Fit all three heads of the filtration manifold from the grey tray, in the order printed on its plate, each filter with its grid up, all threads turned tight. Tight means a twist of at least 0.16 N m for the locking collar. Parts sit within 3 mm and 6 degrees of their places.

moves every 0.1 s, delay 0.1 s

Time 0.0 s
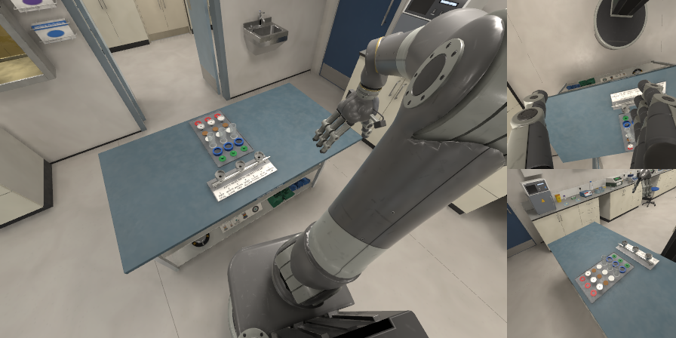C554 R586627380500600500403500475152t500408676i530590678m500590678r470590678e557526291

hold
R500502500
R500508500e500508500
R500515500e499516500
R499521500e500520500
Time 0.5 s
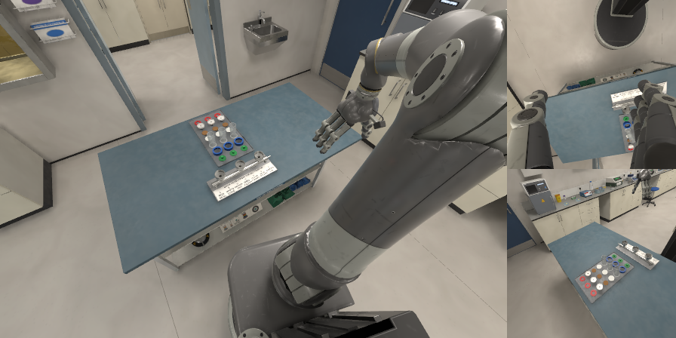C554 R586628380500600500403500475152t500408676i530590678m500590678r470590678e557525291

R499525500e502520501
R500523500e501520501
R501521500e500520500
R500519500e500520499
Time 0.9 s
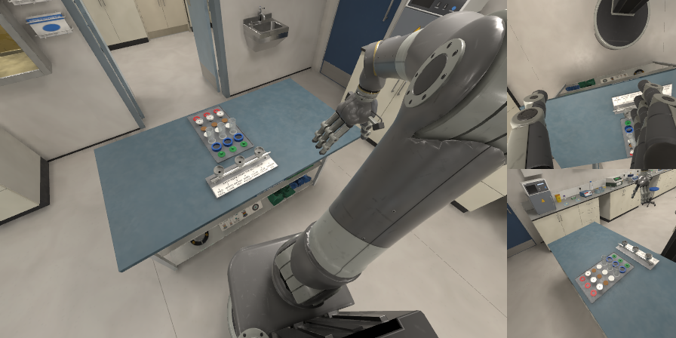C554 R586629380500600500403500475152t500408676i530590678m500590678r470590678e557526291

R500519500e500520499
R500519500e499520500
R500520500e499520500
R500520500e500520500
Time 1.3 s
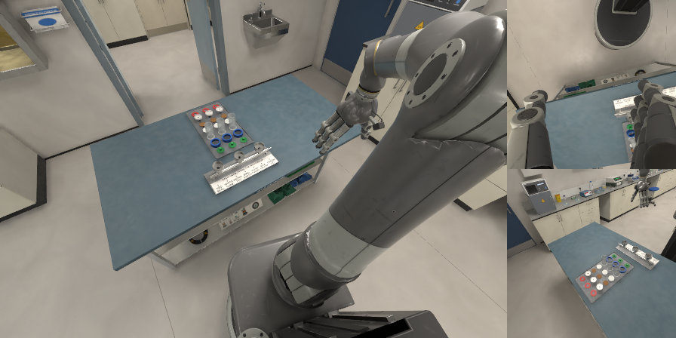C554 R586629380500600500403500475152t500408676i530590678m500590678r470590678e557526291

R500519500e500520500
R500516500e499520499
R500510500e498516498
hold
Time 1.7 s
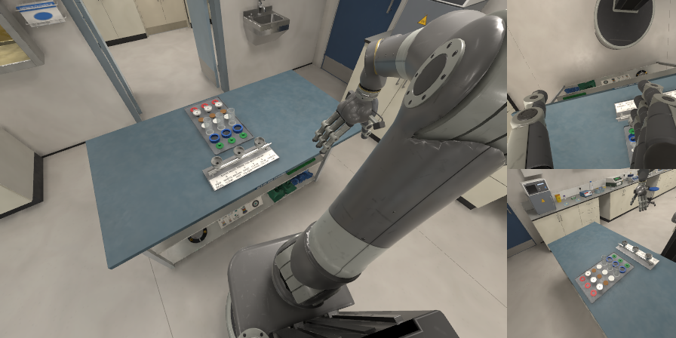C554 R586628380500600500403500475152t500408676i530590678m500590678r470590678e557526291

hold
R500500500
hold
hold
B502500501
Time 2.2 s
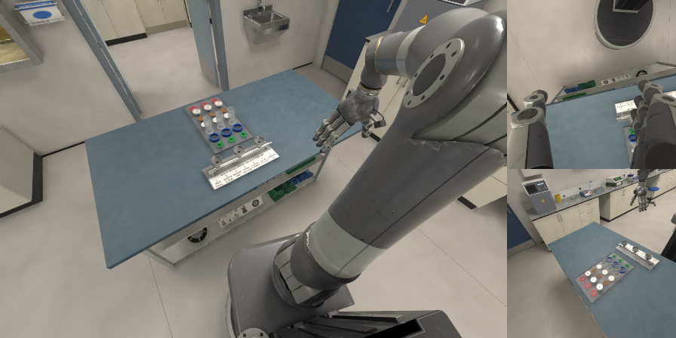C554 R586627380500600500403500475152t500408676i530590678m500590678r470590678e557526291

B509500503
B520500507
B532500512
B542501516
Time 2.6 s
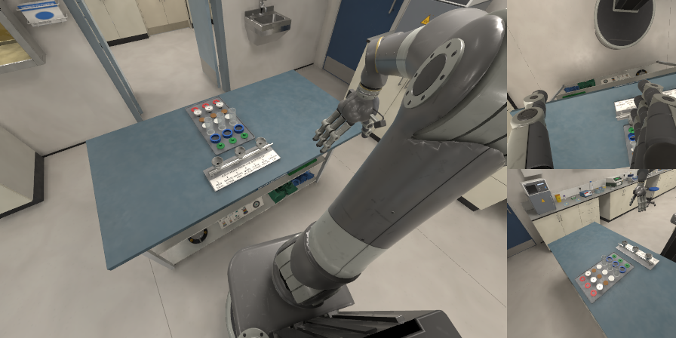C554 R586627380500600500403500475152t500408676i530590678m500590678r470590678e556526292

B550501520
B557501521
B562501522
B563501523
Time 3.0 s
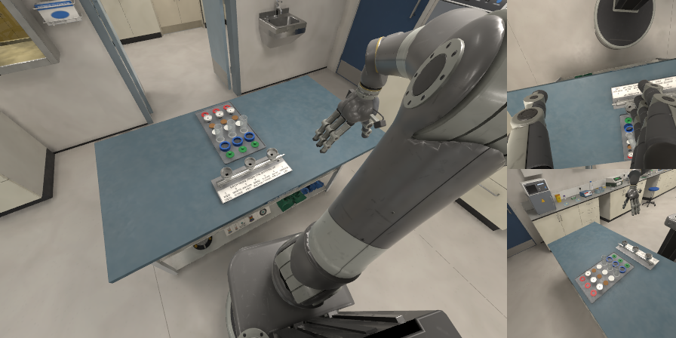C554 R586627380500600500403500475152t500408676i530590678m500590678r470590678e557526291

R499500500 B563501523
B561501523
B557501522
B550501519
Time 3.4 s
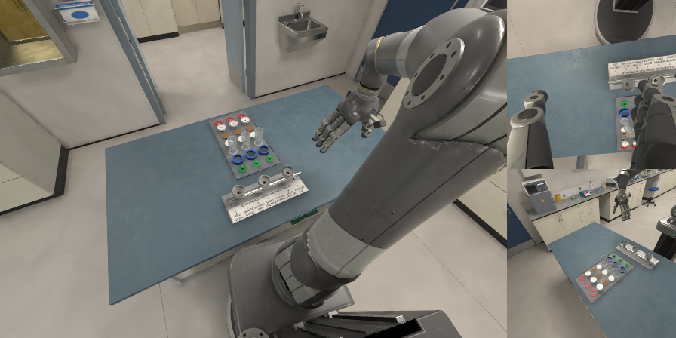C554 R586627380500600500403500475152t500408676i530590678m500590678r470590678e557526291

R501500498 B542501515
B531501511
B520500507
hold
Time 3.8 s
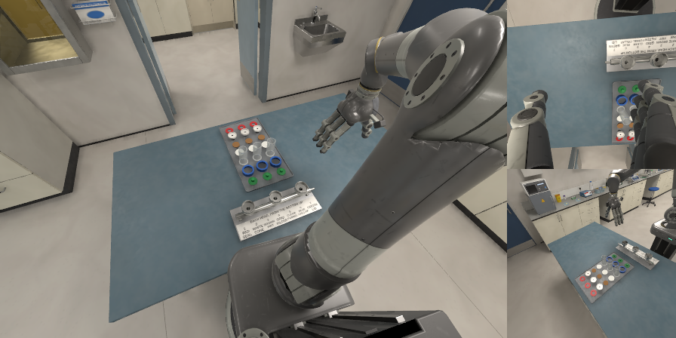C554 R586628379500600500403500475152t500408676i530590678m500590678r470590678e557526290

hold
hold
hold
hold
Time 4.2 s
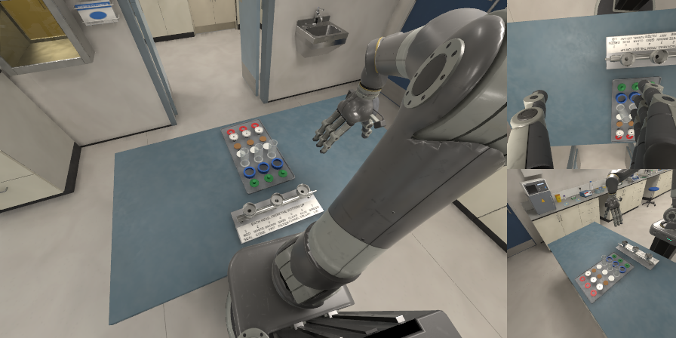C554 R586627380500600500403500475152t500408676i530590678m500590678r470590678e557526291

hold
hold
Ri500502499r500502499
Ri500510495r500510495
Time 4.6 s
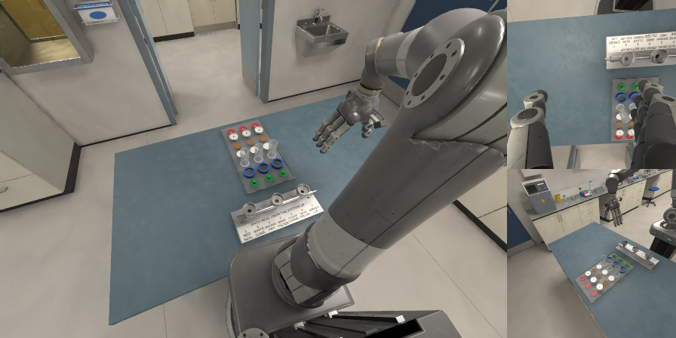C554 R586627380500600500403500475152t500408676i530590678m500590678r470590678e557526291

Ri500520490r500520490
Ri500523487r500523487
Ri500524484r500524484
hold
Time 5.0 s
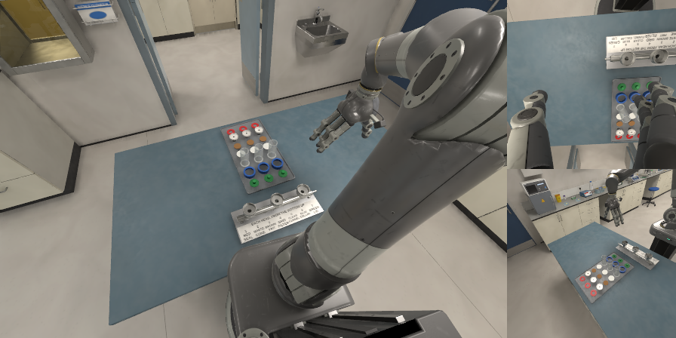C554 R586627380500600500403500475152t500408676i530608669m500590678r470608669e557526291

Ri500510492r500510492
hold
hold
R495500504t500508500m500493500
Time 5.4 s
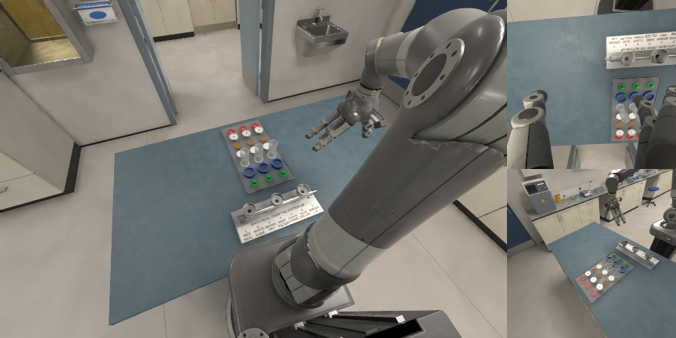C554 R586627380500600500403500475152t500407676i530625657m500590678r470625657e557526291

R490500509t500512500m500488500
R483505516500501500500t500511500m500489500
R478510521501503500500t500509499m500490499
R474513525501503500500t500508499m500490499
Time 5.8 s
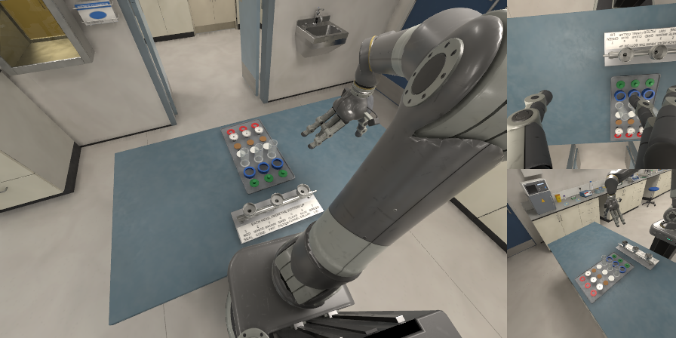C554 R582628384500600500403500475138t500418677i530625657m500579679r470625657e558527293

R472515526501503500500t500507500m500489500
R471517526501503500500t500507500m500488500
R471517526502504501500t500507500m500488500
R472517526502504501500t500507500m500488500
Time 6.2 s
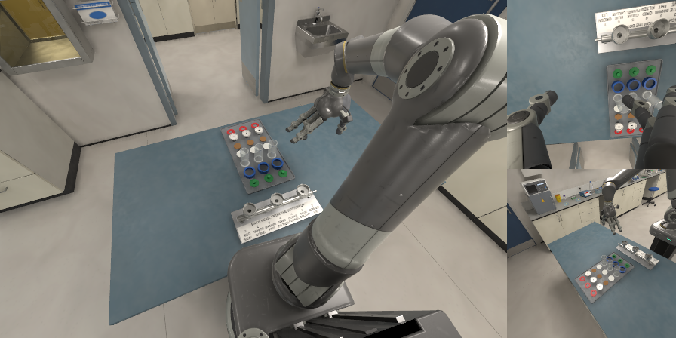C554 R570635395500600501402500480116t500426676i530625657m500566678r470625657e562531302

R472517526502504500500t500508499m500488500
R472517526502504500500t500508499m500488500
R472517525502505500500t500509500m500488500
R473517525503505500500t500509500m500488500
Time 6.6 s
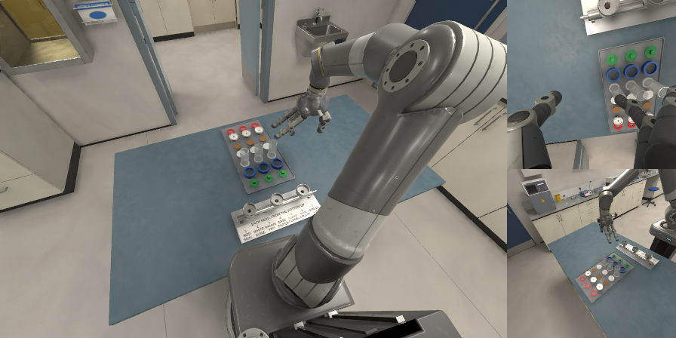C554 R557643406500600503401500487092t500435676i530625657m500551678r470625657e563536314

R472517526503505501500t500510500m500495500
R471517526502505501500t500510500m500495500
R472517526502505500500t500510500m500496500
R472517525502505500500t500512500e494517526
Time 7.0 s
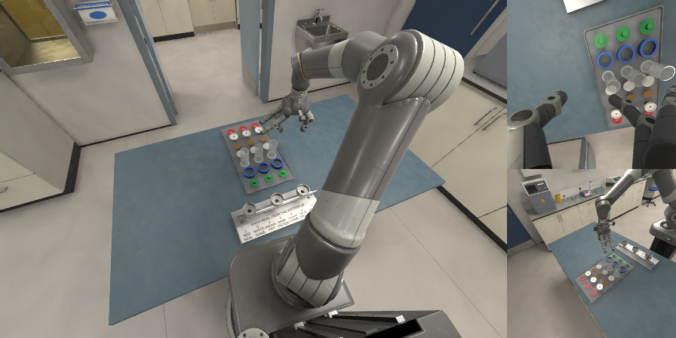C554 R544651418500600505400500495073t500445676i530625657m500542678r470625657e561542325

R473517525502505500500t500512500
R473517526503505500500t500503500i500499501m500493499r500499501
R472517526503505500500t500511498i500496503m500480495r500496503
R471517525502505500500t500502500i500499500m500498500r500499500
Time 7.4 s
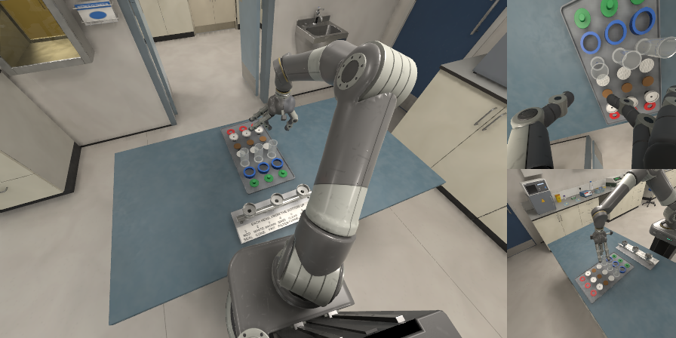C554 R532658429500600507400500504057t500457676i530625657m500537678r470625657e557550337

R472517526502504500500t500503500i500501499m500507501r500501499
R472517526502504500500
R472516526502505500500m500506501
R471516526503505500500
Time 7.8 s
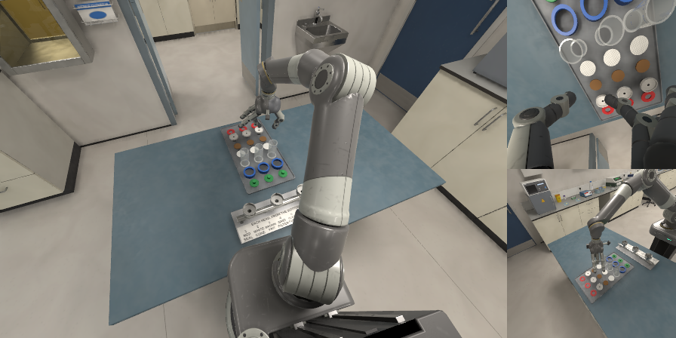C554 R519666441501600509401500511052t500460676i530625657m500536678r470625657e549560348

R472516526503504500500
R472515526502503500500
R472515527502503500500
R471515527502503500500
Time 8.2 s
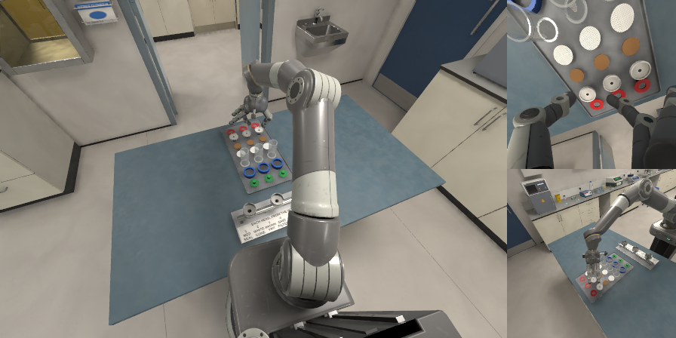C554 R506673453502599511402500518054t500460676i530625657m500538678r470625657e539572358

R471514526502503500500
R474511523501503500500
R479509520501502500500
R486506515
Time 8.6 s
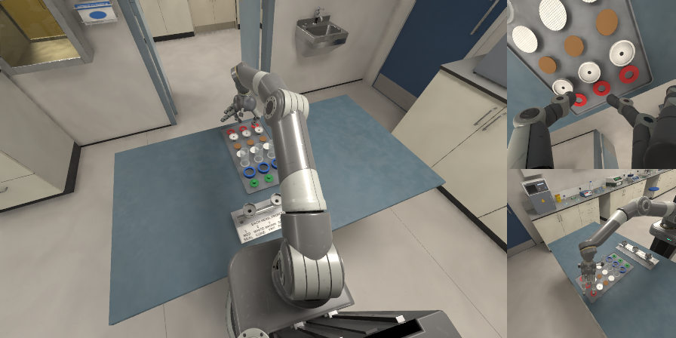C554 R494679464503599512403500523054t500460676i530625657m500538678r470625657e526590365

R492503509
R497500504
hold
R500500500
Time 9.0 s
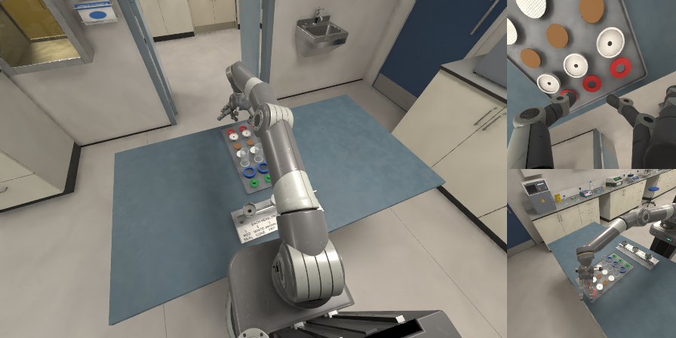C554 R489681468503599513403500524054t500460676i530625657m500538678r470625657e519600366

hold
hold
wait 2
R500507500
R500515501
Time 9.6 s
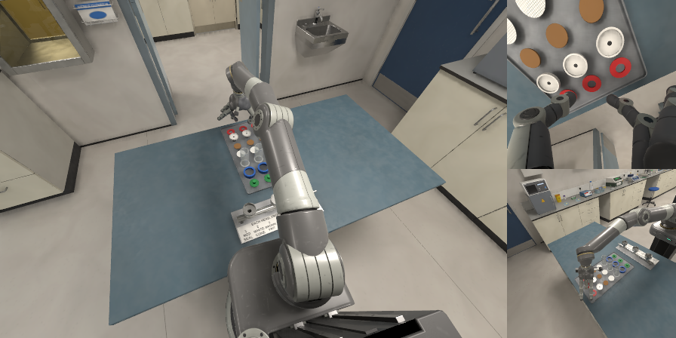C554 R489681468503599513403500523054t500460676i530625657m500538678r470625657e519599366

R499520501
R499521501
R500519500
R500517500
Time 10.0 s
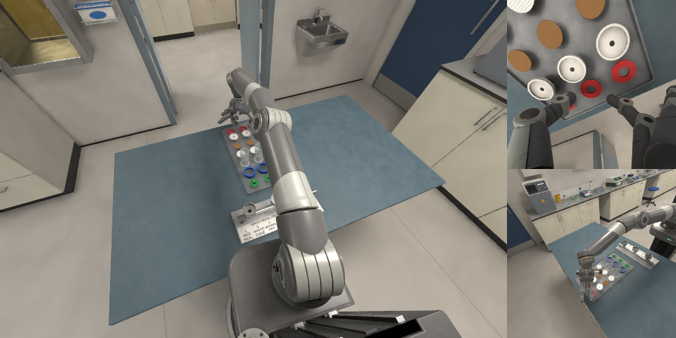C554 R489689468503599513403500524054t500460676i530625657m500538678r470625657e519604367

R500513500
R500510500
R500506500
R500503500
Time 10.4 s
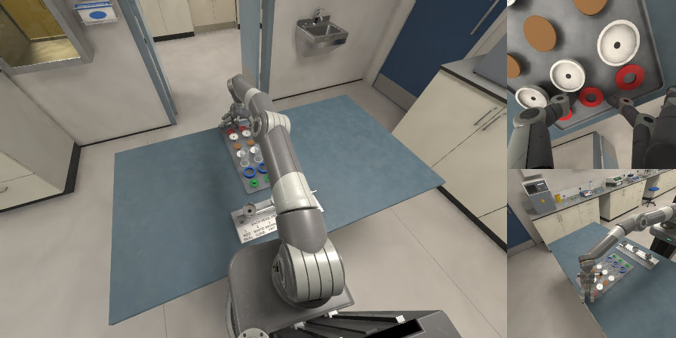C554 R489695468503599513403500523054t500460676i530625657m500538678r470625657e519607368

hold
hold
Rt500505500m500495500
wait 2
Rt500505500m500495500
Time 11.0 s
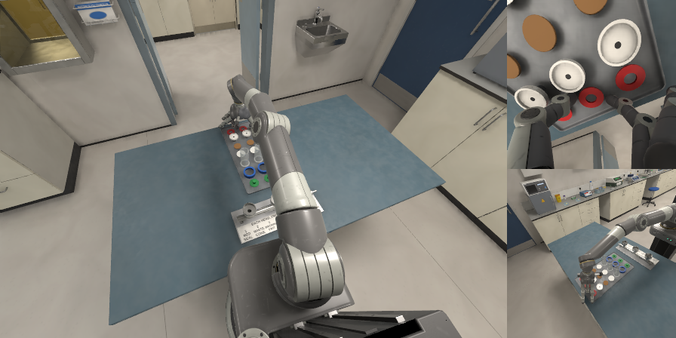C554 R489695469503599513403500523051t500462676i530625657m500536678r470625657e518607368

R499503500500500500500t500502500m500498500
Rt500504499i500496504m500495499r500496504
Ri500494505m500495499r500494505
R500501500i500493505r500493505
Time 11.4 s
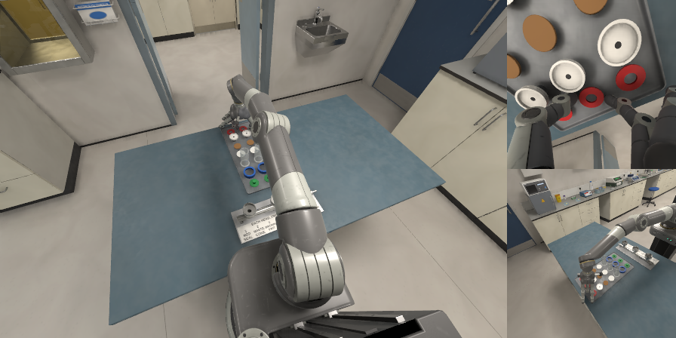C554 R489695469503599513403500524047t500463676i530623659m500533678r470623659e518607368

R499497500i500495504r500495504
R499492500t500504500i500493505m500498500r500493505
R500484498m500497500
R501479493i500495504r500495504
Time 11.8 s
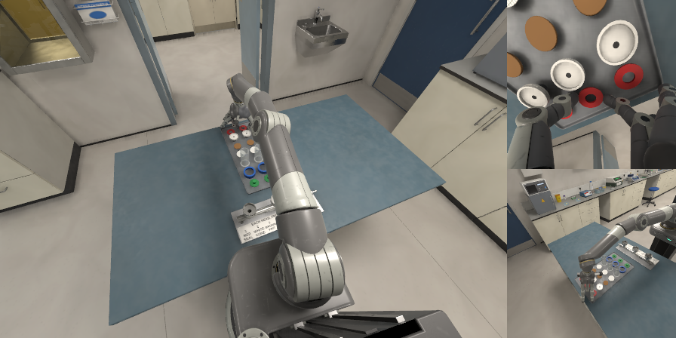C554 R489693468503599513403500523043t500465675i530615665m500531678r470615665e519606367

R502475485500502500500i500497502m500495499r500497502e515461494
R503473476500506500500t500503500e519451489
R504473467500509500500e518446484
R505476459499511500500e516446479
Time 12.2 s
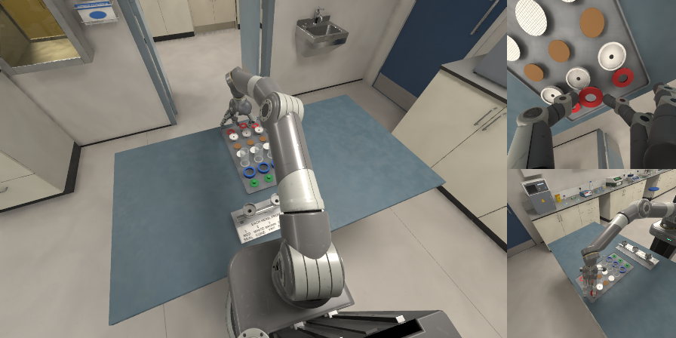C554 R490682460504599514404500529042t500465676i530610668m500530678r470610668e524590364

R505479455499512500500e513449476
R505482452499514500500e510452473
R505483449499517500500e507456471
R506485448499518500500
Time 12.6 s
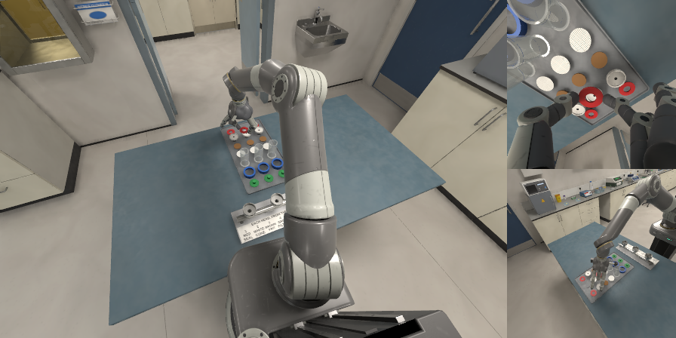C554 R492673440506599513412499548042t500465676i530610668m500530678r470610668e530566354

R506487447498519500500
R506489447498520500500
R506490448499520499500
R505490447499521499500
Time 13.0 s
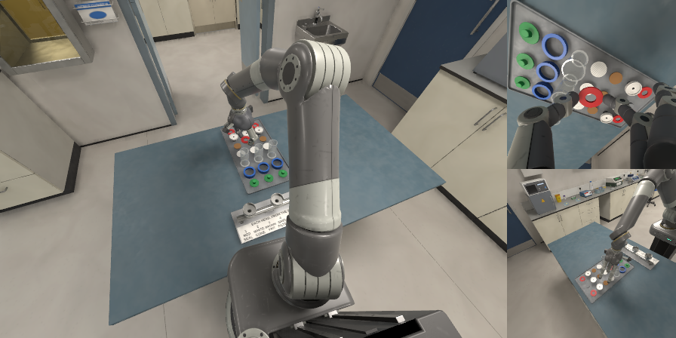C554 R496667417510599511430499572042t500465676i530610668m500530678r470610668e532549339

R505491447498521500500
R506493447498521500500
R506494447499521500500
R505494447499520500500
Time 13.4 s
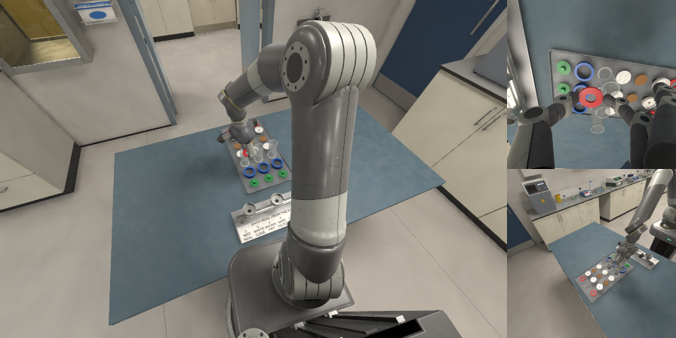C554 R498664393513599507457499590042t500465676i530610668m500530678r470610668e531537323

R505495447499520500500
R506496447498519500500
R506497447498518500500
R506498447499517500500
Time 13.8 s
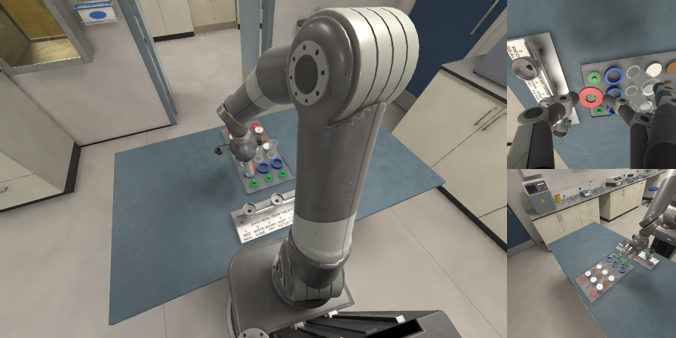C554 R501662369514599503486499599042t500465676i530610668m500530678r470610668e530529306

R506499447499516500500
R506500447499514500500
R505502451499512500500
R504503460498509500500
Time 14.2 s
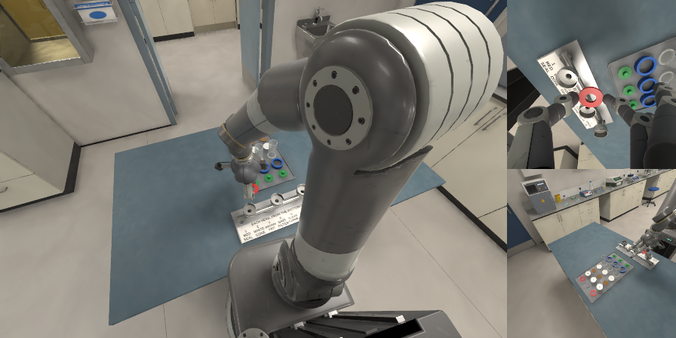C554 R504661346514599500509498600042t500465676i530610668m500530678r470610668e531524287

R503503471498505500500
R501502482499502500500
R500502490
R500501496
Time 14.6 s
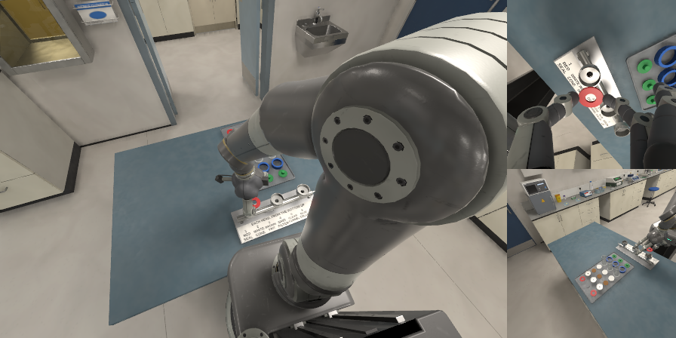C554 R506663334514599499516499599042t500465676i530610668m500530678r470610668e532523277

R500500500499500500500
hold
R500500500
hold
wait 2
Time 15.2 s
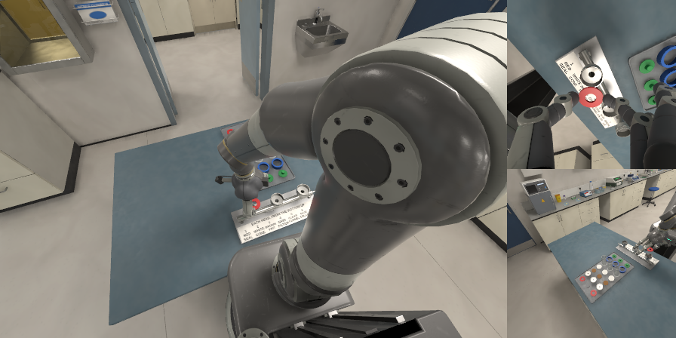C554 R506663333514599498516500599042t500465676i530610668m500530678r470610668e532523277

R495508501
R490516501
R490519502
R492517501
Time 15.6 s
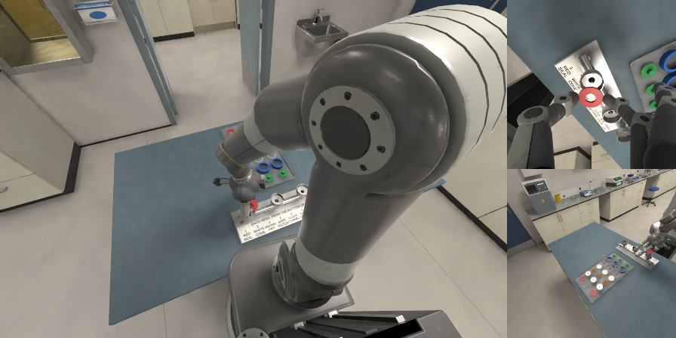C554 R503667334514599497517500599042t500465676i530610668m500530678r470610668e531523282

R496513500
R499510500
R500507500
R500504500
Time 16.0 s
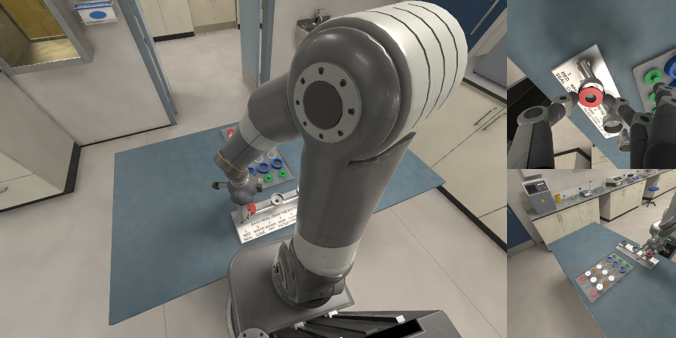C554 R501673334514599498516500599042t500465676i530610668m500530678r470610668e529524291

hold
R500501500
hold
hold
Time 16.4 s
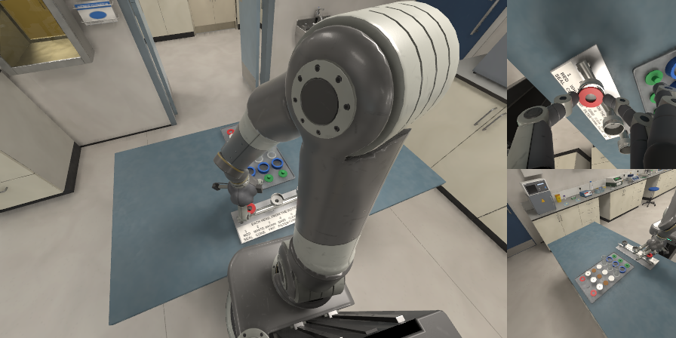C554 R501674334514599498516500599042t500465676i530610668m500530678r470610668e528525292

Rm500497499
Rt500501500m500499500
Rt500499500m500501500
Rt500498500m500502500
Rt500496500m500503500
Rt500495500m500504500
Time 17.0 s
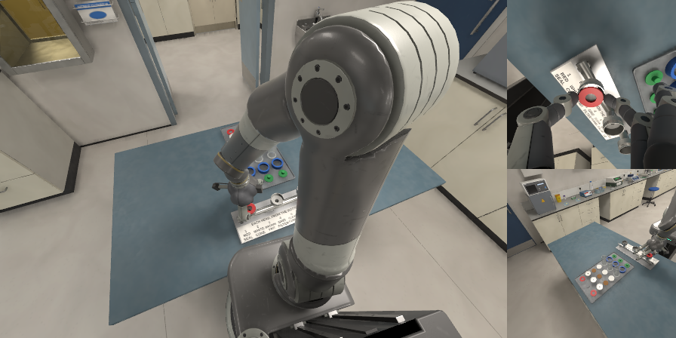C554 R501674334514599498516500599045t500464676i530610668m500532678r470610668e528525292

Ri500507495m500505500r500507495
Rt500498500i500510492r500510492
Ri500511492r500511492
Ri500508494r500508494
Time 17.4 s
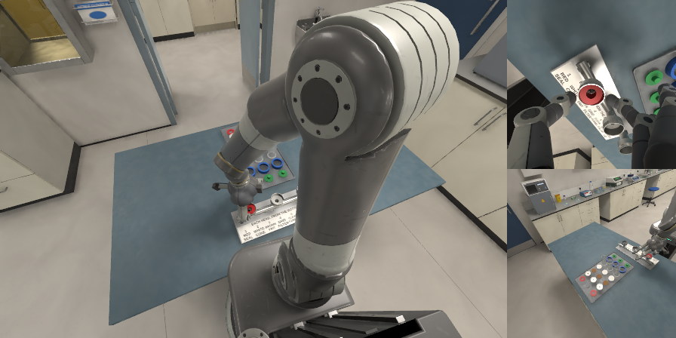C554 R501674334514599498516500599053t500460676i530617663m500537678r470617663e528525292

Ri500505496r500505496
hold
hold
R501496501i500502498r500502498
R501493503500500501500
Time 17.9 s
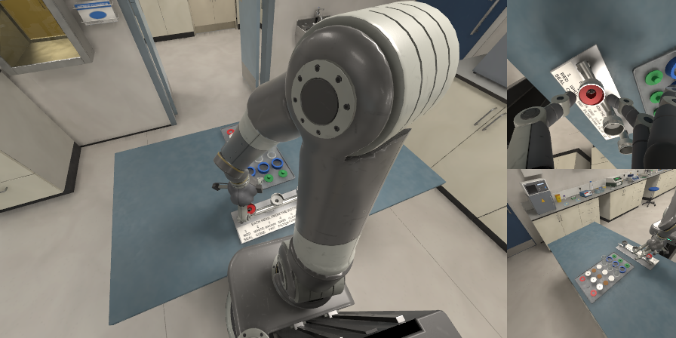C554 R501674334514599498516500599054t500460676i530623659m500537678r470623659e528525292

R502494510501500504500
R504498517501500507500i500503497r500503497
R504502517501500509500
R503505512502500508500
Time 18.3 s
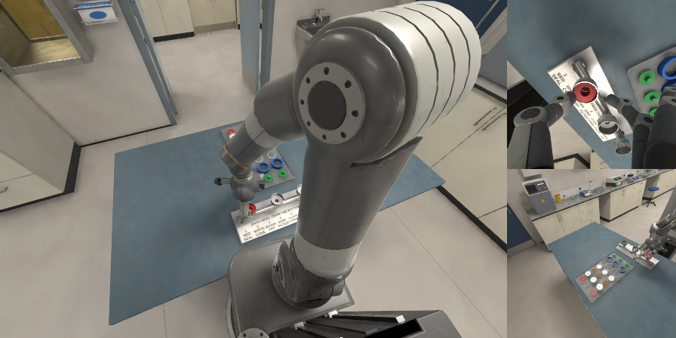C554 R502672338508600499516500599054t500460676i530623659m500537678r470623659e530524290

R502508506501500505500
R501509501
R500510500
R500508500501500500500
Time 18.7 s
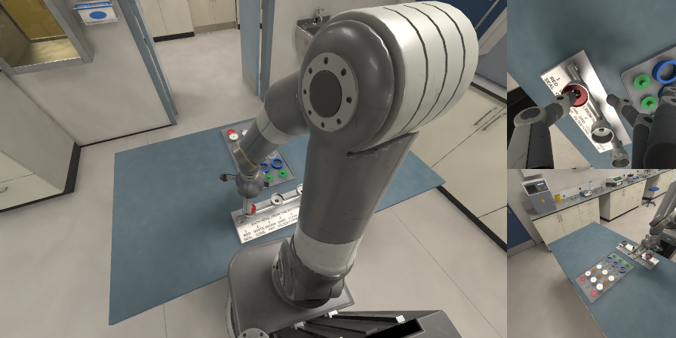C554 R503675342500600499516501599054t500460676i530622659m500537678r470622659e531525293

R500499500
R500490501
R501489508
R503493514
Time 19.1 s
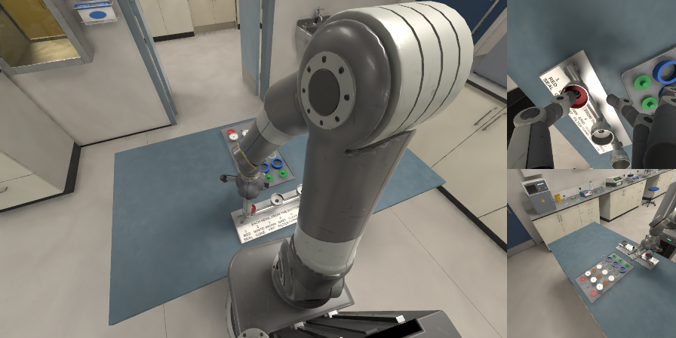C554 R503675342500600500516500599054t500460676i530622659m500537678r470622659e531525293

R502504511
R500512504e503504518
R500513499
R501509499
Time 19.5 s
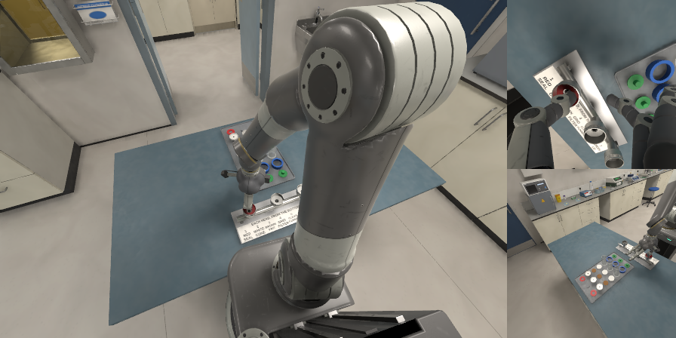C554 R503676346500600500516500599054t500460676i530622659m500538678r470622659e532526297

R500502498
R499495495
R498495491
R498499489
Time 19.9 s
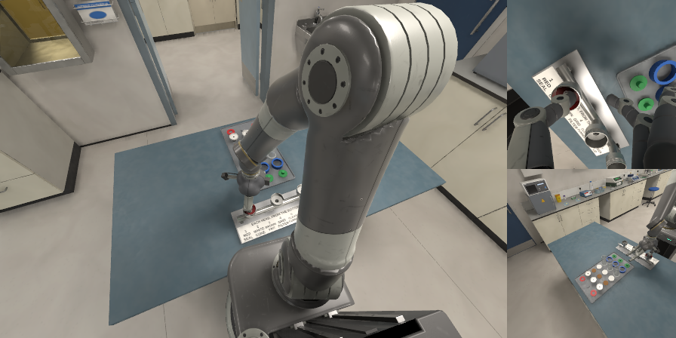C554 R503677345500600500516500599054t500460676i530622659m500538678r470622659e532526297

R499503493
R500506498
R500505500
R500505500t500499500
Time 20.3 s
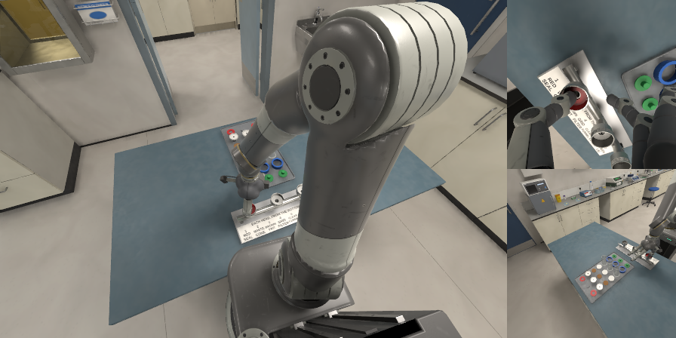C554 R502677342500600500516500599053t500461676i530622659m500538678r470622659e532525296

hold
hold
R500497500t500498501
R500489501
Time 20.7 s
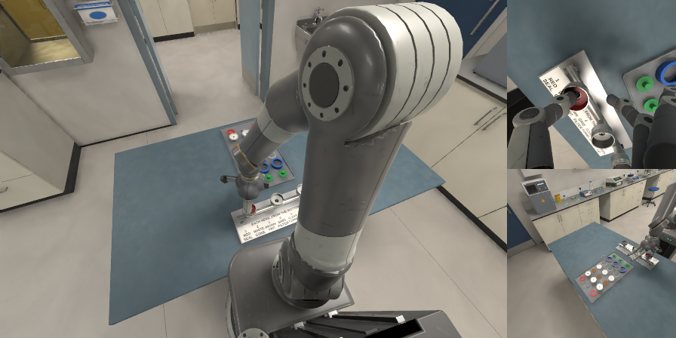C554 R502677342500600499516502599053t500461675i530622659m500538678r470622659e532526297

R499479506
R497474515501501500500
R493478531500502500500t500501500
R489485544500503501500
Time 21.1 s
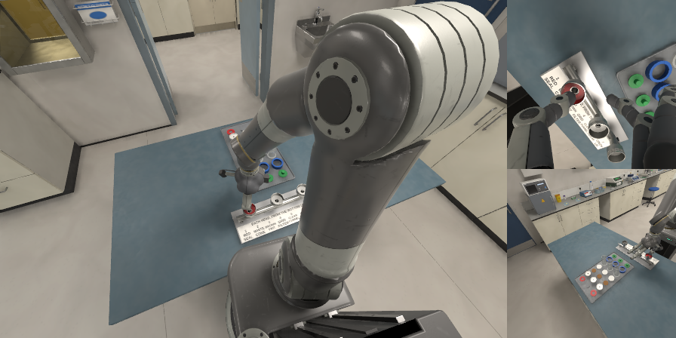C554 R502669345500600500517500599055t500459676i530622659m500538678r470622659e532524290

R488491550500504501500
R488495551500504501500
R487498551501504502500
R488500551501505502500
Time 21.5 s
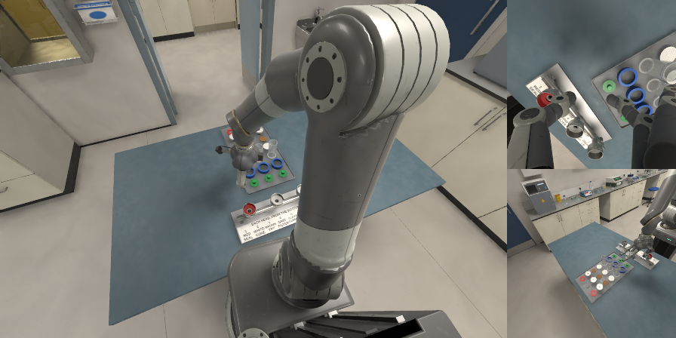C554 R497664366498600500522501598054t500460676i530622659m500538678r470622659e532527303

R488502551501506502500
R488503551502506502500
R488504551502506502500
R488505550502506502500
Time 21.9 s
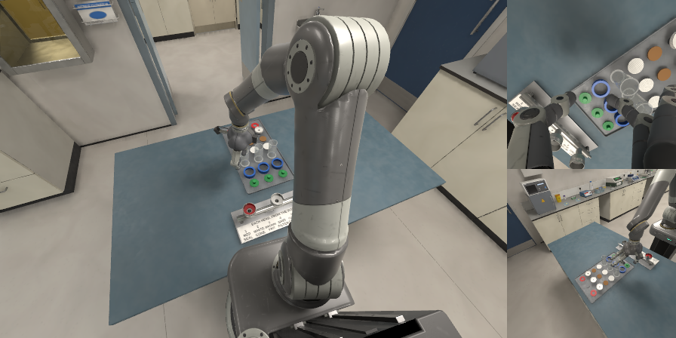C554 R491665388496600501530501595054t500460676i530622659m500538678r470622659e531535320

R488506550502506503500e498524534
R488507550502506503500e498526534
R488508550502506502500
R487509550502505502500
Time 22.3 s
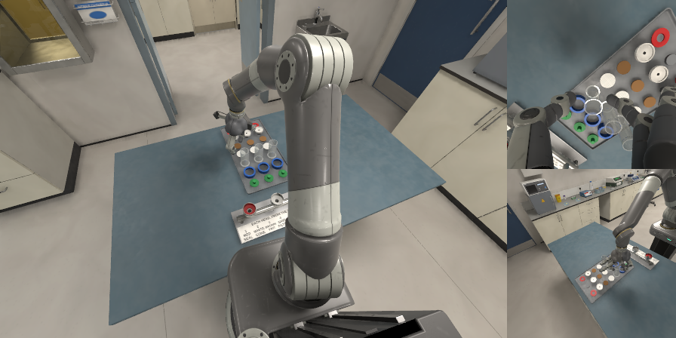C554 R485668411493600502539501592054t500460676i530622659m500538678r470622659e529546335

R487511550502505502500
R489512550502506502500
R488514549502505502500
R488515548502504502500
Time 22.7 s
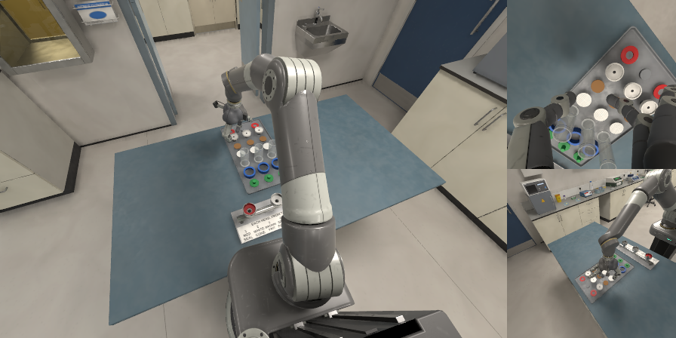C554 R480672433491599504547501588054t500460676i530622659m500538678r470622659e524561349

R488517544502504502500
R490518541502504501500
R491519535502502501500
R493520527502501501500
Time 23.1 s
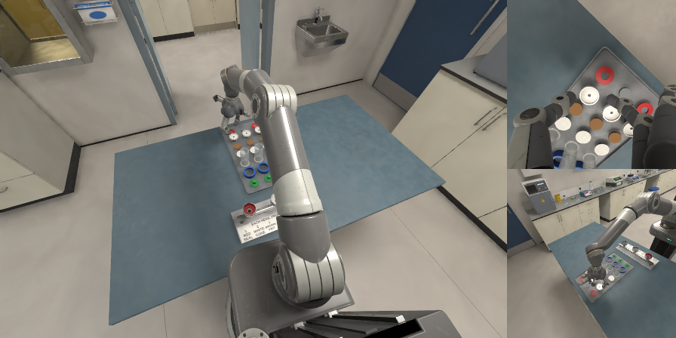C554 R475680453489599506552501585054t500460676i530622659m500538678r470622659e517583361

R496516518
R498511510
R498506505
hold
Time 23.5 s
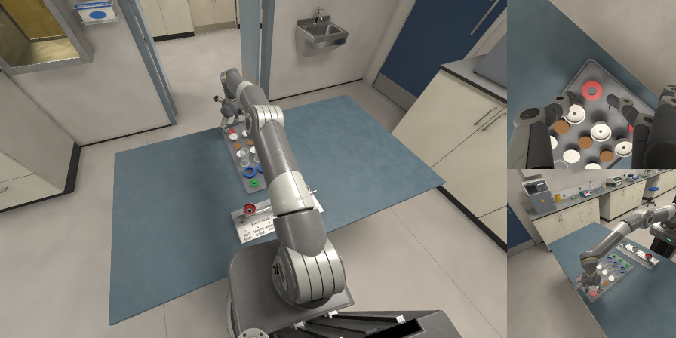C554 R473687461488599507553500585054t500460676i530622659m500538678r470622659e513600365

hold
hold
hold
hold
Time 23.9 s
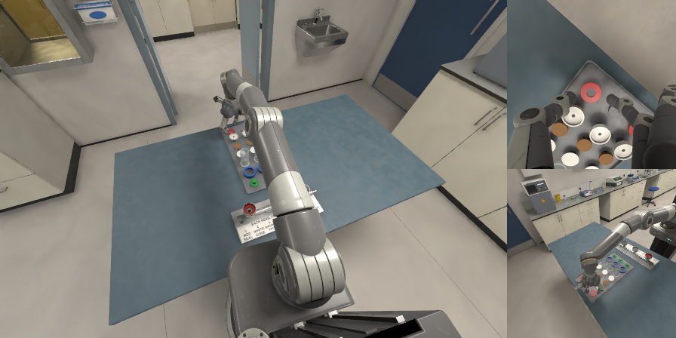C554 R472687462488599507553500585054t500460676i530622659m500538678r470622659e513601365

hold
R500506500
R500512500
R499514500
R499511500
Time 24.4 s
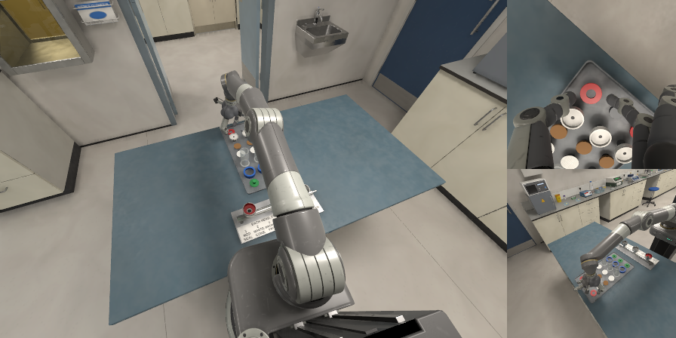C554 R472690462488599507553500585054t500460676i530622659m500538678r470622659e513602366

R500509500
R501508501
R500506501
R500503500
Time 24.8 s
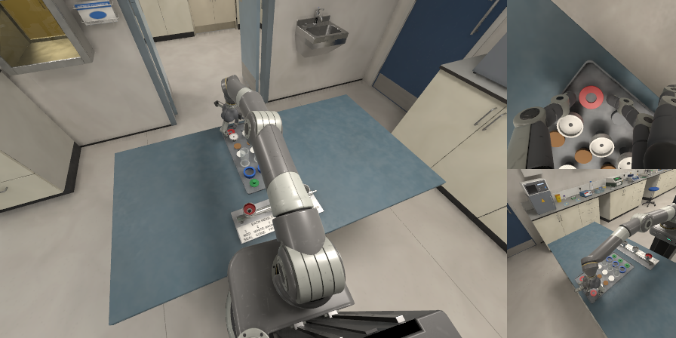C554 R472695462488599507553500585054t500460676i530622659m500538678r470622659e512605366

hold
hold
R500501500t500504500i500502498m500496500r500502498
Rt500505500m500495500
hold
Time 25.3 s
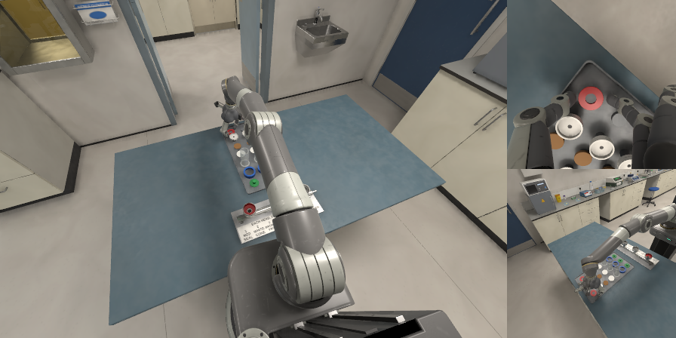C554 R472695462488599507553500585054t500461676i530622659m500537678r470622659e512605366

Rt500505500i500503497m500495500r500503497
Ri500502498m500496499r500502498
Rt500504499i500499500m500496499r500499500
Rt500504499i500498501m500496499r500498501
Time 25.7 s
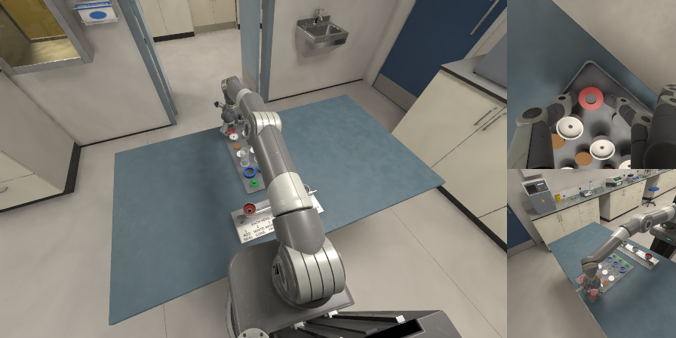C554 R472695462488599507553500585044t500464676i530621661m500532678r470621661e512605366

R501500501i500499501r500499501
R501497501i500501499r500501499
R500493500i500502498r500502498
R500488500
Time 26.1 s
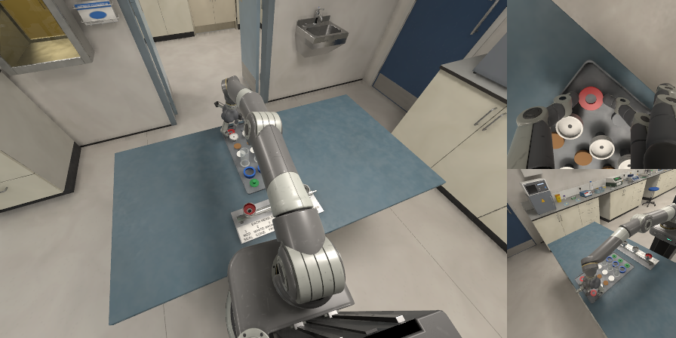C554 R472695462488599507553500585042t500465676i530616664m500531677r470616664e512605366

R501481499i500497502r500497502
R502476496i500495503r500495503
R506471489500499500500
R510469481500497500500i500496502r500496502
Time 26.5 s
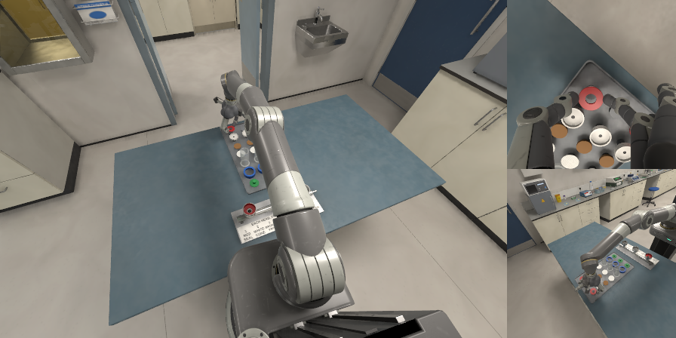C554 R473687461488599508553500585042t500465676i530614665m500531677r470614665e513599365

R514470472499494500500e523447484
R518474465499492500500
R521478460499491500500
R522481456499489500500
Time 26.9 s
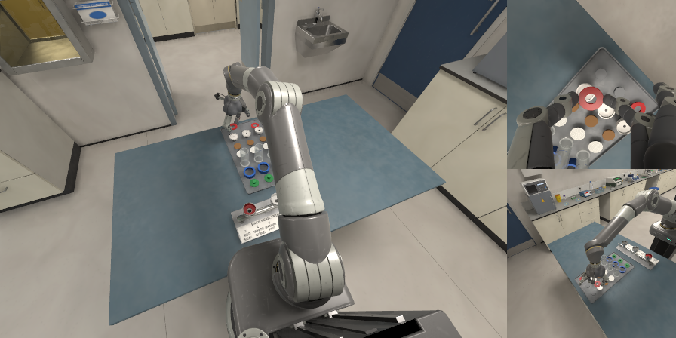C554 R479675450488599507546500589042t500465676i530610667m500531677r470610668e522575358

R523485455499488500500
R524488455499487500500
R525490454499486500500
R525492454499485499500
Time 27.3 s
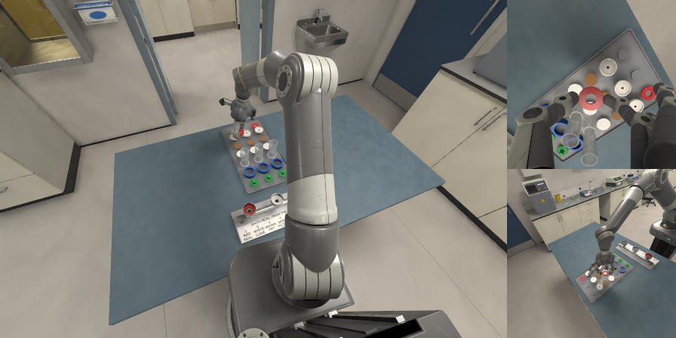C554 R489668430486599505529499596042t500465676i530610667m500531677r470610668e533555345

R524493453498485500500
R524495454498484500500e521478472
R525496454499484500500e519480471
R525497454499485500500e515481470
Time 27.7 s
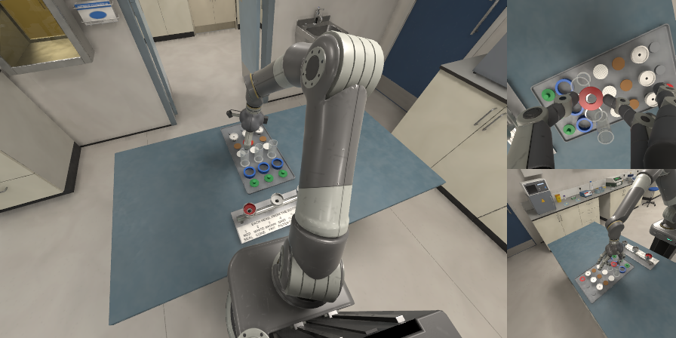C554 R500664410486599502506499600042t500465676i530610667m500531677r470610667e542543332

R524498453499485500500
R524498453498485500500
R524499454498485500500
R524500454499486500500
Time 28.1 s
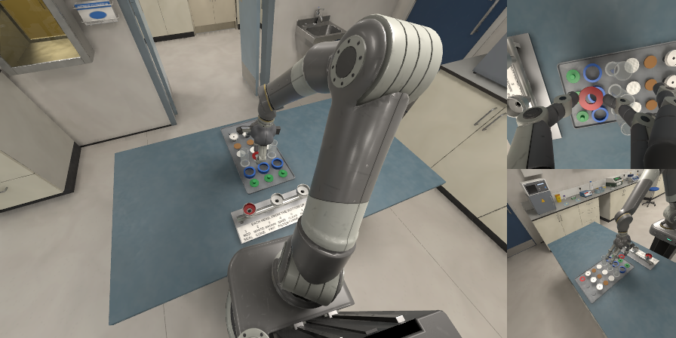C554 R511663389486599499483499599042t500465676i530610667m500531677r470610667e547534317

R525502454499487500500
R525502454499487499500
R524503454499488499500
R523504454499490500500
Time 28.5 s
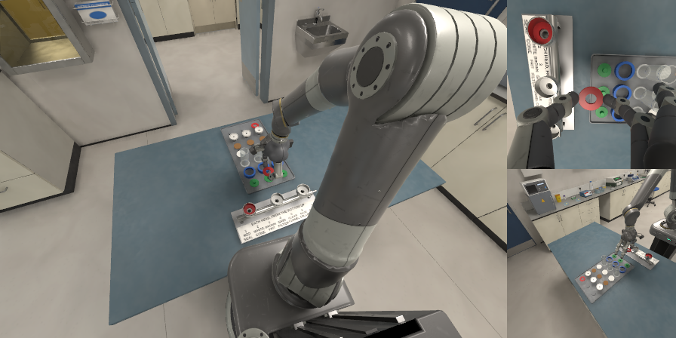C554 R522664368487599496462499593042t500465676i530610667m500531677r470610667e546527301

R520504461499493500500
R516504470499495500500
R511504480498497500500
R506503488
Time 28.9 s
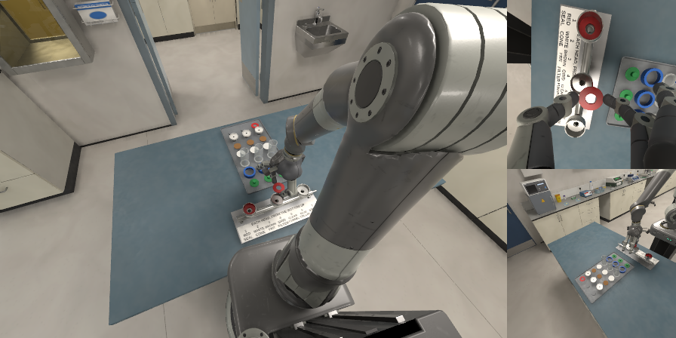C554 R531666351488599494451499587042t500465676i530610667m500531677r470610667e541524288

R503501495
hold
hold
R500500500
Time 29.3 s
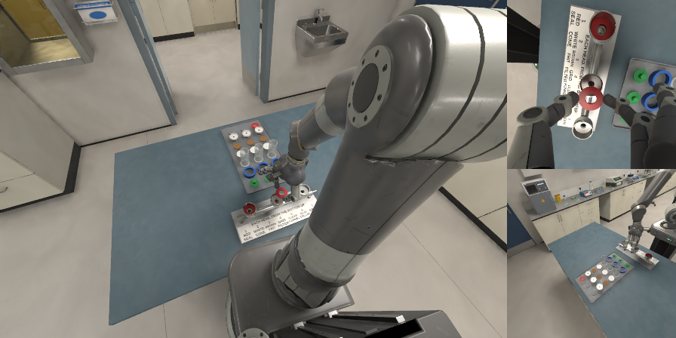C554 R533667347488599493451500587042t500465676i530610667m500531677r470610667e540524287

hold
hold
hold
R496505497
R492511495
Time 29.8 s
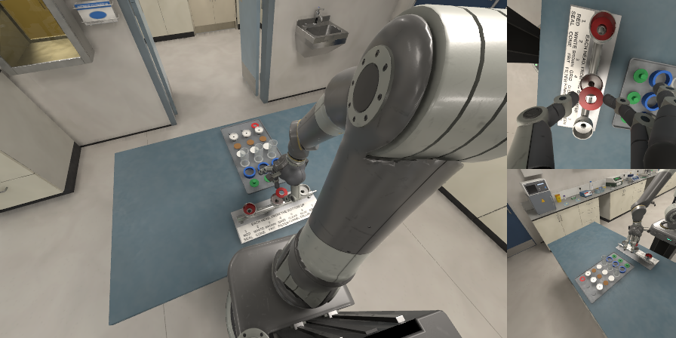C554 R533667347488599493451500587042t500465676i530610667m500531677r470610667e540524287

R492512495
R494511496
R497509498
R499507499
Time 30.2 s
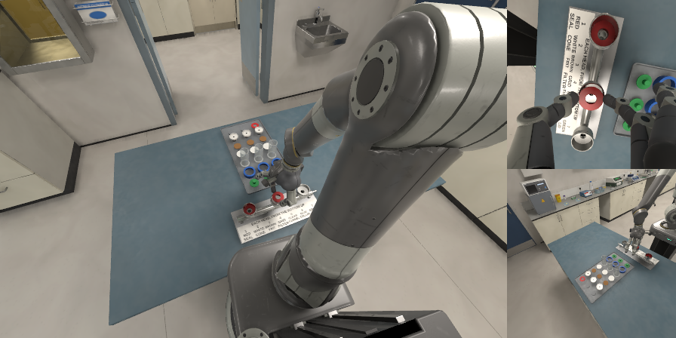C554 R530672345488599493451500587042t500465676i530610667m500531677r470610667e542524291

R500505500
R500503500
hold
hold
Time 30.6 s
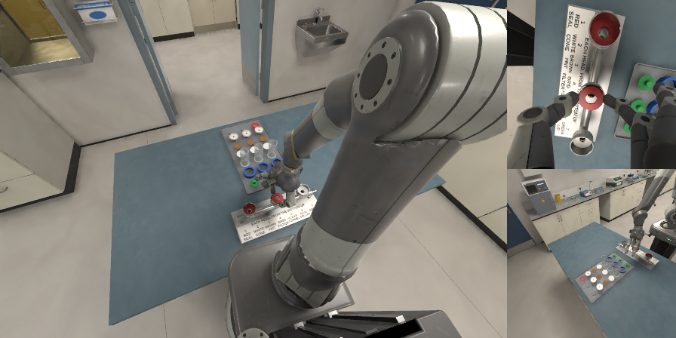C554 R529674345488599493451500587042t500465676i530610667m500531677r470610667e544525293

hold
Rt500501500m500498500
Rt500501500m500499500
Rt500498500m500501500
Rt500497500m500503500
Rt500496500m500504500
Ri500504497m500504500r500504497
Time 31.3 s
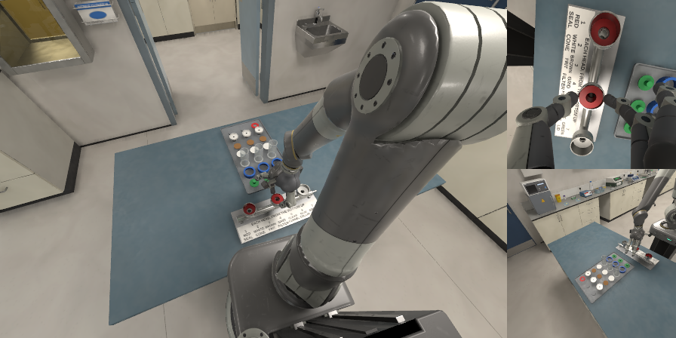C554 R529674345488599493451500587046t500463676i530610667m500533678r470610667e544525293

Ri500509494m500503500r500509494
Ri500509494m500502500r500509494
Rt500499500i500508495m500502500r500508495
Ri500506495r500506495
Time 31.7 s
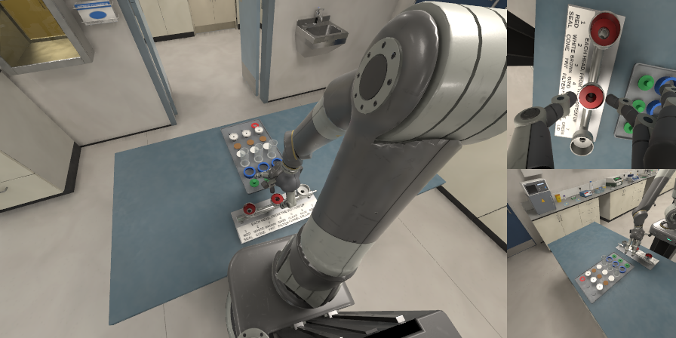C554 R529674345488599493451500587052t500461676i530619662m500536678r470619662e544525293

Ri500504496r500504496
hold
Ri500502498r500502498
R500498501
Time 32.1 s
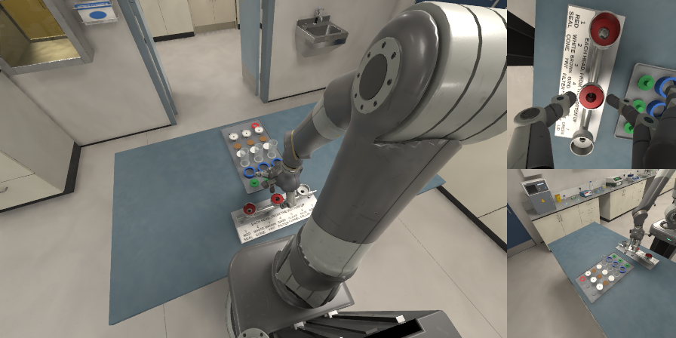C554 R529674345488599493451500587053t500461676i530623657m500537678r470623657e544525293

R499494502
R496493506502500498500
R492496512503499495500
R491500514504499493500
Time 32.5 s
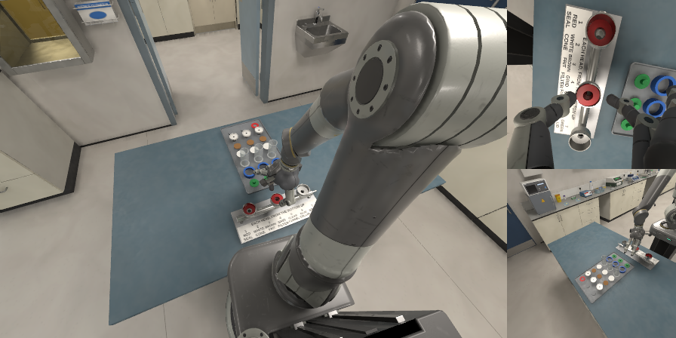C554 R528672347490599495451500587053t500461676i530624657m500537678r470624657e542524291

R492504513504500492500
R494507508504500494500
R497509503
R500510500
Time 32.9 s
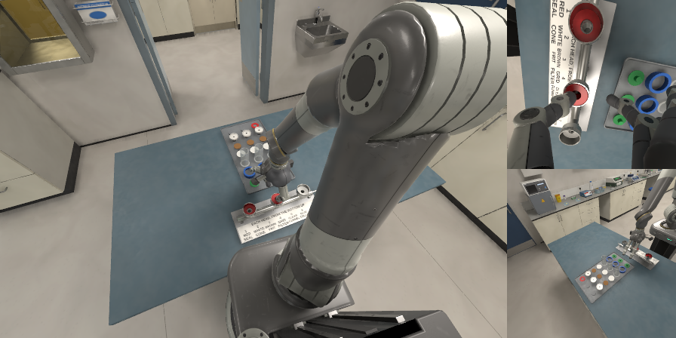C554 R525674352500600500450500587054t500460676i530624657m500537678r470624657e541525295

R501510500
R500503500
R499494500
R498489504
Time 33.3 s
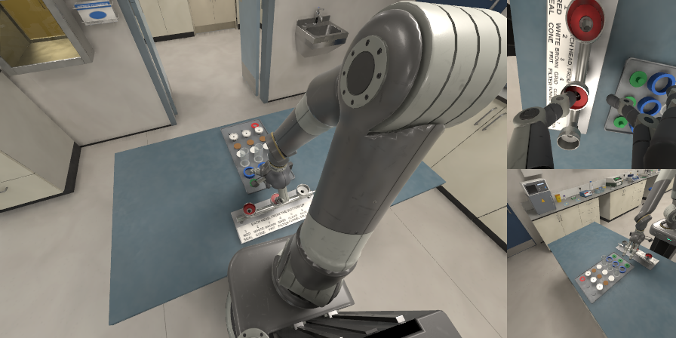C554 R525676352500600500450500587054t500460676i530624657m500537678r470624657e542526298

R494489510
R494498511e505502509
R497509507e509505516
R500514502e507505516
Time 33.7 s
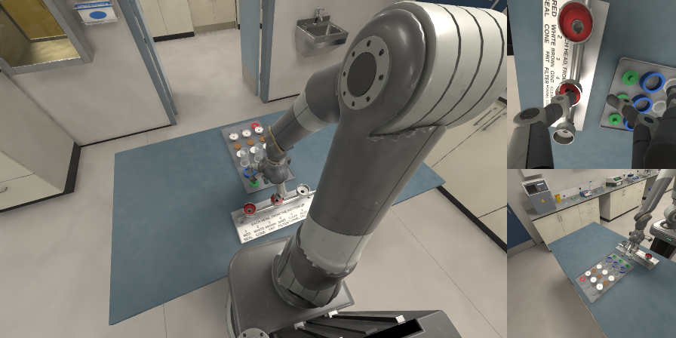C554 R524674355500600500450500587054t500460676i530624657m500537678r470624657e542526297

R500512499e504504513
R500506498e502502506
R501499497e499499495
R503495494e497497489
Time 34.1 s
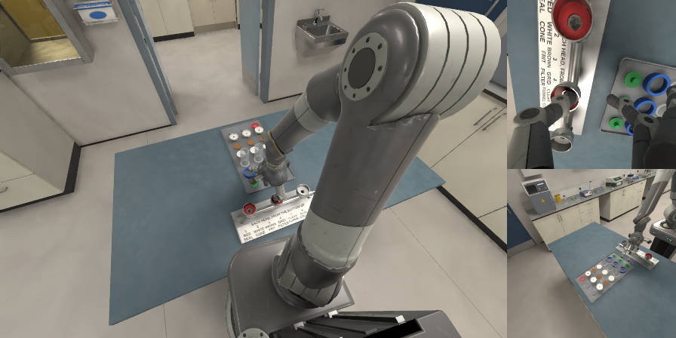C554 R524678355500600500450500587053t500461676i530624657m500537678r470624657e544527302

R505497490e497496488
R505501492e499498493
R503505496e501501502
R501505499e502502505
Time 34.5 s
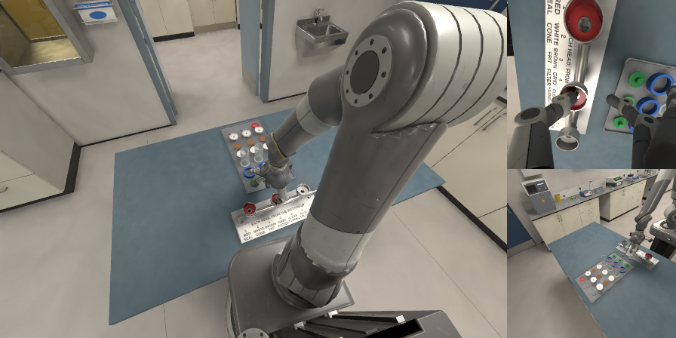C554 R525677352500600500450499587051t500463675i530624657m500537678r470624657e544526299

Rt500496501e502501505
R501504499t500495501
hold
Rt500494502
R500500500t500493502
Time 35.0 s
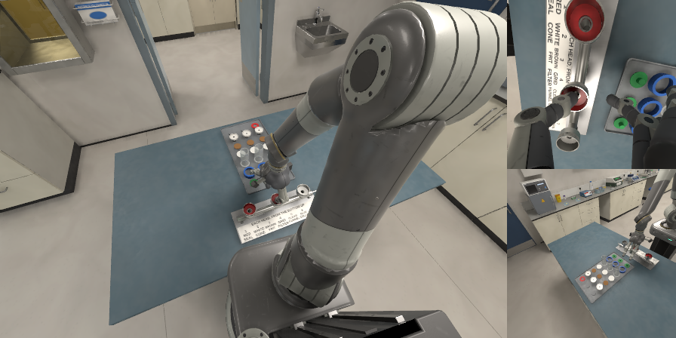C554 R525677352500600499450500587050t500464675i530624657m500537678r470624657e544527300

R500493500501500500500t500492502
R500485504501501500500
R498478513501503500500t500499500
R497479527500508501500t500503499
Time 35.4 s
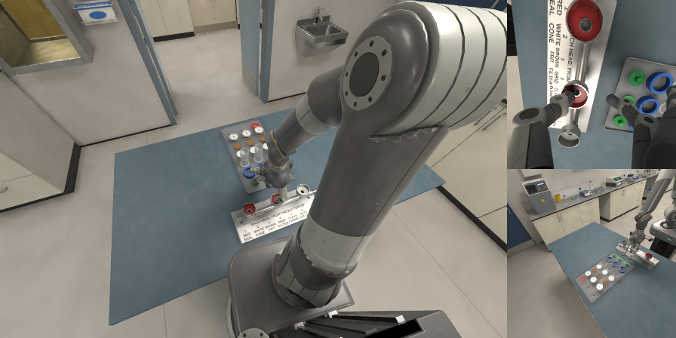C554 R525674352500600500451500587057t500457677i530624657m500537678r470624657e542525296

R495485542499515502500
R493491551499521502500
R492493553499525502500
R492495553500528502500t500501500
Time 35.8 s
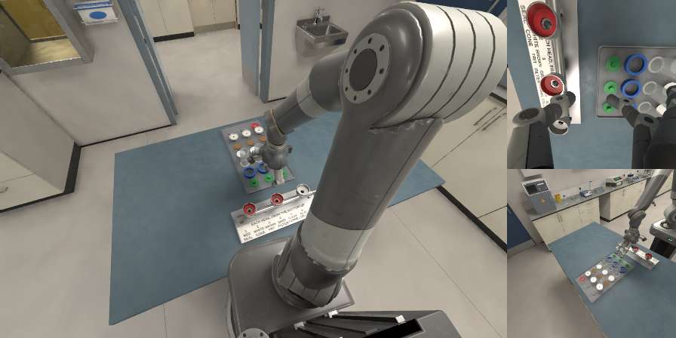C554 R523667369498600500471500596055t500459676i530624657m500537678r470624657e544528303

R493497553501531503500e507516534
R493499553501532503500e504517532
R493499552501534503500e499517531
R492500552502535503500
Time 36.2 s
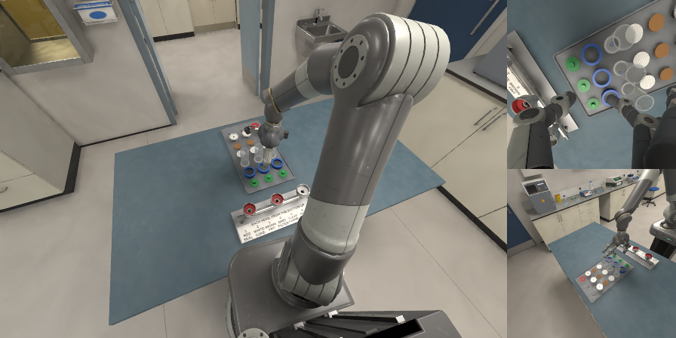C554 R519665393494600500517501598054t500460676i530624657m500537678r470624657e547535319

R492501553503536503500
R493503552503537502500
R492504552504537502500
R491505552504536502500
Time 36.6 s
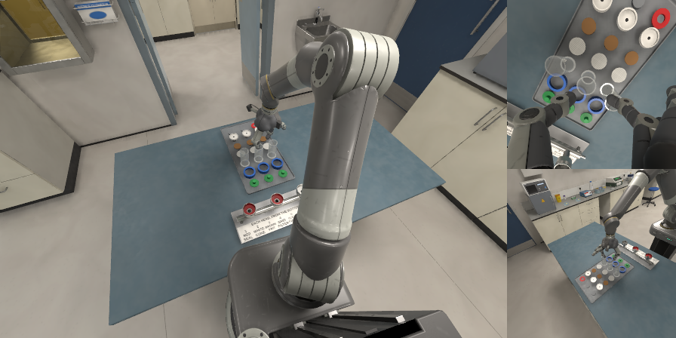C554 R516666416492600506567501574054t500460676i530624657m500537678r470624657e543543332

R492505552504535501500
R492507552504534501500
R492509552505533501500e479530527
R492511551505530500500e478535527
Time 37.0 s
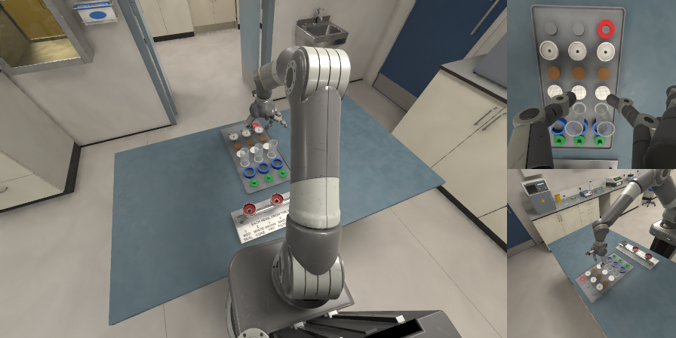C554 R512668439495599513596501528054t500460676i530624657m500537678r470624657e534554344

R493513550504527499500e476541528
R492515546503524499500
R493518540503519500500
R495520536503515500500
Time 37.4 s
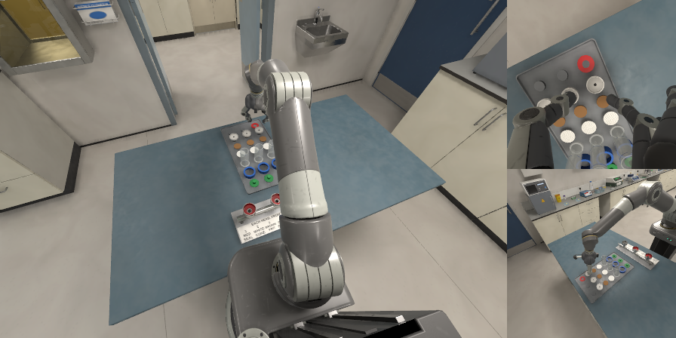C554 R509674461503598518599500485054t500460676i530624657m500537678r470624657e524573357

R497522529503511500500
R497524521502506500500
R498520513
R500514506
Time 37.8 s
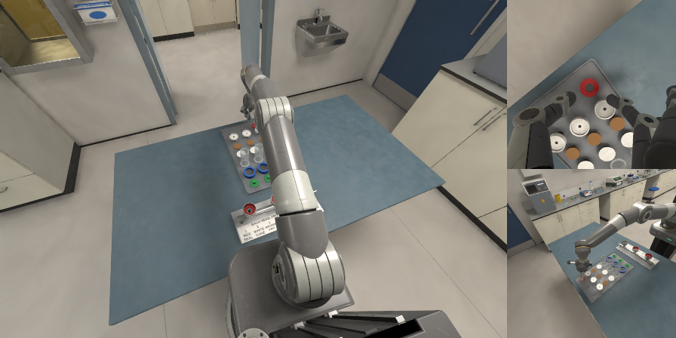C554 R507684474506598519595500468054t500460676i530624657m500537678r470624657e519595365

R500507502501500500500
hold
hold
hold
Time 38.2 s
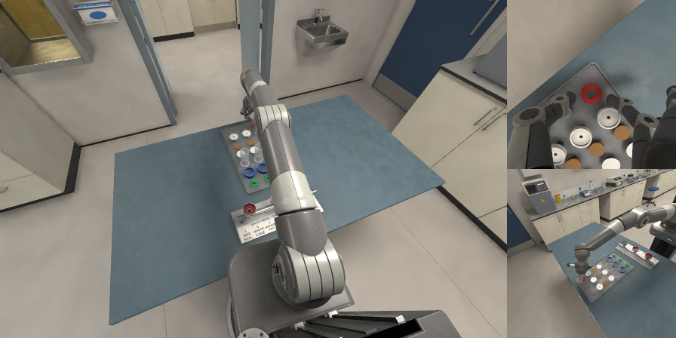C554 R507688475506598520595500468054t500460676i530624657m500537678r470624657e519600366

hold
hold
hold
R501506500
R501511500
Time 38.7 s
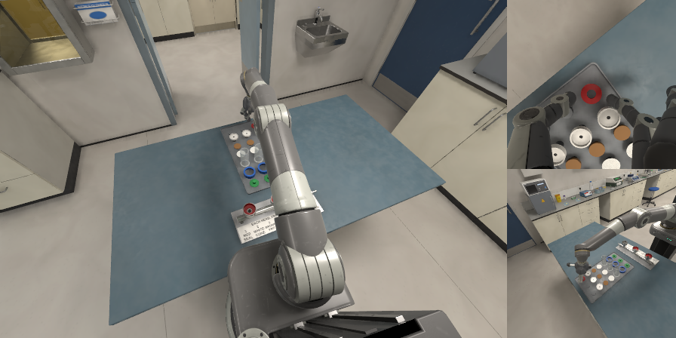C554 R507688475506598520595500468054t500460676i530624657m500537678r470624657e519600366

R501514500
R500512500
R500510500
R500507500
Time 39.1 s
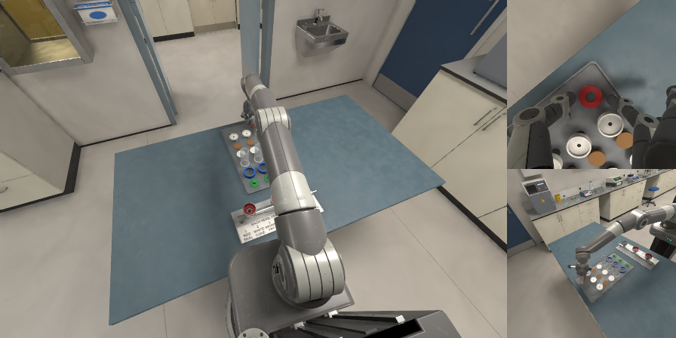C554 R507694475506598520595500468054t500460676i530624657m500537678r470624657e519602367

R501506500
R500504500
hold
hold
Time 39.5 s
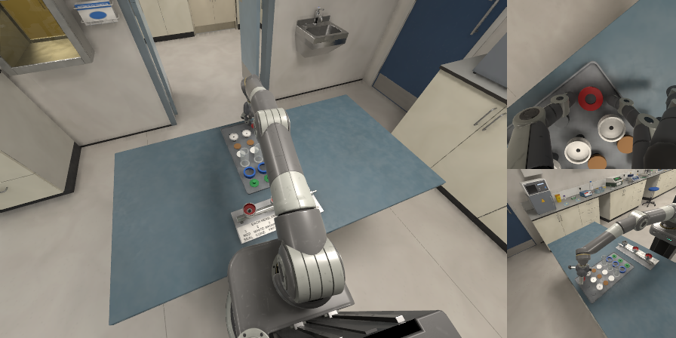C554 R507695476506598520595500468054t500460676i530624657m500538678r470624657e519604367

Rt500504500m500497500
Rt500505500m500496500
hold
Rt500505500m500496500
Rm500496500
Rt500502500i500499502r500499502
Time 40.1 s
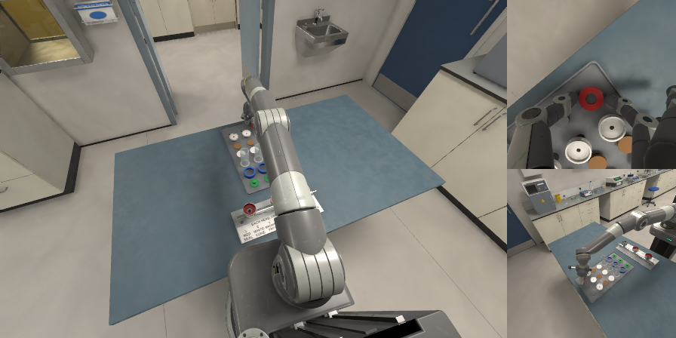C554 R507695476506598520595500468047t500464676i530624657m500535678r470624657e519604367

Rt500503499i500496503m500496499r500496503
R501499500t500504499i500494505r500494505
R501497500500500499500i500492506r500492506
R500492500m500497500
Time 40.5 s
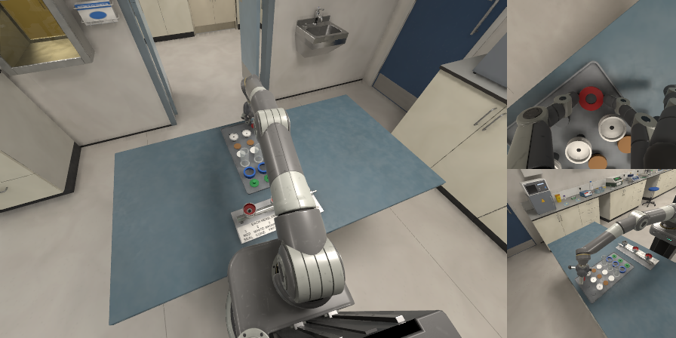C554 R507695475506598520595501468042t500466675i530621660m500531677r470621660e519604367

R500488499t500502500i500495504r500495504
R502482495i500496503r500496503
R504477490500499500500t500502500i500496503r500495503
R508474482500498500500i500496503m500496499r500496503
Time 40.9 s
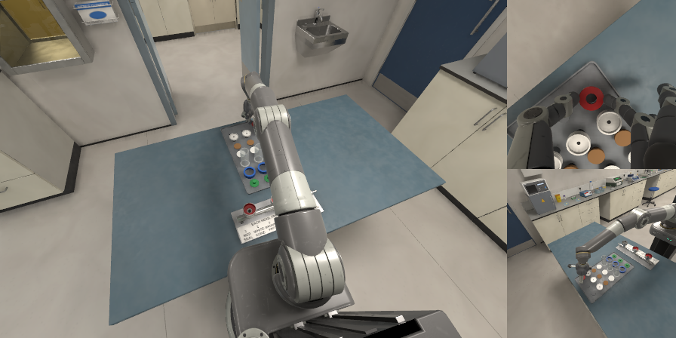C554 R508691474507598520595500468042t500466676i530614665m500531678r470614665e519599366

R511474474500496500500
R515475466499493500500
R517477460499492500500e518446474
R518480456499491500500e521449471
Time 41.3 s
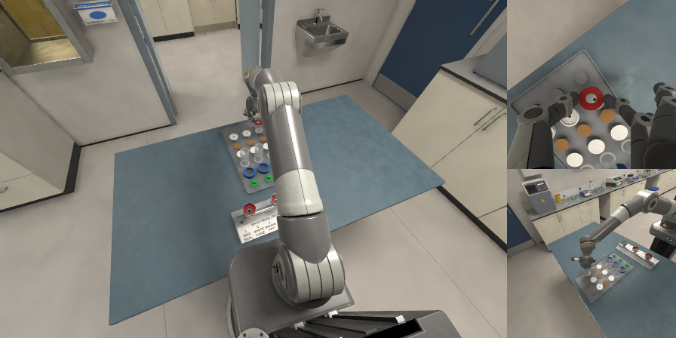C554 R512679464506598521597500474041t500466676i530611668m500531678r470611668e522576358

R519483454499490500500
R520485453499488500500
R521486452499488500500
R521487452498487500500
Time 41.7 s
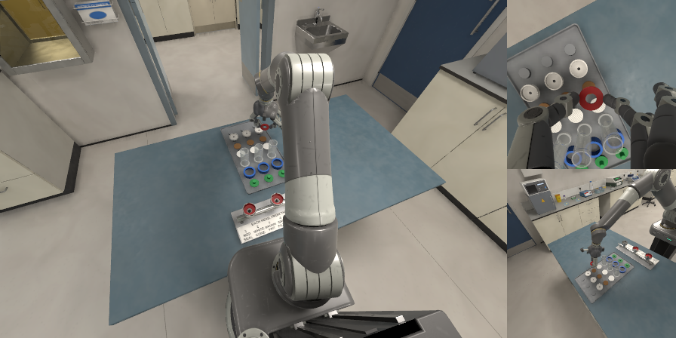C554 R521671444502598522600500490041t500466676i530610668m500531678r470610668e531554344

R521489451498487500500
R521491451499486500500
R521492451499486500500
R522493451498486500500
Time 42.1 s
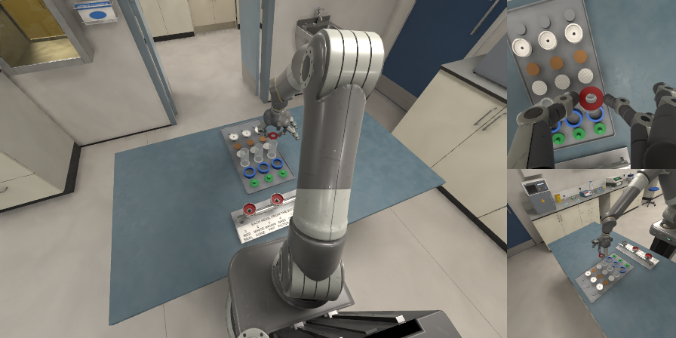C554 R530666422498597522599500511041t500466676i530610668m500531678r470610668e540540328

R521494452498486500500
R521495452499487500500
R521495451499487500500
R521496451499487500500
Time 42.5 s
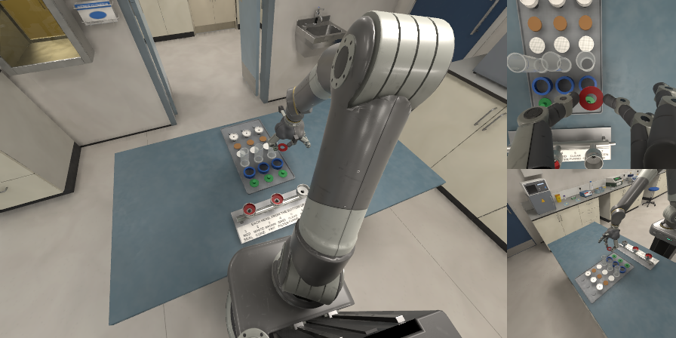C554 R539663401494598521595499531041t500466676i530610668m500531678r470610668e545531311

R521498451499488500500
R521500452498489500500
R521501452498489501500
R522503452499490501500
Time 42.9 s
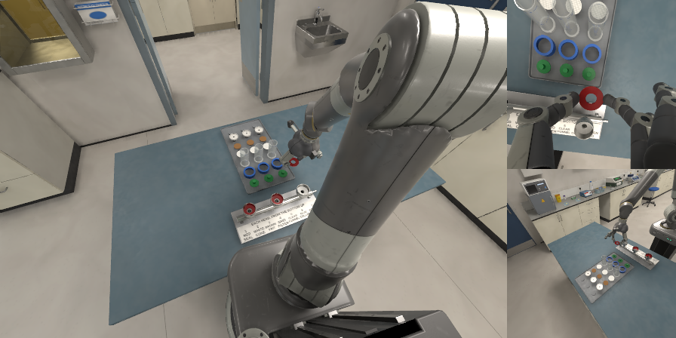C554 R549662379491598519587499549041t500466676i530610668m500531678r470610668e546526296

R521505451499491500500
R518507459499493500500
R513508469499496500500
R509507480499498500500
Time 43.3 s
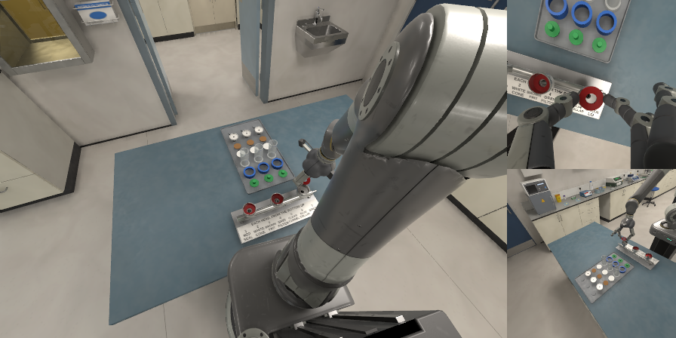C554 R558664359487598518580500560041t500466676i530610668m500531678r470610668e542523285

R506505488
R503503494
hold
hold
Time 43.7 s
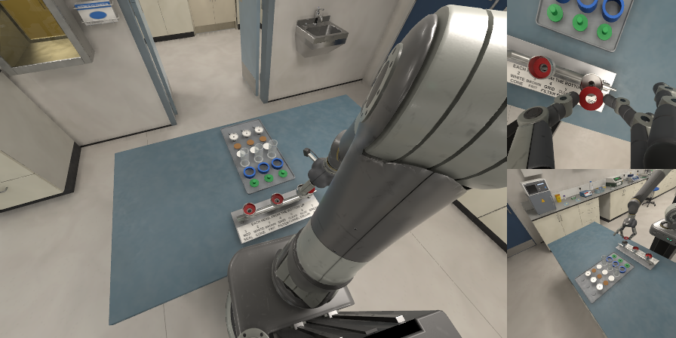C554 R561666352487598517579500561041t500466676i530610668m500531678r470610668e542523283

hold
hold
hold
hold
R496506505
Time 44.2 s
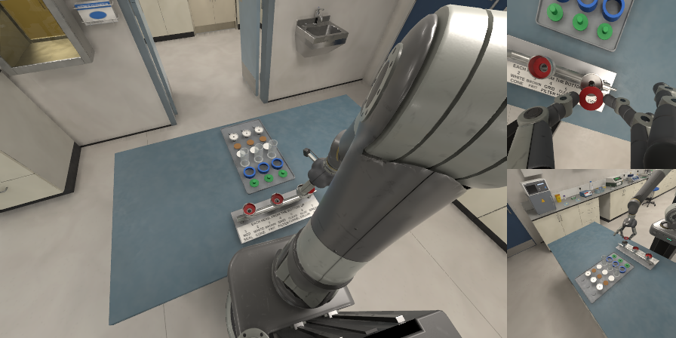C554 R561666352487598516579500561041t500466676i530610668m500531678r470610668e542523283

R493511510
R493513510
R495511507
R497509503
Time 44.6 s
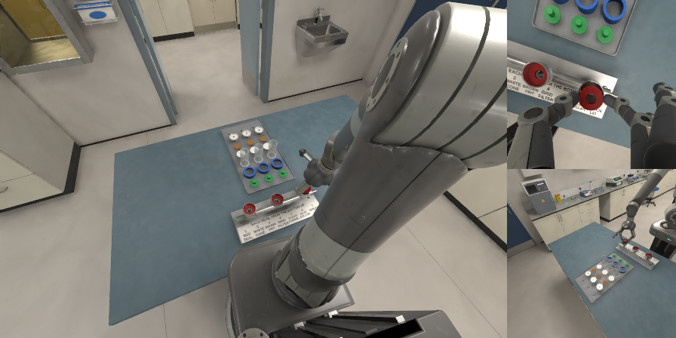C554 R558671355487598516579500562041t500466676i530610668m500531678r470610668e545524288

R499507501
R500505500
R500503500
hold
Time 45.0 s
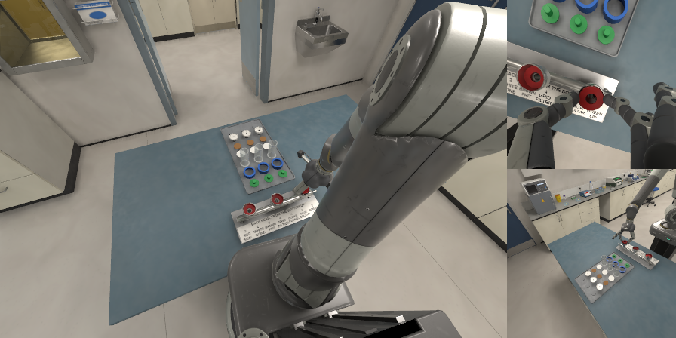C554 R557674356487598516579500562041t500466676i530610668m500531678r470610668e548525292

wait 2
Rt500502500m500498500
Rt500501500m500499500
Rt500498500m500502500
Rt500497500m500503500
Rt500495500m500504500
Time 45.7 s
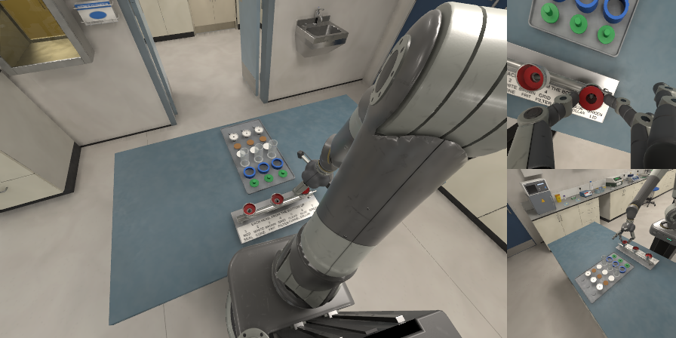C554 R557674356487598516579500561044t500465676i530610668m500532678r470610668e548525292

Ri500505497m500504500r500505497
Rt500497500i500509493r500509493
Rt500498500i500510492m500502500r500510492
Ri500508493r500508493
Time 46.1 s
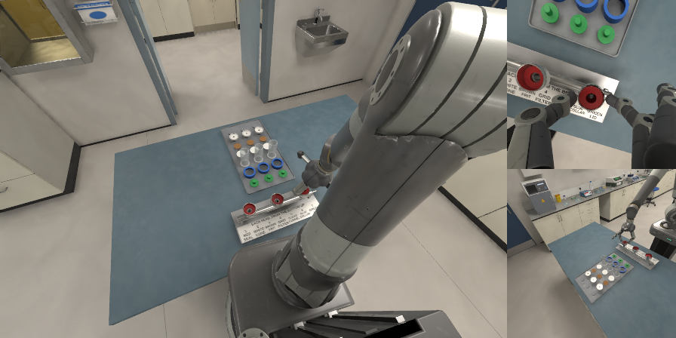C554 R557674356487598516579500561052t500461676i530616664m500536678r470616664e548525292

Ri500506495r500506495
Ri500504497r500504497
hold
hold
R501496501
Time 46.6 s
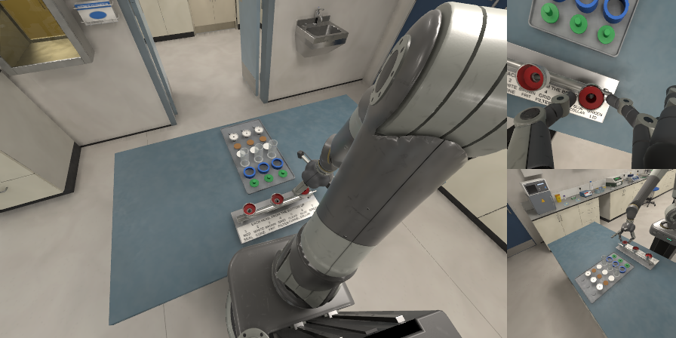C554 R557674356487598516579500561053t500461676i530625657m500537678r470625657e548525292

R503493502499500499500
R508494507495500496500e503501503
R512497513491500493500
R512502513490500492500
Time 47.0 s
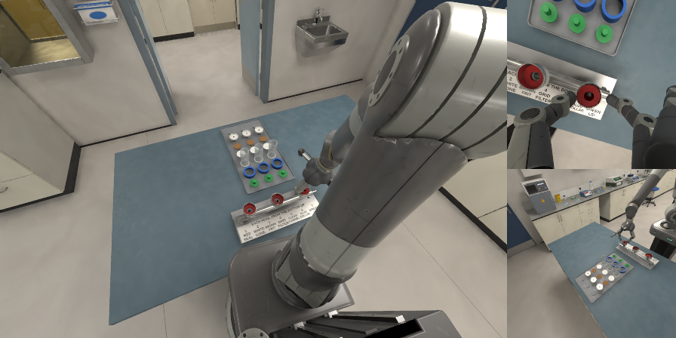C554 R559672358490599513579500562053t500461676i530625657m500537678r470625657e548525292

R508506509490500492500
R504508505494500494500
R501509502
R501510500
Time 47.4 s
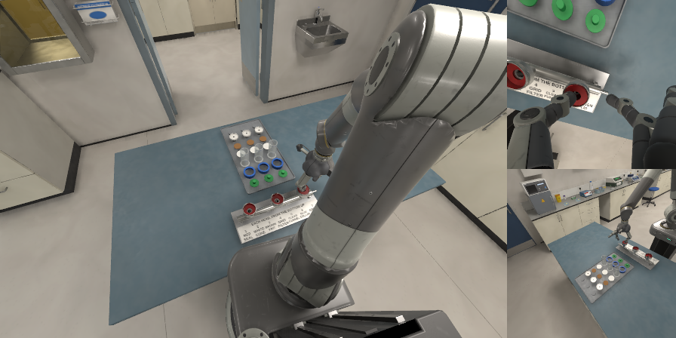C554 R563674361500600500579500561053t500460676i530625657m500537678r470625657e550528301

R500508499500500500500
R500499500
R501492501
R506489505
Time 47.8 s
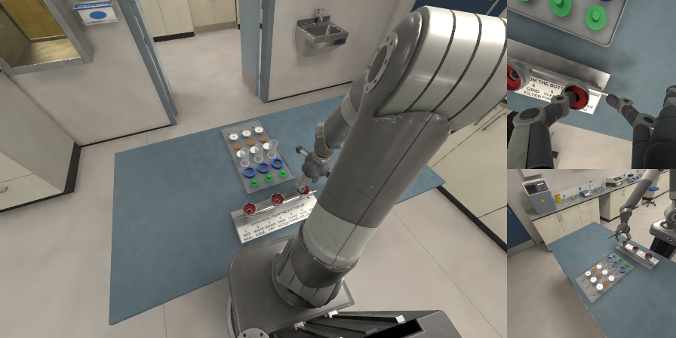C554 R563676361500600500579500561054t500460676i530625657m500537678r470625657e551528302

R511493508
R509504507
R503512502
R500513500
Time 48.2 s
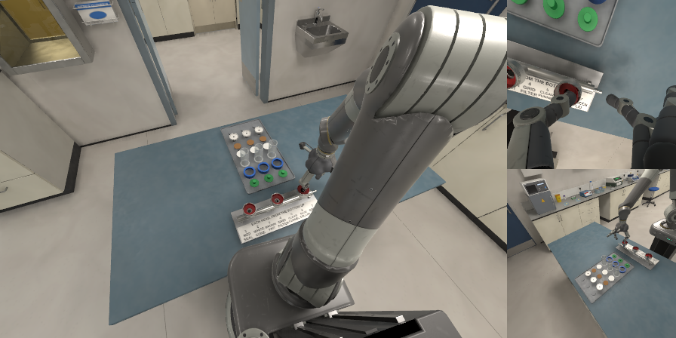C554 R567674364500600500579500561054t500460676i530625657m500537678r470625657e552528303

R499511499
R498503499
R496495497
R493496494t500498500
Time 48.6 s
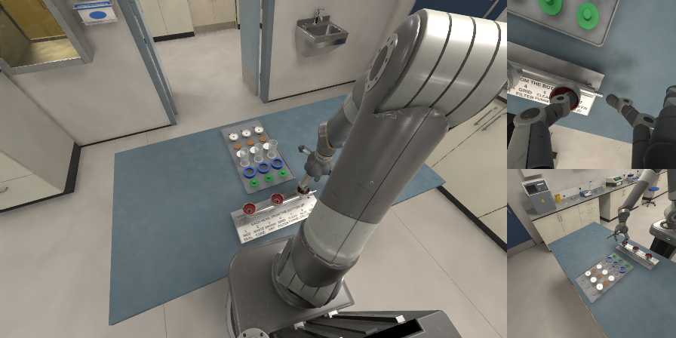C554 R566678363500600500579500561052t500461676i530625657m500537678r470625657e553530305

R491499493t500499500
R494503496
R498505499
R500505500
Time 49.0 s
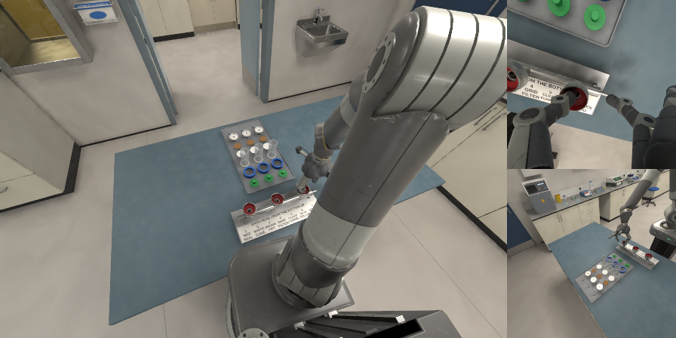C554 R563677361500600500579499562053t500460676i530625657m500537678r470625657e551529303

hold
Rt500499501
hold
hold
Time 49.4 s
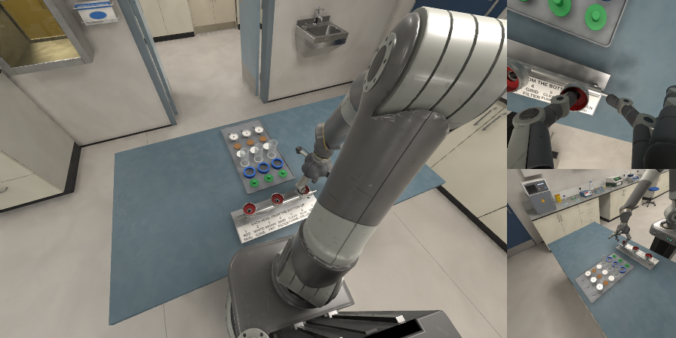C554 R563677361499600500579501562053t500461675i530625657m500537678r470625657e552529304

R500500500
R500496500
R500489500t500498501
R500483500t500499500
R500484500t500501500
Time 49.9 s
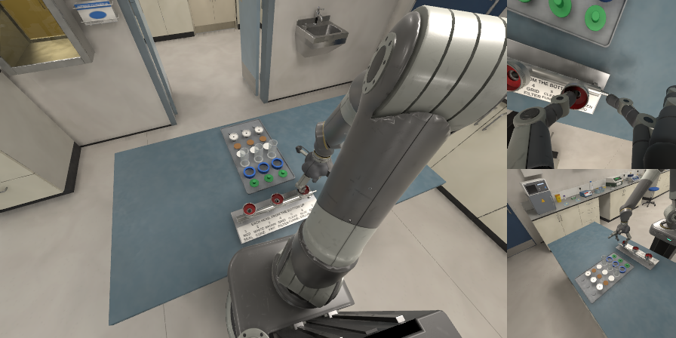C554 R563675361500600500579500562054t500460676i530625657m500537678r470625657e550528301

R500487500
R500493500t500501500
hold
hold
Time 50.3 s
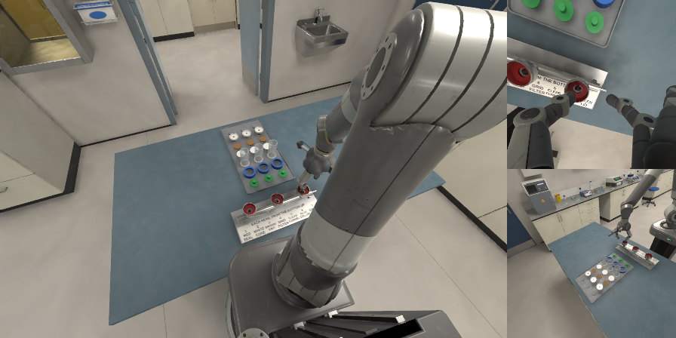C554 R563669361500600500579499561054t500460676i530625657m500537678r470625657e548526297

B499500500
B491500500
B478500500
B470500499
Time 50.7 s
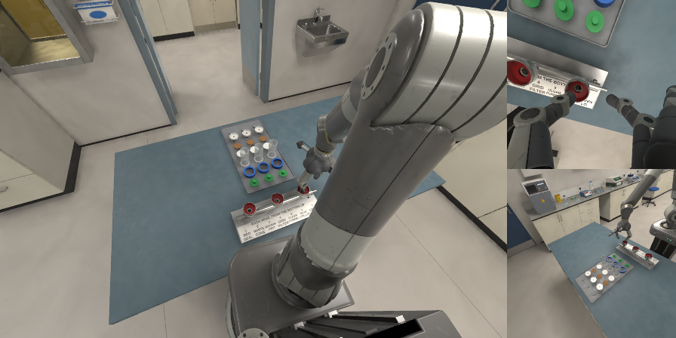C554 R563670361500600500579500561054t500460676i530625657m500537678r470625657e548526296

B474500497
B487500497
hold
hold
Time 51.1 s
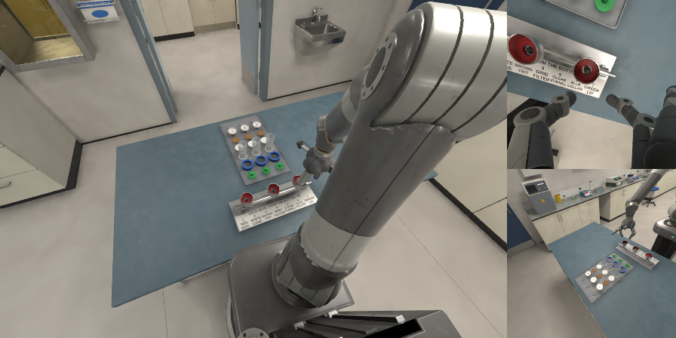C554 R563669362500600501579499561054t500460676i530625657m500537678r470625657e548526298

hold
hold
hold
hold
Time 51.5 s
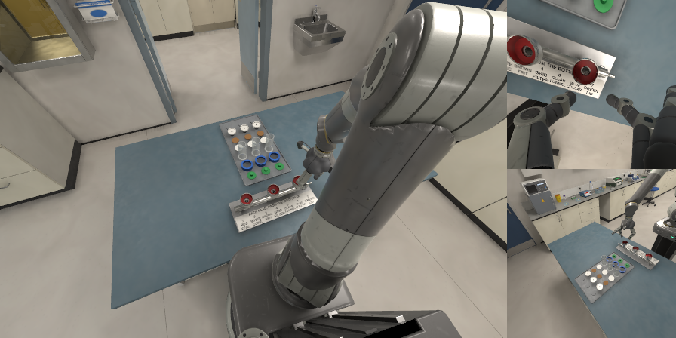C554 R563669361500600500579500561054t500460676i530625657m500537678r470625657e548526297

hold
hold
Rt500497501m500503501
Rt500485504m500516504
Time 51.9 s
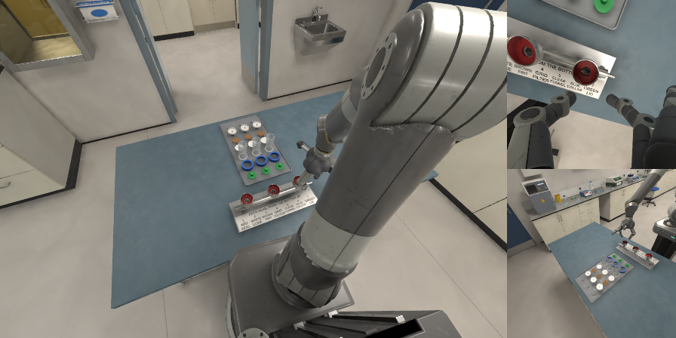C554 R563669361500600500579500561054t500460676i530625657m500537678r470625657e548526297

Rt500466504m500534504
Rt500453499m500543500
Rt500461496m500536496
Rt500475495m500522496
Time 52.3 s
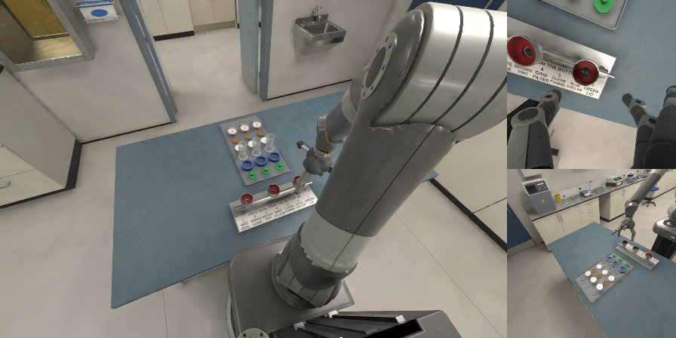C554 R563669361500600500579500561128t500424680i530625657m500576682r470625657e548526297

Rt500490497
Rt500496498
Rt500498499
R499497502t500507500m500491500
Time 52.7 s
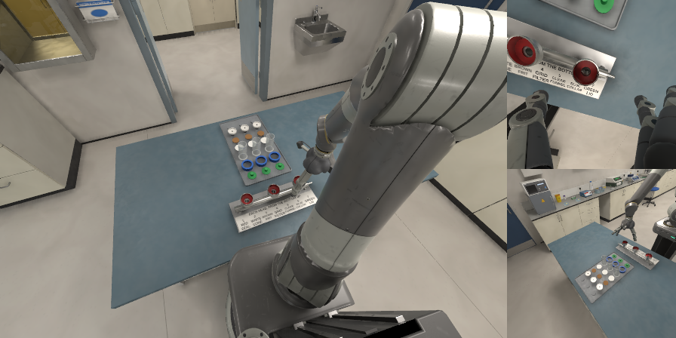C554 R563669361500600500579500561152t500409676i530625657m500591678r470625657e548526297

R496493506t500511500m500488500
R491490513t500511499m500490499
R485490521500499500500t500509499m500491499
R482491527500498501500t500507499m500490499
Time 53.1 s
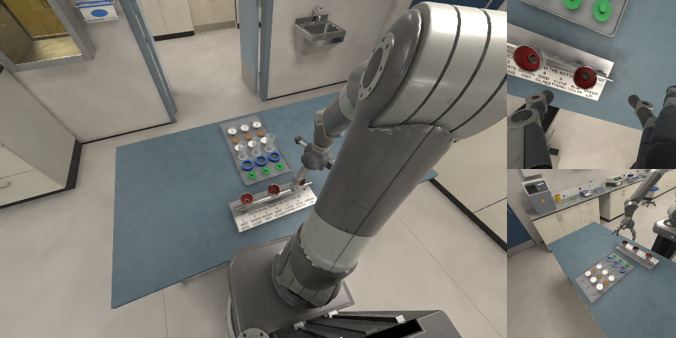C554 R560666365500600500579499562135t500420676i530625657m500578678r470625657e547526297

R480493530501498501500t500506500m500489500
R480495531501498500500t500506500m500488500
R480496530501497501500t500507500m500488500
R479497530501497501500t500508500m500488500
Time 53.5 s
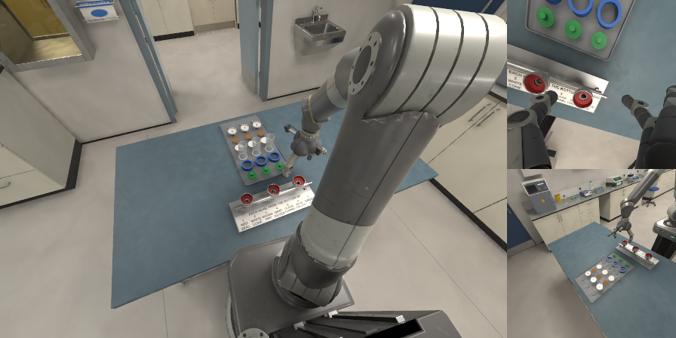C554 R551663379500600501577500564114t500427676i530625657m500564678r470625657e547528303

R480498531501497501500t500508500m500488500
R480499531501497501500t500508500m500488500
R479499531501497501500t500509500m500488495
R479499530502496501500t500509500m500488490
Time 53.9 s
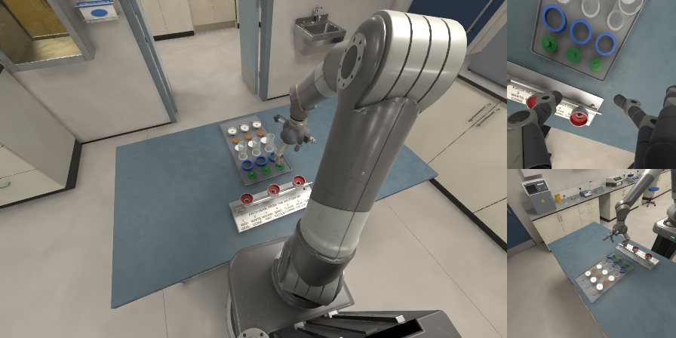C554 R542662392498600502574500568091t500436676i530625657m500550678r470625657e547532312

R480500531502496501500t500510499m500487483
R480501530501497501500t500510500m500496493e502512521
R480501531501497501500t500510499m500497492
R480501531502496501500t500511492m500498496
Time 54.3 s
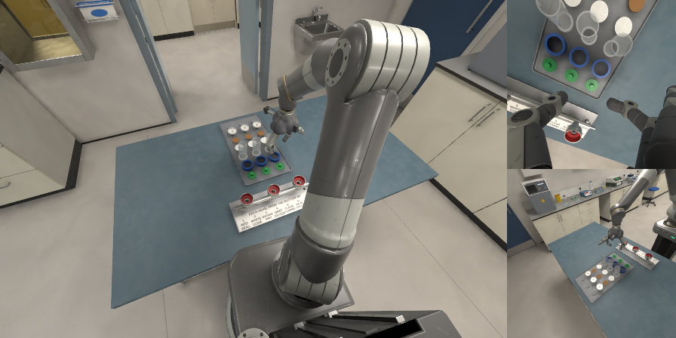C554 R533662406497600503570500572067t500446676i530625657m500536664r470625657e547536322

R479502530502496501500t500512487
R479503530501497501500t500512484m500499499
R480503531501497501500t500508495i500498501m500497499r500498501
R480503530502496502500t500499501i500500499m500501500r500500499
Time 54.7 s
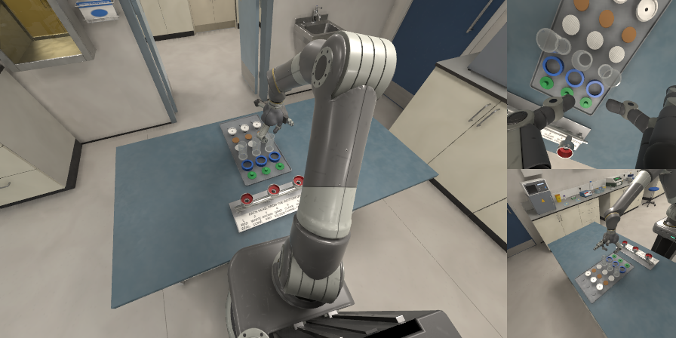C554 R524663420496600504566500575049t500462662i530624657m500534660r470624657e545543332

R480504530502496502500t500500498i500501499m500501500r500501499
R481505530501497501500t500501496m500501500
R480506531501497501500t500500501i500498502m500497499r500498502
R480506531502496501500t500498502i500500501m500500501r500500501
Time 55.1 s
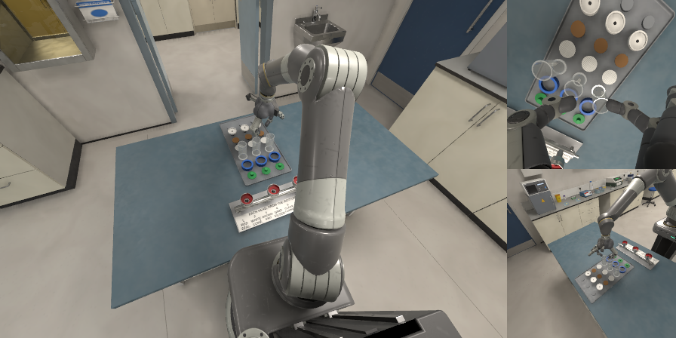C554 R515665433493600504561501579047t500463659i530625656m500534660r470625656e542552343

R480506530502497501500t500500499m500500501
R480508529501497501500t500502496m500502501
R480510529501497501500m500501500
R480511529502497501500
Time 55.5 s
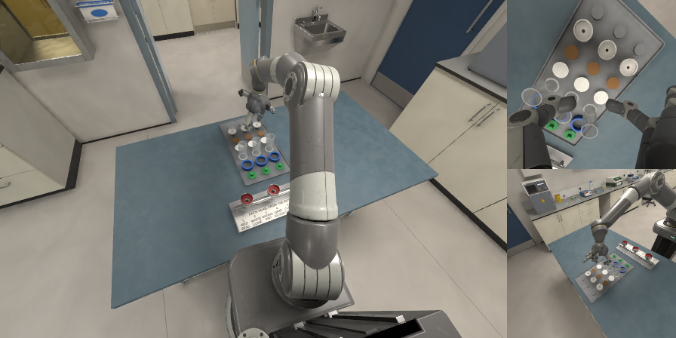C554 R505669446492600505557501582047t500464659i530625657m500534660r470625657e537564352

R481512529502498501500t500500499
R482515528501498501500
R482518527501498501500
R485521524
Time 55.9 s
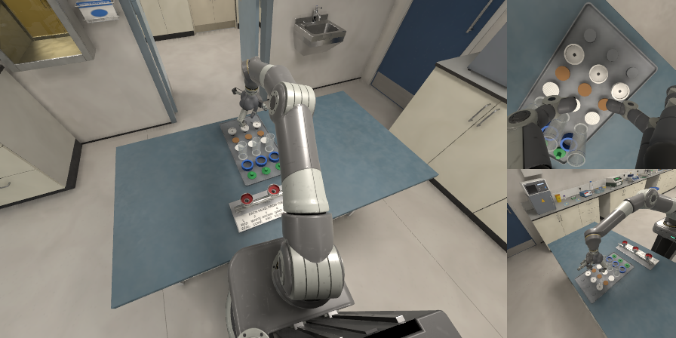C554 R497675459490599505554501584047t500464658i530625657m500534660r470625657e530580361

R489523518501499500500
R492521511
R496515506
R500507502
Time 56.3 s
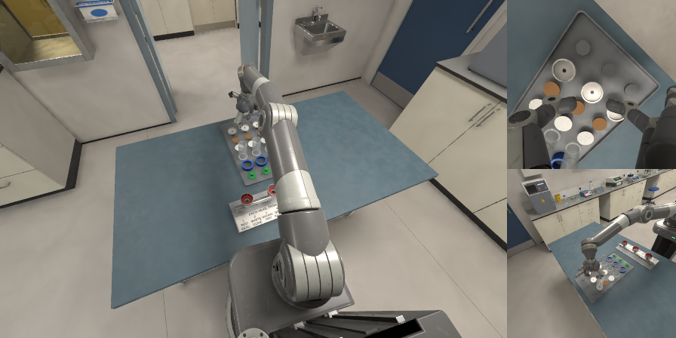C554 R492684465490599505553501585047t500464658i530625657m500534660r470625657e523599367

R501502501
hold
hold
hold
hold
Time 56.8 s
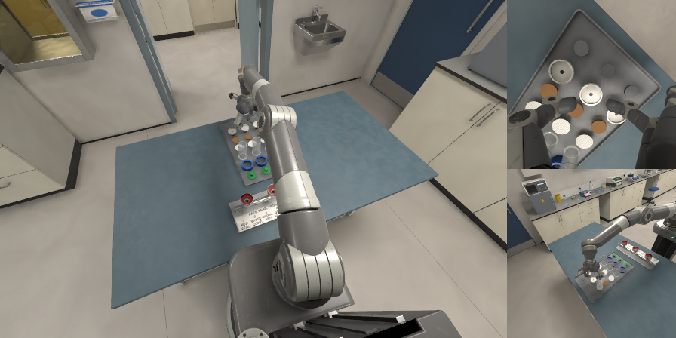C554 R492685466490599506553500585047t500464658i530625657m500534660r470625657e523601367

hold
hold
R500506500
R499512499
R499514499
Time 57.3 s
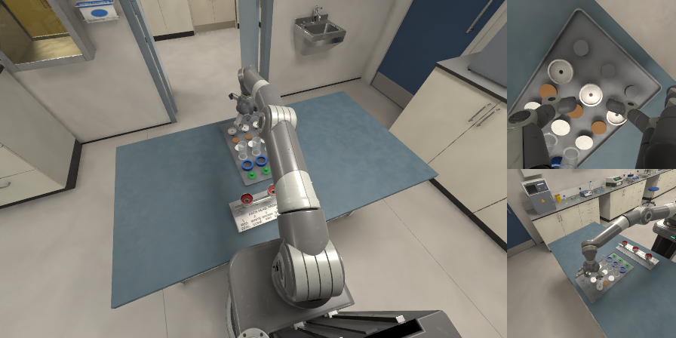C554 R492687466490599506553500585047t500464658i530625657m500534660r470625657e523601367

R500512500
R500509501
R500507500
R500506500
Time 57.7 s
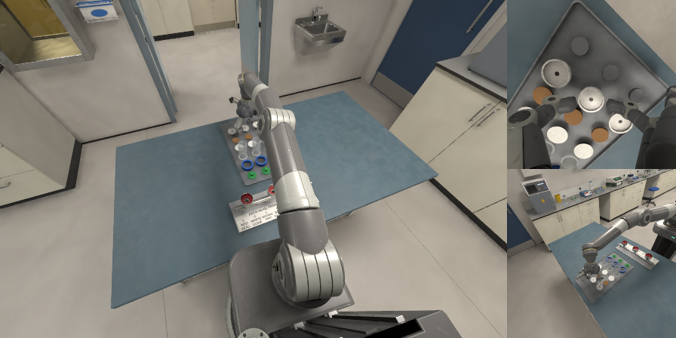C554 R492692466490599506553500585047t500464658i530625657m500534660r470625657e522604368

R500503500
R500501500
hold
hold
hold
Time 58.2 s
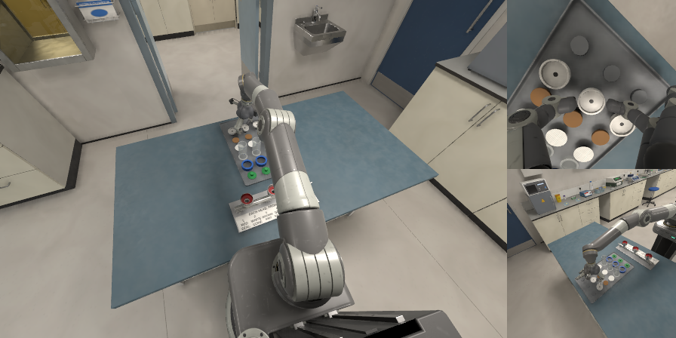C554 R492693466490599506553500585047t500464658i530625657m500534660r470625657e522605368

Rt500503500m500496500
Rm500495500
Rt500503500m500495500
Rt500502500m500499499
Rt500503500i500496504m500498499r500496504
Ri500493506r500493506
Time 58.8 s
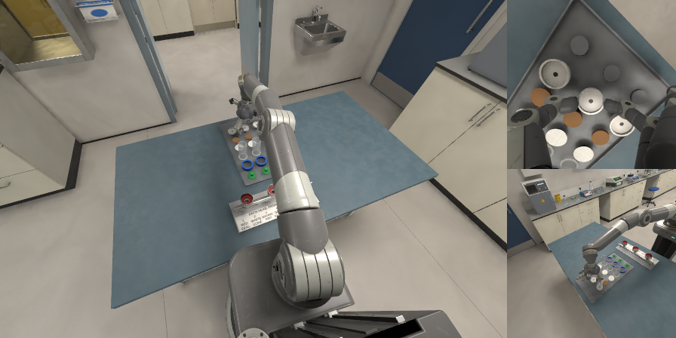C554 R492693466490599506553500585040t500467658i530625657m500530660r470625657e522605368

Ri500493506r500493506
R500499500m500498499
R500497500t500502499i500495503r500495503
R500493500i500496503r500496503
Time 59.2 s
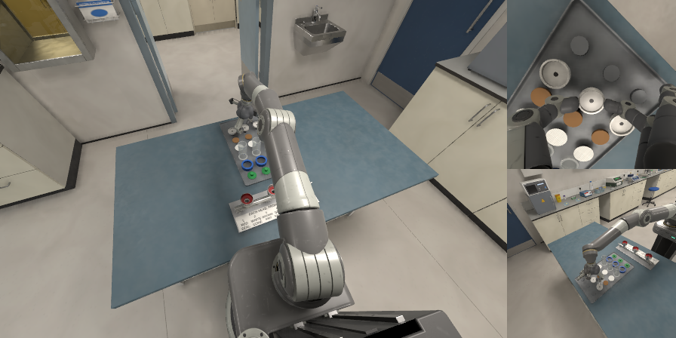C554 R492693466490599506553500585038t500468658i530618663m500530660r470618663e522605368

R500489500i500495503r500495503
R500483500
R500477498i500497502m500497500r500497502
R501470493e509470493
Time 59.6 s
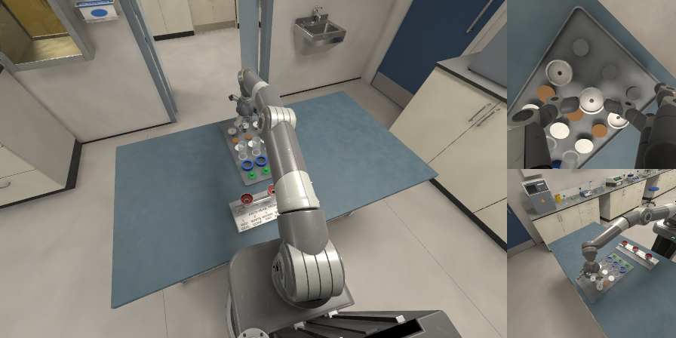C554 R492687466490599506553500585038t500468658i530612667m500530660r470612667e522602367

R502467486500499500500e513459489
R502470477500498500500
R502476468500497500500
R503480462500496500500
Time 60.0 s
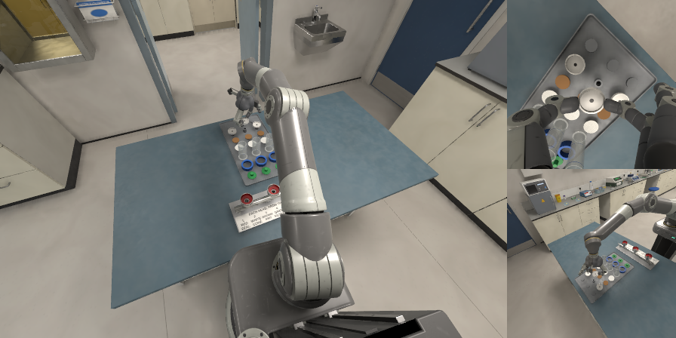C554 R493674458490599507551499586038t500468658i530611667m500530660r470611667e527585363

R504483456499495500500
R503486452499493500500
R503489450499493500500
R504491450498492500500
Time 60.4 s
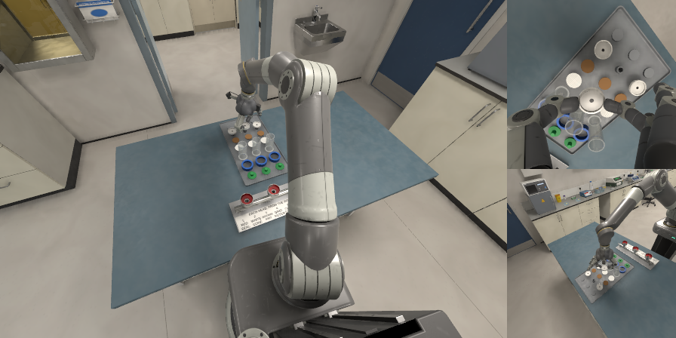C554 R494667439489599507543499590038t500468658i530611667m500530660r470611667e534562351

R504493450498492500500e514470472
R505495450499492500500
R504496449499491500500
R504496450499491500500
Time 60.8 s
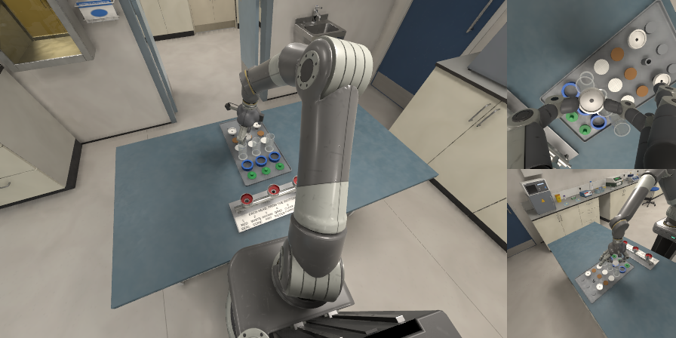C554 R496664416488599505532499595038t500468658i530611667m500530660r470611667e539547337

R504497450498492500500
R504499450498492500500
R503500450499491500500
R504500450499491500500
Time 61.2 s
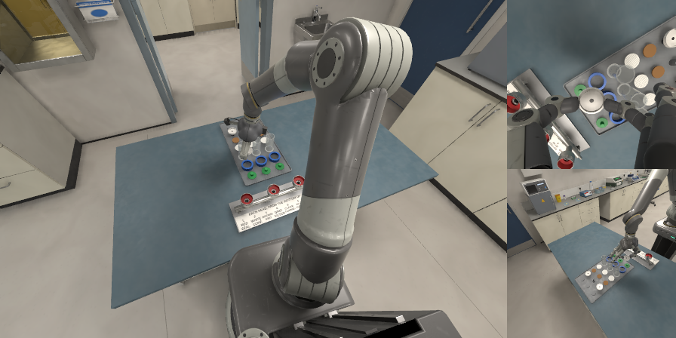C554 R498663394488599503519499598038t500468658i530611667m500530660r470611667e541536323

R504500450499492500500
R504502450499493500500
R504503450499493500500
R504503450499493500500
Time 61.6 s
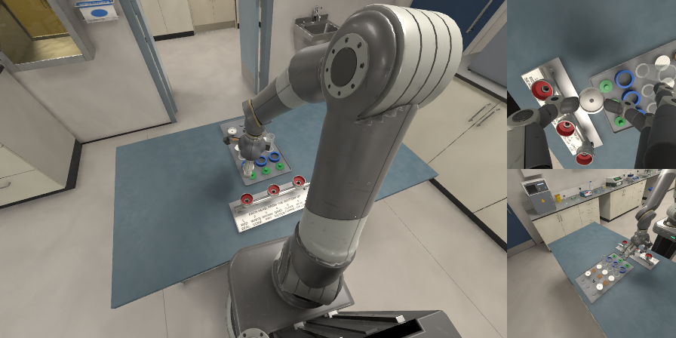C554 R500664371488599502507499600038t500468658i530611667m500530660r470611667e541529307

R504504451499494500500
R503505456499496500500
R503505464499497500500
R502504475499498500500
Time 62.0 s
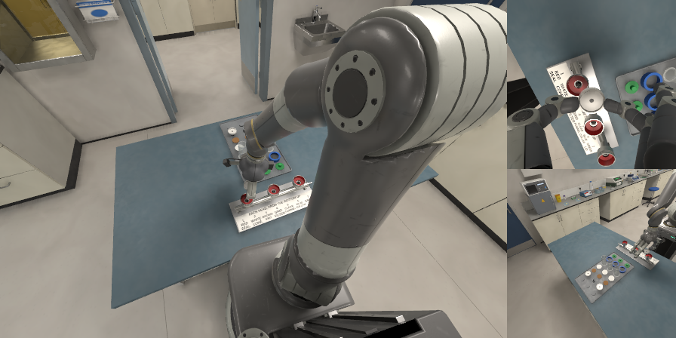C554 R502666351488599501499499600038t500468658i530611667m500530660r470611667e536524291

R501503485
R501502493
R500500498
R500500499499500500500
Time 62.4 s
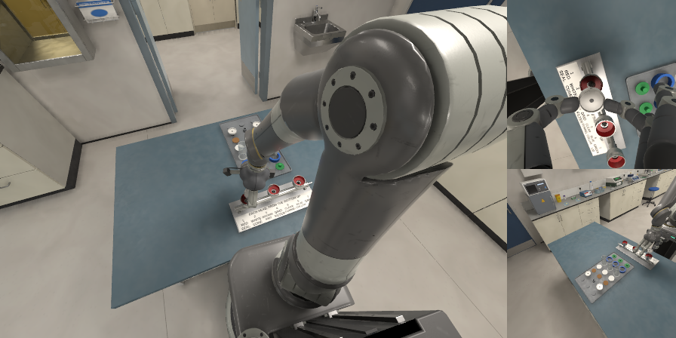C554 R502667345488599500498499600038t500468658i530611667m500530660r470611667e534523284

R500500500
hold
hold
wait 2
R493508500
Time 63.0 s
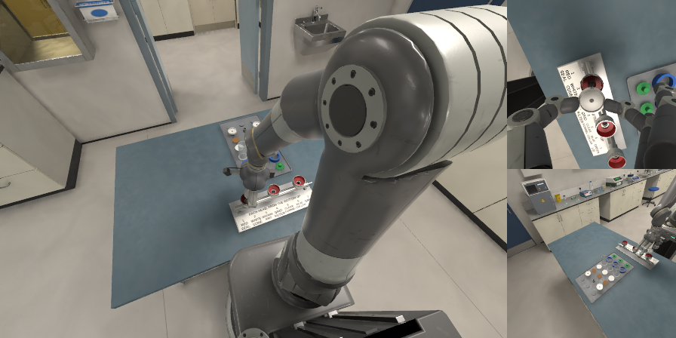C554 R502667345488599500498500600038t500468658i530611667m500530660r470611667e534523285

R487515500
R490517501
R496514500e508504520
R500511499
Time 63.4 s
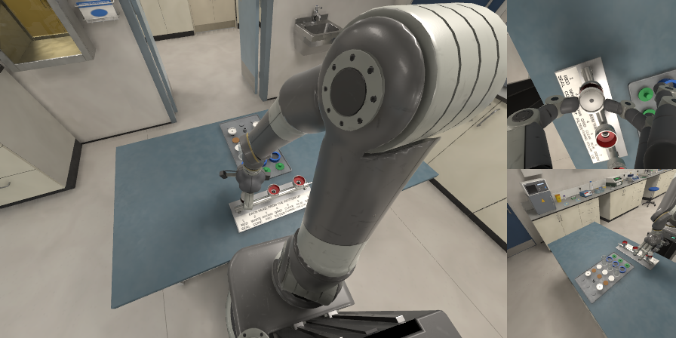C554 R499672345488599499498500600038t500468658i530611667m500530660r470611667e536525293

R500508500
R499506500
R500505499
hold
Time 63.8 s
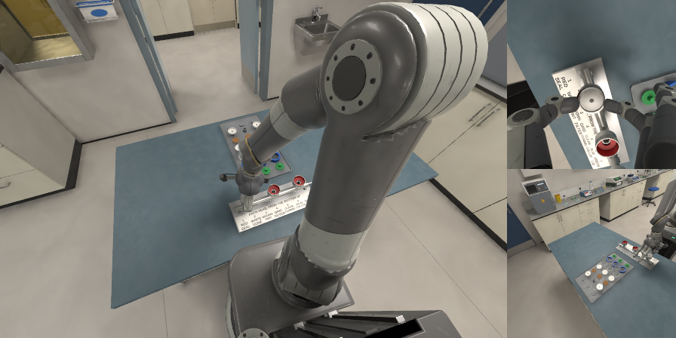C554 R498676345488599499498500600038t500468658i530611667m500530660r470611667e538526299

R501502500
hold
hold
Rt500502500m500498499
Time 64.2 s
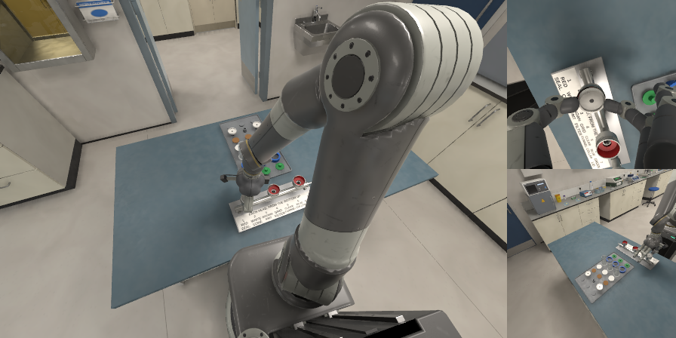C554 R499677345488599500498500600038t500468657i530611667m500530660r470611667e538526299

Rt500501500m500499500
Rt500499500m500501500
Rt500497500m500502500
Rt500496500m500504500
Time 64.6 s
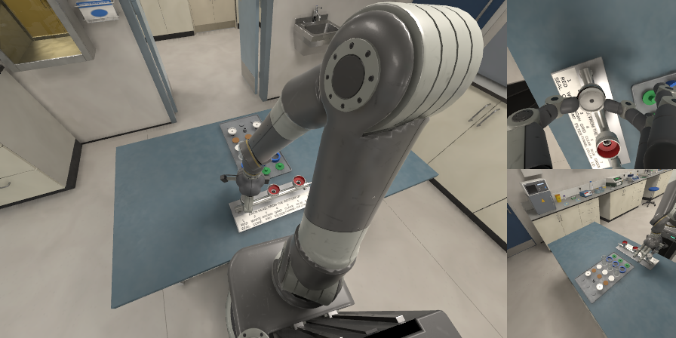C554 R499677345488599500498500600039t500468657i530611667m500530660r470611667e538526299

hold
Ri500502498r500502498
Ri500508494r500508494
Ri500510492r500510492
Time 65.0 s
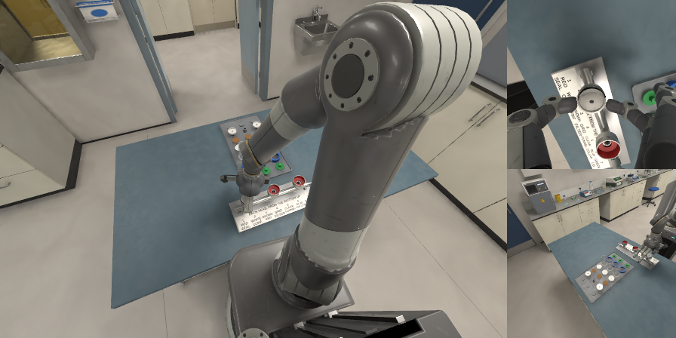C554 R499677345488599500498500600046t500465657i530611667m500534660r470611667e538526300

Ri500509493r500509493
Ri500507495r500507495
hold
Rr500502498
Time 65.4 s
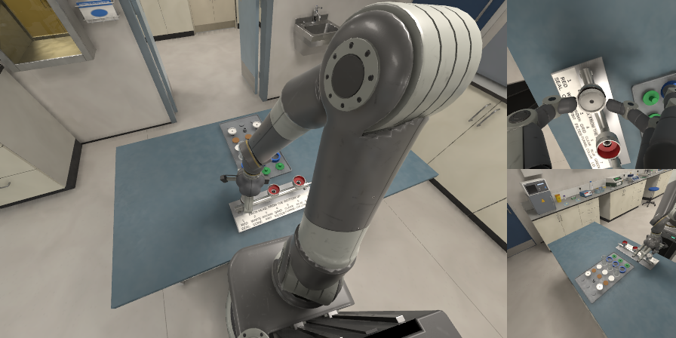C554 R499677345488599500498500600046t500465657i530622659m500534660r470622659e538526300

R500499500t500497504m500505506
R500494500t500493512m500508516r500501499
R500488501t500488517i500500499r500503497
R498484505501500498500t500491514m500507511r500503497
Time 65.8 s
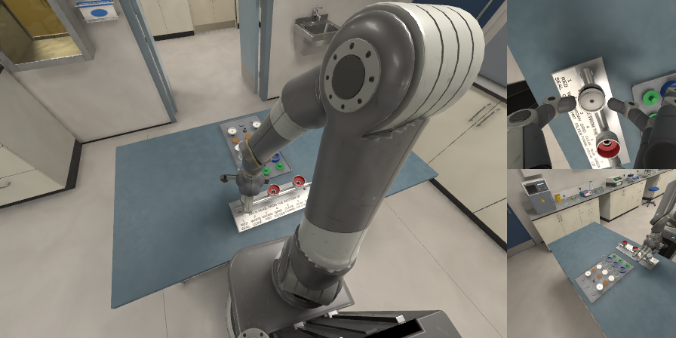C554 R499676345488599500498500600055t500462662i530624658m500540668r470621661e538526298

R496482510500500496500i500502498m500504504r500504496
R494485517499499494500i500503497r500503497
R493491522500500493500i500503497r500503497
R494498521500500494500i500505496
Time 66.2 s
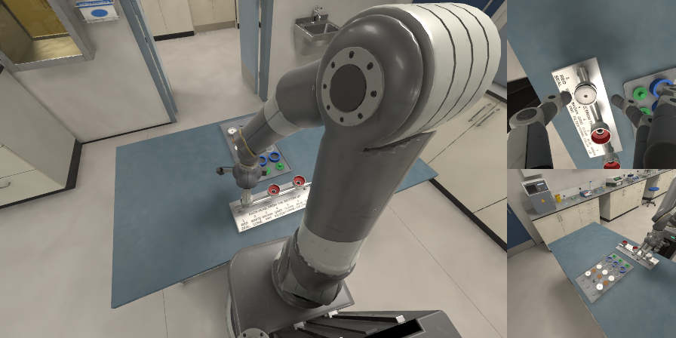C554 R497669349493600500497500600071t500452676i530621660m500546678r470620661e536525295

R495502516500500496500t500500499i500503497r500503497
R498504508r500503497
R499506502i500504496r500503497
R500506500r500507494
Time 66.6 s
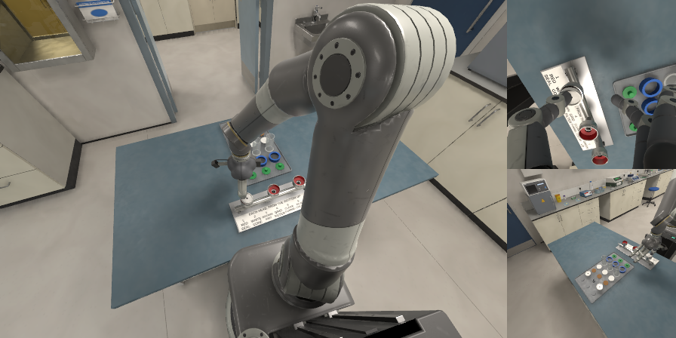C554 R495669356500600499498501600071t500452676i530620661m500546678r470618663e536527303

R500506500i500505496
R500506500i500505496r500508493
R500506499r500503497
R500506499i500501499
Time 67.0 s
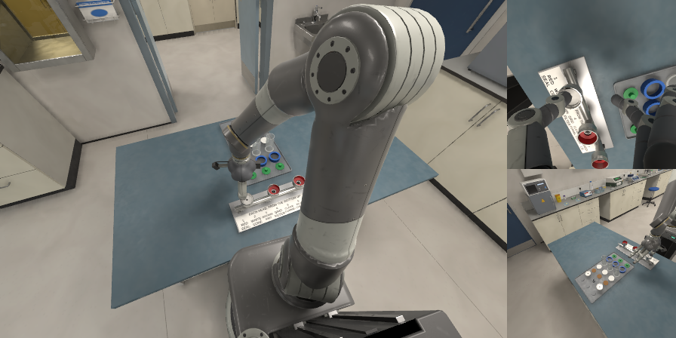C554 R495672356499600500498500600071t500452676i530624658m500546678r470624658e536528305

R500505500i500501499
R500499501
R500492500
R500488500
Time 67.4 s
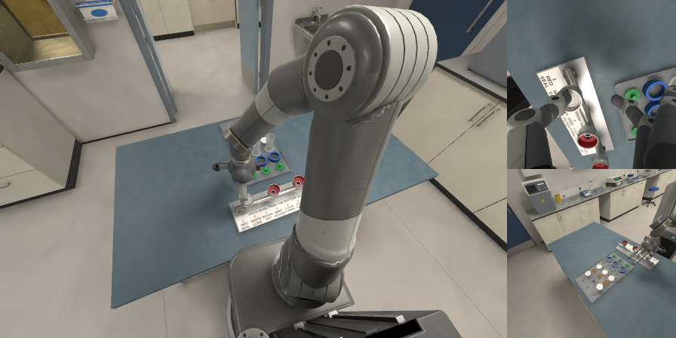C554 R495673356499600500498500600071t500452676i530623658m500546678r470625657e536529307

R500488500
R500492500
hold
hold
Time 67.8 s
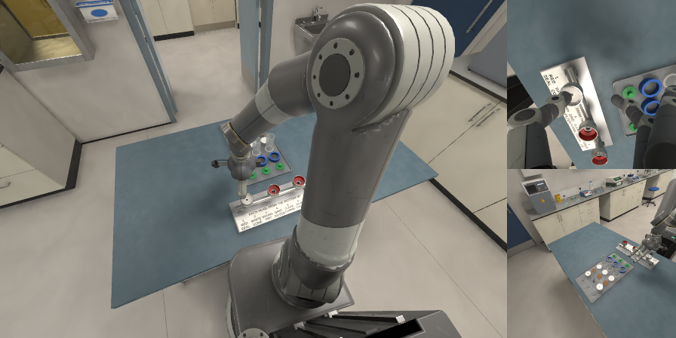C554 R495669356499600500498500600071t500452676i530623658m500546678r470625657e535527302

hold
hold
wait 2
R501495504t500506491m500492487
R502491510t500511486m500488482
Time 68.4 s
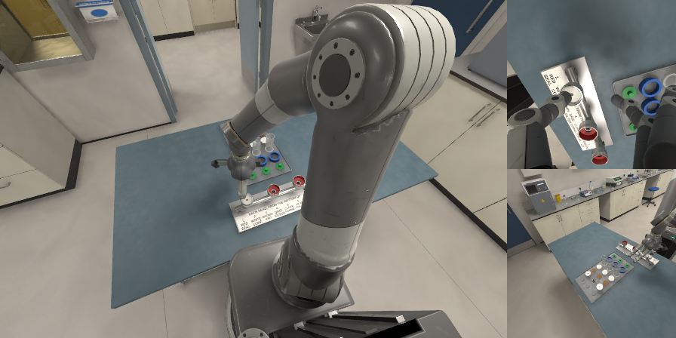C554 R495669356499600500498500600071t500452675i530623658m500546677r470625657e535527302

R503491521500503500500t500511486m500494492
R504493531500506500500t500505497i500499501m500499501r500496504
R505497541500508501500t500497502i500501499m500499497r500500501e509510526
R506499548500511501500t500498499m500497494e510513533
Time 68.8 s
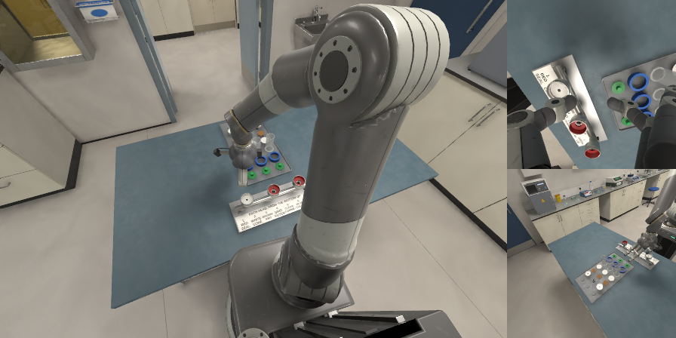C554 R496665367499600500504500600050t500463664i530623659m500537667r470624658e537528305

R508501551501513501500t500499495i500502498e508515533
R507503551501514502500t500502496m500501500
R507505549501515502500t500501500i500500499m500498500r500499501
R507505550502516502500t500500499i500502498m500500499r500502498
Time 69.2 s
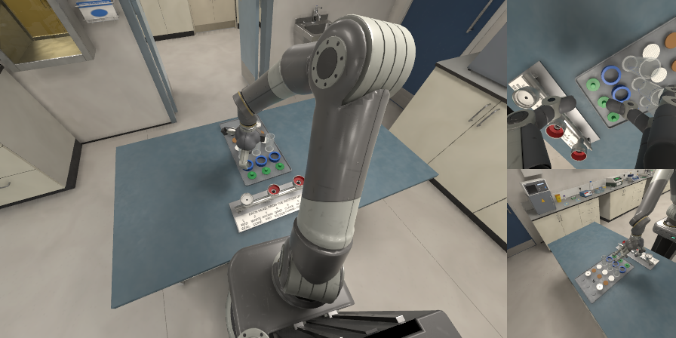C554 R499666389497600500524501597048t500463660i530622659m500534661r470623658e540535320

R506506550502517502500t500499501m500499499r500501499
R506506550502518502500t500501499i500502498m500497498r500499501
R506507549502518502500t500501498i500505496m500501500r500503498
R506508549502517502500
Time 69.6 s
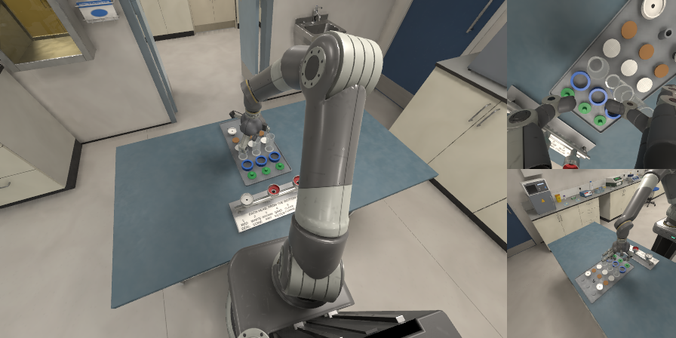C554 R502668412494600502549501587046t500463660i530620661m500532660r470622660e541544333

R506509549502517501500r500503497
R506509550503518501500e498527526
R506510550503517502500e498529526
R507511549503516502500r500503497e494531525
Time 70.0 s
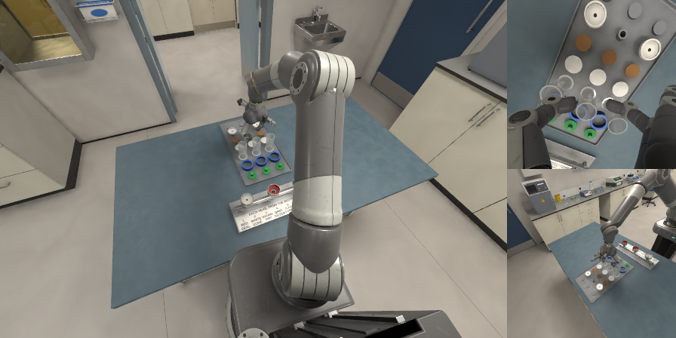C554 R505673434493600506571500571047t500464658i530623659m500534660r470622659e539556346

R506512548503515501500e492535525
R505512548503514501500
R506513546503512501500
R505513543502510501500
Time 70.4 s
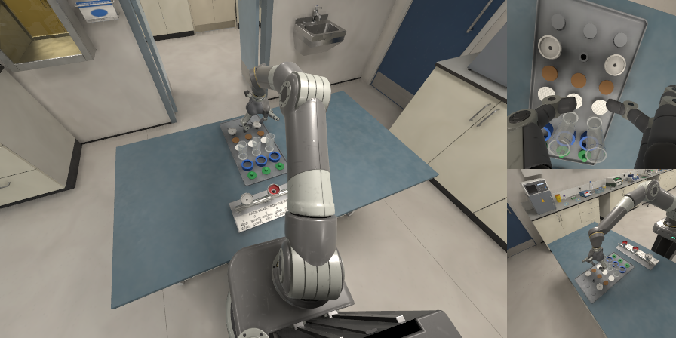C554 R508678455493599510585500553047t500464658i530623659m500534660r470622659e536572358

R504513537502507500500
R503513531502505500500
R502510522
R501507513501501500500
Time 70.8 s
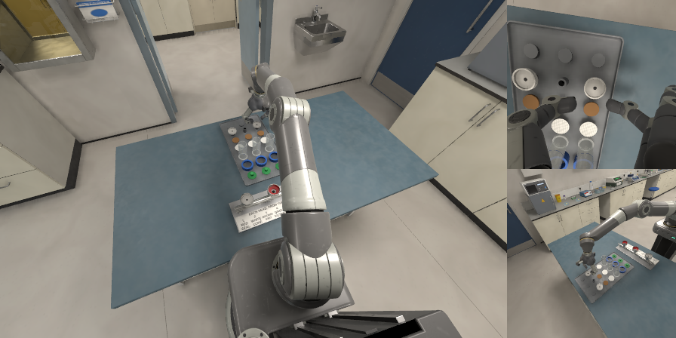C554 R510684471494599512590500544047t500464658i530623659m500534660r470622659e531593366

R501503506
hold
hold
R500499501
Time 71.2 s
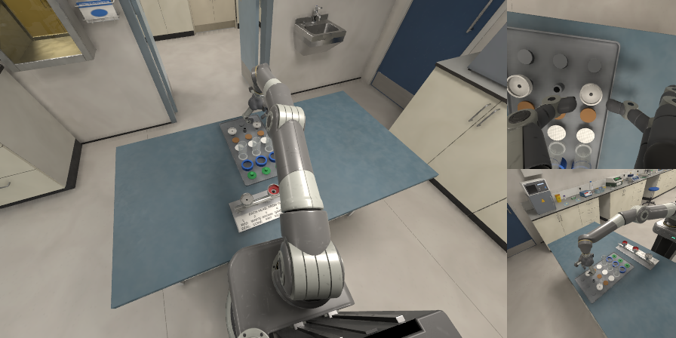C554 R510685473494599512590500543047t500464658i530623659m500534660r470622659e529601368

hold
hold
hold
R500506500
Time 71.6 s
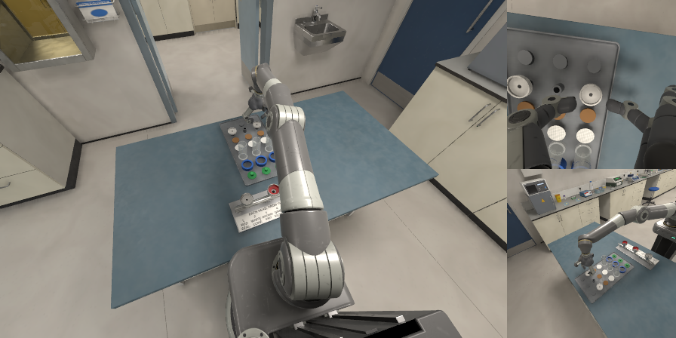C554 R510685473494599512590500543047t500464658i530623659m500534660r470622659e529601368

R499512500
R499514501
R499512501
R500511500
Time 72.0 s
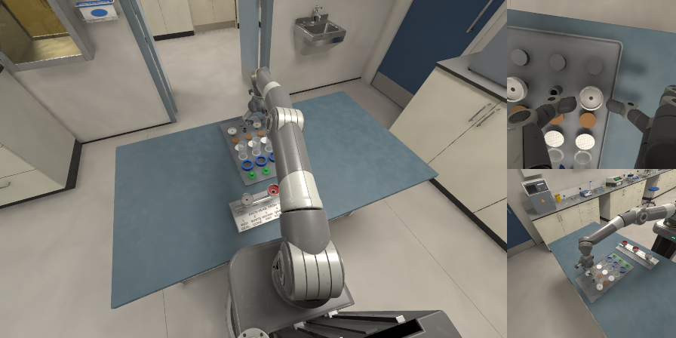C554 R509690473494599512590500543047t500464658i530623659m500534660r470622659e529604368

R500508500
R500505500
R500503500
hold
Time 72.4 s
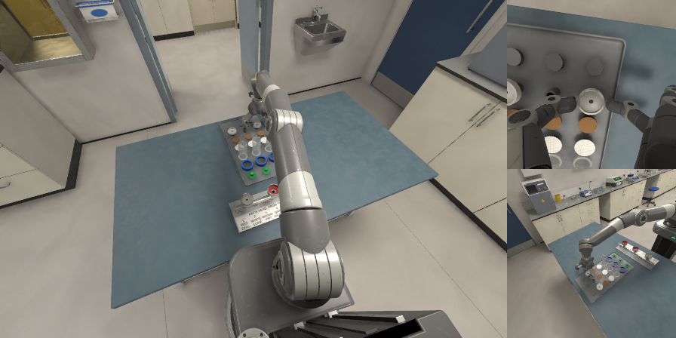C554 R509693473494599512590500543047t500464658i530623659m500534660r470622659e529606369

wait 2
Rt500504500m500495500r500502498
hold
Rm500495500
Rm500499500r500503497
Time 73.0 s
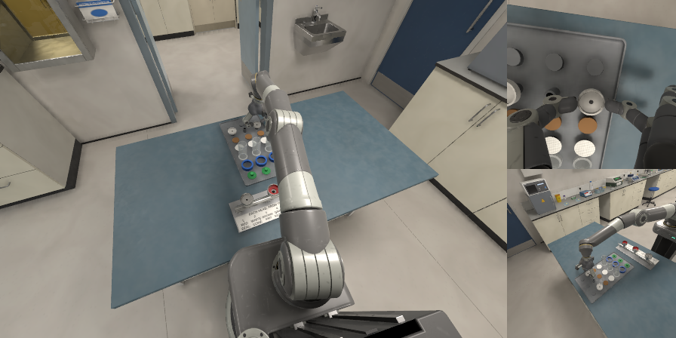C554 R509693473494599512590500543041t500466658i530623659m500531660r470621660e529606369

Rt500503499i500499500m500497499r500501499
Ri500497502r500499501
Ri500496503r500498502
R500498499i500499501r500498501
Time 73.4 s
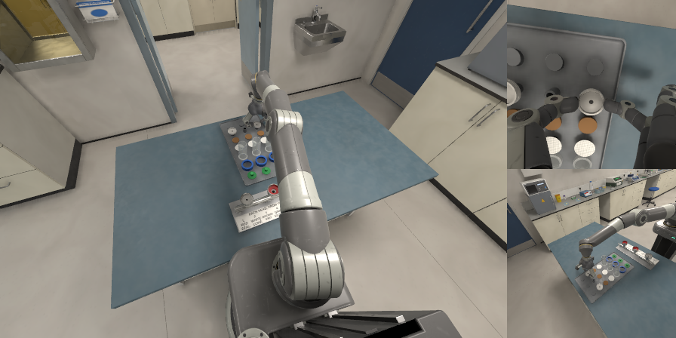C554 R509693473494599513590500543039t500467658i530619662m500530660r470620661e529606369

R500495499r500498501
R500490500i500502498r500498501
R500484500r500494504
R500477500
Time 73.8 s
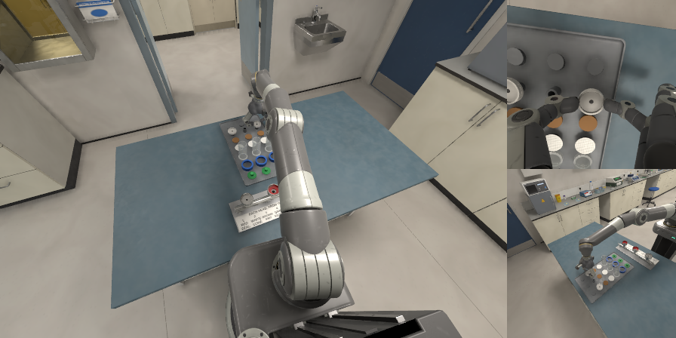C554 R509691473494599512590500543039t500468658i530617664m500530660r470617663e529604369

R501474494i500497502
R503472485500499500500i500495503r500498502
R505474476500497500500
R505479468500496500500e518446480
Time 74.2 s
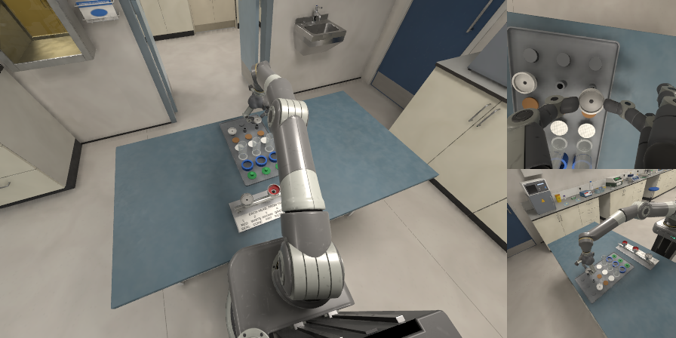C554 R510680470494599513590500544038t500468658i530614666m500529660r470612667e531592366

R505484464500496500500
R507485459499494500500i500499501m500497499r500501499
R508486452499492500500
R509489448499492500500
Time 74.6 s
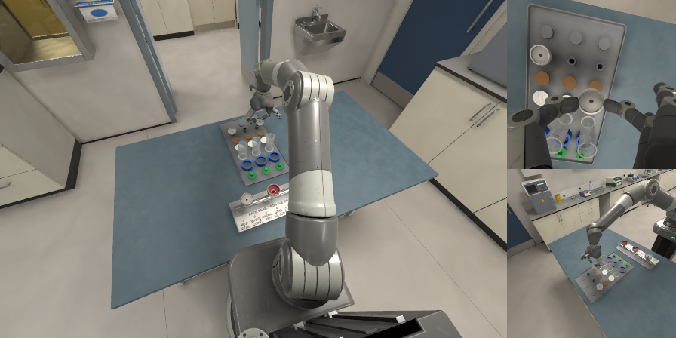C554 R513672455493599513586499550038t500468658i530611667m500529660r470611668e538569356

R509490447499491500500r500499500
R509492447498490500500
R509493447498490500500
R509494447499490500500e514472467
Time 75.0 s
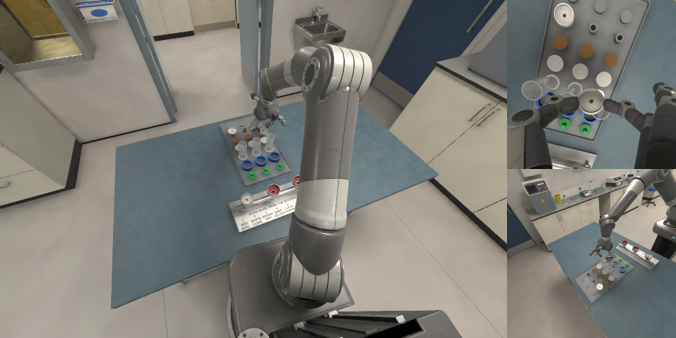C554 R517667432492599512579499562038t500468658i530610668m500529660r470611668e544550340

R509495447499489500500e513475466
R509496447498489500500
R508497447498489500500
R508498447499490500500
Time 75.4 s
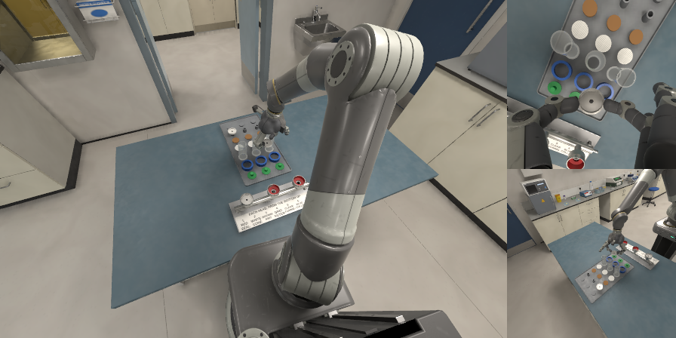C554 R521665408490599511568499574038t500468658i530610668m500529660r470610667e549538324

R509499447499490500500
R509499447498490500500
R509500447498491500500
R509501448499492501500
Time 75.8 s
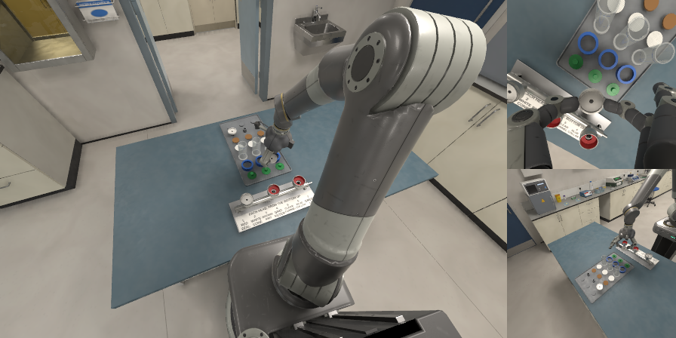C554 R525664384489599509555499583038t500468658i530610668m500529660r470610667e548529307

R509503448499493501500
R508504453499494500500
R506504463499496500500
R504503475498498500500
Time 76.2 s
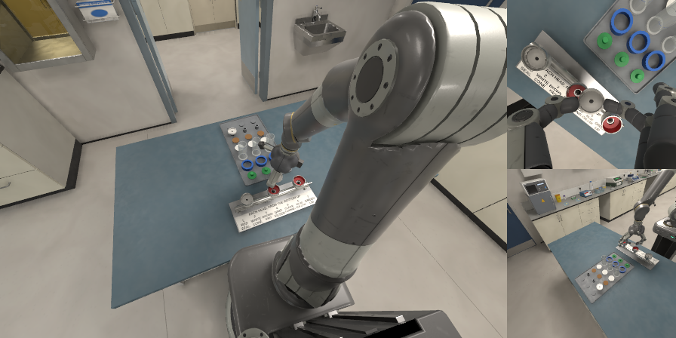C554 R529666362488599508546499589038t500468658i530610668m500529660r470610667e542524290

R503503485499499500500
R501502493
R500500498499500500500
hold
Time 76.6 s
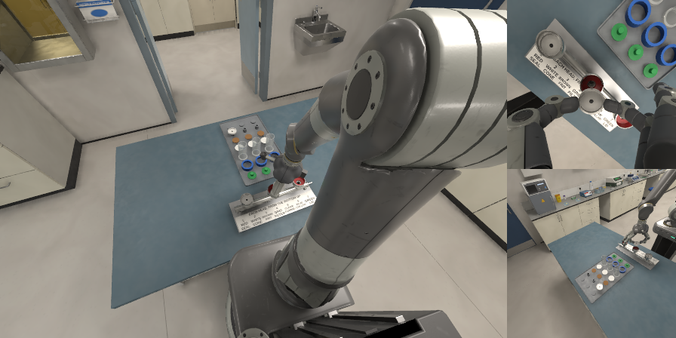C554 R530667354488599507544499590038t500468658i530610668m500529660r470610667e538523285

hold
hold
hold
hold
R493508504
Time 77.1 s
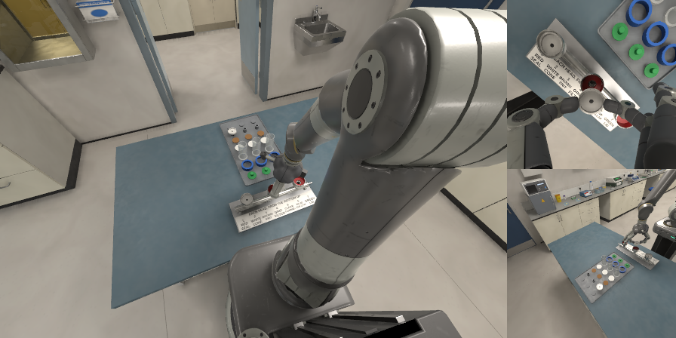C554 R530667354488599506544500590038t500468658i530610668m500529660r470610667e539523285

R486515508
R489515507
R496512502
R500509499
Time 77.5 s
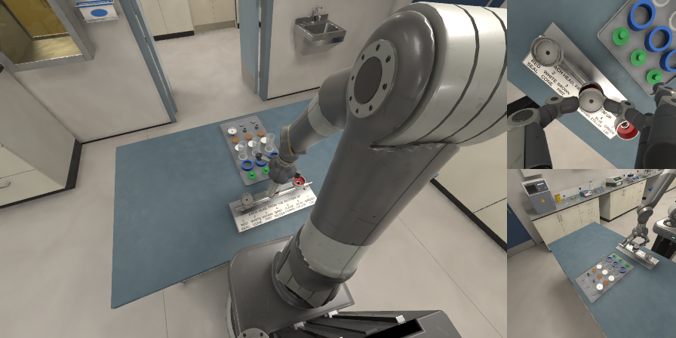C554 R526672356488599506544500590038t500468658i530610668m500529660r470610667e543525292

R501507499
R500505500
R500504500
R500503500e506501503
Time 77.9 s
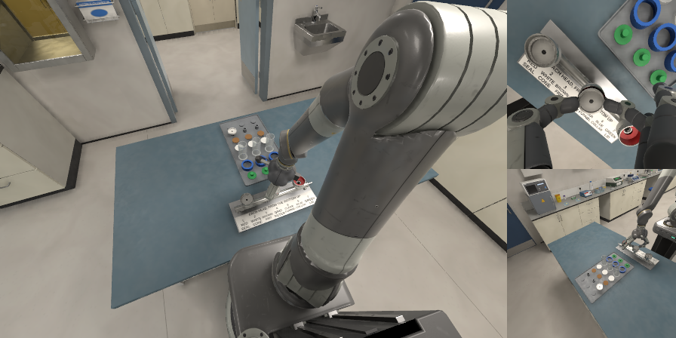C554 R526675356488599506544500590038t500468658i530610668m500529660r470610667e545526296

R500503500
R501503500
R500503500
hold
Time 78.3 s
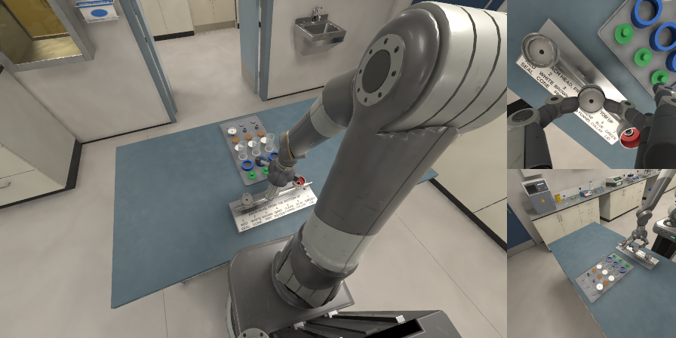C554 R526677356488599506544500590038t500468658i530610668m500530660r470610667e547526298

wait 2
Rt500501500m500498499
Rt500501500m500499500
Rt500498500m500502500
Rt500497500m500503500
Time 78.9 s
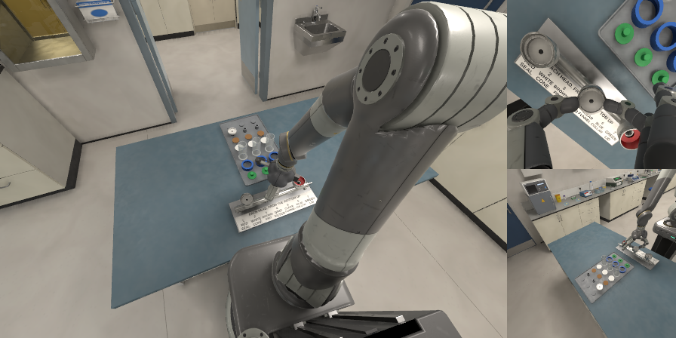C554 R526677356488599506544500590038t500468658i530610668m500530660r470610667e547526298

Rt500496500i500502499m500504500r500502499
Ri500508494m500503500r500508495
Ri500510492r500510493
Ri500510492r500509493
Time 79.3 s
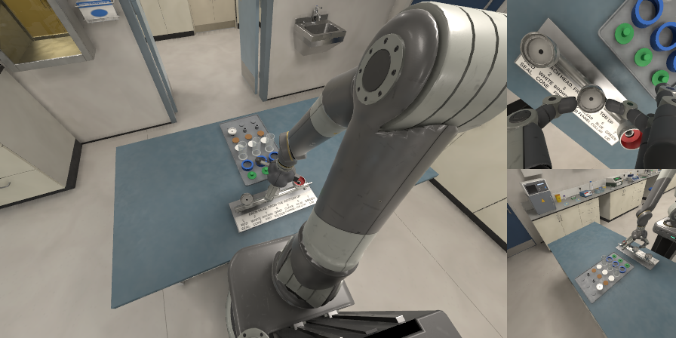C554 R526677356488599506544500590045t500465658i530615665m500533660r470616664e547526298

Ri500507494r500506495
Ri500505496r500504496
hold
Rr500502498
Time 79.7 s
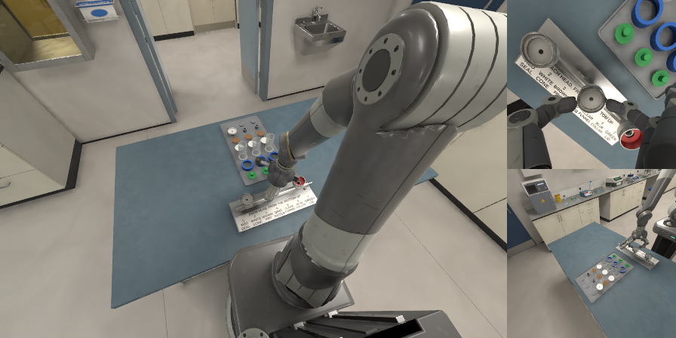C554 R526677356488599506544500590046t500464658i530624657m500534660r470623658e547526298

hold
R500497500
R500490501
R497485507
R491485518
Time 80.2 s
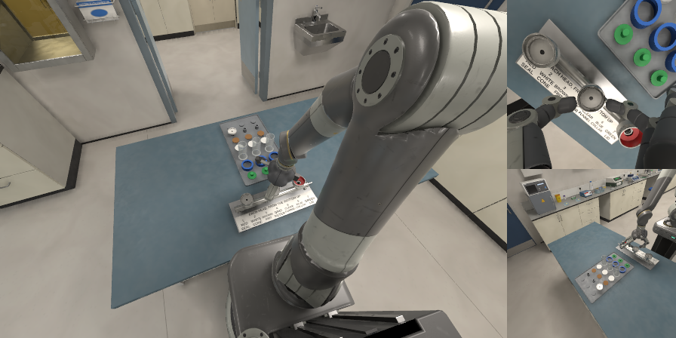C554 R526675356488599506544500590046t500464658i530625657m500534660r470625657e546526296

R485487530
R480490540
R478493545500501499500
R477495546500501499500
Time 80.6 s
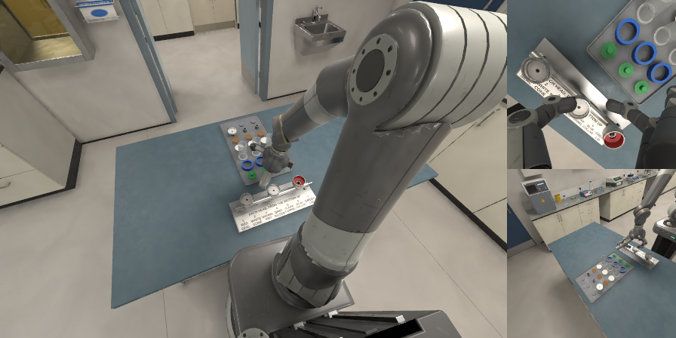C554 R520669369488599506544500590046t500464658i530625657m500534660r470625657e546527301

R477497546
R477499546500501499500
R477500546
R477501546500501499500e496521536
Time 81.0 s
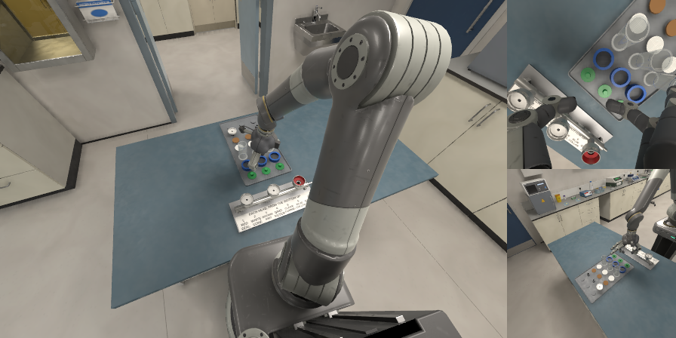C554 R510668389489599505545500589046t500464658i530625657m500534660r470625657e545534317

R477502546
R477502547501501499500
R477503547501501499500
R477505546
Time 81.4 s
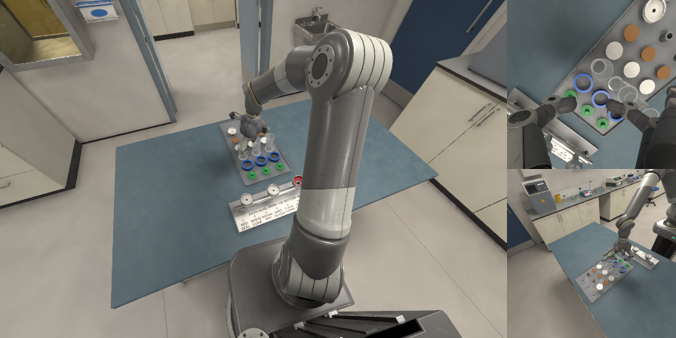C554 R499668410491600504547500588046t500464658i530625657m500534660r470625657e542544333

R478506545500501499500
R477507546
R477509546501501499500
R478511545
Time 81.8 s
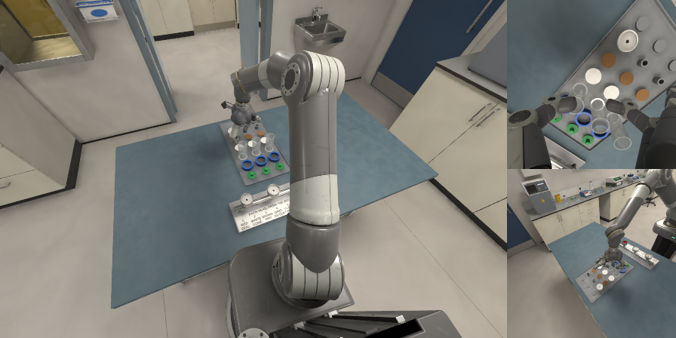C554 R489671430493600503548501588046t500464658i530625657m500534660r470625657e533559348

R480512542501501500500e480545527
R482514538
R484515534501500500500
R486516528
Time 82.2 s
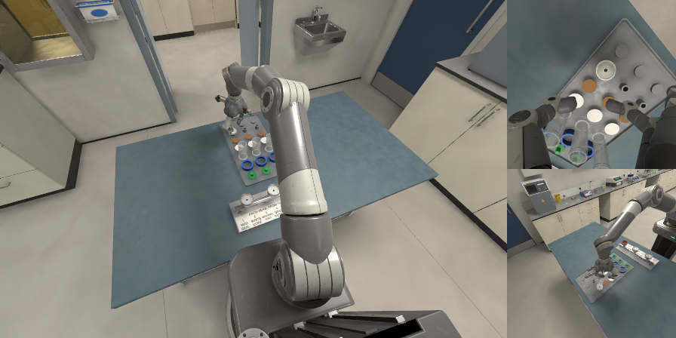C554 R480677448493600503549501587046t500464658i530625657m500534660r470625657e523579360

R489518523
R494515515
R497510508
hold
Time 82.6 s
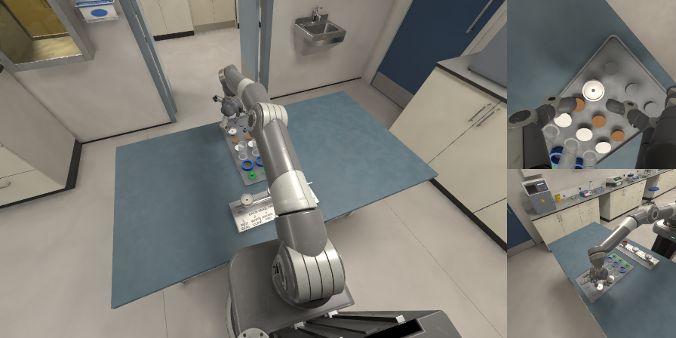C554 R475684458494600503549501587046t500464658i530625657m500534660r470625657e515599365

R500501501
hold
R500500500
hold
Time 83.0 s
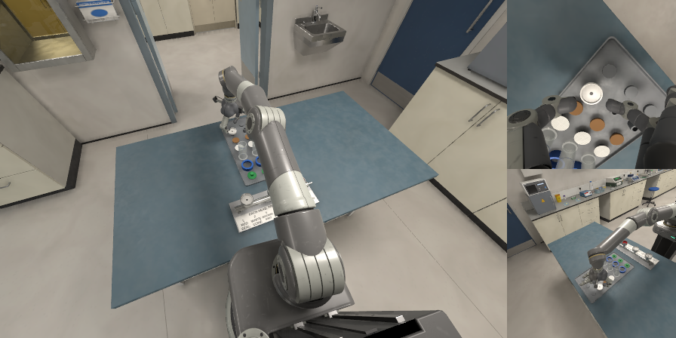C554 R475685459494600504549500587046t500464658i530625657m500534660r470625657e514600366

hold
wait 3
R501500500
R501500501
hold
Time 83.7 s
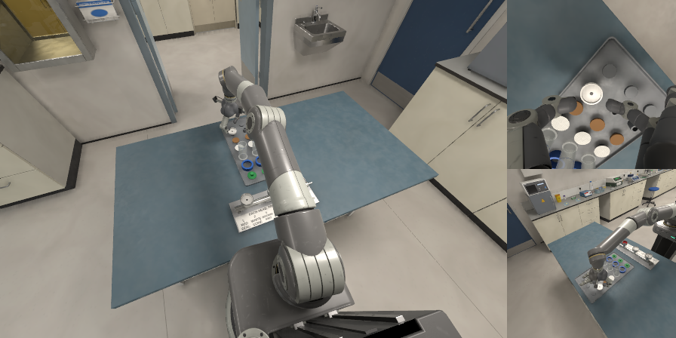C554 R475685459493600504549500587046t500464658i530625657m500534660r470625657e514600366

hold
hold
R500506500
R500512500
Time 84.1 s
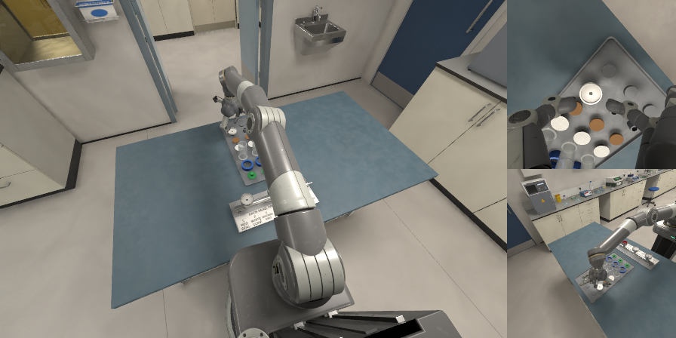C554 R475685459493600504549500587046t500464658i530625657m500534660r470625657e514601366

R499514500
R500512500
R500510500
R500508500
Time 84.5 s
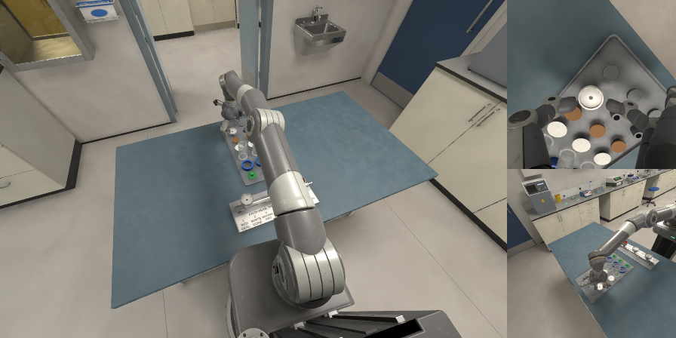C554 R475690459494600504549500587046t500464658i530625657m500534660r470625657e514603366

R500505500
R500503500
hold
hold
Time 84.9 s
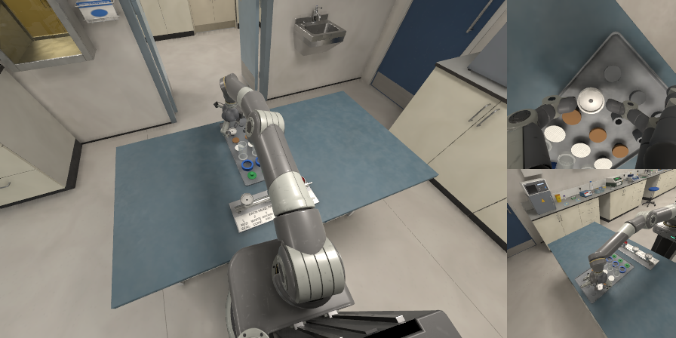C554 R475693459494600504549500587046t500464658i530625657m500534660r470625657e514605366

hold
Rt500503500m500496500
Rt500504500m500495500
Rm500495500
Rm500499500
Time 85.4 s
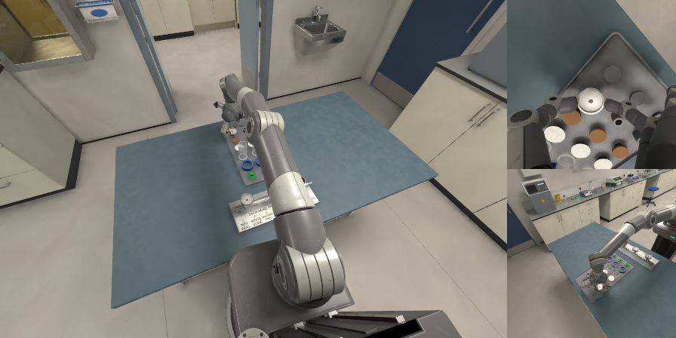C554 R475693459493600504549500587040t500466658i530625657m500530660r470625657e514605366

Rt500503500i500496504m500498499r500495504
Rt500503499i500493506r500494505
Ri500493506m500497499r500494505
R500499500r500495504
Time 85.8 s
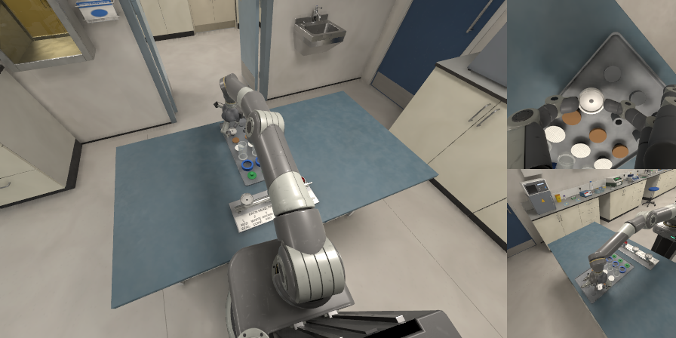C554 R475693459493600504549500587039t500468658i530620661m500530660r470620660e514605366

R500497500500501499500i500495504r500494505
R500492500r500494504
R500488500500500500500r500494504
R501482500
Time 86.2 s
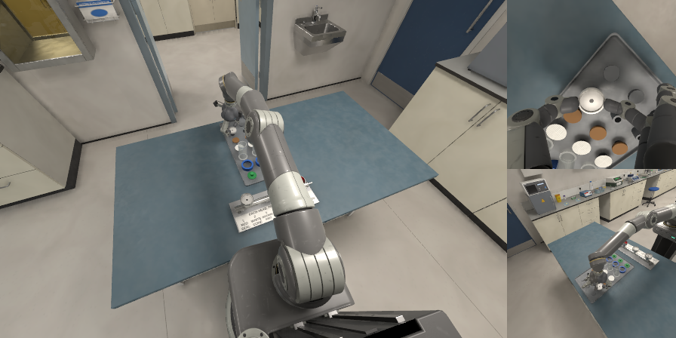C554 R475691459494600504550499587039t500468658i530615665m500530660r470613666e513604366

R502477498
R505470494
R510467488
R517470481
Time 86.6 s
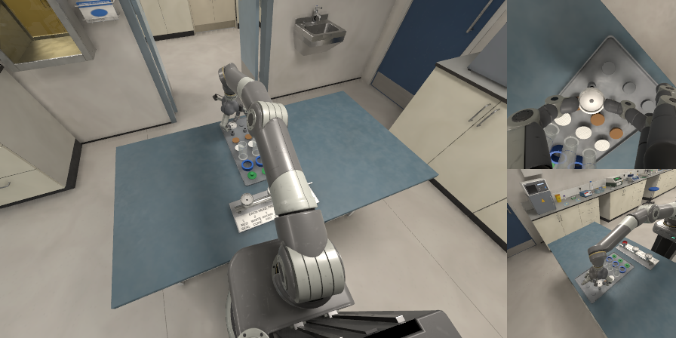C554 R476680458494600504549499587039t500468658i530614666m500530660r470611667e515596365

R522476475e528450485
R525480470
R529483466
R532486462
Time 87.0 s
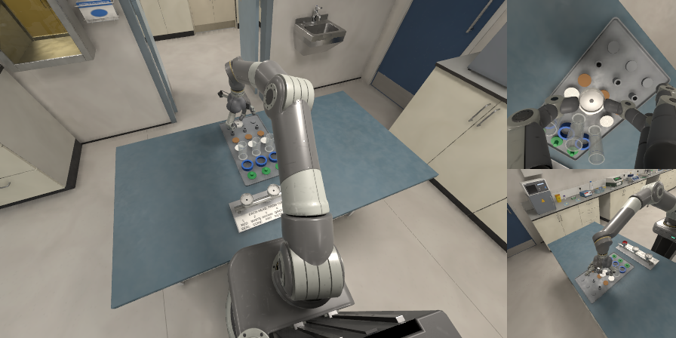C554 R486669446494600505549499587039t500468658i530614666m500530660r470611667e526574358

R533489461
R533492461
R534493461
R534494461499499500500e522473471
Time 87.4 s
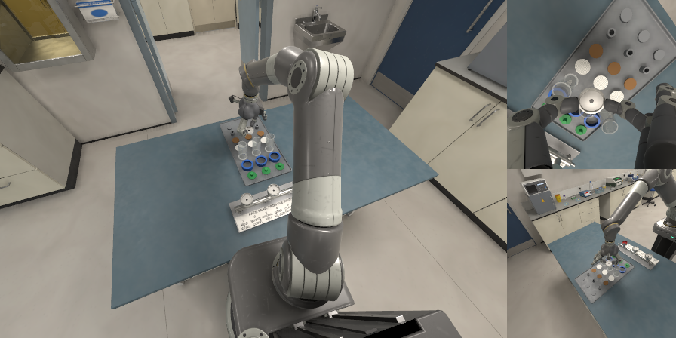C554 R501665429494600505549499587039t500468658i530614666m500530660r470611667e538555345

R534496461e521476471
R534497461e516477471
R533497461e513479470
R533498461
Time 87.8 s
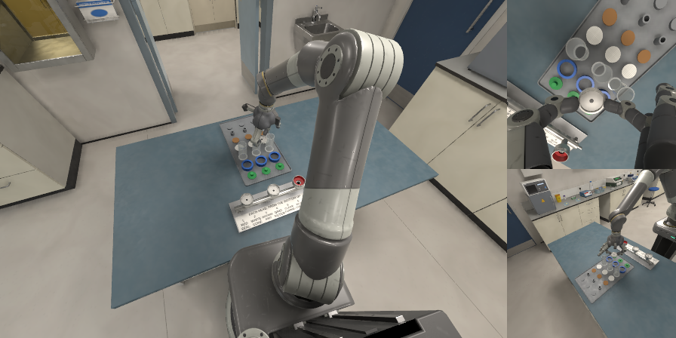C554 R516663412494600505549499587039t500468658i530614666m500530660r470611667e546543331

R535499461
R535500461
R534501461
R533502462
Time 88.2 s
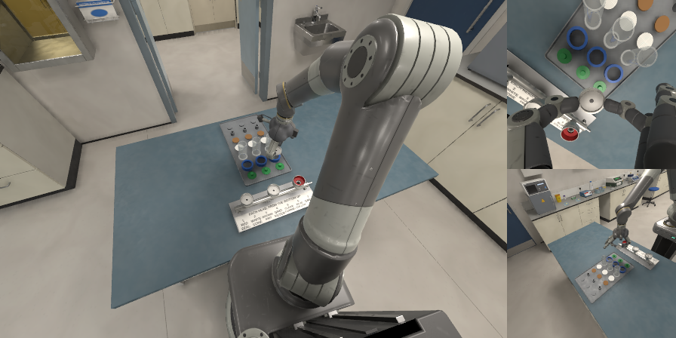C554 R532663394494600505549499587039t500468658i530614666m500530660r470611667e550534316

R533503462
R534503461
R534504461499499499500
R530505465
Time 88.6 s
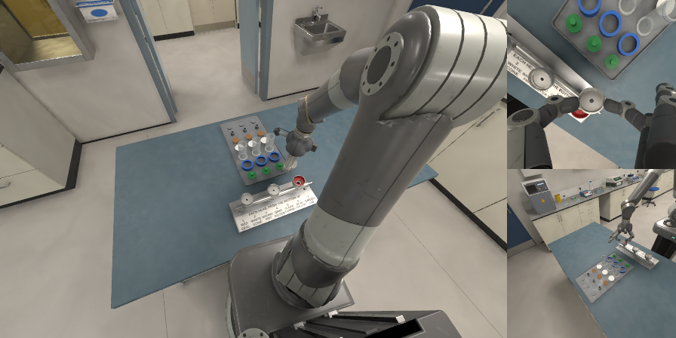C554 R547664377494600504548499587039t500468658i530614666m500530660r470611667e551528303

R524505473499500500500
R517504481
R511503488
R505501493
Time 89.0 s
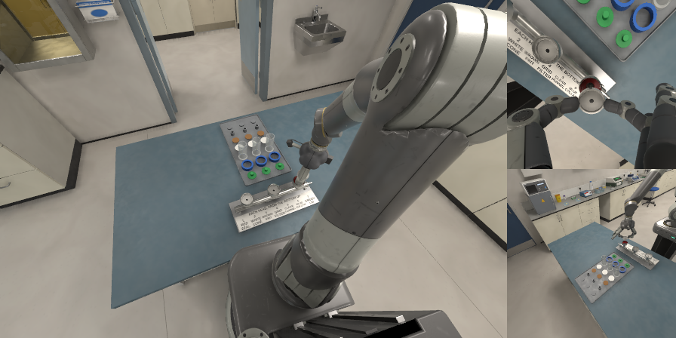C554 R556666366494600504548500588039t500468658i530614666m500530660r470611667e550526296

hold
R500500500
hold
hold
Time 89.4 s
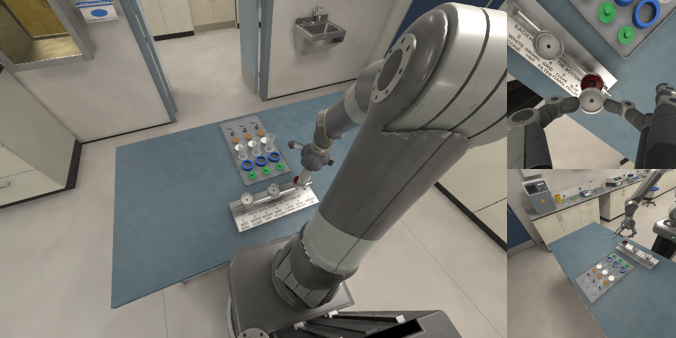C554 R557666365494600504548500588039t500468658i530614666m500530660r470611667e550526295

hold
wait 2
R494508504
R488516507
R491516506e511505514
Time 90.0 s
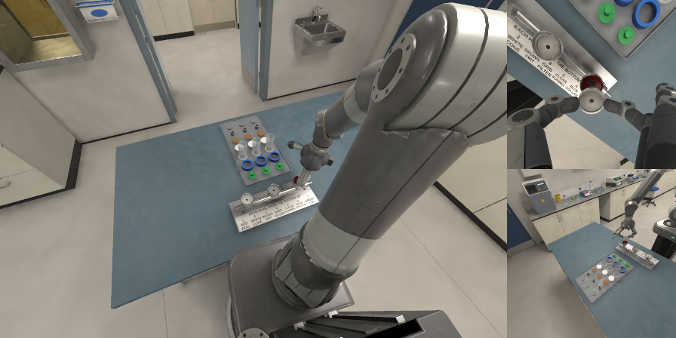C554 R556668366494600504548500588039t500468658i530614666m500530660r470611667e551527297

R497512502
R500509499
R500507500
R500506500
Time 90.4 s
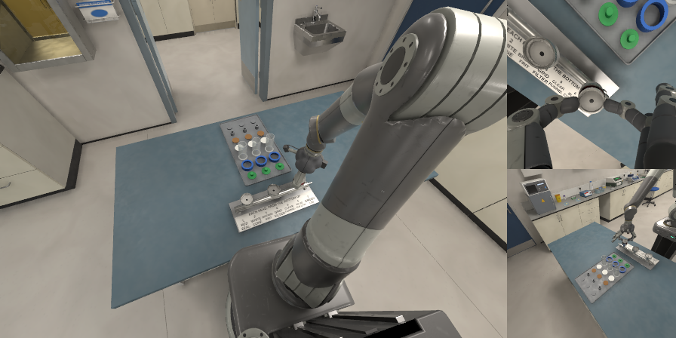C554 R554674367494600503548500588039t500468658i530614666m500530660r470611667e554529302

R500504499
R500503499
R500503500
R500503500
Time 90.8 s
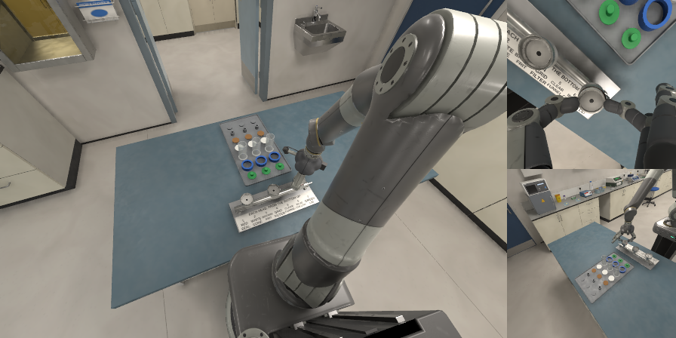C554 R554676367494600504548500588039t500468658i530614666m500530660r470611667e555529304

R500503500
R500502500
hold
hold
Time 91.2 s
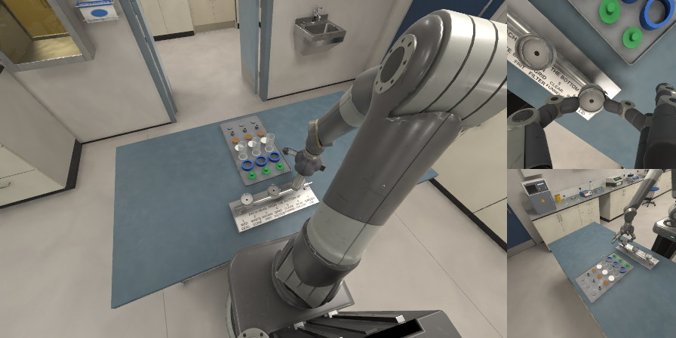C554 R554677367494600503548500588038t500468658i530614666m500530660r470611667e556530304

hold
Rt500501500m500499500
Rt500499500m500501500
Rt500497500m500502500
Rt500496500m500504500
Ri500505496r500506496
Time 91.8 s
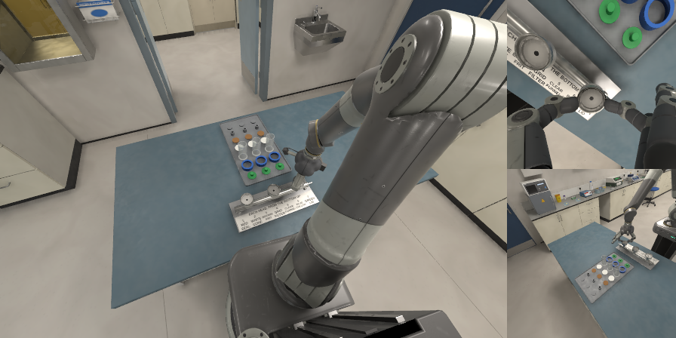C554 R554677367494600504548500588041t500467658i530614666m500531660r470611667e556530304

Ri500507494r500509493
Ri500508493r500510493
Rt500499500i500506495r500508494
Ri500504496r500505496
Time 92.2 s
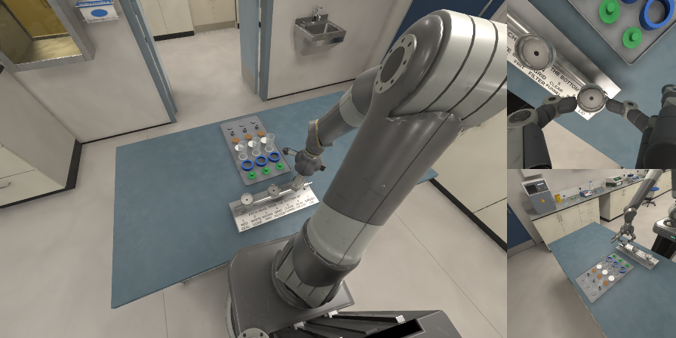C554 R554677367494600504548500588046t500465658i530621660m500534660r470621660e556530304

hold
Ri500501499
Rr500501499
R500499500t500503500m500497500
R499493501t500500501i500499501m500497499r500499501
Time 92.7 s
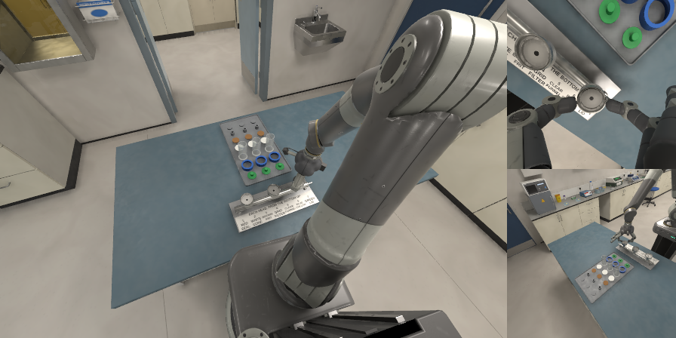C554 R554677367494600504548500588046t500464658i530624657m500534660r470624657e556530304

R497487504t500502500i500501500m500498500r500501500
R491486513
R484488525
R477490537499500499500
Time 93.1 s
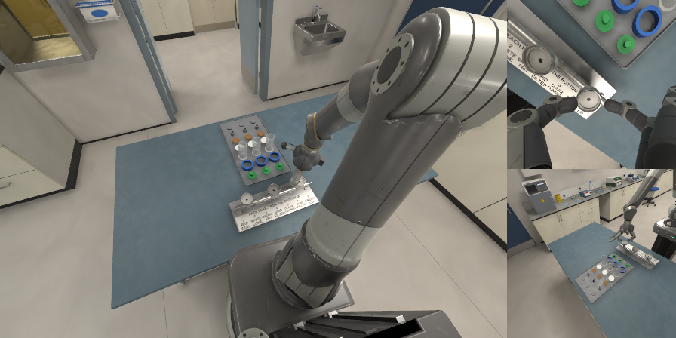C554 R551672372494600504548499588042t500466658i530625657m500531660r470625657e554529303

R473491543t500501500
R470492545
R470494545500500499500
R471496545e497516532
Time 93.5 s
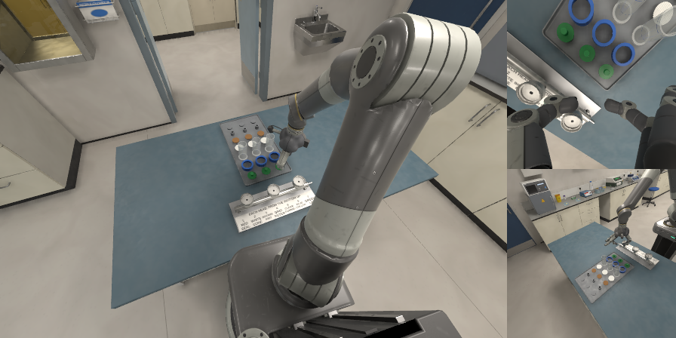C554 R539668390495600502548500588042t500466658i530624658m500531660r470624658e552533313

R470497546500501499500e496518533
R471497545500501499500
R470499545500500499500
R470501545500500499500
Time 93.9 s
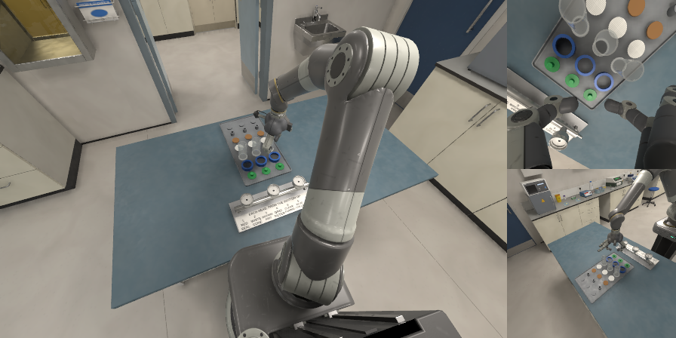C554 R526667410497600501549500587041t500467658i530624658m500531660r470624658e550541329

R470503545
R471504545501500499500
R471507545501500499500
R471511545500500499500
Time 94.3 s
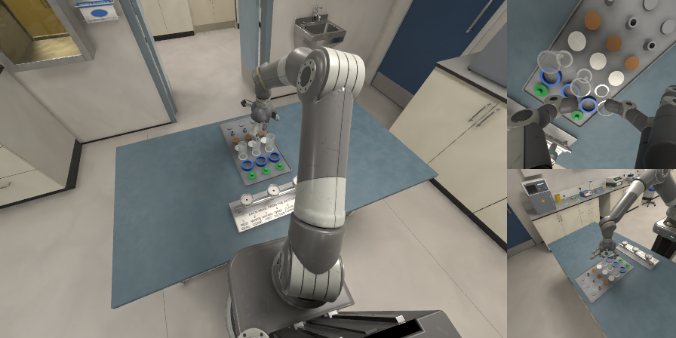C554 R512668430499600500549500587041t500467658i530624658m500531660r470624658e542554344

R472516543
R475524539501500499500e479548529
R479531533
R487533521
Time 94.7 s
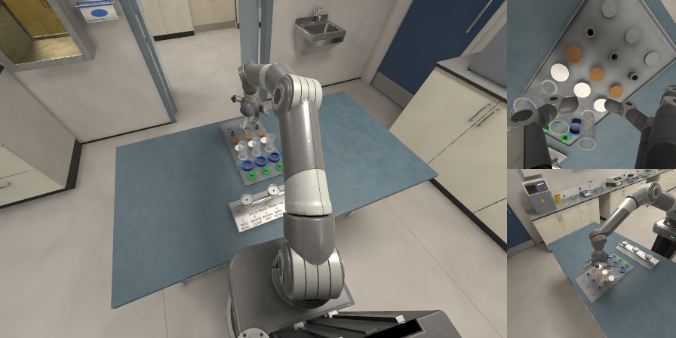C554 R500677448500600499549501587041t500467658i530624658m500531660r470624658e531574359

R495530509
R500520503
R501512500
R500506500
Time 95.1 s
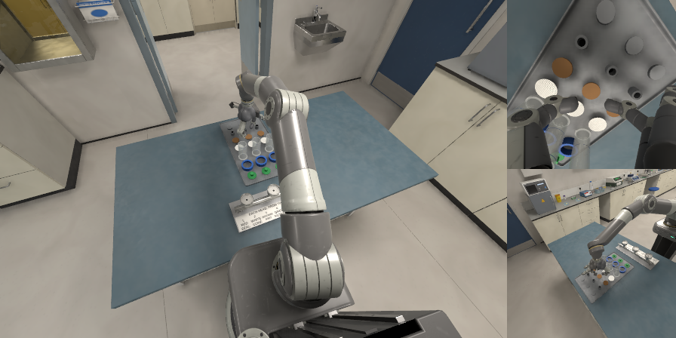C554 R498688452500600500549500587041t500467658i530624658m500531660r470624658e527587364

hold
hold
hold
hold
hold
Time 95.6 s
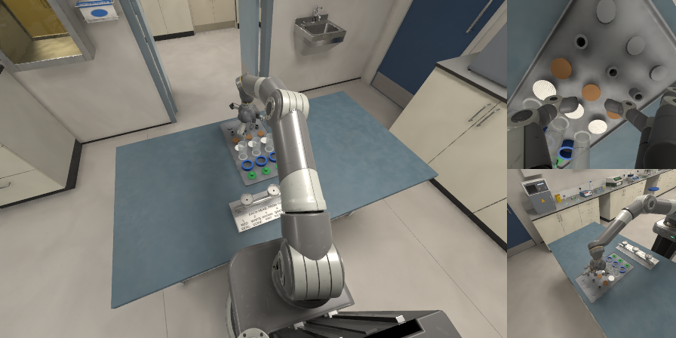C554 R498689452500600500549500587041t500467658i530624658m500531660r470624658e527587364

hold
R500506500
R500511501
R500513501
R500512500
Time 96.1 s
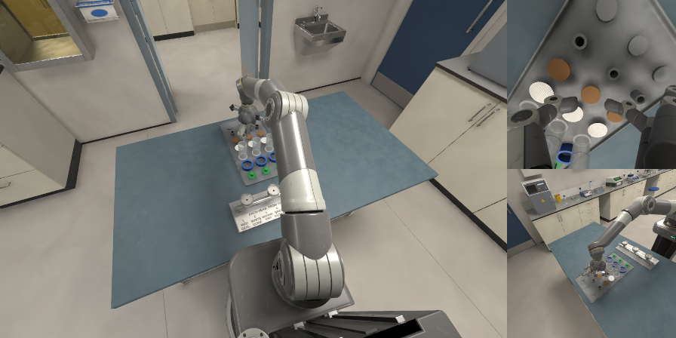C554 R498692453500600500549500587041t500467658i530624658m500531660r470624658e527588364

R500511499
R500508500
R500505500
R500503500
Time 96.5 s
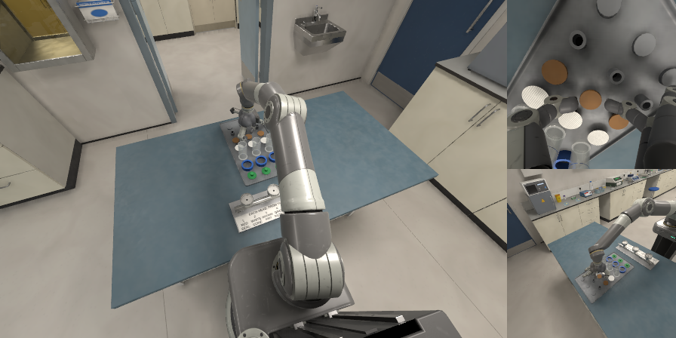C554 R498697452500600500549500587041t500467658i530624658m500531660r470624658e527591365

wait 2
R500500500
hold
Rt500505500m500496500
Rm500495500
Rt500505500m500495500
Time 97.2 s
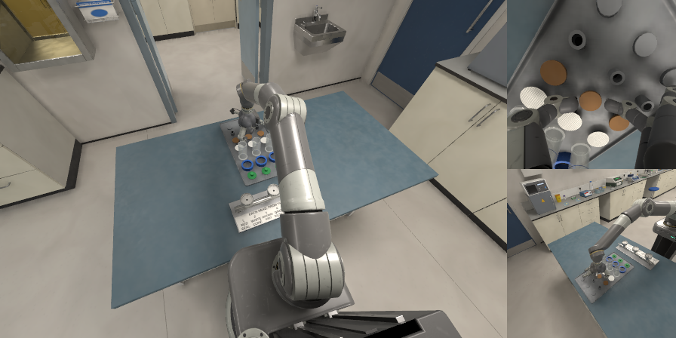C554 R498697453500600500549500587040t500467658i530624658m500531660r470624658e527591365

Rt500504500m500495500
hold
Rt500498499i500501499m500499499
Rt500499499i500499501m500497498r500498501
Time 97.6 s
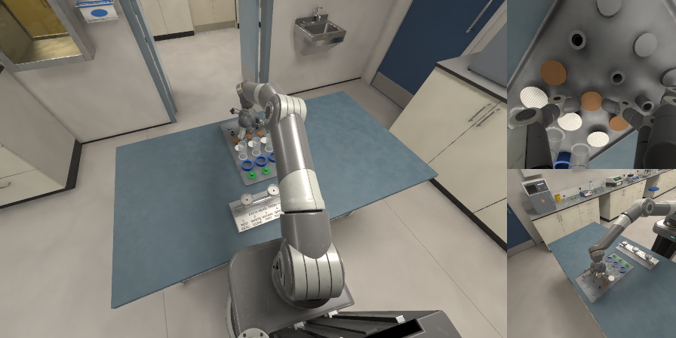C554 R498697453500600500549500587031t500472658i530624658m500526661r470624658e527591365

R500498500i500496503r500496503
R500496500t500502499i500496504m500497499r500496504
R500492500i500496503r500499501
R500488500i500495504
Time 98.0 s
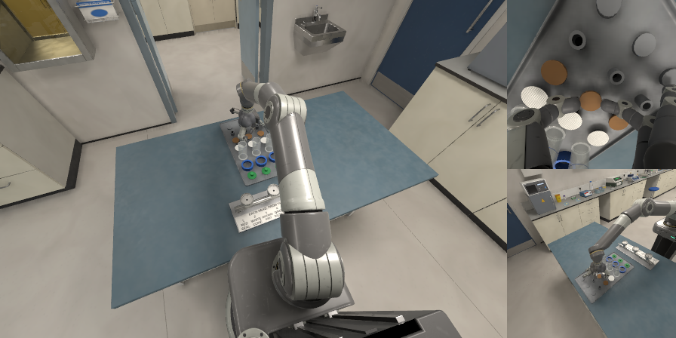C554 R498696453500600500549500587031t500470658i530620661m500525660r470617664e527591365

R500481499i500495504r500499500
R500475496i500495504m500497499
R501470488i500497502r500499501
R501466479r500495504e510463485
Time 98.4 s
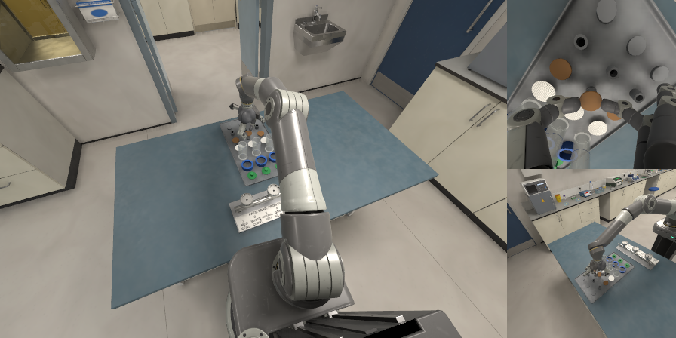C554 R498689452500600500549500587031t500470658i530614665m500525660r470616664e527586363

R501466467
R502470457499500500500i500498501r500499500
R501475451r500501499
R501480449r500500499
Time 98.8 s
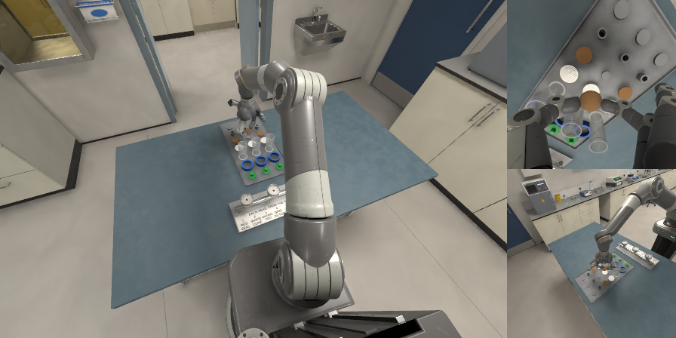C554 R498675438500600501549499587031t500470658i530612667m500525660r470612667e532566354

R502484448r500497502
R502487447
R501490446e507469465
R501492446e507472465
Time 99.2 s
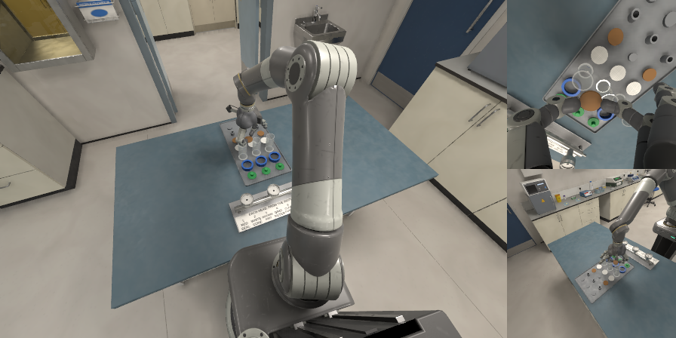C554 R499667415500600501549499587031t500470658i530611668m500525660r470611667e535547338

R502494445499499500500
R502495445
R501496445
R501498446
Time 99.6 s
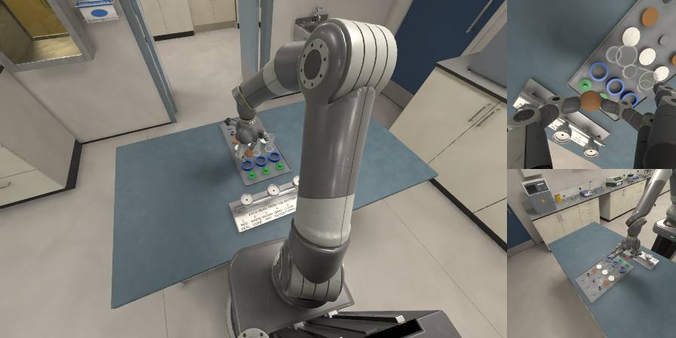C554 R500664391500600501549499587031t500470658i530611668m500525660r470610668e537535321

R501500446
R501501446
R501502446
R502504448
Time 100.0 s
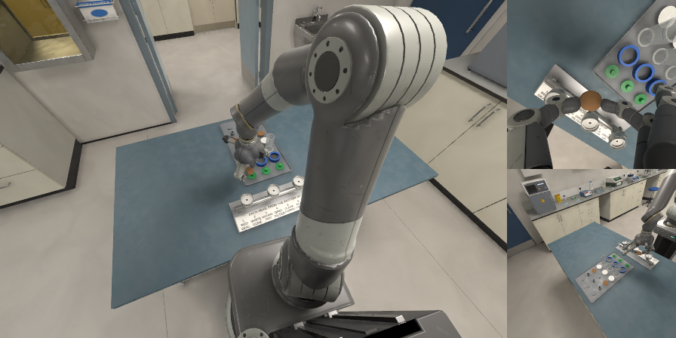C554 R501664367500600501549499587031t500470658i530611668m500525660r470610668e535527303

R502505456
R501504467
R500503479
R500503488
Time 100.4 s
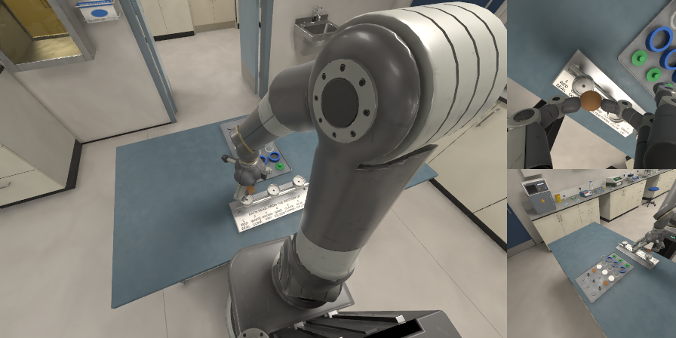C554 R502666347500600501549499587031t500470658i530611668m500525660r470610668e533524288

R500502495
R500500499
hold
hold
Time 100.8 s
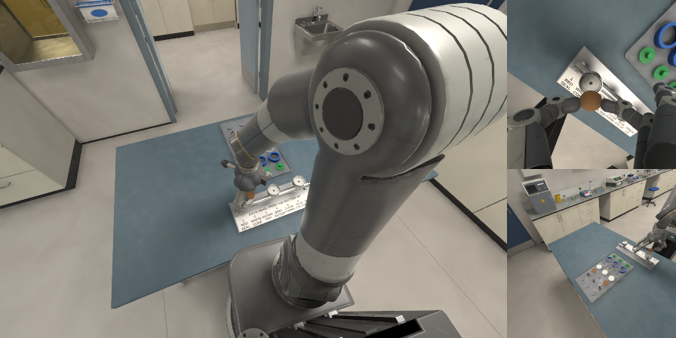C554 R502667344500600500549500587031t500470658i530611668m500525660r470610668e532523286

hold
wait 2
R496508502
R493516503
R493518504
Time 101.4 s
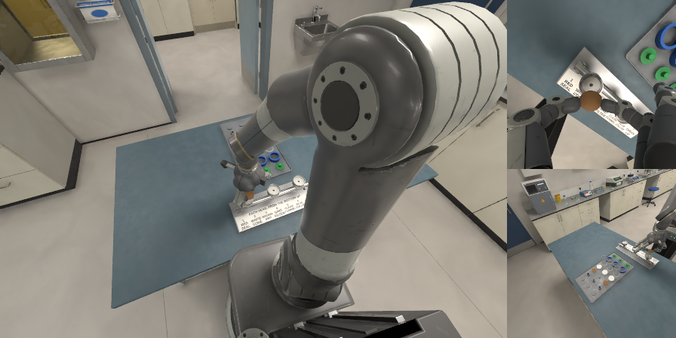C554 R501669344500600500549500587031t500470658i530611668m500525660r470610668e532524288

R495515503
R497512501
R499510500
R500507500
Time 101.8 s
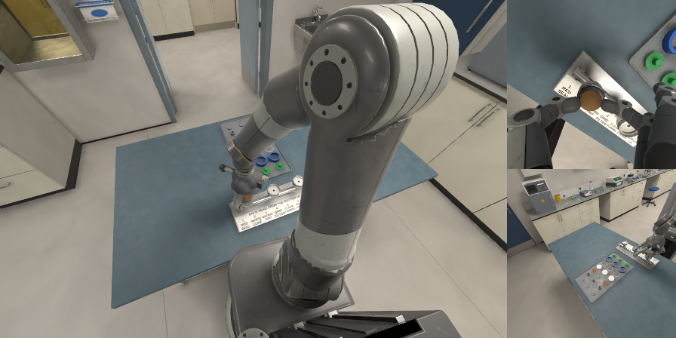C554 R499676345500600500549500587031t500470658i530611668m500525660r470610668e532526298

R501504500
R501502500
hold
hold
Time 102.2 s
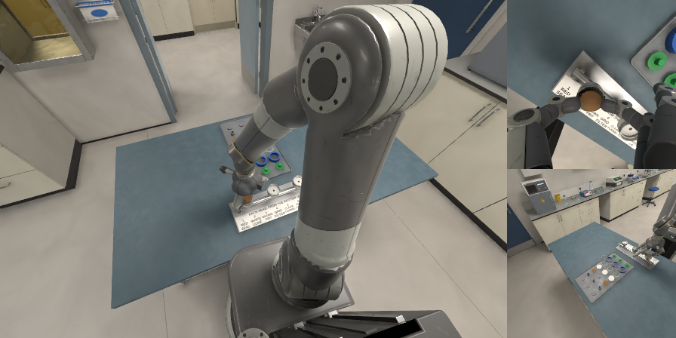C554 R499677345500600500549500587031t500470658i530611668m500525660r470610668e532527301

hold
Rt500501500m500499500
Rt500499500m500501500
Rt500497500m500502500
Rt500496500i500501499m500505500r500501499
Ri500507495m500505500r500507495
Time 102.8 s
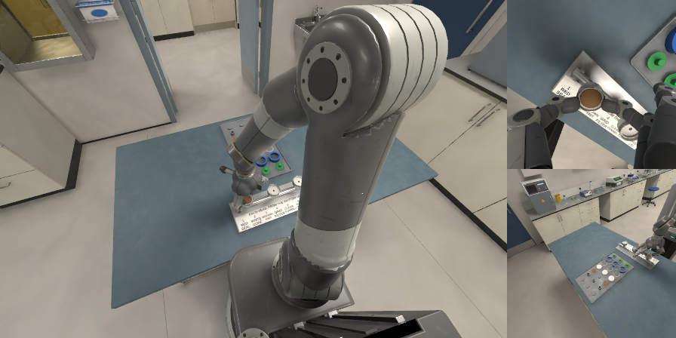C554 R499677345500600500549500587034t500469658i530611668m500526660r470610668e532527300

Ri500510492r500511492
Ri500510492r500511492
Ri500508494r500507494
Rr500504497
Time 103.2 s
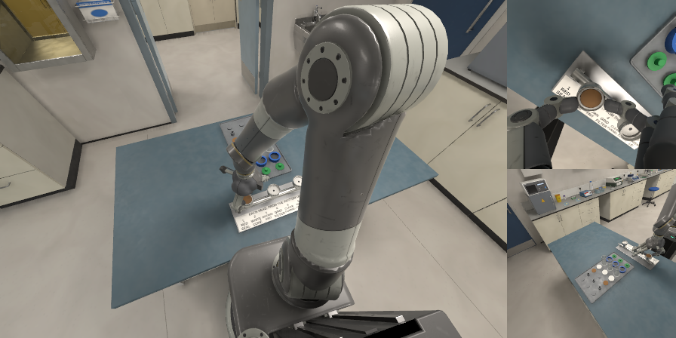C554 R499677345500600500549500587040t500467658i530620660m500530660r470622660e532527300

Ri500502498r500502498
hold
Ri500501499
Ri500503497
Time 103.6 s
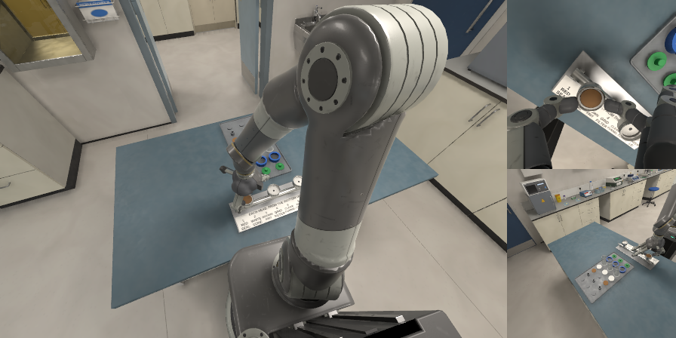C554 R499677345500600500549500587041t500466658i530620661m500531660r470624657e532527300

Ri500503497
R500499500i500505496
R500493501
R499488504i500505496
R497487515i500503497
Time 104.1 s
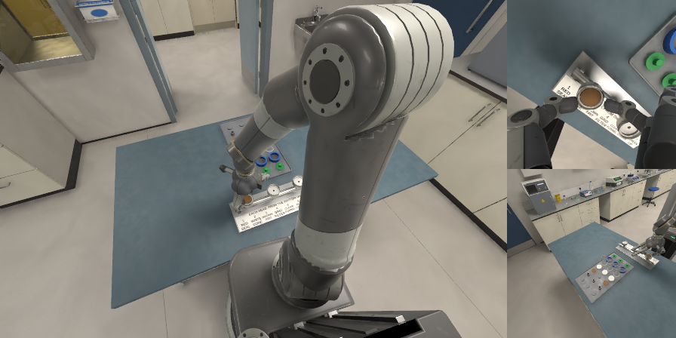C554 R499675346500600500549500587041t500466658i530623659m500531660r470625657e532526299

R495489529i500501499e505504514
R493492542
R492493549
R491495550500501500500
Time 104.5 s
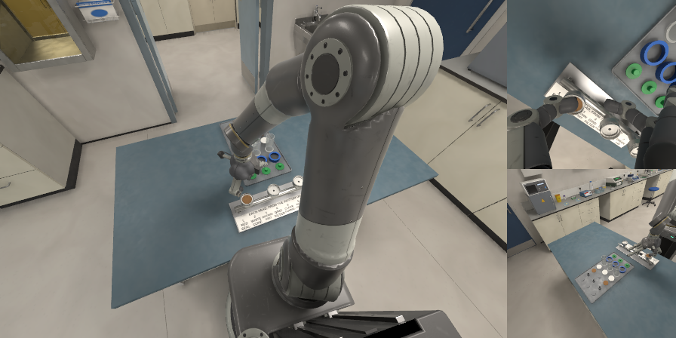C554 R496671360500600500549500587041t500466658i530625657m500531660r470625657e534528304

R490497551
R491498551500501500500
R491499551
R491500551501501500500
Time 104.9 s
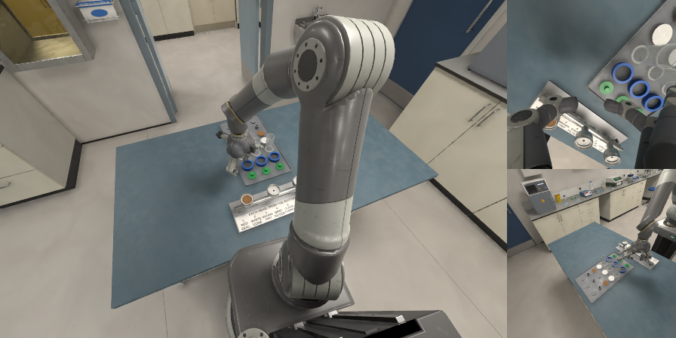C554 R492669383500600499550501587041t500466658i530625657m500531660r470625657e534534319

R491501551501502500500e498523533
R491503551
R492504552501501500500
R491506551
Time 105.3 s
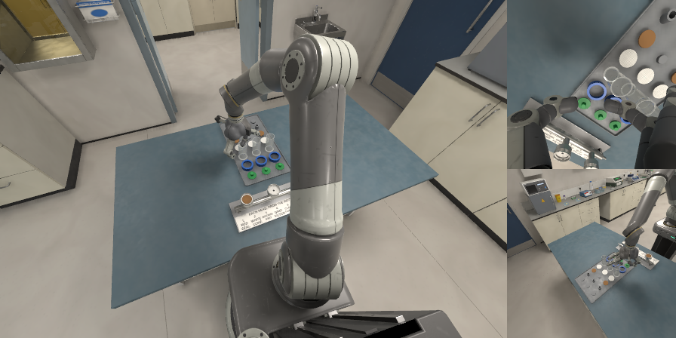C554 R488670406500600499552501586041t500466658i530625657m500531660r470625657e532545335

R490508550502501500500
R491511550
R491514549501501501500
R491520547
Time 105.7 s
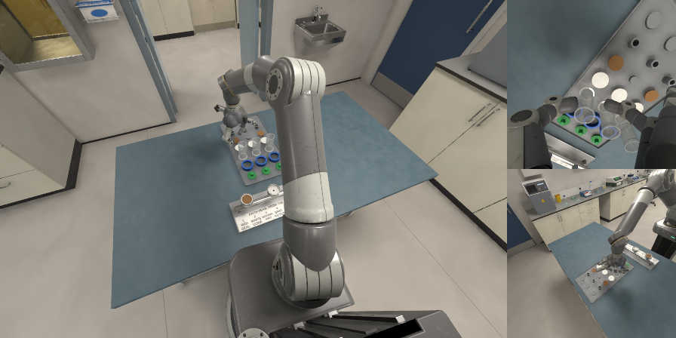C554 R483674428500600499553501585041t500466658i530625657m500531660r470625657e527560349

R493525543501501500500e488548526
R494526530
R496525518
R498518508
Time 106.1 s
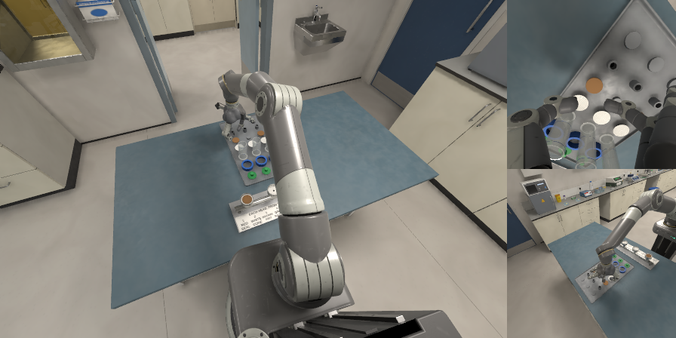C554 R481685444500600499554501584041t500466658i530625657m500531660r470625657e521580360

R500511503
R500504501
hold
R500500500
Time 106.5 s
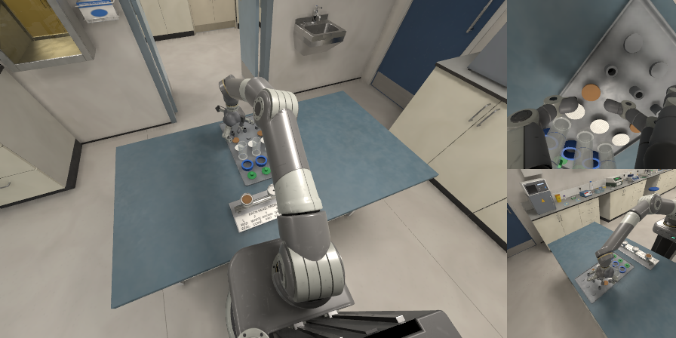C554 R480689445500600500554500584041t500466658i530625657m500531660r470625657e520585362

hold
hold
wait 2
R500506500
R500512500
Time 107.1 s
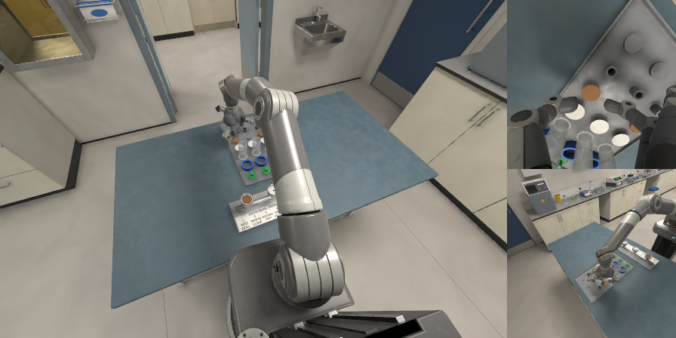C554 R480689446500600500554500584041t500466658i530625657m500531660r470625657e520585362

R500514500
R500511500
R500509500
R500507500
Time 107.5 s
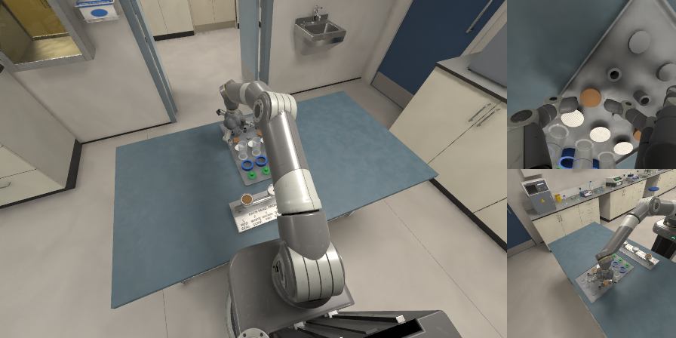C554 R480695446500600500554500584041t500466658i530625657m500531660r470625657e519588363

R500505500
R500503500
hold
hold
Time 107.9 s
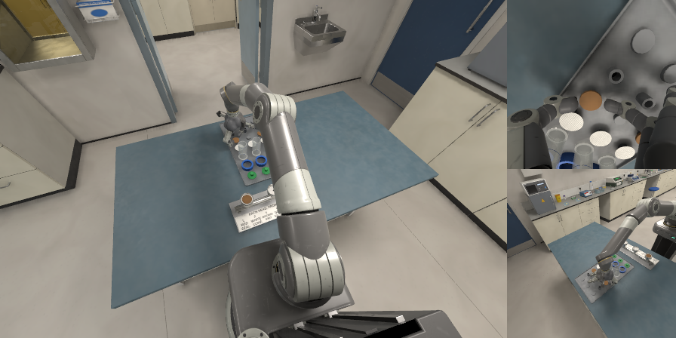C554 R480697446500600500554500584041t500466658i530625657m500531660r470625657e519589364

hold
R500500500t500506500m500495500
hold
Rm500495500
Rt500499500m500499500
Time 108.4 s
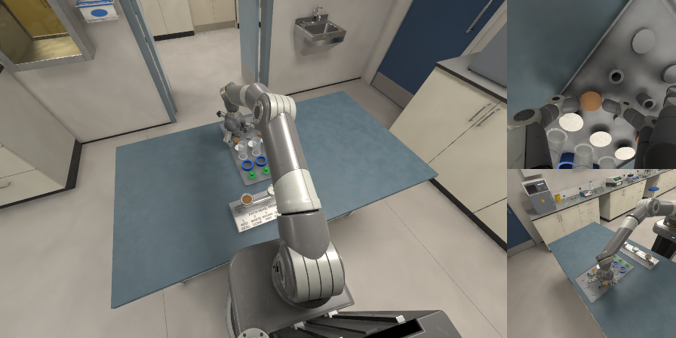C554 R480697446500600500554500584033t500471658i530625657m500527660r470625657e519589364

Rt500500499i500498502m500497499r500497503
Ri500495504r500494505
R500499500t500501500i500494505r500493506
R500497500t500502500i500495504m500497499
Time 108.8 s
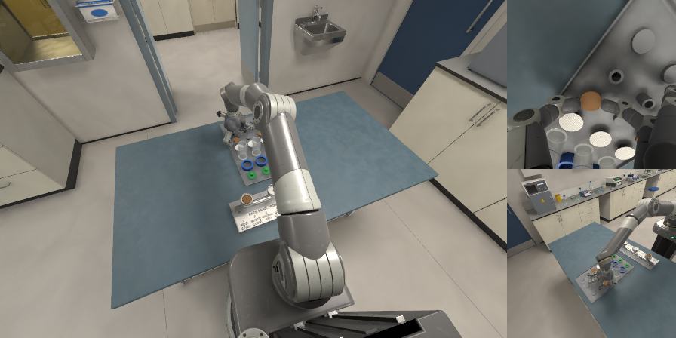C554 R480697446500600500554500584031t500470657i530621660m500525660r470621660e519589364

R500494500i500493505r500494504
R500491500
R500485499i500494504r500495503
R500478499i500496503r500496503
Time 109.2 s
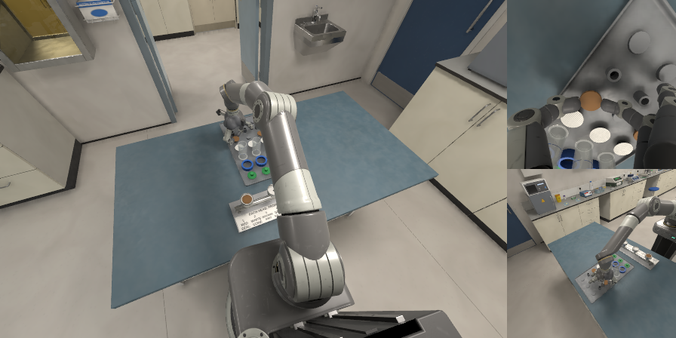C554 R480694446500600500554500584031t500471658i530614665m500525660r470614665e519588363

R501471498
R503465494
R508462485
R515463473e520456480
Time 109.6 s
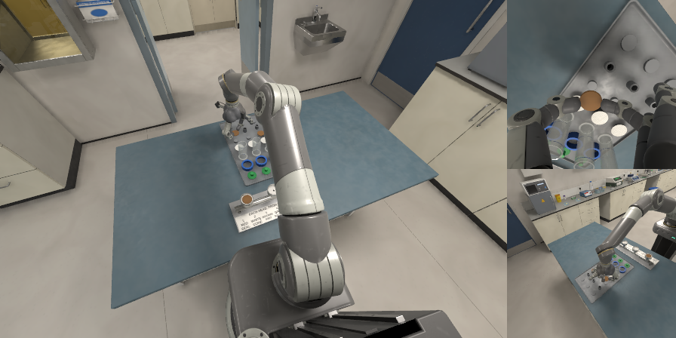C554 R481680443500600500554500584031t500471658i530611668m500525660r470611668e520580360

R520470464500499500500
R523477458500498500500
R524484454499498500500
R524489453
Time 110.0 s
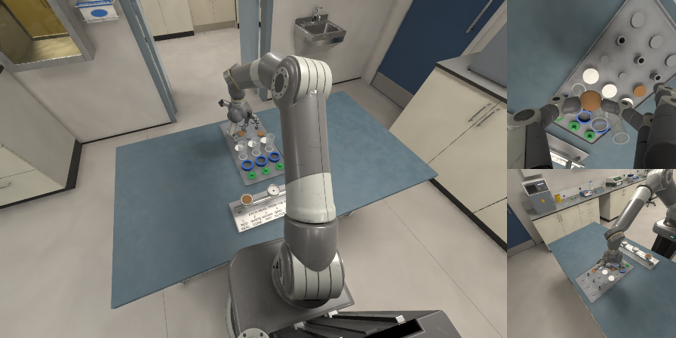C554 R490669427500600501552499585031t500471658i530611668m500525660r470610668e530559349

R525493453499498500500
R526495453
R526497453498498499500e515475467
R525499453498498499500e513478468
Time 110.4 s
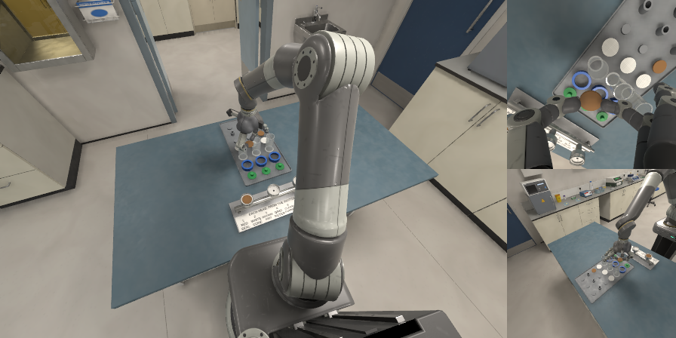C554 R502665406500600501550499587031t500471658i530611668m500525660r470610668e537543333

R525500453499498500500
R525500453499498500500
R525501452499498500500
R525502453499498500500
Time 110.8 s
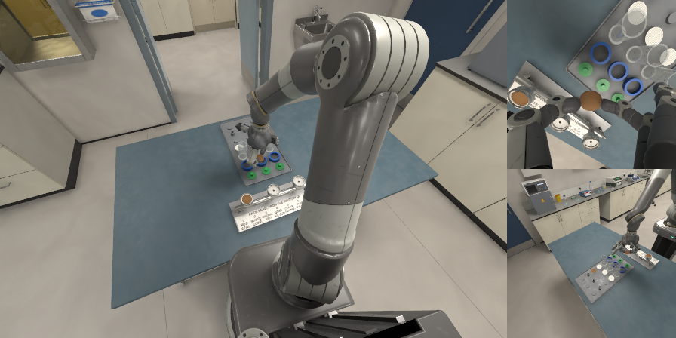C554 R513665385500600501547499588031t500471658i530611668m500525660r470610668e542533317

R525502453499498500500
R525502453499498500500
R523501458
R518501466
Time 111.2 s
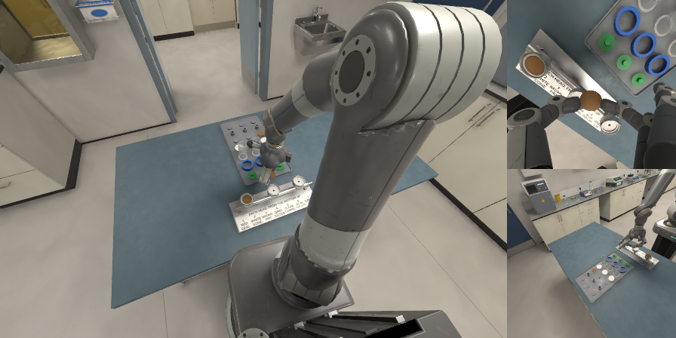C554 R524666364500600501544499590031t500471658i530611668m500525660r470610668e541526300

R512501476
R508500486
R505500493499499499500
hold
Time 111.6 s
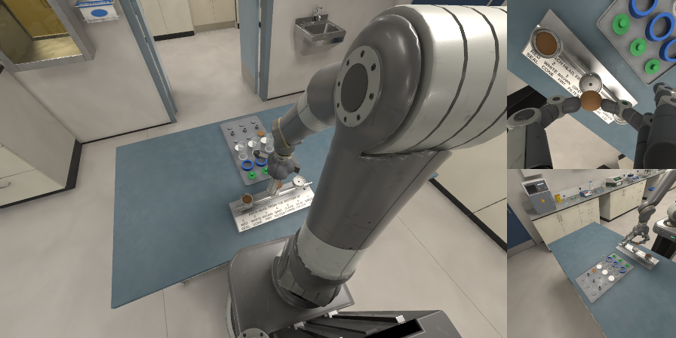C554 R529667355500600501544500590031t500471658i530611668m500525660r470610668e538524289

hold
hold
hold
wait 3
R496507501
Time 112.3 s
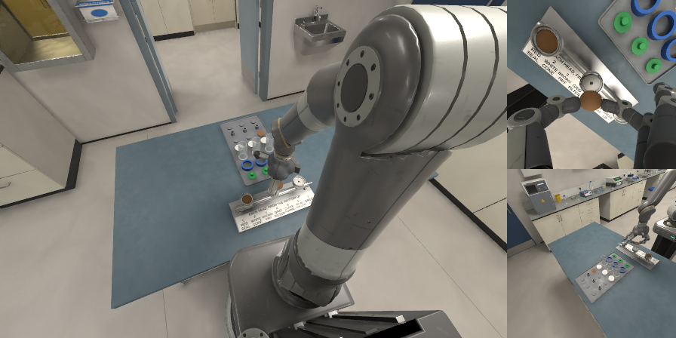C554 R529667355500600500544500590031t500471658i530611668m500525660r470610668e538524289

R493515503
R494517504
R495516503
R497513501
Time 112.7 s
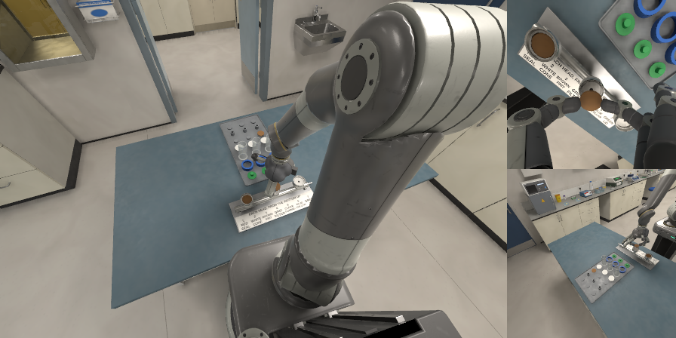C554 R527672356501600500544500590031t500471658i530611668m500525660r470610668e540525296

R499510500
R500506500
R500504500
hold
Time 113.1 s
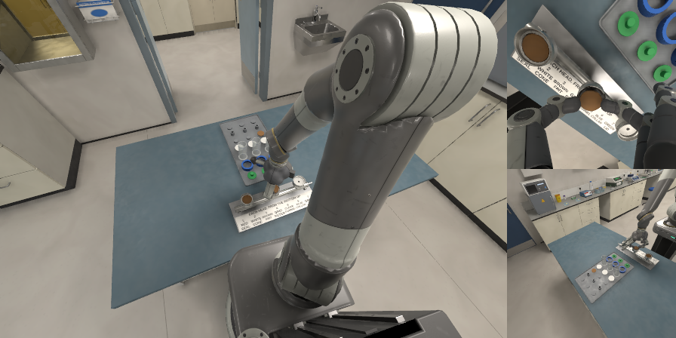C554 R526677356500600500544500590031t500471658i530611668m500525660r470610668e542527301

hold
hold
Rt500502499m500498500
Rt500501500m500499500
Rt500499500m500501500
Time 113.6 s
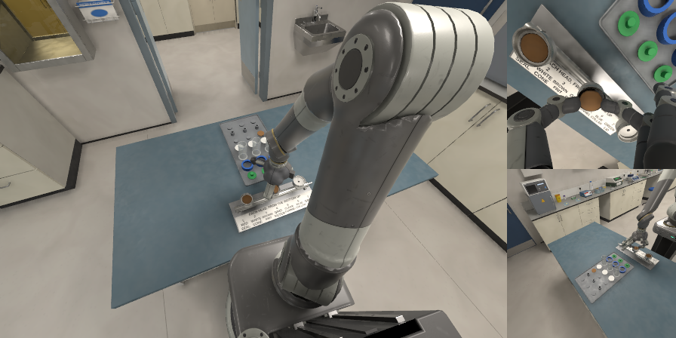C554 R526677356500600500544500590031t500471658i530611668m500525660r470610668e542527302

Rt500497500m500502500
Rt500496500i500501499m500505500r500501499
Ri500507495m500505500r500507495
Ri500510492r500511492
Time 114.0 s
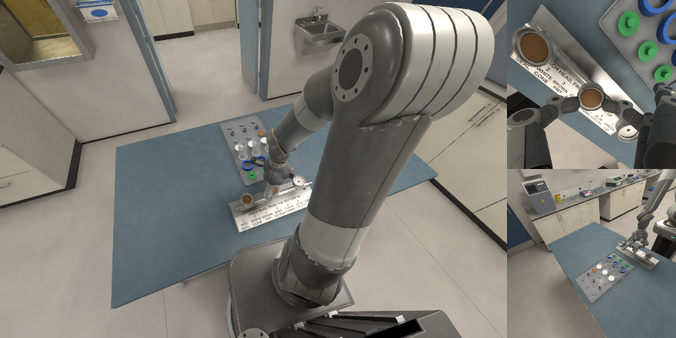C554 R526677356500600500544500590035t500469658i530611668m500527660r470610668e542527302

Ri500510492r500511492
Ri500507494r500507494
Ri500505496r500504497
Rr500502498
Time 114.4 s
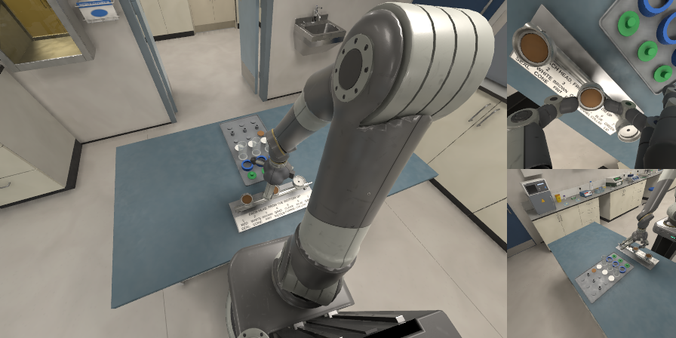C554 R526677356500600500544500590040t500467658i530621659m500531660r470623659e542527302

hold
hold
R500494500
R500488503500500501500
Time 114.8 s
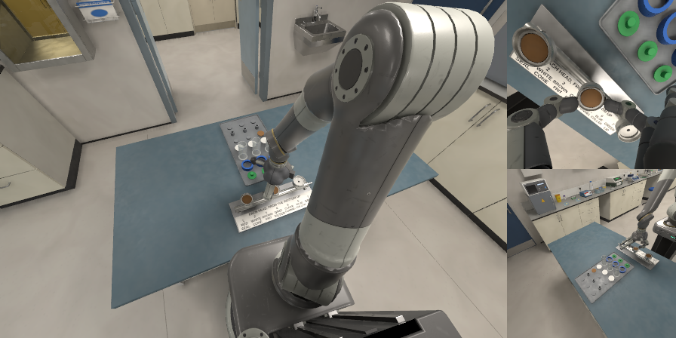C554 R526677356500600500544500590041t500467658i530624657m500531660r470624657e542527302

R499486515
R498488528500501500500
R496490539e509507521
R495491546500501500500
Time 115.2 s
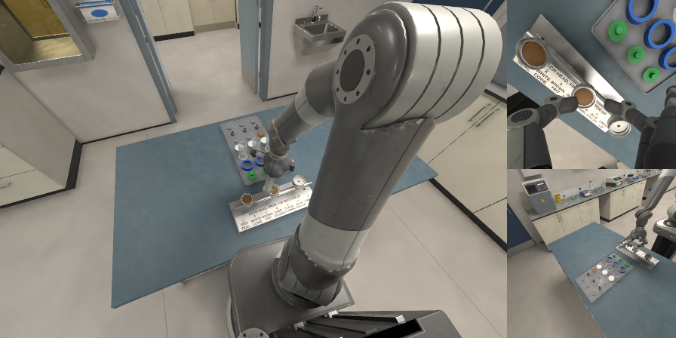C554 R526672363500600500544500590041t500467658i530624657m500531660r470625657e542527301

R495492549500502500500
R495494550
R494495550500502500500
R495496549501502500500
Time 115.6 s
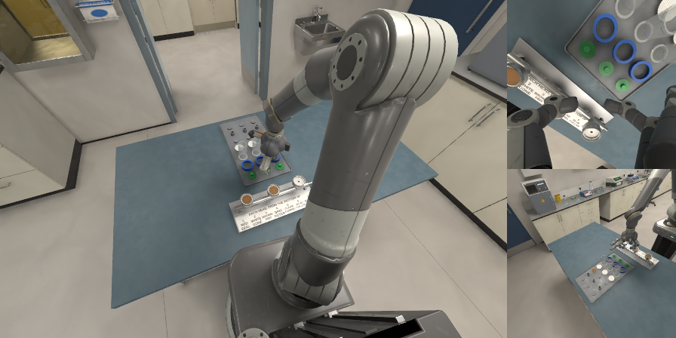C554 R524668384500600499546501589041t500467658i530624657m500531660r470625657e545532315

R495498549501501500500
R495498550501502500500
R495499550501502500500e501524532
R495501549501502500500e500526532
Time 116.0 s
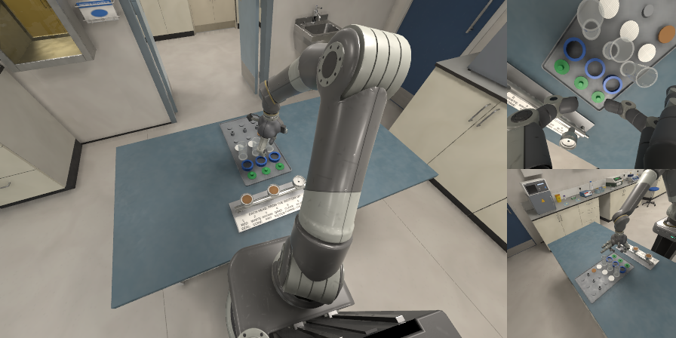C554 R521667406500600499549501587041t500467658i530624657m500531660r470625657e546541329

R495502549e497528532
R494503550501501500500
R495506550501502500500
R495508549
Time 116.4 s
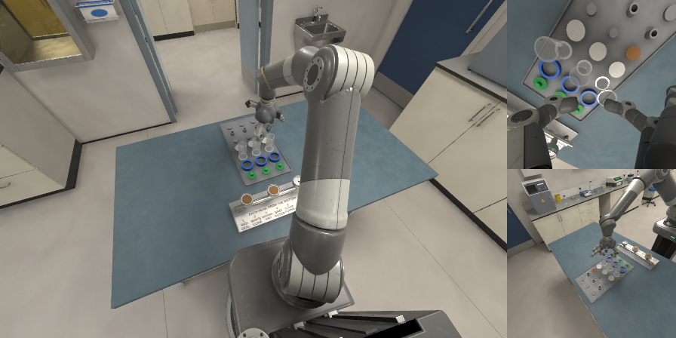C554 R519667428500600499551501586041t500467658i530624657m500531660r470625657e544554344

R495512548501501500500
R495516547
R495524542502501500500
R496531535502501500500
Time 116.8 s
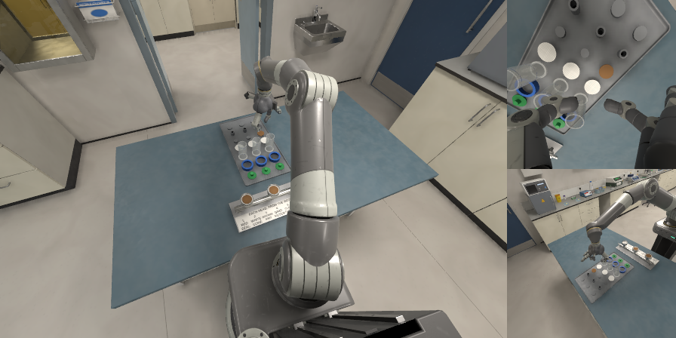C554 R516673450500600498553501585041t500467658i530624657m500531660r470625657e538574359

R498532521
R499528509
R501519502
R500511500
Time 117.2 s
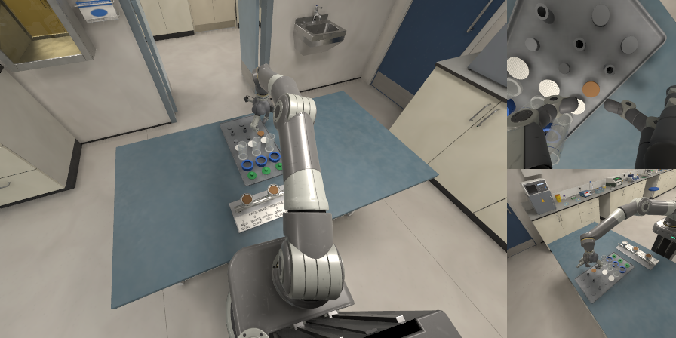C554 R515686459500600499553501585041t500467658i530624657m500531660r470625657e534592366

R500505500
hold
hold
hold
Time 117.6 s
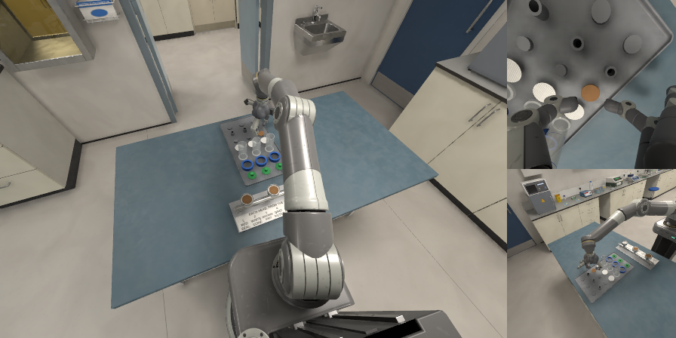C554 R515689460500600500553500585041t500467658i530624657m500531660r470625657e534593366

hold
hold
R500500500
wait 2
R500506500
R499512499
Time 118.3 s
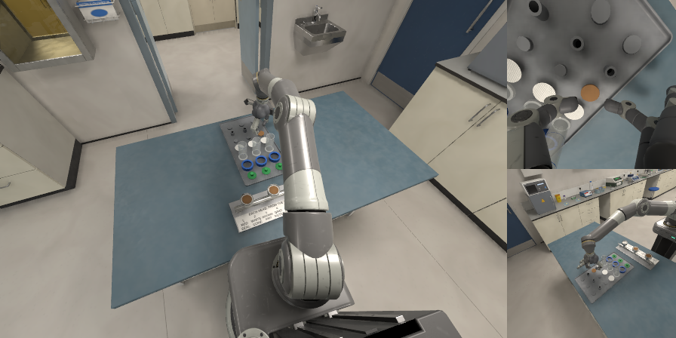C554 R515689460500600500553500585041t500467658i530624657m500531660r470625657e534593366

R499514499
R500512499
R500510500
R500508500
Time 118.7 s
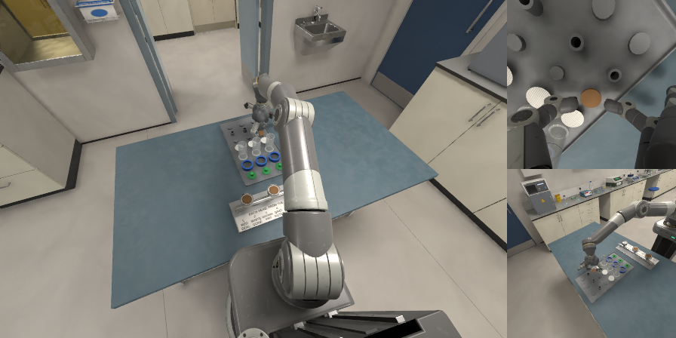C554 R515695459500600500553500585041t500467658i530624657m500531660r470625657e534595367

R500505500
R500503500
hold
hold
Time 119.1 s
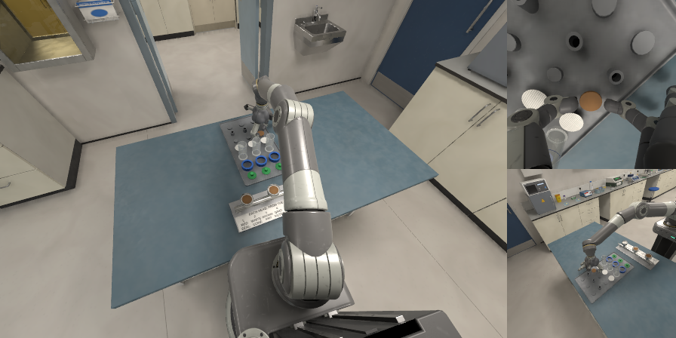C554 R515697459500600500553500585041t500467658i530624657m500531660r470625657e534597367

hold
Rt500505500m500496500
Rt500506500m500495500
Rm500495500
Rt500504500m500496500
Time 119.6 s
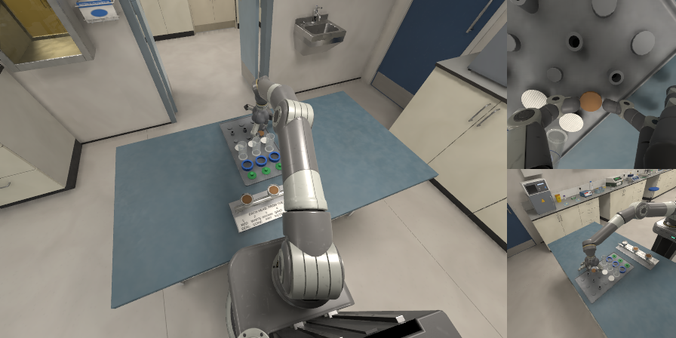C554 R515697459500600500553500585033t500471658i530624657m500527660r470625657e534597367

Rt500498500m500499500
Rt500499499i500497503m500497498r500496503
Ri500493506r500494505
R500499500t500502499i500493506m500497499r500493506
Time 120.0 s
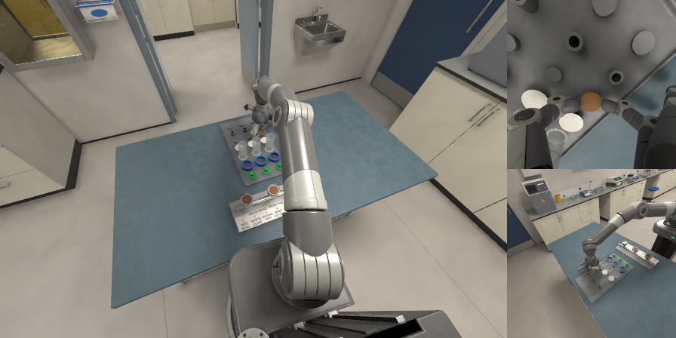C554 R515697459500600500553500585031t500470658i530623658m500525660r470622659e534597367

R500496500r500493505
R500492500i500495503r500492506
R500488499i500496503
R501481499i500495503m500497499r500496503
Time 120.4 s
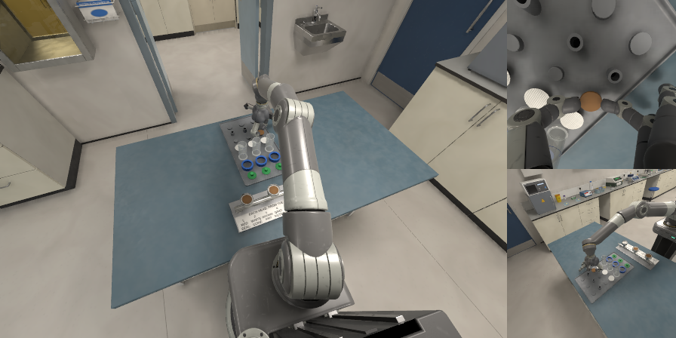C554 R515695459500600500553500585031t500471658i530615665m500525660r470614666e534596367

R501475499i500496503e503488498
R502468496e505481495
R504463491e506471490
R509462479e512457483
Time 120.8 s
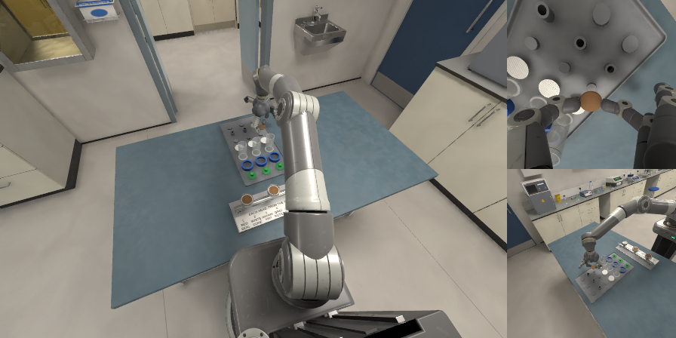C554 R516683458500600500553500585031t500471658i530611667m500525660r470611667e535589365

R514466467e518448476
R518473458e520447470
R520480454e519452468
R521487453e518458467
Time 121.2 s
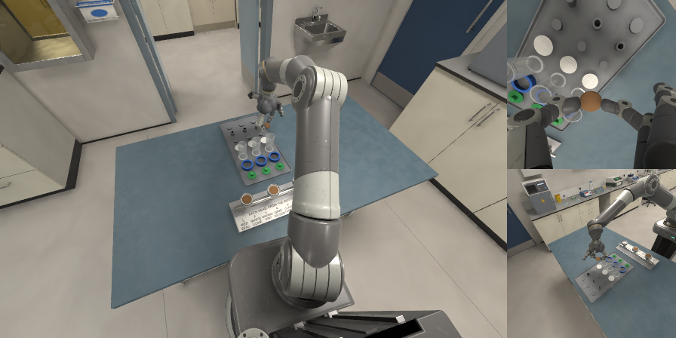C554 R522669443500600501553499585031t500471658i530611668m500525660r470611667e542567355

R521491452e516463467
R521494451e513467466
R521496451e511470466
R521498451e509474466
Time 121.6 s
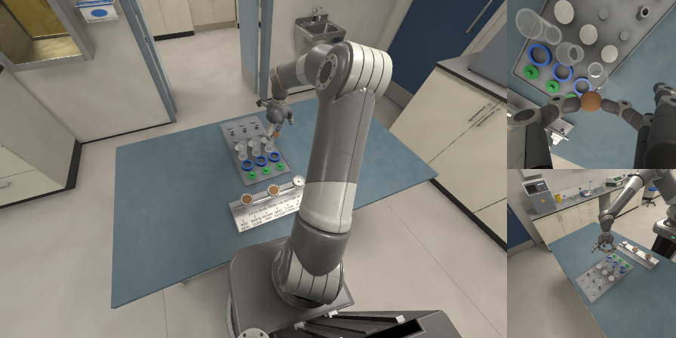C554 R532666422500600501553499585031t500471658i530611668m500525660r470611668e550550339

R522499451e507476466
R522500451e505478467
R521500451e503480467
R521501451
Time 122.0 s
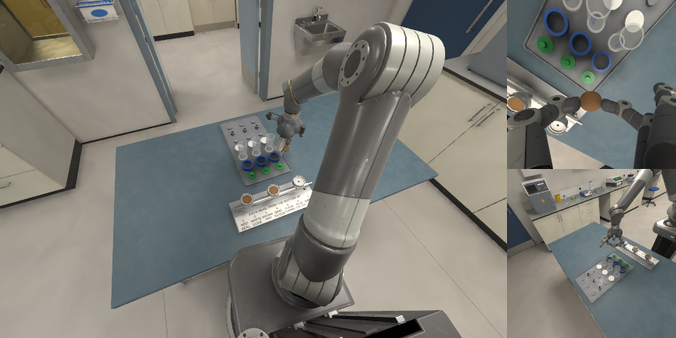C554 R541666400500600501553499585031t500471658i530611668m500525660r470611668e553538323

R521502451
R521502452
R521502453
R518501460499499500500
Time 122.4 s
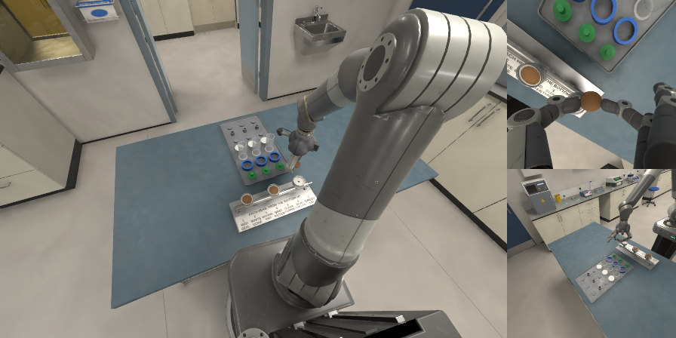C554 R551666378500600501553499585031t500471658i530611668m500525660r470611668e552530307

R513500470
R508500481
R505500489
R503500495
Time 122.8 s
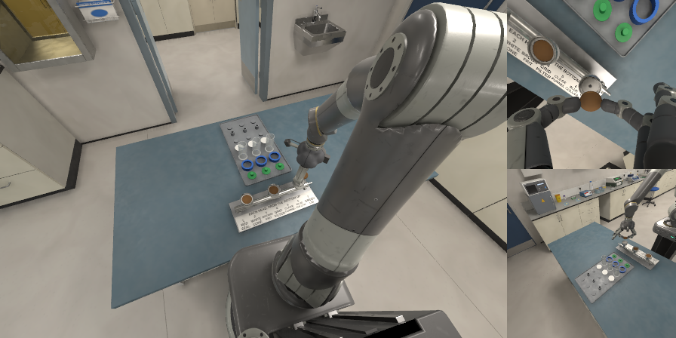C554 R556666366499600501553500585031t500471658i530611668m500525660r470611668e549527298

R501500499499500499500
hold
hold
hold
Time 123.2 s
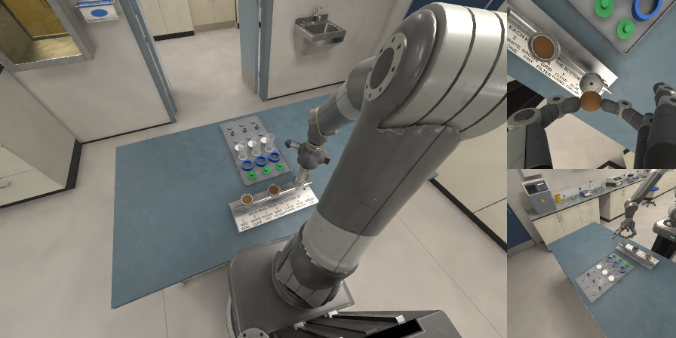C554 R557667366500600500553500585031t500471658i530611668m500525660r470611668e549526297

hold
hold
R497508502
R494516504
R494518504
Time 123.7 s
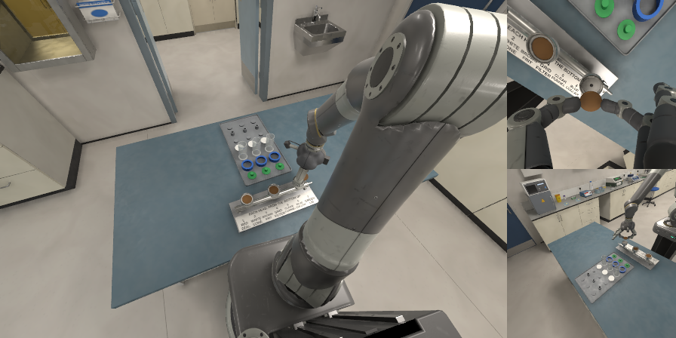C554 R556669366500600500553500585031t500471658i530611668m500525660r470611668e550527299

R495515503
R497512501
R499510500
R500507500
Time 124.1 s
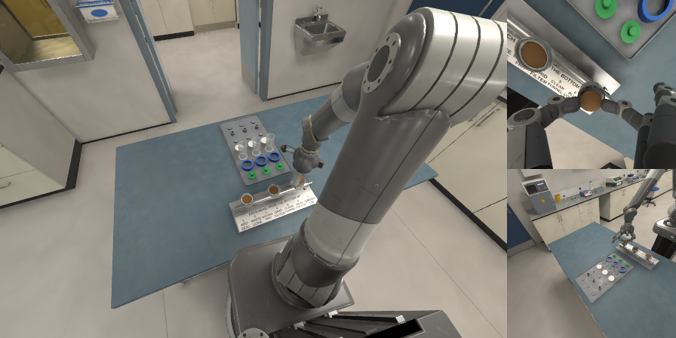C554 R554676367500600500553500585031t500471658i530611668m500525660r470611668e552529305

R500504500
R500502500
hold
hold
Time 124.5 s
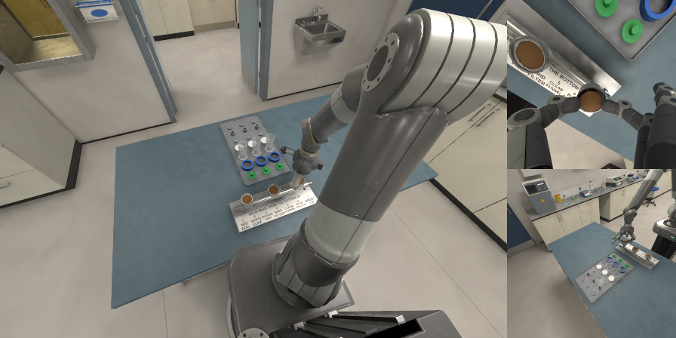C554 R554677367500600500553500585031t500471658i530611668m500525660r470611668e553530307

hold
Rt500501500m500498500
Rt500501500m500499500
Rt500498500m500502500
Rt500497500m500503500
Rt500495500i500502499m500506500r500502499
Rt500497500i500507495r500507495
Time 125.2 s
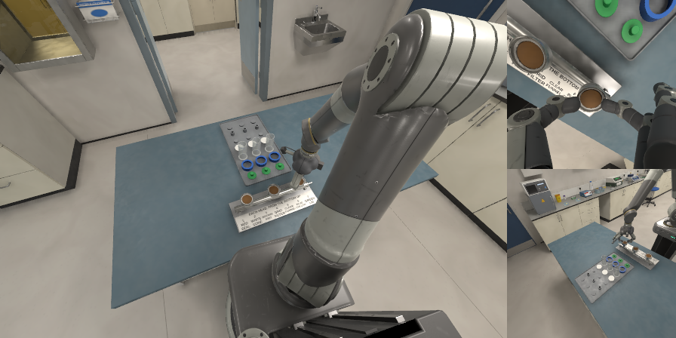C554 R554677367500600500553500585033t500470658i530611668m500526660r470611668e553530307

Ri500510492r500510493
Ri500509492r500509492
Ri500507494r500507494
hold
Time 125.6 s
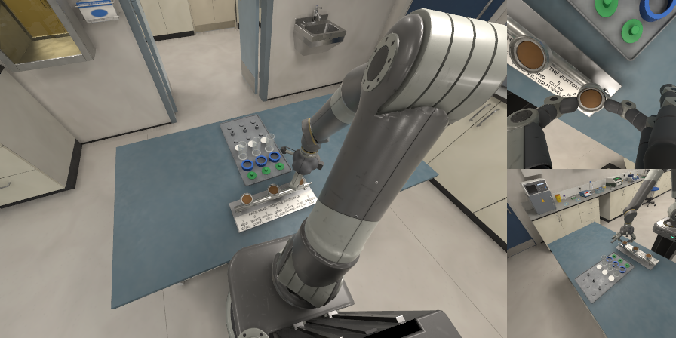C554 R554677367500600500553500585041t500467658i530620661m500531660r470620661e553530307

Ri500503498
Rr500501499
hold
hold
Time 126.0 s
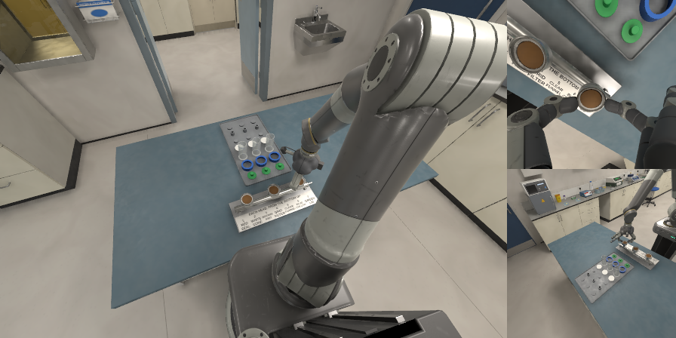C554 R554677367500600500553500585041t500466658i530625657m500531660r470624657e553530307

R500494500
R500487500
R500483500
R500483500
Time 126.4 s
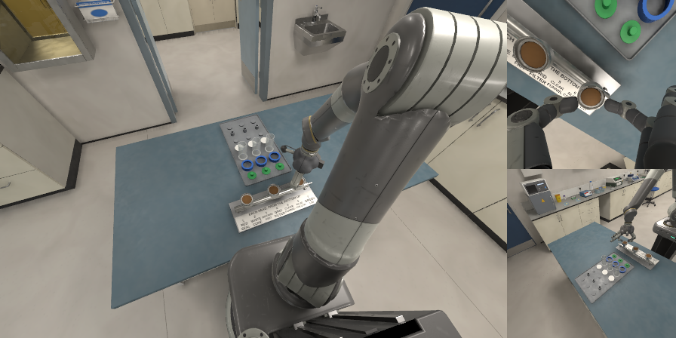C554 R554674367500600500553500585041t500466658i530625657m500531660r470624657e552529304

R500489500
hold
hold
hold
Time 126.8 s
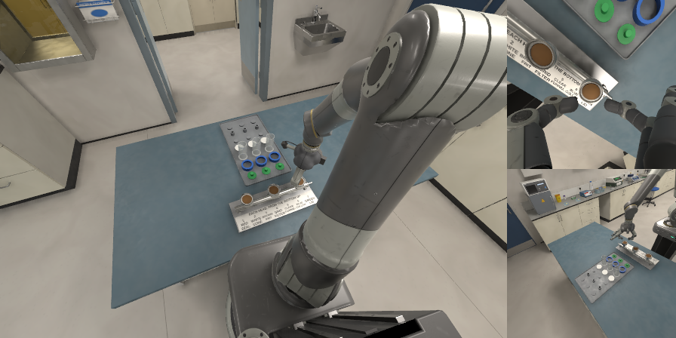C554 R554670367500600500553500585041t500466658i530625657m500531660r470624657e550528301

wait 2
Rt500494507m500507506
Rt500478517m500525517
Rt500457519m500546518
Rt500451511m500549510
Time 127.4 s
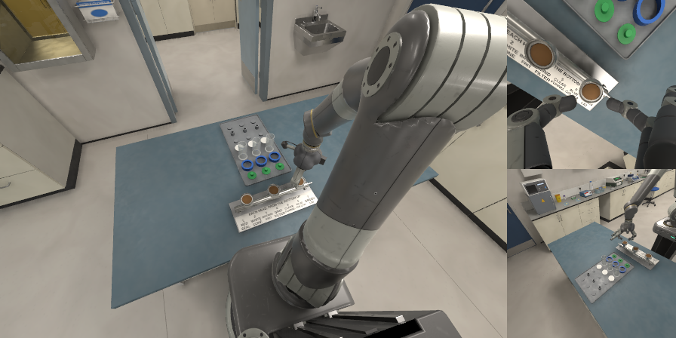C554 R554670367500600500553500585057t500460666i530625657m500540668r470624657e550528301

Rt500466503
Rt500482499m500515498
Rt500491498
hold
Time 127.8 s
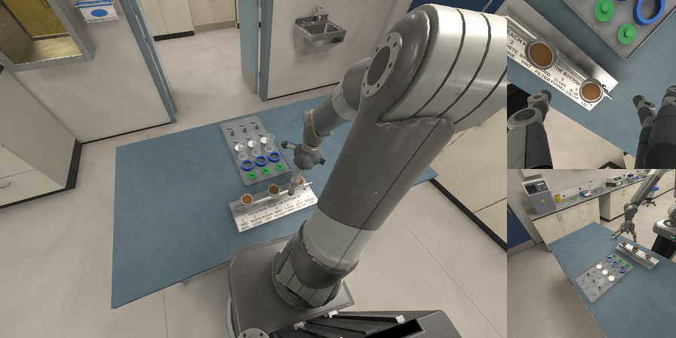C554 R554670367500600500553500585152t500413677i530625657m500589678r470624657e550528301

R500499501t500501499m500496500
R496496504500500501500t500510499m500488500
R491492508t500511499m500488500
R484489515500499500500t500510499m500489499
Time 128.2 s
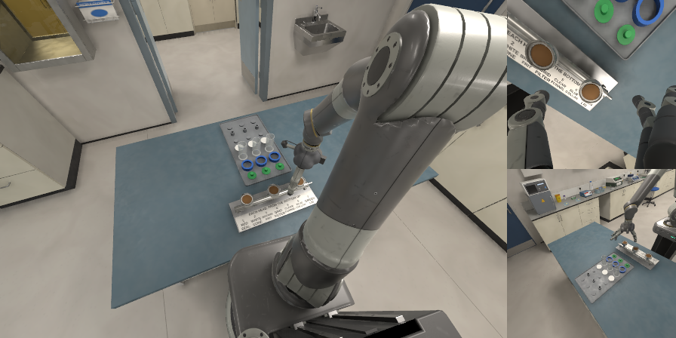C554 R553669368500600500553500585148t500413677i530625657m500584679r470624657e550528301

R478488521t500508500m500489500e500502506
R475489525501498500500t500507500m500488500
R475490525501497500500t500507500m500488500
R474491524500497500500t500507500m500488500
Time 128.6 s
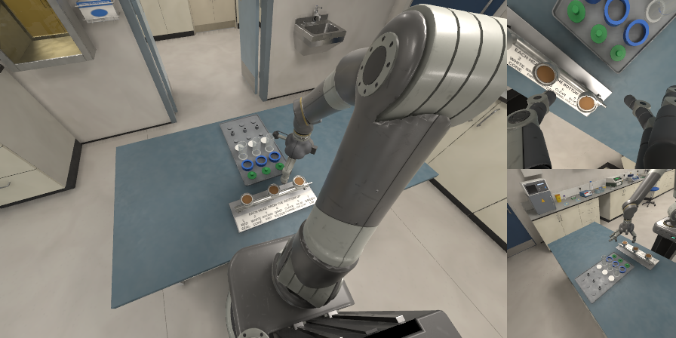C554 R545664376500600500551500586121t500424676i530625657m500569678r470624657e549528303

R474493524500497500500t500507500m500488500
R474494525501497500500t500508500m500488500
R474494525501497500500t500509500m500488500
R474494525501497500500t500509500m500488500
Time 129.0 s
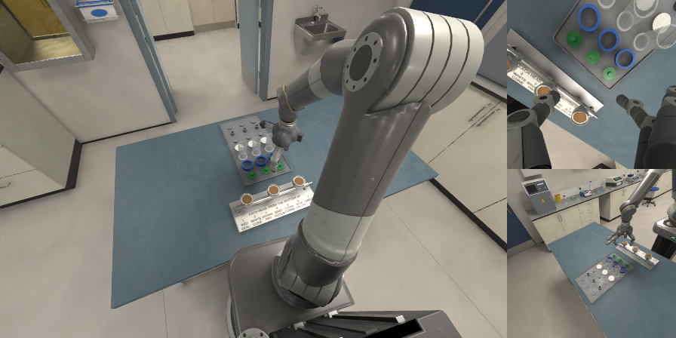C554 R533660387500600501547499588099t500432676i530625657m500554678r470624657e548531310

R474495525501497500500t500510500m500488500
R474495525501497500500t500510500m500495500
R474496525501497500500t500510500m500495500
R473497525501496500500t500509500m500496500
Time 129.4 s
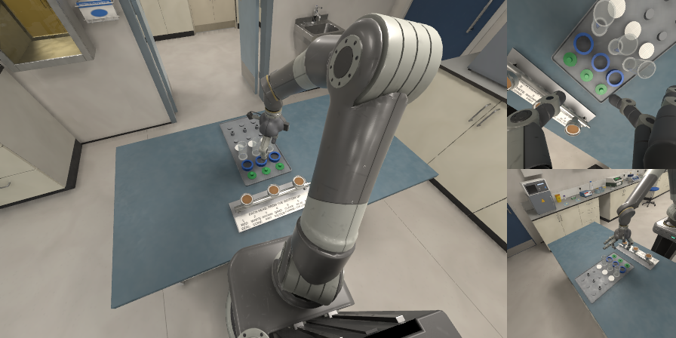C554 R521658399501600501543499590076t500442676i530625657m500541678r470624657e546535319

R474498525501496500500t500511500
R474499525501497500500t500511500e495514522
R474499525501497500500t500501499m500497499
R474501525501497500500t500501499i500497502m500495499r500496504
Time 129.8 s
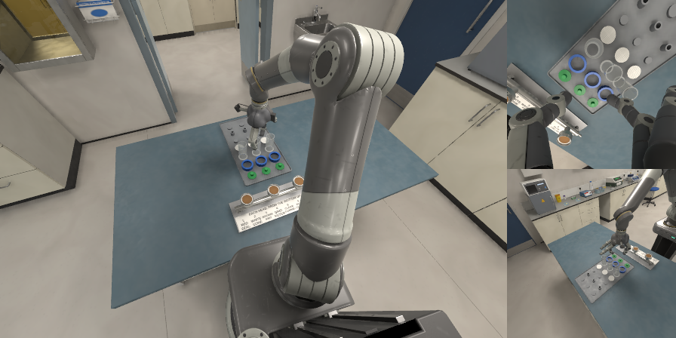C554 R509657410501600502538498592061t500454676i530625657m500538678r470624657e543540329

R474502525501497500500t500501500i500500499m500499500r500501500
R474504525t500505500i500499500m500497500r500498502
R474507524501498500500i500495504r500497502
R475511524501498500500t500501500i500502499m500502500r500502498
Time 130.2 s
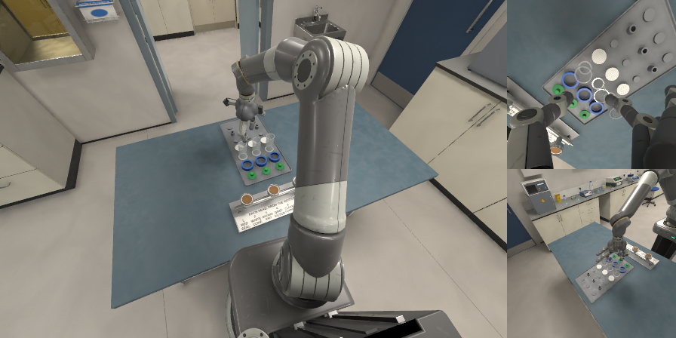C554 R498658421501600502534497594056t500456676i530623658m500535678r470623659e537548339

R477515522501498500500t500503500
R482523517r500503497
R488529512r500505496
R494533506
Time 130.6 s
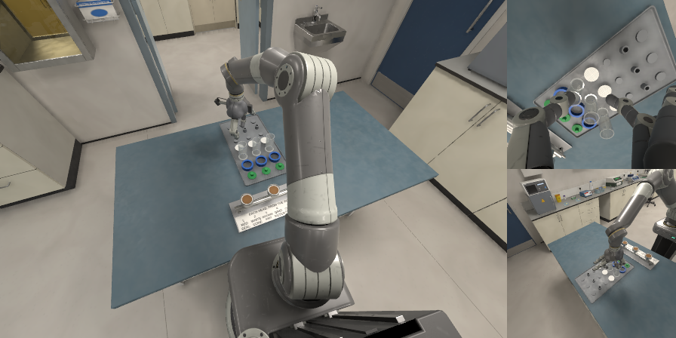C554 R488665430501600503532497595054t500459676i530625657m500537678r470621660e531558348

R498535502r500503497e502516512
R500534499r500504496e503515511
R501531499
R500521500r500503497
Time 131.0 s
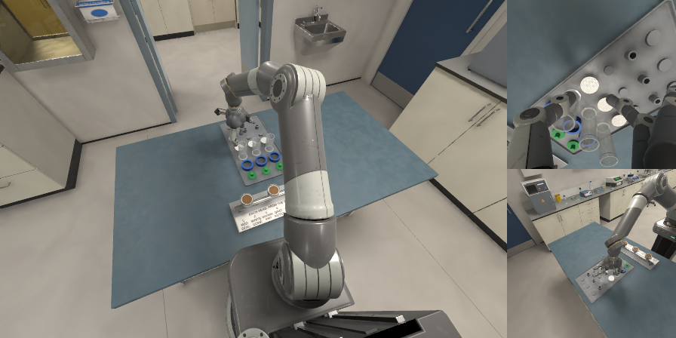C554 R486680432501600503532497595054t500460676i530625657m500537678r470620661e529566354

R500512500r500503497
R500505500
Rr500503497
hold
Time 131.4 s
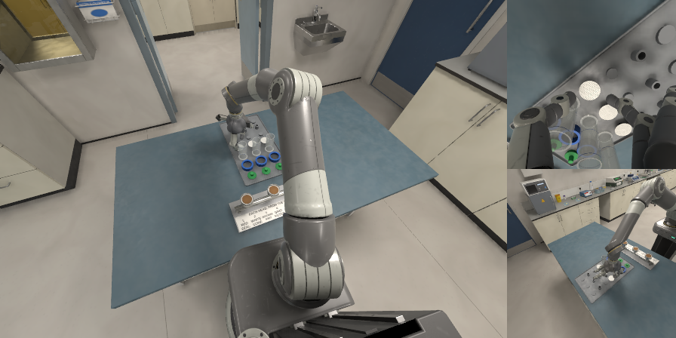C554 R486687432501600503532497595054t500460676i530625657m500537678r470619662e529569356

Rr500503497
Rr500506494
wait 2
R500506499
R500512499
R499514499
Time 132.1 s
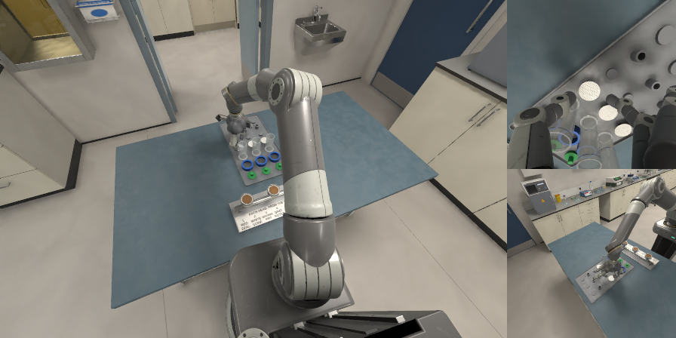C554 R486688432501600504532496595054t500460676i530625657m500537678r470619662e529569356

R499512499
R500510499
R500508499
R500506500
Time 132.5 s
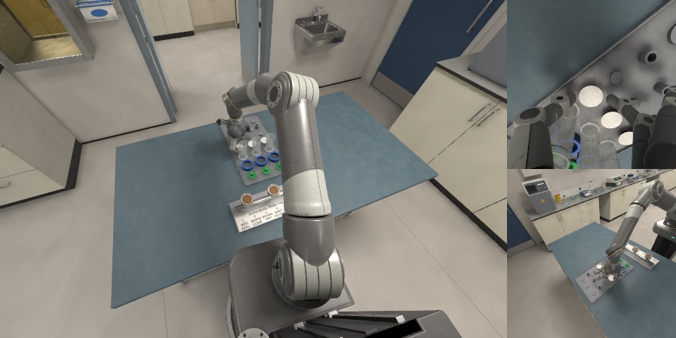C554 R486693431501600503532496595054t500460676i530625657m500537678r470619662e528572357

R500503500
hold
hold
R500501500
hold
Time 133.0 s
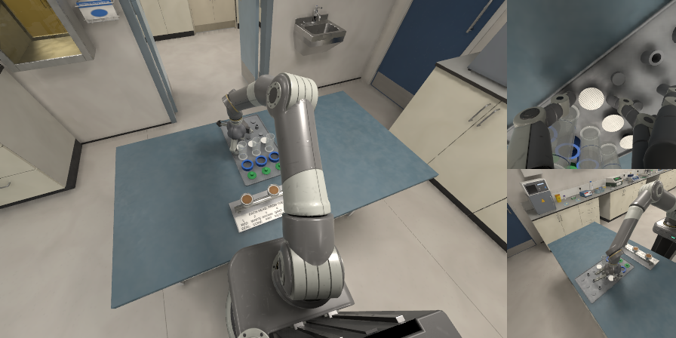C554 R485695431501600503532496595053t500460676i530625657m500537678r470619662e528573358

hold
Rt500505500m500496500
hold
R501501501t500505500m500496501
Rt500501500m500499500
Rt500503499i500498502m500497499r500504497
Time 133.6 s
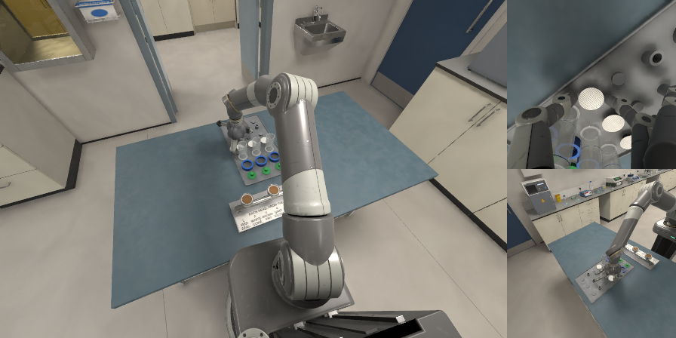C554 R486695431501600503532497595047t500463676i530625657m500533678r470619662e528573358

Rt500504499i500496504m500496499r500502498
Ri500495504r500500499
R500501500i500496504m500498500r500498501
R500500500i500496503r500494504
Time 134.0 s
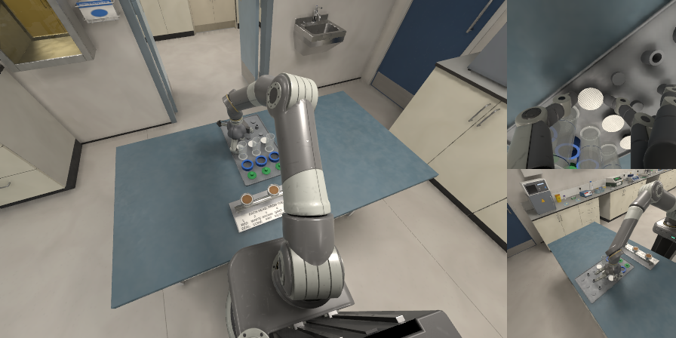C554 R486695431501600503532497595044t500464676i530620661m500531677r470619661e528573358

R500498500500499500500i500495503
R500495500i500496503
R500490500i500496503m500497500r500498502
R500484500
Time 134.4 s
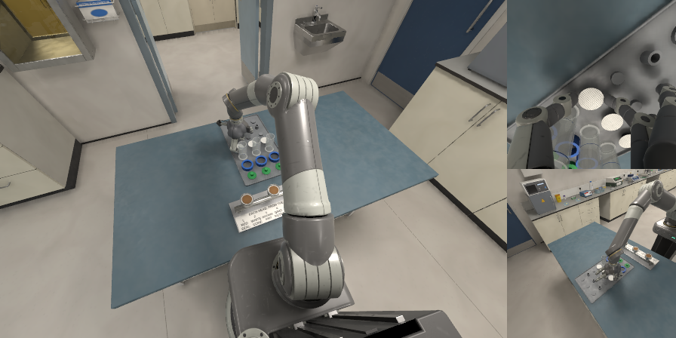C554 R486694431501600503531497595044t500465676i530615664m500532678r470614665e528573357

R500478500m500497499r500499501
R500471499
R500463499
R501458491
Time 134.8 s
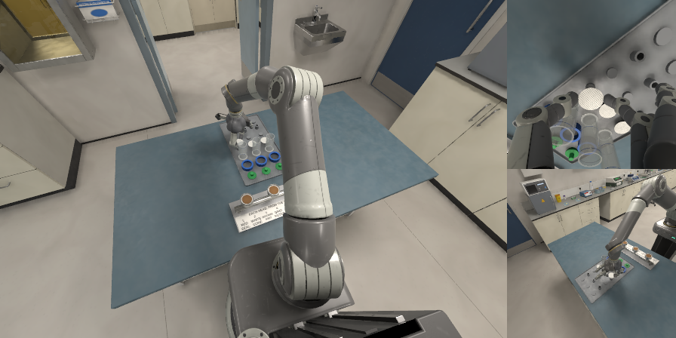C554 R486683431501600503531497595043t500465676i530613666m500531678r470613666e529567354

R504458479e510468477
R506463466e513464471
R509474456
R509485449
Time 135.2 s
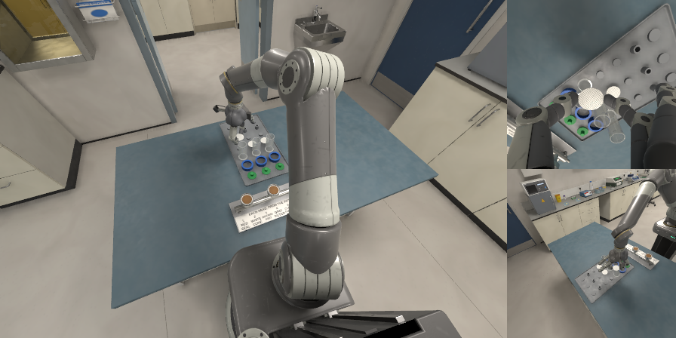C554 R488666420501600504531496595043t500465676i530613666m500531678r470613666e532554344

R509492447
R510496446499499500500
R510500446
R509503446
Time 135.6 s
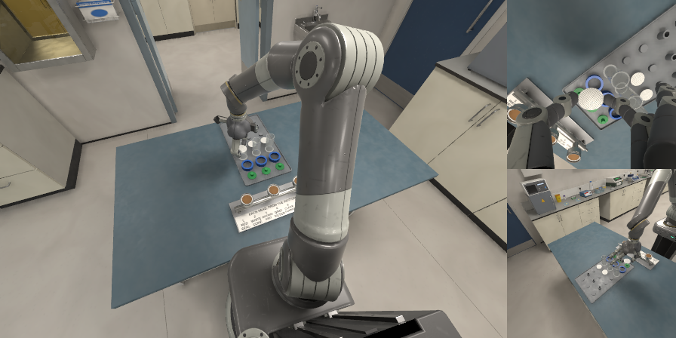C554 R492662397501600504530496595043t500465676i530613666m500531678r470613666e536539327

R509504446e503482465
R509504446e502484465
R510505447499499500500
R510506447
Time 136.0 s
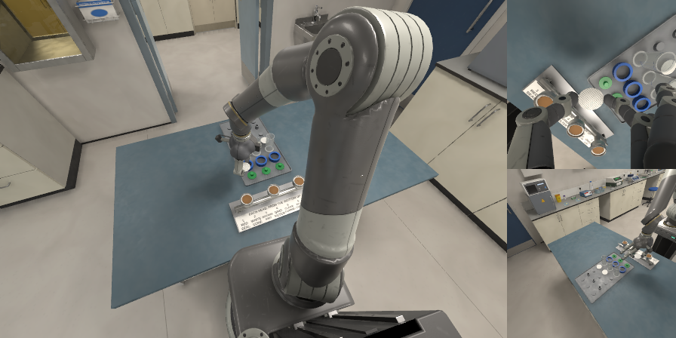C554 R496664372501600504530496595043t500465676i530613666m500531678r470613666e537530311

R509506447
R509505452
R507503461
R505501473
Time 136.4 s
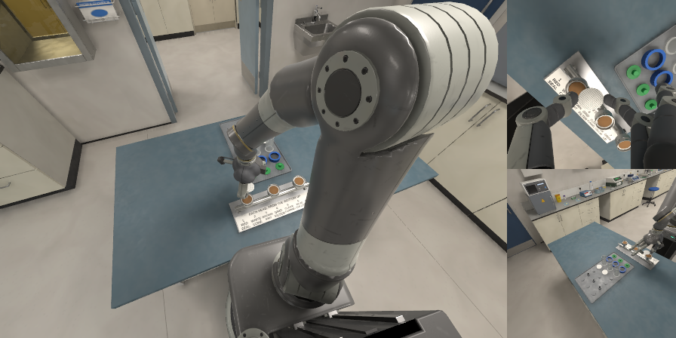C554 R501666350501600504529496596043t500465676i530613666m500531678r470613666e534525293

R502501484
R501500492
R501500497
hold
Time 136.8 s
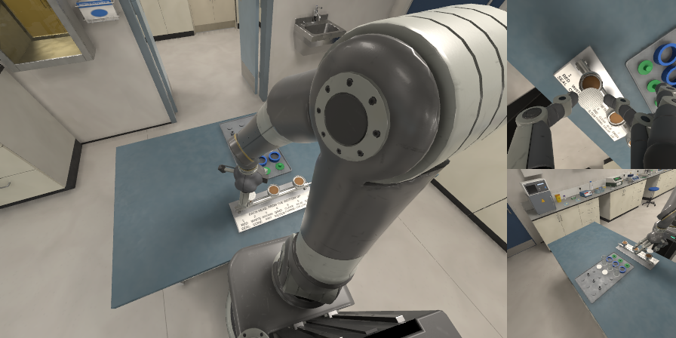C554 R502667344500600504529496596043t500465676i530613666m500531678r470613666e532523284

hold
hold
hold
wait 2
R495505502
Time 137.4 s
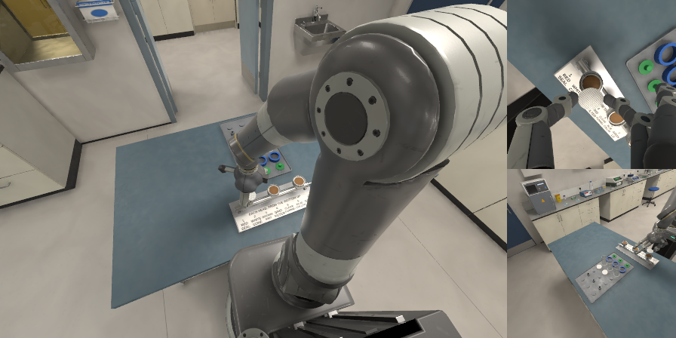C554 R502667344500600503529497596043t500465676i530613666m500531678r470613666e532523284

R492510503
R492512504
R494511503
R497509500
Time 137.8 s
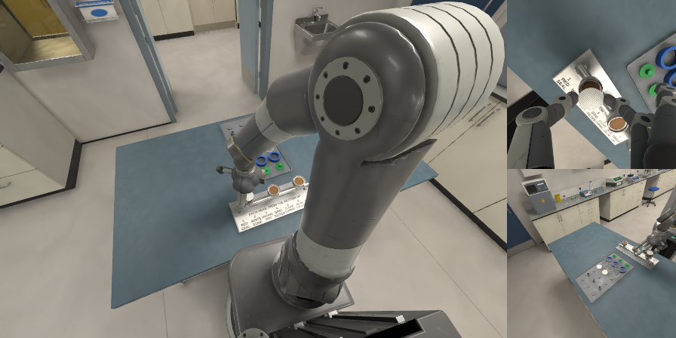C554 R499670345501600503529497596043t500465676i530613666m500531678r470613666e533524291

R499506500
R500504500
R500503500
hold
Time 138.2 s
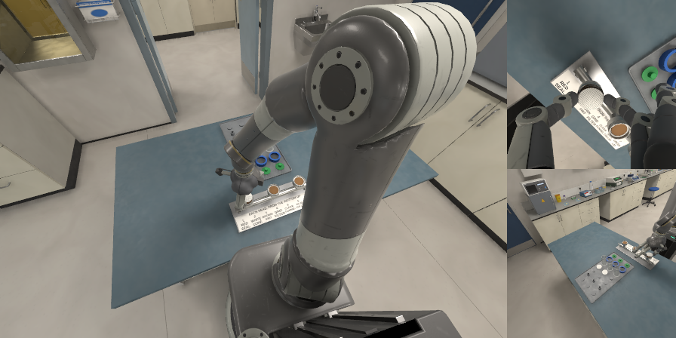C554 R498673345501600503529497596043t500465676i530613666m500531678r470613666e534525296

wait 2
Rt500501500m500498500
Rt500501500m500499500
Rt500498500m500502500
Rt500497500m500503500
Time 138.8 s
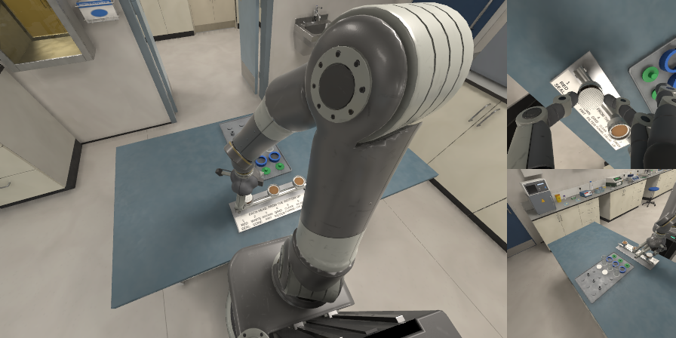C554 R498674345500600503529497596044t500464676i530613666m500532678r470613666e534525296

Rt500496500m500504500
Ri500502499r500502499
Ri500507495m500503500r500506495
Ri500508493r500508494
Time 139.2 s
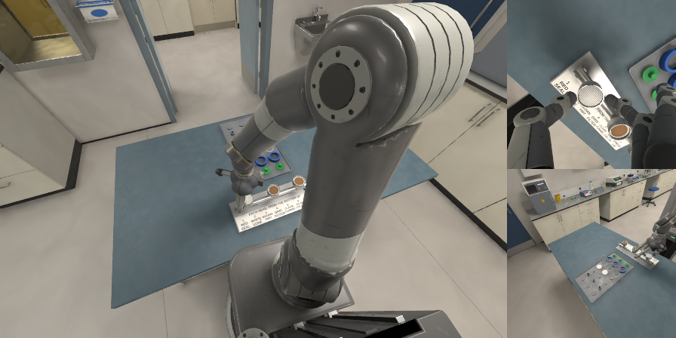C554 R498674345500600503529497596051t500461676i530615665m500536678r470615665e534525296

Ri500507494r500508494
Ri500505495r500506495
Ri500504497
hold
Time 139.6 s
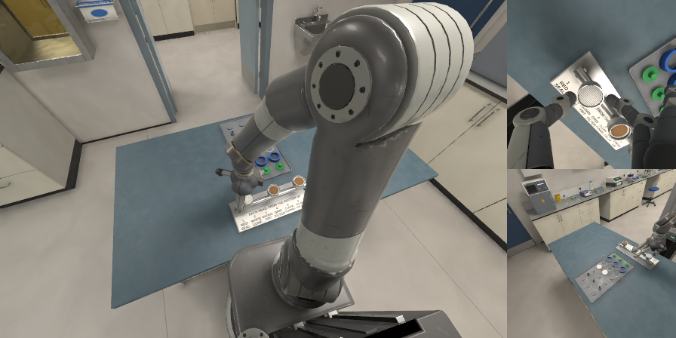C554 R498674345500600503529497596053t500461676i530623659m500537678r470623659e534525296

Ri500501499r500504496
R500497500
R500491500
R501487508
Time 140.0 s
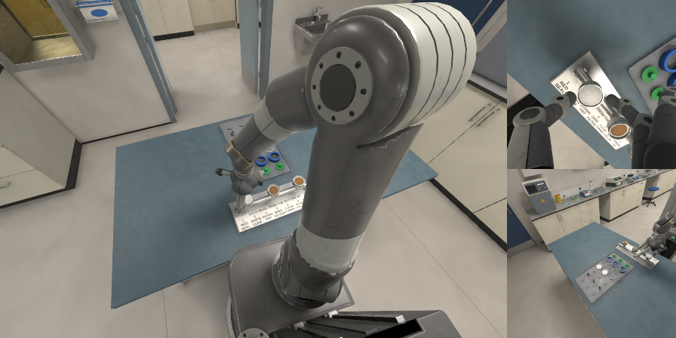C554 R498673345501600503529497596053t500461676i530621660m500537678r470622660e534525295

R503487520i500503497
R505489533500499500500i500503497
R506492542
R507494546i500503497e512509532
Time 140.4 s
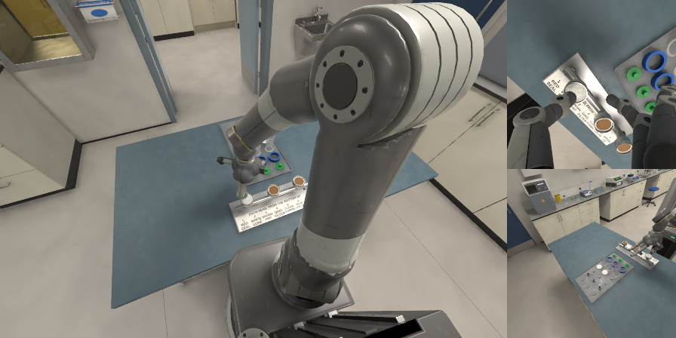C554 R500667356500600503528497596053t500461676i530619662m500537678r470622660e535525295

R507495548500499499500i500503497
R507496548i500503497
R506498548501498500500i500503497
R506499548
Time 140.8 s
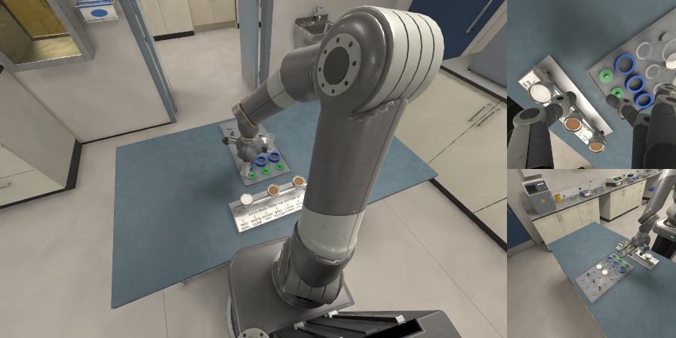C554 R503665377501600503527497596053t500461676i530617664m500537678r470622660e539530310

R507499548501499500500
R506500548
R506502548501499500500
R506503548i500506495e506522531
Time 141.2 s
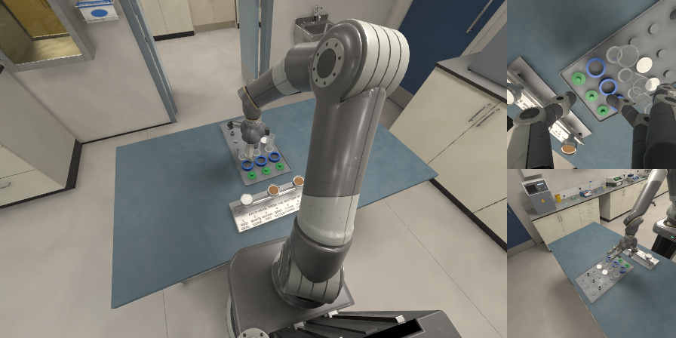C554 R505665399501600503525497597053t500461676i530616665m500537678r470622660e542537324

R507504547501499500500e506524531
R506505542
R504505534501499500500i500505496
R503504524i500505496
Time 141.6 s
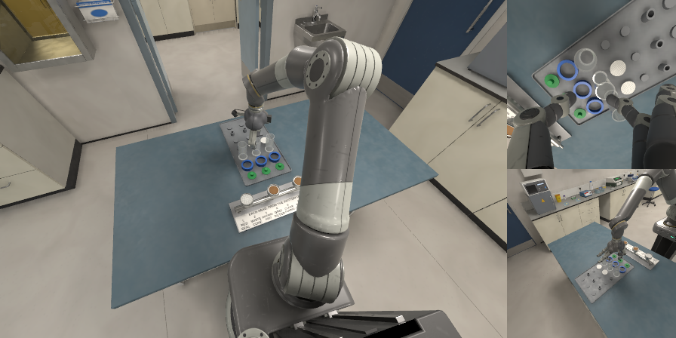C554 R508667418501600503524497597053t500461676i530618663m500537678r470622660e544548338

R502504514i500505496
R501502507i500504496
hold
Ri500503497
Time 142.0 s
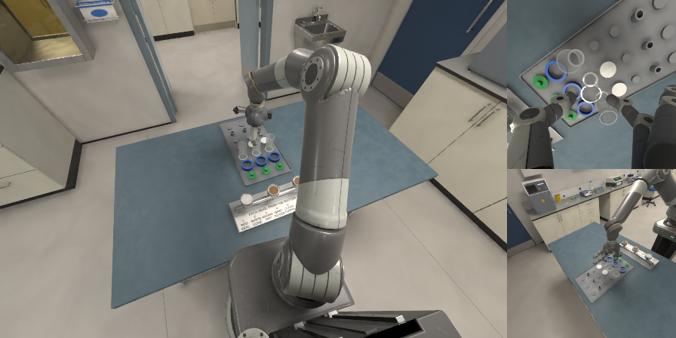C554 R509669424501600503523497597053t500461676i530622659m500537678r470622660e544552343

hold
hold
Ri500504496
Ri500504496
hold
Ri500503497
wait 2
R500510501
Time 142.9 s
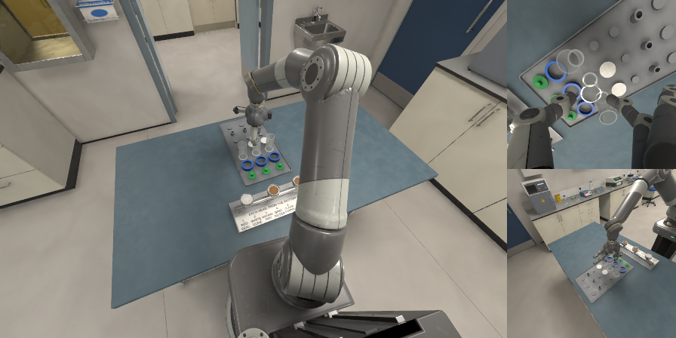C554 R509669424501600504523496597053t500461676i530621660m500537678r470622660e543552342

R500520501
R500526501
R500527500i500503497
R500526499
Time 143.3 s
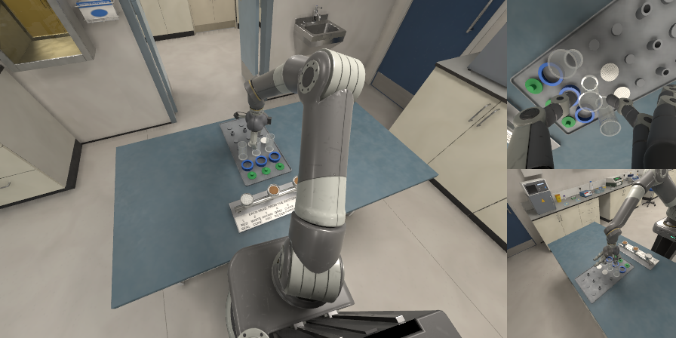C554 R509678424501600503523497597053t500461676i530621660m500537678r470622660e543555345

R500522499
R500517500i500503497
R500513500
R500508500
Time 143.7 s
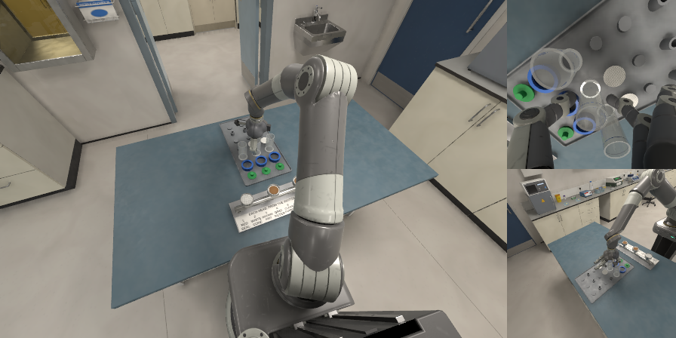C554 R508687424501600503523497597053t500461676i530620661m500537678r470622660e543560349

R500505500i500503497
hold
Ri500503497
Ri500503497
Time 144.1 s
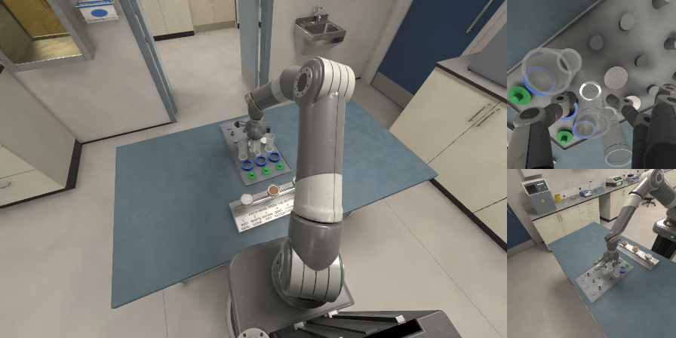C554 R508689424501600504523496597053t500461676i530617663m500537678r470622660e542561350

Ri500503497
Rt500504500i500508493m500496500r500503497
Rt500503500m500498500
Ri500506495m500495499r500501499
Rt500502500i500505495m500497500r500503497
Rt500504500m500496500
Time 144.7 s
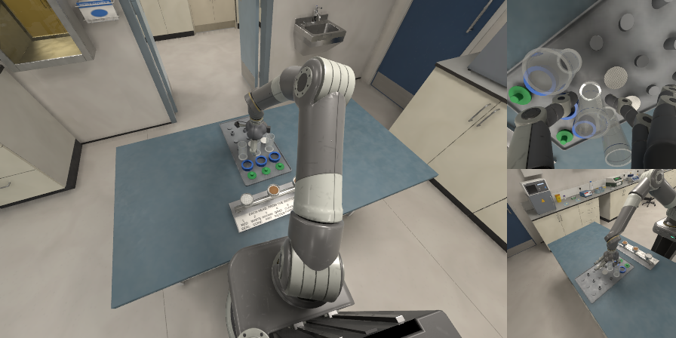C554 R508689424501600504523496597047t500463676i530621661m500534677r470621661e542561350

Rt500504500m500497501
Rt500504500m500496500
Rt500504500m500496500
Rt500502500i500504496
Rt500503499i500501499m500495498r500500499
Ri500498501r500497502
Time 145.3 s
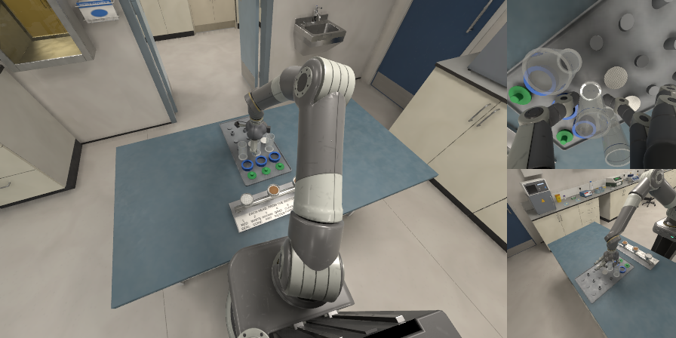C554 R508689424501600504523496597039t500467676i530619662m500530678r470620661e542561350

R500498500t500504499i500498502m500494499r500497503
R500496500i500499501r500499501
R500493500
R500489499i500500499r500499500
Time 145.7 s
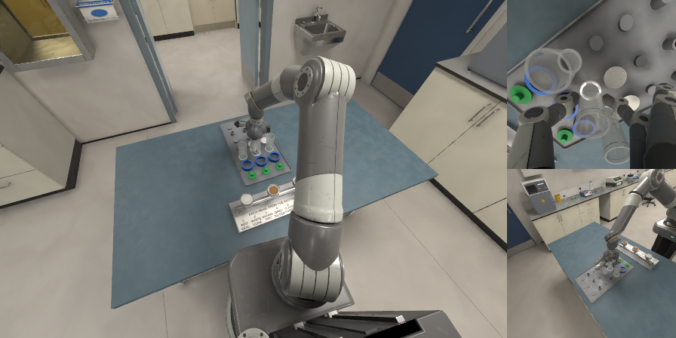C554 R508688424501600504523496597038t500468676i530614666m500529678r470615665e542561350

R500483497e504492493
R500477494i500499501r500499501
R500473486i500494504r500495503
R498471478
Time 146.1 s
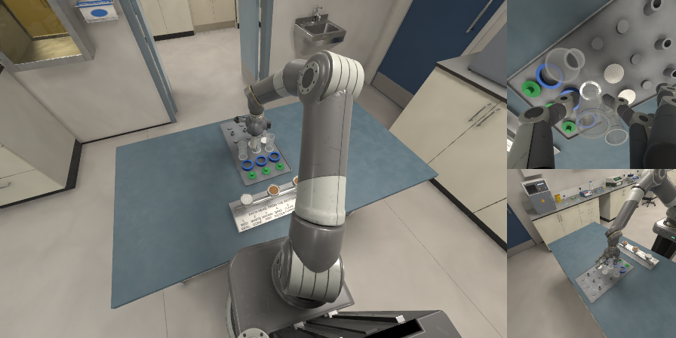C554 R508679422500600504523496597038t500468676i530615665m500529678r470615666e543557346

R497472467i500499500r500499500
R496475459499500500500
R495480454
R495485453
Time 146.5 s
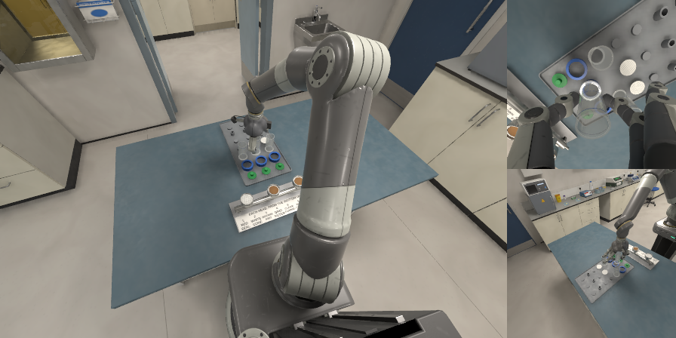C554 R507668407501600504523496597038t500468676i530606671m500529678r470606671e543544334

R495489452
R496491451e498479464
R496492450e497481463
R496494450
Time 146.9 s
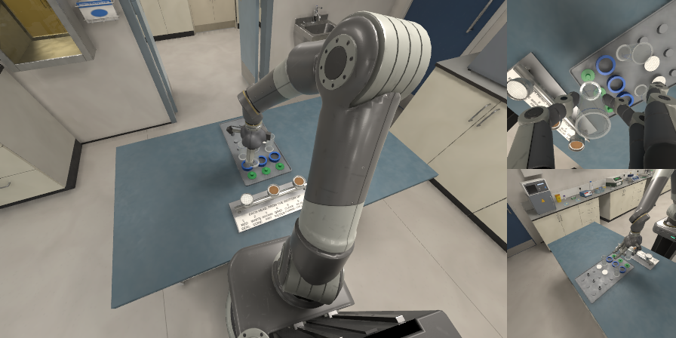C554 R505663385501600504523496597038t500468676i530607671m500529678r470607671e542533317

R495496450
R495497450
R495497450
R495498452499501500500
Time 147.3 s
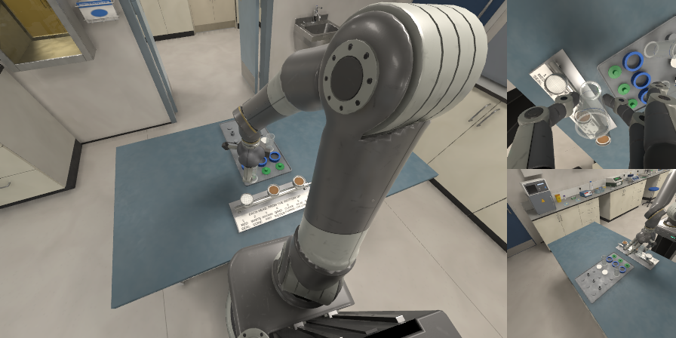C554 R503661363501600504523496597038t500468676i530607671m500529678r470607671e538526298

R496499460
R497500469
R498500480
R499500489
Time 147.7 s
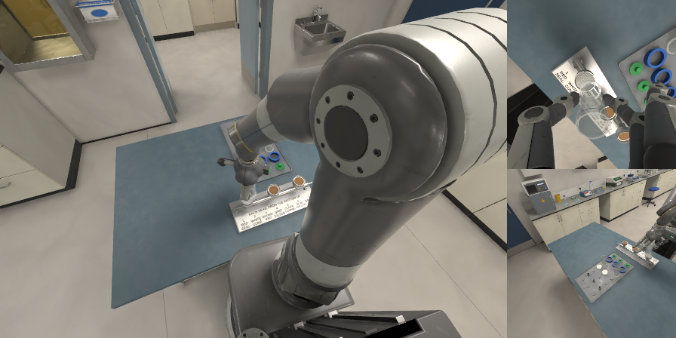C554 R502661346501600504524496597038t500468676i530607671m500529678r470607671e532523281

R500500495
hold
hold
hold
hold
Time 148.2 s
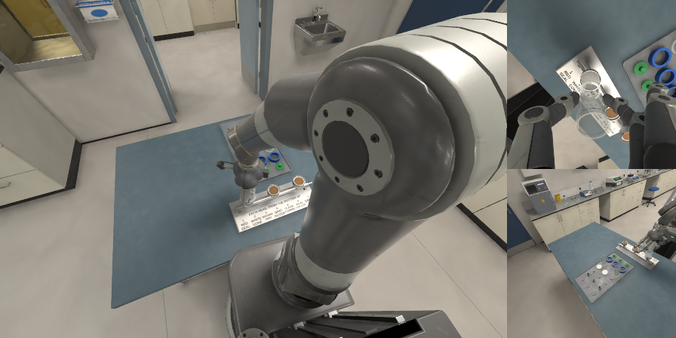C554 R502661344501600503524497597038t500468676i530607671m500529678r470607671e531523278

hold
hold
R492504502
R486509503
R490510503
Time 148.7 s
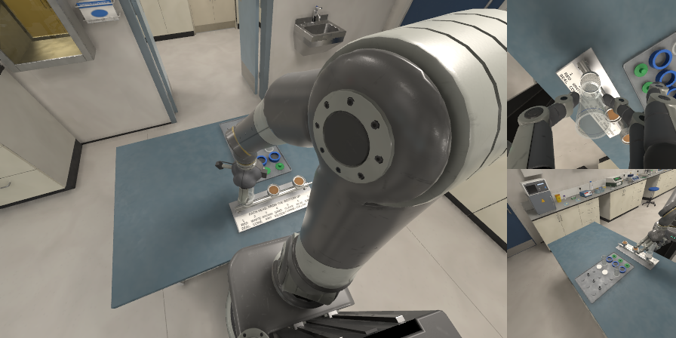C554 R500662345501600503524497597038t500468676i530607671m500529678r470607671e531523280

R497508501
R501506499
R501505500
R500504500
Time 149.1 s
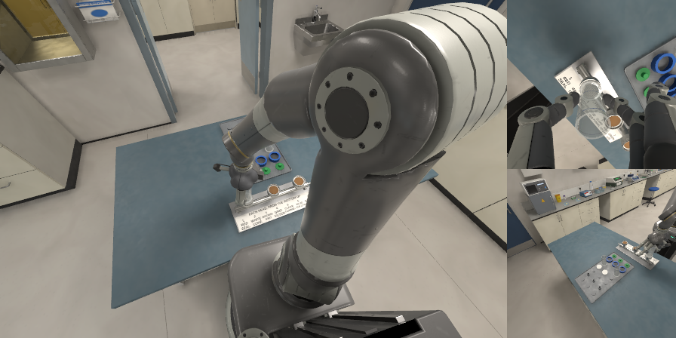C554 R498666345501600503524497597038t500468676i530607671m500529678r470607671e533524286

R500503500
hold
R500501500
hold
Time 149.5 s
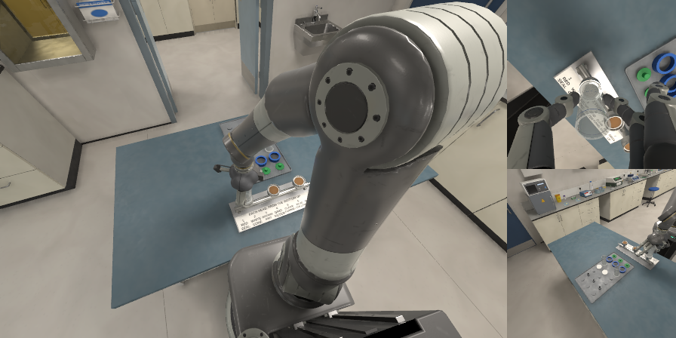C554 R498667345501600503524497597038t500468676i530607671m500529678r470607671e533524288

hold
Rt500503500i500506496m500496499r500506496
Rt500501500i500502499m500498500r500502499
Rt500499500i500499500m500501500r500499500
Rt500498500m500502500
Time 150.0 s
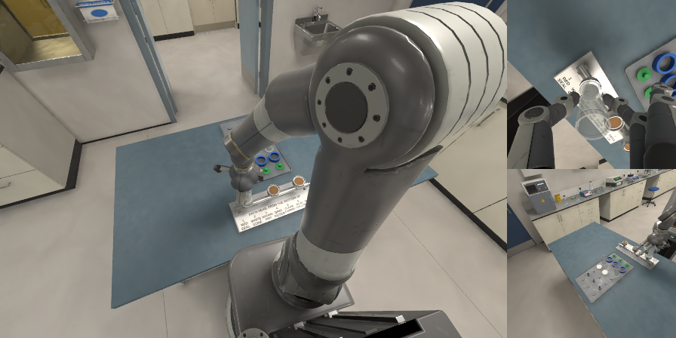C554 R498667345501600503524497597039t500467676i530609669m500529678r470609669e533524288

Rt500496500i500499501m500503500r500499501
R500500500t500495500m500504500
Rt500495500i500509494m500506500r500509494
Ri500512491m500505500r500511491
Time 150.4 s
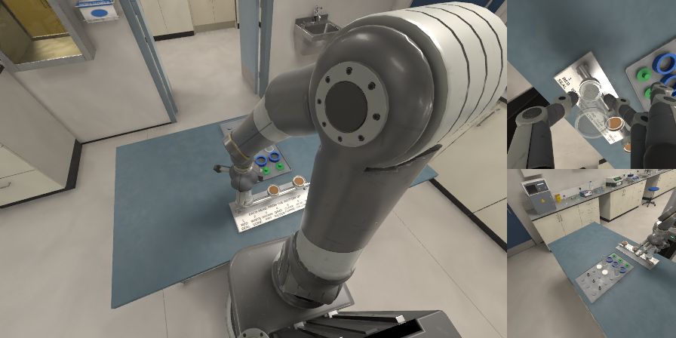C554 R498667345501600503524497597046t500463676i530608670m500533678r470608670e533524288

Ri500509493r500509493
Ri500506495r500505496
Rt500499500i500505496r500506495
Rr500505496
Ri500505496r500505496
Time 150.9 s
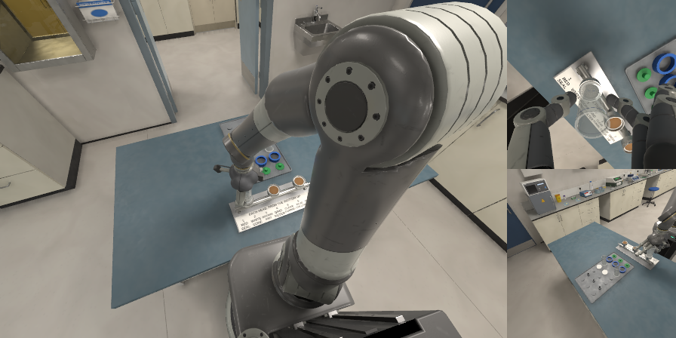C554 R498667345501600503524497597053t500461676i530617664m500537678r470616665e533524288

Ri500505495r500505496
Ri500504496r500505496
R500499500i500504496r500505495
R500493500
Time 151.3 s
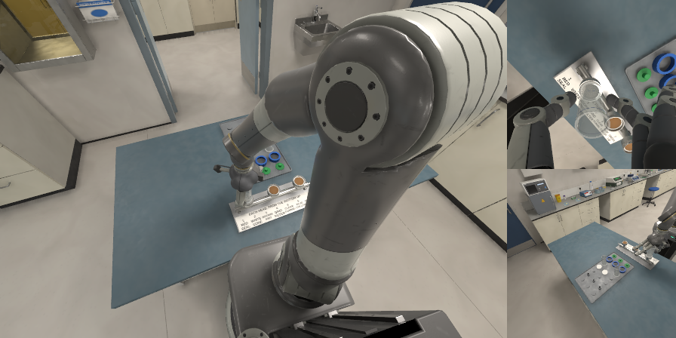C554 R498667345501600503524497597053t500461676i530620661m500537678r470621661e533524288

R500484500r500504496
R500474500r500503497
R501466502r500503497
R503461510
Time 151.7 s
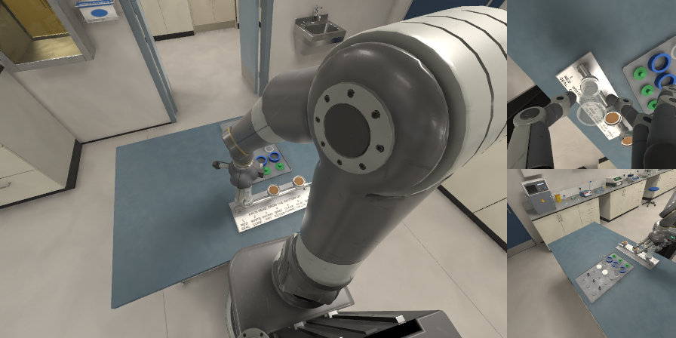C554 R498660345501600504524496597053t500461676i530621660m500537678r470620661e531523280

R505461521r500503497
R508473536499501500500r500503497
R511487548499502500500r500503497
R513497555500502500500r500503497
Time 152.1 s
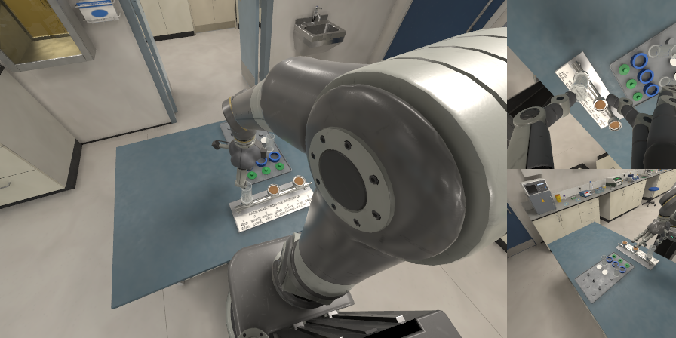C554 R500645354500600504525496597053t500460676i530621660m500537678r470618663e530523275

R513501555500503499500
R512504553500503499500r500505496e521511553
R511506553501503500500e520514550
R512508553501503500500i500505496
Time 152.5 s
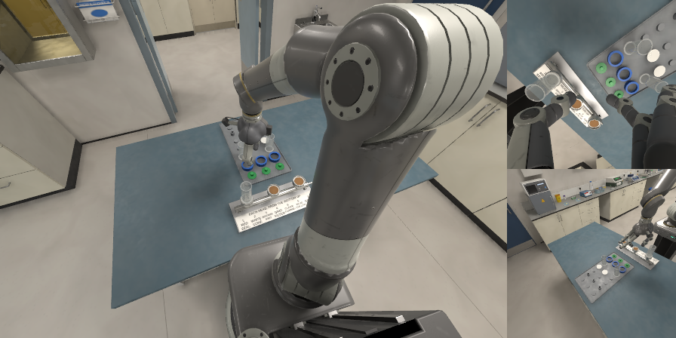C554 R505644378501600502528498596053t500460676i530621660m500537678r470616664e538526298

R512510553501503500500r500505496
R511513553501504500500r500504496
R512515552501504500500i500501499
R512516551501503500500r500504496
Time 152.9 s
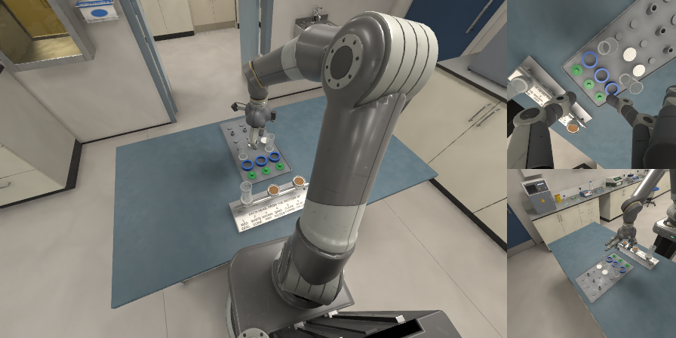C554 R510649402501600502534498594053t500460676i530625657m500537678r470621660e544535319

R511517551502503500500r500503497
R510520550502503500500e504532539
R510524549501503500500e503535538
R510528547r500503497e500538537
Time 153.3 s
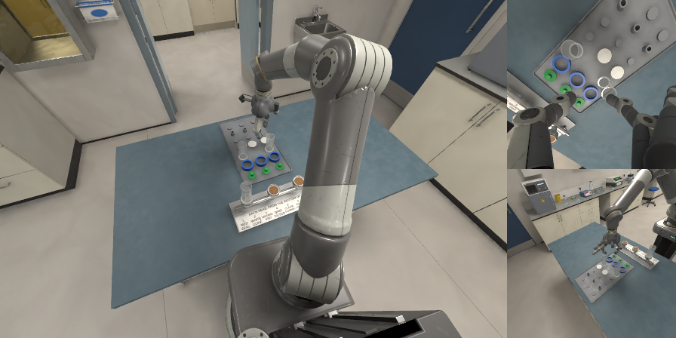C554 R515656424501600502538498592053t500460676i530625657m500537678r470620661e546548338

R509533543501502499500e498540534
R506540533r500503497
R504545523r500503497
R502541512502500500500r500506494
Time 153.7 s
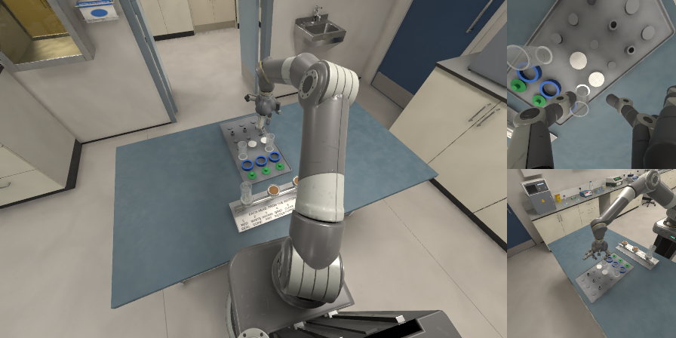C554 R519671442502600501541498591053t500460676i530625657m500537678r470618663e546566353

R500533504
R499522500
R499513499
R499506499
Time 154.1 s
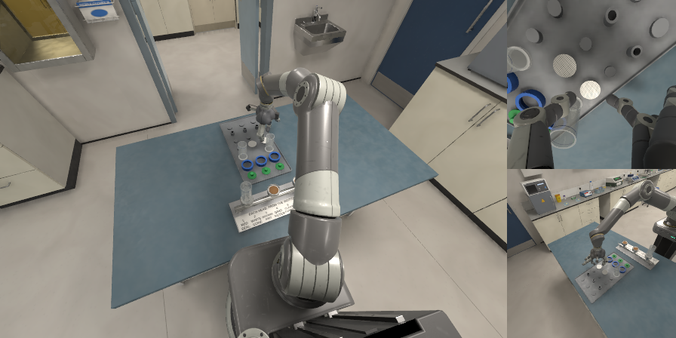C554 R520686446502600502542497591053t500460676i530625657m500537678r470619662e545574358

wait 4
R500500500
hold
hold
R501506500
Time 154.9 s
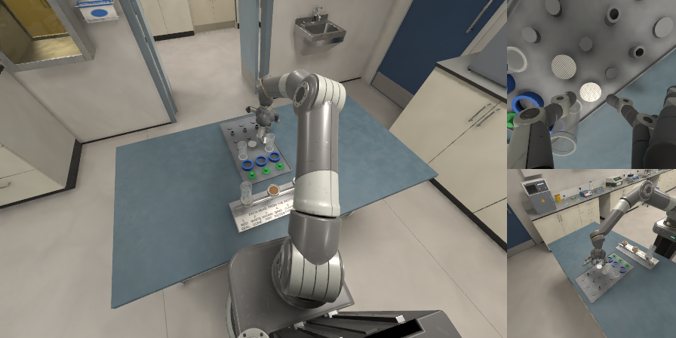C554 R520687445502600503541497591053t500460676i530625657m500537678r470619662e545575359

R501512500
R501514500
R501511500
R501509499
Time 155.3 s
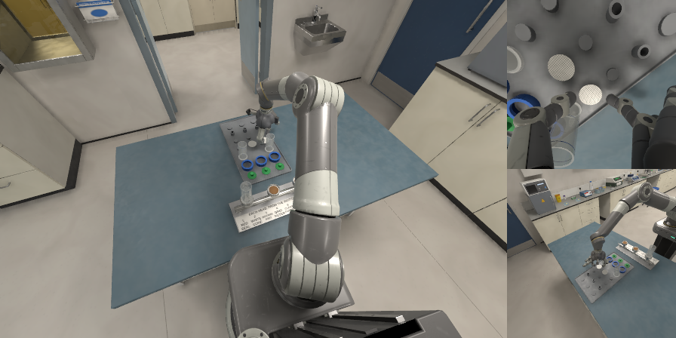C554 R520691445502600503541497591053t500460676i530625657m500537678r470619662e545577359

R500508500
R500506500
R500503500
hold
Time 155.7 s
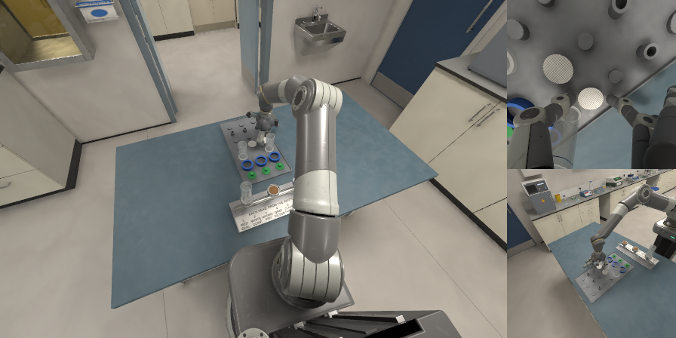C554 R520695445502600503541497591053t500460676i530625657m500537678r470619662e545578360

hold
R500501500
hold
hold
Rt500505500m500494500
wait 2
Rt500501500
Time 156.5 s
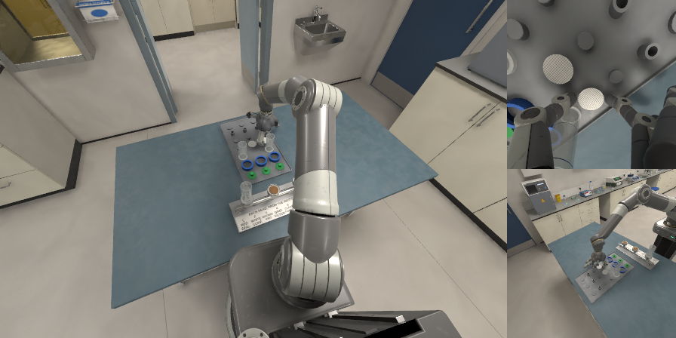C554 R520695445501600503541497591048t500462676i530625657m500533678r470619662e545579361

Rt500503500i500497503m500496499r500504496
Ri500495504r500502498
Ri500495504m500496499r500501499
R501499500i500496503r500501499
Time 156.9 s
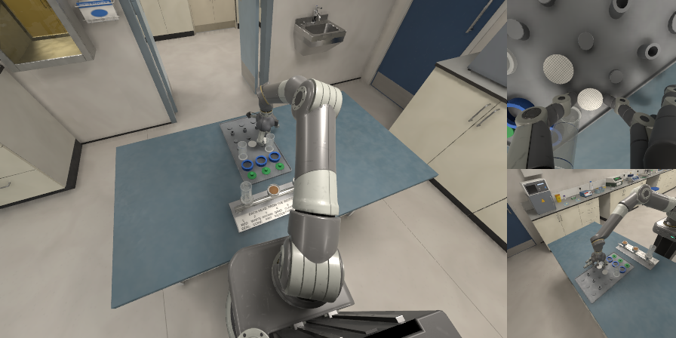C554 R520695445501600503541497591044t500463676i530621660m500531678r470617663e545579361

R501496500t500504499i500494505
R500492500i500494504
R499485500i500495504
R499479500m500496499
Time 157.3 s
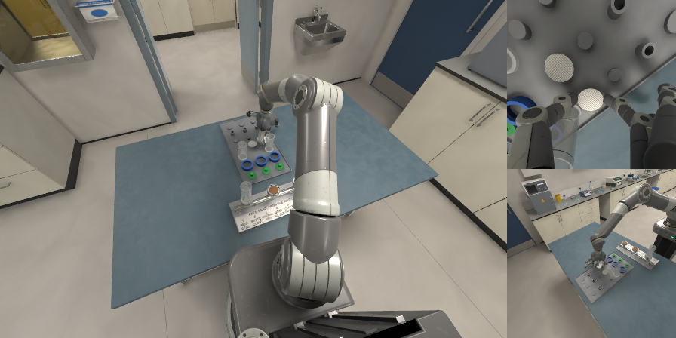C554 R521693445502600503541497591043t500464676i530614665m500531678r470615665e545577360

R500473500
R501466500e503485491
R501461494
R501459484
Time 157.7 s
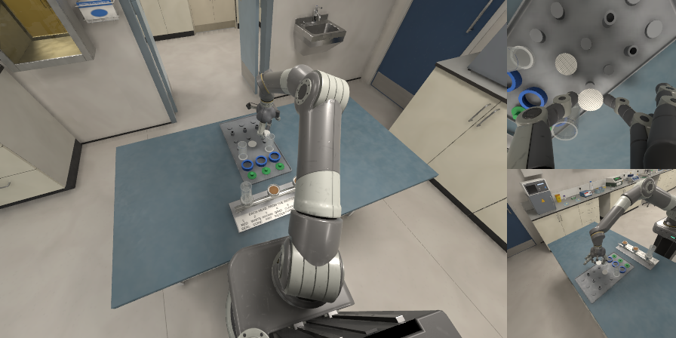C554 R521679445501600503541496591043t500464676i530614666m500531678r470615665e546572357

R503463472
R504471462
R504481455
R504489452499501500500e509468466
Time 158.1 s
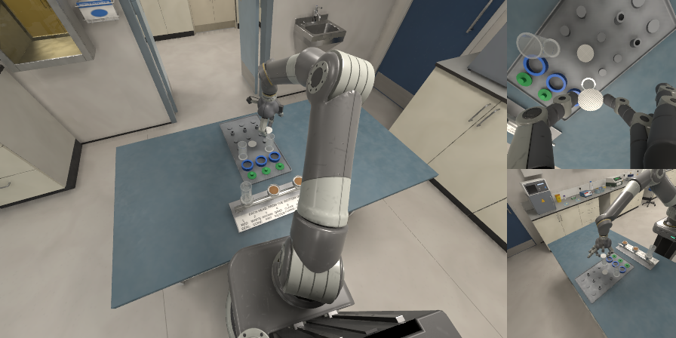C554 R522665431502600504541496591043t500464676i530613666m500531678r470615665e548556345

R505494451
R505498450
R504500450
R504502450499501500500
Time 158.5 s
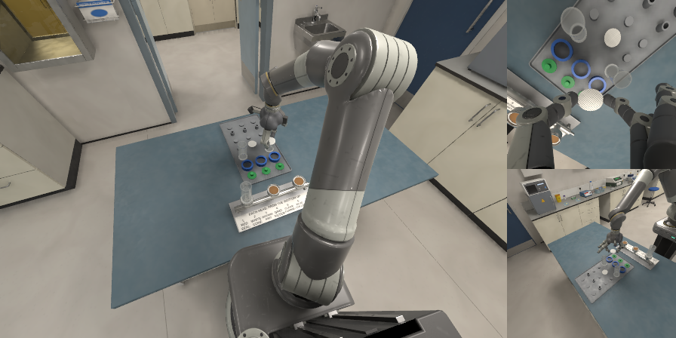C554 R524663409502600504542496591043t500464676i530613666m500531678r470615665e550542330

R505503450
R505504450
R504504450
R504505450
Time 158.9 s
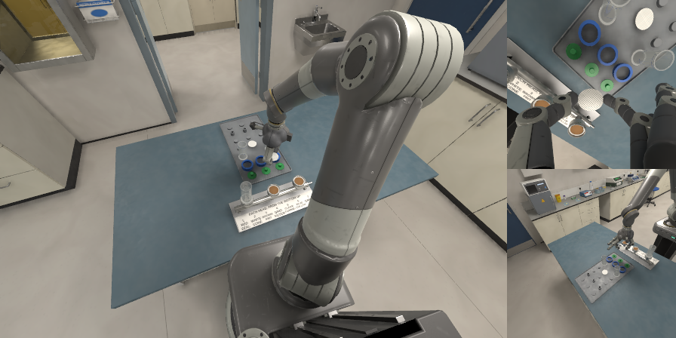C554 R526664387502600504543496590043t500464676i530613666m500531678r470615665e548532314

R505505451
R505505451499501500500
R504504455
R503502464
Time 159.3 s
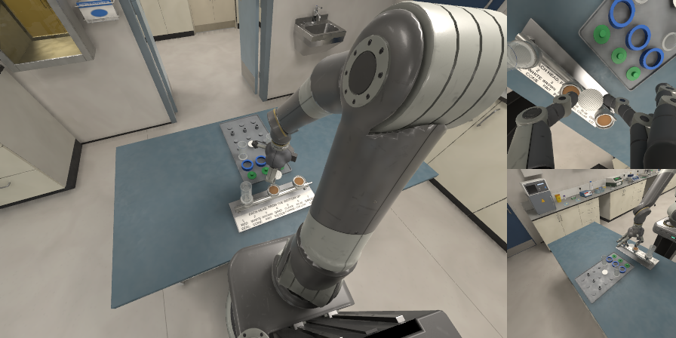C554 R528666365502600504544496590043t500464676i530613666m500531678r470615665e543526298

R503501475
R502501485
R501500492
R500500497
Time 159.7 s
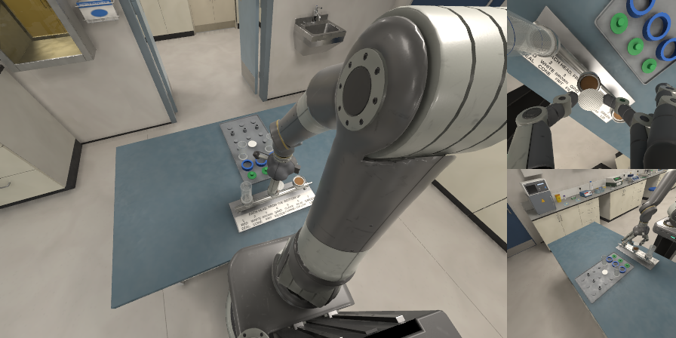C554 R530667355502600504544496590043t500464676i530613666m500531678r470615665e538524288

hold
hold
hold
hold
hold
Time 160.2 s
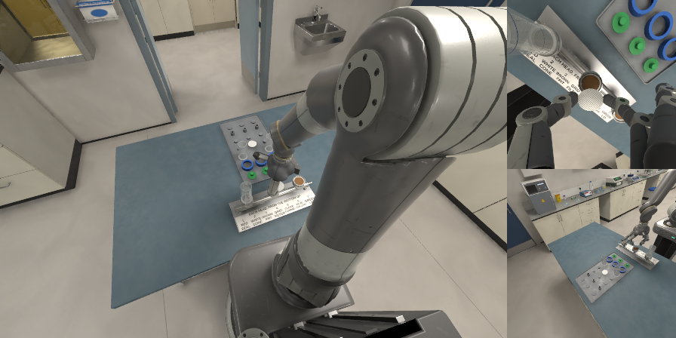C554 R530667355502600503544496590043t500464676i530613666m500531678r470615665e538524288

hold
R496505502
R492510504
R491512505
R493511504e510504516
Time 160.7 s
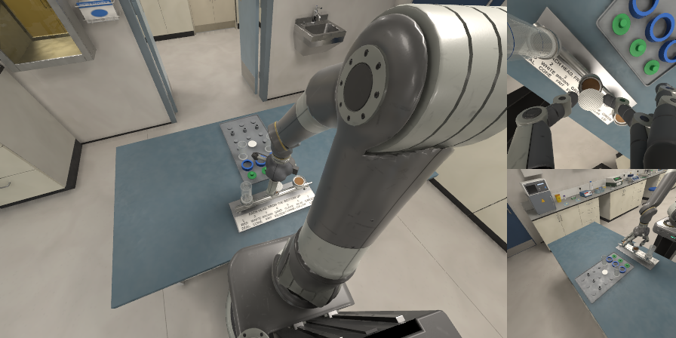C554 R528669356502600503544497590043t500464676i530613666m500531678r470615665e540524291

R497509501
R500507500
R499505500
R500503499
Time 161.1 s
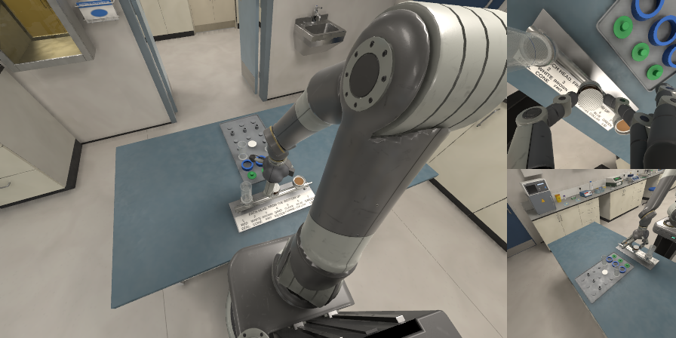C554 R526673357502600503544497590043t500464676i530613666m500531678r470615665e543526297

hold
R500500500
hold
hold
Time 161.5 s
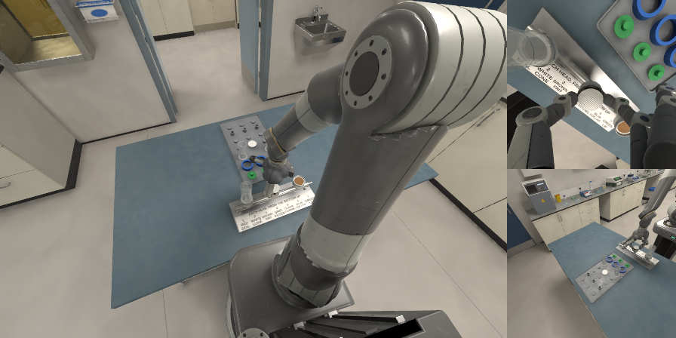C554 R526674356502600503544497590043t500464676i530613666m500531678r470615665e543526298

Rt500502500m500497500r500503498
Rt500501500m500499500r500501499
Rt500499500m500501500r500501500
Rt500498500m500502500
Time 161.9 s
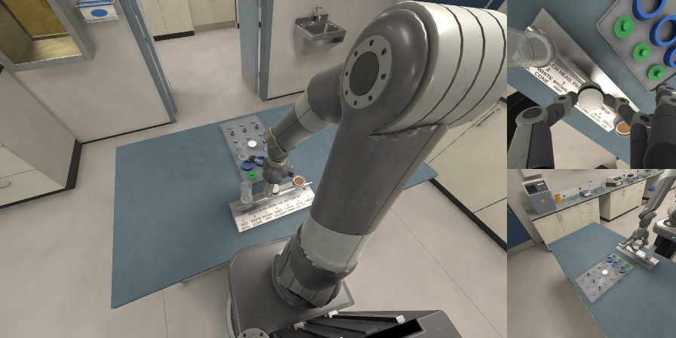C554 R526674357502600503544496590044t500464676i530613666m500531678r470616665e543526298

Rt500496500m500503500r500499501
Rt500496500m500504500r500499501
Rt500498500i500504497m500504500r500503498
Ri500507494m500503500r500506495
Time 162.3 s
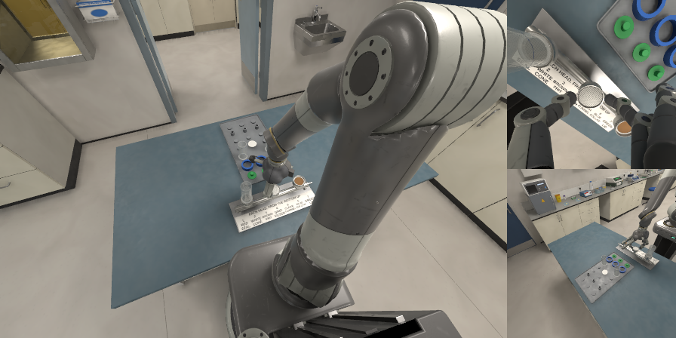C554 R526674357502600503544496590051t500461676i530613666m500535678r470615665e543526298

Ri500509493r500507494
Ri500507494r500506494
Rr500505496
Ri500501499
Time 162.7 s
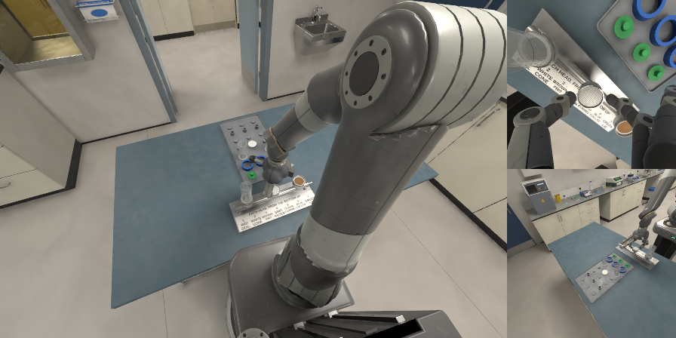C554 R526674357502600503544496590053t500460676i530623659m500537678r470622659e543526298

Ri500505496
R500499500i500505496m500501500
R500494500i500503497
R499488503
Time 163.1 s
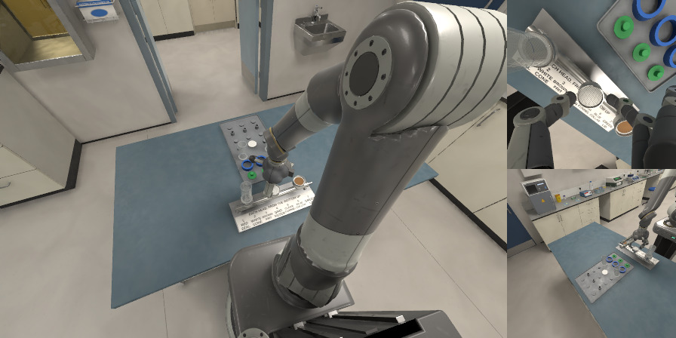C554 R526673356502600503544497590053t500460676i530625657m500537678r470625657e543526297

R493487512500501501500i500501499
R487490524i500503497
R481494534500502500500
R478496540500503500500i500503497
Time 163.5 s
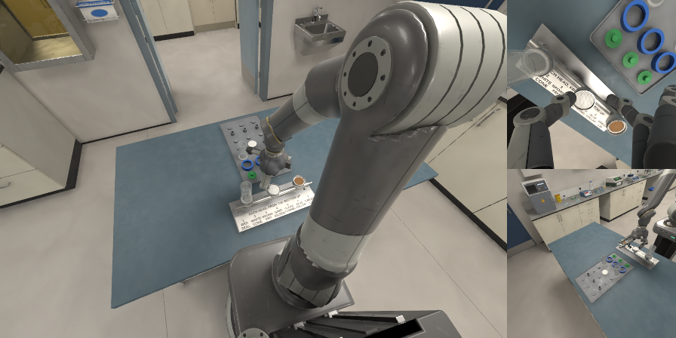C554 R522668364501600503545497589054t500460676i530623659m500538678r470625657e542526297

R476498542500504500500
R476499543500504500500
R476500543501504500500
R476501543501505500500
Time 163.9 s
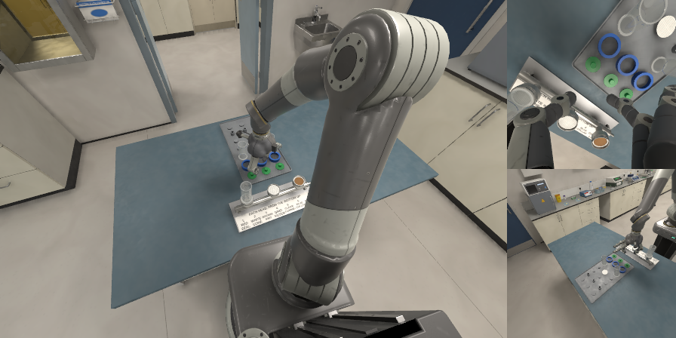C554 R511668383502600502550497586054t500460676i530622659m500538678r470625657e544532313

R476501542501505500500e496520535
R477501543501504500500
R477501543501503500500
R477501541501503500500
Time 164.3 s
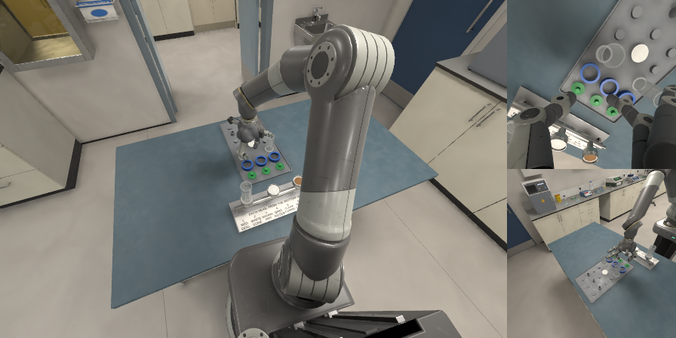C554 R500668402502600502556497583054t500460676i530622659m500538678r470625657e541541329

R480501534501503500500
R485501526
R491500517501501501500
R494500510
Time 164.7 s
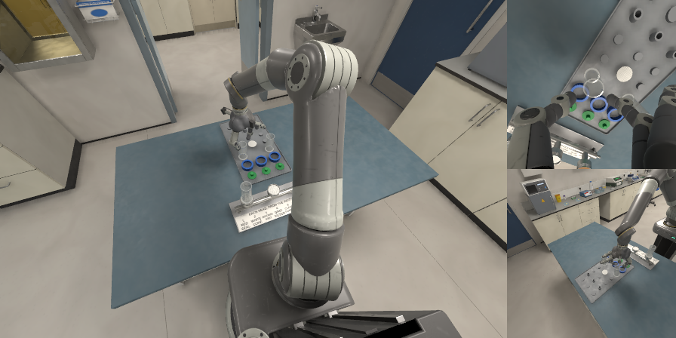C554 R493669415502600502559497581054t500460676i530622659m500538678r470625657e536549340

R497500504
hold
hold
hold
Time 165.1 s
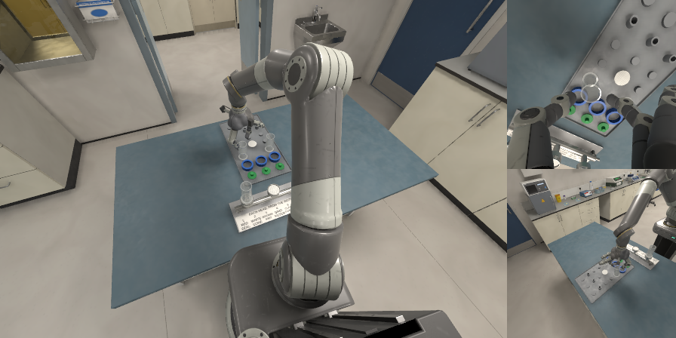C554 R491669417502600503560497580054t500460676i530622659m500538678r470625657e535551342

hold
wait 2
R500509501
R500519501
R500526501
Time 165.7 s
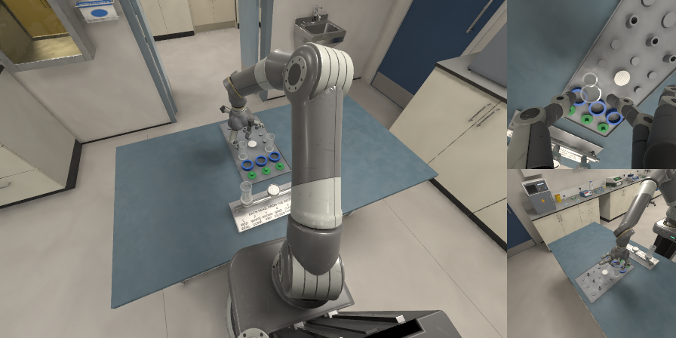C554 R491670418501600503560497580054t500460676i530622659m500538678r470625657e535552342

R500528500e500513512
R500526499e501512511
R500522500
R500517500
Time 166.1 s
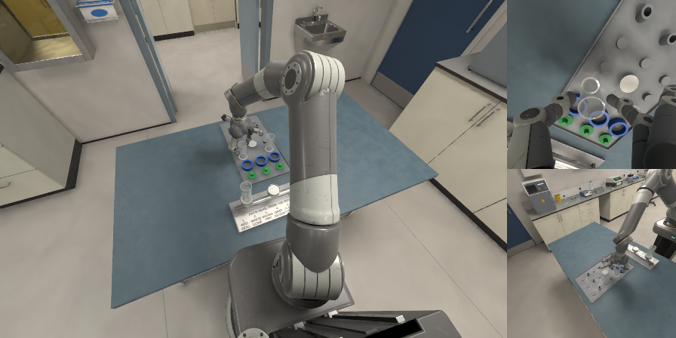C554 R491682417502600503560497580054t500460676i530622659m500538678r470625657e534557347

R500513500
R500508500
R500505500
hold
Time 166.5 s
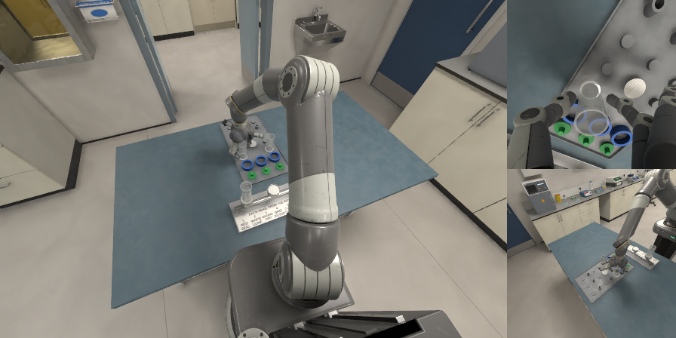C554 R491688418502600503560497580054t500460676i530622659m500538678r470625657e534560349

hold
hold
Rt500505500i500502498m500494500
hold
Rt500505500m500494500
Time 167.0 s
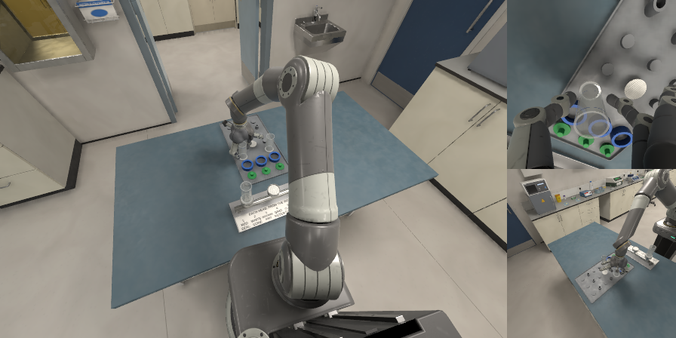C554 R491689418502600503560497580052t500461676i530622659m500537678r470625657e534560350

Rt500505500i500503497m500494500
Rt500505500
Rt500501500m500498500
Rt500503499i500502499m500494498r500498502
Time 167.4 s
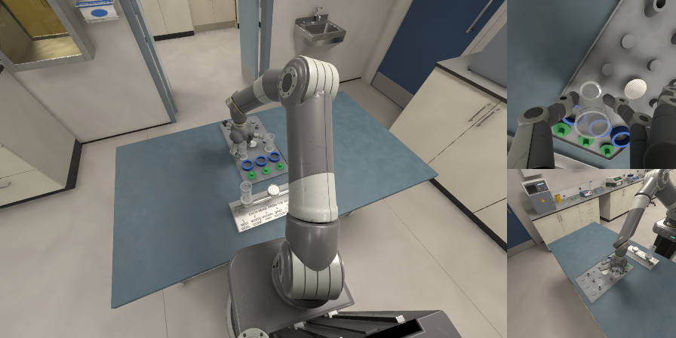C554 R491689418502600503559497580039t500467676i530621660m500530679r470625657e534560350

Rt500503499i500498501r500494505
R500499500t500505499i500496503m500493498r500493506
R500498499i500492506r500493506
R500494499i500492506r500493506
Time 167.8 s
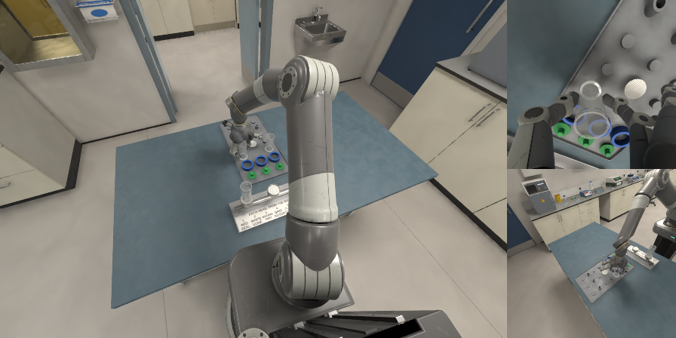C554 R491688418502600503559497580038t500467676i530618662m500529678r470619662e534560350

R500491500i500492506r500495504
R501486498i500493504r500498501
R503481494
R507476488i500496502r500500499
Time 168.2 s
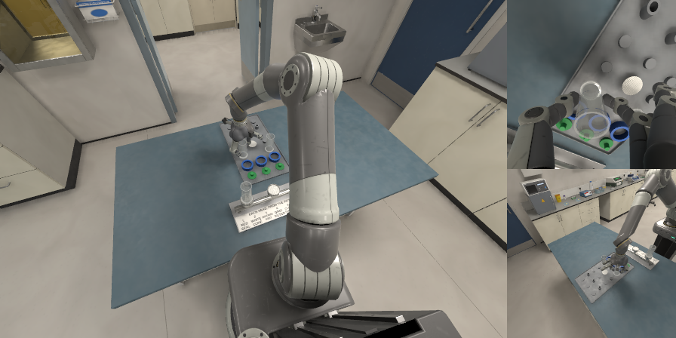C554 R492684417501600503559497580038t500468676i530608669m500529678r470613667e534558348

R512474480r500496503
R518475471r500493504
R522477464499501499500e514472468
R524480460
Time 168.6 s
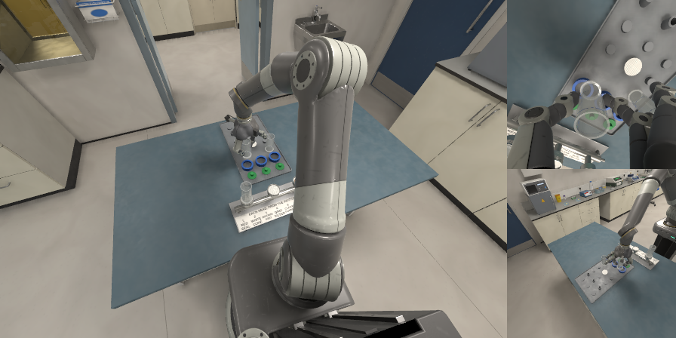C554 R498673407502600504560496580038t500468676i530606670m500529678r470608669e538547338

R525483458r500498501
R525486456
R526488456499501500500
R526490456
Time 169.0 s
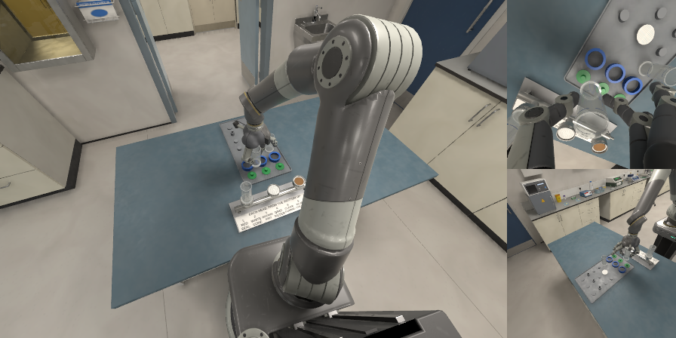C554 R509665388502600504560496580038t500468676i530606670m500529678r470605671e542535320

R526491456
R526492456
R527494455499501500500
R524496460
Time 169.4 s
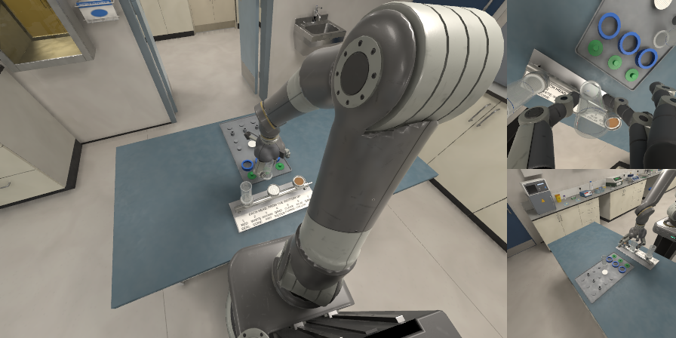C554 R521662368502600504561496579038t500468676i530606670m500529678r470605671e541526299

R519497468
R513498478
R508500486
R504500493
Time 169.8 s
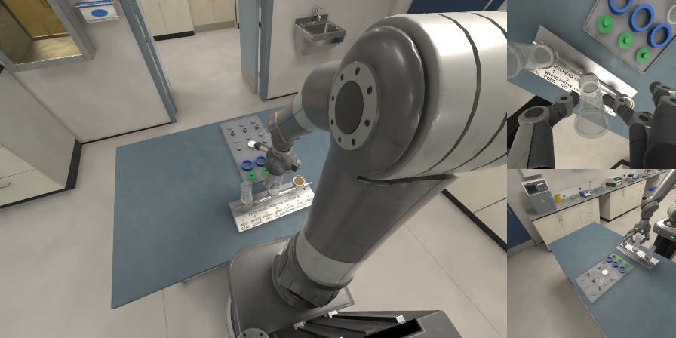C554 R529661355502600503562496579038t500468676i530606670m500529678r470605671e535523283

R502500498
hold
hold
hold
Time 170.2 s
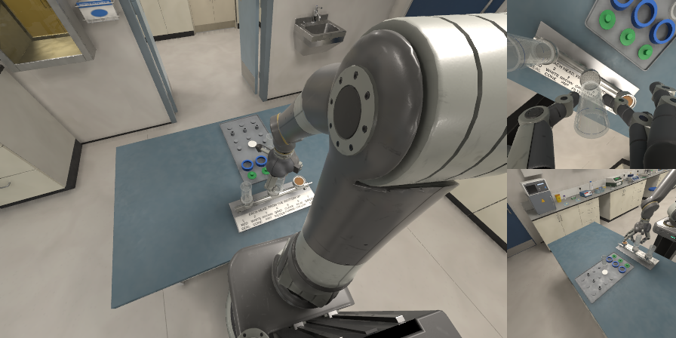C554 R529661354502600503562497579038t500468676i530606670m500529678r470605671e535523281

hold
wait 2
R494504504
R489509508
R492510506
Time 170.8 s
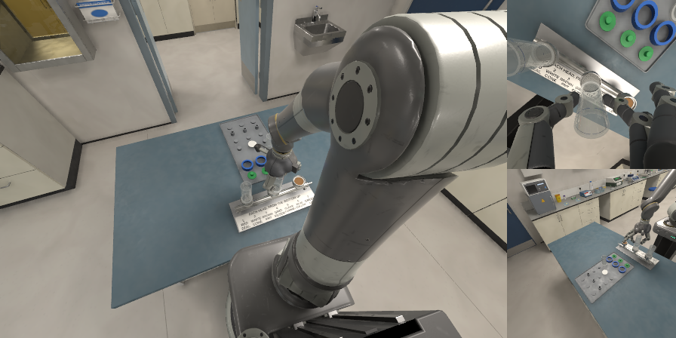C554 R527662355502600503561497579038t500468676i530606670m500529678r470605671e535523283

R498509502
R500507499
R500505500
R500503501
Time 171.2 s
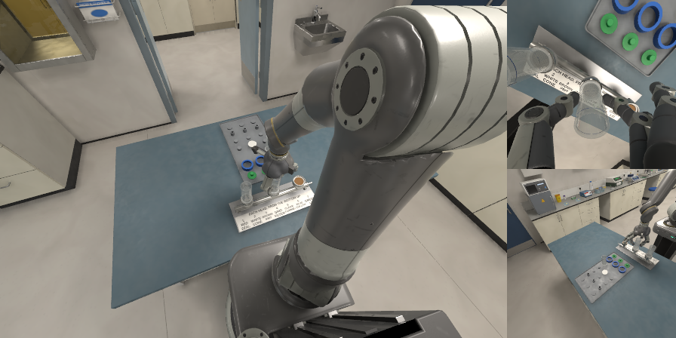C554 R526666356502600503561497579038t500468676i530606670m500529678r470605671e538524289

R500502500
R501502499
hold
hold
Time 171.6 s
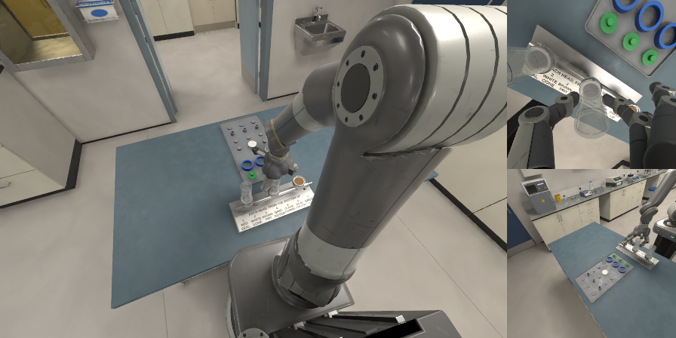C554 R526667356502600503561497579038t500468676i530606670m500529678r470605671e538524290

hold
Rt500502499m500497499
Rt500501500m500499500
Rt500498500m500501500
Rt500497500m500503500
Rt500496500m500504500
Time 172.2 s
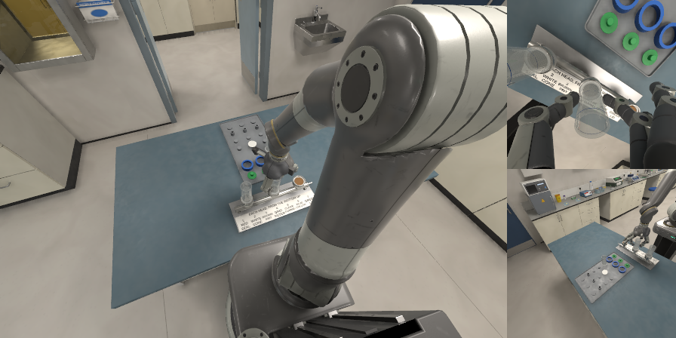C554 R526667356502600503561497579040t500466676i530606670m500530678r470605671e538524290

Rt500494500i500505497m500507500r500505497
Ri500512492r500512492
Rt500497500i500513491r500513491
Ri500512491r500512491
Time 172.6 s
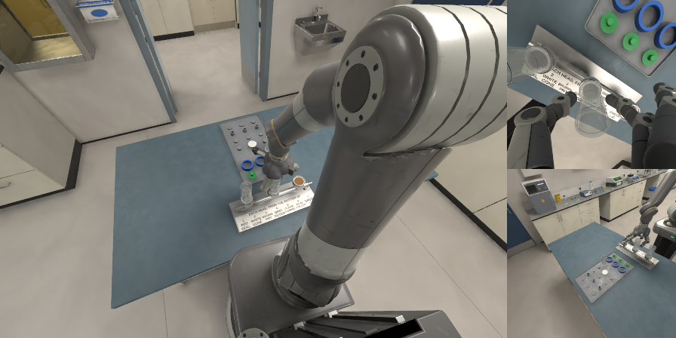C554 R526667356502600503561497579052t500461676i530613666m500537678r470613666e538524290

Ri500508494r500509493
Ri500505496
hold
Ri500501499r500502499
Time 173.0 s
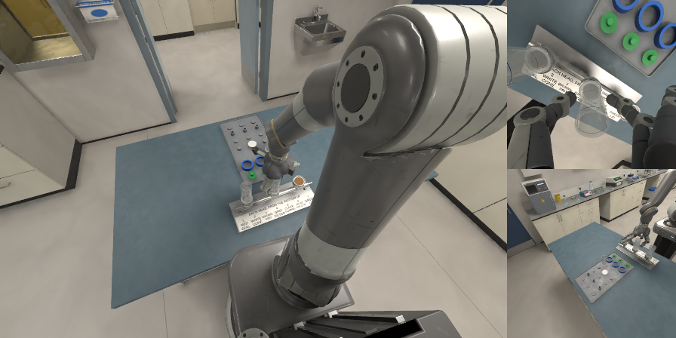C554 R526667356502600503561497579053t500461676i530624658m500537678r470623658e538524290

Ri500503497
hold
R500497500
R500490500r500502498
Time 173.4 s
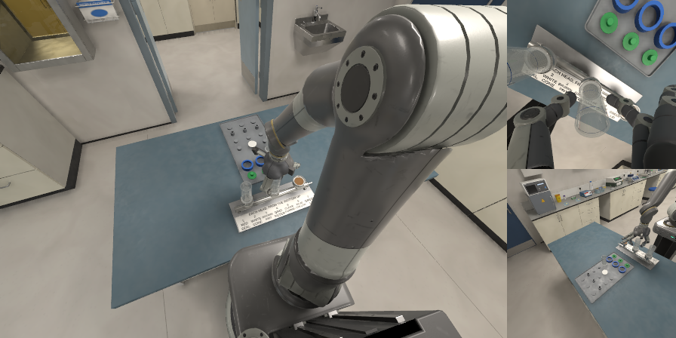C554 R526667356502600503561497579053t500461676i530623659m500537678r470623658e538524290

R500480500
R499470500
R498464505
R496461514
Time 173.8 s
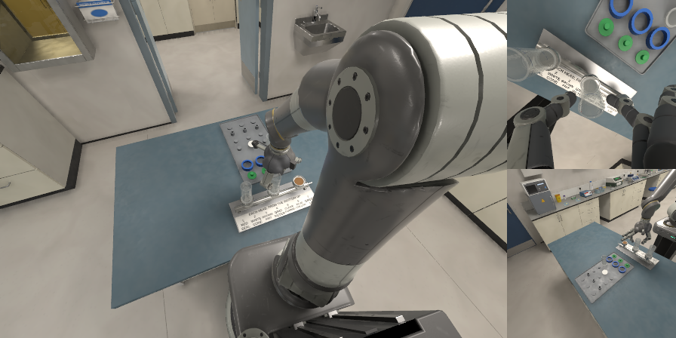C554 R526656356502600503562496579053t500461676i530622659m500537678r470623659e534523282

R493470528
R489489542
R487505551
R487512553e528513560
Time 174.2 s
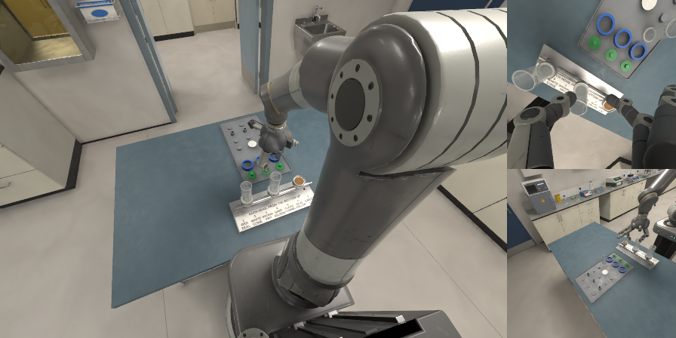C554 R522647371502600503562497579053t500461676i530622659m500537678r470623659e536523285

R486515550501499500500e525518559
R486518549501499500500e517521556
R486521549
R486522548
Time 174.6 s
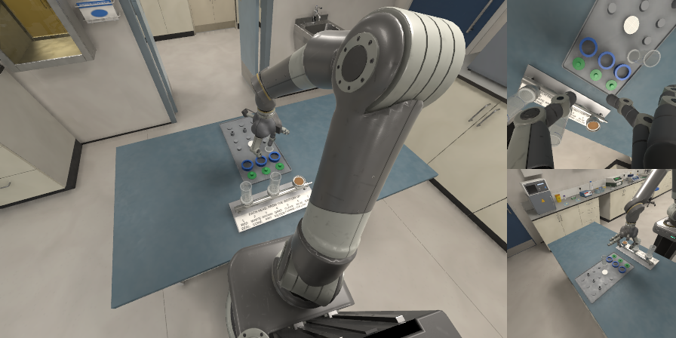C554 R516654393502600502561497579053t500461676i530622659m500537678r470623659e545531311

R487523547
R488525547502499500500
R488527546
R488529545501499500500e495536541
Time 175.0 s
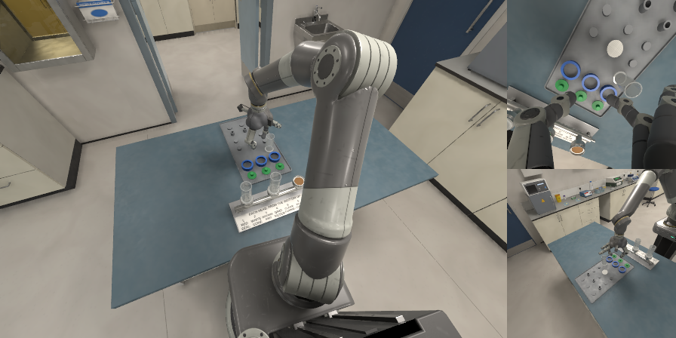C554 R510664414502600502560497580053t500461676i530622659m500537678r470623659e545544333

R488531543e494539539
R488534541
R490534535
R493530526
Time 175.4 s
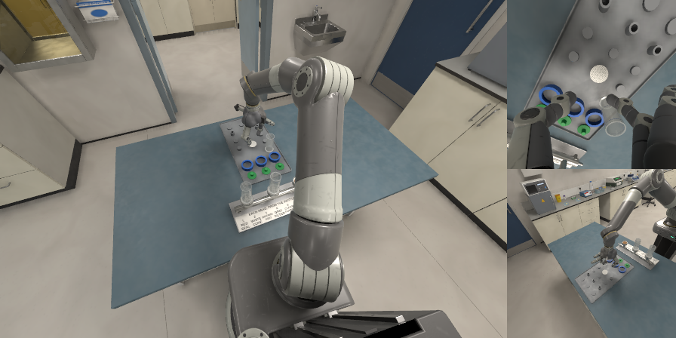C554 R505678432502600501560498580053t500461676i530622659m500537678r470623659e542561350

R496522516
R498514508
R499508503
R500504501
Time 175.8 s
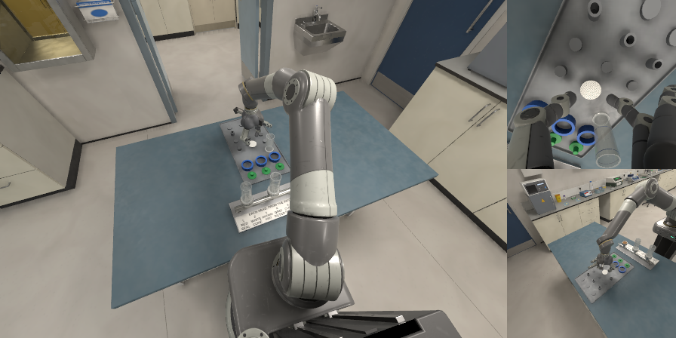C554 R503687438502600502560497580053t500461676i530622659m500537678r470623659e538571357

hold
hold
hold
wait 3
R500506499
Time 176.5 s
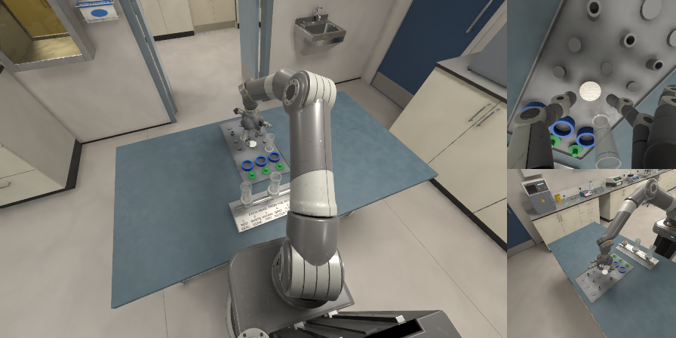C554 R503687438502600503560496580053t500461676i530622659m500537678r470623659e538572357

R500511499
R499513500
R499512500
R500510500
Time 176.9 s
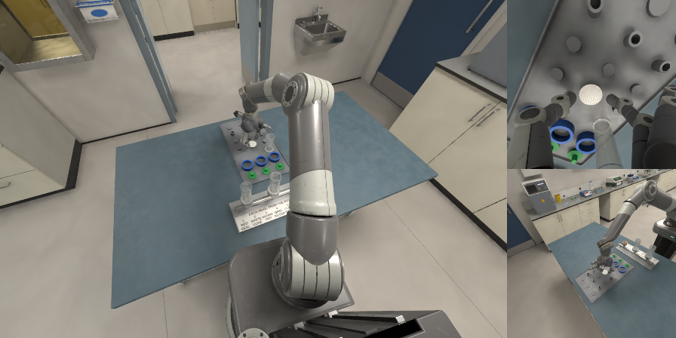C554 R503692438502600503560497580053t500461676i530622659m500537678r470623659e538574358

R500508500
R500505500
R500503500
hold
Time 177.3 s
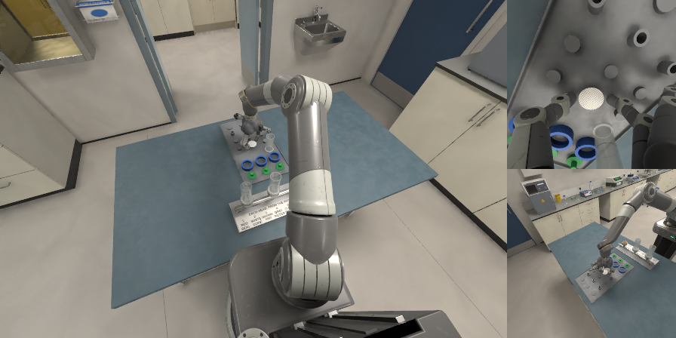C554 R503695438502600503560497580053t500461676i530622659m500537678r470623659e538576360

hold
Rt500504500i500502498m500496500r500502498
Rt500505500m500495500
Rt500505500m500495500
Rt500502499m500497499r500502498
Rt500503499i500500499m500496499r500499500
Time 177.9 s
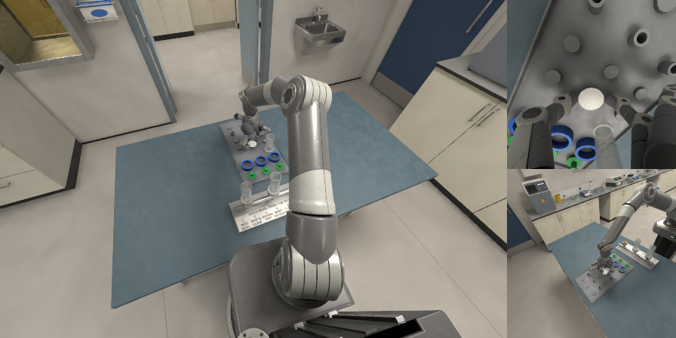C554 R503695438502600503560497580046t500464676i530621660m500533678r470622659e538576360

Ri500499501m500496499r500498501
Ri500499501r500498501
R500499499r500501499
R500496499i500499500
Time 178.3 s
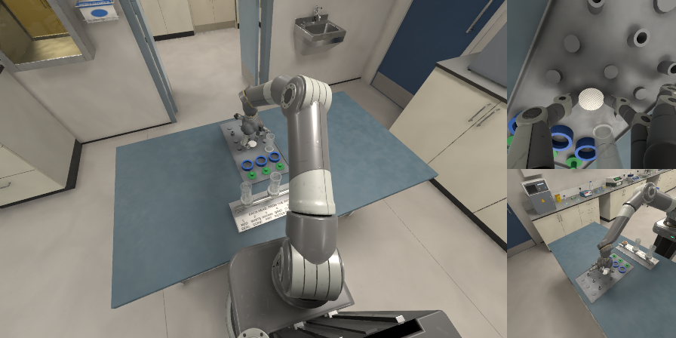C554 R503695438502600503560496580043t500465675i530619662m500532678r470616665e538576360

R500492500r500504497
R500488500
R500482500i500496503
R501476500
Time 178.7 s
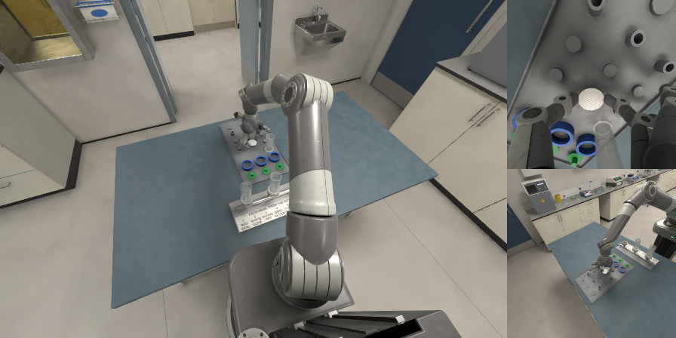C554 R503692438502600503560496580043t500465675i530617663m500532678r470617664e538574359

R503468497e507484490
R506463492
R514462482
R520466471
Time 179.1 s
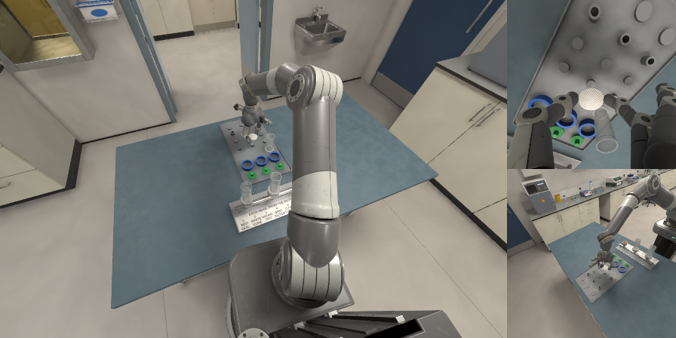C554 R504679436502600503560496580043t500465675i530613666m500532678r470618663e540566354

R526474463
R530482460
R531489458
R530493457
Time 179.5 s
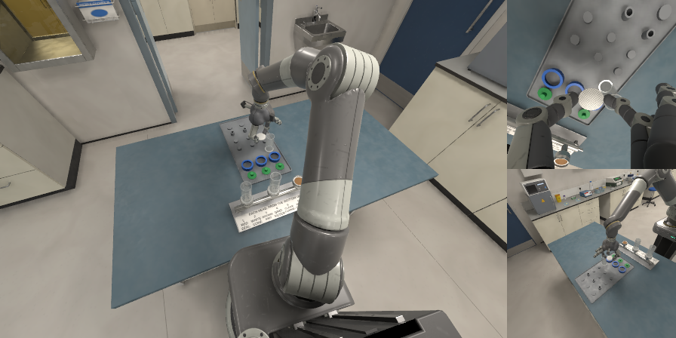C554 R515667422502600504560496580043t500465675i530613666m500532678r470618663e547550339

R531497457e515477466
R532499457499501500500e514480466
R532500457
R531501457
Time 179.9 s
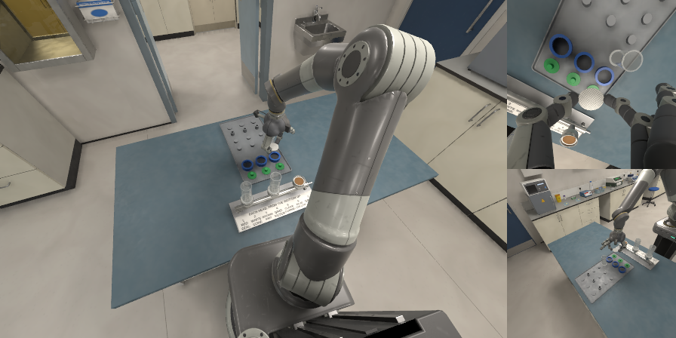C554 R529665403502600504560496580043t500465675i530613666m500532678r470618663e553538323

R531503457
R531503457
R532503457499501500500
R530503458
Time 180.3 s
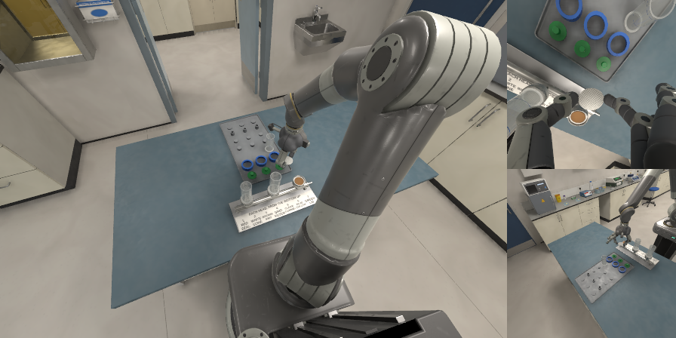C554 R543666383502600503560496580043t500465675i530613666m500532678r470618663e554531308

R525502465
R520502474
R513501483
R507500490
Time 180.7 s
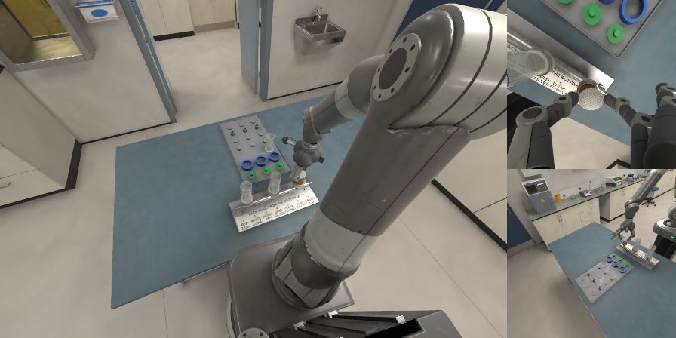C554 R555667368502600503561496579043t500465675i530613666m500532678r470618663e551527297

R503500496
hold
R500500500
hold
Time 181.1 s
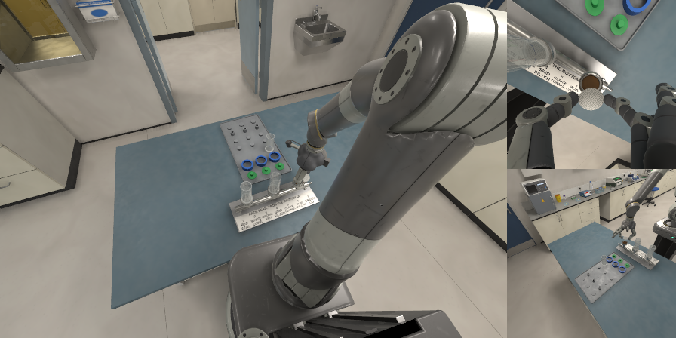C554 R557667365502600503561497579043t500465675i530613666m500532678r470618663e551526295

hold
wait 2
R496505502
R493510505
R493512505e511505512
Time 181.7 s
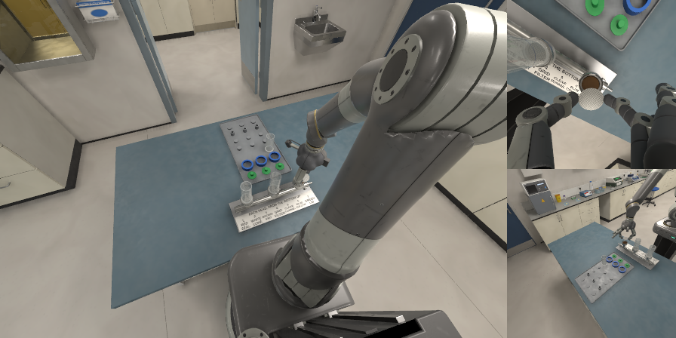C554 R556668366502600503561497579043t500465675i530613666m500532678r470618663e551527296

R495511503
R498509501
R499507501
R500505500
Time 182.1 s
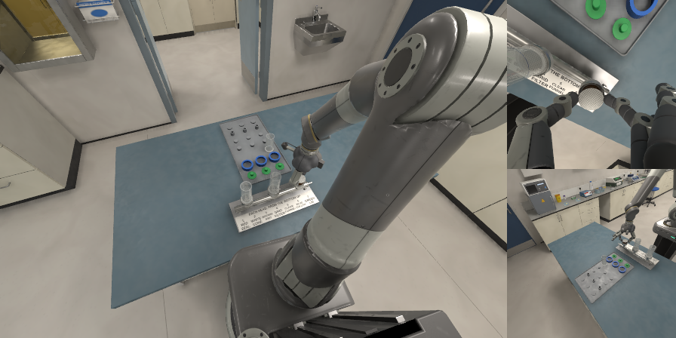C554 R554672367502600503561497579043t500465675i530613666m500532678r470618663e555528301

R500503500
hold
hold
hold
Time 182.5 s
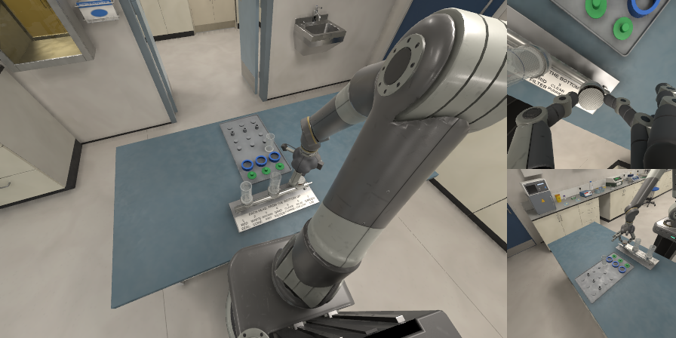C554 R554674367502600503561497579043t500465675i530613666m500532678r470618663e556529302

hold
Rt500501500m500499500
Rt500501500m500499500
Rt500498500m500502500
Rt500497500m500503500
Rt500496500m500504500
Ri500503498r500501499
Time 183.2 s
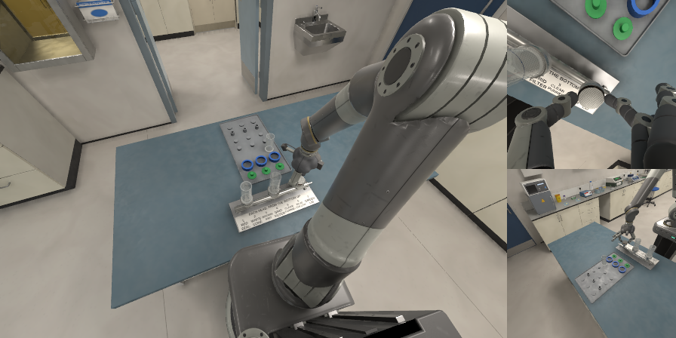C554 R554674367502600503561497579047t500463675i530613666m500534678r470618663e555529302

Ri500507495m500503500r500504497
Ri500508493r500505496
Ri500507494r500505495
Rr500503497
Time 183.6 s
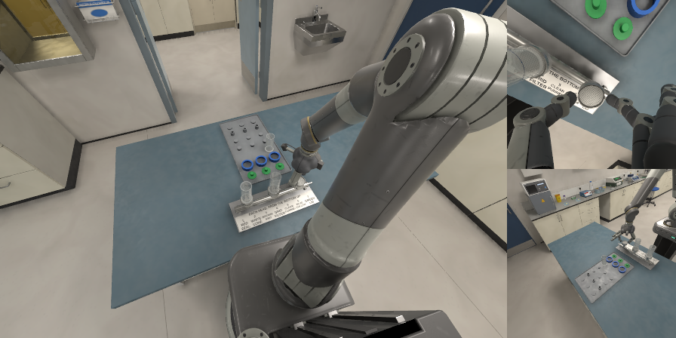C554 R554674367502600503561497579053t500461675i530620661m500537678r470622660e555529302

Ri500503497r500504497
Rr500503497
Ri500501499r500504496
R500496500r500502498
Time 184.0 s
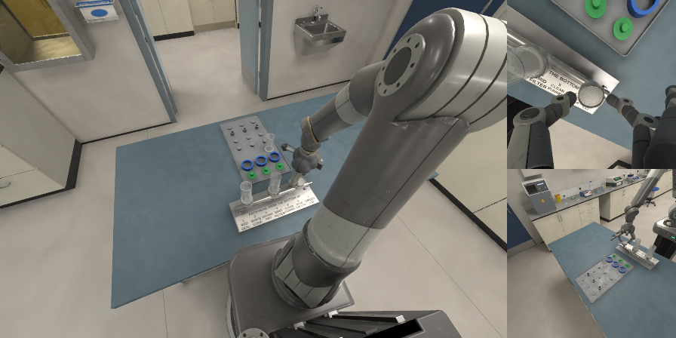C554 R554674367502600503561497579053t500461675i530623657m500537678r470623659e555529302

R500490501
R497488507
R492489518
R487491531
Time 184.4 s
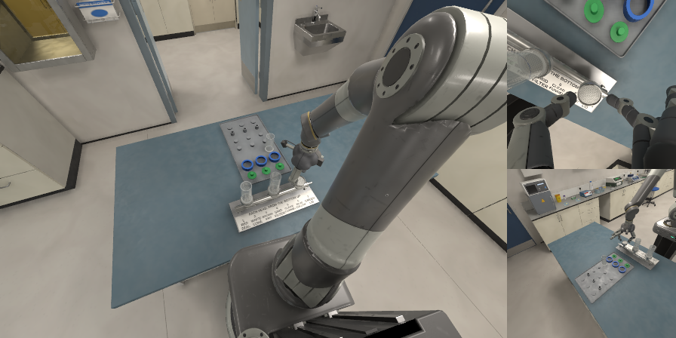C554 R553670370502600503561496579053t500461675i530624657m500537678r470624657e554528301

R483495540
R481498544
R481499545
R481499545501501500500
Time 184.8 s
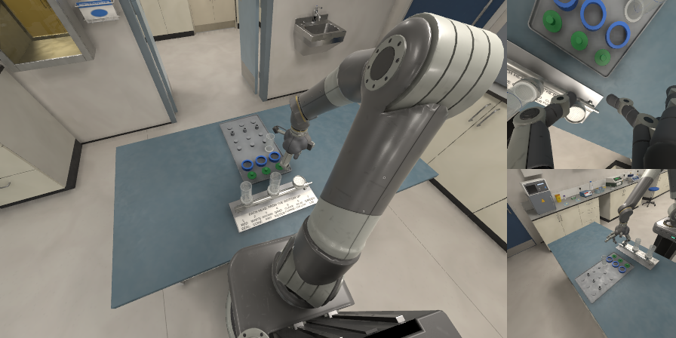C554 R545668387502600502561497579053t500461675i530624657m500537678r470624657e556532311

R481500544e503518532
R481501544
R481501545
R480501545
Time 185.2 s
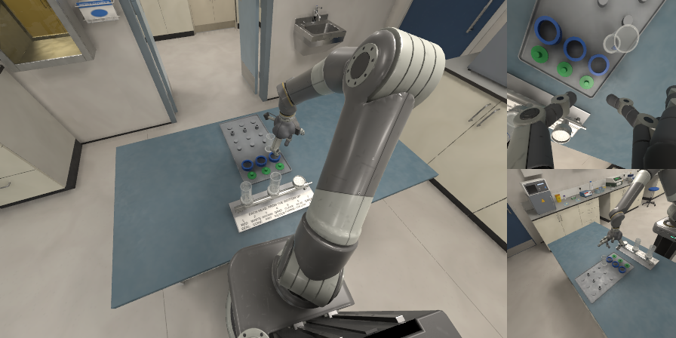C554 R537668407502600502562497578053t500461675i530624657m500537678r470624657e556541326

R480502545
R483502540
R487501532
R491499522
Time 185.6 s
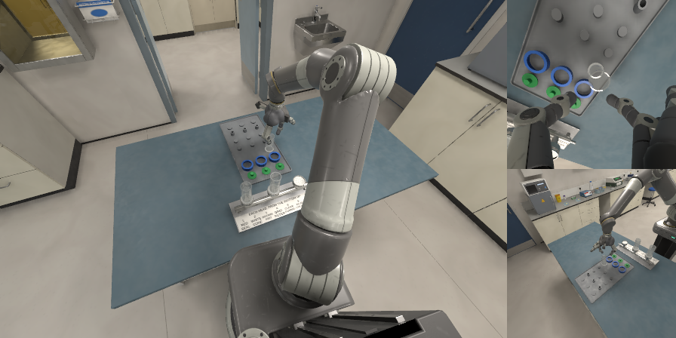C554 R529669425502600502562497579053t500461675i530624657m500537678r470624657e553551340

R494499514e499509509
R497500507
hold
hold
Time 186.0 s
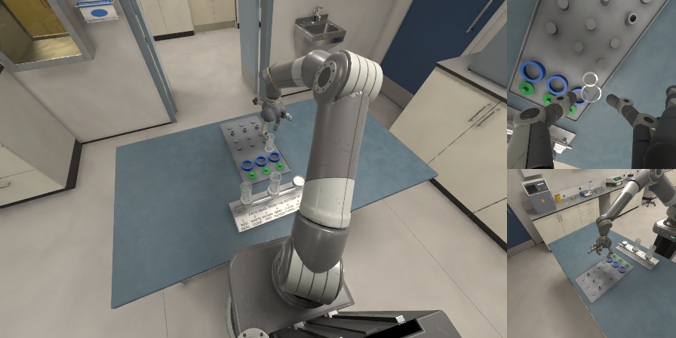C554 R526669431502600503562497579053t500461675i530624657m500537678r470624657e551556345

hold
hold
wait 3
R500510501
R500520501
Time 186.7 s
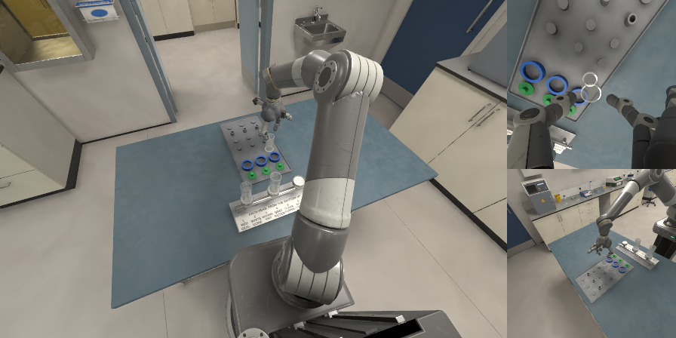C554 R526669431502600503562496579053t500461675i530624657m500537678r470624657e551556344

R499526501
R499527501
R500526499
R501523499
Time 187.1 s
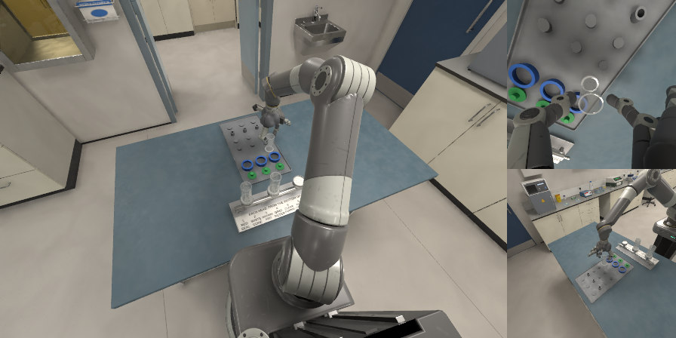C554 R526679432502600503562497579053t500461675i530624657m500537678r470624657e551560349

R500517500
R499512500
R500508500
R500506499
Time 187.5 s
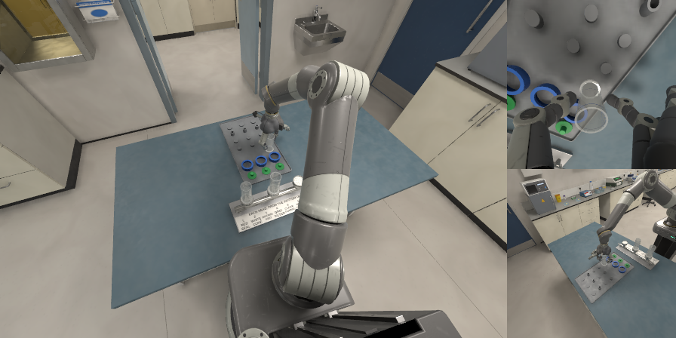C554 R526687432502600503562496579053t500461675i530624657m500537678r470624657e551564351

hold
R500500500
hold
hold
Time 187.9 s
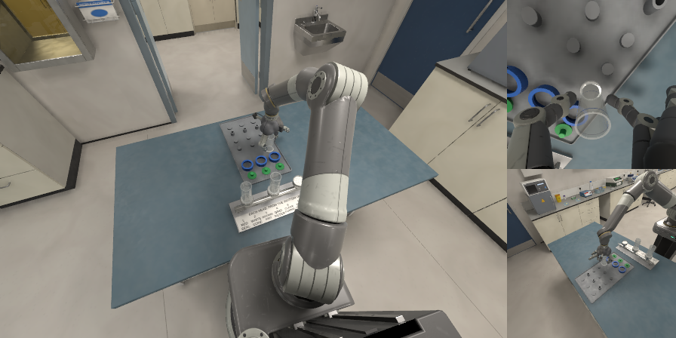C554 R526689431502600503562496579053t500461675i530624657m500537678r470624657e551565352

Rt500503500m500496500
Rt500502500m500498500
Rt500503500i500497503m500495499r500497503
Ri500501500m500497500r500501500
Rt500504500m500496500
Rt500504501m500496501r500501499
Rt500504500m500496500
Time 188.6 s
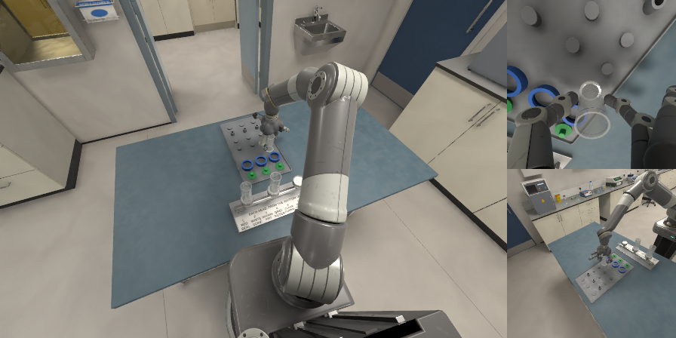C554 R526689431502600503562496579045t500464675i530625657m500532678r470625657e551565352

Rt500504500m500496500
Rt500502499i500501499m500497499r500501499
Rt500503499i500498502m500494498r500498502
Ri500495504r500495504
R500498500t500504499i500494505m500494499r500494505
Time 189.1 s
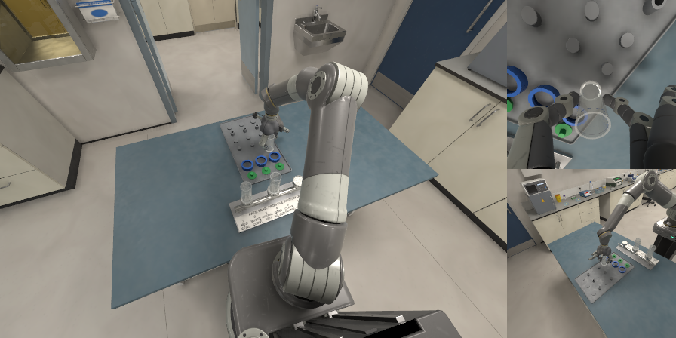C554 R526689431502600503562496579039t500467676i530622659m500529678r470622659e551565352

R500496500i500495504m500495499r500495504
R500493500r500498501
R501490498i500499500r500499500
R504486492e506490491
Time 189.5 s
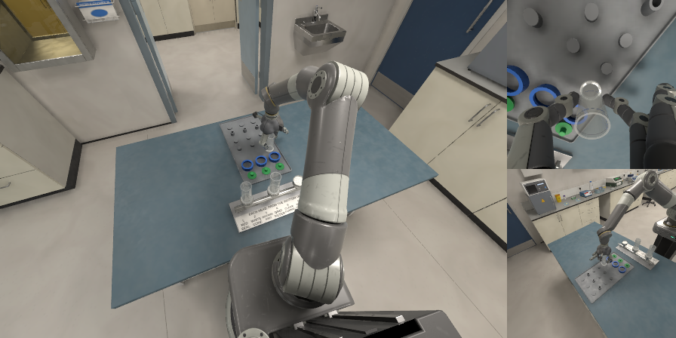C554 R526687431502600503562496579038t500467676i530614666m500529678r470613667e551564351

R507484485
R510481477
R513480471
R516479465
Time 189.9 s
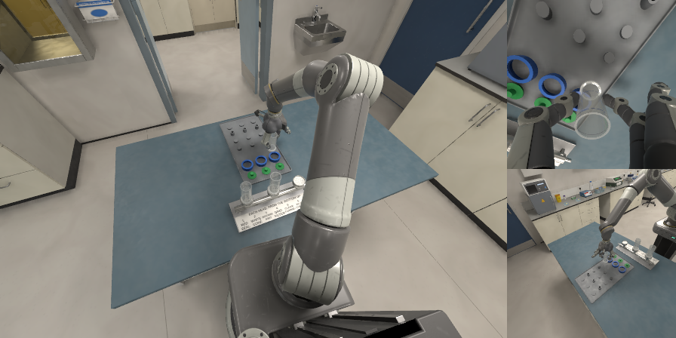C554 R529680425502600503562496579038t500467675i530608670m500529678r470608670e553556345

R517478460
R519479458
R519481458e507474463
R519482458e505477462
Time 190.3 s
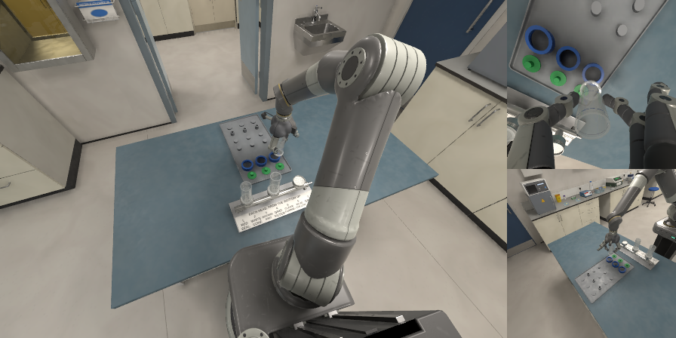C554 R537671408502600504562495579038t500467675i530608670m500529678r470608670e556543329

R520483457
R520485456
R520487456
R520489456
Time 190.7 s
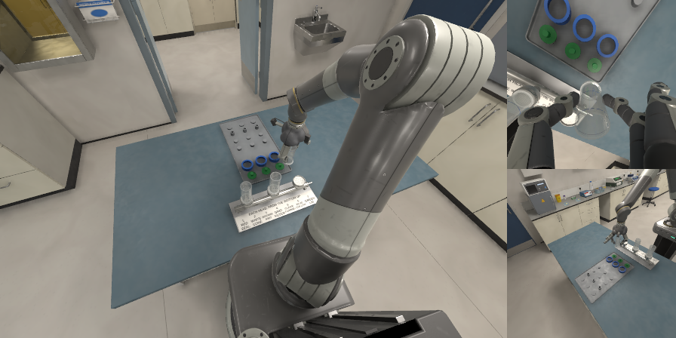C554 R546663389502600504562495579038t500467675i530608670m500529678r470608670e556532311

R519492456
R517497463499499500500
R513500472
R509502483
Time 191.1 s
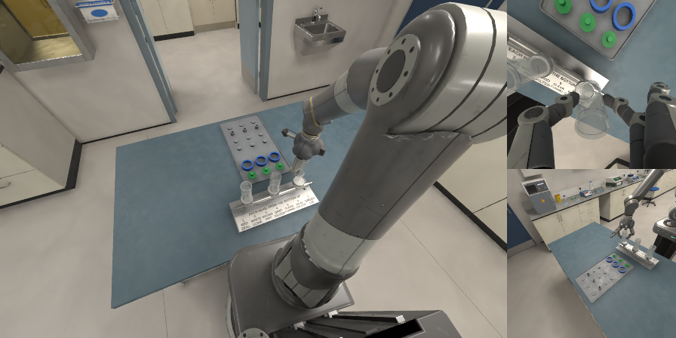C554 R554660371502600504561496579038t500467675i530608670m500529678r470608670e549526294

R505502490
R502501495
hold
hold
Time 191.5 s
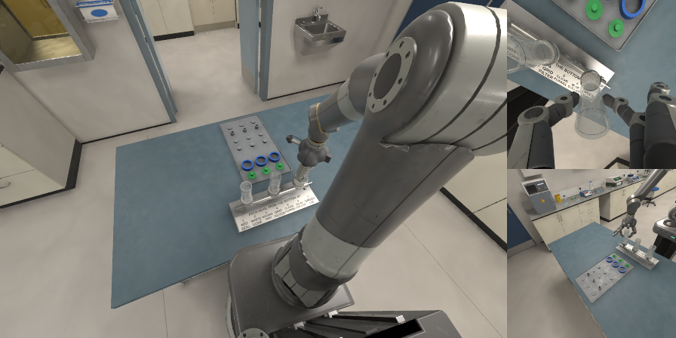C554 R557661365502600503561496579038t500467675i530608670m500529678r470608670e547525291

hold
hold
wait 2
R495505505
R491510508
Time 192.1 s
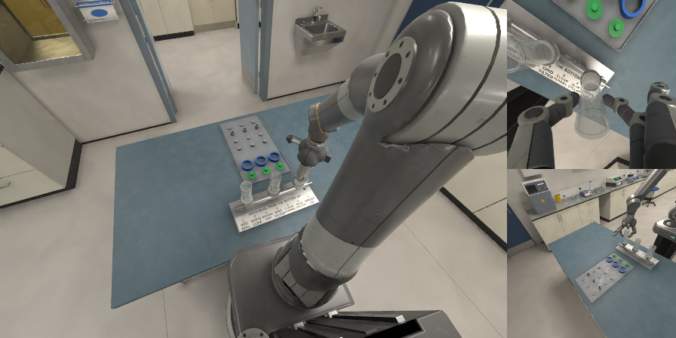C554 R556661366502600503561496579038t500467675i530608670m500529678r470608670e547525291

R493510506
R498508502
R500506499
R500505500
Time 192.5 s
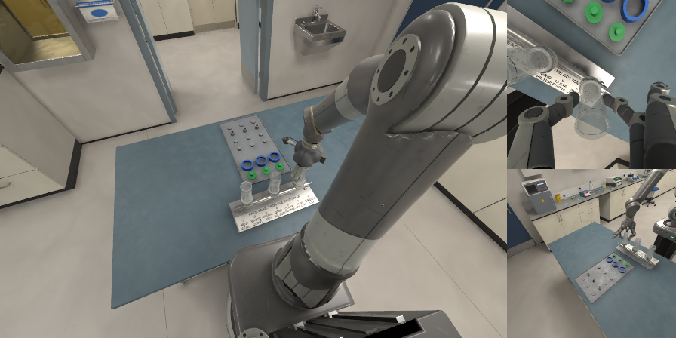C554 R554665368502600503561496579038t500467675i530608670m500529678r470608670e550526296

R500504501
R500503500
hold
R500502500
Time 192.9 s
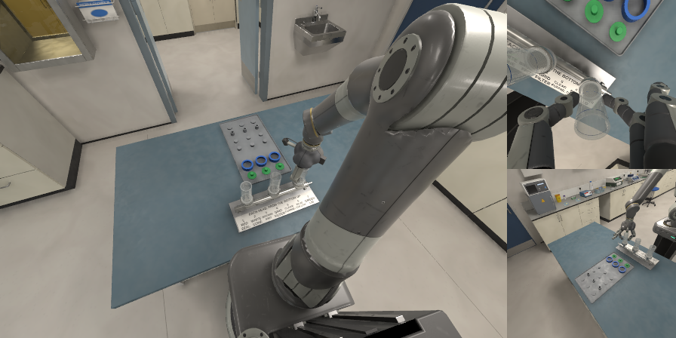C554 R554667368502600503561496579038t500467675i530608670m500529678r470608670e551527297

hold
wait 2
Rt500502500i500503498m500497500r500503498
Rt500499500i500501500m500499500r500501500
Rt500498500m500502500
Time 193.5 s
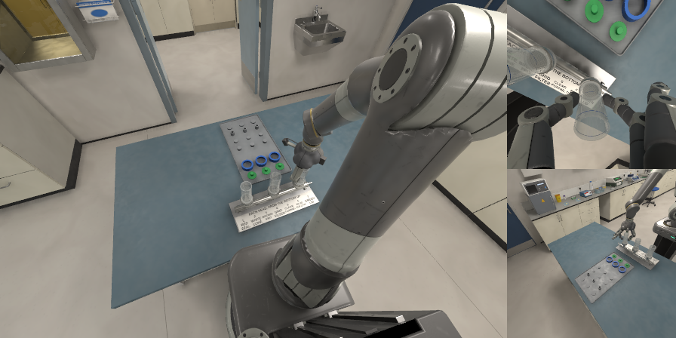C554 R554667368502600503561496579038t500467675i530608670m500529678r470608670e551527297

Rt500497500m500503500
Rt500496500i500499501m500504500r500499501
Rt500495500i500504497m500506500r500504497
Ri500510493m500505500r500510493
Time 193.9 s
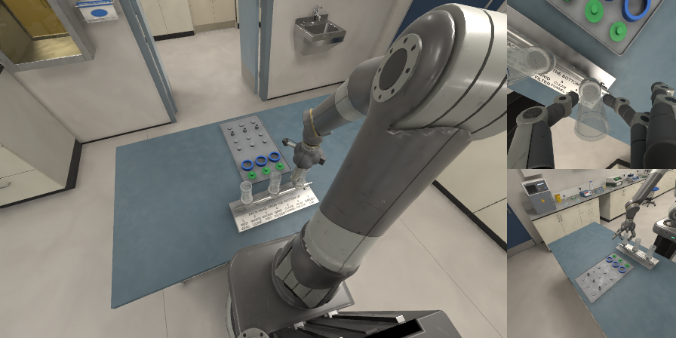C554 R554667368502600503561496579044t500465676i530609670m500532678r470609670e551527297

Ri500511492m500504500r500511492
Ri500511491r500511491
Ri500507494r500507494
Ri500505496r500505496
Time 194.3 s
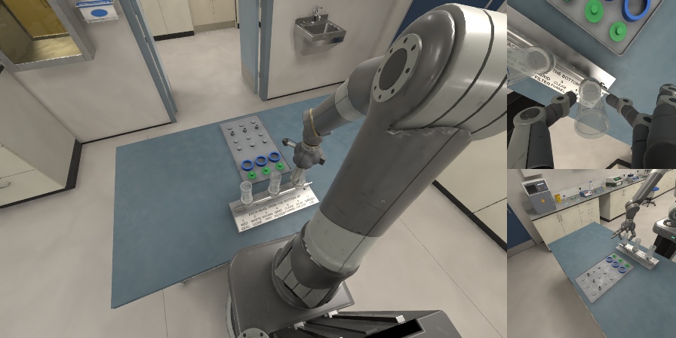C554 R554667368502600503561496579052t500461676i530619662m500537678r470619662e551527297

Ri500505496r500505496
hold
hold
Rt500497501i500499500m500503501r500499500
Rt500485505i500493506m500516504r500493506
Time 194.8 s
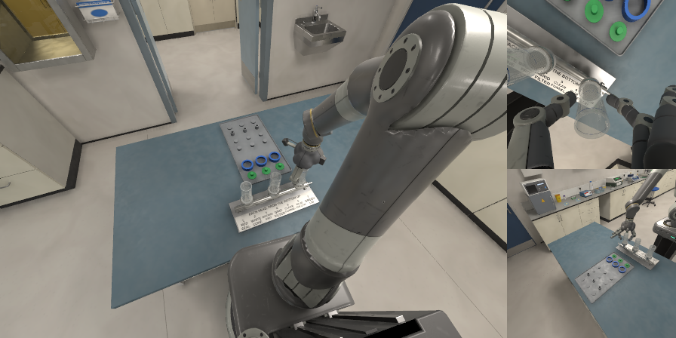C554 R554667368502600503561496579053t500461676i530623659m500537678r470623659e551527297

Rt500465505i500481513m500531504r500481513
Rt500454501i500480513m500545500r500480513
Rt500460496i500477512m500533497r500477512
Rt500475494i500485507m500521496r500485507
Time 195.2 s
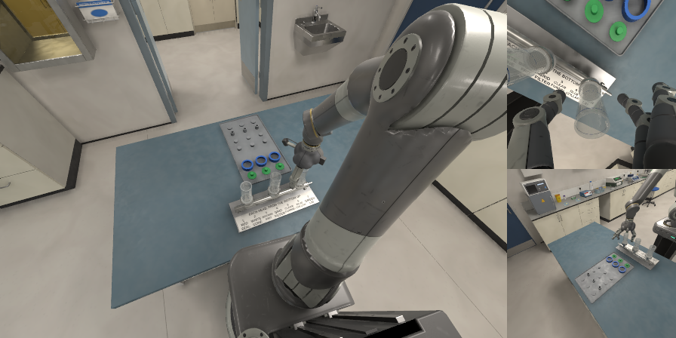C554 R554667368502600503561496579113t500432682i530606671m500568683r470606671e551527297

Rt500489496m500510497
Rt500496498
hold
R500496500t500507499i500491500m500492499r500491500
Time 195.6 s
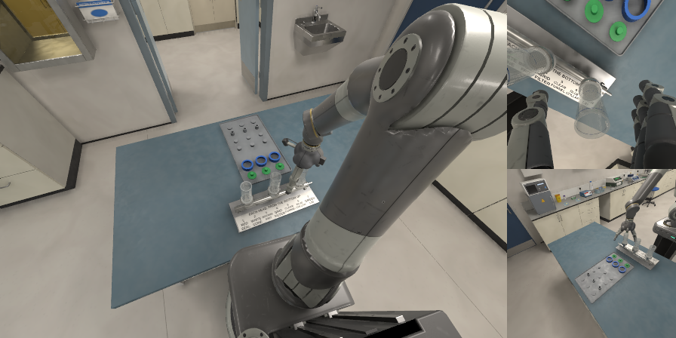C554 R554667368502600503561496579152t500408677i530592678m500589678r470592678e551527297

R500489500t500511499i500487500m500488500r500487500
R500481500t500511500i500489500m500489500r500489500
R500474500t500509499i500489499m500489499r500489499
R499471500t500507500i500489500m500489500r500489500
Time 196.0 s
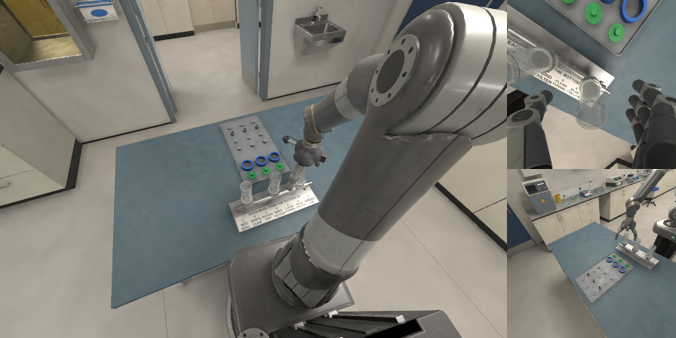C554 R554662368502600503561496579137t500418676i530579678m500579678r470579678e548526294

R499470501t500507500i500489500m500489500r500489500
R498473506t500506500i500488500m500488500r500488500
R495478512499500500500t500507499i500488500m500488500r500488500
R492487519499499499500t500508499i500488500m500488500r500488500
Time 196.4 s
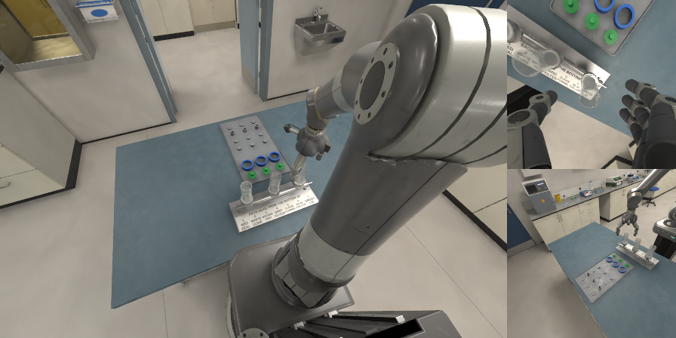C554 R554650369502600503561496579115t500426677i530566678m500565678r470566678e542524286

R489500524499497499500t500509499i500488500m500488500r500488500
R488510526498497499500t500509500i500488500m500488500r500488500e525508528
R489515525498497499500t500510500i500489500m500489500r500489500e525510531
R491517523499496498500t500511500i500495500m500495500r500495500e519511530
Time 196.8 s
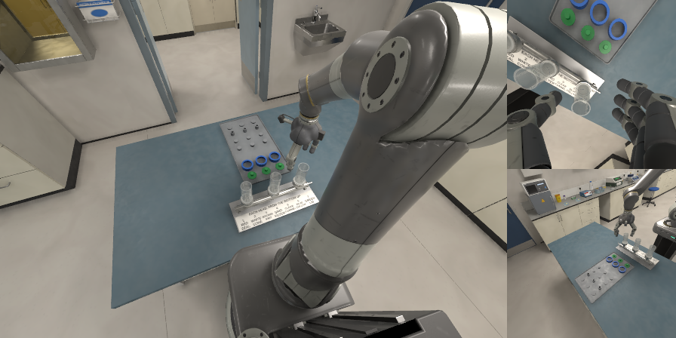C554 R549648378504600501558497581091t500435676i530551678m500550678r470551678e548526294

R489519521500496498500t500511500i500496500m500496500r500496500
R489520520500496498500t500511500
R491520521499495498500t500501500i500499500m500499500r500499500
R491520521499495498500t500502500i500497500m500497500r500497500
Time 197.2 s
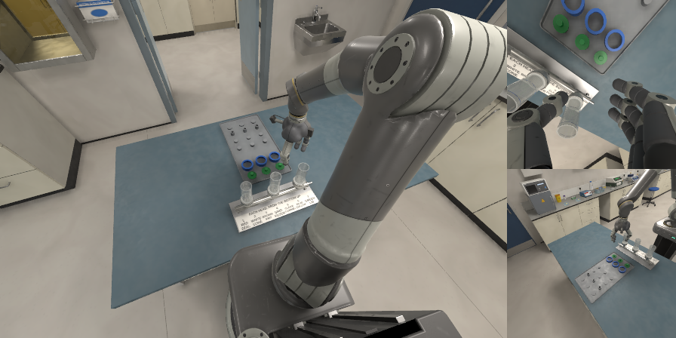C554 R545656388507600500554497584073t500447676i530544678m500544678r470544678e555531308

R491521520499496498500t500503500i500499500m500499500r500499500
R490521519500496498500t500505500
R491521519500495497500t500505500m500501500
R491520519500495497500t500501500i500499500m500500499r500499500
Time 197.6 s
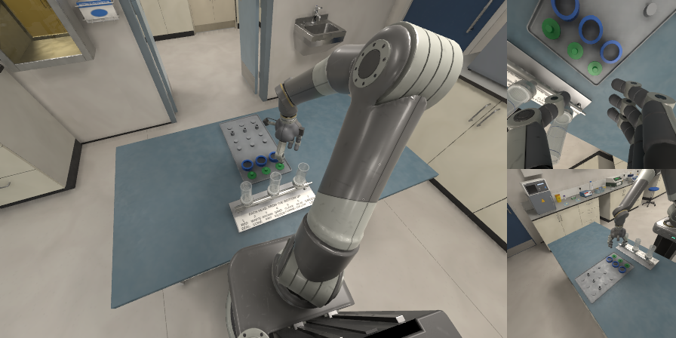C554 R540666397510600498548497588068t500450676i530543678m500542678r470543678e557538322

R491521519500496498500t500503500i500498500m500498500r500498500
R491521520499496498500t500502500i500499500m500499500r500499500
R491521520499497498500i500501500m500501500r500501500
R490520520500497499500i500501500r500501500e497520523
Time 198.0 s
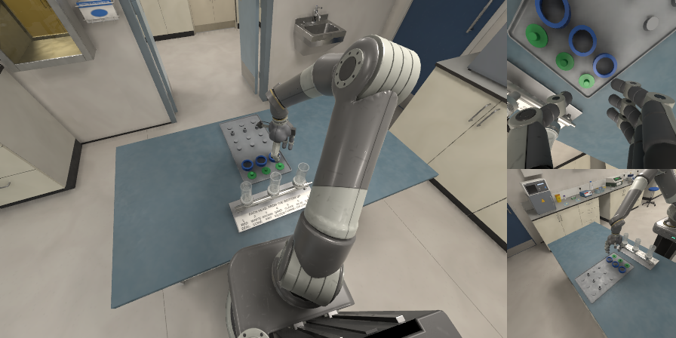C554 R537675406513599497541497591065t500453676i530542678m500541678r470542678e555547335

R491519520501497499500t500501500e497520522
R492516517501498499500e495517518
R494510512
R496504506
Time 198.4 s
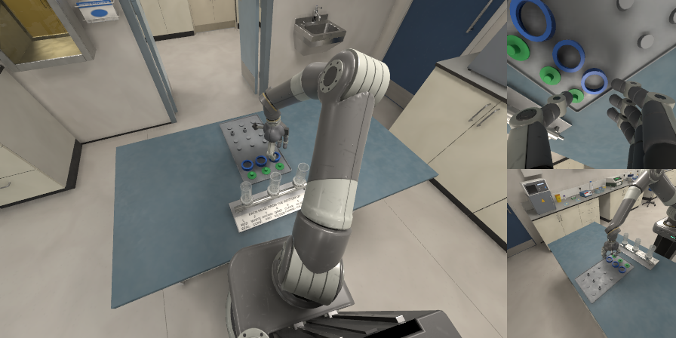C554 R532684414515599497538497593065t500454676i530543678m500543678r470543678e553556344

R499501502
hold
hold
hold
hold
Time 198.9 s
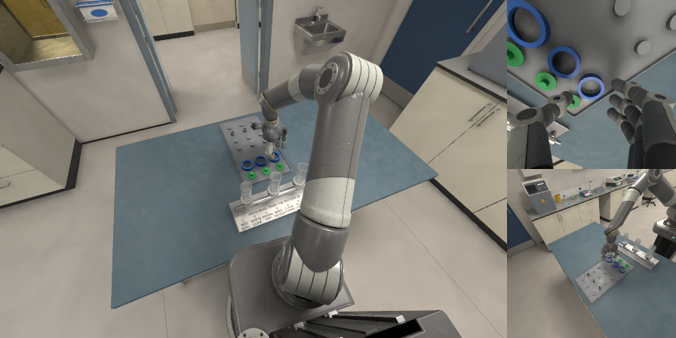C554 R532685416515599498538496593065t500454676i530543678m500543678r470543678e552557346

hold
hold
R501506500
R501513499
R500516499
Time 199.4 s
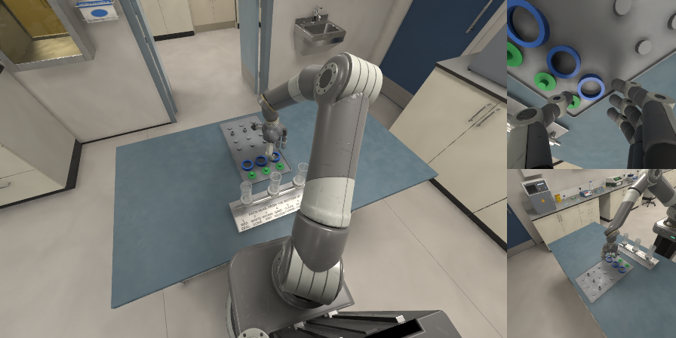C554 R532687416515599498538496593065t500454676i530543678m500543678r470543678e552558346

R500515499
R500512499
R500508500
R500506500
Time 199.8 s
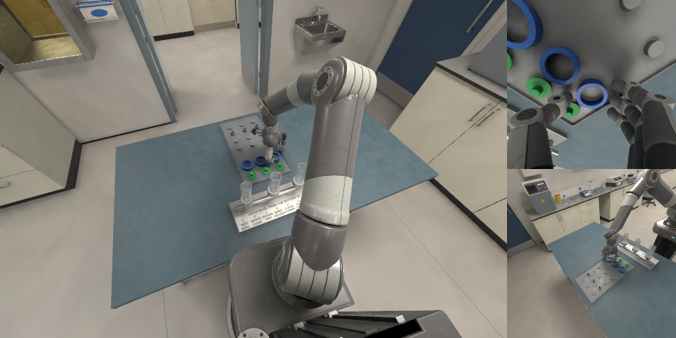C554 R532693416516599497538496593065t500454676i530543678m500543678r470543678e552561348

R500504500
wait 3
Rt500505500i500495500m500495500r500495500
hold
Rt500505500i500495500r500495500
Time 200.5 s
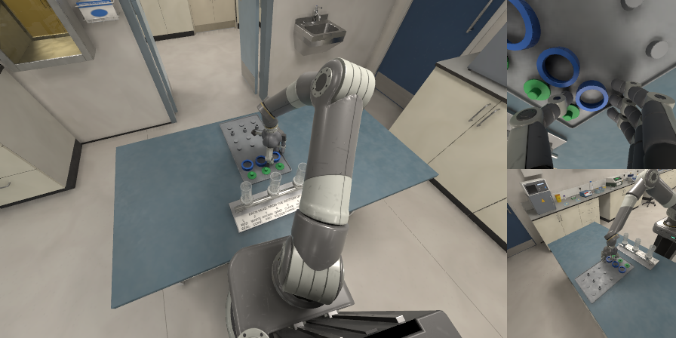C554 R532694416515599498538496593064t500455676i530542678m500542678r470542678e552561349

Rt500501500i500499500m500499500r500499500
Rt500504499i500498499m500498500r500498499
Rt500505499
R500499500m500497500
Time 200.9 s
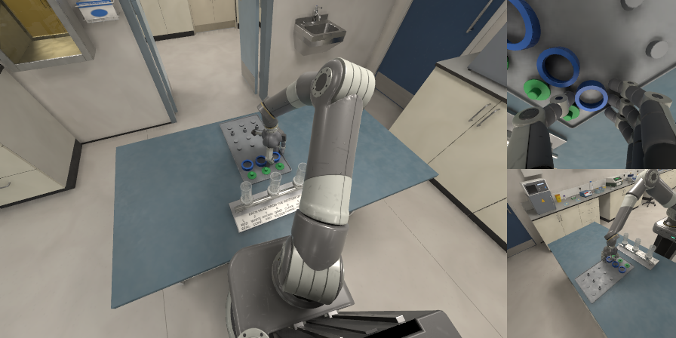C554 R532694416515599498538496593057t500459676i530537678m500539678r470537678e552561349

R500498500t500504499i500498500m500496499r500498500
R500495500m500495499
R500490499
R501485497499497500500r500499500
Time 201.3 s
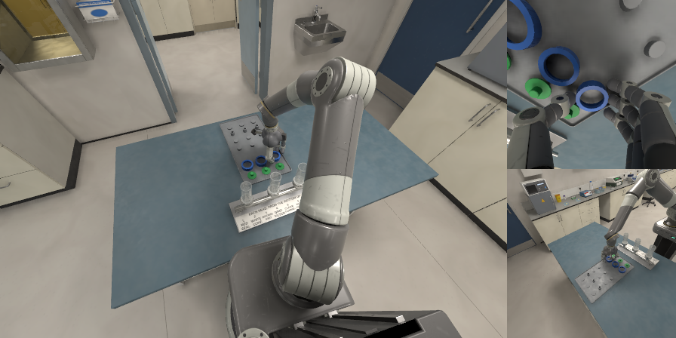C554 R532693416515599498538496593056t500461675i530535677m500540678r470535677e552561349

R503480494499494500500t500504500i500499500m500494499
R505474489500487500500e508480481
R508468483500478500500e511473472
R510464478500468500500e512469464
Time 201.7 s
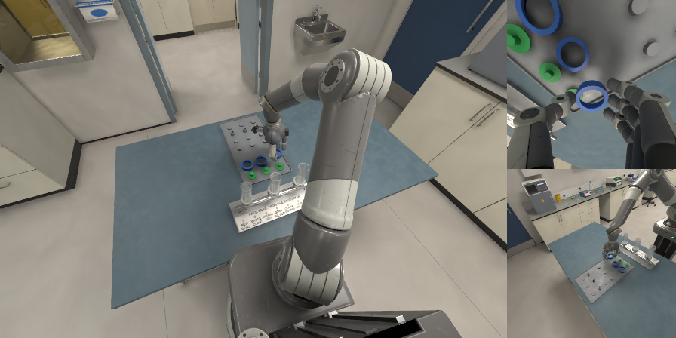C554 R533683412516599500523497597055t500461676i530534677m500540678r470535677e554555343

R511462474500460500500e513467456
R513464473500457500500e513469453
R512468474499458500500e511475455
R511472477499461500500e509480458
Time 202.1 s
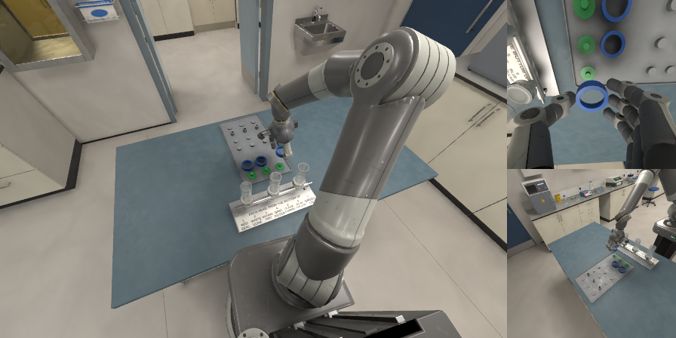C554 R539667401513599510463496593055t500461676i530534677m500540678r470535677e559540324

R510476480499465500500e507484462
R509478481499468500500e505487465
R509480482499470500500e504489467
R509482483499473500500
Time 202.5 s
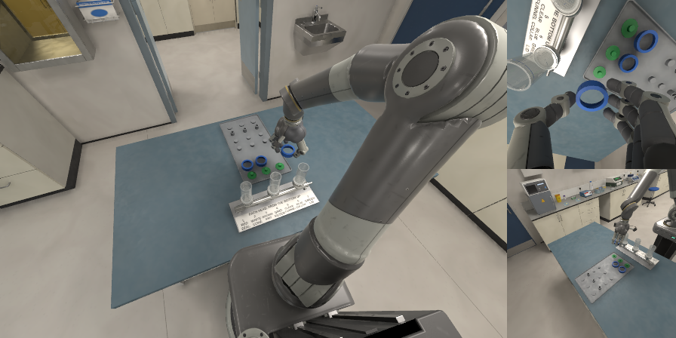C554 R543656392507599515420497560055t500461676i530534677m500540678r470535677e562532306

R508483484499476500500
R508484485499477501500e490490474
R508485485499477501500e480489475
R507486485500479500500e474490478
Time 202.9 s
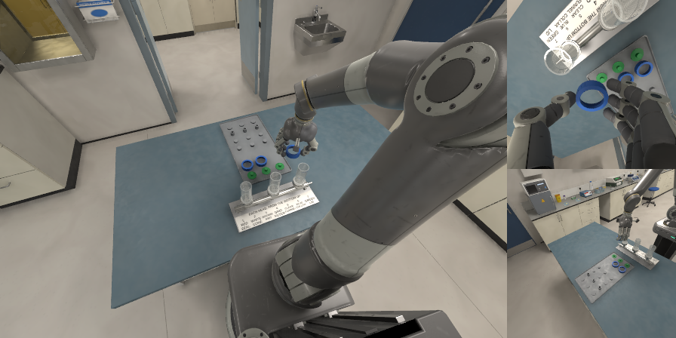C554 R546649385501599516404497526055t500461676i530534677m500540678r470535677e560528293

R507488484500483500500e469492481
R508489485499485500500e462493485
R508490485499485500500
R507490485499485500500
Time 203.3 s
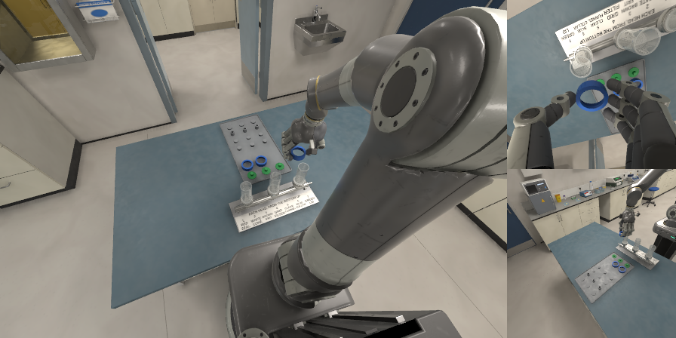C554 R550643378497599516400497500055t500461676i530534677m500540678r470535677e545524284

R507491484500486500500e460500494
R508497481500487500500
R510504478500489500500
R508508484
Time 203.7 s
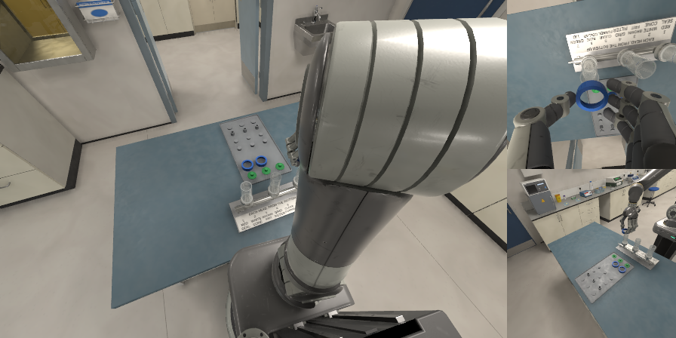C554 R553641370494599515402497480055t500461676i530534677m500540678r470535677e527523281

R503509493499498500500e509499499
Re512499500
R501502500
hold
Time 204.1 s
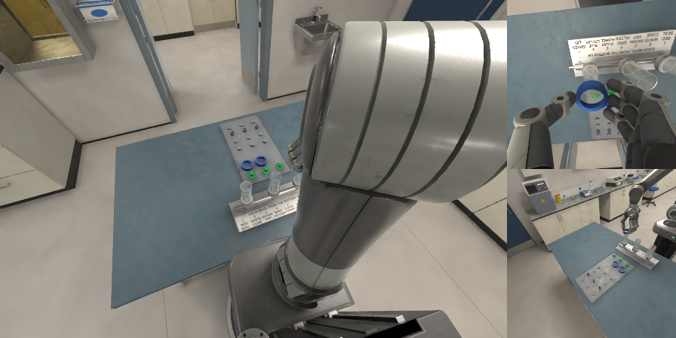C554 R554644367493599514403496476055t500461676i530534677m500540678r470535677e528523279

hold
hold
hold
hold
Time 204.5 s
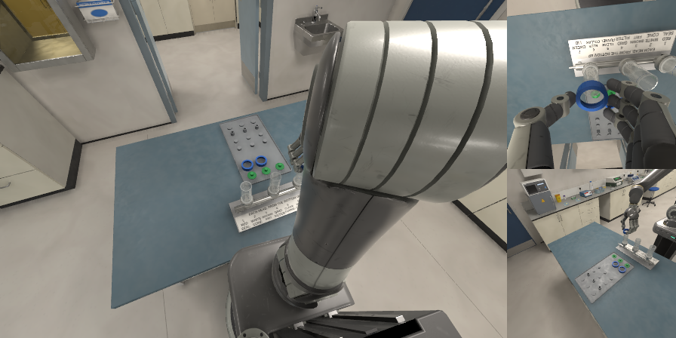C554 R555644367493599514403497476055t500461676i530534677m500540678r470535677e528523280

R500506500
R501512499
R501514499
R500514500
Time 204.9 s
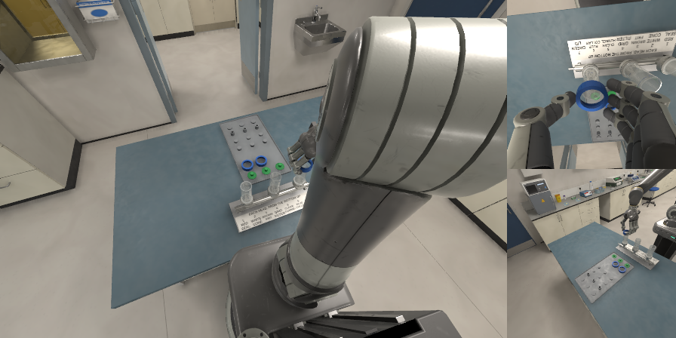C554 R555648367493599514403497476055t500461676i530534677m500540678r470535677e531523280

R500513500
R500513500
R500517500
R500522500
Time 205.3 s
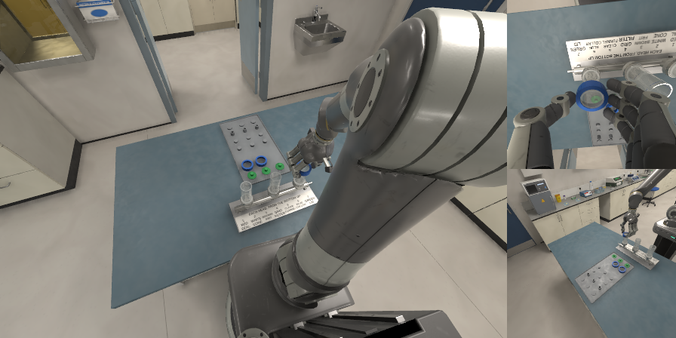C554 R555654367493599514403497476055t500461676i530534677m500540678r470535677e539523283

R500526500
R500528500
R499526500
R500522500
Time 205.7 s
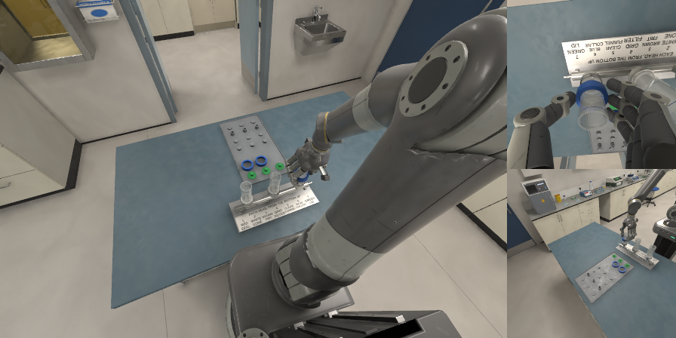C554 R555666367493599514403496476055t500461676i530534677m500540678r470535677e554525288

R500516499
R500510499
R500506500
R500503501501501500500
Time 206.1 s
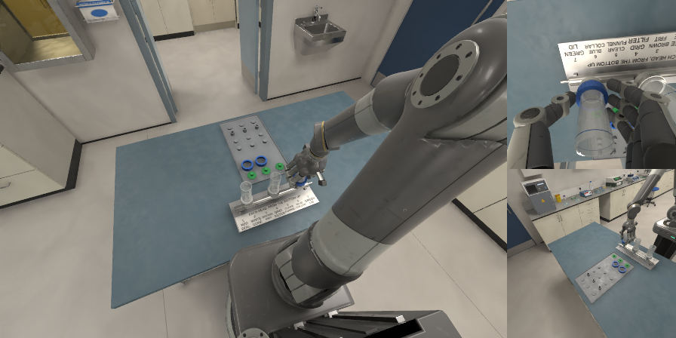C554 R555672367493599514403497476055t500461676i530534677m500539678r470535677e560528293

R499501500501504500500
R499500500500509500500
R499500500500519500500
R499500500500528500500
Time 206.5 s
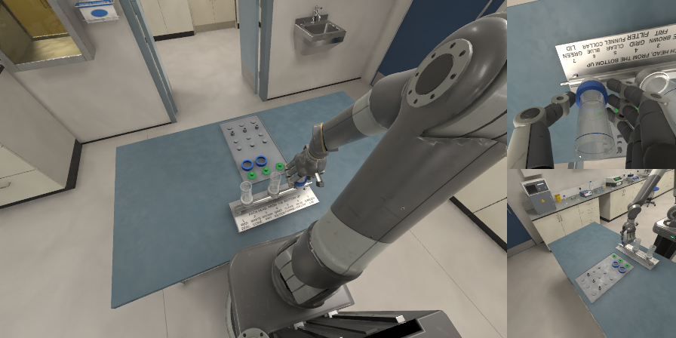C554 R555673367494599515401496487055t500460676i530534677m500539678r470535677e560528294

R498500500500533500500
R499501500500535500500
R499500500500535500500
R498500500500536500500
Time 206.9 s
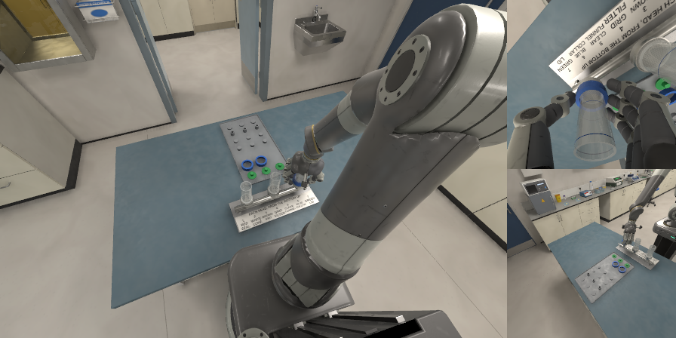C554 R554673367502599516407496537055t500460676i530534677m500539678r470535677e552526295

R499500500500536500500
R499500501500536500500
R499501501500538500500
R499501501499539500500
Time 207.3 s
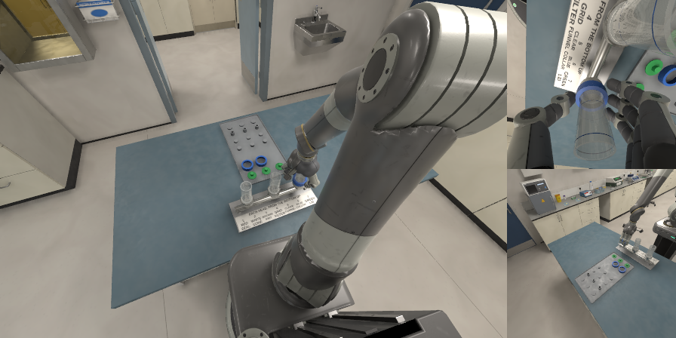C554 R554673367510599512441496581055t500460676i530534677m500539678r470535677e547526297

R499500501499541500500
R499500501500545500500e500504512
R499500501500549500500
R500500502500551500500
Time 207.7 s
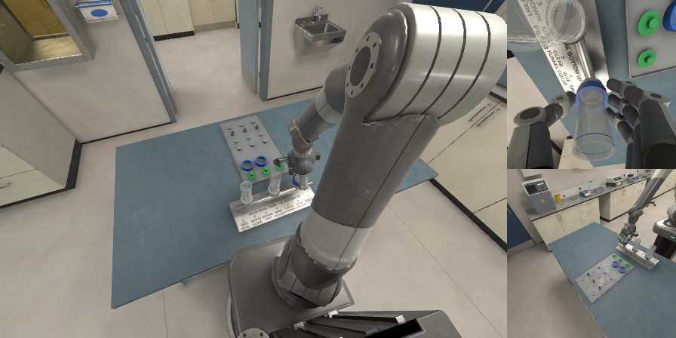C554 R554673367515599503503497600055t500460676i530534677m500539678r470535677e545527302

R499501502500553500500
R500500502500554500500
R500500501500553500500
R500501501500553500500
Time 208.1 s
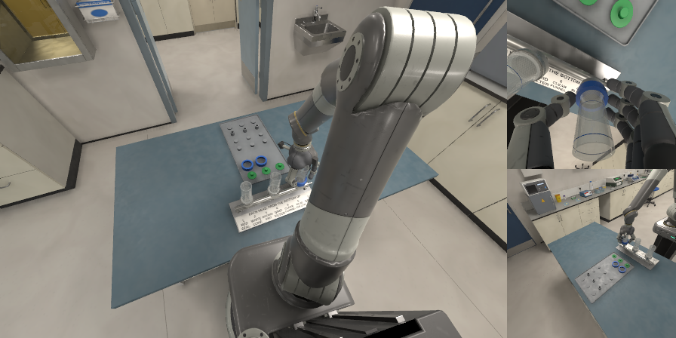C554 R554673367512599490575497566055t500460676i530534677m500539678r470535677e545530308

R501501501500554500500
R501500501500553500500
R501500500500553500500e505502504
R501500500500553500500
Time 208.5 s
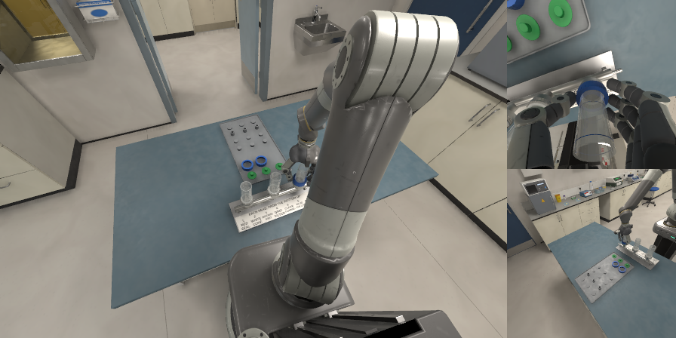C554 R554673367502599484599497489055t500461676i530534677m500540678r470535677e545531312

R502500500500554500500
R501500499500554500500
R501500499500553500500
R501500499500553500500
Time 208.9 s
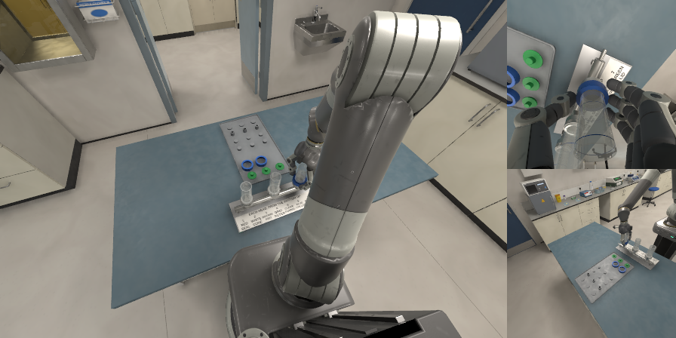C554 R554673368490599488558496419055t500461676i530534677m500540678r470535677e546531312

R501500499500548500500
R500500499500528500500
R500500499500509500500
hold
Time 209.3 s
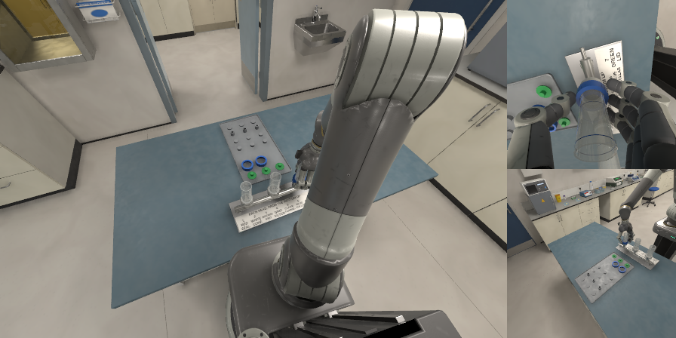C554 R555673368485599495506496400055t500461676i530534677m500540678r470535677e545530310

R499500500
Rt500503499m500495499r500499500
R499500500500498500500t500501500m500499500
R499500500500495500500t500499500i500501500m500501500r500501500
R499500500500492500500t500498500i500503500m500502500r500503500
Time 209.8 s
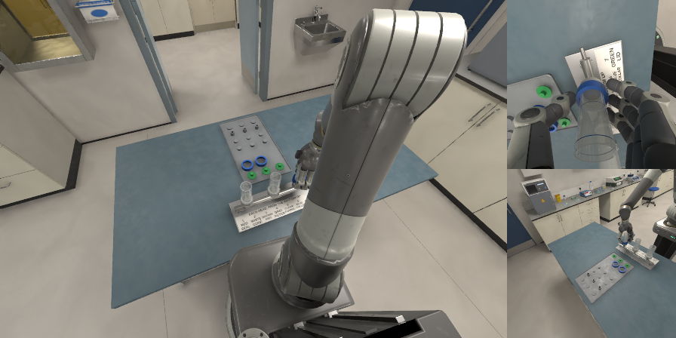C554 R555673367485599495507496400056t500461676i530534677m500540678r470534677e544530310

R500500500501486499500t500496500i500504500m500504500r500505500
R500501500501468499500t500495500i500506500m500505500r500506500e504502502
R499501501501453498500i500506500m500503500r500506500
R499500501502447498500m500499500
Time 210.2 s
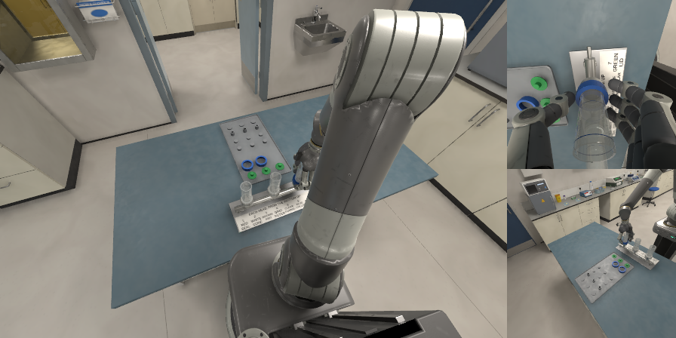C554 R554673367487599492535497406063t500458676i530538677m500544678r470538677e545530310

R498500500502446499500
R498500499502446499500
R499500500502446499500i500501501r500501501
R499500500502446500500
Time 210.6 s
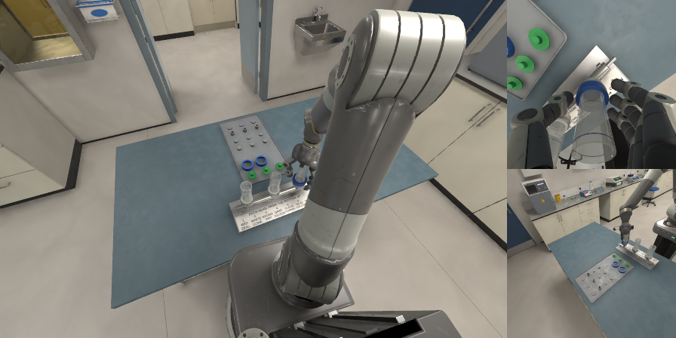C554 R554673367498599489593498462064t500455676i530542677m500543678r470542677e545530310

R499500499502446501500e505497492
R500500498502446502500
R500500498502447502500
R500501499502448502500
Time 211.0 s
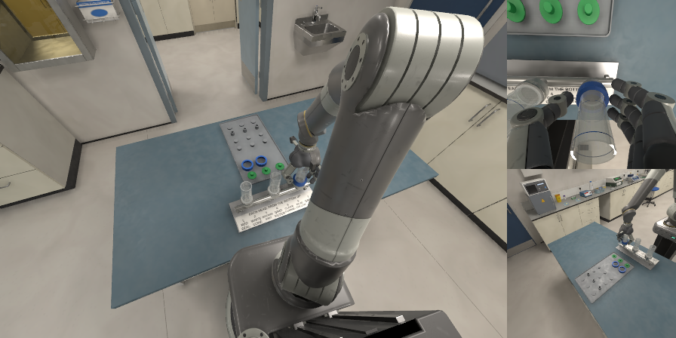C554 R554673367505600494590499544064t500455676i530543678m500543678r470543678e547529307

R500501499501450502500
R501500499501452502500
R501500499500453502500
R501500500500453502500
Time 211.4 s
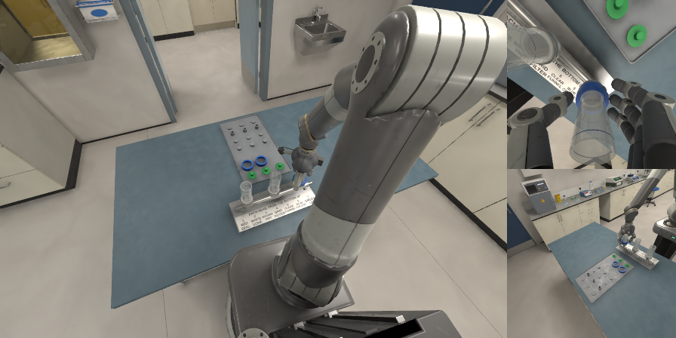C554 R554674367504600500533499594064t500455676i530543678m500543678r470543678e549528304

R501501500499453502500e514501498
R501500500499453502500
R501500500499452502500
R500501501499451501500
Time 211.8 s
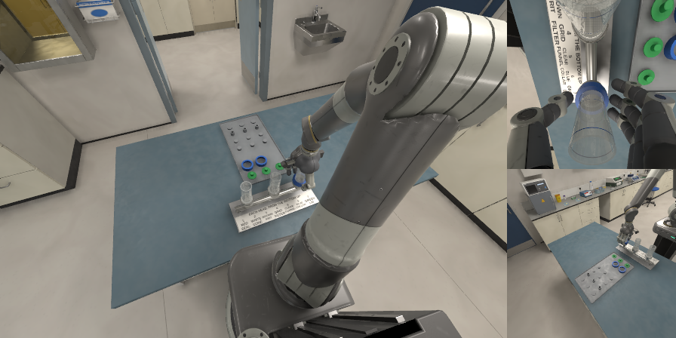C554 R554674367501600501461500592064t500455676i530543678m500543678r470543678e554529303

R500501501500450500500
R501500501500448500500
R501500500500447500500
R500500500500449500500
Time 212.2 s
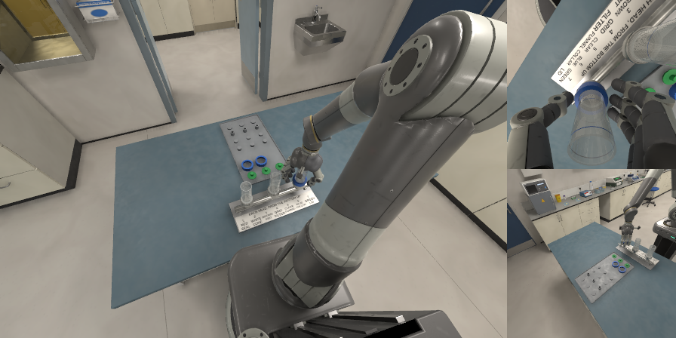C554 R554674367500600500408500538064t500455676i530543678m500543678r470543678e558530303

R500500500500461500500e513503499
R500500500500476500500
R500501500500489500500
hold
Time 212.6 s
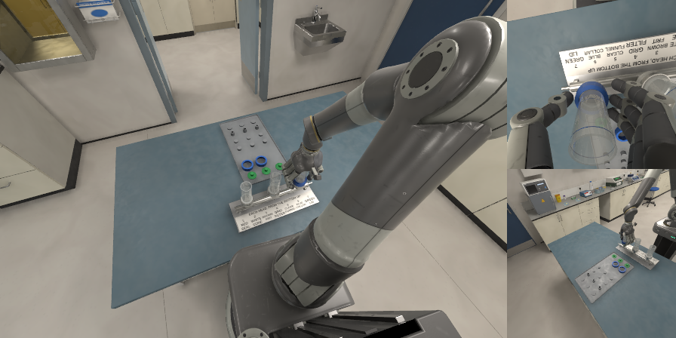C554 R555674367500600500402500479064t500455676i530543678m500543678r470543678e563531302

hold
hold
Rt500504500i500496500m500496500r500495500
Rt500505500i500495500m500495500
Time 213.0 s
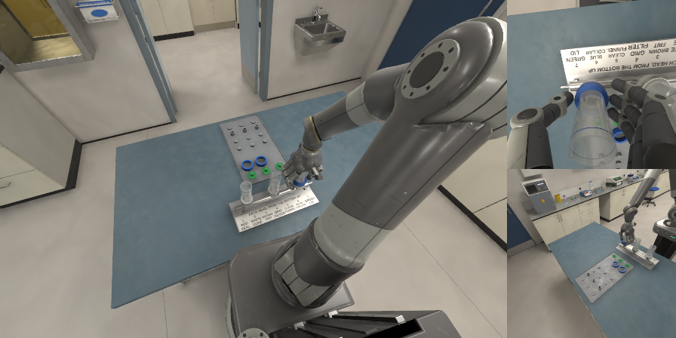C554 R554675367500600500403500477064t500455676i530543678m500543678r470543678e563531302

Rt500505500i500495500m500495500r500495500
Rt500501500i500499500m500499500r500499500
Rt500504499i500498499m500498499r500497499
Rt500507498i500496499m500496499r500496499
R500499500500501500500t500509498i500495499m500495499r500495499
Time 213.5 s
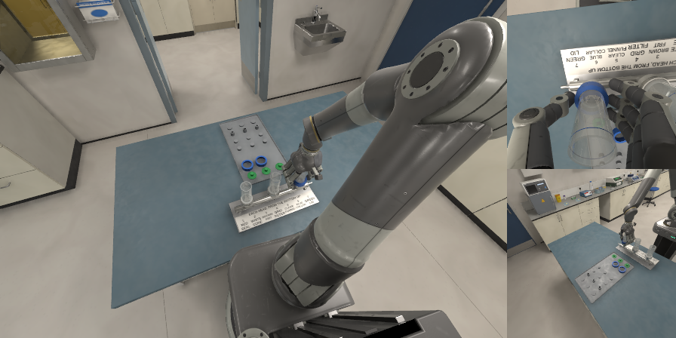C554 R554675367500600500403500477056t500460676i530538678m500539678r470537678e563531302

R500499500500506500500
R500499500500514500500t500508499i500497500m500494500r500497500
R500499500500531500500t500508499m500493500
R500500499500547500500i500498500m500492499r500498500
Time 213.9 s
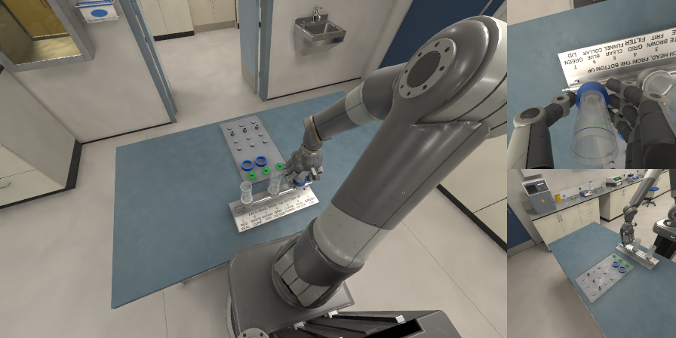C554 R555675367500600500400500494054t500462675i530533677m500539678r470533677e563531302

R499500499500552500500t500506499i500499500m500494499r500499500
R499500499500552500500t500503499i500501500m500495499r500501500
R499500499500552500500i500502500r500502500
R499500499499552500500t500502500m500496500
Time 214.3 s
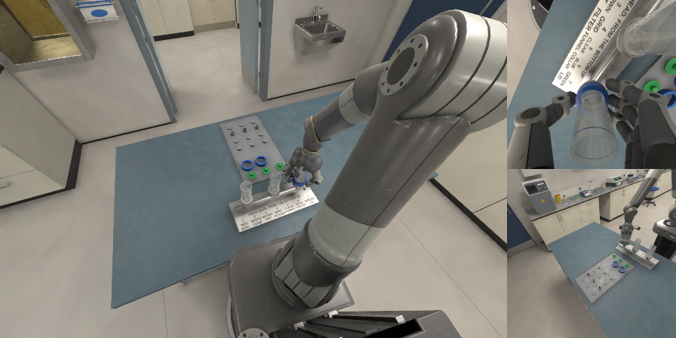C554 R555675367500600500426499567054t500462676i530533677m500539678r470532677e557530303

R499500499499552500500t500502500i500502500r500502500
R499500500500552500500t500503500i500501500m500495499r500501500
R499500500500552500500t500504499i500499500m500494499r500499500e493500500
R499500500500552500500t500505499
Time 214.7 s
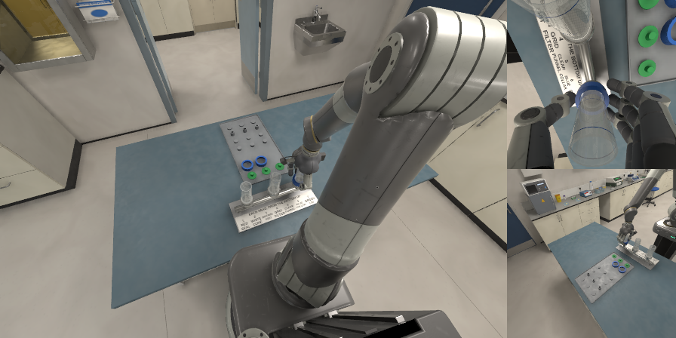C554 R554675367500600500497500600055t500461676i530535677m500539678r470534678e552529304

R499500500500552500500
R498500500500552500500m500495499
R498500500499552500500t500503499i500501500r500501500
R499500501499552500500m500495499
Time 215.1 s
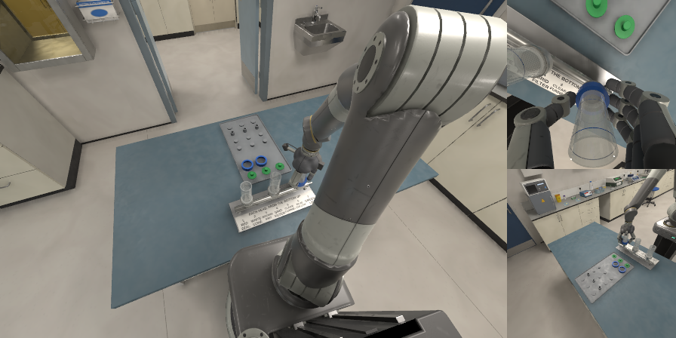C554 R554674367500600500570500572055t500462676i530533677m500540678r470533677e549529304

R499500501500552500500t500501500m500495499
R499500501500551500500t500502500
R499500501500552500500t500504500i500499500m500493499r500499500e496500502
R500500501500552500500m500492499
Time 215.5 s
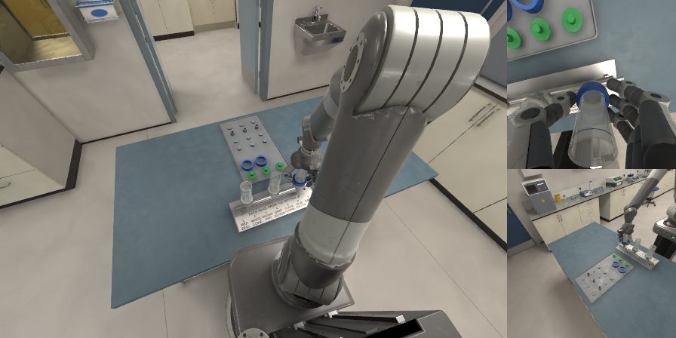C554 R554674367500600500600500500055t500462676i530534677m500540678r470534678e545529306

R500500500500552500500m500493499
R500500501500552500500t500502499m500494499
R500500501500552500500i500501500m500495499r500501500
R500500500500552500500t500501500
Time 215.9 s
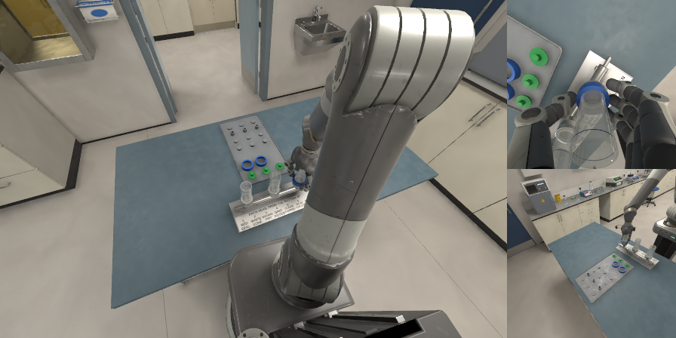C554 R554675368500600500569500427055t500462676i530533677m500540678r470533677e543529306

R500500500500549500500
R500500500500537500500
R500500500500523500500t500503499m500493499
R499500500500511500500
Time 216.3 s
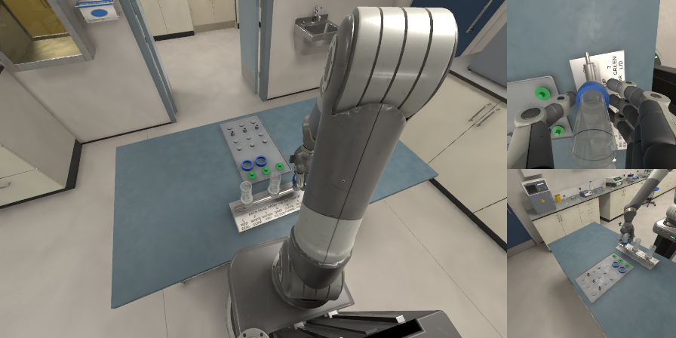C554 R554675368500600500512500401055t500462676i530534677m500540678r470534678e539529307

hold
hold
R500500500499497500500m500495500
R500500500500495500500t500501500m500498500
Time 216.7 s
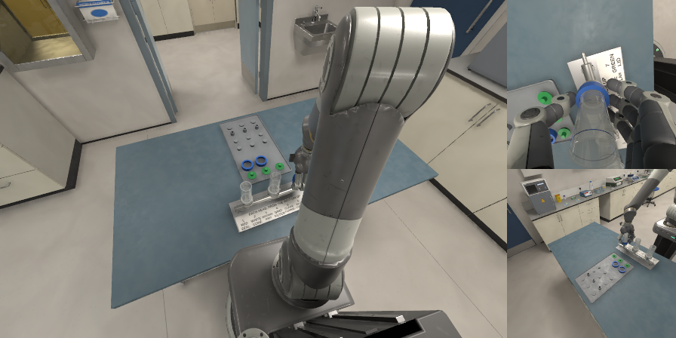C554 R554675367500600500505500400055t500462676i530534677m500540678r470534678e539529307

R499500500500492500500t500499500i500501500m500501500r500501500
R499500499500487500500t500498500i500503500m500502500r500502500
R500500500500471500500t500496500i500504500m500504500r500504500
R500500500500456500500t500495500i500505500m500504500r500505500e509500498
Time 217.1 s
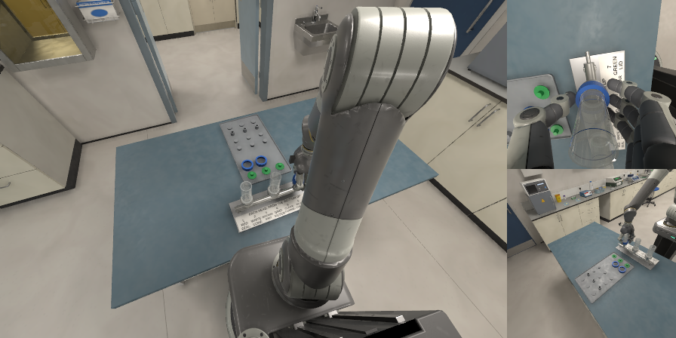C554 R554675367500600500524500403058t500460676i530536678m500541678r470535678e539529307

R500500499500449500500t500495500i500506500m500504500r500507500
R500500499500448500500m500501499
R499500500500448500500m500499499
R500500500500449500500m500498500
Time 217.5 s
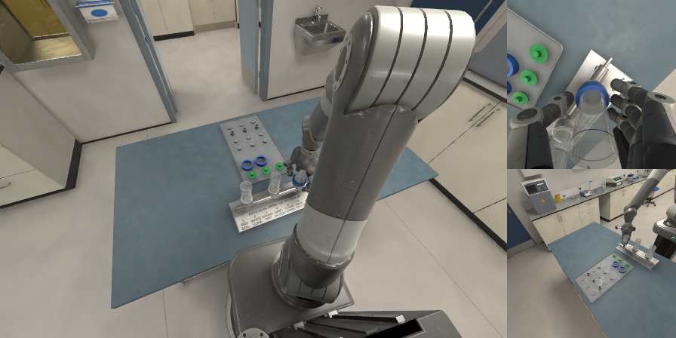C554 R554675367500600500585500447066t500456676i530542677m500545678r470542678e543529306

R500500499500449500500
R500500499500448500500
R500499500500448501500
R501500500500448501500e511500498
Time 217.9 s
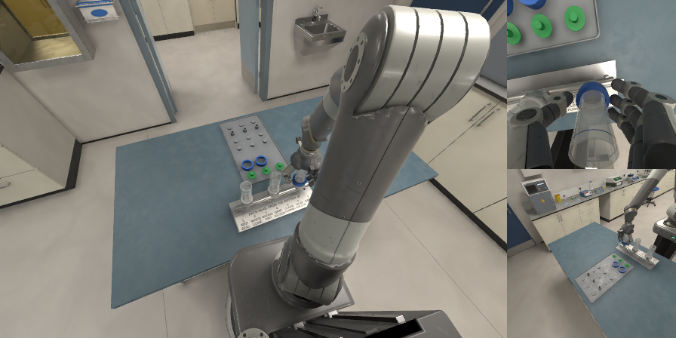C554 R554675367500600500597500524065t500455676i530542677m500543678r470542677e545529306

R501500500500449500500
R501500499500449500500
R500500499500448500500i500501501
R500500500500448500500
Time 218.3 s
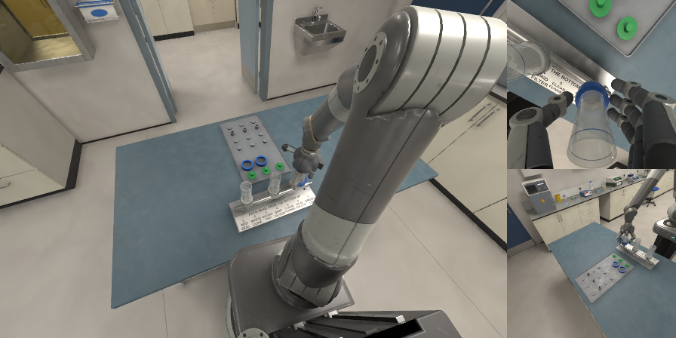C554 R554675367500600500550500587065t500455676i530542678m500543678r470542677e549529305

R500500500500449500500
R500500500500449500500e512501498
R501500500500448500500
R501500500500448500500
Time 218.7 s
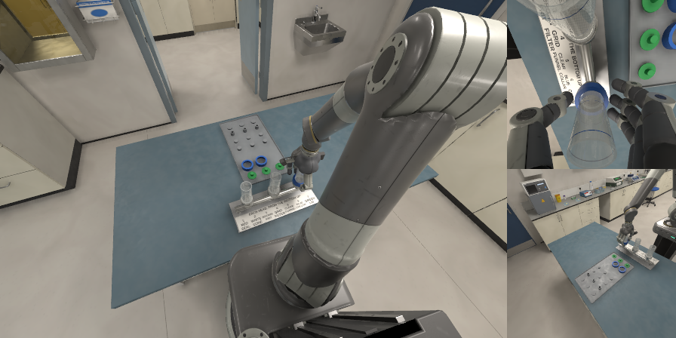C554 R554675367500600500473500596065t500455676i530543678m500543678r470542677e553529304

R500500500500449500500
R500500500500449500500
R501500500500448500500
R501500501500447500500
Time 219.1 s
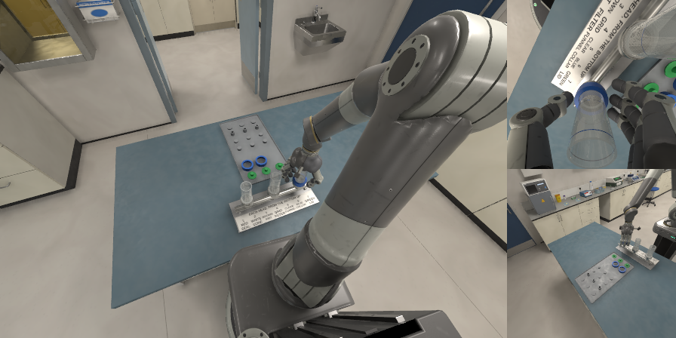C554 R554675367500600500412500547065t500455676i530543678m500543678r470542677e557530303

R500500501500449500500
R500500501500462500500e513504499
R500500500500476500500
R500500500500489500500
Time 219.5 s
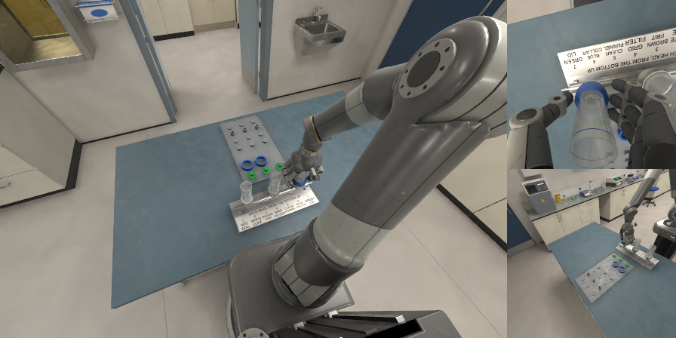C554 R555675367500600500401500483065t500455676i530543678m500543678r470542677e563531303

hold
hold
hold
Rt500504500i500495500m500496500r500496501
Rt500505500m500495500
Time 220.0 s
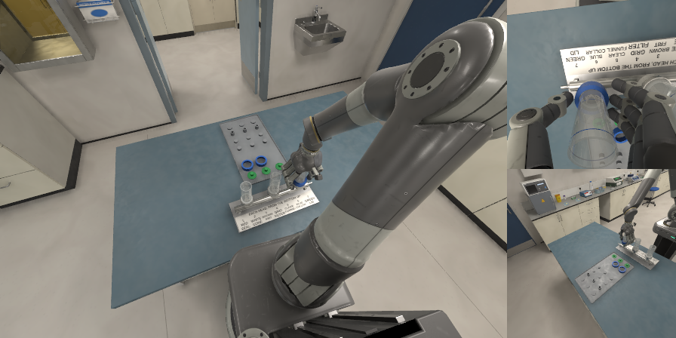C554 R554675367500600500403500477064t500455676i530543678m500543678r470542678e564531302

Ri500495500m500495500r500495500
Rt500501500i500499500m500499500r500499500
Rt500503500i500498500m500498500r500498500
Rt500506499i500497499m500497499r500497499
Rt500509498i500495499m500495499r500496499
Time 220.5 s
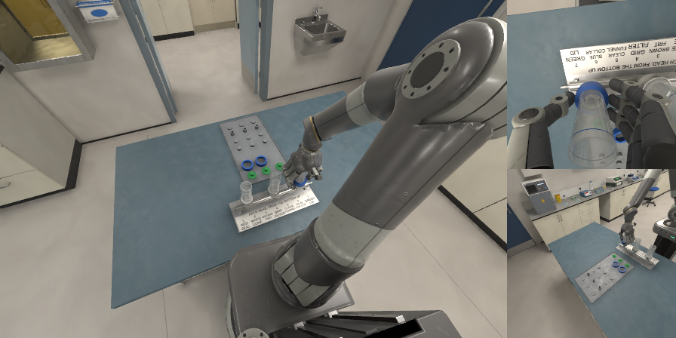C554 R554675367500600500403500478057t500459676i530538678m500539678r470538678e564531302

R500500500500505500500
R500499500500514500500t500508499i500496500m500493500r500497500
R500499499500531500500t500508499m500493499r500497500
R500500499500547500500i500498500m500492499
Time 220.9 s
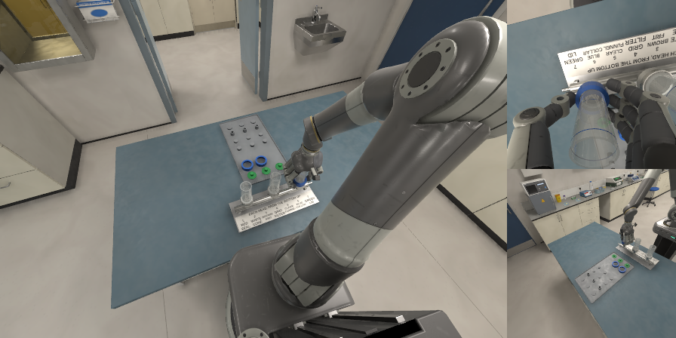C554 R555675367500600500400500494054t500462675i530533678m500539678r470534677e563531303

R499500499499552500500i500498500r500498500
R499500499499552500500t500504499i500501500m500494499r500500501
R499500499500552500500t500503500m500495499r500501500
R499500499500552500500t500502500i500502500r500502500
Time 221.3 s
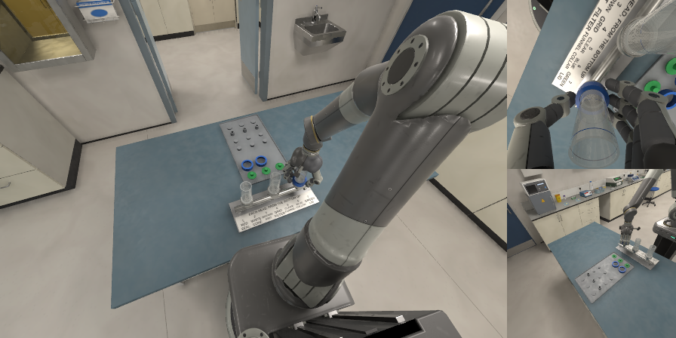C554 R555675367500600500426500567054t500461676i530532678m500539678r470532678e557530304

R498500499500552500500t500502500i500502500m500496499r500502500
R499500499500552499500t500502500
R499500500500552500500m500495499e494499501
R499500500500552500500t500504499i500499500m500494499r500499500
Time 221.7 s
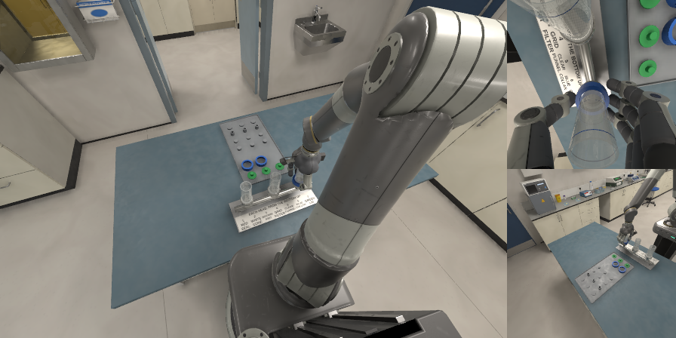C554 R554675367500600500497500600055t500461676i530534678m500540678r470534678e552529304

R500500500500552500500
R499500500500552500500
R499500500500552500500
R499500500500552500500t500503500m500495500
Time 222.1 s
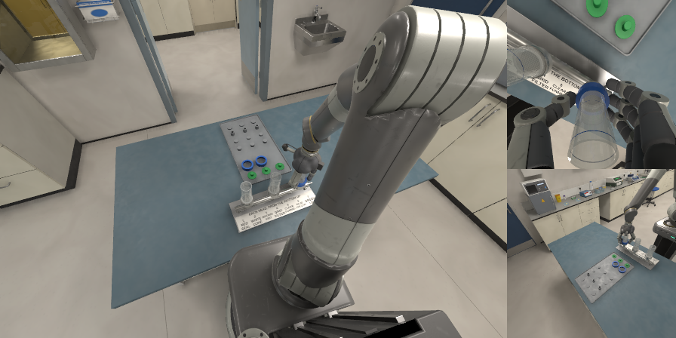C554 R554675367500600500570500572055t500462676i530533678m500540678r470533678e549529305

R499500500500552500500t500502500i500501500r500501500
R500500500500552500500
R500500501500552500500t500501500
R500500501500552500500m500495499r500501500e496500502
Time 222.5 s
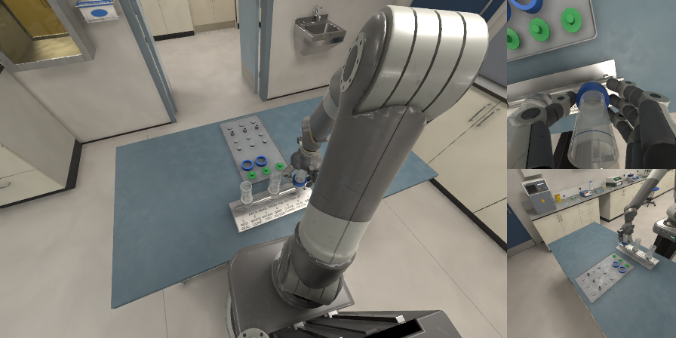C554 R554675367500600500600500499055t500462676i530534678m500540679r470534678e545529306

R500500500500552500500t500501500i500501500
R500500500500551500500
R499500501500552500500
R500500501500552500500
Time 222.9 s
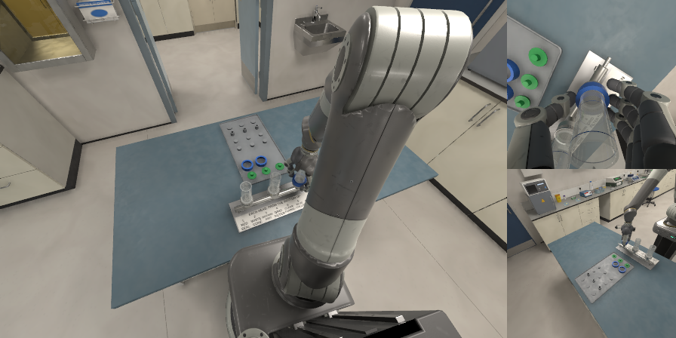C554 R554675367500600500569500428055t500461676i530535678m500540678r470535678e542529307

R500500500500549500500t500502499i500499500
R500500500500537500500m500493499r500499500
R500500500500523500500
R500500501500511500500t500503499i500499500
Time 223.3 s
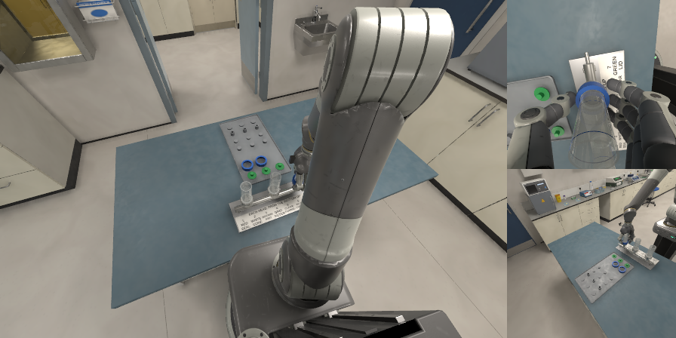C554 R554675367500600500512500401055t500461676i530534678m500540678r470534678e539529308

Rt500504499m500493499
R499500500500500500500
Rt500503500m500494499
Rt500502500m500496500
R499500500500498500500t500501500m500499500
R500500500500496500500t500499500i500501500m500501500r500501500
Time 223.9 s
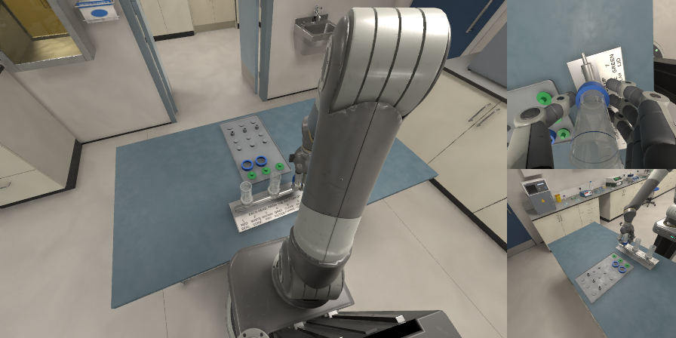C554 R554675367500600500505500400055t500462676i530534678m500540678r470534678e539529308

R500500499500492500500t500498500i500503500m500502500r500503500
R500500499500487500500t500496500i500504500m500503500r500504500
R500500500500472500500t500495500i500505500m500504500r500505500
R500500500500456500500t500494500i500507500m500503500r500507500
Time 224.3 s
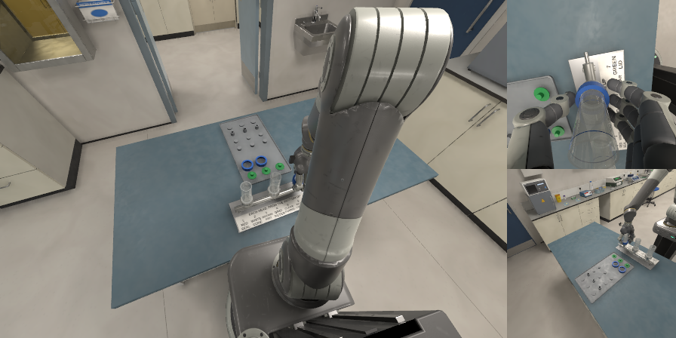C554 R554675367500600500518500402059t500459676i530536678m500542678r470536678e539529308

R500500500500449500500t500497500m500500499e511500496
R499500499500448500500
R500499499500448501500m500499500
R499499500500449501500
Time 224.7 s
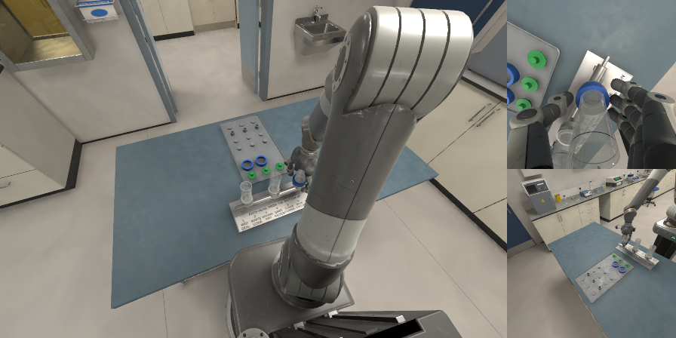C554 R554675367500600500579499439064t500455676i530542678m500543678r470542678e543529307

R500500500501449500500
R500500500500448500500
R500500500500448500500
R501500500500448500500
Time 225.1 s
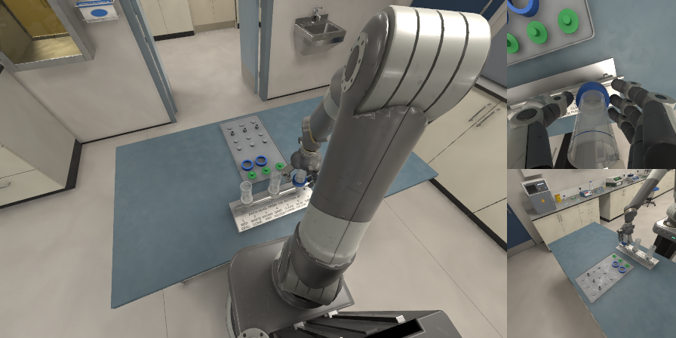C554 R554675367500600500599500514064t500455676i530542678m500543678r470543678e546529306

R501500499500449500500
R500500499500449500500
R500500499500448500500e512500499
R500500500500448500500
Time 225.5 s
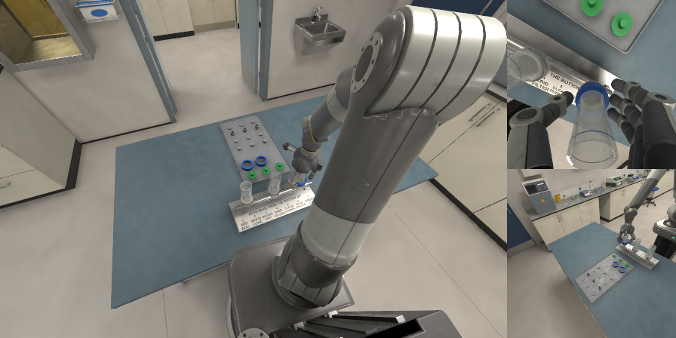C554 R554675367500600500559500581064t500455676i530542678m500543678r470543678e549529305

R501500500500449500500
R501500500499449500500
R501500500499448500500
R501500500500448501500
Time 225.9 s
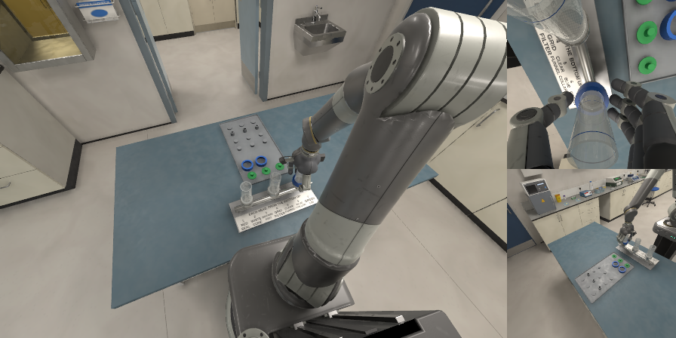C554 R554675367500600500482500598064t500455676i530542678m500543678r470543678e554529305

R500500500500448500500
R500500500500448500500
R500500501500447500500e514504497
R501500501500446500500
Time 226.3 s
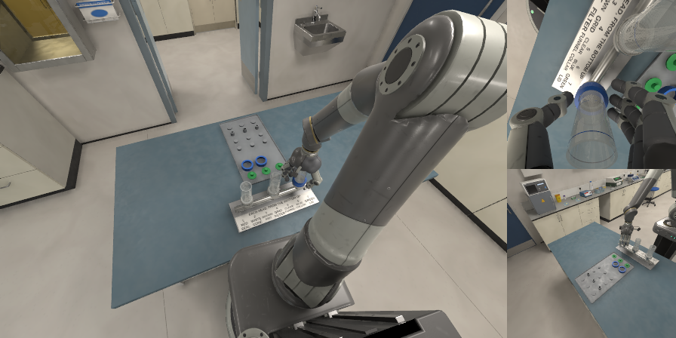C554 R554675367500600500417500555064t500455676i530542678m500543678r470543678e558530304

R501500500500449500500
R499500500500463500500
R499500500500478500500
R500500500500490500500
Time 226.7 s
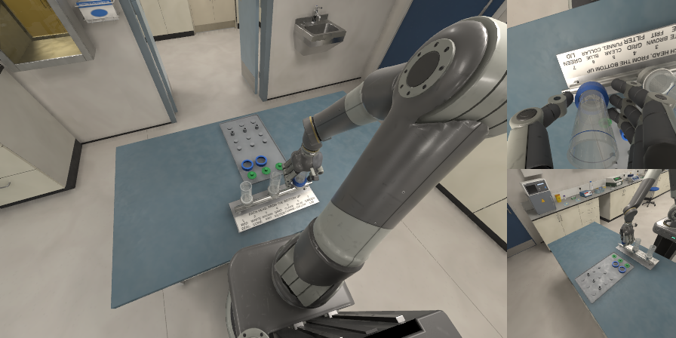C554 R554675367500600500401500486064t500455676i530542678m500543678r470543678e563531303

hold
hold
Rt500505500i500495500m500495500r500495500
Rt500512500i500488500m500488500r500488500
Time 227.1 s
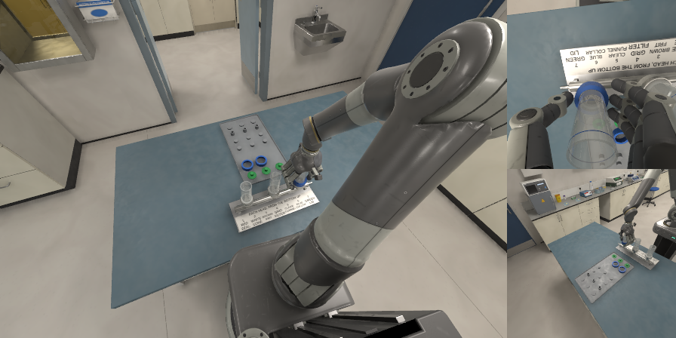C554 R554675367500600500403500477064t500455676i530542678m500543678r470543678e564531303

Rt500512500m500488500
Rt500499500i500488500m500500499r500489500
Rt500506499i500499500m500495499r500499500
R500500500t500517496i500497499m500489498r500497499
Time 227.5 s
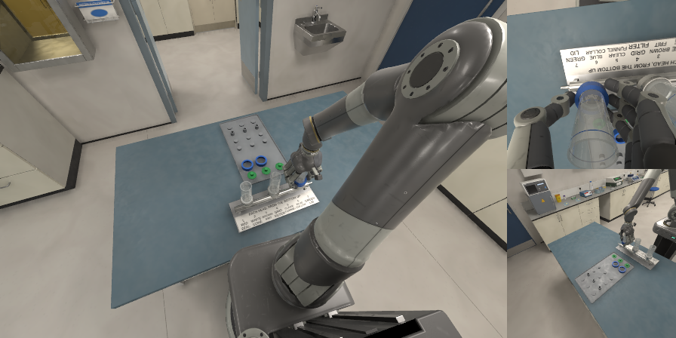C554 R554675367500600500403500478057t500459676i530529678m500539679r470530678e564531303

Rt500529491i500493497m500483496r500492497
Rt500530490i500490497m500482496r500490497
R499500500500501500500t500530490i500490498m500477495r500490498
R499499499500506500500i500491498m500475495r500493499
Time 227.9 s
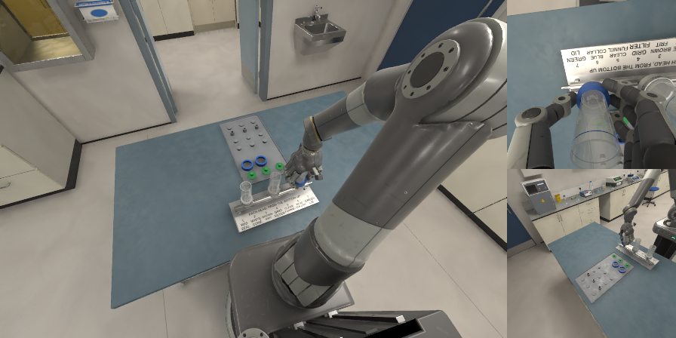C554 R555675367500600500402500478053t500464675i530527676m500540678r470525676e564532303

R500499499500515500500r500494499
R500500499500532500500m500475494
R499500498500546499500r500494498
R499500498500552499500
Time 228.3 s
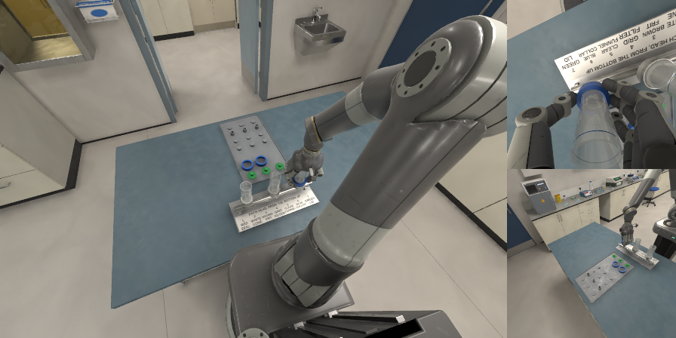C554 R555675367499600500401499514053t500464675i530526677m500540679r470525676e562531303

R498500499500553500500
R498499499500553500500
R498500499499553500500e491498502
R497500499499553500500
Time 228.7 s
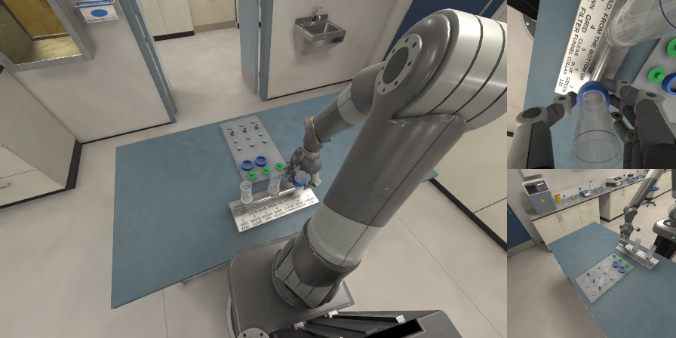C554 R555675366500600500442499581053t500464675i530526677m500540679r470525676e556530303

R497500500500553500500
R497500500500552499500
R497499500499552500500
R497500501499552500500
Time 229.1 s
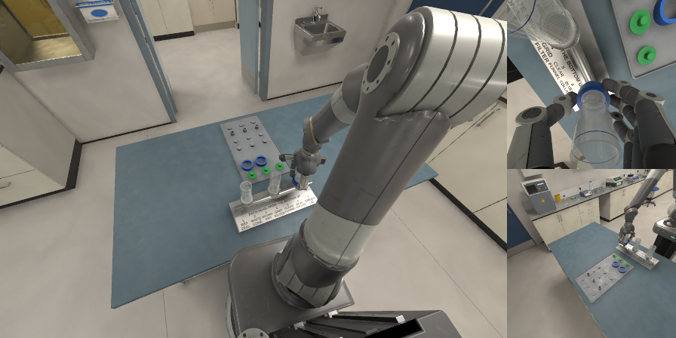C554 R554675366500600501519499598053t500464675i530526677m500540679r470525676e552529304

R498500501500551500500
R498499501500550500500
R498500502499550500500e496500503
R499500502499551501500
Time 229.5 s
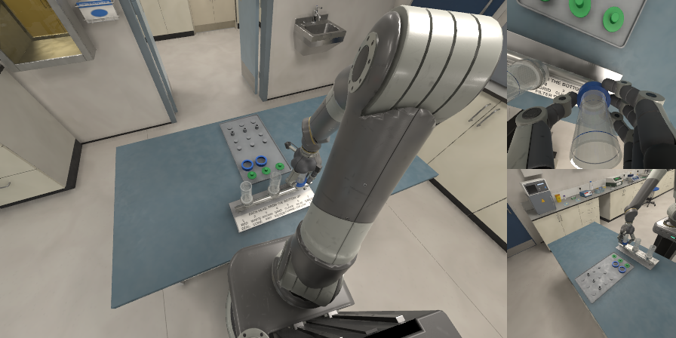C554 R554675367500600500583500556052t500465675i530526677m500541679r470525676e547529305

R499499502500552501500
R499500502500553500500
R500500502500553500500
R500499502500552500500
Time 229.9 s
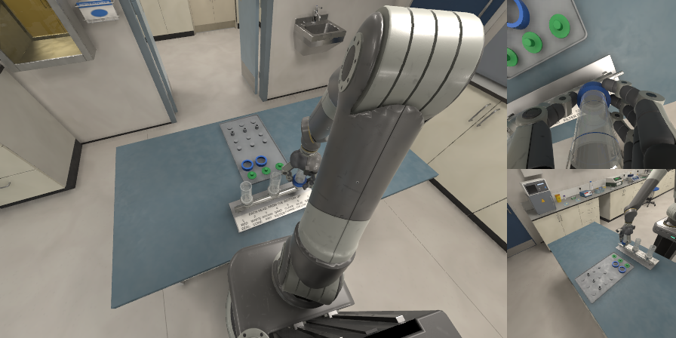C554 R553675367500600500598500479052t500465675i530526677m500541679r470526676e545529306

R500500502500552500500
R501500501500553500500
R501499501500552500500
R501500501501542500500
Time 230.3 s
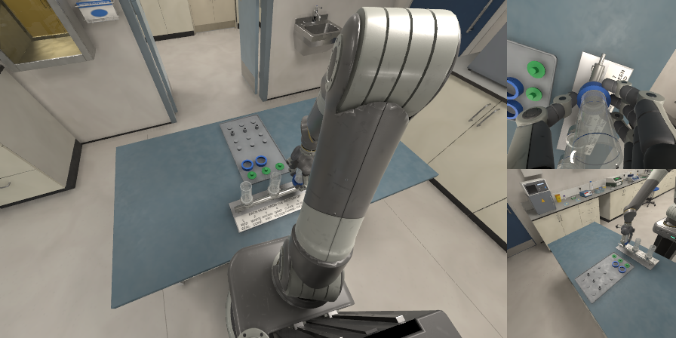C554 R554675368500600499552499414052t500465675i530526677m500541679r470526676e541529308

R500500500501530500500e500500499
R500499500500519500500
R500499500500512501500
R500499500501507500500
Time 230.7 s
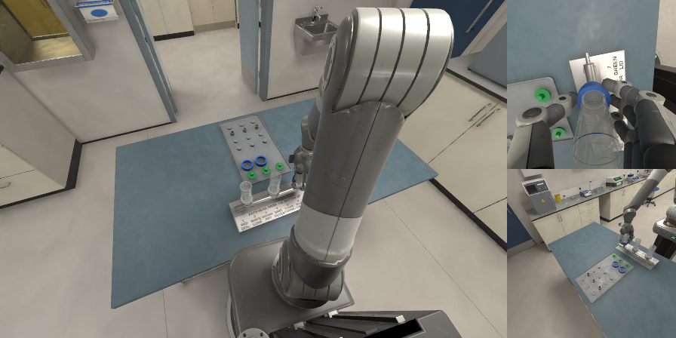C554 R554675368500600499512499401052t500465675i530526677m500541679r470526676e540529308

R500499500501504500500
R499499500500502500500
R499500500500501500500
hold
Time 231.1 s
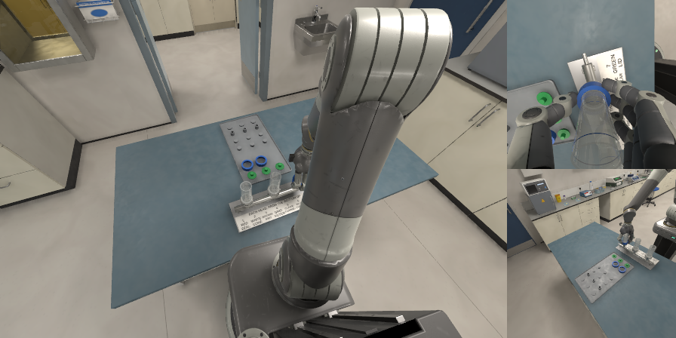C554 R554675368500600499506499400052t500465675i530526677m500541679r470526676e539529308

hold
R499499499t500515496i500495499m500485498r500495499
R499497498t500501500i500499500m500498500r500499500
R499485497500496500500t500499500i500501500m500501500r500501500
R500472497500492500500t500498500i500503500m500503500r500503500
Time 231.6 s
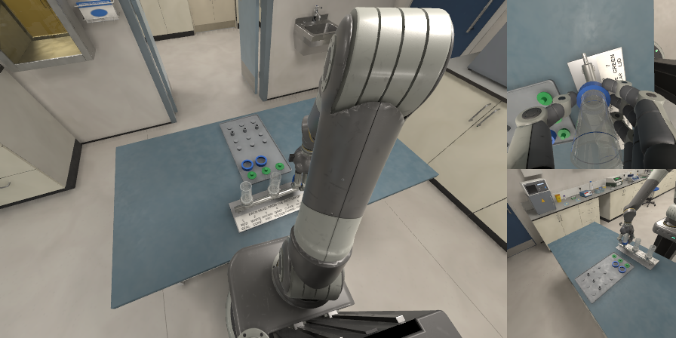C554 R554675367500600500507500400055t500463676i530527677m500541679r470526677e539529307

R501466494501486500500t500498500i500504500m500504500r500504500
R502472492500483500500t500492500i500514501m500508500r500514501
R503483491499488500500t500493500i500513501m500504499r500513501
R503492491m500500499r500511501
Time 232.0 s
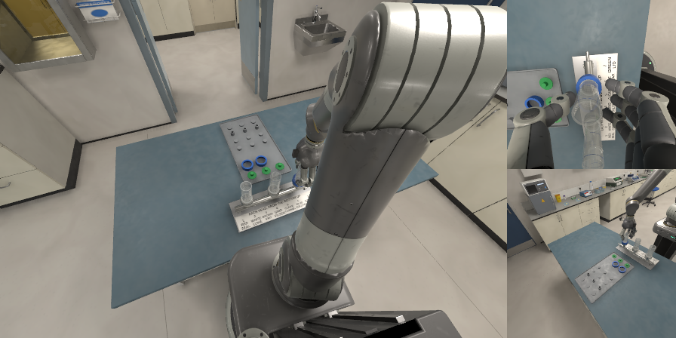C554 R555662365500600500527500404065t500459676i530535678m500547679r470534677e539525296

R502497493i500505500m500496499
Rt500499500m500496500
R499504503r500502500
R498510507t500502500
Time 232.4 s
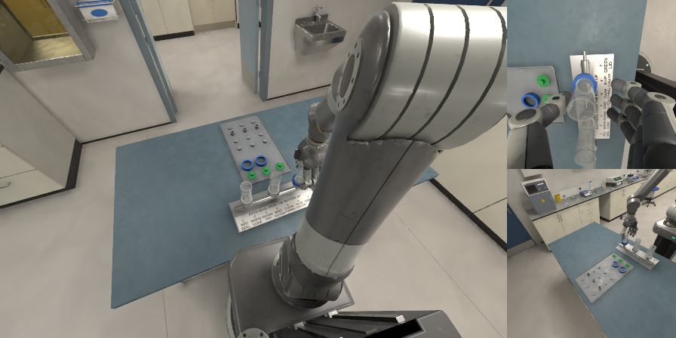C554 R555661363500600500528500404068t500453676i530542678m500544678r470542678e539524292

R497515511t500502500
R496517514
R497513511
R498508507
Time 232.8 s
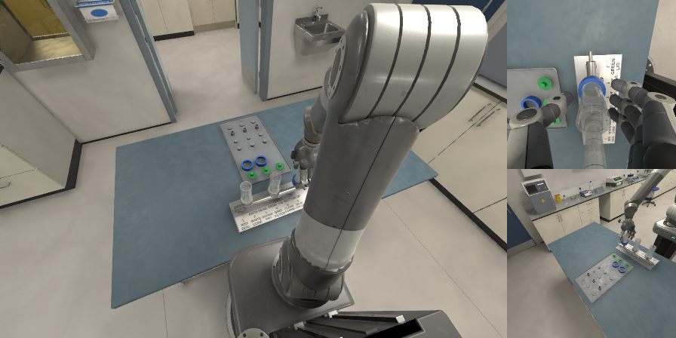C554 R554667368500600499528499404065t500454676i530543678m500543678r470543678e539527300

R499504503
hold
R500500501
R500501501
hold
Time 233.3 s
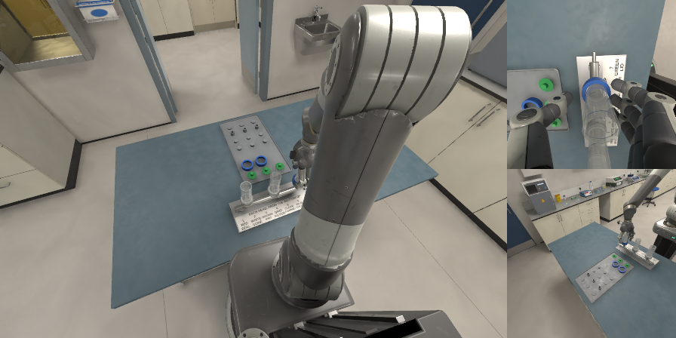C554 R554669369500600500528500404065t500454676i530543678m500543678r470543678e539528304

R500501501
hold
R499501501
hold
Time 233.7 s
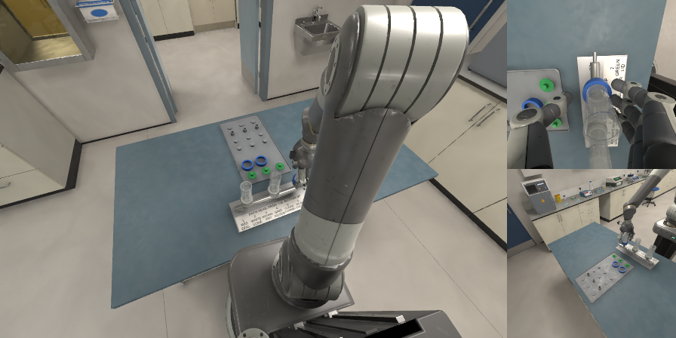C554 R554669370500600500528500404065t500454676i530543678m500543678r470543678e539528304

R500501501
R500501501
R500501501
R500501501
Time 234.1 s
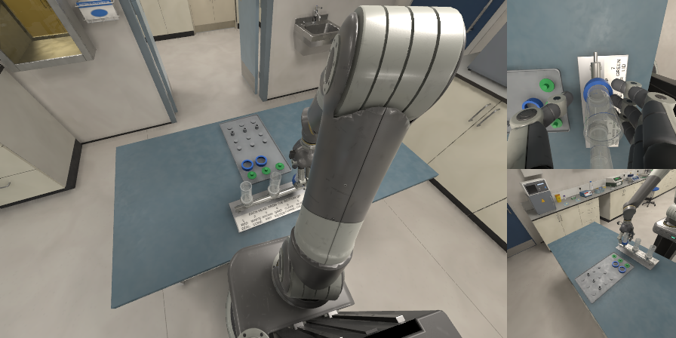C554 R553670370500600500528500404065t500454676i530543678m500543678r470543678e539528305

R500501500
R501501495
R503503490
R503511491
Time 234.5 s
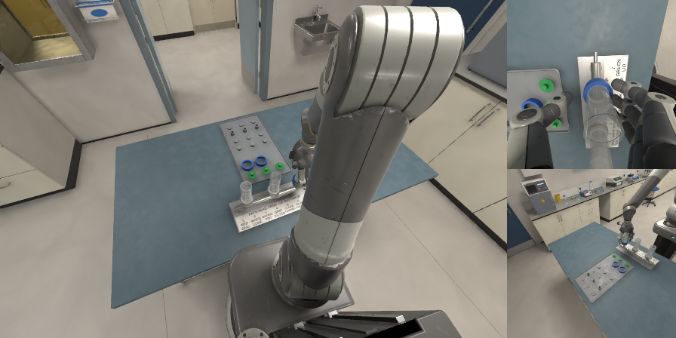C554 R553670370500600500528500404066t500454676i530543678m500544678r470543678e539528305

R501516497
R500512500
R500504500
hold
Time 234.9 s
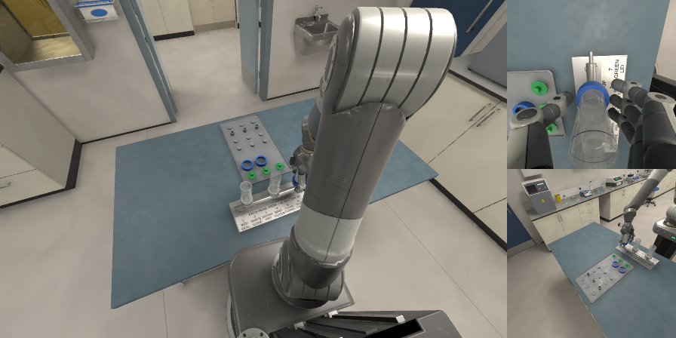C554 R554675367500600500528499404066t500455676i530543678m500543678r470543678e540529307

hold
Rt500504500i500496500m500496500r500496500
Rt500512500i500488500m500488500r500488500
Rt500512500m500488500
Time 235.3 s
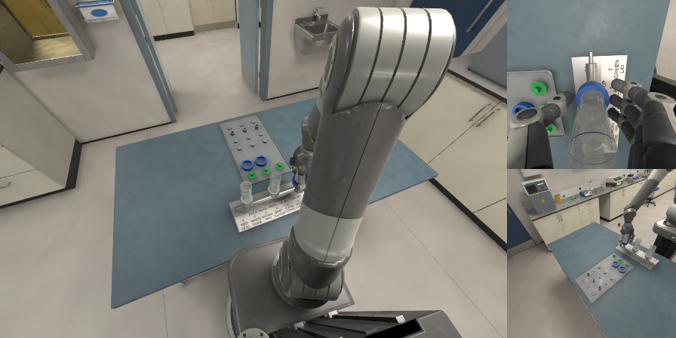C554 R554675367500600500528500404064t500455676i530542678m500543678r470542678e540529307

Rt500512500i500488500m500500499r500488500
Rt500505499i500499500m500496499r500499500
Rt500515495i500496498m500489497r500497498
Rt500524491i500492497m500481496r500493497
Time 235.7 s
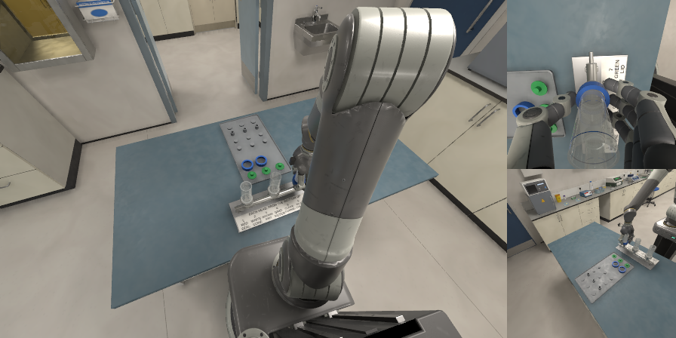C554 R554675367500600500528500404055t500463677i530530678m500541679r470530678e540529307

Rt500528490i500490497m500479496r500490497
R500499498500501500500t500528490i500490498m500476495r500490498
R500499499500504500500
R500499500500507500500r500493499
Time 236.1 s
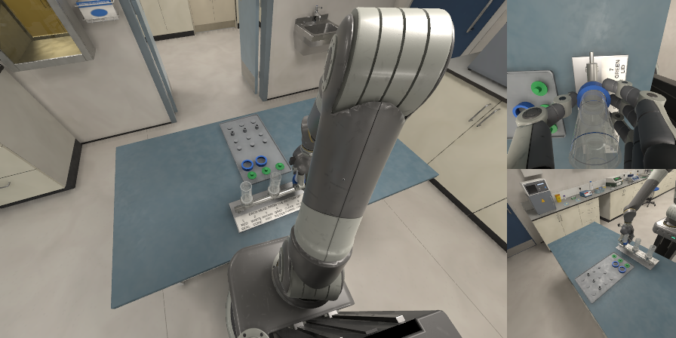C554 R554675368500600500528500404052t500465675i530527676m500540678r470526676e540529308

R500499501501509500500t500528490
R500499500501509500500r500493498
R500499500501508500500
R500499500500507501500
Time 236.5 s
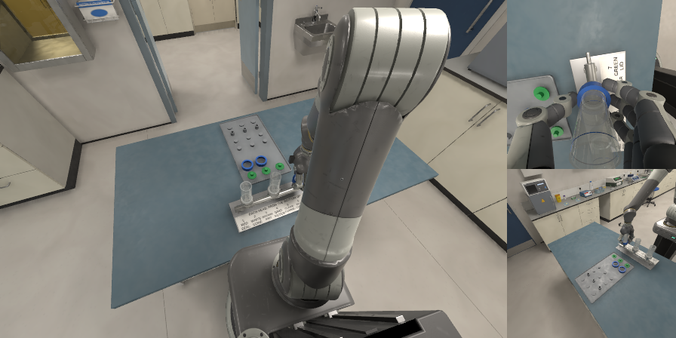C554 R554675368500600500516500401052t500465675i530527677m500540678r470526676e539529308

R500499500500506501500
R500499500501504500500
R500499500501502500500
R500499500501502500500
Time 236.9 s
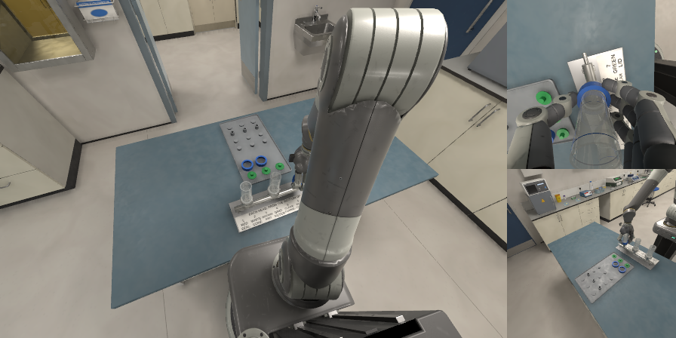C554 R554675368500600499507499400052t500465675i530527677m500540678r470526676e539529308

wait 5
R499499500
hold
hold
Rt500514496i500495499m500487498r500496499
Rt500501500i500499500m500499500r500499500
Rt500499500i500501500m500501500r500502500
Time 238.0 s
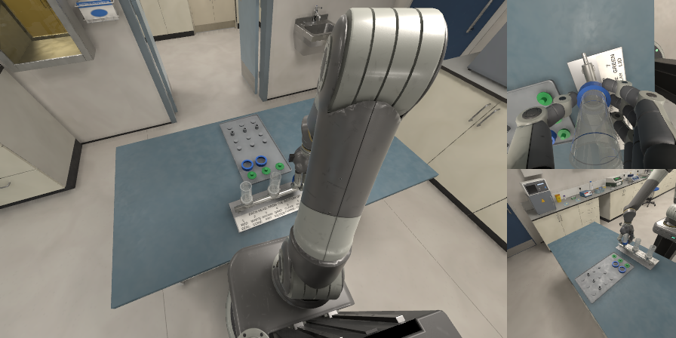C554 R554675368500600500506500400053t500465675i530527677m500541679r470526676e539529308

Rt500498500i500503500m500503500r500503500
Rt500497500i500504500m500503500r500504500
Rt500492500i500513501m500507500r500512501
Ri500515501r500513501
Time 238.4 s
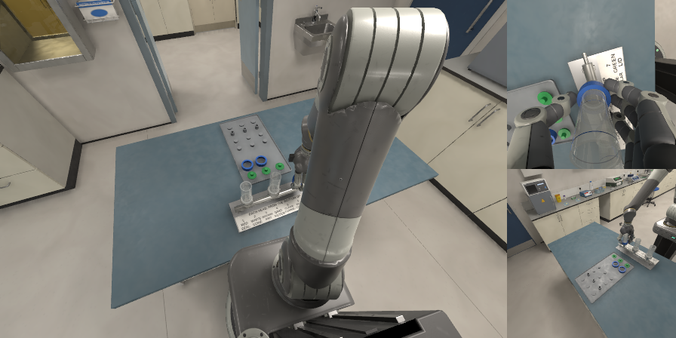C554 R554675368500600500506500400059t500462676i530531677m500544679r470530677e539529308

Ri500511500m500502499
Rm500497499
Ri500501500m500495499
R500497499500497500500m500496500
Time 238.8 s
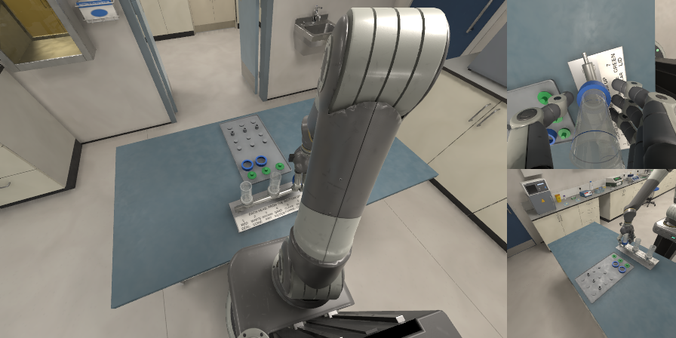C554 R554675368500600500505500400067t500456676i530543678m500546678r470542677e539529308

R500492498500493500500r500501500
R500486498500485500500
R500481499500473500500
R500480499500463500500
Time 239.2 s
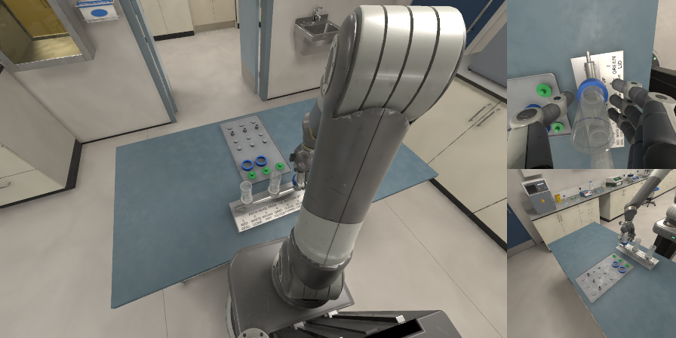C554 R554671367500600500524500403065t500455676i530543678m500543678r470542677e539528304

R501481499500457500500
R503484498499455500500
R505487497499457500500
R507490497500469500500
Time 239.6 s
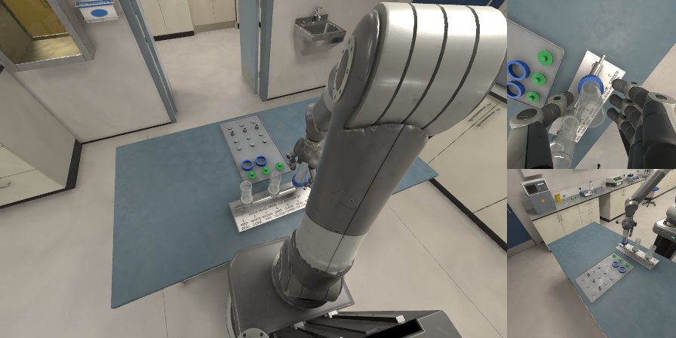C554 R555663367500600500578500438065t500455676i530543678m500543678r470542677e540526297

R509493496500485500500
R508496496
hold
R499502500r500501501
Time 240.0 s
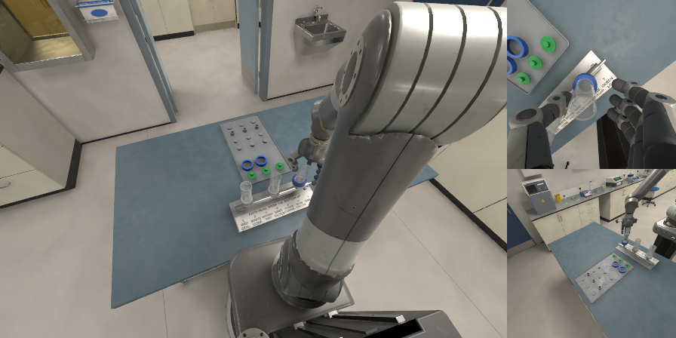C554 R558660365500600500590500455067t500453676i530543678m500543678r470542677e540525294

R496507502
R492512504t500502500
R488516507
R488516506
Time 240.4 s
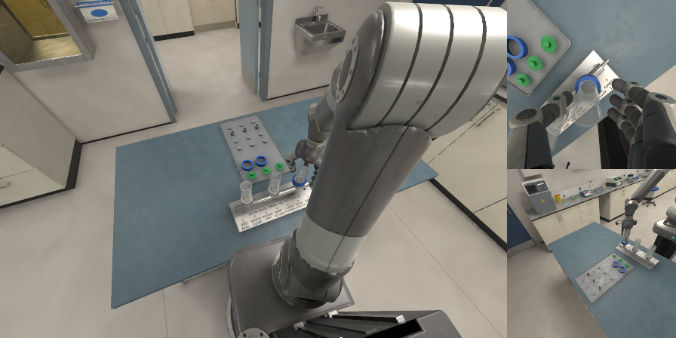C554 R555664366500600500589500455065t500455676i530543678m500543678r470544678e540526297

R493511503
R497506501
hold
R499501501
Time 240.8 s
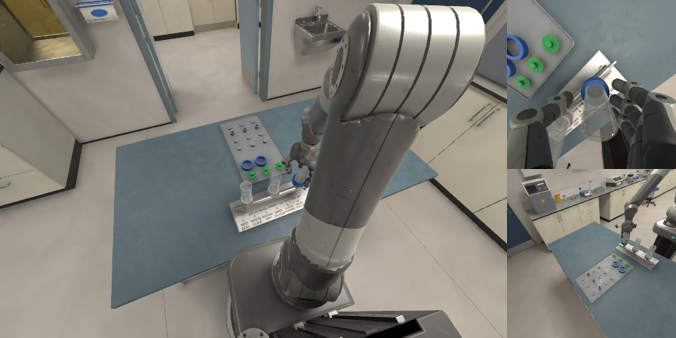C554 R553668368500600500589500455065t500455676i530543678m500543678r470543678e540527302

R499501501
R499501500
R499501500
R499501500
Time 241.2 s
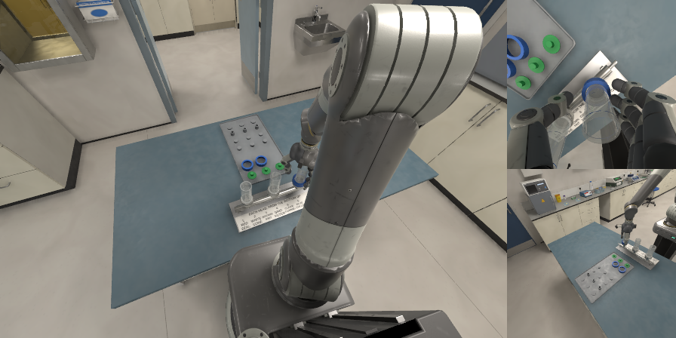C554 R552669368500600500589500455065t500455676i530543678m500543678r470543678e540527302

hold
R499501501
hold
R499501501
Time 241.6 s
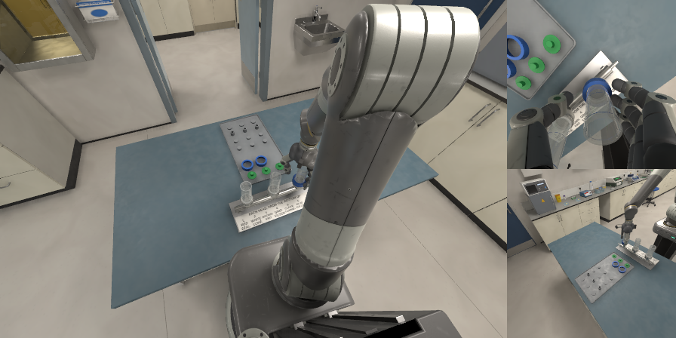C554 R552669368500600500589500455065t500455676i530543678m500543678r470543678e540527303

hold
R499501500
hold
R501501499
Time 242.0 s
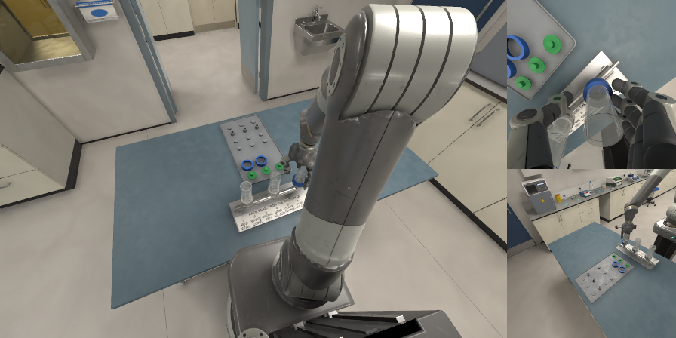C554 R551670368500600500589500455065t500455676i530543678m500543678r470543678e540527303

R506502497
R508507496
R506514497
R502515499
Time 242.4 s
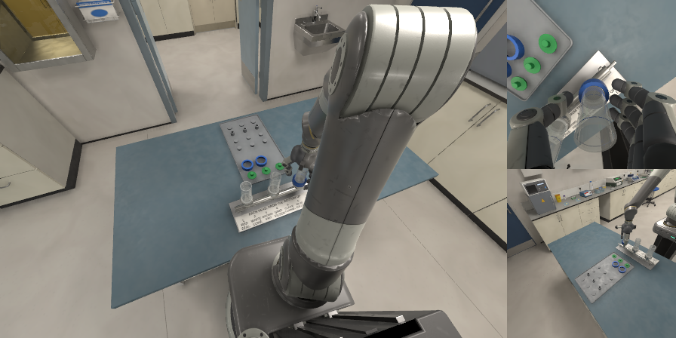C554 R554672367500600500589500455065t500455676i530543678m500543678r470543678e541528304

hold
hold
hold
R500500500
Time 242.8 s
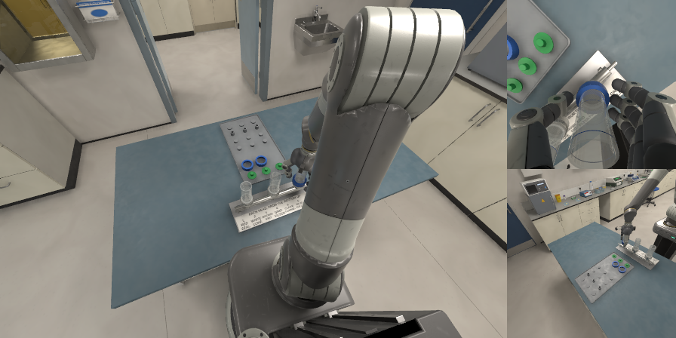C554 R554675367500600500589500455065t500455676i530543678m500543678r470543678e541529307

hold
hold
R500501500
hold
hold
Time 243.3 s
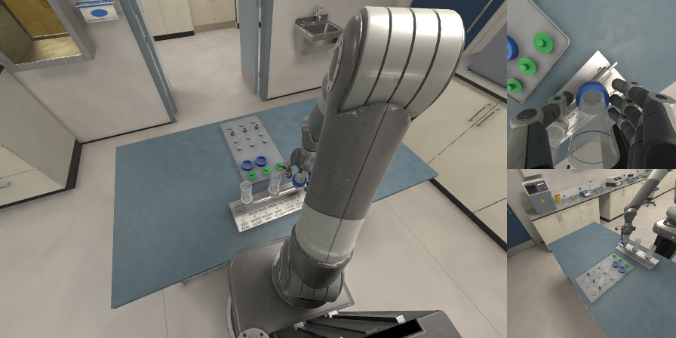C554 R554675367500600500589500455065t500455676i530543678m500543678r470543678e541529307

hold
Rt500504500i500496500m500496500r500496500
Rt500512500i500488500m500488500r500488500
Rt500512500i500488500m500488500r500488500
Rt500512500i500488500m500501500r500487500
Rt500505499i500499500m500497499r500498499
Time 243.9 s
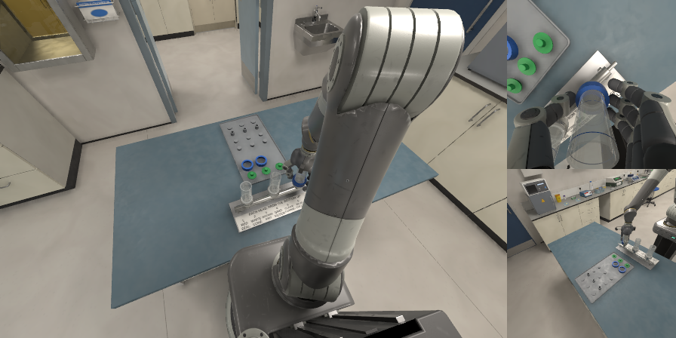C554 R554675367500600500589500455055t500461676i530535678m500540679r470535679e541529307

Rt500515496i500497499m500489498r500496498
Rt500524491i500492497m500481496r500492496
Rt500527490i500490497m500480496r500490497
R501500499500501500500t500529490i500489497m500476495r500489498
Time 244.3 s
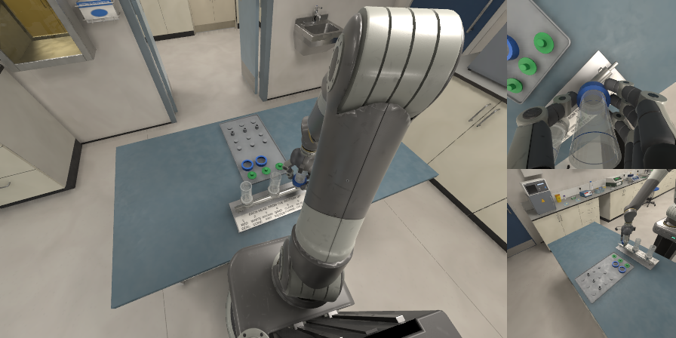C554 R554675367500600500589500455053t500465676i530529677m500541678r470528677e541529307

R501500500500506500500r500491498
R500499501500514500500i500491498m500475495
R500499501500526500500i500492498e500500500
R500500500500538501500
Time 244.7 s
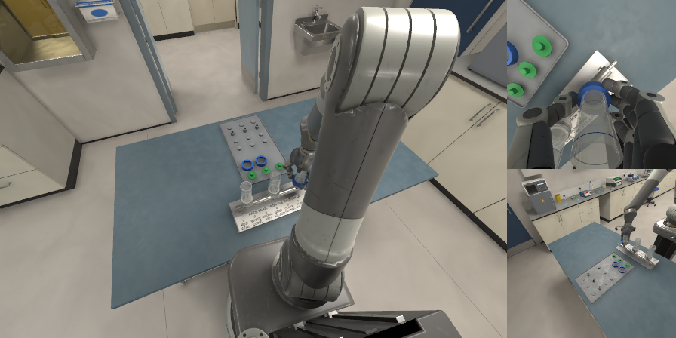C554 R554675368501600500585499447053t500466675i530526676m500542678r470526677e540529307

R500500499500543501500i500496498r500487496
R499500497500543500500i500501500m500474494r500483495
R497500497500538500500i500504501r500479494
R498500498500531500500
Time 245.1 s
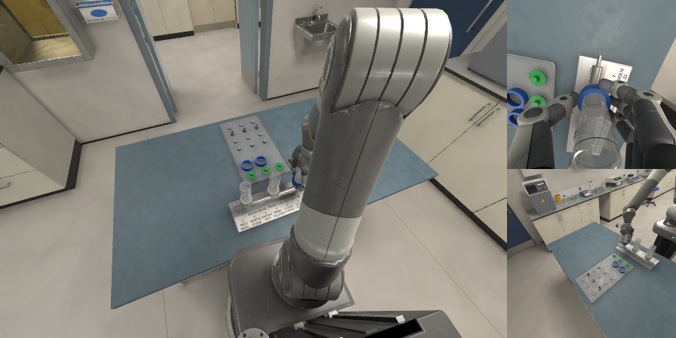C554 R554675368500600500543500410052t500467675i530520675m500542679r470531677e539529308

R497500499500522500500
R496500499500515500500t500526491i500496499m500477495r500480495
R497500500500510501500
R497500500500507501500
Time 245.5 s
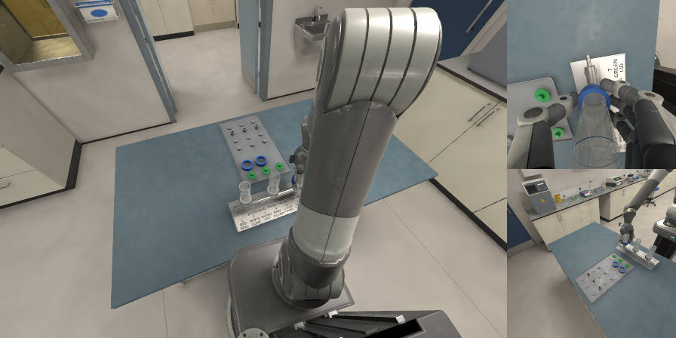C554 R555675368501600500513500401051t500467675i530522676m500541679r470532678e537529308

R497500500500506500500m500475494
R497500500500505500500
hold
hold
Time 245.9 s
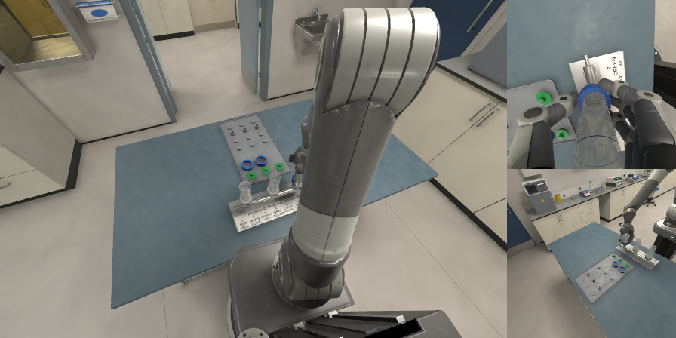C554 R554675368500600500508500400052t500467675i530520675m500542679r470531678e537529308

Rt500513496i500499500m500487498r500491498
Rt500501500i500501500m500499500r500499500
Rt500498500i500502500m500501500r500501500
Rt500497500i500503500m500502500r500502500
Rt500497500i500504500m500503500r500503500
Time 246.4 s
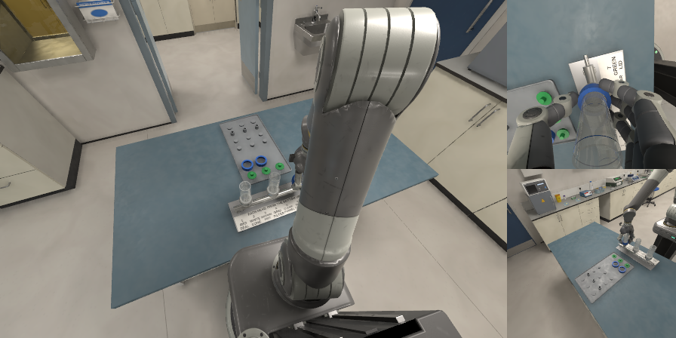C554 R554675368500600500507500400056t500465676i530521675m500544679r470533678e537529308

Rt500492500i500515502m500507500r500508500
Rt500492500i500522502m500508499r500511500
Rt500493500i500525502m500504499r500508500
R500500500i500513501m500498499r500503500
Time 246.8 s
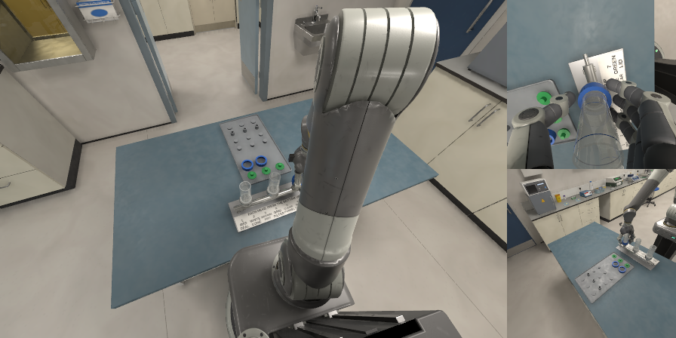C554 R554675368500600500506500400069t500458676i530537677m500551678r470542678e537529308

Ri500502501m500494500
R500500499m500493500
R498500497
R497500496
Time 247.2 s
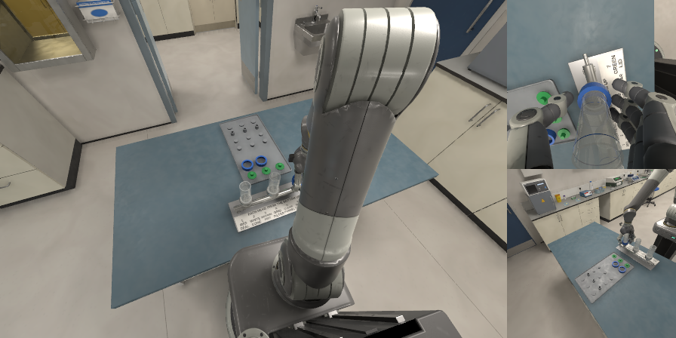C554 R554675368500600500506500400066t500456675i530544678m500545678r470543678e537529308

Rm500498500
hold
hold
R500498500
R500495500
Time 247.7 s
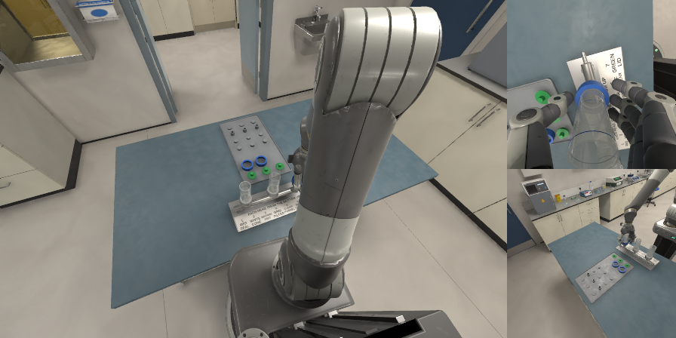C554 R553675367500600500506500400064t500455675i530543678m500543678r470543678e537529308

R500490500500495500500
R500484500500488500500
R500475500500480500500
R500466500500473500500
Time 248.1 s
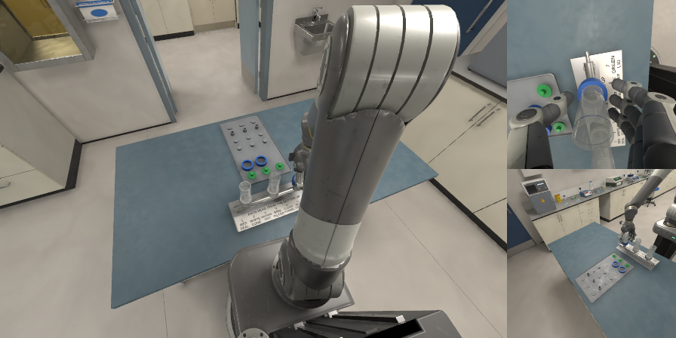C554 R553670367500600500519500402064t500455675i530543678m500543678r470543678e537528304

R500456500499465500500
R498451502499459500500
R488457513499456500500
R477469525499456499500
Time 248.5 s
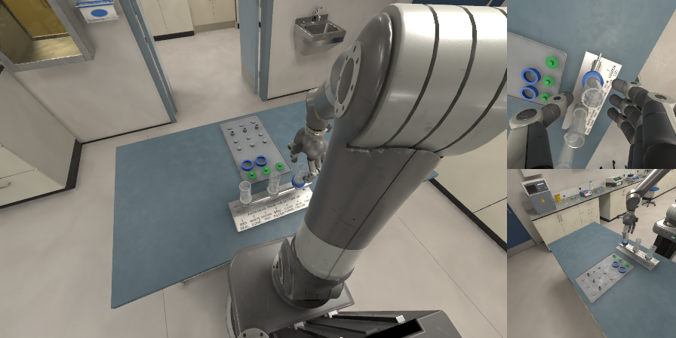C554 R552650368501600500568500427064t500455675i530543678m500543678r470543678e538524290

R469487535499456499500
R465503539499457500500
R464514539499457500500
R464520538500457500500
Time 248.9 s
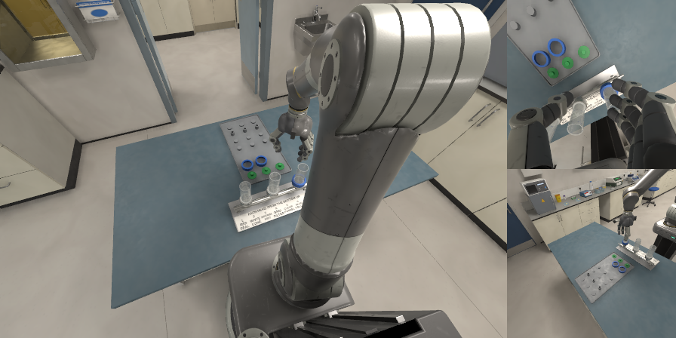C554 R539646383502600499599498486064t500455675i530543678m500543678r470543678e536525296

R466525536501456500500
R468528535501456500500e498516540
R470533532501457500500
R474538529501458500500
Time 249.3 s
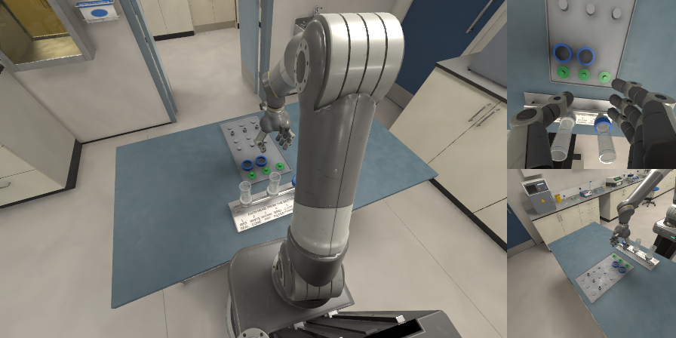C554 R524657398503600500586497551064t500455675i530543678m500543678r470543678e533532314

R477544524501461501500
R483547518502466501500
R491542510502480501500
R496534504
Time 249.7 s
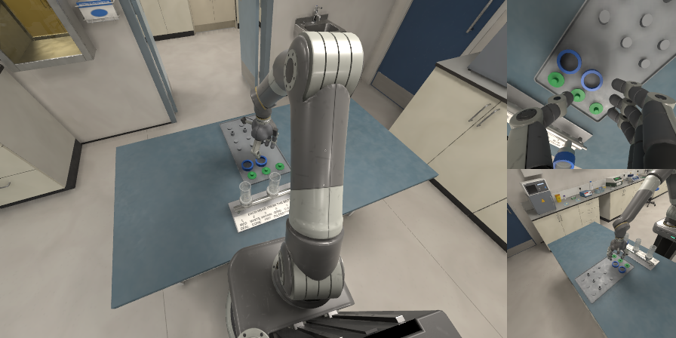C554 R515676408502600502547497588064t500455675i530543678m500543678r470543678e532542331

R499523501
R500514500
hold
hold
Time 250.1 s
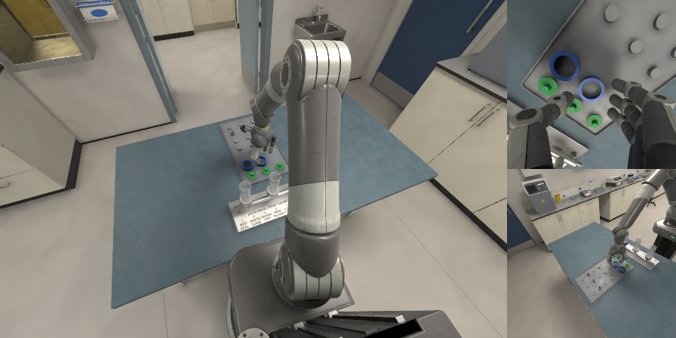C554 R514685408501600503545497589064t500455675i530543678m500543678r470543678e532547337

R500500500
hold
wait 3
R500507500
R500514500
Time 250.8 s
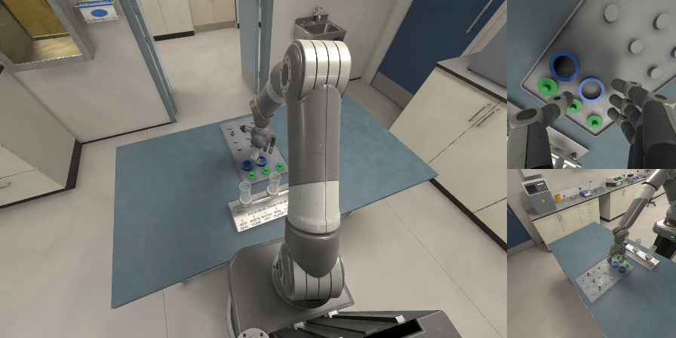C554 R514685409501600503545496589064t500455675i530543678m500543678r470543678e532547338

R500516500
R501514500
R501511500
R500509500
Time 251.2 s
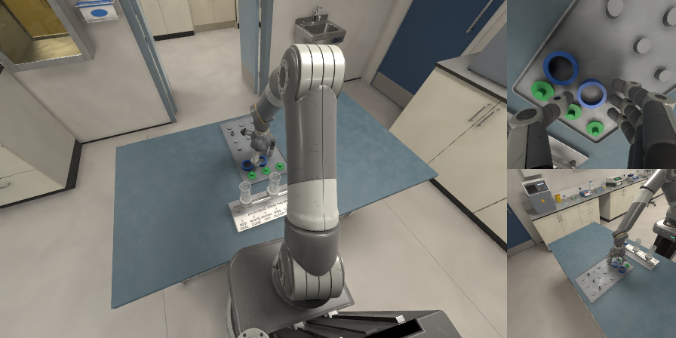C554 R515691409501600503545497589064t500455675i530543678m500543678r470543678e531550341

R499506500
R499503500
R500501500
hold
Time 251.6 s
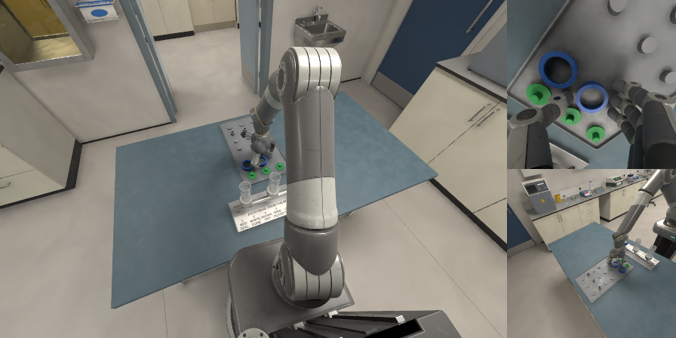C554 R515694409501600503545497589064t500455675i530543678m500543678r470543678e531552342

hold
R500500499
Rt500504500i500496500m500496500r500496500
R500500500t500505500i500495500m500495500r500495500
Ri500495500m500495500r500495500
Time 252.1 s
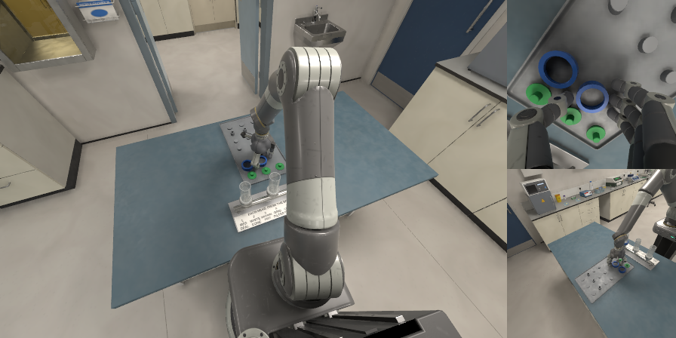C554 R515694408501600503545496589061t500457676i530542678m500541678r470541678e531552342

Rt500501500i500499500m500499500r500499500
Rt500503500i500499500m500498500r500499500
Rt500504500i500498500r500498500
hold
R500498500t500505499i500497499m500496499r500497499
R500496500m500495499
R500493500i500498500m500494499r500498500
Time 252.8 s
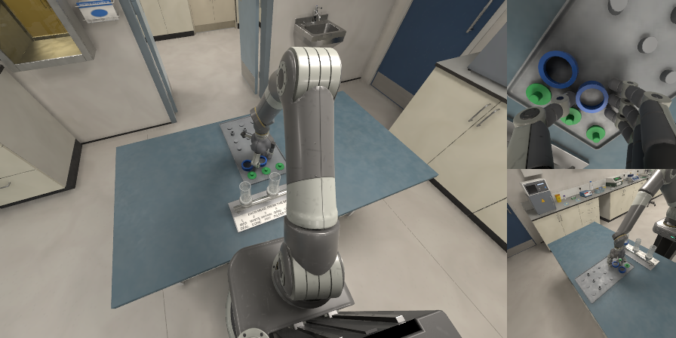C554 R515694408501600503545496589056t500461676i530537678m500540678r470537678e531552342

R500489499500499500500
R501483495500495500500i500499500
R502478491499490500500
R504471486500481500500
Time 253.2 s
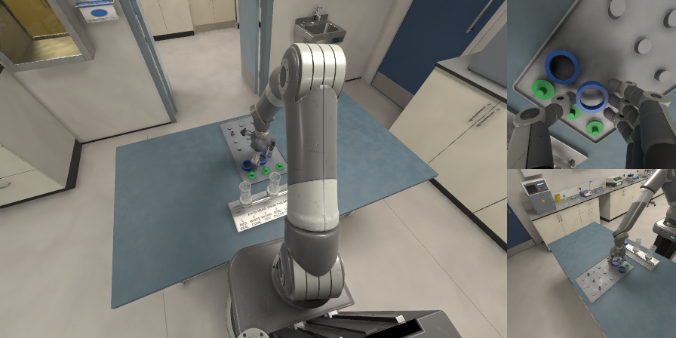C554 R515689407501600504542496591055t500461675i530535678m500540678r470535678e532549339

R504467480500471500500
R505466477500462499500
R506467476499457500500
R506470476499456500500
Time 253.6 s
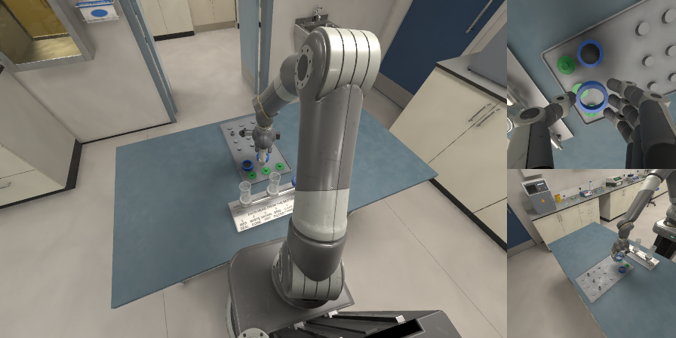C554 R516675400500600504501496600055t500461675i530535678m500540678r470535678e537539327

R505472477499457500500
R504474478499457500500e513487473
R504476479499458500500
R505477479499460500500
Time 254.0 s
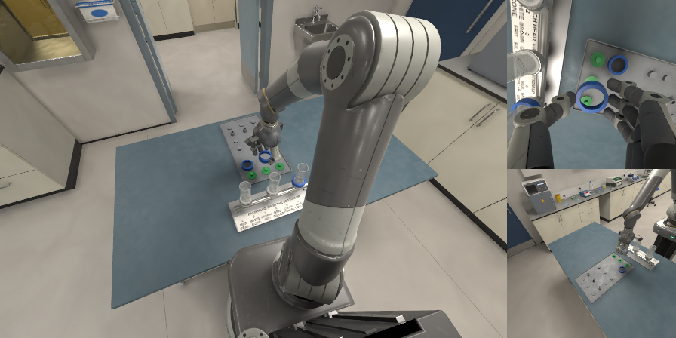C554 R519663389498600504438496579055t500461675i530535678m500540678r470535678e544532314

R505478479499461500500
R504479478499462500500
R505479478499463500500
R505480477499464500500
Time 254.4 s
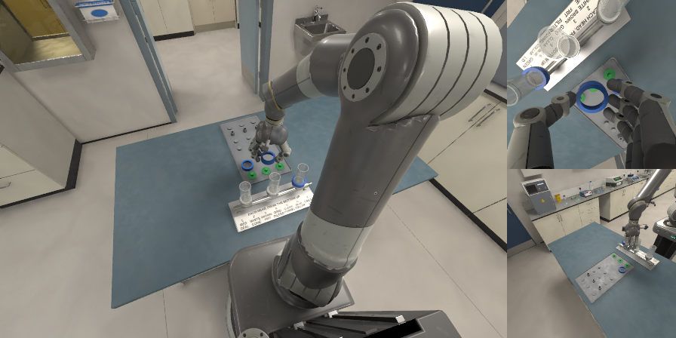C554 R521653380497600502404496529055t500461675i530535678m500540678r470535678e544527300

R504480476499466500500
R505481473499467500500
R506482469499467500500
R506488469499473500500
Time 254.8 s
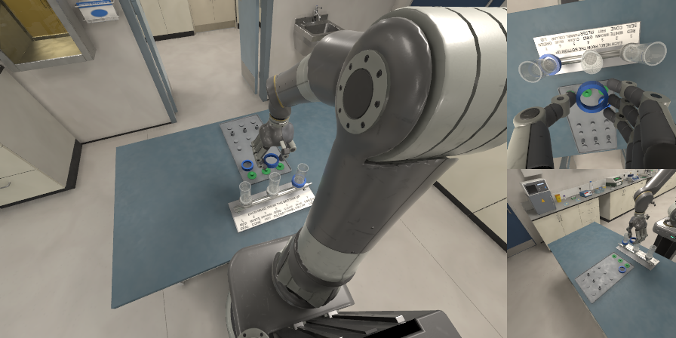C554 R523644368497600500403497476055t500461675i530535678m500540678r470535678e537523285

R506498472499483500500
R505506480499491500500
R503509490
R501507497499499500500
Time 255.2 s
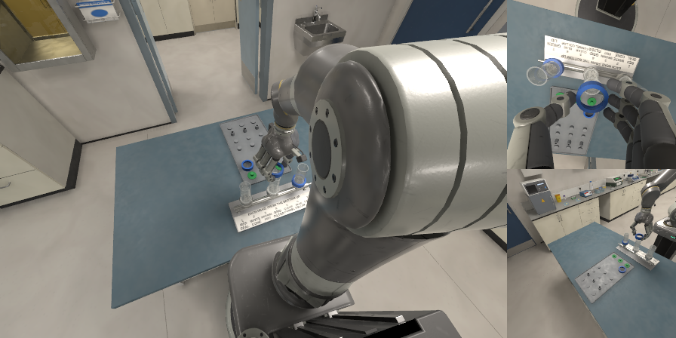C554 R526642357497600499414497448055t500461675i530535678m500540678r470535678e529523273

R500503500
hold
hold
hold
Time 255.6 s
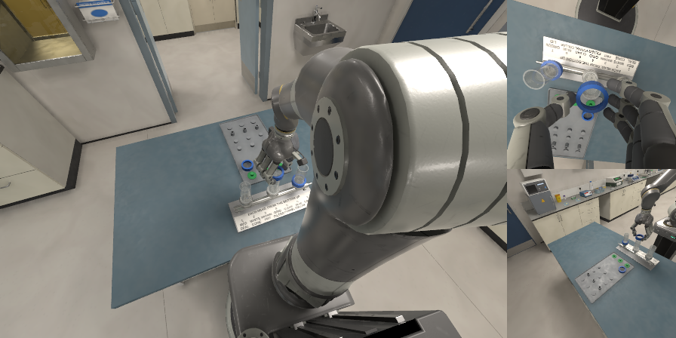C554 R526644356497600498415496448055t500461675i530535678m500540678r470535678e529523274

hold
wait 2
R500506500
R500512501
R500515501
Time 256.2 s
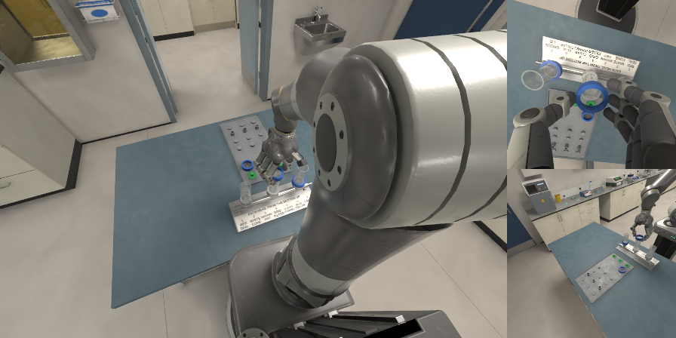C554 R526646356497600498415496448055t500461675i530535678m500540678r470535678e530523274

R500514500
R500512499501500500500
R500512500
R500517500
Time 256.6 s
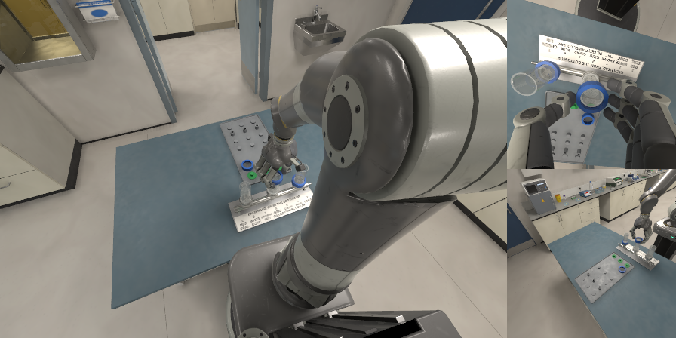C554 R526652356497600498415497448055t500461675i530535678m500540678r470535678e533523279

R500523500
R500527500
R500528500
R500526500
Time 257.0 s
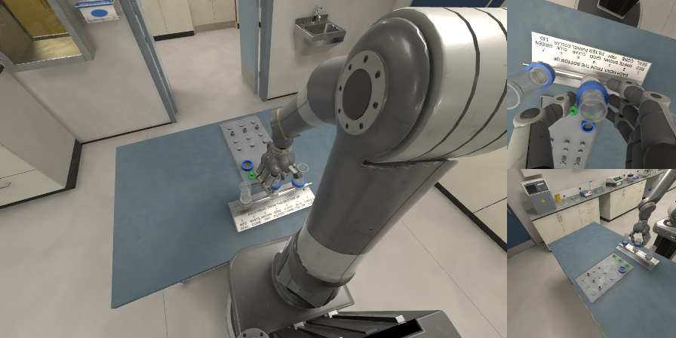C554 R526663356497600498415496448055t500461675i530535678m500540678r470535678e538524287

R500521500
R500515500
R500511500
R501507500
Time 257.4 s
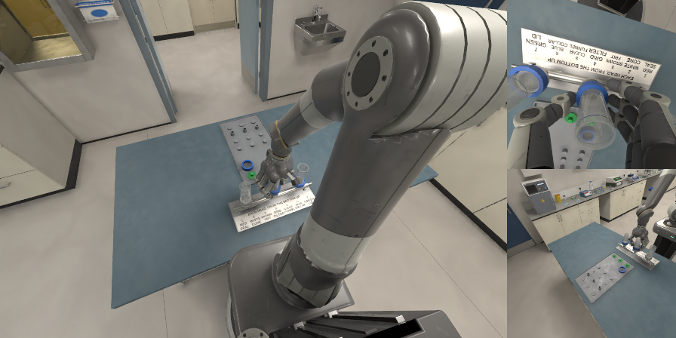C554 R526671356497600498415496448055t500461675i530535678m500540678r470535678e543526296

R501504500500501500500
R500501499500504500500
R500500499500509500500
R500500499500519500500
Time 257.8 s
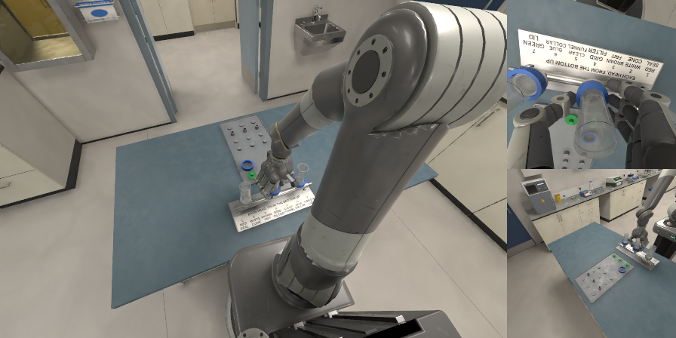C554 R526673356497600498413496452054t500461675i530535678m500539678r470535678e544526298

R500500499500529500500
R500500499500538500500
R500500499500545500500
R500500499500547500500
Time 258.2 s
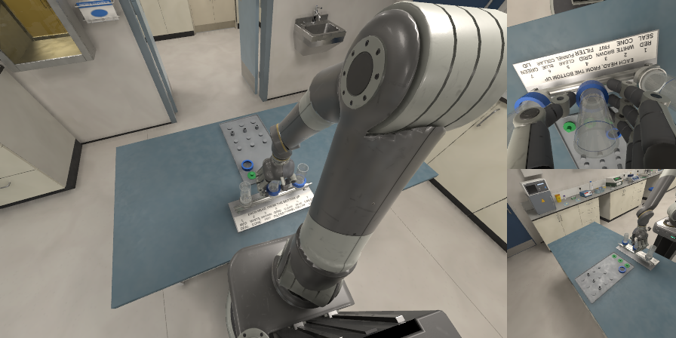C554 R526673356496600500400496499054t500461675i530535678m500539678r470535678e542526297

R499500499500547500500
R499501499500547500500
R499501499500546500500
R499500499500545500500
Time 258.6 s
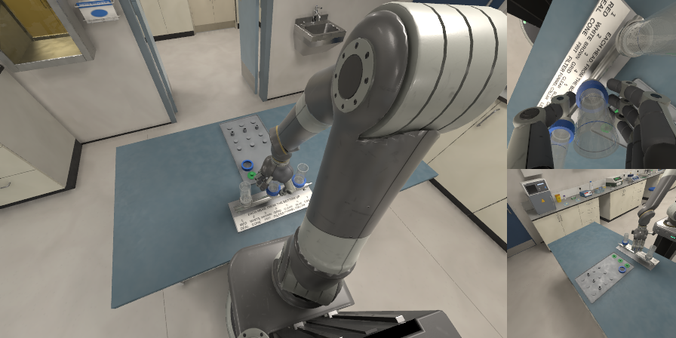C554 R526673356497600502425496566054t500461675i530535678m500539678r470535678e540525296

R499500499500545500500
R499500499500544500500
R498500500500544500500
R498500500500545500500
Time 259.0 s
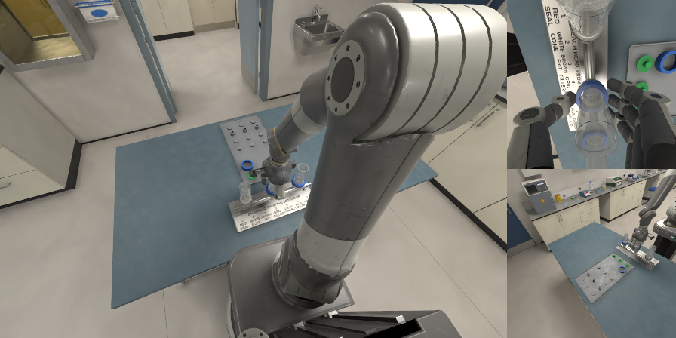C554 R526673355499600504483496599054t500461675i530535678m500539678r470535678e537525294

R498500500500545500500
R499500500500545500500
R499500501500545500500
R499500501500545500500
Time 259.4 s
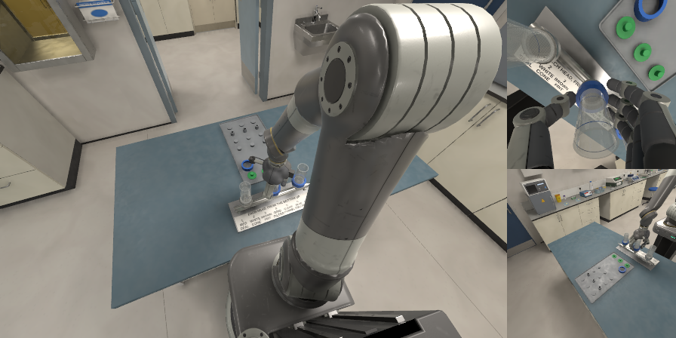C554 R526673355502600503551496586054t500461675i530535678m500539678r470535678e536525295

R499500501500546500500
R499500501500547500500
R499501501500548500500
R499501501500549500500
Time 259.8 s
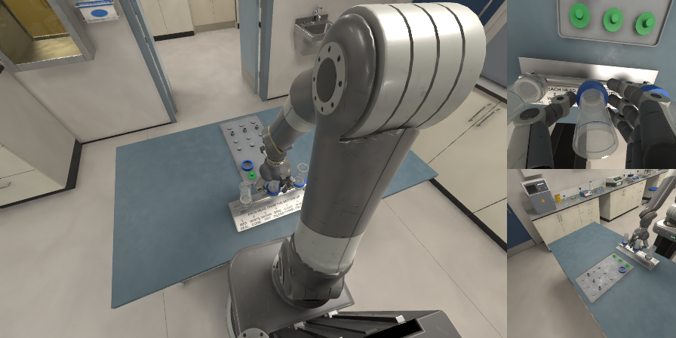C554 R525673356503600501595497532054t500461675i530535678m500539678r470535678e534525296

R500500501500550500500
R500500501500551500500
R500500501500552500500
R500500501500552500500
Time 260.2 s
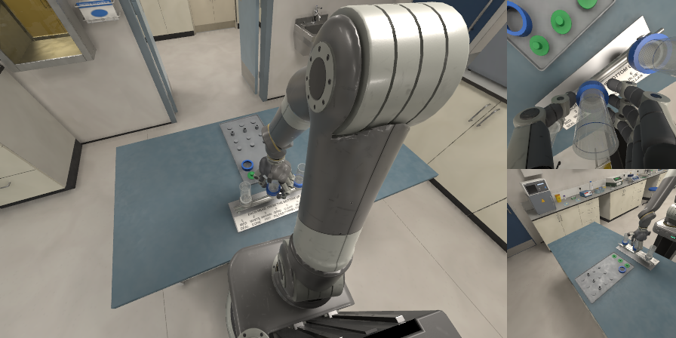C554 R525673356503600498590496456054t500462675i530535678m500539678r470535678e533526297

R500500501500552500500
R501500501500546500500e502501501
R500500500500526500500
R500500500500508500500
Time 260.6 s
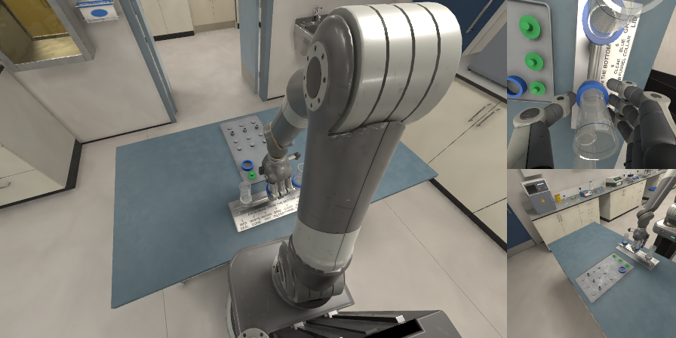C554 R526673356501600497539496408054t500462675i530535678m500539678r470535678e533526298

hold
hold
R500500500501498500500t500502500m500496499
R500500500501495500500t500501500m500499500
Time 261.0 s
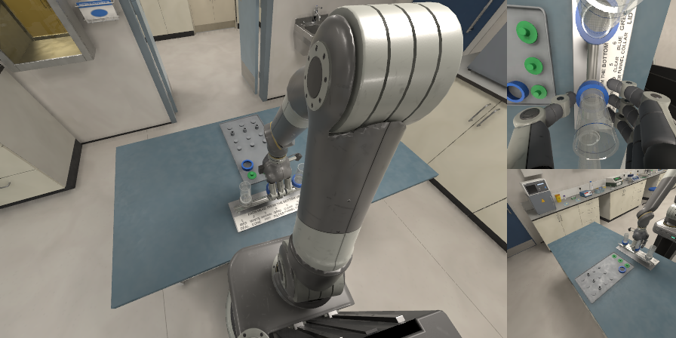C554 R525673356501600497537496407055t500462675i530535678m500539678r470535678e533526298

R500500500500492500500t500499500i500501500m500501500r500501500
R500500500500487500500t500497500i500503500m500502500r500503500
R500501500500472500500t500496500i500504500m500504500r500504500
R500501499500456500500t500495500i500507500m500504500r500507500
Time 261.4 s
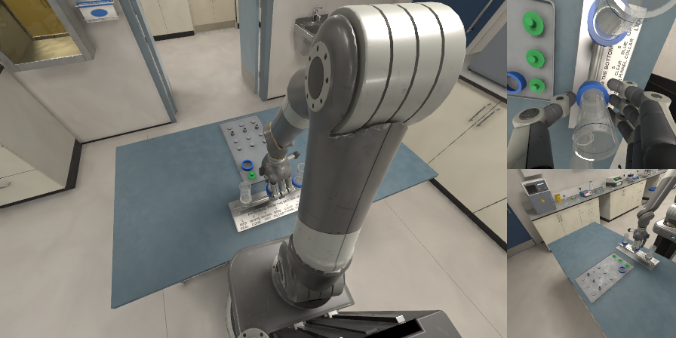C554 R525673356502600497553497415058t500460675i530536678m500542678r470536678e533526298

R500500499500450500500
R500500499500450501500m500499500
R500500499500451501500m500499500
R500500500501451500500
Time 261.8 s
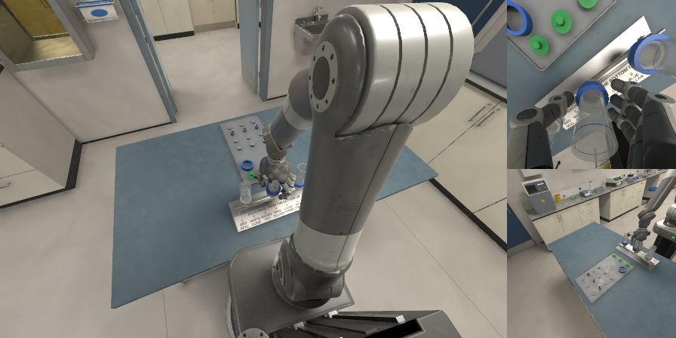C554 R525673356502600499597497475064t500456675i530542678m500544678r470542678e534526297

R500500500500451500500
R500500499500452501500t500499501
R500501499500452501500
R501501499500453500500
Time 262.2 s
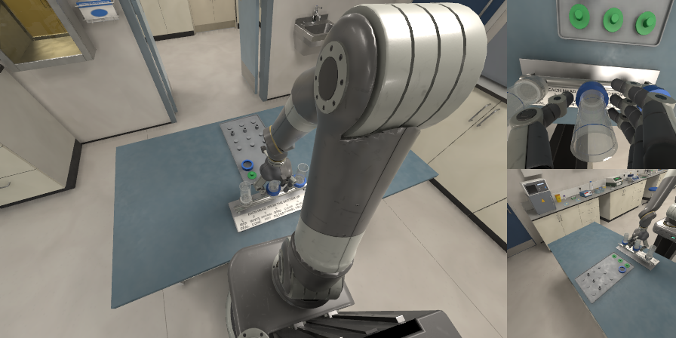C554 R525673356501600501588498548065t500455676i530542678m500544678r470542678e535525296

R501500500499453500500
R500500500499453500500
R500501500499453500500
R501501499499453500500
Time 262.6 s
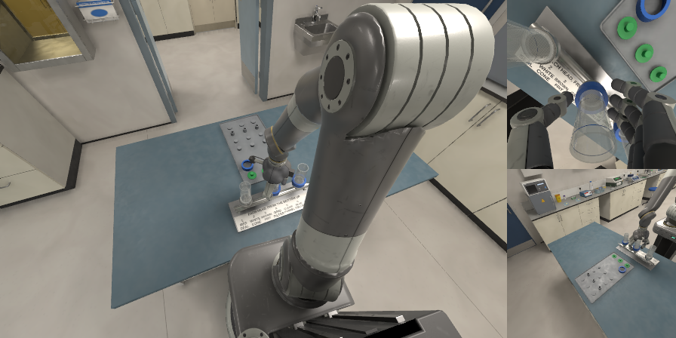C554 R525674356501600501534499594065t500455676i530542678m500544678r470542678e536525296

R501500500500453500500
R501500500500453500500
R500500500499452500500
R500500501499451500500e508501503
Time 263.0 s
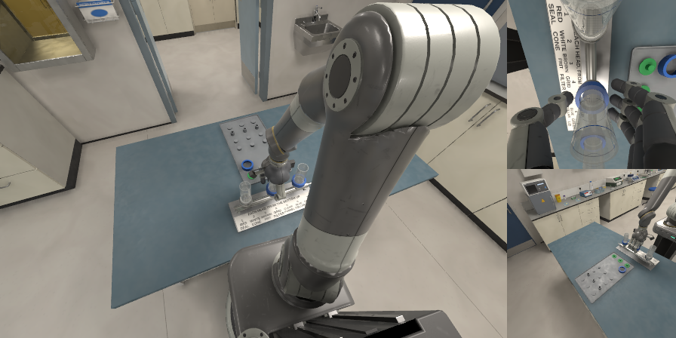C554 R526674356500600501462499593065t500455676i530542678m500544678r470542678e538525297

R501500501500450500500
R501500500500451500500
R500501500500451500500
R500501501500451500500
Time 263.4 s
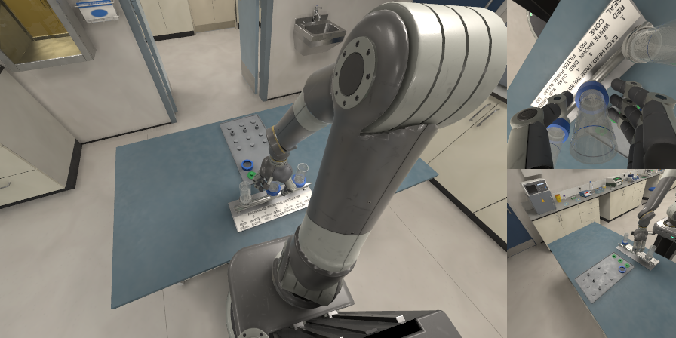C554 R526674356500600500409500541065t500455676i530542678m500544678r470542678e540526298

R500500501500450500500
R500500500500449499500
R500500500500457499500
R500500500500471500500
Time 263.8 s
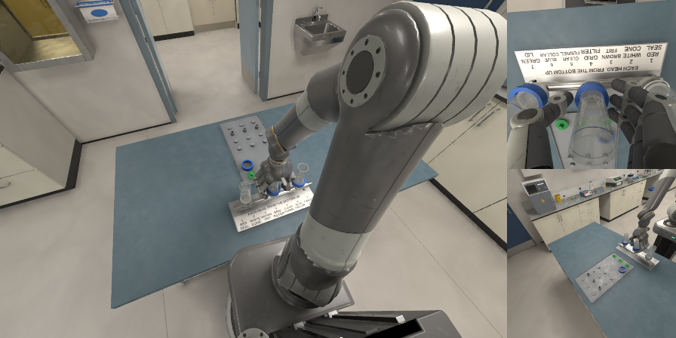C554 R526674356500600500406500466065t500455676i530542678m500544678r470542678e543526299

R500500500500485500500
R500500500500495500500
hold
hold
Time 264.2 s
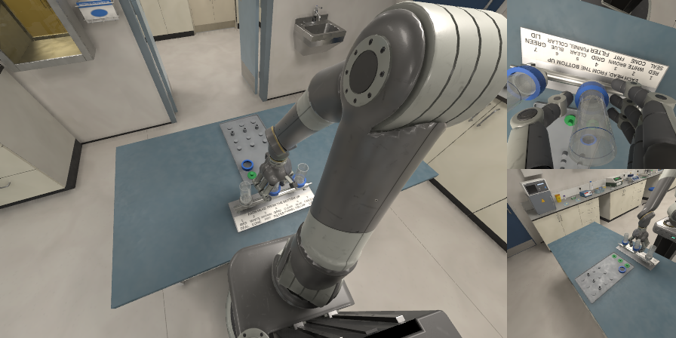C554 R526674356500600500415500448065t500455676i530542678m500544678r470542678e543526299

Rt500501500i500500501m500499500r500499501
Rt500505500i500495501m500495500r500495501
Ri500495500r500495500
Rt500505500i500495500m500495500r500495500
Rt500502500i500499500m500499500r500499500
Rt500504499i500498500m500498500r500498500
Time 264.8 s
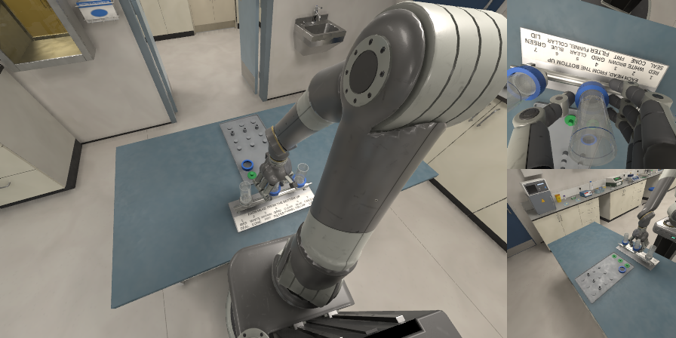C554 R526674356500600500415500448057t500459676i530538678m500540678r470537678e543526299

Rt500507498i500497499m500496499r500497499
Rt500509498i500496499m500495499r500496499
hold
R500500500500503500500t500509499i500497500m500493499r500496500
R500500500500509500500i500497500
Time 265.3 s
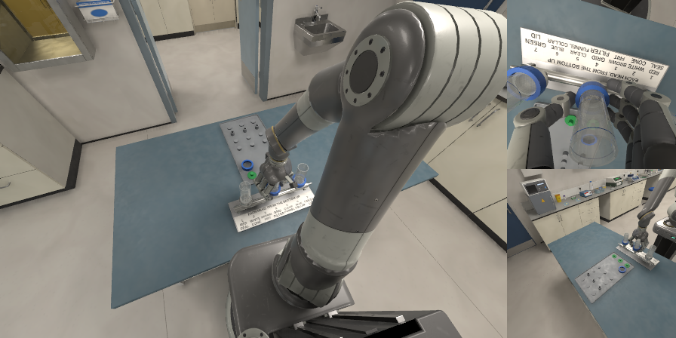C554 R526674356500600500415500448055t500461676i530534677m500540678r470534677e543526299

R500500500500523500500t500507499
R500500499500538500500t500505499i500500501m500494499r500501500
R500500499500547500500t500502499i500502500m500495499
R500500499500550500500r500502500
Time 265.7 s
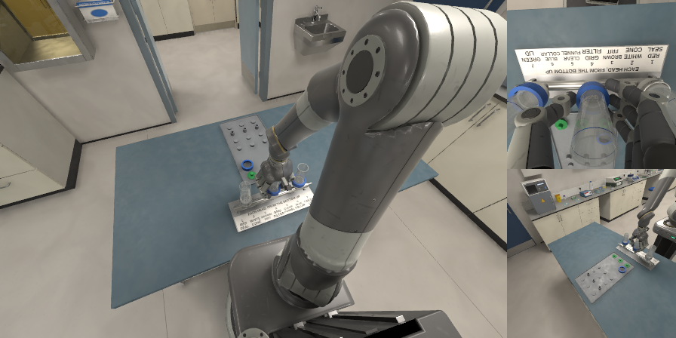C554 R526674356500600500402500480054t500462676i530532678m500540678r470531678e542526299

R499500499500550500500t500501500i500502500m500496500r500502500
R499500499500549500500
R500500499500549500500t500504499m500495499r500500501
R500500499500550500500t500506499i500499500m500495499r500499500
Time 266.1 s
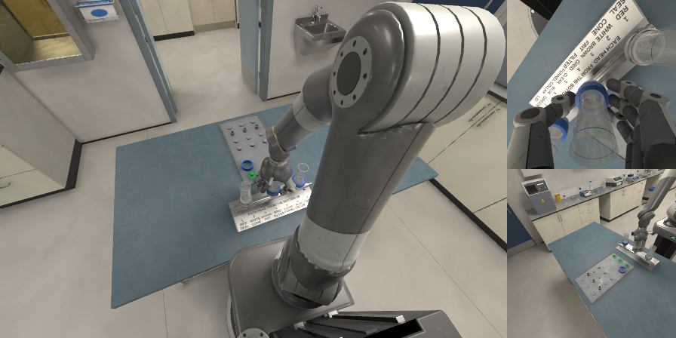C554 R526674356500600500416500554056t500460676i530534678m500539678r470534678e540526298

R499500499500550500500m500494499
R499500499500550500500
R499500500500550500500t500504500m500495500
R499500500500550500500t500503500i500501500m500496500r500501500
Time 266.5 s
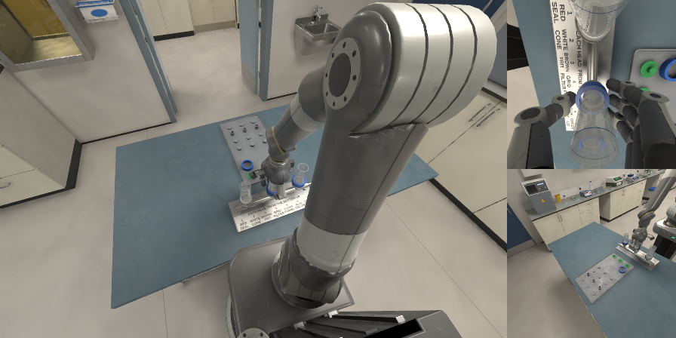C554 R526674355500600500477500597055t500461676i530534678m500540678r470533678e538526298

R499500500500549500500t500502500
R499500500500549500500m500496499
R499500501500550500500t500501499i500501500r500501500
R499500501500550500500
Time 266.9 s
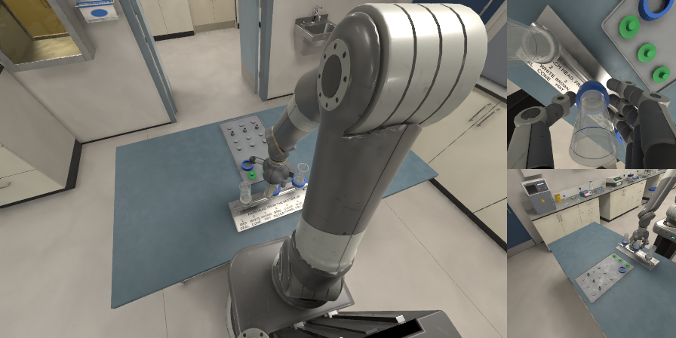C554 R526674355500600500551500586055t500461676i530534678m500540679r470534678e536526297

R499500501500549500500
R499500500500549500500t500503500i500499500m500495499
R500500500500550500500t500506499i500498500m500493499r500498500e500500501
R500500500500550500500t500508499i500497500m500492499r500497500
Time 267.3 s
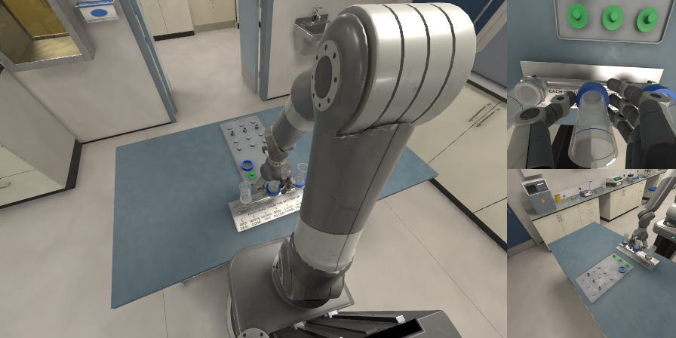C554 R525674356500600500596500527055t500461675i530535678m500540678r470534678e534526298

R500500501500550500500t500506499m500493499
R500500500500549500500t500504500i500499500m500494499r500499500
R500500500500549500500t500502500i500501500m500495499r500501500
R500500500500550500500t500501500i500502500r500502500
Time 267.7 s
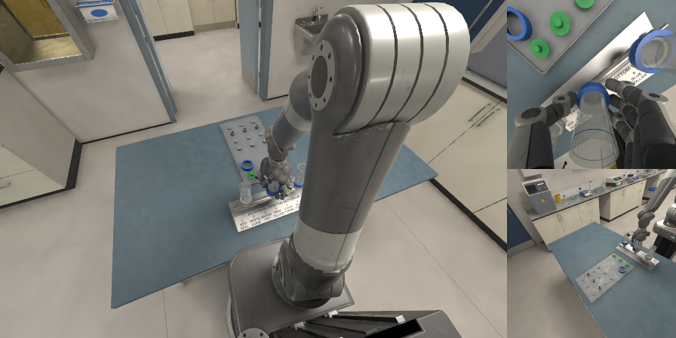C554 R525675356500600500588500453054t500463676i530532678m500540678r470532678e534526298

R500500500500544500500t500501500
R500500500500531500500i500502500m500496499r500502500
R500500500500518500500t500501500
Rm500496500
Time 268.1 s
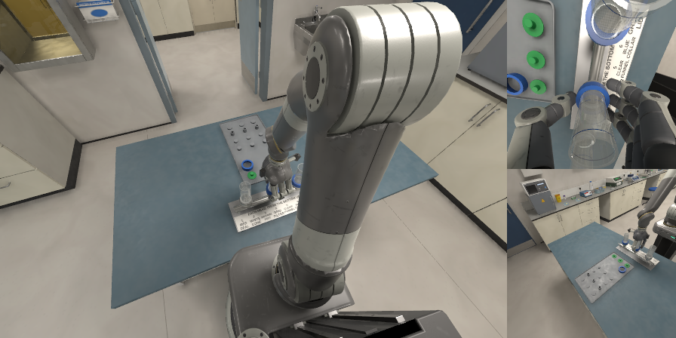C554 R526675356500600500542500409055t500462676i530534678m500540678r470534678e532526298

Rt500501500
R500500500500500500500
hold
R500500500500499500500t500501500m500498500
R500500500500497500500t500501500m500499500
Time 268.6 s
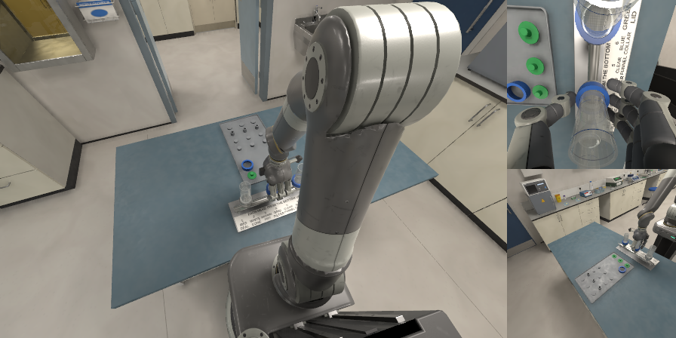C554 R526675356500600500536500407055t500461676i530535678m500540679r470534678e532526298

R500501499500495500500t500499500i500501500m500501500r500501500
R500501499500492500500t500497500i500503500m500503500r500503500
R500500500500482500500t500496500i500505500m500504500r500505500
R500500500500465500500t500494500i500507500m500505500r500507500
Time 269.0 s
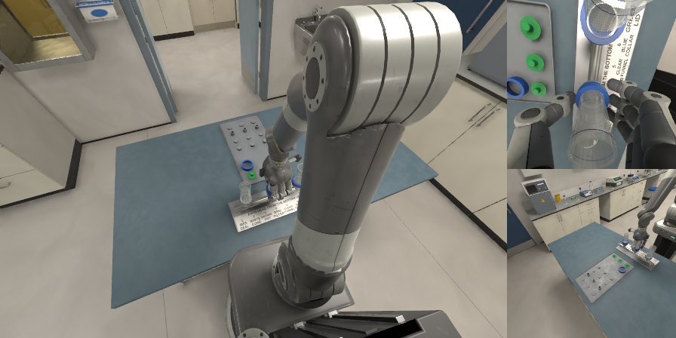C554 R526675356500600500544500410058t500460676i530536678m500541679r470535678e532526298

R499500500500454500500m500502500r500506500
R500500500500451500500m500499499
R500500500500451500500
R500500499500451500500
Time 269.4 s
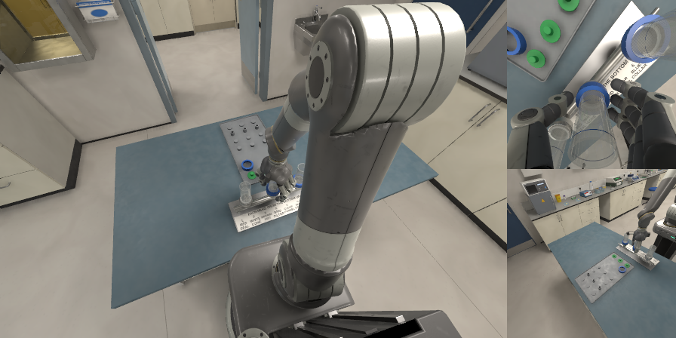C554 R526675356500600500589500453066t500455676i530542678m500544678r470542678e533526298

R500500499500450500500
R500499499500450500500
R500499500500451500500
R500500500500451500500
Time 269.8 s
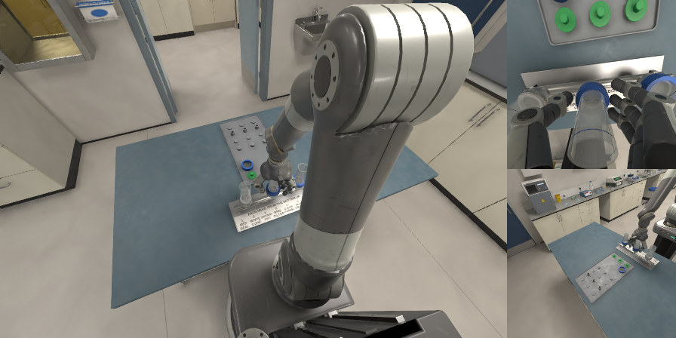C554 R525675356500600500596500528065t500455676i530542678m500543678r470542678e535526298

R501500500500451500500
R501500499500451500500
R500500499500451500500e507500501
R500500500500451500500
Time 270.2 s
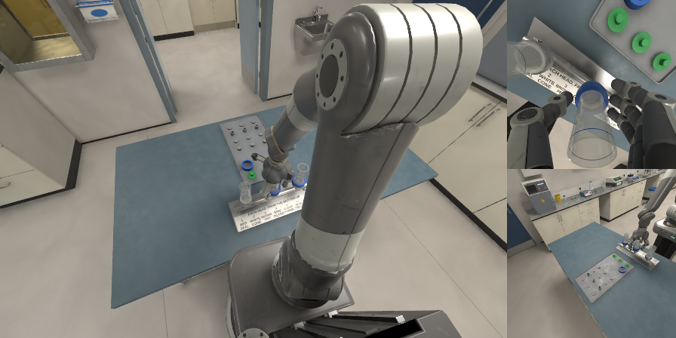C554 R526675356500600500550500586065t500455676i530542678m500543678r470542678e536526298

R501500500500451500500
R500500500500451500500
R500500500500451500500
R501500500499450500500
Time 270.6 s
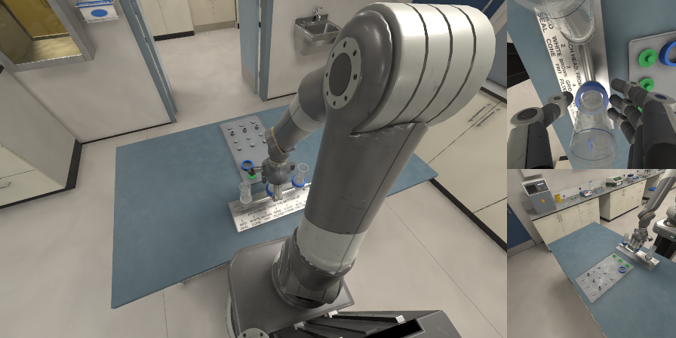C554 R526675356500600501477499597065t500455676i530542678m500543678r470542678e538526298

R501500500499450500500
R500500501500451500500
R500500500500451500500
R500500500500451500500
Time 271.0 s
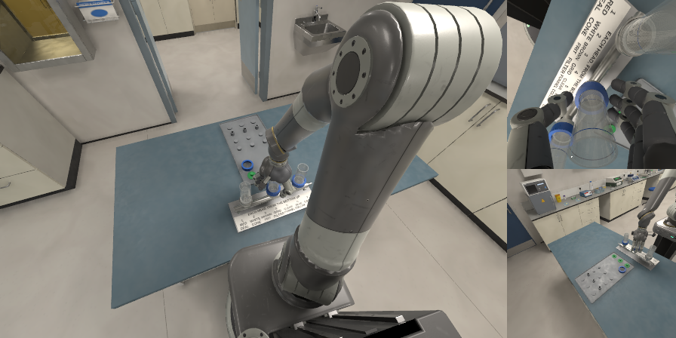C554 R526675356500600500416500554065t500455676i530542678m500543678r470542678e540526299

R501500501500450500500
R500500501500449500500
R500500500500454500500
R500500500500467500500
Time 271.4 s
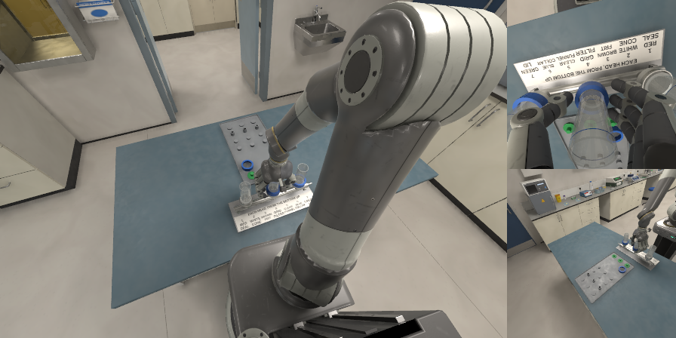C554 R526675356500600500402500479065t500455676i530542678m500543678r470542678e543526299

R500500500500481500500
R500500500500492500500
hold
hold
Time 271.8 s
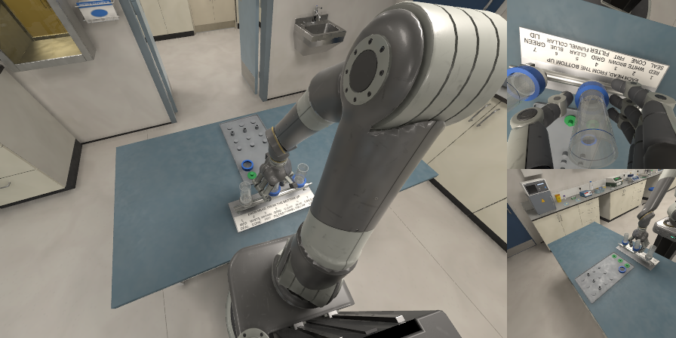C554 R526675356500600500415500447065t500455676i530542678m500543678r470542678e544526299

Rt500505499i500495500m500495500r500495500
hold
Rt500505499
Rt500501500i500501500m500500501r500501500
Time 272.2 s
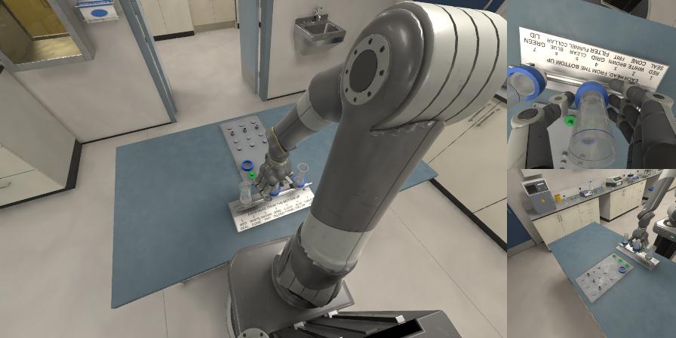C554 R526675356500600500415500448058t500458676i530539678m500540678r470539678e544526299

Rt500502500i500499500m500499500r500499500
Rt500506500i500498500m500497500r500498500
Rt500508499i500496500m500495499r500496500
hold
R500500500500502500500t500508498i500496499m500493499r500496499
R500500500500508500500t500508498i500496499m500492499r500496499
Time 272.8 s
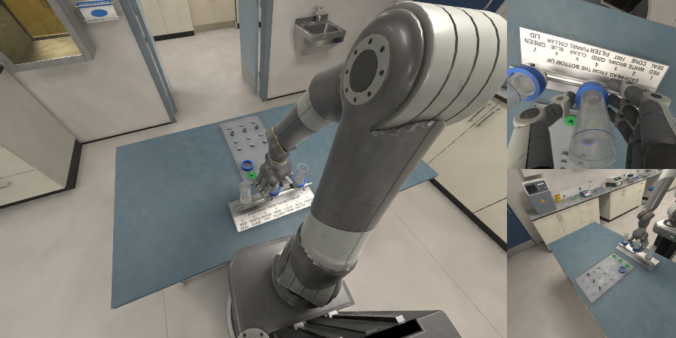C554 R526675356500600500415500448055t500461676i530535678m500540678r470535678e544527299

R500500500500518500500t500508499
R500500500500535500500t500508499i500498500
R500500499500547500500t500507499
R500500499500550500500t500506499i500500501m500493499
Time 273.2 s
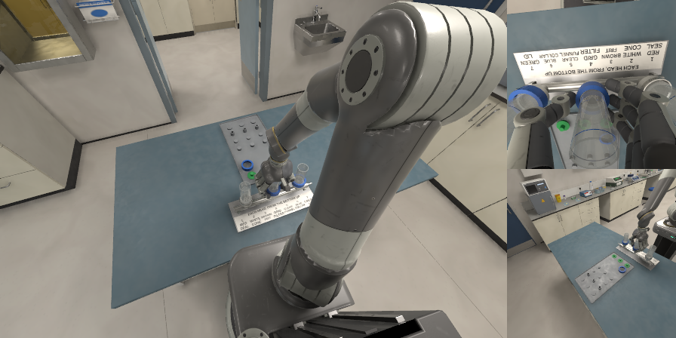C554 R526675356500600500401500485055t500462675i530532677m500540678r470532677e543526299

R500500499500550500500t500504499i500501500m500494499r500501500
R499500499500550500500t500503500i500502501r500502501
R499500499500550500500t500502500m500495500
R499500499500549500500m500494500
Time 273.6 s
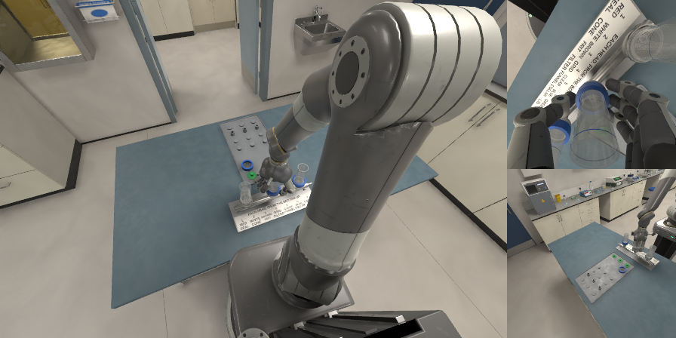C554 R526675356500600500419500559055t500461676i530533678m500540678r470533677e540526299

R499500499500549500500i500501500m500494499
R499500500500550500500m500495499e499501500
R499500500500550500500
R499500500500549500500
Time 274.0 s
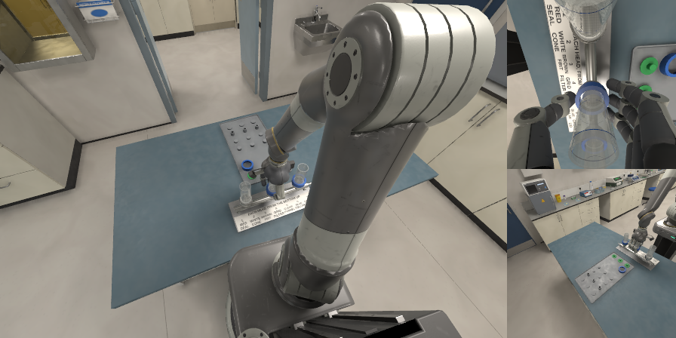C554 R526675355500600500483500598056t500461676i530534678m500539678r470534678e538526298

R499500500500549500500t500504499
R499500500500550500500m500494499
R499500500500550500500
R499500500500549500500
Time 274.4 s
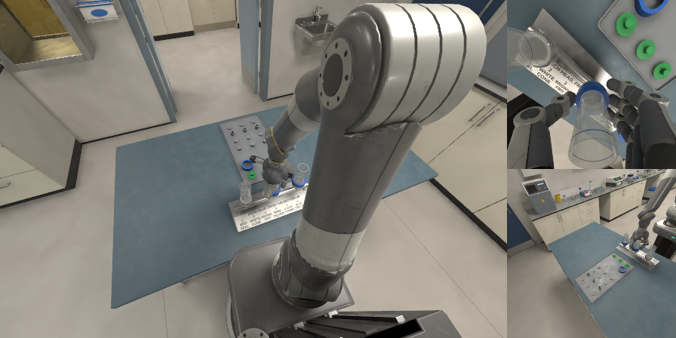C554 R525675355500600500556500583055t500461676i530534678m500540678r470534678e537526298

R499500500500549500500
R499500501500550500500m500495500
R499500501500550500500
R500500501500550500500m500493499
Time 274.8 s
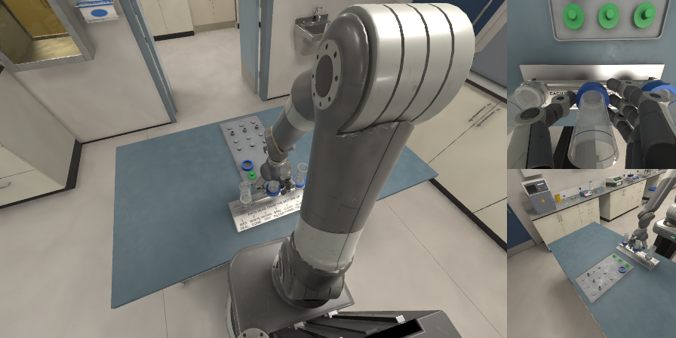C554 R525675356500600500598500521056t500462676i530534678m500540679r470534678e535526298

R500500501501549500500
R500500500501549500500m500494499
R500500500500550500500t500502500m500495499
R500500501500550500500
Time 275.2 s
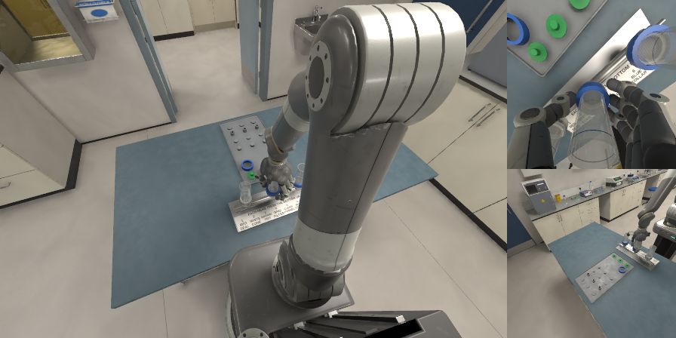C554 R525675356500600500585500447055t500461676i530534678m500540679r470534678e533526298

R500500501500545500500m500494499
R500500500500533500500m500494499
R500500500500520500500
R500500500500509500500m500495499
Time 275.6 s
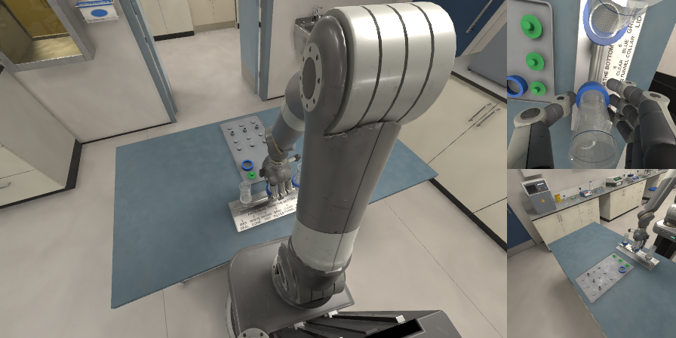C554 R526675356500600500541500409055t500461676i530534678m500540679r470534678e531526298

hold
hold
R499500500500498500500t500501500m500497500
R500500500500496500500m500499500
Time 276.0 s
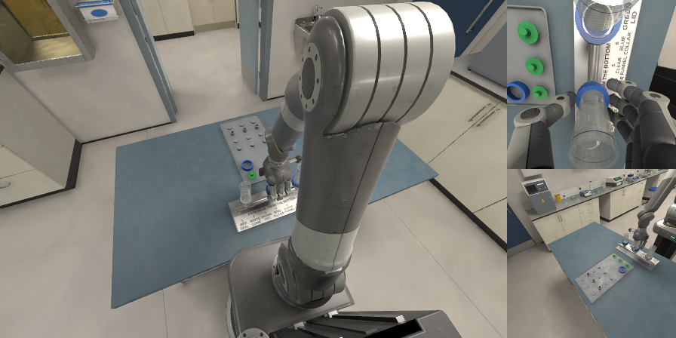C554 R526675356500600500537500407056t500461676i530534678m500540678r470534678e531526298

R500500500500493500500t500499500i500501500m500501500r500501500
R500500499500487500500t500497500i500503500m500502500r500503500
R500500499500472500500t500496500i500504500m500504500r500504500
R500500500500458500500t500494500i500507500m500505500r500508500
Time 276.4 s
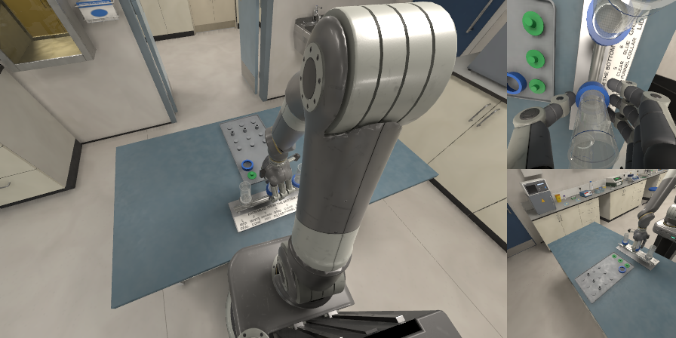C554 R526675356500600500553500415059t500459676i530536678m500542679r470536678e532526298

R500500500500452500500t500496500i500506500m500502500
R500500500500450500500i500505500m500499500
R500500499500450500500e508500500
R500500499500451500500
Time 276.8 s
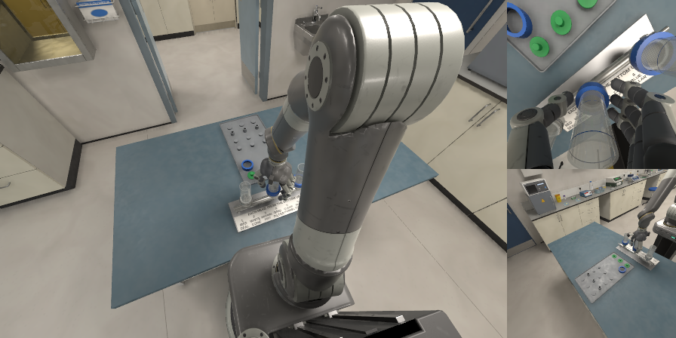C554 R525675356500600500596500473065t500456676i530542678m500544679r470542678e533526298

R500500500500451501500
R500500500500451500500
R500500500500451500500
R500500499500450500500
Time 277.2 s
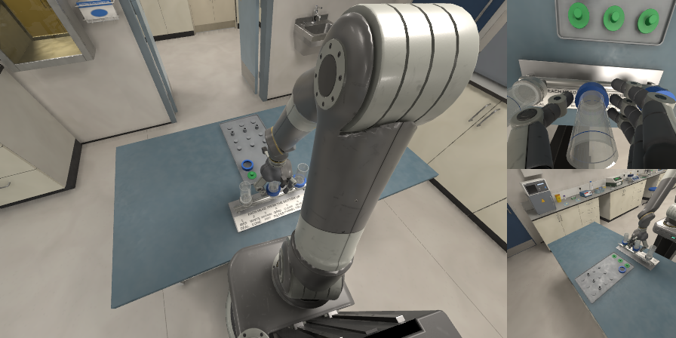C554 R525675356500600500588499547065t500455676i530543678m500544679r470543678e536526298

R501500499500451500500
R501500500500451500500
R500500500500451500500
R500500500500451500500
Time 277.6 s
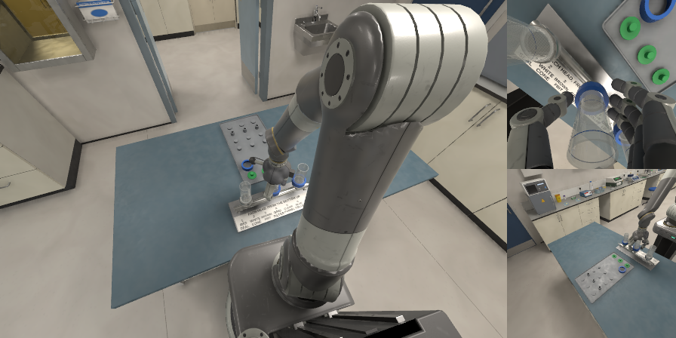C554 R526675356500600501531499595065t500455676i530543678m500544679r470543678e537526298

R501500500500451500500
R501500500500451500500
R500500500500450500500
R500500500500450499500
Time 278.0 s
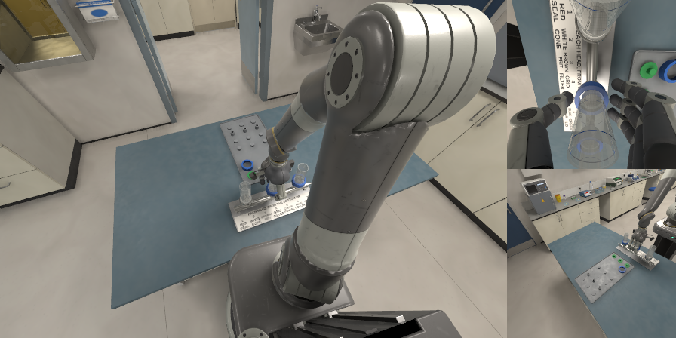C554 R526675356500600501457499590065t500455676i530543678m500544679r470543678e539526298

R500500500500451499500
R500500500500451500500
R501500501499450500500
R501500501500449500500e509501502
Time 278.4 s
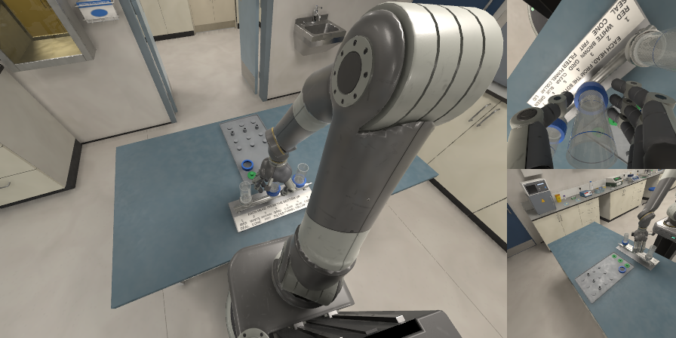C554 R526675356500600500406500535065t500455676i530543678m500544679r470543678e540526299

R500499500500448500500
R500499500500451500500
R500500500500463500500
R500500500500477500500
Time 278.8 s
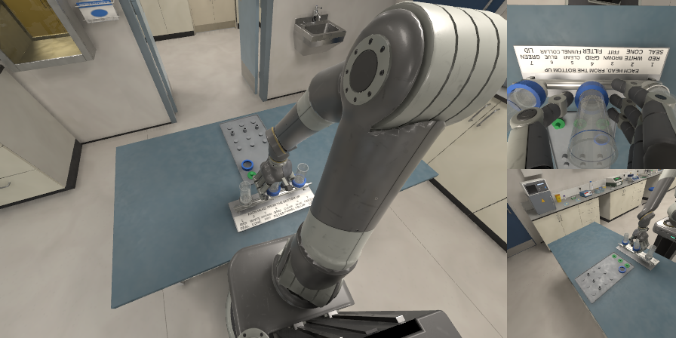C554 R526675356500600500408500461065t500455676i530543678m500544679r470543678e544526300

R500500500500489500500
hold
hold
Rt500504500i500496500m500495499r500496500
Rt500512500i500488500m500487499r500488500
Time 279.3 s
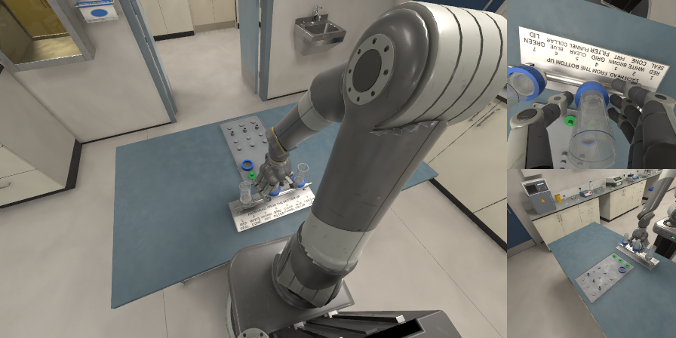C554 R526675356500600500415500448065t500455676i530543678m500544679r470543678e545527300

Rt500512500i500488500
Rt500512500i500488500m500501500r500488500
Rt500504499i500501500m500497499r500501500
Rt500510497i500500499m500492498r500500499
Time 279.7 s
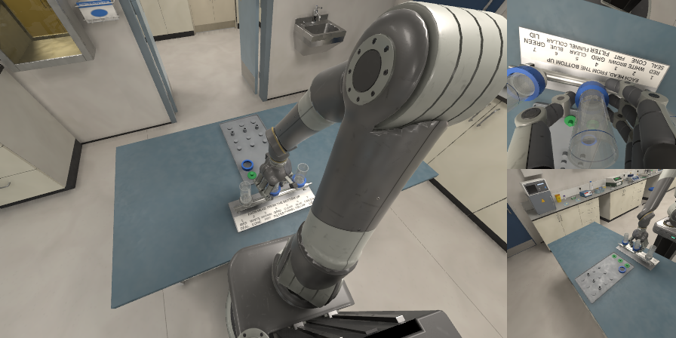C554 R526675356500600500415500448055t500461677i530531678m500539679r470531678e544527300

Rt500517494i500497498m500486497r500497498
Rt500519494i500494498r500494498
R499500499500501500500t500520495i500493499m500484498r500493499
R499500499500506500500t500519495i500495499m500483497
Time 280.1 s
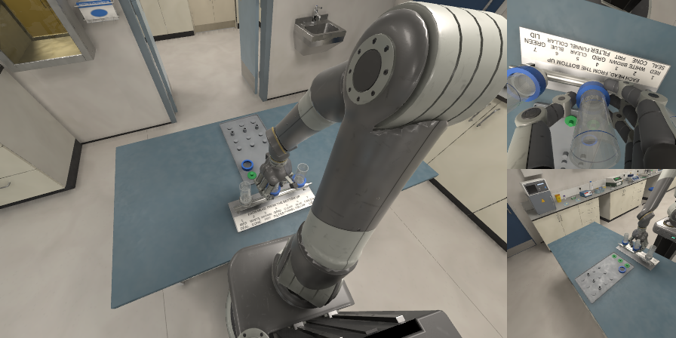C554 R526675356500600500415500448053t500464675i530528677m500540678r470528676e544527300

R500500500500513500500m500482497
R500500499500529500500r500498500
R500500499500544499500
R500500498500549499500
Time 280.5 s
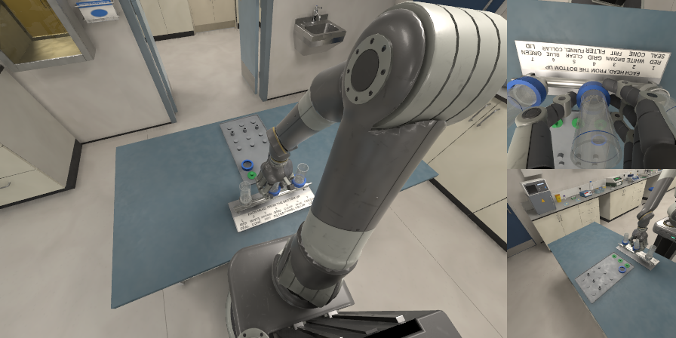C554 R526675356499600500405500470053t500464675i530527677m500540678r470526676e544527300

R499500498500550500500
R499500498500550500500
R499500499500550500500
R498500499500551500500
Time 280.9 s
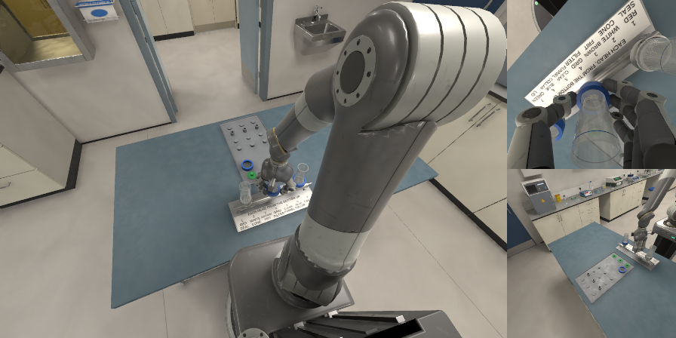C554 R526675355500600500410500544053t500464675i530527677m500540678r470526677e541526299

R498500499500551500500
R498500499499550500500
R498500500499550500500
R497500500500550500500
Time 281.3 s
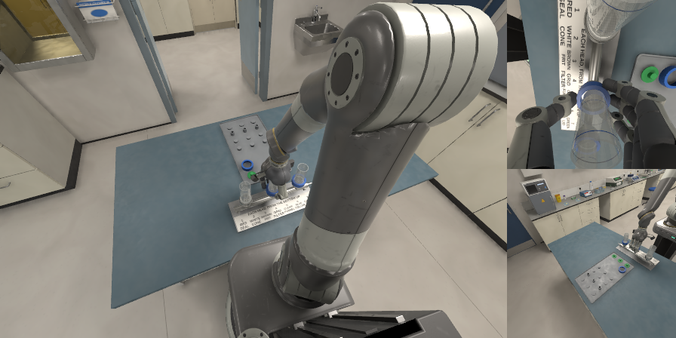C554 R526675355500600500468500595053t500464675i530527677m500541678r470526677e538526298

R497500501500550500500
R498500501500550500500
R498500502500550500500
R498500502500550500500
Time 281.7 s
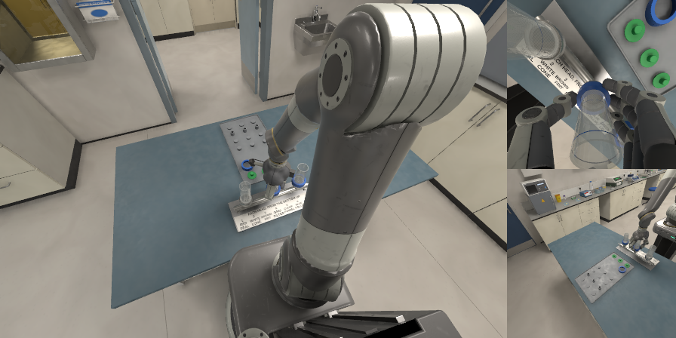C554 R525675355500600501543499590053t500464675i530527677m500541678r470526677e536526298

R498500502500550500500
R499500502500550501500
R499500502500550501500
R499500503500550500500e500500503
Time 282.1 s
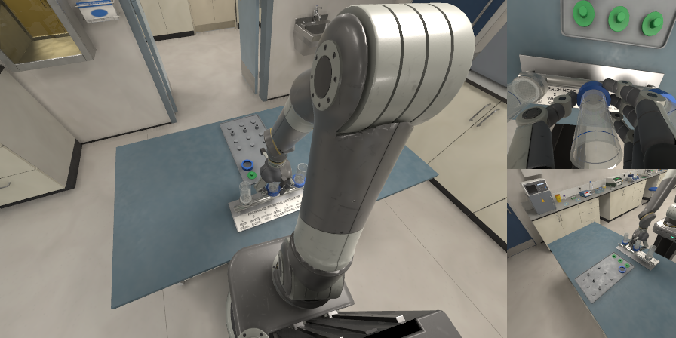C554 R525675355500600500594500534053t500465675i530527677m500541678r470526677e534526298

R500500503500550500500
R501500502500550501500
R501500502500550501500
R501500502500549500500m500481496r500497498
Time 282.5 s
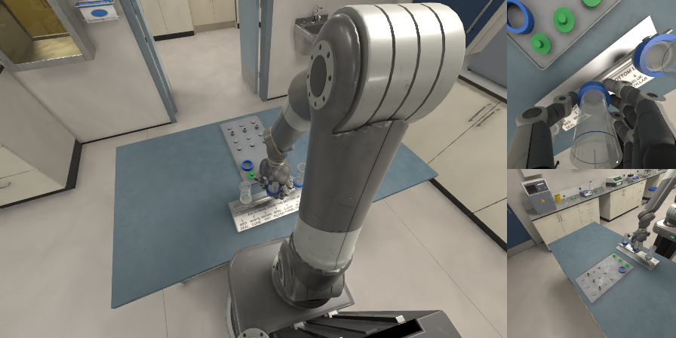C554 R525675356500600500591500459053t500465675i530527677m500541678r470526677e534526299

R501500501501540500500
R501500501501530500500
R501500501500520500500
R501500501500512500500
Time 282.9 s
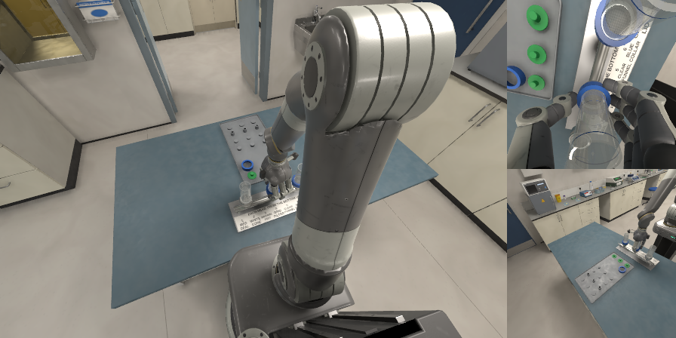C554 R525676356500600500550500413053t500465675i530527677m500541678r470526676e532526299

R501499500501507501500
R500499500501504501500
R500500500500502500500
R500500500500501500500
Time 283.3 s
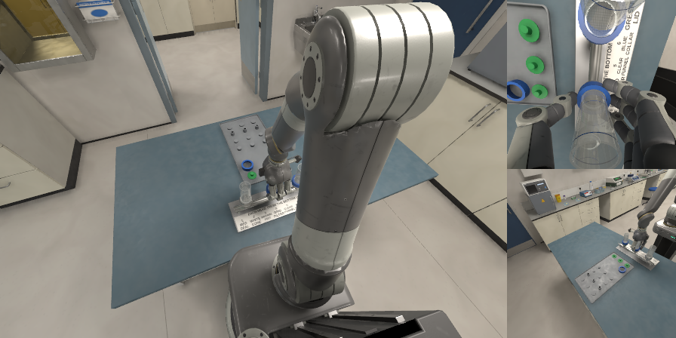C554 R525675357500600500538500407053t500465675i530527677m500541678r470526676e532526299

hold
hold
R501500499t500510498i500498500m500489499r500498500
R501497498t500501500i500499500m500499500r500499500
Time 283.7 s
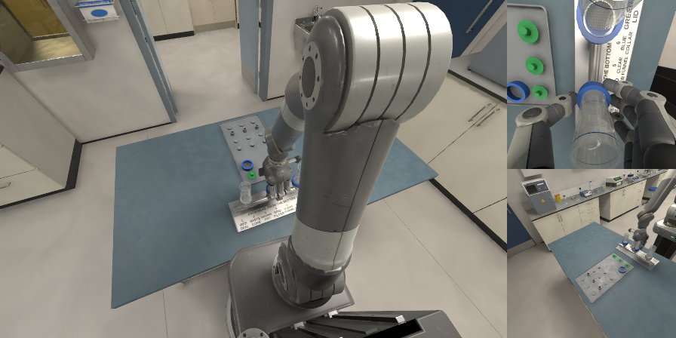C554 R525676356500600500537500407053t500465675i530527677m500541678r470526676e532526299

R501485498500497500500t500499500i500501500m500501500r500501500
R501472498500492500500t500498500i500503500m500503500r500503500
R503467496501486500500t500498500i500504500m500504500r500505500
R505472493500483500500t500492500i500513501m500507500r500513501
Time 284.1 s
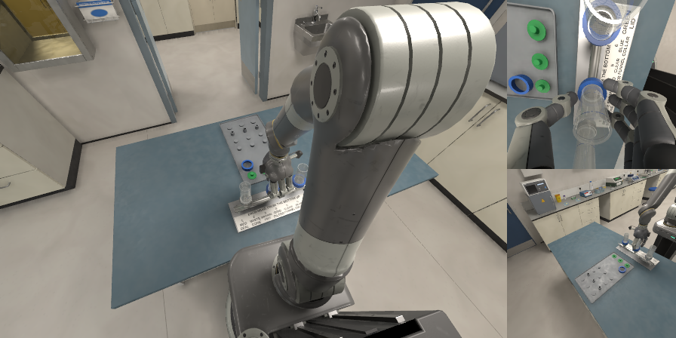C554 R526667356500600500545500411057t500463676i530529677m500543679r470528676e533525293

R506483491499488500500i500512501m500503500r500513502
R505492492i500510501m500499500
R503497495m500496500r500505501
R501500498500500500500r500503500
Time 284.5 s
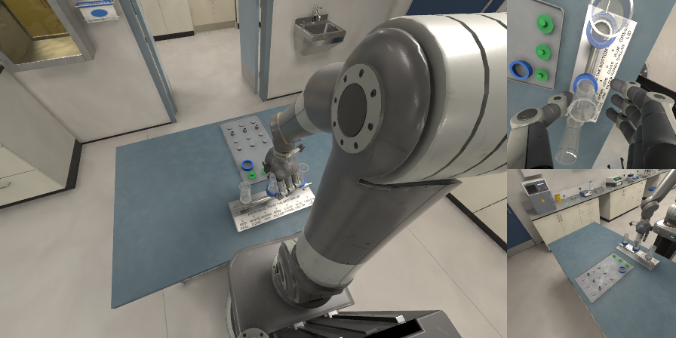C554 R528661352500600500557500418068t500454676i530541678m500546679r470541678e535523282

R499505502m500498499
R496510505
R493514510
R492516513
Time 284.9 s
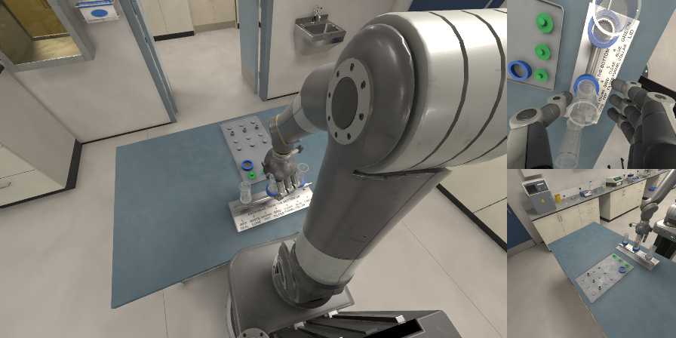C554 R527664354500600500557500418065t500454676i530542678m500543678r470543678e535523284

R494513509
R497509504
R499504502
hold
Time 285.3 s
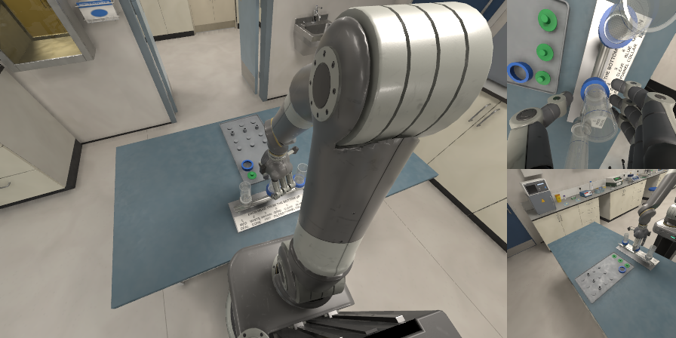C554 R525669357500600500557500418065t500454676i530542678m500543678r470543678e533525293

R500501501
hold
R499501501
hold
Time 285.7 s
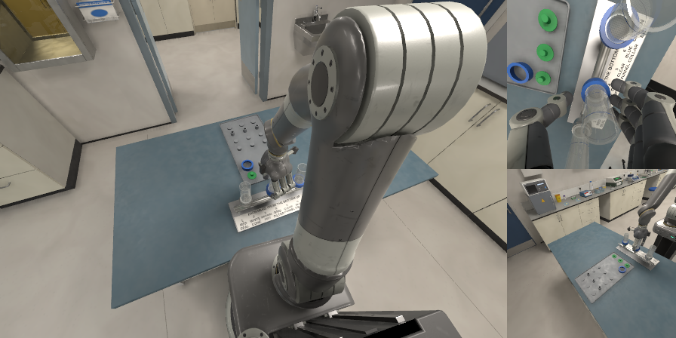C554 R525669358500600500557500418065t500454676i530542678m500543678r470543678e533525294

hold
R500501501
hold
R499501501
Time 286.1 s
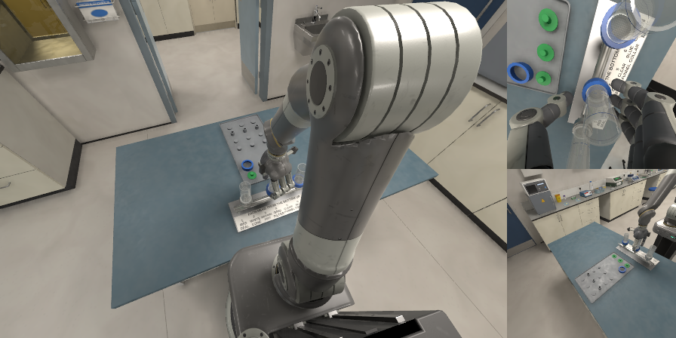C554 R524670358500600500557500418065t500454676i530542678m500543678r470543678e532525294

R499500501
R499501501
hold
R500501500
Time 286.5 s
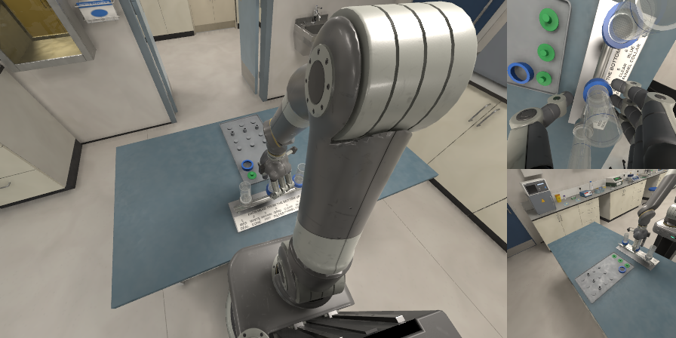C554 R524670358500600500557500418065t500454676i530542678m500543678r470543678e532525295

R503501496
R505503492
R504510494
R502516497
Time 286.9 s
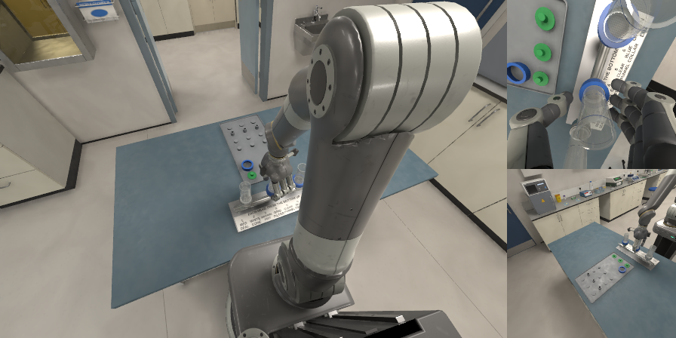C554 R525671356500600500557500418066t500454676i530542678m500543678r470543678e533525295

R501512500
R500504500
hold
hold
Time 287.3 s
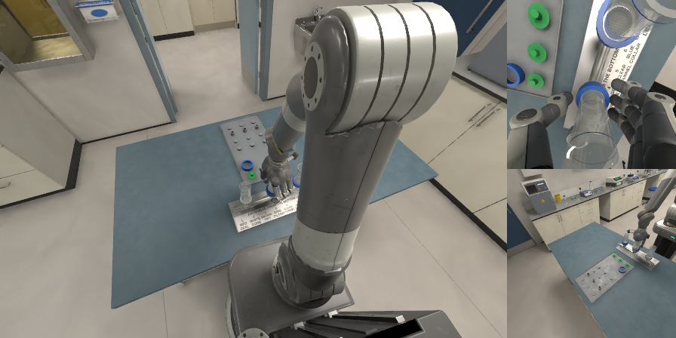C554 R525675356500600500557500418066t500454676i530542678m500543678r470543678e532526299

Rt500504500i500496500m500496500r500496500
Rt500512500i500488500m500488500r500488500
Rt500512500i500488500r500488500
Rt500512500i500488500m500501500r500488500
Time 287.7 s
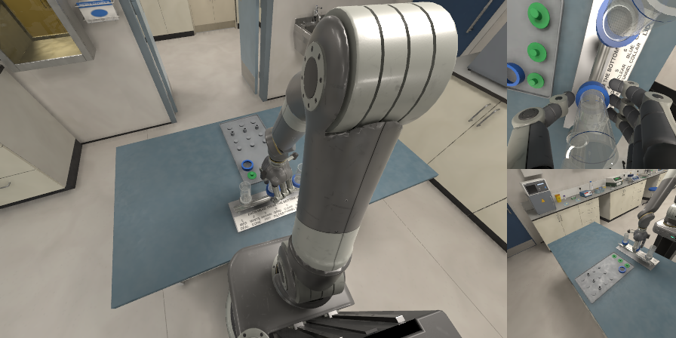C554 R525675356500600500557500418056t500460676i530536678m500539678r470536678e532526299

Rt500503499i500500499m500498500r500501500
Rt500509497i500499499m500492498r500500499
Rt500516495i500497498m500486497r500497498
Rt500518494i500494498m500486497r500494498
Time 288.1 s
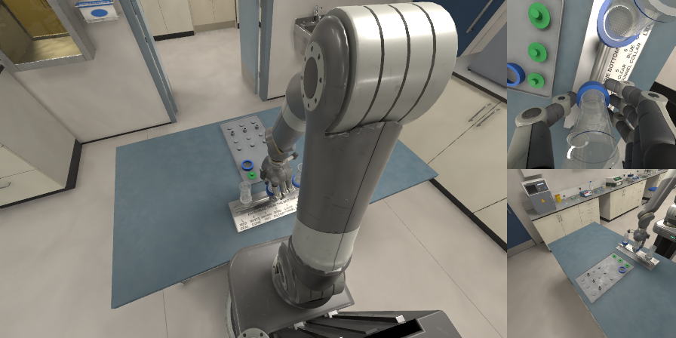C554 R525675356500600500557500418054t500463676i530530677m500540678r470532677e532526298

R501500500500501500500t500519495i500493499m500484498r500493499
R501500500500504500500t500519495m500483497
R500500501500507500500
R500500501500509500500m500482497
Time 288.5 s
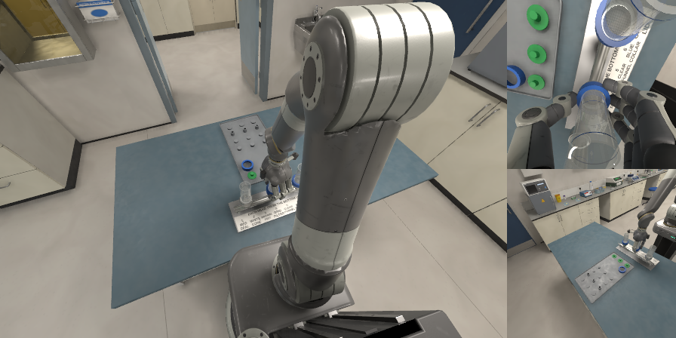C554 R525675356500600500554500416053t500465675i530527677m500540678r470527677e532526299

R500500500500509500500
R500500500501509500500
R499500500501509500500i500497499r500495498
R499500499500507501500
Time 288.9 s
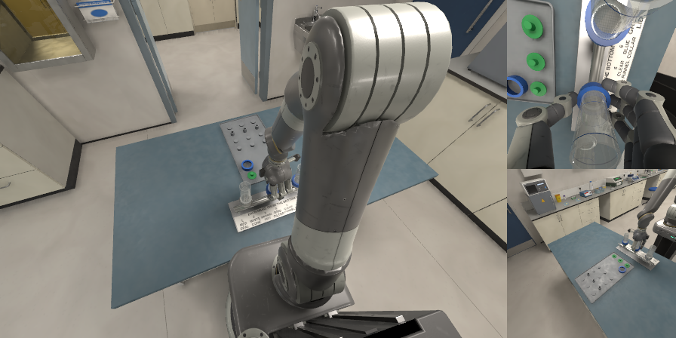C554 R525675357500600500543500410052t500465675i530525677m500541678r470529677e531526299

R499500499500505501500
R499500499500505500500
hold
hold
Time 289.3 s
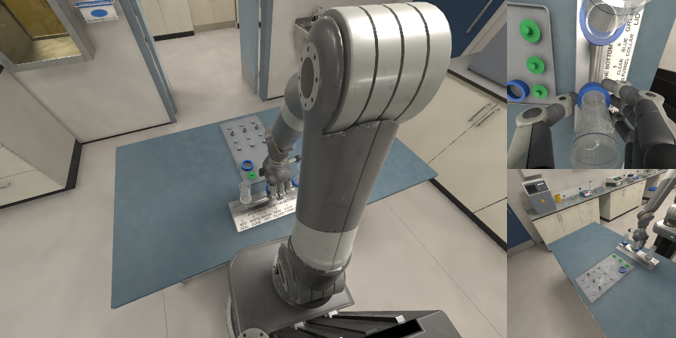C554 R525675357500600500539500408053t500465675i530525676m500541678r470529677e531526299

R499500498t500513497i500499500m500486498
R500499497t500504499i500499500m500495500r500498500
R500493497500498500500t500499500i500501500m500501500r500501500
R500485498500492500500t500498500i500502500m500502500r500503500
R500474499500485500500t500498500i500503500m500504500r500505500
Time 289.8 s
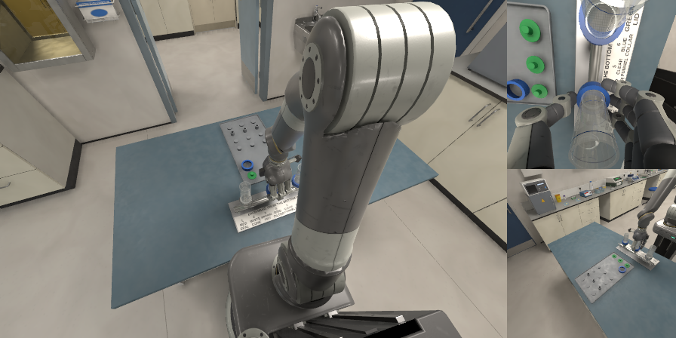C554 R526675356500600500541500409055t500463676i530526677m500541679r470529677e532526297

R500465500500478500500t500497500i500504500m500505500r500505500
R500457500499471500500t500493500i500514501m500506500r500510501
R499451501499466500500i500514501m500502499r500509501
R497450505499463499500m500498499r500508501
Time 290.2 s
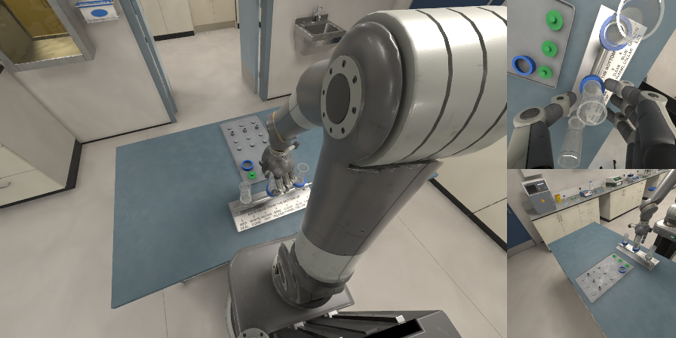C554 R526660356500600500568500427063t500460676i530532677m500546679r470535677e535523284

R493457511499463499500m500496499
R485485524499463499500i500502500m500497500
R479515534499463499500t500499500
R478533537499463500500
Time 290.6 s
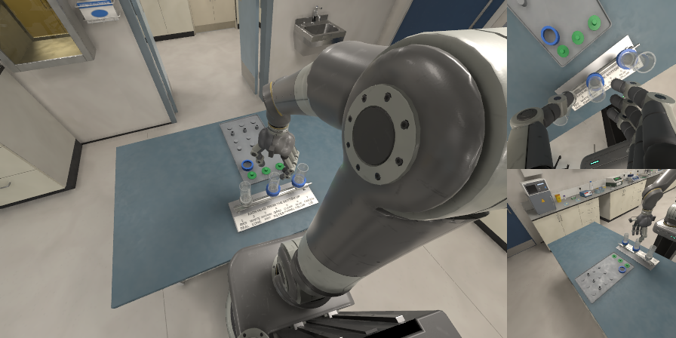C554 R522643362501600501597499475065t500456676i530542678m500544678r470542678e536523279

R480538534500463500500
R481541530501463500500
R481544531501463501500
R481540532502463501500
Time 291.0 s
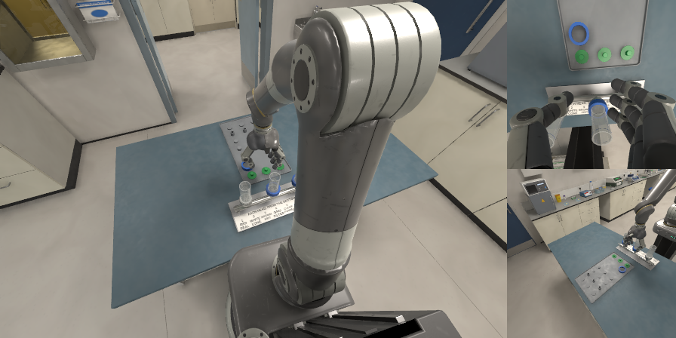C554 R513659376503600500595497531065t500455676i530542678m500543678r470543678e529527302

R481539531502463501500e496522546
R480538532502463500500
R480535533501464500500
R482527529501470501500
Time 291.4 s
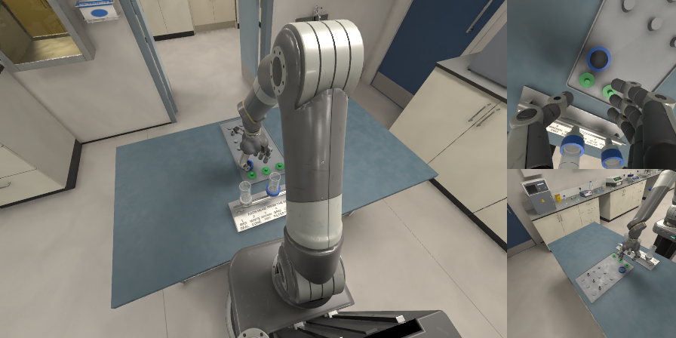C554 R505676390503600502563497578065t500455676i530542678m500543678r470543678e525537323

R485518524502477501500
R490509517502485501500
R494504510501492501500
R497501505501496500500
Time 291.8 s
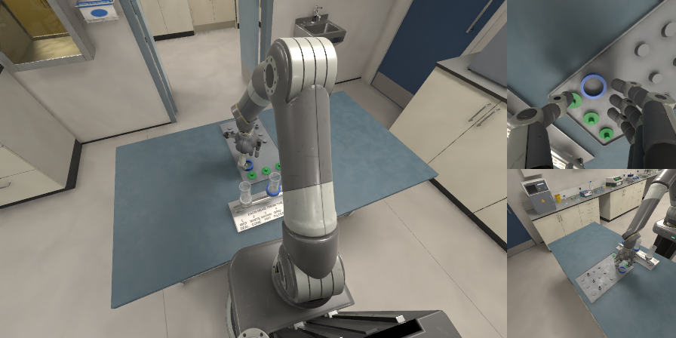C554 R498684401501600503531497595065t500455676i530542678m500543678r470543678e524545334

hold
hold
hold
hold
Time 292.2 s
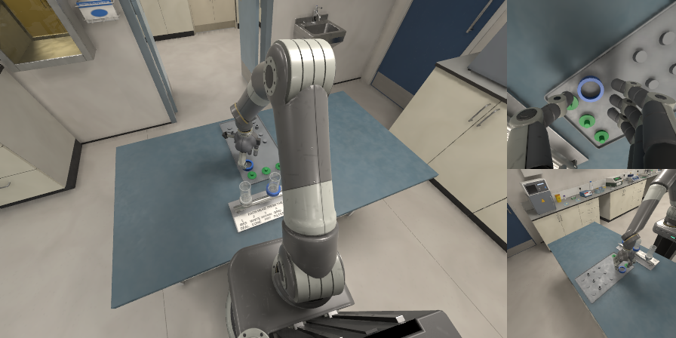C554 R497685402501600504528496596065t500455676i530542678m500543678r470543678e524546335

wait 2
R500507500
R500514499
R500517499
R500515500
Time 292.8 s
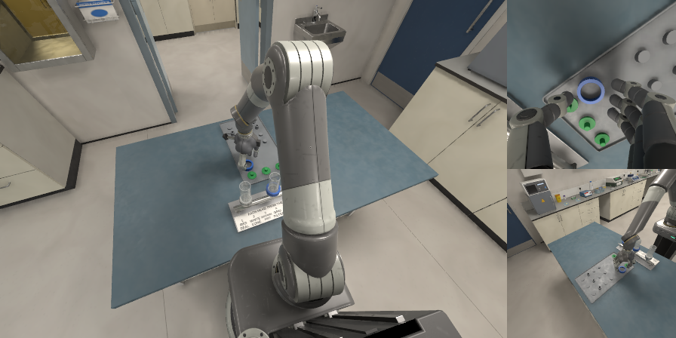C554 R497688402501600504528496596065t500455676i530542678m500543678r470543678e524547337

R500512500
R500509500
R500506500
R500504499
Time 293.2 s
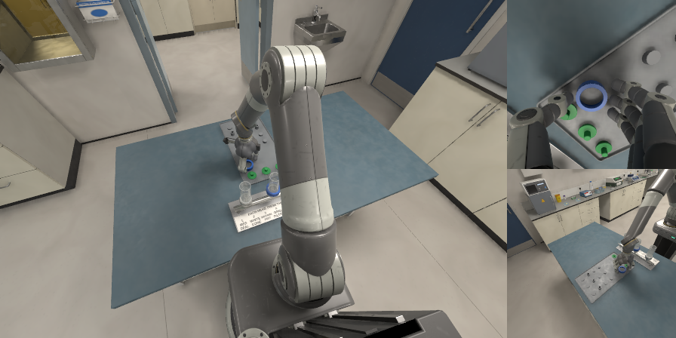C554 R497693402501600504528496596065t500455676i530542678m500543678r470543678e523550339

hold
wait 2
Rt500505500i500495500m500495500r500495500
hold
Rt500505500m500495500r500495500
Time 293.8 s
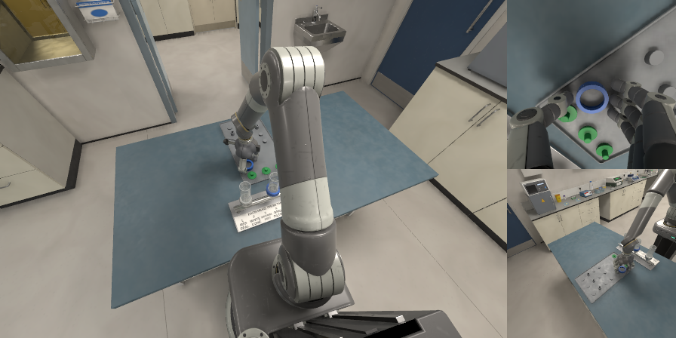C554 R497694402501600504528496596063t500456676i530542678m500542678r470542678e522551340

Rt500501500i500499500m500499500r500499500
Rt500504500i500499500m500498500r500498500
Rt500505499i500498500m500497500
R500499500r500498500
R500497500t500505499i500497499m500495499r500498499
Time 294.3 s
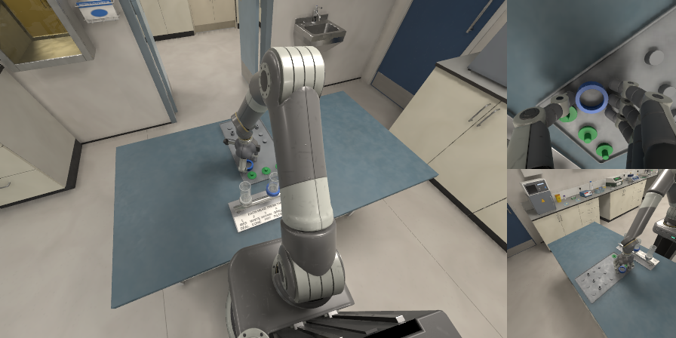C554 R497694402501600504528496596056t500460676i530537678m500539678r470538678e522551340

R500494500i500498500r500498500
R501491500499500500500m500494499r500498500
R501485498499498500500
R500479496500495500500i500499500
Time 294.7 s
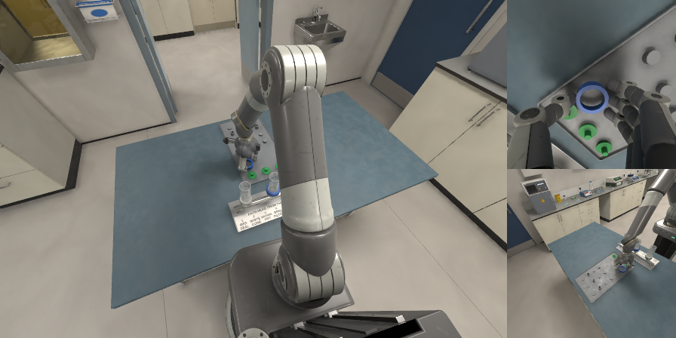C554 R497692402501600503528496596055t500461675i530535678m500539678r470535678e523549339

R500472489500487500500r500499500
R500467483500475500500
R501465479500465500500
R501466476499457500500
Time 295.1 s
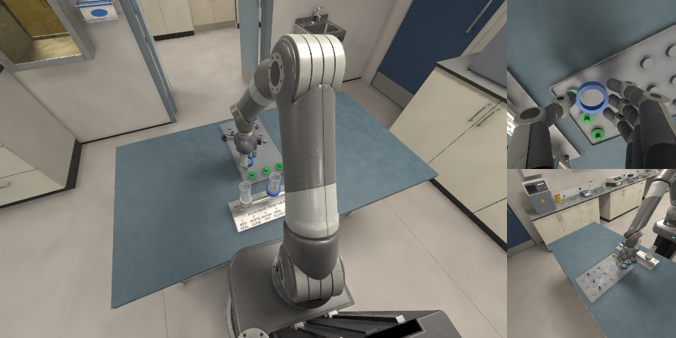C554 R497680397500600504506496600055t500461675i530534678m500539678r470534678e527542330

R500469475499454500500
R500472476499454500500
R500474476499455500500
R500477477499456500500
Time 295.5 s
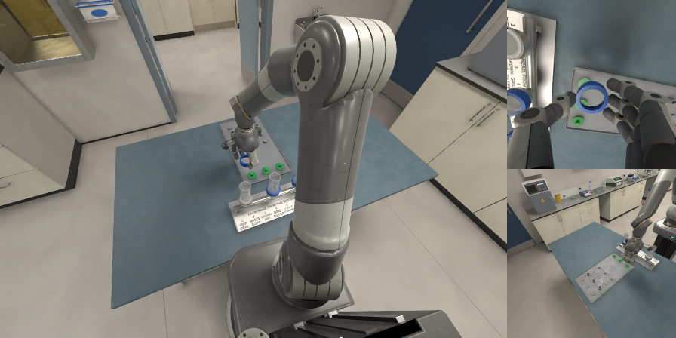C554 R497666386498600504442496581055t500461675i530534678m500539678r470534678e534533317

R500479477499457500500e511490476
R500480477499458500500
R501480476499458500500
R500481475499459500500
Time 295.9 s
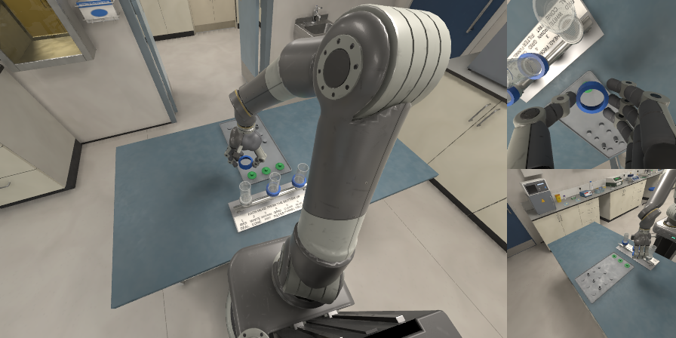C554 R498656376497600502404496528055t500461675i530534678m500539678r470534678e538528305

R500482475499461500500
R500482475499462500500
R500483472499463500500
R500484468499464500500
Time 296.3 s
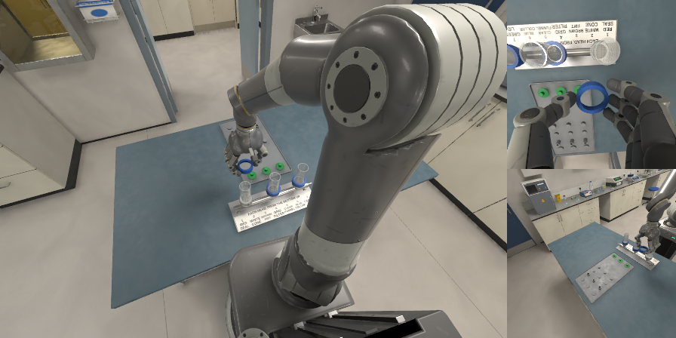C554 R498648365497600499406497467055t500461675i530534678m500539678r470534678e536524291

R500487467499466500500
R500493469500473500500
R500499473500481500500e492500471
R500504481499491500500
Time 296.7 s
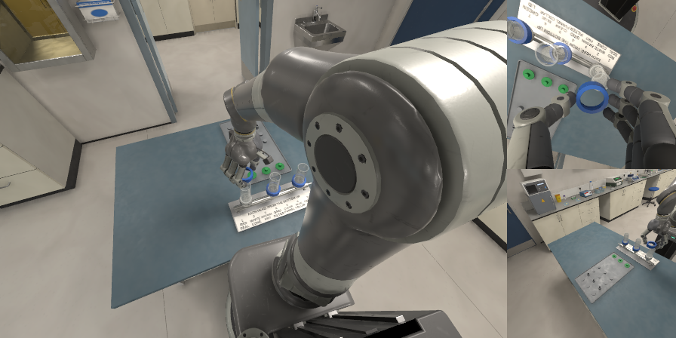C554 R498643351498600498433497426055t500462675i530534678m500539678r470534678e528523272

R500505491
R500503498
hold
R500500499
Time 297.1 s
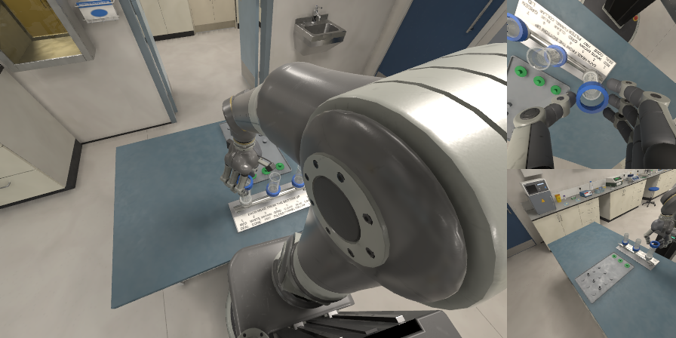C554 R498644345498600497439497421055t500461675i530534678m500539678r470534678e528523268

hold
hold
hold
hold
R500506501
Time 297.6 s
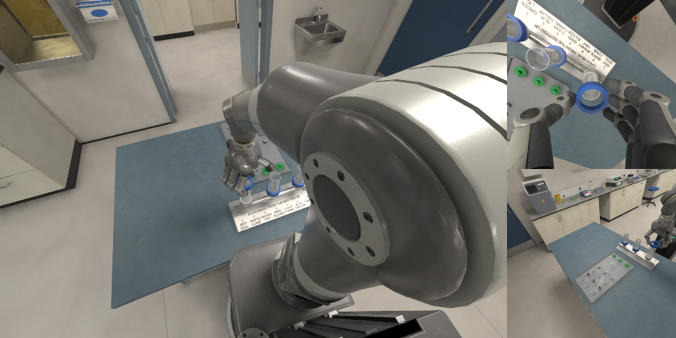C554 R498644345498600497439496421055t500461675i530534678m500539678r470534678e528523268

R500512501
R501514501
R501514500
R500513499
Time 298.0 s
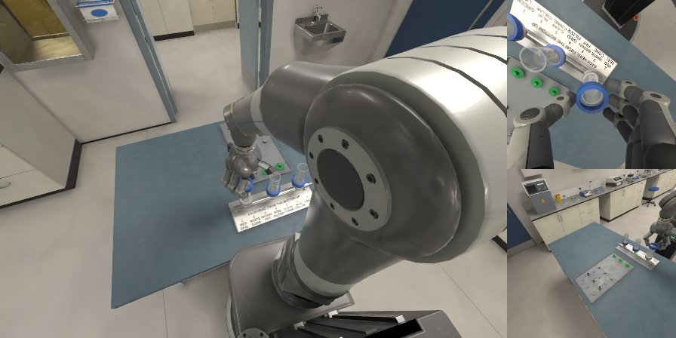C554 R498649345498600497439496421055t500461675i530534678m500539678r470534678e529523272

R500512500
R500516500
R500522500
R500527500
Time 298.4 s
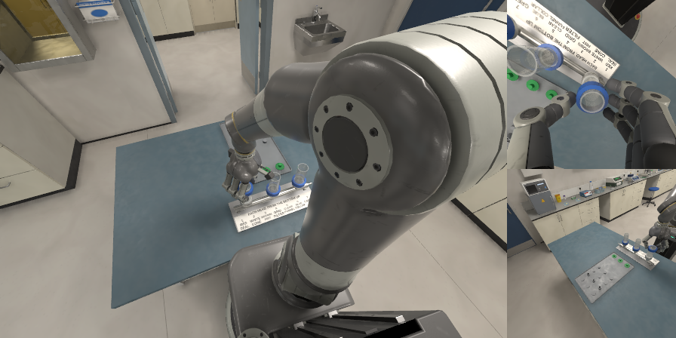C554 R498657345498600497439496421055t500461675i530534678m500539678r470534678e531523278

R500529500
R500526500
R500521500
R500515500
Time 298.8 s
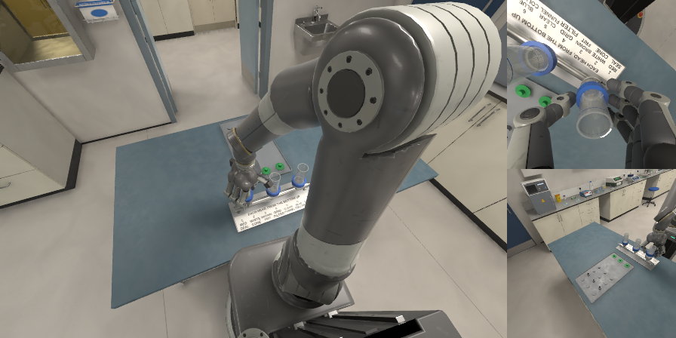C554 R498669345498600497439496421055t500461675i530534678m500539678r470534678e535524292

R500510500
R500506500
R500503499
R500501500500503500500
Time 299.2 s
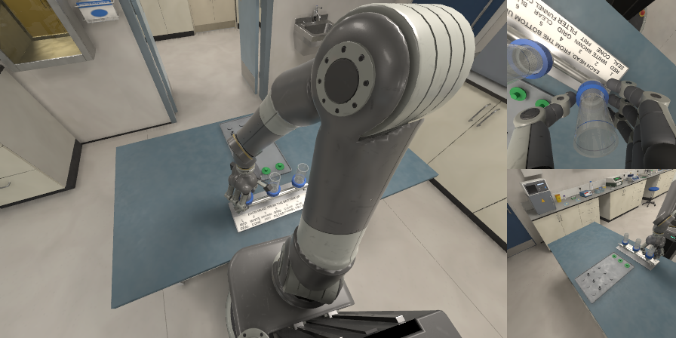C554 R498673345498600497439496421055t500462675i530534678m500539678r470534678e536526298

R500500500500509500500
R501500499501519500500
R501500499501528500500
R500500499500538500500
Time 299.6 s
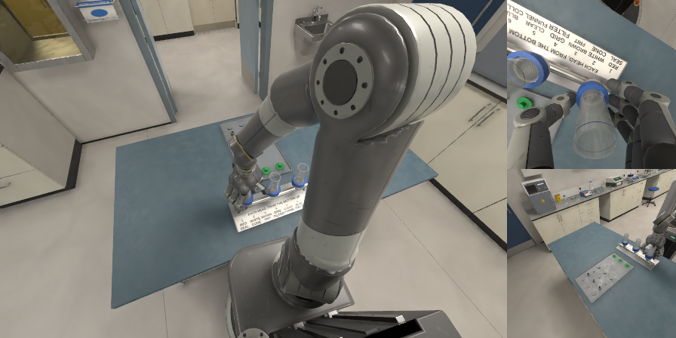C554 R498673345497600498424497436054t500462675i530534678m500539678r470534678e535526297

R500501499499546500500
R500500499500548500500
R500500499500547500500
R499501499500546500500
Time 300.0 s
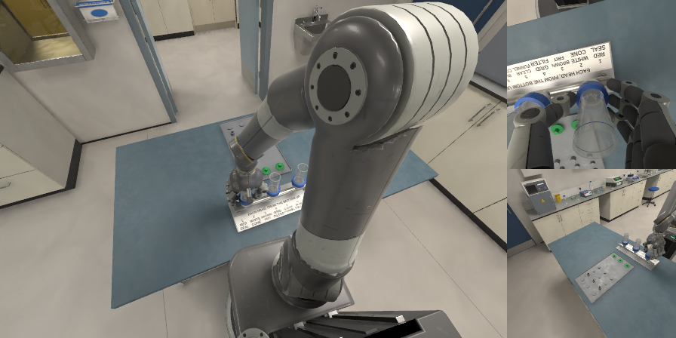C554 R498673345496600500400496499054t500461675i530534678m500539678r470534678e533525295

R499501499500545500500
R499500499500545500500
R499500499500545500500
R499500500500545500500
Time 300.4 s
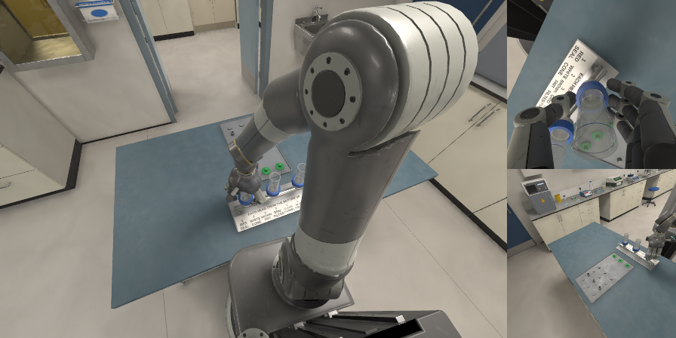C554 R498673345497600502423496564054t500461675i530534678m500539678r470534678e532525293

R499500500500545500500
R499500500500545500500
R499500500500544500500
R499500500500544500500
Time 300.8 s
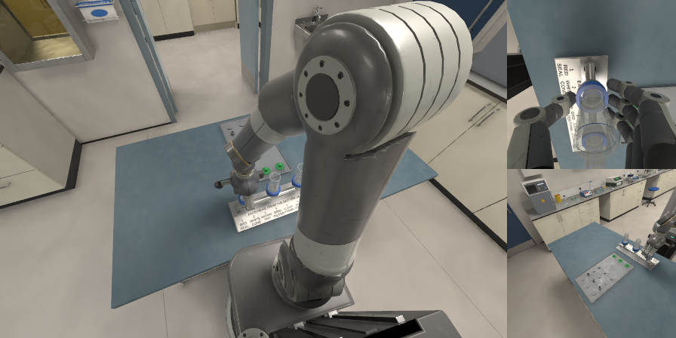C554 R498673345499600504482496598054t500461675i530534678m500539678r470534678e530525292

R499501501500545500500
R499501501500546500500
R499500501500546500500
R499500501500547500500
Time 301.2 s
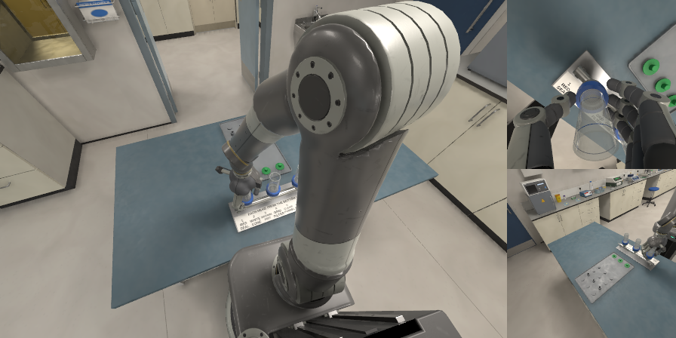C554 R498673345502600503549496587054t500461675i530534678m500539678r470534678e529525293

R499500501500549500500
R499500501500550500500
R500500502500550500500
R500501501500551500500
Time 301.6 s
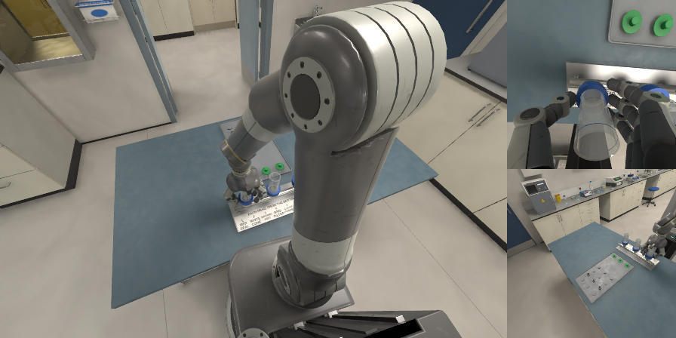C554 R497673345503600501595496530054t500461675i530534678m500539678r470534678e527525294

R500501501501551500500
R501500501501551500500
R501500501500552500500
R501501501500546500500e501501504
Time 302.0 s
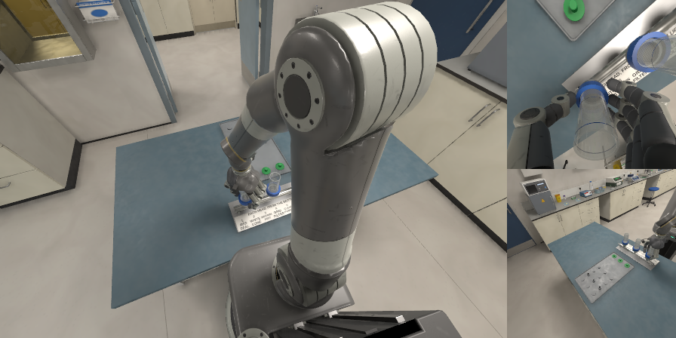C554 R497673345503600499588497453054t500461675i530534678m500539678r470534678e526525294

R500500501500526500500
R501500501500508500500
hold
R500500500
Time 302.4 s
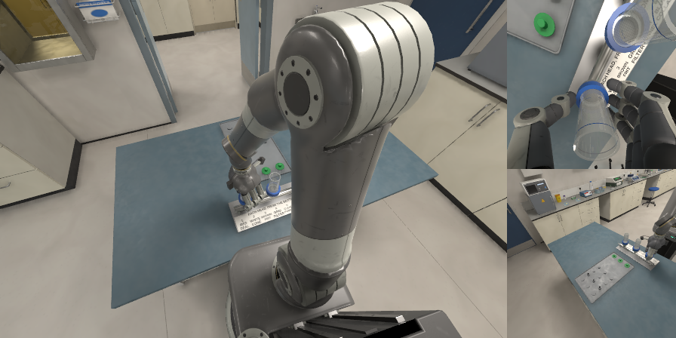C554 R498673345503600497568496426054t500462675i530534678m500539678r470534678e526526295

Rt500502500m500496499
R500500500500498500500t500501500m500499500
R500500500500495500500t500499500i500501500m500501500r500501500
R500500500500492501500t500497500i500503500m500502500r500503500
R500500499500484501500t500496500i500504500m500503500r500504500
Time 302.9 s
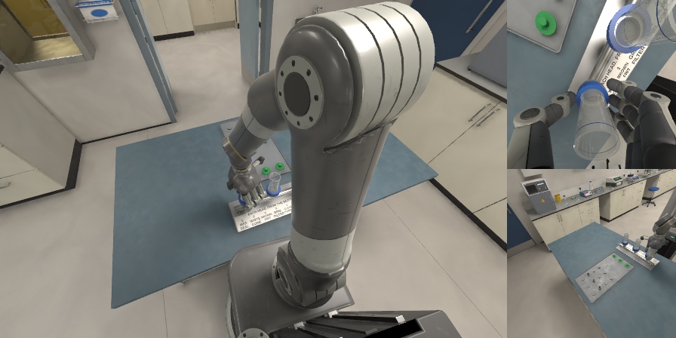C554 R497673345503600498570496429056t500461676i530534678m500540678r470534678e526526295

R500500499500468500500t500495500i500507500m500505500r500507500
R500501499500454500500i500506500m500503500r500506500
R500501500500450500500t500497500m500500499r500505500
R500500499500450501500m500499500
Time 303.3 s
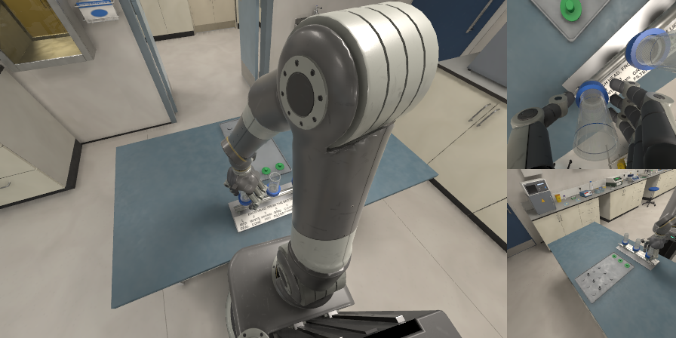C554 R498673345503600499595497468064t500457676i530541678m500544678r470540678e527526295

R500500499500451501500m500499500
R500500499500451501500
R501500500500451500500
R501500500500452500500
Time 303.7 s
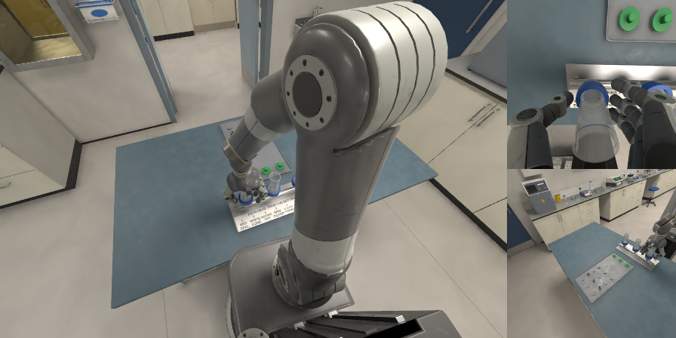C554 R497674345502600501591498542065t500455676i530542678m500543678r470543678e528525294

R500501499499453501500
R500501499499453501500
R501500500500453500500
R501500500500453500500
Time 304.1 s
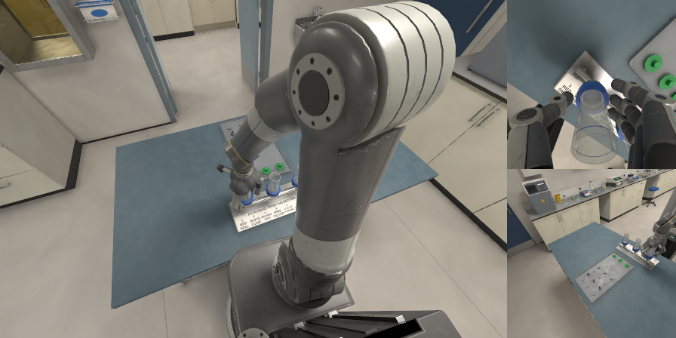C554 R498674345500600501538499592064t500455676i530542678m500543678r470543678e529525294

R501500500499453500500
R501500501499453500500
R500500501500453500500
R500500500500452500500
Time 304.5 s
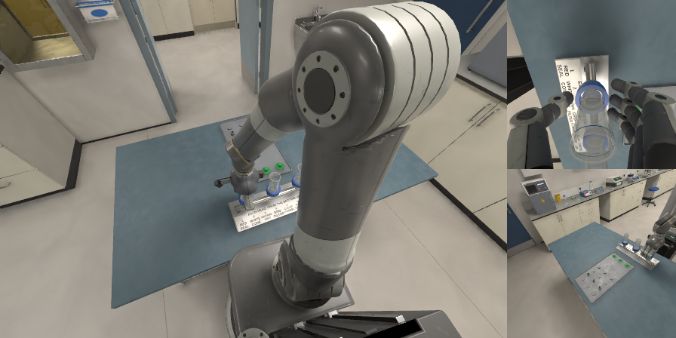C554 R498674345500600501467499594064t500455676i530542678m500543678r470543678e530525295

R501501500500451499500
R501501501500451499500
R500500500499451500500
R500500500499451500500e507501505
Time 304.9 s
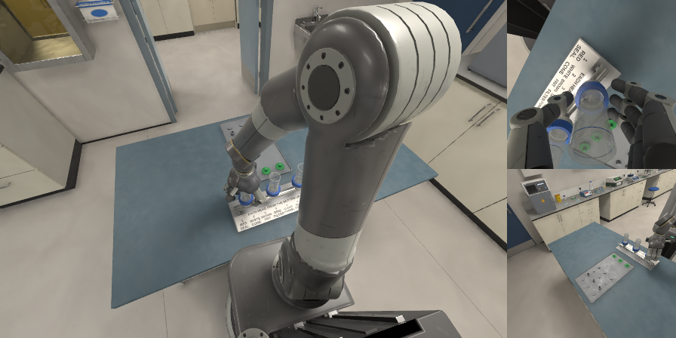C554 R498674345500600501411500547064t500455676i530542678m500543678r470543678e532525296

R500500501500450500500
R500500501500448500500
R500500500500448500500
R500500500500450500500
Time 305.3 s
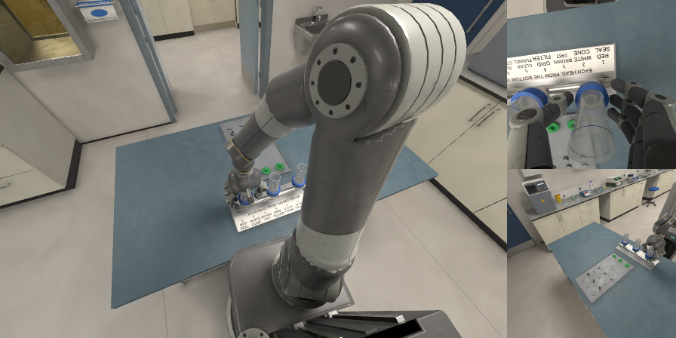C554 R498674345500600500404500471064t500455676i530542678m500543678r470543678e534526298

R500500500500462500500
R500500501500476500500
R500500500500488500500
hold
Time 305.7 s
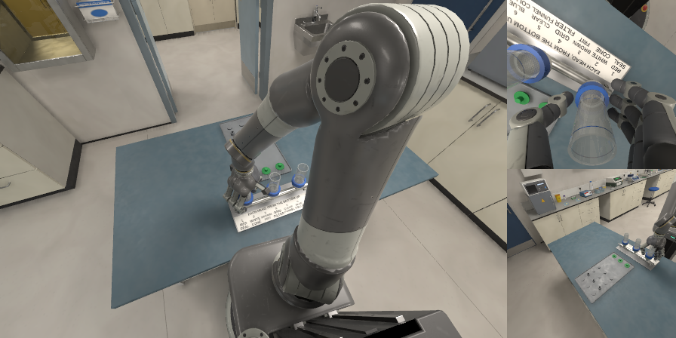C554 R498674345500600500437500423064t500455676i530542678m500543678r470543678e536526299

R500500500
hold
Rt500503500i500497500m500497500r500497500
Rt500505500i500495500m500495500r500495500
Rm500495500
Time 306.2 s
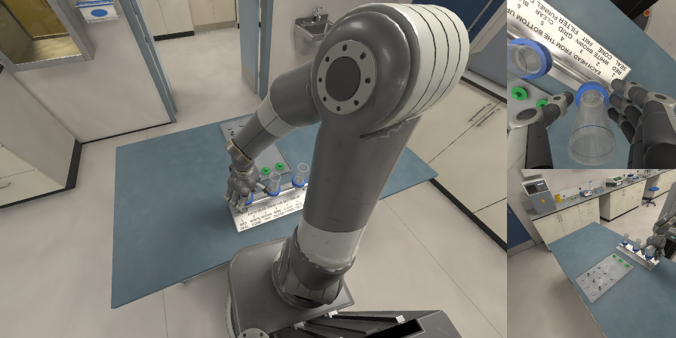C554 R498674345500600500439500421064t500456676i530542678m500543678r470542678e536526299

Rt500505500i500496500m500495500r500495500
Rt500501500i500501500m500499500r500500501
Rt500504500i500499500m500498500r500499500
Rt500507498i500498499m500496499r500498499
Ri500497500
Rt500508499i500496500m500493499r500496500
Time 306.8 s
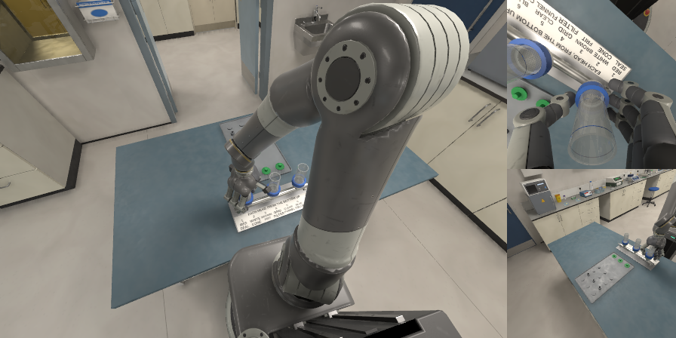C554 R498674345500600500439500421056t500461676i530537678m500540678r470537678e536526300

R500500500500505500500r500497500
R500500500500512500500t500508499i500497500m500492499r500497500
R500500500500528500500
R500500499500544500500t500505499m500493499
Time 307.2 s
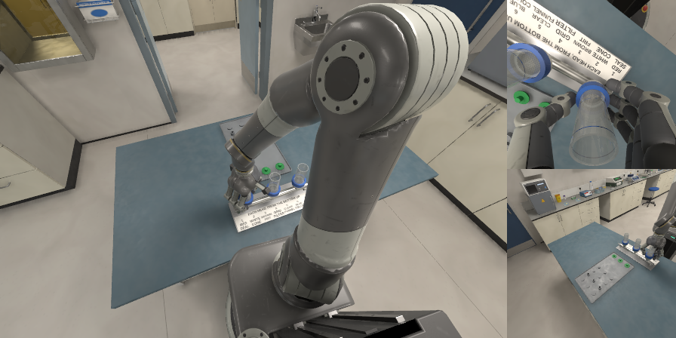C554 R498674345500600500432500426054t500462676i530533677m500540678r470534677e536526300

R500500499501550500500t500503499i500501500m500494499r500501500
R500500499501550500500t500502500m500495500
R500500499500550500500t500502500i500502500r500502500
R500500499499549500500m500494500
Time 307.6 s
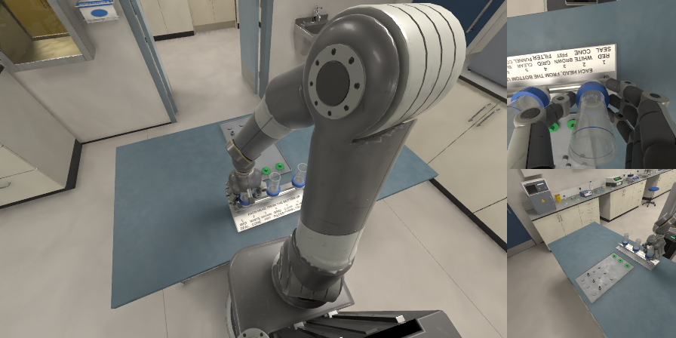C554 R498674345500600501401500489055t500462676i530533677m500540678r470533677e533526297

R500500499500550500500t500504499m500494499
R500500499500550500500t500505499i500499500r500499500
R500500499500550500500t500506499m500494499
R499501500500549500500m500493499
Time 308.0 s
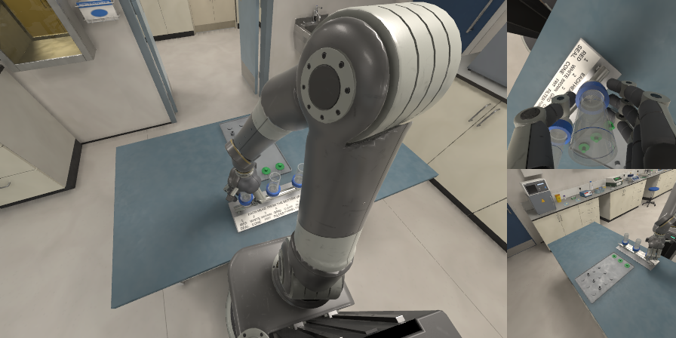C554 R498674345500600500421500561055t500461676i530534678m500540678r470535677e531525296

R499500499500549500500
R499500500500550500500t500505499m500494499
R499501500500550500500t500503499i500501500m500495499r500501500
R499500500500549500500
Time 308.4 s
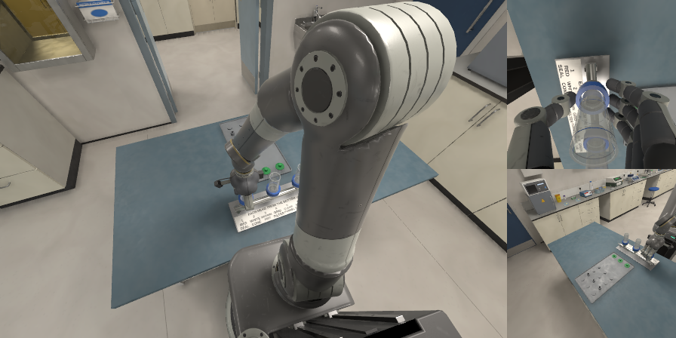C554 R498674345500600500486500599054t500462676i530533677m500540678r470534677e530525296

R499500500500549500500
R499500500500550500500m500494499
R499500501500550500500t500506499i500499500m500493499r500499500
R499500501500549500500t500507499i500498500m500492499r500498500
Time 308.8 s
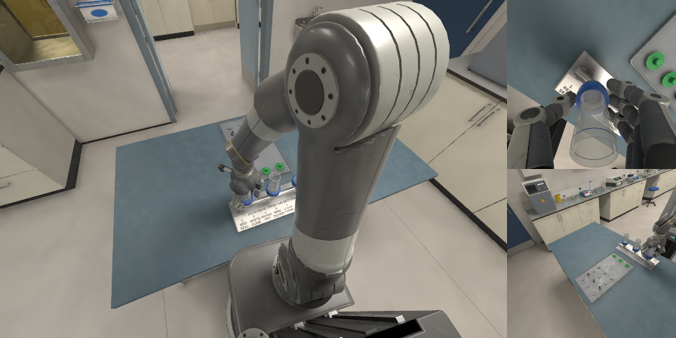C554 R498674344500600500558500581055t500461675i530534678m500540678r470534677e528525295

R499500501500550500500
R500500501500550500500t500506499i500499500m500493499r500499500
R500500501500550500500t500504499i500501500m500494499r500501500
R500500501500550500500t500502500m500495499
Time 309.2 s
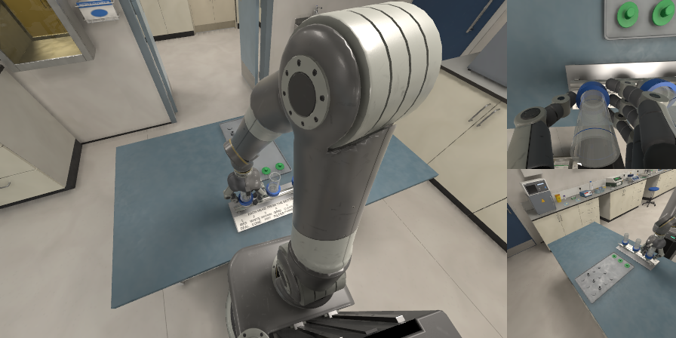C554 R497674345500600500598500518054t500462676i530533677m500540678r470533677e527525295

R500500501500549500500i500502500r500502500
R500500501500548500500t500501500
R500500501500539500500
R500500500500526500500t500503499m500493499
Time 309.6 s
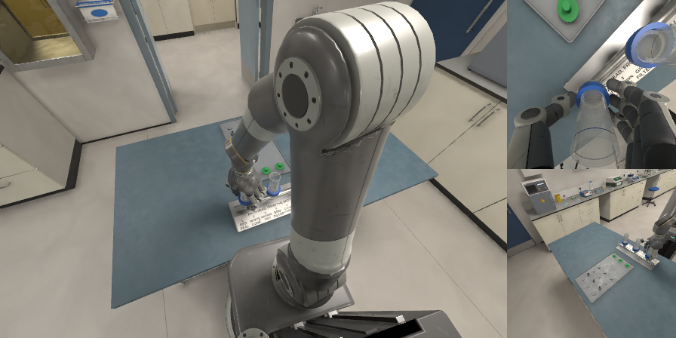C554 R497674345500600500584500445055t500462676i530534678m500540678r470534677e525526294

R500500500501513500500t500505499i500499500m500492499r500499500
hold
R500500500500500500500
Rm500493499
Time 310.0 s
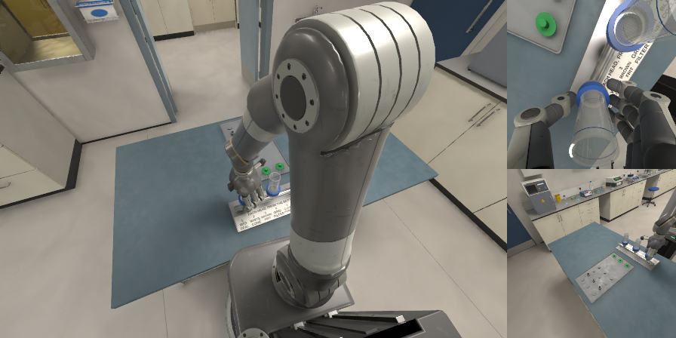C554 R497674345500600500568500426055t500462676i530534678m500540678r470534677e525525294

Rt500504499m500495499
R500500500500498500500t500501500m500498500
R501500500500496500500t500499500i500501500m500501500r500501500
R501500499500494500500t500498500i500502500m500502500r500502500
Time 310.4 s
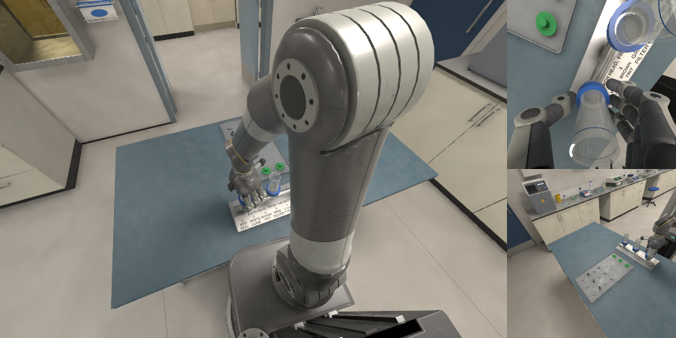C554 R497675345500600500569500427055t500462676i530534678m500540678r470534677e525526294

R500500499500490500500t500497500i500504500m500503500r500504500
R500500500500476500500t500496500i500505500m500504500r500505500
R500500500500460500500t500495500i500507500m500503500r500507500e505500503
R500500500500452500500m500500499
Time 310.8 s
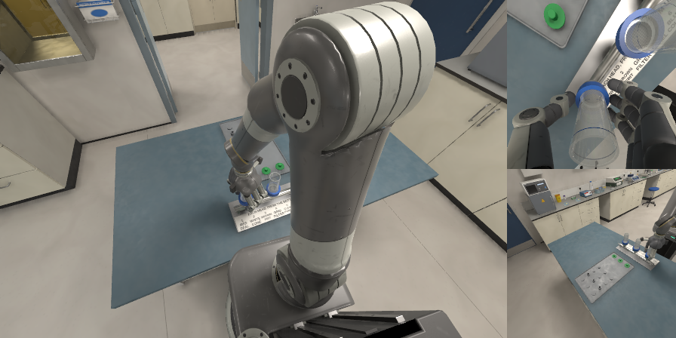C554 R497675345500600500582500443061t500459676i530537678m500543678r470537677e525525294

R501500499500450500500m500499500
R500500499500450500500
R500500500500451500500
R500500500500451500500i500501501r500501501
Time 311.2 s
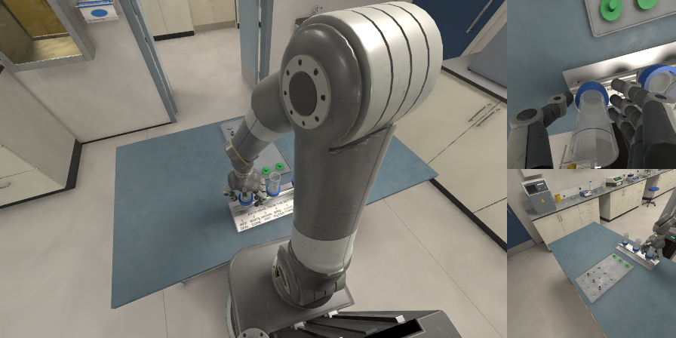C554 R498675345500600500599500516065t500455676i530542677m500544678r470542677e527525295

R500500500500451500500
R500500499500451500500
R501500499499451500500
R501500500499451500500
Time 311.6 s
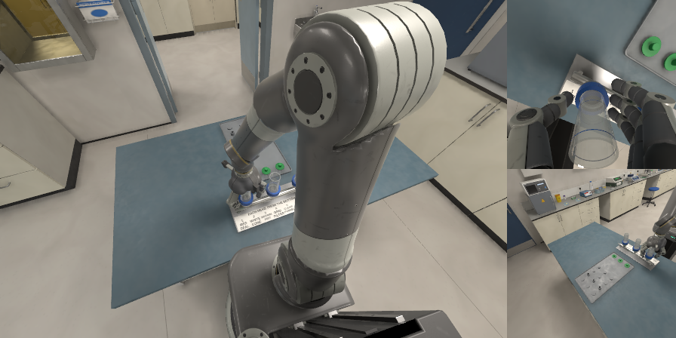C554 R497675345500600500561499579065t500455676i530543678m500543678r470543678e528525295

R500500501500450500500
R500500500500450500500
R501500500500451500500
R501500500500451500500
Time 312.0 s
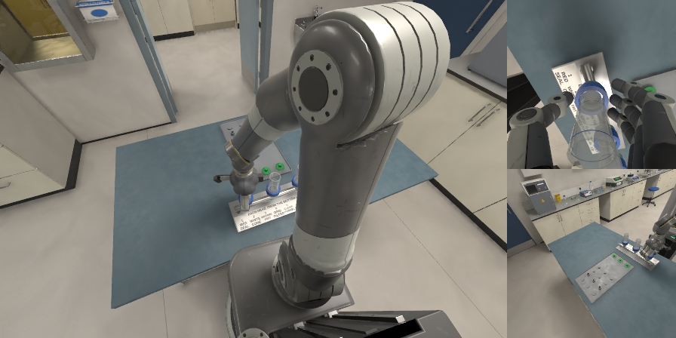C554 R498675345500600500488500599065t500455676i530543678m500543678r470543678e530526296

R501500500500451500500
R500499500500451500500
R500499500500450500500
R500500501500450500500e508501505
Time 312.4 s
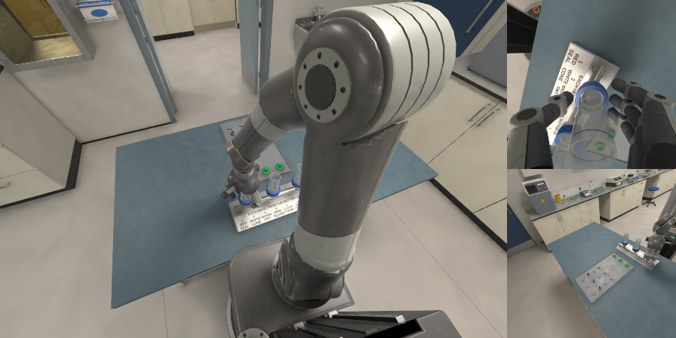C554 R498675345500600500423500564065t500455676i530543678m500543678r470543678e531526297

R501500501499451500500
R501500501499450500500
R500500500500449500500
R500500500500449500500
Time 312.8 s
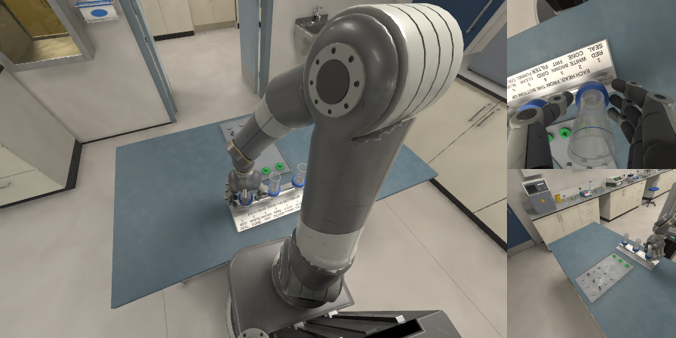C554 R498675345500600500400500492065t500455676i530543678m500543678r470543678e534526299

R500500500500450500500
R500500501500460500500
R500500500500474500500
R500500500500487500500
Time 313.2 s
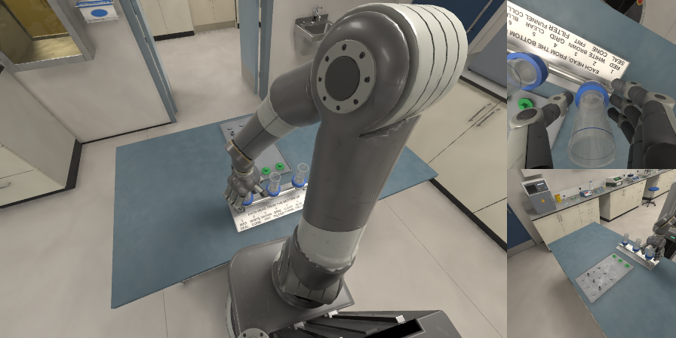C554 R498675345500600500430500428065t500455676i530543678m500543678r470543678e536526300

R500500500
hold
hold
Rt500502500i500497500m500497500r500497500
Rt500505500i500495500m500495500r500495500
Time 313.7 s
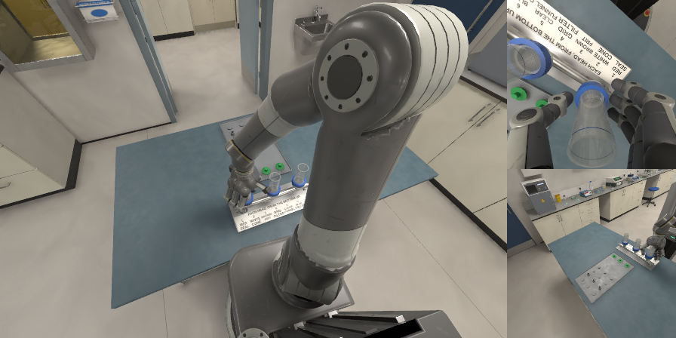C554 R498675345500600500439500421065t500455676i530543678m500543678r470543678e537526300

Ri500495500m500495500r500495500
Rt500505500i500495500m500495500r500495500
Rt500501500i500499500m500499500r500499500
Rt500504499i500499499m500498499r500499499
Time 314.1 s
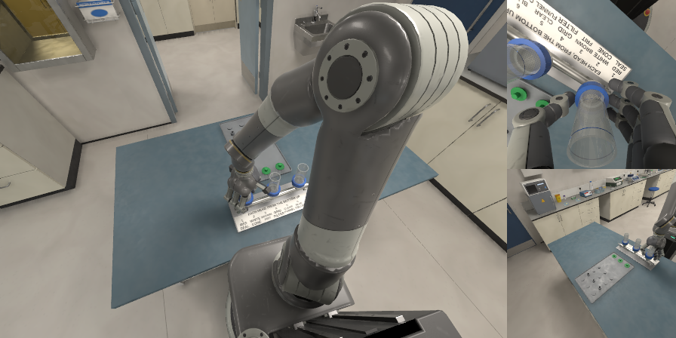C554 R498675345500600500439500421056t500460676i530537678m500540678r470537678e537526300

Rt500507499i500498499m500496499r500498499
Ri500497499r500497499
Rt500508498i500496499m500493499r500496499
R500500500500504500500t500508499i500496500m500492499r500496500
R500500500500511500500
R500500500500526500500i500498500m500491499r500498500
R501500499500543500500t500506499m500493499
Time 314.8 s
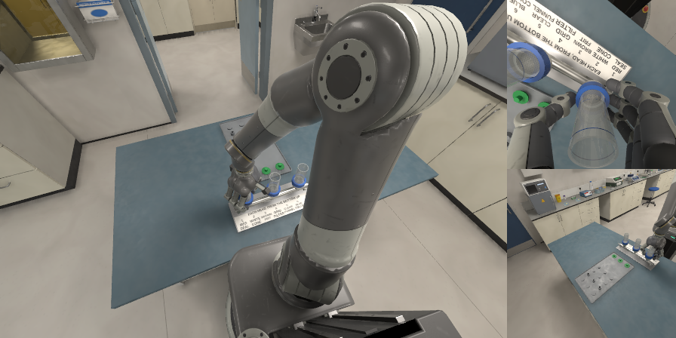C554 R498675345500600500433500426054t500462676i530533677m500540678r470533677e536526300

R500500499500550500500t500503499i500501500m500494499r500501500
R500500499500550500500t500502500r500502501
R500500499500550500500t500501500i500502501m500495500
R500500499500550500500
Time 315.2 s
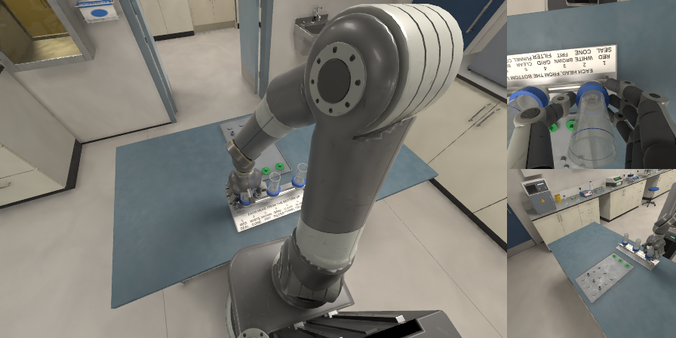C554 R498675345500600500401500487055t500461676i530532677m500540678r470533678e534526299

R500500499500550500500r500501500
R500500499500549500500i500501500
R500500499500549500500r500501500
R500500499500550500500t500501500m500496499
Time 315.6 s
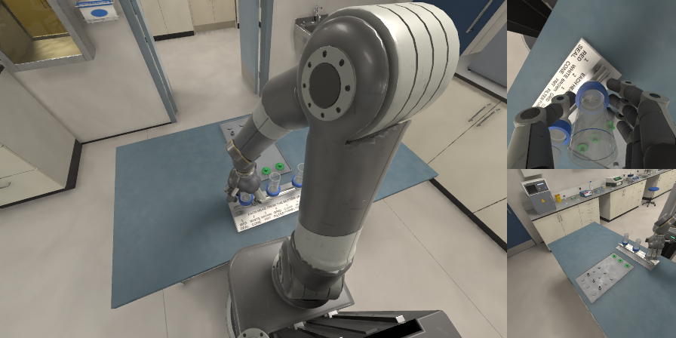C554 R498675345500600500420500560056t500461676i530534678m500540679r470534678e532526297

R499500499500550500500t500502500
R499501500500550500500m500495499
R499500500500549500500t500504499i500499500m500494499r500499500
R499500500500549500500
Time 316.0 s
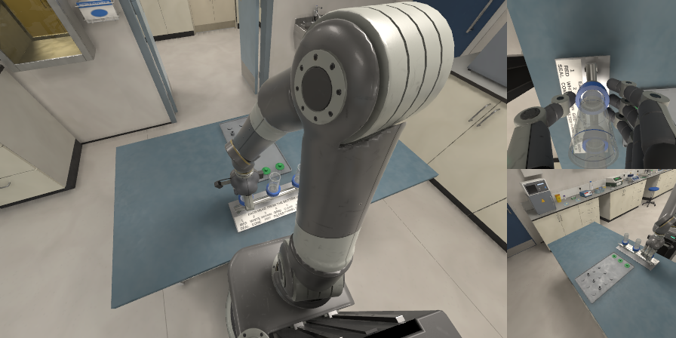C554 R498675345500600500484500599056t500461676i530535678m500540678r470535678e530526296

R499500500500550500500
R499500500500550500500
R499500501500549500500t500502500m500495500
R499500501500550500500i500501500r500501500
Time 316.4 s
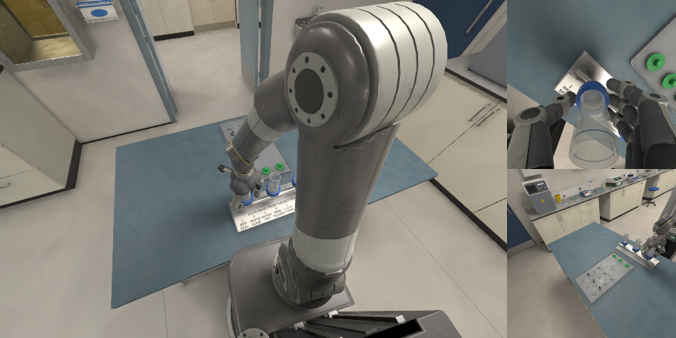C554 R497675344500600500557500582055t500461676i530534678m500540678r470534678e528526295

R499500501500550500500t500501500
R500500501500549500500m500496499
R500500501500549500500
R499501501500550500500m500495499
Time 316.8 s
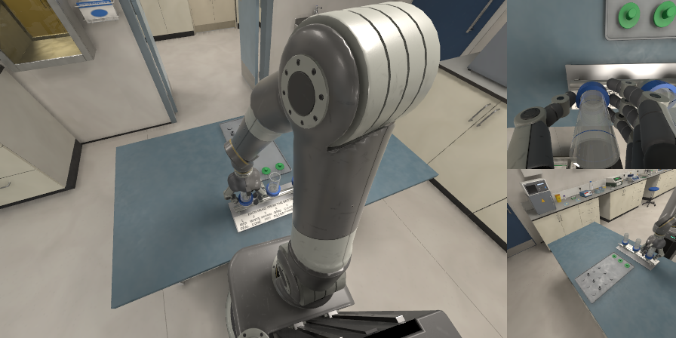C554 R497675345500600500598500520056t500461676i530535678m500540679r470535678e527526295

R500501501500550500500t500503499i500499500m500494499
R500500501500549500500t500504499r500499499
R500500500500540500500
R500500500500527500500r500499500
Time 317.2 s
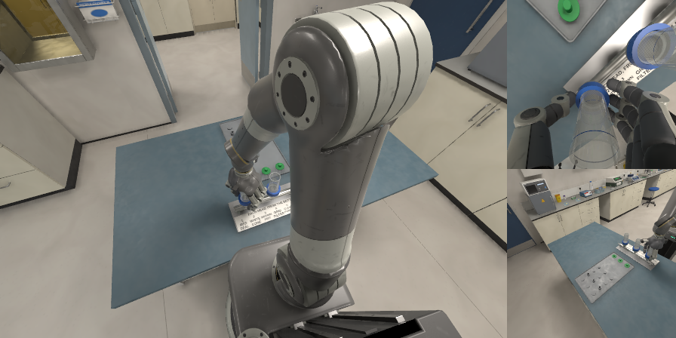C554 R497675345500600500585500447056t500461676i530534678m500540678r470535678e525526295

R500500500500514500500
hold
Rt500503499m500495499
R500500500500500500500t500502500r500501500
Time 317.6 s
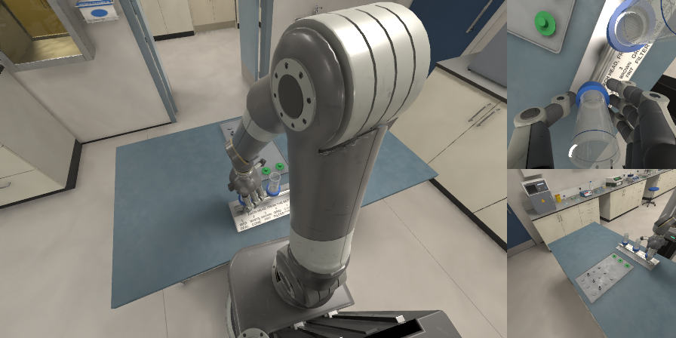C554 R497675345500600500568500427055t500461676i530534678m500540678r470534678e525526295

hold
R500500500500499500500t500501500m500498500
R500500500501497500500t500500499m500501500
R500500500501493500500t500498500i500502500m500502500r500501500
R500500499500490500500t500497500i500504500m500503500r500503500
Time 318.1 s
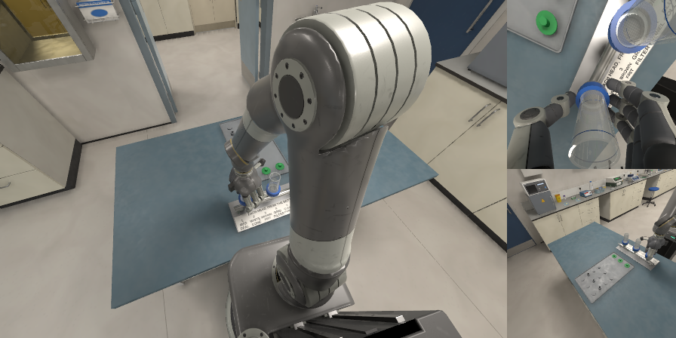C554 R497675345500600500570500429057t500461676i530534678m500541678r470535678e525526294

R500500499500478500500t500496500i500505500m500504500r500504500
R500500500500461500500t500495500i500508500r500507500
R500500500500452500500i500506500m500500499r500506500
R500500500500451500500m500499500e506500503
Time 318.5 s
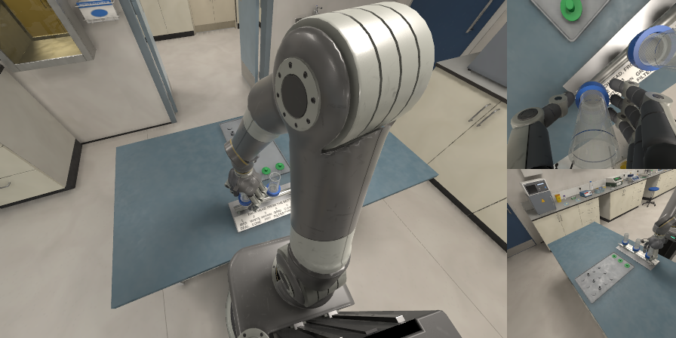C554 R497675345500600500594500466065t500457676i530540678m500545678r470540678e525526295

R500500500500451500500
R501500499500451500500
R500500499500450500500
R500499500500451500500
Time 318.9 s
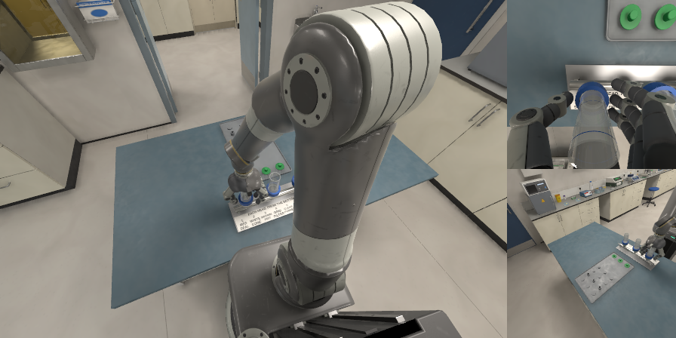C554 R498675345500600500591500541065t500455676i530543678m500544678r470542678e527526295

R500500500500451500500
R501500500500451500500
R501500499499451500500
R501500500500451500500
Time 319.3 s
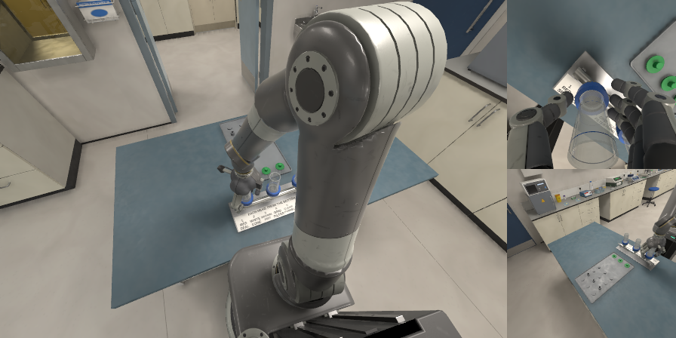C554 R498675345500600500538500593065t500455676i530543678m500544678r470542678e529526296

R500500500500450500500
R500500500500450500500
R501500500500451500500
R501500500500451500500
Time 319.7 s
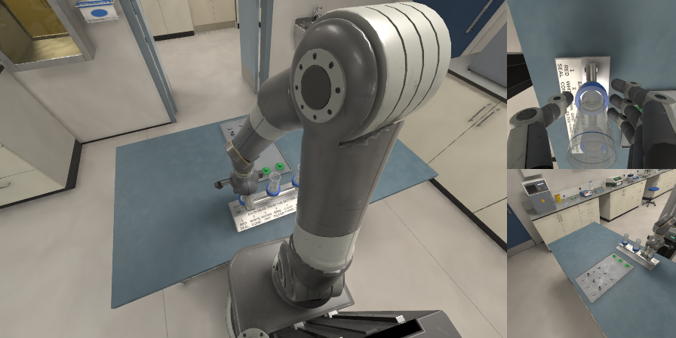C554 R498675345500600500463500593065t500455676i530543678m500543678r470542678e530526297

R500500500500451500500
R500500501500451500500
R500500501500451500500
R501500500500451500500e507501504
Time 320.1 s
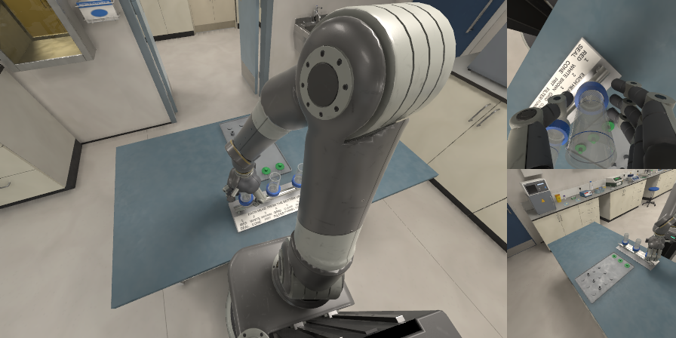C554 R498675345500600500409500541065t500455676i530543678m500543678r470542678e532526298

R501500500500450500500
R500500501500449500500
R499499501500448500500
R500499500500449500500
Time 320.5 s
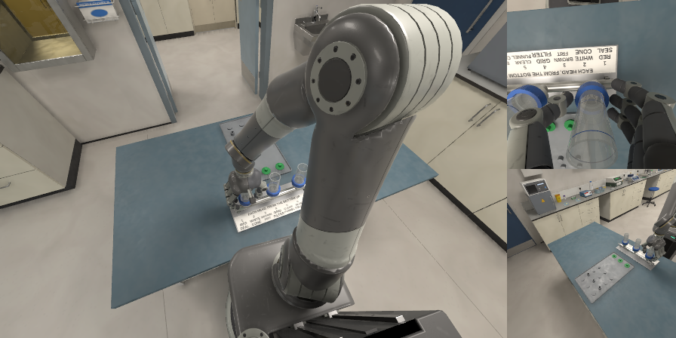C554 R498675345500600500406500465065t500455676i530543678m500543678r470542678e534526299

R500500500500459500500
R500500500500473500500
R500500500500486500500
R500500500500495500500
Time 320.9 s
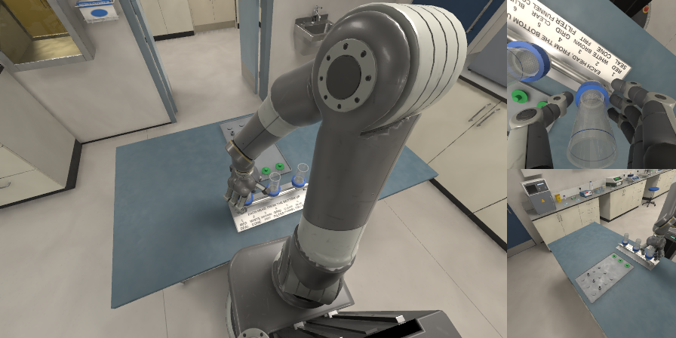C554 R498675345500600500438500422065t500455676i530543678m500543678r470542678e537527300

hold
hold
Rt500502500i500498500m500498500r500499500
Rt500510500i500490500m500490500r500490500
Rt500512500i500488500m500488500r500488500
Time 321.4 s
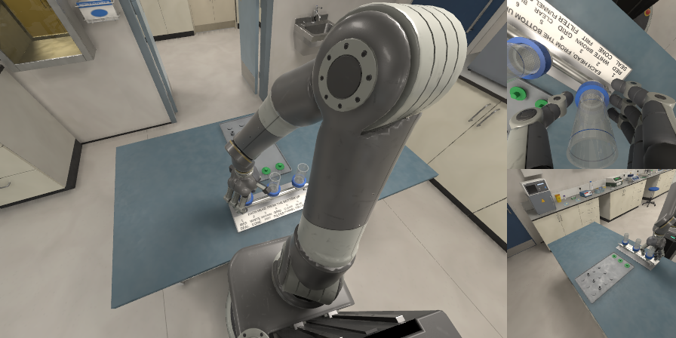C554 R498675345500600500440500420063t500456676i530542678m500543678r470542678e537527301

Rt500512500i500488500m500488500r500488500
Rt500501500i500500499m500498499r500501500
Rt500508498i500500499m500494498r500500499
Rt500515495i500497498m500490497r500497498
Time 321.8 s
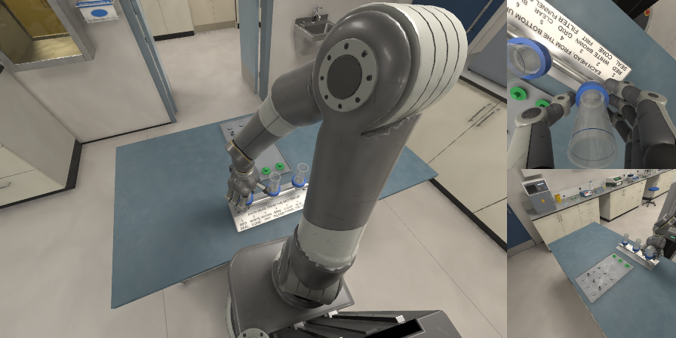C554 R498675345500600500440500420055t500461676i530532678m500539679r470532678e537527301

Rt500520494i500493498m500487497r500493498
Rt500518495
R500500499500504500500t500519495i500495499m500484497r500495499
R500500500500511500500m500483497
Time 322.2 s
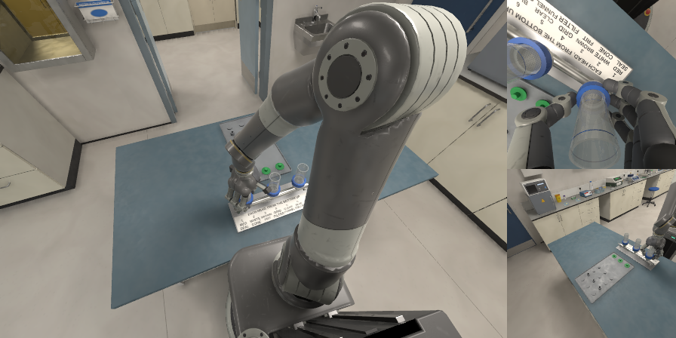C554 R498675345500600500439500421053t500464675i530528676m500540678r470527676e537527301

R501500500500525500500i500496500r500497500
R501500499500542500500m500482497
R500500498500550499500i500495499
R500500498500551499500
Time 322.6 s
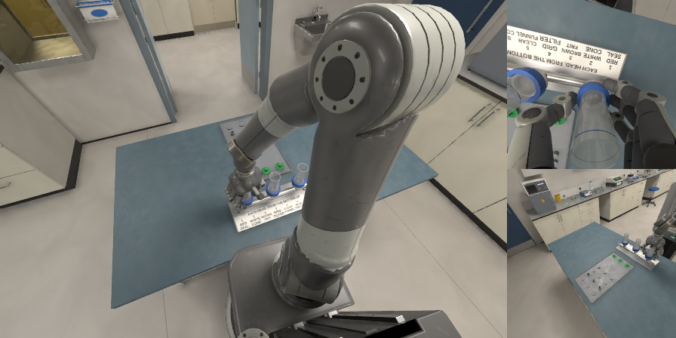C554 R498675345499600500409499458052t500465675i530527677m500540679r470526676e535526300

R500500498500550500500
R500500498500550500500
R499500498500550499500
R499500499500550499500
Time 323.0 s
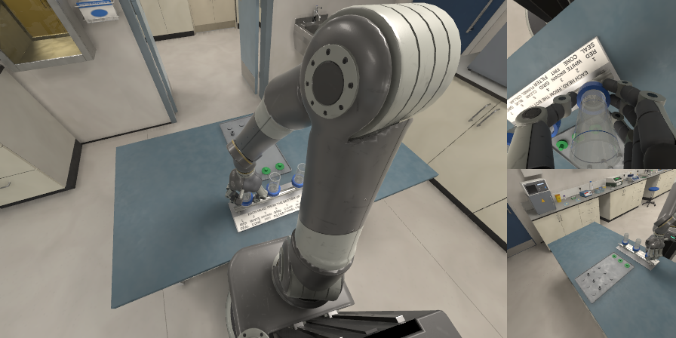C554 R499675345499600500406499534052t500465675i530527676m500540679r470526676e533526298

R499500499500550500500
R498500499500550500500
R498500499500550499500
R498500500499550500500
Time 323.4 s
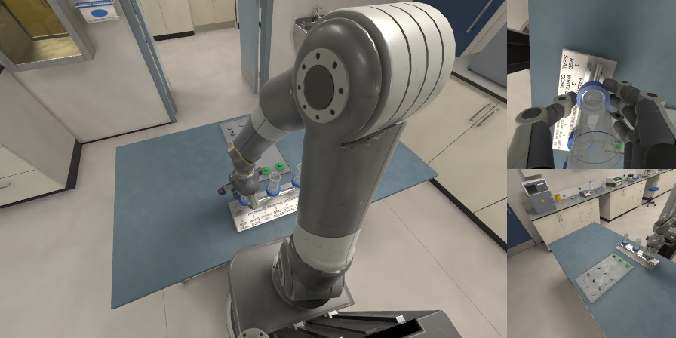C554 R498675344500600500456499590052t500465675i530527676m500540679r470526676e530526297

R498500500499550500500
R498500500500550500500
R498500501500551500500
R498500501500551500500
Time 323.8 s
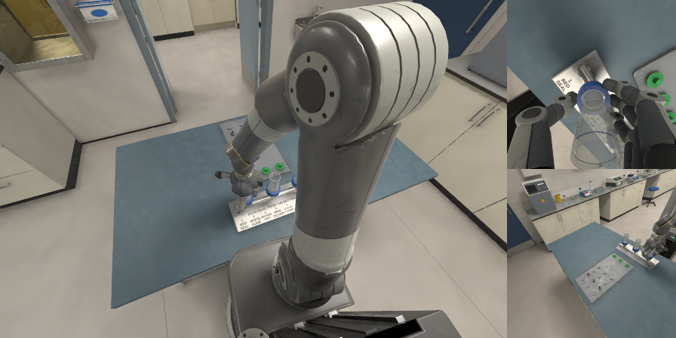C554 R498675344500600501532499595052t500465675i530527676m500540679r470527676e529526296

R498500502499550500500
R499500502499550500500
R499500502500550500500
R499500502500550500500
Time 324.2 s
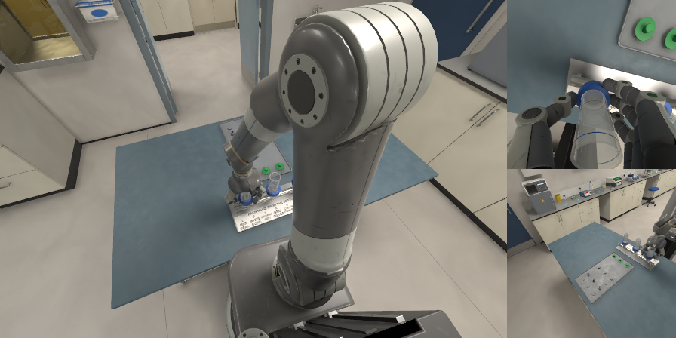C554 R497675344501600500589500545052t500465675i530527676m500540679r470527676e527526296

R500500502500550501500
R500500502500550501500
R500500502500550500500e501500501
R501500502500543500500
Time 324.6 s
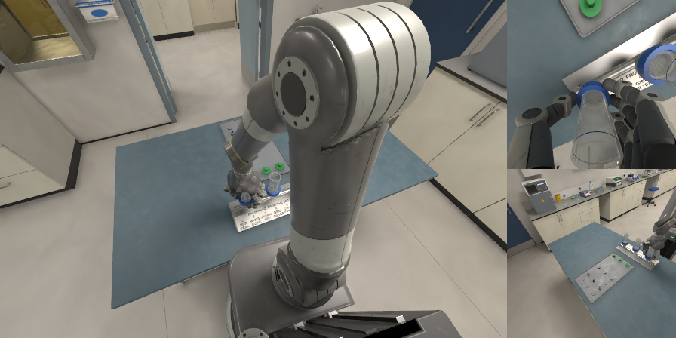C554 R497675345500600500595500470052t500465675i530527676m500540679r470527676e525526295

R501500501501532500500
R500500501501521500500
R501500501500513501500
R501500501500508501500
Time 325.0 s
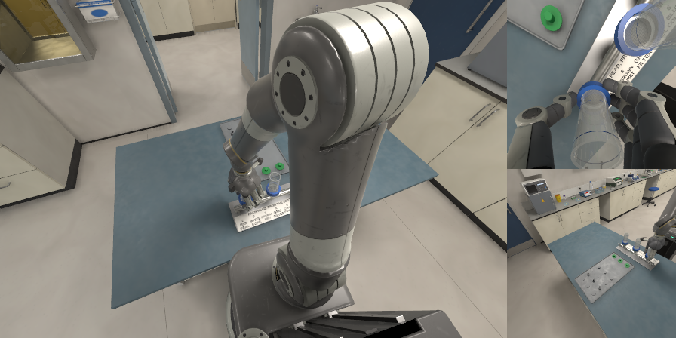C554 R497675346501600500573499432052t500465675i530527676m500540679r470527676e525526296

R500500500500505500500
hold
R500500500501501500500
R501499500501501501500
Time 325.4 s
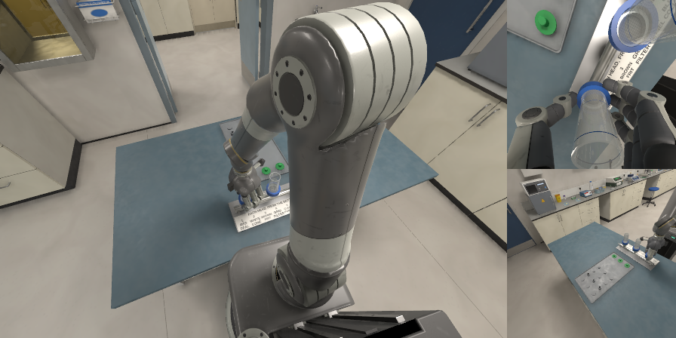C554 R497675345501600499568499427052t500465675i530527676m500540679r470527676e525526296

hold
hold
R501500500t500511497i500497499m500488498
R502497499t500503500i500499500m500497500r500499500
R502485499500496500500t500499500i500501500m500501500r500501500
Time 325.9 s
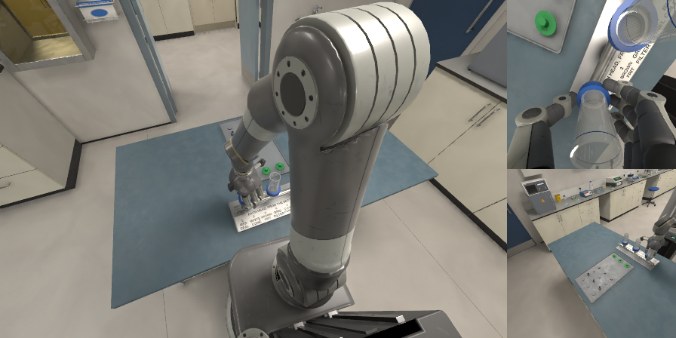C554 R497675345500600500568500427052t500465675i530527676m500540679r470527676e525526295

R502472499500492500500t500498500i500503500m500503500r500503500
R504467496500486500500t500497499i500504500m500504500r500504500
R507472494500483500500t500492500i500513501m500507500r500513501
R508482494500488500500i500512501m500504499r500513501
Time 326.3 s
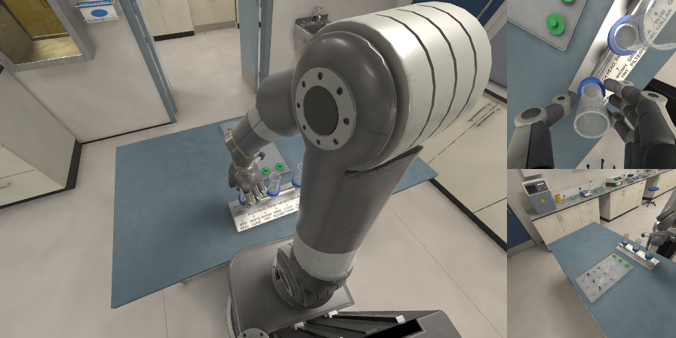C554 R498665345500600500577500436057t500462676i530530677m500543679r470529677e530524286

R508492494i500510501m500499499
R505497496r500505500
R502500499m500497500
R498505502r500502500
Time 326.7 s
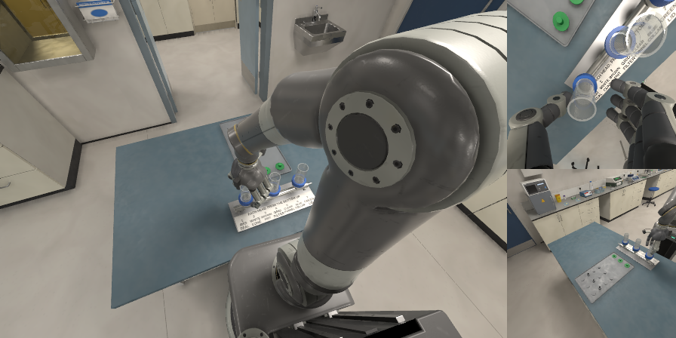C554 R501660342500600500583500444068t500453676i530542678m500545678r470541678e533523278

R495510504i500501500
R490514507
R488516508
R491514506
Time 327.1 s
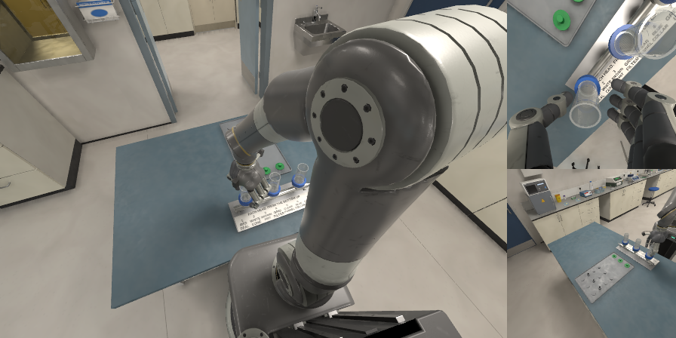C554 R499664344500600500583500444065t500455676i530542678m500543678r470543677e531523284

R496509503
R498504501
hold
R499500501
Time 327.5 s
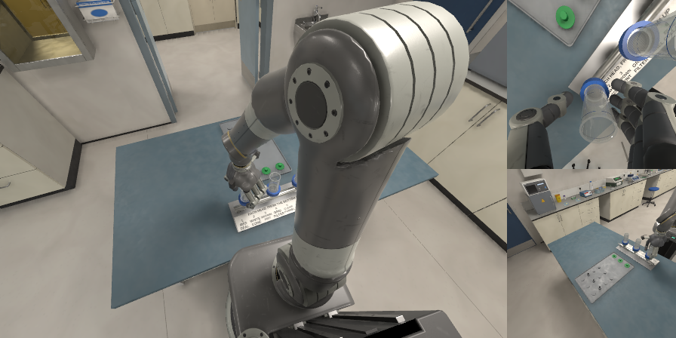C554 R496669346500600500583500444065t500455676i530543678m500543678r470543678e528524290

hold
R499501501
hold
R499501501
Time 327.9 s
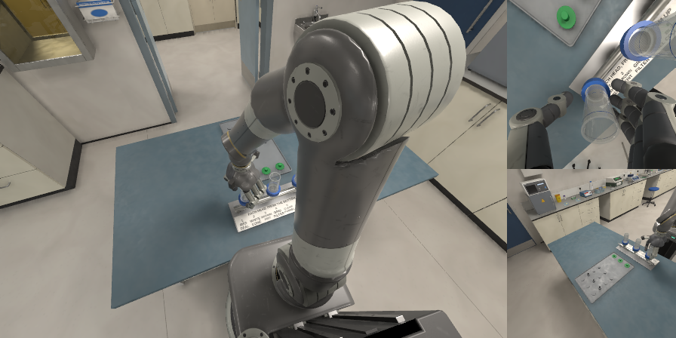C554 R496669346500600500583500444065t500455676i530543678m500543678r470543677e527525291

hold
R499501500
R499501500
R499501501
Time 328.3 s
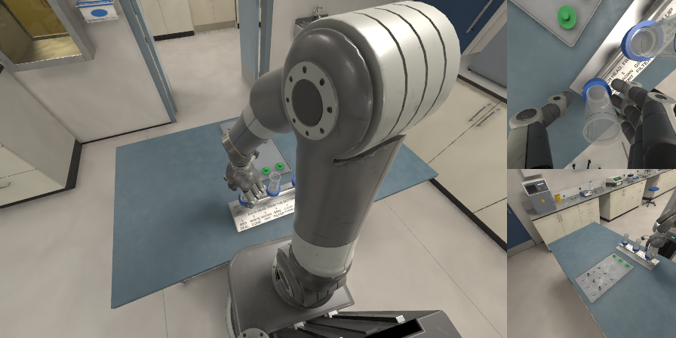C554 R495669346500600500583500444065t500455676i530543678m500543678r470543677e527525291

hold
R500501500
hold
R504502497
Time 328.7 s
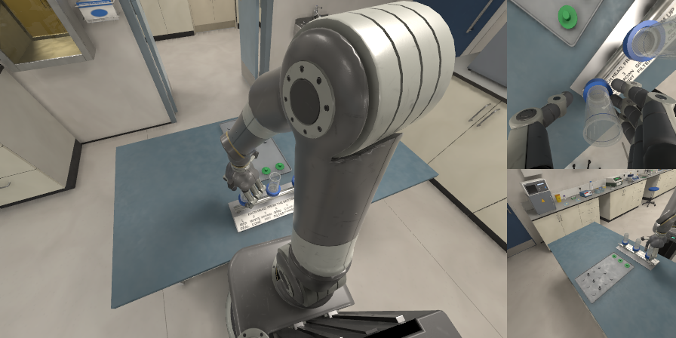C554 R495670347500600500583500444065t500455676i530543678m500543678r470543677e527525292

R508504495
R506510496
R503516498
R501512499
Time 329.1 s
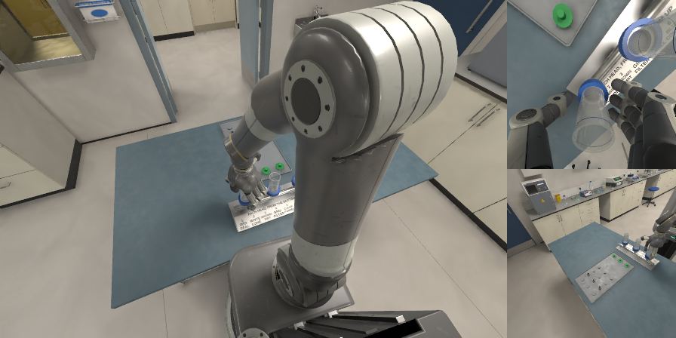C554 R497672346500600500583500444065t500455676i530543678m500543678r470543677e527525293

R500504500
hold
hold
hold
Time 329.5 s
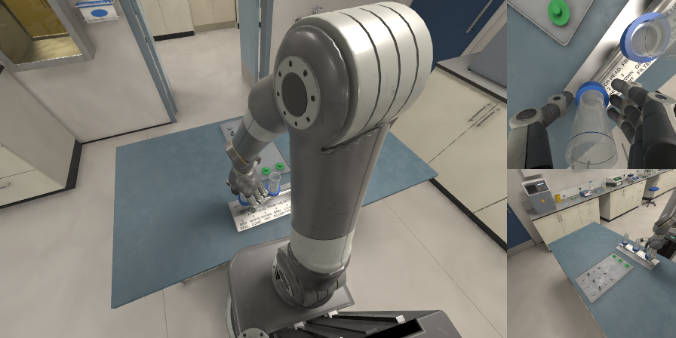C554 R497675345500600500583500444065t500455676i530543678m500543678r470543678e525526295

hold
Rt500508500i500492500m500492500r500492500
Rt500512500i500488500m500488500r500489500
Rt500512500i500488500m500488500r500489500
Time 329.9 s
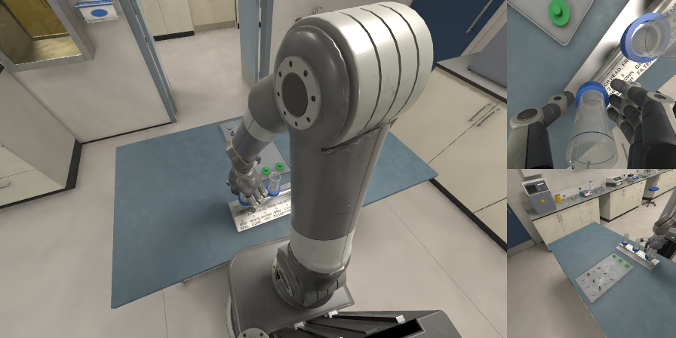C554 R498675345500600500583500444059t500458676i530539678m500540678r470539678e526526295

Rt500504500i500489500m500501499r500489500
Rt500504499i500501500m500496499r500501500
Rt500511497i500500499m500492498r500500499
Rt500518495i500497499m500487498r500497499
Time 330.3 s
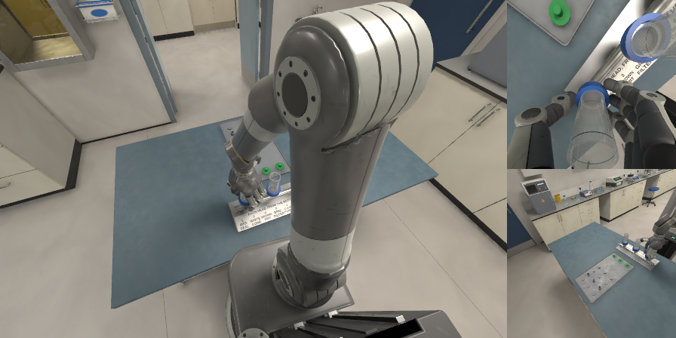C554 R497675345500600500583500444055t500462676i530530678m500540678r470531678e526526295

Rt500519494i500495498m500486497
R501500500500502500500t500520495i500494499m500483497r500494499
R500499500500506500500i500495499m500482497r500495499
R500499500500509500500
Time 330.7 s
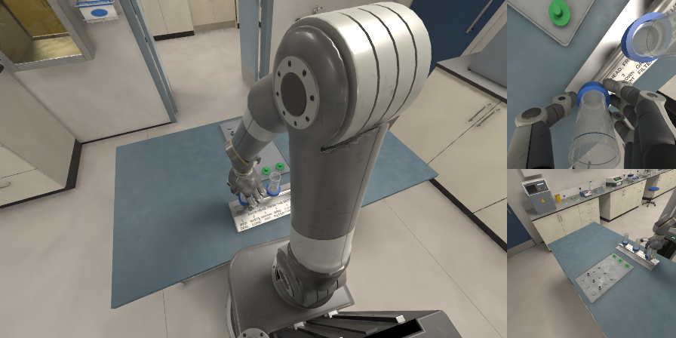C554 R497675345500600500582500442053t500464675i530527677m500541678r470528677e526526295

R500500500500510500500t500519495m500480496
R500500500500509500500i500497499
R500499500500509501500
R500500499500508501500
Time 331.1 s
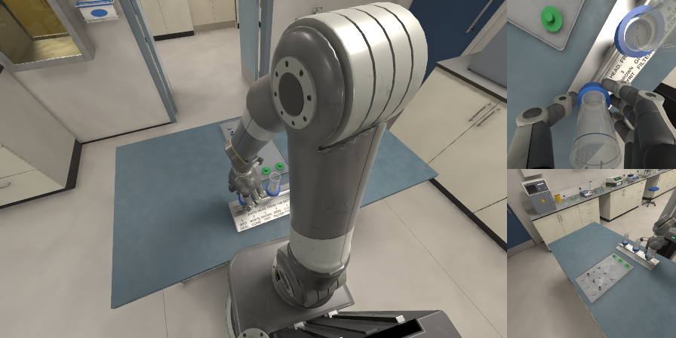C554 R497675346500600500574500433053t500465675i530525676m500541679r470528677e525526295

R500500499500506500500
R499500499500505500500i500501500r500493498
hold
R499499498500503500500
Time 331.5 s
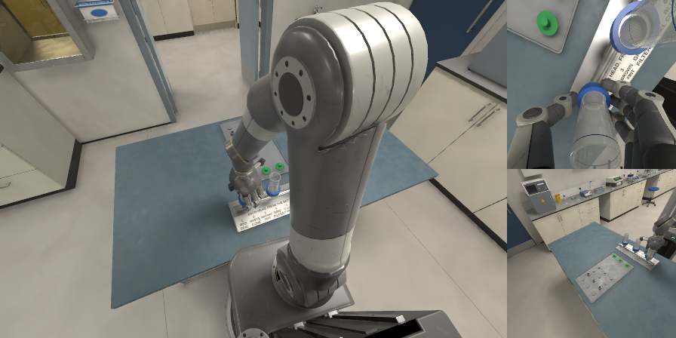C554 R497675346500600500570500428052t500466675i530524676m500541679r470529677e525526295

hold
hold
R500500498t500513496i500500501m500485497r500495498
R501499497500501500500t500505499i500499500m500495500r500498500
R501494497500497500500t500499500i500501500m500501500r500501500
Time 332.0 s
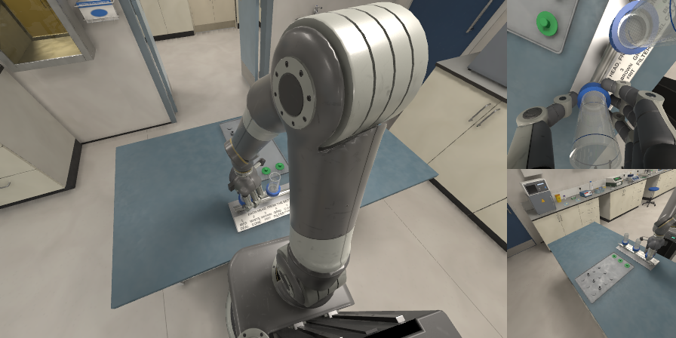C554 R497675346500600500569500428053t500465675i530524676m500541679r470529677e525526295

R500487497500492500500t500498500i500503500m500502500r500503500
R500476498500483500500t500498500i500504500m500504500r500504500
R500466499500474500500t500497500i500504500m500505500r500505500
R500459500500467500500t500493500i500514501m500506500r500511501
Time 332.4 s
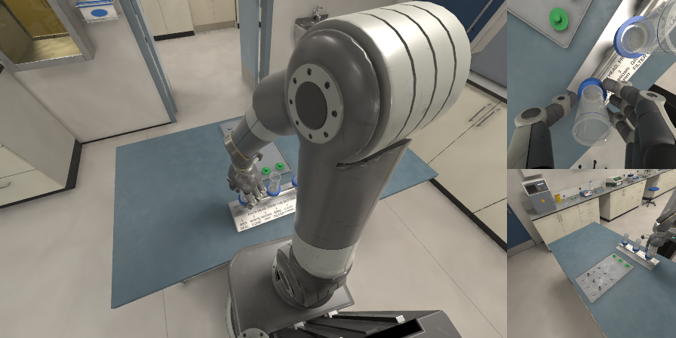C554 R498668345500600500582500443058t500462676i530527677m500544679r470532677e528524290

R500456500500463500500i500514501m500502499
R500462500499468500500t500495500m500498499
R500473500499477500500m500496499r500503500
R500486501499487500500i500503500r500502500
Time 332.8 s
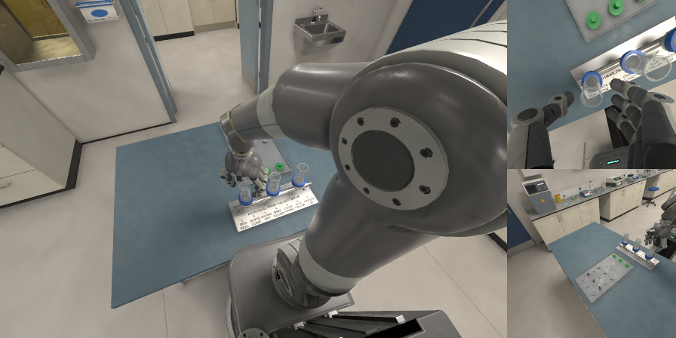C554 R497650345500600501599500489066t500456676i530541678m500546678r470541678e534523276

R500495501m500498500
hold
hold
R501495503t500502500i500498500m500498500r500498500
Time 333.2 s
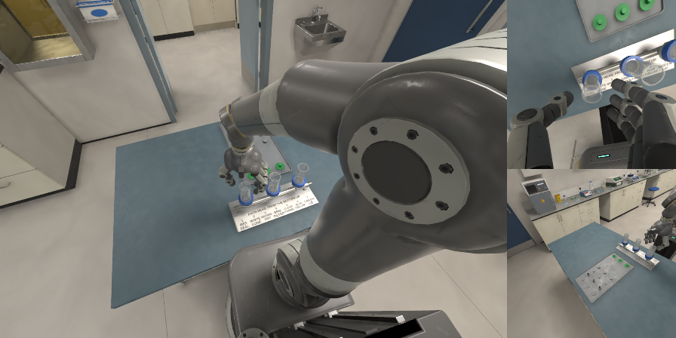C554 R497648345500600500600500496065t500455676i530543678m500543678r470543678e536523273

R502490508500499500500t500511500i500489500m500490500r500489500
R503493519500496500500t500512500m500488500r500488500
R504501530500492500500t500512500i500489500m500488500r500488500
R505511539500487499500t500511500i500489500m500488500r500489500
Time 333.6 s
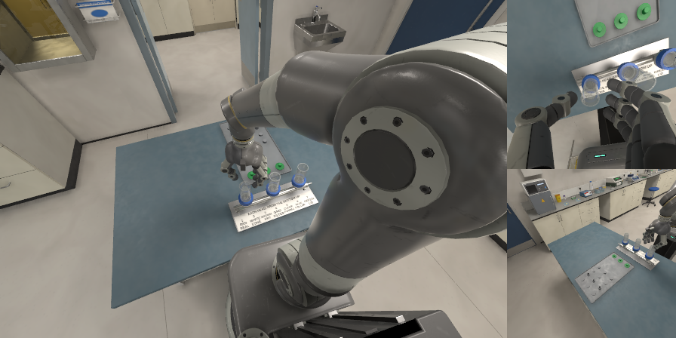C554 R498645351500600500600500501047t500464676i530534678m500534678r470533678e535523275

R506518543500483500500t500505499i500498500m500498500r500498500
R506524543501480500500t500503500i500499500m500498500r500498500
R506529541501478500500t500503499i500499500m500499500r500499500
R505533537501478500500t500510497i500494499m500494499r500494499
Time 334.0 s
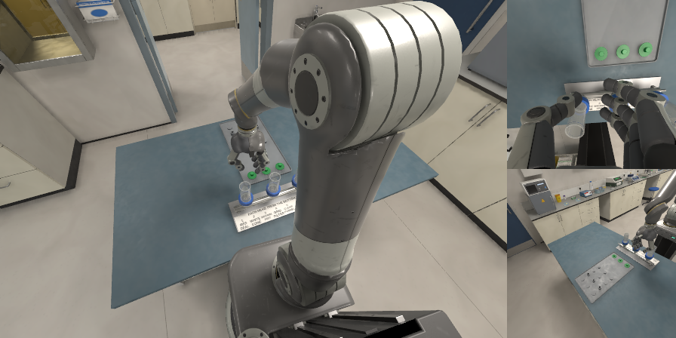C554 R501654370500600499596500528034t500471676i530529678m500528678r470528678e529525293

R505537534501479500500t500502500i500496500m500496500r500497500
R504541529501481501500t500504500i500499500r500498500
R503543523501484501500t500509498i500496499m500495499r500495499
R502538515501490500500t500501500i500499500m500499500r500499500
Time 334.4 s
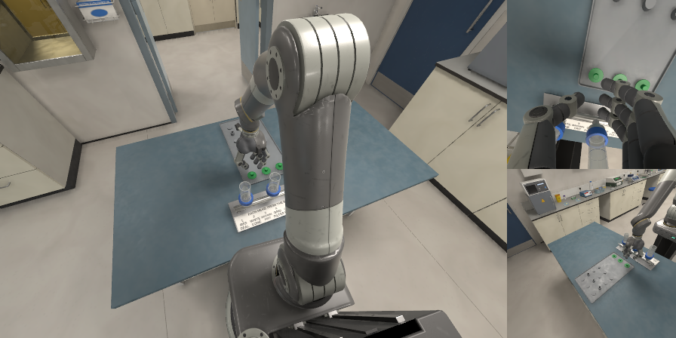C554 R503671384500600499583500556024t500476675i530525677m500524678r470524678e524532314

R501530507t500496502i500500501m500501501r500501501
R500519503t500493502i500501501m500502501
R500511501r500502500
R500505500r500501500
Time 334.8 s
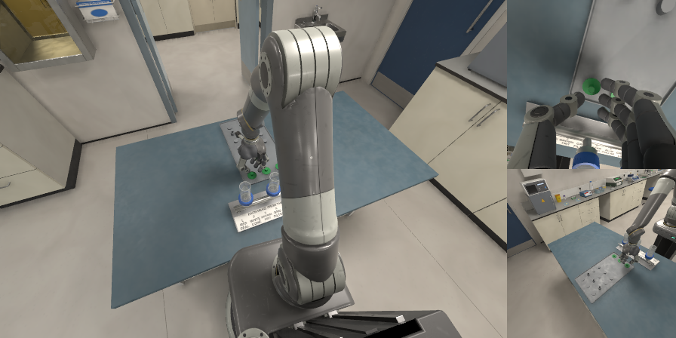C554 R503683387500600499580500560025t500475676i530524678m500523678r470523678e522539325

Rt500499500
hold
hold
hold
hold
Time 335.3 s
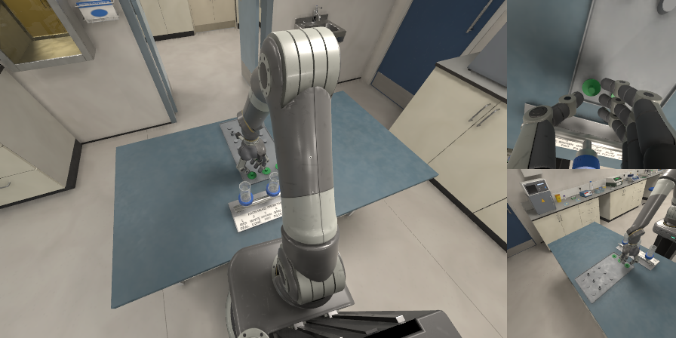C554 R503683387500600500580500560026t500474676i530524678m500523678r470524678e522539326

hold
R500507500
R500513500
R499515500
R499514499
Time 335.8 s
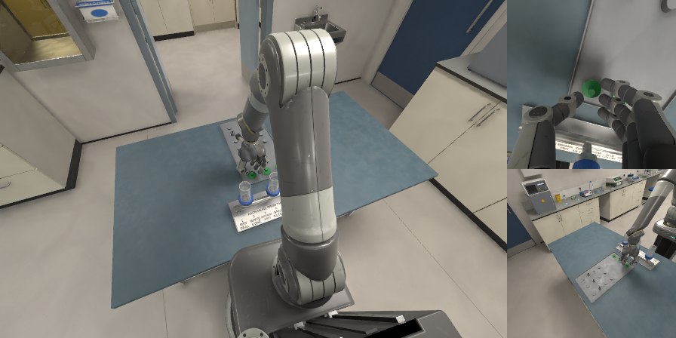C554 R503686387500600500580500560026t500474676i530524678m500523678r470524678e521541327

R500511499
R500508500
R500506500
R500504500
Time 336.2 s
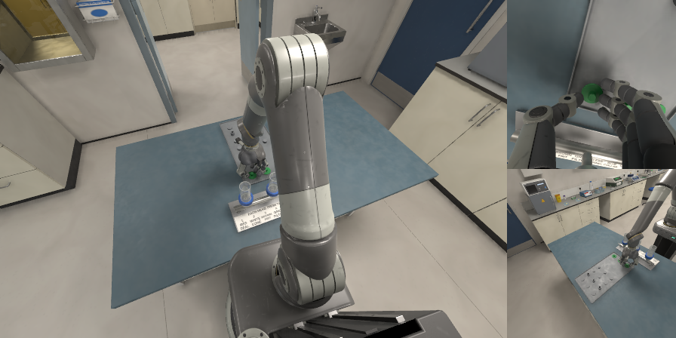C554 R503692387500600500580500560026t500474676i530524678m500523678r470524678e520543331

hold
hold
hold
hold
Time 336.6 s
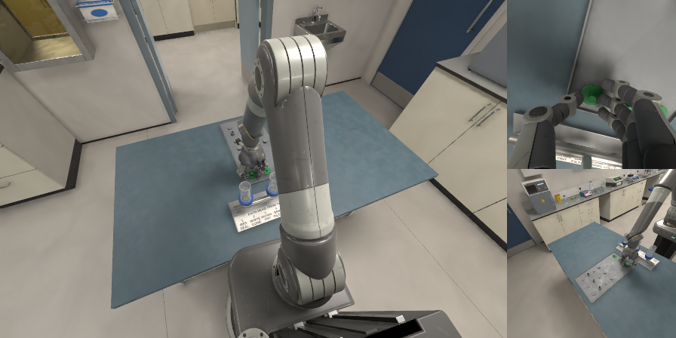C554 R503693387500600500580500560026t500474676i530524678m500524678r470524678e520544331

Rt500505500i500495500m500495500r500495500
hold
Ri500495500m500494500r500495500
Rt500505500i500495500m500495500r500495500
Rt500501500i500499500m500499500r500499500
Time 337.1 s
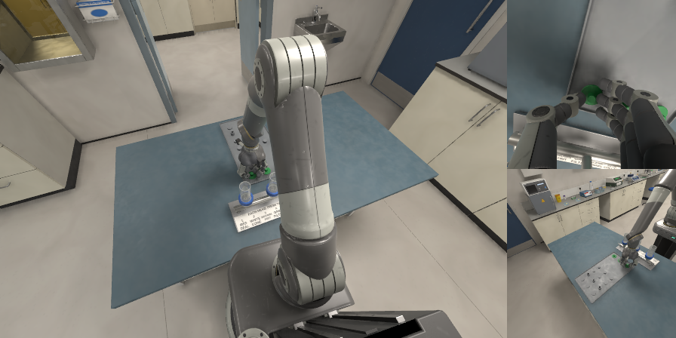C554 R503693387500600500580500560017t500478676i530519678m500518678r470519678e520544331

Rt500504499i500498499m500498499r500498499
Rm500498499r500498499
Rt500504499m500497499
R500499500i500499500
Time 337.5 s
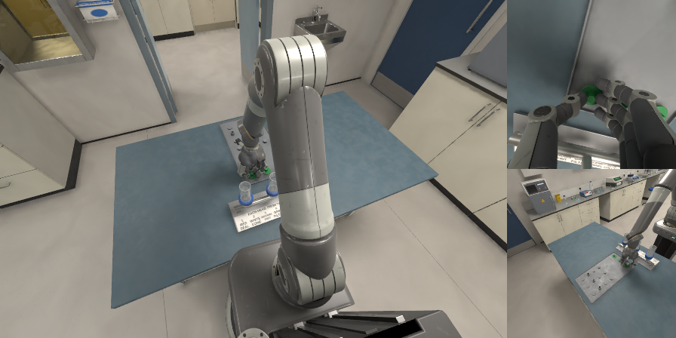C554 R503693387500600500580500560013t500481675i530517677m500517678r470517678e520544331

R500497500500499500500
R500494500
R500491499r500499500
R500486497
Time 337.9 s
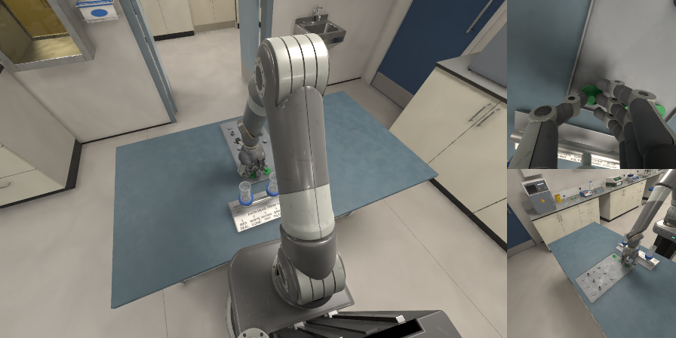C554 R503691387500600500579500561013t500481675i530516677m500517678r470516677e520543330

R500480493
R499473487
R498468483
R498462479
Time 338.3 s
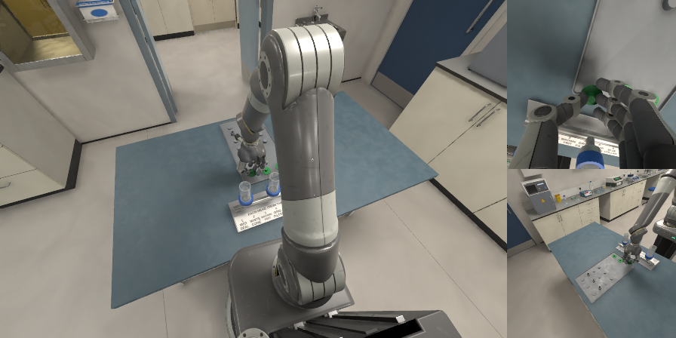C554 R503681383500600500579500561013t500481675i530516677m500517678r470515677e522538323

R498457475
R498455472
R498455470
R498455470
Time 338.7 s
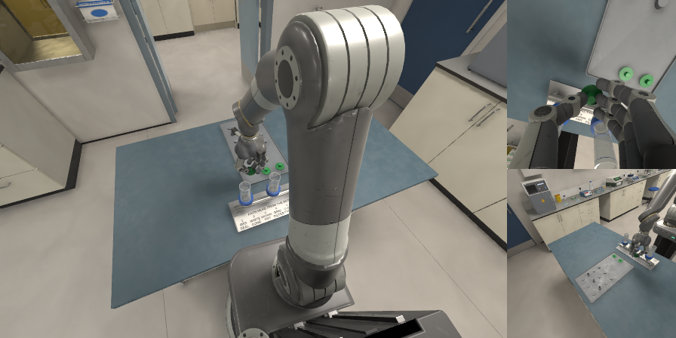C554 R502662372500600501579499561013t500481675i530516677m500517678r470515677e526528304

R498456469
R497457467499500500500
R497459466
R497467463
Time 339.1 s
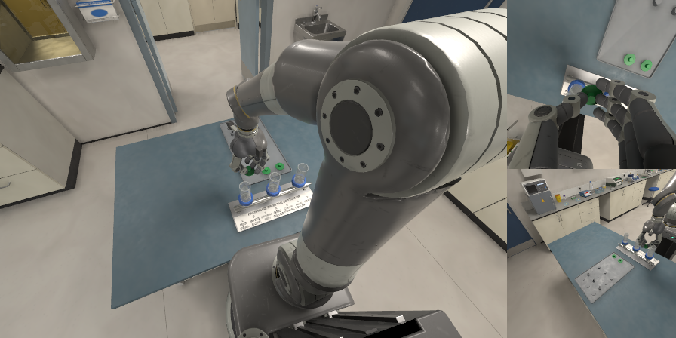C554 R501642357500600501579499561013t500481675i530516677m500517678r470515677e533523281

R497479460
R497497467
R498516483
R499524496
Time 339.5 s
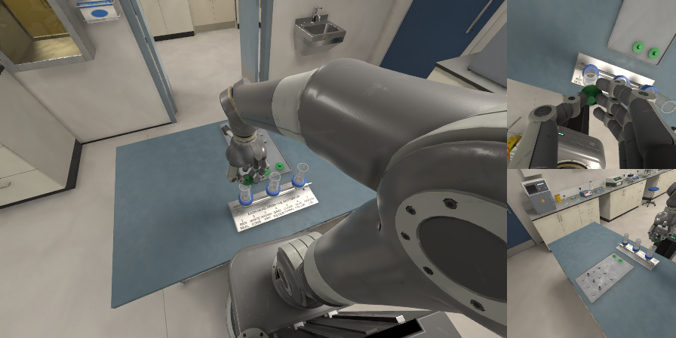C554 R500636343500600501579499561013t500481675i530516677m500517678r470515677e539523264

R500518501
R501509499
hold
hold
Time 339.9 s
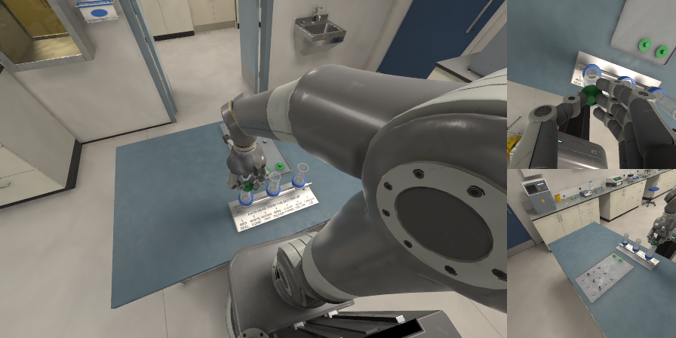C554 R500643342500600500579500561013t500481675i530516677m500517678r470515677e538523267

R500500501
hold
hold
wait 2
R496503506
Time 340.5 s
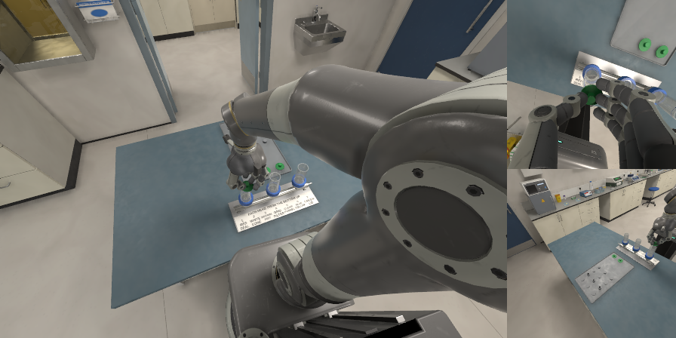C554 R500643342500600500579500561013t500481675i530516677m500517678r470515677e538523267

R493507511
R494508509
R498507502
R500505499
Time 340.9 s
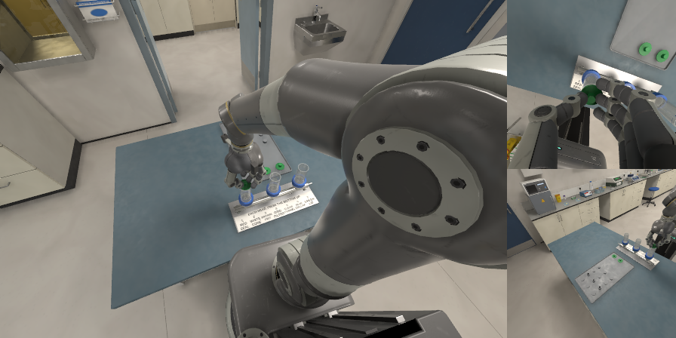C554 R498646345500600500579500561013t500481675i530516677m500517678r470515677e536523271

R500504500
R500503500
hold
R500500500
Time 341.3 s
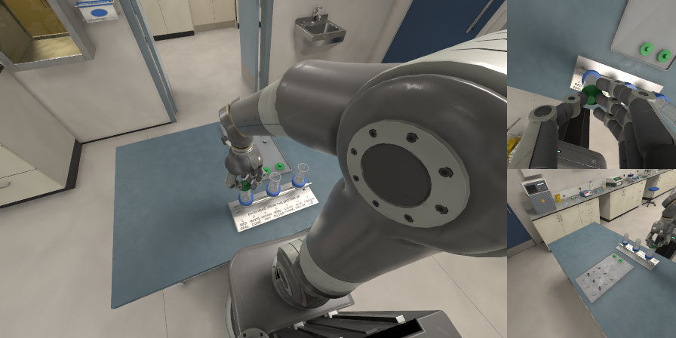C554 R498648345500600500579500561013t500481675i530516677m500517678r470515677e535523273

hold
hold
hold
Rt500502499
Rt500501500m500499500
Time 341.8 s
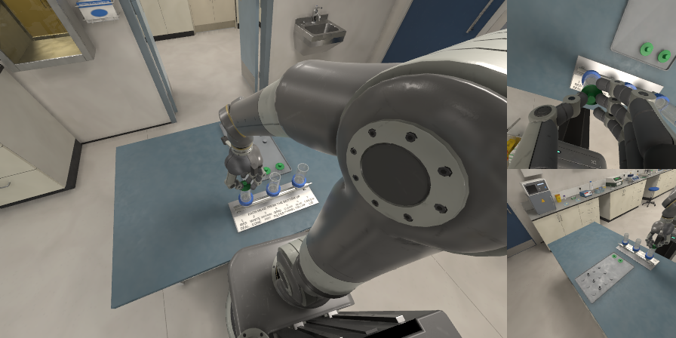C554 R497648345500600500579500561013t500481675i530516677m500517678r470515677e535523273

Rt500499500i500501500m500501500r500501500
Rt500498500i500503500m500502500r500503500
Rt500496500i500504500m500504500r500504500
Rt500495500i500505500m500505500r500505500
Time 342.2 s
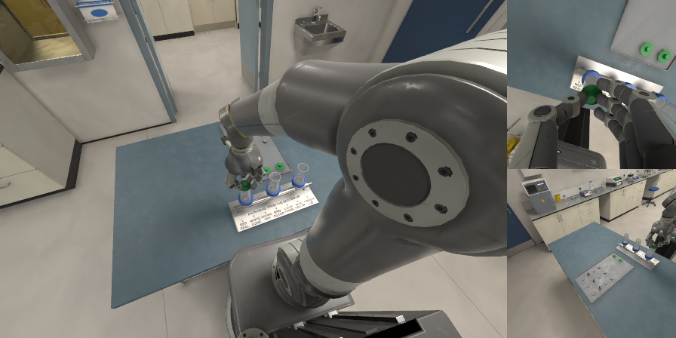C554 R498648345500600500579500561016t500480676i530518677m500519678r470517677e535523273

Rt500495500i500505500m500505500r500506500
Ri500504501
Rr500503501
hold
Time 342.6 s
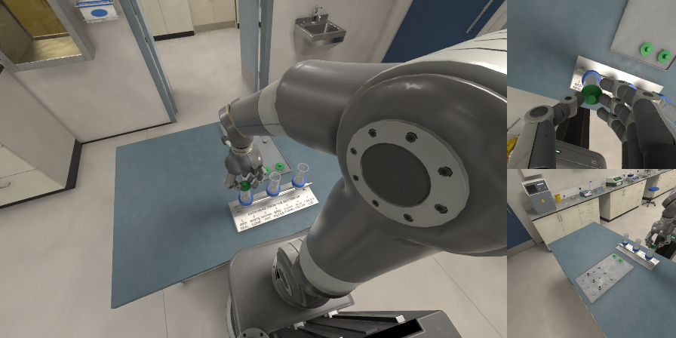C554 R498648345500600500579500561026t500475676i530523678m500524678r470523678e535523273

Rt500499500
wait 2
R501493500
R501487501
R505487510
R510491521
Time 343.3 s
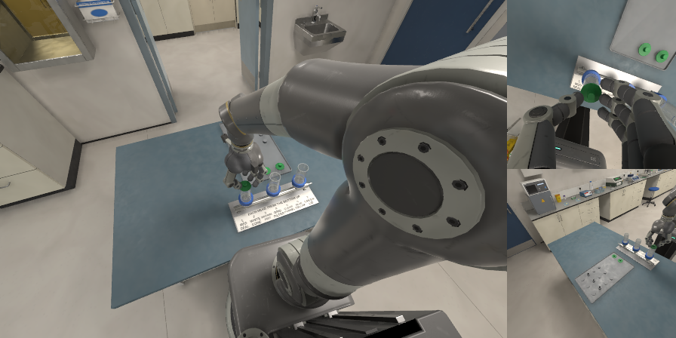C554 R498645345500600500579500561027t500474676i530524678m500524678r470524678e536523271

R515503533
R518515540
R519523542
R519526540
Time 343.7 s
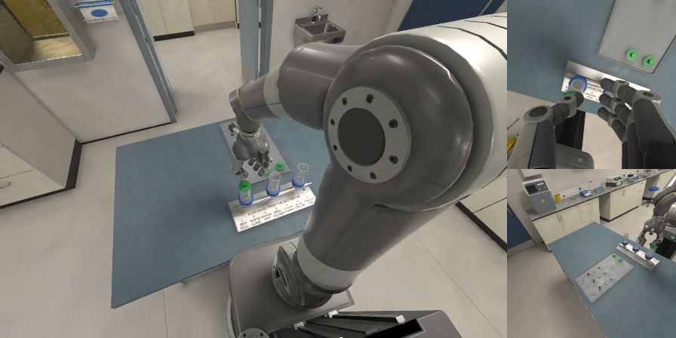C554 R504646359500600500579500561027t500474676i530524678m500524678r470524678e533523281

R518528538
R518530537
R517532536
R516534535
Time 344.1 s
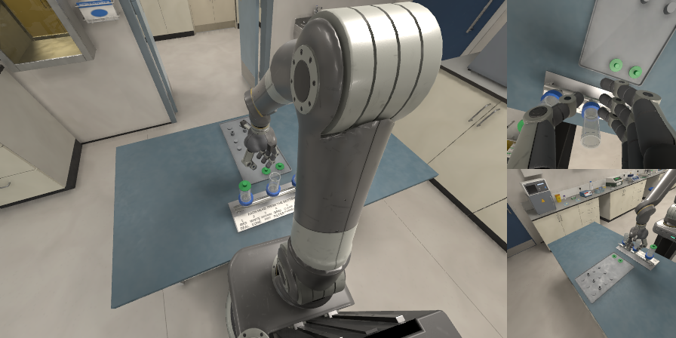C554 R512658376500600499579501561027t500474676i530524678m500524678r470524678e529527301

R515537532e501519543
R513538529
R510534522
R506528514
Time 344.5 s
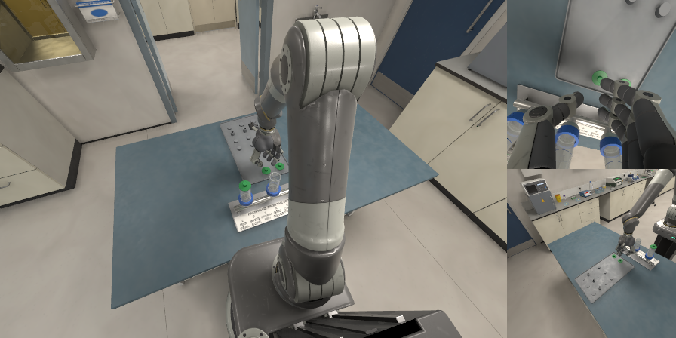C554 R518674390500600499579501561027t500474676i530524678m500524678r470524678e528536321

R502519506
R501511502
R501505501
R500501500
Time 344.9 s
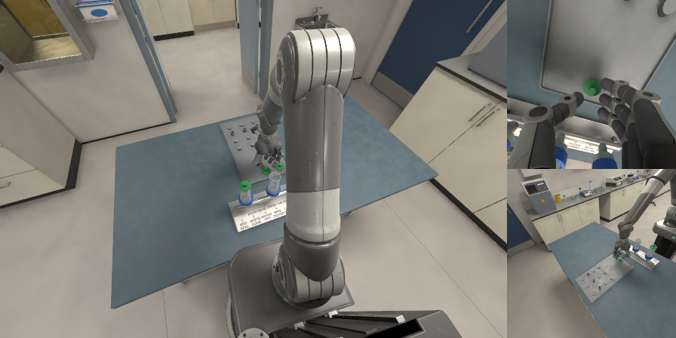C554 R520683394500600500579500561027t500474676i530524678m500524678r470524678e528541329

hold
hold
hold
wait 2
R500507500
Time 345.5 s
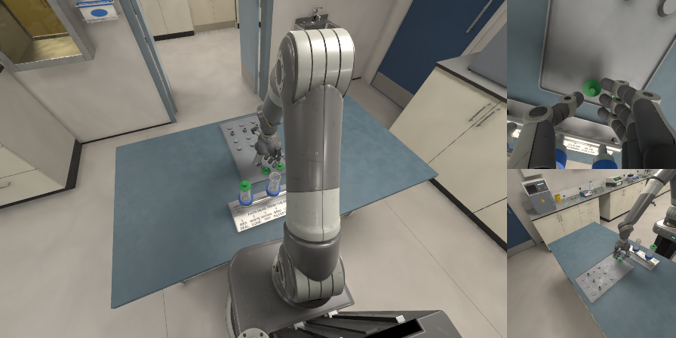C554 R520683394500600500579500561027t500474676i530524678m500524678r470524678e528541329

R501514499
R501515499
R501513500
R500511499
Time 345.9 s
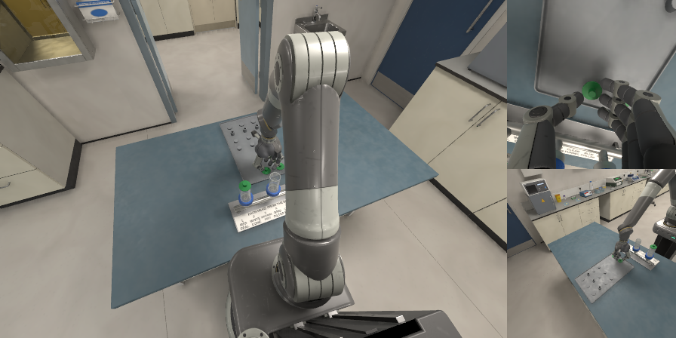C554 R520688394500600500579500561027t500474676i530524678m500524678r470524678e528543331

R500509500
R500506500
R500504500
hold
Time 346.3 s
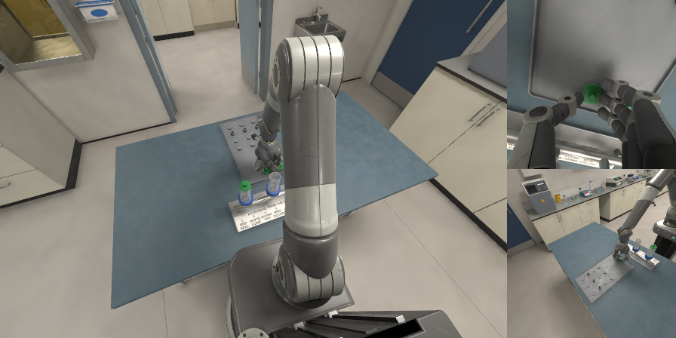C554 R520692394500600500579500561027t500474676i530524678m500524678r470524678e527545334

hold
hold
hold
hold
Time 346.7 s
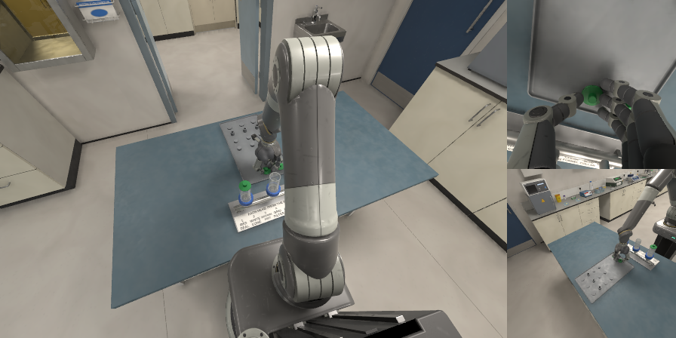C554 R520693394500600500579500561027t500474676i530524678m500524678r470524678e527545334

hold
Rt500505500i500495500m500494500r500494500
hold
Ri500495500m500494500r500494500
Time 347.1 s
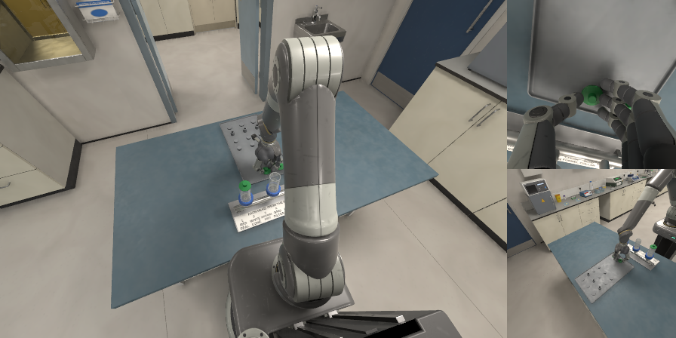C554 R520692394500600500579500561025t500475676i530523678m500523678r470523678e527545334

Rt500505500i500495500m500495500r500496500
Rt500501500i500499500m500499500r500499500
Rt500503499i500498499m500498499r500498499
Rt500503499i500498499m500497499r500497499
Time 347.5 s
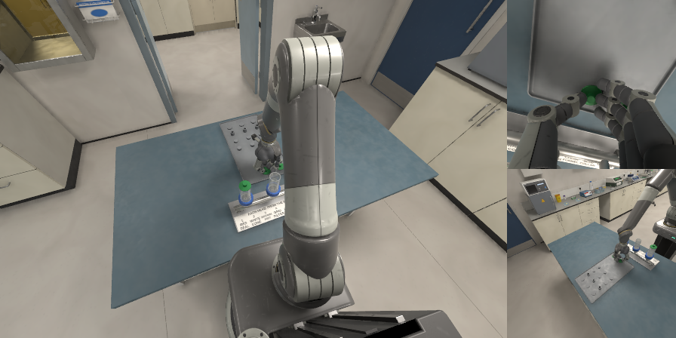C554 R520692394500600500579500561014t500480676i530517678m500517678r470517678e527545334

hold
R500499500
R500497500
R500494500
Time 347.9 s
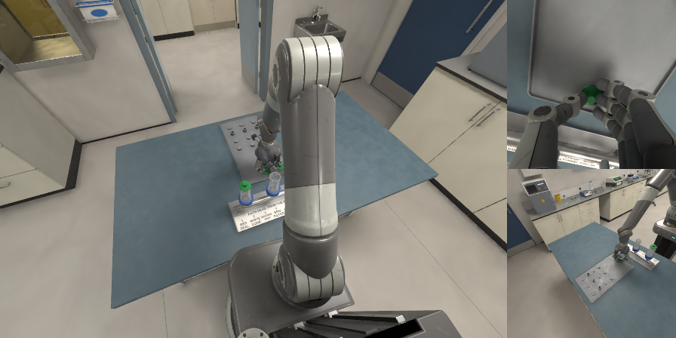C554 R520692394500600500579500561013t500481675i530516677m500517678r470514677e527545334

R500491499
R500486497
R501479495
R502473491
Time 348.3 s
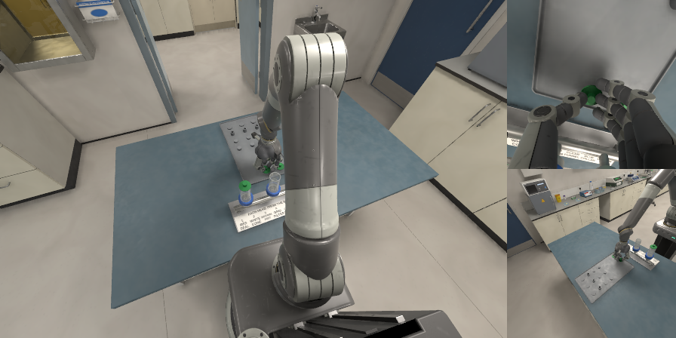C554 R520688393500600500579500561013t500481675i530515677m500517678r470514677e528542331

R503467486
R503461482
R504456478
R504454475
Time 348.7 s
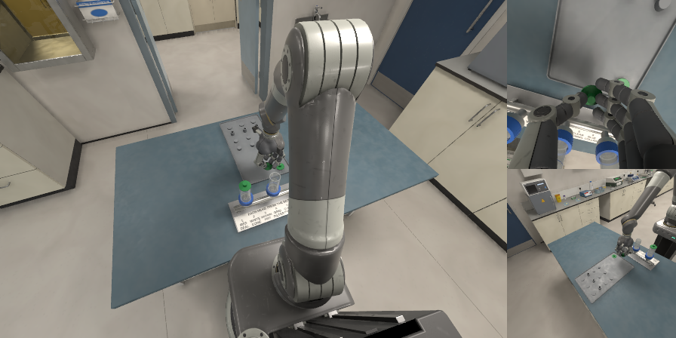C554 R521674388500600501579500561013t500481675i530515677m500517678r470514677e529534318

R504454473
R505455472
R506456471
R506457469
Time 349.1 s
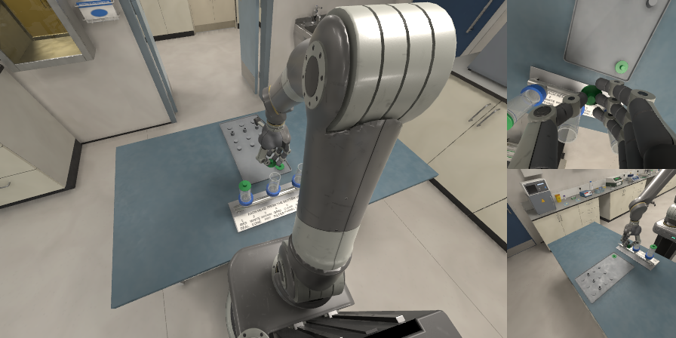C554 R523653376500600501579499561013t500481675i530515677m500517678r470514677e533525297

R505459467
R506467465
R507481462
R505500469
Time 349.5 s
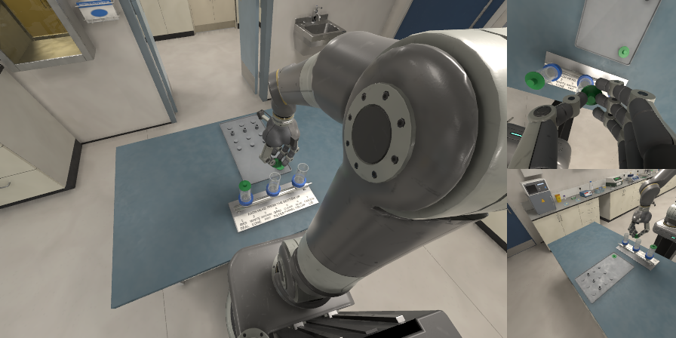C554 R526636362500600501579499561013t500481675i530515677m500517678r470514677e537523273

R503518484
R501524496
R500518500
R500508500
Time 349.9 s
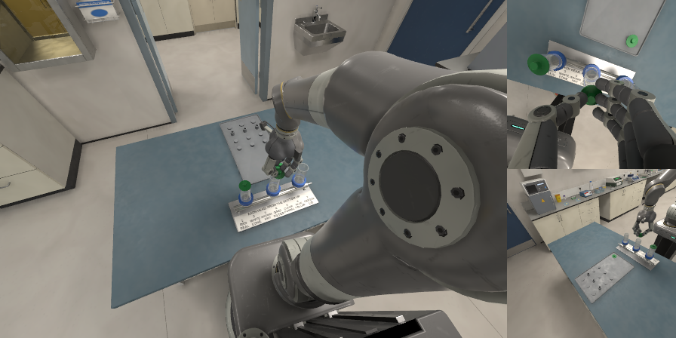C554 R528641353500600500579500561013t500481675i530515677m500517678r470514677e538523267

R500502499
R500501500
hold
hold
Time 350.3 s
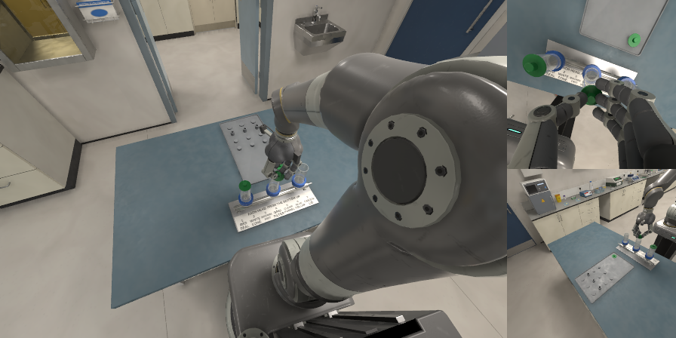C554 R528643353500600500579500561013t500481675i530515677m500517678r470514677e537523269

hold
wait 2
R496503506
R493506510
R494508508
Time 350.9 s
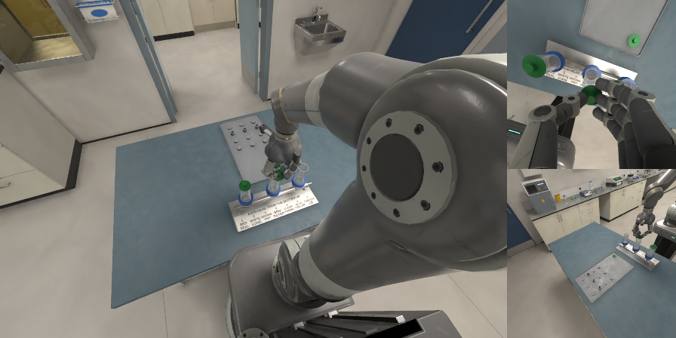C554 R527644354500600500579500561013t500481675i530515677m500517678r470514677e537523271

R498507503
R500505500
R500504500
R500503500
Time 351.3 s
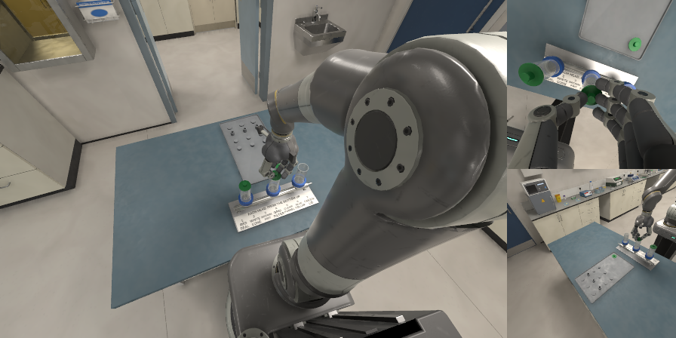C554 R525647356500600500579500561013t500481675i530515677m500517678r470514677e536523275

Rm500497499
R501501500
hold
R500500500
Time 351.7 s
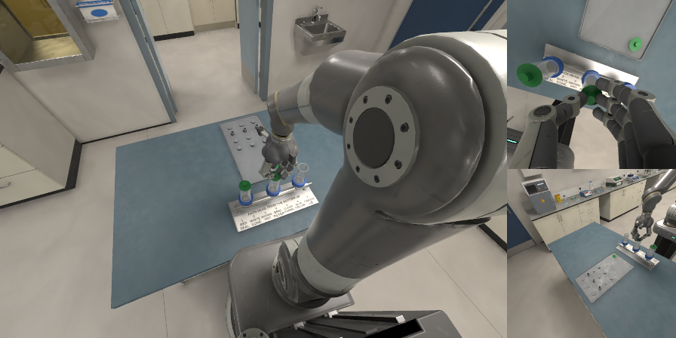C554 R526648356500600500579500561013t500481675i530515677m500517678r470514677e536523275

hold
hold
hold
Rt500501500m500498500
Rt500499500m500499500
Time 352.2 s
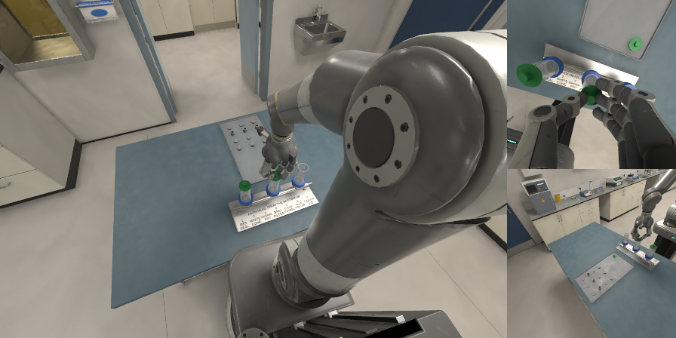C554 R526648356500600500579500561013t500481675i530515677m500517678r470514677e536523275

Rt500498500i500502500m500502500r500502500
Rt500497500i500503500m500503500r500503500
Rt500496500i500505500m500505500r500505500
Rt500496500i500506500m500506500r500508500
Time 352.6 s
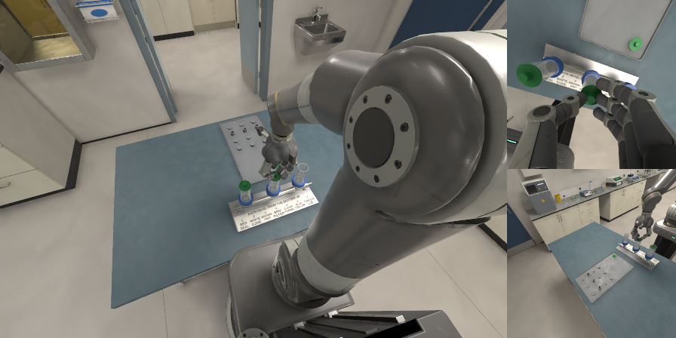C554 R526648356500600500579500561016t500479675i530517677m500518678r470515677e536523275

Ri500505500
Rt500498501i500504501r500505501
Rt500498501
Rt500499500
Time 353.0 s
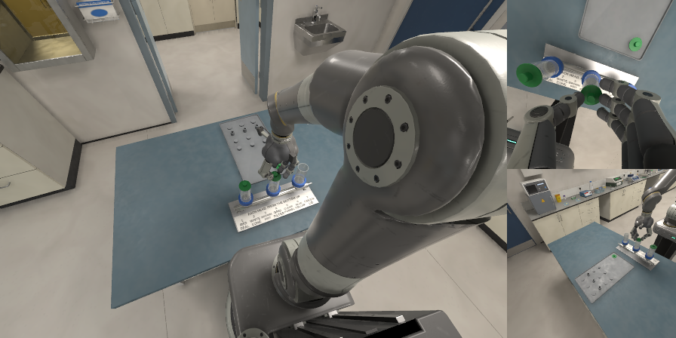C554 R526648356500600500579500561026t500474676i530523678m500524678r470523678e536523275

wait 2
R500494500
R500488502
R503486509
R506490519
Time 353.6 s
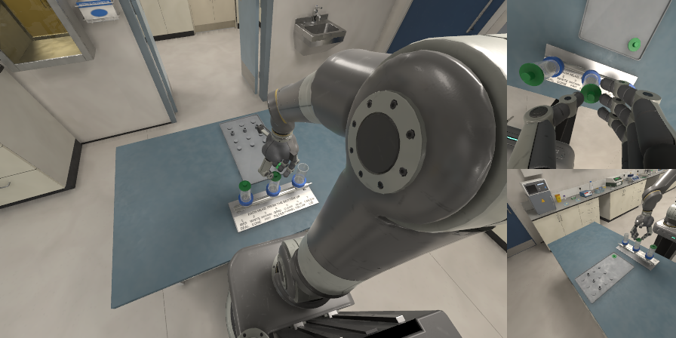C554 R526645356500600500579500561027t500474676i530524678m500524678r470524678e537523274

R508503530
R510516538
R511523540
R511526538
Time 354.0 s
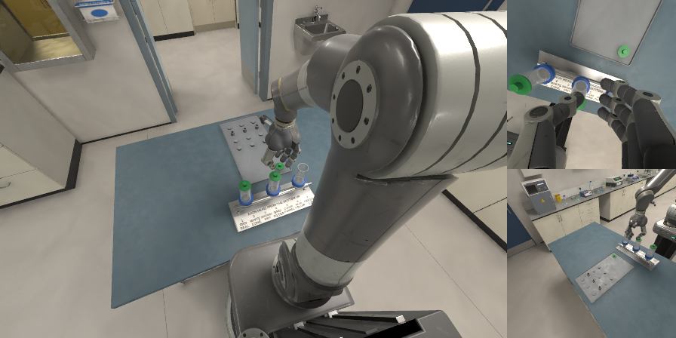C554 R529646369500600500579500561027t500474676i530524678m500524678r470524678e535523286

R510529535501499500500
R509531534
R509533533
R509534531
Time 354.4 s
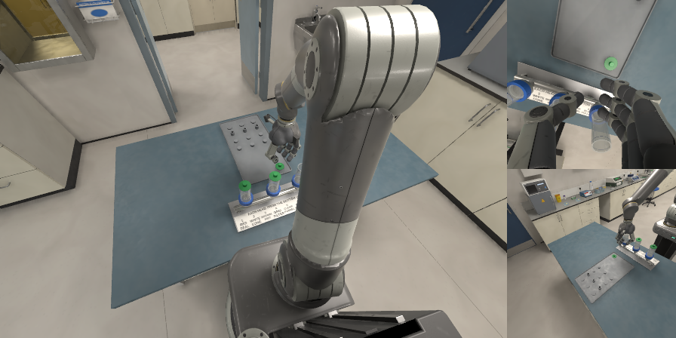C554 R533658385500600499579501562027t500474676i530524678m500524678r470524678e534529307

R508536528
R506537525
R505533519
R503527512e505514522
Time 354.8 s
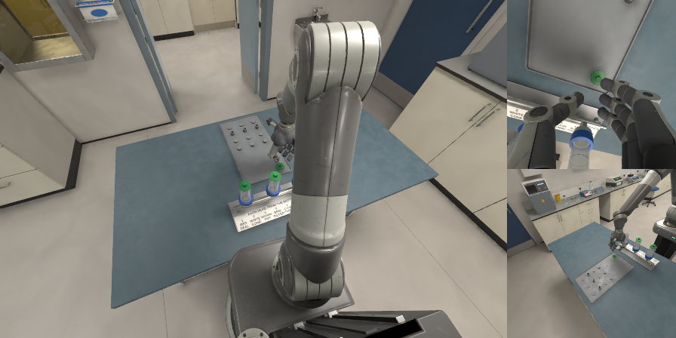C554 R537674397500600499579501562027t500474676i530524678m500524678r470524678e533538325

R501518506
R501510502
R500504500501499500500
R499501500
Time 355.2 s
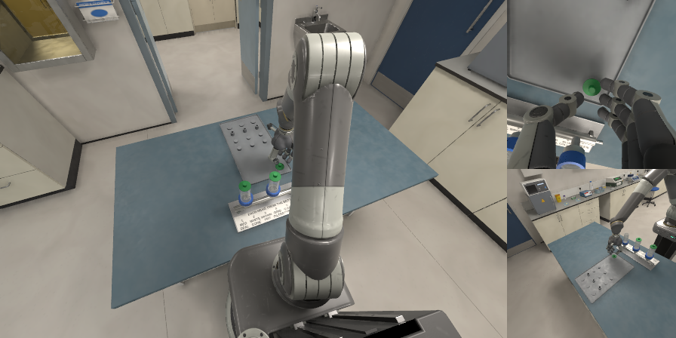C554 R538683401500600500579500562027t500474676i530524678m500524678r470524678e535543333

hold
hold
hold
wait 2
R501507499
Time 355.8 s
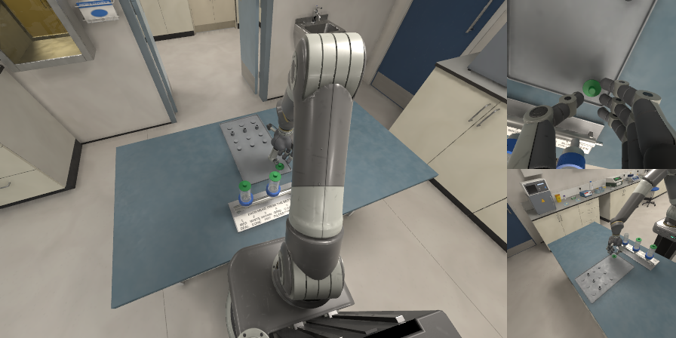C554 R538684401500600500578500562027t500474676i530524678m500524678r470524678e535543333

R501513499
R500515499
R500514499
R500511499
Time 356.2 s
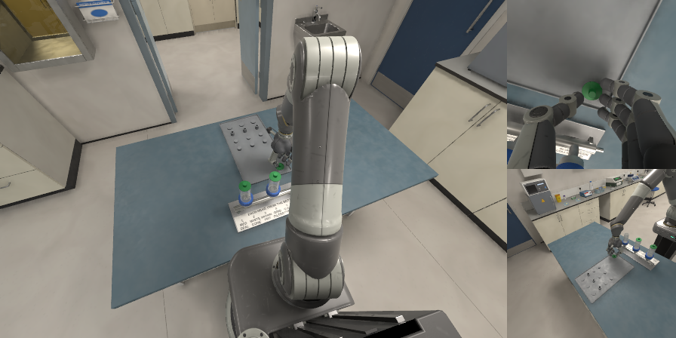C554 R538689401500600500578500562027t500474676i530524678m500524678r470524678e535545335

R500508500
R500506500
R500504500
hold
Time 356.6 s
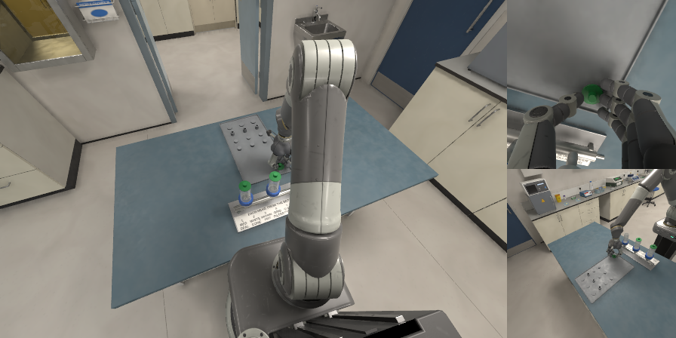C554 R538692401500600500578500562027t500474676i530524678m500524678r470524678e535547337

hold
R500500500
hold
Rt500504500i500495500m500495500r500495500
Rt500505500m500494500
Ri500494500m500494500r500494500
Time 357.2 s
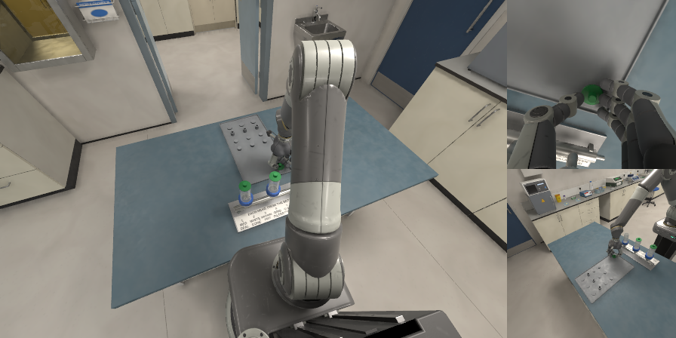C554 R538693401500600500578500562023t500476676i530522678m500522678r470522678e535547338

Rt500505500i500495500m500495500r500495500
Rt500501500i500499500m500498500r500499500
Rt500504499i500498499m500497499r500498499
Ri500498499r500498499
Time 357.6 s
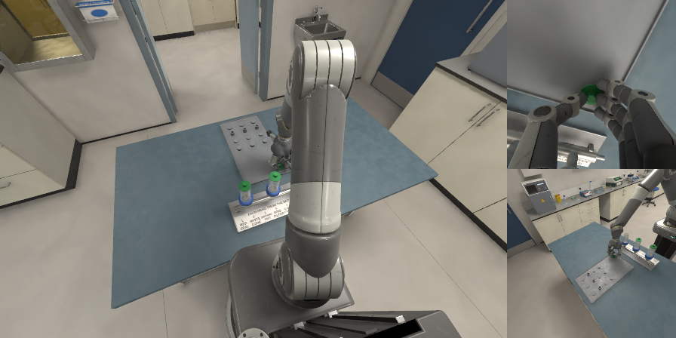C554 R538693401500600500578500562014t500480676i530517678m500518679r470517678e535547338

R500498500t500504499m500497499
R500496500
R500493500r500499500
R501489499i500499500
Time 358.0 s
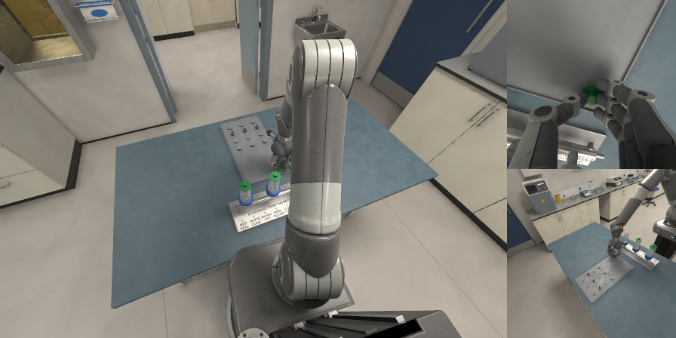C554 R538692401500600500578500562013t500481675i530515677m500517678r470515678e535547337

R502483496m500496499
R503478493r500499500
R505471489500501500500
R507466486
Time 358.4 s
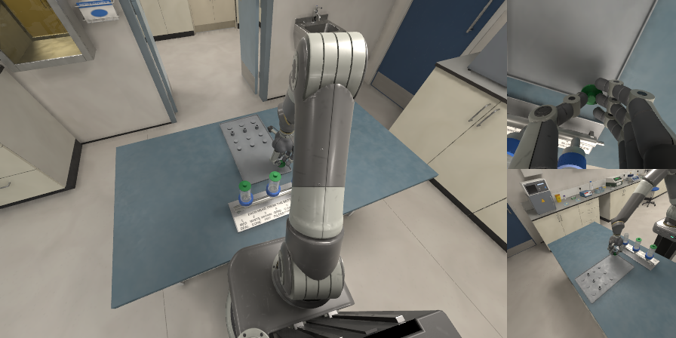C554 R539683399500600501578500562013t500481676i530514677m500517678r470514678e535543332

R509460482
R510457480
R510455479
R511456478
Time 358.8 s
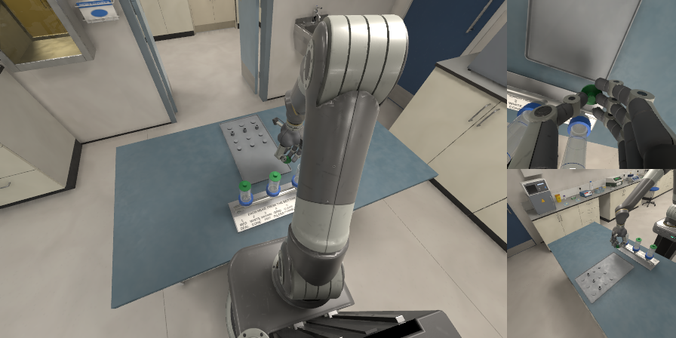C554 R543665390500600501579499562012t500481676i530514677m500517679r470514677e536533317

R511456477
R511456476499501500500
R512457476
R512458475
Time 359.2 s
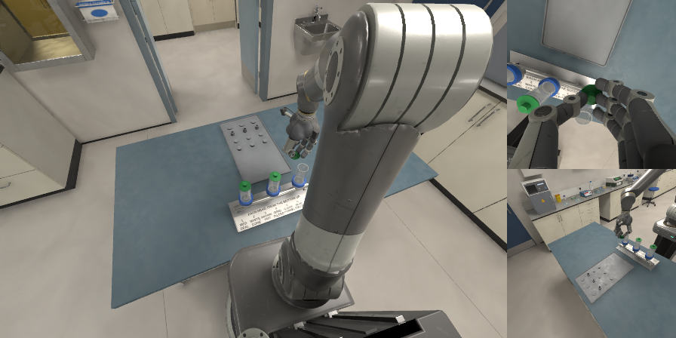C554 R548645380500600501579499561012t500481676i530514677m500517679r470514677e537526298

R513460473
R514466471
R513490474
R511515479
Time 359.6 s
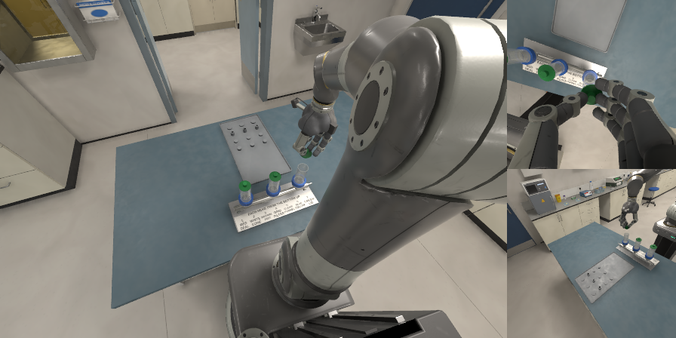C554 R553630368500600502579499561012t500481676i530514677m500517679r470514677e538523279

R506528489
R502528497
R500521500
R500512500
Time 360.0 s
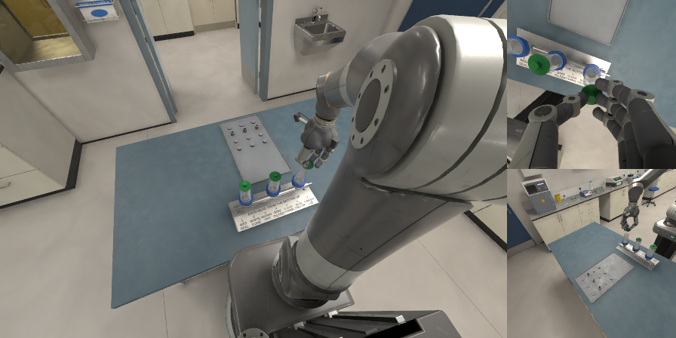C554 R556641364500600500579500561012t500481676i530514677m500517679r470514677e538523279

R500505500
hold
hold
hold
hold
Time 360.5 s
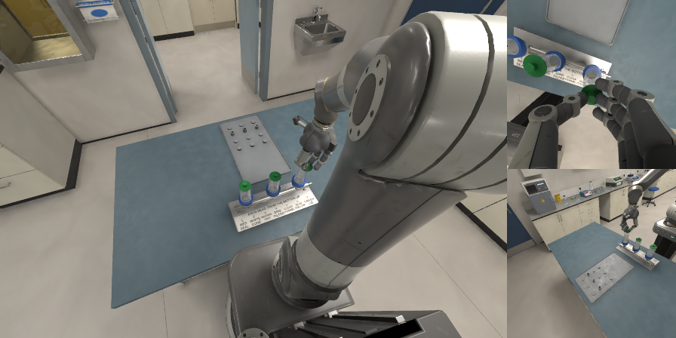C554 R555643364500600500579500561012t500481676i530514677m500517679r470514677e538523281

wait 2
R497503505
R494506510
R495508508
R498507503
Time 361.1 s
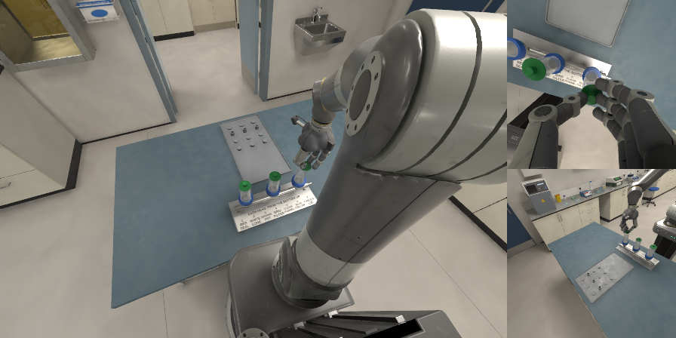C554 R554645366500600500579500561012t500481676i530514677m500517679r470514677e538523283

R500505500
R500504500
R500503500
R500502500
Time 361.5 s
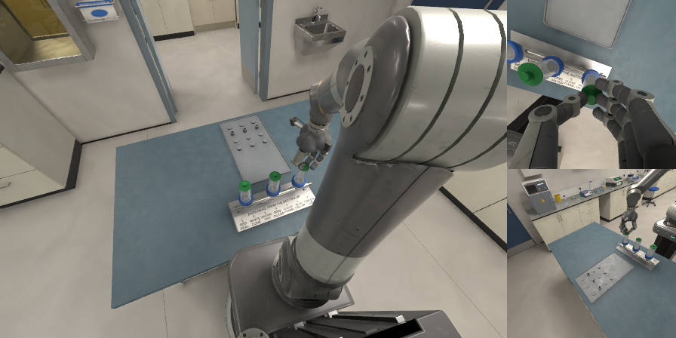C554 R554647367500600500579500561012t500481676i530514677m500517679r470514677e538523286

hold
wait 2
Rt500501499m500498499
Rt500499500m500499500
Rt500498500i500502500m500502500r500502500
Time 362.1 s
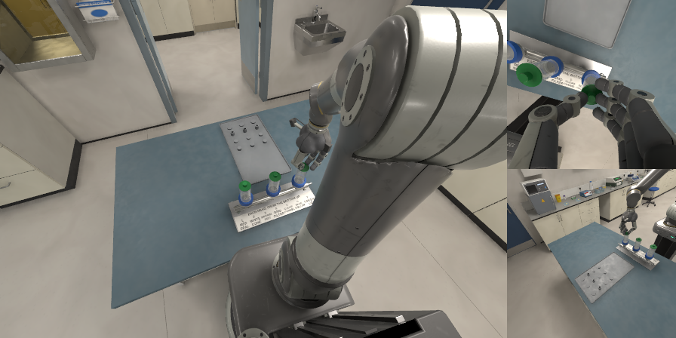C554 R554648367500600500579500561013t500481675i530514677m500517678r470514677e538523286

Rt500497500i500503500m500503500r500503500
Rt500496500i500505500m500504500r500505500
Rt500495500i500507500m500506500r500508500
Ri500506500
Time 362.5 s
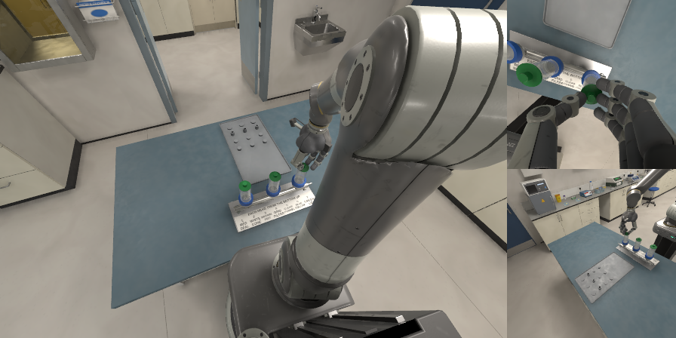C554 R554648367500600500579500561018t500478676i530517677m500520679r470517677e538523286

Rt500497500
Ri500503500
Rr500501500
hold
hold
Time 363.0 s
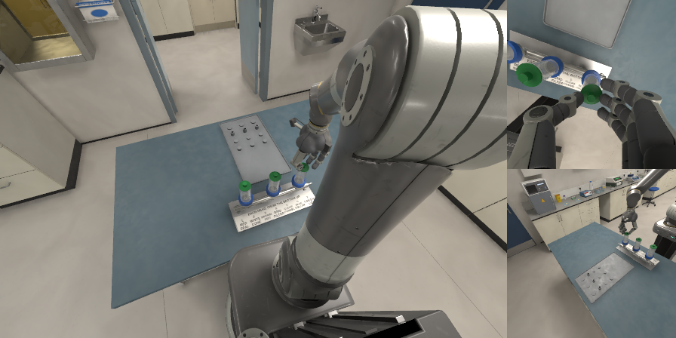C554 R554648367500600500579500561027t500474676i530524677m500525679r470523678e538523286

R500494499t500491500i500509500m500508499r500509500
R500488499t500483500i500516500m500516499r500517500
R500479498
R499471495
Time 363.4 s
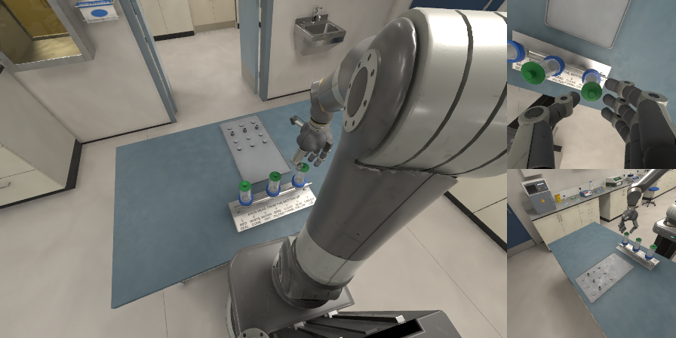C554 R554644366500600501579500561047t500464676i530535678m500534678r470534678e538523284

R497465484499501500500i500504500r500504500
R495465473
R495475475
R496489483
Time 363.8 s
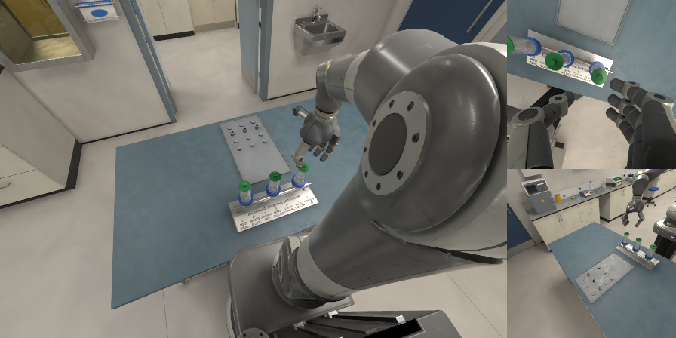C554 R552629358500600501580499560060t500457676i530540678m500540678r470540678e538523270

R498497493
hold
hold
hold
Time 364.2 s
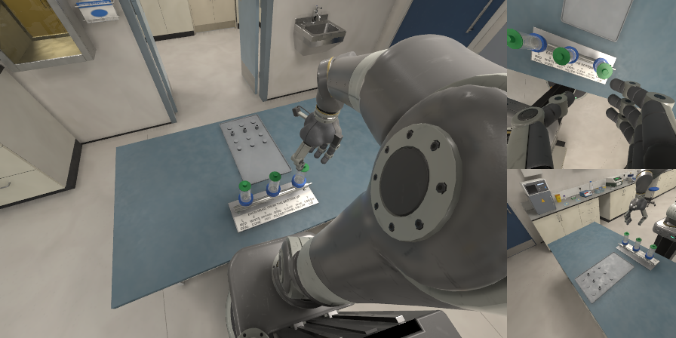C554 R552628355500600500580500560060t500457676i530540678m500540678r470540678e538523264

hold
hold
hold
hold
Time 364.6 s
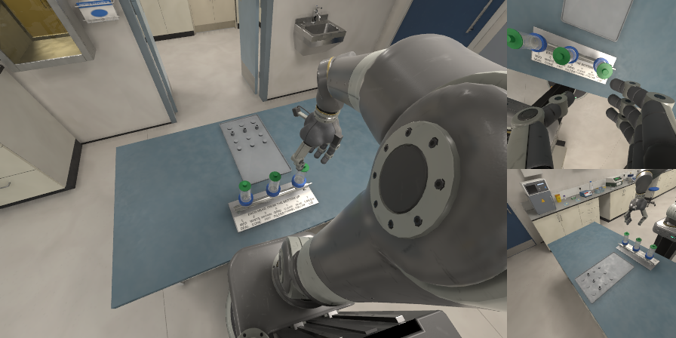C554 R552628355500600500580500560060t500457676i530540678m500540678r470540678e538523264

hold
hold
hold
hold
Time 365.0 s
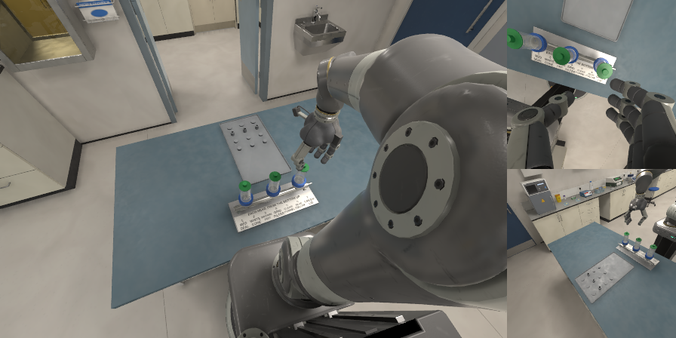C554 R552628355500600500580500560060t500457676i530540678m500540678r470540678e538523264

done
